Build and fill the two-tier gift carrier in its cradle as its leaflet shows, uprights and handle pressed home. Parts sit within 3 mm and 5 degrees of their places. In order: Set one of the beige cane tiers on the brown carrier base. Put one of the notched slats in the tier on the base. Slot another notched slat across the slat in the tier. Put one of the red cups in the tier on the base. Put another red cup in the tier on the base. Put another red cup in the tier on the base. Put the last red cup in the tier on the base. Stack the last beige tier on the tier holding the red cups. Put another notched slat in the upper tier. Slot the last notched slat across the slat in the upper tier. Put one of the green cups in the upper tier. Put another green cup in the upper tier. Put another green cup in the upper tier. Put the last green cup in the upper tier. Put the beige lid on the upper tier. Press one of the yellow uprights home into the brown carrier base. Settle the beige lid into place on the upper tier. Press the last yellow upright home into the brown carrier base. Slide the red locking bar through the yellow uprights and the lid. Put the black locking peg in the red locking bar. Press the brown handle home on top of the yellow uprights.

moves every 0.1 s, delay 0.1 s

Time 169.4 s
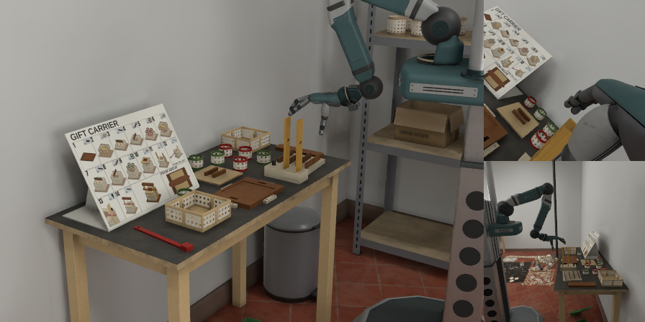C519 R555656787454588512417453530096t515488623i521606624m504606625e575540785

hold
R497497501
R491487502
R486479504
R484477504
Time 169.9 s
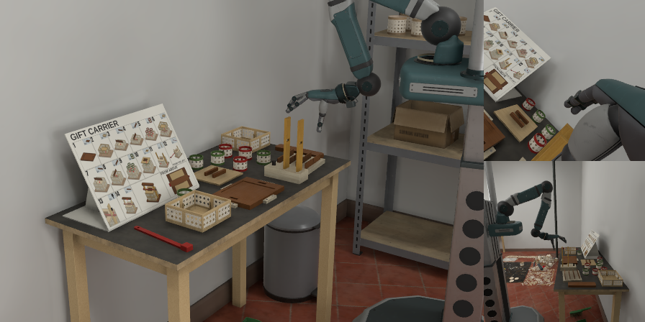C519 R551651788454588512417453530096t515488623i521606624m504606625e578533784

R486481504
R492489502
hold
hold
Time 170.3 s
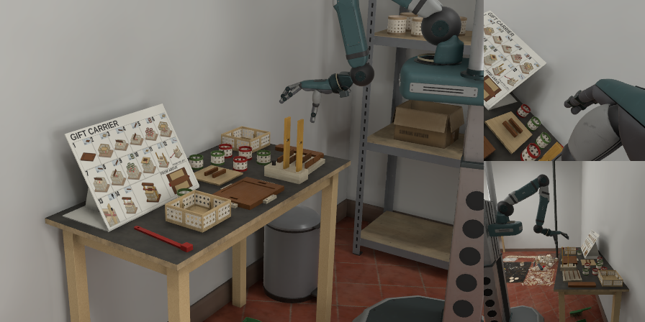C519 R547646789454588512417453530096t515488623i521606624m504606625e582526783

R502496515499505498500t500502501i500498501m500498500
R505491531497509497500t500512501i500488501m500488500
R508488542496513496500t500511501m500488500
R509487548495514495500t500513500i500488500m500488500
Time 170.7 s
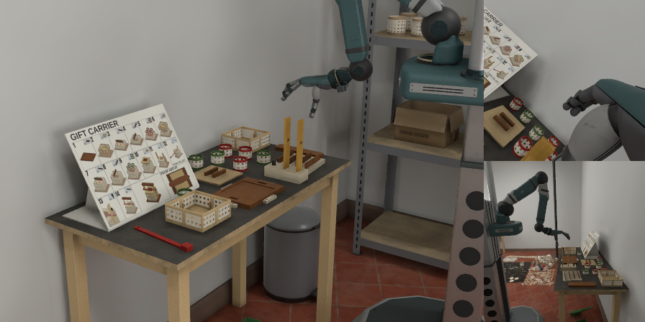C519 R549643800459590513420457541083t515498624i521595626m504596625e589520788

R510486551495515495500t500511500i500489500m500488500
R512485553494515495500t500512500i500488500m500488500
R515485554494516495500t500513500i500489500m500488500
R517485553494515495500t500512500i500489500m500488500
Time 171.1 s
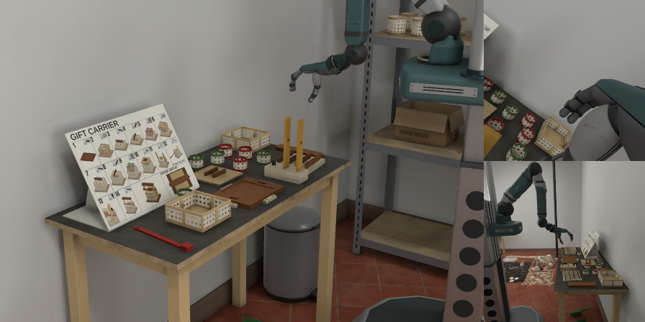C519 R553638819467594513427466559058t515510624i521582626m504583625e599512792

R520485552494515496500t500510500i500488500m500488500
R523486551494515496500t500509500i500487500m500488500
R525486550494515497500t500509500i500494500m500495500
R528487550494515497500t500505500i500495500m500495500
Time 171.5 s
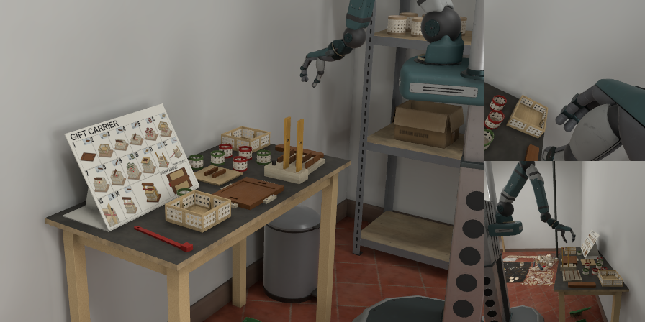C519 R563631843476597510443478579028t515524625i521567626m504568625e615504796

R530487548494514497500t500504500m500496500
R533487546494514497500t500503499i500496499m500498499
R535487545494514497500t501514496i500490497m500495498
R537488543494514498500t500502500i500501500m500499500
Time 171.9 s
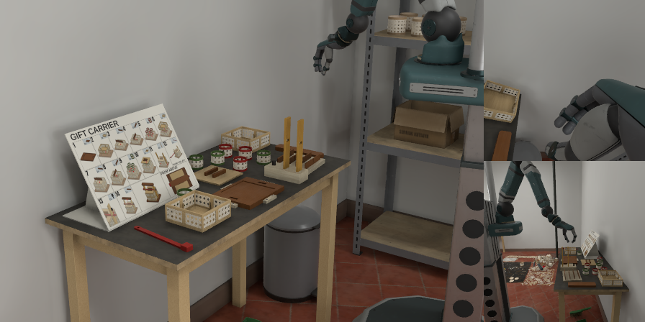C519 R574626860481598505458487590020t515529624i521563625m504565625e622502798

R539487541494514498500t500498501i500503501
R541487540494514498500m500502501
R543488538494514499500
R544489536495514499500
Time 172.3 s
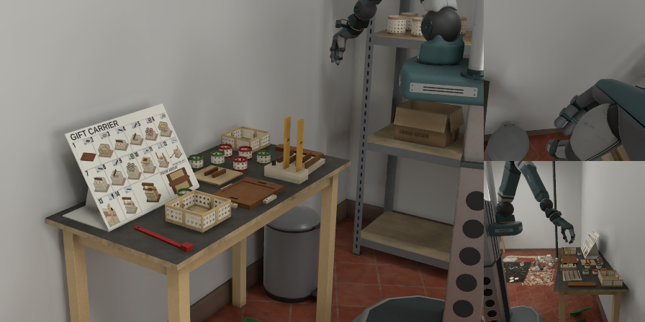C519 R593620878484599499480498598019t515530624i521564625m504564625e632500801

R546489534495513499500
R547488532494513499500
R548488530494513500500
R549489528494513500500
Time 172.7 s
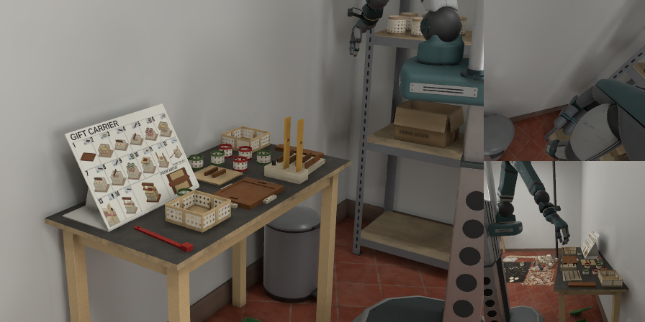C519 R612615892484598493500507600019t515530624i521564625m504564625e639501805

R547490525495512500500
R544492519496511500500
R539495508498508500500
R532497499499506500500
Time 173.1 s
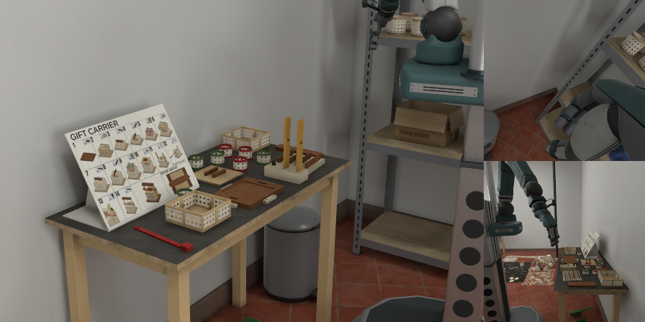C519 R629612899482598490516513598019t515530624i521564625m504565625e645502807

R519499497
R508500499500501500500
hold
hold
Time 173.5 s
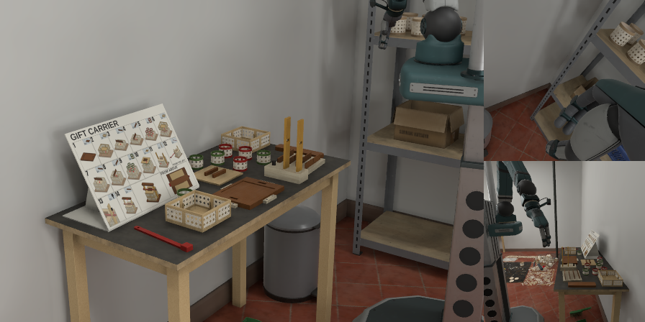C519 R634612899482598490519514597019t515530624i521564625m504565625e646502806

hold
R500503500e500503500
R500509500e500509500
R500516500e500516499
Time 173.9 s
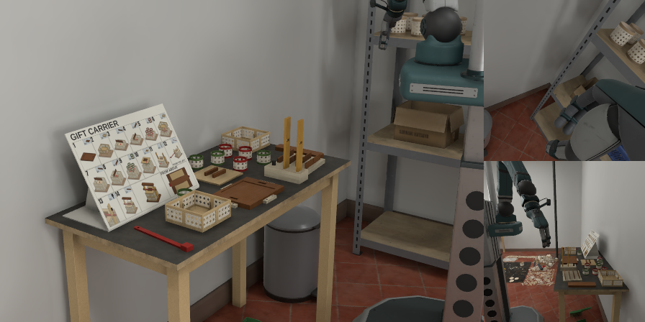C519 R634613899482598490519514597019t515530624i521564625m504565625e646502807

R500521500e500521500
R500525500e500523502
R499526500e500523503
R500524500e500522501
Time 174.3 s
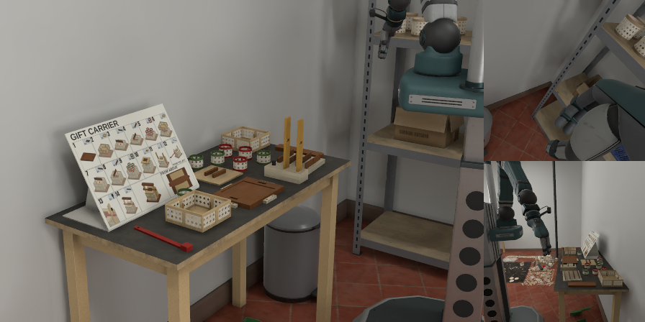C519 R634624899482598490519514597019t515530624i521564625m504565625e646513807

R500521500e500521500
R500520499e500520499
R500520500e500520500
R500519500e500520499
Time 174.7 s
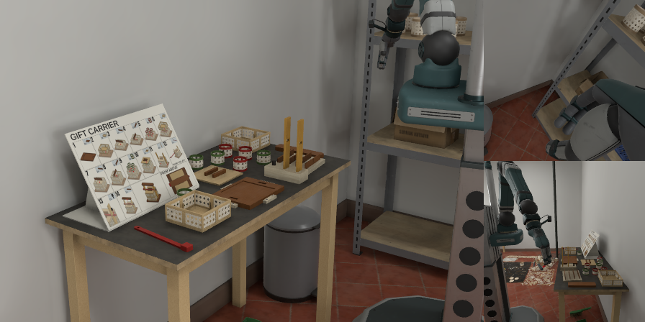C519 R634632899482598490519514597019t515530624i521564625m504565625e646520807

R500520500e500521500
R500520500e500521500
R500520500e500521500
R500521500e500521500
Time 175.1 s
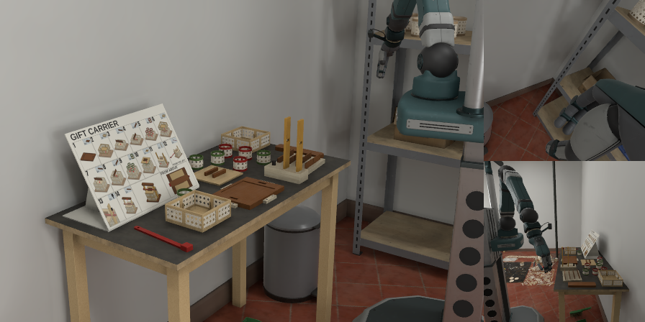C519 R634641899482598490519514597019t515530624i521564625m504565625e646529807

R500521500e500521500
R500519500e500520499
R500514500e500518496
R500507500e500511497
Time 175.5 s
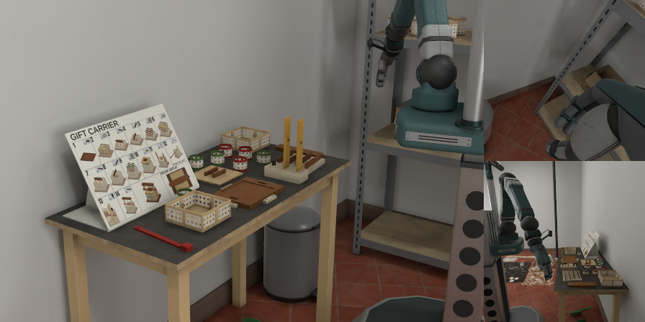C519 R634649899482598490519514597019t515530624i521564625m504565625e646538807

hold
hold
hold
hold
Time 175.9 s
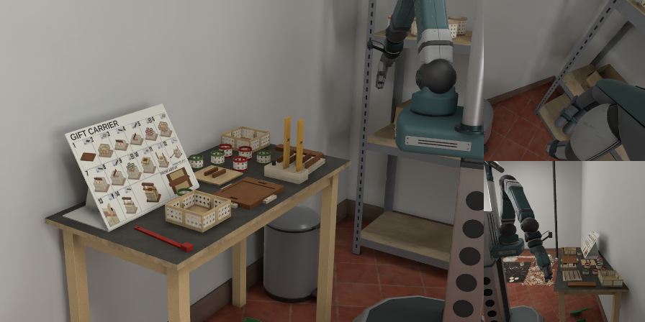C519 R634650899482598490519514597019t515530624i521564625m504565625e646540806

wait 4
B500500502
B500500508
B500500518
B500500529
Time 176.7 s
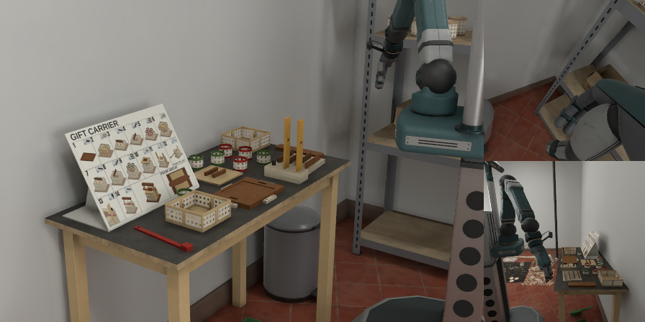C519 R633650899482598490518514597019t515530624i521564625m504565625e646540806

R499500499 B500500538
B500500545
B500500553
B500500560
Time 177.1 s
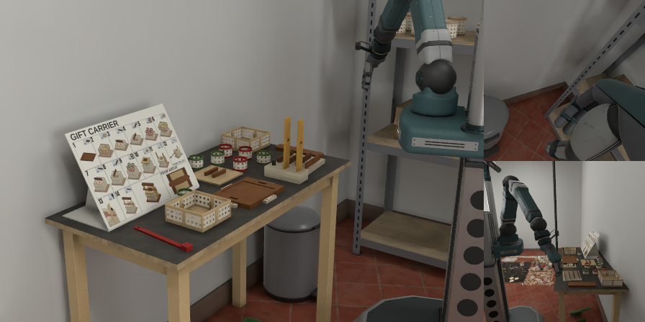C519 R615650893483598487506514599019t515530624i521564625m504565625e639540803

B500500566
R499500500 B500500572
B500500576
B500500579
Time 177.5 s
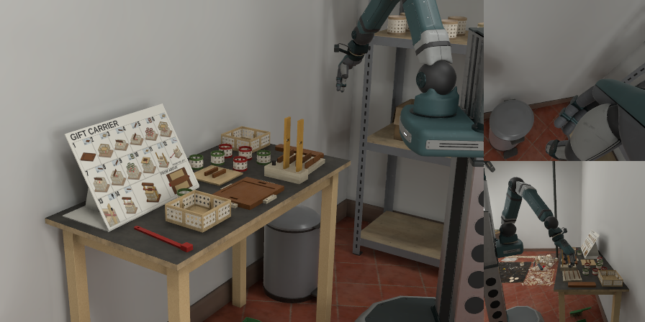C519 R588650881486598484486514598019t515530624i521564625m504565625e629540797

B500500581
B500500582
B500500582
B500500581
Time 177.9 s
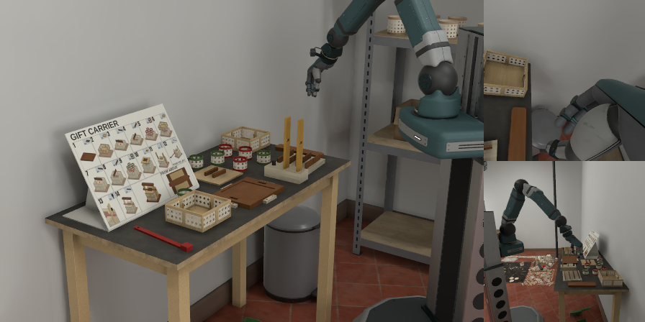C519 R564650862490598482465514593019t515530624i521564625m504565625e622540790

B500500579
B500500574
B500500569
B500500564
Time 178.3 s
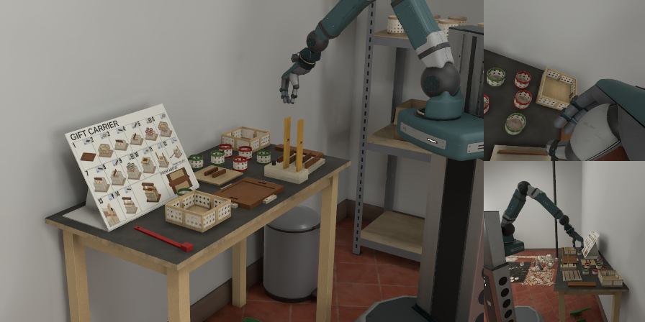C519 R540650833495598480442514581019t515530624i521564625m504565625e614540777

B500500557
R500500500 B500500550
B500500542
B500500534
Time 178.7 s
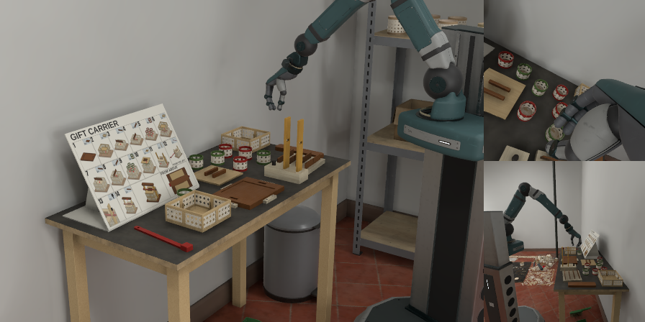C519 R529650814498598479431514571019t515530624i521564625m504565625e612540771

R500500500 B500500524
B500500514
R501500501 B501500506
B506500502
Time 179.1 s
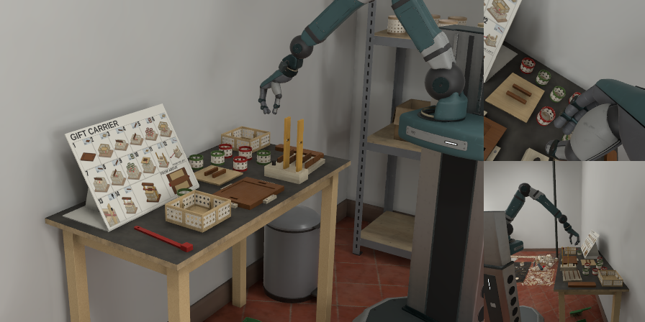C519 R526650803500598479426514565019t515530624i521564625m504565625e611540767

B516500503
B527500505
B537500508
B546500510
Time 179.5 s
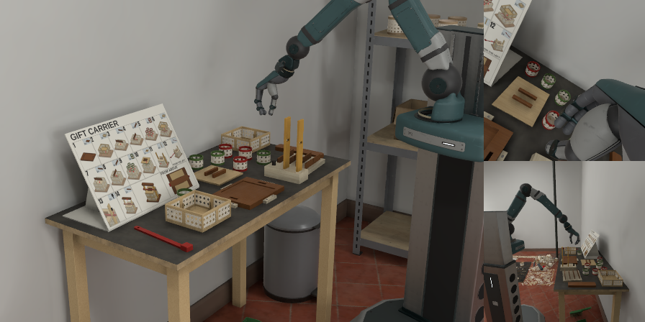C519 R519650796500598479425514565019t515530624i521564625m504565625e603540759

B554501512
B560501513
B564501512
B567501512
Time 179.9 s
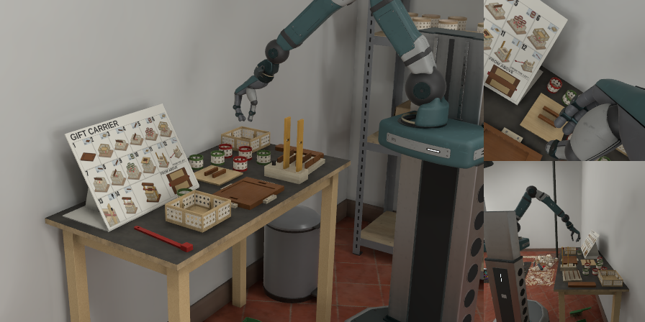C519 R502650778501598479423514562019t515530624i521564625m504565625e589540746

B568501514
B567501513
B564501513
B560501512
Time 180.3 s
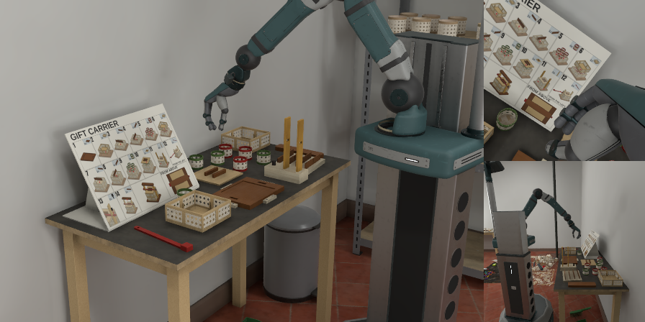C519 R477650750502598479420514559019t515530624i521564625m504565625e563540719

B554500511
B546500508
B537500508
B528500507
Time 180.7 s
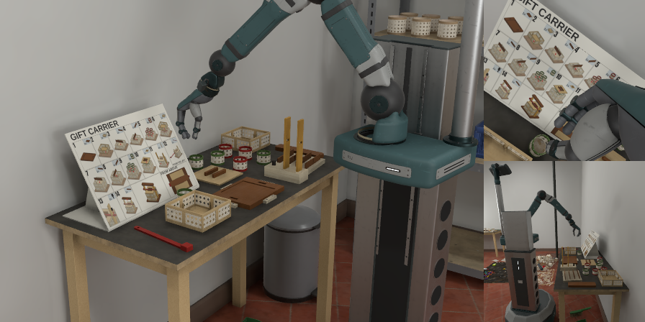C519 R462650732502598479419514557019t515530624i521564625m504565625e551540706

B517500504
hold
hold
hold
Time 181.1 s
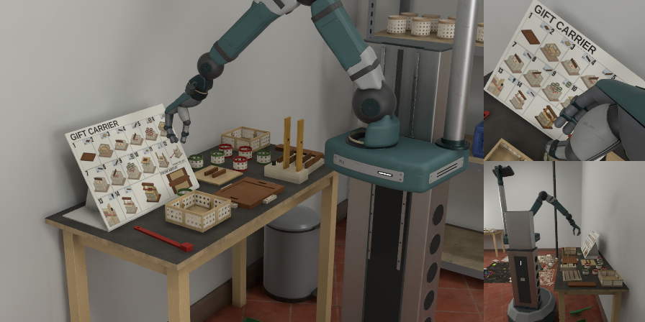C519 R456650723502598479418514555019t515530624i521564625m504565625e546540699

hold
hold
hold
R500502500
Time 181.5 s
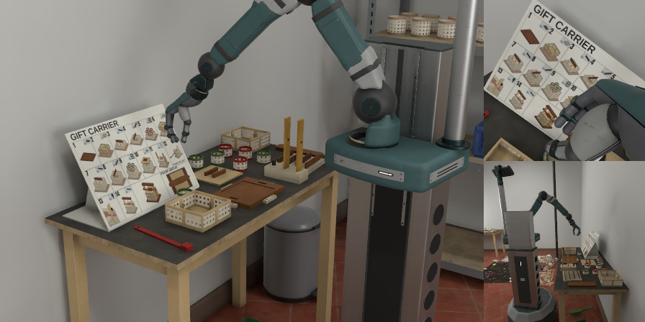C519 R456650724502598479418514555019t515530624i521564625m504565625e546540699

R500512499
R500524498
R500535498
R500540498
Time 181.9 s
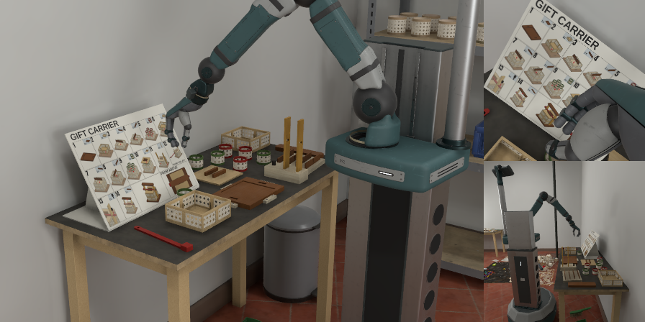C519 R456655724502598479418514555019t515530624i521564625m504565625e543542700

R500543498
R500543498
R500540498
R500535498
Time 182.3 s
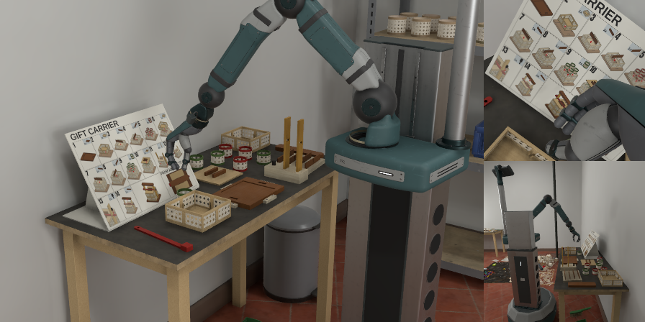C519 R456675722503598479418514555019t515530624i521564625m504565625e531552703

R500530498
R500524499
R500513500
R500504500
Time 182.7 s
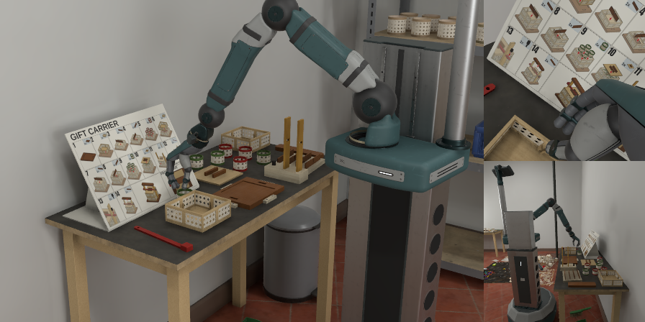C519 R456687722503598479418514555019t515530624i521564625m504565625e526558705

hold
R500500500500499500500
hold
R500499500500500500500
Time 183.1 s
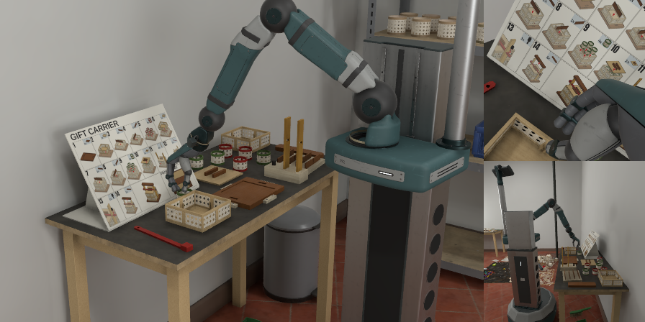C519 R456688722502598479417514555019t515530624i521564625m504565625e526559705

R500501500
R501511500
R502520501
R501521501
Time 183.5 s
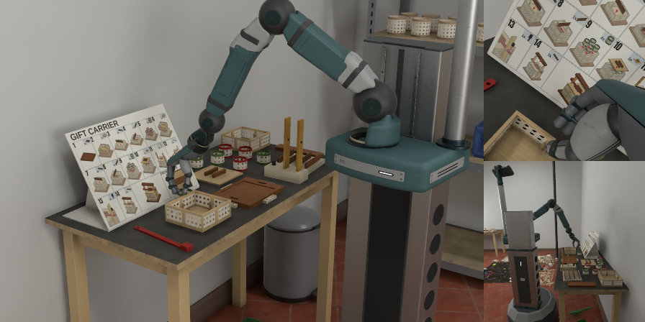C519 R456691722502598479417514555019t515530624i521564625m504565625e525560705

R500516500
R500509500
hold
hold
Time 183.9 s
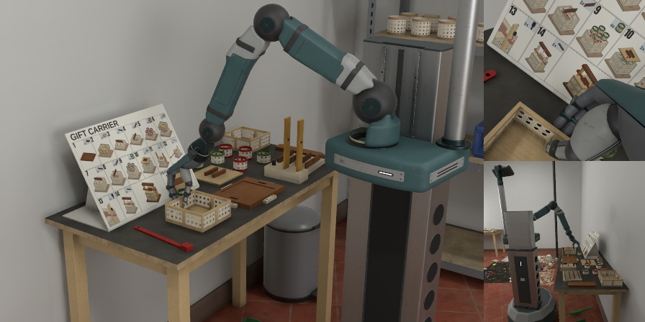C519 R456697722502598479417514555019t515530624i521564625m504565625e522565707

hold
Rt500505500i500495500m500495500
hold
Rt500505500i500494500m500495500
Rt500504500i500494500m500495500
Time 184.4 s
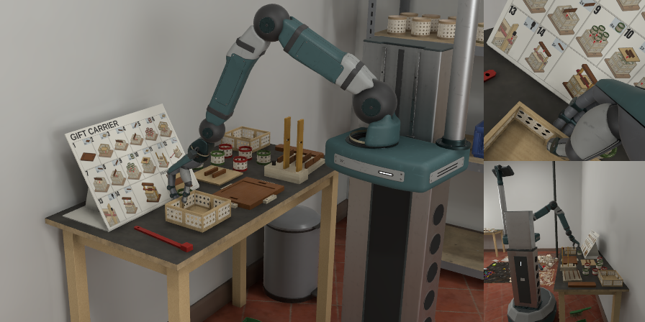C519 R456696722502598479417514555010t515534624i521559626m504560625e522565707

Rt500504500i500494500m500495500
Rt500504500i500494500m500495500
Rt500504500i500499500m500495500
Rt500503499i500497498m500499499
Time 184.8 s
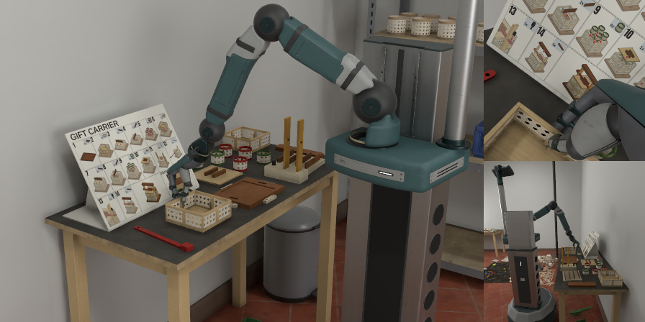C519 R456696722502598479417514555003t515537625i521554626m504555626e522565707

Rt500508497i499494497m500499498
Rt501513495i499491496m500497497
Rt501513495i499491497
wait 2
R500487500
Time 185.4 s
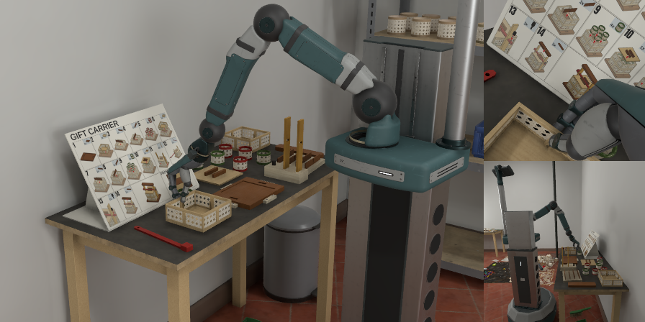C519 R456697722502598479417514555001t515538624i521553626m504554624e522565707

R501474501
R501466508499502499500
R501467517498505497500
R500478528496508495500
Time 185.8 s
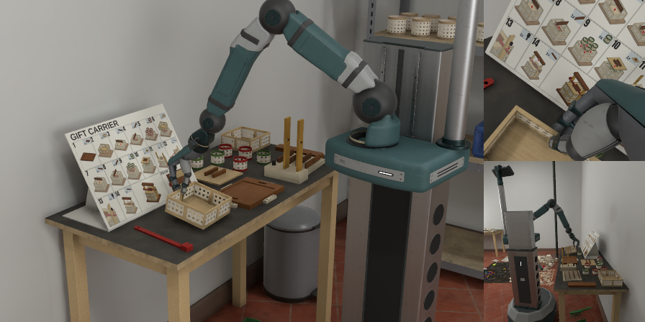C519 R457688723502598479418514556001t515537624i521552625m504554624e526559706

R501491536495511494500
R501500536496510494500
R501503531496508495500
R502503518498505497500
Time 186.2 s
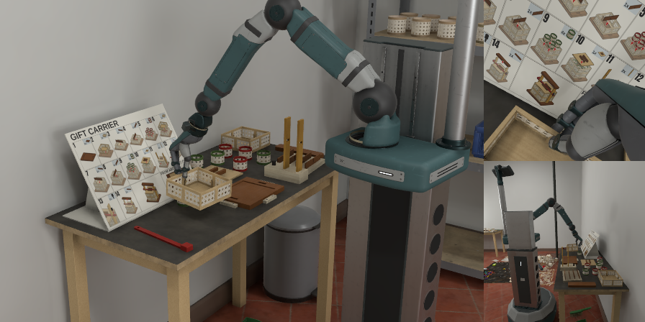C519 R457682738507596472429525566001t515537624i521552625m504554624e528559713

R501501507
hold
hold
R501500500
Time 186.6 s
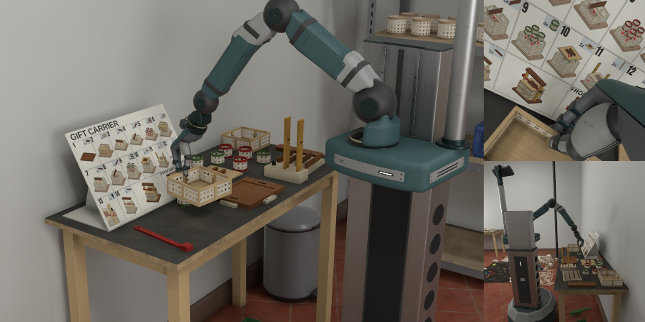C519 R457683741508595470432527568002t515537624i521552625m504554624e528560714

B494500502
B483500506
B470500511
B459500514
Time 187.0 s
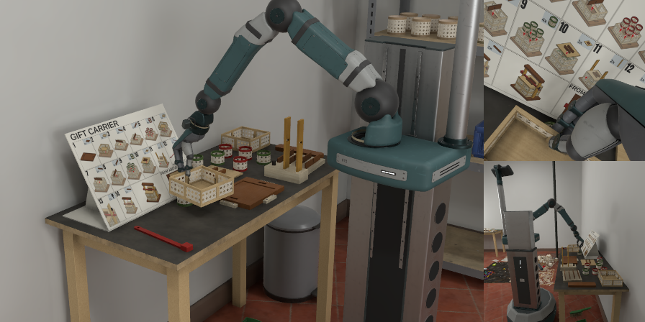C519 R460683743508595471431526567002t515537624i521552625m504554624e530560715

Rt503514495m500497500 B450499517
B443499520
R500499499 B438499521
B435499522
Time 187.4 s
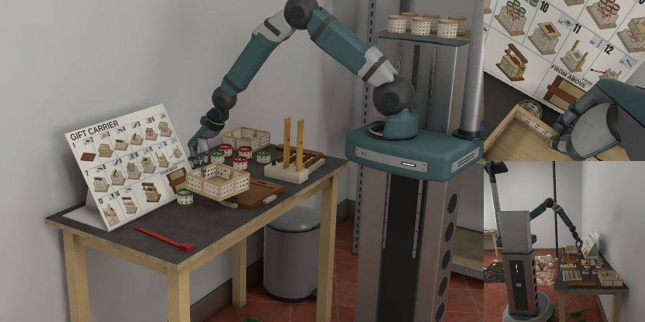C519 R472683752510595471427526563001t515537624i521552625m504554625e543560727

B434499523
B437499522
R500500500 B442499521
B448499519
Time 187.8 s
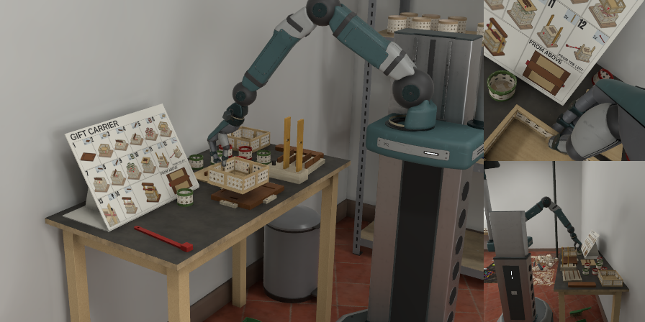C519 R489683766511595472423526558001t515537624i521552625m504554625e563560748

R500500500 B457499515
B468499511
B480500506
R499500498500500499500 B492500501
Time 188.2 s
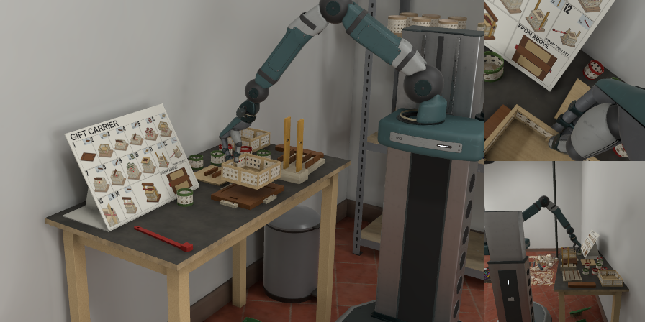C519 R496683772513595472421526555001t515537624i521552625m504554625e570560757

R499500499
hold
hold
hold
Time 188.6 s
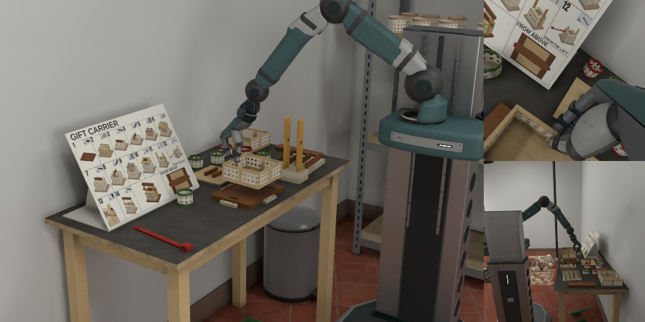C519 R496683773513595472421527555001t515537624i521552625m504554625e570560758

hold
hold
R502510503499502498500
R503518505498504497500
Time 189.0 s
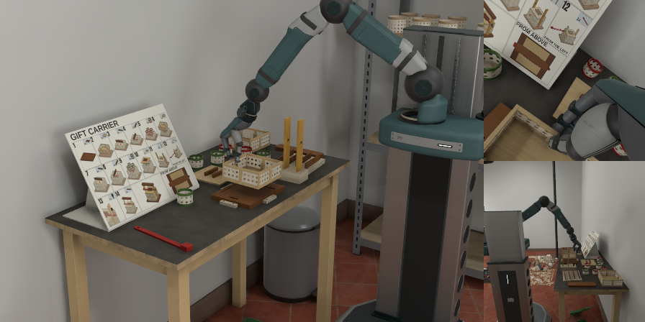C519 R496684773514595471422528556001t515537624i521552625m504554625e570561759

R502515503498504497500
hold
hold
hold
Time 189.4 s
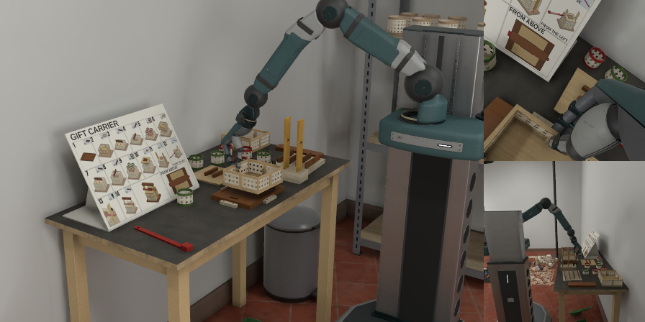C519 R497688774515594469424531558001t515537624i521552625m504554625e568564760

R495502498500499500500
R490506496500498500500
R489508495500497500500
R492509496
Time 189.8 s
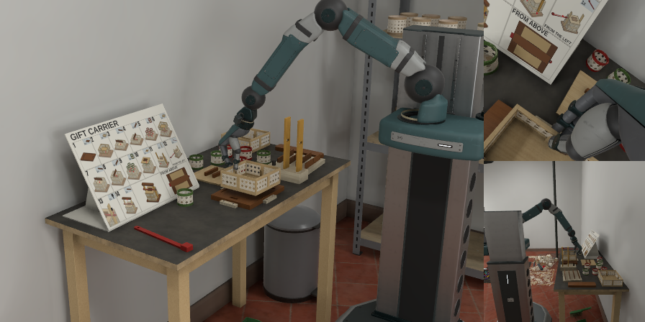C519 R494690773516594470423531556001t515537624i521552625m504554625e567565760

R495508498500499500500
R499508499
R499505500
R500502500
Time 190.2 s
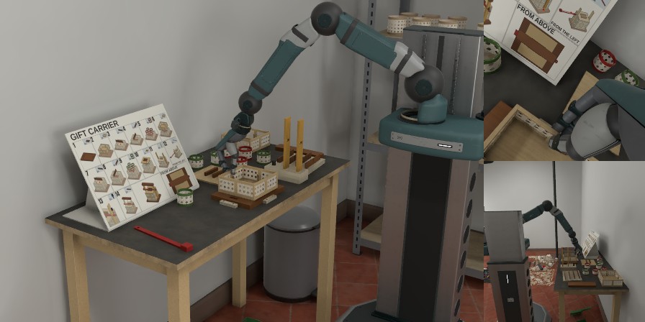C519 R492694772516594470422531555001t515537624i521552625m504554625e564569759

hold
hold
Rt502511497i500495498m500498499
Rt500504499i500498499m500499499
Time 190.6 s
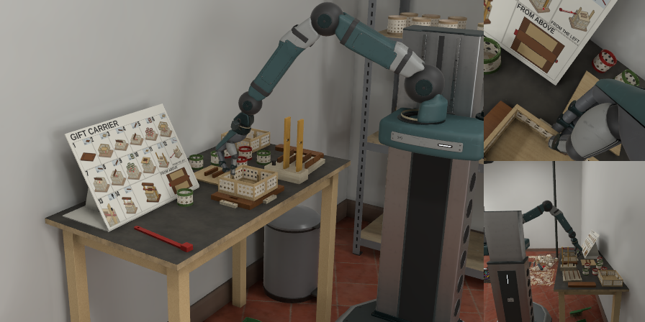C519 R492694772516594470422531555002t515537624i521552625m504554625e564569759

Rt500499500i500501500m500501500
Rt500497499i500504500m500504500
Rt500496499i500505500m500506500
Rt500494500i500510500m500507500
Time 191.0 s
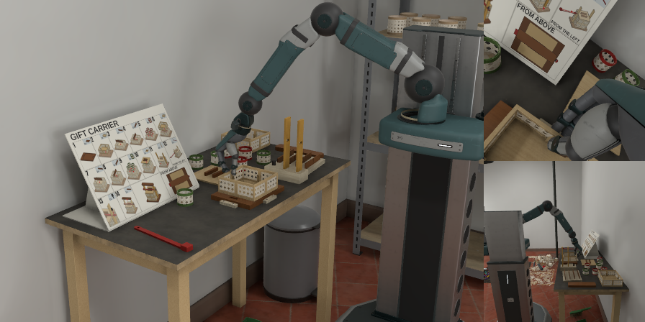C519 R493694772516594470423531555008t515533624i521556625m504558625e564569759

Rt500497500i500507500
Rt500500501
Rt500501500
hold
hold
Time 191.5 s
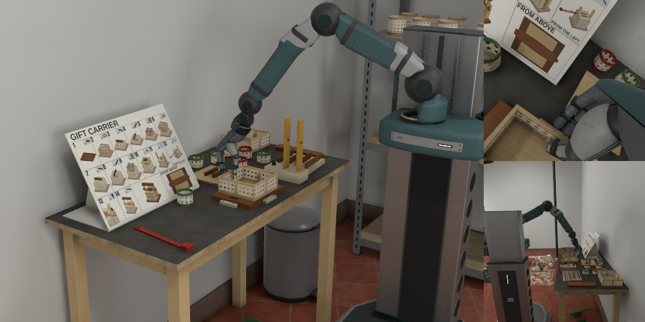C519 R493694772516594470423531555016t515531624i521562625m504562625e564569759

R500492500
R500484500
R500482500
R500484500
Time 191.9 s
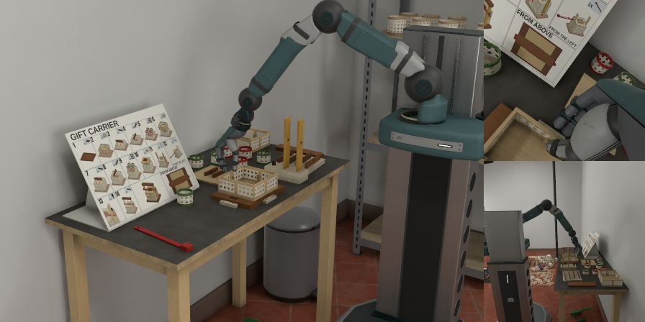C519 R492690772516594470423531555016t515531624i521562625m504562625e565567759

R500491500
hold
R500500499
hold
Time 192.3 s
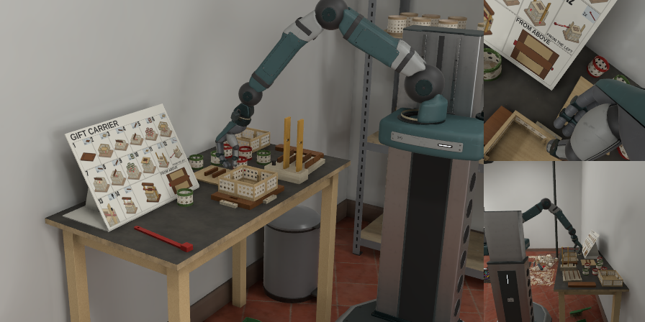C519 R493686772516594470423531555016t515531624i521562625m504562625e567564759

Rt507505501i500492500m500492500
Rt517522494i499485496m501481489
Rt516521494m501481489
Rt513514494m502482487
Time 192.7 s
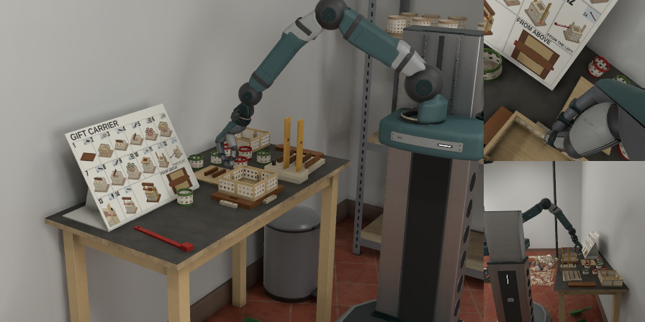C519 R492686772516594470423531555000t529545622i520552623m504545616e567564759

Rt510508496i500495498m502485486
Rt508504497m501486485
Rt507502498m500490487
Rt506501498m499495489
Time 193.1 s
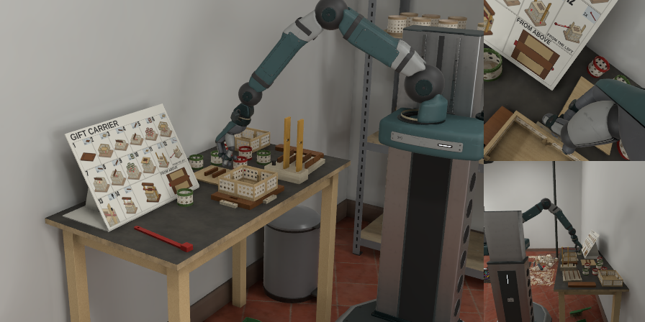C519 R492686772516594470423531555000t540552618i520547621m506529601e567564759

Rt506500498m499498492
Rm500500493
Rt503500499m500501493
Rm500501494
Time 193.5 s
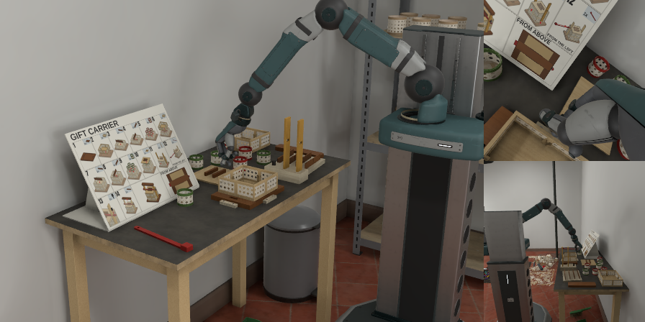C519 R492686772516594470423531555000t547553615i520547621m505526588e567564759

Rm500502494
Rm500502494 B499500500
Rm500502494 B491500500
Rm500502494 B476500500
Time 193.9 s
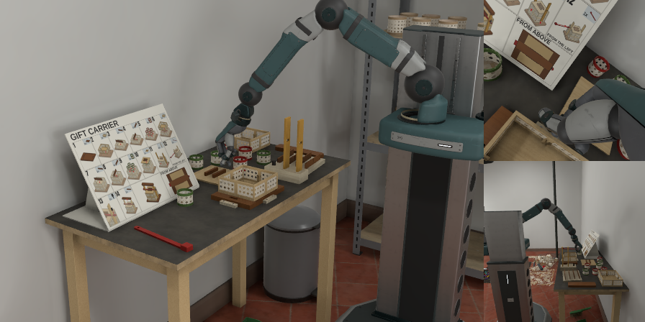C519 R493687773516594470423531555000t548553615i520547621m505529580e568564760

R501499502m500503494 B460500500
Rm500503494 B450500500
Rm500503495 B448500500
Rm500504495 B453500501
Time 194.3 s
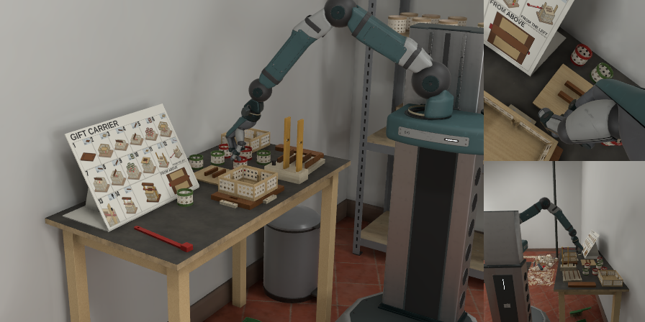C519 R502686788516594470423531555000t548553615i520547621m505532573e575564771

Rm500504495 B464500501
Rm500504495 B481500500
Rm500504496
Rm500504497
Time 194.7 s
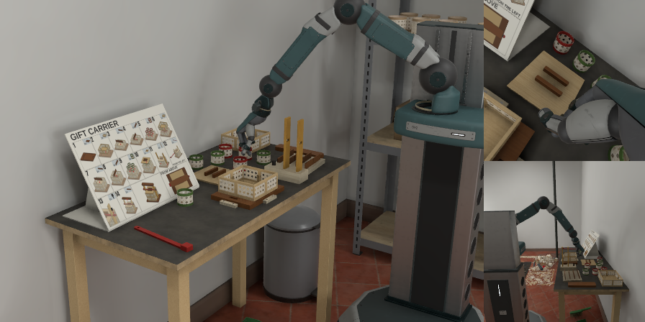C519 R509686798516594470422531555000t548553615i520547621m505537566e584564784

hold
hold
hold
hold
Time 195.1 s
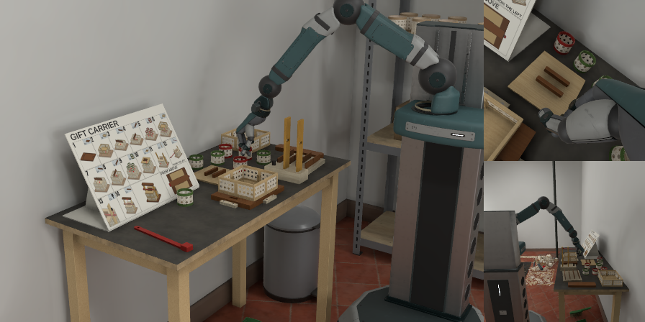C519 R509686798516594470423531555000t548553615i520547621m505541564e583564784

R504501505498506498500
R508503512495513496500
R511504516494518495500
R514504516493521494500
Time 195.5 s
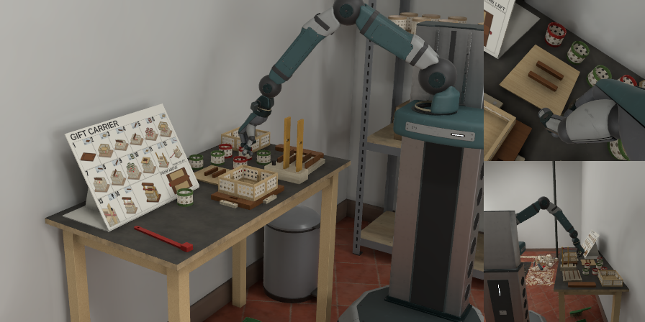C519 R511687801515592464431536563000t548553615i520547621m505541564e584565786

R517504517493522494500
R519504517493522494500
R522504517494523493500
R524504516494523493500
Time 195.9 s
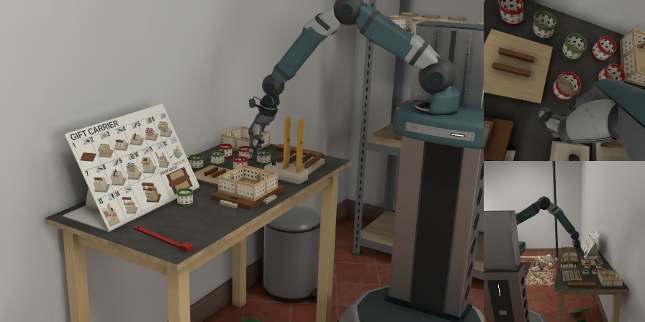C519 R519689808508586449463550578000t548553615i520547621m505541564e585565791

R526505515494523493500
R528505513495523493500
R530504512495523493500
R533504510495523492500
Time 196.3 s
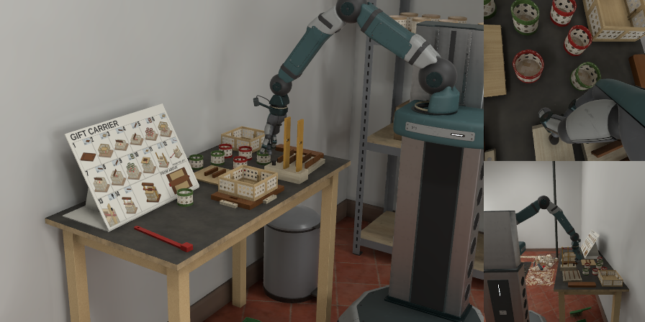C519 R529691813499582442492558581000t548553615i520547621m505541564e587564795

R536504509496522492500
R538504508496522493500
R540504506497523492500
R541504504497523492500
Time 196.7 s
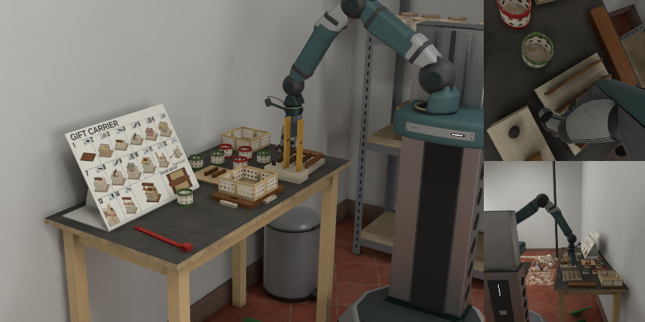C519 R545692817487579440526561575000t548553615i520547621m505541564e592562799

R539503503497521493500
R536503502498519493500
R530502501498516494500
R524502501499513495500
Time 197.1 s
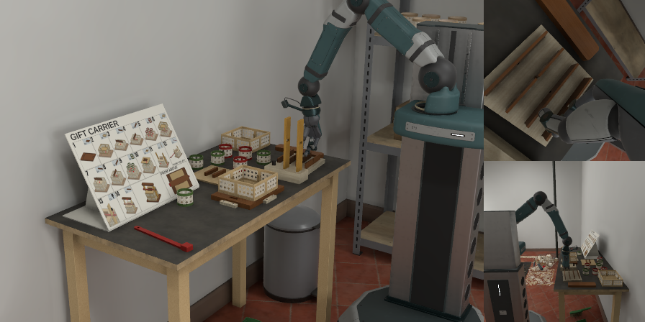C519 R561694818477579443553560560000t548553615i520547621m505541564e597559803

R513502500499507497500
hold
hold
hold
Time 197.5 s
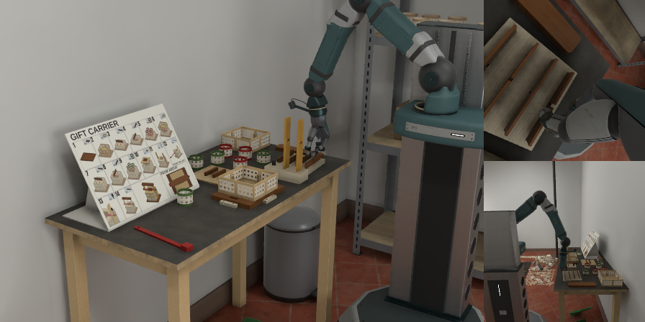C519 R565694819474579444561558554000t548553615i520547621m505541564e599558804

hold
hold
R500509499
R499517499
R499518500
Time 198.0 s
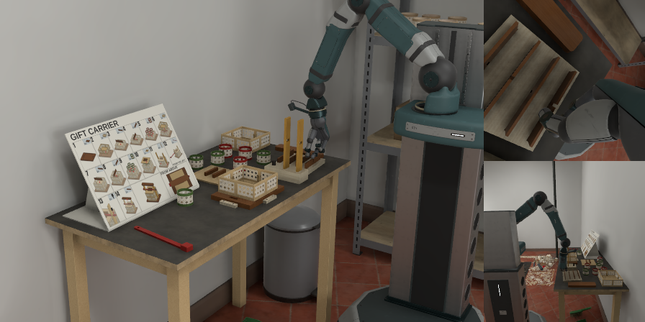C519 R566697818475579444561558554000t548553615i520547621m505541564e598559805

R499514500
R500507500
hold
hold
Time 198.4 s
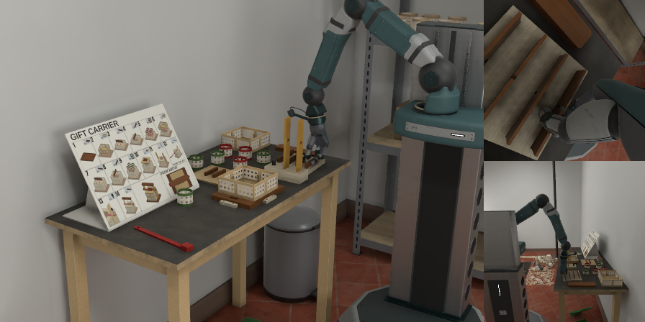C519 R565701818475579444560558554000t548553615i520547621m505541564e595563806

hold
Rt483500503
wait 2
Rt488503499
Rt490502499i501500500
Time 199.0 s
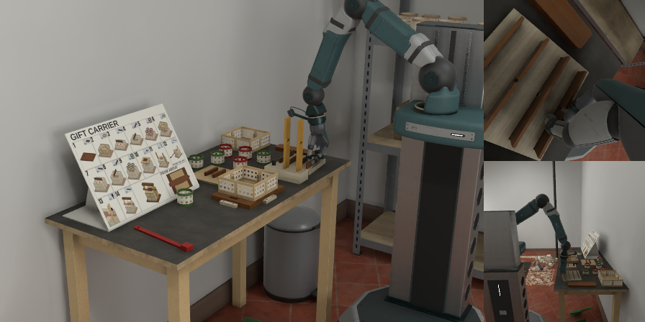C519 R565701818475579444560558554000t537552618i520547621m505541564e595563806

Rt492502498
Rt495502498
Rt496503499
Rt497504500
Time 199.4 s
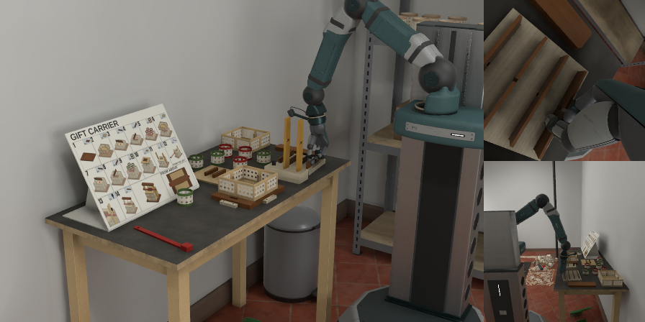C519 R565701818475579444561558554000t537551616i521547621m505541564e595563806

hold
hold
hold
R504487498500499501500
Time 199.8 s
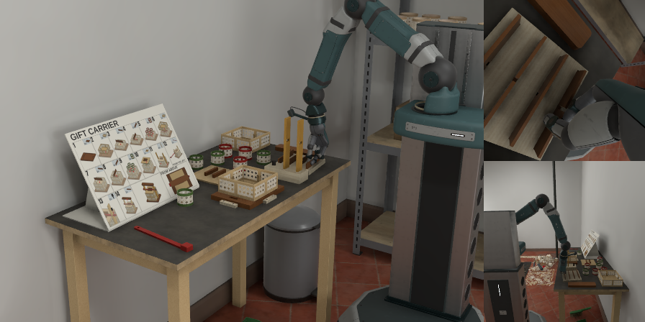C519 R565701818475579444561558554000t538552617i521548621m505541564e595563806

R509475495501498501500
R520471489501496503500
R530473484501493504500
R534476481502492504500
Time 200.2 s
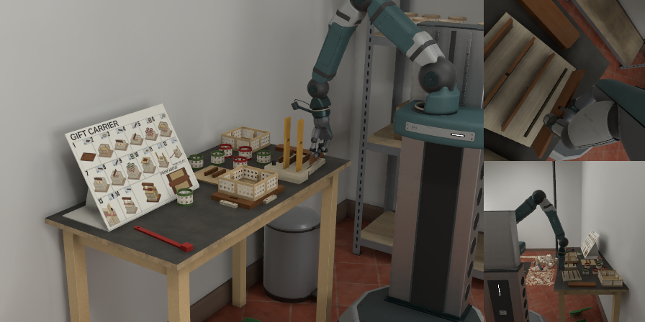C519 R569693816474579444557559557000t538552617i521548622m505541564e601555803

R535480480502493504500
R531483482502494504500
R525486486501494503500
R514492492
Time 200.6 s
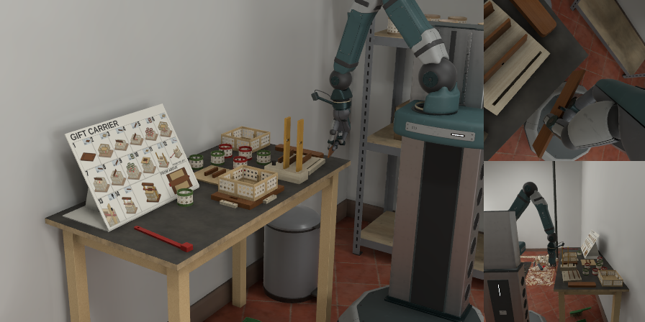C519 R585683807475579444546561565000t538552617i521548622m505541564e615541795

R505498497500499500500
hold
hold
hold
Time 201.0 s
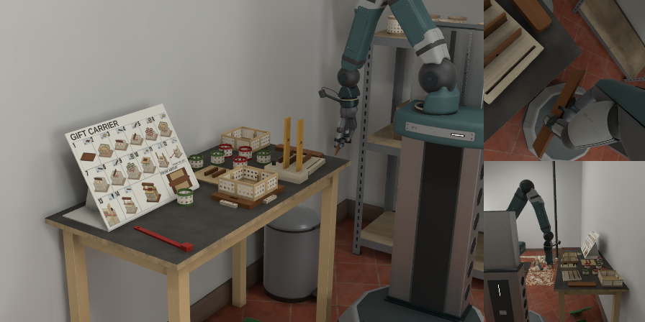C519 R587682806475579443544561566000t538552617i521548622m505541564e616541794

B505500499
B515500498
B526500496
B535500494
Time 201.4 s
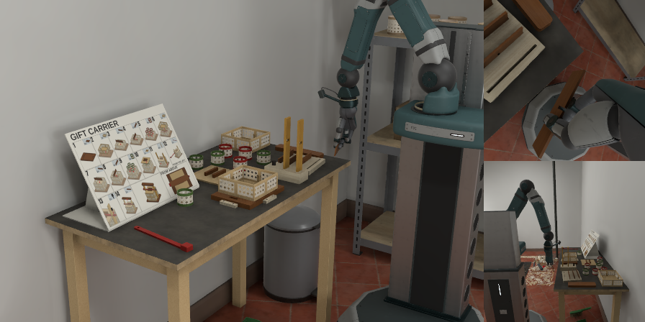C519 R585682803475579443544561565000t538552617i521548622m505541564e613541789

B544500492
B552499491
B558499490
B563499491
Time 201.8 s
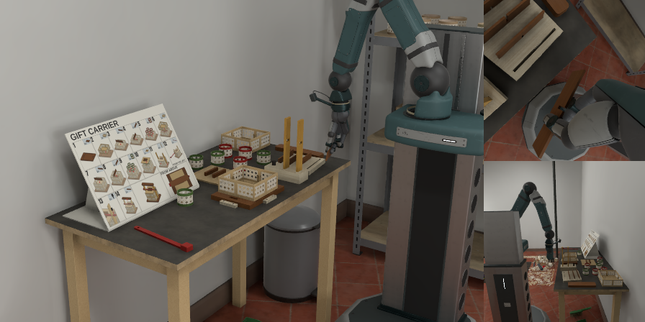C519 R575682788474579444546561564000t538552617i521548622m505541564e601541773

B567499491
B568499490
B568499490
B566499490
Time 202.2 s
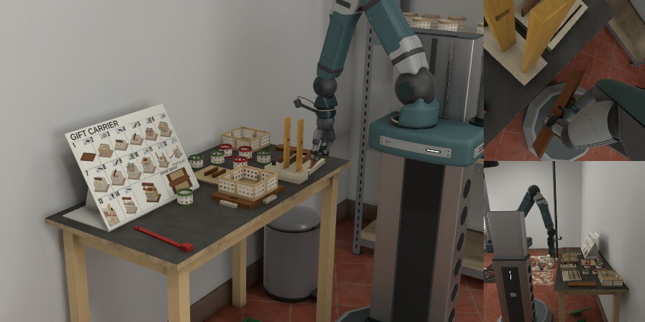C519 R561682769472579445548561563000t538552617i521548622m505541564e589541756

B563500491
B559500492
B552500491
B544500491
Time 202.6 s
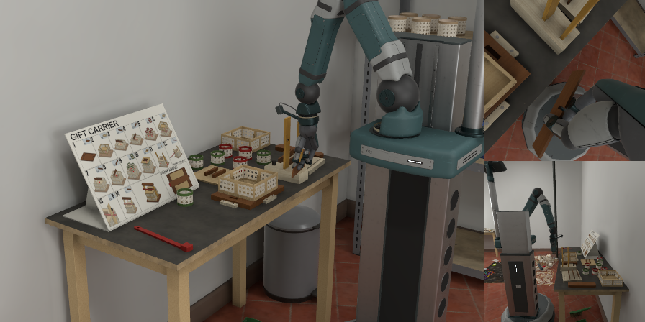C519 R546682749471579446549561562000t538552617i521548622m505541564e573541735

B535500494
B526500496
B515500497
hold
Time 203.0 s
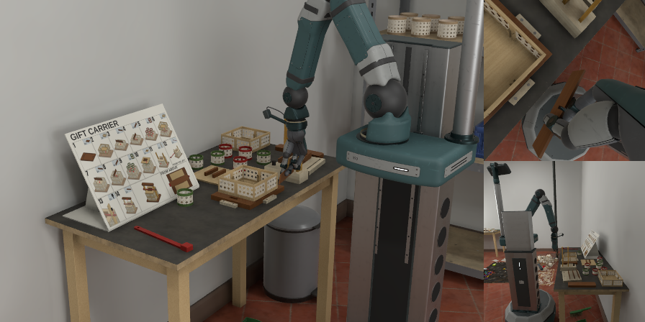C519 R536682737470579446551561561000t538552617i521548622m505541564e563541723

hold
hold
hold
hold
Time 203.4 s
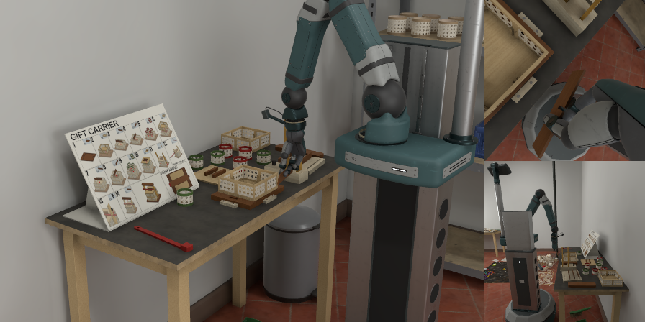C519 R536682737470579446551561561000t538552617i521548622m505541564e563541723

hold
R488498508
R474496516500499500500
R463495522
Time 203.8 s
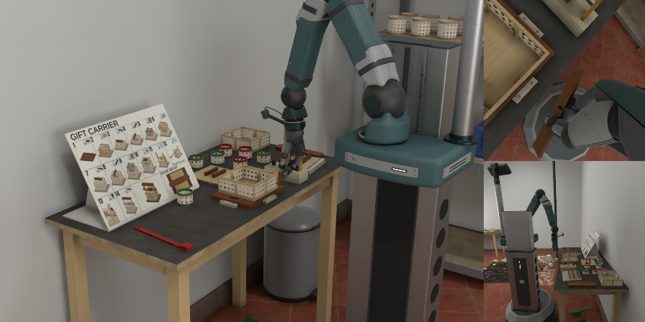C519 R533682739470579446551561561000t538552617i521548622m505541564e562542723

R459495524500499500500
R459495524500499500500
R463497523
R470503519
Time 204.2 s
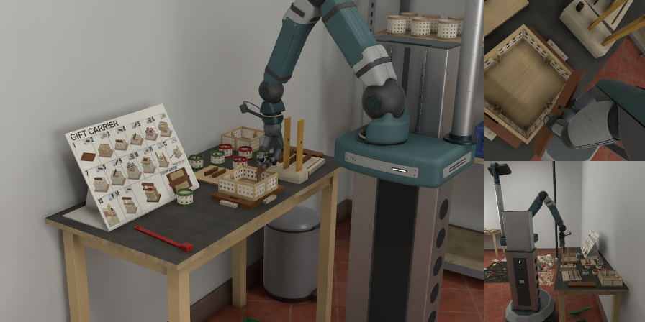C519 R516680749471579446550561562000t538552617i521548622m505541564e555547726

R478508514
R488507507
hold
hold
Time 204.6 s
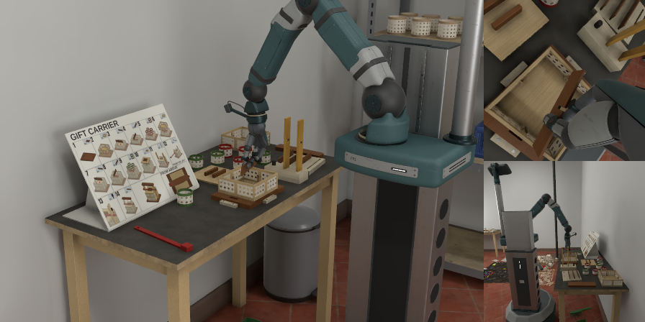C519 R508682754472579446550561562000t538552617i521548622m505541564e551551729

R501499500
hold
hold
R500506501
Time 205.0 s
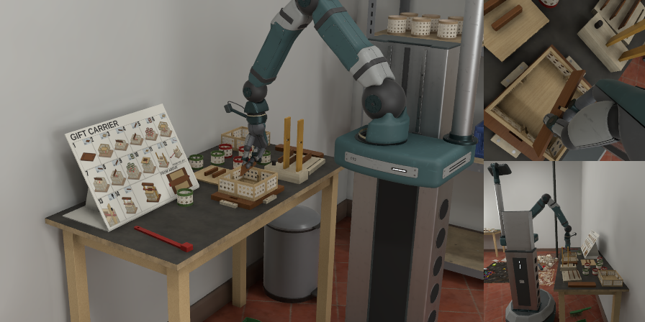C519 R508682754471579446550561562000t538552617i521548622m505541564e551551729

R500512501
R499511501499503498500
R498507500498507497500
R496504500498510495500
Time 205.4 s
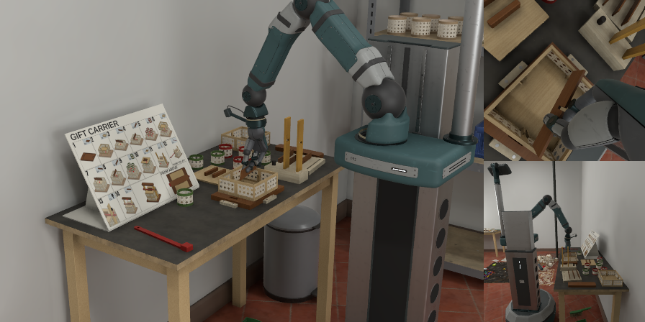C519 R508686755470579446554560558000t538552617i521548622m505541564e549554731

R495502501497512494500
R496503501497510494500
R497506500498507495500
R498510500499504498500
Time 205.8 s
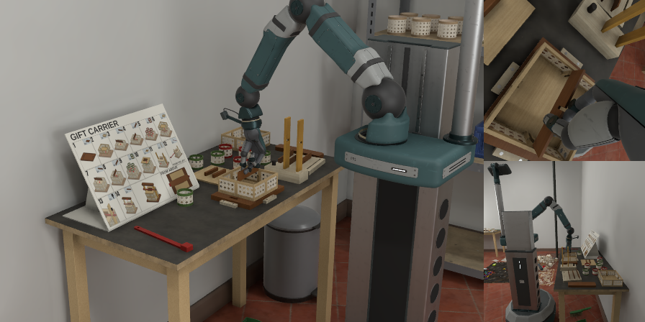C519 R506688755469579448567557548000t538552617i521548622m505541564e546558732

R499511500
R500508500
R500503500500500500500
hold
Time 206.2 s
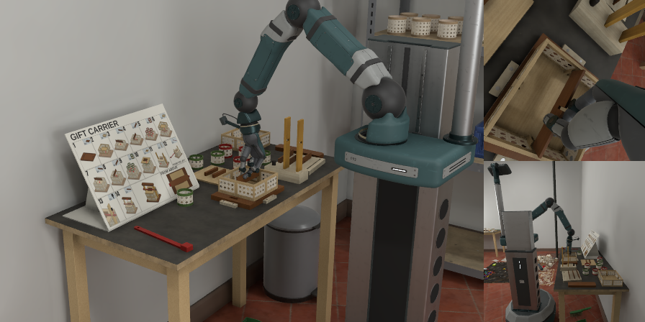C519 R506691755469580448568557547000t538552617i521548622m505541564e544560733

hold
R501501500
R501503500
R500504500
R500505500
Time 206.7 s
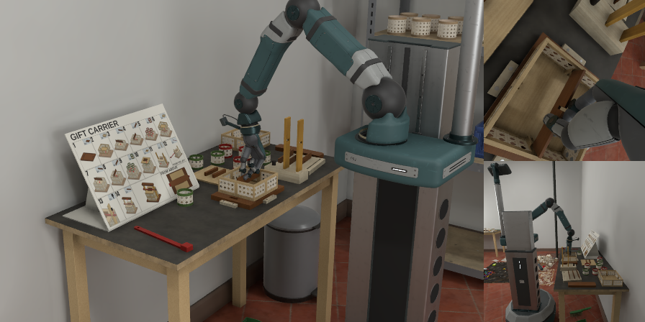C519 R506692755469580448568557547000t538552617i521548622m505541564e544560733

R500505500
R500505500
R500505500
R500505500
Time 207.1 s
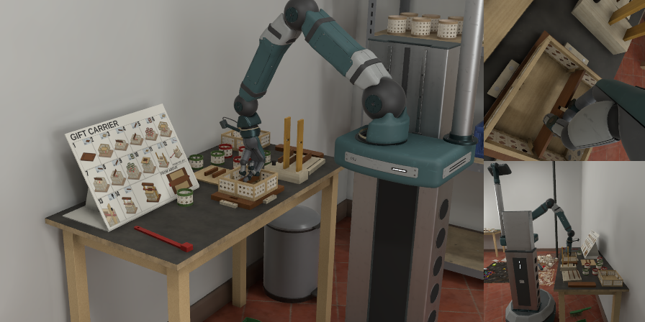C519 R506694755469580448568557547000t538552617i521548622m505541564e543562734

R500505500
R500505500
R500505500
R500505500
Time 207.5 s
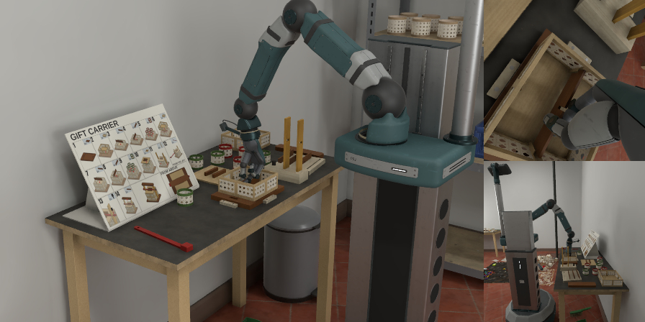C519 R506696755469580448568557547000t538552617i521548622m505541564e542563735

hold
R500501500
hold
hold
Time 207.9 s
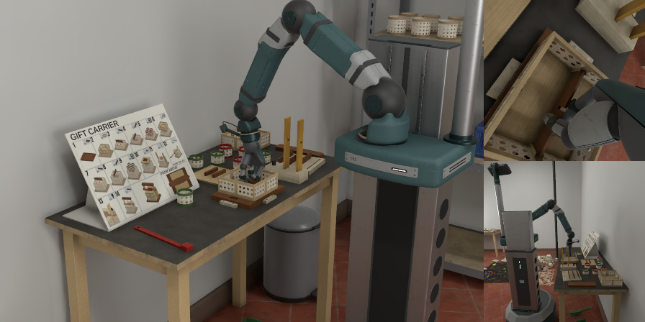C519 R506698755469580448568557547000t538552617i521548622m505541564e542564735

Rt512485503i499499499
Rt516476504i499498499
Rt516473503i499498499
Rt511497497i499499500
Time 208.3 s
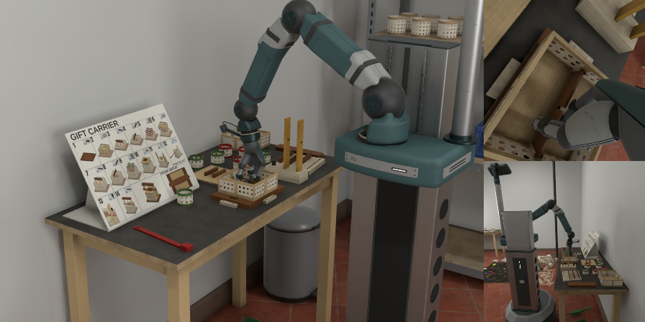C519 R506698755469580448568557547000t550535621i520547621m505541564e542564735

Rt503510497i500500501
Rt497513498i501501501
Rt493507501i501501500
Rt493503502
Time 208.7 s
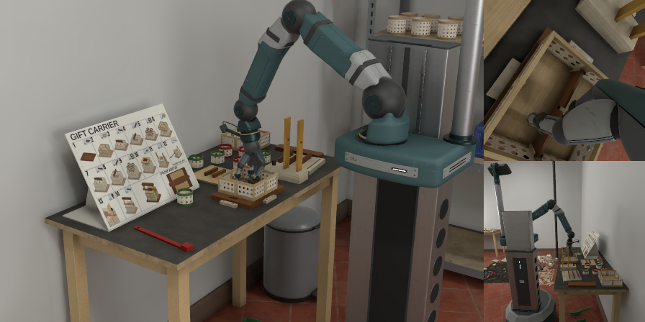C519 R506697755469580448568557547000t553541619i521547621m505541564e542564735

Rt496501501
hold
Rt499500500
hold
R500498500
R500488500
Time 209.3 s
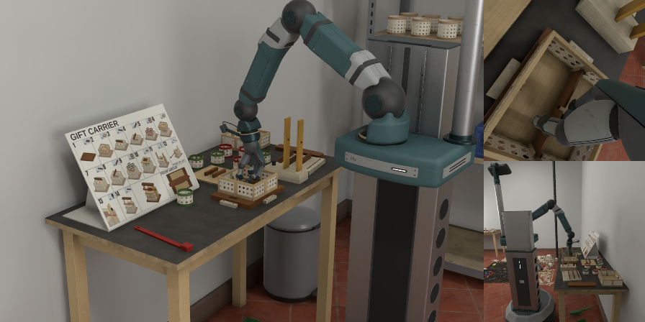C519 R506697755469580448568557547000t548542620i521547621m505541564e542564735

R500478499
R501483499t499500500
R500494500t498499501
hold
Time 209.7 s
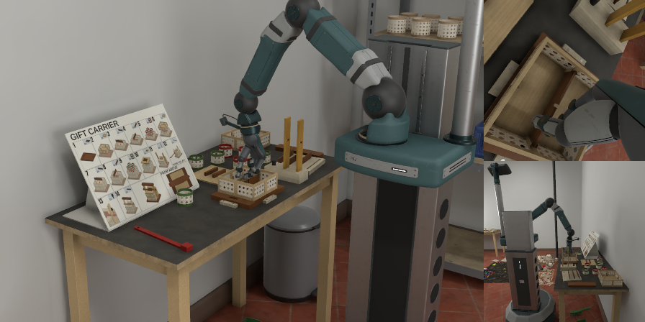C519 R506691755469580448568557547000t548542620i521547621m505541564e544560733

hold
Rt499512495
Rt501512494
hold
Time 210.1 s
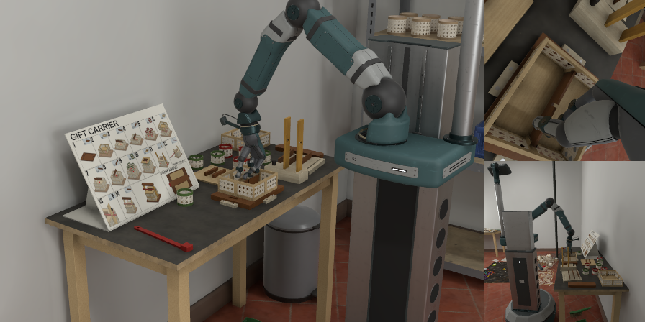C519 R506691755469580448568557547000t546544620i521547621m505541564e544560733

Rt501503498
hold
hold
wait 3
R500493503499493502500
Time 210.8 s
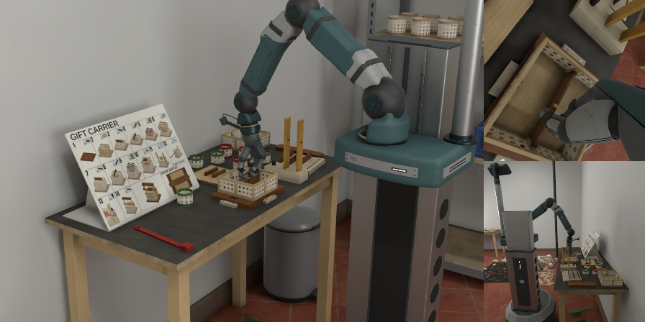C519 R506691755469580448568557547000t547552615i521547621m505541564e544560733

R499486506498485503500
R499482508498479505500
R498481509498476505500
R498480509498475505500
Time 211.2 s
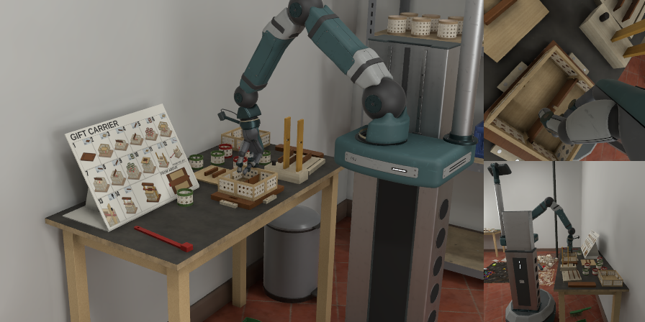C519 R506685757478577440552561560000t547552615i521547621m505541564e547557733

R498479510498474505500
R499479510498474505500
R498479509498474504500
R498479508498474504500
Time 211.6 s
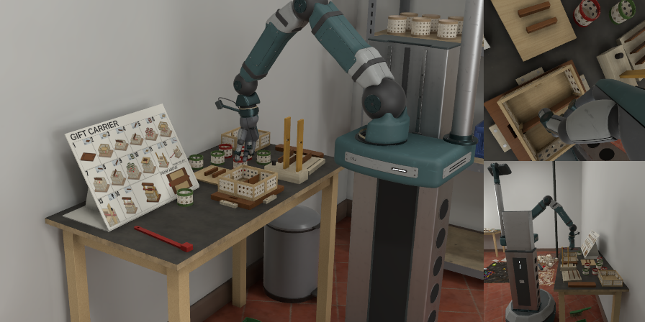C519 R506677761495574433525566571000t547552615i521547621m505541564e549555733

R498479508499474504500
R498479508499474504500
R498480508499473504500
R498480507499474504500
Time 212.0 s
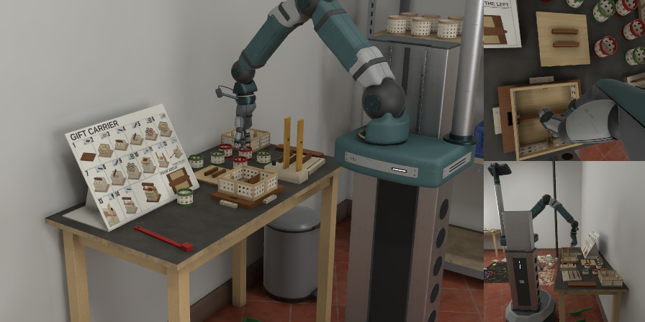C519 R505668764517573434493568573000t547552615i521547621m505541564e552553732

R498480507500474504500
R498480506500474503500
R498480506499474503500
R498481506500474502500
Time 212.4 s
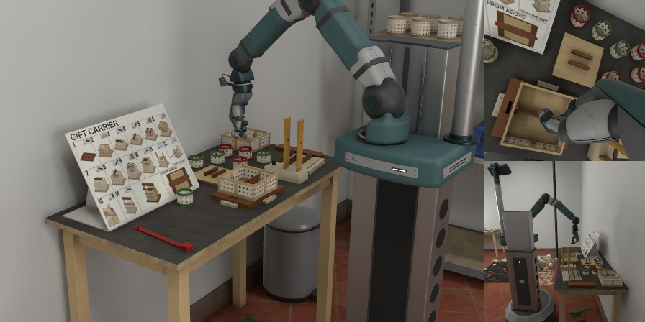C519 R505660767537575444461567564000t547552615i521547621m505541564e553550730

R499482505500476502500
R499484505500479502500
R499487504500483502500
R500493502500490501500
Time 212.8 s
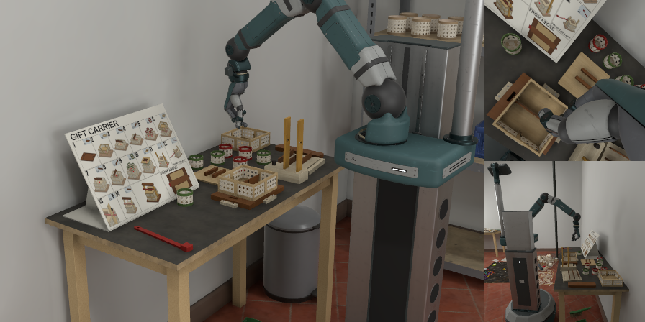C519 R505652770551576460439565546000t547552615i521547621m505541564e554549729

hold
hold
R500500500500500500500
B499500499
B492500490
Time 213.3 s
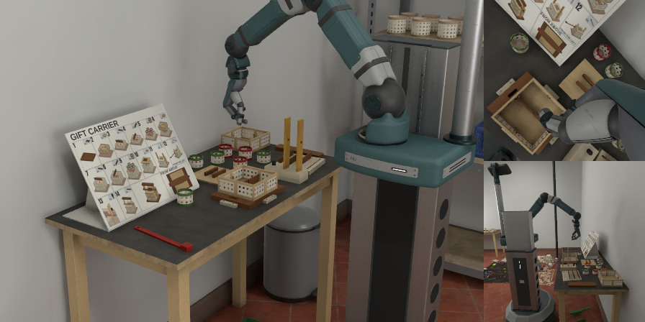C519 R505650771554577465435564540000t547552615i521547621m505541564e555548728

B479501473
B464501455
R503500504 B455502444
B451503440
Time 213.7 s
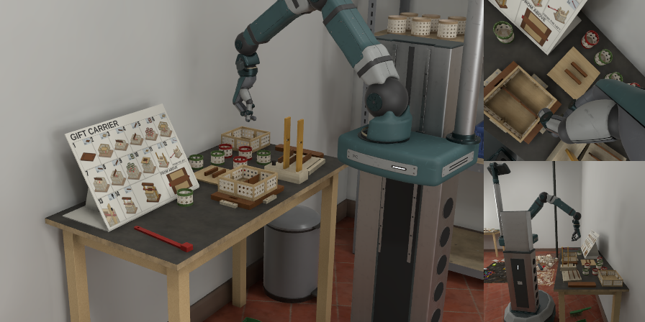C519 R516650784551577461438564545000t547552615i521547621m505541564e562548738

B454502442
B463502455
B476501469
B490500488
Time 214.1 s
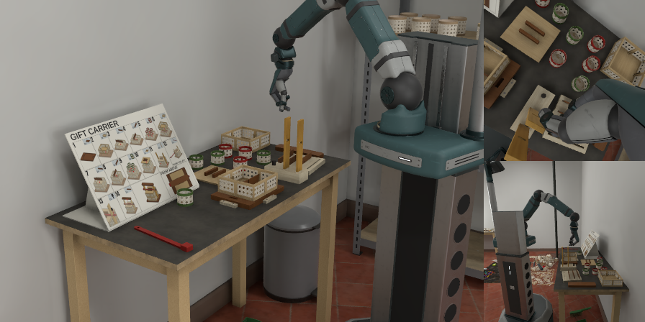C519 R547650815543577452447564555000t547552615i521547621m505541564e584548761

R497500497
hold
hold
hold
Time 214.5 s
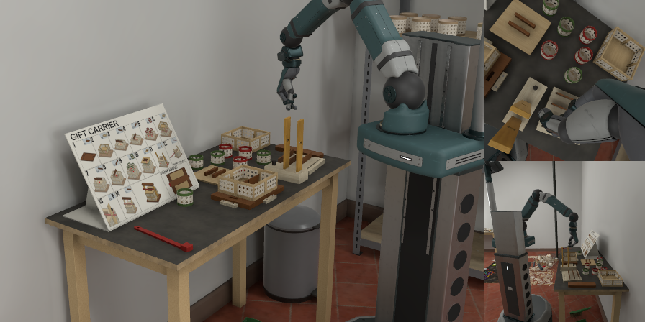C519 R548650815543577452447564556000t547552615i521547621m505541564e584548761

R500503501500493501500
R500506503501486501500
R500509504501480502500
R501510505501477502500
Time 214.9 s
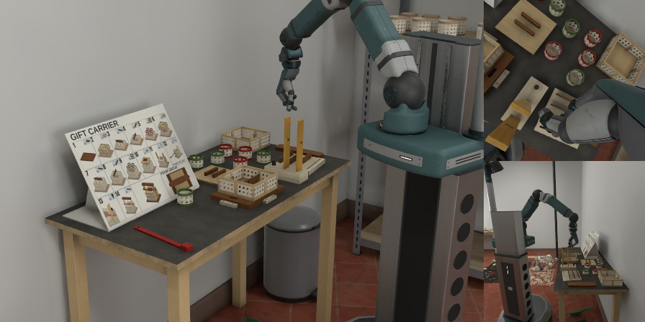C519 R548652816548577459440563548000t547552615i521547621m505541564e584549762

R501511504501476502500
R501512505501475502500
R502513505501475501500
R502514505502475501500
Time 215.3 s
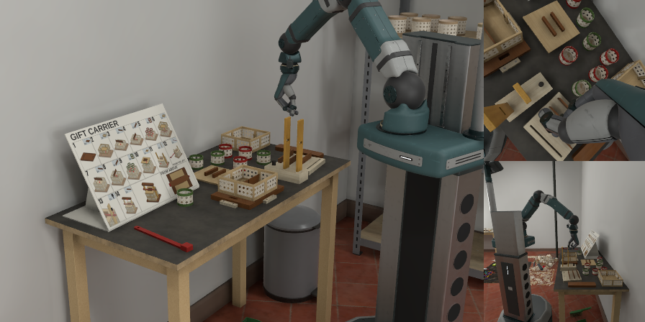C519 R549656819557579477426561528000t547552615i521547621m505541564e583551763

R502515504502475501500
R501517504502475501500
R502519504502475501500
R503520505502475501500
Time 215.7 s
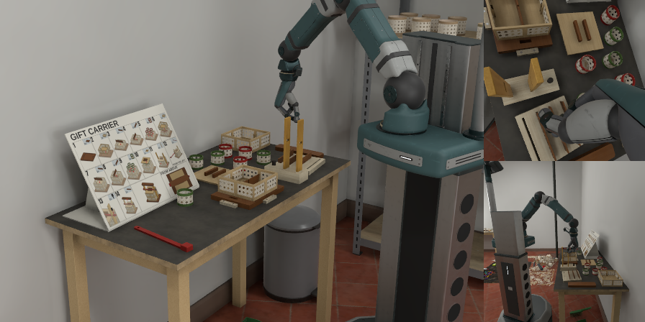C519 R550664822559580504420560496000t547552615i521547621m505541564e581553765

R503520505502475501500
R503522504502475500500
R503524504503475500500
R503526505503475500500
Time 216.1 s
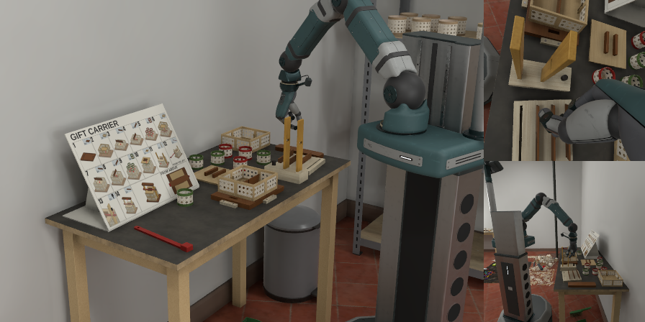C519 R551672825554580525425560472000t547552615i521547621m505541564e580556767

R504528505503475500500
R504528506503475500500
R504527505503477500500
R504525505503479500500
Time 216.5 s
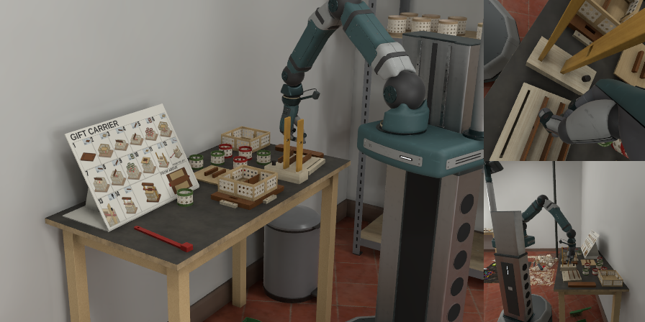C519 R552685828538578549442561447000t547552615i521547621m505541564e578561771

R503522504502482499500
R502518503502486499500
R501509502501492500500
R501503500
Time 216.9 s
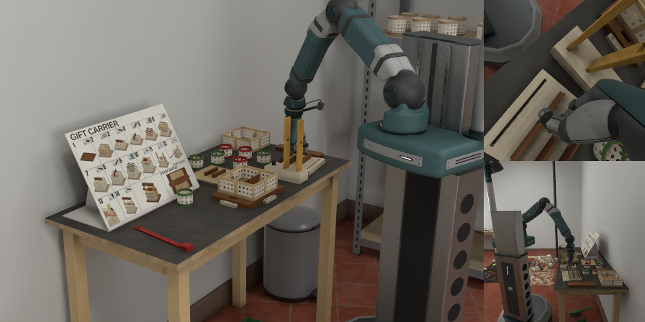C519 R553694830526577559457564436000t547552615i521547621m505541564e577565774

hold
hold
R501508499500499500500
R501517498501498500500
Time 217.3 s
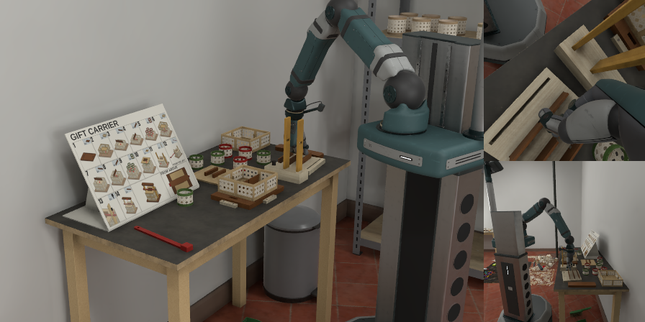C519 R553696830525577559458564435000t547552615i521547621m505541564e577566774

R501518498501498500500
R500514499500499500500
R500507500
hold
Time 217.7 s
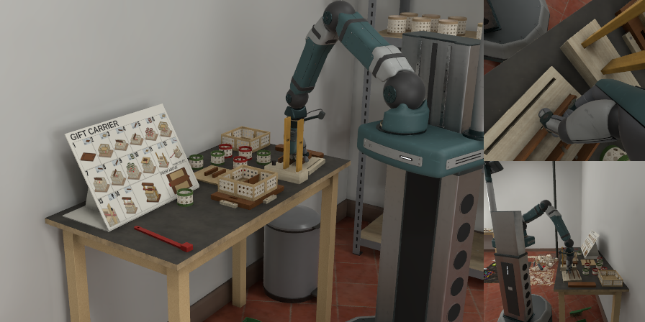C519 R553701830524576560459564435000t547552615i521547621m505541564e576570776

hold
Rt489501502
Rt484500503
hold
Rt483503499
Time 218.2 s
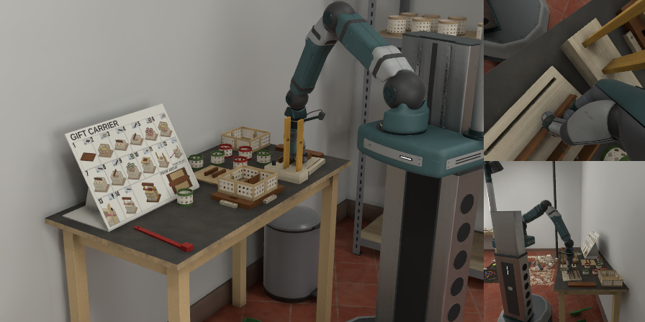C519 R553701830524576560459564435000t538552617i521547621m505541564e575570776

Rt486501499i500502501
Rt490501498i500503502
Rt494502498i501504502
Rt497502500i502506503
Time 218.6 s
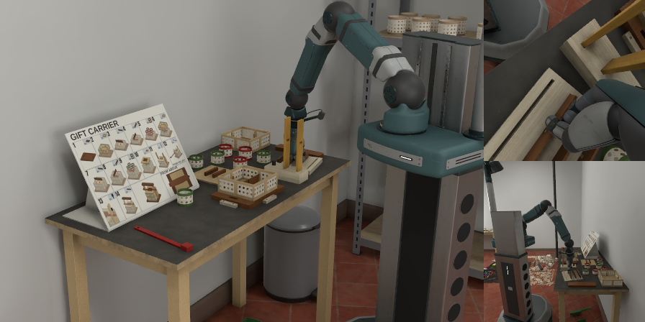C519 R553701830524576560459564435000t534552617i520546621m505541564e575570776

Rt499503501i503507503
hold
hold
R501502499
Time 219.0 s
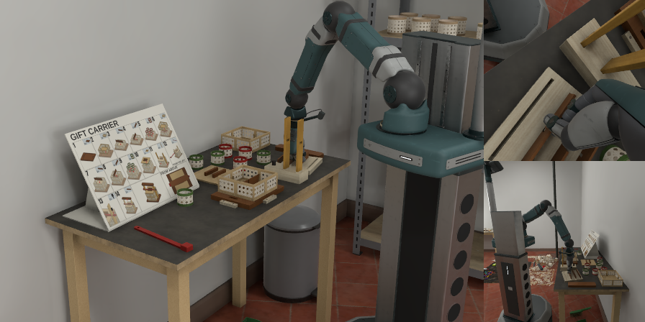C519 R553701830524576560459564435000t538552617i522549622m505541564e575570776

Rt491500501i498498498
Rt489500501i498496497
R501501500501501501500i498495497
R501496500503505503500t494501500i499497498
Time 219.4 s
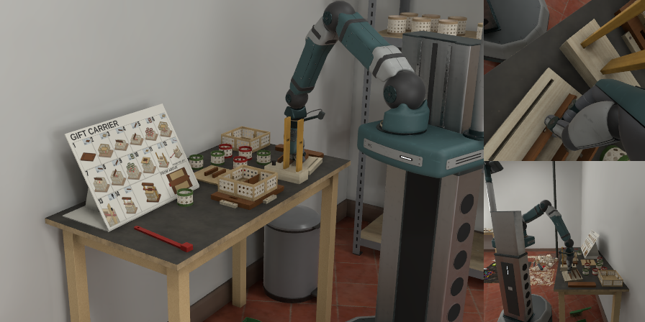C519 R553701830524576560459564435000t535552618i520547621m505541564e575570776

R501490501506510505500t497501500i500499499
R502486500507513507500t499500501i502500500
R502487500506512506500
R501492500503507504500
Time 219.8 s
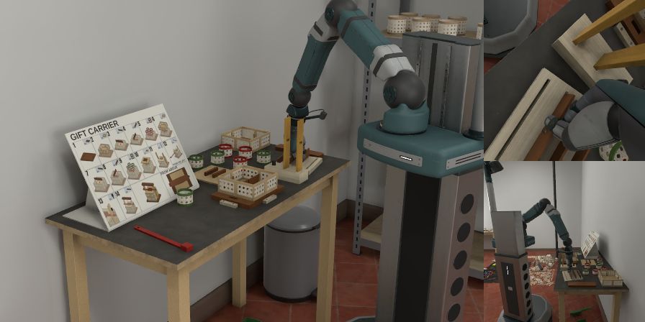C519 R554697830528573562445565448000t536551618i520547620m505541564e578564773

hold
hold
R498499499500499500500
R489491496500498500500
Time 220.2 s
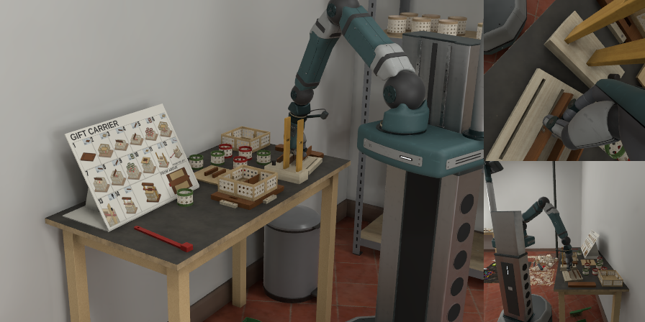C519 R554696830529573562442565451000t537551618i521547621m505541564e578564773

R478483492500496500500
R466480487500493500500
R457482484500492500500
R451485482500491500500
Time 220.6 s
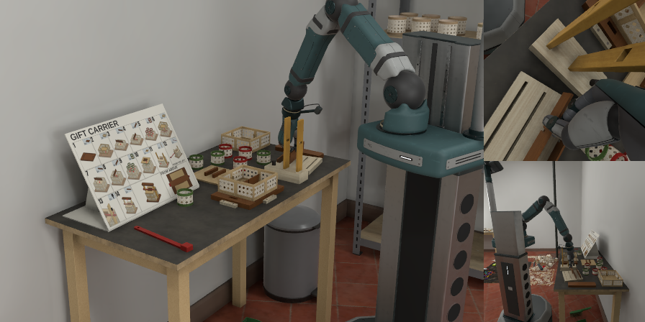C519 R545690827524573564445565447000t537551618i521547621m505541564e575560769

R450486480500491500500
R450487478500491500500
R451488476500492500500
R451489474500492500500
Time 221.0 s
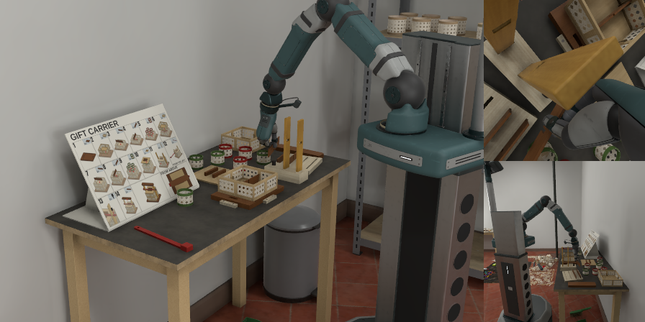C519 R524683819516573566452564440000t537551618i521547621m505541564e567560761

R452490472500491500500
R454492469500491500500
R455493468500492501500
R456493466500492501500
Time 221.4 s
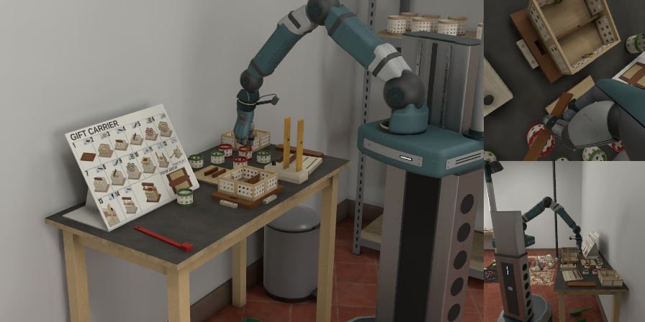C519 R501679805506574567461563433000t537551618i521547621m505541564e558562752

R457494464500491500500
R458495462500491500500
R460496461500492500500
R461496460500492500500
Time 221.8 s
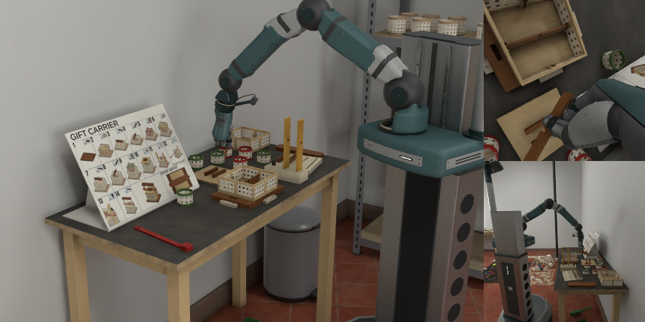C519 R482676790497574567469563429000t537551618i521547621m505541564e551565744

R463498458500492500500
R464499457500492501500
R466499456500492501500
R468499454500492500500
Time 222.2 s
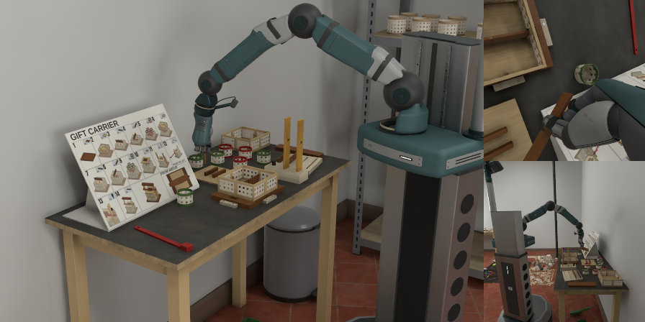C519 R468676775490575566477563426000t537551618i521547621m505541564e546568738

R470501452500492500500
R472502451500493500500
R474503451500493500500
R474503451500492501500
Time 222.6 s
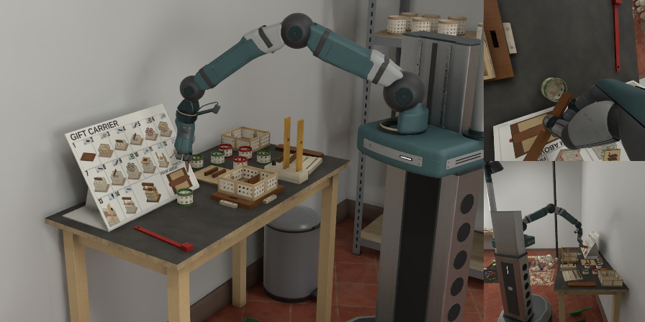C519 R454676755483575564486562423000t537551619i521547621m505541564e540574728

R475503450500492501500
R477504449500493500500
R478504449500493500500
R480504450500493500500
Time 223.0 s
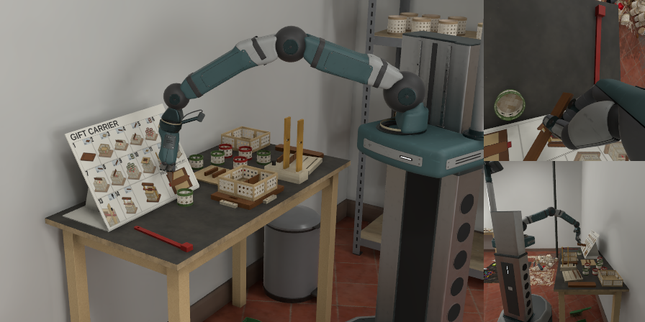C519 R443677733475575561494562421000t537551619i521547621m505541564e535582719

R481504453500494500500
R483504459500495501500
R487504467500496501500
R493502480
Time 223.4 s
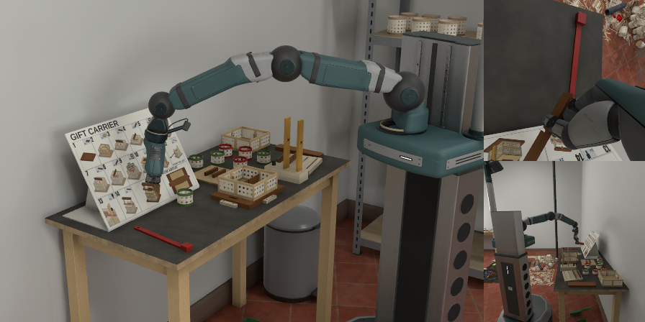C519 R435679713470576558501561421000t537551619i521547621m505541564e531594709

R498500493500499500500
hold
hold
R499500501 B500500501
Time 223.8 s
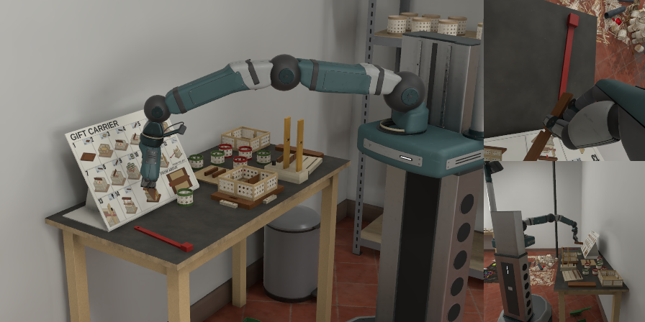C519 R433679708469576557503561421000t537551619i521547621m505541564e531598707

B495500506
B487500514
B477500523
R502498500 B468499532
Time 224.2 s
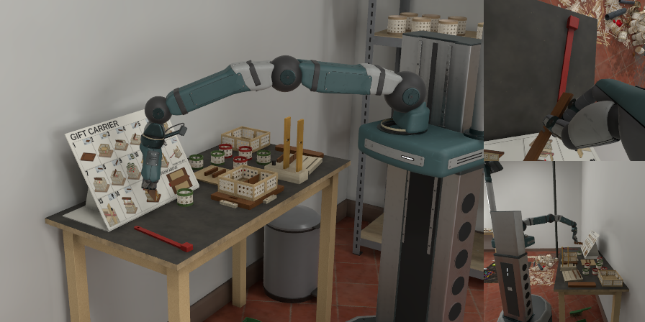C519 R436680705467576556505561421000t537551619i521547621m505541564e535599706

R501499499 B460499541
B452498548
R501499500 B446497555
B440497562
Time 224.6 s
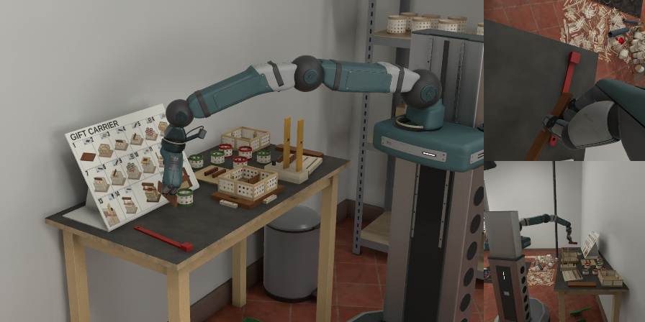C519 R451680694461576553514561422000t537551619i521547621m505541564e548598706

B436496565
B432496569
R501500500 B431495572
R500500500 B430495572
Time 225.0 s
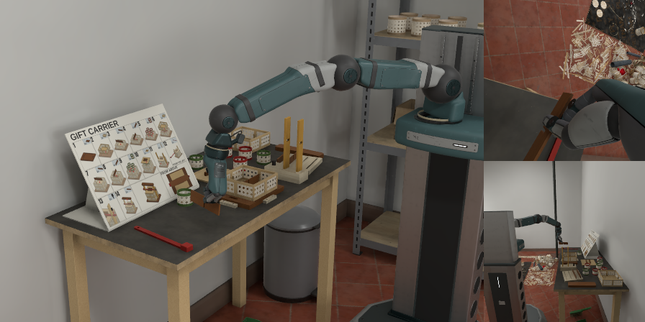C519 R481679678452576544529561426000t537551619i521547621m505541564e573598709

B431495571
B433496567
B436496565
B441496560
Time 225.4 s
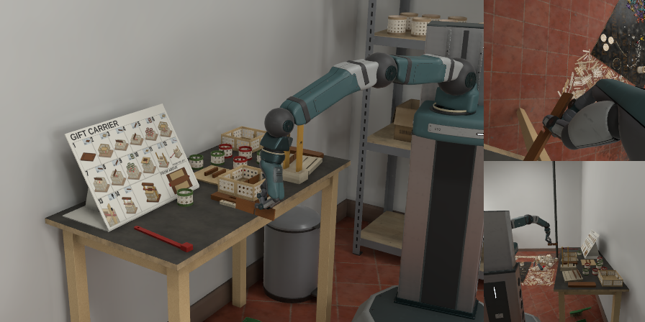C519 R516679668443576532544561434000t537551619i521547621m505541564e599598718

B447497555
B455497546
R499501500 B462498539
B470498530
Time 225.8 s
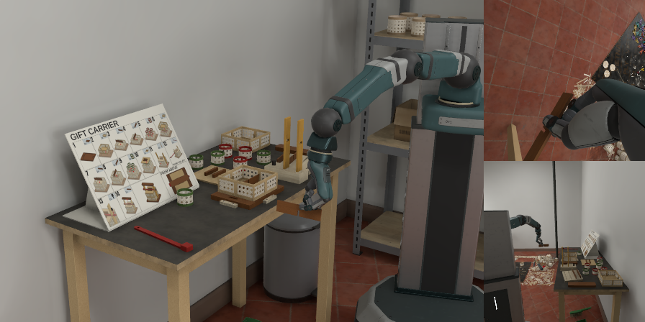C519 R547679665438576521556561444000t537551619i521547621m505541564e621598731

R499500500 B479499520
R499501499 B488499511
R498502500
hold
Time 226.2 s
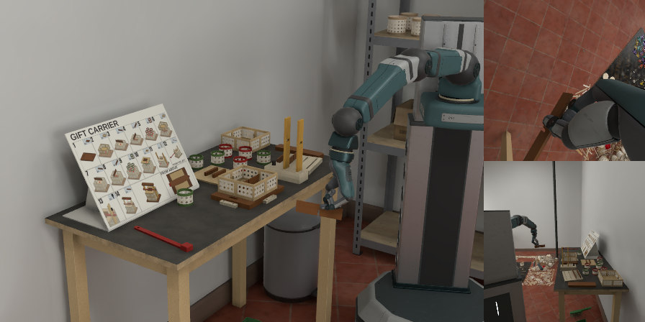C519 R555679667437576518558561446000t537551619i521547621m505541564e625598735

hold
hold
hold
hold
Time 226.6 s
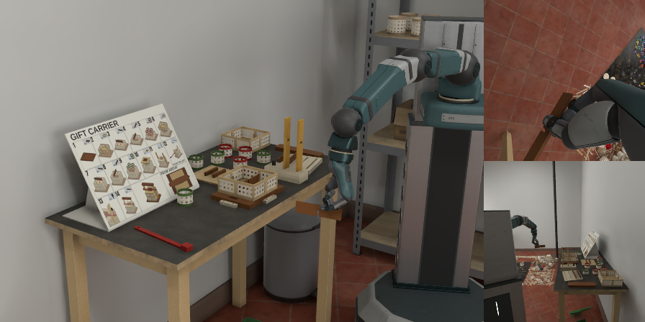C519 R555680667437576518558561446000t537551619i521547621m505541564e625598735

hold
hold
hold
R493497513500502500500 B500500500
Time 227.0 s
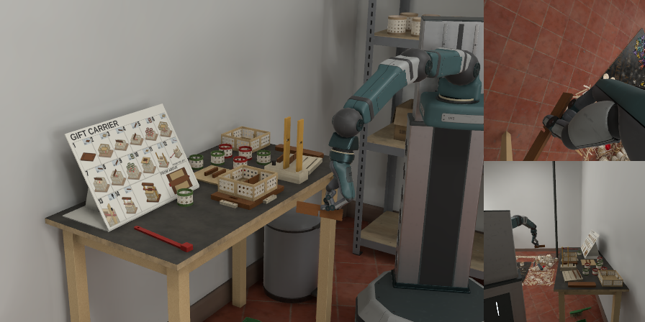C519 R556680666437576518558561447000t537551619i521547621m505541564e625598735

R486494527501503500500
R480492538501505499500
R477492543502506499500
R475492545502506499500
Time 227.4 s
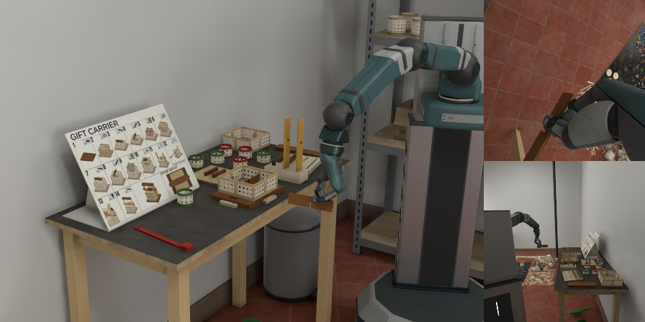C519 R548677681439576523555562444000t537551618i521547621m505541564e621589741

R474492546502506499500
R474493548502507499500
R474496548501507499500
R474497547501507499500
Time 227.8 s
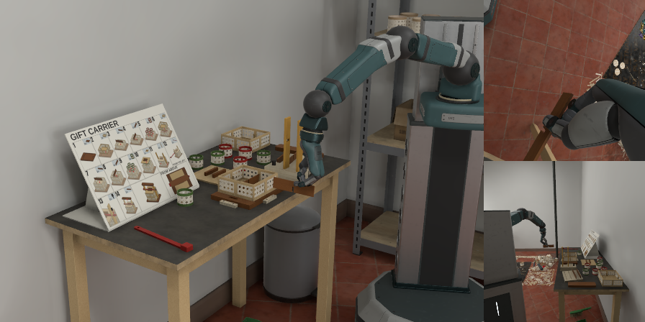C519 R537674701443576530550562440000t537551619i521547621m505541564e615583750

R474499548502507498500
R474501548502507498500
R474503548501507499500
R474504548501507499500
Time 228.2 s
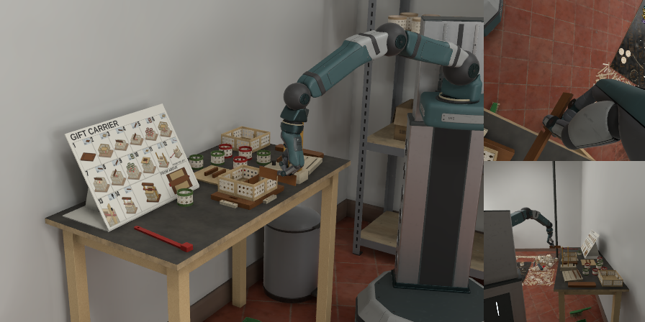C519 R526674722448577538545562436000t537551619i521547621m505541564e609584759

R474505548501507499500
R474507548501507499500
R474508547501506499500
R476509543501506499500
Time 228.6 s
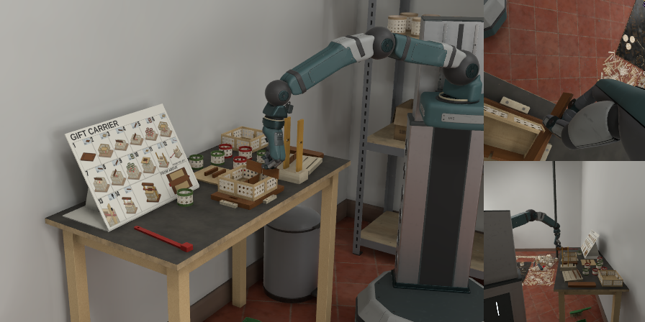C519 R517677740453577543540562433000t537551619i521547621m505541564e604587766

R478509539501506499500
R482508533501505499500
R486506527500503499500
R492503516500502500500
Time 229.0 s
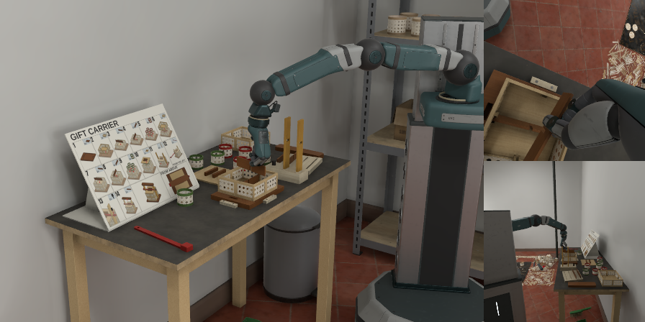C519 R507681757458577548536562431000t537551619i521547621m505541564e598600775

hold
hold
R500500500
R500501500
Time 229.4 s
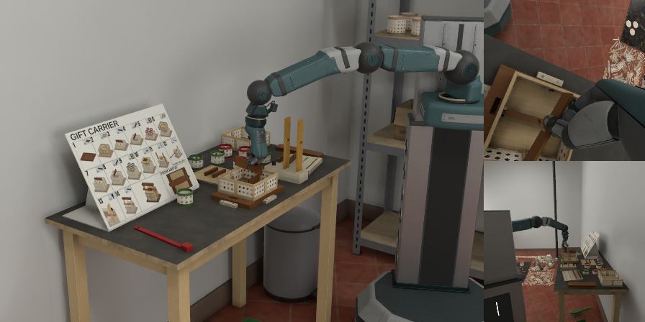C519 R507681759458577548535563430000t537551619i521547621m505541564e598601776

R500506500500500499500
R500511499501499498500
R500512499501496498500
R500509500501492499500
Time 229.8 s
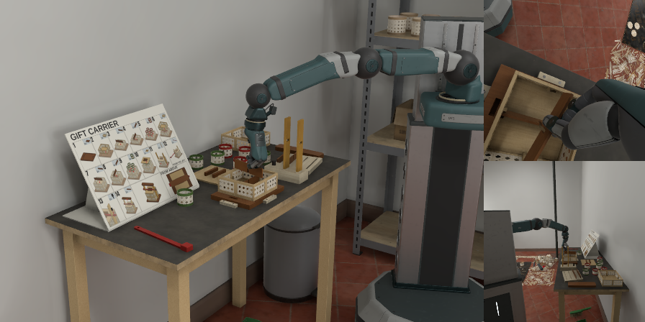C519 R507685758459578548539562432000t537551619i521547621m505541564e597606775

R502504500501488499500
R503503500502487499500
R502505500501490499500
R501508500501494500500
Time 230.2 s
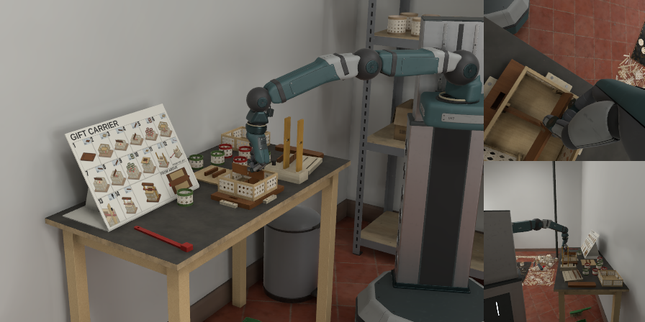C519 R507687758452577542550563441000t537551619i521547621m505541564e597606775

R501506500
hold
R500500500500500500500
R500500500
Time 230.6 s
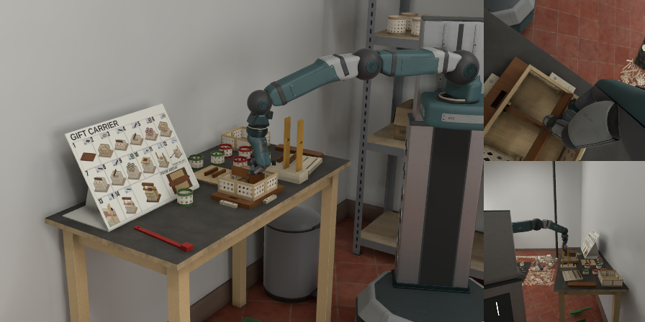C519 R507688758451577541551563442000t537551619i521547621m505541564e597605775

hold
hold
R500502500
R500504500
R500506500
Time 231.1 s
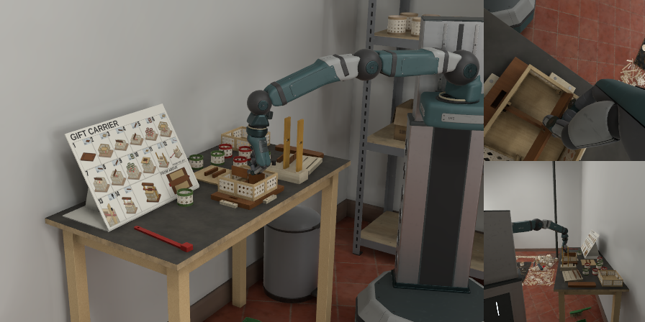C519 R507689758451577541551563442000t537551619i521547621m505541564e597607775

R500506500
R500506501
R500505500
R500505500
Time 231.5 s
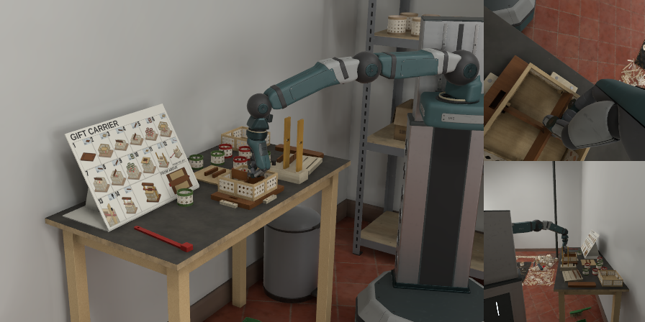C519 R507692758451577541551563442000t537551619i521547621m505541564e597609775

R500505500
R500505500
R500505500
hold
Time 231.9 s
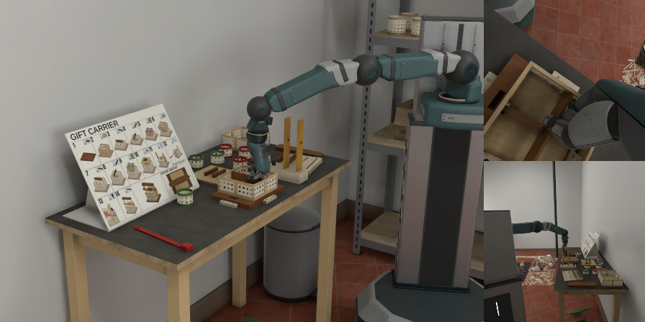C519 R507694758451577541551563442000t537551619i521547621m505541564e597611775

R500501500
hold
hold
Rt497503498i499501501
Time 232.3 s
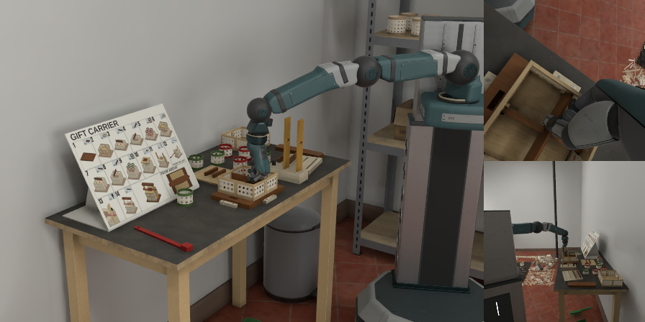C519 R507694758451577541551563442000t537551619i521547621m505541564e597611775

Rt499504497i499502502
Rt499504497i498502502
Rt500503498i499501501
Rt500501500i500499500
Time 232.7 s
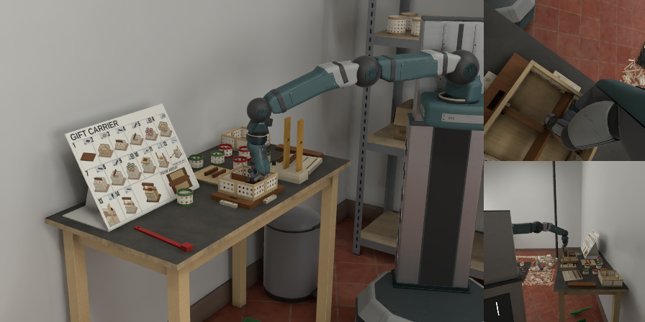C519 R507694758451577541551563442000t537554616i519549623m505541564e597611775

Rt500498502i502497498
Ri502497497
hold
hold
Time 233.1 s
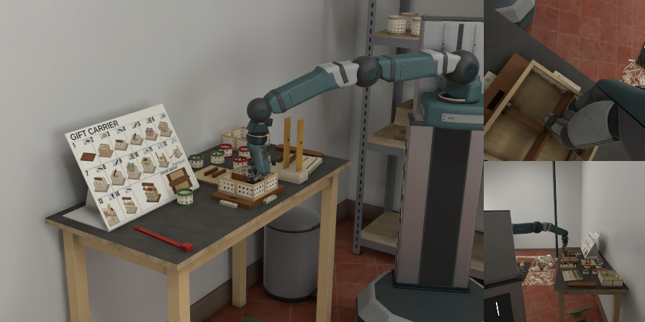C519 R507694758451577541551563442000t539552617i521547621m505541564e597611775

Rt505491503
Rt516481503i500500501
Rt516474503i500501501
Rt510493499
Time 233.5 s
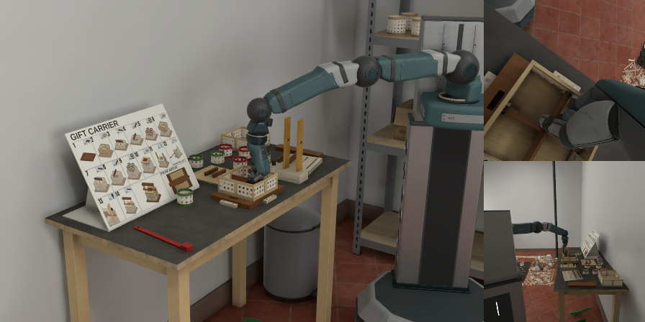C519 R507694758451577541551563442000t549539621i521546621m505541564e597611775

Rt498505499
Rt493510500
Rt493506501
Rt495503501
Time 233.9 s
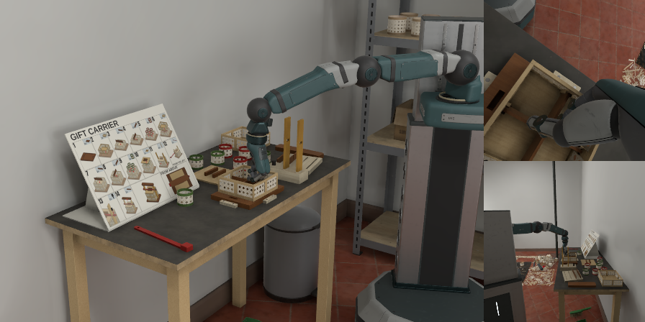C519 R507694758451577541551563442000t550539621i521547621m505541564e597611775

Ri499500500
Rt499501500
hold
hold
R500489500
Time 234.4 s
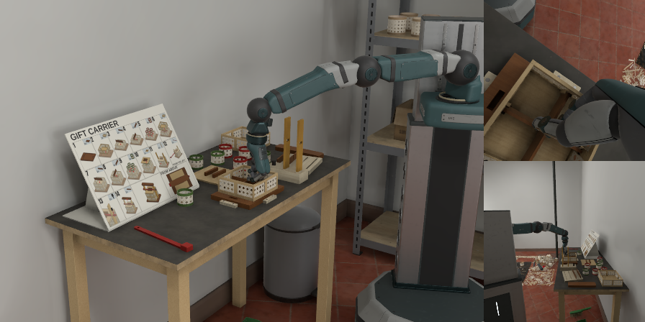C519 R507694758451577541551563442000t546541621i520547621m505541564e597611775

R500478500
R501472500
R501472500
R500474500
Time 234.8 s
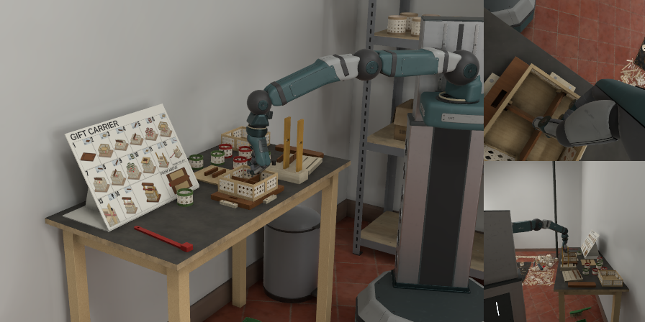C519 R507687758451577541551563442000t546541621i520547621m505541564e598605775

R500478500
R500487500
hold
R500500500
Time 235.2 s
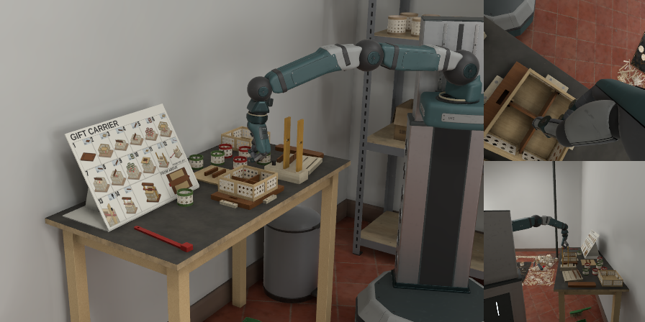C519 R507678758451577541551563442000t546541621i520547621m505541564e598599775

hold
Ri500501501
Rt498494502i501509504
Rt490478505i500527507m500500503
Rt482461505i497545505m501502507
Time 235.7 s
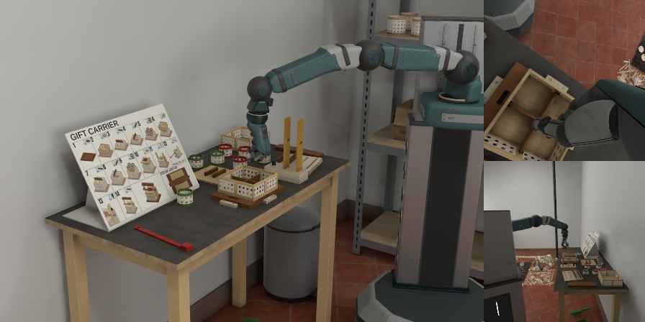C519 R507678758451577541551563442001t543533624i521559626m505541565e598599775

Rt478456500i497546499m501501507
Rt483467496i495530495m501501505
Rt486483496m500502504
hold
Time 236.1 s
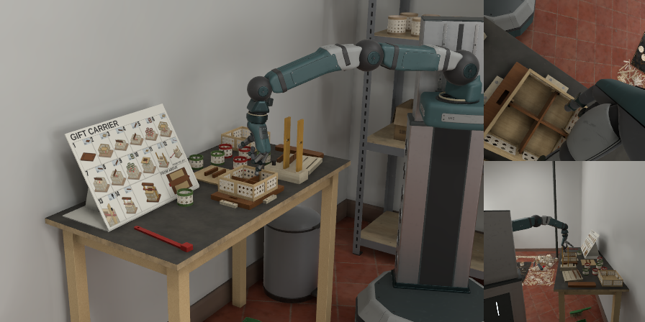C519 R507678758451577541551563442065t521491624i516602625m506542572e598599775

hold
hold
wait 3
R500497500t500515501i500490500
R500495500t500517501i500488500
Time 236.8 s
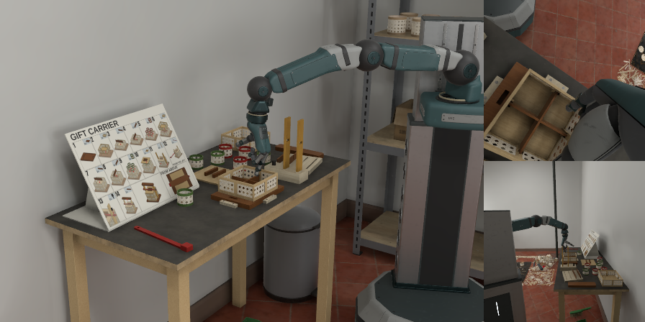C519 R507678758451577541551563442069t515488623i515602625m506544574e598599775

Rt500514501i500489500
Rt500512500i500489500
Rt500513500i500487500
Rt500512500i500489500
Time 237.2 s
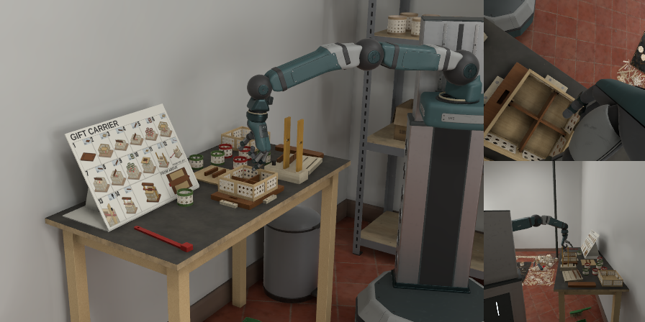C519 R507677758451577541551563442041t515508625i515585626m506544574e598598775

Rt500511500i500488500
Rt500509500i500488500
Rt500509500i500488500 B500500493
Rt500510500i500489500 B500500479
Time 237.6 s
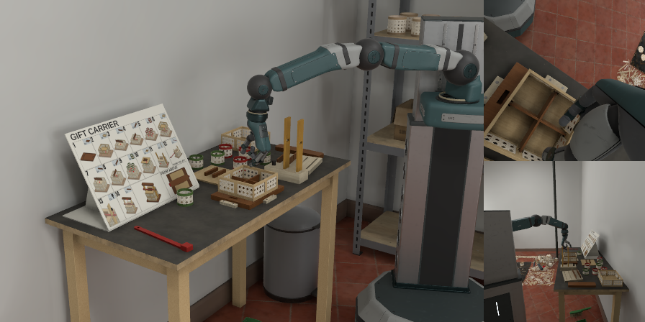C519 R507677759452577541551563441017t515523625i515568626m506544574e598598776

R500500501t500510500i500494500 B500500461
R499500502t500503499i500495499 B500500446
Rt501514496i502484495m500500498 B500500437
R500500501t500503499i500496499m500500501 B500500433
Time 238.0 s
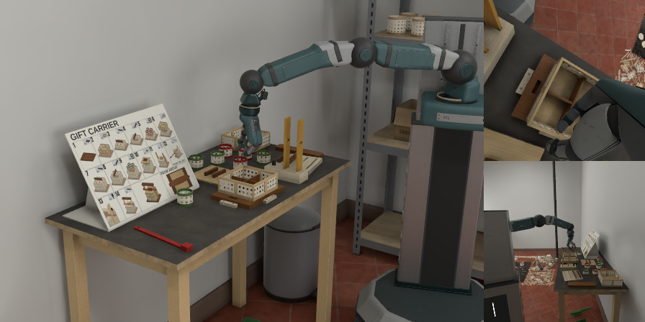C519 R501677786458577548542563435002t515533623i516556624m506544574e593598789

Rt501512497i502490497m500500498 B500500434
Rt500496502i499508502m500500501 B500500440
B500500452
Rt499494502 B500500467
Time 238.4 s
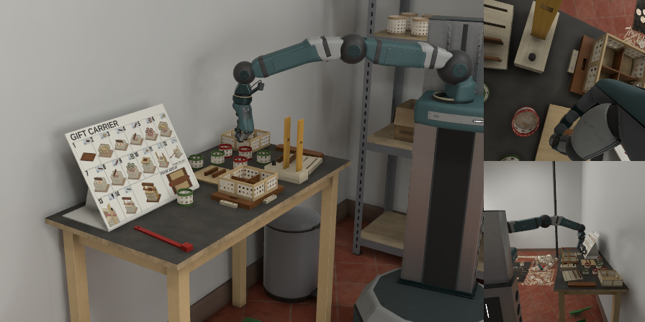C519 R499677816467577554531563429000t516537623i517555624m506544573e591598802

R500499499i499503501 B500500485
R500499498 B506500495
B518500496
B533500491
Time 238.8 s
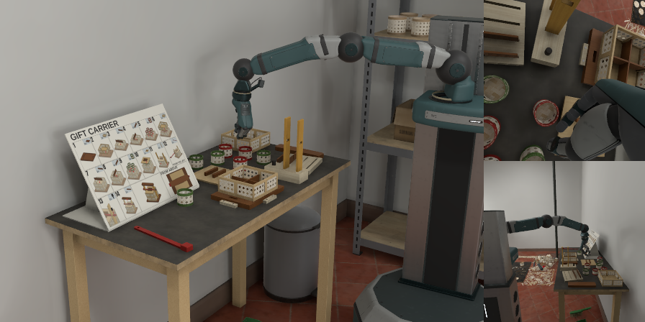C519 R498676822469577555527563427004t515533625i516560625m506544574e589598805

B545499487
B554499483
B559499483
B560499483
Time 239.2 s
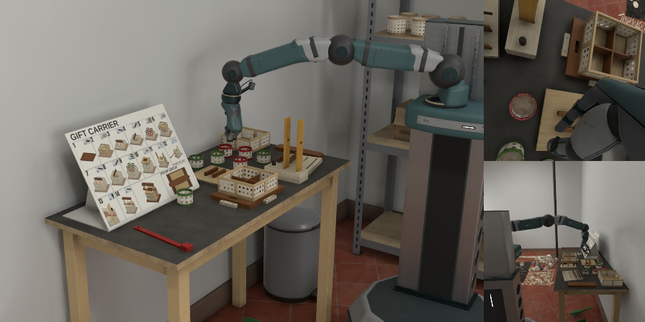C519 R487677811472577557524563426004t515533625i516560625m506544574e577598790

B557499483
B549499485
B538500489
B524500493
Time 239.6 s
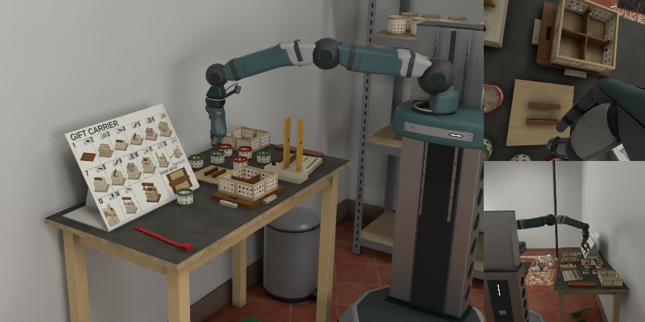C519 R477677802474577558520563425004t515533625i516560625m506544574e568598779

hold
hold
hold
hold
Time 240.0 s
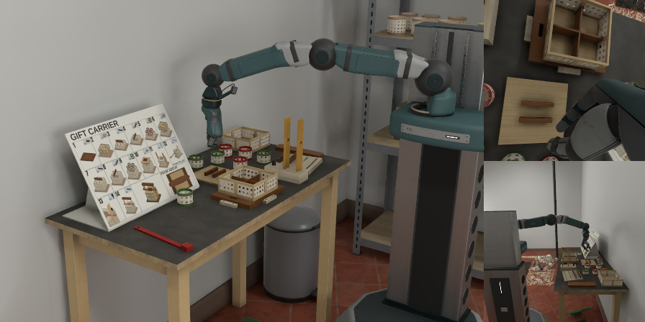C519 R475676800475577558520563425004t515533625i516560625m506544574e564598775

hold
hold
R501500500500501500500
R501502500500507502500
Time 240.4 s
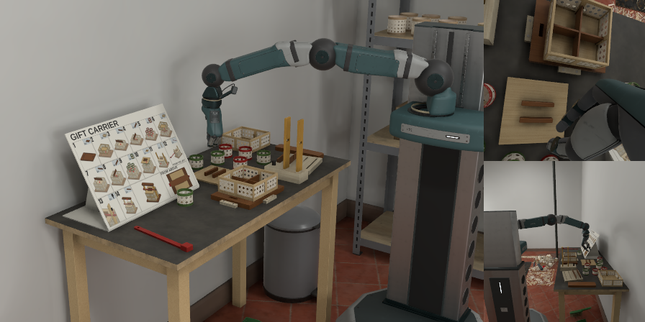C519 R475677800475577558519563425004t515533625i516560625m506544574e564598775

R502503500499513504500
R503504500499518506500
R503505500498521507500
R503506500498523508500
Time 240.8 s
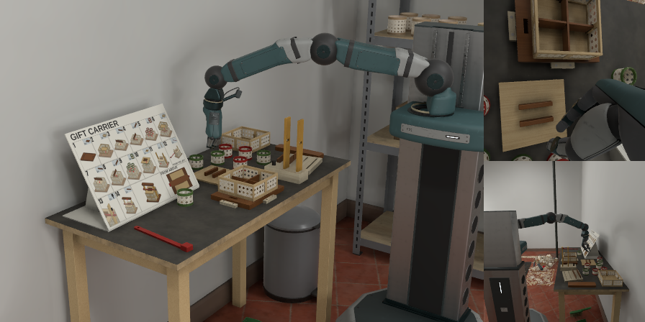C519 R476678801482577562499563422004t515533625i516560625m506544574e565594775

R502506501497523508500
R502505501496523508500
R500505501496523508500
R498505502495523508500
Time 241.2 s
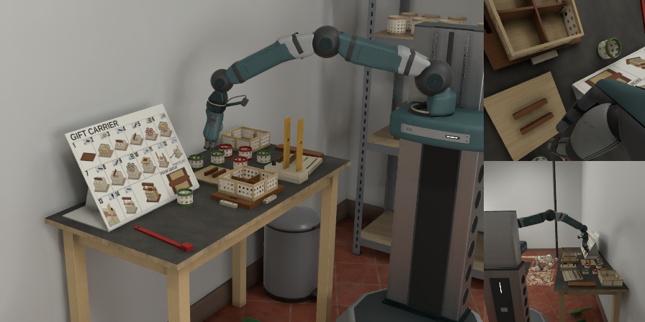C519 R478681801495578562465557426004t515533625i516560625m506544574e567588775

R497505502495523509500
R496505503494523509500
R494505503494523509500
R492506504493522509500
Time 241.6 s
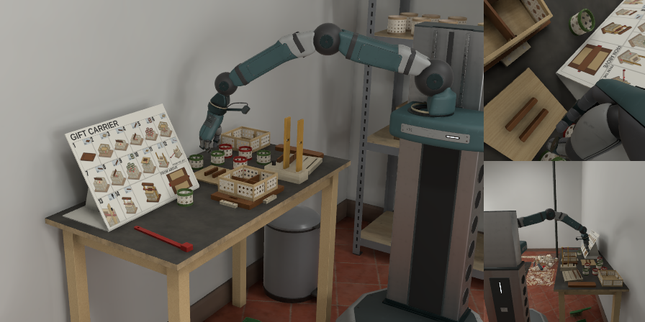C519 R476683802505583555435545439004t515533625i516560625m506544574e568587777

R491505505493522509500
R490505506492522509500
R488504506492521509500
R487505506491521509500
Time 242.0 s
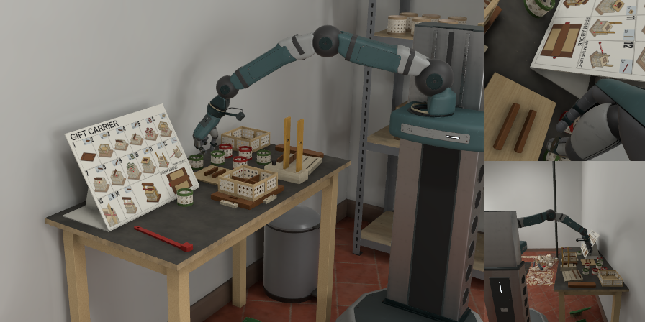C519 R473686804510590543413529460004t515533625i516560625m506544574e567588778

R485505507491521510500
R483505508491521510500
R482505508490520510500
R481505509490520511500
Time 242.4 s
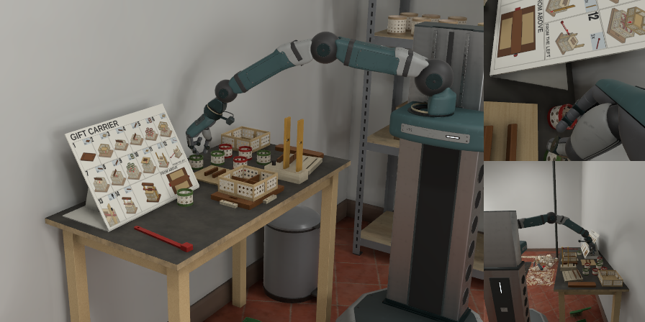C519 R466688807509596526402512487004t515533625i516560625m506544574e566594780

R480505509489520511500
R481505508490518510500
R483505507491515509500
R486504506492513508500
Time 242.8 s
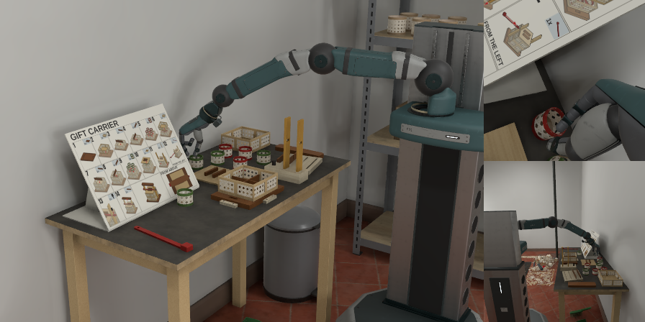C519 R456690810498600508401497517004t515533625i516560625m506544574e565605783

R489503505493511507500
R494502503496506504500
hold
hold
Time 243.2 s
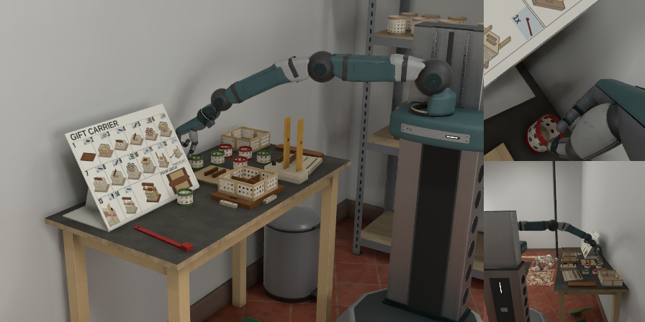C519 R453691811492600502404492527004t515533625i516560625m506544574e565609783

R500500500500500500500
hold
hold
R501509500
R501517500
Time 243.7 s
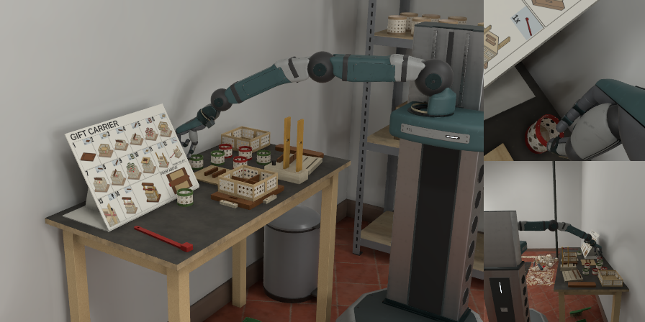C519 R453691811492600502404492527004t515533625i516560625m506544574e565610783

R500518500
R500513500
R501507500
hold
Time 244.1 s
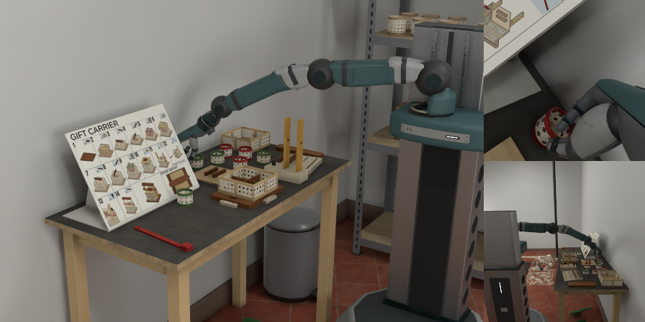C519 R453699811493600502404492527004t515533625i516560625m506544574e565616783

hold
hold
Rt500506500i501495500
hold
Rt500506500i501494500
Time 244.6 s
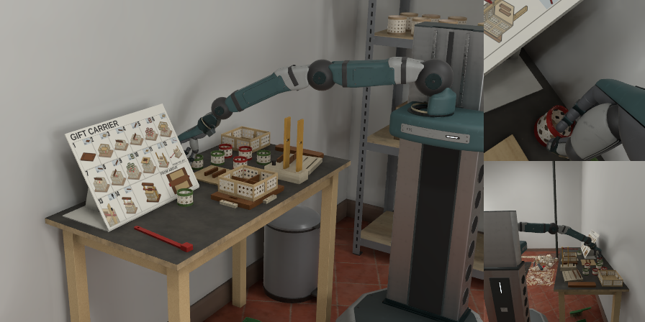C519 R453699811492600502404492527002t515534625i516559626m506544574e565616783

Rt500506500i500495500
Rt500503500
Rt501505498i501495498m500500499
Rt501508496i502491496m500500497
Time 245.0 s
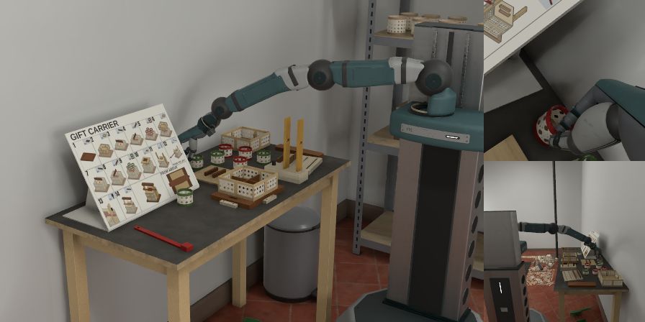C519 R453699811492600502404492527000t515539625i516555626m506544574e565616783

Rt501509496
Rt501511497i501490497m500500497
R500498499t501510497m500500497
R502490498m500500497
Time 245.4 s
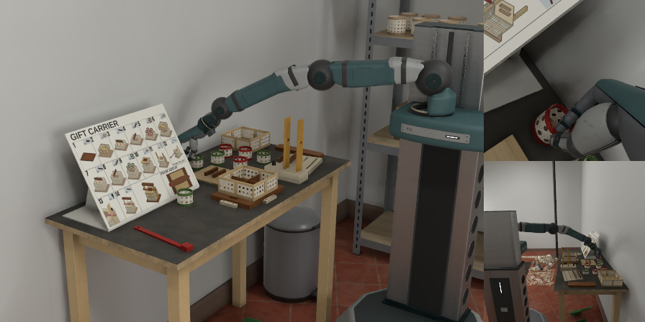C519 R453699811492600502404492527000t515540624i516554626m506544571e565616783

R506482496i502490496m500500497
R516476490500499500500
R526475483500498500500m500500497
R534474478500498500500
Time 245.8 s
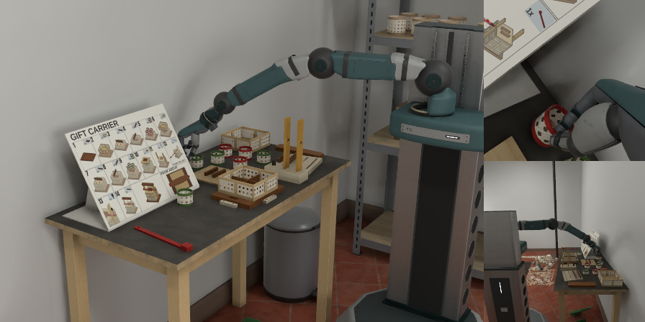C519 R458691808492600502404492526000t515540624i517554626m506544567e566595782

R539475475500498499500m500500497
R541478473500497499500
R542481472500497499500
R543486471500497499500m500501498
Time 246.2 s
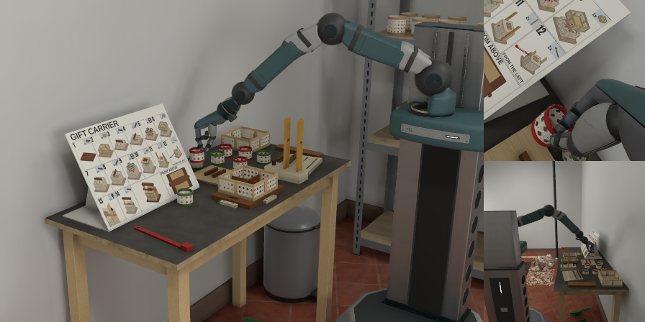C519 R472682799491600502403491523000t515540624i517554626m506544564e572576778

R544490470499497499500
R545494470499497499500
R544496470500496499500
R541499472500496499500
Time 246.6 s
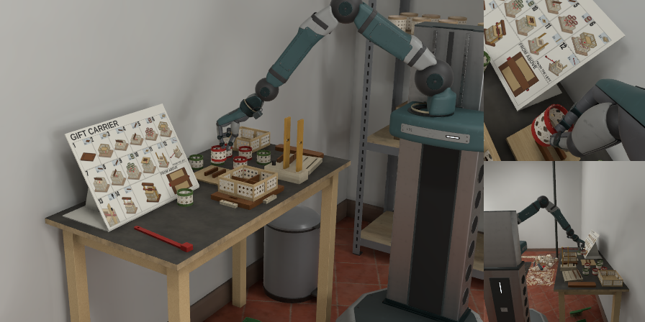C519 R494677785491600502402491518000t515540624i517554626m506545562e583557772

R537501475500497499500
R531502478500497499500
R525502482500497499500
R514501489
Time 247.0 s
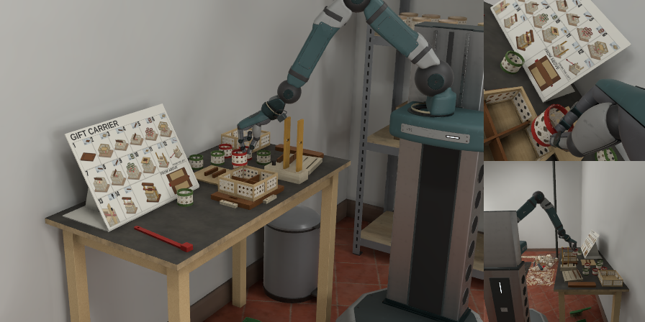C519 R508677776491600502401491514000t515540624i517554626m506545562e587552769

hold
R500500499
hold
R500502500
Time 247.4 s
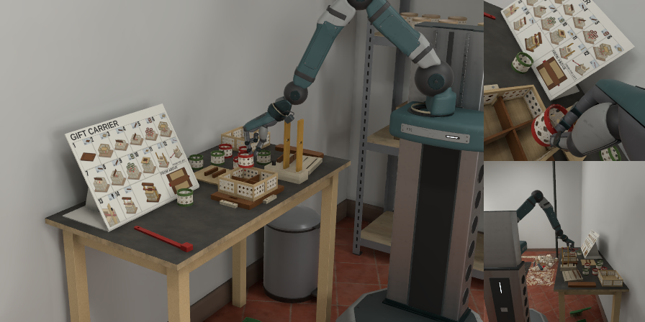C519 R511677773492600501401492512000t515540624i517554626m506545562e589551767

R500512502501499501500
R500523504502499502500
R500528503
R500527501t503510497
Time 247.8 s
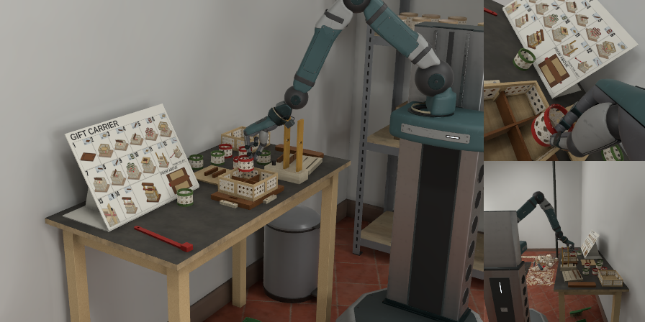C519 R511682774491600503401491511000t515540624i517554626m506545562e585554768

R501523500
R501518500
R500510500500500501500
hold
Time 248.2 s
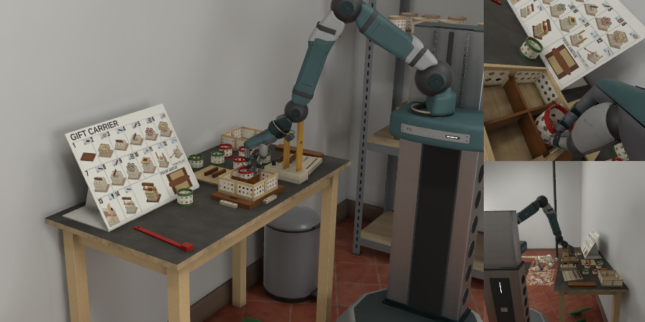C519 R511693775490599503401490511000t515540625i517554626m506545562e579562769

hold
hold
Rt501505498i501495498
Rt500500499i500499500
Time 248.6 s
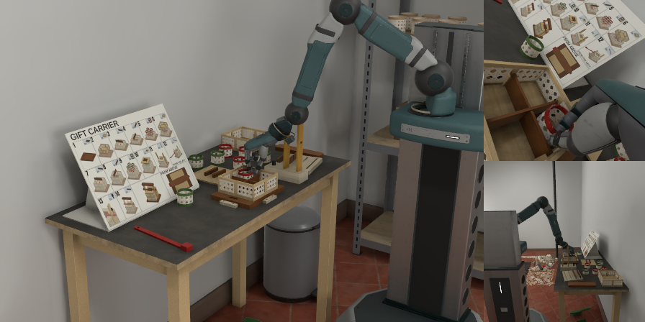C519 R511693775490599503401489511000t515540624i517554626m506545562e579562769

Rt500498500i500502500
Rt500496500i499504500
Rt500496500
Rm500500501
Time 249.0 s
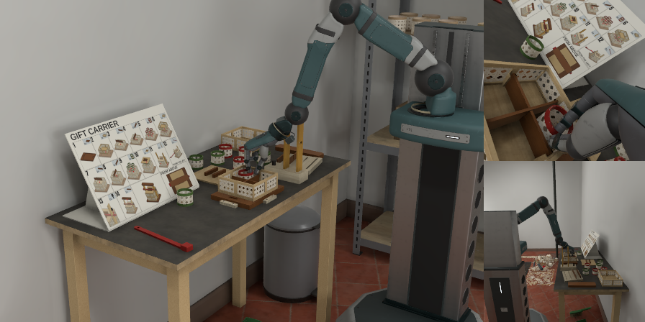C519 R511693775490599503401489511000t515537624i516557626m506545562e579562769

Rm500500502
Rt500498501
Rt500497501
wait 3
R498488506500501500500t500495500i500502499m500500502
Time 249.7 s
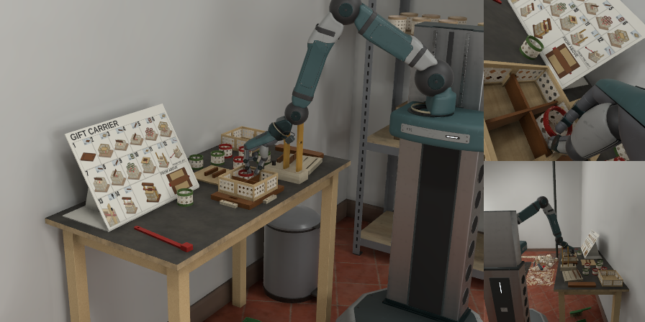C519 R511693775490599503401489511001t515536624i516559626m506545564e579562769

R496476514500502500500t500494500m500499506
R491473528500505500500m500500505
R486479542499508499500t499498500m500501504
R483488550499510499500t499502500m500500502
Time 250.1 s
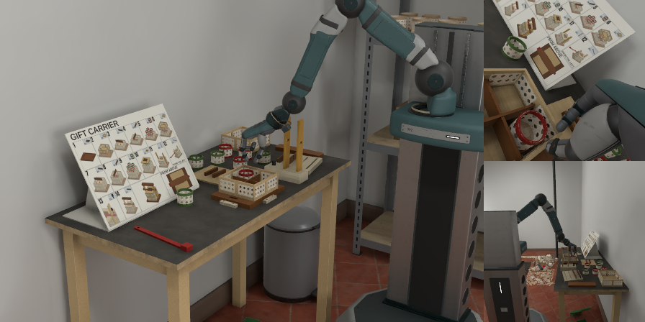C519 R508684786491599503402490519007t516530624i516561625m506545570e584557773

R483496553499510499500m500500502
R484504553499510500500m500500502
R484511553500509500500m500500502
R485515549500508500500t500501500
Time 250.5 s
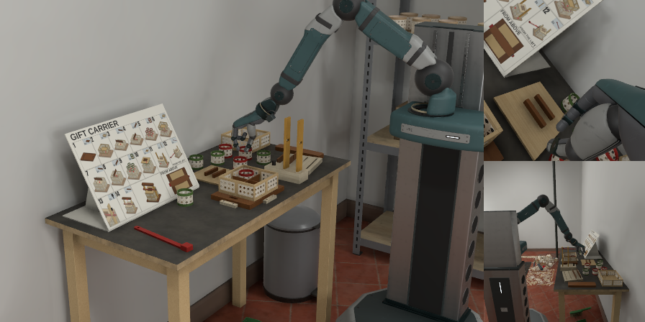C519 R501684805492600503405491531005t515532624i516561625m507545572e583561781

R487516544500507500500m500499501
R490515537500506500500m500499501
R492513529500504500500m500499501
R496507517
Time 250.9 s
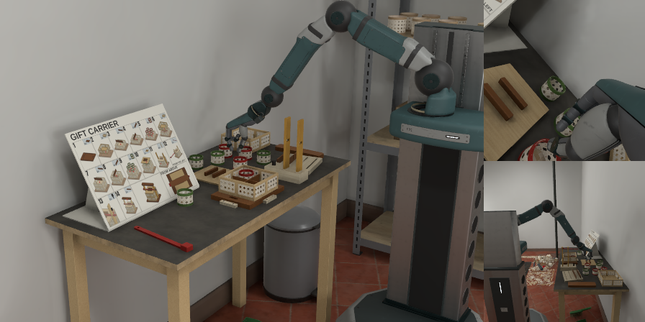C519 R495691823493600503409493541004t515533624i516561625m507543574e578573791

hold
R501500501
hold
R500502500
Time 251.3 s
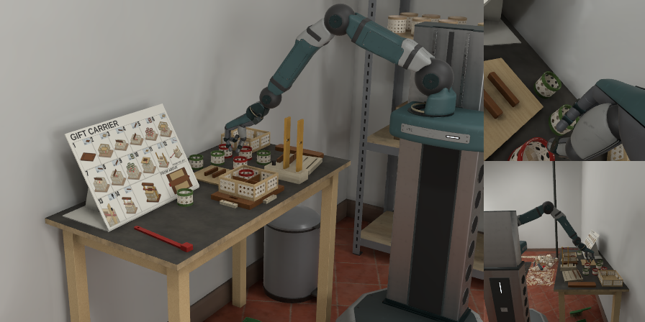C519 R495692825493600503409492541004t515533624i516561625m507543574e578574791

R500509500
R500516500
R500517500
R500513500
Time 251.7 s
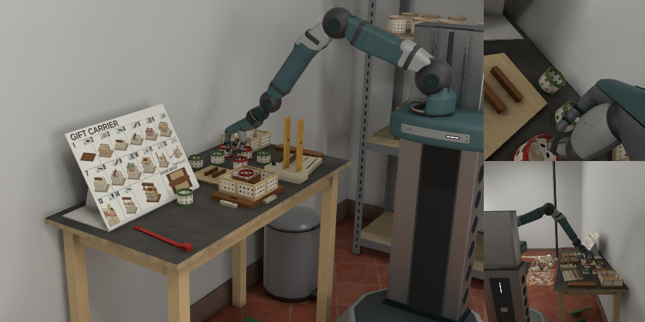C519 R495696825493600503409492541004t515533624i516561625m507543574e577576792

R501507500
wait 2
R500500500
Rt500505500i500497501
hold
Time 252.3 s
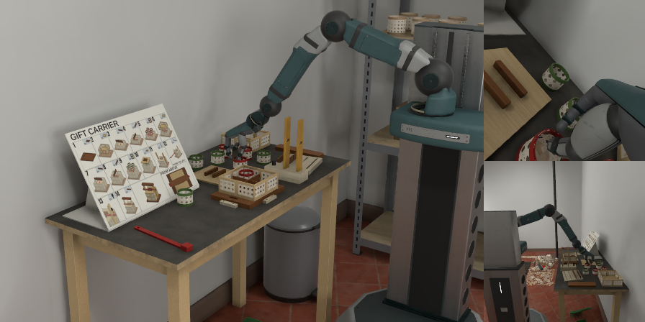C519 R495699825493600503409492541004t515533624i516561625m507543574e576579793

Rt500505500i500495500
Rt500505500i501493500
Rt500505500i501494500
Rt500502499i500497499
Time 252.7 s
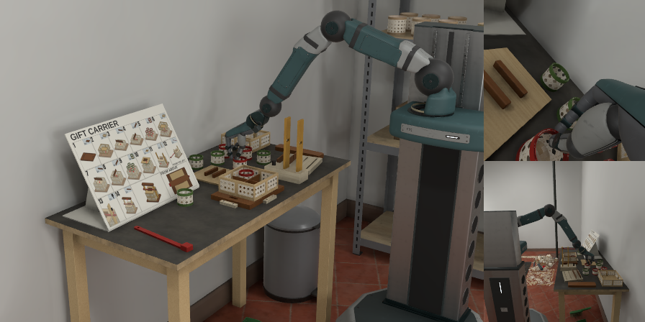C519 R495699825493600503409492541000t515539625i516556626m507543574e576579793

Rt501505498i501494497m500500499
Rt501509496i501491496m500500497
Rt501512496i501494497
Rt501511496i501495497m500500497
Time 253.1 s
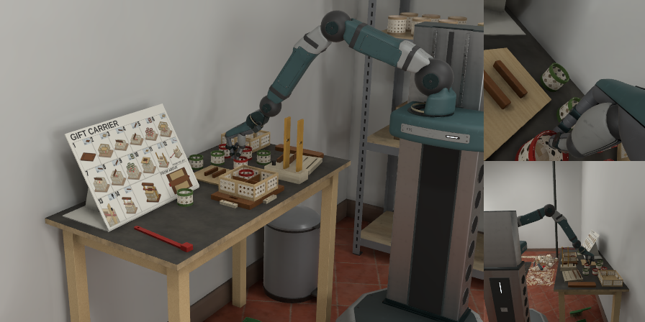C519 R495699825493600503409492541000t515538625i517551625m507543573e576579793

Ri501496497m500500497
Rm500500497
hold
R500498500i501492497m500500497
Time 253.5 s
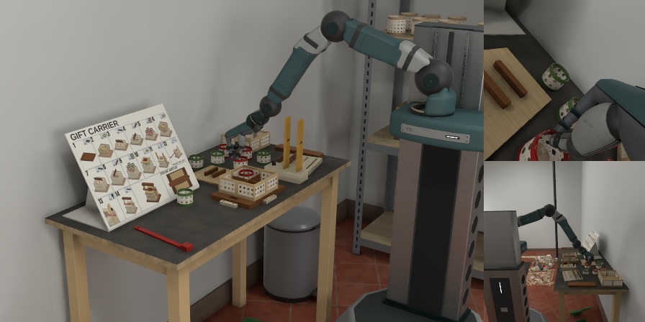C519 R495699825493600503409492541000t515540624i516554625m507543569e576579793

R500490499
R501480497
R503472490m500500497
R506468481500498500500
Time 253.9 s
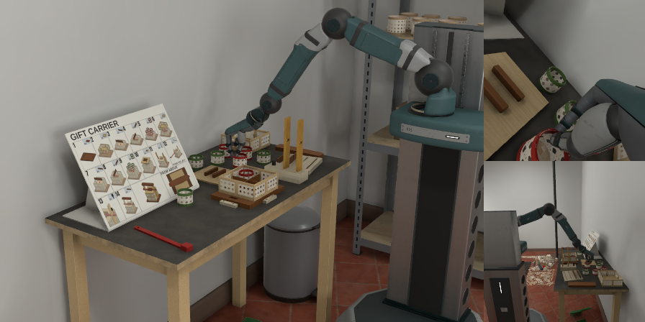C519 R495693824493600503409492541000t515541624i516554625m507543566e578573791

R509468471500496500500
R511470462500494500500m500501499
R512476456500493500500
R513481453500493499500
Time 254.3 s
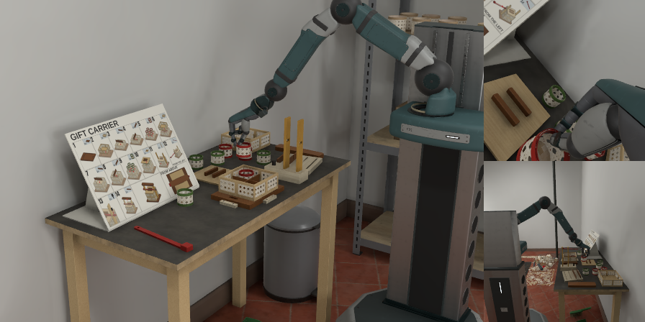C519 R500680811492600503407491535000t515541624i516554625m507544563e584560782

R513487451500492499500
R514492449500491499500
R514498449500491500500
R514501449499491500500
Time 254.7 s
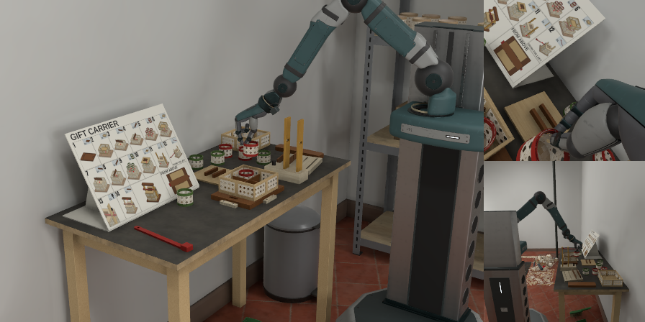C519 R505675793492600503403492524000t515541624i516554625m507545563e588554775

R513503452499492499500
R511504457499492499500
R509504463500493500500
R508505470500494500500
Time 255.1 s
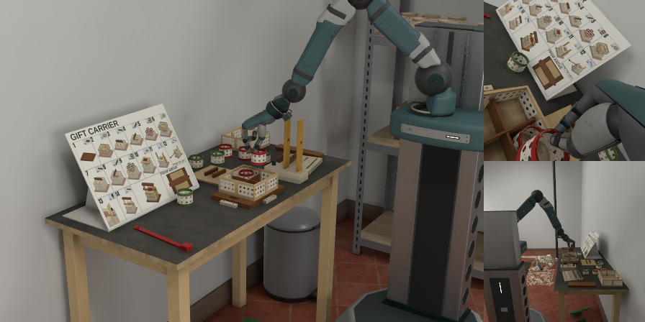C519 R510676773492600501401492512000t515541624i516554625m507545563e589551767

R505503481
hold
hold
R499500499500500500500
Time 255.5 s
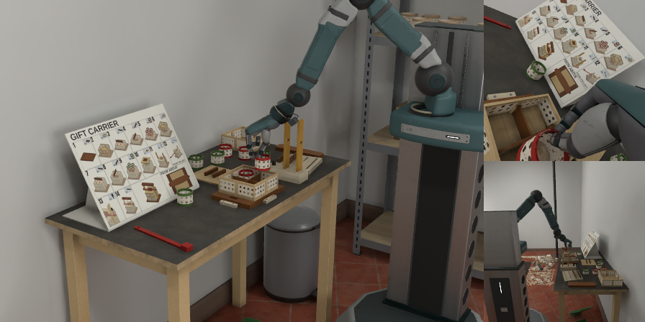C519 R513677765492600500401492507000t515541624i516554625m507545563e589550764

hold
R500500500
R501506500500499500500
R502517499501498500500
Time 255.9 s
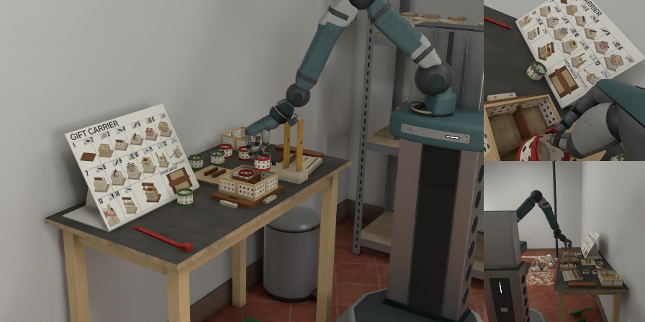C519 R513677765492600500401492507000t515541624i516554625m507545563e589550764

R502526499502498500500
R501528500
R501525500t502508498
R500521500
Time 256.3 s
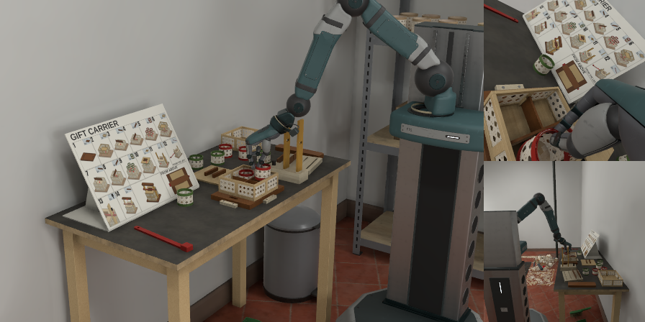C519 R513688765492600502400492504000t515541624i516554625m507545563e581558764

R500514500
hold
hold
hold
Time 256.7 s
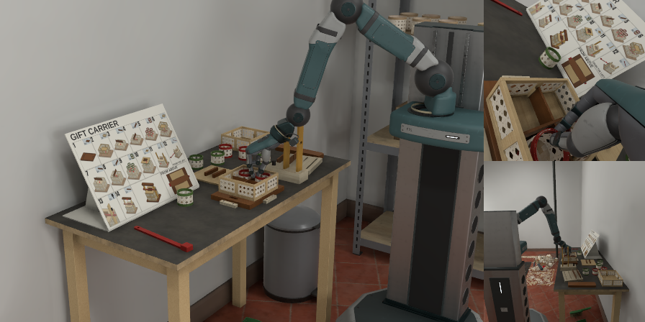C519 R513693765492600502400492504000t515541624i516554625m507545563e579561764

hold
R499500501
hold
R500500501
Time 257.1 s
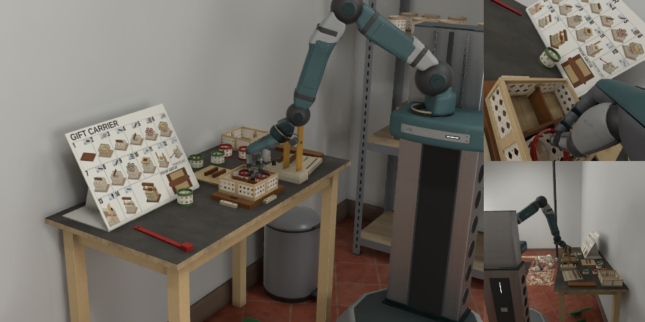C519 R513693765492600502400492504000t515541624i516554625m507545563e579561764

hold
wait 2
Rt501504499i501495499
Rt499500500i500499500
Rt500498500i500502500
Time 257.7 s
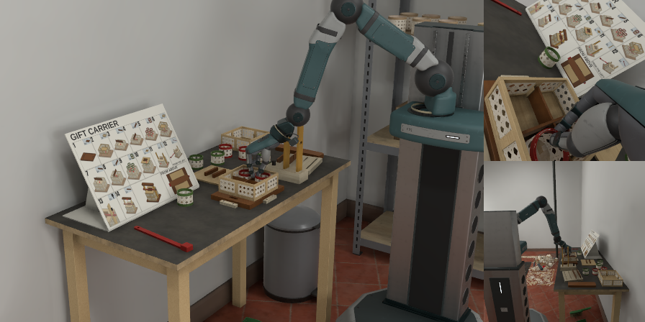C519 R513693765492600502400492504000t515540624i516555626m507545563e579561765

Rt500496500i499504500
hold
Ri500502500m500500501
Rt500498500m500500502
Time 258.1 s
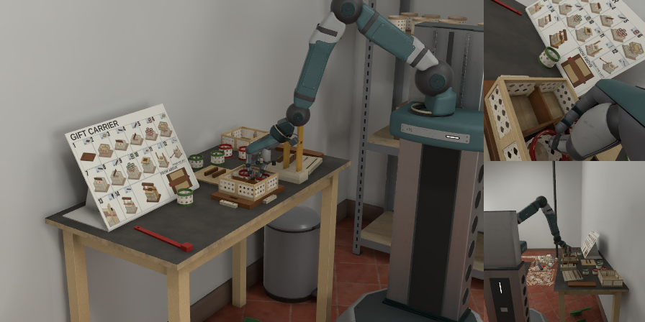C519 R513693765492600502400492504000t515537624i516558626m507545563e579561765

Rm500499507
Rm500499504
hold
Rm500500502
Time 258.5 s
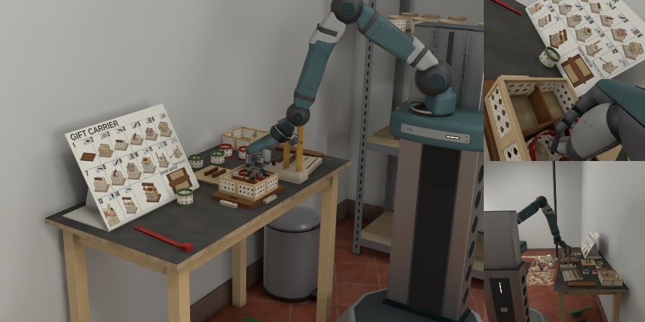C519 R513693765492600502400492504001t515535624i516559626m507543570e579561765

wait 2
R498488507499502500500t500498500i499502500m499500502
R495477516499505500500
R491477531498509501500m500500502
R487484544497512501500m500500502
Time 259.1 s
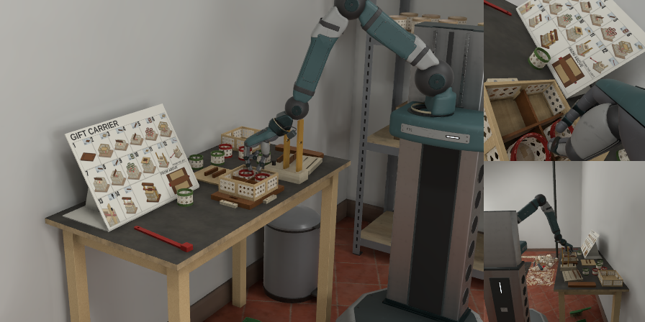C519 R511686772491600501401491512004t515533624i515560626m506543572e583557768

R484490551497513501500m500500502
R483492554497514501500
R484493555497514501500
R484495555497513501500
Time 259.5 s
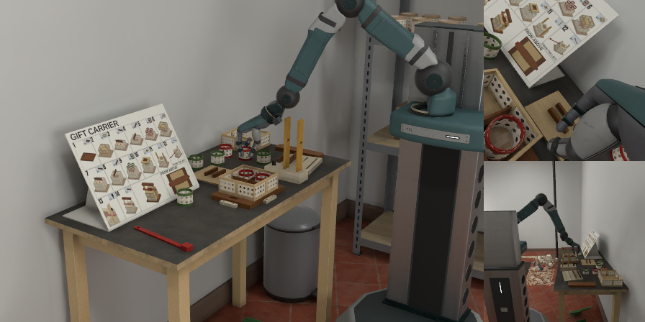C519 R505682791490600498405491530004t515533624i515560626m506543574e584558775

R485498555497513502500
R484500556497513502500
R485503556497512502500
R485505555498511502500
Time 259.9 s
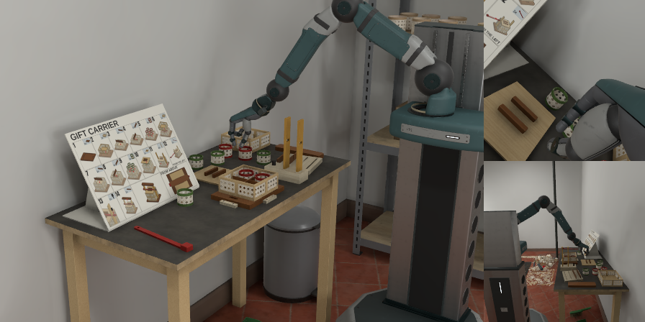C519 R497682817488599495414492550004t515533624i515561626m506543574e582565787

R485507555498511502500
R485509555497511502500
R485511554497511502500
R485511553498510503500
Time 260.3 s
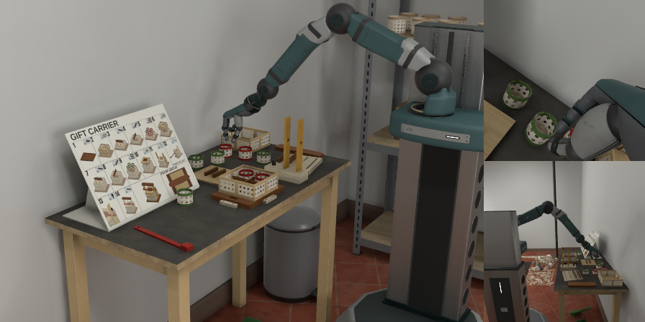C519 R491685837485599493422492562004t515533624i515561626m506543574e580573795

R486511550498509503500
R488511545498508502500
R490510538499507502500
R492508530499505502500
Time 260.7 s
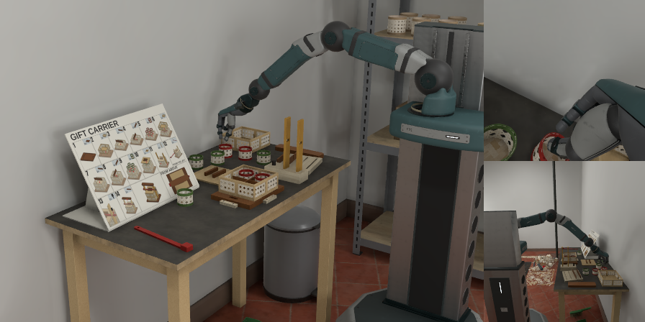C519 R484690859481598491432493573004t515533624i515561626m506543574e578592805

R496504517
R499501506500501501500
hold
hold
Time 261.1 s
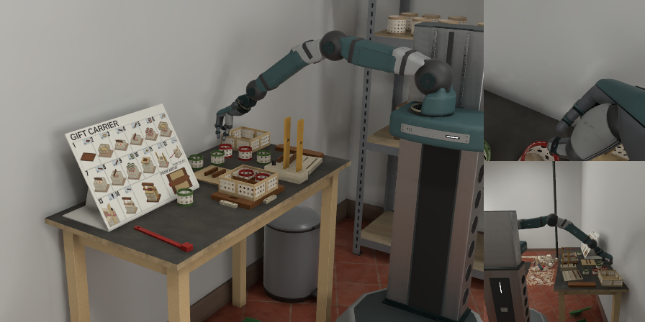C519 R483691863479597491434492574004t515533624i515561626m506543574e578597807

R500509500
R501518499
R501519499
R500513499
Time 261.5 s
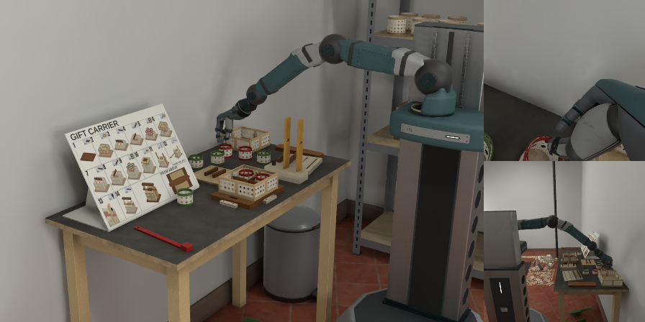C519 R483696863479597491434493574004t515533624i515561626m506543574e577599807

R500507500
R500502500
hold
hold
Rt500505500i501493500
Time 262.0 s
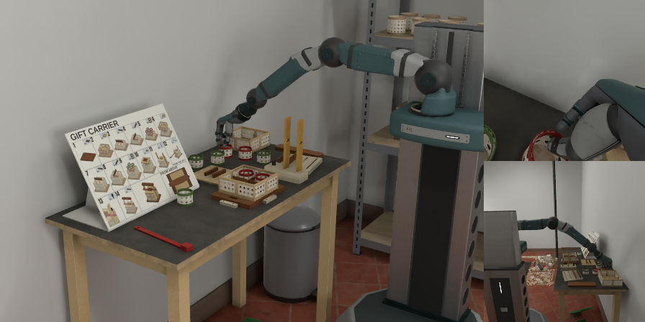C519 R483699863479597492434492574004t515533624i515561626m506543574e577602807

hold
Rt500505500i501492499
Rt500504500i501495499
Rt500501499i500497499
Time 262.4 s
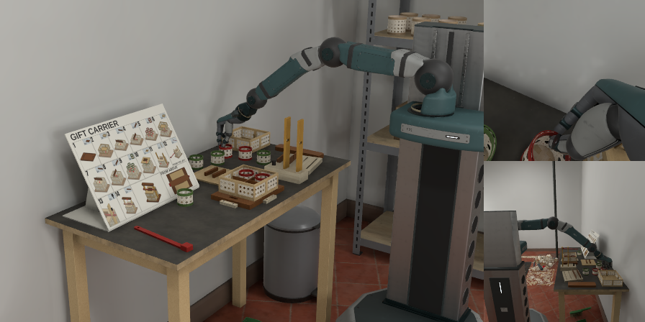C519 R483699863479597492434492574000t515538625i516554626m506543574e577602807

Rt501505498i501494498m500500499
Rt501508497i502490497m500500497
Rt501509497
Rt501509497i501491497m500500497
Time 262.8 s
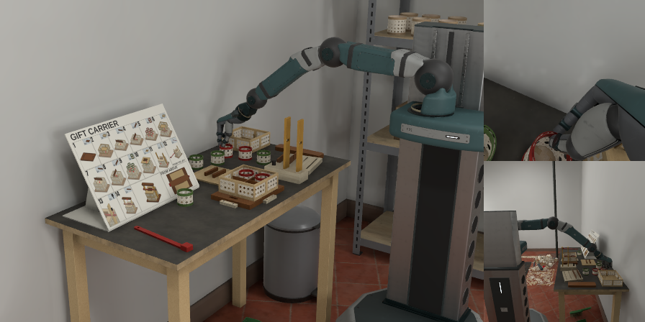C519 R483699863479597492434492574000t515538624i517552626m506544573e577602807

R500498500m500500497
R500489500m500500497
R500478499m500500497
R501466496
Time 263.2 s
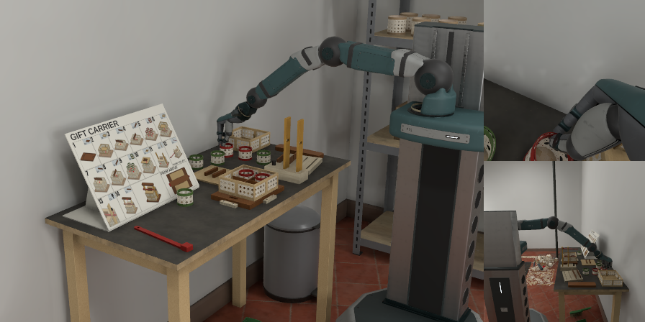C519 R483697863479597491434492574000t515538624i517552626m506544569e577601807

R502460491500499500500m500500497
R504462477500497500500
R507469462500495500500m500500497
R509481451500494499500
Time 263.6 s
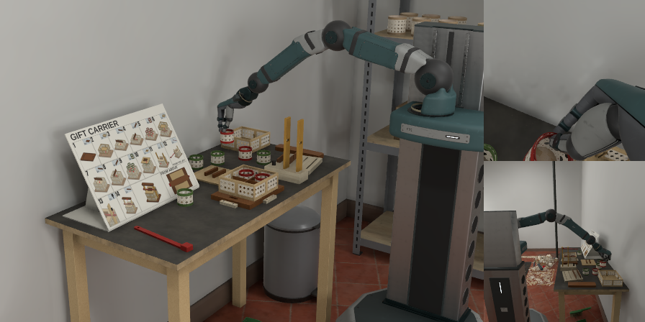C519 R484680856479597491432492572000t515538624i517552626m506544565e580581802

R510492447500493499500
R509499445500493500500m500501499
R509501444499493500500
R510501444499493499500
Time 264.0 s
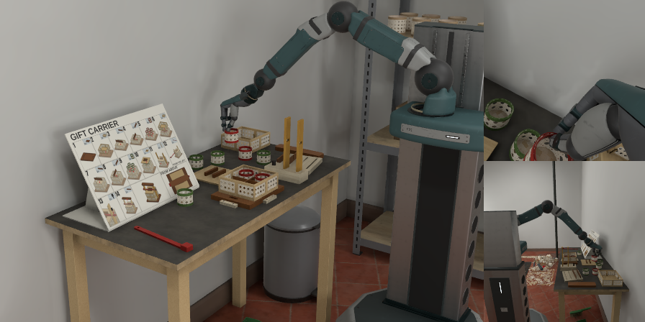C519 R489677834480597490425491565000t515538624i517552626m506544563e582569792

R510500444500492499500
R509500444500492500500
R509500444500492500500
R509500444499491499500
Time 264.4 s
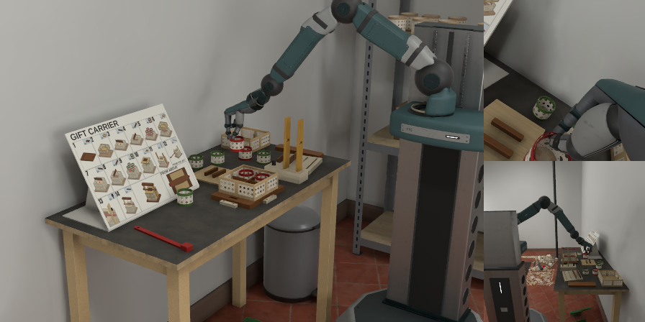C519 R493677813481597488419491557000t515538624i517552626m506545563e582563785

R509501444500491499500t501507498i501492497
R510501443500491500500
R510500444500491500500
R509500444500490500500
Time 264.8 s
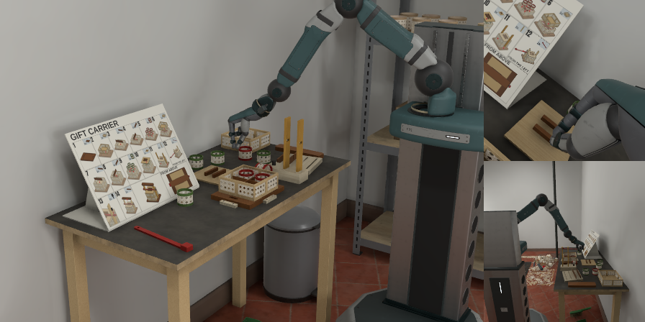C519 R498677787483597485411491544000t515540624i517550625m506545563e584557773

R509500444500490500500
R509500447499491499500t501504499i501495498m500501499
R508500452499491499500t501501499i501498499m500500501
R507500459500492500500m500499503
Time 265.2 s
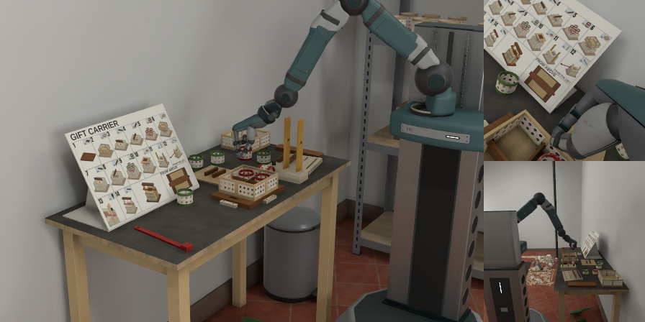C519 R502677765486598483405492531000t515540624i517550625m506545562e585555764

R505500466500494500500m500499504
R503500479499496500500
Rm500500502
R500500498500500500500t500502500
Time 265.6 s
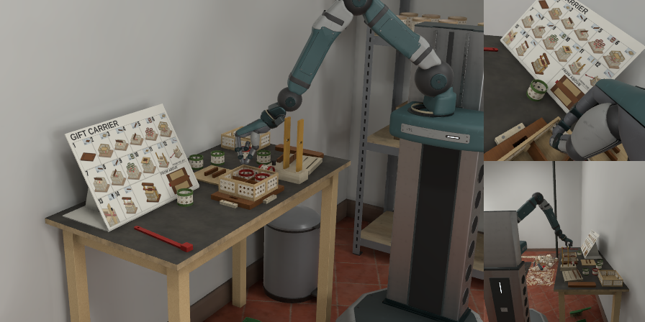C519 R504677754487598482403492524000t515539623i517551625m506544566e585554760

Rm500500501
hold
R500500500
R503500504502498502500i500499500m500500501
R509500509506495507500t500498500i499504501m500500503
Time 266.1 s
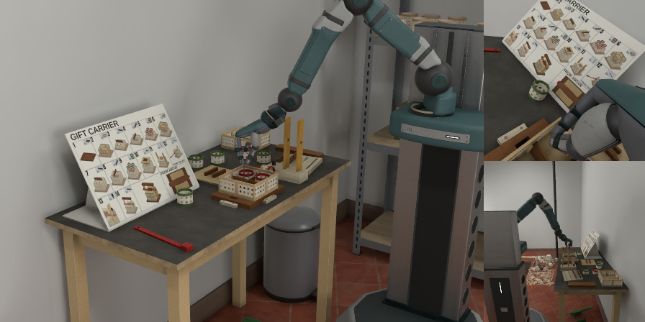C519 R504677753487598482403491523000t515539624i517551625m506544568e585554760

R514500514510493511500t500493500i498510500m500500505
R518501518514491514500t500493501i498510500m500500505
R520503520517491515500m500500504
R520505521518492515500
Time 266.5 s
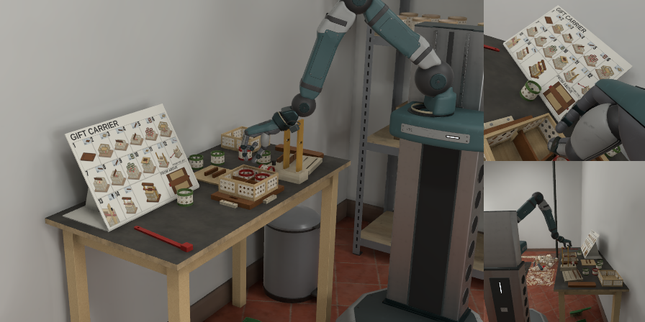C519 R510677760472596496404472509004t515533624i516560625m506544573e586553762

R520508521519493515500
R520510520519494515500
R520513520520495514500
R519515520521497514500
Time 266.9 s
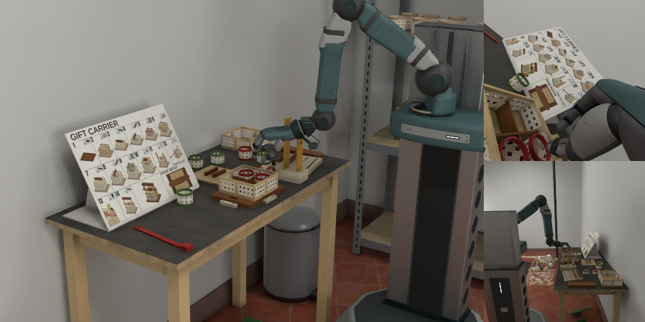C519 R518681771449583521414450487006t515532625i515562626m506544575e578563767

R519518521521498514500
R519521520521499513500
R518522519521500512500
R516521518520501511500
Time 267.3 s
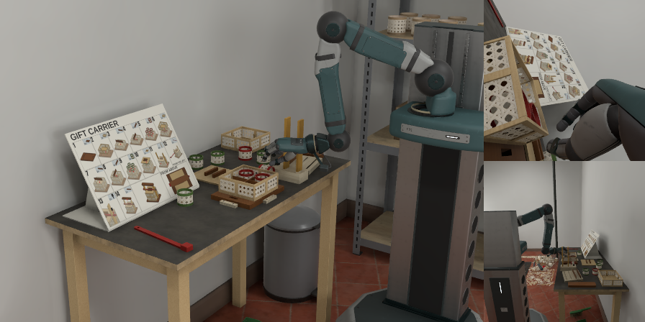C519 R525687779435565540424442470006t515532625i515562626m506544575e570577771

R514520516517502510500
R512517514514502508500
R508512509510502505500
R504505505505501502500
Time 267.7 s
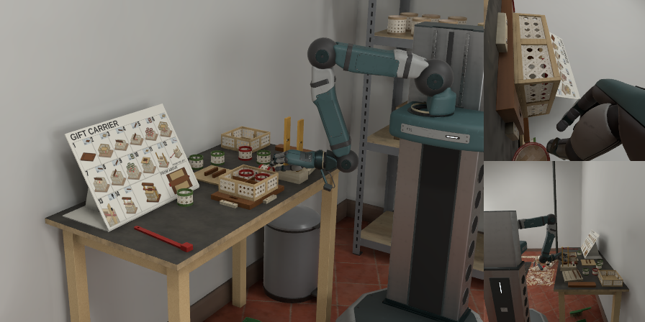C519 R531694785429545555430442458006t515532625i515562626m506544575e565598776

hold
R500500500
hold
R498503501500500501500
R494507504501501501500
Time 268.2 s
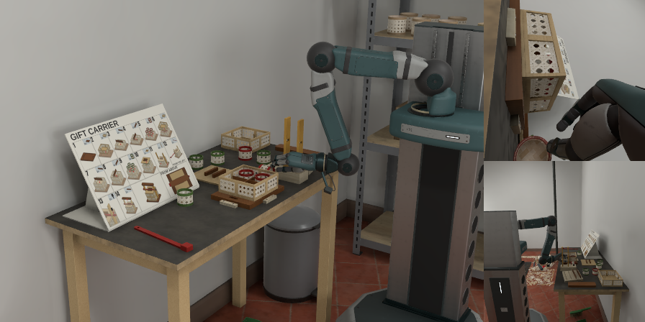C519 R531695786429542557431442457006t515532625i515562626m506544575e564601776

R490509507502501501500
R489508507501501501500
R490506507501501501500
R491504507
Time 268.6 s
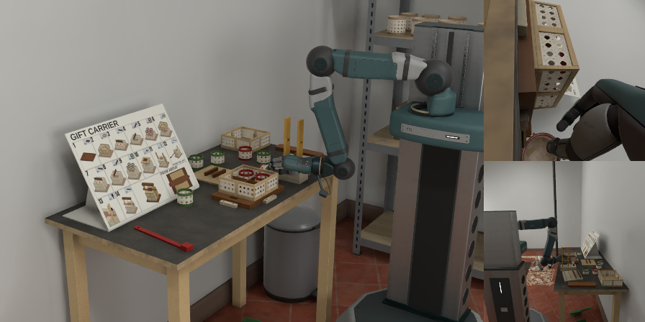C519 R527698789429540558431441457006t515532625i515562626m506544575e564605778

R493502505500501500500
hold
hold
hold
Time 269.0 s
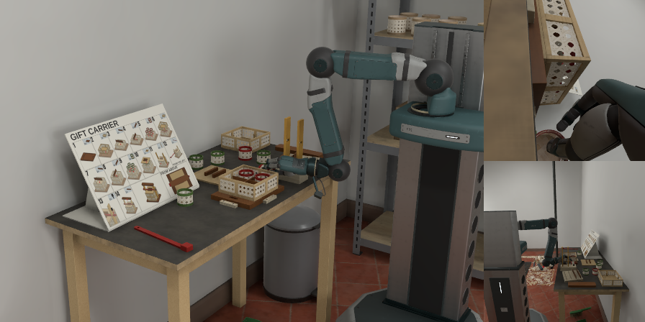C519 R525699791430540559431441457006t515532625i515562626m506544575e564605779

Rt501507500i501494500
hold
Rt500507500i501494500
Rt500506500i501494500
Rt500502499i500498499
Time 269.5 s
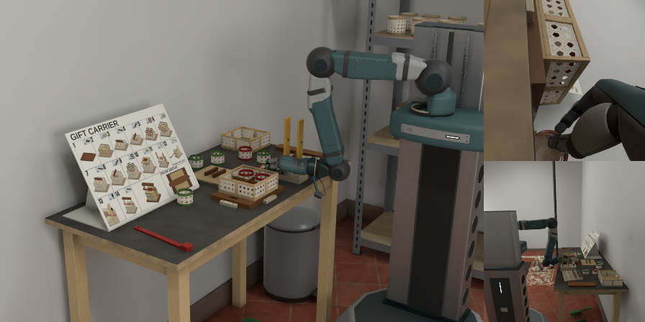C519 R525699791430540559431441457000t515538625i516556626m506544575e564605778

Rt500505497i501494497m500500499
Rt501508496i502490495m500500497
R500500501t501510497
Rm500500497
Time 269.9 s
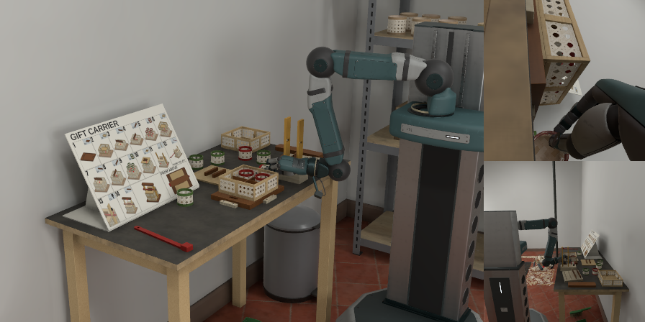C519 R525699791430540559431441457000t516539624i517554625m506544573e564605779

Ri501491497m500500497
R500499500m500500497
R500494500m500500497
R499488500499500499500
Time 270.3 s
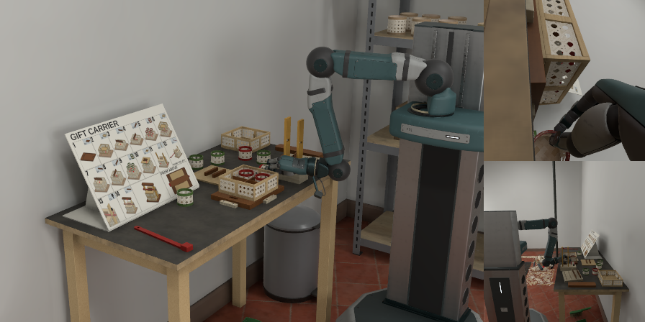C519 R525699791430540559431441458000t516540624i517555625m506544569e564604779

R497485502497500496500m500500497
R495485504496501494500
R494486505495501492500m500500497
R495487504495501492500
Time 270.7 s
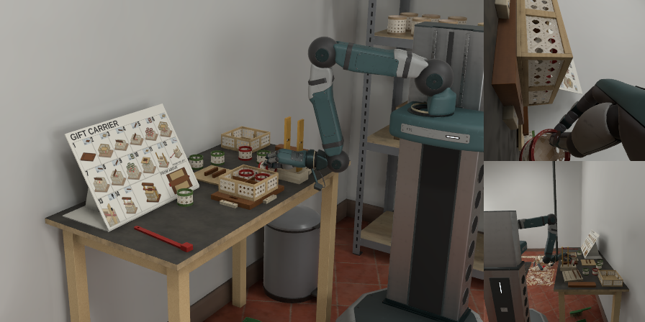C519 R523693792433547558427444461000t516540624i517554625m506544566e566592779

R497491502497501495500m500501497
hold
hold
hold
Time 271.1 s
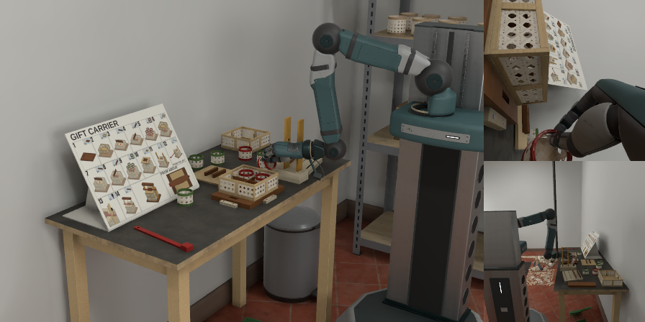C519 R522690792436553556423447463000t515540624i517554625m506545563e568587779

R500490499499500500500
R499480498498500499500
R497471494495499497500
R494467489490499495500
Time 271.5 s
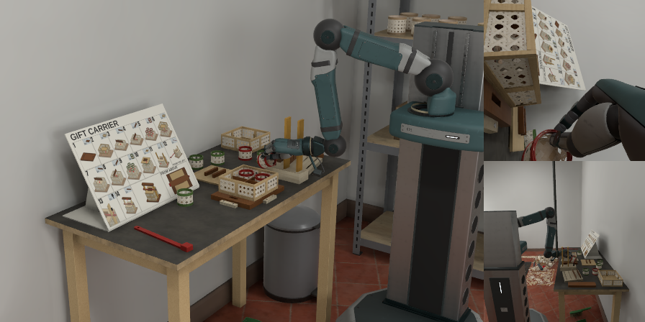C519 R522686792437554555423447464000t515540624i517554625m506545563e570582778

R490470483485499492500
R488476478481499489500
R487482476480500487500
R487487476480501486500
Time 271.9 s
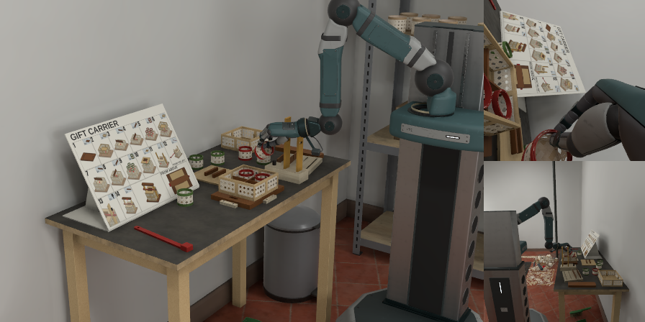C519 R518675785443571542418450473000t515540624i517554625m506545563e580562772

R486492475480503486500
R486496474481504486500
R486500474482505485500
R486503474482506484500
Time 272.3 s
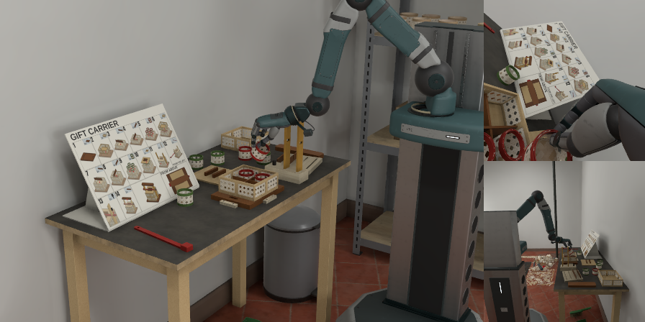C519 R513672772463591517407464492000t515540624i517554625m506545563e589550766

R486506473483507484500
R485507474485508484500
R487509476487508485500
R488509478489508487500
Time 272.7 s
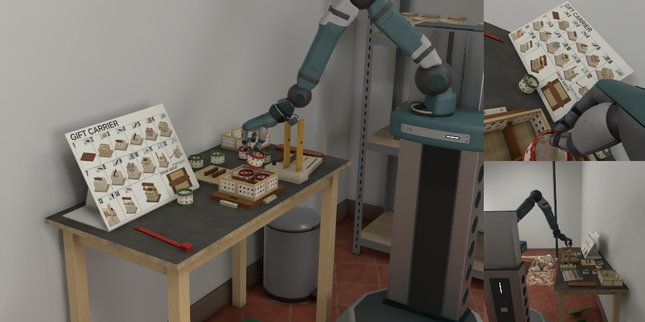C519 R507674761487599497401487509000t515540624i517554625m506545563e588551762

R490509481491507488500
R492507484493506490500
R496504490496504495500
hold
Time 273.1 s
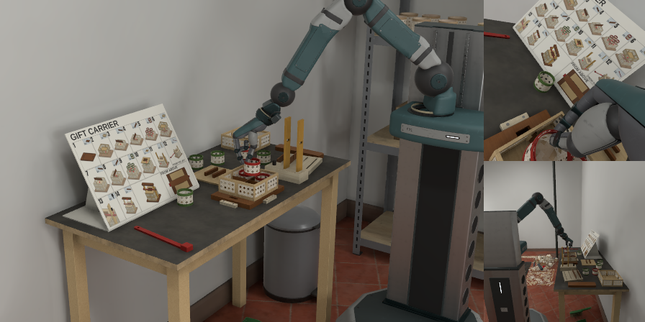C519 R504678753502599485402505519000t515540624i517554625m506545563e585555759

R500500499500500500500
R500500500
R500502500t502508497
R500512500
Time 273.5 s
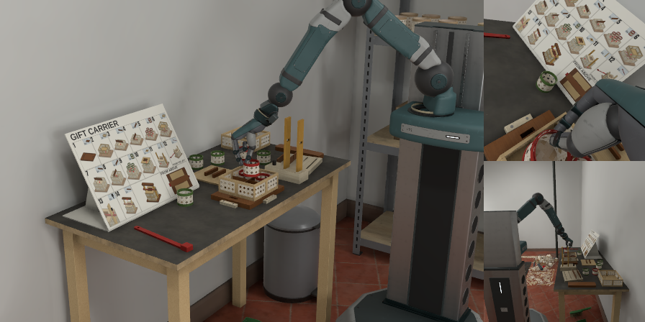C519 R504678752502599484402505519000t515540624i517554625m506545563e584555759

R500522499499501500500
R500527499
R500527500
R500522500
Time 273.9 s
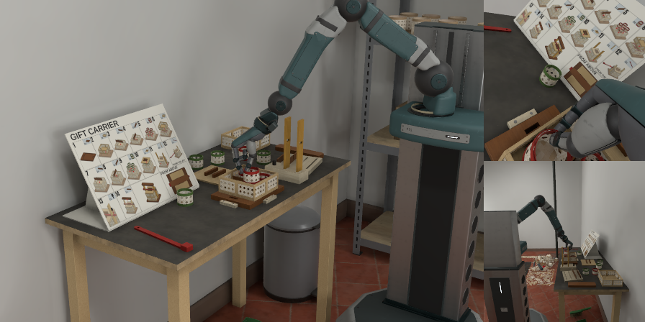C519 R504686752502599484402506520000t516541624i517554625m506545563e580560759

R500517500
R500509500
R500503500
hold
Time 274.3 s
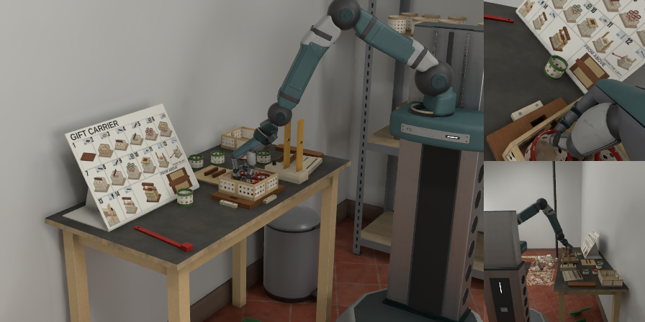C519 R504694752502599484402506520000t516541624i517554625m506545563e576565759

hold
Rt502506498i501493498
Rt500502499i500498499
Rt500499500i500501500
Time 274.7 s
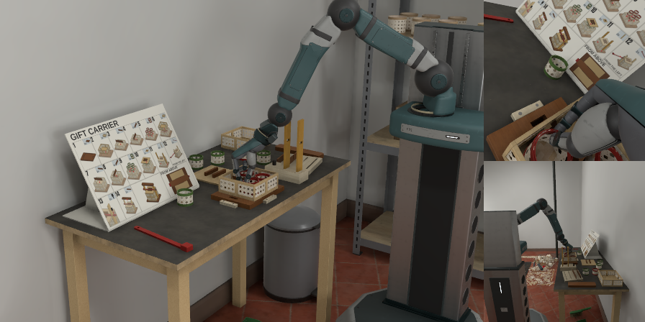C519 R504694752502599484402506520000t516540624i517555626m506545563e576565759

Rt500497500i500503500
hold
hold
Rt500499500
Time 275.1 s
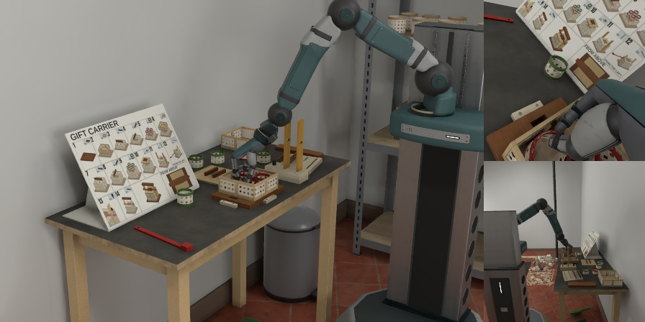C519 R504694752502599484402506520000t516538624i517557625m506545563e576565759

Ri499502500
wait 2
Ri500502500
R500498501t500498500i500504500
R501488507500501500500
R501479514501502501500m500500502
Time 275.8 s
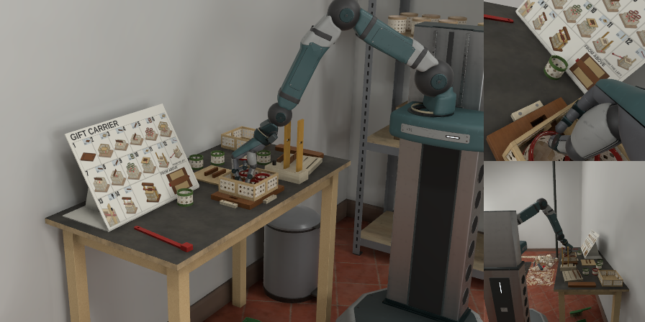C519 R504693752502599484402506520002t516536624i516560625m506545563e578563760

R502478529501504501500t500498500i499500500m500499505
R503484542502505501500m500497506
R504489550503506501500m500499504
R504491553503507501500m500500502
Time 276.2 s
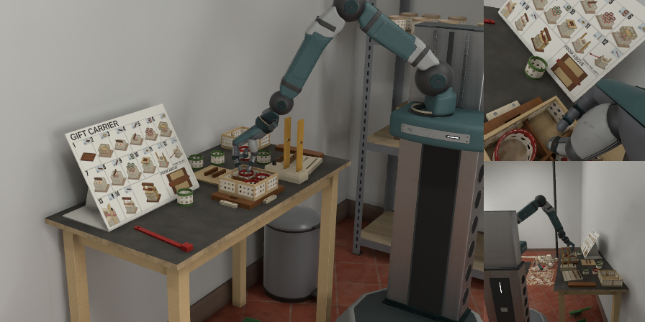C519 R504685763500599485403504526003t515534624i515561625m506544567e581559764

R504493554503507501500m500500502
R504495554503507502500m500500502
R504498555503507502500m500500502
R504500555503507501500m500500502
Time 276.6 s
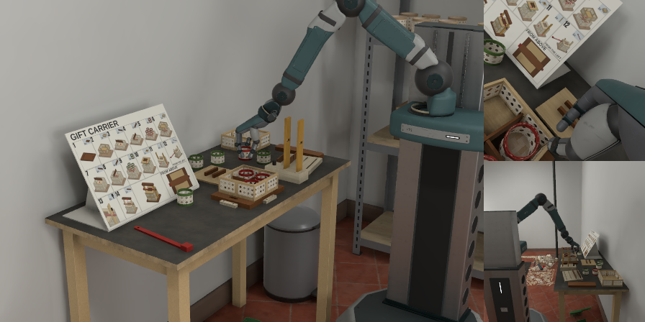C519 R506682786496599490406500535003t515534624i516561625m506543570e584557774

R504503555504506501500m500500502
R505505554504506501500m500500502
R505507554503506501500m500500502
R504508553503506500500
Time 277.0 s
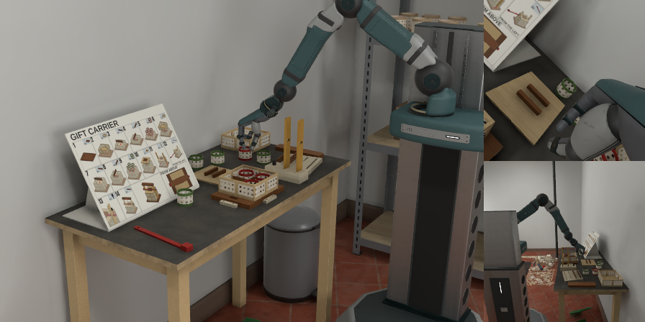C519 R507683809494600495410497544003t515534624i516561625m507543572e585560784

R504510553504505500500m500501502
R504510552504505501500
R505511549503505501500
R504511544503504500500
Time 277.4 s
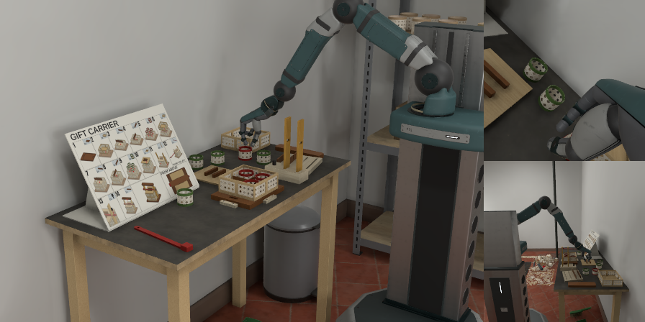C519 R509687831494600500414494551003t515534624i516561625m507544574e585566794

R503509537503503500500
R503507530502503500500
R503504518
hold
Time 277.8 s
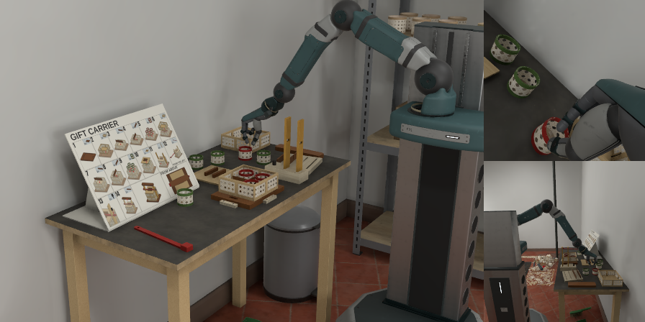C519 R510691847494600504417493556003t515534624i516560625m507544575e585572802

hold
hold
R500508501
R500517500501500501500
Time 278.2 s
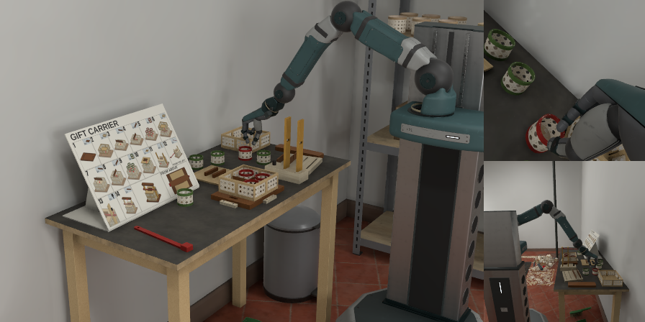C519 R510692849494600504418493556003t515534624i516560625m507544575e585573802

R500518500
R500513500
R501507500
hold
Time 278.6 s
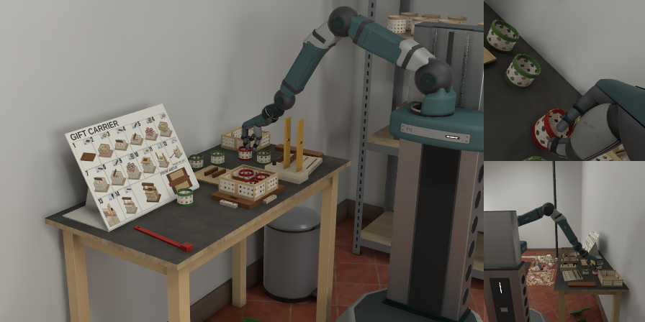C519 R510698849493600505418491556003t515534624i516560625m507544575e583577804

hold
hold
Rt500503501i501497501
hold
Rt500504500i501495500
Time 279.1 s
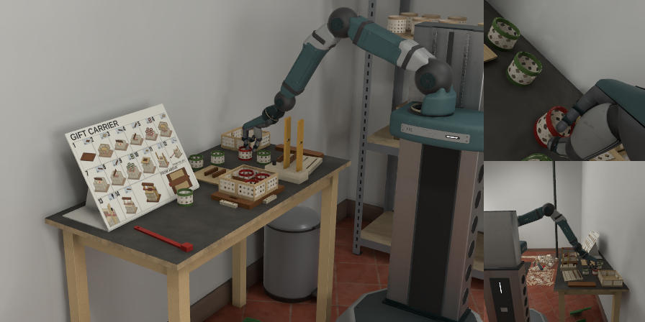C519 R510699849493600505418491556002t515535625i516559626m507544575e583578804

Rt499506500i500493500
Ri500494500
Rt500505500i500495500
Rt501504498i501495498m500500499
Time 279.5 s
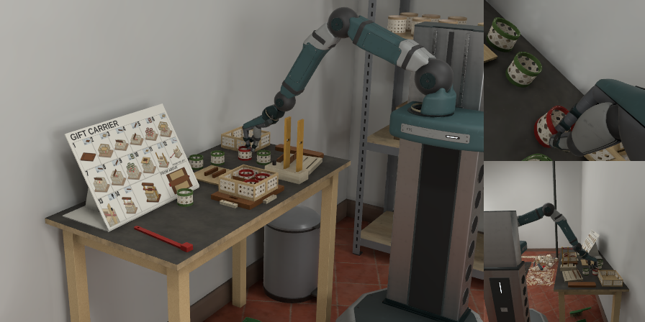C519 R510699849493600505418491556000t515539625i516555626m507544575e583578804

Rt501508496i501491496m500500497
Rt501509496i502490496
Rt501510497m500500497
Rm500500497
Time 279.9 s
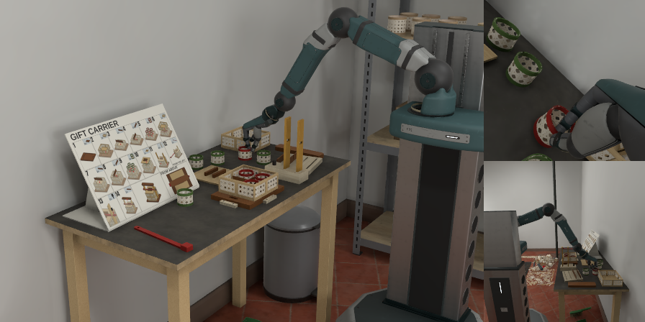C519 R510699849493600505418491556000t515540624i516553625m507544572e583578804

R500495498m500500497
R499486495500499500500
R498480487500498500500i501490497m500500497
R498479476500496500500
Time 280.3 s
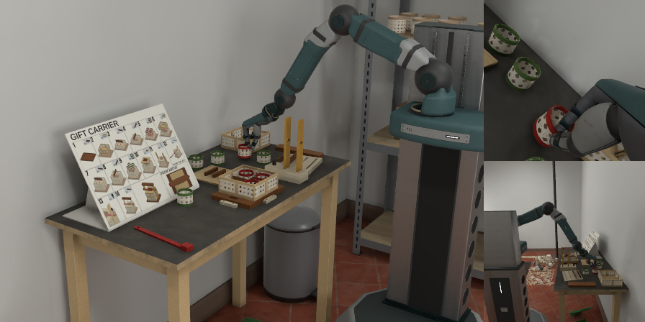C519 R510695847493600505417491555000t515540624i517554626m507544569e583575803

R497479465500494499500m500500497
R496479458500493499500
R495480453500493500500t502509497m500500497
R495482451499492500500
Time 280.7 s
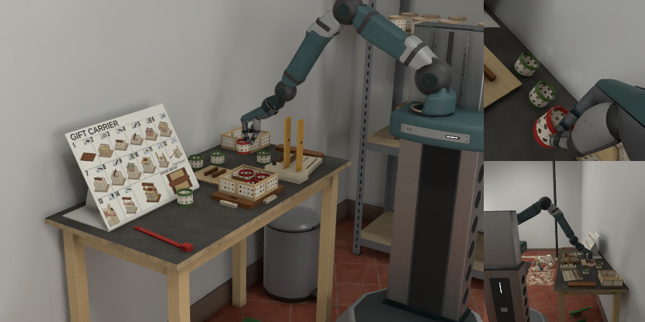C519 R508685829492600504412491546000t515540625i516553626m507544565e585564793

R495484450500491500500
R495486450500491500500
R495489449499491500500
R495492447499491499500
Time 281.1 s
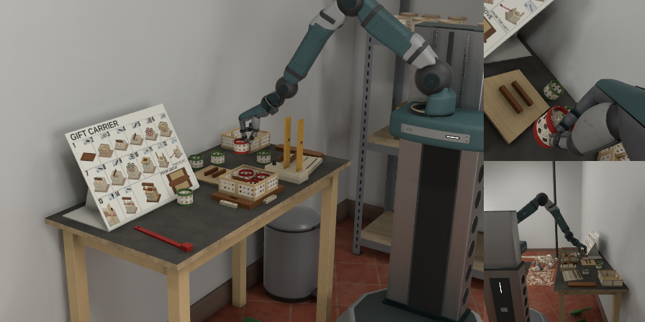C519 R507679808492600503406491534000t515540625i516553626m507544563e587557783

R494494447500490500500
R494495447500490500500
R495497447500490500500
R495498447499490500500
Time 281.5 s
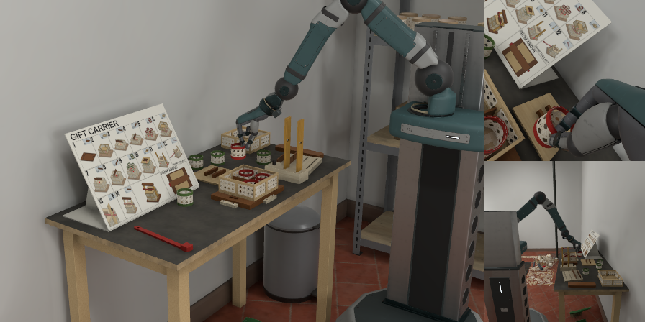C519 R504677787492600502402491520000t515540625i516553626m507544563e587554773

R495500449499490500500
R495501453500491500500
R496501459500492500500
R497501465499494500500
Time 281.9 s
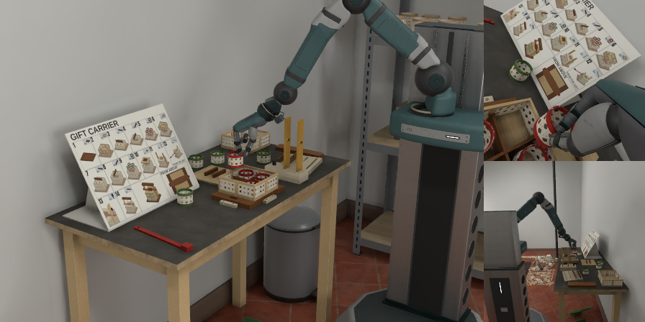C519 R503677767491600501401491507000t515540625i516553626m507544563e585554765

R498501475499496500500
R499501488500498500500
R500500496500499500500
hold
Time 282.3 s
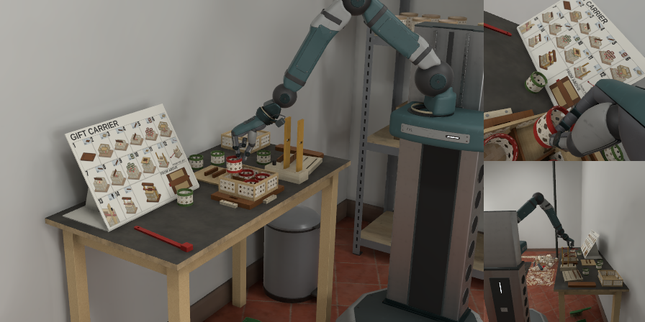C519 R502677761492600501400492503000t515540625i516553626m507544563e585554762

hold
hold
R500512500500500501500
R500524500500500502500
R500529500
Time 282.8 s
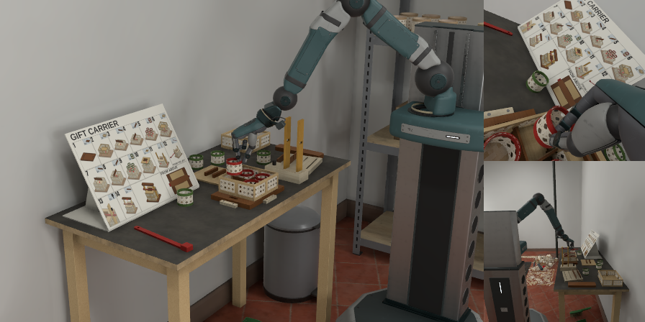C519 R502681761491600501400491503000t515540625i516553626m507544563e584555762

R500528500
R501523500
R501518500
R500510500
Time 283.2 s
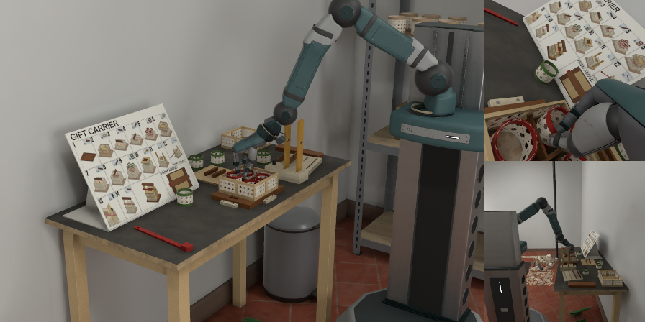C519 R502692761490600500401490503000t515540625i516553626m507544563e578563762

hold
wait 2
Rt501505498i501495498
Rt500501500i500499500
Rt500498500i500502500
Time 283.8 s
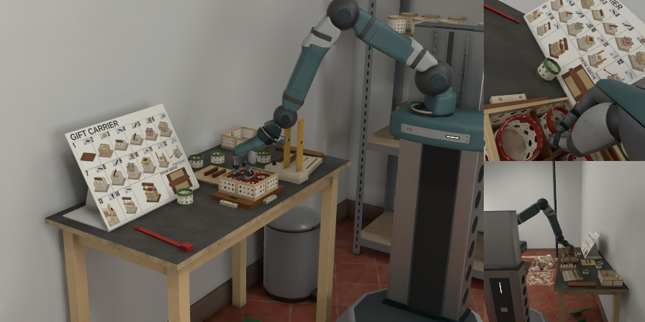C519 R502693761490599501401490503000t515539625i516553626m507544563e576565762

Rt500496500i499504500
Rt500495500i499507500m500500503
Rt501495500i499510500m500500506
Ri499507499m500499507
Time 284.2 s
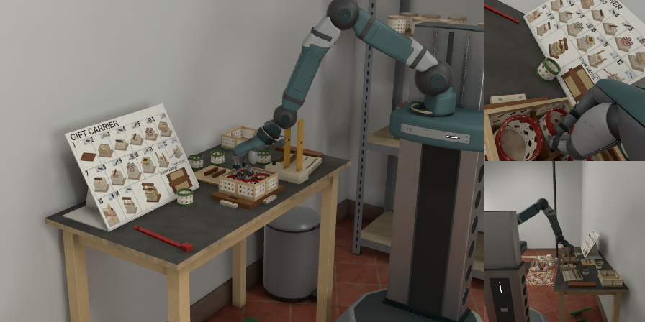C519 R502693761490599501401490503000t515536624i516556627m507544565e576565762

Rt501496500i500501498m500500506
Rm500500505
Ri500499500m500500502
Rm499500502
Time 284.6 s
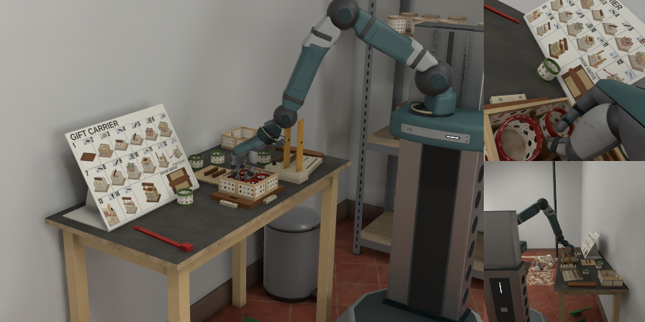C519 R502693761490599501401490503003t515533624i516560625m507543572e576565762

Rt500499500
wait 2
R500490500
R500481500t499500501
R500484500t499502501
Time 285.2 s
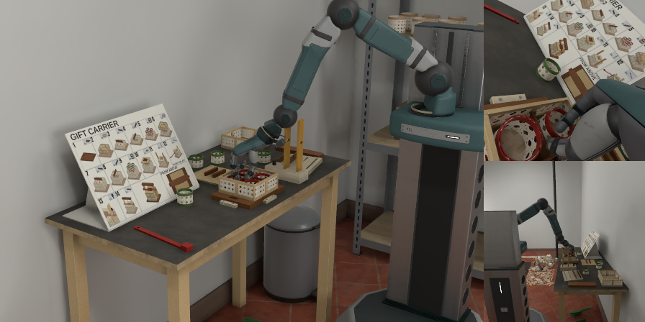C519 R502692761490599501401490503004t515533624i516559625m506543574e577564762

Rt500502500
hold
hold
hold
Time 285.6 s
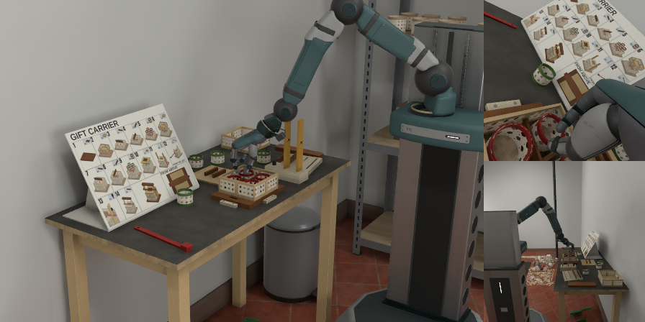C519 R502688761490599501401490503002t515534624i516559625m506543574e579561762

Rt500495501i500507501m500500504
Rt499481503i500522503m499505523
Rt500466501i503536501m498528543
Rt500462498i503535498m499551543
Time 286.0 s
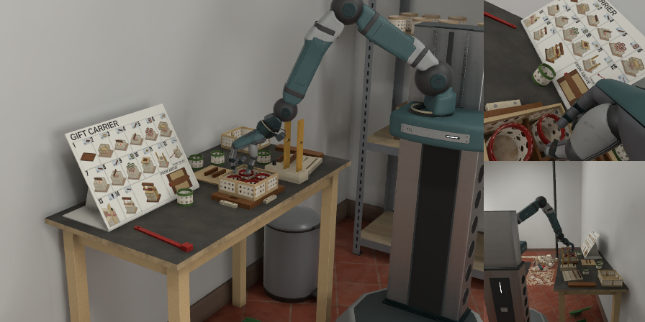C519 R502688761490599501401490503023t515522627i516575628m505545591e579561762

Rt501472496i502524496m500550525
Ri503511497m499534507
Rm500518500
hold
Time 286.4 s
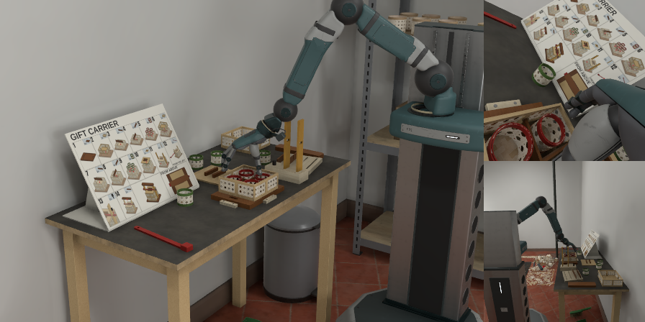C519 R502688761490599501401490503096t515489623i520605624m504603626e579561762

hold
hold
hold
R492493509502500499500t500510501i500492501m500494499
R483487518503500498500t500517501i500485501m500488499
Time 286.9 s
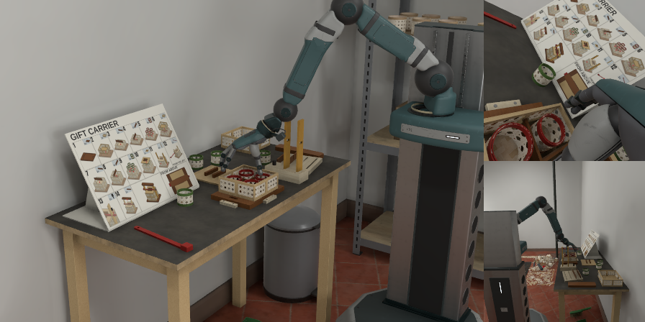C519 R502688761490600501401490503096t515489623i521605624m504606626e579561762

R475486526503500496500i500486501m500488500
R471490531504501495500t500513500i500489500m500487501
R469498533504500495500t499514500i500489500m500487500
R471507531503500496500t500514500i500490500m500488500
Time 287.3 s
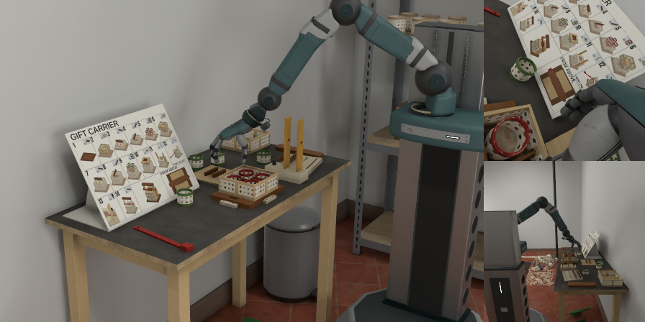C519 R491682773496600506400496503066t515508624i521587626m504590626e578562766

R475512526503500497500t500512500i500489500m500488500
R481513521502500497500t500510500i500488500m500488500
R489508513t500509500i500487500m500488500
Rt500508500i500494500m500488500
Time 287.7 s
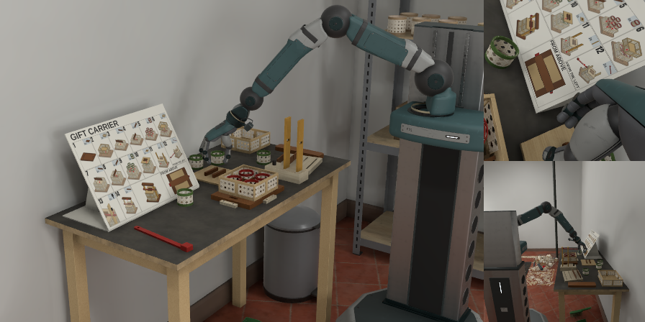C519 R481688783502600509400502503032t515524624i521570626m504572625e572574772

R500500501t500502500i500494500m500495500
Rt500503500m500496500
Rt501508498i500492498m500497499
Rt500505499i500496499m500498499 B502500494
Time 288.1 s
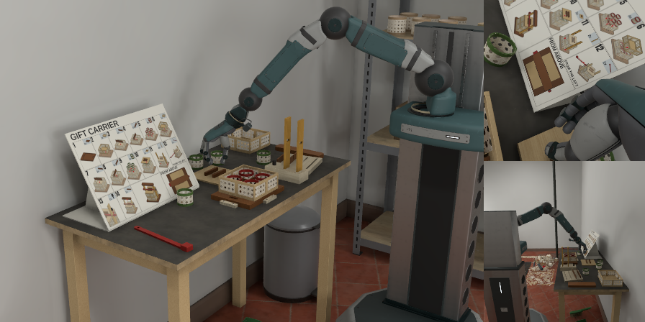C519 R481688783502600509400501503019t515530624i521563625m504565625e572574772

Rt500499500i500501500m500499500 B507500482
Rm500500501 B512500467
R500500500 B517499455
R500500501 B520499444
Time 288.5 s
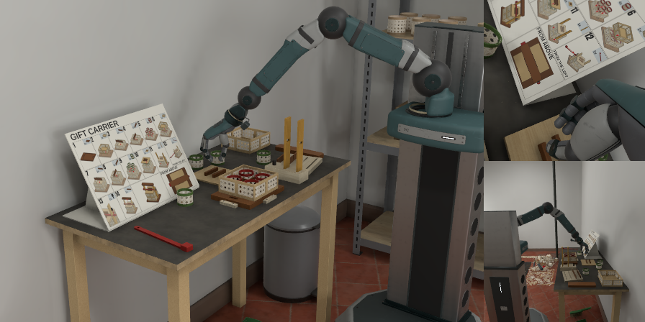C519 R480688791502600509400501509019t515530624i521563625m504564625e571574773

R500500501 B524499436
B526498429
R500500501 B529498423
R500500501500500500500 B530498420
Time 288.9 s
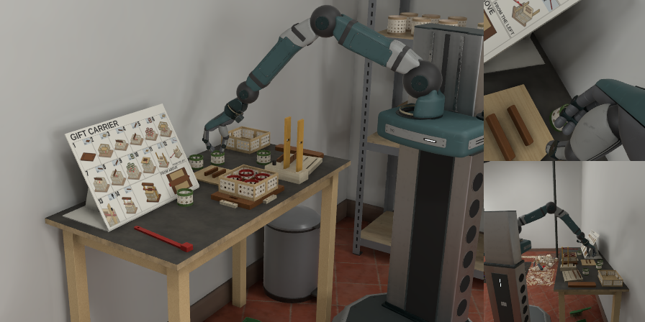C519 R481688821504600509405501531020t515529624i521564625m504564626e565574784

B529498421
B528498422
B527498428
B525498434
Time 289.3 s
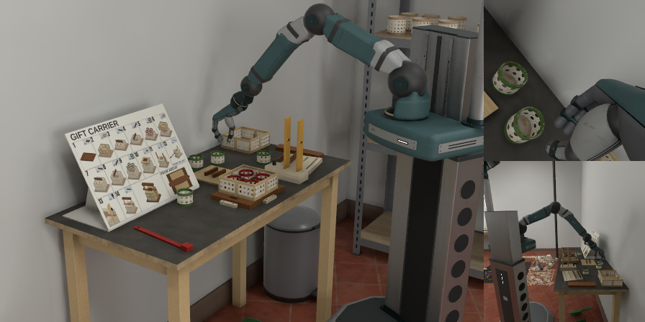C519 R488688850506600508414501551020t515529624i521564625m504564626e562574795

B521498443
B517499455
R500500500 B512499468
R500500499 B508499480
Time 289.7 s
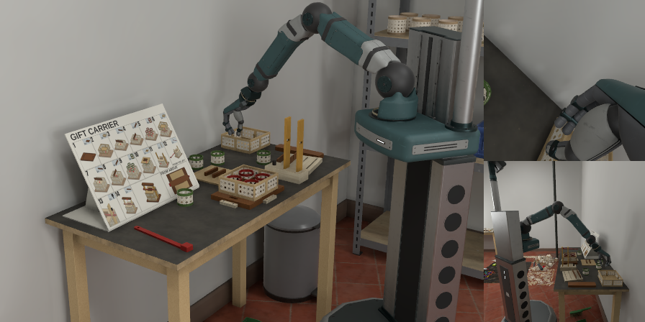C519 R495688865507600507422501562020t515529624i521564625m504564626e561574801

R500500499
R500499499
hold
hold
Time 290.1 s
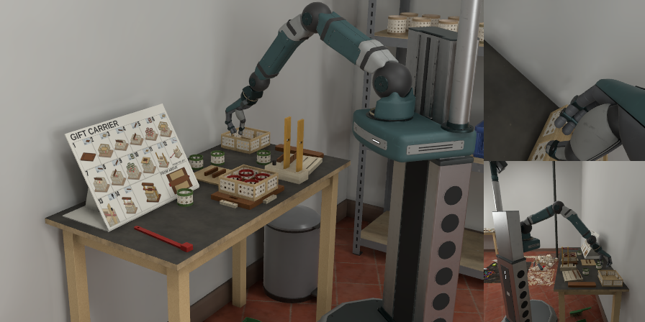C519 R497688868507600507423501564020t515529624i521564625m504564626e561574802

hold
hold
R500500502
R498500512500499498500
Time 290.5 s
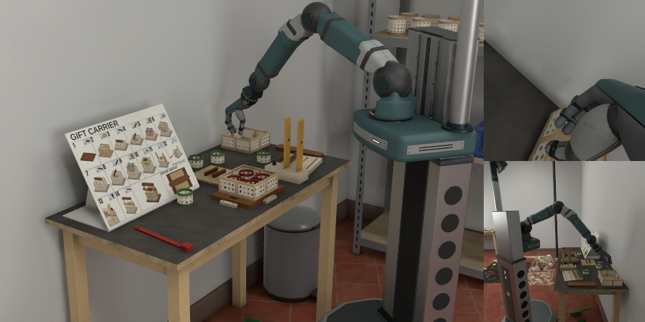C519 R497688868507600507423501564020t515529624i521564625m504564626e561574802

R495500524499499496500
R493500535499499495500
R492500540499498495500
R493500539500498495500
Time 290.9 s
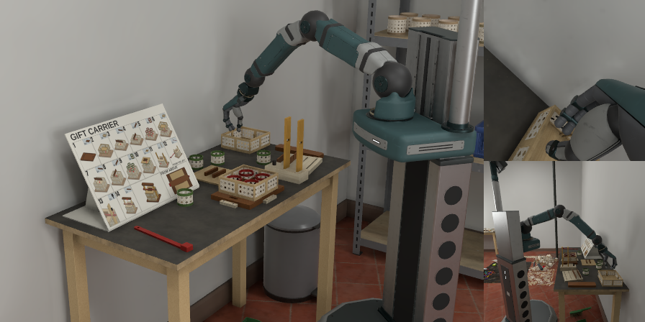C519 R494688881514599505422508562020t515529624i521564625m504564626e560585808

R493500536500498495500
R494500532500498496500
R495499526500498497500
R498499515
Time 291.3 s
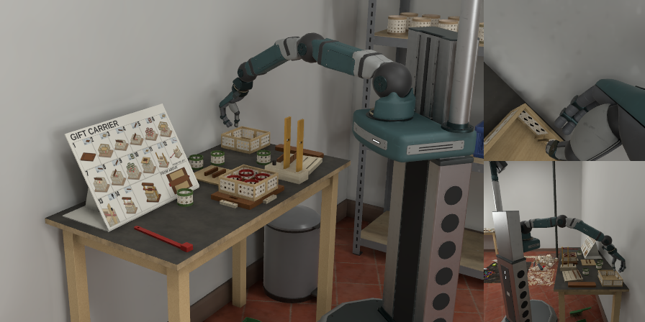C519 R492688893520598504421514560018t515529624i521564625m505561625e559599812

Rm499507501
R497498506m499511502
Rm498513502
Rm498516503
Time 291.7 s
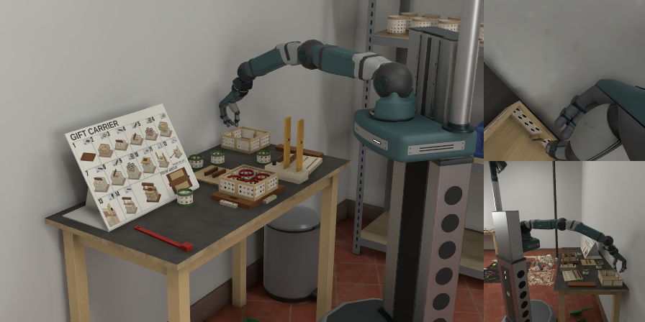C519 R492688895520598506420513559015t515529624i521564625m505555623e559605813

R498499505m498518503
R498508505m498520503
R498518505m497522503
R497522505m497523504
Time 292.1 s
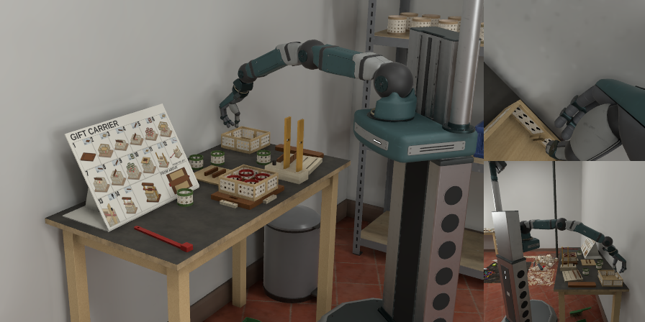C519 R493690895519598507420511559016t515529624i521564625m504556623e560605813

R496519504m498524504
R496513503m498527505
R496512502m498530506
Rm498533506
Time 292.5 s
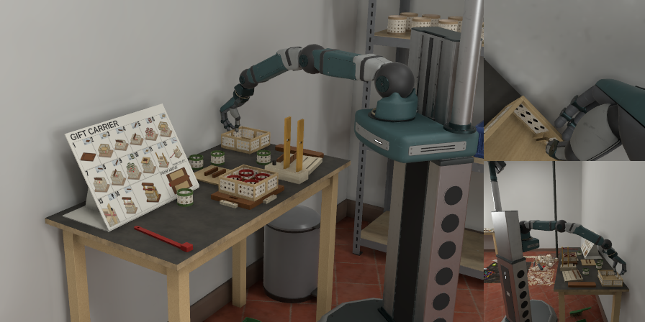C519 R493694896517598509420508560014t515529624i521564625m504553621e560609813

Rm498536506
R496510501m498539506
R496503501m499540507
R496494501m499541507
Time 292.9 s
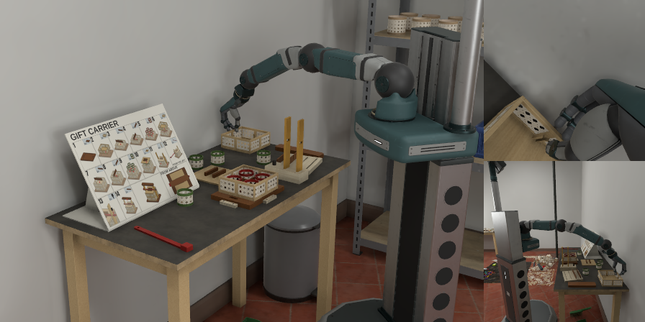C519 R493694896516598509421508560014t515529624i521564625m504553620e560608813

R495485502m500540507
R494479502m500539506
R493481504m500536504
R491485505
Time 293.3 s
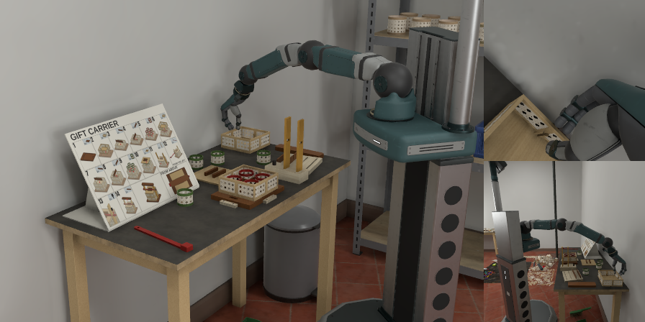C519 R494691895520598504421514560022t515529624i521564625m504568628e560606813

Rm500526499
Rm500524499
R490489504m499523498
R494489500503498502500m499523499
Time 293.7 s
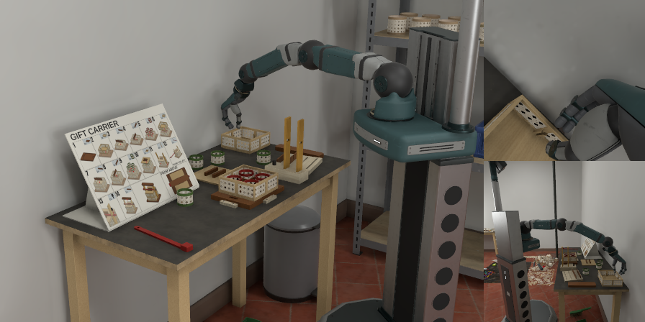C519 R494690895521598503421514560022t515529624i521564625m504568628e560605813

R498488496505498503500m499522499
R501489493508497504500m500518499
R502494492510496505500m500511498
R500500495511496506500m500503499
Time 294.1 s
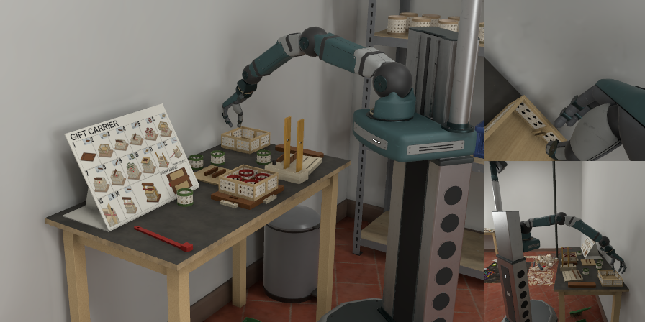C519 R495688892514598514419504559031t515529624i521564625m504585627e561591811

R497504499512496506500
R497506501513496506500m500484500
R497507502514496506500m501481499
R497507502514496506500m501484499
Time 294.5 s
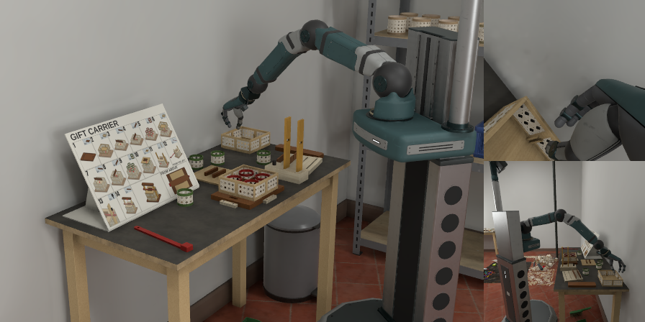C519 R494690893506595530416488554026t515529624i521564625m504576626e561589810

R497509501513497506500
R498511500509498504500
R499513500504499502500
R500513498500500500500
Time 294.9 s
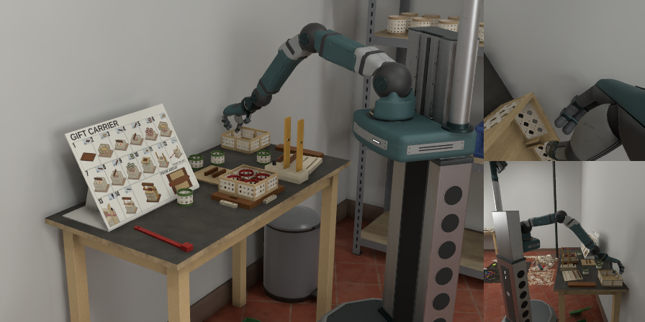C519 R493694894498589545416474547020t515529624i521564625m504565625e561591811

R502511497496501499500
R504504498492503497500
R505500498488503495500
R505498499487503493500
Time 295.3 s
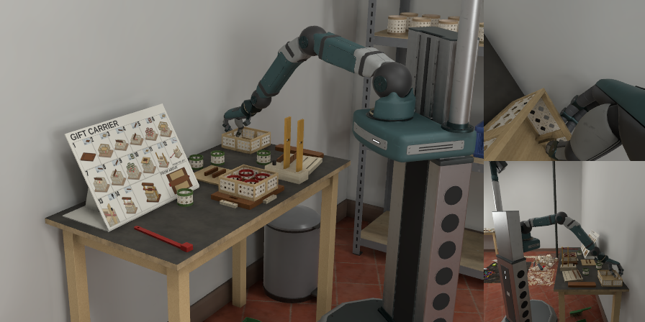C519 R494697893501593538416480551021t515529624i521564625m504565626e560594811

R503498500487503493500i501500500
R503498501487504493500
R503499501487504493500
R503499501487503493500
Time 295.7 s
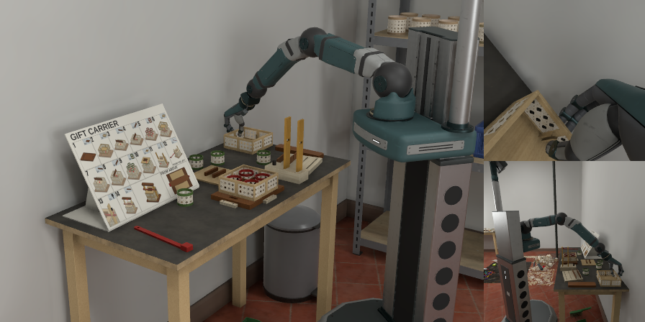C519 R496697893513597518418500557021t515529624i522565625m504565626e561595812

R502499500489503493500
R501499500493502496500
hold
hold
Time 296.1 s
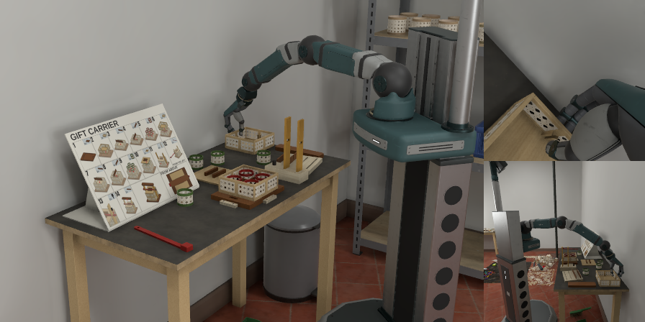C519 R497697892521598505421514559021t515529624i522565625m504565626e560602813

hold
Rt500504500i499495500m500495500
hold
Ri500494500m500494500
Rt500503501i500494500m500494500
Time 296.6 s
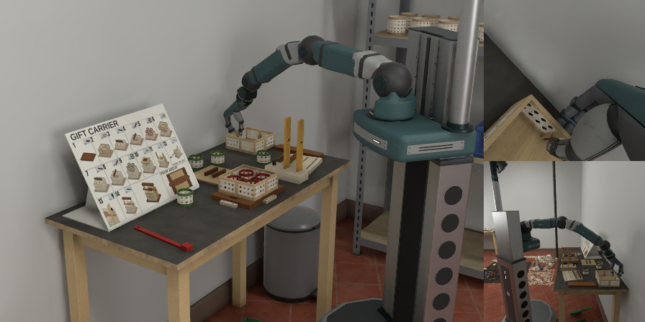C519 R497697892520598505421514559013t515532624i521561626m504561626e560602813

Rt500503501i500494500m500494500
Rt500504500i500494499m500494499
Rt500506499i500494499m500494499
Rt500506500i500496500
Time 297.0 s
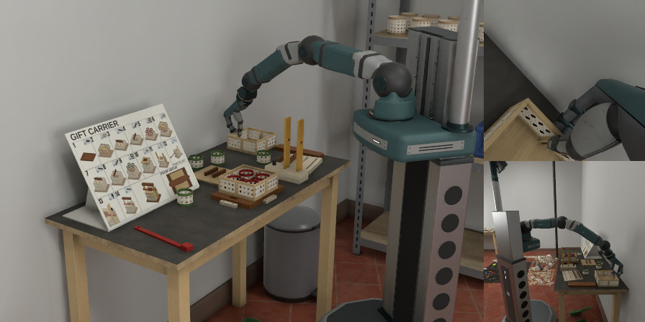C519 R497697892520598505421514559003t515536625i521553625m504553626e560602813

Rt500506498i500498499m500499499
Rt501511496i499495497m500498498
Rt501515494i499492496m500496497
Rt501513495
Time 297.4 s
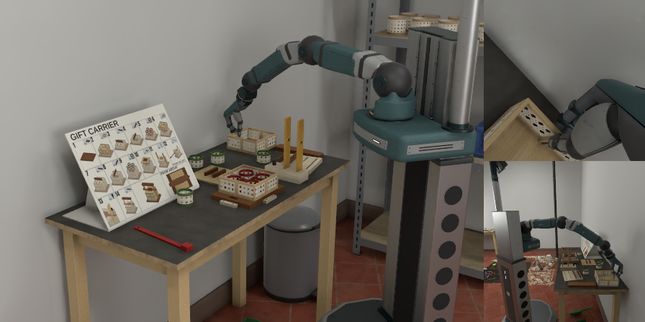C519 R497697892520598505421514559001t515537624i521553625m504554625e560602813

Ri499491497m500495498
hold
Rt501513496
R501497500
R501484500
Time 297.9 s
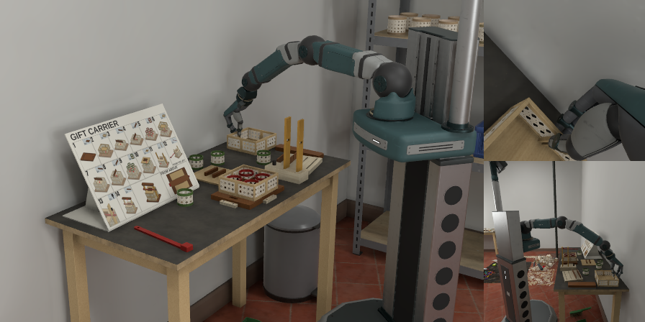C519 R497697892520598505421513559001t515537624i520553625m504553625e560602813

R503470500
R518465497500501499500
R534467494499503499500
R545471493499504498500
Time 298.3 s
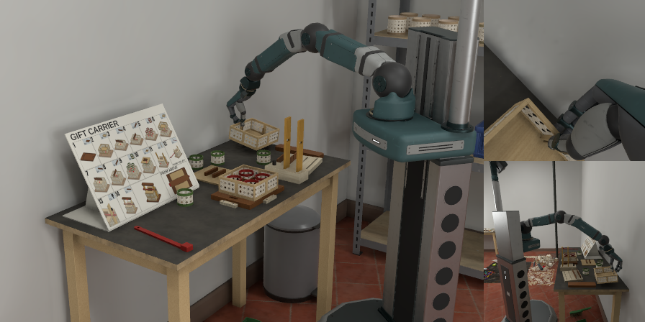C519 R502685891521598505421514560001t515537625i520553625m504552625e562591812

R549476492498504498500
R551479492498505498500
R552479493498505498500
R553479493498505498500
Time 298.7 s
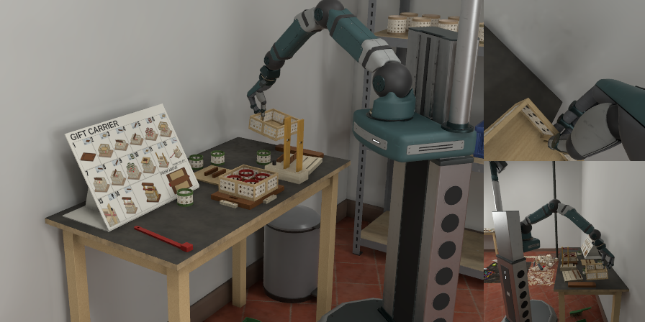C519 R522675888523597502426516565001t515537625i520553625m504552625e572571809

R552479493498505498500
R550480493498506498500
R548482494498506498500
R543484495498505498500
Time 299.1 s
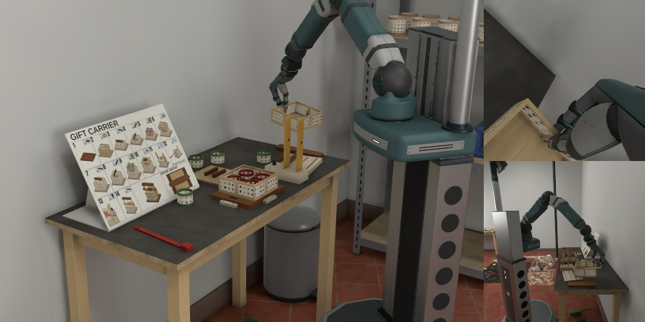C519 R543666884525597498432519571001t515537625i520553625m504552625e583558805

R535487496499504498500
R521492498
hold
hold
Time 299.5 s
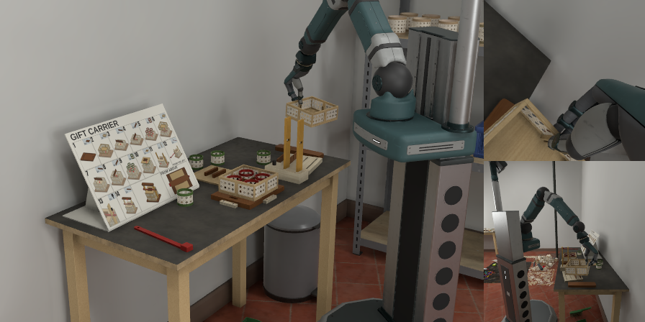C519 R555662882526596497436520574001t515537625i520553625m504552625e590551801

Rt500515495m500498499
hold
hold
B500500503
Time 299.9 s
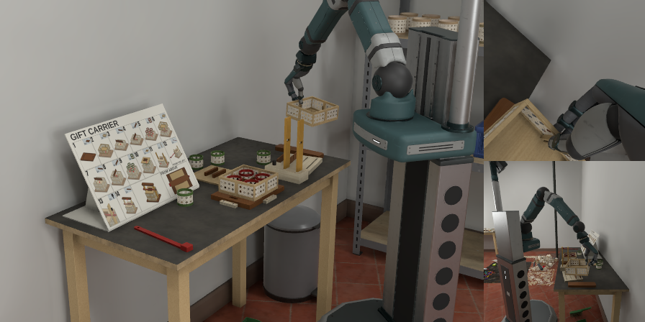C519 R555662882527596496436521574001t515537625i520553625m504553625e590551801

B500500512
B500500525
B500500538
R499499499 B501500550
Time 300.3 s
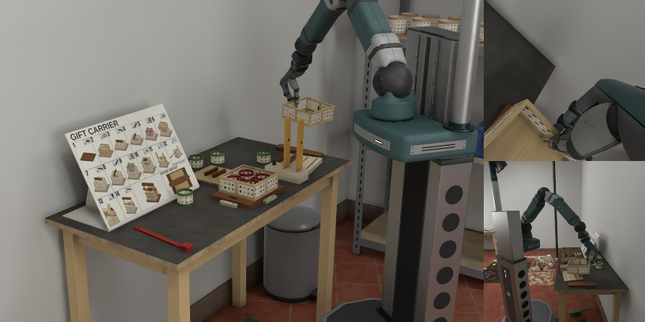C519 R547662877527596498431521569001t515537625i520553625m504553625e587551799

B501500560
B500500568
R500500500 B500500573
B501500575
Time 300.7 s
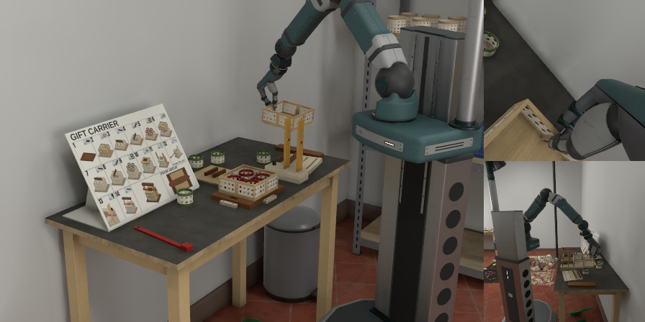C519 R527662862527596503420521557001t515537625i520553625m504553625e581551792

B501500576
B501500575
B501500571
B501500564
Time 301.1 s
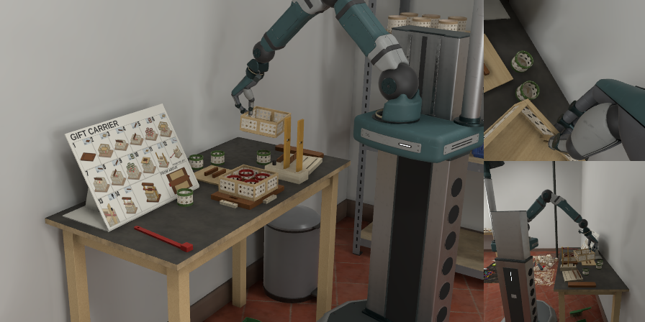C519 R504662837525596508410521537001t515537625i520553625m504553625e573551781

B501500556
B501499545
B501499533
R501500501 B501499521
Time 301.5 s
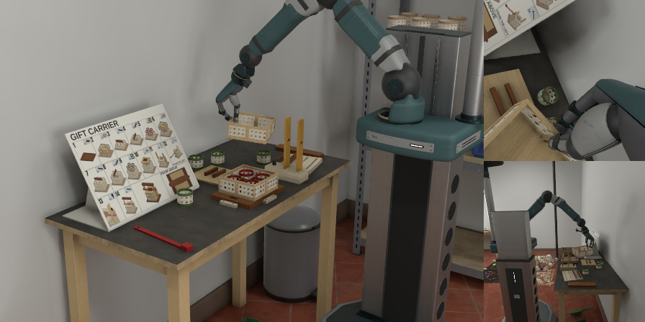C519 R493662816524596512405521523001t515537625i520553625m504553625e568551771

B502499508
B508499501
R500499500 B518499500
B529500504
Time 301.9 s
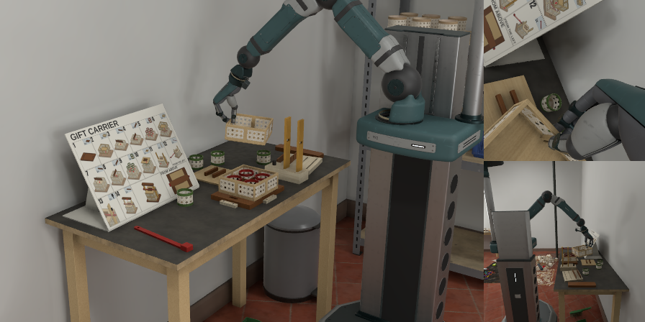C519 R491662813524596512405520522001t515537625i520553625m504553625e566551767

B539500510
B548501510
B556501510
B562501509
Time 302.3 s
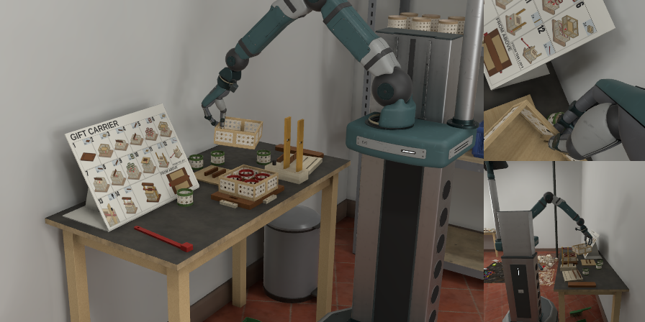C519 R480662799524596512405520522001t515537625i520553625m504553625e558551756

B565502507
B567502507
B566502504
B564502502
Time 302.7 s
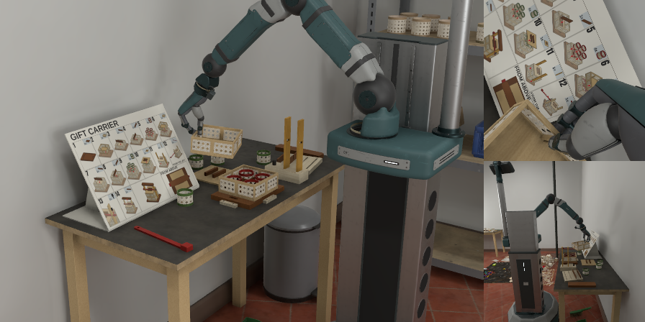C519 R463662775524596513404521521001t515537625i520553625m504553625e541551733

B559502502
B552502501
B544502499
B535501497
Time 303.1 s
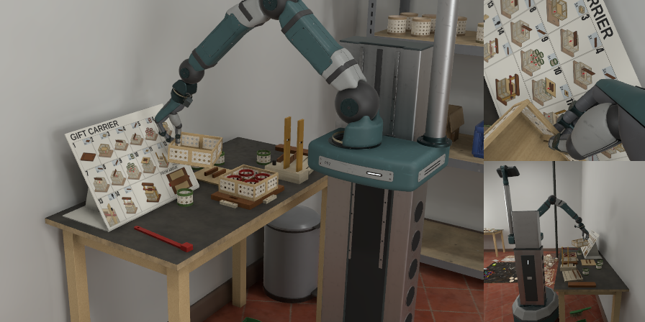C519 R447662752523596513404521520001t515537625i520553625m504553625e523551708

B523501497
B512501498
hold
hold
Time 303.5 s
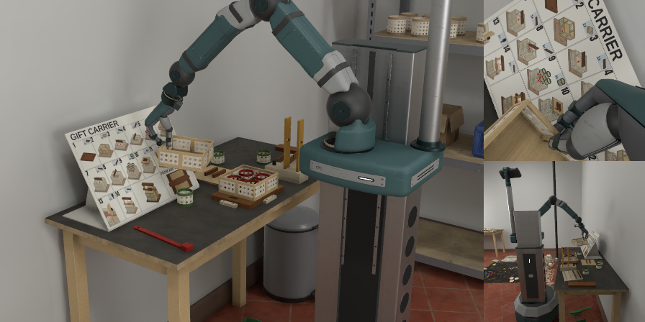C519 R443662748524596513404521520001t515537625i520553625m504553625e520551703

hold
hold
R502500501 B500500500
R514503507500502499500
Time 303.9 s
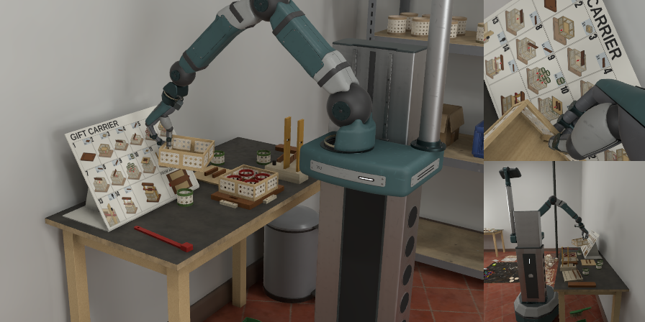C519 R443662748524596513404521521001t515537625i520553625m504553625e520551704

R527506514499505498500
R538509519499507498500
R545511523499509498500
R548511525498510497500
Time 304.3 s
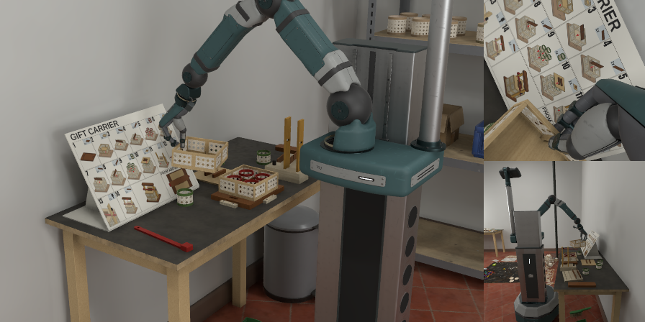C519 R456665754526596510407523528001t515537625i520553625m504553625e523549706

R550512526498510497500
R550512526499510497500
R549511526499510497500
R547510525498510497500
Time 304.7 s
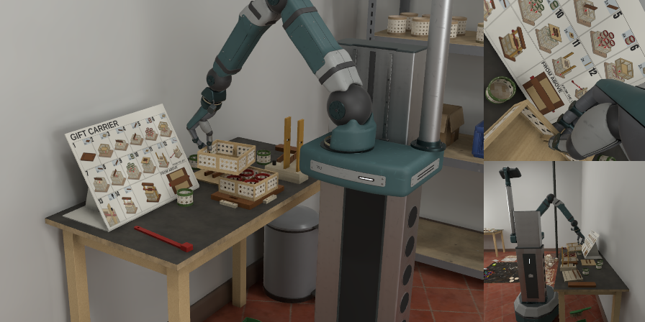C519 R479671765531595502414527542001t515537625i520553625m504553625e531548713

R543510523498509498500
R537509519499508498500
R530506516499506499500
R518503510499504499500
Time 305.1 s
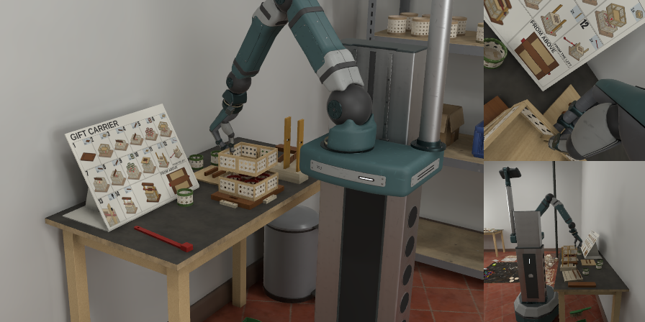C519 R494675773533594497420530552001t515537625i520553625m504553625e537548718

R507501504
R502500501
hold
hold
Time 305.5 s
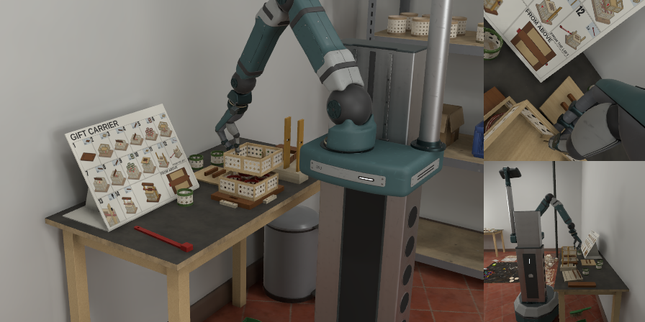C519 R496675774533594496421530553001t515537625i520553625m504553625e537548719

hold
B504500496
B516500486
B528499474
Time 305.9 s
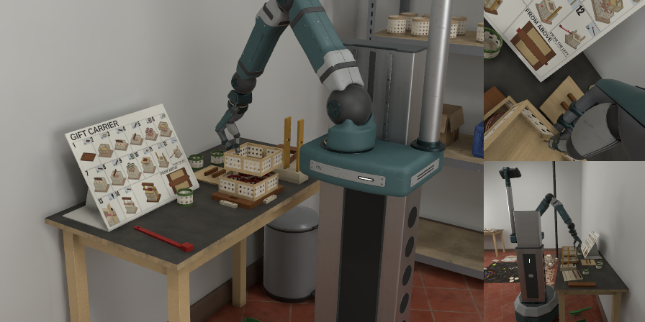C519 R496675773533594495421530554001t515537625i520553625m504553625e536548717

B531499470
B521499479
hold
Rt499514495
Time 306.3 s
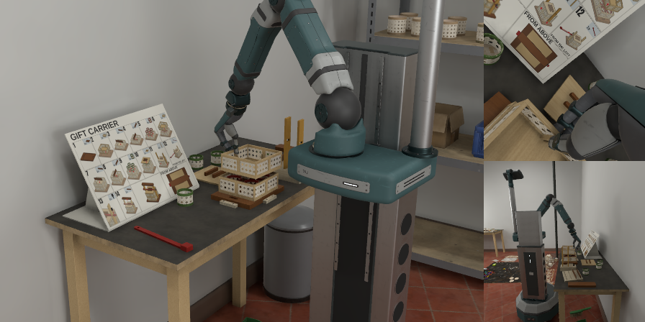C519 R495675770533594493425530559001t515537625i520553625m504553625e533548713

hold
hold
hold
hold
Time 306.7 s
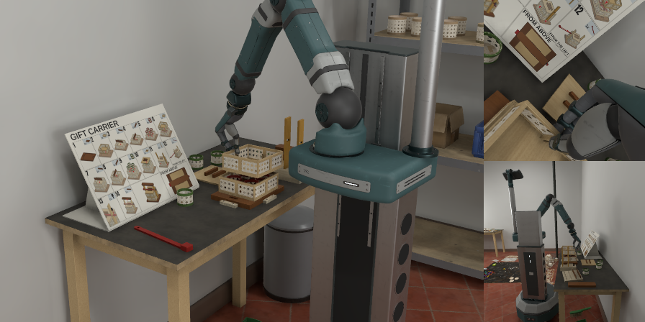C519 R496675771533594493425530559001t514537625i520553625m504553625e533548713

R497503503501499500500
R493506504502499501500
R493508505502499501500
R495508505
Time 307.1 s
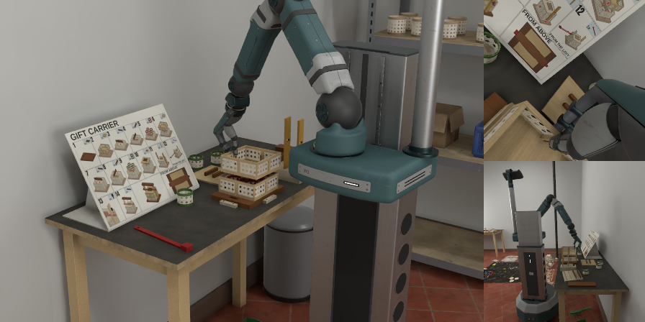C519 R494677772532595495424529558001t514537625i520553625m504553625e532549714

R497508502501499500500
R499507500
R500504500
hold
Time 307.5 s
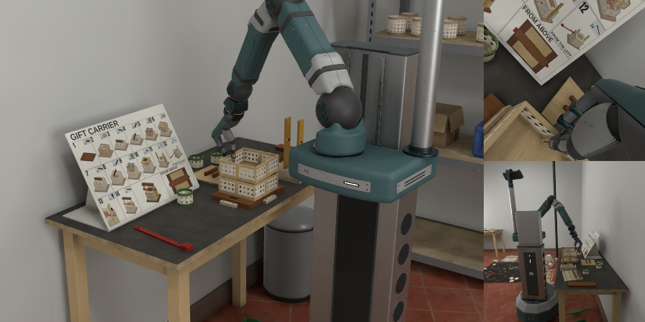C519 R493680773532595497423528558001t514537625i520552625m504553625e530552716

R501501500
Rt501514495
hold
hold
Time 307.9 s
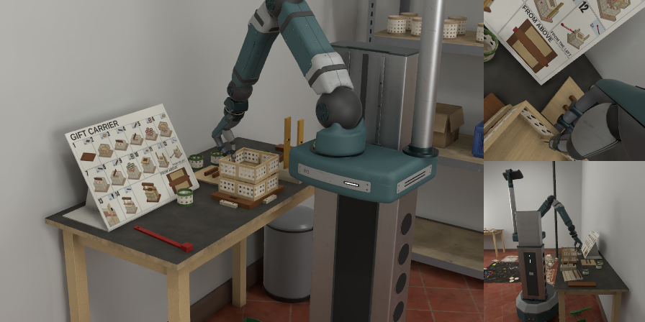C519 R493680773532595497423527558001t514537625i520552625m504553625e530552716

R500502500
R499502499499501500500
R499502499
R499503499
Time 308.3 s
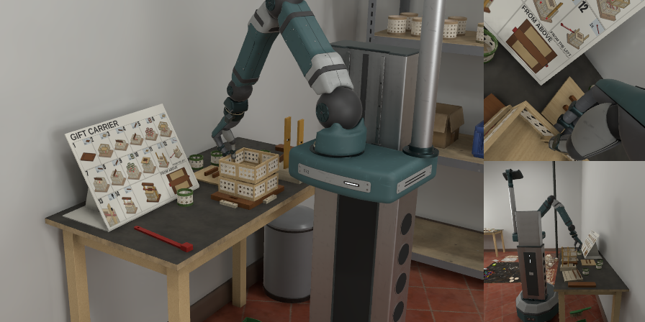C519 R492680773531595496424528558001t514537625i520552625m504553625e530552716

hold
hold
hold
R499503499
R499503499500501500500
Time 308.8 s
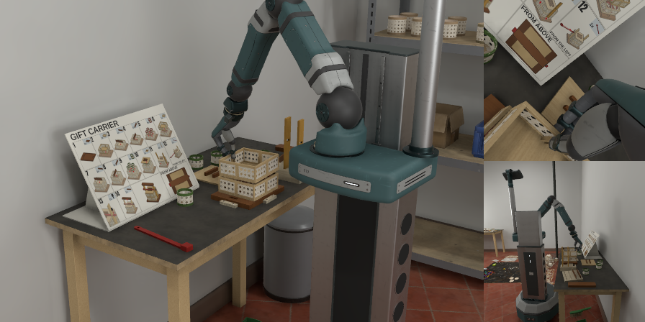C519 R492680773531595496424528558001t514536625i520552625m504553625e530552716

R499503498
R499503498
R500503498500500500500
Rt503515495m501498500
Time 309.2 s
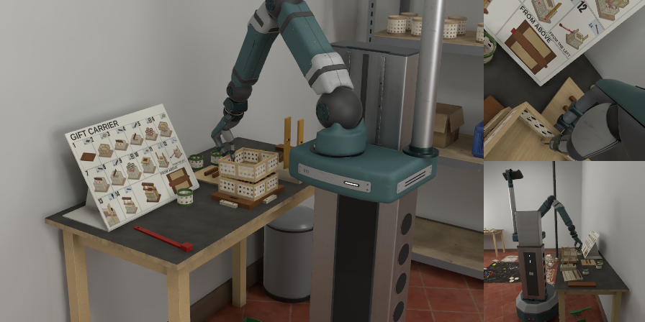C519 R492680773531595496424527559001t513537624i520552625m504553625e530552716

hold
hold
R502496500500500500500
R504490501501501500500
R508487504502502501500
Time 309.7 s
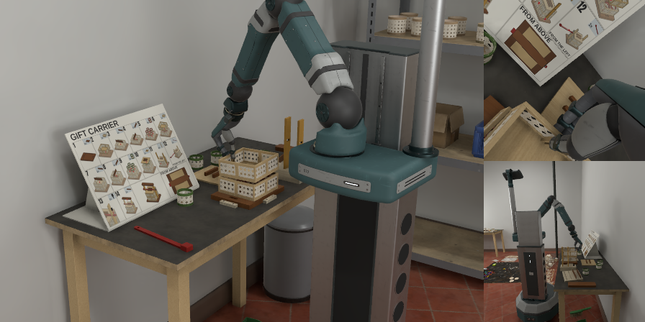C519 R492680773531595496424527559001t514537625i520552625m504554626e530552716

R512489506502502501500
R509494505
hold
hold
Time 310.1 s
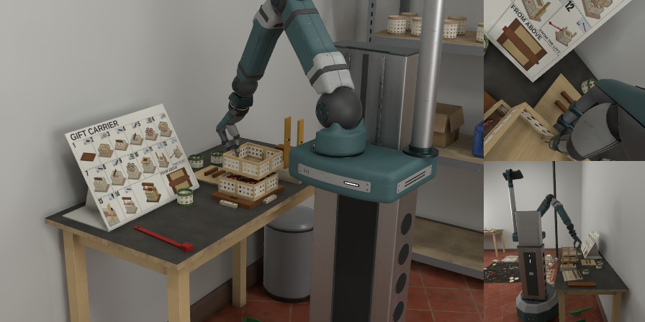C519 R496676775529596498425524562001t514537625i520552625m505554626e533549714

hold
Rt504515495m500496498
R501500500
hold
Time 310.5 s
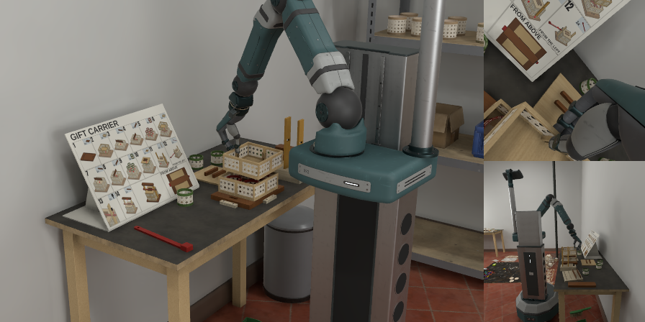C519 R496676775529596498425524562001t515537625i520552625m504553626e533549714

R502500500
hold
hold
hold
R498498492496503499500
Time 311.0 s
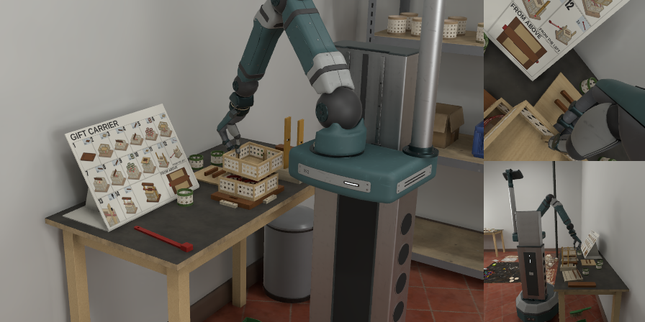C519 R496676775529596498425524562001t515537625i520552625m504553626e533549714

R496498484492505498500
R497498488
R499499496498501499500
hold
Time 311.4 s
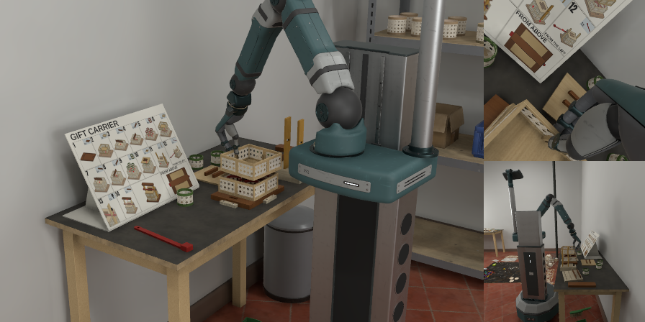C519 R495675770530595490428530563001t515537625i520552625m504553626e533548713

hold
B499500500
B490500506
B475500516
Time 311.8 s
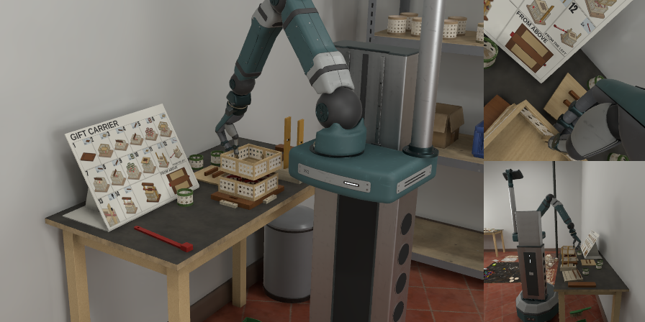C519 R495675770531595490428530563001t515537625i520552625m504553626e533548713

B462500521
B459500519
B466500516
B482501507
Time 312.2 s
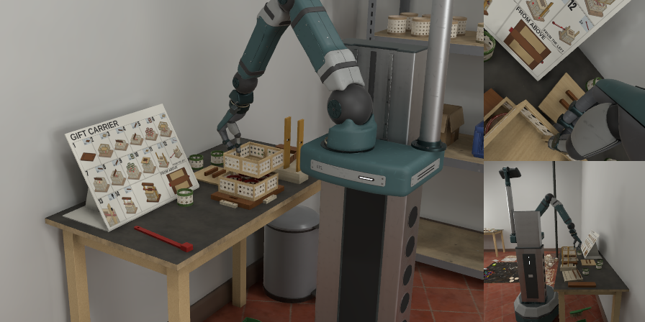C519 R498675776531595492423530557001t515537625i520553625m504553626e540548723

hold
hold
hold
Rt500515495m500498499
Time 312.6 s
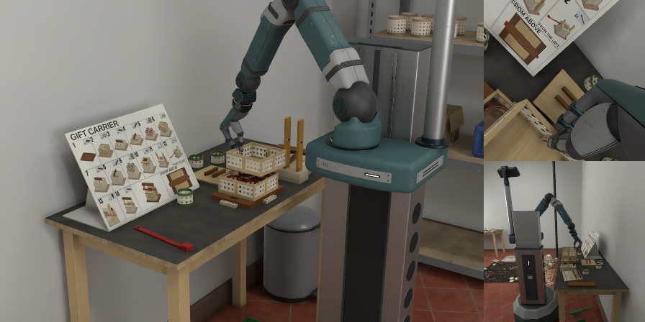C519 R499675778531595492423530557001t517537625i520553625m504553626e541548724

hold
hold
hold
hold
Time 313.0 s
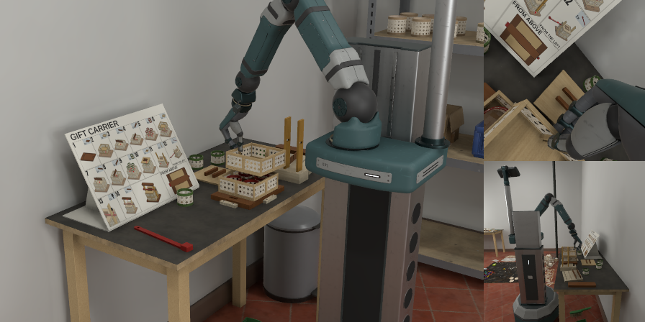C519 R498675778531595492423530556001t516537625i520553625m504553626e541548724

R496501496 B500500500
R491503492499499500500
R489504490
R490505490500499501500
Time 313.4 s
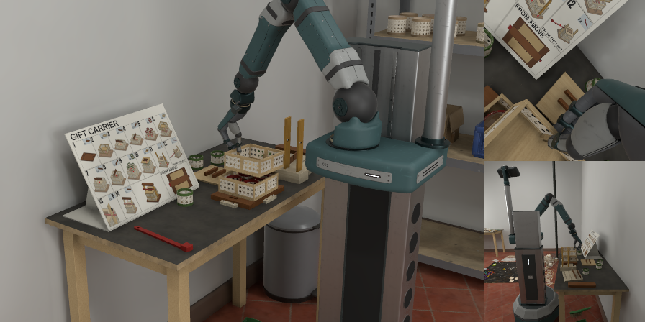C519 R497676776531595492423530556001t516537625i520553625m504553626e540549724

R491506491500499501500
R492506492
R494507495t499514495i500491496m500497498
R498508498
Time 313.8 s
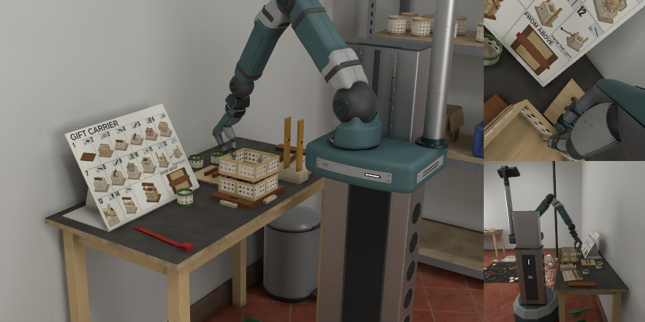C519 R493678772530595492422530554001t516537625i520553625m504553626e537550723

R500506500
hold
hold
Ri500493498m500499500
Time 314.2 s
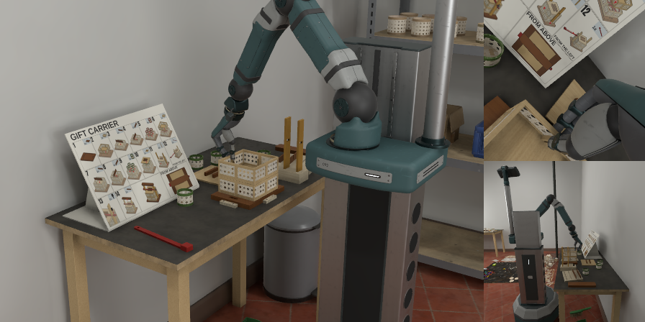C519 R492680772530595492421529554001t516536625i521552625m504552624e536551724

R500500500
hold
R500500500500500500500
hold
R500500500
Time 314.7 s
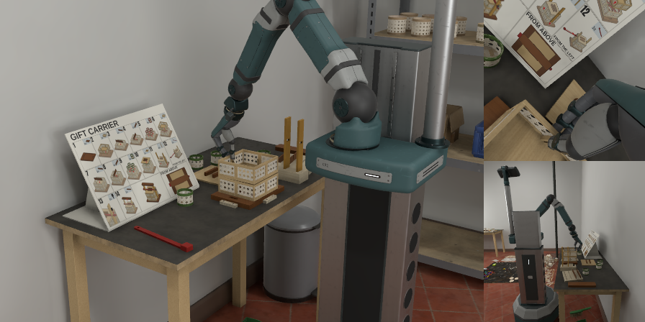C519 R492680772530595492421529555001t516537625i522552626m504553625e536551724

hold
hold
hold
hold
Rt500507498i499497499m500499500
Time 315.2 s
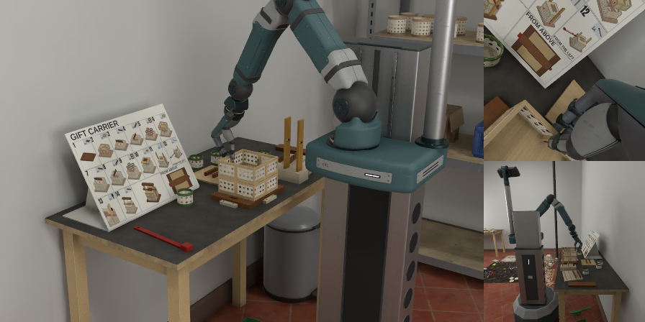C519 R492680772530595492421529555001t516537625i522552626m504553625e536551724

Rt500499500i500501500m500501500
Rt500498500i500502500m500502500
Rt500496500i500504500m500505500
Rt500494500i500510500m500508500
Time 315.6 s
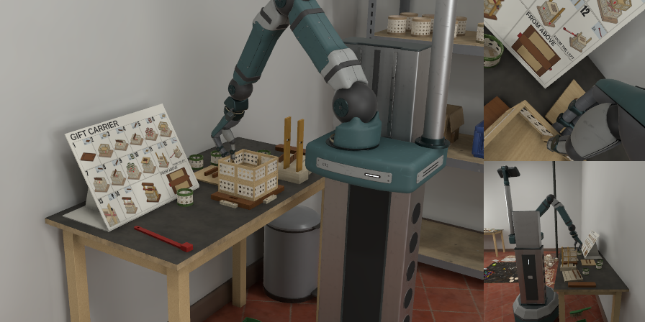C519 R492680772530595492421529555005t516534625i521554626m504554625e536551724

Rt500495499m500507500
Rt500499500i500505500
hold
hold
hold
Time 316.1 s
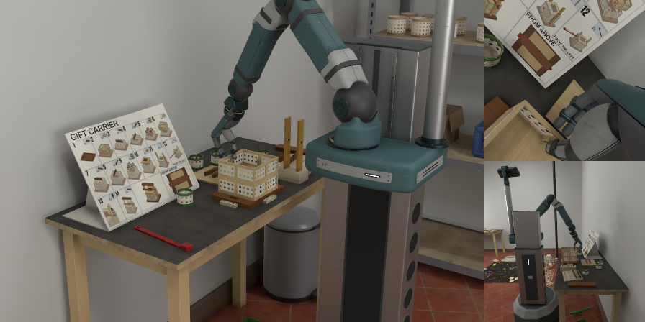C519 R492680772530595492421529554017t516530625i521563626m504562625e536551724

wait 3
R499500500
hold
hold
R500498499
R500493499
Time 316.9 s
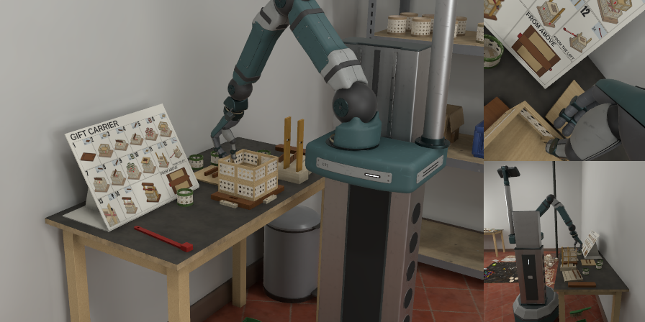C519 R492680772530595492421529554017t516531625i521563626m504562625e536551724

R501488499
R501485499
R500484500
R500490500
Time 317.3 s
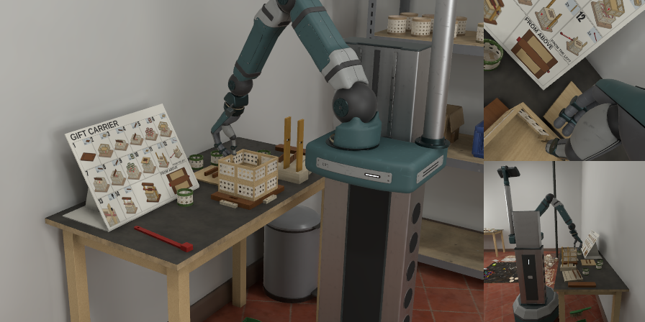C519 R492676772530595492421529554017t516531625i521563626m504562625e538548721

hold
hold
hold
Rt515522494i499485496m501481490
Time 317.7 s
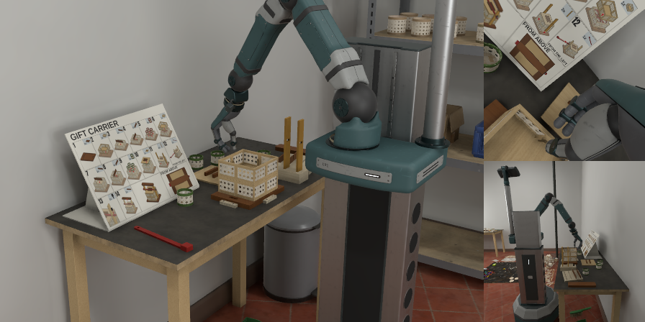C519 R492673772530595492421529554017t516531625i521563626m504562625e539547720

Rt516522493m501481489
Rt514517494m500482488
Rt510508496m500484486
Rt508505497i500495498m500486485
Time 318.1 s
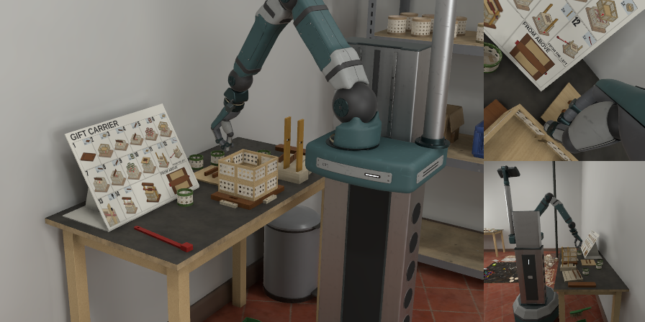C519 R492673772530595492421529554000t534550619i520550623m505538610e539547720

Rt507503498m501488485
Rt506501498m501493488
Rt506501498m500497490
Rt506500498m500500492
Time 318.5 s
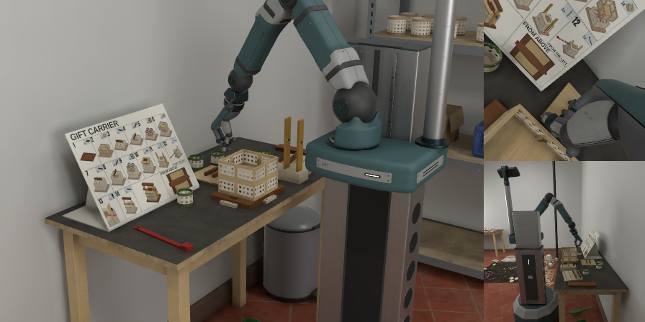C519 R492673772530595492421529554000t542552617i521547621m506526594e539547720

Rm500501493
Rm500501494
Rt501500500m500502494
R500499499499501500500m500502494
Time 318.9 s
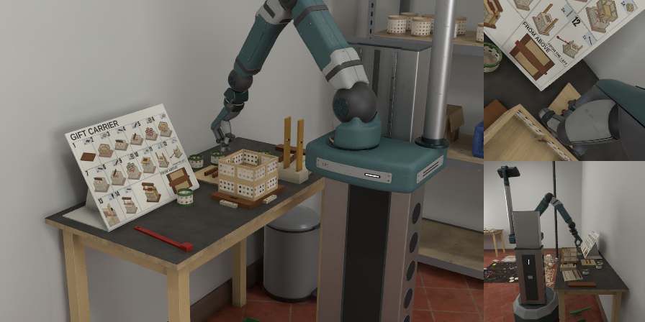C519 R492673772530595492421529554000t547552615i521547621m506527584e539547720

R499495496497505500500m500502494
R498491493494511500500m500503494
R498489489492516501500m500503494
R497489487491518500500m500503495
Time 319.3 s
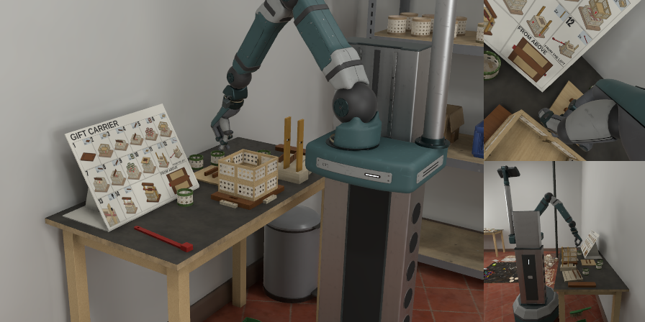C519 R491671769528594483428533561000t547552616i521547621m506531576e539546720

R497492486491520500500m500503495
R497495486491521499500m500504495
R497499485491522499500m500504495
R497502485492521498500m500504496
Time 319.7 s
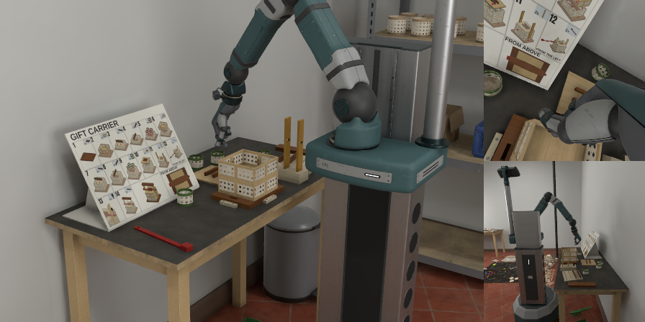C519 R490668762519590461452543576000t547552616i521547621m506536568e539545717

R497507485492520498500m500504496
R497509486493519498500
R498510488494517498500
R499510490496514498500
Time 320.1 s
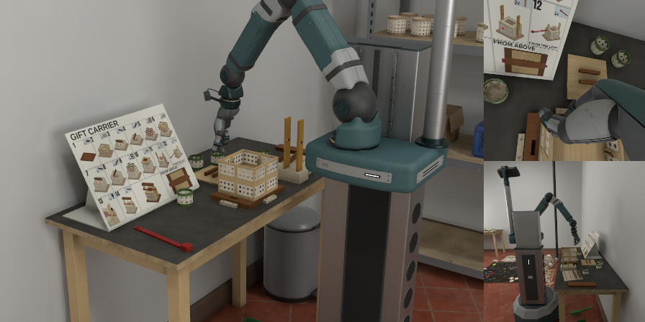C519 R488670756510585449474552581000t547552616i521547621m505540564e537546717

R500506494497508498500
R500502498
R499500500500500500500
hold
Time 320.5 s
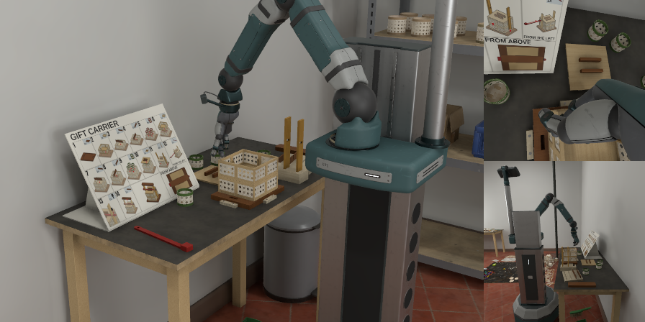C519 R488672753506583445483555582000t547552616i521547621m505540564e536547718

R500500500
B495500500
B487500500
B477500500
B468500500
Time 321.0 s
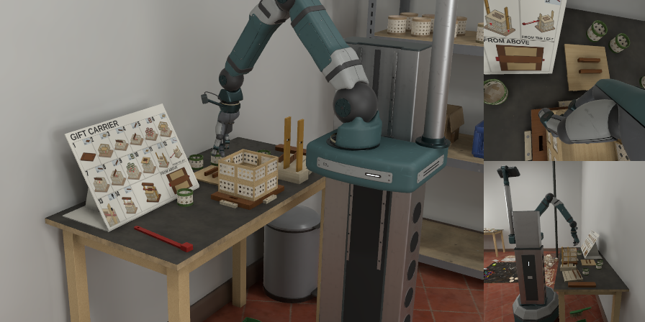C519 R490672756506583445483555582000t547552616i521547621m505540564e539547722

B460500500
B452500500
B445500500
B440500499
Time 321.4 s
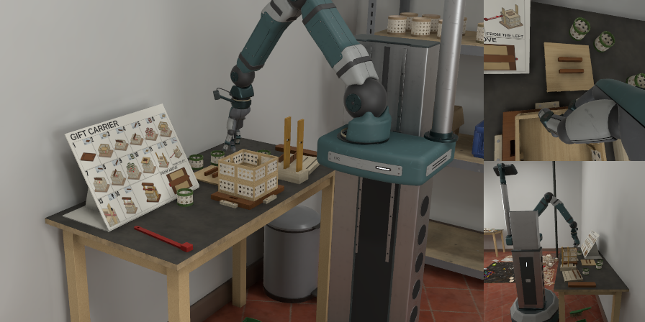C519 R500672771506583445483555582000t547552616i521547621m505540564e550547738

B436500499
B433500500
B431500500
B429500500
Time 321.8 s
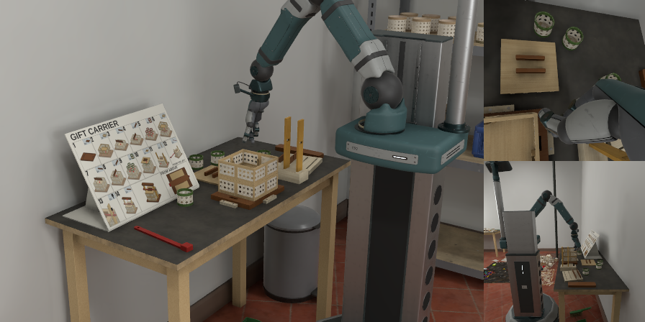C519 R514672791506583445483555582000t547552616i521547621m505540564e562547755

B430500500
B433500500
B437500500
B442500500
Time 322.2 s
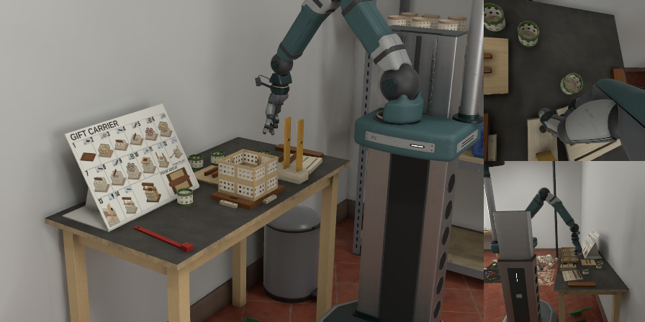C519 R534672819506583445483555582000t547552616i521547621m505540564e583547785

B447500500
B453500500
B461500500
B470500500
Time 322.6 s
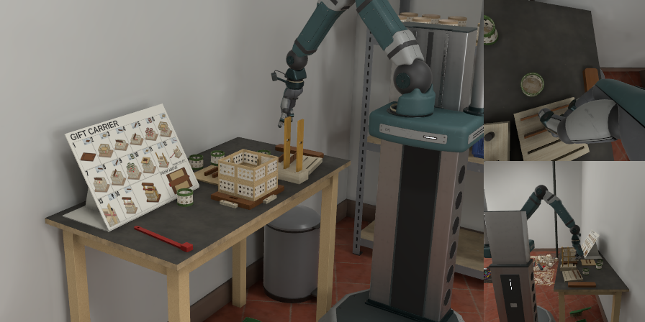C519 R545672835506583445483555582000t547552616i521547621m505540564e593547799

B479500500
B489500500
hold
hold
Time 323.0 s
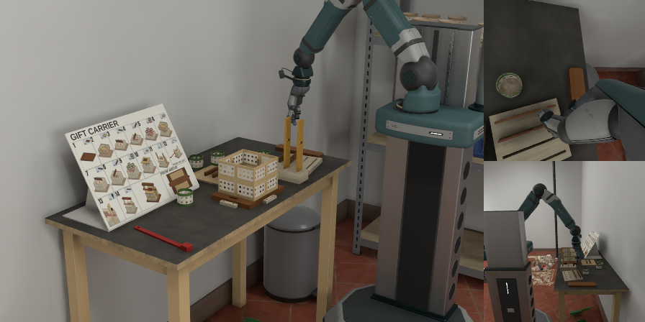C519 R551672843506583445483555582000t547552616i521547621m505540564e599547807

R499507495498507499500 B500500500
R500514491496515497500
R500520486494520495500
R499523483494523494500
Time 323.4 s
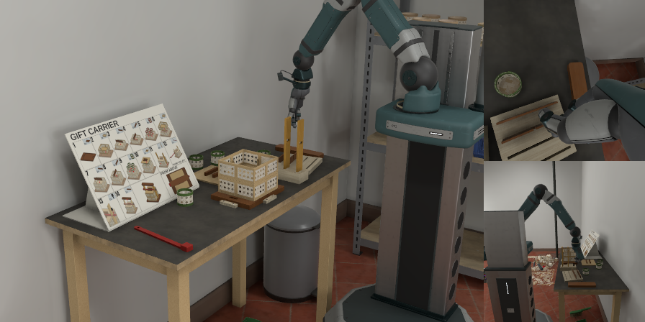C519 R550676840500581441496559581000t547552616i521547621m505540564e596550808

R499524482495525493500
R499524482495525492500
R499524482496523492500
R498522484497521492500
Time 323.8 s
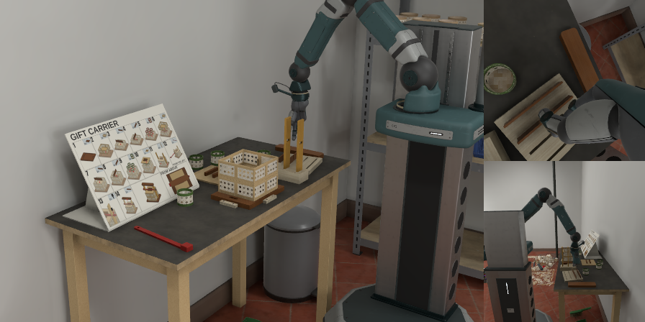C519 R550685833488577438527563573000t547552616i521547621m505540564e591555810

R499518486498518493500
R499514489499514494500
R500508493500508497500
hold
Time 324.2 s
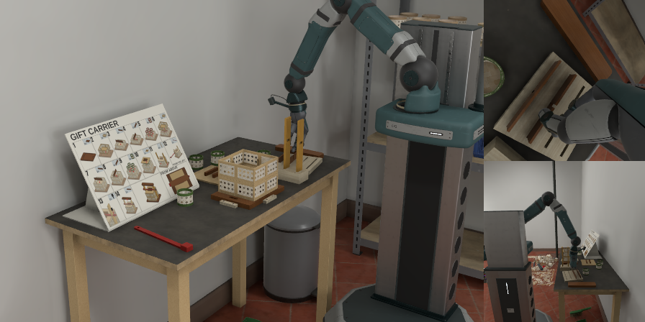C519 R549694827479577440553560560000t547552616i521547621m505540564e584560810

R500500500
hold
R500502500
R501509500
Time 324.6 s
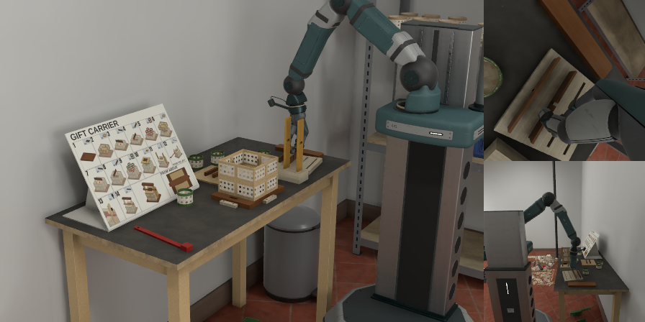C519 R548694827479577440553560559000t547552616i521547621m505540564e584560810

R501517501
R500518501
R500514500
R500507500500500500500
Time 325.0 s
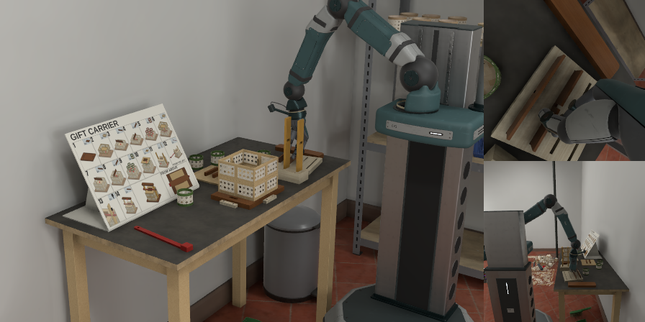C519 R549700827479577440554560559000t547552616i521547621m505540564e582564812

hold
hold
Rt489500502
Rt484501503
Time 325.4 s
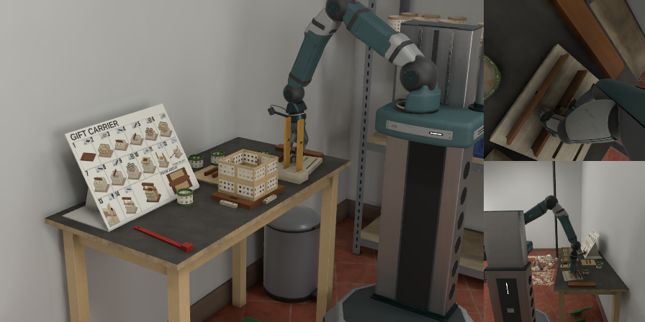C519 R549702827479577440554560559000t547552616i521547621m505540564e581566813

hold
Rt488501501
Rt485501500
Rt488501499
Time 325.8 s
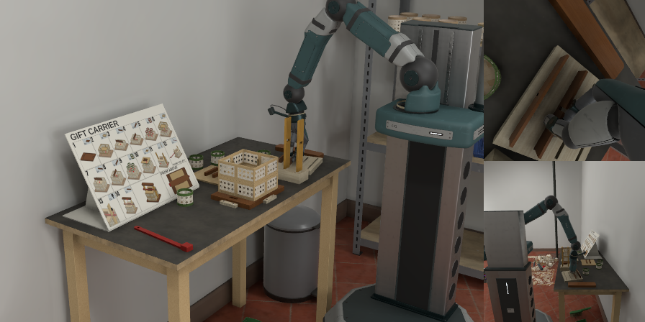C519 R549702827479577440554560559000t536552618i520548622m505540564e581566812

Rt490501498i501499499
Rt493502499
Rt494503500i501500499
hold
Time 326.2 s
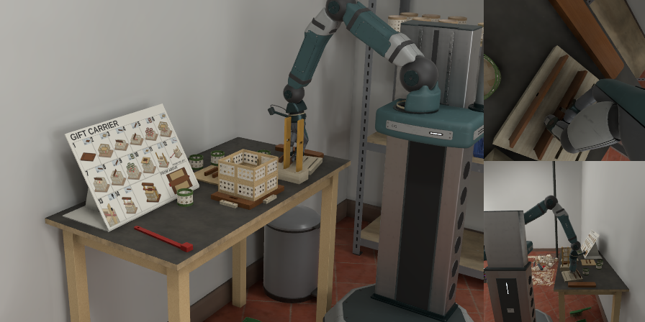C519 R549702827479577440554560559000t536551617i521546621m505540564e581566812

hold
R503487499
R509475496
R523473490500500501500
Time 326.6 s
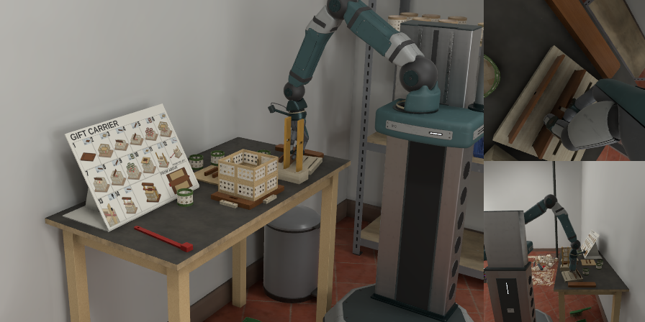C519 R550696826479577440554560559000t537552617i521548620m505540564e584561811

R535477485
R542479483500501501500
R543481481501501502500
R542483481501501502500
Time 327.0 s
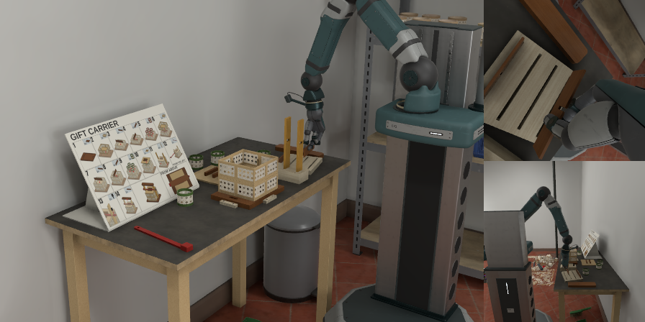C519 R567687819476577441553561559000t537552617i521548620m505540564e596548806

R539485482500502501500
R534487485500502500500
R528490487500502500500
R516494492
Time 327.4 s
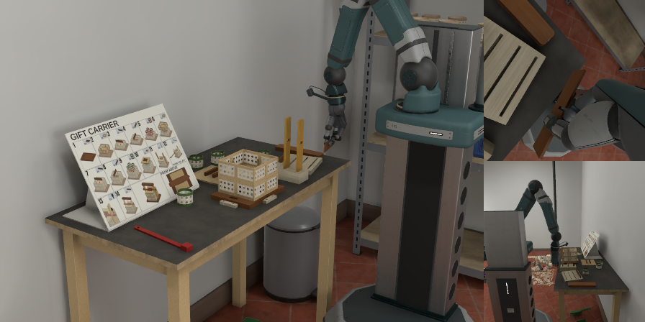C519 R582681813473577443553561558000t537552617i521548620m505540564e606540801

hold
hold
hold
hold
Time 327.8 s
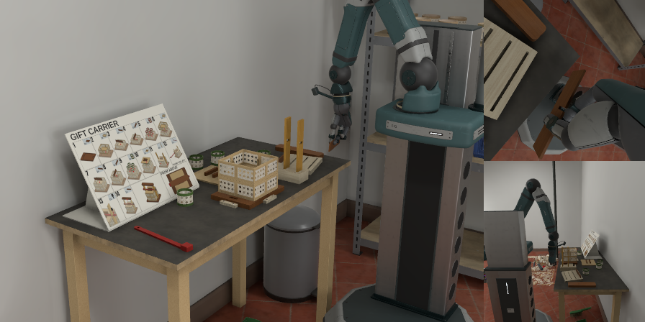C519 R583681812473577443554562558000t537552617i521548620m505540564e607540800

B505500500
B515500500
B527500500
B537500501
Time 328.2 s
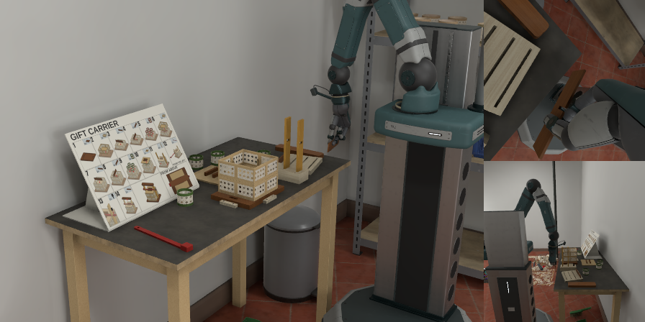C519 R581681809473577442554562558000t537552617i521548620m505540564e605540798

B546500501
B553500501
B560500500
B565500500
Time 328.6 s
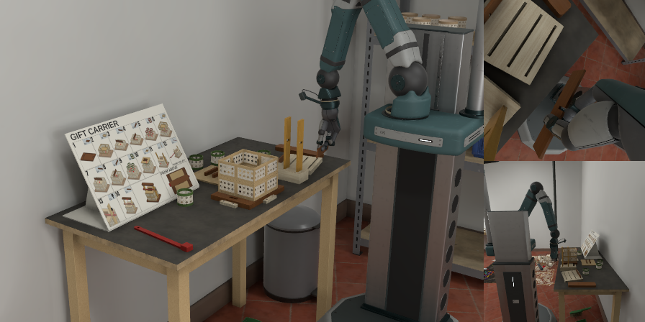C519 R569681792473577442554562558000t537552617i521548620m505540564e595540783

B567500501
B567500501
B566500501
B564500501
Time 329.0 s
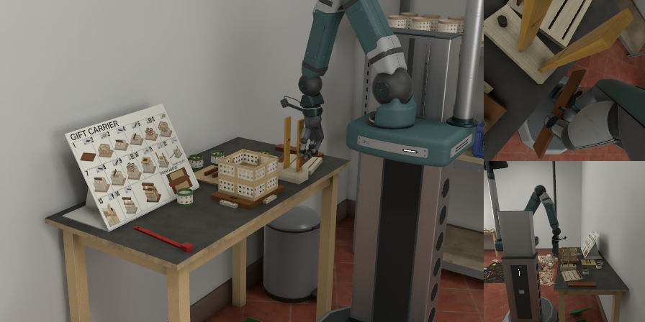C519 R552681768473577442554562558000t537552617i521548620m505540564e578540759

B559500501
B552500500
B544500500
B535500500
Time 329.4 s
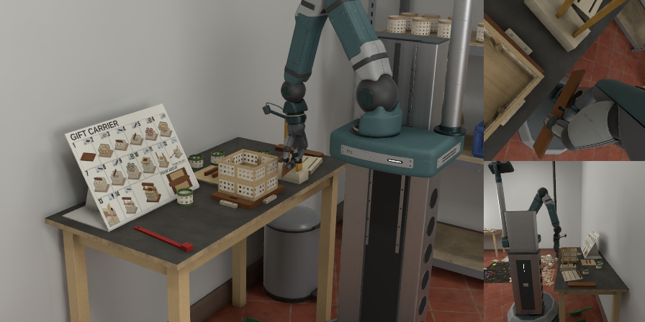C519 R538681748473577442553561558000t537552617i521548620m505540564e564540738

B525500500
B514500500
hold
hold
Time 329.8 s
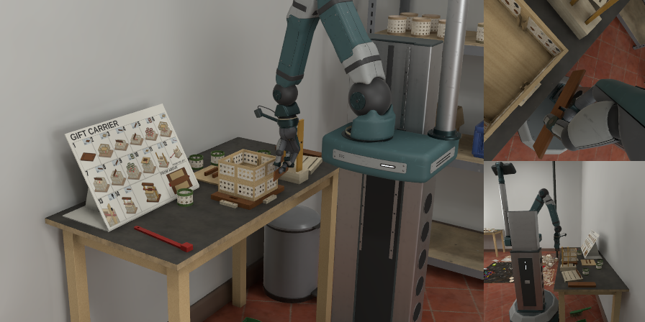C519 R533681740473577442553561558000t537552617i521548620m505540564e557540729

hold
R500500500500500500500
hold
hold
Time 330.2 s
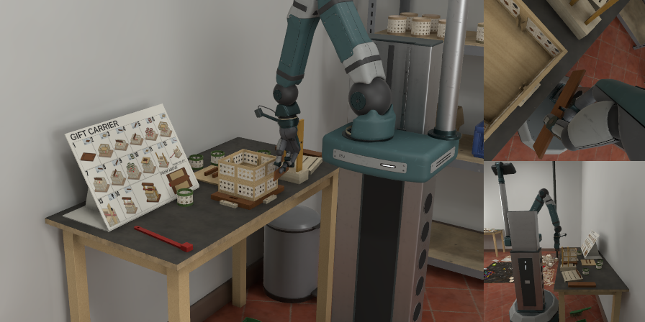C519 R533681740473577442553562558000t537552617i521548620m505540564e557540729

R499487501
R496473502
R489465506
R480465512501499500500
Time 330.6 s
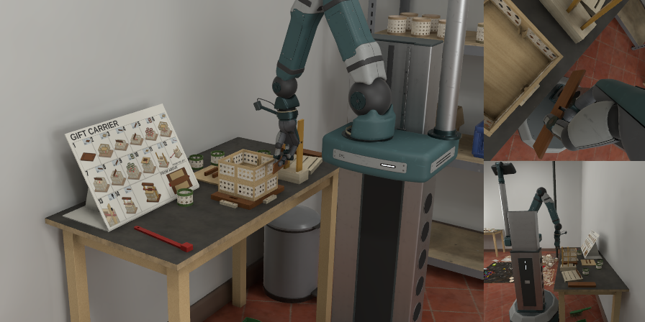C519 R532673741473577443553561558000t537552617i521548620m505540564e561537725

R470473518
R465484521501500501500
R465497521
R468507519501500501500
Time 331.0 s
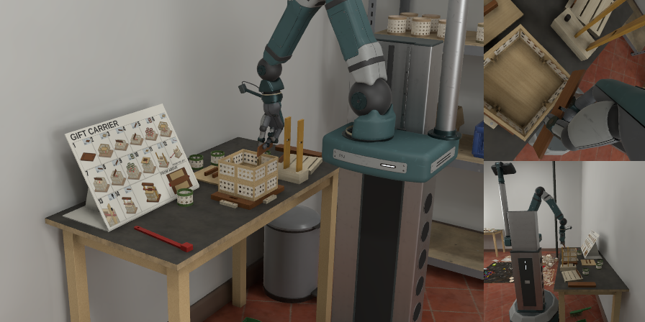C519 R519664749473578444553561559000t537552617i521548620m505540564e562535721

R474513516
R480513513501501501500
R489507507
R496502502
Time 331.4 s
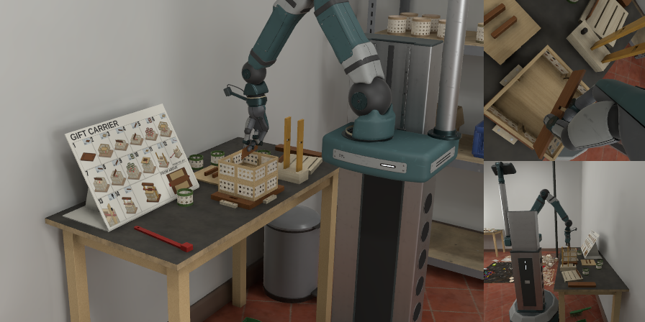C519 R508668755472579445553561560000t537552617i521548620m505540564e553541727

hold
hold
R500506500501500501500
R501511500
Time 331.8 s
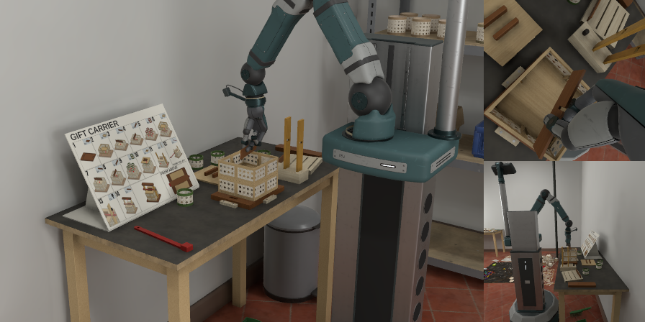C519 R508669755472579445552561560000t537552617i521548620m505540564e553541728

R500511499500502499500
R498508500499506497500
R496505500498510495500
R495502501498511494500
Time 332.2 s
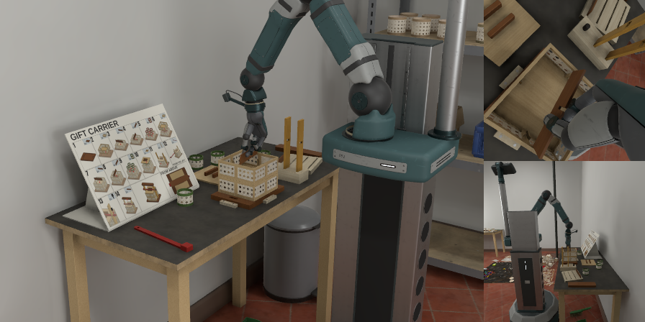C519 R507673755470579446559559555000t537552617i521548620m505540564e549544730

R496504500498510495500
R497507500499508496500
R499510500
R500511501
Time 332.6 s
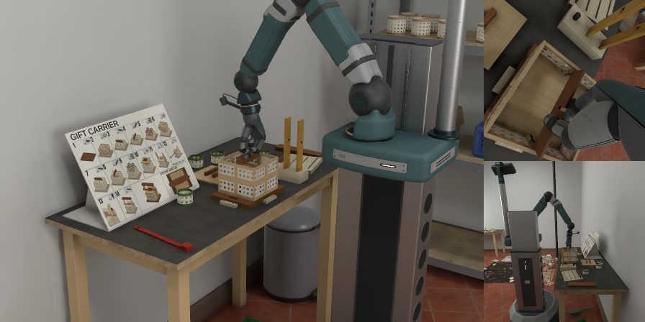C519 R505676755469580448568557546000t537552617i521548620m505540564e546547732

R501507500
hold
R500500500
hold
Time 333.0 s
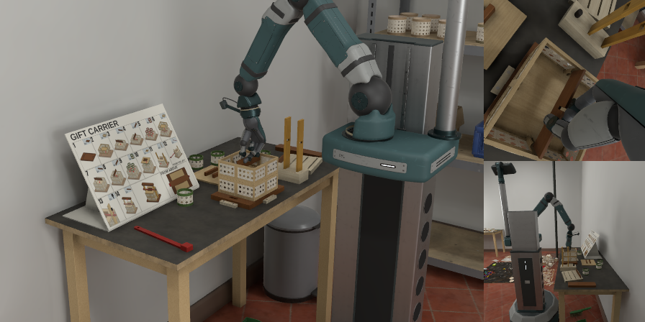C519 R506678755469580448568557546000t537552617i521548620m505540564e545548733

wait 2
R500501500
R500503500
R500504500
R500505500
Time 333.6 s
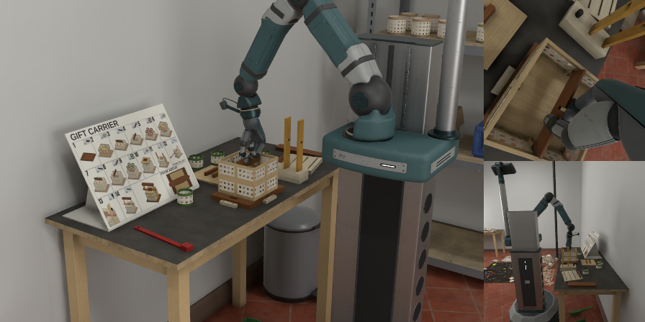C519 R506679755469580448568557546000t537552617i521548620m505540564e545548733

R500505500
R500505500
R500505500
R500505500
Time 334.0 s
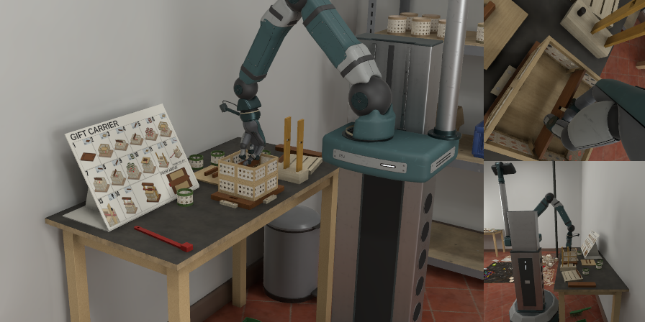C519 R506681755469580448568557546000t537552617i521548620m505540564e544549734

R500505500
R500505500
R500505500
R500505499
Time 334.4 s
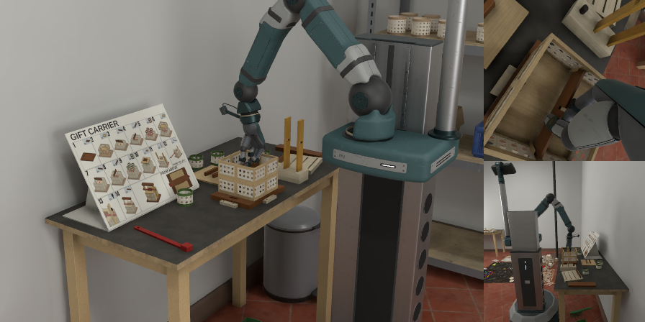C519 R506683755469580448568557546000t537552617i521548620m505540564e543551735

R500504499
R501502500
hold
R500500500
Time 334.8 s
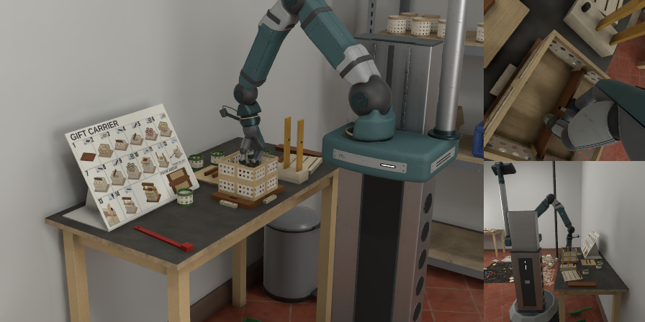C519 R506685755469580448568557546000t537552617i521547620m505540564e542552735

hold
Rt512485503i499500501
Rt516476504i498499501
Rt516470504i498497501
Rt513496498i499499501
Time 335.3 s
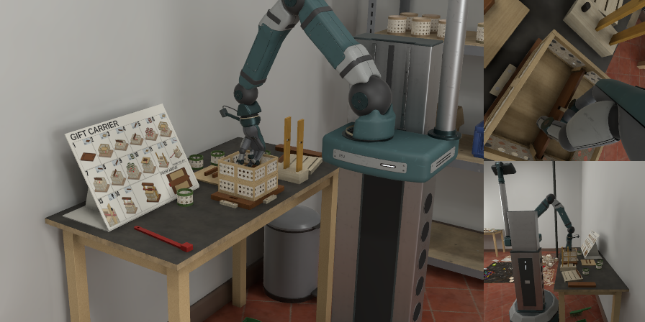C519 R506685755469580448568557546000t549535621i520547622m505540564e542552735

Rt500509498i501500500
Rt493514499i501501499
Rt491508501i501501499
hold
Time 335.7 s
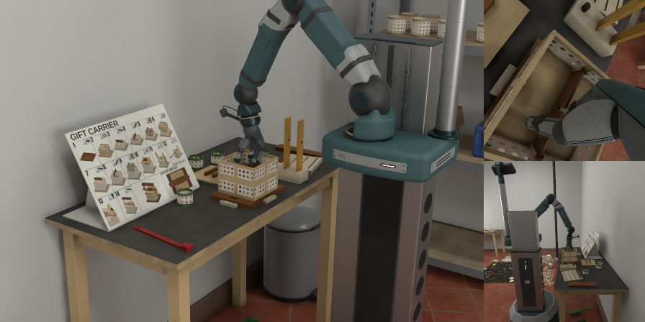C519 R506685755469580448568557546000t552537620i520546621m505540564e542552735

hold
Rt499501500i500501501
Ri501501501
hold
hold
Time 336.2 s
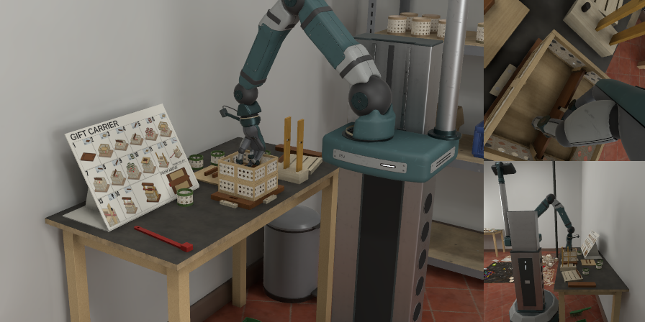C519 R506685755469580448568557546000t547541621i521548622m505540564e542552735

R500488500i499499499
R500477500i499499498
R500482500i498498498
Ri499500500
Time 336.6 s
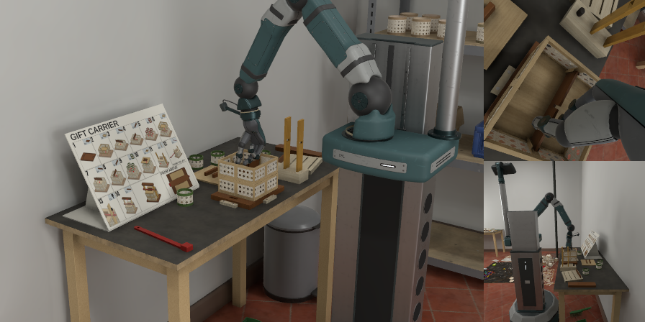C519 R506679755469580449568557546000t547541621i520547620m505540564e544549733

R500500501500500500500t499500500i500501501
R500500500i501501501
Rt499510496
Rt501512495
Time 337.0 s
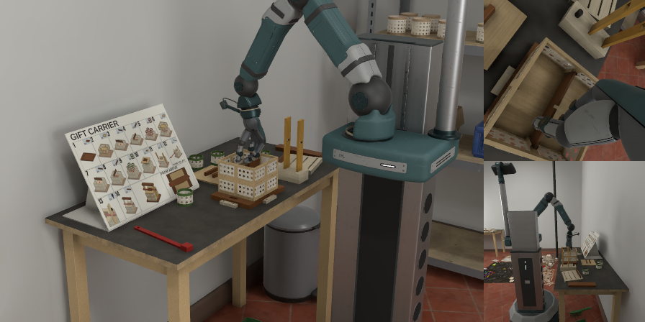C519 R506678755469580449568557546000t546543620i520547621m505540564e545548733

hold
hold
hold
Rt500500499
hold
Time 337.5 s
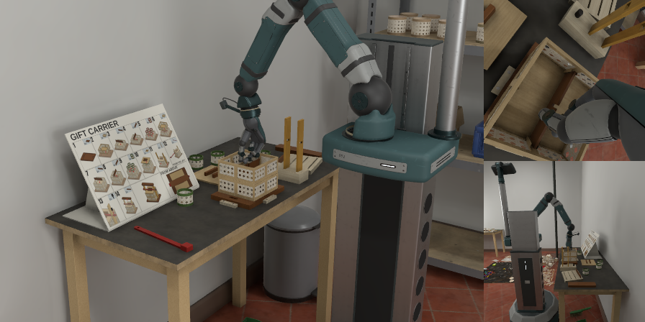C519 R506678755469580448568557546000t547553616i520547621m505540564e545548733

hold
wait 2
R496490497500494502500
R490481493500487503500
R485479488500482504500
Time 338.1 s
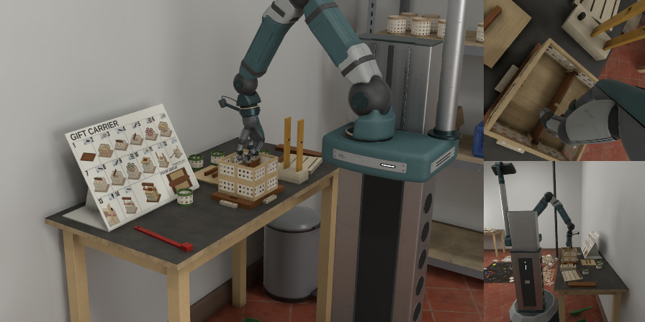C519 R504674754472579446562558552000t547552615i520547621m505540564e546546730

R482482487500478505500
R481485486500476505500
R481486486500475505500
R481488486500474505500
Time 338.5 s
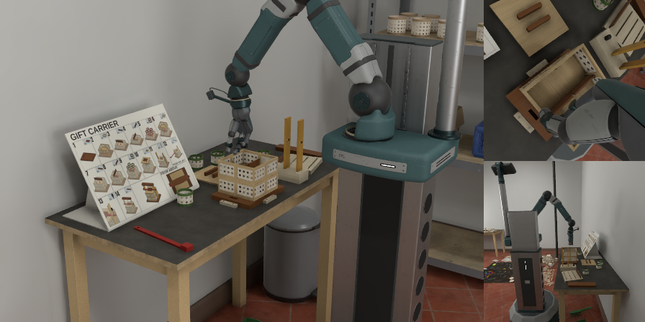C519 R497668748484578439540561568000t547552615i520547621m505540564e547544726

R481490486501474505500
R481492486501475505500
R481494485501475505500
R480497485501475505500
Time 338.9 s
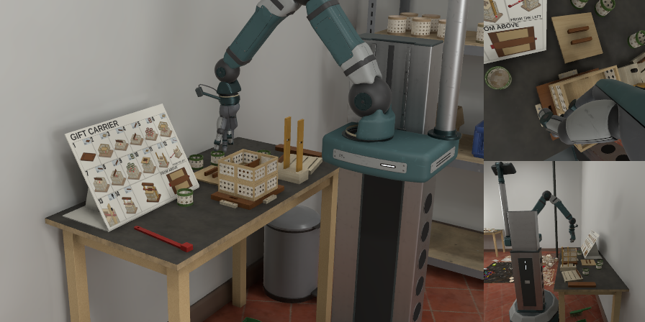C519 R488664741505578438503562578000t547552615i520547621m505540564e545543721

R480499484501476505500
R480499484502475504500
R481500484502475504500
R481502484502475504500
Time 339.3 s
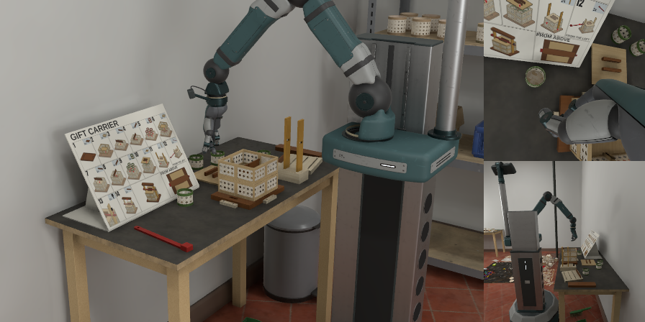C519 R481663735520580443474560575000t547552615i520547621m505540564e542544718

R481503483502476504500
R482503483502477504500
R483504484502478504500
R484504486502480504500
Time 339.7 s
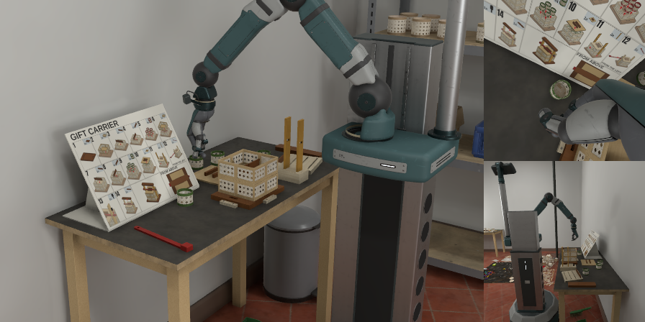C519 R474665728534583456445556562000t547552615i520547621m505540564e538546715

R487503488502483503500
R493502493501491502500
R498501498500497501500
R500500500500500500500
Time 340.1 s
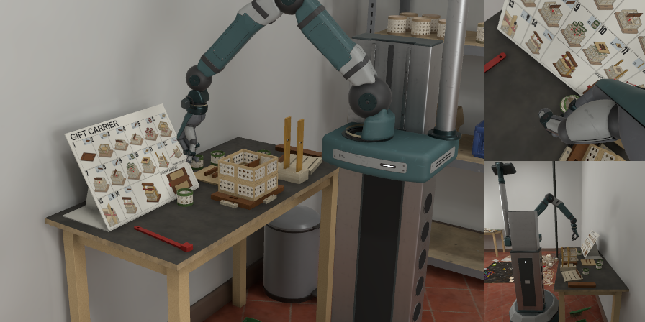C519 R470666725539585465432552551000t547552615i520547621m505540564e535548713

hold
B499500500
B493500500
B482500500
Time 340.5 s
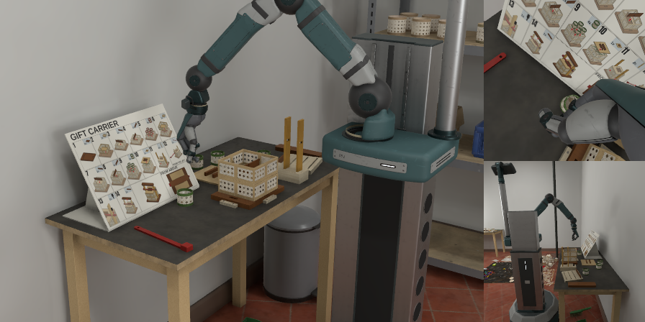C519 R470666725539585465432553551000t547552615i520547621m505540564e535548713

B469500500
B457500500
B447500499
B441500499
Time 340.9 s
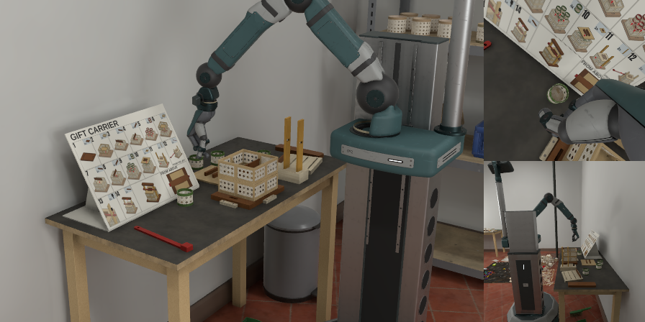C519 R480666739539585465432553551000t547552615i520547621m505540564e545548728

B437500499
B436500499
B437500499
B443500500
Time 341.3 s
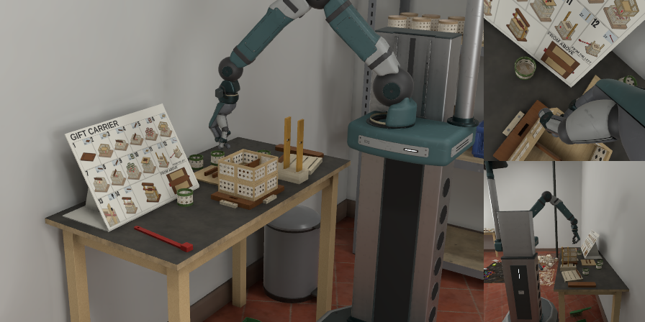C519 R496666762539585465432553551000t547552615i520547621m505540564e561548750

B450500500
B460500500
B472500500
B485500500
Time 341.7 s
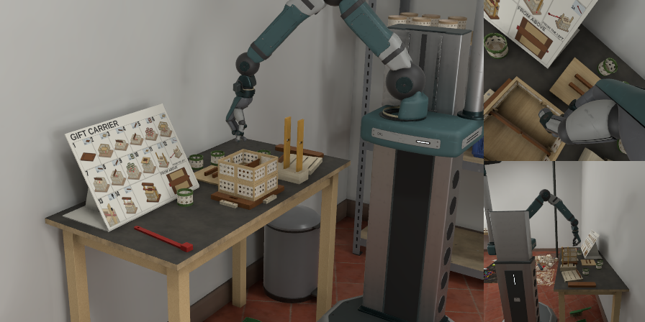C519 R506666776539585464432553551000t547552615i520547621m505540564e569548763

hold
B500500500
B499500500
B497500500
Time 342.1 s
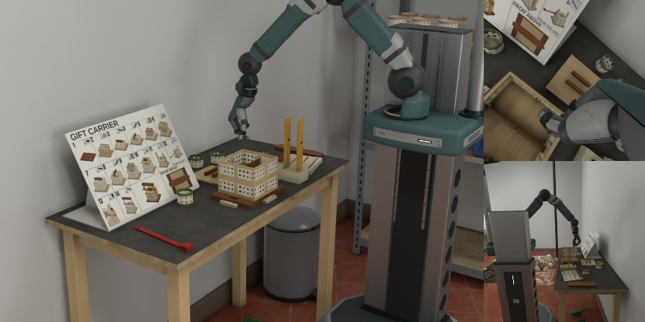C519 R507666778539585465432553552000t547552615i520547621m505540564e572548766

B496500500
B495500500
B495500500
B494500500
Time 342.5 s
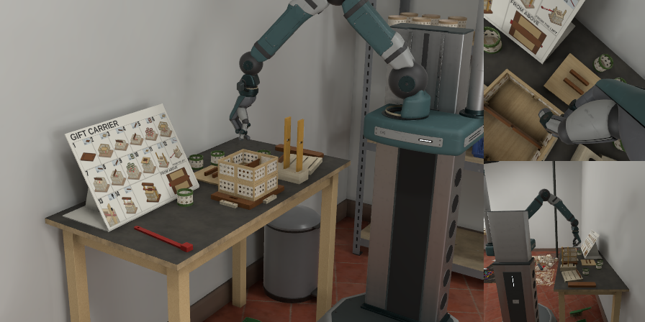C519 R508666780539585465432553552000t547552615i520547621m505540564e573548768

B493500500
B492500500
B492500500
B491500500
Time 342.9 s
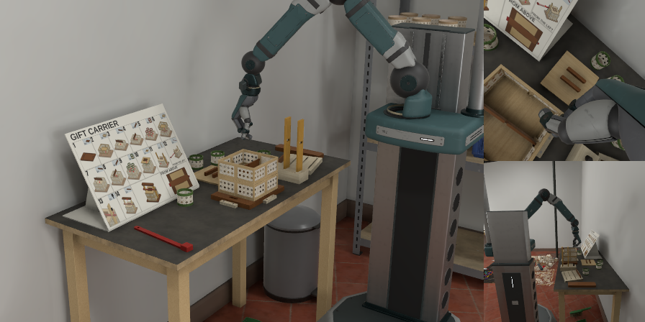C519 R510666782539585465432553552000t547552615i520547621m505540564e575548770

B490500500
B490500499
B490500499
B490500500
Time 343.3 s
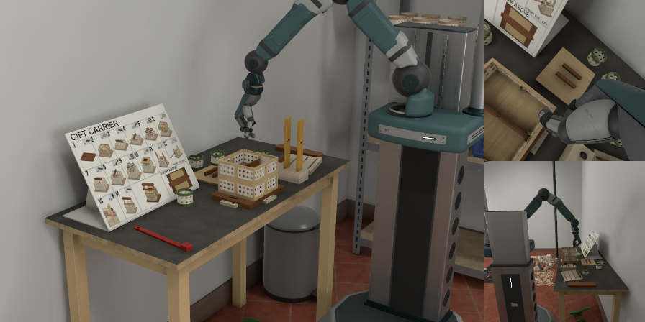C519 R512666785539585465432553552000t547552615i520547621m505540564e577548773

B489500500
B489500500
B489500500
B489500500
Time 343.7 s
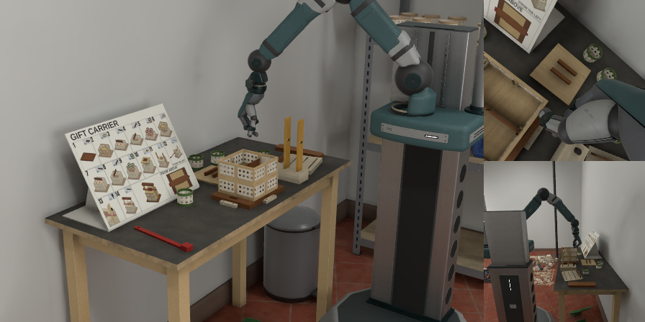C519 R515666790539585465432553552000t547552615i520547621m505540564e580548778

B489500500
B490500500
B490500500
B490500500
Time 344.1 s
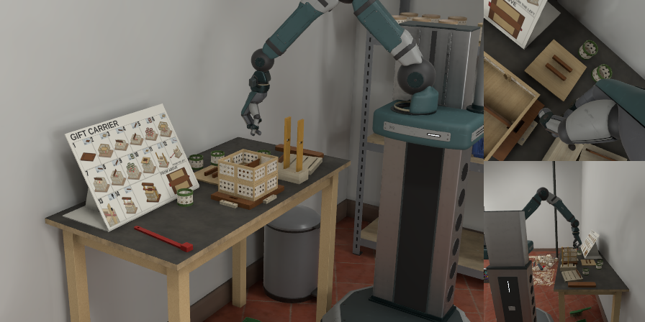C519 R517666793539585465432553552000t547552615i520547621m505540564e582548780

B490500500
B491500500
B492500500
B493500500
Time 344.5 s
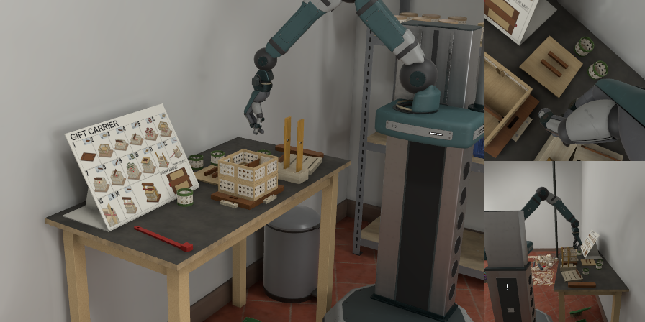C519 R520666796539585465432553552000t547552615i520547621m505540564e584548784

B493500500
B494500500
B495500500
B496500500
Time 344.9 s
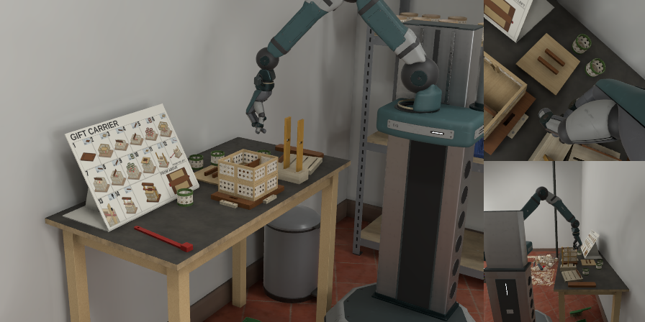C519 R521666799539585465432553552000t547552615i520547621m505540564e586548787

B496500500
B497500500
hold
hold
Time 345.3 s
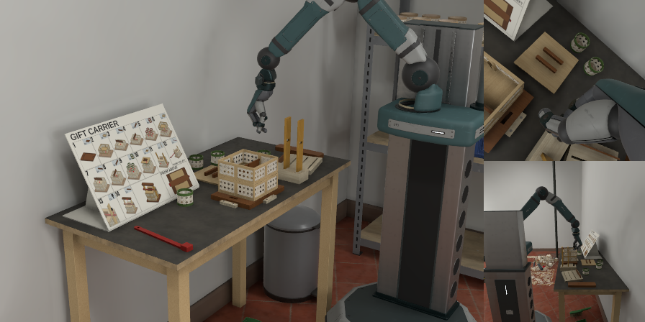C519 R522666800539585465432553552000t547552615i520547621m505540564e587548788

hold
hold
hold
hold
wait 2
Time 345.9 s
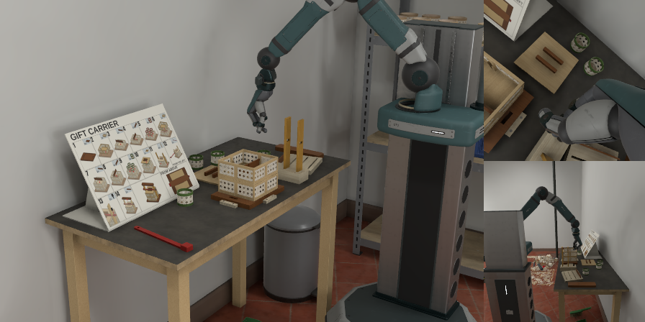C519 R522666800539585465432553552000t547552615i520547621m505540564e587548788

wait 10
B500500496
B500500484
B500500471
R500500501 B500500467
B500500478
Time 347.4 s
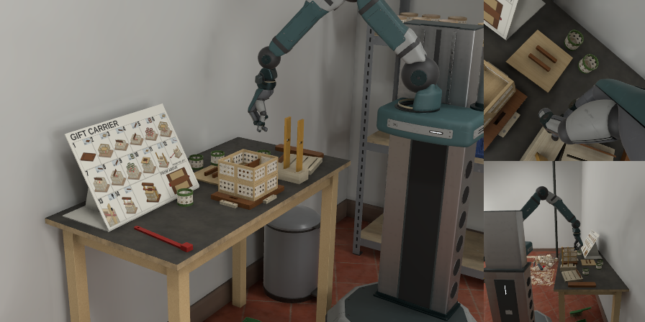C519 R523666805538585463435553554000t547552615i520547621m505540564e587548790

B495500487
R500500500 B486500495
B476500498
B466500497
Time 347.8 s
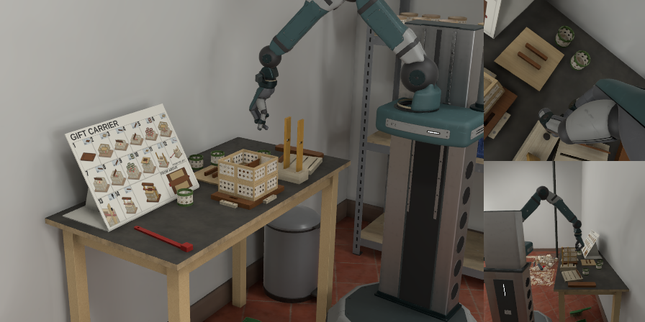C519 R524666809537585462436553556000t547552615i520547621m505540564e590548795

B458500502
B452500509
B446499511
B441499512
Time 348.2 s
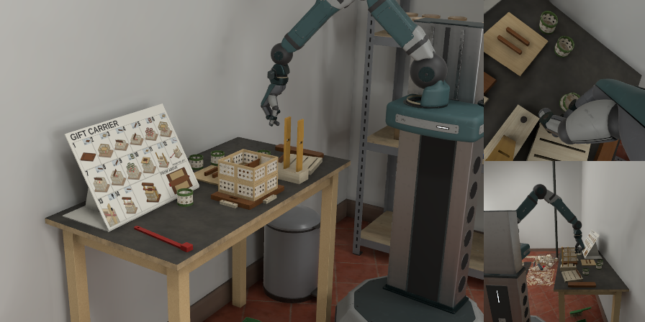C519 R535666823537585462436553556000t547552615i520547621m505540564e599548806

B436499510
B433499509
B433499510
B434499509
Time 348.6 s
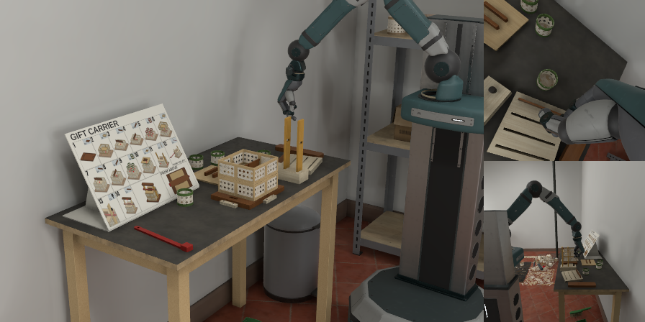C519 R554666843538585463434553554000t547552615i520547621m505540564e620548831

B437499508
B440499508
B447499507
B455500505
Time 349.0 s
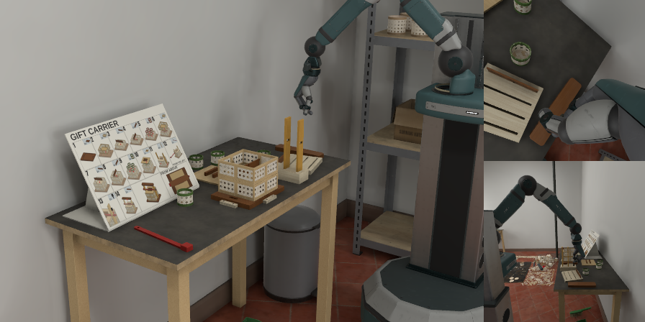C519 R567666859539585464433553552000t547552615i520547621m505540564e632548846

B464500504
B473500504
R500500499 B483500503
hold
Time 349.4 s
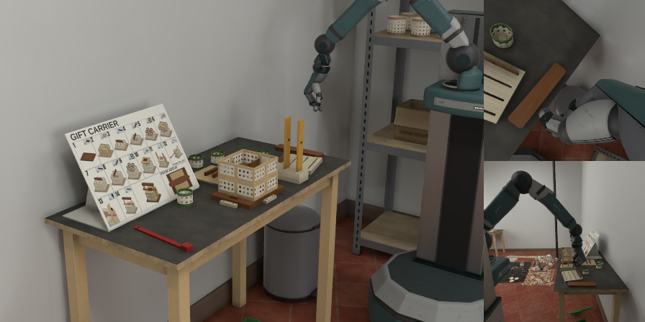C519 R577666871539585465432553551000t547552615i520547621m505540564e642548860

hold
hold
hold
hold
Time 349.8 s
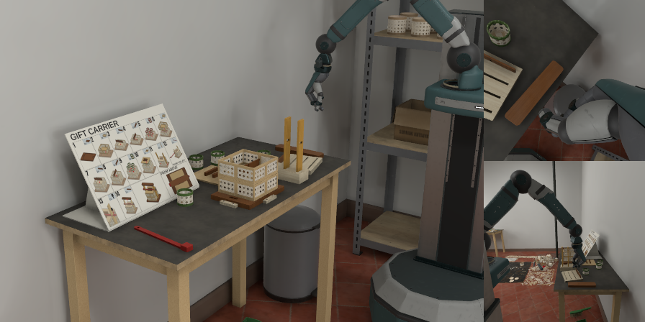C519 R577666871539585465432553551000t547552615i520547621m505540564e642548860

hold
R499501499500499500500
R494504495501493501500
R488507490502486502500
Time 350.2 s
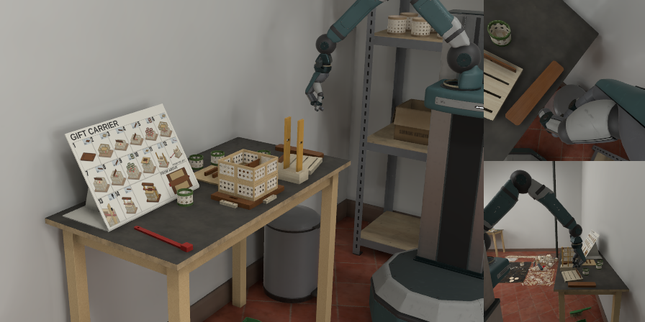C519 R577666871540585465432553551000t547552615i520547621m505540564e642548860

R483510485503481503500
R481512482503478504500
R479513481503477504500
R479514481504477504500
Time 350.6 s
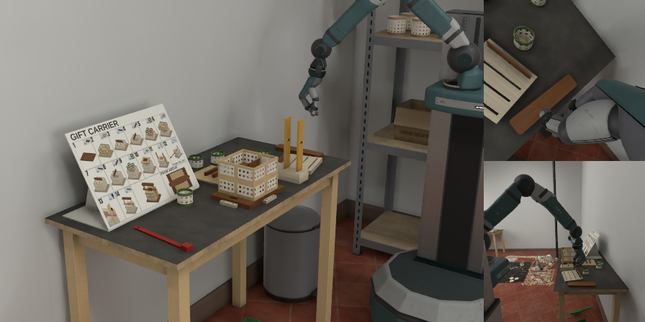C519 R570671865544588482417547529000t547552615i520547621m505540564e636553856

R479514481504476504500
R479514481504476504500
R479514481505476504500
R480514480505476505500
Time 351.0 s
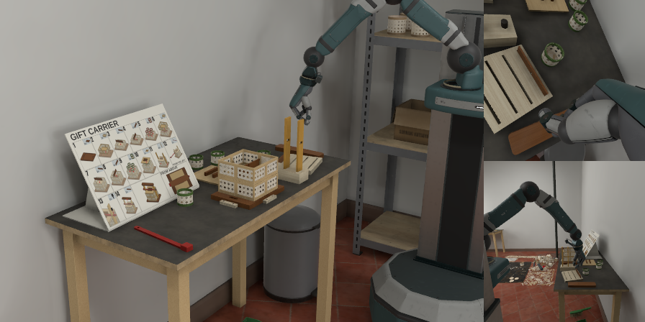C519 R561677858542591503409542501000t547552615i520547621m505540564e630559852

R480514480505477505500
R480514480505477505500
R479514480506477505500
R479514480506477505500
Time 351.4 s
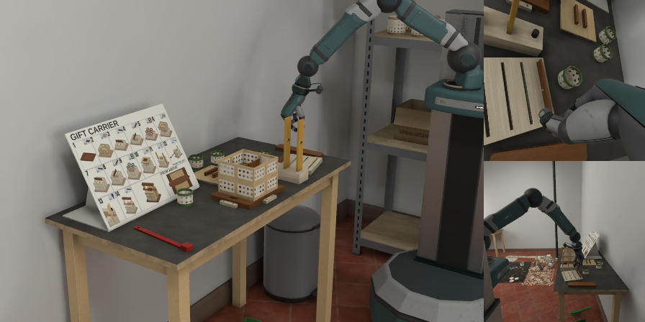C519 R553683852533592521411537475000t547552615i520547621m505540564e626564849

R480515480506477505500
R481515480506477505500
R482514481506479505500
R483512483506481505500
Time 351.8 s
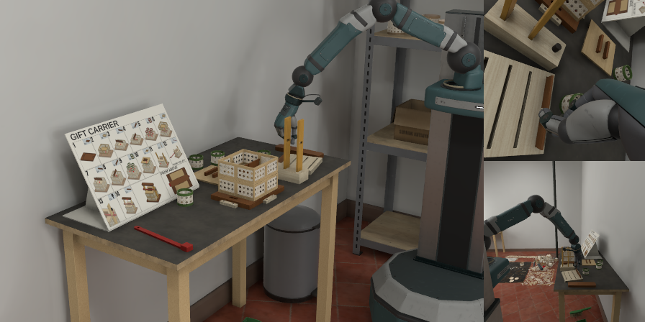C519 R542690843514591539423535446000t547552615i520547621m505540564e620573842

R486511486505484504500
R489509489504487503500
R493505493503492502500
hold
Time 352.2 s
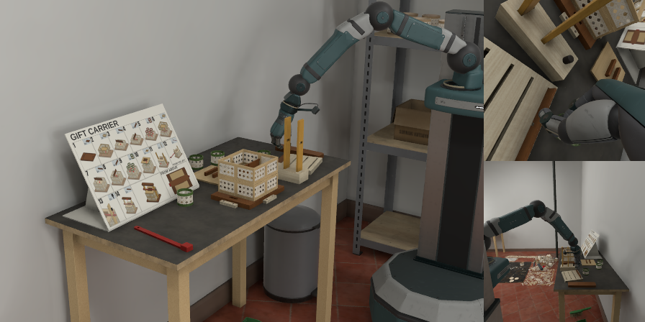C519 R536694839501588547434536434000t547552615i520547621m505540564e618577840

hold
hold
R501509498501498500500
R502517497501497500500
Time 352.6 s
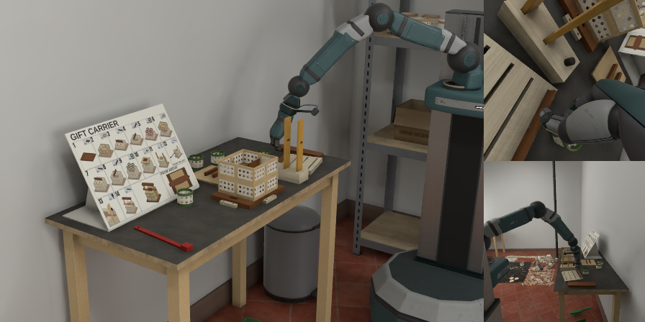C519 R535694838498588548436536432000t547552615i520547621m505540564e617579839

R501519498501498500500
R500514499
R501507500
hold
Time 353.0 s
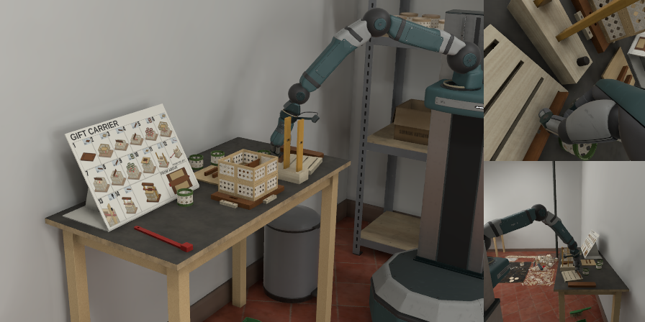C519 R536701837497587549438537431000t547552615i520547621m505540564e616583839

R500500500
hold
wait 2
Rt484501503
hold
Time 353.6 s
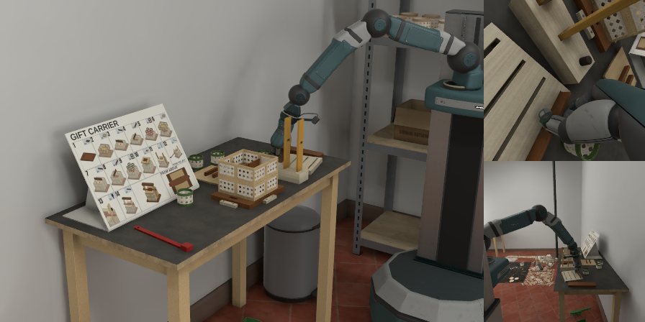C519 R536701837497587549438537431000t546552615i520547621m505540564e616583839

hold
Rt487503498
Rt490500499
Rt493500498i501499500
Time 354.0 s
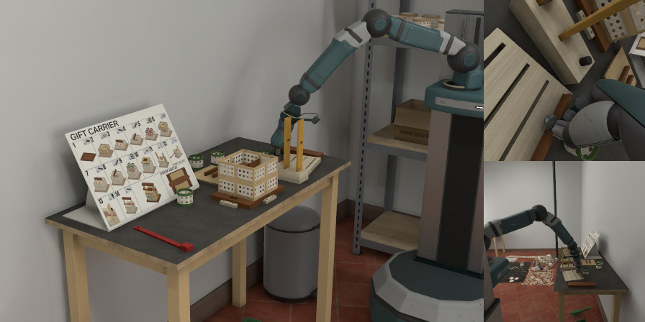C519 R536701837497587549438537431000t536553617i520548621m505540564e616583839

Rt495501499
Rt497502500
Rt498504502i501501501
hold
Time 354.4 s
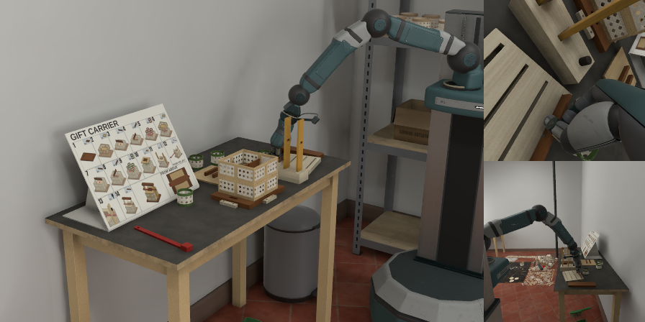C519 R536701837497587548438537431000t537551616i521546621m505540564e616583839

hold
hold
R499492498500502491500t488502499i498499499
R499484497500504482500t488501498i498499498
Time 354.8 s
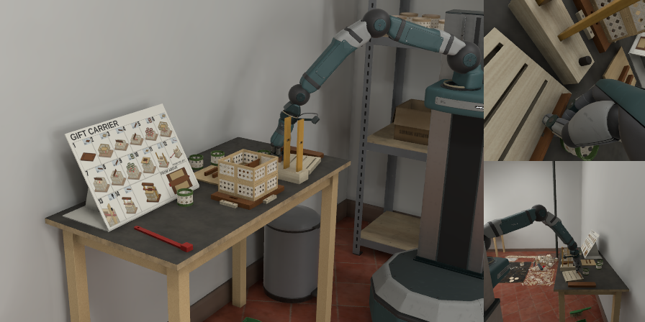C519 R536701837497587548438537431000t538552618i522548622m505540564e616583839

R499487498500503486500t490501497i498498497
R500495500t493500498i499498497
Rt496500500i501500499
Rt498500502i502501501
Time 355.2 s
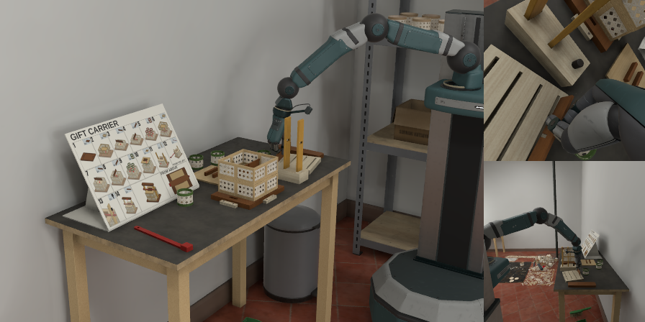C519 R536697836514586548443547433000t534552616i519546619m506540564e615587839

R501500502500501500500
R507497513500503500500
R514493525500506500500
R520489535499509500500
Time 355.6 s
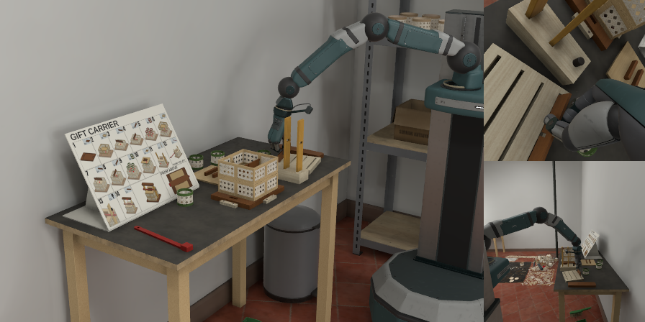C519 R538696840516586548441547435000t537552617i521548620m506540564e616583841

R523488540499510500500
R525488543500510500500
R526488544499511500500
R526487545499512500500
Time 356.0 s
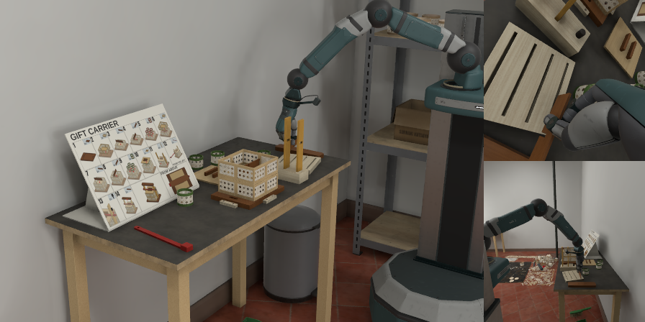C519 R547692855521587545433546442000t537552617i521548620m506540564e620574848

R525487546499512500500
R525488546499512500500
R525488545499513501500
R526487545500513501500
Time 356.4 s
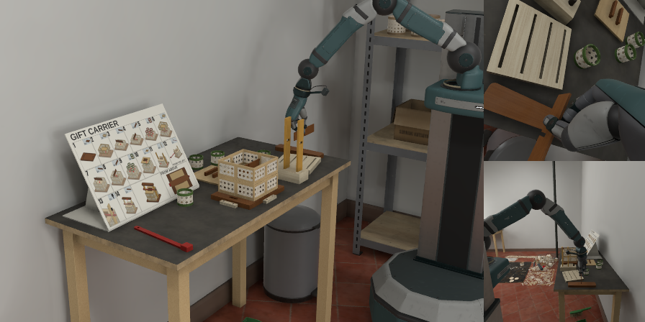C519 R558687873528588539423545455000t537551618i521548621m506540564e626565858

R526487546500513500500
R526488546499513500500
R526488546499513500500
R526488546500513500500
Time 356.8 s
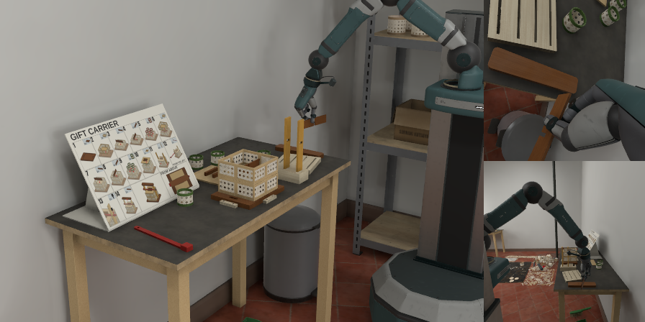C519 R569681892534588532415544471000t537551618i521548621m506540564e633559867

R527488546500514500500
R526488546500514500500
R527487546500514500500
R527487546500513501500
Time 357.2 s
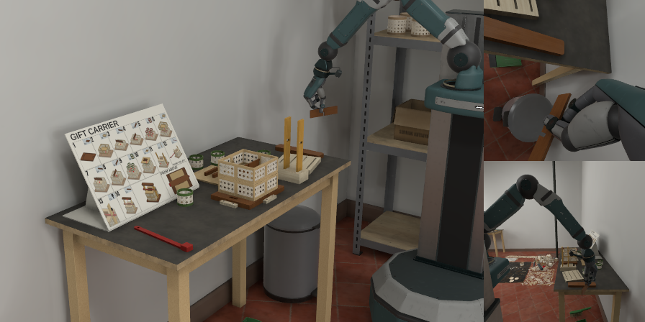C519 R581676911539589524410543488000t537551618i521548621m506540564e641555875

R527488546500513501500
R525488544500513500500
R524489541500512500500
R521491536500510500500
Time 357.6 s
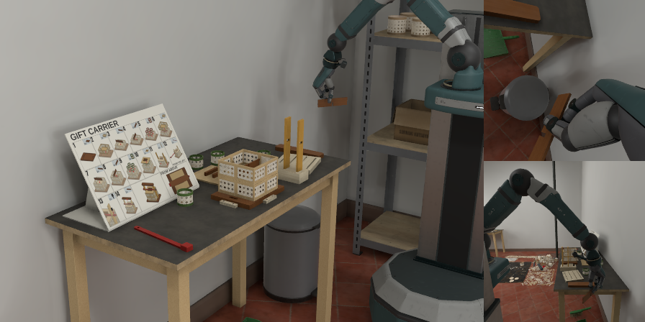C519 R593670932543589514410542508000t537551618i521548621m506540564e649553884

R518492530500509501500
R511495518
R504498507
R501500501500500500500
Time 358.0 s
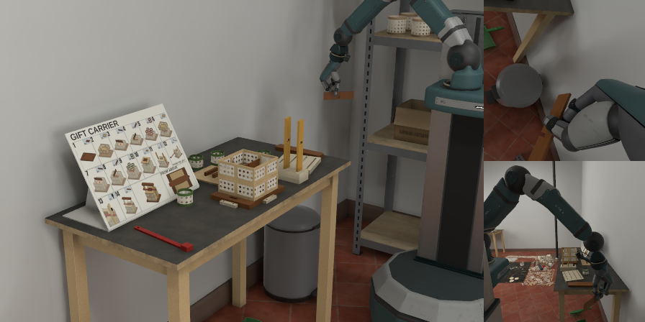C519 R599667942543590510411541518000t537551618i521548621m506540564e652553887

hold
R500500500
B502500499
B506500499
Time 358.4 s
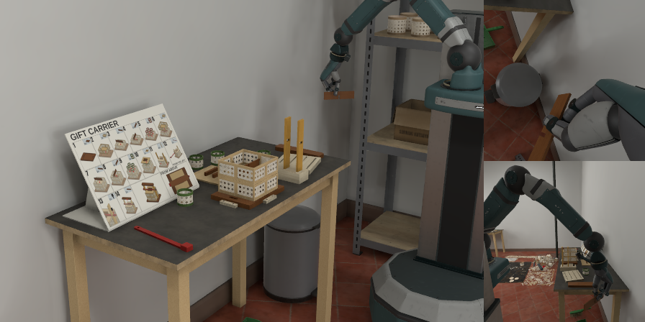C519 R599668942543590510411541518000t537551618i521548621m506540564e652553887

B512500500
B516500500
B521500500
B525500500
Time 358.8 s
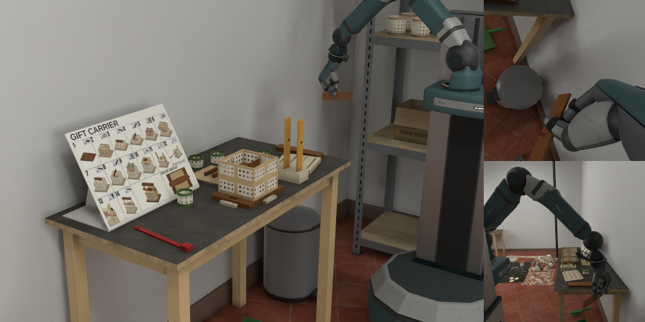C519 R596668937543590510411541518000t537551618i521548621m506540564e648553882

B530500500
B534500499
B538500499
B542500500
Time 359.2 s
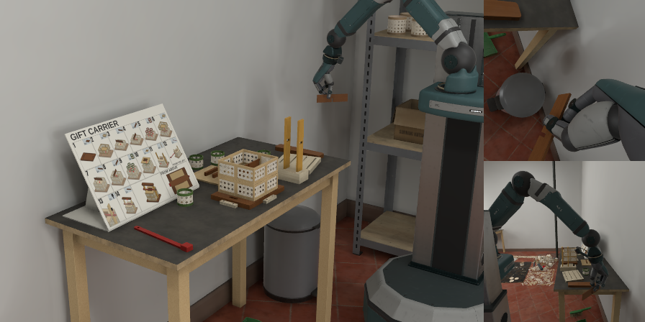C519 R588668926543590510411541518000t537551618i521548621m506540564e640553870

B546500500
B549500500
B552500500
B556500500
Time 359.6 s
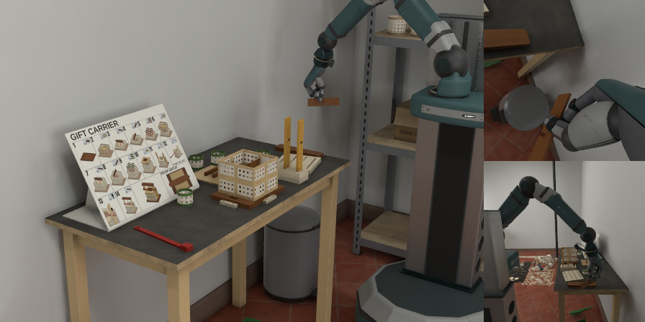C519 R577668910543590510411541518000t537551618i521548621m506540564e628553853

B560500500
B563500500
B565500500
B567500500
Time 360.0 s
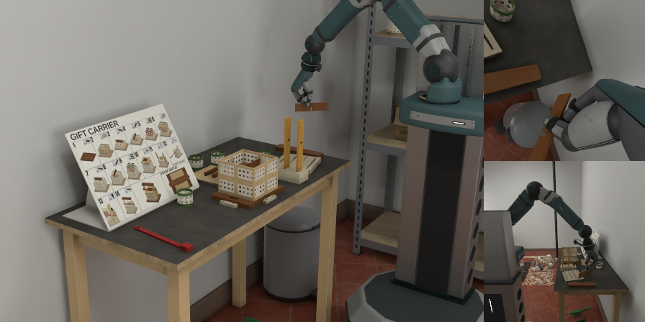C519 R564668891543590510411541518000t537551618i521548621m506540564e617553837

B569500500
B571500500
B573500500
B574500500
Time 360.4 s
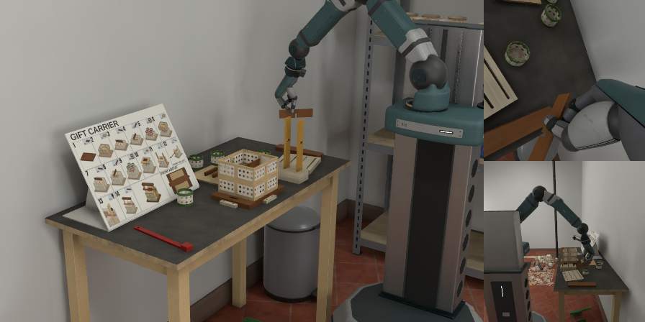C519 R545668863543590510411541518000t537551618i521548621m506540564e596553806

B575500500
B575500500
B575500500
B576500500
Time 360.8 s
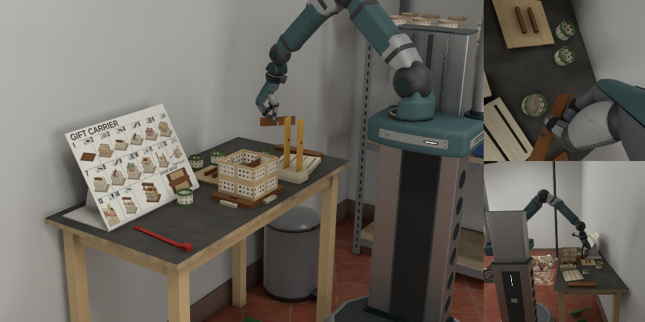C519 R529668840543590510411541518000t537551618i521548621m506540564e582553786

B576500500
B575500500
B575500500
B574500500
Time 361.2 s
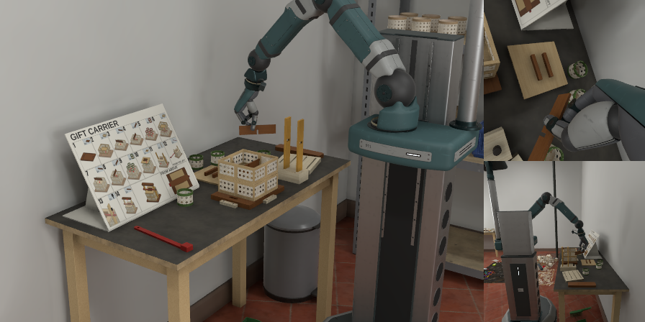C519 R508668810543590510411541518000t537551618i521548621m506540564e559553752

B573500500
B571500500
B569500500
B567500500
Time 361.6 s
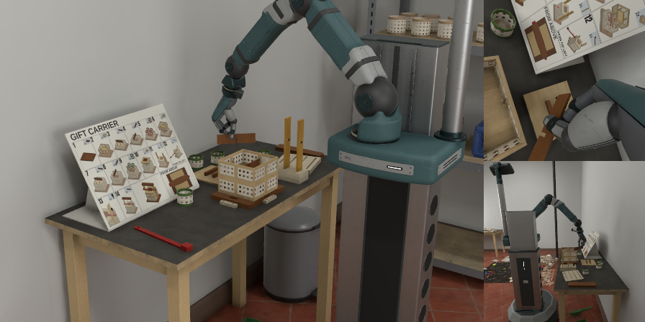C519 R492668787543590510411541518000t537551618i521548621m506540564e546553733

B564500500
B561500500
B559500500
B556500500
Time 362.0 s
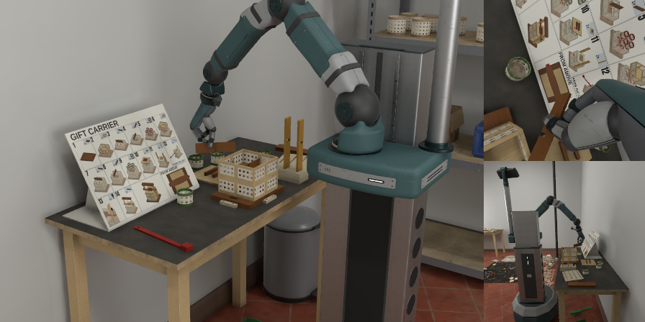C519 R477668764543590510411541518000t537551618i521548621m506540564e530553710

B552499500
B549499500
B545500501
B541500502
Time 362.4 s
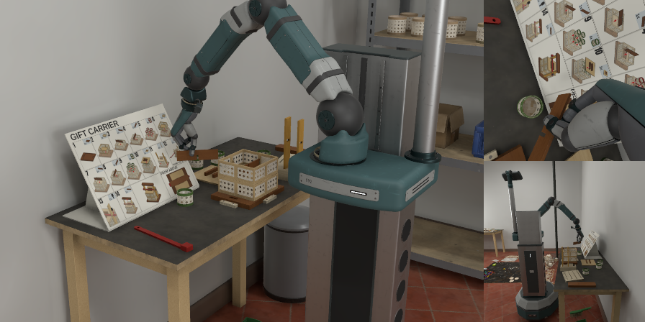C519 R464668746543590510411541518000t537551618i521548621m506540564e517553691

B537500500
B533500500
B529500500
B524500500
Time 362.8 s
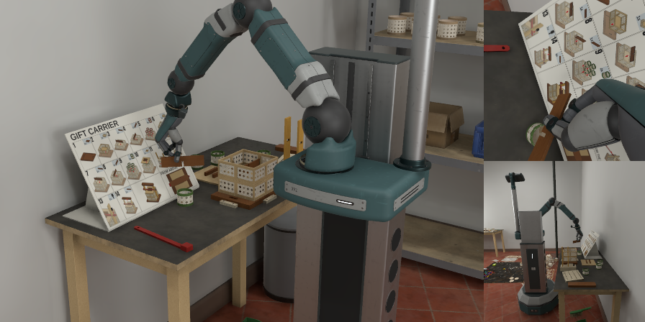C519 R454668732543590510411541518000t537551618i521548621m506540564e507553678

B519500500
B515500500
B511500500
B506500500
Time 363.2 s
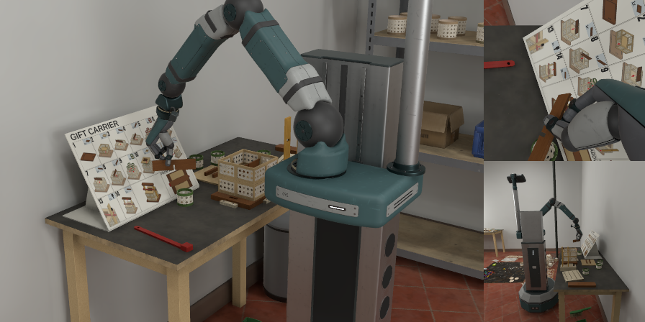C519 R449668725543590510411541518000t537551618i521548621m506540564e502553670

B501500497
B500500487
B500500473
R500500500 B500500458
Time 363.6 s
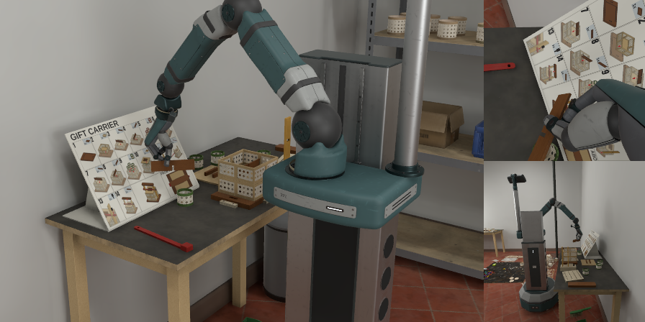C519 R450668726544590509411541520000t537551618i521548621m506540564e503553671

B500500447
R501500501 B500500437
B500500430
B500500426
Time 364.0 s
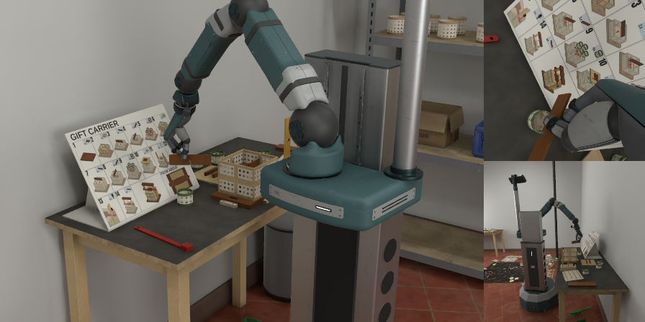C519 R464668740544590503415541532000t537551618i521548621m506540564e507553677

R501500500 B500500426
B500500430
B500500436
B500500445
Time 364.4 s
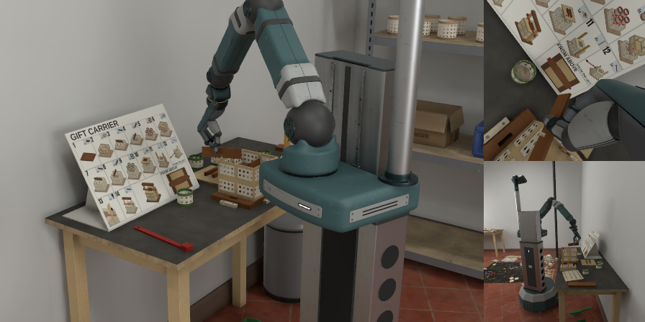C519 R488668757544590493424541550000t537551618i521548621m506540564e516553686

B500500456
R499499500 B500500470
B500500484
R499500500
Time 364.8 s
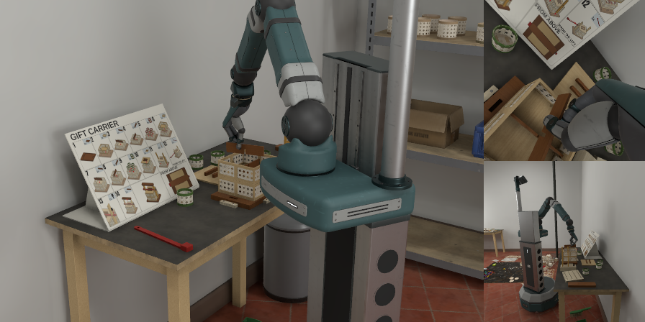C519 R504668764543590487431541560000t537551618i521548621m506540564e523553691

hold
hold
hold
R501505502501499500500
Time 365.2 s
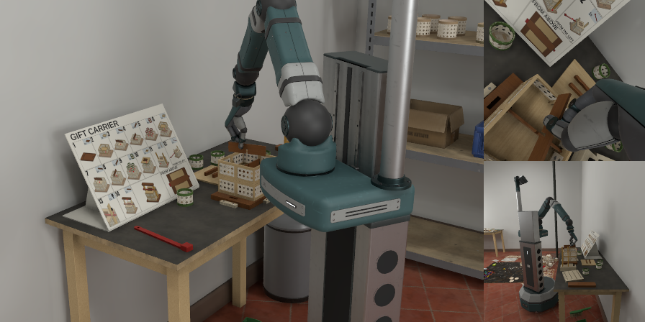C519 R505668765542590487432541560000t537551618i521548621m506540564e523553691

R503510504502499500500
R503512504502499500500
R502511502502500500500
R502508501500505501500
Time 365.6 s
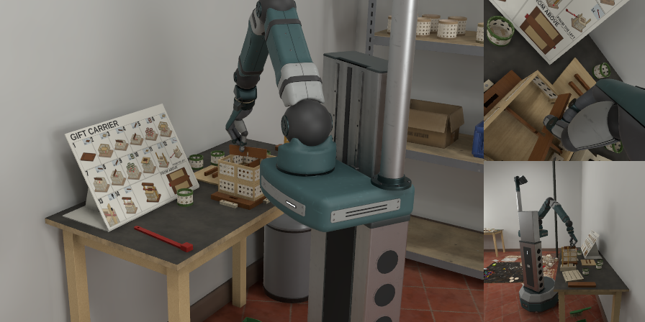C519 R506671766543590489431540560000t537551618i521548621m506540564e523554693

R502504502498510502500
R503502503497512503500
R503502502497512502500
R502505501498509502500
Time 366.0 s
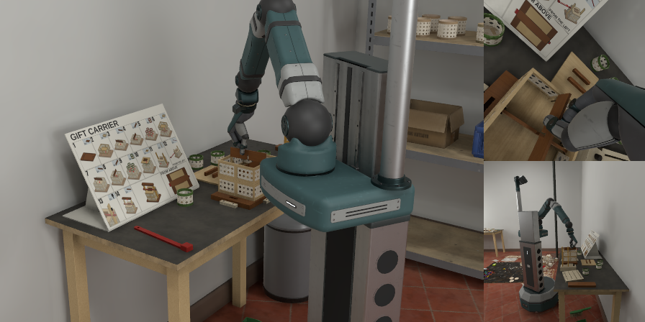C519 R506674767539591482437540567000t537551618i521548621m506540564e524556695

R501508501499505501500
R501506500
R500502500
hold
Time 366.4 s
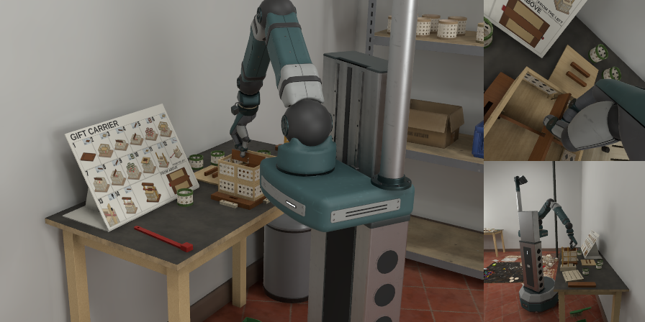C519 R507676767535591477443540572000t537551618i521548621m506540564e524558696

hold
R500501500
R500503500
R500505500
R500505500
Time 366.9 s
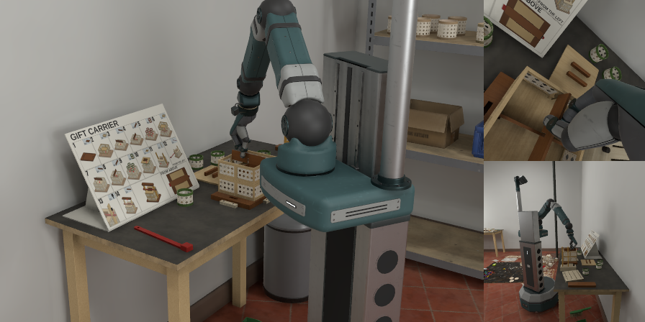C519 R507677767535591477443540572000t537551618i521548621m506540564e524559697

R500505499
R500505499
R500505500
R500505500
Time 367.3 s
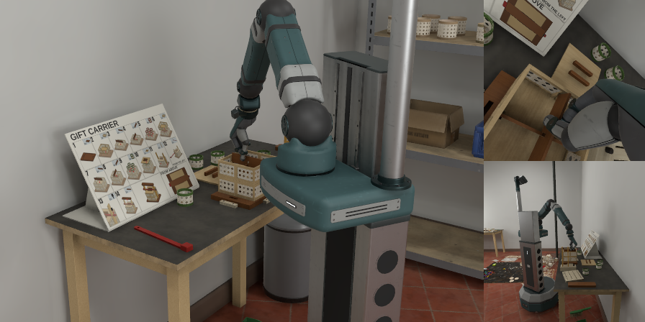C519 R507679767535591477443540572000t537551618i521548621m506540564e524560697

R500505500
R499505500
R499505500
R500505500
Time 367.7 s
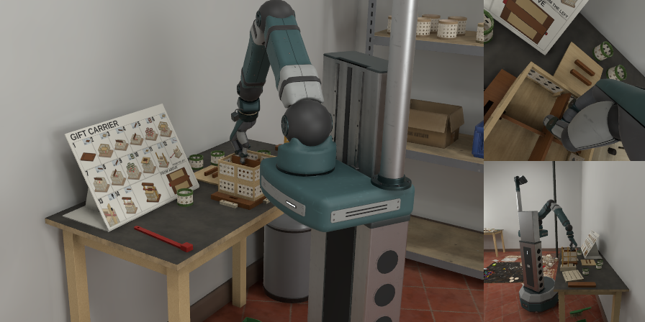C519 R507681767535591477443540572000t537551618i521548621m506540564e523561699

R500505500
R500505500
R500505500
R501505500
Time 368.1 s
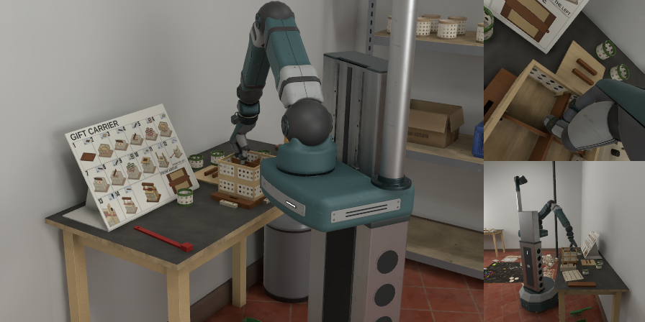C519 R507684767535591477443540572000t537551618i521548621m506540564e523562700

hold
R500501500
hold
hold
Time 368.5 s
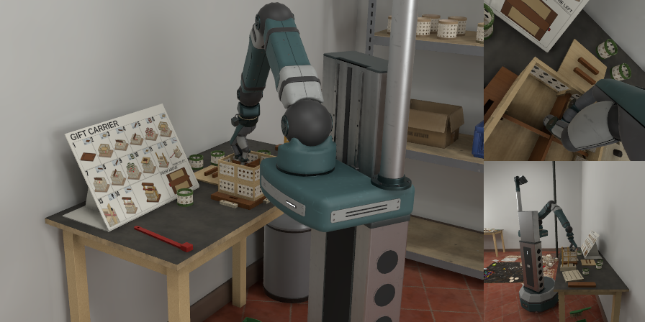C519 R507685767535591477443540572000t537551618i521548621m506540564e523563700

R500500500t512487503i500499501
Rt515480504i499497501
Rt516476503i499496501
Rt514497496i500499500
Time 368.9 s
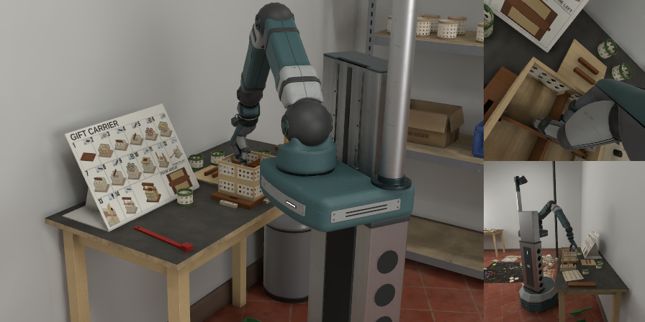C519 R507685767535591477443540572000t549537621i520546622m506540564e523563700

Rt512508492i501501500
Rt505516491i501502499
Rt493507500
Rt488500505i500501500
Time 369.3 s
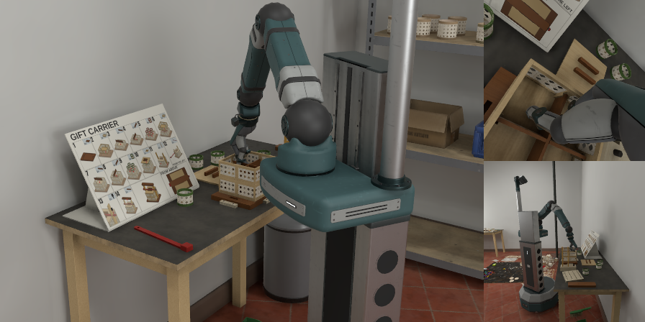C519 R507685767535591477443540572000t561545613i521546621m506540564e523563700

Rt488496506
Rt493498504
Rt496499502
hold
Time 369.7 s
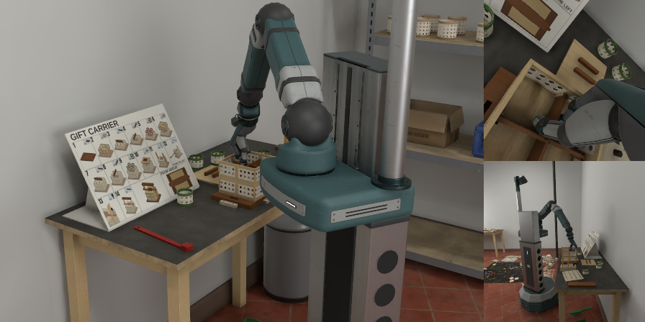C519 R507685767535591477443540572000t547541620i521547621m506540564e523563700

R500498500
R500488500
R500476500
R500469499
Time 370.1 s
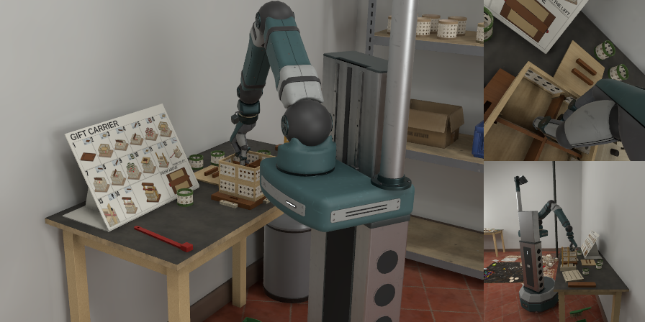C519 R507680767535591477443540572000t546541621i521547621m506540564e524560698

R500467499
R500470500
R500475500
R500485500
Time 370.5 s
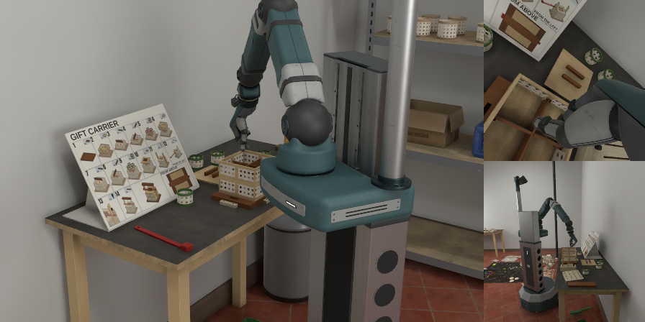C519 R507668767535591478443540572000t546541621i521547621m506540564e525555693

hold
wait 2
Rt500498501i500503501
Rt495487504i500517505m500501502
Rt486468506i499537507m500501505
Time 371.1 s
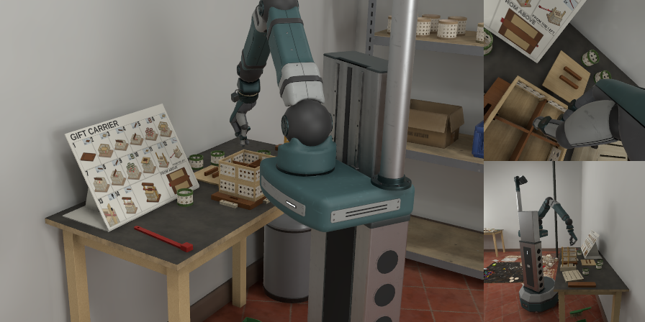C519 R507666767535591477443540572000t546540621i521549622m506540564e525553692

Rt475456503i496547502m501502507
Rt480460498i496539496m501501506
Rt485476496i496522495m500502505
Rt491490497
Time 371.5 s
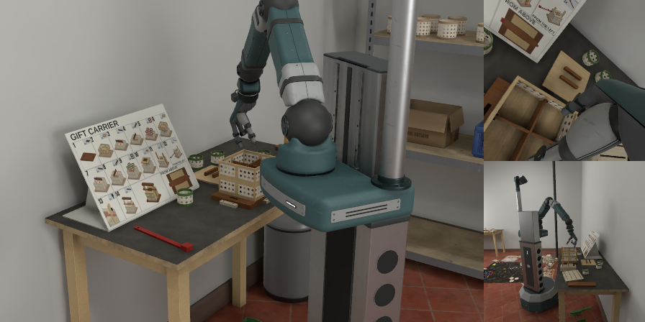C519 R507666767535591477443540572062t522494625i517601625m506542572e525553692

Rt495497499
Rm500501501
hold
hold
R488501495503501502500t499508501i499486502
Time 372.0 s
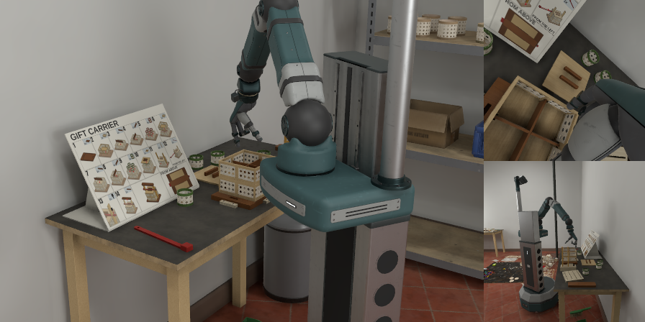C519 R507666767535591477443540572072t516488623i516606624m506544574e525553692

R475503490506501504500t499511501i499482502
R464506486508501505500t500514501i500485501
R460509485508502507500t500512500i500489500
R458512484509503508500t500511500i500489500
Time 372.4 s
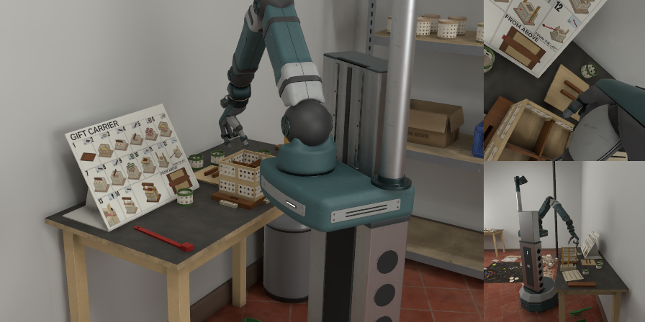C519 R495668763530594485442530576049t515501625i515588626m506544574e522551689

R457515483509502509500t500512500i500489500
R458519483508502509500t500512500i500489500
R459522483507502510500t500510500i500487500
R460524484506501510500t500509500i500487500
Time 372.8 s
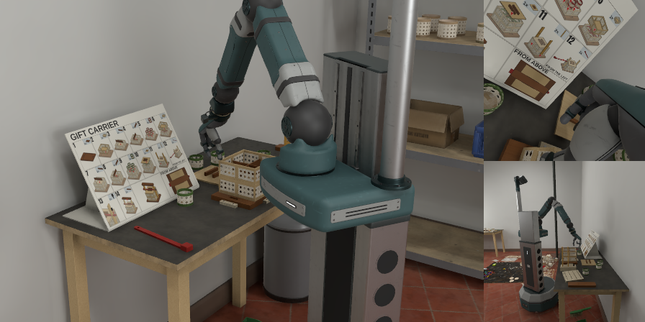C519 R478675757517599496442513580028t515516625i515574626m506544574e515552687

R461525484506501510500t500509500
R464524486505501509500t500510500i500493500
R469523487504501509500t500511500
R475520489503500507500t501509498i502488497m500500499
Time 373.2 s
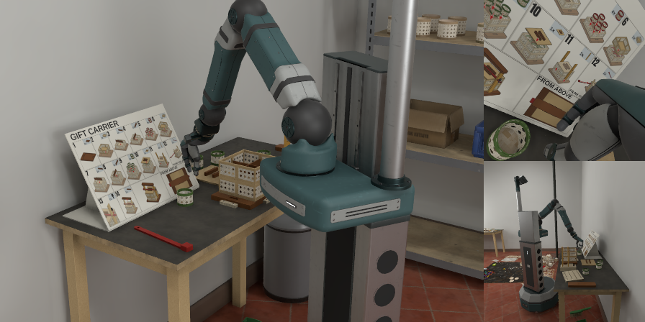C519 R462686751503600503442499582011t515527625i515562626m506544574e506558688

R480517491503500506500t500504500i500499500m501500500
R488510495m500500501
Ri499505501m500500501
R499500500
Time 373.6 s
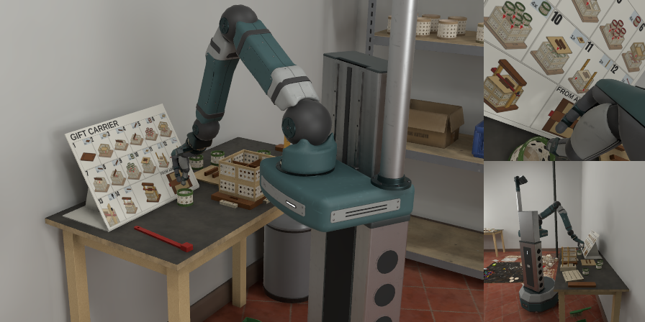C519 R454692748496600507443492581004t515533625i516559626m506544575e500563690

hold
R500501500
R501509501
R501516502500501500500
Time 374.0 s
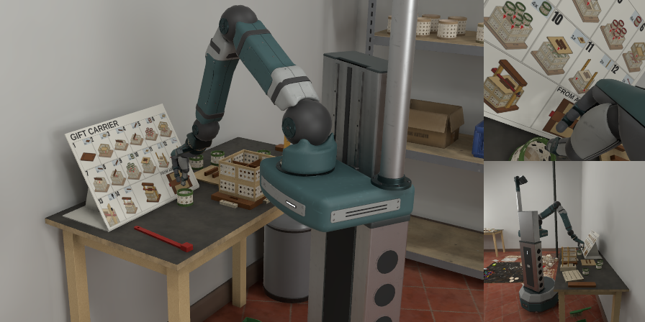C519 R454692748496600507443492581004t515532625i516560626m506544575e500564690

R500517501
R500513500
R501507499
R500502500
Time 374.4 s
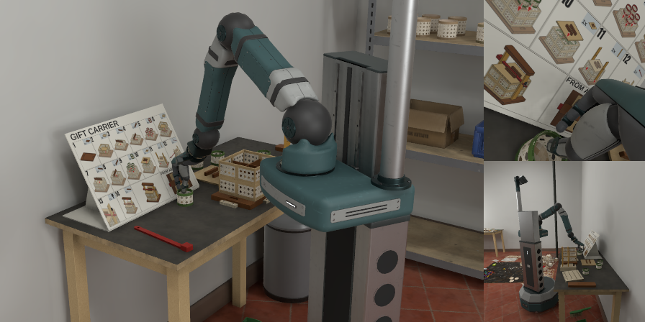C519 R455699749496600506443492582004t515532625i516560626m506544575e498569693

hold
R500500500
Rt500507500i501495500
hold
Rt500507500i501494500
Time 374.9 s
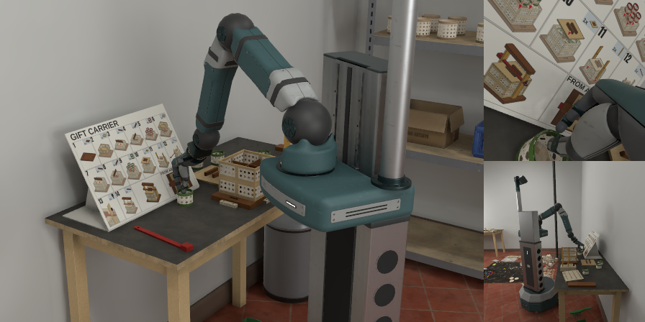C519 R455699749496600506443492582000t515536625i516558626m506544575e498569693

Rt500506500i500494500
Rt500504499i500497499m500500499
Rt501507497i501494497m500500498
Rt501510496i502491496m500500497
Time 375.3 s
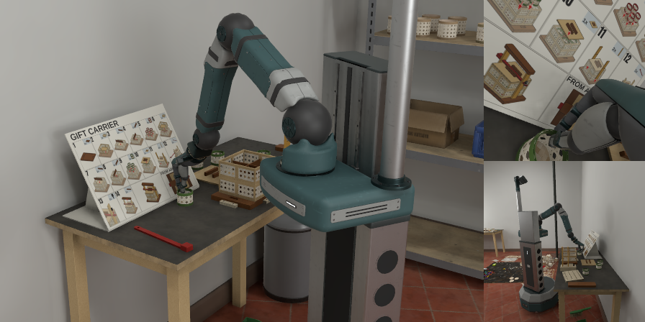C519 R455699749496600506443492582000t515540625i516555626m506544574e498569693

Rm500500497
Ri501491497m500500497
R500498500m500500497
R500490500m500500497
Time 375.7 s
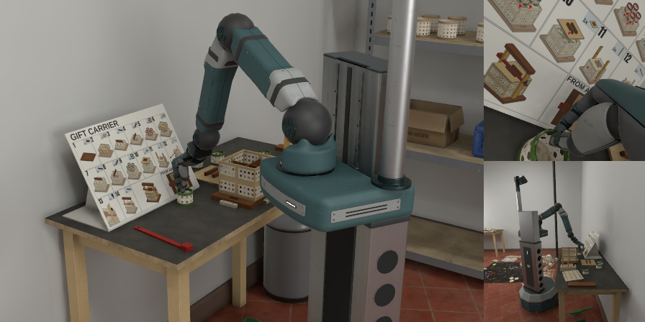C519 R455699749496600506443492582000t515541624i516554625m506544570e498569693

R500479500
R502467500m500500497
R505460500500501500500
R514455502500503500500m500500497
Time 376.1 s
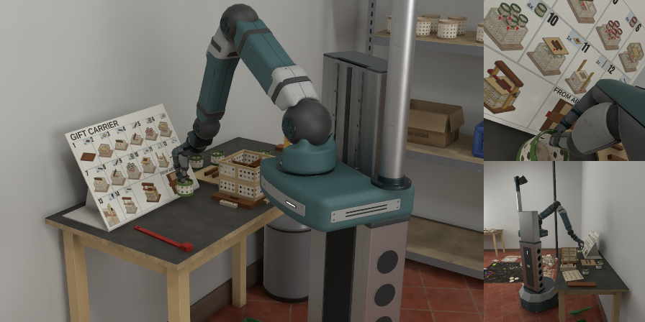C519 R455688749496600507443492582000t515541624i516554625m506544567e501563690

R523455503500504500500
R533460504500506500500m500500497
R540466506499508500500
R546475508499509500500
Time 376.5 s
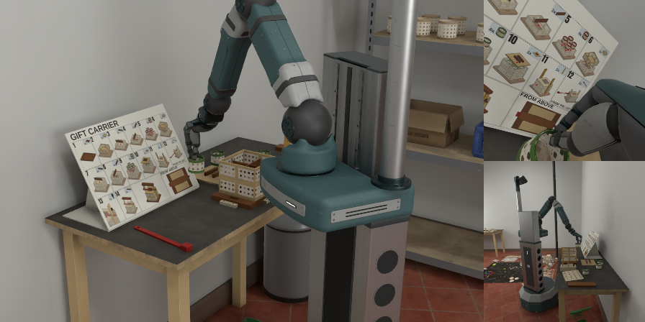C519 R466670750496600507450492586000t515541624i516554625m506544564e510549681

R550482508500510499500
R553488508500510499500
R554493508500511499500
R551498508500511500500
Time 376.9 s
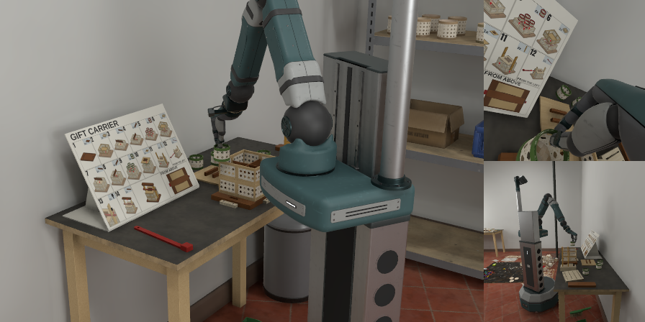C519 R487663753497600507463492593000t515541624i516554625m506544563e521542676

R547501508500510500500
R541504506500509499500
R533504505500507499500
R520502503
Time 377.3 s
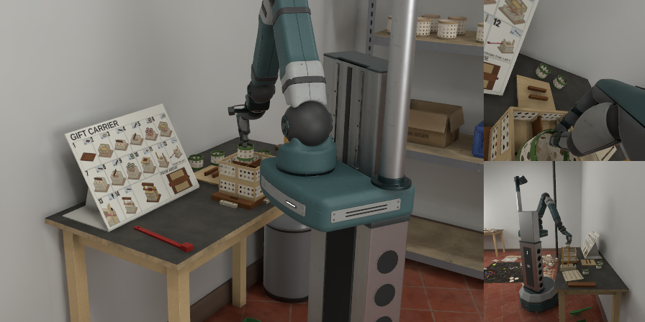C519 R505664756498600508476492597000t515541624i516554625m506544563e528540677

hold
hold
hold
hold
R500512500499500500500
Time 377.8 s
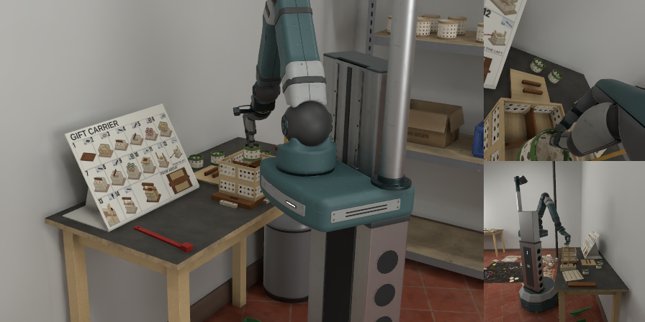C519 R509664756498600508478492597000t515541624i516554625m506544563e530541677

R500524500498500499500
R499529500
R499528500
R500523499500500500500
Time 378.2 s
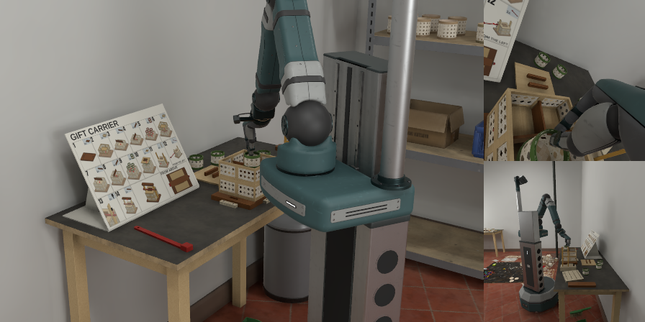C519 R509672756499600506478494597000t515541624i516554625m506544563e529545683

R500517500
R500510500
hold
hold
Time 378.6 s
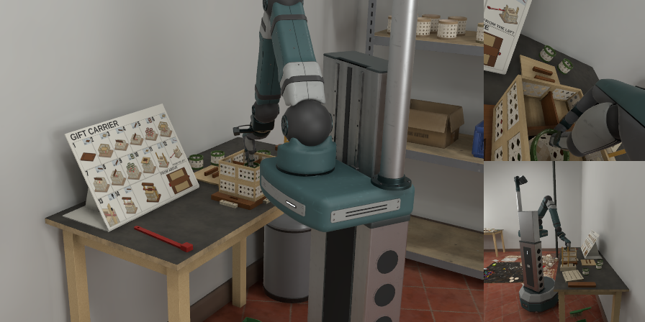C519 R508680756499600506478494597000t515541624i516554625m506544563e527550689

hold
R500499501
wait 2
R501500500
hold
R500500500
Rt501507498i501493498m500501500
Rt500502499i500498499
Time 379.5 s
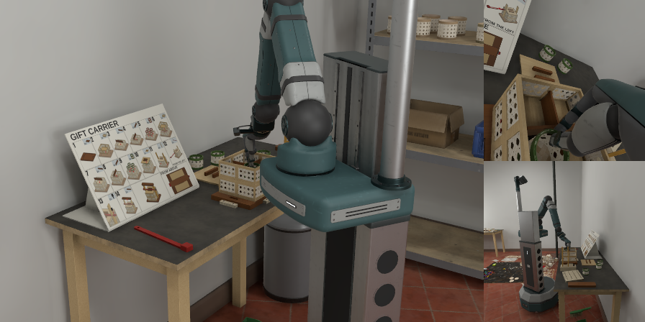C519 R509680756499600506478494597000t515541624i516554625m506544563e527550689

Rt500499500i500501500m500499500
Rt500497500i500503500m500499500
Rt500496500i499504500
hold
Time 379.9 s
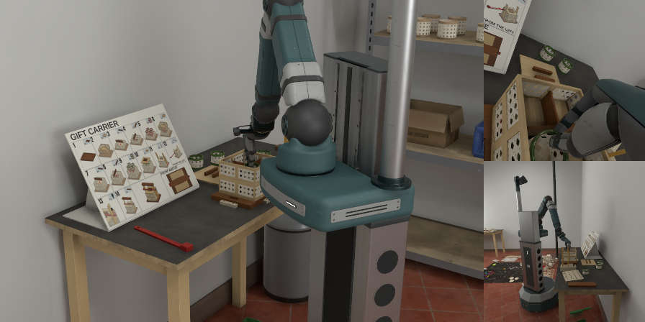C519 R509680756499600506478494597000t515537625i516557626m507544563e527550689

Rt500497500m500500502
Rm500499507
hold
Rm500500504
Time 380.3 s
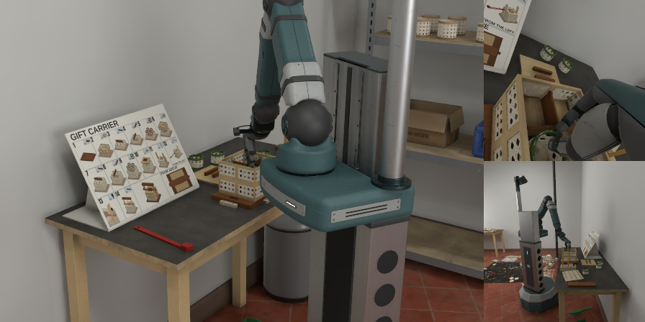C519 R509680756499600506478494597001t515535625i516559626m507543569e527550689

Rm500500502
Rm500500502
Rm500500502
R499498500t501499500i500501500m500500502
R495489499500499500500m500500502
R488481498500497500500t500499500m500500502
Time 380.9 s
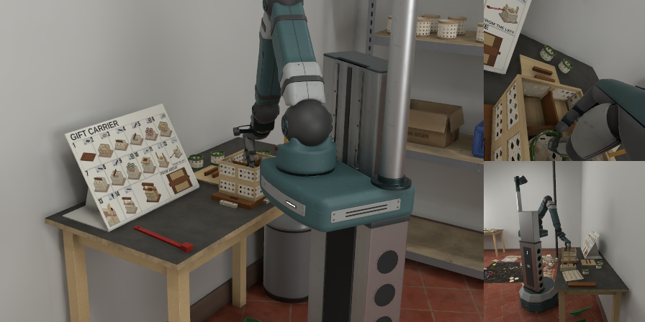C519 R508679756499600506478494597002t515534624i516560626m507543572e527548687

R475481497500494500500m499501502
R462486496500492500500
R453491495500490500500
R451494494500490501500
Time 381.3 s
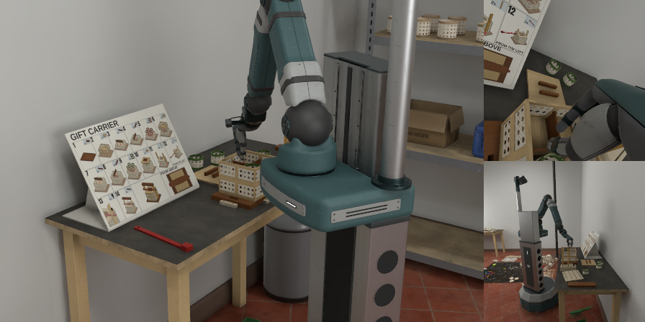C519 R496672755499600506468494595003t515534624i516560626m506544574e523546682

R453497494500491501500
R456499495500491501500
R462504495500493501500
R471508496500495501500
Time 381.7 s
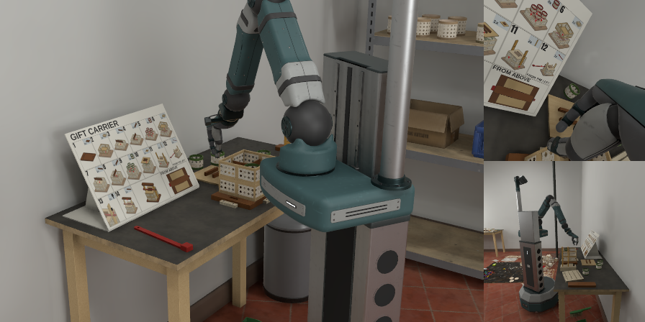C519 R477671753498600506456494590003t515534624i516560626m506544575e515547682

R484506497501497500500
R494502498
R499500499500500500500
R499500499
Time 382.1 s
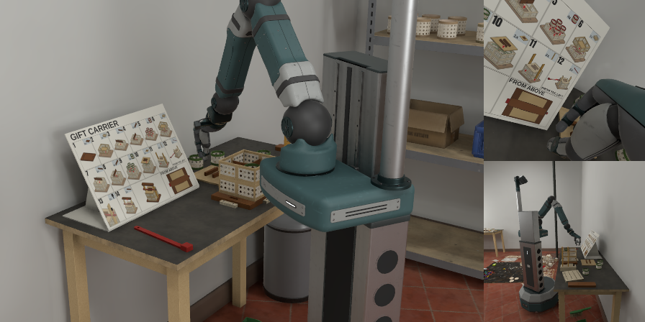C519 R472673752497600506452493588003t515534624i516560626m506544575e513549683

hold
B500500507
B500500521
B500500537
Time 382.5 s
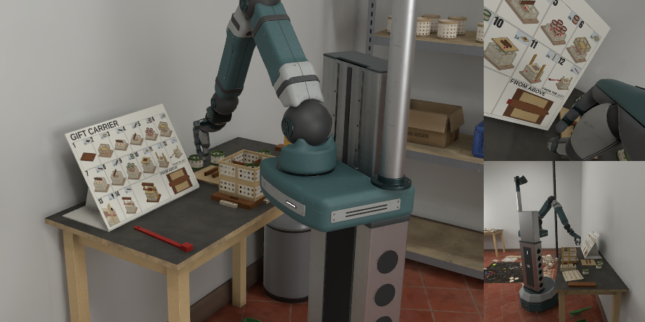C519 R470673751497600506452493587003t515534624i516560626m506544575e512549682

R499500499 B500500550
B500500560
B500500568
R500500500500500500500 B500500572
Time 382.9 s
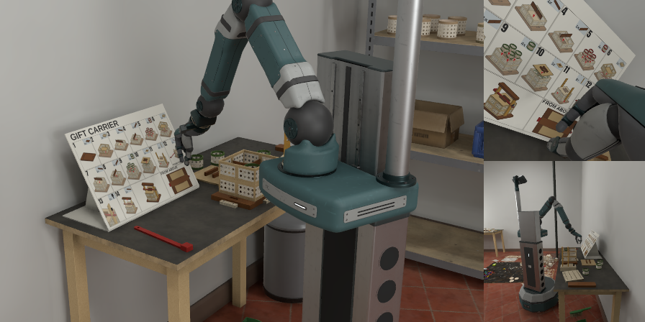C519 R456673739496600505441493580003t515534624i516560626m506544575e507549676

B500500573
B500500570
B500500564
B500500555
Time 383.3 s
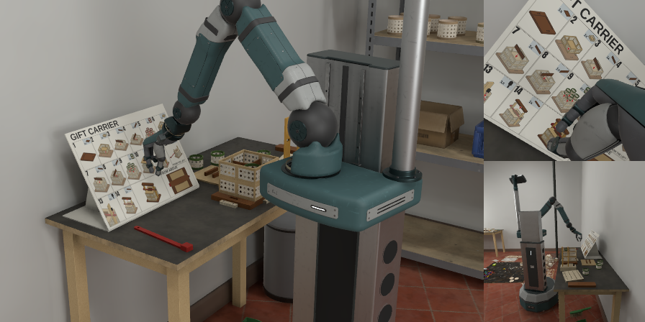C519 R435673713495600504423494564003t515534624i516560626m506544575e499549663

B500500543
B500500529
R500500500 B500500514
R500500501 B498500504
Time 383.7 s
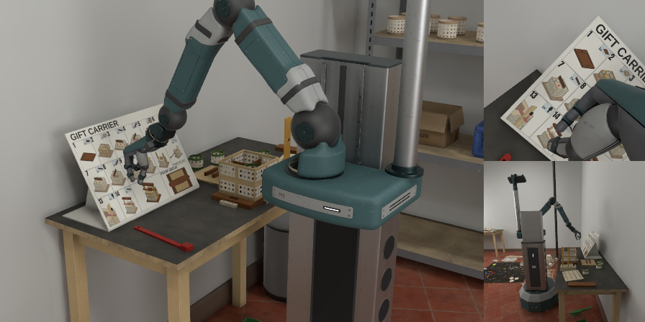C519 R427673699495600504416493554003t515534624i516560626m506544575e497549658

B493500499
B485500499
B478500500
B471500501
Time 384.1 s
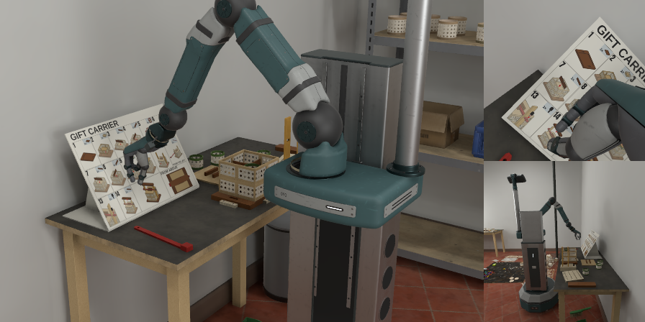C519 R429673701495600504416494554003t515534624i516560626m506544575e499549660

B465500501
B459500501
B454500502
B448500502
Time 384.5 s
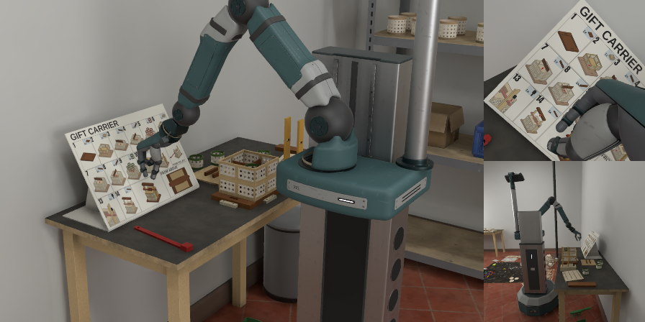C519 R438673715495600504416493554003t515534624i516560626m506544575e510549676

B443500502
B439500502
B435500502
B432500502
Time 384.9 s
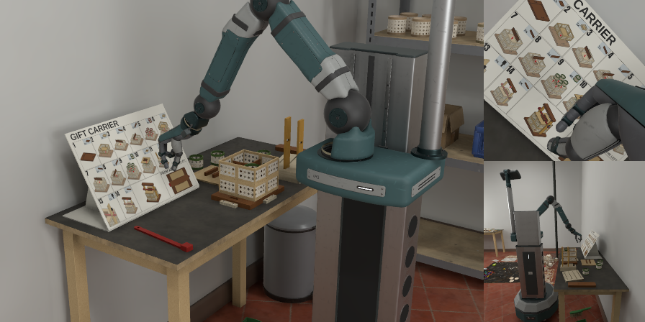C519 R451673731495600504416493554003t515534624i516560626m506544575e521549691

B430500502
B429500502
B427500503
B426500503
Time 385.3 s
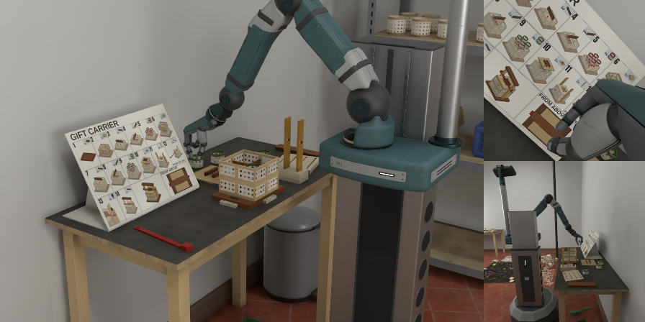C519 R470673758495600504416493553003t515534624i516560626m506544575e543549722

B427500503
B427500502
B430500502
B432500502
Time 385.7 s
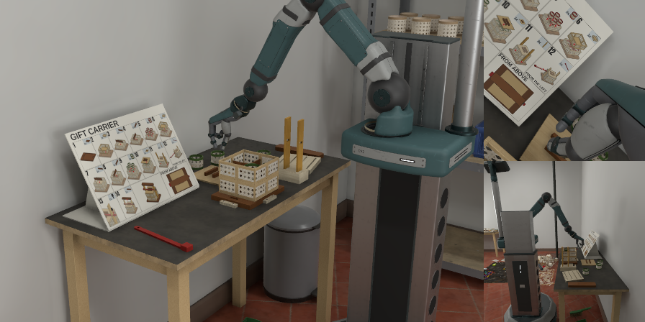C519 R488673783494600503415493552003t515534624i516560626m506544575e561549747

B435500502
B438500502
B443500502
B447500502
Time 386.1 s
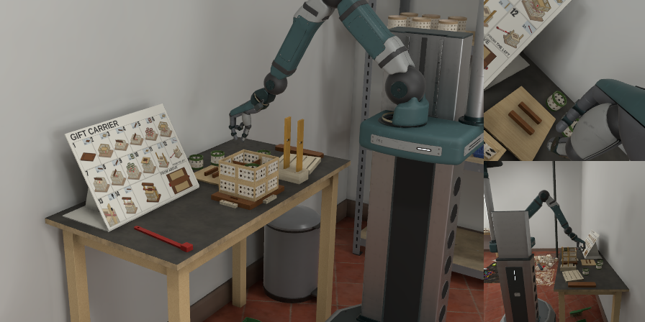C519 R501673803494600503415493552003t515534624i516560626m506544575e572549764

B452500502
B457500501
B464500501
B470500501
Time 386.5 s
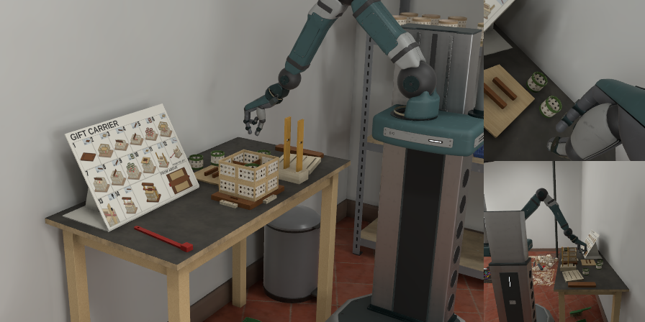C519 R513673820494600503415493552003t515534624i516560626m506544575e584549781

B477500501
B484500500
B491500500
R500500499
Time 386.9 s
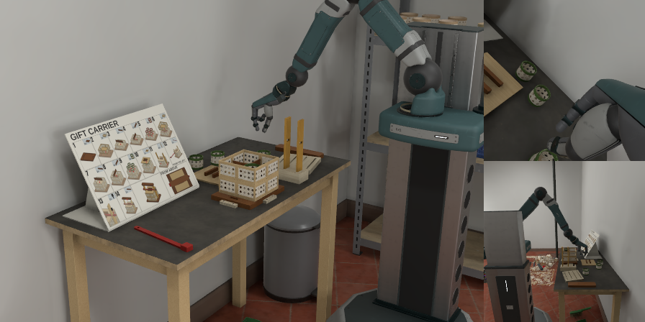C519 R519673828494600503414493551003t515534624i516560626m506544575e590549789

hold
hold
hold
R487505499500498500500
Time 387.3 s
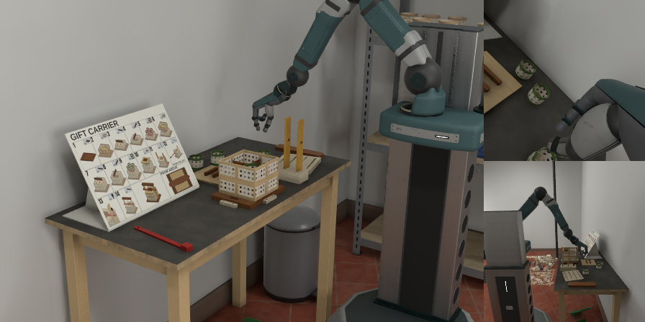C519 R519673828494600503414493551003t515534624i516560626m506544575e591549790

R472510498500497500500
R460514497500496500500
R455515497500496501500
R453516496500495501500
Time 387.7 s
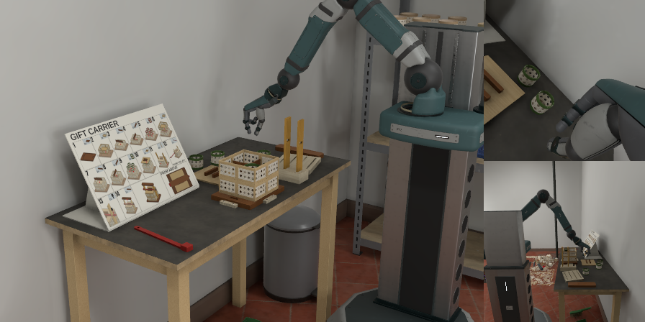C519 R507678828495600503412494547003t515534624i516560626m506544575e582558791

R451517496501495501500
R450517496501495501500
R451517495500496501500
R454516495500497501500
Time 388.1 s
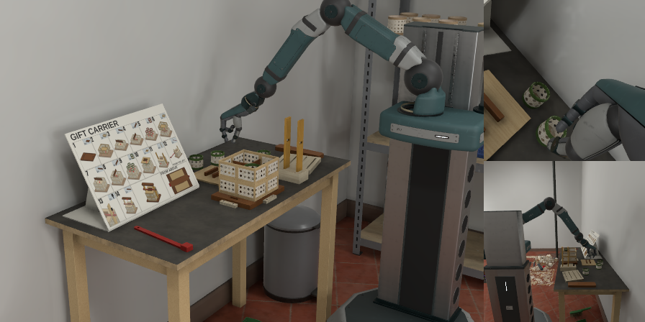C519 R489684827494600503409493542003t515534624i516560626m506544575e573568791

R459514496500497501500
R465511497501497501500
R472509498
R484505498
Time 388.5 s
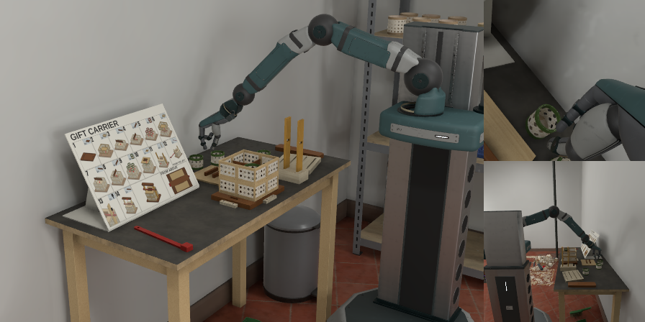C519 R469691825494600503407493537003t515534624i516560626m506544575e564586791

R495502499500500501500
hold
hold
R499508500
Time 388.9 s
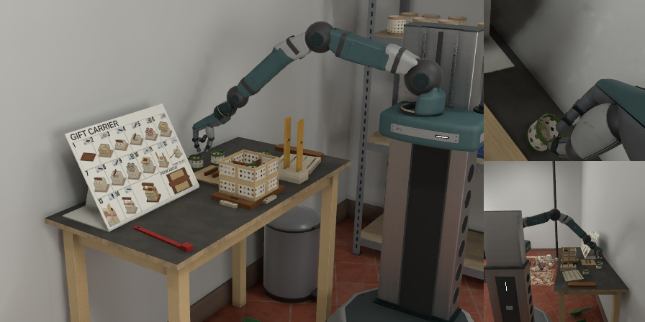C519 R467692825493600503407493537003t515534624i516560626m506544575e564587791

R499516499
R500518499
R501514500
hold
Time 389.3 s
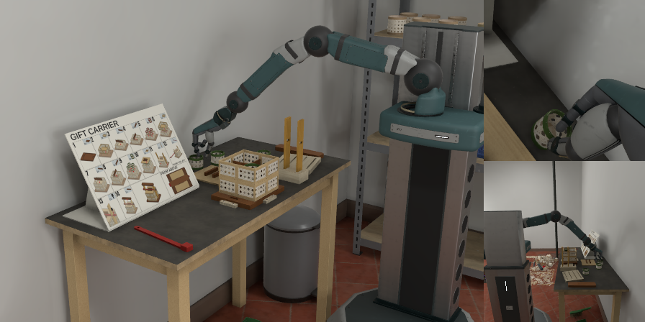C519 R467698825493600503407492537003t515534624i516560626m506544575e562592791

R500502500
hold
hold
Rt500505500i500494500
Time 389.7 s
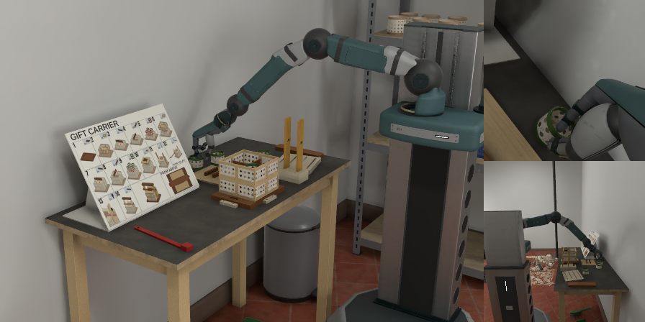C519 R467699825493600503407492537003t515534624i516560626m506544575e562593791

hold
Rt500505500i501493500
Rt500505500i501494499
Ri501496499
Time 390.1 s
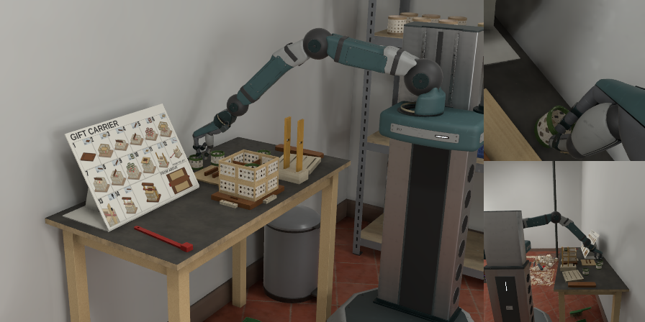C519 R467699825493600503407492537000t515538625i516555626m506544575e562593791

Rt501504498i501495498m500500499
Rt501508497i501491497m501500497
Rt501509496i502489496
Rt501510497m500500497
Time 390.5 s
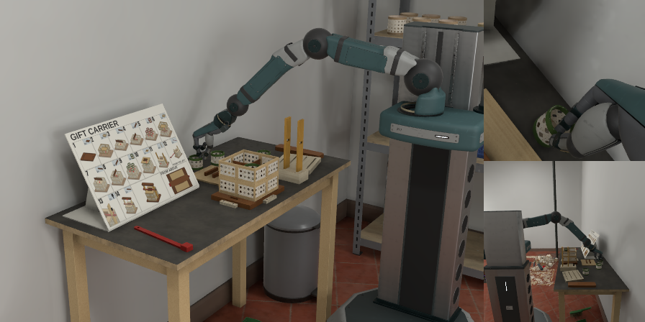C519 R467699825493600503407492537000t515539624i516553626m506544573e562593791

R500498500m500500497
R501490498t501509497m500500497
R504481494500499501500m500500497
R509474485500498501500
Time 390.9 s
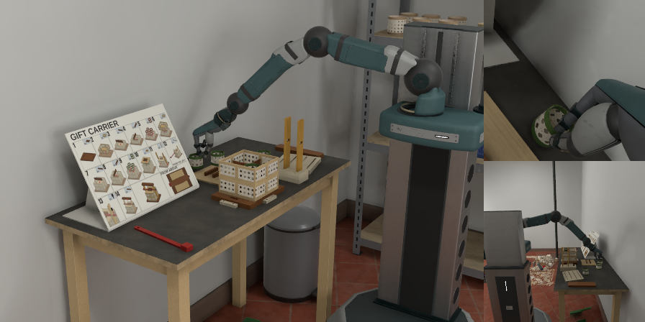C519 R467696824493600503407492537000t515539624i517552626m506544569e562591791

R513471476500497500500m500500497
R517470469500496499500
R519469464500495499500t503510497m500500497
R521469461500495500500
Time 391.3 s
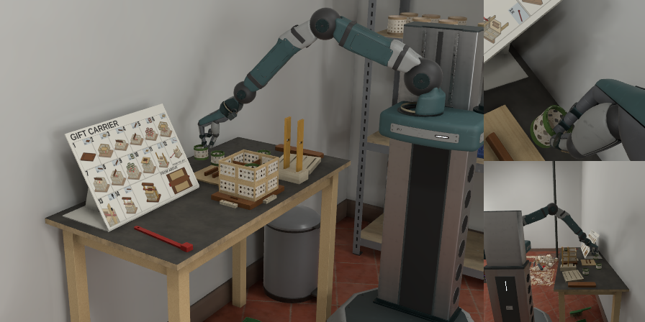C519 R473684813492600503406491532000t514539624i517552626m506544566e566576786

R522470459500495500500
R522472458499494499500i501491497m500501498
R522475457500494499500
R523478456500493499500
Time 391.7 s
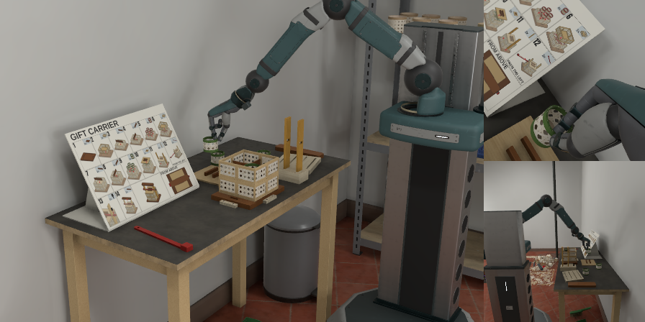C519 R483671796491600502403491524000t514539624i517553626m506545563e575560778

R524481455500493499500
R524485454499493499500
R524488453499492499500
R523492455500492500500
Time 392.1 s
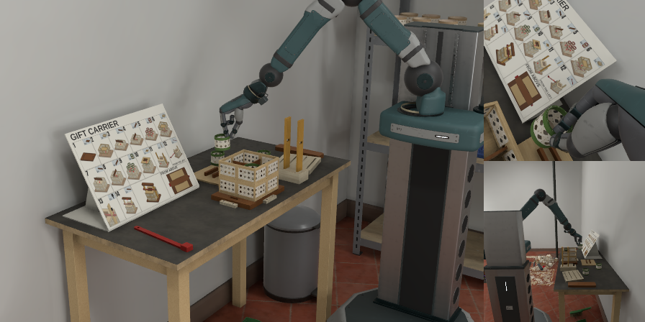C519 R494663775492600501401492512000t514539624i517553626m506545563e586547767

R520495459500493500500
R516502467499494499500t504510497
R512506475500495499500
R507506486
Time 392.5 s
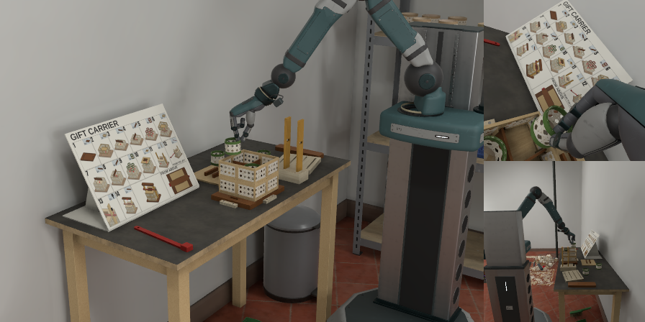C519 R501663762492600501400492504000t515539624i517553626m506545563e589544763

R502502494
hold
hold
R500512501500500502500
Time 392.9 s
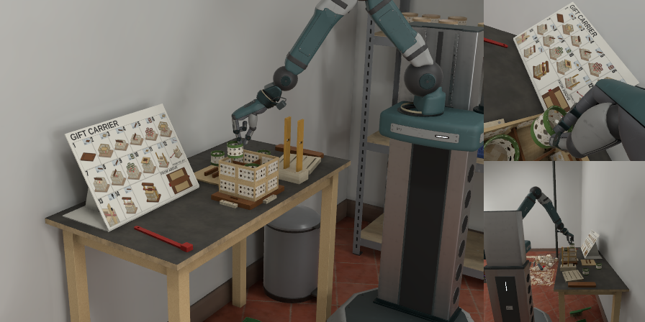C519 R502664760492600500400492502000t515539624i517553626m506545563e589544762

R500524502500501504500
R499530502
R499528500500500502500
R500523500
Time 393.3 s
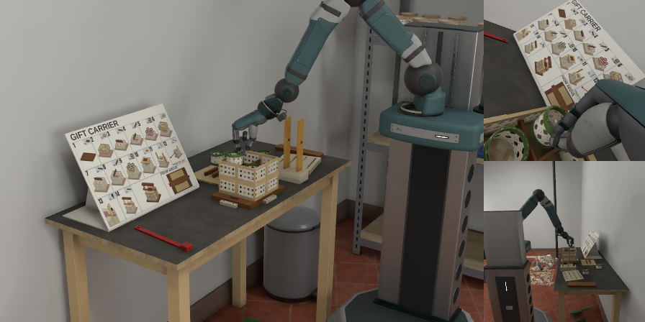C519 R502673761488599500401488503000t515539624i517553626m506545563e583548762

R501518500
R500510500
R500504500
Rt505510497
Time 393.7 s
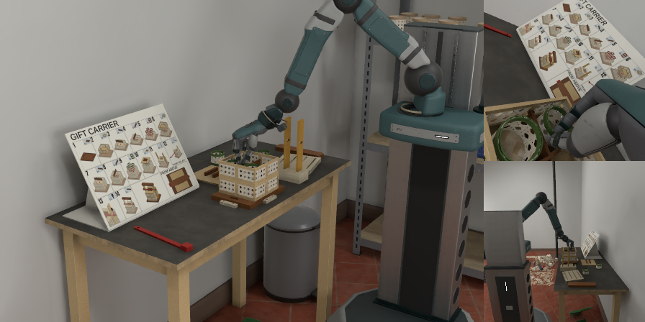C519 R502680761488599500401488502000t515539624i517553626m506545563e578553762

hold
hold
R500500501
hold
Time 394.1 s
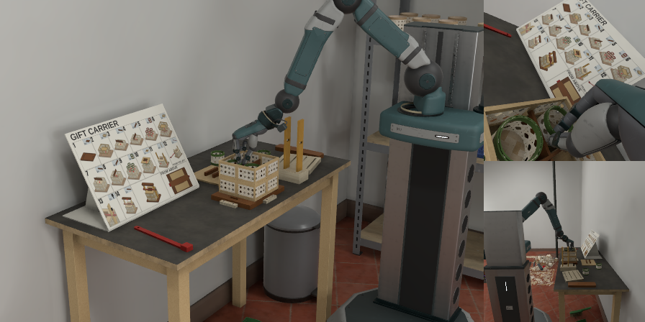C519 R502680761487599500401487503000t516539624i517553626m506545563e578553762

R500500501
hold
hold
hold
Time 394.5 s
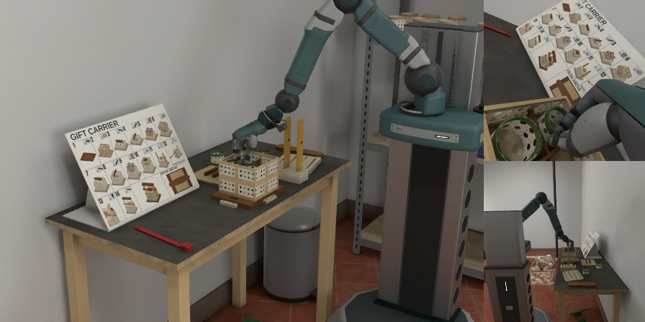C519 R502680761487599501401487503000t517539625i517553626m506545563e578553762

R500500499
hold
hold
hold
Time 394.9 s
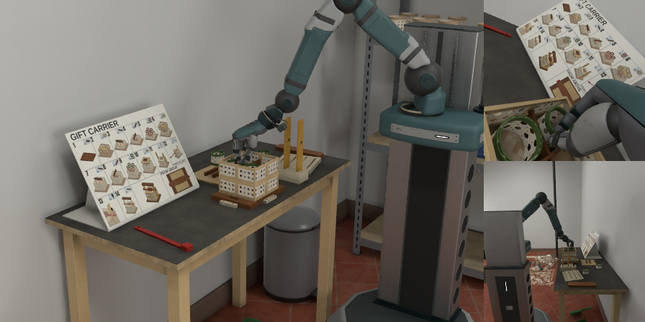C519 R502680761487599500401487503000t517539625i517553626m506545563e578553762

R500500499
hold
R500500499
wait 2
Rt502507498i500493498
Rt501502499i500498499
Rt500499500i500501500
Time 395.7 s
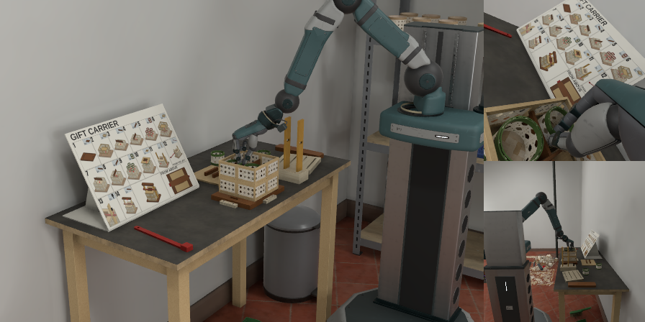C519 R502680760487599500401487502000t517539625i517553626m506545563e578553762

Rt500497500i500503500
Rt500496500i500507500
hold
R500500500
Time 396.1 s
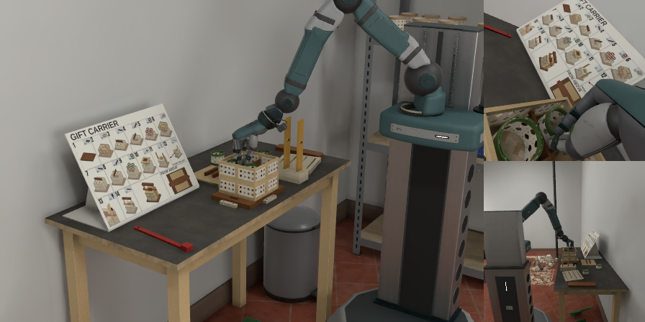C519 R502680760487599500401487502000t516536625i517554626m506545562e578553762

Rt501497500
Rt501497500
Rt501496500
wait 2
Rt501496501
R500498500t500495501i499502500m500500502
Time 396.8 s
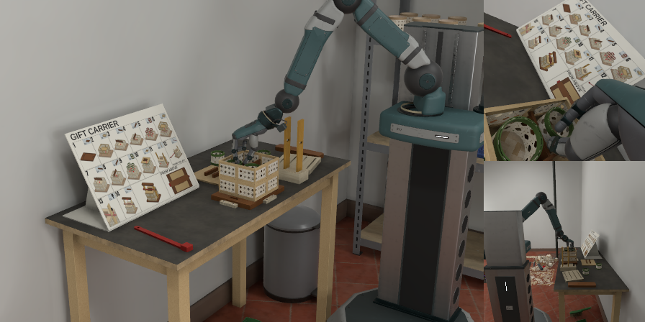C519 R502680760487599500401487502003t516534624i517559626m506545563e578553762

R500486502t500494502m500497504
R499474506500501500500m500500505
R496472520500504499500t499502500i499500500m500500504
R492478535500508499500t499504499m500502505
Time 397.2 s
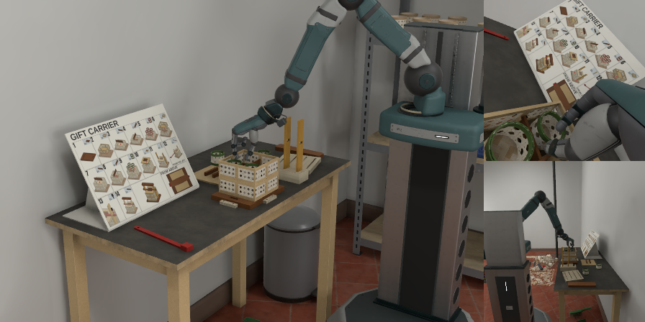C519 R502673762488599501401488504009t516529625i516561626m506544567e583548764

R489488546500510499500t499504499m500500506
R488497551500510499500
R489505552500510499500m500499503
R489509552500509500500
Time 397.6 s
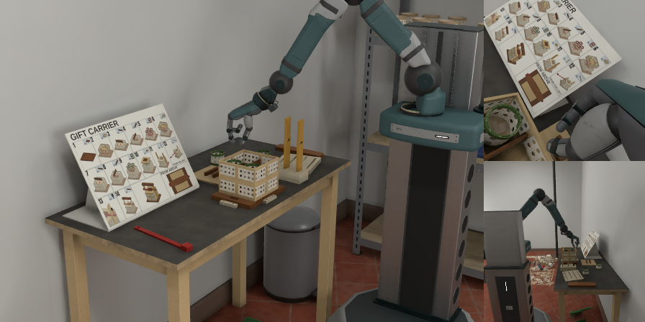C519 R497669782489599501402489518004t515533624i516560626m506544573e583550772

R489513552500509500500
R490516551500508499500
R490519550500508499500
R490521549500508500500
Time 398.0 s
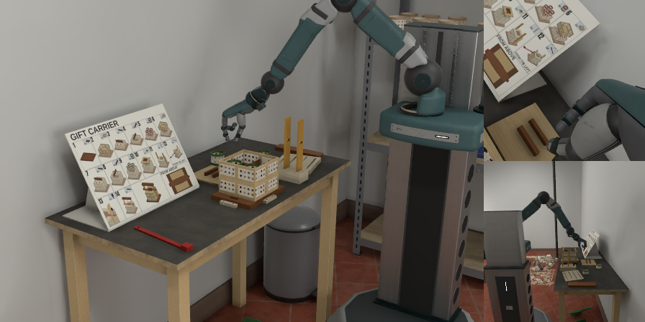C519 R493674800491600502405490529004t515533624i516560626m506543574e579555779

R491522548500507500500
R491523546501506500500
R492522543500506500500
R493521539500506500500
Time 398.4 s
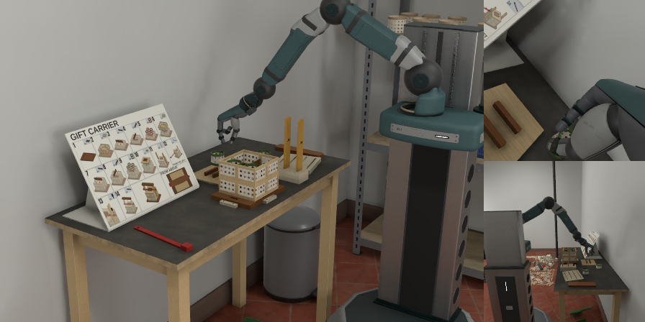C519 R488684822492600503409491540004t515533624i516560626m506543574e572569791

R494518533500504500500
R495514526500503500500
R497508515
hold
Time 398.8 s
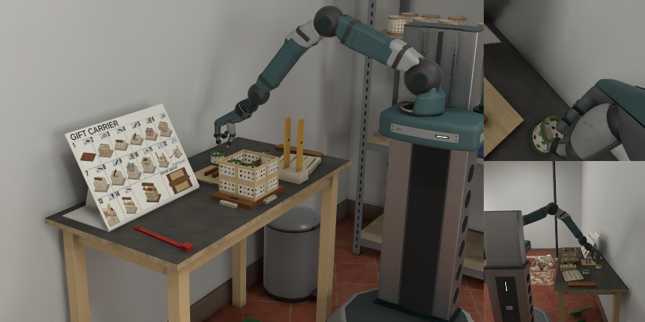C519 R485691834493600503411492545004t515533624i516560626m506543574e570577796

hold
hold
R501509500500500500500
R501517500
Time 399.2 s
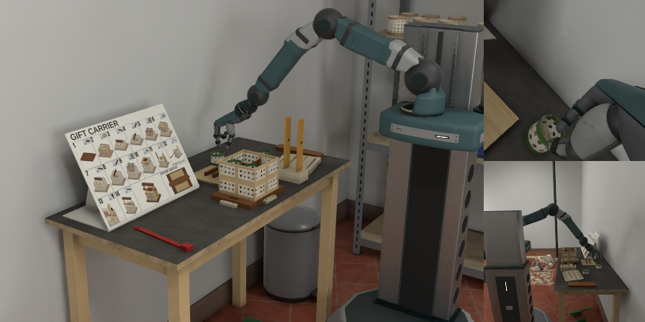C519 R485692836493600504411492546004t515533624i516560626m506543574e570578796

R501518500
R500513500
R500507500
R500502500
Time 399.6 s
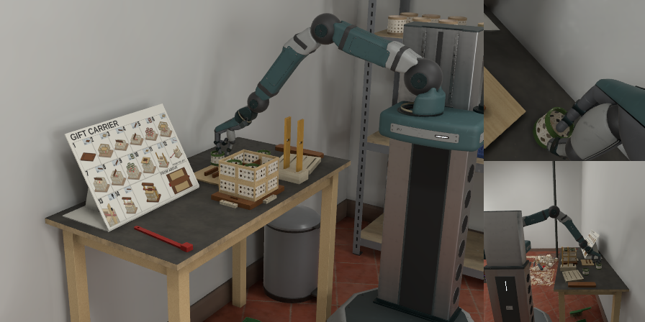C519 R485698836493600503411492546004t515533624i516560626m506543574e568582797

hold
hold
Rt500505500i501494500
hold
Rt500505500i501493500
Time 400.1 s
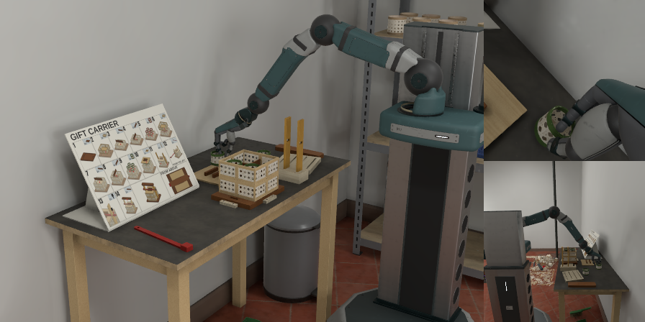C519 R485699836493600504411492546000t515535624i516558626m506543574e568583797

Rt500505500i501494499
Rt500505500
Rt500503499i500495499
Rt501506497i501492497m500500498
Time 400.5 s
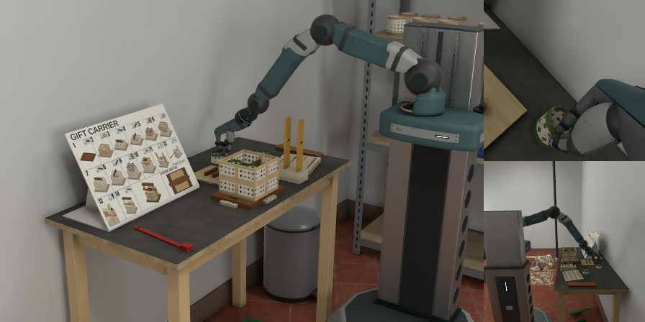C519 R485699836493600504411492546000t515539625i517554626m506543574e568583797

Rt501509496i502489496m500500497
Rm500500497
R501495499t501510497m500500497
R501486497m500500497
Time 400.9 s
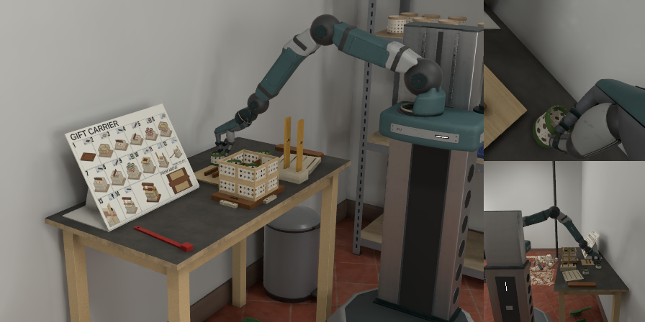C519 R485699836493600504411492546000t515539624i517552626m507543571e568583797

R503478491500499500500m500500497
R508474482500498500500
R511471474500497500500m500500497
R514469468500496500500
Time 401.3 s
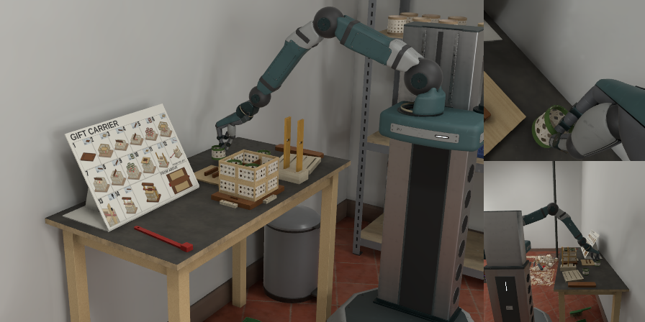C519 R487691832492600503411492544000t515539624i517552626m507544568e571575795

R515469464500495500500m500500497
R515469462500494499500
R516471460500494499500
R517473459500494500500t502509497m500501498
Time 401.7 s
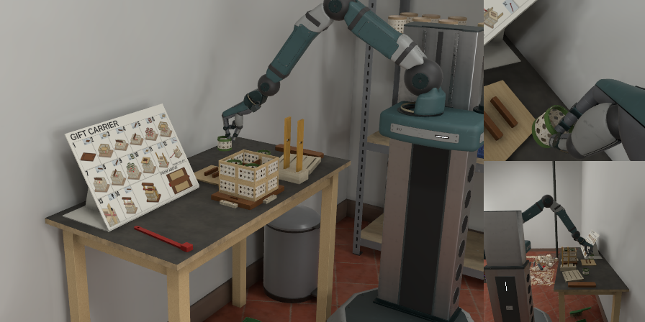C519 R493677817492600504408491538000t515539624i517552626m507544564e578560786

R517476457499494500500
R517479456499493499500
R517483455500493499500
R518486453500492499500
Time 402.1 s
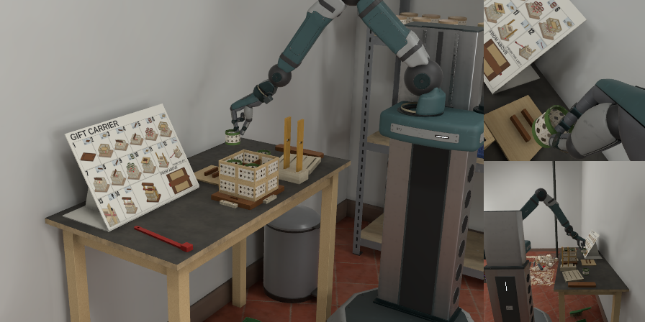C519 R501667800492600503405491529000t515539624i517552626m507545563e586548777

R518489454500492500500
R516493458500492500500
R513499464499493499500
R510505471499495499500
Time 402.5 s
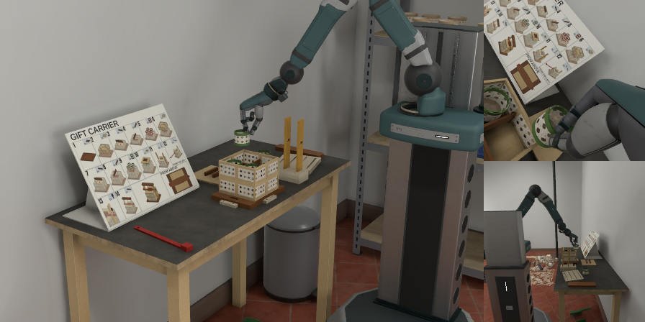C519 R509662781491600502402491518000t515539624i517552626m507545563e593541769

R507506481499497500500
R503504491500498500500
hold
hold
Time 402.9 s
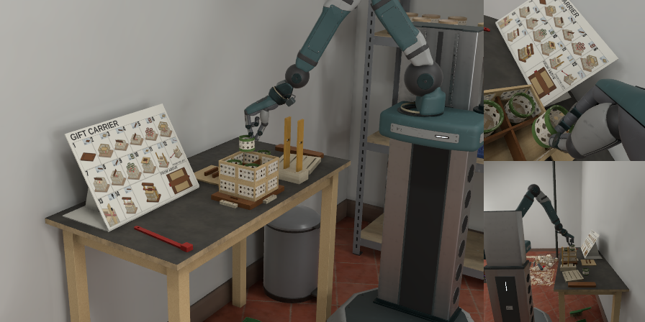C519 R512664773492600501401491512000t515539624i517552626m507545563e594541767

R500500499
hold
R500502500
R500512501501499501500
R500523502502499502500
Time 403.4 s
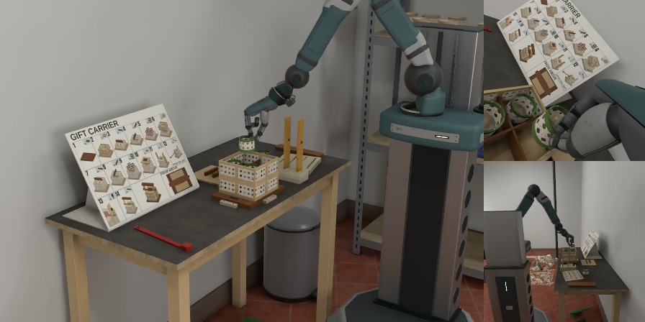C519 R512665773491600502401491512000t515539624i517552626m507545563e592542767

R500528502
R500527501
R500523500
R500517500
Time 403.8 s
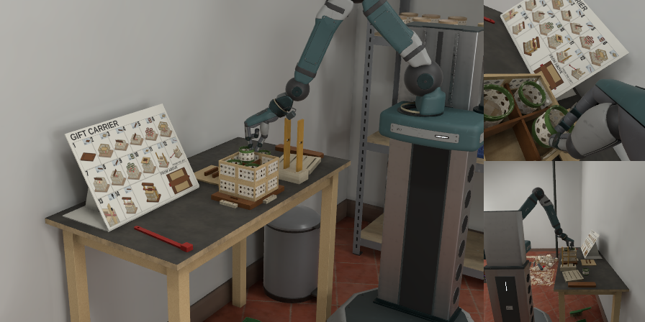C519 R512675774490599503401490511000t515539624i517552626m507545563e585547768

R500510500
hold
hold
hold
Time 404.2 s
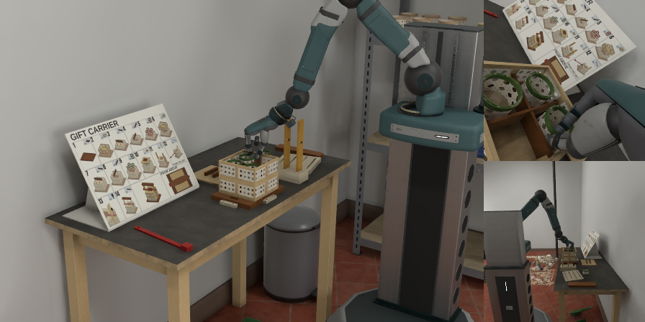C519 R512680774490599503401490511000t515539624i517552626m507545563e582550768

hold
R499499501
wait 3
Rt501505499i500496499
Rt500499500i500499500
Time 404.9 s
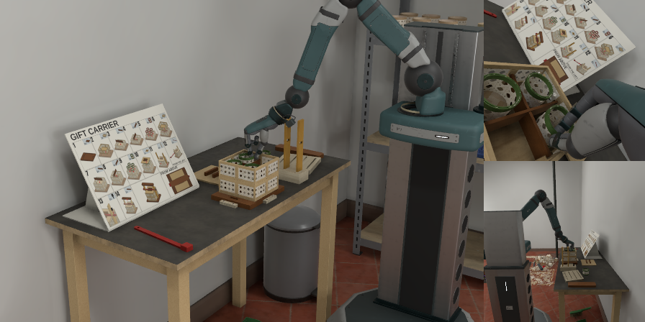C519 R511680774490599503401490511000t515539624i517552626m507545563e582550768

Rt500498500i500502500
Rt500496500i500503500
Rt500497500i500504500
Ri500503500
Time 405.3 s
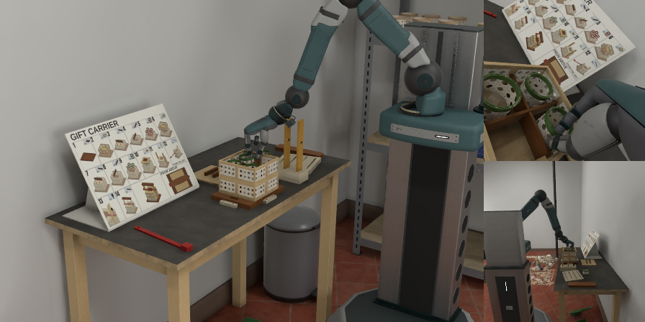C519 R511680774490599503401490511000t515536624i517555626m507545563e582550768

Ri499503500m500500502
hold
Ri500502500
hold
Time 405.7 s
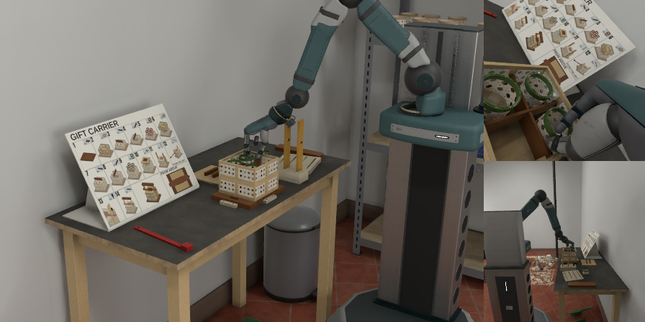C519 R511680774490599503401490511001t515535624i516558626m507545564e582550768

hold
Rt501499500
hold
Rt501498500
hold
R500494502t500496500i499501499m500500502
R501482506500501500500m500499507
R502474517500504500500t499499500
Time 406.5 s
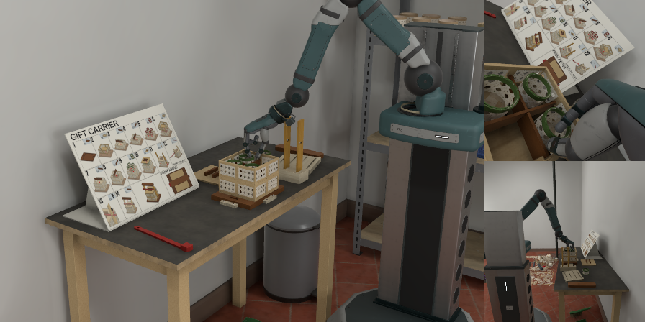C519 R511678774490599503401490511004t516533624i516559625m507544566e583549768

R503473531500507500500t499501500m500501504
R503476541499509500500m500500502
R503479546499511499500m500500502
R504485549500511499500
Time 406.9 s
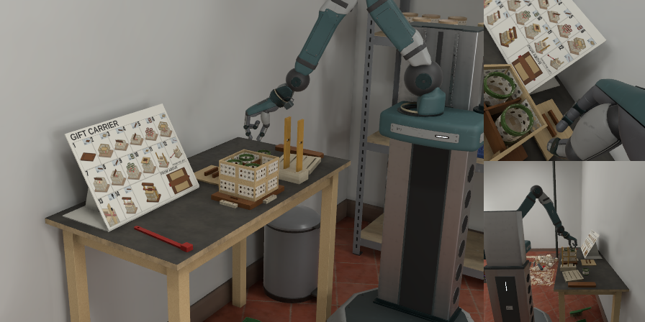C519 R513666790491600503403490524004t515533624i516560625m507544572e593542773

R504493551500511500500m500500502
R505504551500511500500
R504512550500510499500
R505519549500510499500
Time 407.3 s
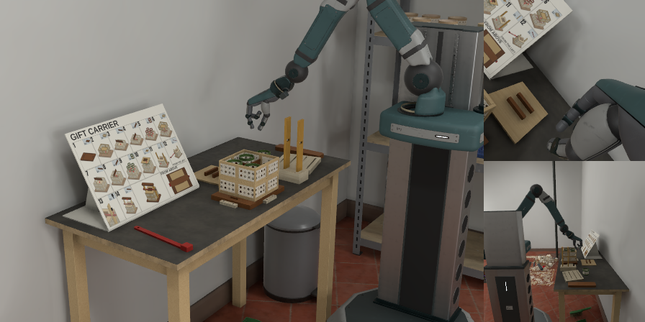C519 R514665808492600504408491538004t515533624i516560625m507544574e594543779

R505525547500510500500
R504529544500509500500
R504531541500508500500
R504531538500507500500
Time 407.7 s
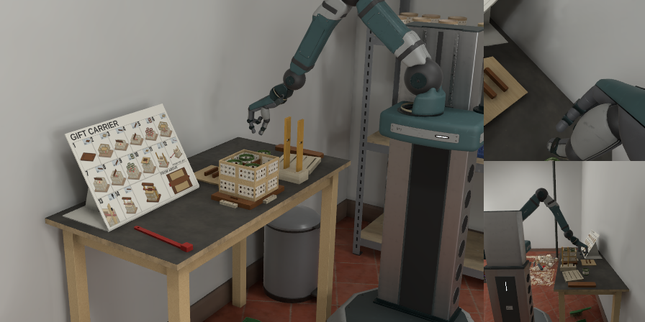C519 R516678829493600504414492551004t515533624i516560625m507544574e586553792

R504530534501506500500
R504527530501505500500
R503522524500504500500
R502515517500503500500
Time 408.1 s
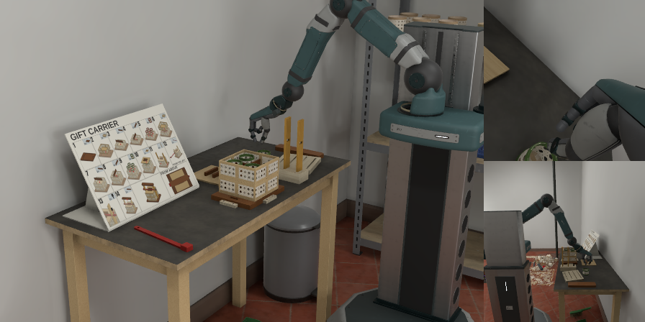C519 R517690842494600504419492557004t515533624i516560625m507544574e582563801

hold
hold
hold
hold
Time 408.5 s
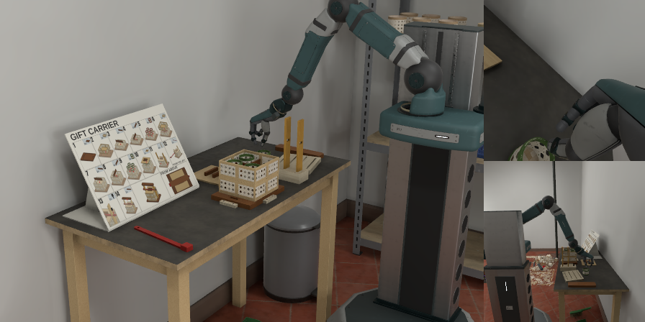C519 R517691844494600504419492558004t515533624i516560625m507544574e582565802

R500509500
R500518500
R500518500
R500513500
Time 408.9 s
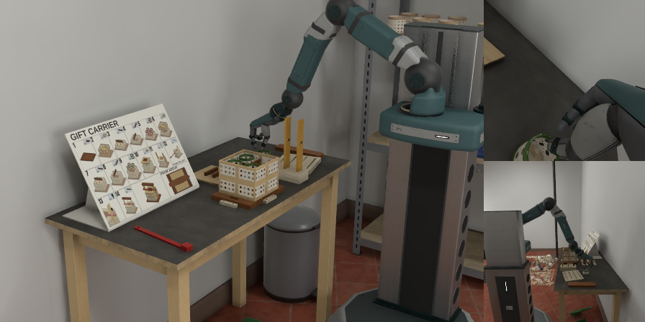C519 R517696844494600504419492558004t515533624i516560625m507544574e580568803

R500507500
hold
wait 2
Rt500504500i500497500
hold
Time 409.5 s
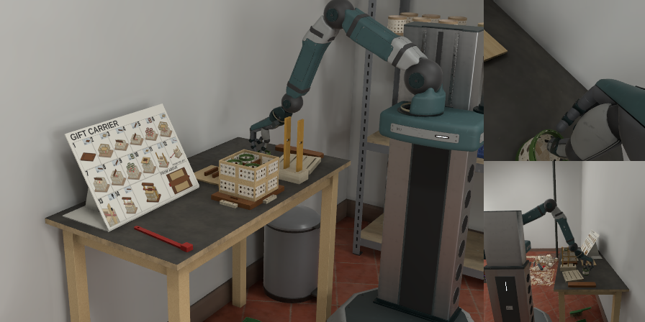C519 R517699844494600504419492558004t515533624i516560625m507544574e579571804

Rt500504500i500497500
Rt500504500i500497500
Ri500497500
Rt500504500i500496500
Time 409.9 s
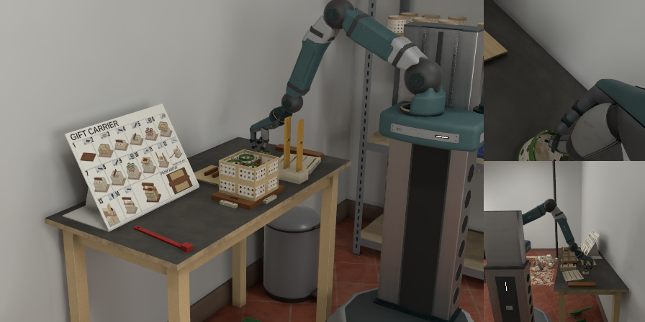C519 R517699844494600504419492558000t515538624i516556625m507544574e579571804

Rt500499500i500498500
Rt501503499i501497499m500500499
Rt501507497i501494497m500500497
Rt501509497i501493497
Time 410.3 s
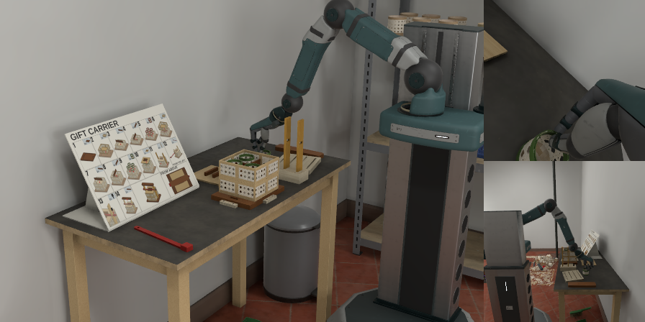C519 R517699844494600504419492558000t515538624i516555625m507544574e579571804

Rt501509497m500500497
Ri501493498m500500497
Rm500500497
Rt500507498m500500497
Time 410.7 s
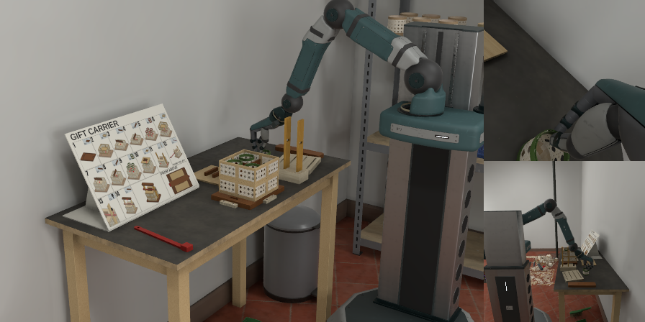C519 R517699844494600504419492558000t515540624i516554625m507544570e579571804

hold
R500495499m500500497
R500485497
R500476491500498500500t501508497m500500497
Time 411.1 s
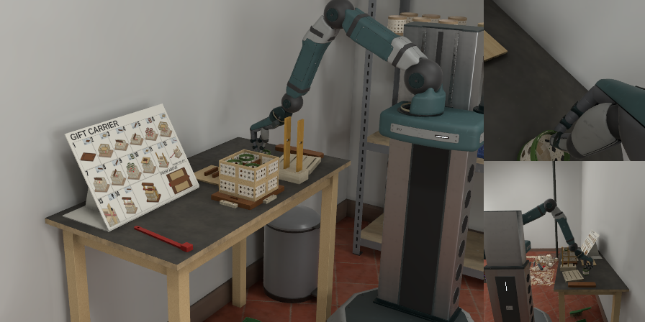C519 R517697844494600504419492558000t515540624i516554625m507544566e580568803

R500471482500497500500
R499468474500496500500
R498464467500494500500t501507498m500501498
R498463464500493500500
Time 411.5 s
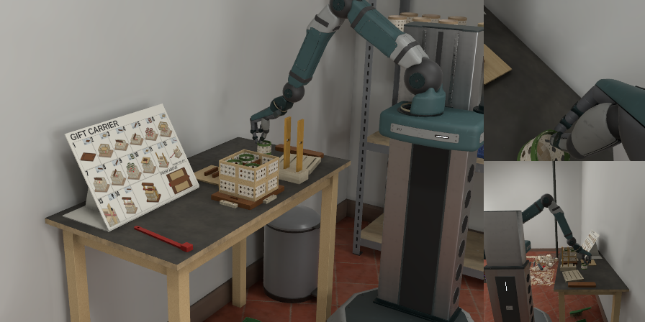C519 R517684835493600504416492554000t515540624i516554625m507544564e585557795

R498463462500493500500
R498466460499493500500
R497469458499492500500
R497473454500491500500
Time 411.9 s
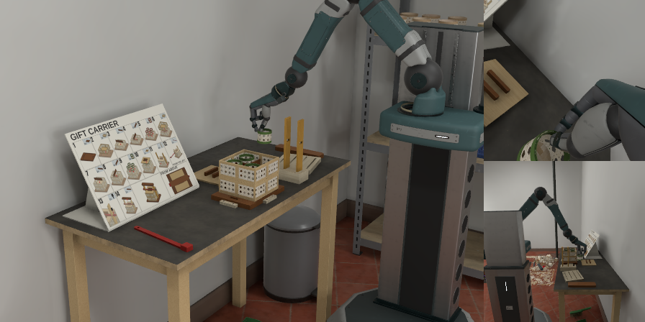C519 R516671821492600504412491546000t515540624i516554625m507545562e591547786

R496478451500490500500
R497485449499490499500
R497491448499490499500
R496496447499489500500
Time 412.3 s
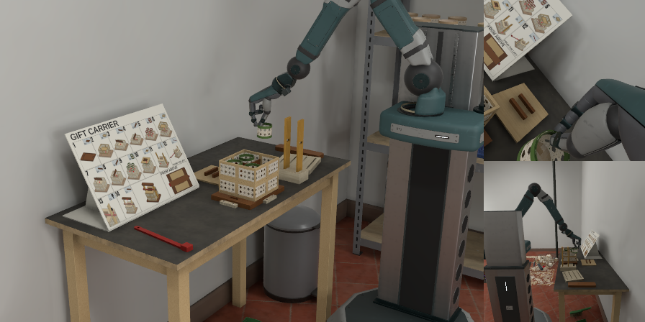C519 R515661802492600503406492533000t515540624i516554625m507545562e597540776

R496500446500488500500
R497504448500489500500
R497506452499490500500
R497507458499491500500
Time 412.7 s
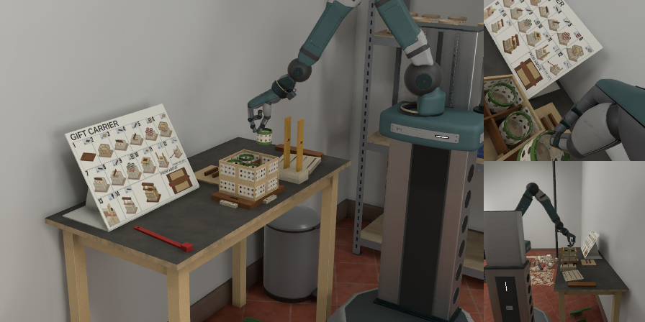C519 R514661780492600502402492517000t515540624i516554625m507545562e597539768

R498508464500492500500
R499506475500495500500
R499503487499498500500
hold
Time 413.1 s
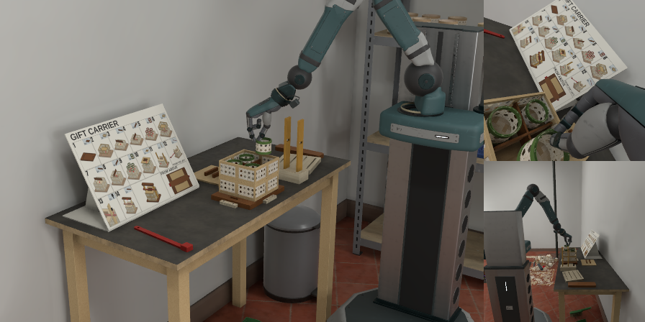C519 R513664765492600501401492506000t515540624i516554625m507545562e595540764

hold
hold
R501511499500500499500
R501523498500499498500
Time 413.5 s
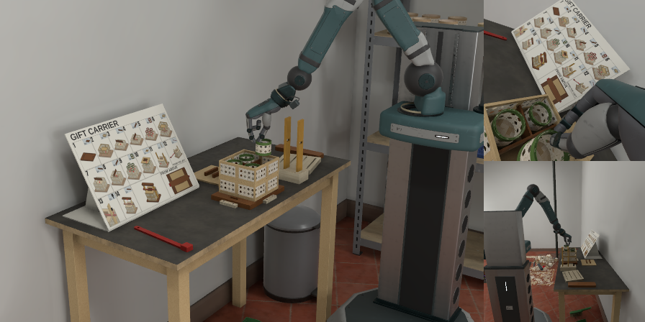C519 R513664765492600500401492506000t515540624i516554625m507545562e595540763

R500529499
R499528500
R500523500
R501518500
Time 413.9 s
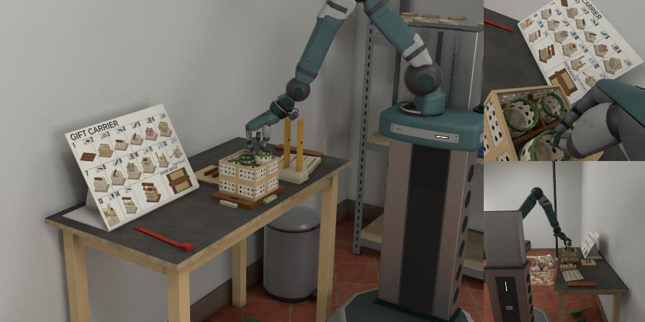C519 R513675764494600501400494505000t515540624i516554625m507545562e586546764

R501510500
hold
hold
hold
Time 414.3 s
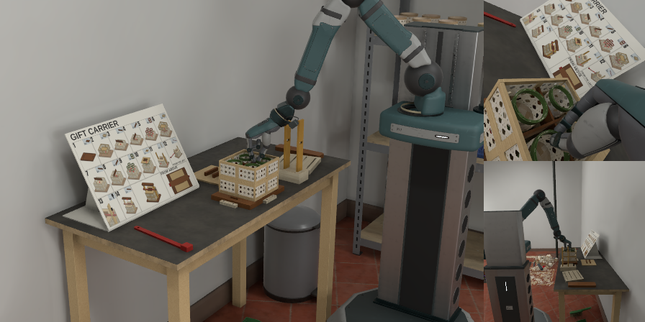C519 R514680764494600500400494506000t515540624i516554625m507545562e583549764

R499500501t502507497i501493497
hold
hold
hold
Rt502506498i501495498
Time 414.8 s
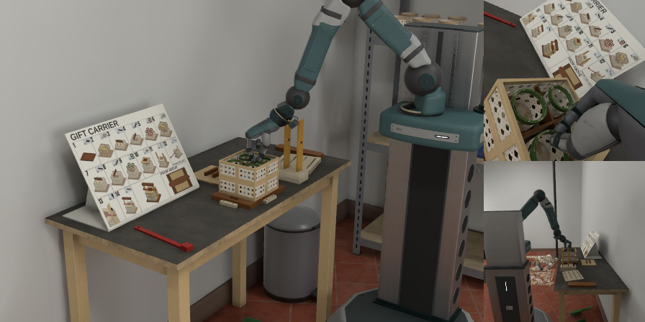C519 R513680764494600501400494506000t515540623i516554625m507545562e583549764

Rt500502500i500498500
Rt500499500i500501500
Rt500498500i500502500
hold
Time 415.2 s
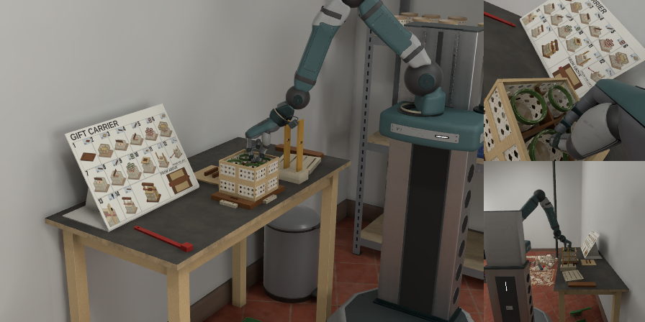C519 R513680764494600501400494506000t515539624i516555625m507545562e583549764

hold
hold
Rt500499500i500501500m500499505
Rt500498500i499502500m500499504
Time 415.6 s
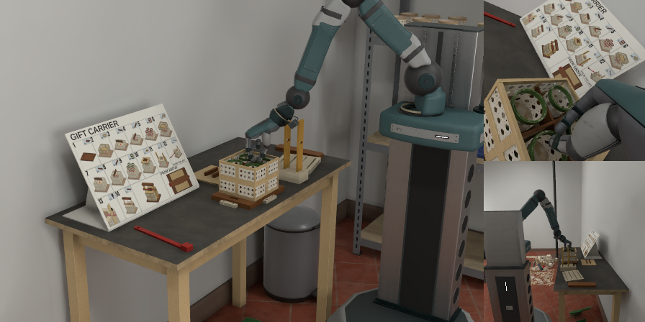C519 R513680764494600501400494506000t515538624i516556625m507545562e583549764

Rt500498501m499499508
Rm499500505
R500497501t500492500i499507500m500500503
R498485502499501500500t500481500i499519500m500500502
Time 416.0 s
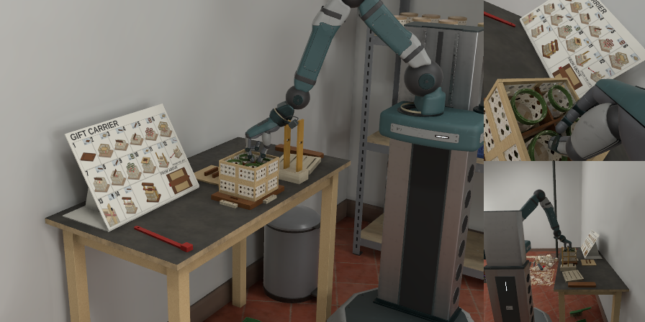C519 R513680764494600501400494506001t515535624i516558625m506544570e583549764

R493473505499502500500t500477500i499523500m500500502
R479472514498505500500i500517500m500500502
R465480523496509500500m500500502
R456493530495511500500m500500502
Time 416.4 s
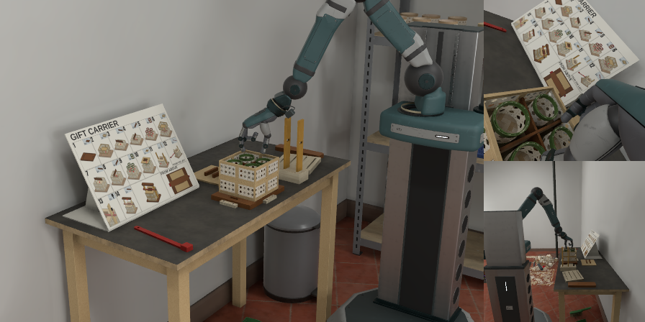C519 R509671767494600499401494510033t515514625i515580625m506544572e587545765

R455503532495511500500
R458512535495512500500
R462520537494513501500
R470528539494514502500
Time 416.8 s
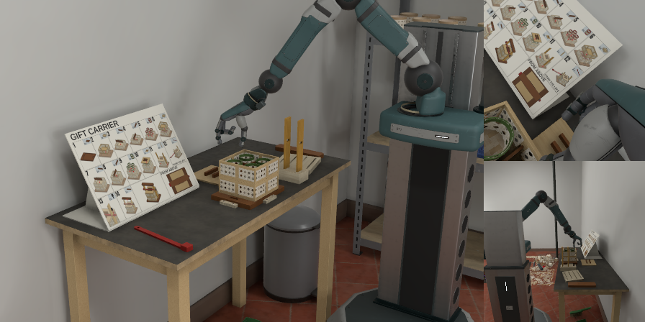C519 R489672782494599492404496529037t515511624i515583625m506544574e576556772

R478534539494514502500
R486537536494514502500
R493538532494513502500
R498534527495511501500
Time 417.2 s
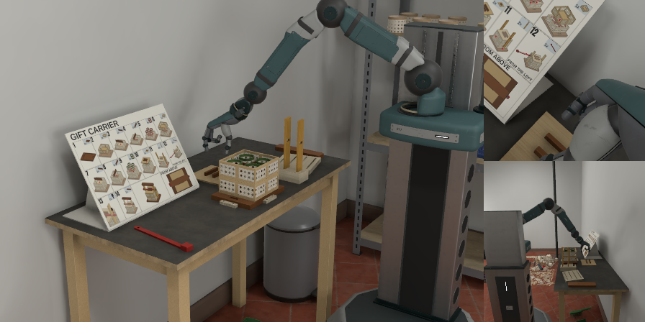C519 R480686797489598484412498548037t515511624i515583625m506544574e568571780

R500527521497508501500
R501515512499504501500
R501506505
hold
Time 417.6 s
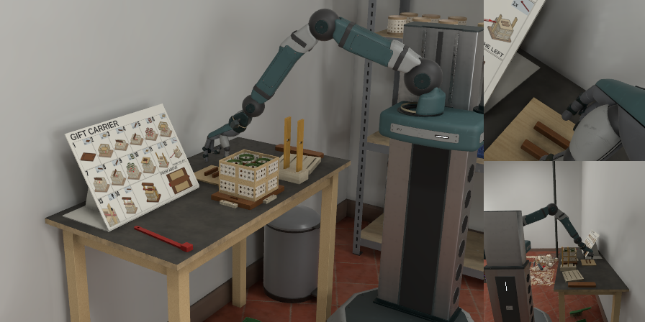C519 R479695803487597481417500556037t515511624i515583625m506544574e565577784

hold
R501509500
R501519500500501500500
R500520500
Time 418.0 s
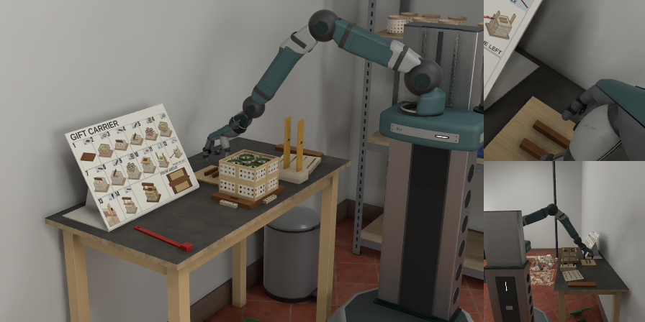C519 R479697804487597481417500556037t515511624i515583625m506544574e565578784

R500515500
R501508500
hold
hold
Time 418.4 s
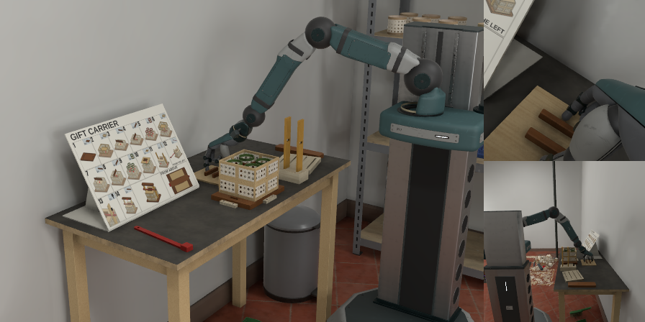C519 R480704804487597481418500557037t515511624i515583625m506544574e563583785

R500500500500500500500
Rt500506500i500495500
hold
Ri500495500
Rt500504500i500495500
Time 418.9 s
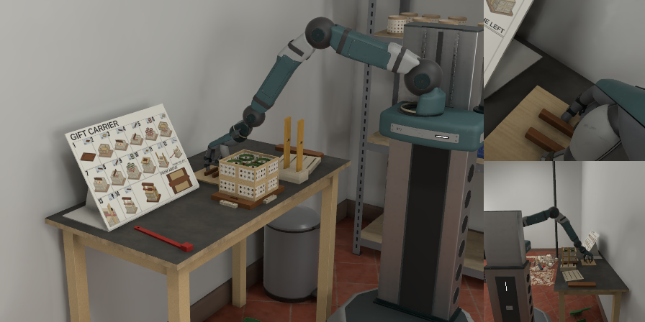C519 R480704804487597481418500557030t515515624i515578625m506544574e563583785

Rt500504500i500495500
Rt500504500i500495500
Rt500504500i500501500
Ri500497500
Rt501509499i501491499m500500497
Rt501514497i502484497
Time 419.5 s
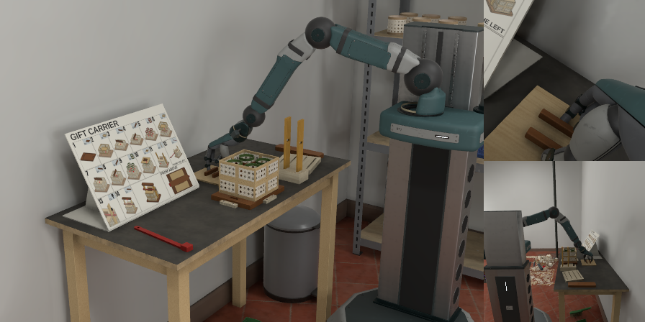C519 R480704804487597481418500557025t515519625i515575625m506544574e563583785

Rt501515497i502484497m500500497
Rt501516496i502483496m500500497
Rt501516497m500500497
Rm500500497
Rm500500497
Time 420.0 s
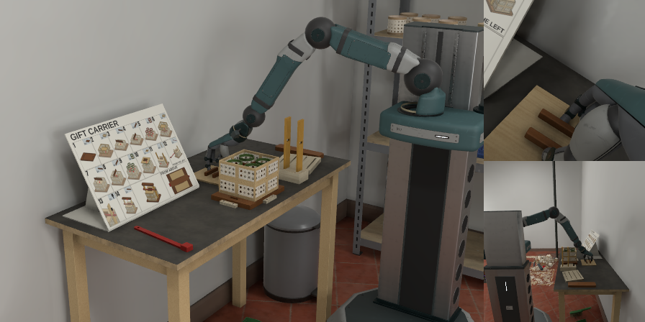C519 R480704804487597481418500557024t515520624i516573625m506544569e563583785

R500498500
R500486500m500500497
R500472500
R503461499m500500497
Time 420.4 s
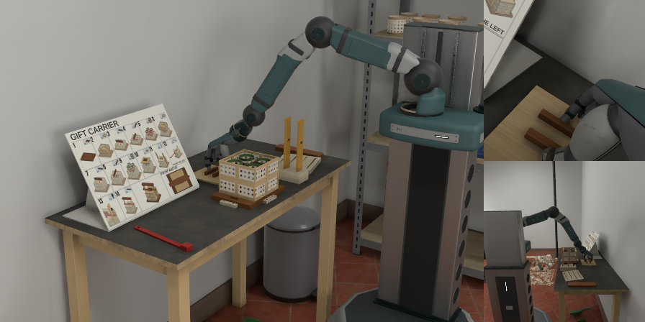C519 R479700804486597481418500557024t515520624i516573625m506544565e565579784

R506456498
R511454497
R517454495
R523456493
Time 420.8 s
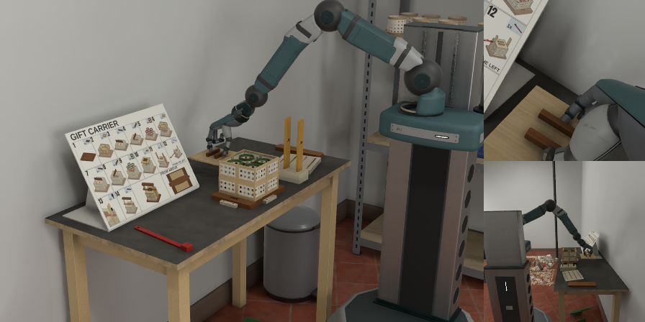C519 R483681803486597481418500557024t515520624i516573625m506544563e573563782

R527460492
R531468491
R533476490
R532484490501499499500
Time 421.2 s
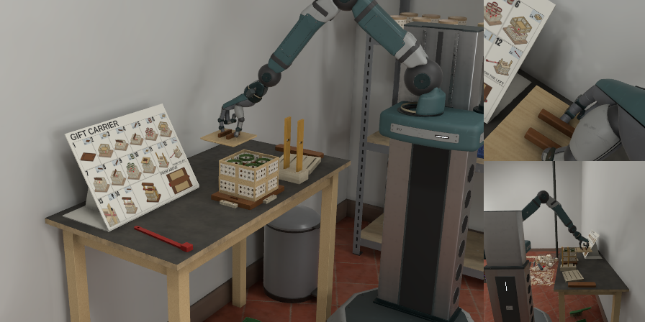C519 R493667800486597481418499557024t515520624i516573625m506544563e583551779

R528491491
R517496494
hold
hold
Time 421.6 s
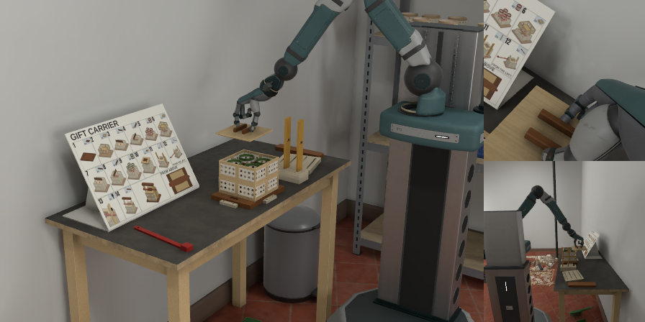C519 R505662797487597482417499556024t515520624i516573625m506544563e591544776

hold
R500500501 B501500501
B509500500
B524500498
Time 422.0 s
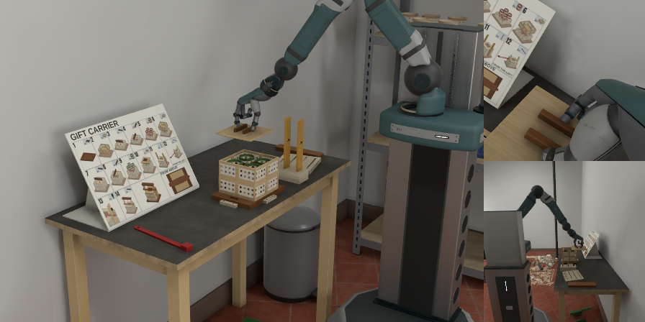C519 R505662796487597482417500556024t515520624i516573625m506544563e590544775

B539500496
R498500497 B549500496
B552500495
B548500495
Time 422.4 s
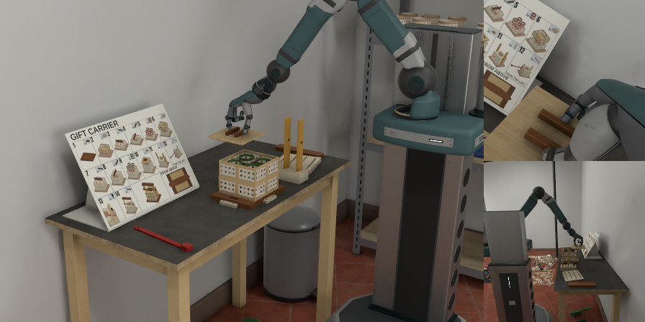C519 R497662785487597482418500557024t515520624i516573625m506544563e583544764

B536500496
B521500498
hold
hold
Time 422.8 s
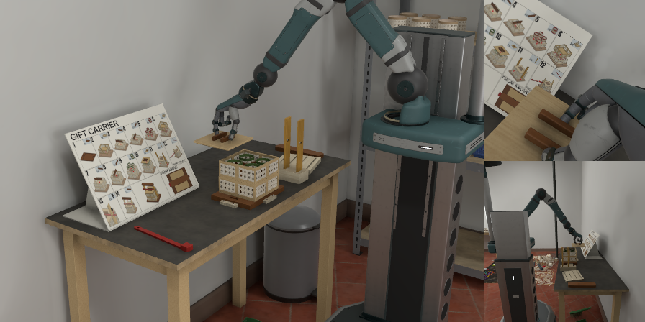C519 R487663773487598482418500558024t515520624i516573625m506544563e574544752

hold
hold
hold
hold
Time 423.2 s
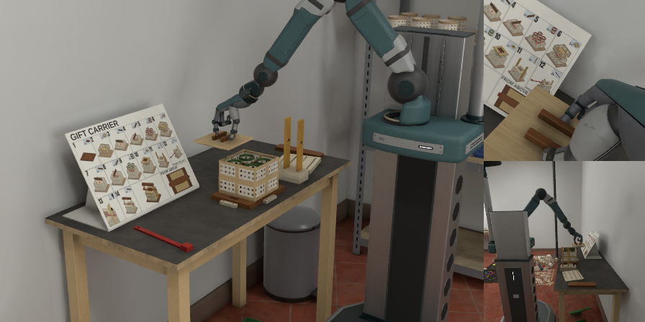C519 R488662774487597482418500558024t515520624i516573625m506544563e574544752

hold
R511502496
R522505492
R531507489
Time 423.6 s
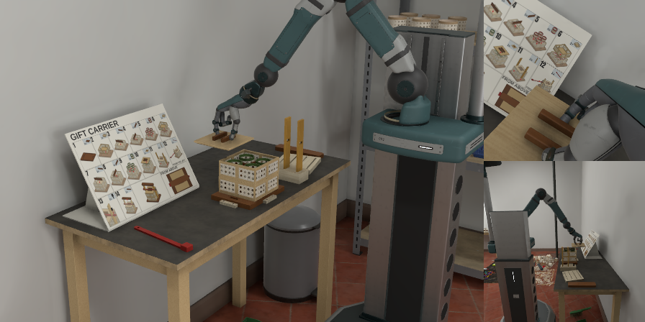C519 R491663773487597482418500558024t515520624i516573625m506544563e575543751

R534507487
R533508487
R530507489499500499500
R526506490
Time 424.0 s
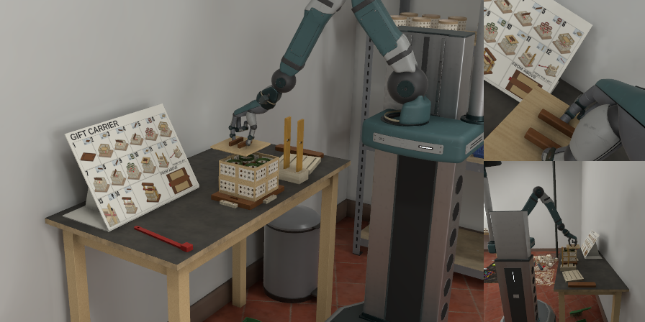C519 R505666768486597482418499558024t515520624i516573625m506544563e580540750

R521505492
R513503495
hold
R500500500
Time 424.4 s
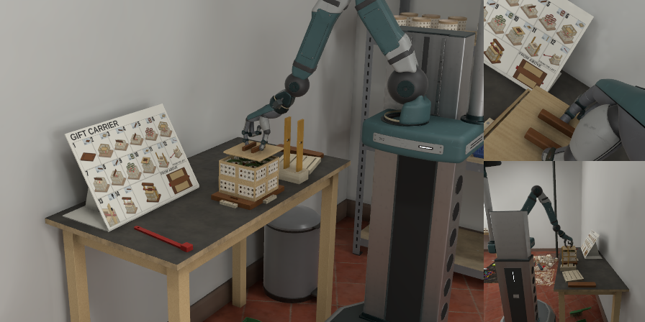C519 R512668765487597481418500558024t515520624i516573625m506544563e581539749

hold
hold
hold
R496502498499500501500
R492506496t502516497m500501500
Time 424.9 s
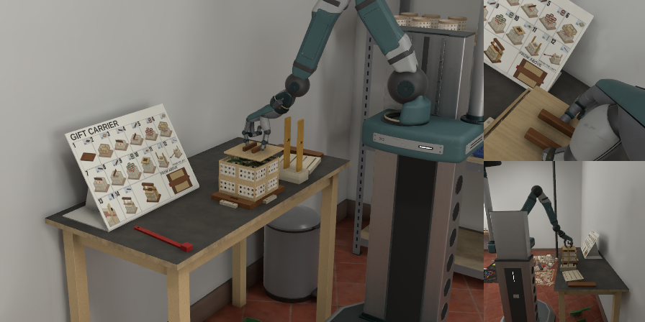C519 R512668765487597481418500558024t515520624i516573625m506544563e581539749

R491508495499500501500
R493509496
R496509497499500500500
R498507499
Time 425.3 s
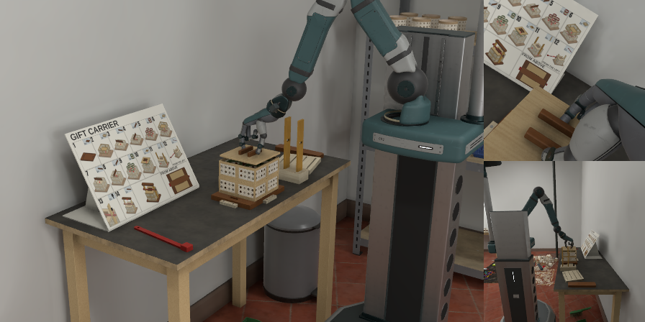C519 R509672763486597480418500558024t516520624i516573625m506545563e577541749

R500504500
hold
hold
hold
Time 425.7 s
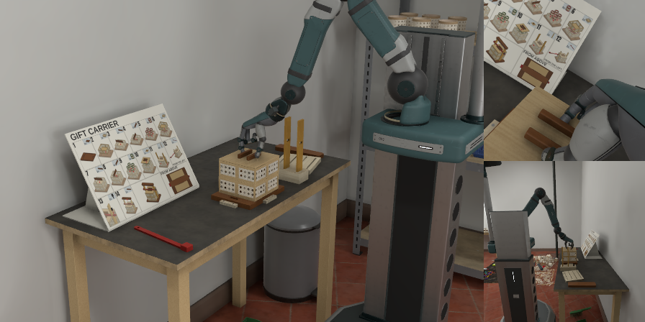C519 R508674763486597479418501558024t516520624i516573625m506545563e575543750

R498500499
R497500499
hold
hold
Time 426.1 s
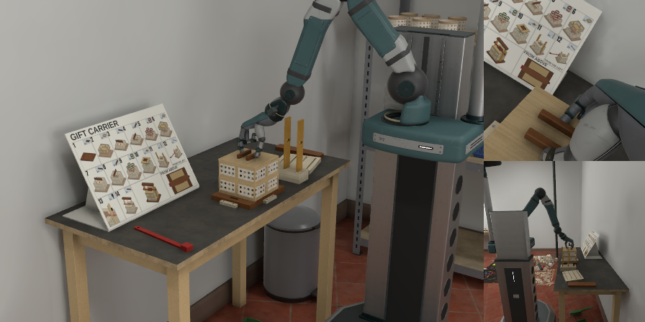C519 R508674763486597479418501558024t516520624i516573625m506545563e575543750

hold
R501499501
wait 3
R500500499t501508499i500492499
Rt499500500i500499500
Rt500498500i500502500
Rt500496500i500504500
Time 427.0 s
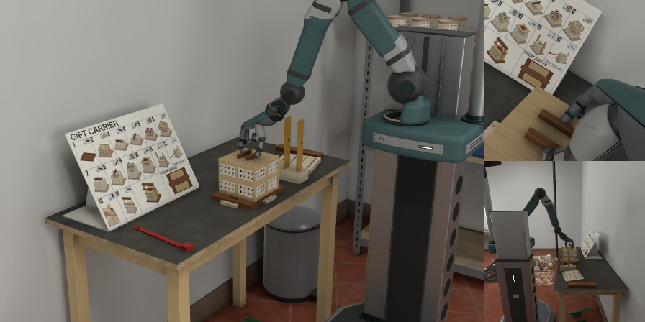C519 R508674763486597479418501558026t515519625i515574625m506545563e575543750

Rt500493500i500507500m500499503
Rt500495500m500500506
Rm500500506
Rm500500506
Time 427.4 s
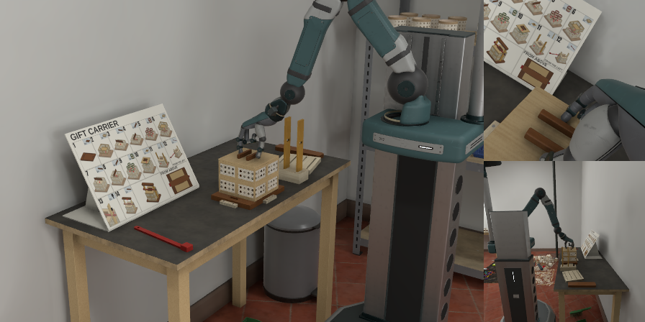C519 R508674763486597479418501558035t515513625i515580625m506544566e575543750

Rm500499505
Rm500499504
hold
hold
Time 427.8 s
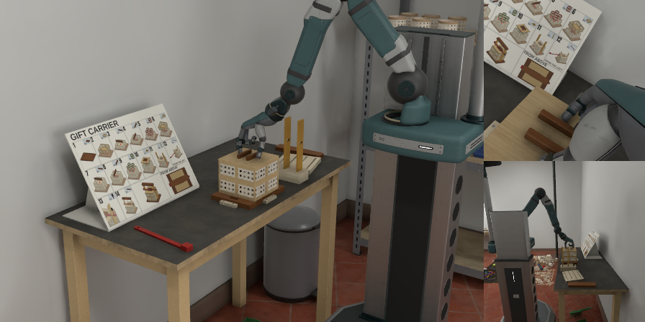C519 R508674763486597479418501558035t515512625i515581625m506543574e575543750

R501487502
R504473505500502501500
R511468516498507502500
R518470527497513503500
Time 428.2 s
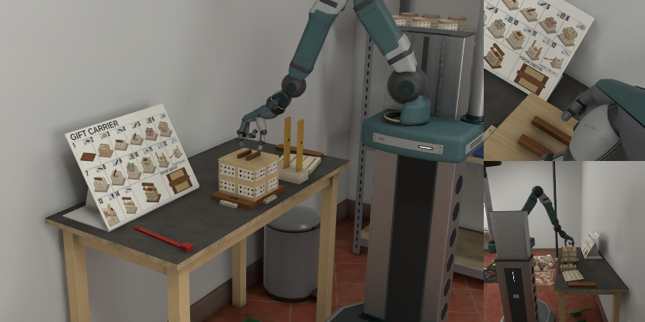C519 R509666764484597479420500560035t515512625i515581625m506543574e580540749

R522473535496516504500
R525475538497517505500
R526478540497518505500
R527482542497519505500
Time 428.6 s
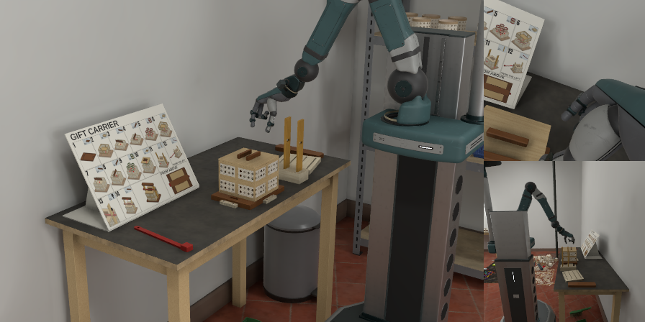C519 R518655779473594479436499577035t515512625i515581625m506543574e594533749

R528487544497520505500
R529491545497520506500
R529494545498520506500
R530497545498520506500
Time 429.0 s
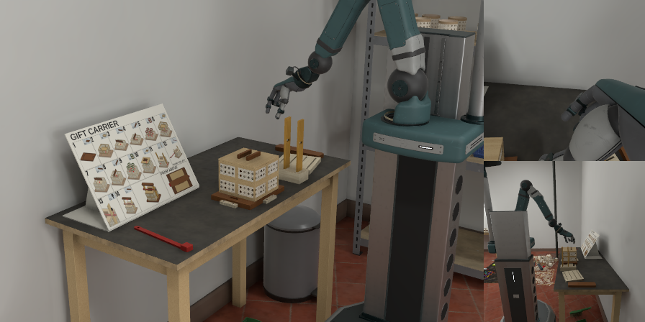C519 R530649799458590485464499593035t515512625i515581625m506543574e604531750

R529499544498519506500
R527500541498518506500
R524502536499515506500
R521502530500512505500
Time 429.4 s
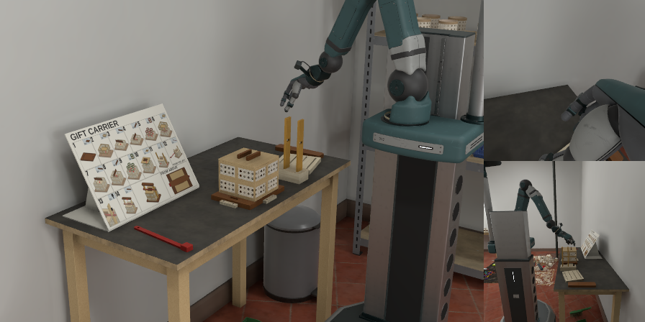C519 R541649815447585494489500599035t515512625i515581625m506543574e605531755

R513502519500507502500
R506501508500503501500
hold
hold
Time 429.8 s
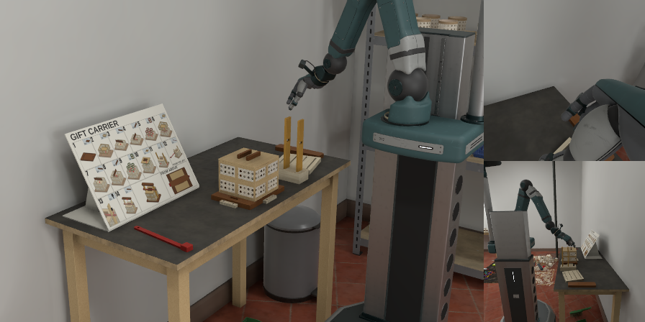C519 R544649820445583498496500600035t515512625i515581625m506543574e605532757

hold
hold
B503500499
B510500497
B521500493
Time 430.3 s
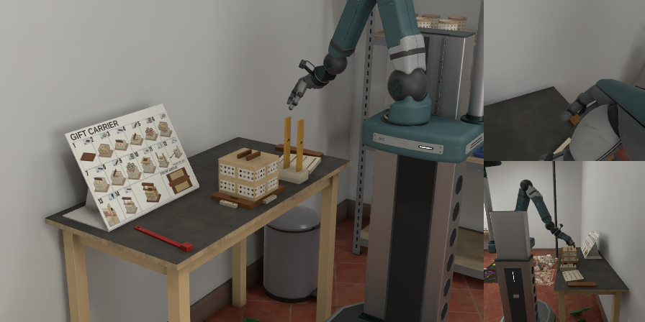C519 R544649820445583498496500600035t515512625i515581625m506543574e605532756

B533500490
B544499487
B552499484
B559499483
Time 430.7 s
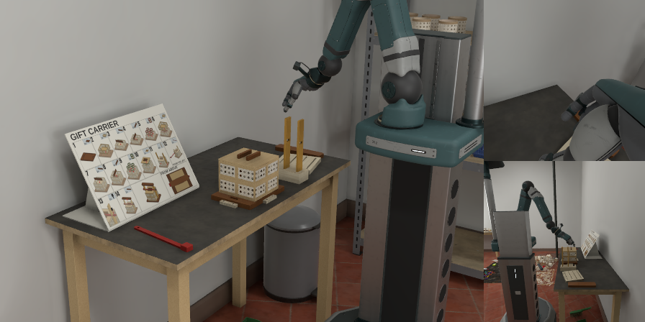C519 R537649810445583500500500600035t515512625i515581625m506543574e594532742

B563499483
B566499482
B567499481
B566499481
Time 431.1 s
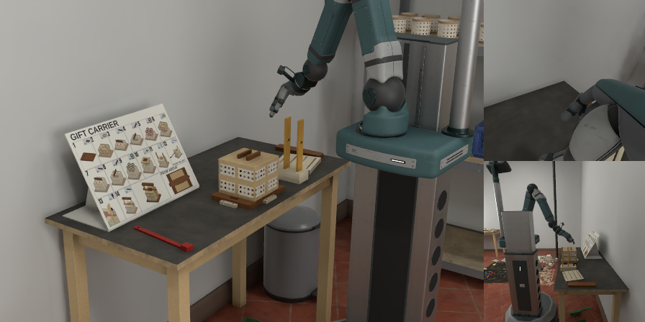C519 R525649795445583503504500600035t515512625i515581625m506543574e582532727

B562499482
B556499485
B548499487
B540499489
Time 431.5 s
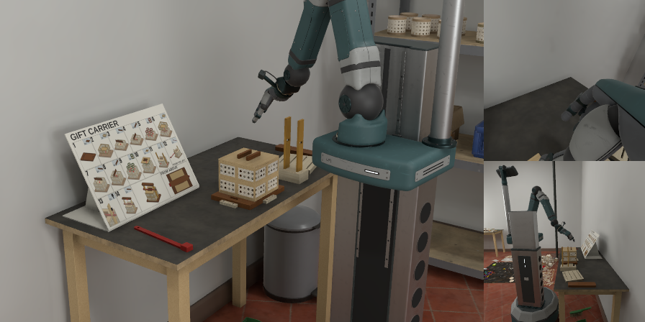C519 R511649777445584506510499599035t515512625i515581625m506543574e561532704

B529500492
B518500496
B507500497
B501500490
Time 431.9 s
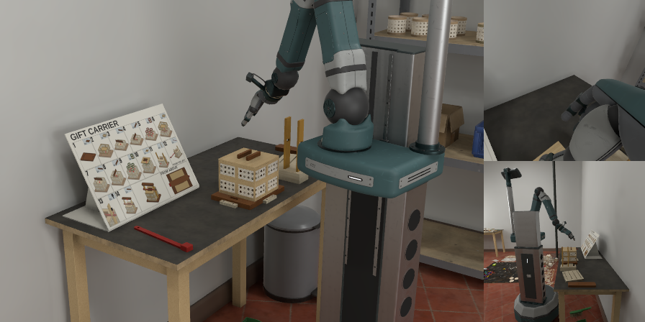C519 R505649771446584507512499599035t515512625i515581625m506543574e555532698

B499500477
B500500461
R500500500 B500500447
B500500437
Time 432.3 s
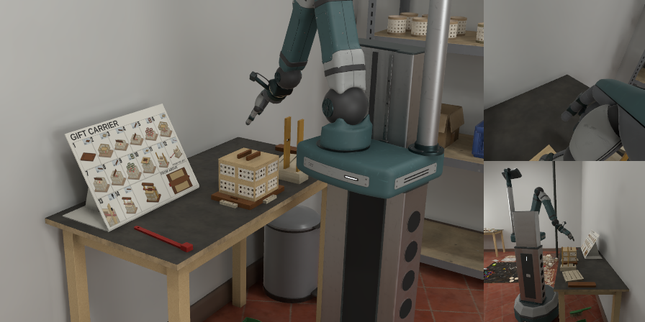C519 R511649776446584510518500598035t515512625i515581625m506543574e556532700

B500500431
B500500428
B500500429
B500500434
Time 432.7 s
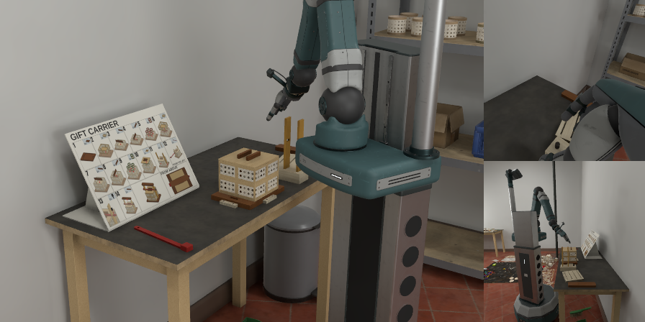C519 R533649789450584522540500592035t515512625i515581625m506543574e561532705

B500500442
B500500453
B500500466
B500500482
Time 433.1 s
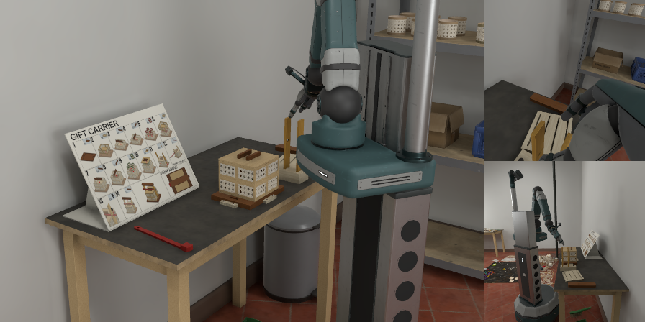C519 R550649795454584530554500584035t515512625i515581625m506543574e564532708

R500500500
R499500499
hold
R500500500
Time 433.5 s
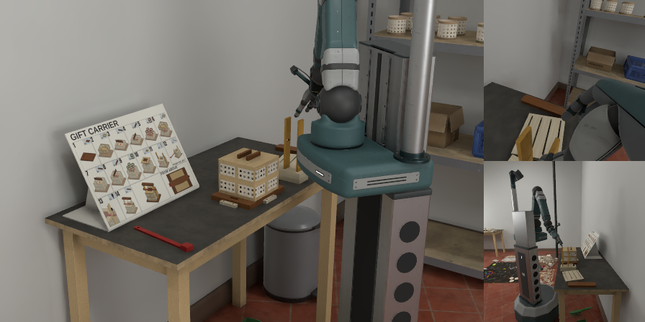C519 R552649795455583531556500583035t515512625i515581625m506543574e564532708

hold
hold
hold
R499511499501501502500t500505500i500495500
R499521498502503503500
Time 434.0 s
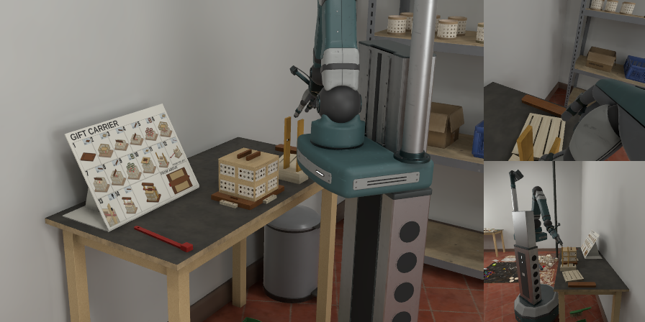C519 R552649795454583531556499583035t515512625i515581625m506543574e564532710

R499525499501502503500
R500523500t500508499i500493499
R500518500t500501500i500499500
R500513500i500501500
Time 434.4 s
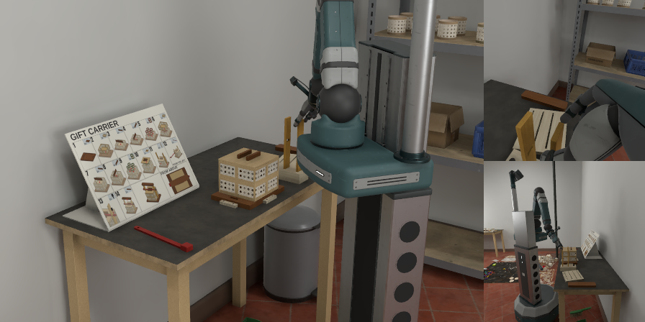C519 R551659795453582533558500581024t515519624i515574625m506543574e563537720

R500507500
hold
hold
hold
Rt500505500i500495500
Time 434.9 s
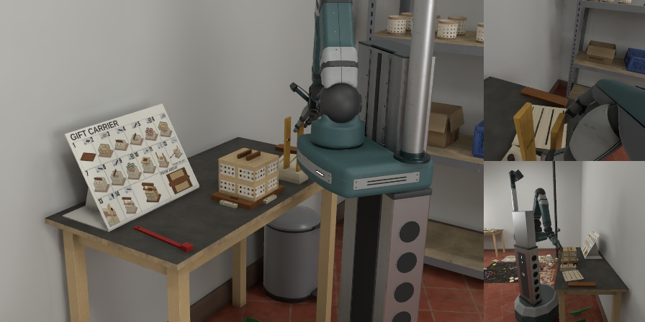C519 R551662795453581533558500581027t515517625i515576625m506543574e563538722

hold
Rt500505500
Rt500505500i500496500
Rt500505500i500496500
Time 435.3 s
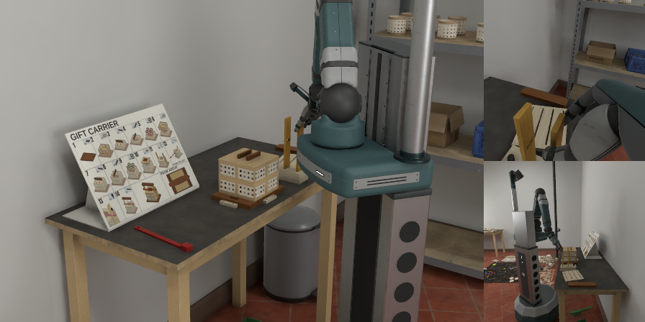C519 R551662795453581533558500581020t515522625i515571625m506543574e563538722

Rt500505500i500496500
Rt500505500i500496500
Rt500505499i500495499
Rt501517495i502483495m500500498
Rt502528489i504472489m500500497
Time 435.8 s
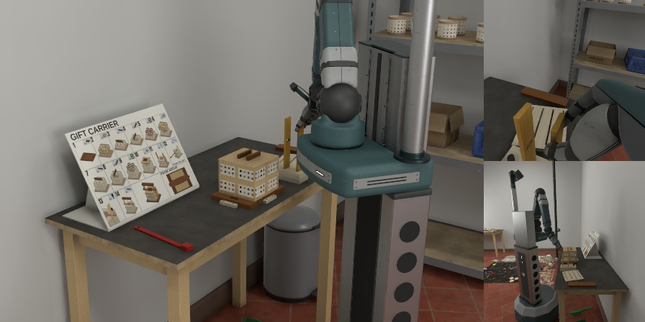C519 R551662795453581533558500581014t515527625i515568626m506543574e563538722

Rt503530488i505470488m500500497
Rt503531487i506469487m500500497
Rt503530488m500500497
Rm500500497
Rm500500497
R500492500
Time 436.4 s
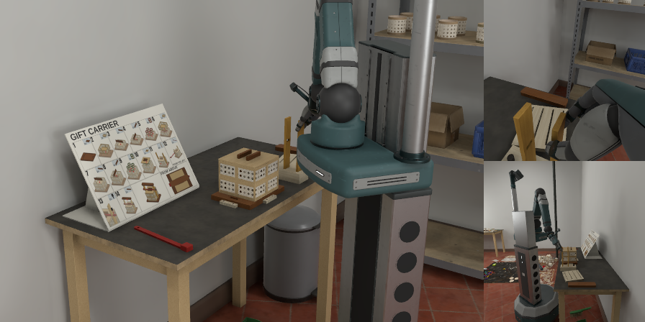C519 R551662795453581533558500581011t515529624i515567625m507543568e563538722

R500477500m500500497
R497463498
R492454496500498500500
R482453493500495500500m500501498
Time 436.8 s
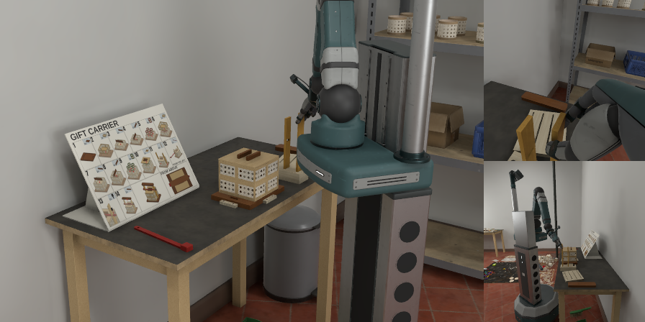C519 R551653795452581533558500582011t515529624i515567625m507543565e563533713

R471457490500492500500
R462464487500490500500
R456469486500488500500
R452475485500487500500
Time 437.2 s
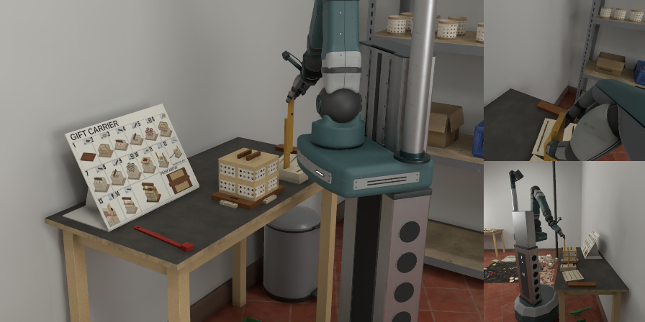C519 R538633790449582528547500588012t515529624i515567625m507544563e564528688

R449480484500487501500
R447484483500486501500
R445488482500485500500
R445493482499486500500
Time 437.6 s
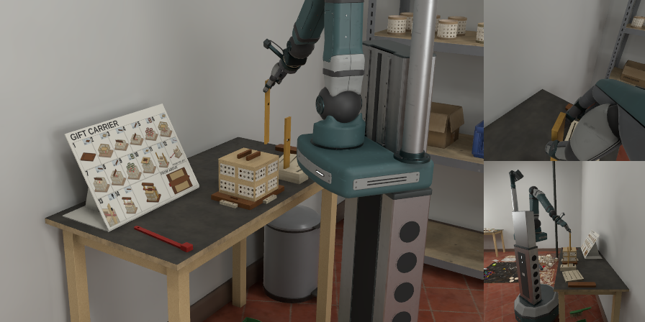C519 R520626784445581519532500595012t515529624i515567625m507544563e564527682

R447496482499487501500
R451498483500488501500
R457500485500489501500
R469501489500492500500
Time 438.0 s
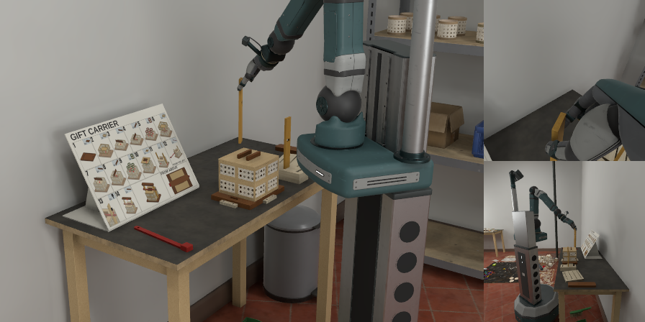C519 R499623776443582507513500599012t515529624i515567625m507544563e563527684

R484501495
hold
R499500499500500501500
R499500499
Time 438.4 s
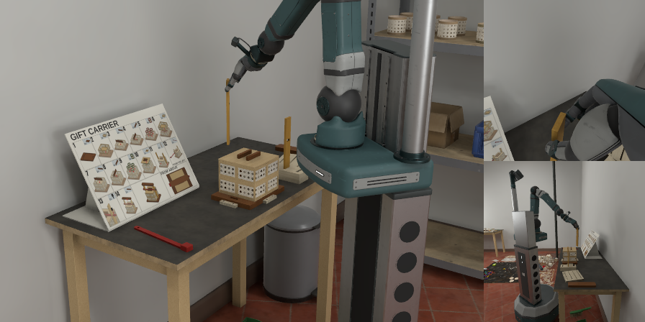C519 R492623774442582503506500600012t515529624i515567625m507544563e562528686

hold
hold
B500500501
B500500508
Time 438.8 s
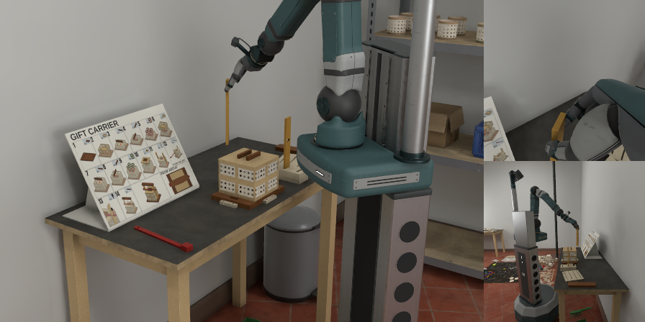C519 R491623773442581504506500600012t515529624i515567625m507544563e562528686

B500500521
B500500537
R500500499 B500500550
B500500560
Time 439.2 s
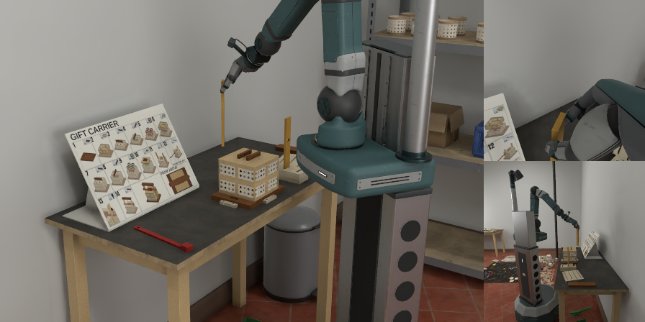C519 R486623768442581500500500600012t515529624i515567625m507544563e562528685

B500500568
R499500500 B500500573
B500500573
B500500570
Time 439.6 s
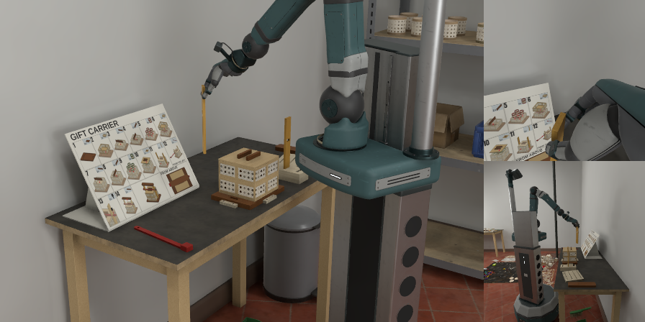C519 R472623748443581489481500598012t515529624i515567625m507544563e562528681

B500500564
B500500556
B500500544
R500500500 B500500529
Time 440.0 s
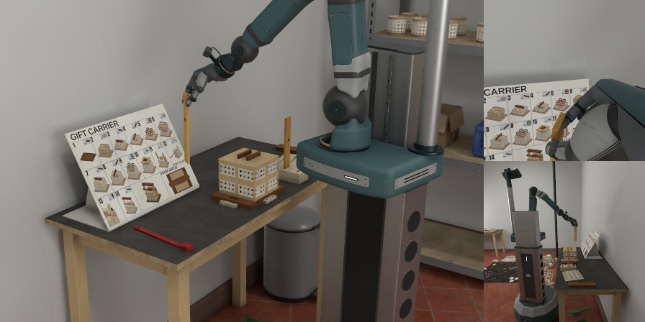C519 R462623726446581478462500593012t515529624i515567625m507544563e563528678

B500500514
R501500501t502530488i506468487m500501500 B497500504
B490500501
B481500502
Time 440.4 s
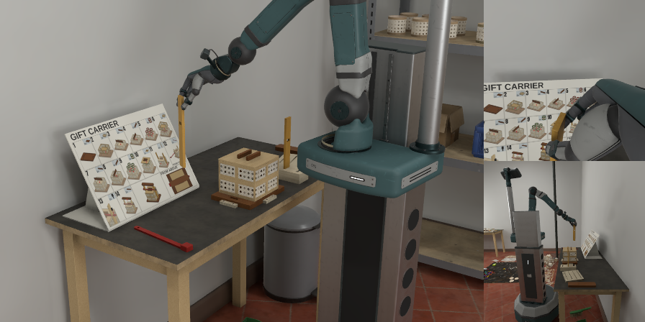C519 R460624720448581475457500590012t515529624i515567625m507545563e565528679

B471500504
B463500506
B455500508
B448499510
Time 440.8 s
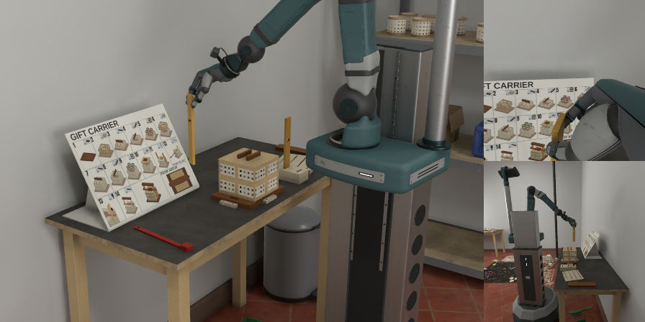C519 R467624727448581475456500590012t514529624i515567625m507545563e572528686

B442499511
B437499510
B434499509
B431499511
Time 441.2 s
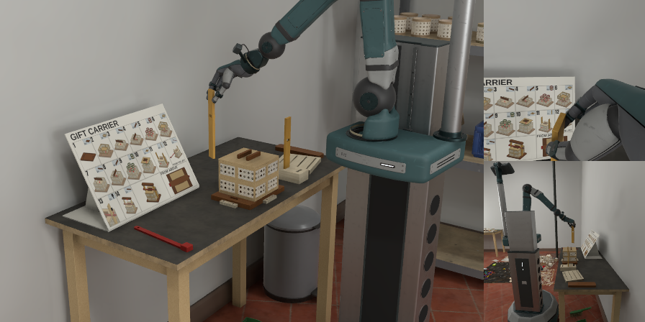C519 R482623742449581473453500588012t514529624i515567625m507545563e588528704

B430499511
B430499511
B431499511
B433499511
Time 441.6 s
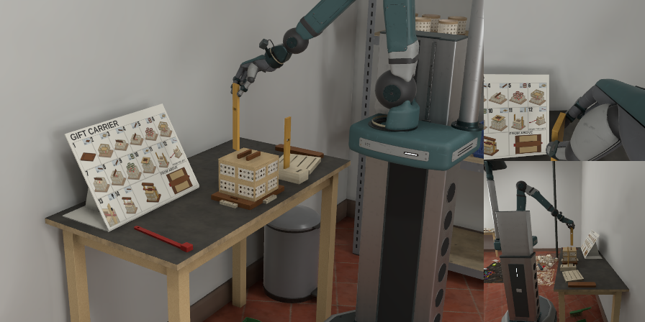C519 R500623761449581471450500587012t514529624i515567625m507545563e607528727

B438500510
R499500499 B442500509
B448500509
B455500509
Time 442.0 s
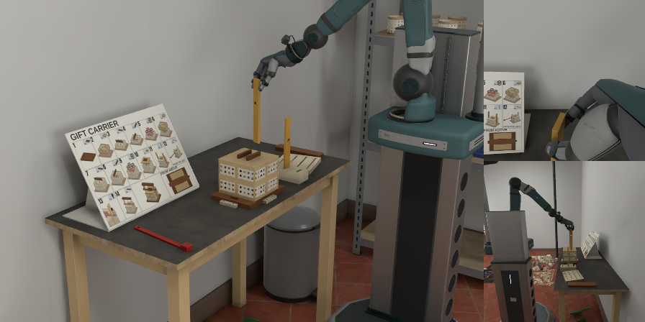C519 R518623781450581469447500585012t514529624i515567625m507545563e627528752

B463500507
B471500506
B480500504
B490500502
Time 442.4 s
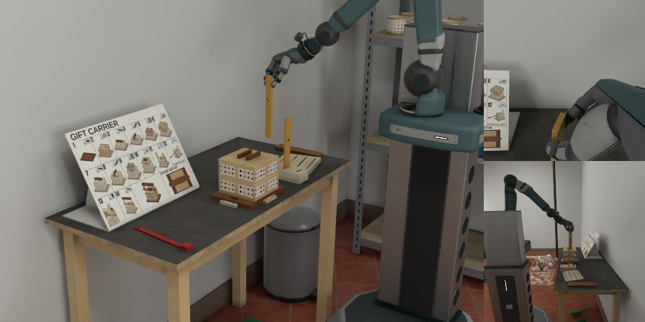C519 R525623791451581468446500584012t514529624i515567625m507545563e634528761

hold
hold
hold
hold
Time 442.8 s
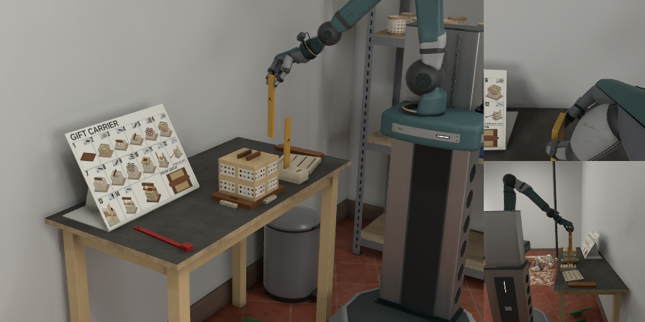C519 R526623792451581468446500584012t514529624i515567625m507545563e635528763

hold
hold
R491500487500496500500
R482499474500493500500
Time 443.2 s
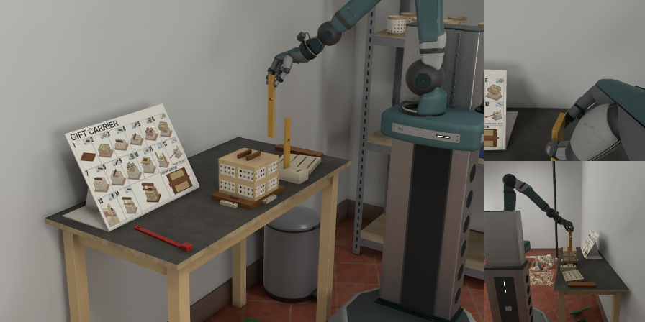C519 R526623791451581468445500584012t514529624i515567625m507545563e634528763

R475499464500490500500
R471499458500489500500
R469499455500489500500
R468499453500489500500
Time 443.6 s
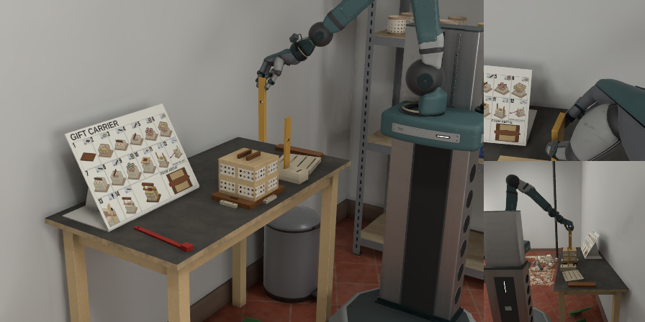C519 R516623776457582461433500575012t514529624i515567625m507545563e627529764

R468498453500489500500
R468499452500490500500
R468502452499490501500
R469507453499491501500
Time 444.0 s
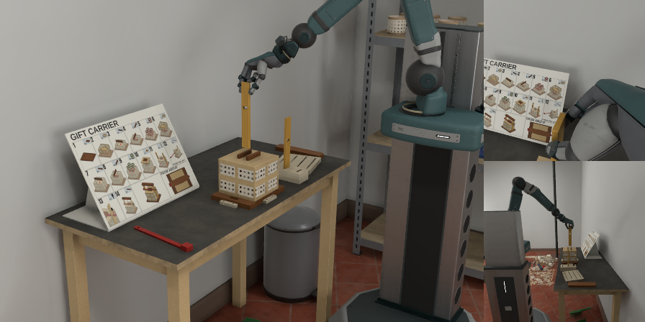C519 R502623757464582455422500563012t514529624i515567625m507545563e615531762

R473520460500492500500
R479533468500494500500
R488543480
R496547491499499501500
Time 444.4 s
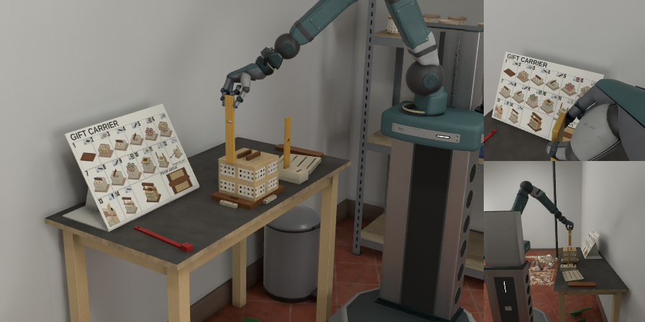C519 R492633741469582452416501555012t514529624i515567625m507545563e601537758

R500543497
R500536500
R500528500
R501521500
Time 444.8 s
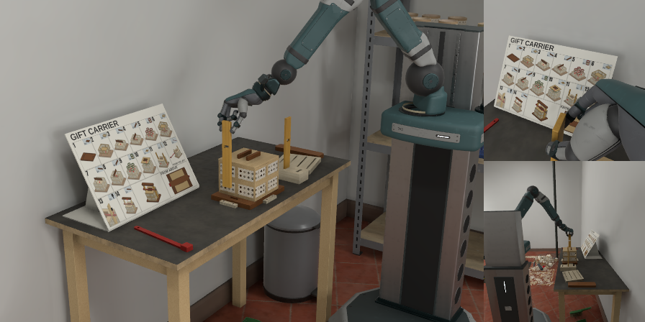C519 R491649740468581451416500555012t514529624i515567625m507545563e592542757

R501511501
R500503501
hold
hold
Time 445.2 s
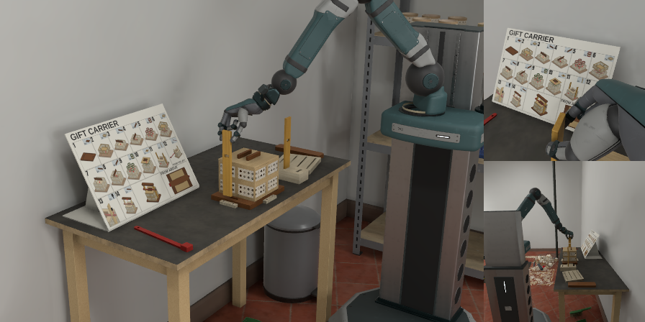C519 R491655740468581451416500555012t514529624i515567625m507545563e589545757

R504504504
R507508508500501500500
R509510510500502500500
R509510510
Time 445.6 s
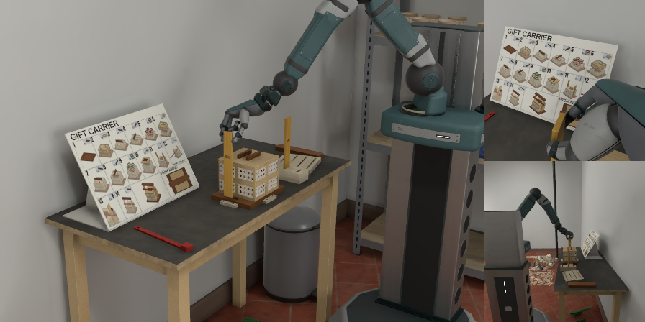C519 R493656742468581452417500555012t514529624i515567625m507545563e588545758

R507507509500502500500
R505506508
hold
hold
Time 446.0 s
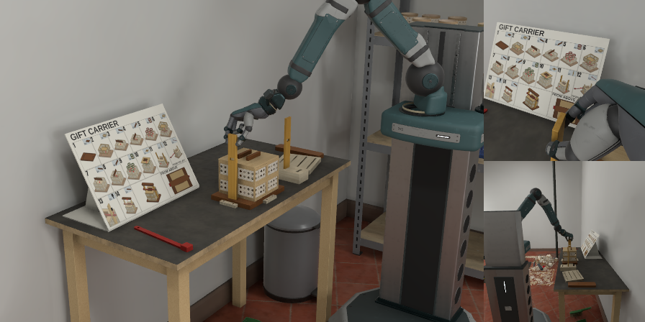C519 R496659746466581452418500557012t515529624i515567625m507545563e588546759

hold
R501504501
R501505502
R501507502500500499500
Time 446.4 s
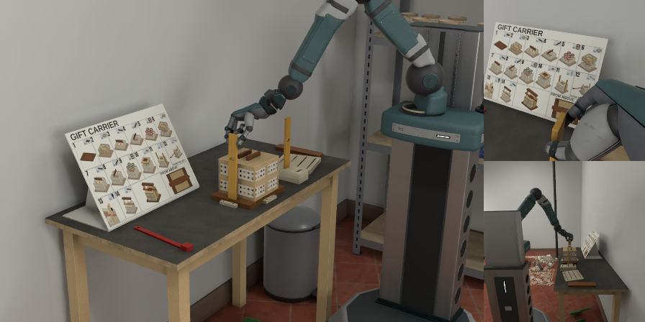C519 R496659746466581452418499558012t516529624i515567625m507545563e588546759

R500508502
R500509502500500499500
R499508501
R500506500
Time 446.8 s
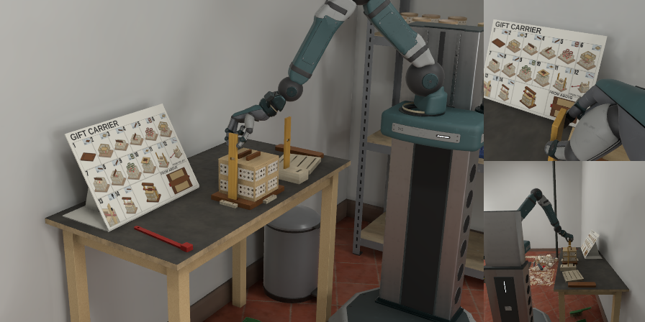C519 R496661747466581453419500558012t516529624i515567625m507545563e587546759

R501507500
R500507500
hold
hold
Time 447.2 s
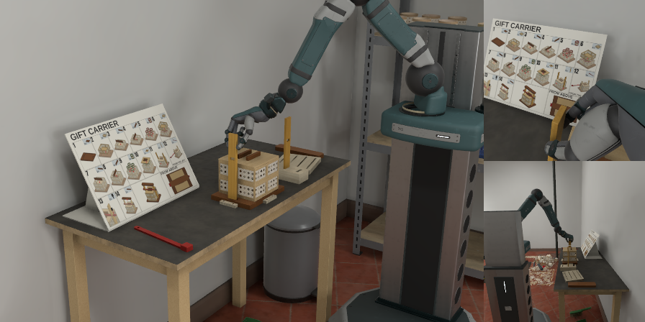C519 R496662747466581453419500558012t516529624i515567625m507545563e586547759

hold
R501505498t502535485i507464483
R502506496t503539482i508461480
R502508496t503540481i508460479
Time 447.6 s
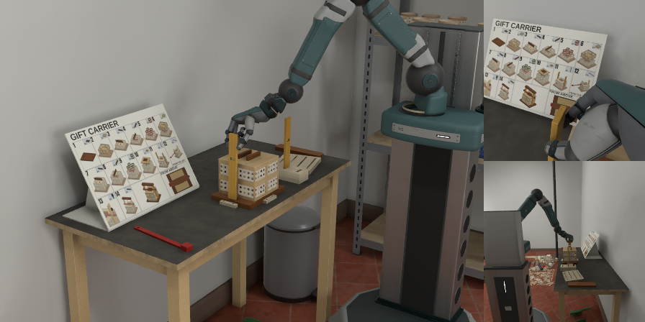C519 R497663747466581452418500558012t516529624i515567625m507545563e586547759

R501508498
R501508499
R501509499
R500510499
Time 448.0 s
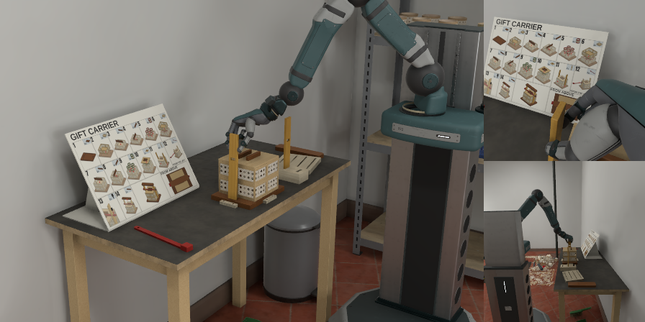C519 R497664746466581452418499558012t515529624i516566625m507545563e585548759

R500509499
R501506499
hold
hold
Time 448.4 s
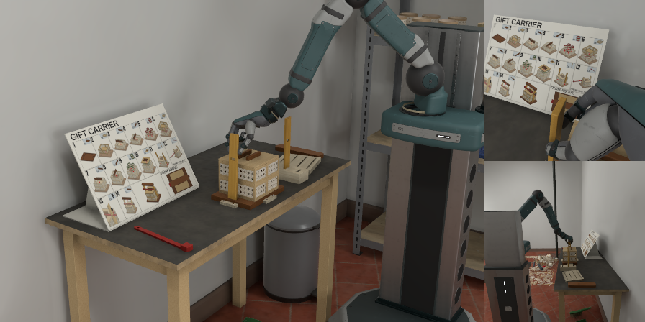C519 R497666746466581452418500558012t515529624i516566625m507545563e584549759

R500504499t503531487i505469486
R501503499t501511497i502489497
R500502499t500499500i500501500
R500501499t500497500i500503500
R500500499t500495500i500504500
R500499499t500488500i499510500m500499505
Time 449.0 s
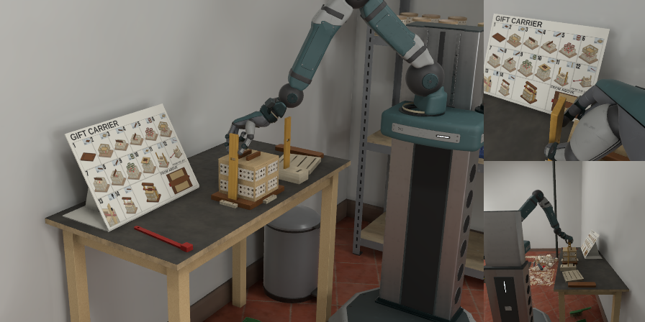C519 R497666746467581452418500558018t515525624i516570625m507545563e584549759

R500498499t500490500m500499506
R500498500t500495500i499503500m500500506
R500498500m500500506
Rt500501500m500499505
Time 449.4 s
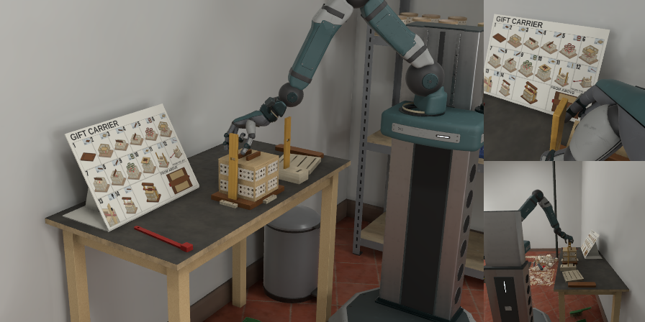C519 R497665746467581452418500558030t515516624i515577625m507544569e584549759

hold
hold
hold
R500486500m500500501
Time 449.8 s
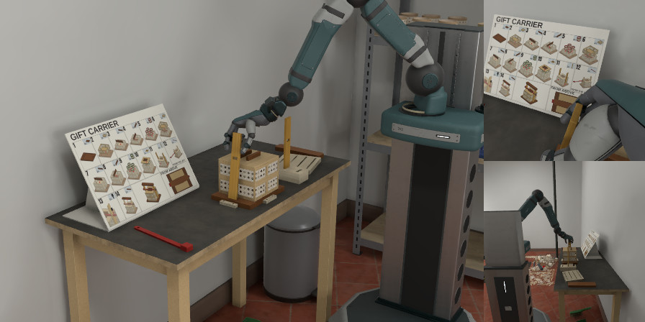C519 R497665746467581452418500558028t515517624i515576625m507543574e584548759

R500472500501499500500
R501463500503497501500
R500464499506495501500
R499474499511490502500
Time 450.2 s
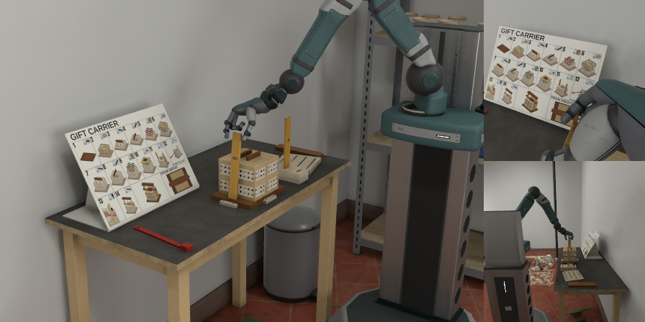C519 R497651746468583455416497554028t515517624i515576625m507543574e594541759

R499485498516486503500
R499493498518485504500
R499495497518485504500
R500497497517486504500
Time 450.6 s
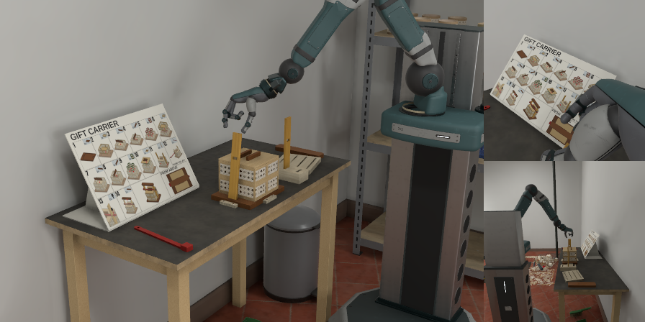C519 R497647746471591470407481532028t515517624i515576625m507543574e597539759

R500498498516487504500
R500501498514489503500
R500503498512490503500
R500506499509493502500
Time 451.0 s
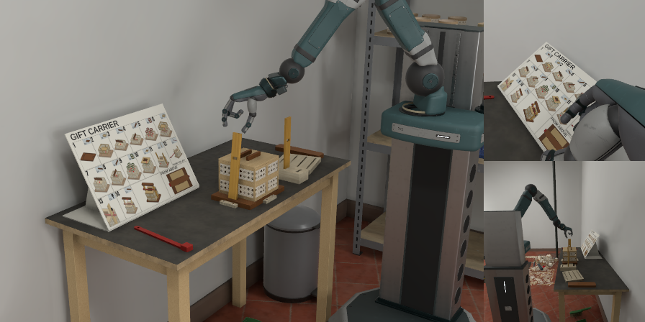C519 R497647746471594484405473513028t515517624i515576625m507543574e597539759

R500508499506495502500
R500506499503497501500
hold
R500500500500500500500
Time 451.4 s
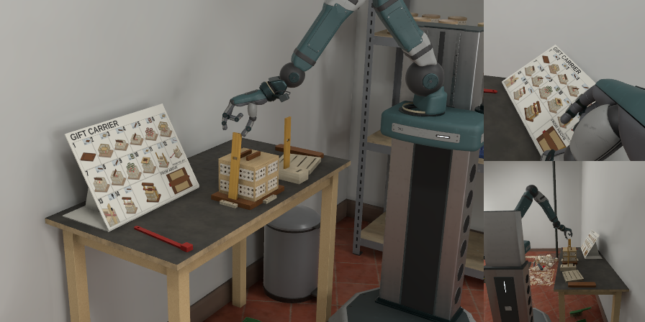C519 R497650746470595489405470504028t515517624i515576625m507543574e595540758

hold
Ri500501500
Rt516506501i500511500m499500506
Rt541528493i503532496m498511531
Rt551549477i506554481m497554550
Rt535563461i508549476m498597527
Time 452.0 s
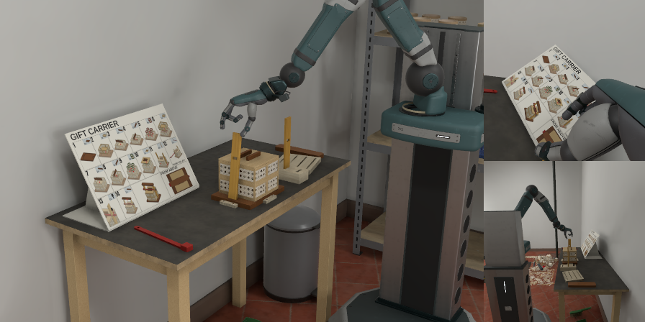C519 R497650746469595489405470504027t535525625i515590625m506544586e595540758

Rt497563455i509531479m500595492
Rt485541470
Rt490516488i503505495m501511492
Rt497500501i497491509m500493506
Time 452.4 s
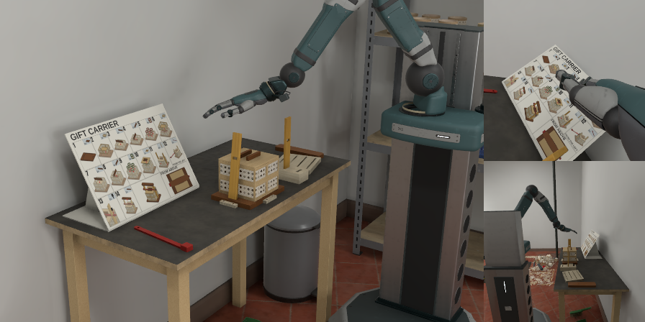C519 R497650746469595489405470504029t560601575i526641600m504650606e595540758

Rt498486510i491462525m499453520
Rt489472513i491429527m500412500
Rt478461507i496425514m502413466
Rt468459496i500444500m503448453
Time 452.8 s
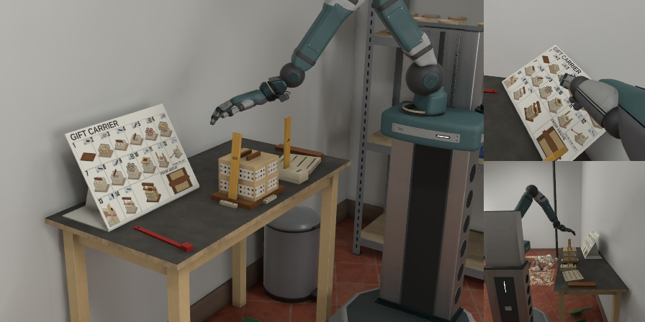C519 R497650746469595489405470504000t550583588i516588628m504575620e595540758

Rt477469493i501474496
Rt487485494
Ri501495499m500499494
Rt498498498
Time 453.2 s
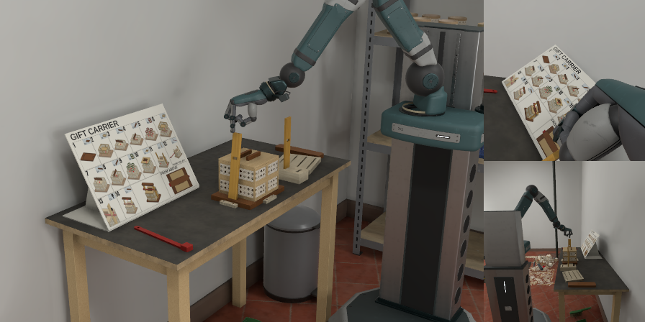C519 R497650746469595489405470504000t524547582i517550625m506544579e595540758

R502502503t498498499i500498499m500500497
R503504505500501500500i500499500
R503504507t499499500
R503504507500501500500
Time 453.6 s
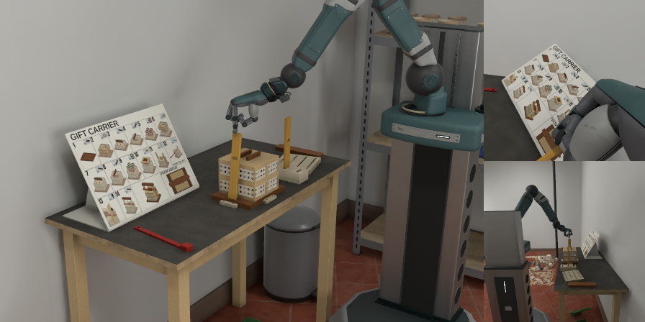C519 R497651747469595490405470505000t522545580i517547624m506544575e595541759

R504505507500501500500
R503506506500501500500
R501507503
R500507500
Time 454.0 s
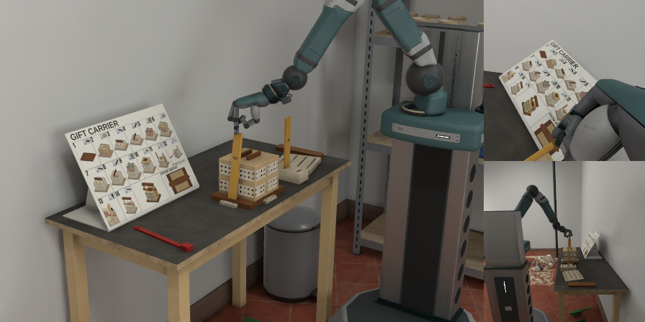C519 R499653750469595490405470506000t521544580i517548625m506544575e595541759

R498504496
R497501493500499500500
R496500492500498500500
R496500493
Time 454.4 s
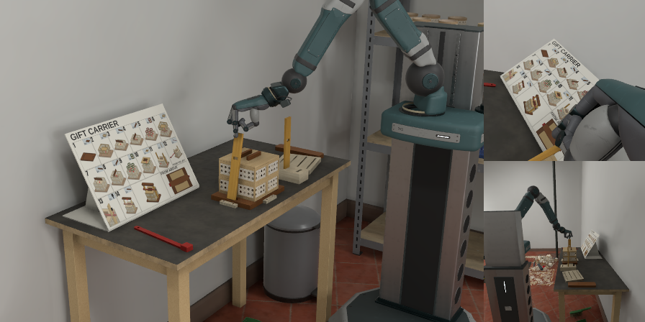C519 R498654748469595490405470505000t521544581i517548625m506544575e593542758

R497503495
R498505497
R499507498
R500507499
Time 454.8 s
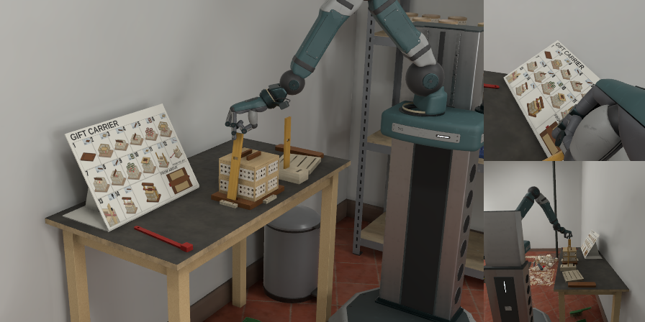C519 R497656746469595489405470504000t521544580i517548625m506544575e591543758

R501505500
hold
R500500500
hold
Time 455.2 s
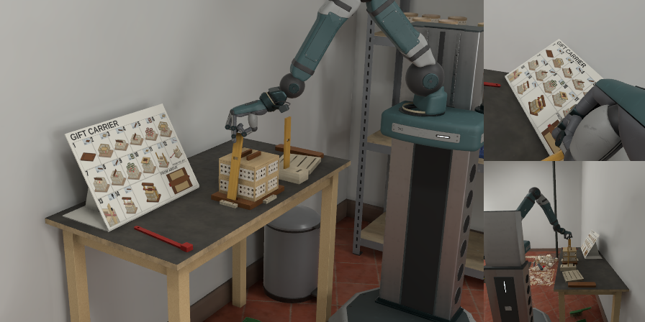C519 R497658746469595489405470504000t521544580i517548625m506544575e590544758

hold
R500502500
R500505500
R500506500
R500506500
R500506500
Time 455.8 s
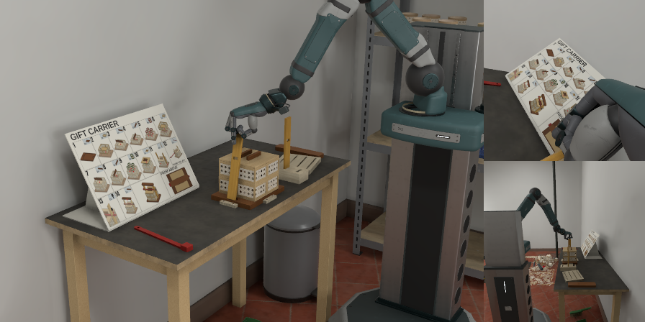C519 R497659746469595489405470504000t521544580i517548625m506544575e589545758

R500506500
R500506500
R500505500
R500505500
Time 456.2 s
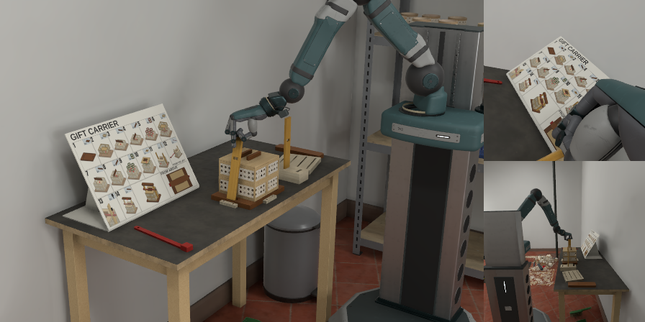C519 R497662746469595489405470504000t521544580i517548625m506544575e587547758

R501506500
hold
hold
hold
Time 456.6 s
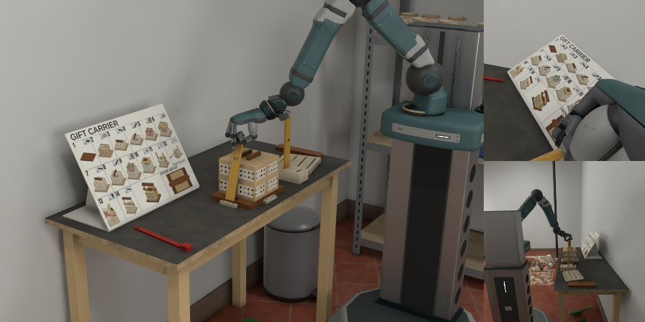C519 R497664746469595489405470504000t521544580i517548625m506544574e585548757

R500485500
R500471500
R501465500
R501468502
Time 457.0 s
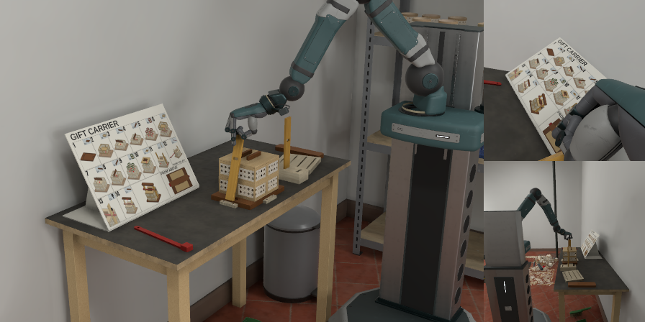C519 R497658746469595489405469505000t521544580i517548625m506544574e590544758

R503482508500501500500
R506496512500502500500
R505501509500502500500
hold
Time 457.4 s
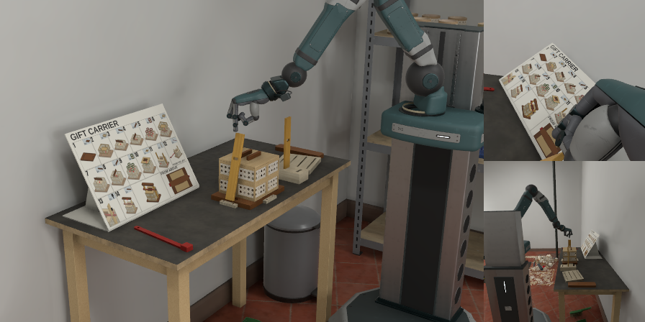C519 R499650749469595490405469506000t521544580i517548625m506544574e597540759

R500500501
hold
hold
hold
R500495500
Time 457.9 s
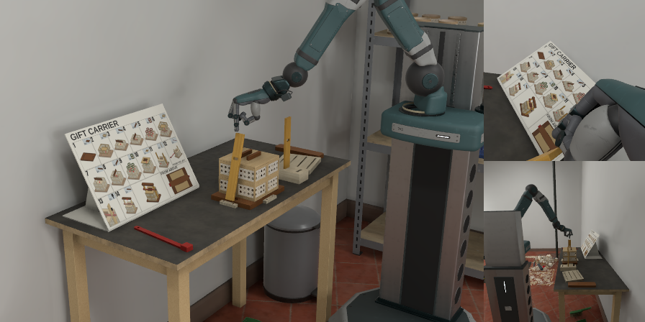C519 R499650750469595490405470507000t521544580i517548625m506544574e596540759

R500491500
R500493500
hold
hold
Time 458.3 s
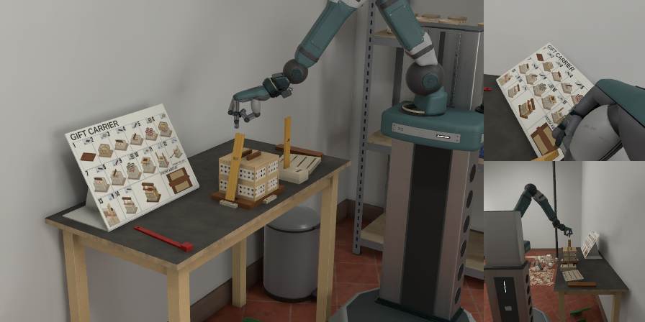C519 R499647750469595490405469507000t521544580i517548625m506544574e598539759

hold
Rt499500508i498509503
Rt497492529i497528504
Rt496468542i498545502
Rt495450532i499547497
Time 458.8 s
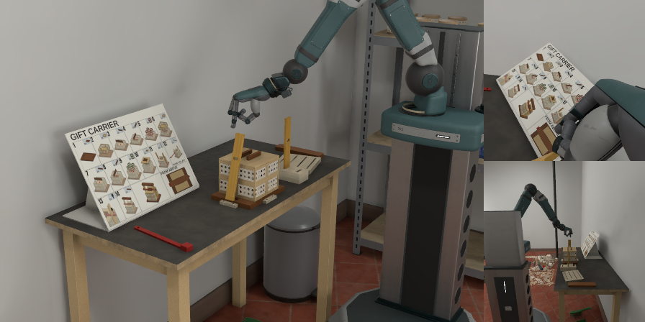C519 R499647750469595490405469507008t519535610i515573629m506544574e598539759

Rt497455513i501533495
Rt498473500
Rt499488498i500506498
Rt500495499
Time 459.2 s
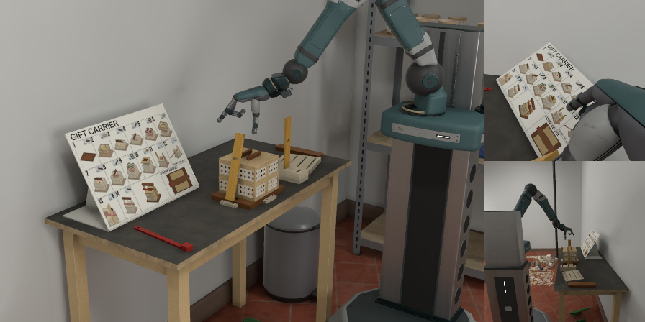C519 R499647750469595490405470507070t515489623i516605624m506544574e598539759

hold
R500499500499501500500t500511501i500494501
R501495501495504498500i500488501
R501493502491508497500t500514501i500487501
R501496504486511496500t500512500i500491499
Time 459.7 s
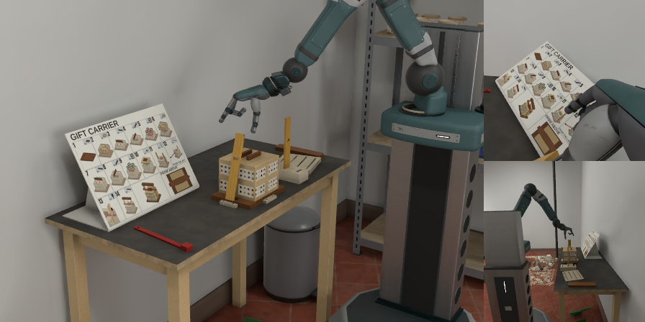C519 R499646750470594485405472514053t515500624i515592626m506544574e600538760

R501502504484514495500t500512500i500491499
R501505505483515495500t500512500i500489500
R502507505483515496500t500501500i500497500
R502507504484515496500t501512499i501489499m500500498
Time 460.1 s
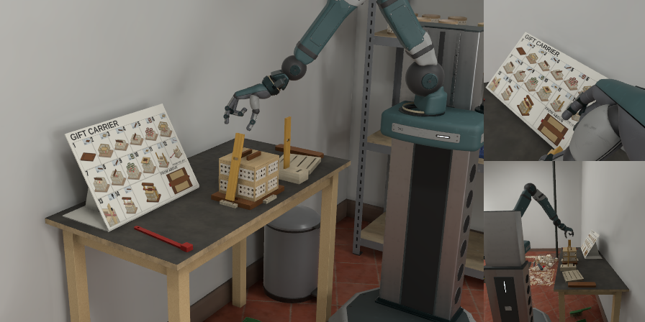C519 R499647751472591470409484537035t515513625i515582625m506544574e599538760

R502506503486513496500t500502500i500495500m500500499
R501505503488511497500t500503500m500500501
R501504503491509497500t500508499i500490499m500500501
R501502502495505498500t501523495i502476495m500500497
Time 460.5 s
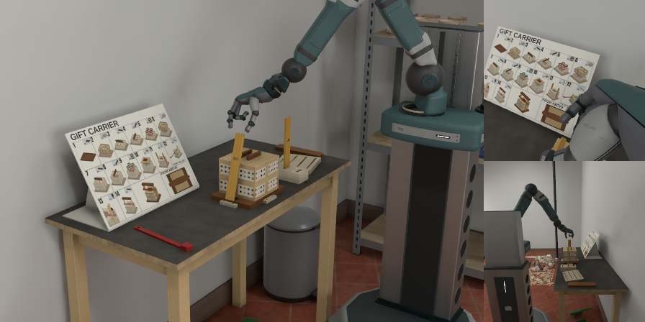C519 R500649752470585457417499556025t515518624i515574625m506544574e598539761

Rt500499500i500502500m500500501
Rm500500501
hold
hold
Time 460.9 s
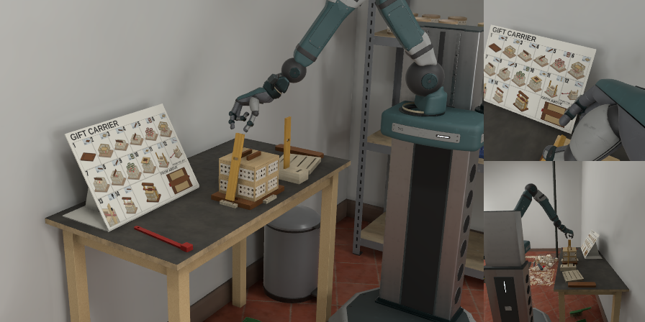C519 R500649752470585456418500558023t515520624i516574625m506543574e598539761

R500509500
R500518500
R500521501501499500500
R500519501
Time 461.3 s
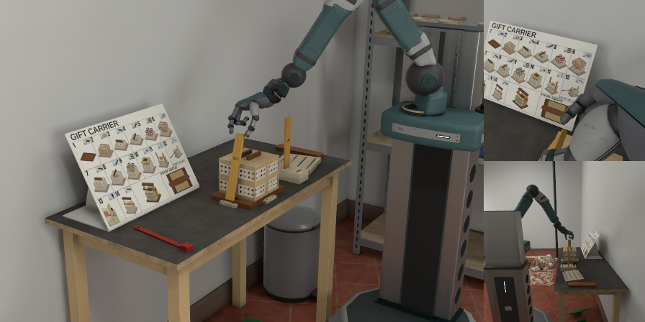C519 R500655752470585457418500557027t515517624i515576625m506544574e594541761

R500516500
R500513500
R500507500
hold
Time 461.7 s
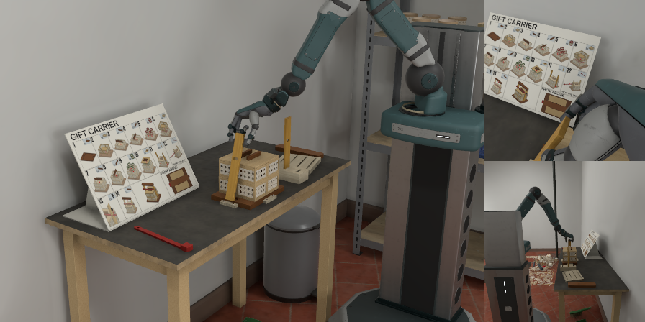C519 R500661752470585457418500557027t515517624i515576625m506544574e590544761

hold
hold
Rt500505500i500496500
hold
Rt500505500i500496500
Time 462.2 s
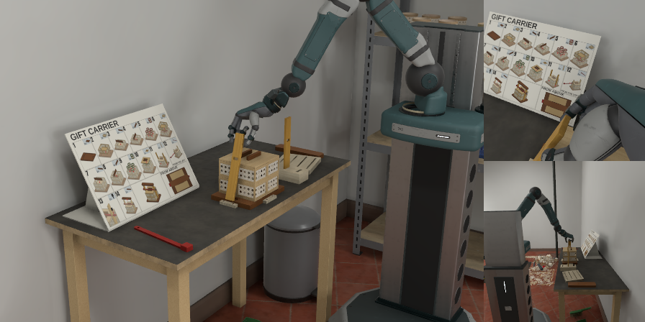C519 R500661752470585457418500557022t515521624i515573625m506543574e590544761

Rt500504500i500496500
Rt500504500i500496500
Rt500504500i500496500
Rt500504500i500496500
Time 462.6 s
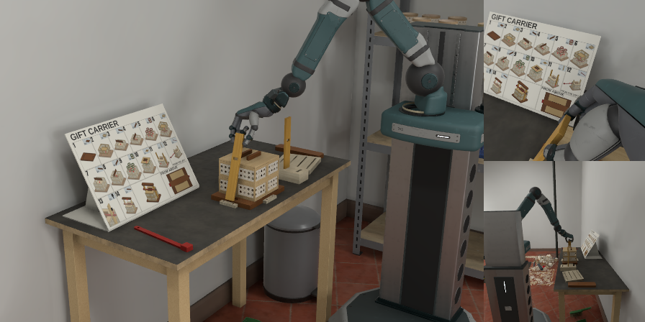C519 R500661752470585457418500557017t516525624i516569625m506543574e590544761

Rt500501500i500501500
Rt500510497i501490497m500500499
Rt502522493i503478493m500500497
Rt503530488i505470488
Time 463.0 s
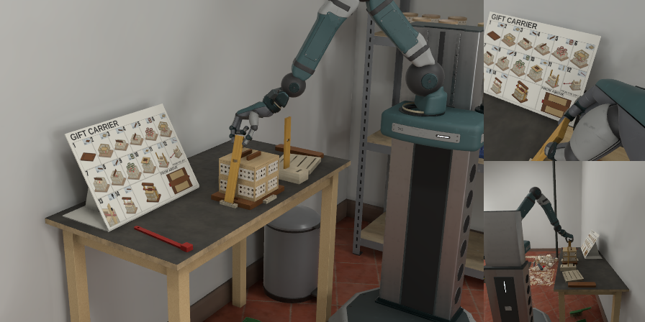C519 R500661752470585457418500557013t515527624i516568625m506544574e590544761

Rt503529489m500500497
Ri506470488m500500497
Rt503529489m500500497
Rm500500497
R500497500
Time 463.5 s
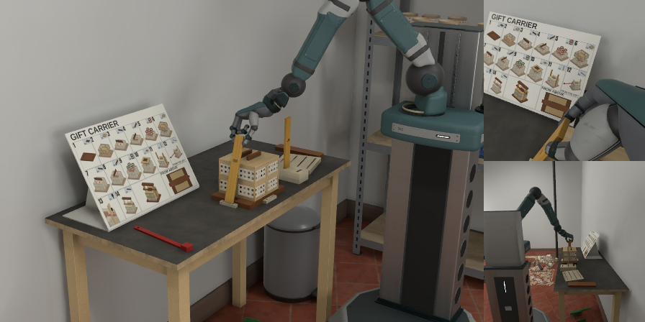C519 R500661752470585457418500557012t516528624i515566625m506544569e590544761

R500485500t503530488m500500497
R500472500
R500465500m500500497
R500467500
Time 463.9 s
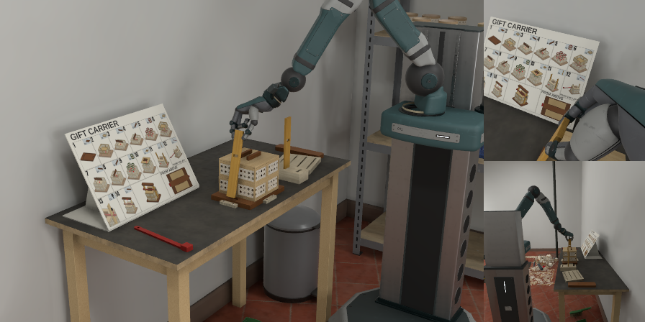C519 R500653752470585457418500557012t516528624i515566625m507544565e597540761

R500480500
Rm500501499
hold
hold
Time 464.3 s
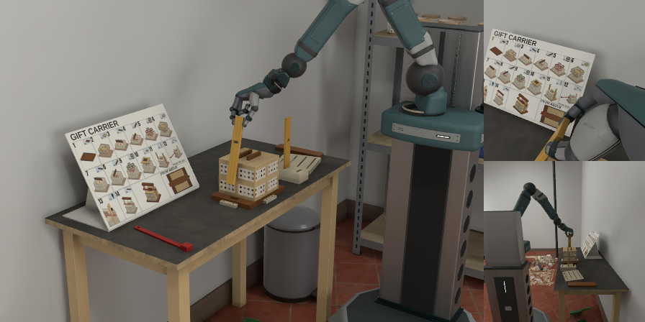C519 R500646752470585457418500557012t516528624i515567625m507544564e600537761

B501500500
B508500500
B522500500
B537500500
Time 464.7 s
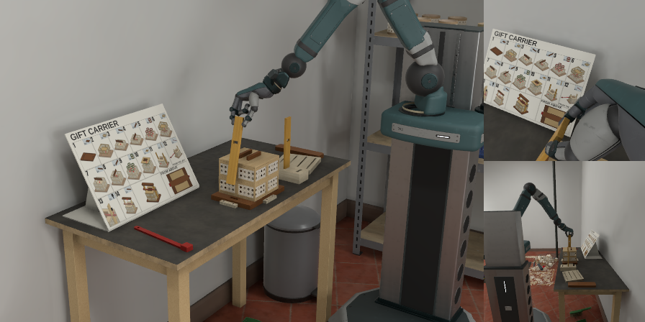C519 R500646752470585457418500557012t516528624i515567625m507545563e600537760

B549500500
B556500499
B558500499
B555500499
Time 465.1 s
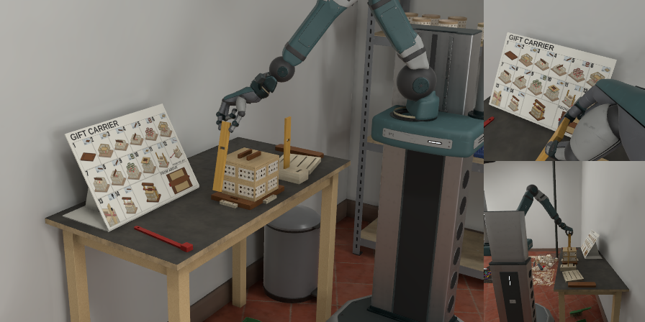C519 R487646733470585457418500557012t516528624i515567625m507545563e585537739

B548500500
B536500500
B522500500
Rt502530488
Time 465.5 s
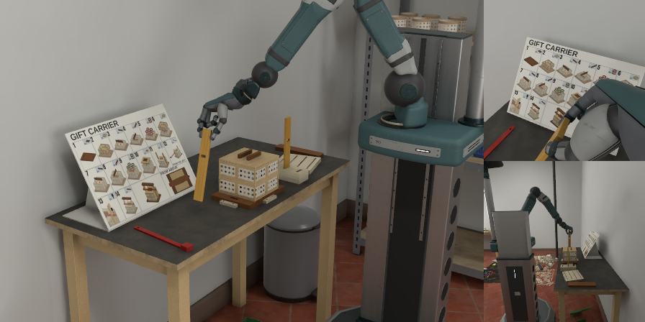C519 R476646717470585457418500557012t516528624i515567625m507545563e576537726

hold
hold
hold
hold
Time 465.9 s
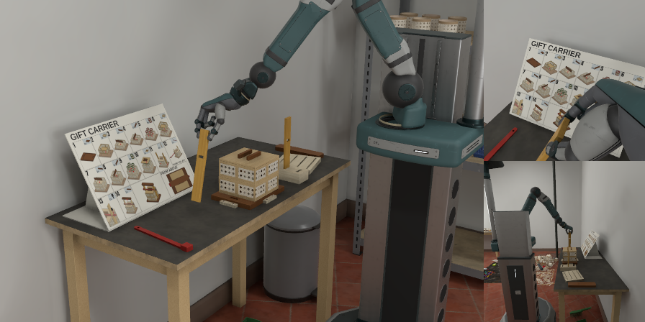C519 R476646717470585457418500557012t515528624i515567625m507545563e576537726

hold
hold
hold
R508503511503500498500
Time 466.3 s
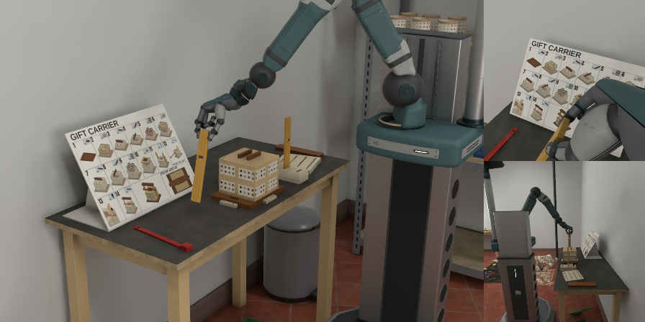C519 R476646717470585457418500557012t515528624i515567625m507545563e576537726

R517507524506499497500
R523509533508499496500
R525510535509499494500
R523510533508499494500
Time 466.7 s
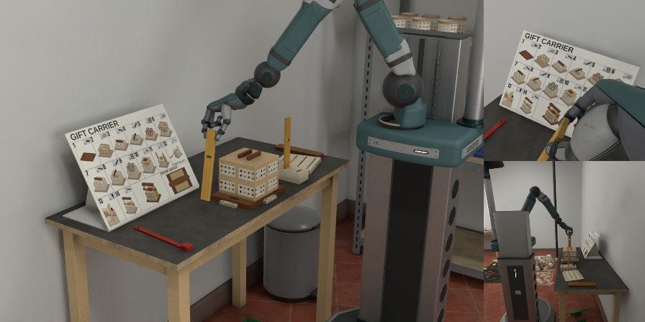C519 R483649728474590464417498556012t515528624i515567625m507545563e579536729

R520508529507499495500
R515507523505499496500
R511505517504500497500
R506502510
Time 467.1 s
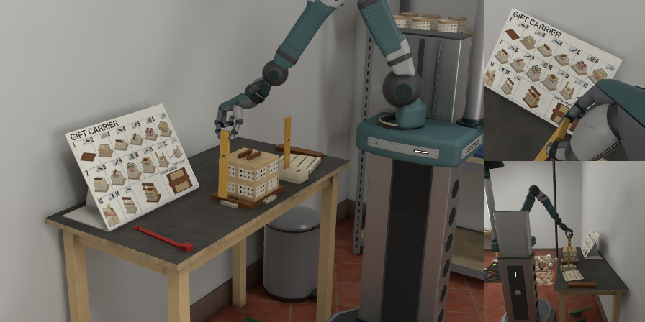C519 R491652738481594472416499555012t515528624i515567625m507545563e581535732

R503500504501500499500
R501500501
hold
R500500501
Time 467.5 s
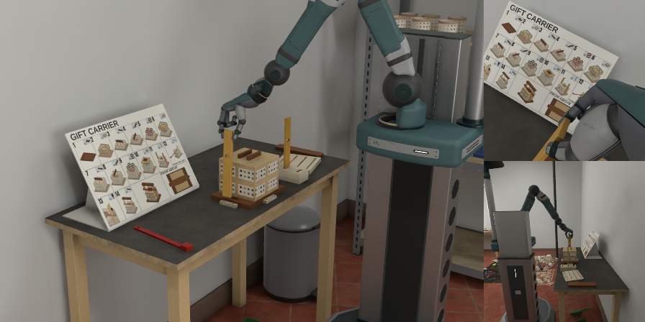C519 R492653740482595473416500554012t515528624i515567625m507545563e581535732

R503502505501500500500
R506504509502500499500
R508505511
R507505511501501499500
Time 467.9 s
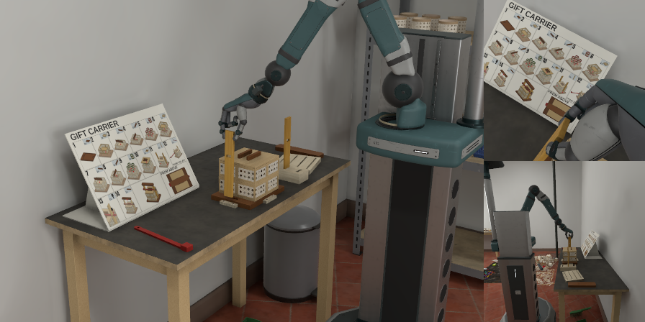C519 R494654742483595475416499554012t515528624i515567625m507545563e581535733

R506505508501501499500
R504505506
R502503504500501500500
R501501502
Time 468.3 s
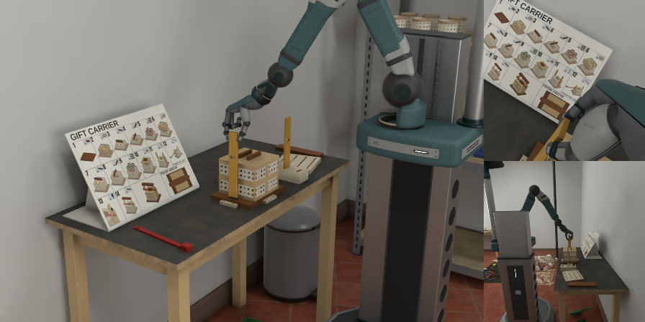C519 R496656746484596476417499555012t515528624i515567625m507545563e581535734

hold
hold
R501501500
R501503500
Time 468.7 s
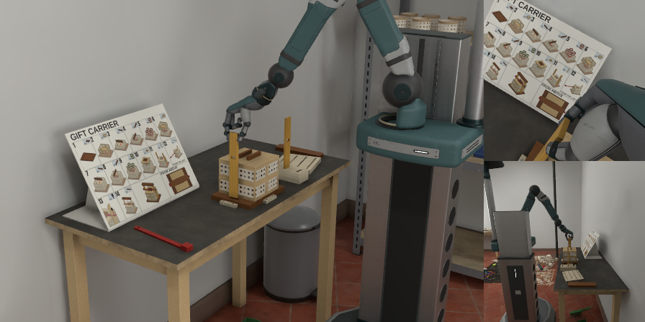C519 R496656746483596476417499556012t515528624i515567625m507545563e581535734

R501504500
R500504500
R500503500
R500503500
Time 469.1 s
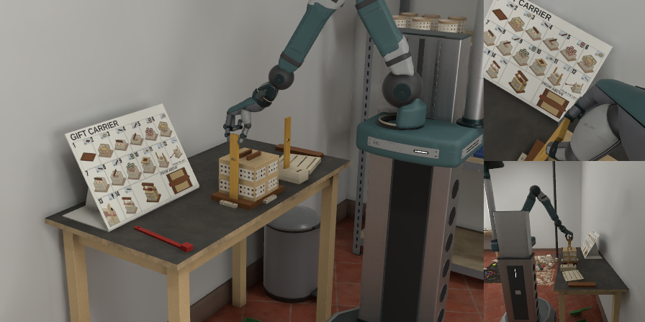C519 R497658746483596476417500556012t515528624i515567625m507545563e579536735

hold
hold
hold
R499502498500499500500t504537483i507464482
R498504496t504539482i507462481
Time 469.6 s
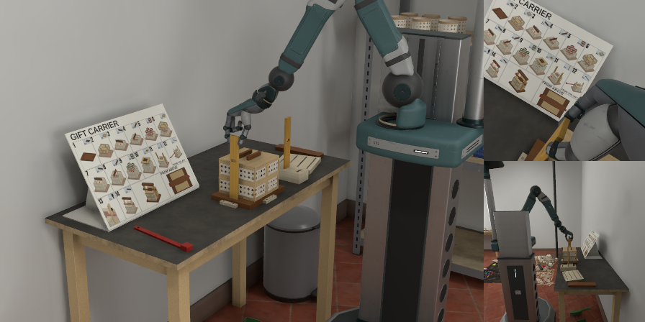C519 R497659746483596476417499556012t515528624i515567625m507545563e578537735

R498505497500499500500
R500505499t505539481
R500506499
R500508499
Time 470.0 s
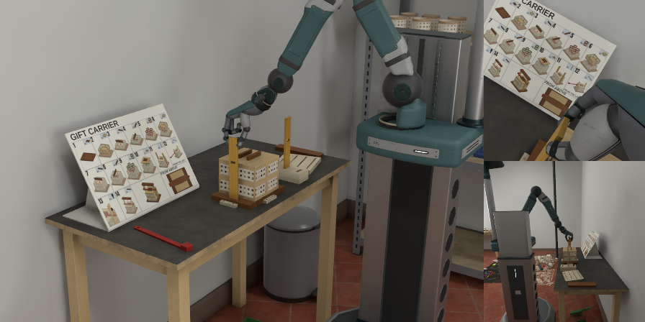C519 R496660746484596476416499555012t515529624i516567625m507545563e577537735

R500509499
R501511499
R501512499
R501513499
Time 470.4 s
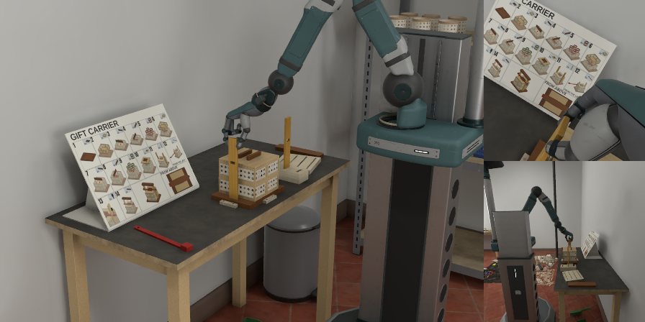C519 R496662745483596476416499555012t516529624i516567625m507545563e576538735

hold
hold
hold
R500505499t501520493i502479493
R500503500t501500500i500499500
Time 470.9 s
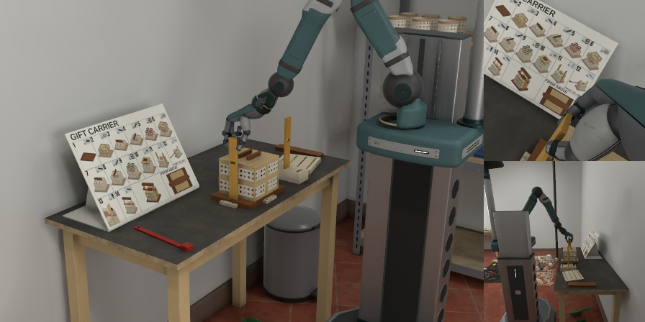C519 R496663745483596476416499555012t516529624i516567625m507545563e575538735

R501502500t500498500i500502500
R501501500t500497500i501504500
R500499500t500489500i501509500m500499503
R500497500t500489500i500510500m500500506
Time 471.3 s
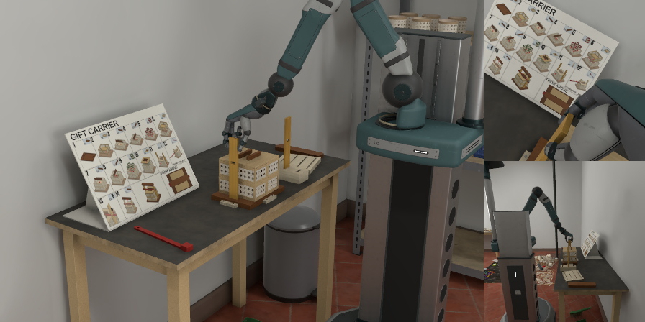C519 R496663745484596476416499555017t516526624i516571625m507545563e575538735

R500497500t500493500i499504500m500500506
R500498500m500500506
Rm500499505
hold
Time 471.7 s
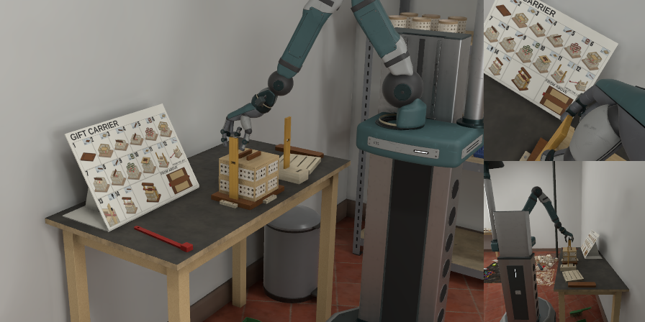C519 R496662745484596476416499555029t516517624i516577625m507544571e576538735

Rm500500502
hold
R500497500t500494501i500506501
R500486500
R501474501
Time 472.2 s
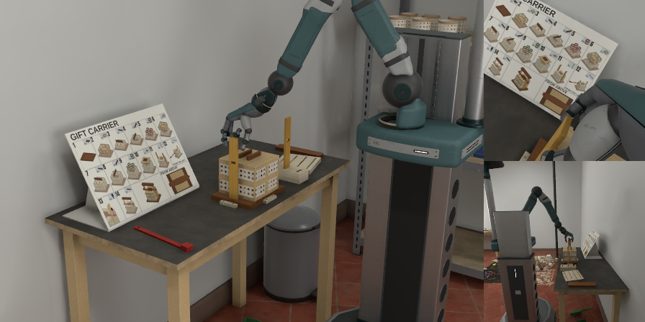C519 R496661745484596476416500555033t515514624i515580626m507544574e578537734

R506468508501500499500
R512471516503500498500
R517492524504501497500
R519515529505501497500
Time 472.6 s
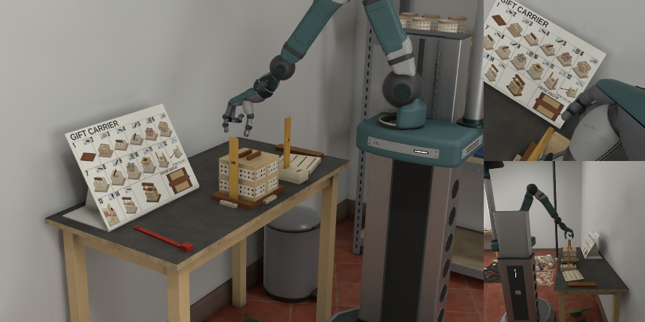C519 R500649750485597479417499555037t515511625i516582626m507544574e588532734

R517529527504501497500
R514532522503501497500
R511529517503501498500
R509524513
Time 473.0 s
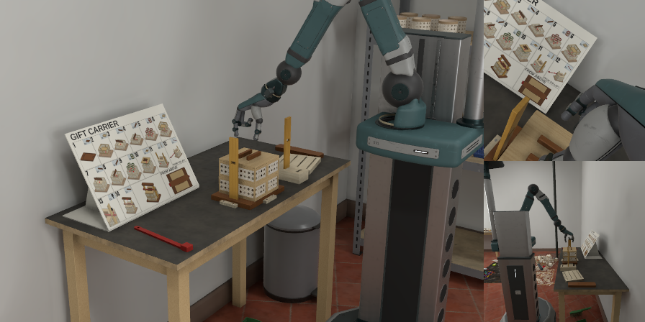C519 R507661760489598485418500557037t515511625i516583626m507544574e581536739

R505514508501500499500
hold
R501500501
hold
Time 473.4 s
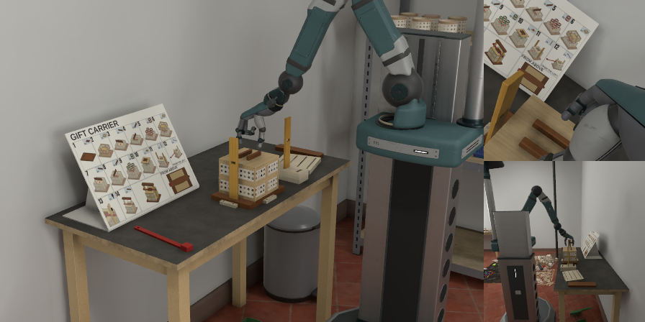C519 R508666763490599486418500557037t515511625i516583626m507544574e579537741

hold
hold
R499510500
R499519501499501500500
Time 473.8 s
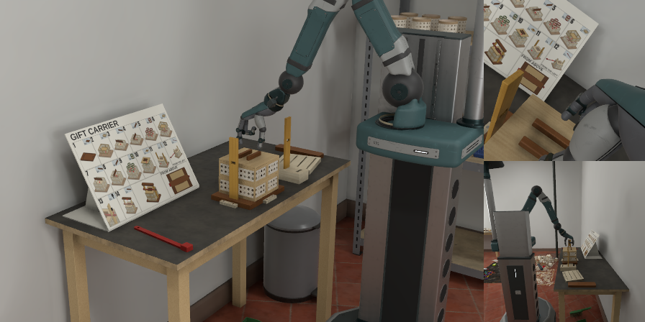C519 R508666763490599486418500557037t515511625i516583626m507544574e579537741

R499521501
R500515500
R501508499
hold
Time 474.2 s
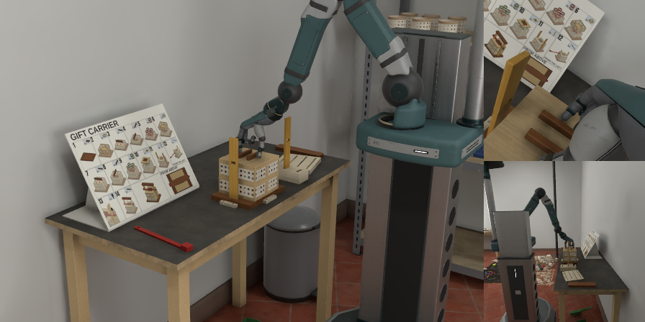C519 R508674763490598485418500558037t515511625i516583626m507544574e572542744

hold
Rt500506499i500497499
Rt500506500
Rt500506500i500496500
Rt500504500i500495500
Rt500504500
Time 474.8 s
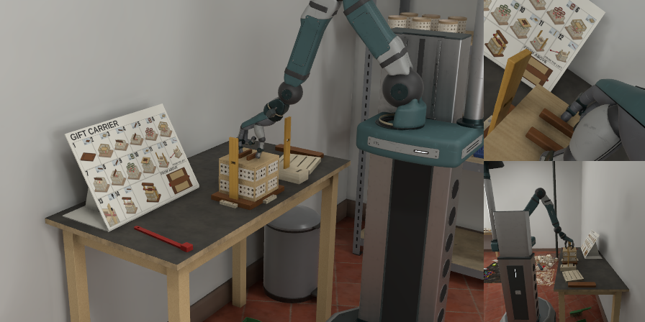C519 R508674763490598485418500558029t516516625i516578625m507544574e572542744

Ri499495500
Rt499504500i499495500
Ri500501500
Rt500503499i501496499
Rt500509498i501490498m500500498
Rt501515497i502484497m500500497
Rt501516497i502484497m500500497
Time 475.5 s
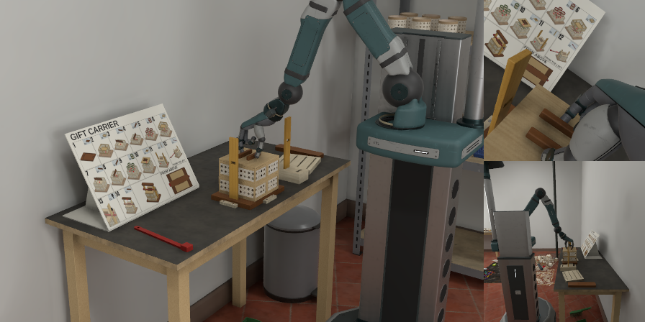C519 R508674763490598485418500558025t516519624i515574625m507544573e572542744

Rm500500497
Rt501516497m500500497
Rm500500497
Rm500500497
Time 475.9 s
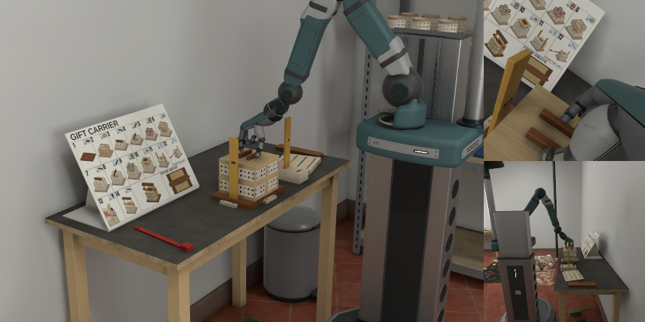C519 R508674763490598485418500558024t516519624i516573625m507544569e572542744

hold
R499500500m500500497
R498500499
R496500498
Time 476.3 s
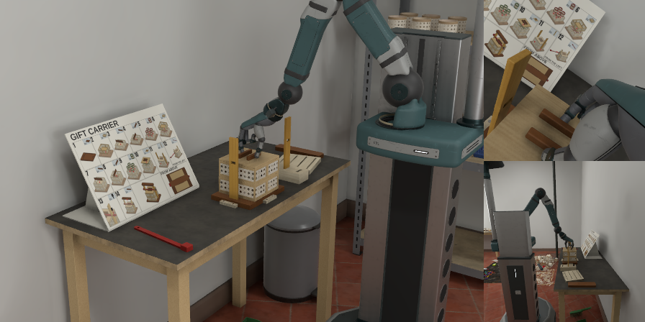C519 R508674763490598485418500557024t516519624i516573625m507544565e572542744

R497500499500499500500m500501498
hold
hold
R500500500500500501500
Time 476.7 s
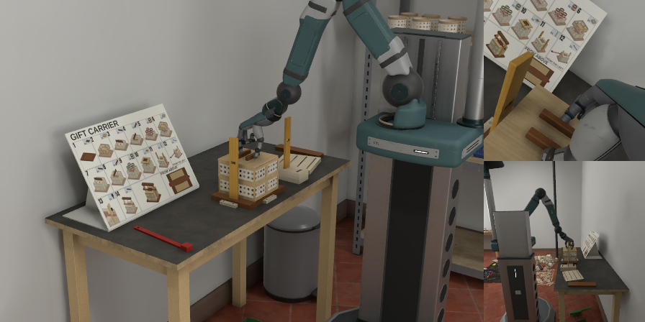C519 R507674763490598485418500557025t516519624i516573625m507545563e571542744

hold
R501500500
R501500500500500500500
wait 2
Rt501512498i501488498
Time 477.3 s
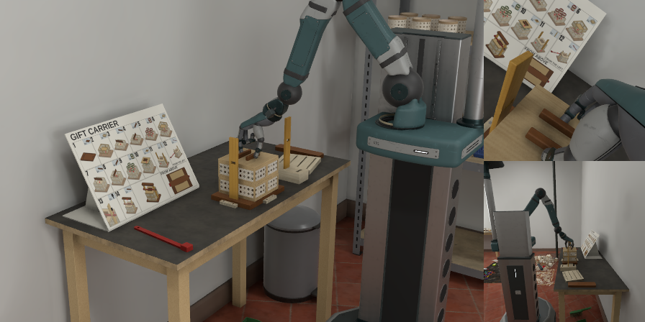C519 R507674763490598486418500557026t515518624i515574626m507545563e571542744

Rt500504500i500496500
Rt500499500i500501500
Rt500497500i500503500
Rt500495500i500505500
Rt500494500i500507500m500499505
Rt500494500i500505500m500498507
Rt500495500i500502500m500498507
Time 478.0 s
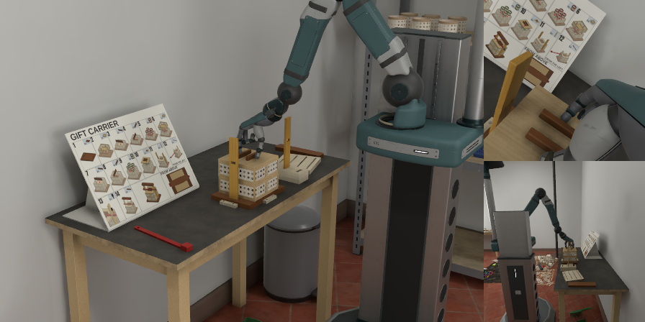C519 R507674763490598486418500557035t515512624i515581625m507543567e571542744

Rt500498500m500500506
hold
Rt500501500m500501503
hold
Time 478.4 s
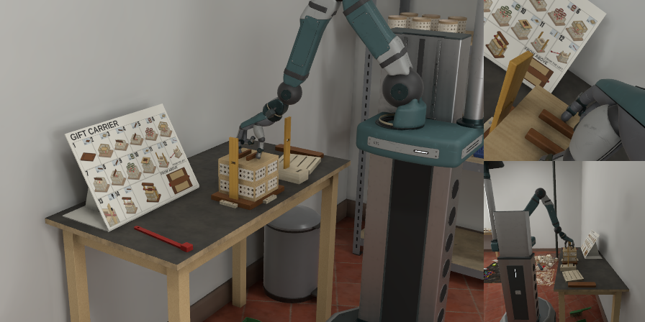C519 R507674763490598486418500557036t515511624i515581626m507544574e571542744

hold
Rt500505500i500495500
hold
Rt500505500i500495500
Rt500504500i500495500
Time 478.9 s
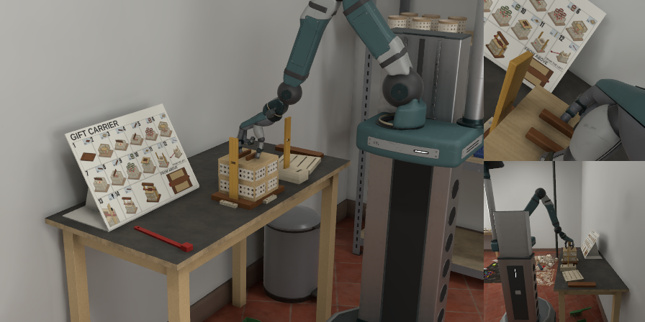C519 R507674763490598485418500557030t516515624i515576626m507544574e571542744

Rt500504500i500495500
Rt500504500i500499500
Rt500504500
Ri500495499
Rt500509499i501488498m500500497
Rt501514497i502483496
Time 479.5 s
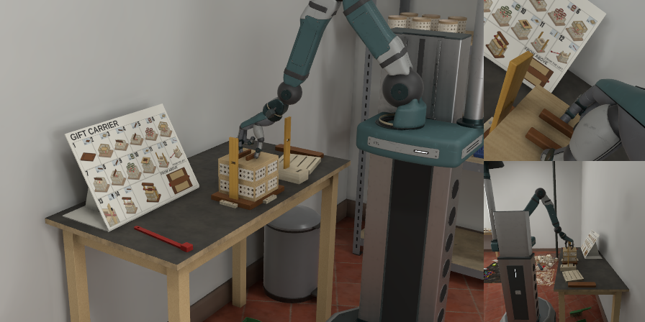C519 R507674763490598485418500557026t516518625i515574625m507544574e571542744

Rt501515497i502483496m500500497
Rt501516497i502483496m500500497
Rm500500497
Rm500500497
Rm500500497
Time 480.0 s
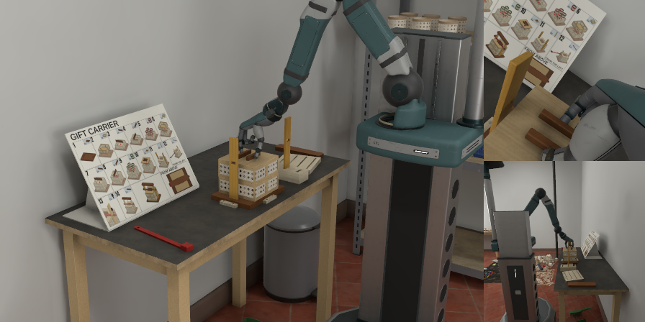C519 R507674763490598485418500557024t516518624i515572625m507544569e571542744

R499500500
R498500500m500500497
R497500500
hold
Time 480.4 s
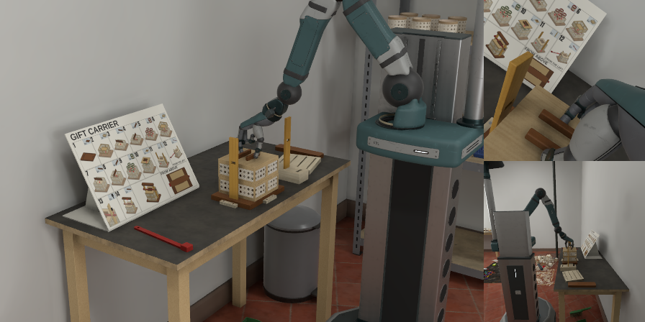C519 R507674763490598485418500557025t516518624i515572625m507544566e571542744

Rm500501498
hold
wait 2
R502500500
R504500500
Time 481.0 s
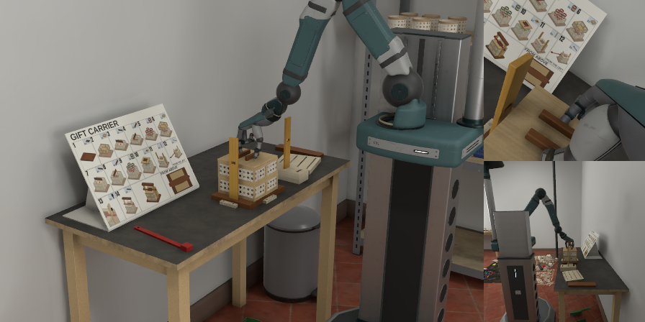C519 R507674763490598485418500557025t516518624i515572625m507545563e571542744

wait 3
Rt500508499i500492499
Rt500501500i500500501
Rt500498500i500502500
Rt500496500i500504500
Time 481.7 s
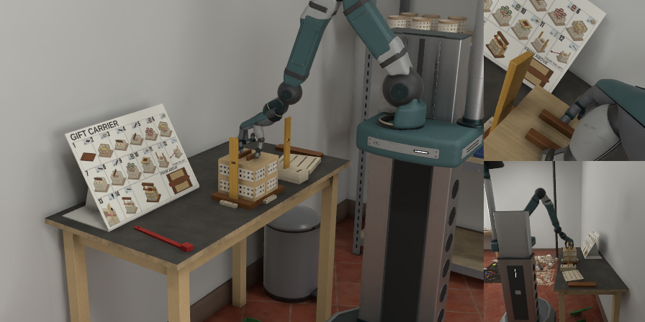C519 R508674762490598486418500557027t516517625i515573626m507545563e572542744

R500501501t500493500i500507499m500499503
Rt500493500i500507500m500499506
Ri500504500m500500506
Rt499496500m500500506
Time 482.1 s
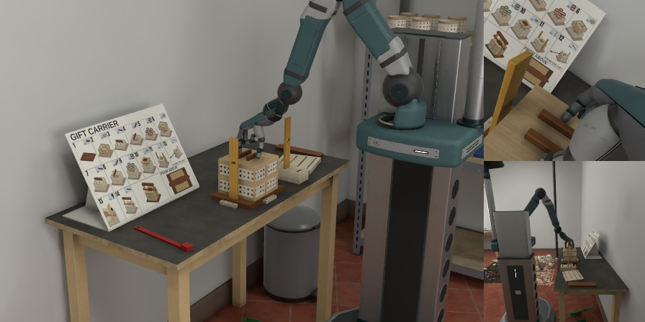C519 R508674763490598486418500557036t516512624i515581625m507544567e571542744

Rm500500505
Rm500500504
hold
Rt499499500
hold
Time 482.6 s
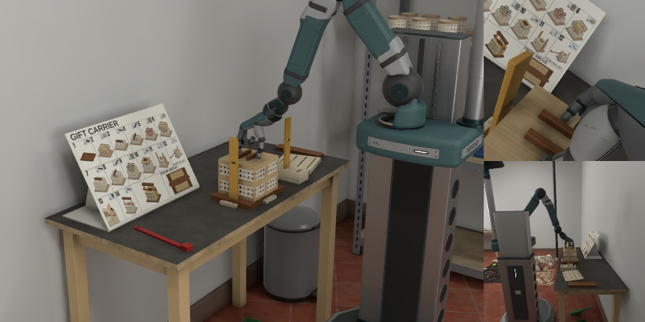C519 R508674763490598486418500557038t515510625i515581625m507544574e571542744

R500495500t499500500
R500486500
R500484500t500502500
R500490500
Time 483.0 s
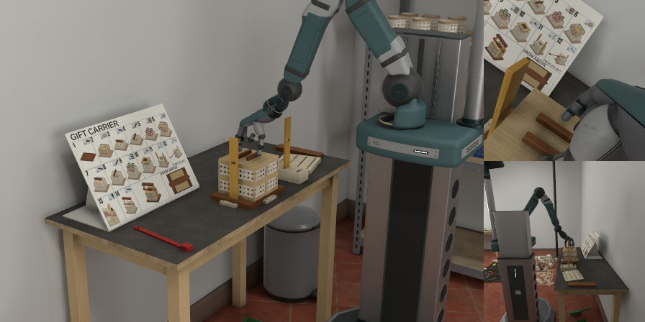C519 R507670763490598486418500557038t515510624i515581625m507544574e574541743

Rt500502500
R500500500
Rt500501500
R501498507502499500500t500511500i500488500
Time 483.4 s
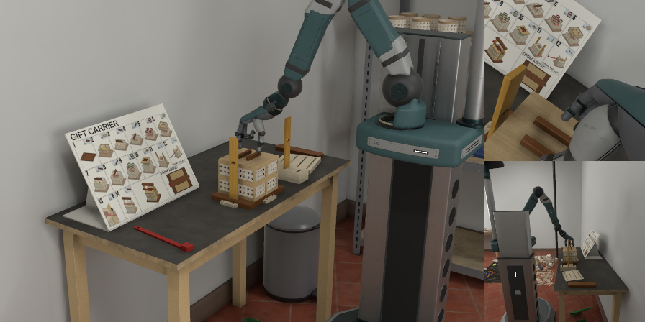C519 R508669763490598486418500557036t515512625i515581625m507544574e576539742

R502495520505498499500t500511500
R503492533508497499500t500511500i500488500
R504490542511496498500t500503500
R507489546513495497500t500503500
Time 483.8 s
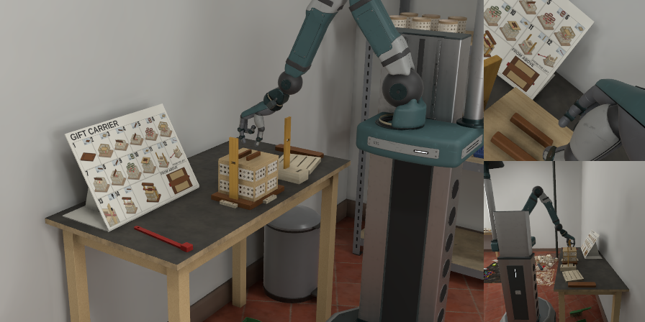C519 R508667773491599494416496554018t515523625i515568626m507544574e577539744

R510488549514494496500t500501500
R514487548514494496500t501507498i501493498
R518487547515494495500t500503500i500500499
R522487545515494494500i500502500
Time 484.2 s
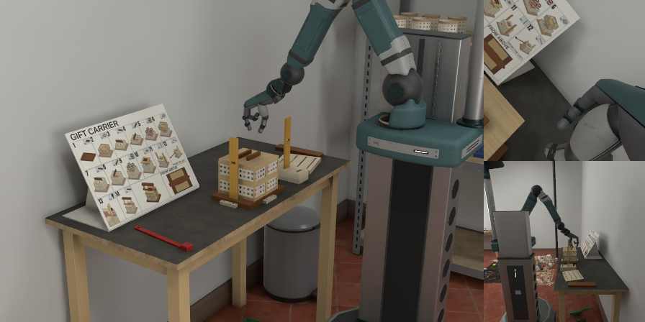C519 R514661796498599516411491544011t515528624i516563624m507544574e583538750

R527487543515494493500
R531487540515494492500
R534487538515494492500
R536488534515494491500
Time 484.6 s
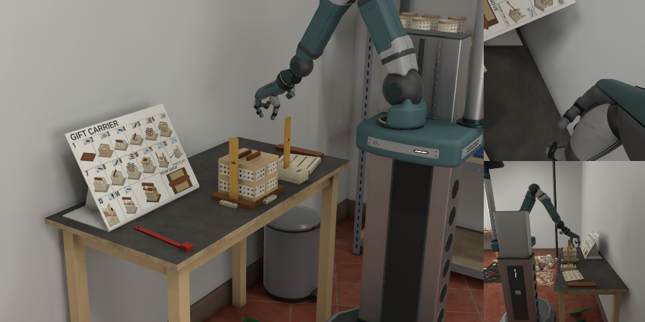C519 R525656812505594535407492535013t515527625i515566625m507544574e588536751

R537489530514495491500
R535490525512496492500
R531491521510497492500
R523494515507498494500
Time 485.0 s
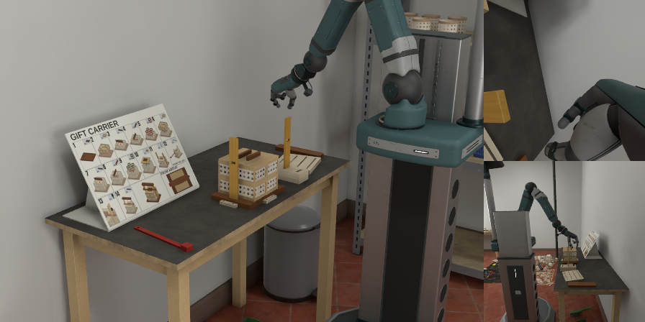C519 R541650825513583554403498526013t515527625i515566625m507544574e596534751

R512498508
hold
R501500501
hold
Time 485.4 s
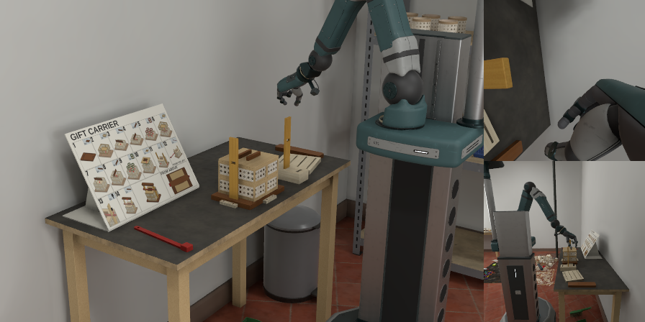C519 R544649827515581557403500525013t515527625i515566625m507544574e597534751

hold
hold
B507500497
B518500491
B532500484
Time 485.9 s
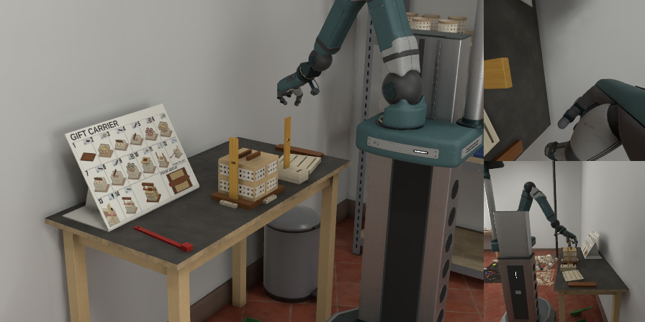C519 R544649826515581556403500526013t515527625i515566625m507544574e596534751

B543499479
R500500500 B552499474
B558498472
B563498471
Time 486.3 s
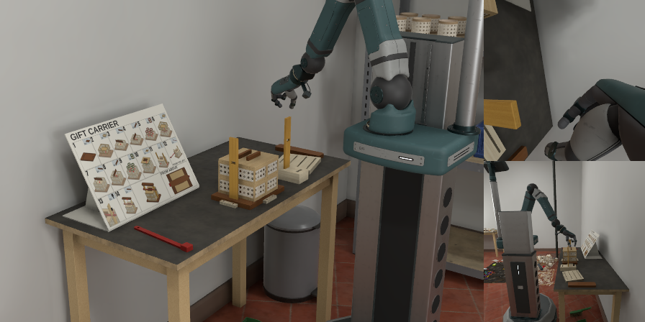C519 R538649816519581555405500532013t515527625i515566625m507544574e587534739

B564498471
B562498472
B557499473
B549499477
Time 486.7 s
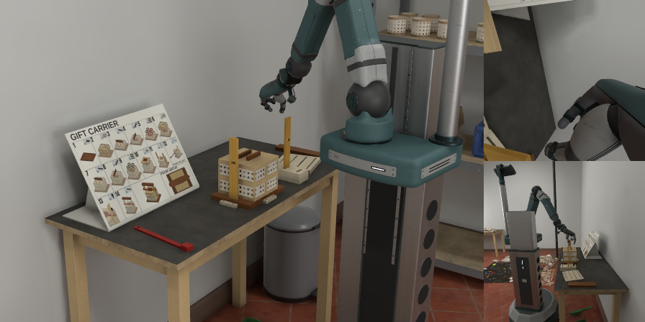C519 R529649802524581554409500541013t515527625i515566625m507544574e571534721

B538499481
B527499487
R501500501 B514500495
B504500493
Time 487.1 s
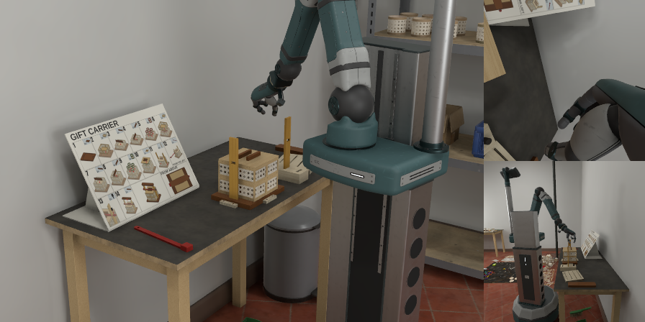C519 R523649794527581552411500545013t515527625i515566625m507544574e559534710

B499500479
B499500461
R500500500 B500500451
B500500453
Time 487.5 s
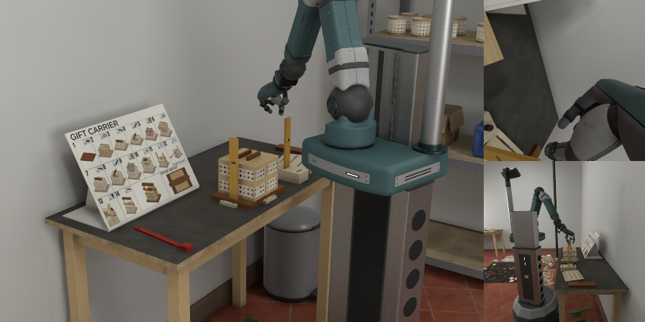C519 R533649799531581550415500553013t515527625i515566625m507544574e561534711

B500500466
R500500500 B500500485
R499500499
hold
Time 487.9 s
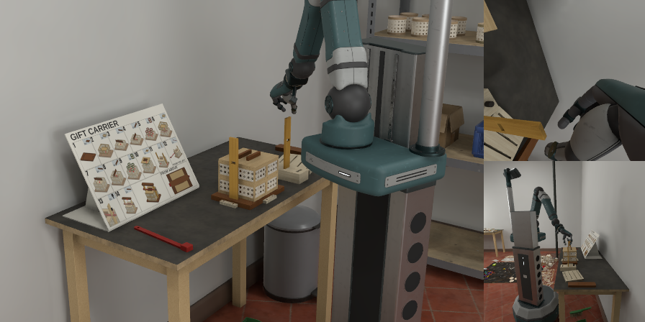C519 R540649802534581547419500559013t515527625i515566625m507544574e562534713

hold
hold
R500501500
R500509500501499499500
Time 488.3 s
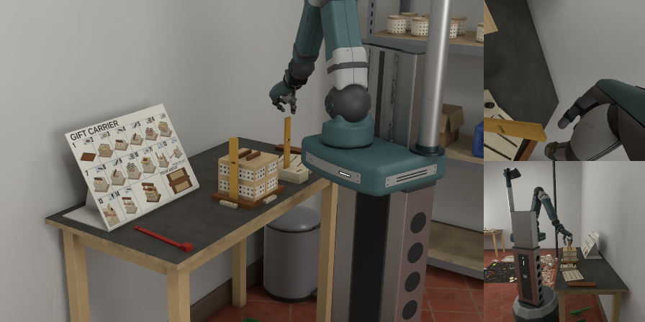C519 R540650802534581548419500558013t515527625i515566625m507544574e562534713

R500518501
R500521501501499499500
R500520501
R500516500
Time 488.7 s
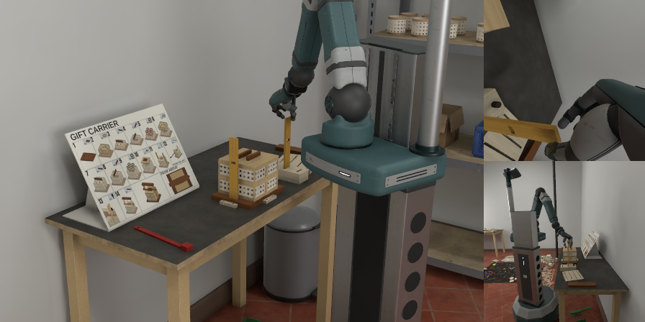C519 R540657802535580549418500557013t515527625i515566625m507544574e560536718

R500512500
R500506500
hold
hold
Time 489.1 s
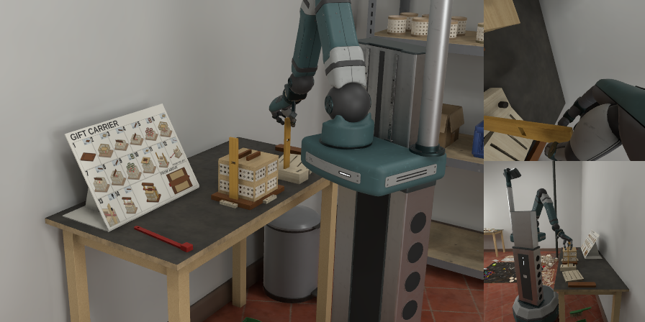C519 R540661803535580549418500557013t515527625i515566625m507544574e559539723

Rt500506500i500496500
hold
Rt500506500i500496500
Rt500505500i500496500
Rt500505500i500496500
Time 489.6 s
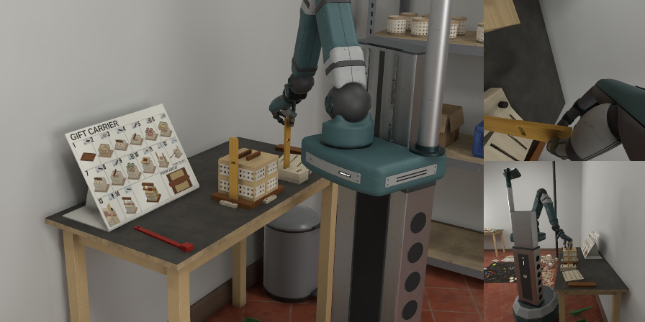C519 R540661803535580549418500557004t515534625i516561625m507544574e559539723

Rt500505499i500496500
Rt500505499i501495500
Rt500505500i501495500
Rt500506498i501494498
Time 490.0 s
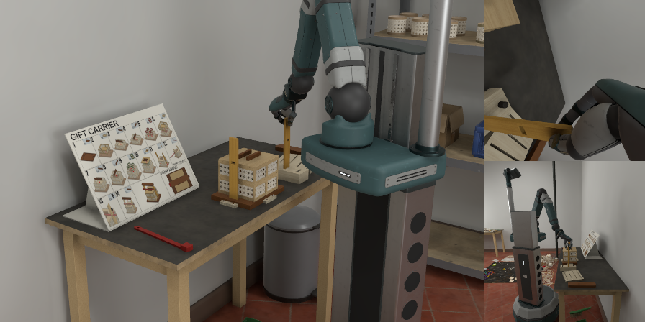C519 R540661803535580549418500557000t515538624i516558626m507544574e559539723

Rt502517493i503483493m500500498
Rt503528486i505473486m500500497
Rt504530485i506472484m500500497
Rt504530485i506470484m500500497
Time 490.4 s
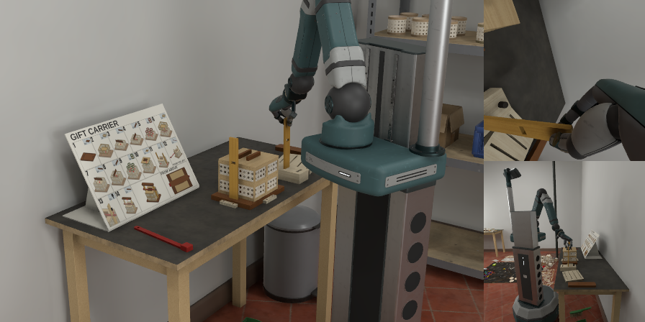C519 R540661803535580549418500557000t516540624i516556625m507544571e559539723

Rm500500497
Ri506471485m500500497
Rm500500497
hold
R500493500m500500497
R500480500
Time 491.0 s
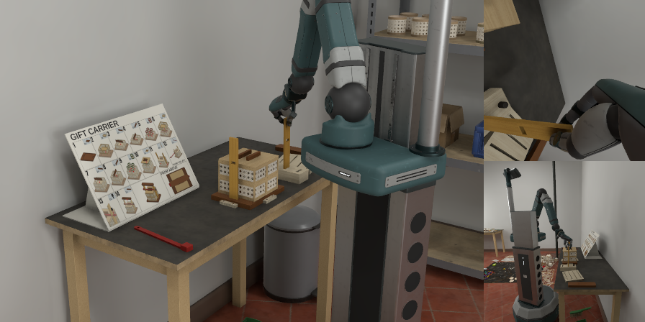C519 R540661803535580549418500557000t515540624i516556625m507544567e559539723

R500472499m500500497
R500471499
R500479500
R501490500
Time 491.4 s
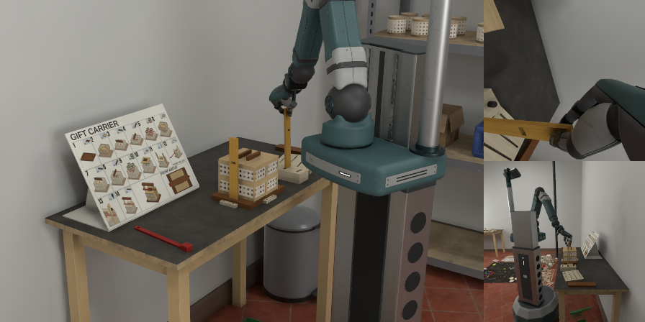C519 R540651802534580549418500557000t515540624i516556625m507544563e561534714

hold
hold
hold
hold
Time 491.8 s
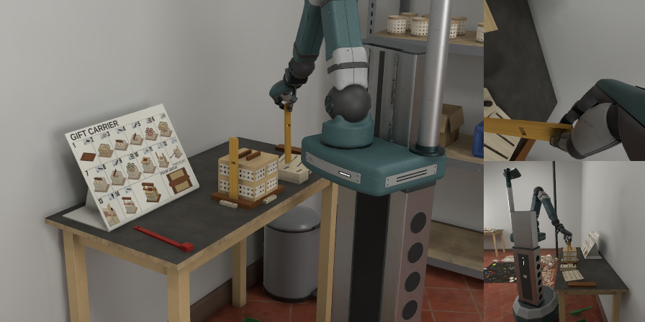C519 R540648802535580549418500557000t515540624i516556625m507544563e562533712

hold
B497500501
B492500503
R500500501 B486500507
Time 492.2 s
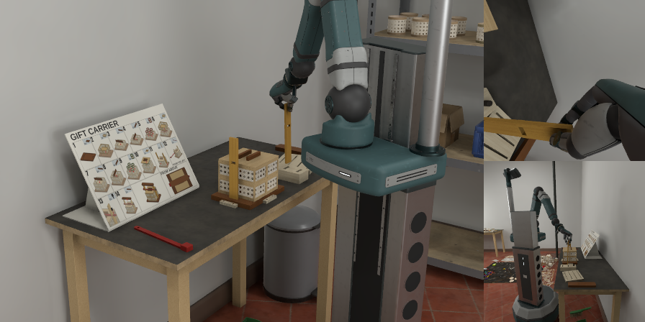C519 R540648803535580549418500557000t515540624i516556625m507544563e562533712

B480500510
B474500513
B468500515
B463499518
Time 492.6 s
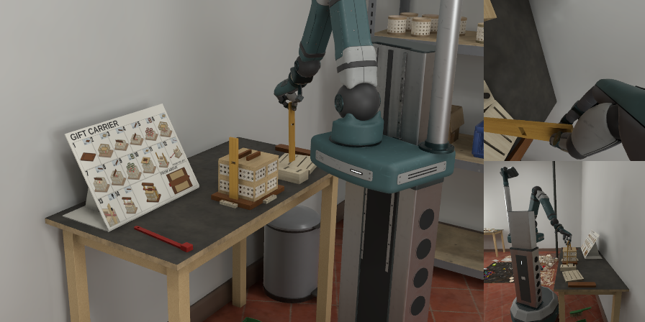C519 R544648807533580550416500555000t515540624i516556625m507544563e568533716

B458499520
B453499521
B448499523
R500500500 B444499526
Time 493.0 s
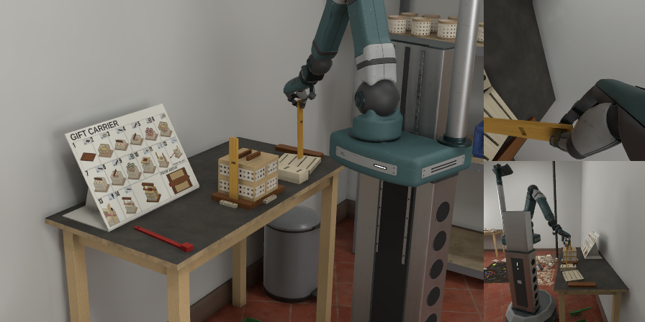C519 R552648815530580552413500549000t515540624i516556625m507544563e581533726

B441498528
B437498530
B434498530
B432498530
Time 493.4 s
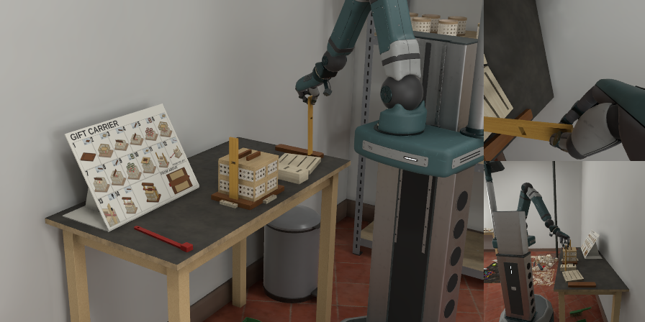C519 R564648829524580555409500540000t515540624i516556625m507544563e603533745

B429498533
B428498534
B426498535
B425497535
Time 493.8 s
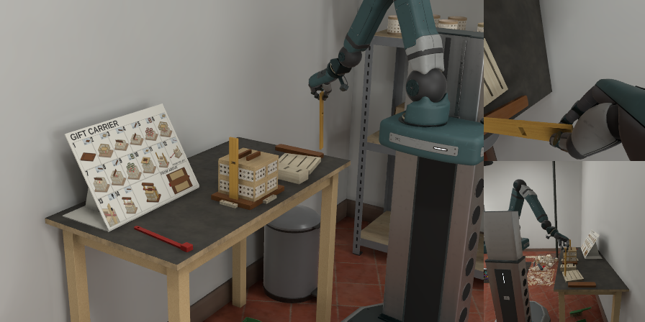C519 R574648843519580557405500532000t515540624i516556625m507544563e618533760

B425497535
B426497533
B427498532
B428498533
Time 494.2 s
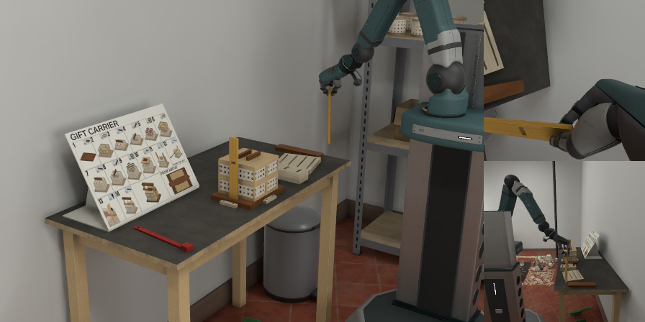C519 R583648861513580559402500522000t515540624i516556625m507544563e636533783

B429497533
B431497533
B434498529
B437498527
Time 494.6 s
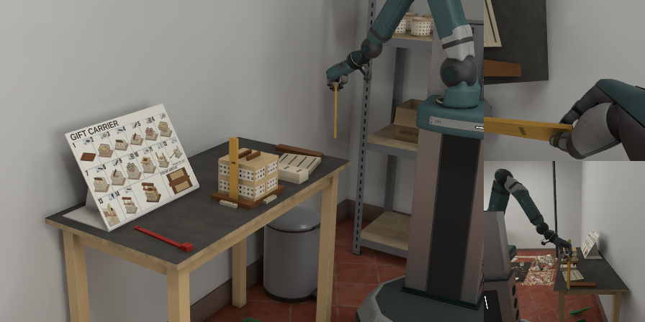C519 R592648880507580560401500511000t515540624i516556625m507544563e654533812

B440498527
B444498526
B449498523
B453499521
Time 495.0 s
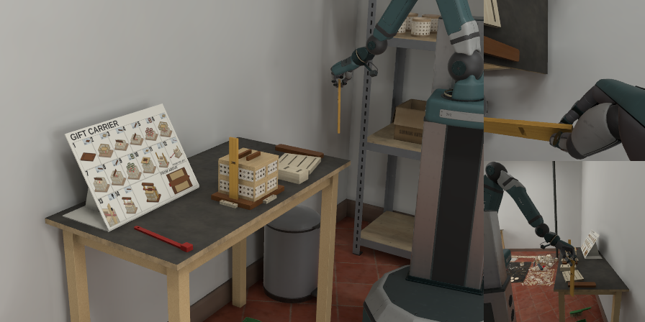C519 R596648893502580560400500504000t515540624i516556625m507544563e662533827

B457499518
B462499517
R500500500 B468499515
B474499512
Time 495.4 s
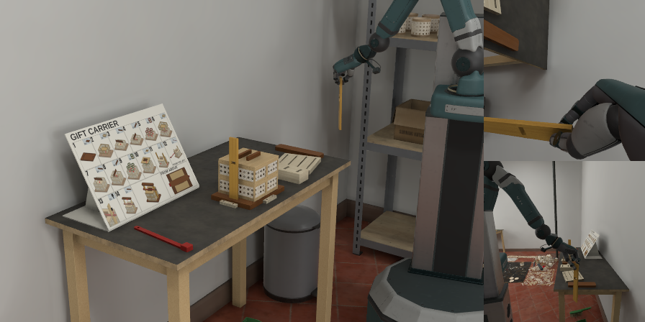C519 R598648904499580560400500498000t515540624i516556625m507544563e669533843

B480499508
B485499506
B491500503
hold
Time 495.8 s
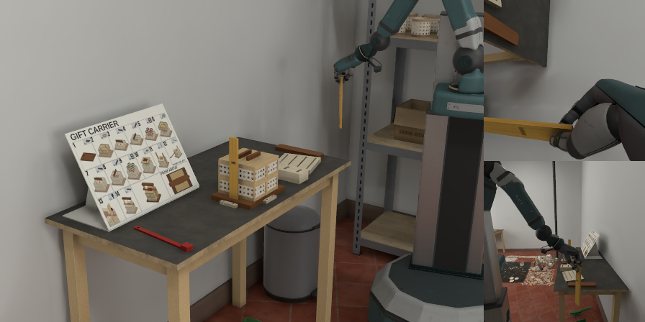C519 R599648909498580560400500496000t515540624i516556625m507544563e672533851

hold
hold
hold
hold
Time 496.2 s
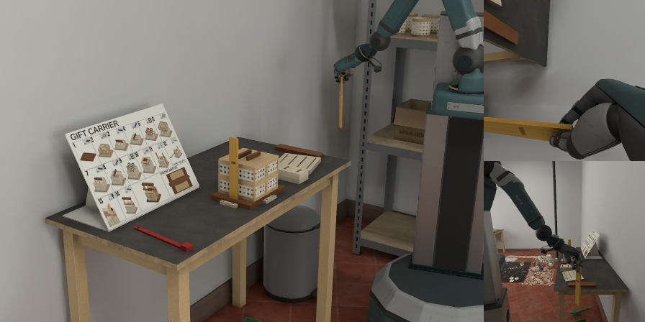C519 R599648910498580560400500496000t515540624i516556625m507544563e672533851

hold
hold
hold
R499499498t505529486i506470484m500501500
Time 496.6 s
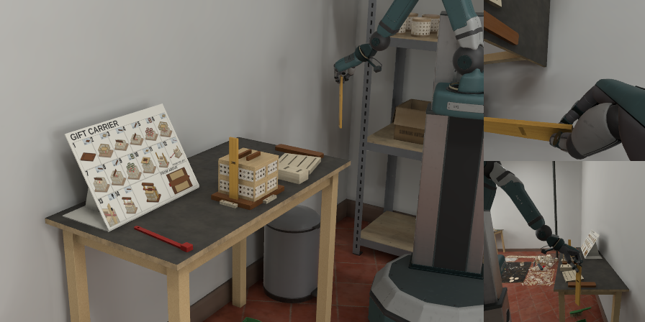C519 R599648909497580560400500496000t515540624i516556625m507544563e672533851

R493495487500497500500
R485491474500493500500
R479487463500490500500
R475485457500488500500
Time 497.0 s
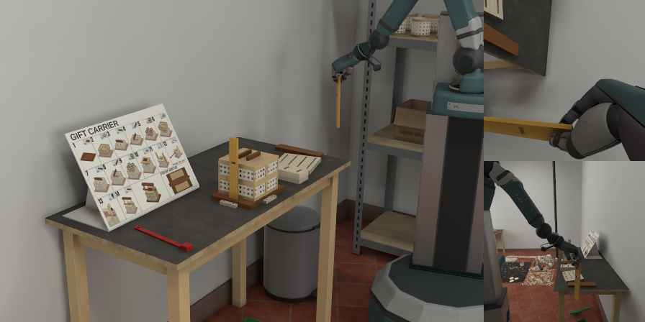C519 R595646902493580560401500489000t516540624i516556625m507545563e673532849

R473483454500488500500
R473483452500487500500
R472483451500487500500
R472485450499488500500
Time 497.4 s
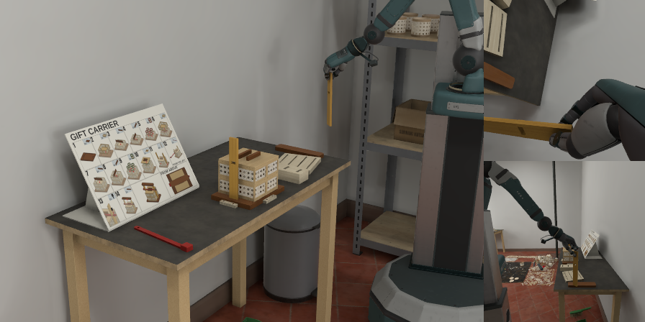C519 R582638881481580558405501468000t516540624i516556625m507545563e676530841

R472486451499488500500
R471488450500488500500
R471491449500488501500
R471494449499488501500
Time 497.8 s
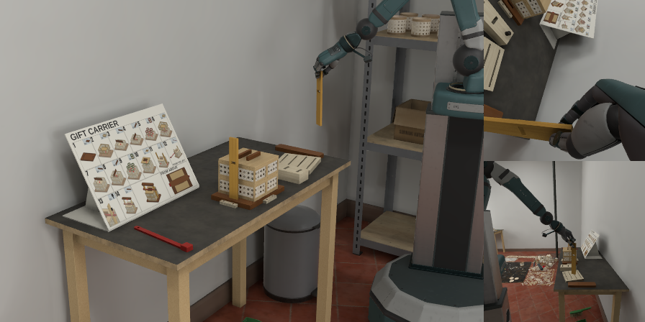C519 R572633863473580554411501454000t516540624i516556625m507545563e675530838

R471498448499488500500
R471501448500489500500
R471504449500489500500
R472507449500490500500
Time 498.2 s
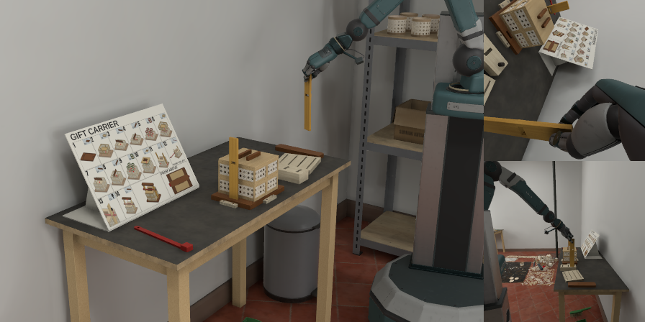C519 R559632843464580549420501440000t516540624i516556625m507545563e669532835

R472511449499490500500
R472513449499491501500
R472516450499491501500
R473519451500492500500
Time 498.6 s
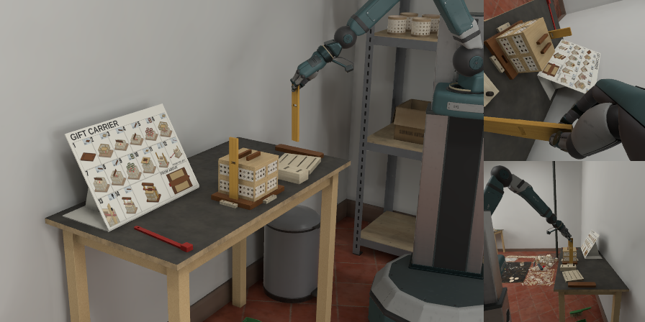C519 R545638820458580542430500429000t516540624i516556625m507545563e655539828

R473520452500492500500
R473520452500492501500
R475520454500493501500
R476519457499494501500
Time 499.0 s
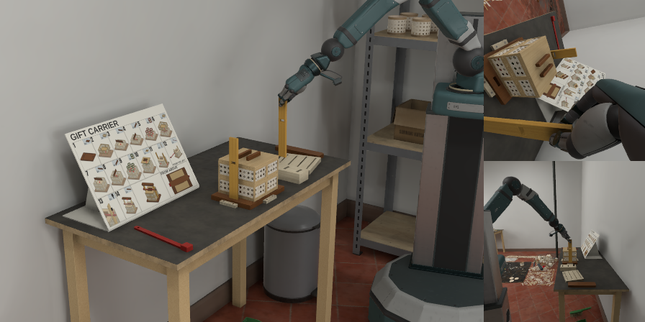C519 R535645802454580538437501422000t516540624i516556625m507545563e645546822

R479517461499495500500
R482514467500496500500
R487511475500497501500
R491507481500497501500
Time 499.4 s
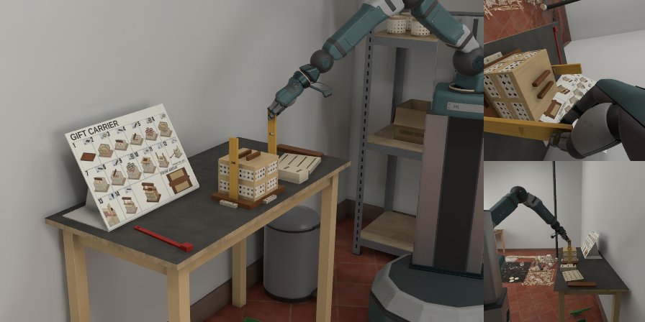C519 R526652787451580535443500418000t516540624i516556625m507545563e635557815

R495504489
R498502495
hold
hold
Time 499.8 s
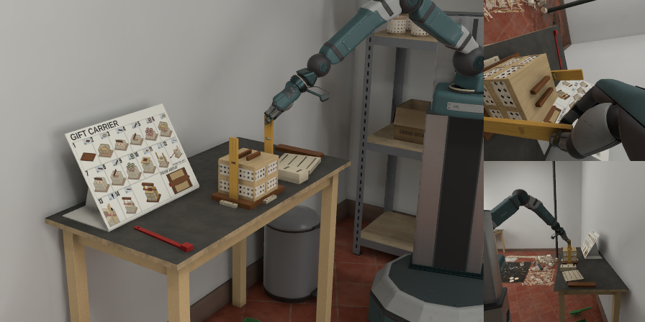C519 R524654784450580534444500417000t516540624i516556625m507545563e633559813

R497502496499500501500
R493504492498500501500
R491506490498500501500
R491506490
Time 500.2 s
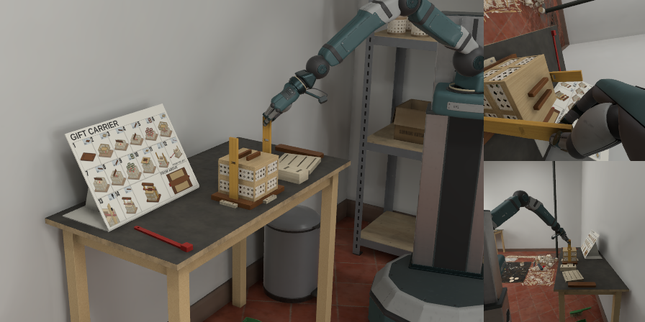C519 R522655781450580533444499417000t516540624i516556625m507545563e632561812

R494505492
R496504494
R498502497
R500501499500500501500
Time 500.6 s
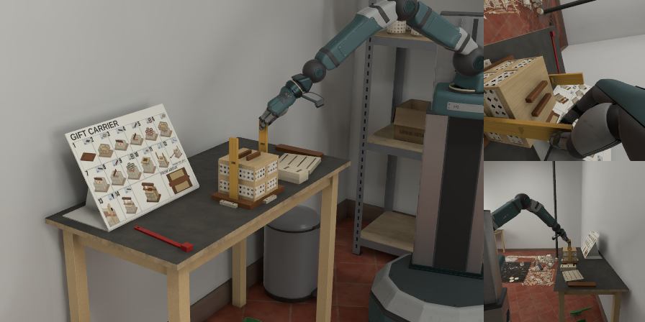C519 R520657778449580532444498417000t516540624i516556625m507545563e630565811

hold
R500500500500500500500
hold
R500500500
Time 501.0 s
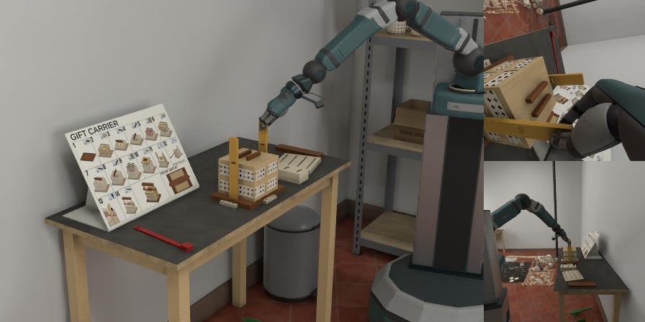C519 R520657778449580532444497417000t516540624i516556625m507545563e630565811

hold
R500501500
R500503500
R500503500
R500503500
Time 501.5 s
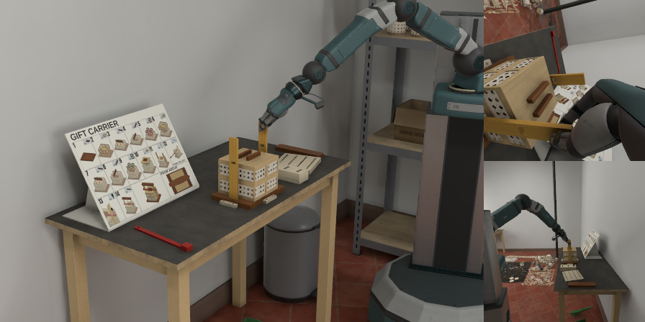C519 R520658778449580532444497417000t516540624i516556625m507545563e630565811

R500503500
R500503500
R500502500
hold
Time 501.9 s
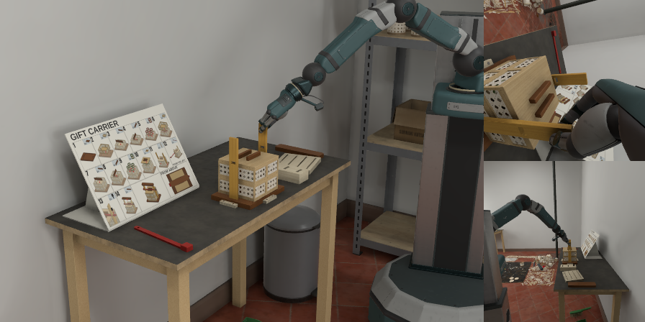C519 R519659778449580532444497417000t516540624i516556625m507545563e629566810

hold
R500502501t506533482i507466480
R500505502t507537478i508463476
R500506502t507538478
R500505501i509462476
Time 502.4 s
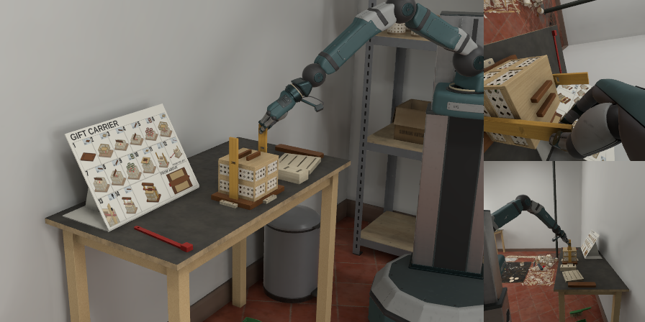C519 R519660779449580532444497417000t516540624i516556625m507545563e629567810

R501506500i509462475
R500508500
R500510500
R500511500
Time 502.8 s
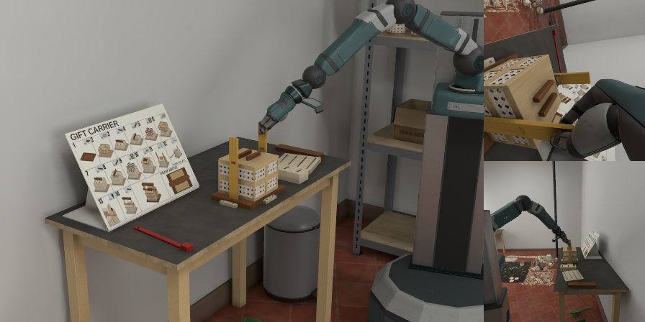C519 R519661779448579532444497417000t515540624i516556625m507545563e628568810

R501511500
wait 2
R500508501t504520491i504479490
R500506501t501500500i500499500
R500505500t500498500i500502500
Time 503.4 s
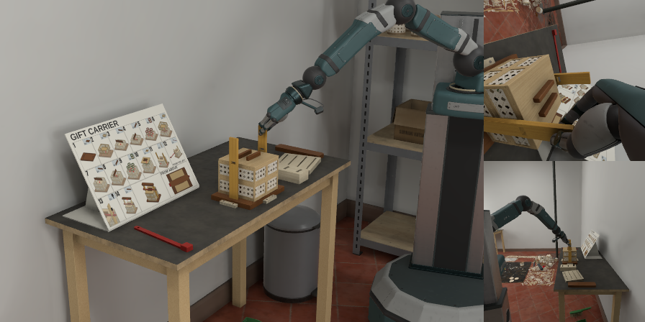C519 R519661779448579532444496417000t515540624i516556625m507545563e628568810

R500503500t500496500i499504500
R500499500t500490500i499508500m500500502
R500496500t501490500i499509500m500498506
R500497500t501493500i500504500m500499504
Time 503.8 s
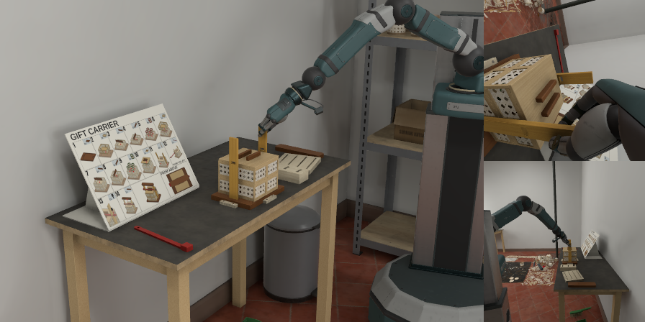C519 R519662779449580532444497417004t514534624i515561625m507545564e628568810

R500498500t501498500m499498505
Rm499498504
Rm500499504
hold
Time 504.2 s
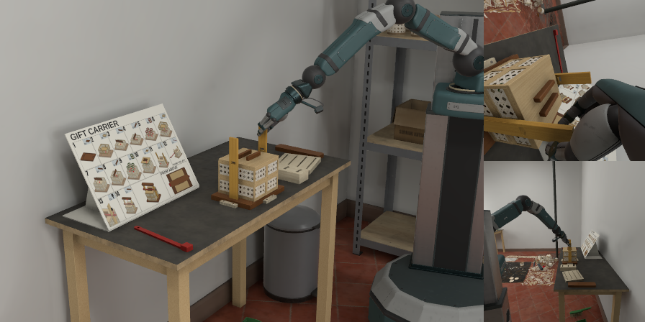C519 R519661779449580532444497417011t515528624i515566625m506542571e629567810

Rm500501502
R500497500t500493500i500507500
R500485500m500501502
R502472499
R511467495500499499500
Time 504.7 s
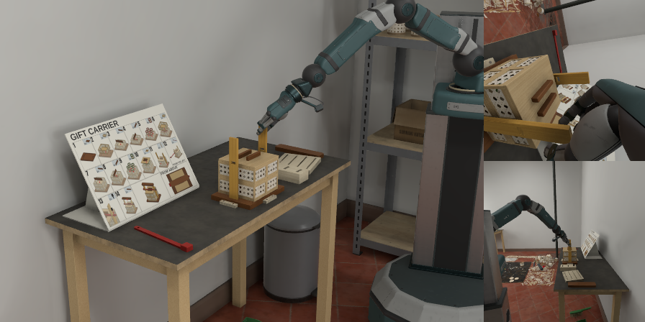C519 R519659779449580532444497417019t515523624i516571625m506543573e629566811

R521471490500498499500
R531492484499497499500
R539513480499496498500
R541524480500495498500
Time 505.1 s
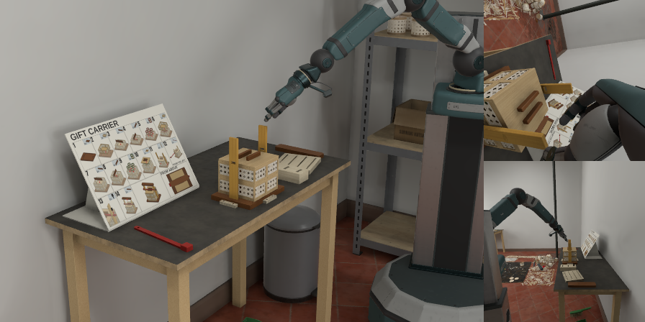C519 R530650773449581529447497415022t515521624i515572625m507543574e638556810

R541527479500495498500
R540527479499495498500
R540528479499495498500
R541529479499495498500
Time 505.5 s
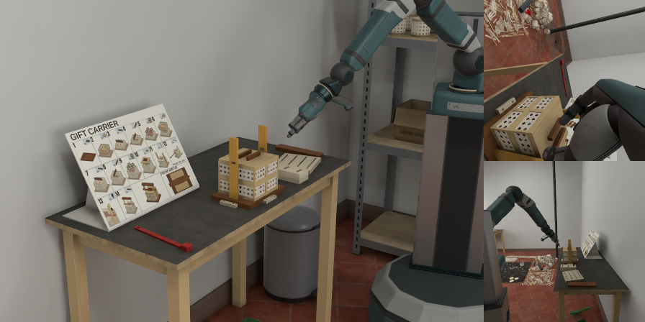C519 R547661765449582525454498411022t515521624i515573625m507543574e641554805

R541529479499495498500
R541528479500494498500
R541528478500494497500
R541527478500494497500
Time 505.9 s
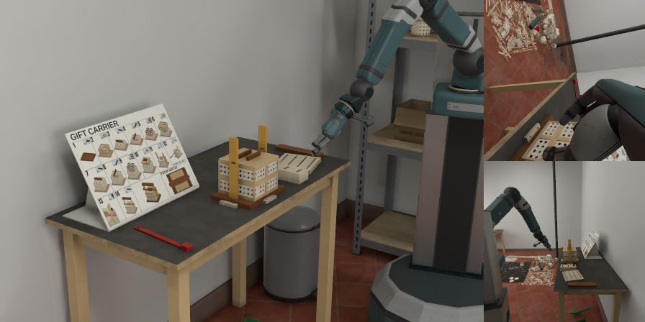C519 R563672757449583521460498408022t515521624i515573625m507543574e643555801

R541528478500493498500
R541528479500493498500
R541528479499493498500
R540527479499493498500
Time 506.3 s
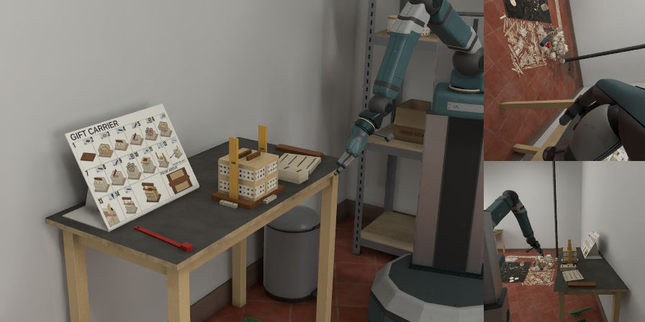C519 R582686747450585515470500405022t515521624i515573625m507543574e645560791

R537525481500493498500
R532521483500494498500
R527517486500495499500
R516510491500497499500
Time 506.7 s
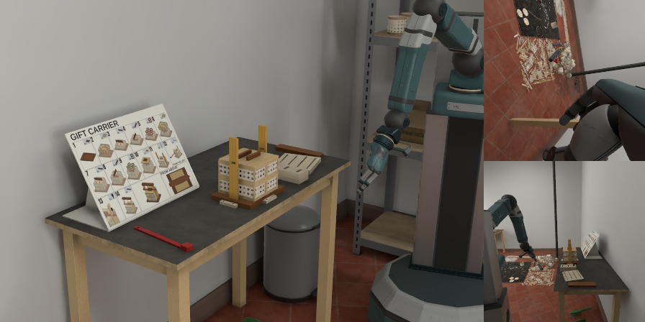C519 R595695740450586511478500402022t515521624i515573625m507543574e646565784

R506504496
hold
hold
hold
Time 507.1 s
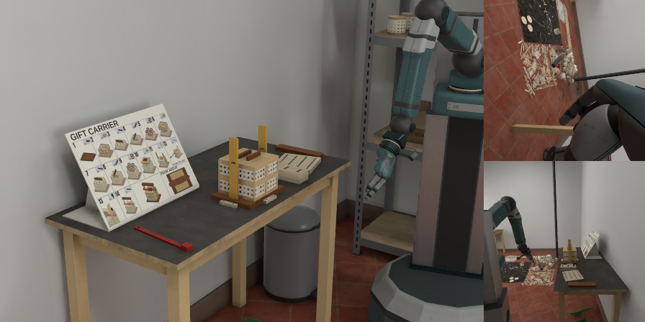C519 R599697738451587510481500402022t515521624i515573625m507543574e647566782

B503500498
B509500496
B517500493
B523500490
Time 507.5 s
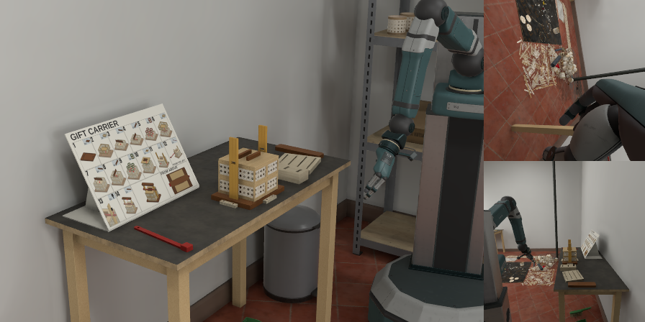C519 R598697737451587510480500402022t515521624i515573625m507543574e646566781

B529500486
R500500500 B536499484
B542499482
B547499480
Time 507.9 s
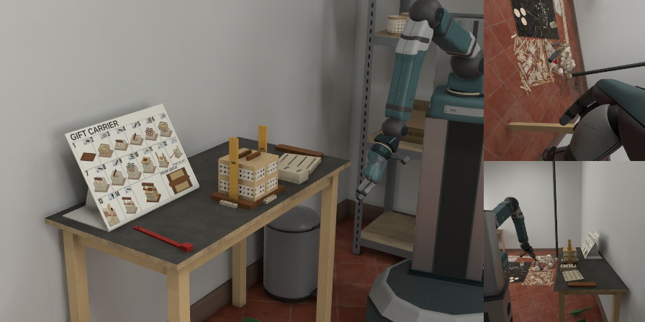C519 R587697727452587512475500403022t515521624i515573625m507543574e637566768

B552499478
R499500501 B556499476
B561499474
B564498472
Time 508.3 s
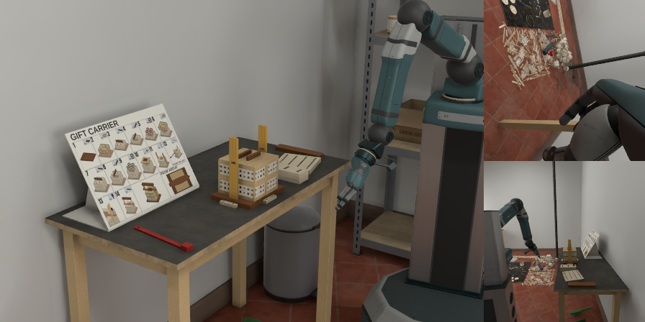C519 R573697715452587515470500405022t515521624i515573625m507543574e627566755

B567498470
B570498470
B572498470
B573498469
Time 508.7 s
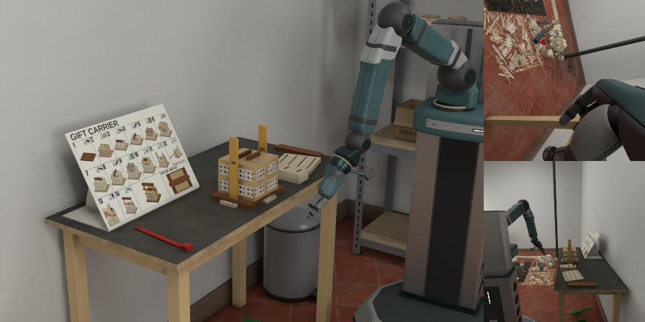C519 R548697697454587520460500408022t515521624i515573625m507543574e604566730

B573498469
B573498468
B573498468
B572498469
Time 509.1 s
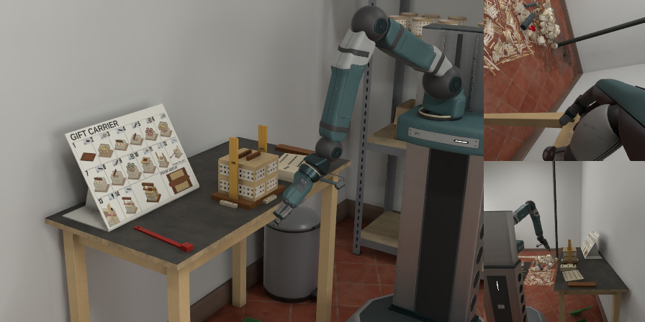C519 R523697683456587524451500413022t515521624i515573625m507543574e582566710

B570498470
B567498471
B564498473
B560498475
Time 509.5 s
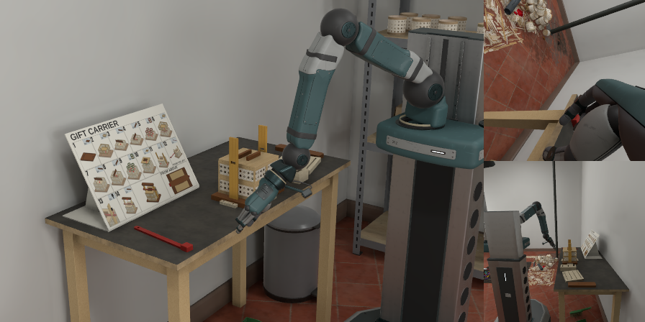C519 R499697673459587528444500417022t515521624i515573625m507543574e560566694

B556498477
B552499479
B546499481
B541499482
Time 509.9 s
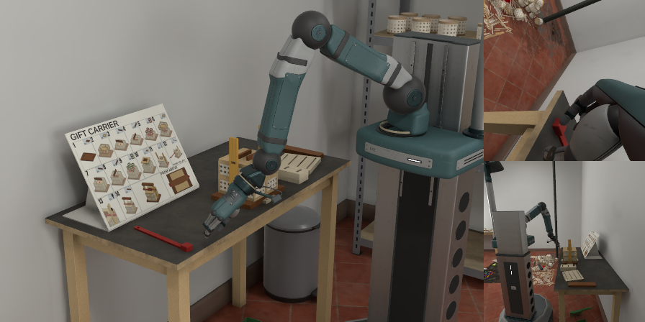C519 R481697666460587531439500421022t515521624i515573625m507543574e546566685

R501499500 B535499484
B529499489
B522499492
B515499494
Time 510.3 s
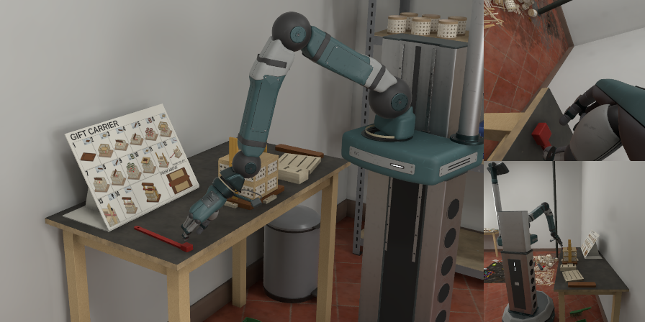C519 R468697662462587532435500424022t515521624i515573625m507543574e531566677

B509499496
hold
hold
hold
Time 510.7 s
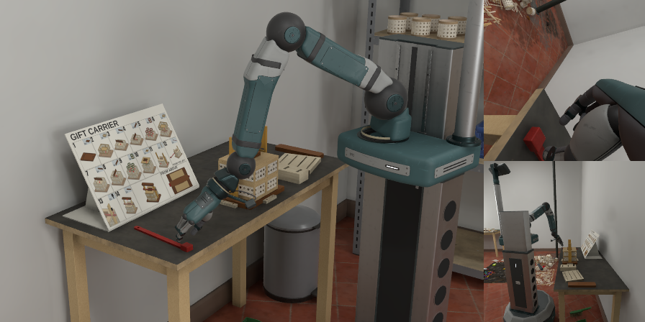C519 R466697661462587533435500424022t515521624i515573625m507543574e529566676

R500500500
hold
hold
hold
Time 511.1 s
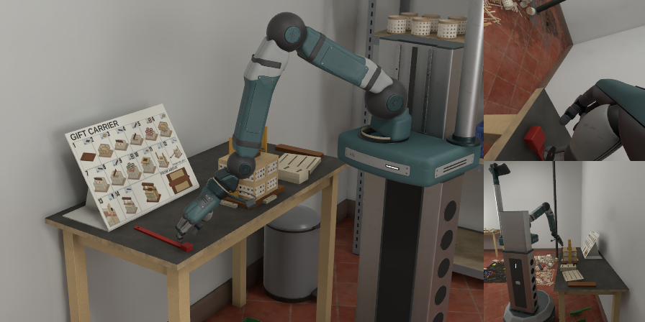C519 R466697662462587533435500424022t515521624i515573625m507543574e529566676

R499511503 B500500500
R498521506500501501500
R498522505
R500516502
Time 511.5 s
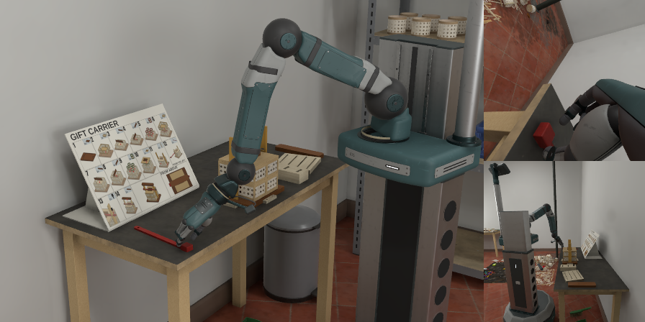C519 R465704663462586533434500425022t515521624i515573625m507543574e526572676

R501509500
hold
hold
hold
Rt500504500i500496500
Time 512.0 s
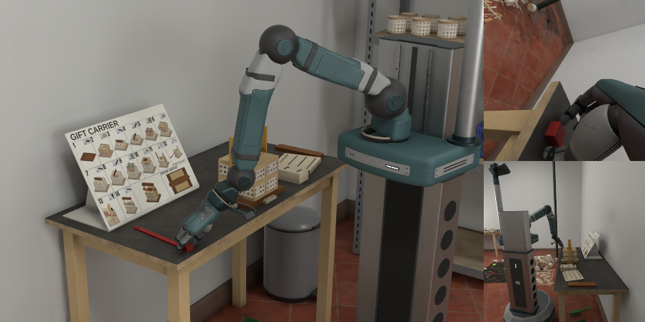C519 R466706663462586533434499425022t515521624i515573625m507543574e525574676

hold
Rt500504500i500495500
Rt500503500i500495500
Rt500503500i500495500
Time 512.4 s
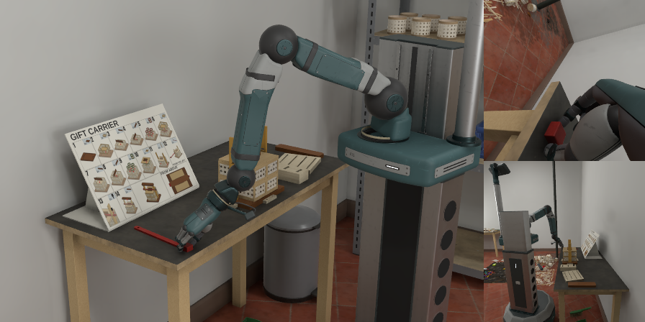C519 R466706663462586533434499425015t515525624i516568625m507543574e525574676

Rt500503500i500495500
Rt500503500i500495500
Rt499500500i500499499
Rt500504499i500495498m500500499
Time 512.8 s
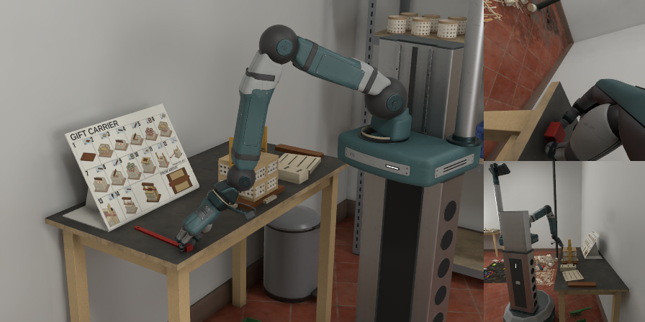C519 R466706663462586533434499425012t515527624i515564626m507543574e525574676

Rt501507498i501493498m500500497
hold
Rt501507499m500500497
Ri501493498m500500497
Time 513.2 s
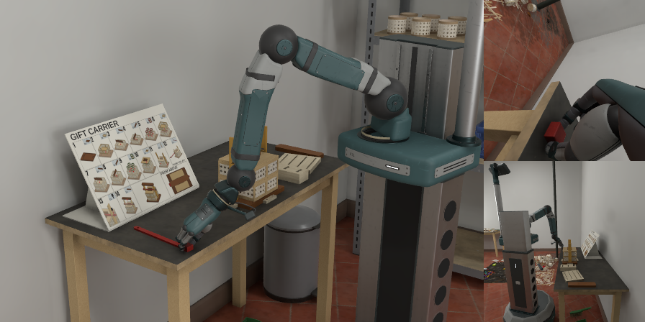C519 R466706663462586533434500425010t515528624i516563625m507544571e525574676

Rm500500497
Rm500500497
R499500501498503497500
R498499501494509493500t500507498m500500497
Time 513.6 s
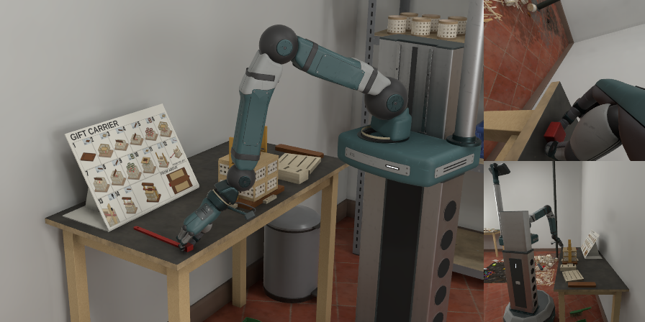C519 R466706663462587533434500425010t515528624i516563625m507544568e525574676

R498499501490514490500
R497499501488516490500m500500497
R497499501488517491500
R498499502488517492500
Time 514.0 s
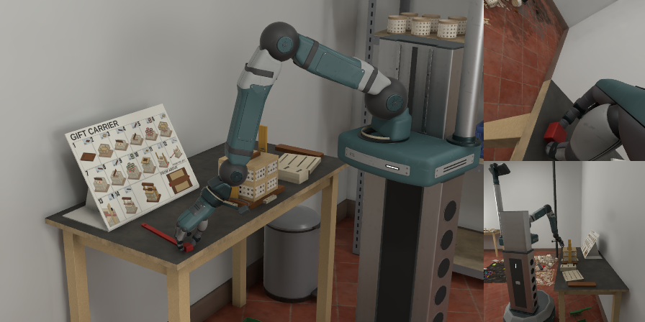C519 R465706663481595525420500440010t515528624i516562625m507544565e525572677

R498499502488518493500t502507498m500501498
R498499502488518494500
R499499502488518495500
R499500503488518496500
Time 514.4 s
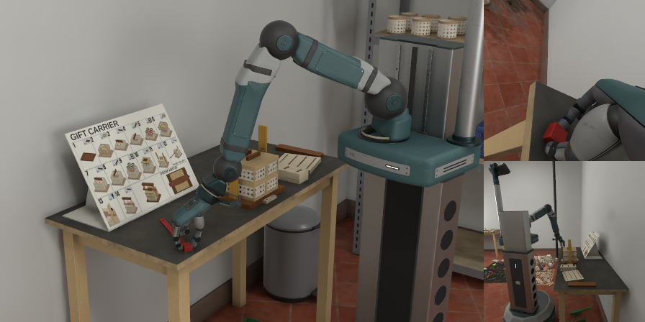C519 R465706664496600509406500467011t516528624i516562625m507545562e525572679

R499500503487518497500
R499500503487518498500
R500500503487518498500
R501501503487518499500
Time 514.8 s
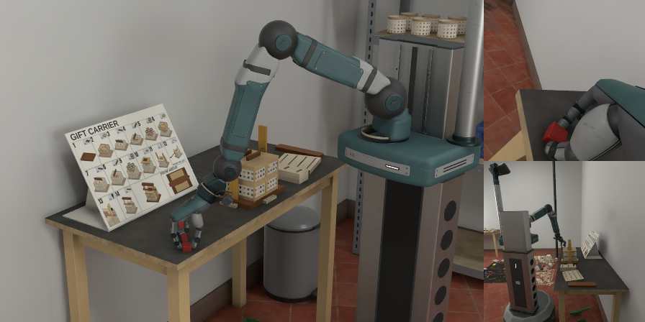C519 R465706664500599490400500494011t516528624i516562625m507545562e525572681

R501501502488516500500
R501500502490513501500
R500500501493509501500
R500500501
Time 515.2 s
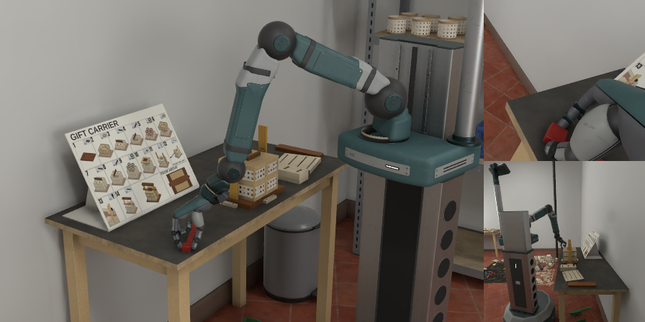C519 R465706664497597476401500513011t516528624i516562625m507545562e524573682

R500500500499501500500
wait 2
Rt500504499i500497499
Rt499500500i500499500
Rt500498500i500502500
Rt500496500i500504500
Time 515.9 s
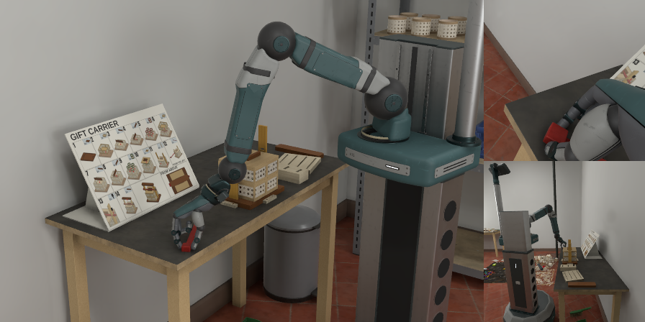C519 R465706664496597474401500515012t515527624i515563625m507545562e524573682

Rt500494500i500508500m500500502
Ri500507500m500499507
Rt500498500m500498508
Rm499499507
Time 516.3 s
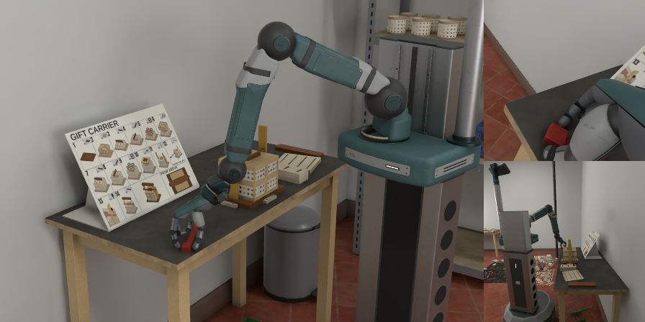C519 R465706664496597475401500515021t515521624i515571625m507544567e524573682

Rm499500505
hold
hold
R500490501m500500501
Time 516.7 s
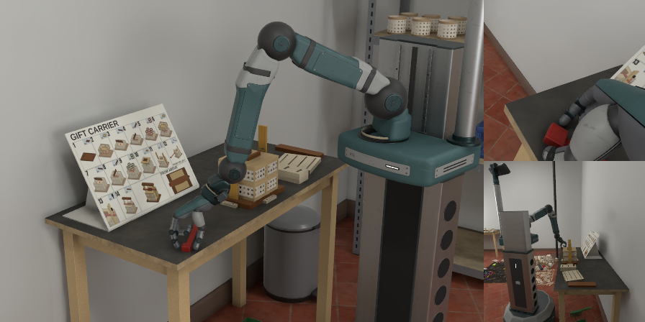C519 R465706664496597475401500515021t515522624i515572625m506543573e524573682

R500482501
R501486500
hold
hold
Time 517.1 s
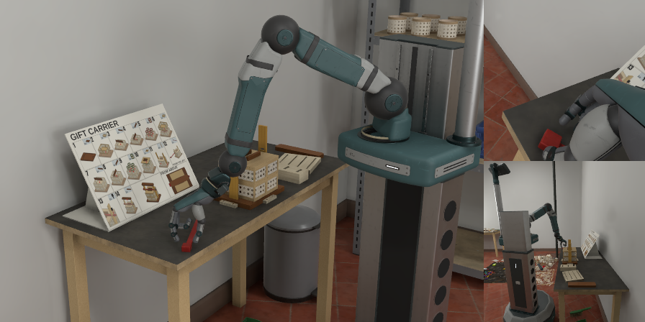C519 R465701664496597475401499515021t515522624i515572625m506543574e526569682

hold
hold
Rt500496501i500505501m500500504
Rt500486502i501516502m499505522
Rt500475501i502522501m498527543
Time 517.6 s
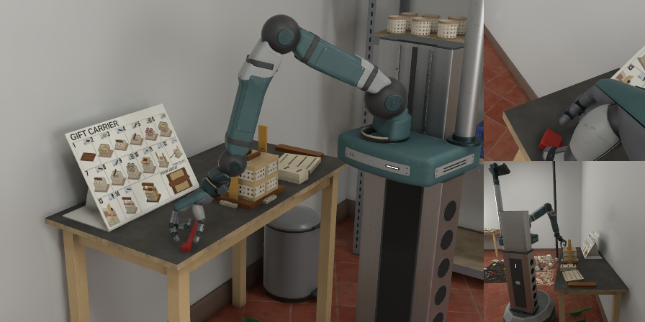C519 R465701664496597475401500515023t515521624i515574626m506543575e526569682

Rt500472498i504522499m498552544
Rt500480497i504517497m499551526
Ri504510498m500536507
Ri502504499m500518500
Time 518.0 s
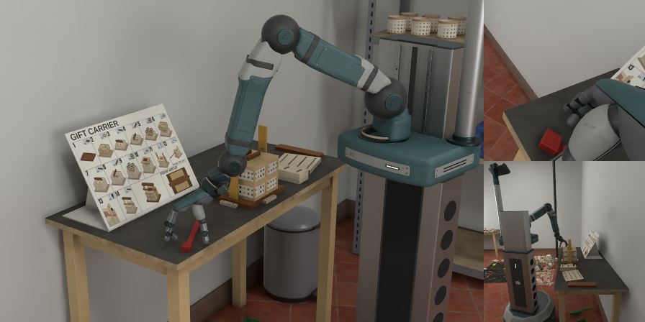C519 R465701664496597475401500515094t515489623i520602625m504594626e526569682

hold
R500499501501499499500t500505502i500494501m500494500
R500495503505495498500t500511501i500488501m500489500
R501491506509490496500t500512501i500489500m500489500
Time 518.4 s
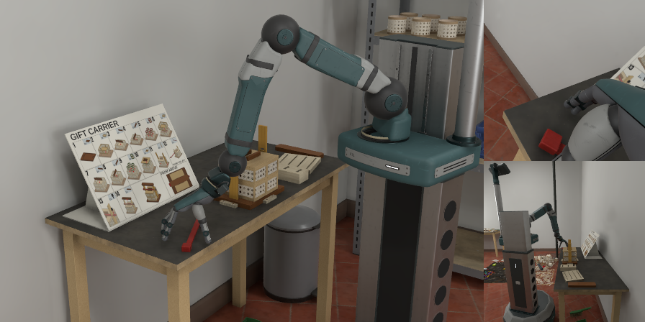C519 R466701665497597476401501513096t515490624i521600626m504601626e527568683

R502488508512486494500t500511501i500493499m500489500
R502487509514483493500t500506499i500492499m500488500
R502486510515481492500t500505499i500489500m500488500
R503486510514480492500t500508499i500489500m500488500
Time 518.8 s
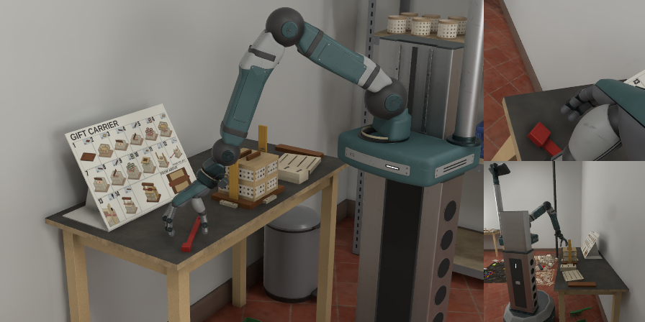C519 R467696669509599495401509492068t515503625i521587625m504586626e530562684

R503486510513479492500t500510500i500488500m500488500
R503486510512479491500t500510500i500495500m500494500
R503486510511479491500t500510500i500495500m500496500
R504486511510478491500t500502499i500497499m500498499
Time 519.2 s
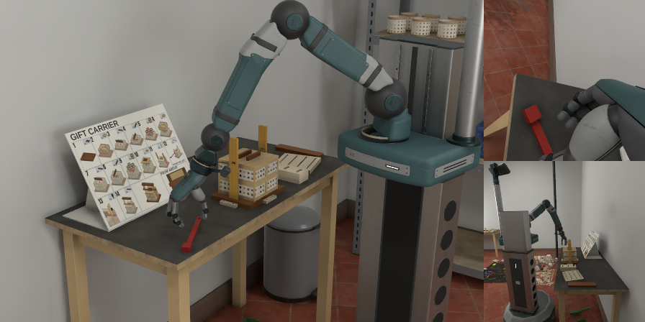C519 R468691673518597516408522468047t515513625i521576626m504574626e532559685

R504486511510478491500t501515497i500486497m500493498
R504487511509478491500t500502500i500498500m500499500
R504488511508478491500t501516497i500492499m500495499
R504489511507477491500t500497501i500506501m500503501
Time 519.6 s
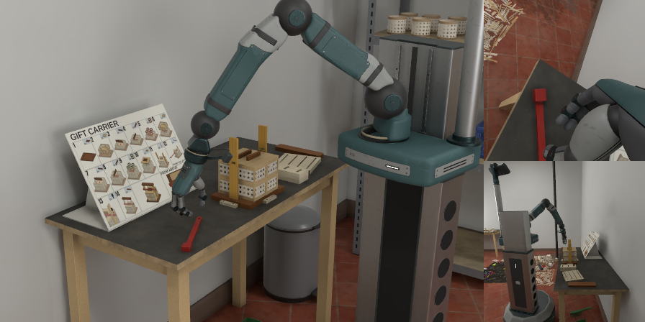C519 R470685679522591536426540445029t516524623i521567624m504570624e534557686

R504491511506477490500i500505501
R505493512505477490500
R504495512504477490500
R505496512503477490500
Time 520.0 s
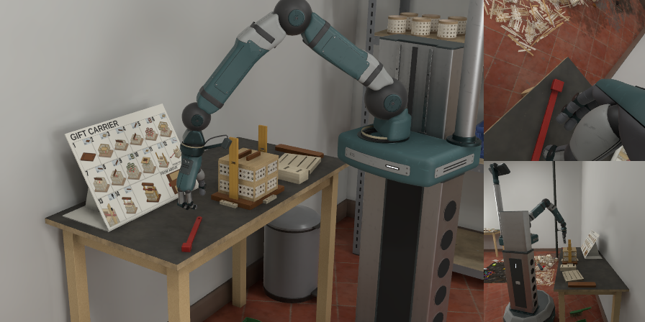C519 R472680684519584552455554429035t516522624i521572625m504572625e534557687

R505498512502477489500
R505500512501477489500
R505502513500477489500
R505504513499477489500
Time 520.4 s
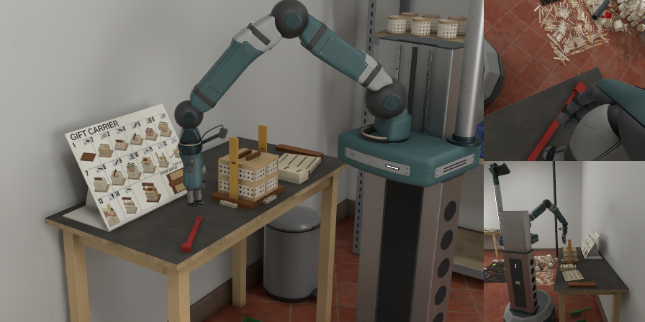C519 R474679690511579560495561421036t515521624i521572625m504572625e531561689

R505506513498477489500
R505507513497477489500
R506509513496478489500
R505510513495478489500
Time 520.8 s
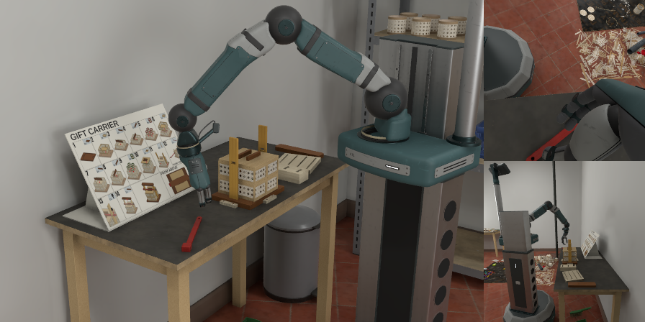C519 R476681696504580560528557423036t515521624i521572625m504572625e528564691

R505512514493478489500
R505512514492479489500
R505512514491479489500
R505512514490479489500
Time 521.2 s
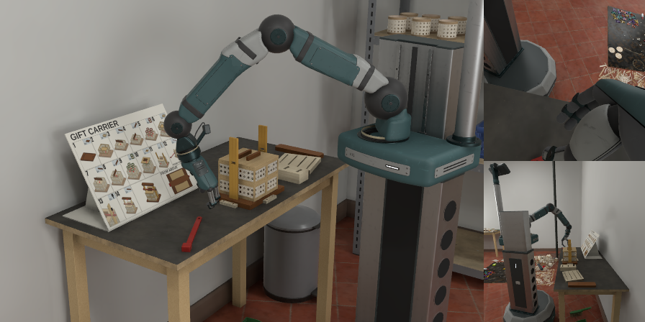C519 R478686702499585552560543432036t515521624i521572625m504572625e524571694

R504512514489480489500
R504512514488481489500
R504512514487482490500
R503512513487484491500
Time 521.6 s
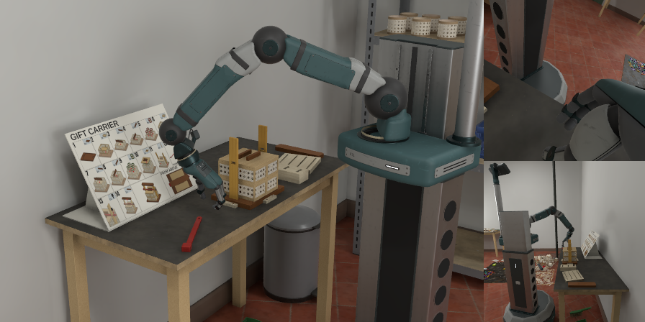C519 R480692708500593537583520449036t515521624i521572625m504572625e520579698

R503510512488487492500
R502508509490489493500
R501504505494494496500
R500502501498498499500
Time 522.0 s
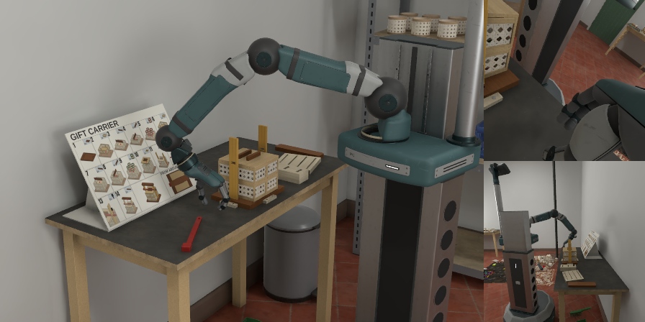C519 R481696713506598520594501465036t515521624i521572625m504572625e517587703

R500500499
hold
hold
hold
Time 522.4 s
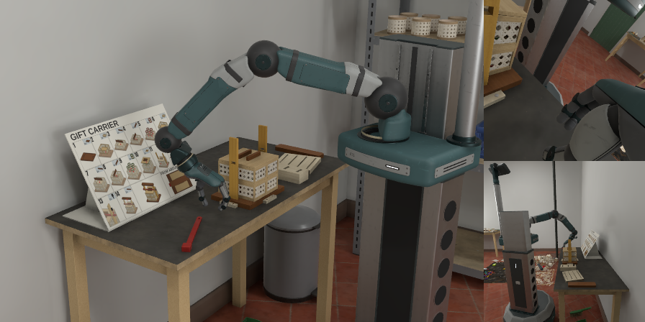C519 R481697713507598518594500467036t515521624i521572625m504572625e517588703

B504500505
B515500519
B530501538
R499501496 B543502553
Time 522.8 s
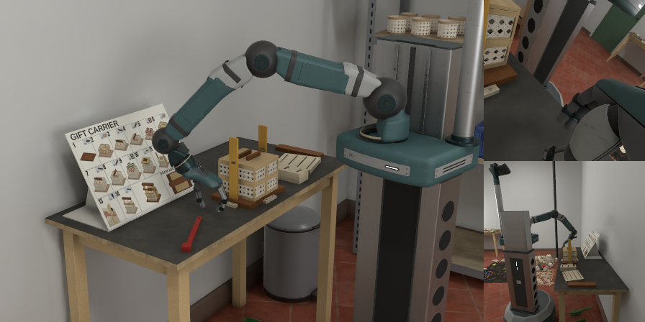C519 R479697706506598518595500470036t515521624i521572625m504572625e515588700

B548503559
B545502555
B536502543
B522501526
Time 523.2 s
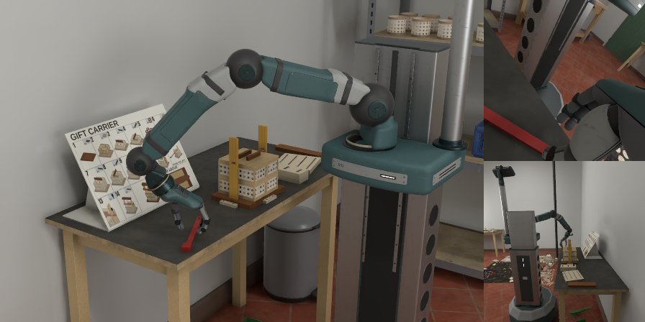C519 R466697666503598519599500487036t515521624i521572625m504572625e503588665

hold
R500499504
hold
hold
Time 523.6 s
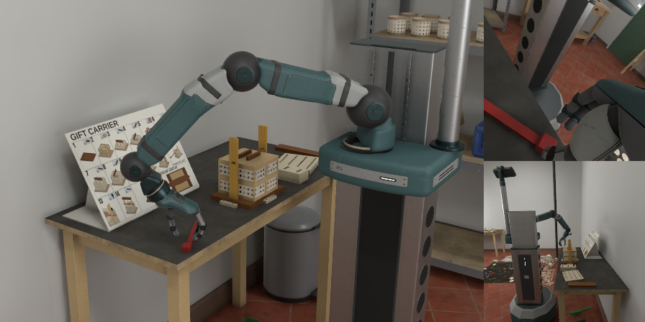C519 R465697663502598519599500489036t515521624i521572625m504572625e502588662

hold
hold
R501511500
R501522499
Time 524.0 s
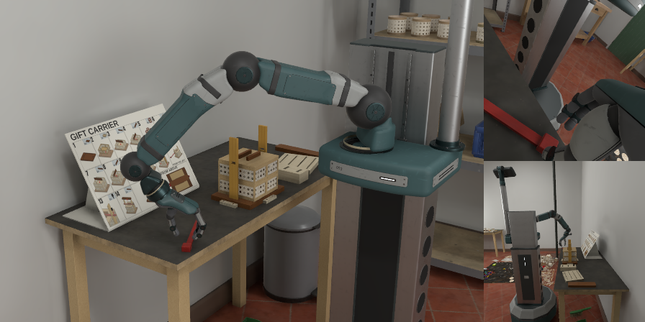C519 R465698663502598519599500489036t515521624i521572625m504572625e502589662

R501522499
R500516500
R500509500
hold
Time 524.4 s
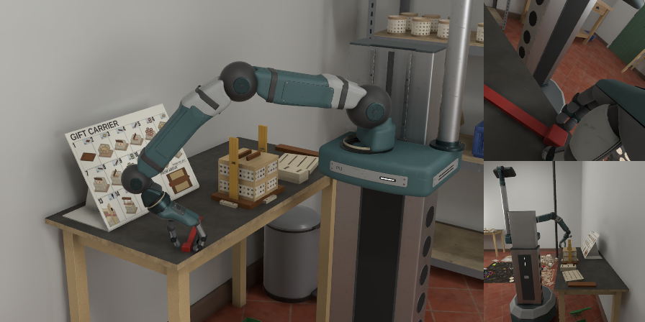C519 R466706663502598519599500489036t515521624i521572625m504572625e500595662

R500500500
hold
Rt500505500i500495500m500495500
hold
Rt500505500i500495500m500495500
Rt500504500i500495500m500495500
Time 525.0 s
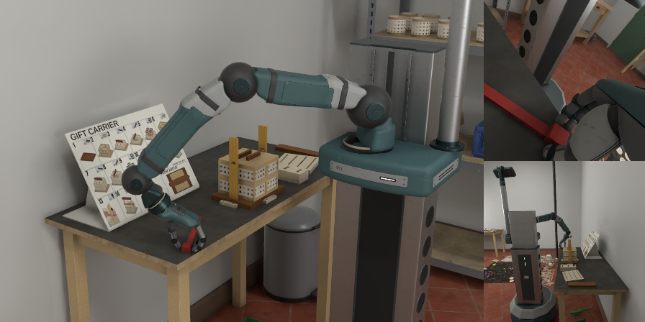C519 R466706663502598519599500489029t516525624i521568625m504569625e500595662

Rt499504500i500495500m500495500
Rt499504500i500494500m500495500
Rt499500500i500499500m500499500
Rt501507498i500495498m500498499
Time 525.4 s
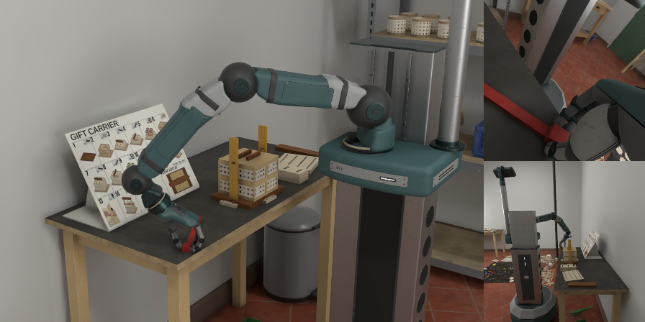C519 R466706663502598519599500489021t515527625i521563626m504564625e500595662

Rt502515496i500491497m500496498
Rt502520494i499488496m500494498
Ri499488496m500494498
Rt502520494i499487496m500493498
Rt502519494
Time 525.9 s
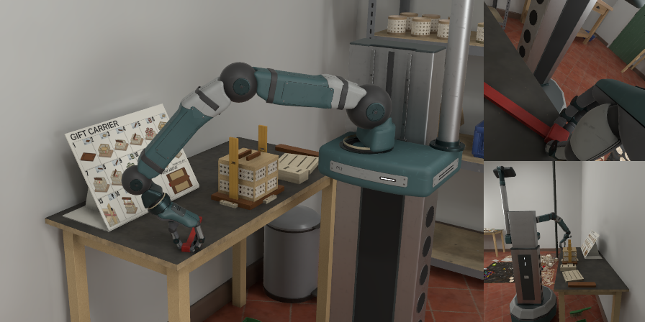C519 R466706663502598519599500489019t515529624i521563625m504563625e500595662

hold
hold
R500484500
R501469504500501500500
R504465520500505500500
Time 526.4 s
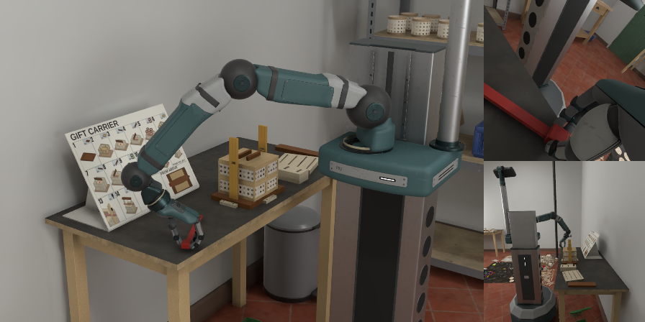C519 R465701663502598519599500489019t516529624i521563625m504563625e501593662

R507470537500509500500
R509477546500511500500
R510482546500512500500
R509485541500511499500
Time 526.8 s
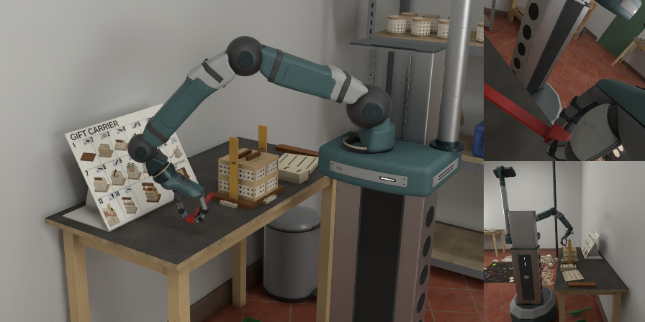C519 R469690679504598518597500476019t516529624i521563625m504563625e504580671

R507488532500509499500
R504494517
R502498504501502500500
R500500498
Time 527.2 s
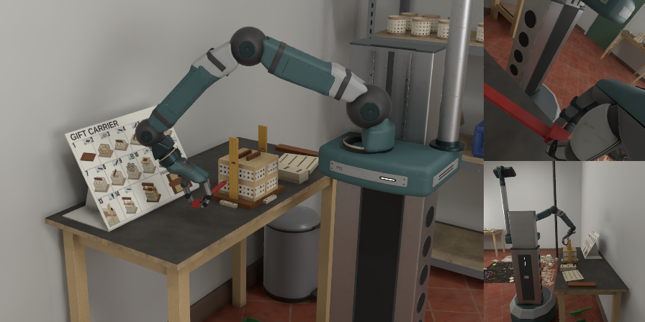C519 R472686691506598517594500466019t516529624i521563625m504563625e506576681

hold
hold
hold
B504500500
B517500500
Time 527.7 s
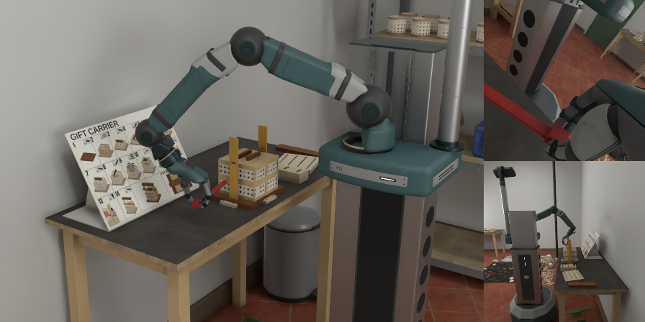C519 R471686691506598518594500465019t516529624i521563625m504563625e506576681

B533500498
B544499494
B547499493
B541499495
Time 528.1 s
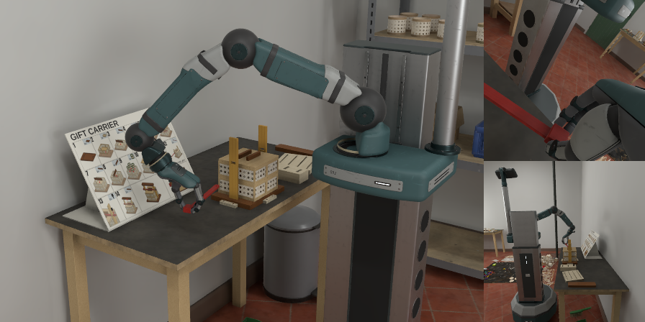C519 R465686679506598518594500466019t516529624i521563625m504563625e500576670

B527499496
hold
hold
hold
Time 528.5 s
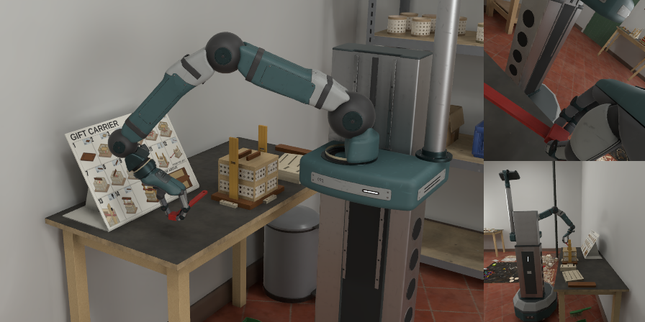C519 R458686671507598518594500465019t516529624i521563625m504563625e493576661

hold
Rt501519494
hold
hold
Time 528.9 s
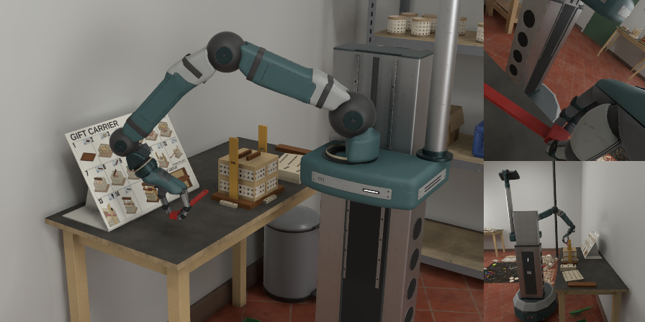C519 R458686671506598518594500465019t515529624i521563625m504563625e493576661

hold
R502494511500503500500 B500500500
R504488524500506500500
R505484533500509500500
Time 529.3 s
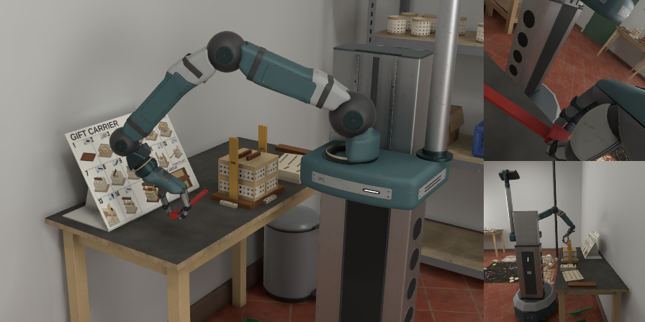C519 R458685672507598518593500464019t515529624i521563625m504563625e493575662

R506483535501510499500
R505483534501510499500
R505484531501509499500
R504486527501507500500
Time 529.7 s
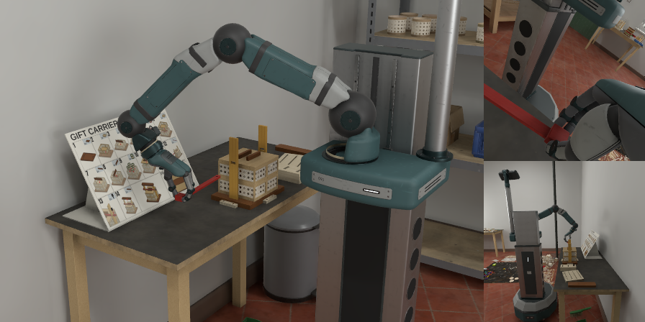C519 R461678687510598517587500451019t515529624i521563625m504563625e497572672

R503489521501506500500
R502493511
R501498503500501499500
hold
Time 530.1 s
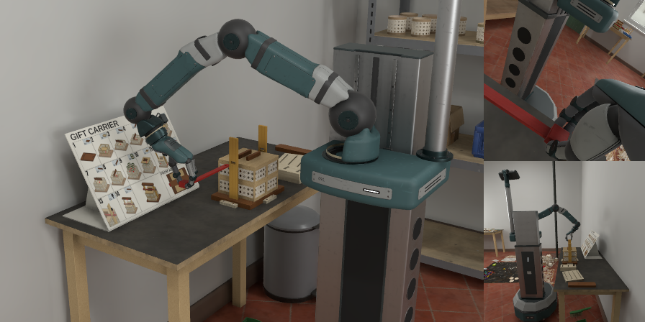C519 R462673697511598517583500444019t515529624i521563625m504563625e499571678

R499500498
R500500499
R501500501
R502500503500501500500
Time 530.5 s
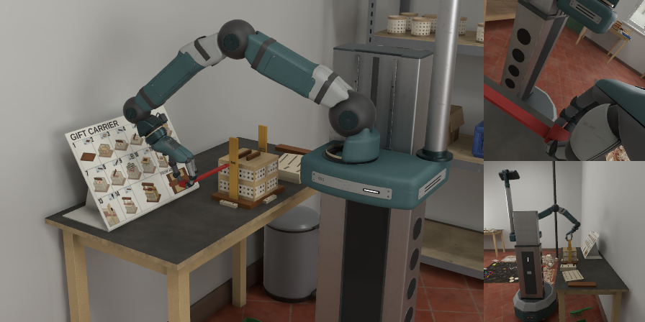C519 R462673697512598517583499444019t515529624i521563625m504563625e499571678

hold
hold
hold
B499500500
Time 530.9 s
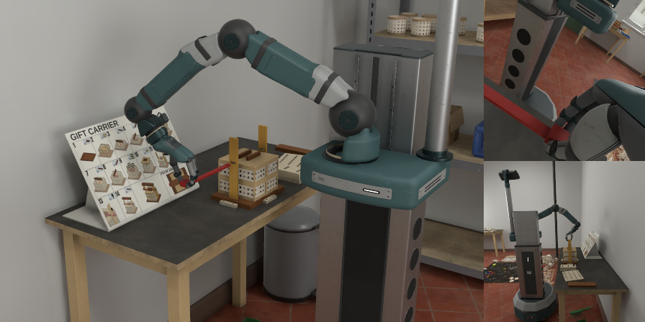C519 R463673698512598517582499443019t515529624i521563625m504563625e499571678

B496500500
B493500500
B490500500
B489500500
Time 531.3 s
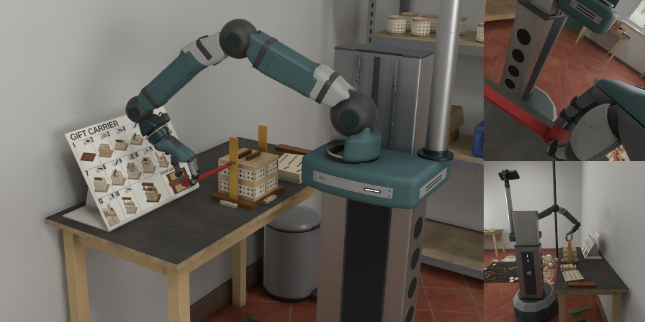C519 R464673700512598517582499443019t515529624i521563625m504563625e501571680

B490500500
B493500500
hold
hold
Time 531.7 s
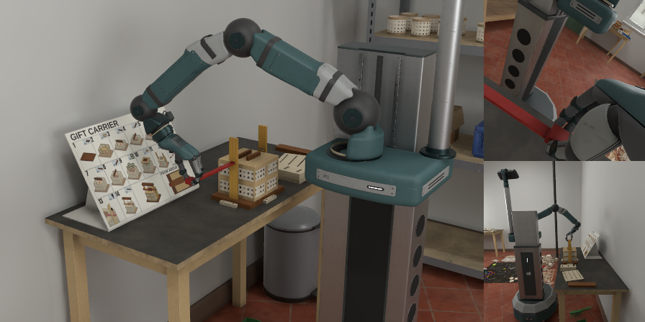C519 R466673702512598517582499443019t515529624i521563625m504563625e503571683

hold
B496500500
B484500500
B469500501
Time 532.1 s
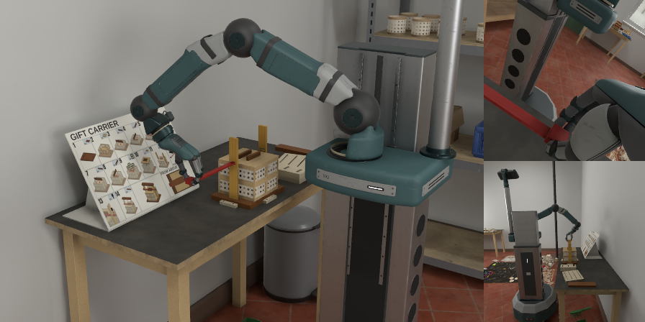C519 R467673704512598517582499443019t515529624i521563625m504563625e504571685

B455500501
B447500501
B445500501
B449500501
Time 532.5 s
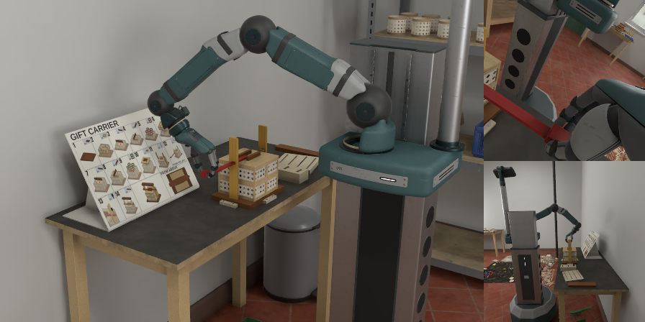C519 R478673719512598517582499443019t515529624i521563625m504563625e513571697

B458500501
B472500501
hold
hold
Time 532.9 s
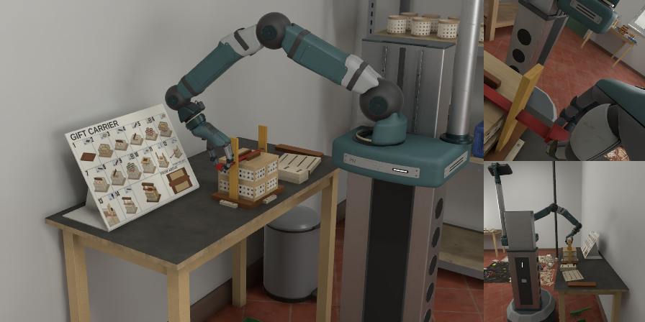C519 R487673732512598517583499444019t515529624i521563625m504563625e523571713

hold
hold
hold
Rt501519494m501493497
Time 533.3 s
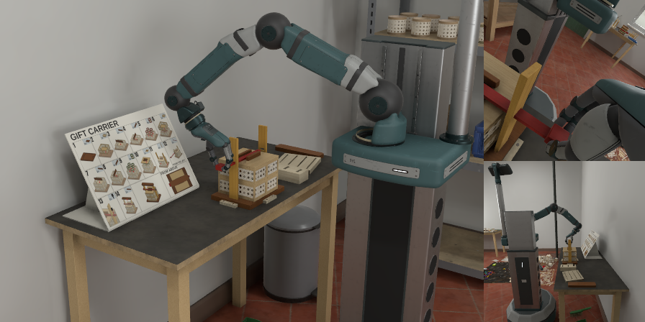C519 R487673732512598517583499444019t515529624i521563625m504563625e523571712

hold
hold
hold
B498500500
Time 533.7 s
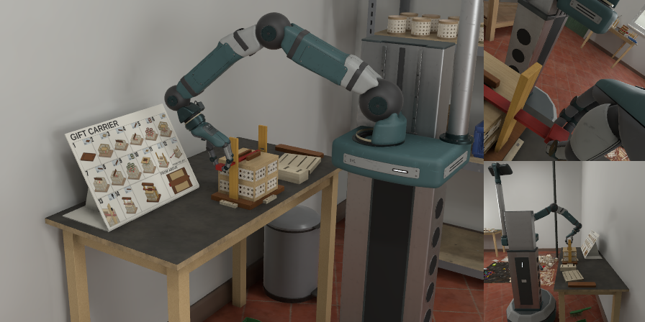C519 R487673732512598517583499444019t515529624i521562625m504563625e523571712

B494500500
B491500500
B490500500
B491500500
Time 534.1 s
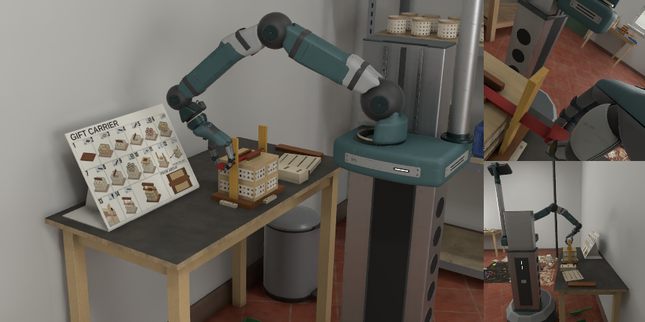C519 R489673734512598517582499443019t515529624i521562625m504563625e525571715

B493500500
B501500500
hold
hold
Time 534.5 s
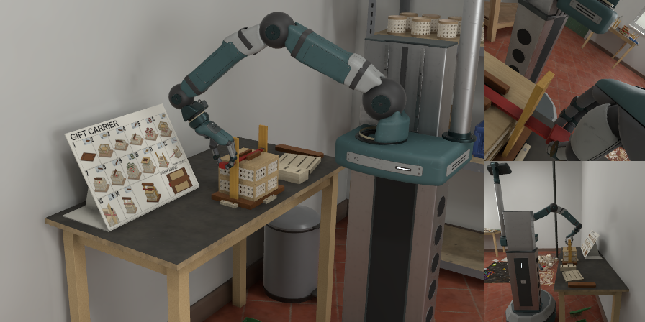C519 R489673735512598517582499443019t514529624i521563625m505563625e525571715

hold
hold
hold
hold
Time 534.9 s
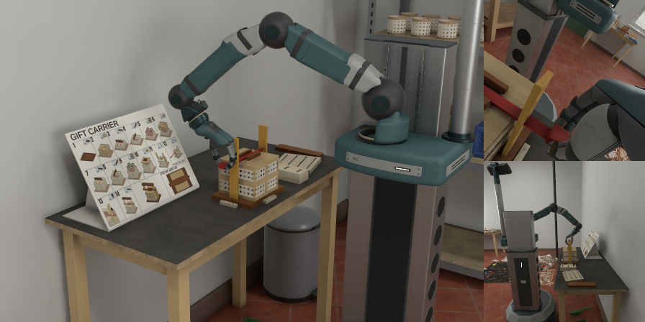C519 R489673735512598517582499443019t514529624i521563625m505563625e525571716

hold
hold
Rt503519494
hold
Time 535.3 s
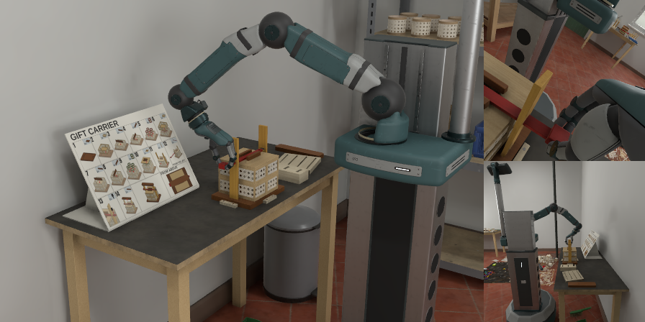C519 R489673735512598517583499443019t514529624i521563625m505563625e525571715

hold
hold
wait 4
R501500501
hold
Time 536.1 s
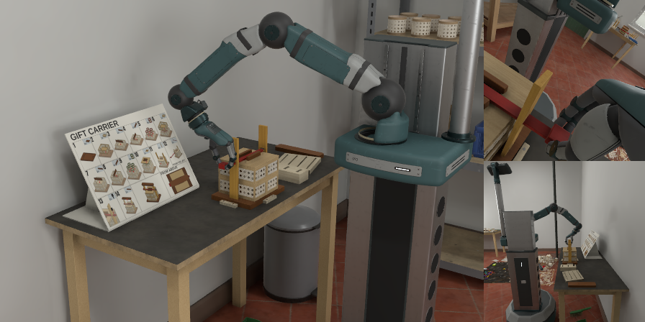C519 R489673735512598517582499443019t515529624i521563625m505563625e525571716

hold
R500501500t504519494
hold
hold
R501501501
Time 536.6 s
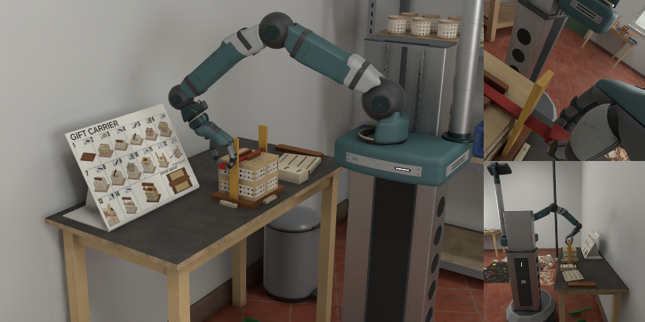C519 R489673735512598517582499443019t515529624i521563625m505563625e525571716

hold
hold
R501501501
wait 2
R501501501500500500500
R502500503
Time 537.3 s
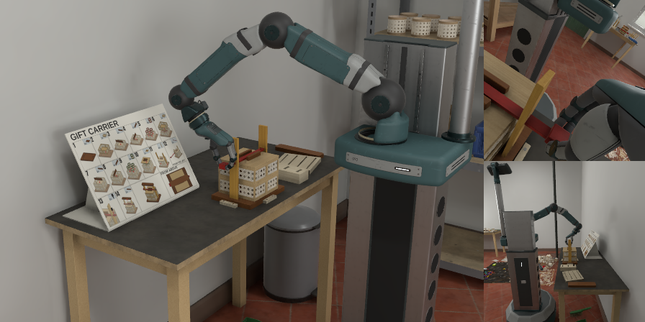C519 R489673735512598517582499443019t515529624i521562625m505563625e525571716

R503500505499500501500
R504500506
R504499506498499501500
R503499505498499501500
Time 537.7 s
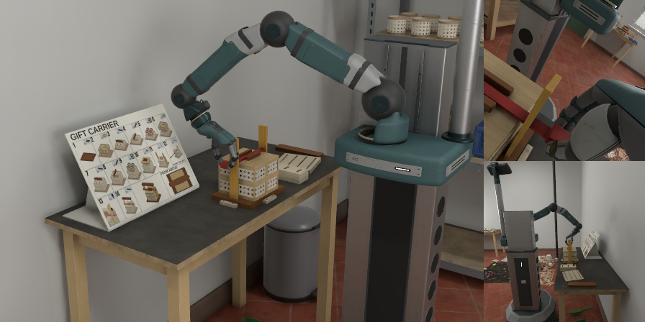C519 R491673737511598515583499444019t515529624i521563625m505563625e526570717

R503499505
R503499505499500501500
R503499505499500501500
R504500505499500501500
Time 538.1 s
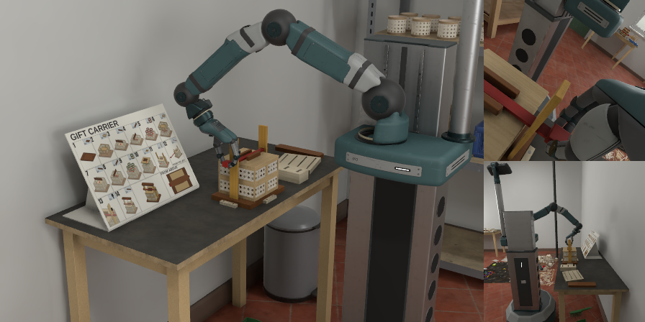C519 R492673739509599513583500444019t515529624i521563625m505563625e528569719

R504500505499500501500
R503500505499500501500
R503500505
R504500505499500501500
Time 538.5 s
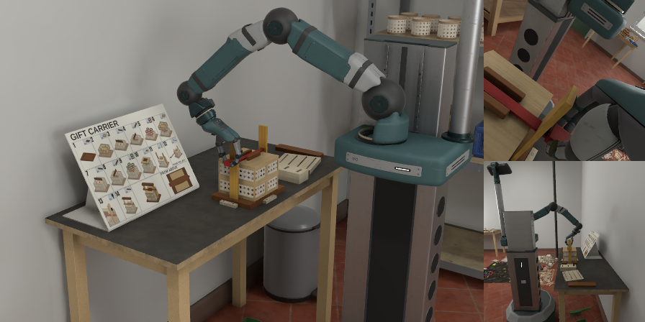C519 R493673741508599512583500444019t516529624i521563625m505563625e529568720

R504500505
R504500505499500501500
R503500505
R500500500500500500500
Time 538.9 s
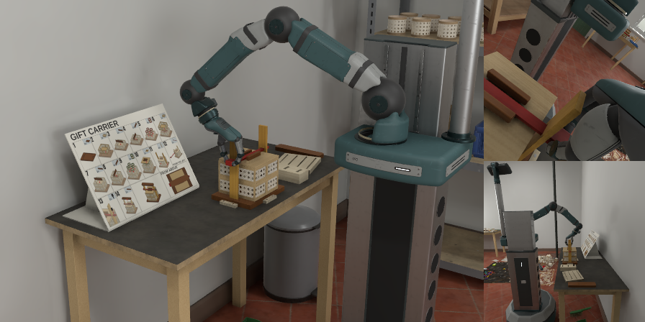C519 R494673743507599511583500444019t514529624i520563625m505563625e529568721

hold
hold
hold
hold
hold
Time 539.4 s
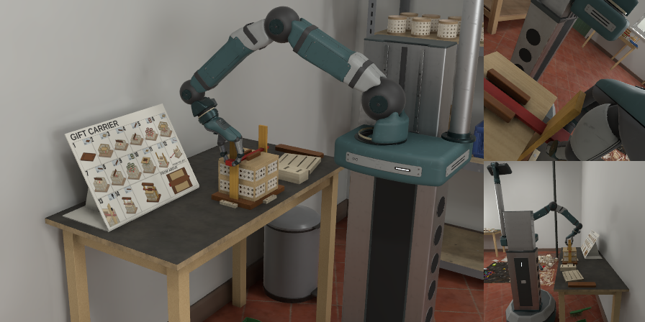C519 R494673742507599511583500444019t515529624i521563625m505563625e529568721

Rt504517495i500489496m500494497
Rt502507498i500495499m500498499
Rt500499500i500501500m500501500
Rt500497500i500503500m500503500
Rt500496500i500505500m500505500
Rt500494500i500508500m500506500
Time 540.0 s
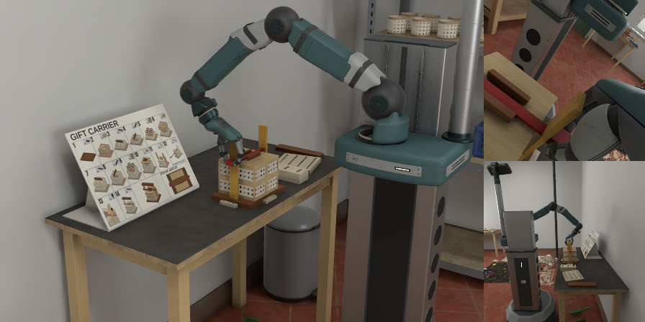C519 R494673743507599511583500444024t515526624i521565626m505565625e529568721

Rt500497500
Ri500503500
hold
Ri500499500
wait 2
R498494497
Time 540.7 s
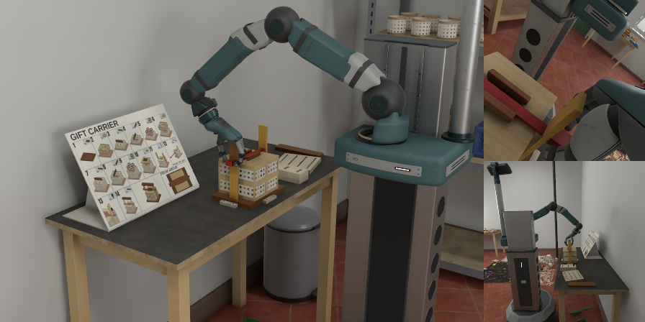C519 R494673743507599511583500444033t515523624i521571626m504571625e529568721

R496488494500499500500
R495486493500498500500
R496489494500498500500
R498494497
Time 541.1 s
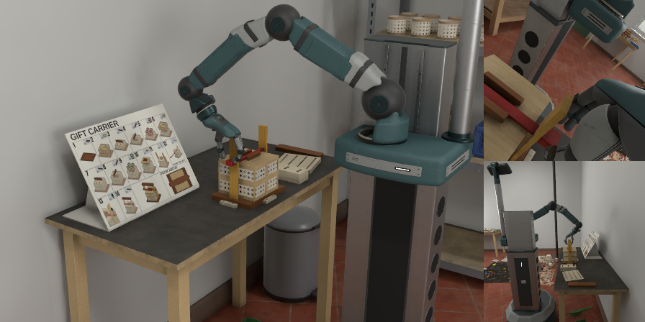C519 R492669740507599511584500446033t515523624i521571626m504571625e530566718

hold
R500499500
hold
R500500500
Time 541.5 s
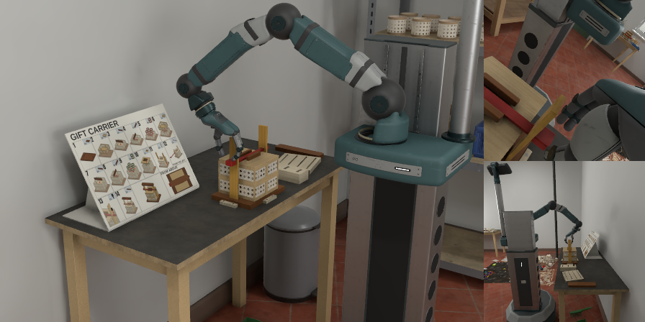C519 R492667740507599511584500447033t515523624i521571626m504571625e530565718

Rt501496501i500505501m500496498
Rt500486502i498516502m500483487
Rt500474501i496527500m501474468
Rt500471498i495527497m502479459
Rt501480496i497517496m501491469
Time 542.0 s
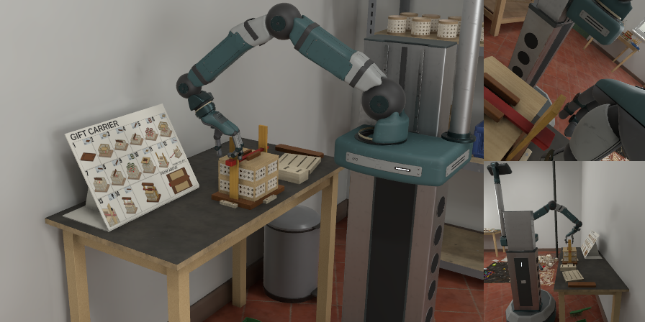C519 R492667740507599511584500447053t515502626i518594627m505547601e530565718

Rm501500483
Rm500500493
Rm500500496
hold
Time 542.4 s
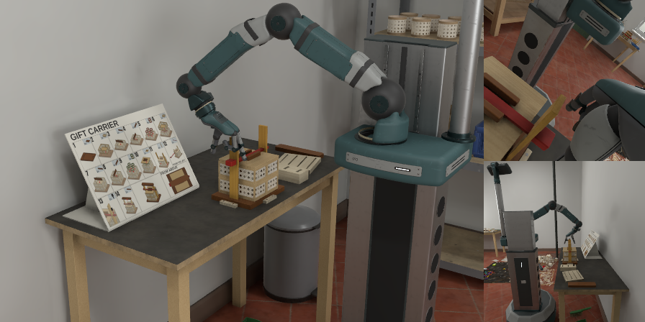C519 R492667740507599511584500447069t516489623i516602625m506543576e530565718

hold
hold
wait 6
R500497500t499502501i499499500
R500485500t499519502i499488501
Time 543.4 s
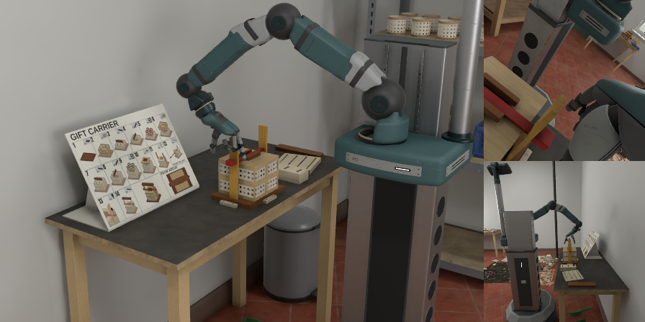C519 R492667740507599511584500447070t515488623i516602625m506543574e530565718

R501470499501501500500t500518501
R505461498505505501500i500492499
R509460497509510502500t500511500i500493499
R513473496513515503500t500515500i500490499
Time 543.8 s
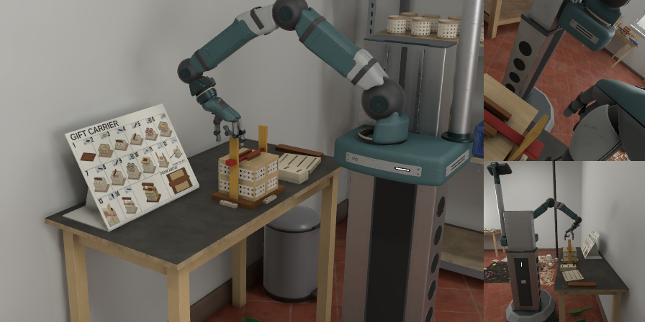C519 R493654739506599516582504442045t515506624i515589626m506543574e534559716

R515488495515519504500t500514500i500488500
R515498495515521504500t500510500i500488500
R515503495514521504500t500508500i500488500
R516507496513521505500t500508500i500489500
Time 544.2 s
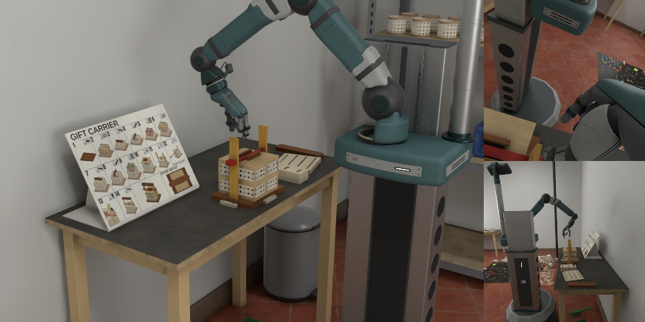C519 R500649738508593535562523425022t515522624i515575625m506543574e544548712

R516509497513521506500t501508498i501490498m500500499
R515510497512522506500t500502500i500496500m500501500
R515512497511523506500t501509498i501489498m500500499
R515515497510523506500t502523492i503477491m500500497
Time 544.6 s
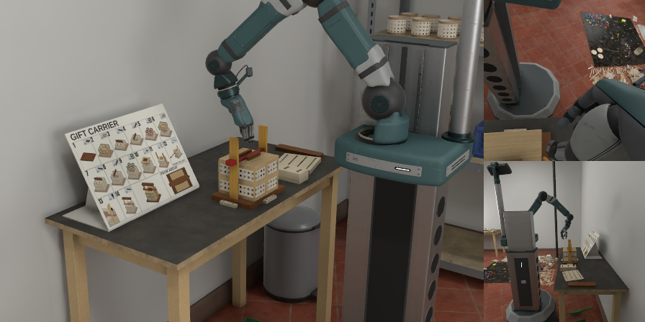C519 R507654736515586550528544415008t515530624i516563625m506544574e552542709

R514517498509523506500t500504499i500496499m500500501
R514519498508523507500t499490503i498512504
R514521498508523507500i498513504m500500502
R514522498507524507500
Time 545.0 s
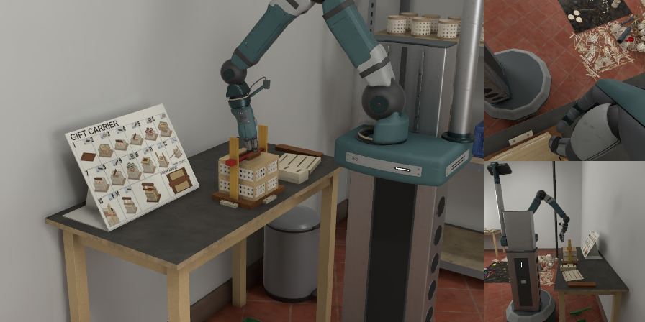C519 R514662735525581553494556418008t515531624i515563625m506544574e555540708

R514522498506524507500
R513522498506523507500
R512523498505521507500
R510524499504517506500
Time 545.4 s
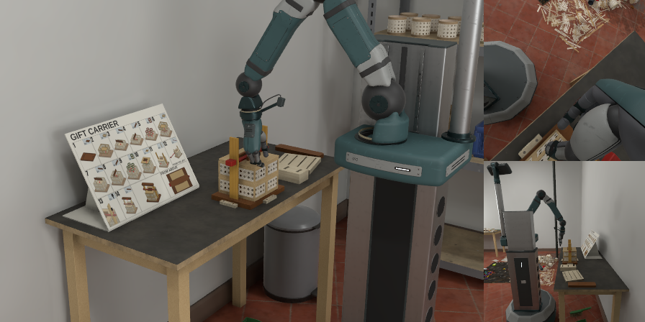C519 R519671734534579550464561429011t515528624i515565625m506544574e555540709

R508524499503514505500
R505515499
R502505500501502501500
hold
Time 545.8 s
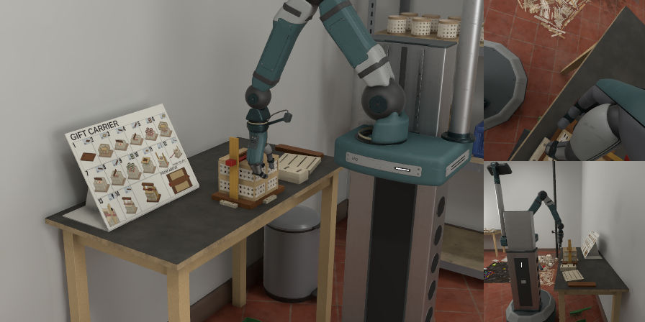C519 R522679734537580547450560438011t515528624i515565625m506544574e553542711

R500500500500500500500
B499500500
B493500500
B482500500
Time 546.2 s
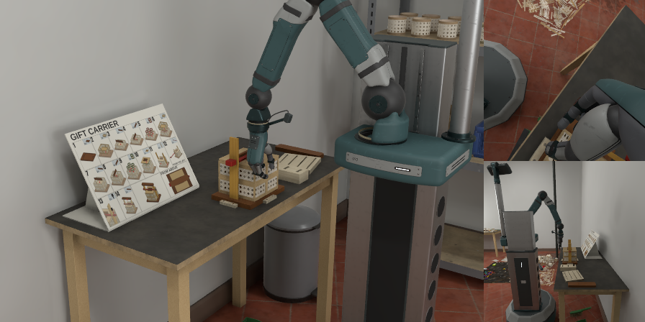C519 R522679734537580547450560438011t515528624i515565625m506544574e553542712

B468500500
B456500500
B446500500
B441500500
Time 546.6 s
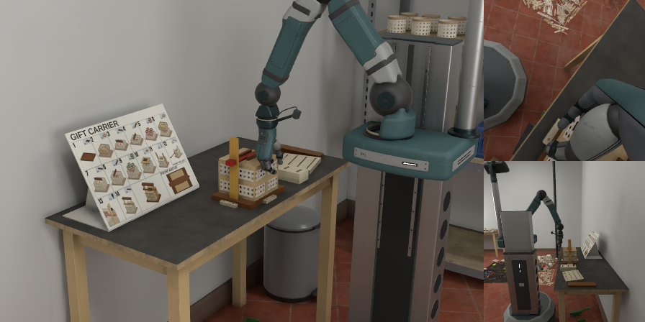C519 R532679749537580547450560438011t515528624i515565625m506544574e563542727

B438500500
B437500500
B440500500
B447500500
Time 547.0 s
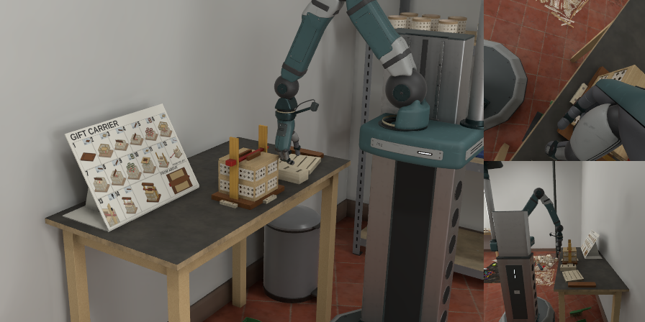C519 R546679768537580547450560438011t515528624i515565625m506544574e574542743

B457500500
B468500500
B480500500
hold
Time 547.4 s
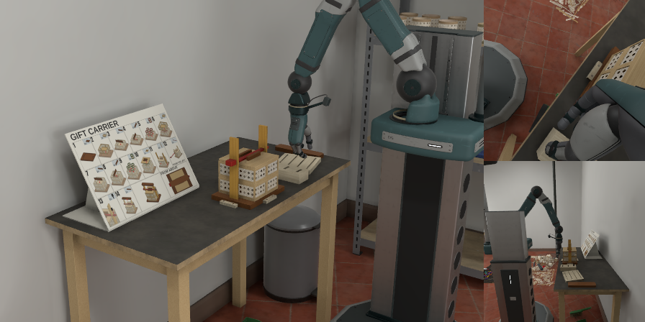C519 R556679783537580547450560438011t515528624i515565625m506544574e585542759

hold
hold
hold
hold
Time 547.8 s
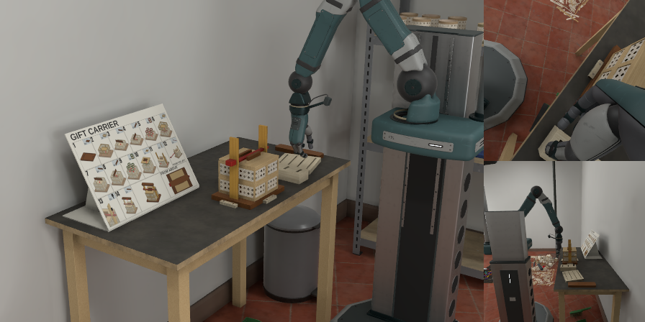C519 R556679783537580547450560438011t515528624i515565625m506544574e587542761

hold
R496501503501507502500
R493503508502514505500
R490504511502519507500
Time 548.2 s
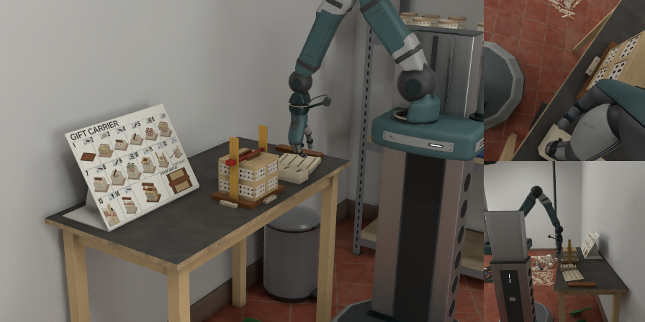C519 R555679784539580545444559442011t515528624i515565625m506544574e586542761

R488504512502522508500
R488504514502523508500
R488504514502523509500
R488504514501524510500
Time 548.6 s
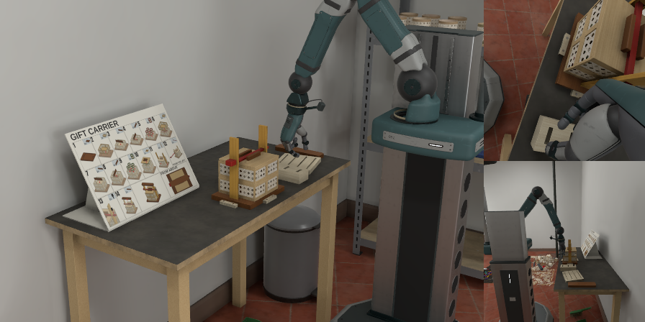C519 R549681790543584533420552469011t515528624i515565625m506544574e586544765

R489504514501524510500
R489504514500523510500
R489504514500523510500
R489504514500523511500
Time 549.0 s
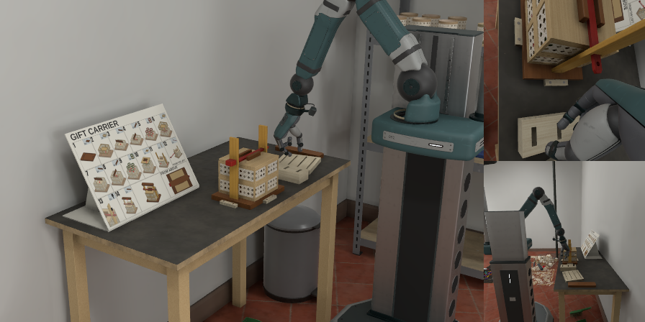C519 R544683795539590518408540501011t515528624i515565625m506544574e585545768

R489504514499522511500
R490504514499522511500
R490505514499522512500
R490505513498522513500
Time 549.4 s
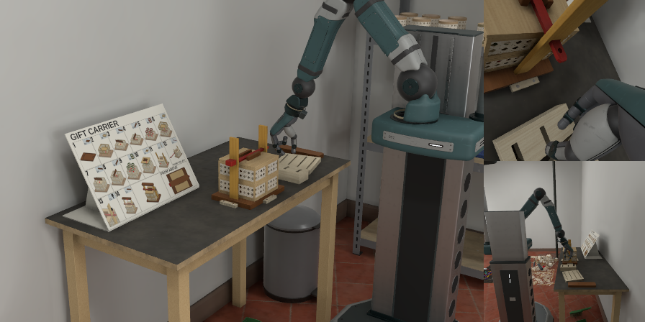C519 R540685800529595506408526528011t515528624i515565625m506544574e584547771

R490505514498522513500
R490505514497521513500
R491505514497521513500
R491504513497519513500
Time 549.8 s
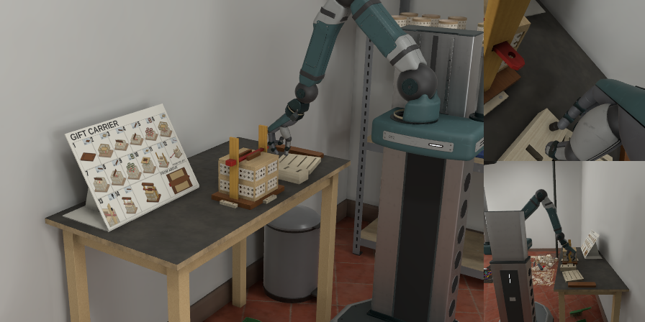C519 R535687805511599496418511556011t515528624i515565625m506544574e583550774

R492504511497517513500
R493504510497515511500
R495504508497511509500
R497502505499506505500
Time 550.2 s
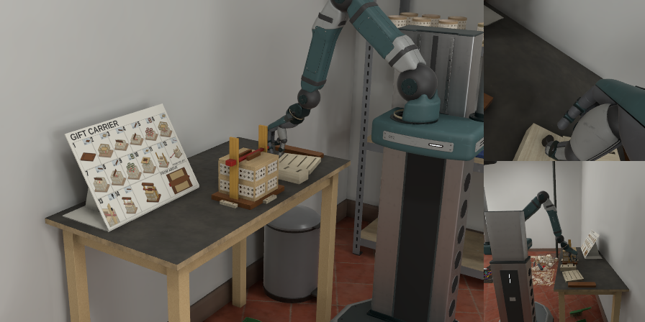C519 R530689810491599490433502574011t515528624i515565625m506544574e581554778

R500501502500502502500
hold
hold
R501509499
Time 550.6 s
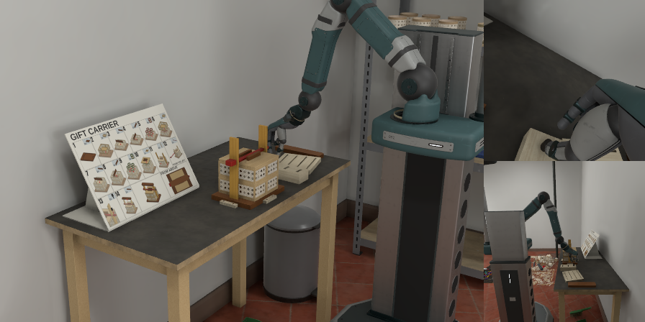C519 R530690811488599490435500576011t515528624i515565625m506544574e580555779

R501519499
R501520500
R500514500
R500507500
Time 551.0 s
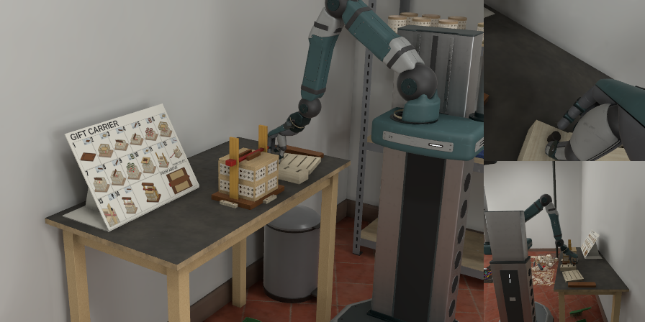C519 R530697811488599490435500576011t515528624i515565625m506544574e577560782

hold
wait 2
Rt500506500i500496500
hold
Rt500506500i500496500
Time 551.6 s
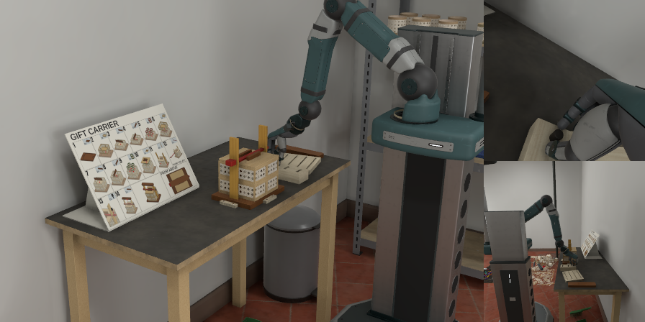C519 R530697811488599490435500576010t515529625i515564625m506544574e576561782

Rt500505500i501496500
Rt500505500i501496500
Rt500502499i500498499
Rt500507497i500494498m500500498
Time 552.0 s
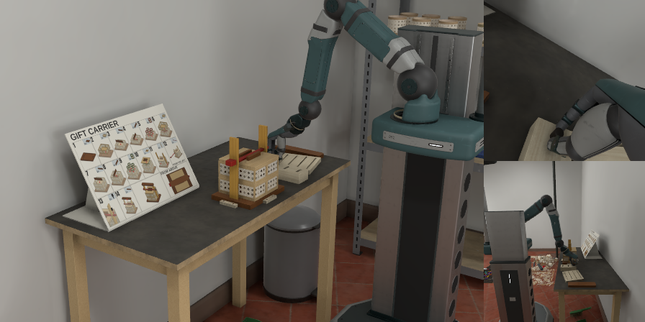C519 R530697811488599490435500576002t515535625i516560626m506543574e576561782

Rt501512495i502489496m500500497
Rt501513496i502488496m500500497
Rm500500497
Rm500500497
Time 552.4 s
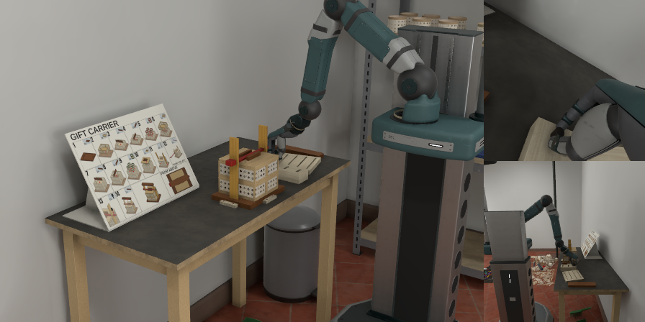C519 R530697811488599490435500576001t515536624i516560625m506544571e576561782

Rm500500497
Rm500500497
R500493500
R500481500m500500497
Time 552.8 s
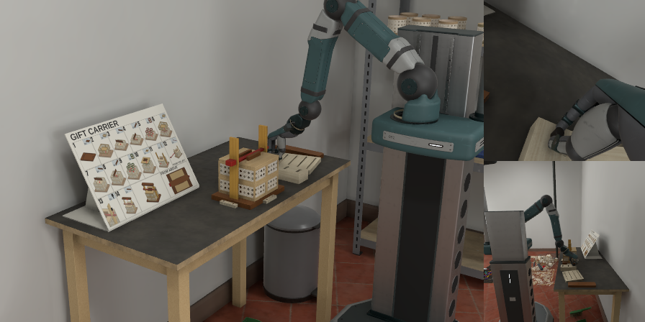C519 R530697811488599490435500576001t515536624i516560625m506544568e577560782

R499470496500499500500
R497463489500498500500m500500497
R495460483500496500500
R493459478501495501500
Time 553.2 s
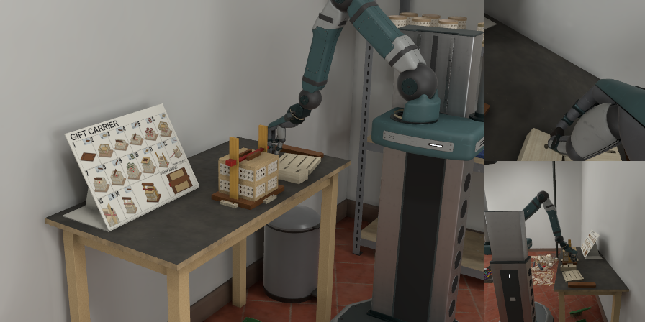C519 R530686809488599490434500575001t515536624i516560625m506544565e582552776

R492462473501493501500m500501499
R491466469501492501500
R490472467501492501500
R490479467500492501500
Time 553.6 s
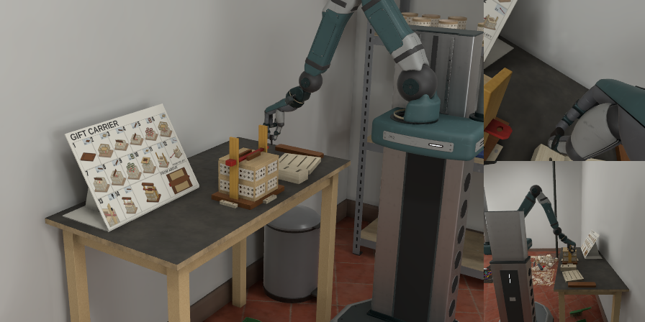C519 R527670798487599491427497568001t515536624i516560625m507545563e591541765

R490486468500492501500
R491491471500493501500
R494495479500495501500
R497498489500497500500
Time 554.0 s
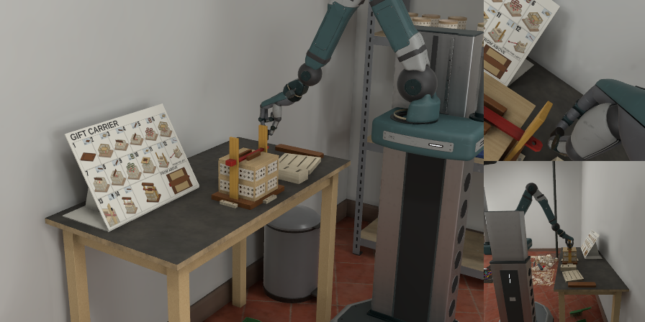C519 R523663785487599490420495560001t515536624i516560625m507545563e595536757

hold
hold
hold
hold
R499506501
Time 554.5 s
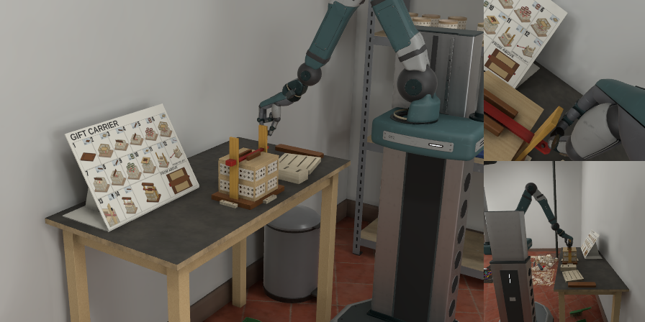C519 R522662783487599490418495558001t515536624i516560625m507545563e595536756

R498511501
R498511501
R499508501
R501505500
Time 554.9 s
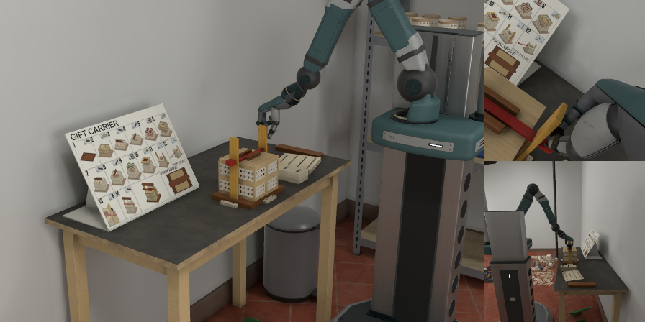C519 R522665783487599490418495558001t515536624i516560625m507545563e592538757

R500502500
hold
hold
R501500500
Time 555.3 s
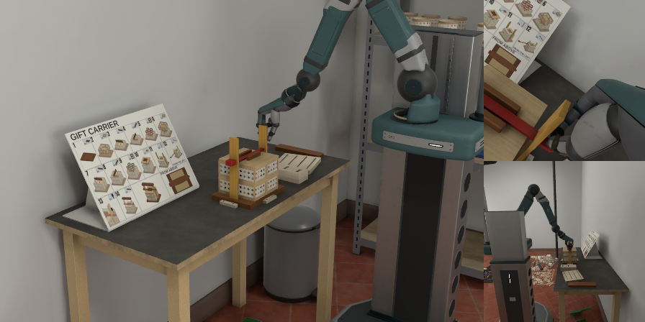C519 R522667783487599490418495558001t515536624i516560625m507545563e591539758

R501501501
R500502501
R500503500
hold
R500502500
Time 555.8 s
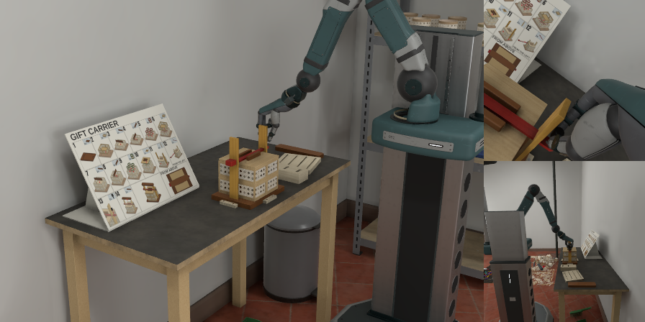C519 R522668783487599490418495558001t515536624i516560625m507545563e590539758

hold
R500501500
hold
hold
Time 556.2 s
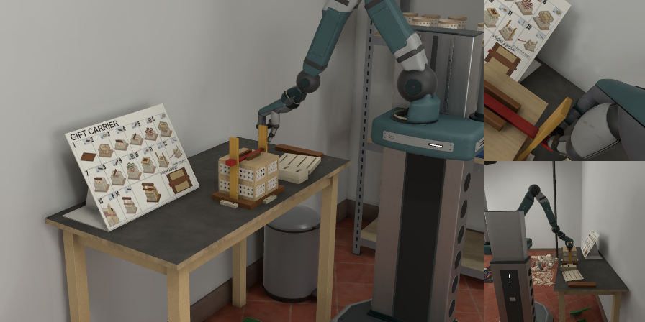C519 R522668783487599490418495558001t515536624i516560625m507545563e590539758

R500503500
R500506500
R500508500
R500508500
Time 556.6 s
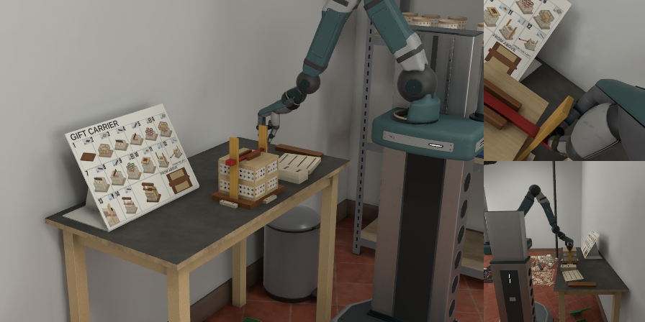C519 R522669783487599490418495558001t515536624i516560625m507545563e589540759

R500508500
R500508500
hold
hold
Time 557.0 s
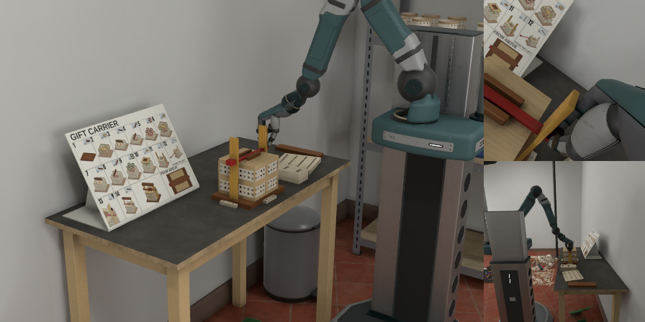C519 R522672783487599490418495558001t515536624i516560625m507545563e587542760

hold
R500501500t501506498i501494498
Rt500499500i500499500
Rt500498500i500502500
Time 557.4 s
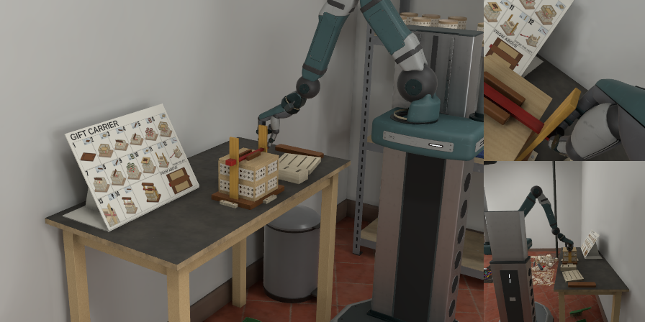C519 R522672783487599490418495558002t515536624i516560625m507545563e586542760

Rt500496500i500504500
hold
Rt500497500m500500501
Rt500498500i499500500m500501503
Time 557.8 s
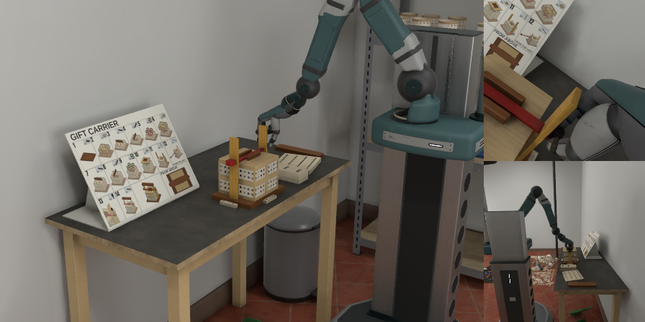C519 R522673783487599490418495558008t515532624i516564625m507545563e586542760

Rt500498500m500498507
Rm500499504
Rm500498505
Rm500499504
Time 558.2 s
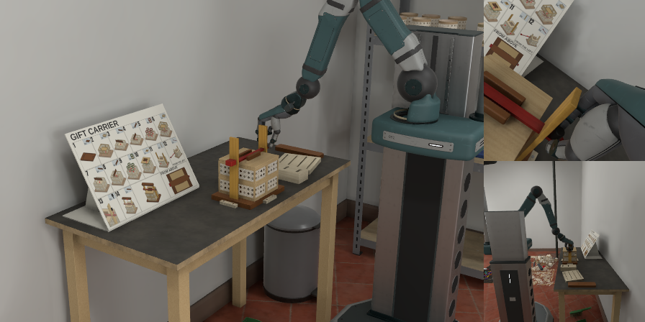C519 R522673783487599490418495558009t515530624i515564625m507544569e586542760

Ri500501500
Ri500501500m500500502
R503494504500502500500t500487500i500512500m500501502
R508484512500504500500t500482500i500517500
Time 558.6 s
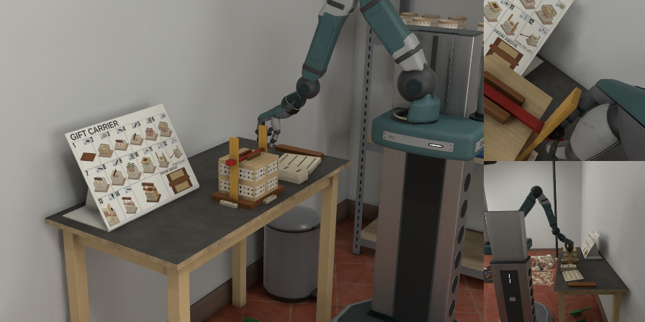C519 R522673783487599490418495558009t515530624i515565625m507542572e586542760

R509484525499509502500
R506495539497515504500t500492500
R501509548495518506500
R498517551495519507500i500501500
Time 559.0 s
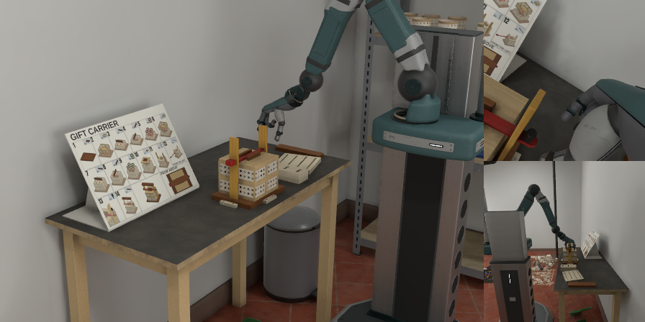C519 R524668793483598490427494568035t515513624i515581625m507543574e591540762

R497520551495519508500
R497521551496519509500
R497522551496518509500
R498521551496517509500
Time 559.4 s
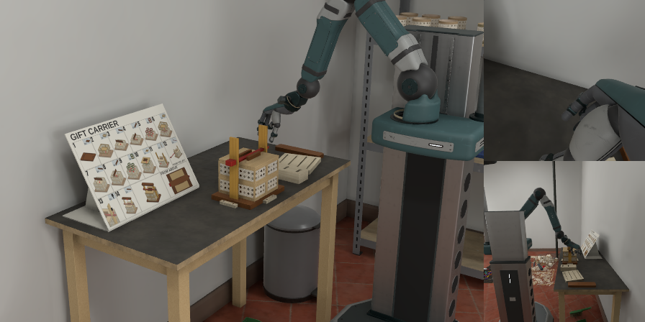C519 R522677816467594489452494588036t515511624i515582625m507543574e584552778

R498521551496517510500
R497521551496516510500
R497522551496515510500
R497522550497515510500
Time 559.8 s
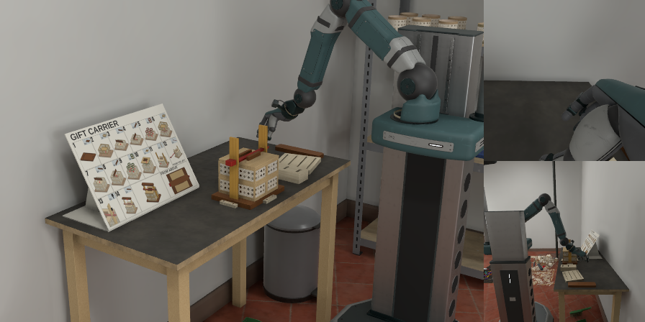C519 R519685838452587492476495597036t515511624i515582625m507543574e580564790

R498522549497514510500
R498520547497513510500
R498518543497512509500
R499516537498510508500
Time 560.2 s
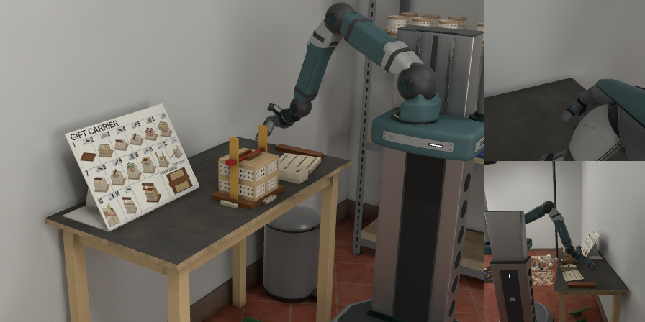C519 R517693855441580498494498600036t515511624i515582625m507543574e579575798

R499511526499507506500
R501505513
hold
R501500500
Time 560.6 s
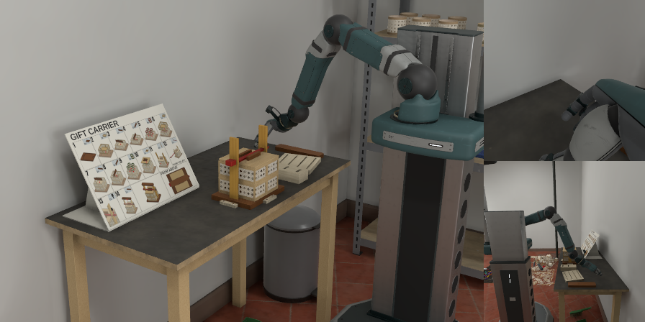C519 R516698866434575502504500600036t515511624i515582625m507543574e579583803

hold
B503500499
B512500494
B525500488
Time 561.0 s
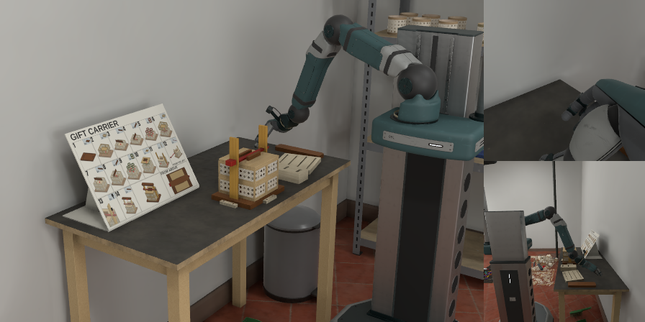C519 R516698866434575503504500600036t515511624i515582625m507543574e579583803

B538499481
B549499476
R501500500 B556499473
R500500500 B561498471
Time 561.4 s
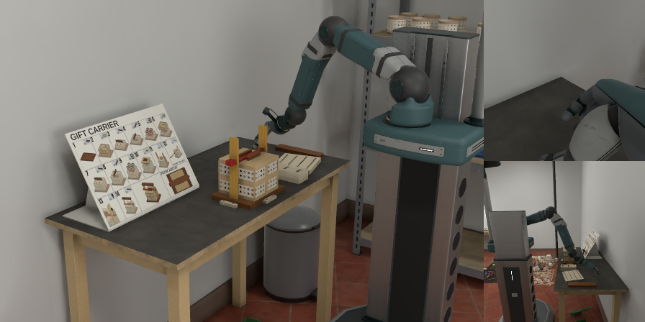C519 R514698860434575506509500600036t515511624i515582625m507543574e573583794

B563498469
B562498471
B558499474
B552499476
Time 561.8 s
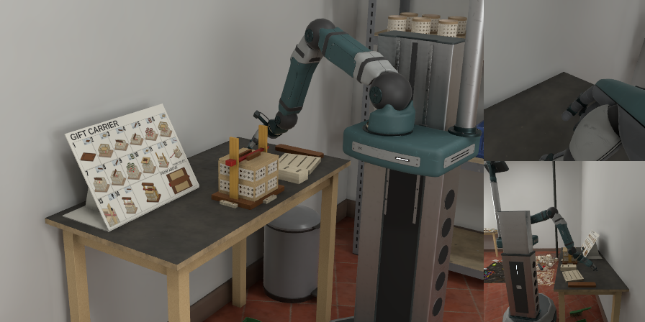C519 R507698849435575513519500598036t515511624i515582625m507543574e558584775

B542499480
B529499485
R501500501 B516500492
B505500495
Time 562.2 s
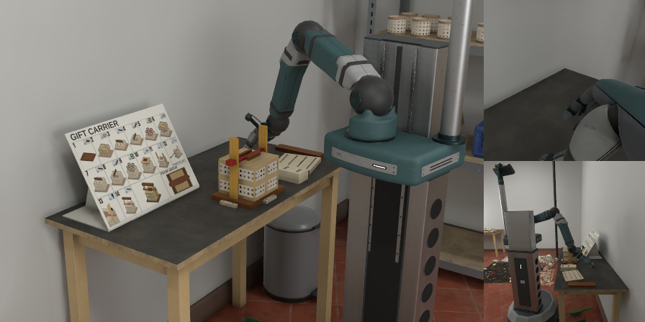C519 R503698843436575516524500597036t515511624i515582625m507543574e552584768

B500500486
R500500500 B499500469
R500500500 B500500452
R500500500 B500500440
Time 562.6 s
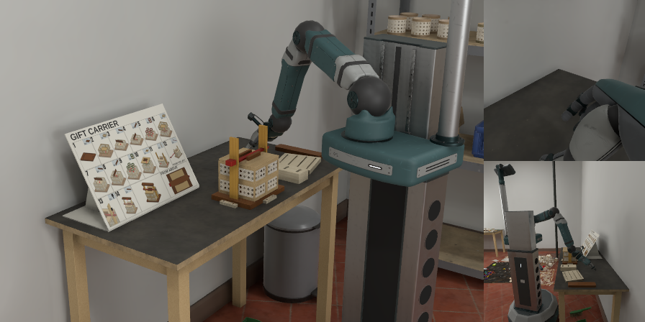C519 R509698846437575519529500596036t515511624i515582625m507543574e554584769

R501500501 B500500434
B500500432
B500500436
B500500444
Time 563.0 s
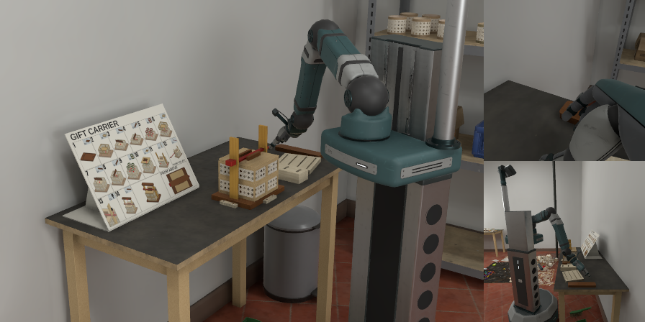C519 R541698862443575532548500587036t515511624i515582625m507543574e570584778

B500500457
B500500473
R499500499 B500500489
R498500499
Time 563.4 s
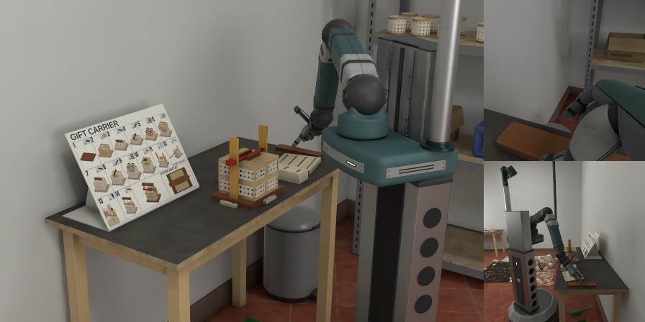C519 R558698868446575538558500582036t515511624i515582625m507543574e576584780

hold
hold
hold
R498511498500500501500
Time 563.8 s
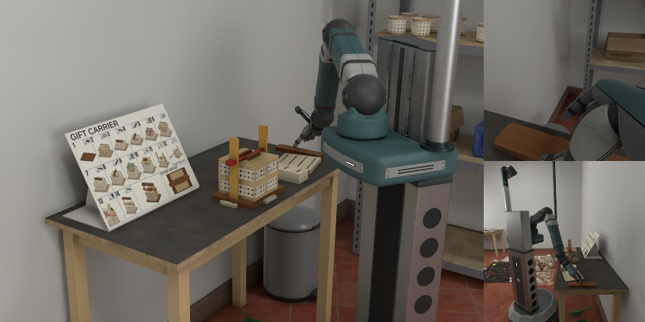C519 R558698868446575538558500582036t515511624i515582625m507543574e576584780

R496521497
R497521498501500501500
R500516499
R501508499
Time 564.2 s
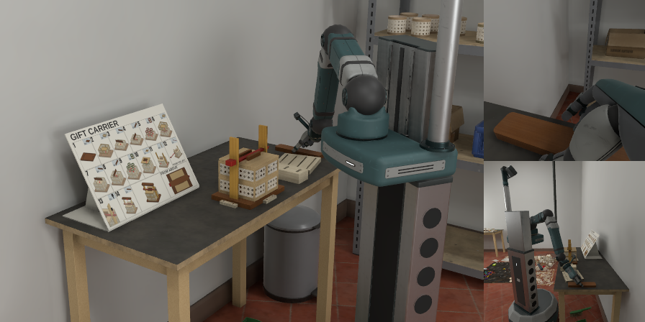C519 R557705867445574539558500582036t515511624i515582625m507543574e575590782

hold
hold
R500500500
Rt500505500i500495500
hold
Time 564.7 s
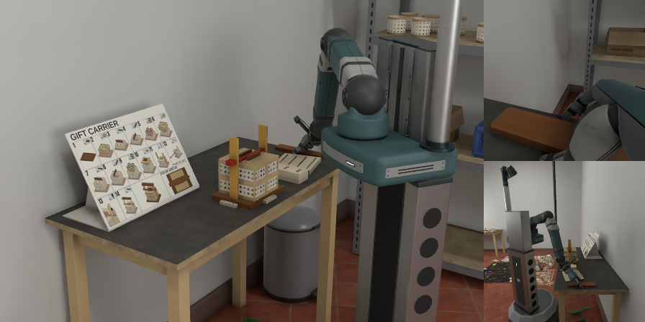C519 R557706867445574539558500582035t515512624i515581625m507543574e575591782

Rt500505500i500495500
Rt500504500i500495500
Rt500504500i500495500
Rt500504500i500495500
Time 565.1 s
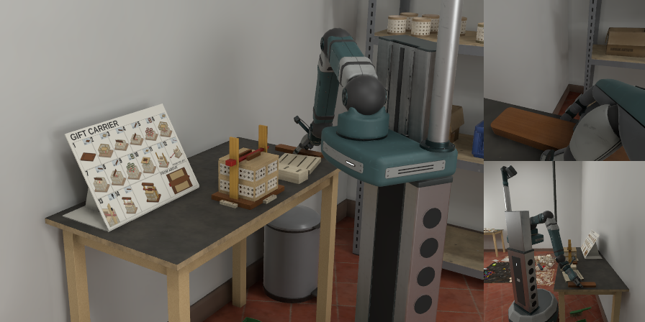C519 R557707867445574539558500582027t515518624i515575625m507543574e575591782

Rt500504500i500501500
Rt500501500i500498500
Rt500505499i501493499m500500498
Rt500507499i501491499m500500497
Rm500500497
Rt501508499i501491499m500500497
Rm500500497
Rm500500497
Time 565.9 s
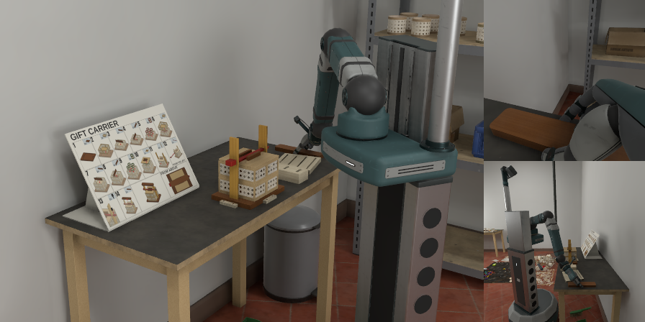C519 R557707867445574539558500582023t515519625i515572626m507543569e575591782

hold
R500500500499499499500m500500497
R499499501496495494500
R499498502492491488500m500500497
R498498503491488486500
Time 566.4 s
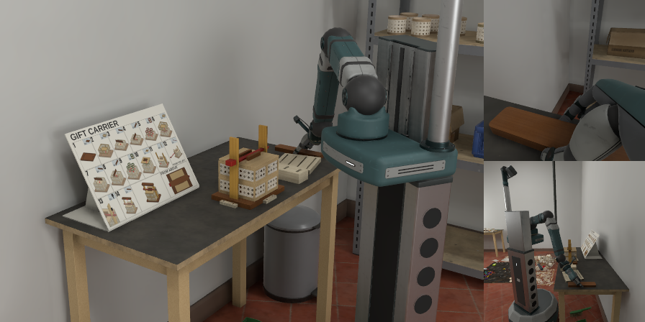C519 R557707867447577535556500583023t516519625i515572626m507544566e575590782

R498498503492487485500
R498498502493485485500t499509498m500501499
R497498502494485485500
R497499502495484486500
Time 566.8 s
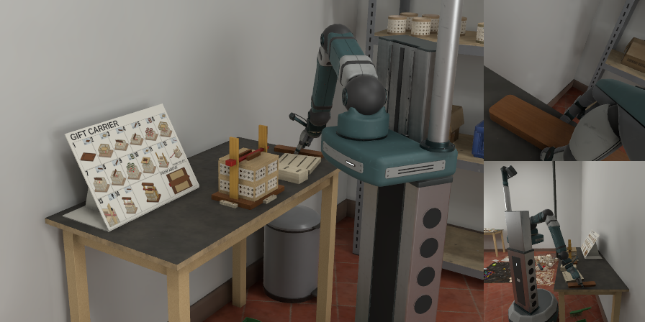C519 R557706867461591517539500592024t517519625i515572626m507544564e575587781

R497499502496484486500
R497499501497483486500
R497499501498483487500
R497499501499483487500
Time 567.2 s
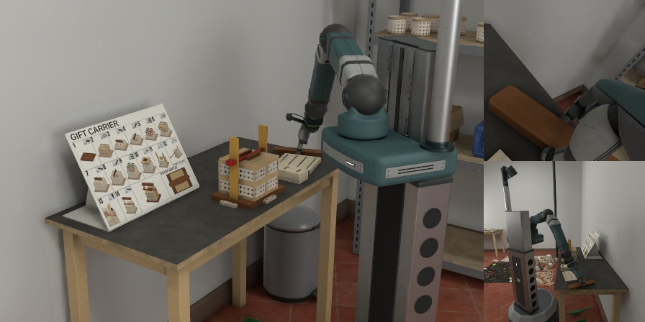C519 R557706867479598503515500599024t516520624i515572626m507544563e574587781

R497500500500483488500
R497500500500486490500
R498500500500489492500
R499500500500493495500
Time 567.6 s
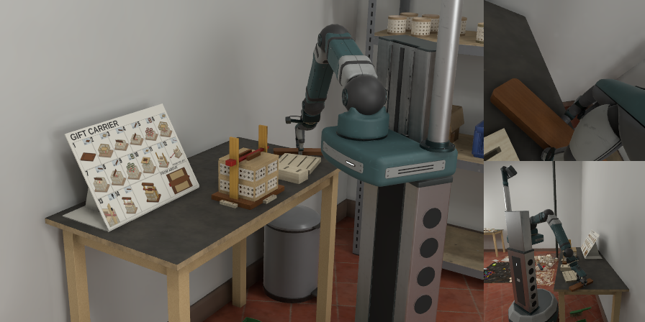C519 R556706867496600500492500600024t516520624i515572626m507544563e573588781

hold
R499500500500500500500
hold
Rt499510499i501490498
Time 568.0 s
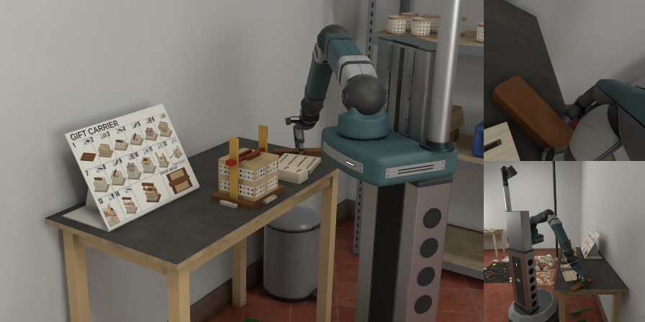C519 R556706868500600500486500599024t516520624i515572626m507544563e573588781

Rt500516497i502485496
Ri502484496
Rt501518497i502483496
hold
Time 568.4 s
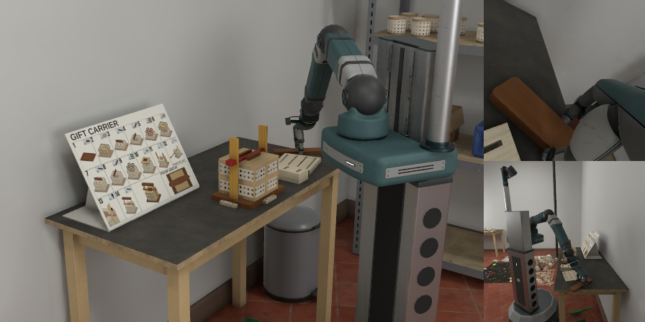C519 R556706868500600500486500599023t515520624i516571625m507544563e573588781

hold
hold
R500485498
R499470495
R495461486500499500500
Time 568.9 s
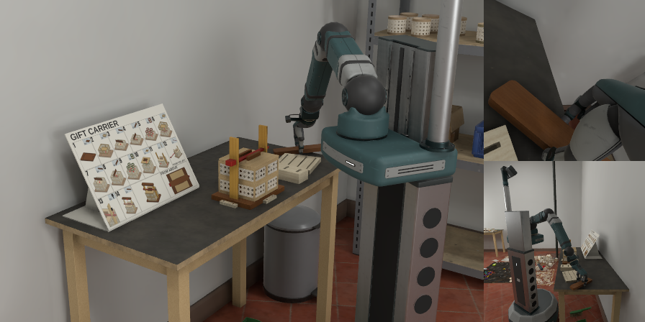C519 R556702867500600500486500599023t515520625i516571626m507544563e573586780

R492460477500498500500
R489462469499497499500
R487465463499496499500
R485468460499496500500
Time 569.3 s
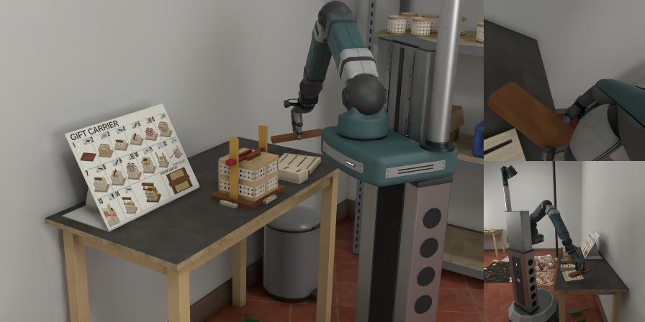C519 R552684854500600500481500598023t515520625i516571626m507544563e571565770

R485469459499496500500
R484470458499495499500
R484470458498494499500
R484470458498495499500
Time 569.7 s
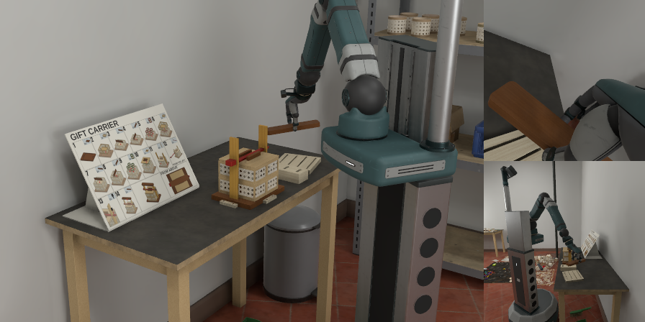C519 R546673839501600499475501597023t515520625i516571626m507544563e570553760

R484470458499495500500
R483470458499494500500
R484470459499494499500
R485471460498494499500
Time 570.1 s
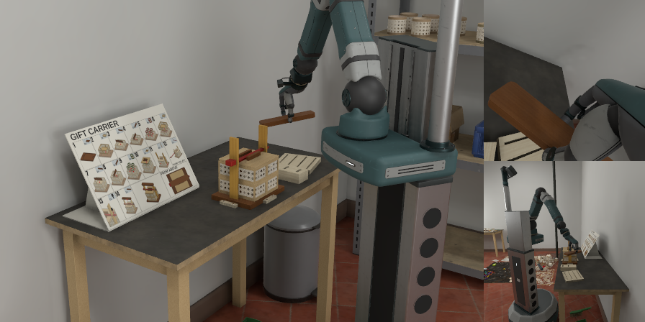C519 R540660821501600499467502594023t515520625i516571626m507544563e570541744

R485473462499494500500t502517496m500501499
R486477467499494500500
R488481473499495500500
R492489484
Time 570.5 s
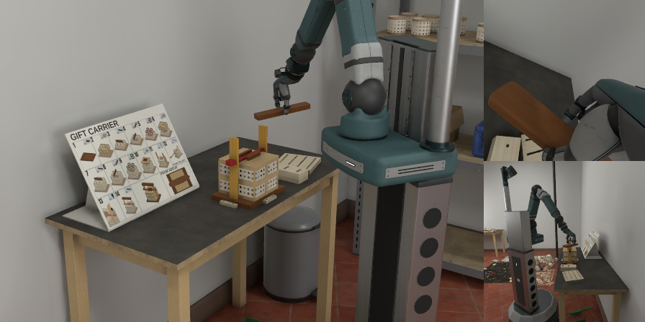C519 R535648805502600498459503591023t515520624i516571626m507545562e574532725

R497496495499499500500
R498500499
R499500500
hold
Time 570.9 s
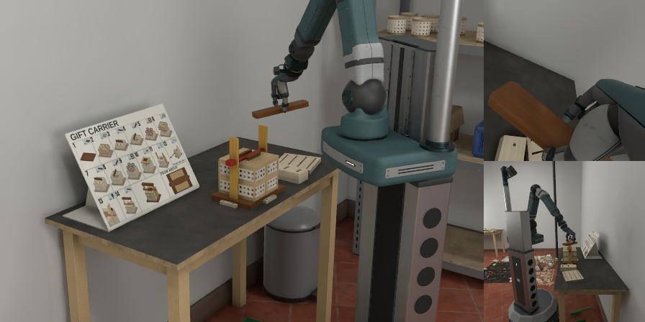C519 R534647804502600497458504591023t515520624i516571626m507545562e574531724

B497500507
B491500519
R500500500 B485500534
B480499547
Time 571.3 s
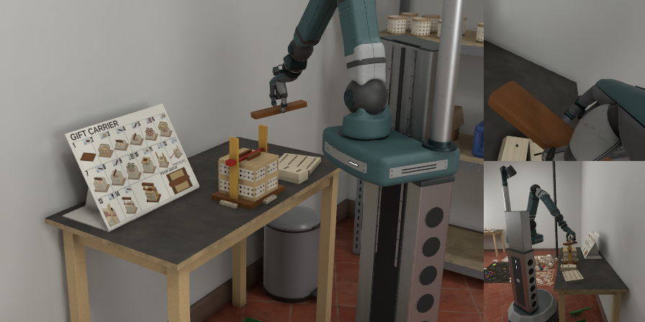C519 R532647802502600497453504588023t515520624i516571626m507545562e576531724

B475499558
R500499499 B471498566
R500499500 B468498572
B467498575
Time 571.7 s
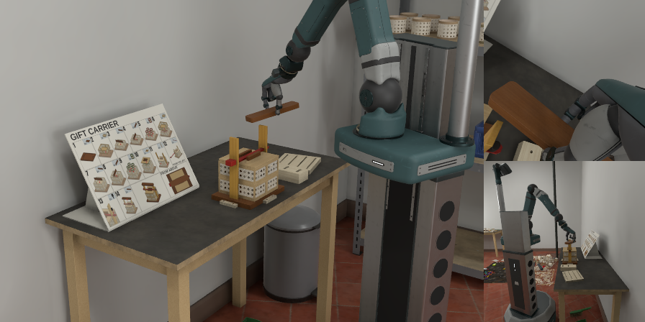C519 R526647794503600498439504579023t515520624i516571626m507545562e581531724

B467498574
B468498573
B471498567
B474498558
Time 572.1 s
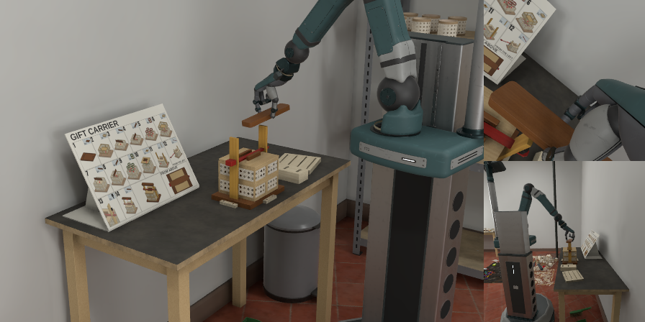C519 R520647781503600498422504562023t515520624i516571626m507545562e592531728

B479499548
B484499536
R500500500t503517497 B490499523
B495500509
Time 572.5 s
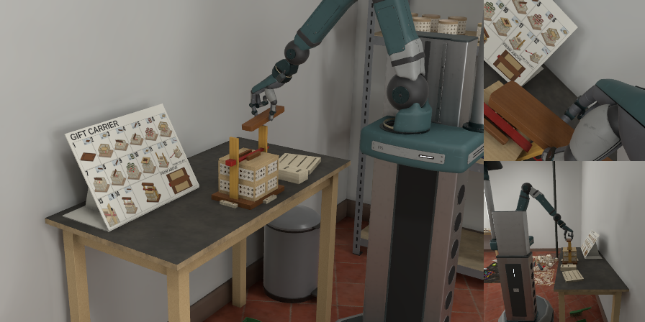C519 R519647775503600499415504553023t516520624i516571626m507545562e596531730

R500500500
hold
hold
hold
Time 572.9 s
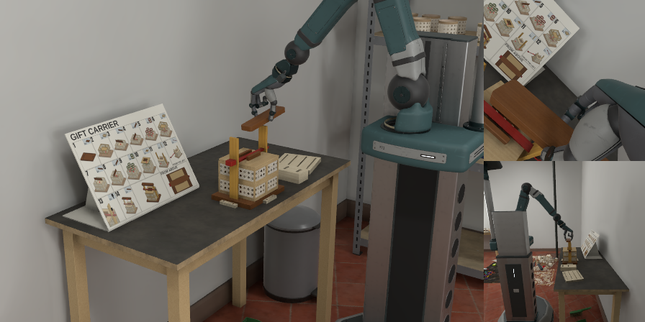C519 R519647775503600499415504553023t517520625i515571626m507545562e596531730

R491500493498500501500
R481500486497501502500
R475500483496501503500
R474499482496501503500t500518496
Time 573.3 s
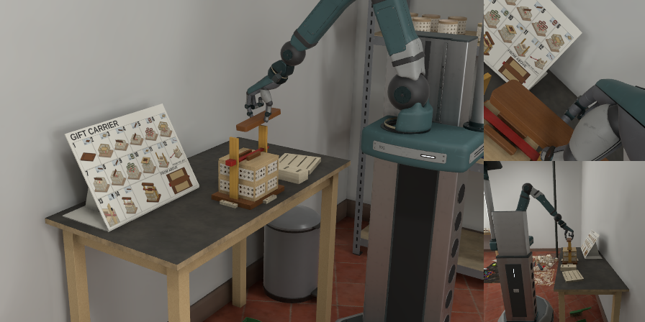C519 R512647771501600495416504553023t517520625i515571626m507545562e593532730

R477499483496501503500
R481499486497501503500
R489499491
R496500496
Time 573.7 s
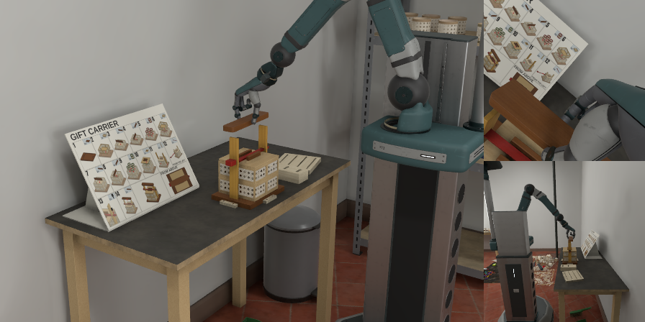C519 R505647765498600491416503554023t516520625i515571626m507545562e590533730

hold
hold
R503503497
R507507495501499501500
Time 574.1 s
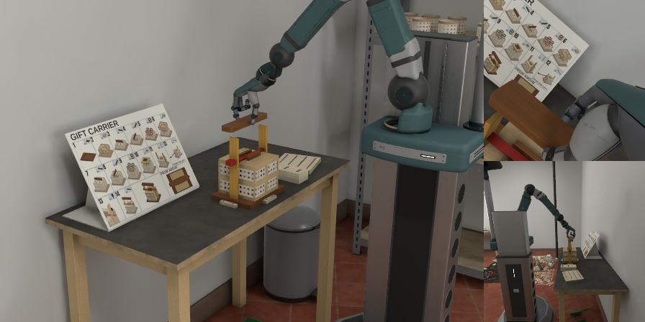C519 R504647765497600491416503554023t516520625i515571626m507545562e589533730

R508509495502498502500
R507510495502498502500
R504510497
R501510499
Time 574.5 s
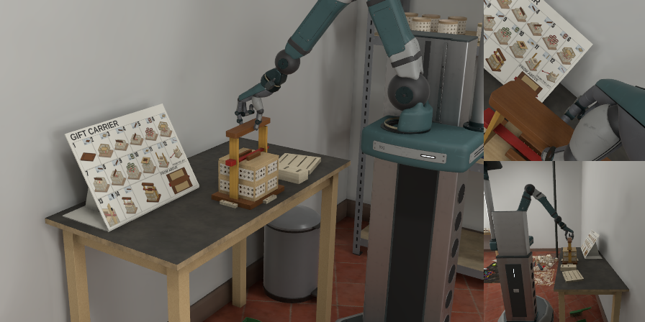C519 R507652762495600493415500552023t516520625i515571626m507545562e589533730

R500506500
hold
R500501500
hold
hold
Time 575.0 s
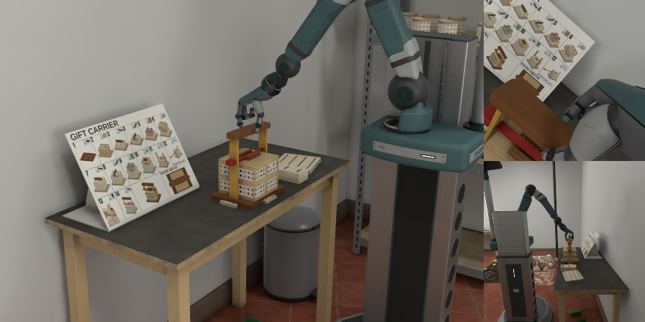C519 R507654762495600493415500552023t515520625i515572626m507545562e588534730

R501500499501499500500
R501499499502498501500
R501499499502498501500
R501500499
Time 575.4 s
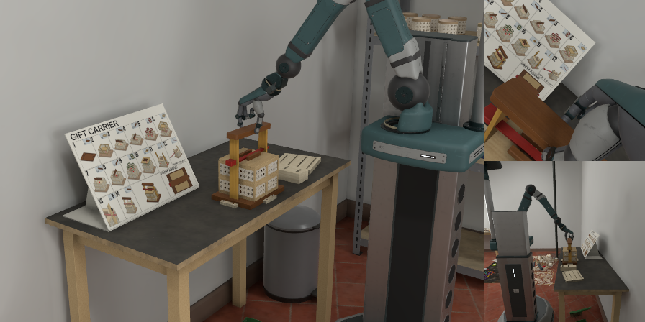C519 R508654762495600494414498551023t515520625i515572626m507545562e588534730

hold
R500501499
hold
hold
R499500500499501500500
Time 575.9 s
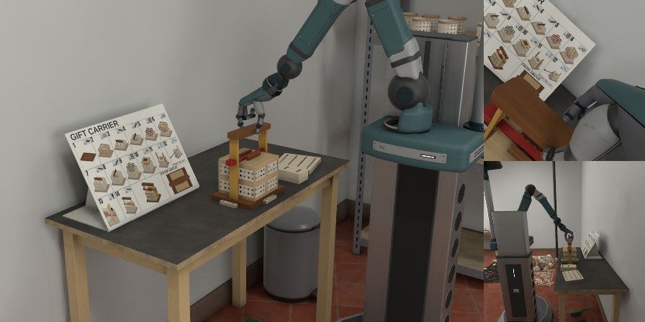C519 R508654762494600495414497550023t515520625i515572626m507545562e588534730

R499500501498502499500
R498500501498502498500
R498499501498502498500
R498499501498502499500
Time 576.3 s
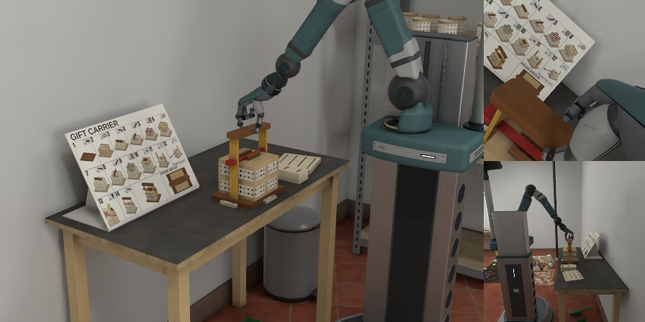C519 R507654762496600492415501553023t515520625i515572626m507545562e588534730

R498499501498502500500
R499501501
hold
hold
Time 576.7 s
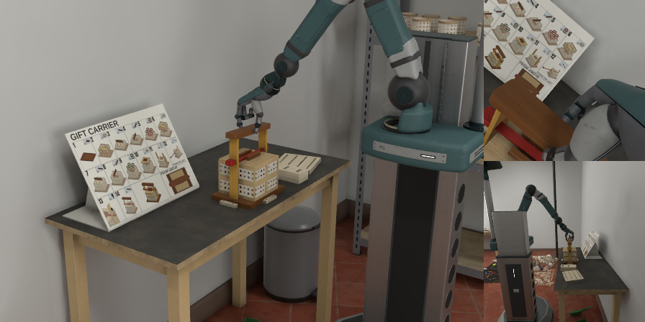C519 R507654763496599491416502554023t515520624i515572626m507545562e587534731

hold
R500500500501499500500
R501499500502498501500
R502499499
R502499500501499501500
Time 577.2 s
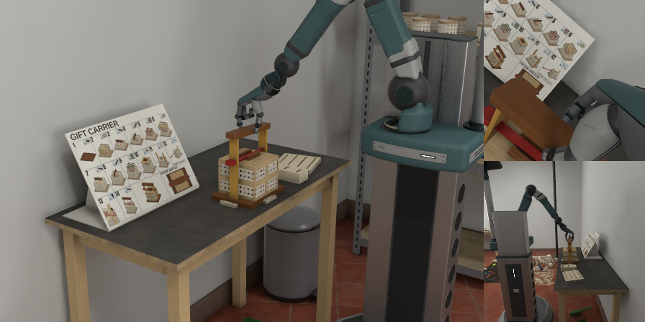C519 R507654763496600492415501553023t515520625i515572626m507545562e587534731

R501500500
R500501500
R500501500
hold
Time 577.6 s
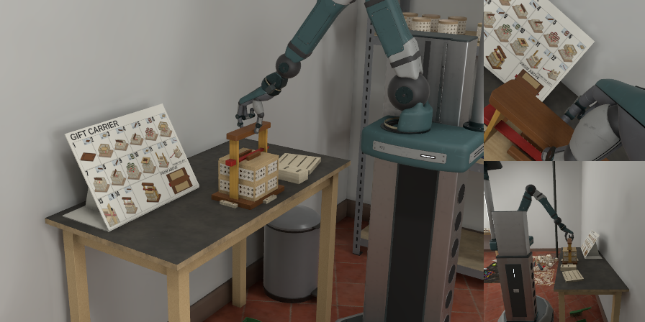C519 R507654763495600493415499553023t516520625i515572626m507545562e588534731

hold
R500501500t503527493i503474492m500499501
R500503500t504538486i505463485
R500504500t505539485i506463484
R500505500t505540485i506462483
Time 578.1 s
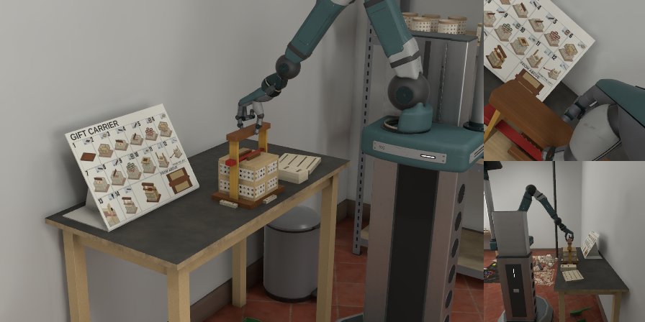C519 R507655763495600493415499553022t516521624i515571625m507545563e587535731

R501505500t504539485
R501507500i507462484m500501499
R501508500
R501508501
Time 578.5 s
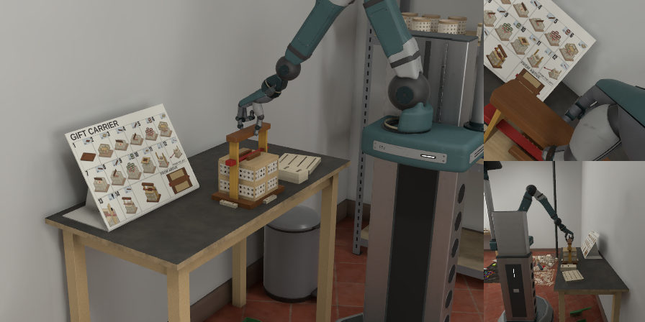C519 R507655763495600493415499552022t516521624i514571625m507545563e586535731

R501509501
R501508501500500499500
R501508501
hold
hold
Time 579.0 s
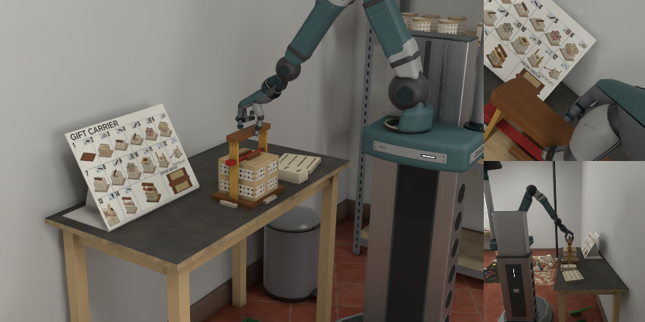C519 R507656763495600493415499552022t516521624i514571625m507545562e586535731

R501506500t501521495i503480495
R501504500t499500500i500499500
R501503501t500498500i500502500
R501501501t500496500i500504500
Rt500491500i500509500m500499503
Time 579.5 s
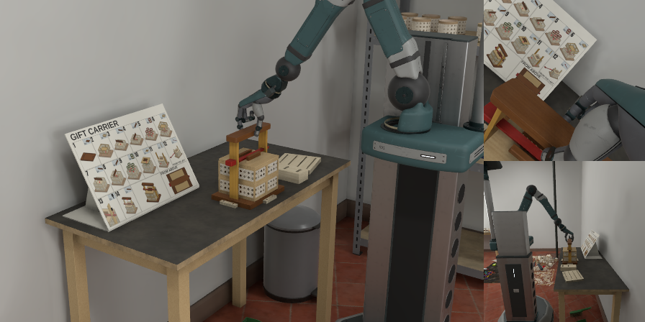C519 R507656763495600493415499552025t516519624i514573625m507545562e586535731

R500498500t500491500i501510500m500498507
Rt499496500i501505500m500498507
Rm500499507
Rm499500505
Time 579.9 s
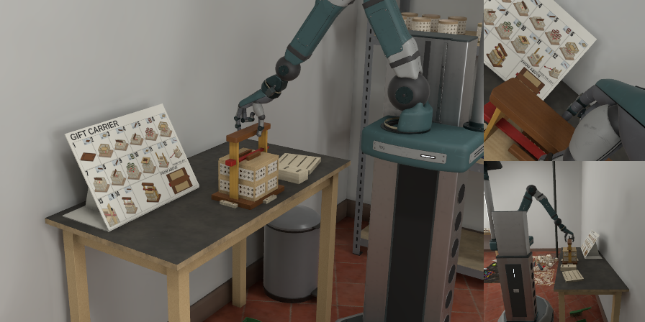C519 R508656763495600493415500552037t516511625i515582625m507543569e586535731

Rt500501500i500499500
hold
Rm500500501
R500498500t500494500i500506500
R501488499t500486500i500515500
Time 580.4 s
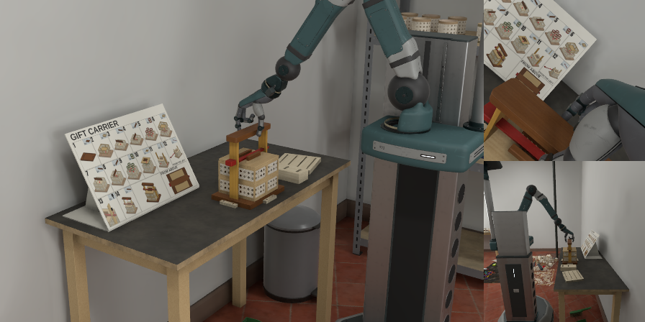C519 R507656763495600493415500552036t515512624i515581625m506543574e586535731

R503478498i500513500
R510471493500499500500
R516469489
R517470488500499500500
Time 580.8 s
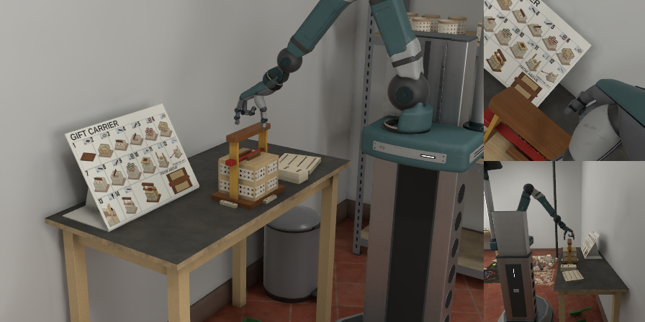C519 R509648762495600493415499552056t515499625i515595626m506543574e593532728

R516473489
R513477490
R511481492500499500500
R506489495
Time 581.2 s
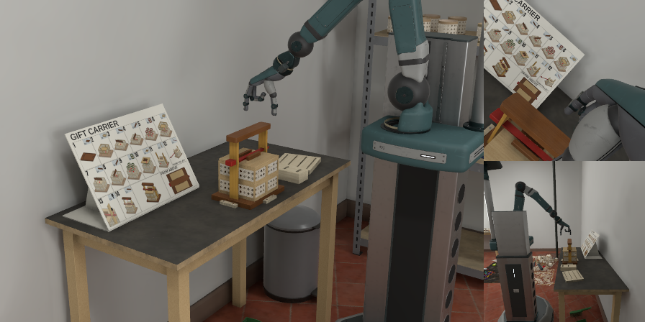C519 R516636757495600493414499551057t515498624i515596626m506543574e608528721

hold
hold
hold
hold
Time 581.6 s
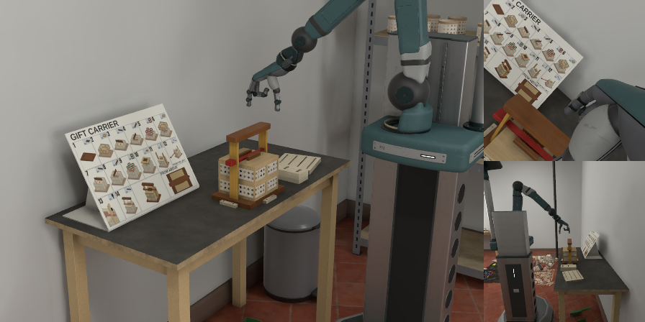C519 R518633756495600493414499551057t515498624i515596626m506543574e611528719

hold
hold
hold
hold
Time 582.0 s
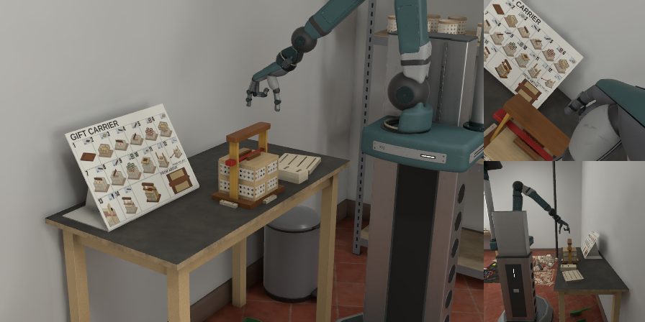C519 R518633756495600493414499551057t515498624i515596626m506543574e611528719

hold
hold
hold
hold
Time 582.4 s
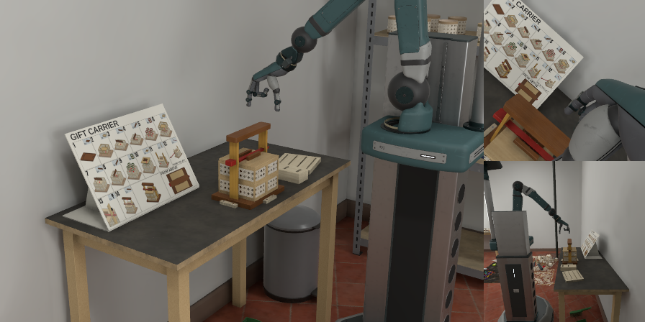C519 R518633756495600493414499551057t515498624i515596626m506543574e611528719

done
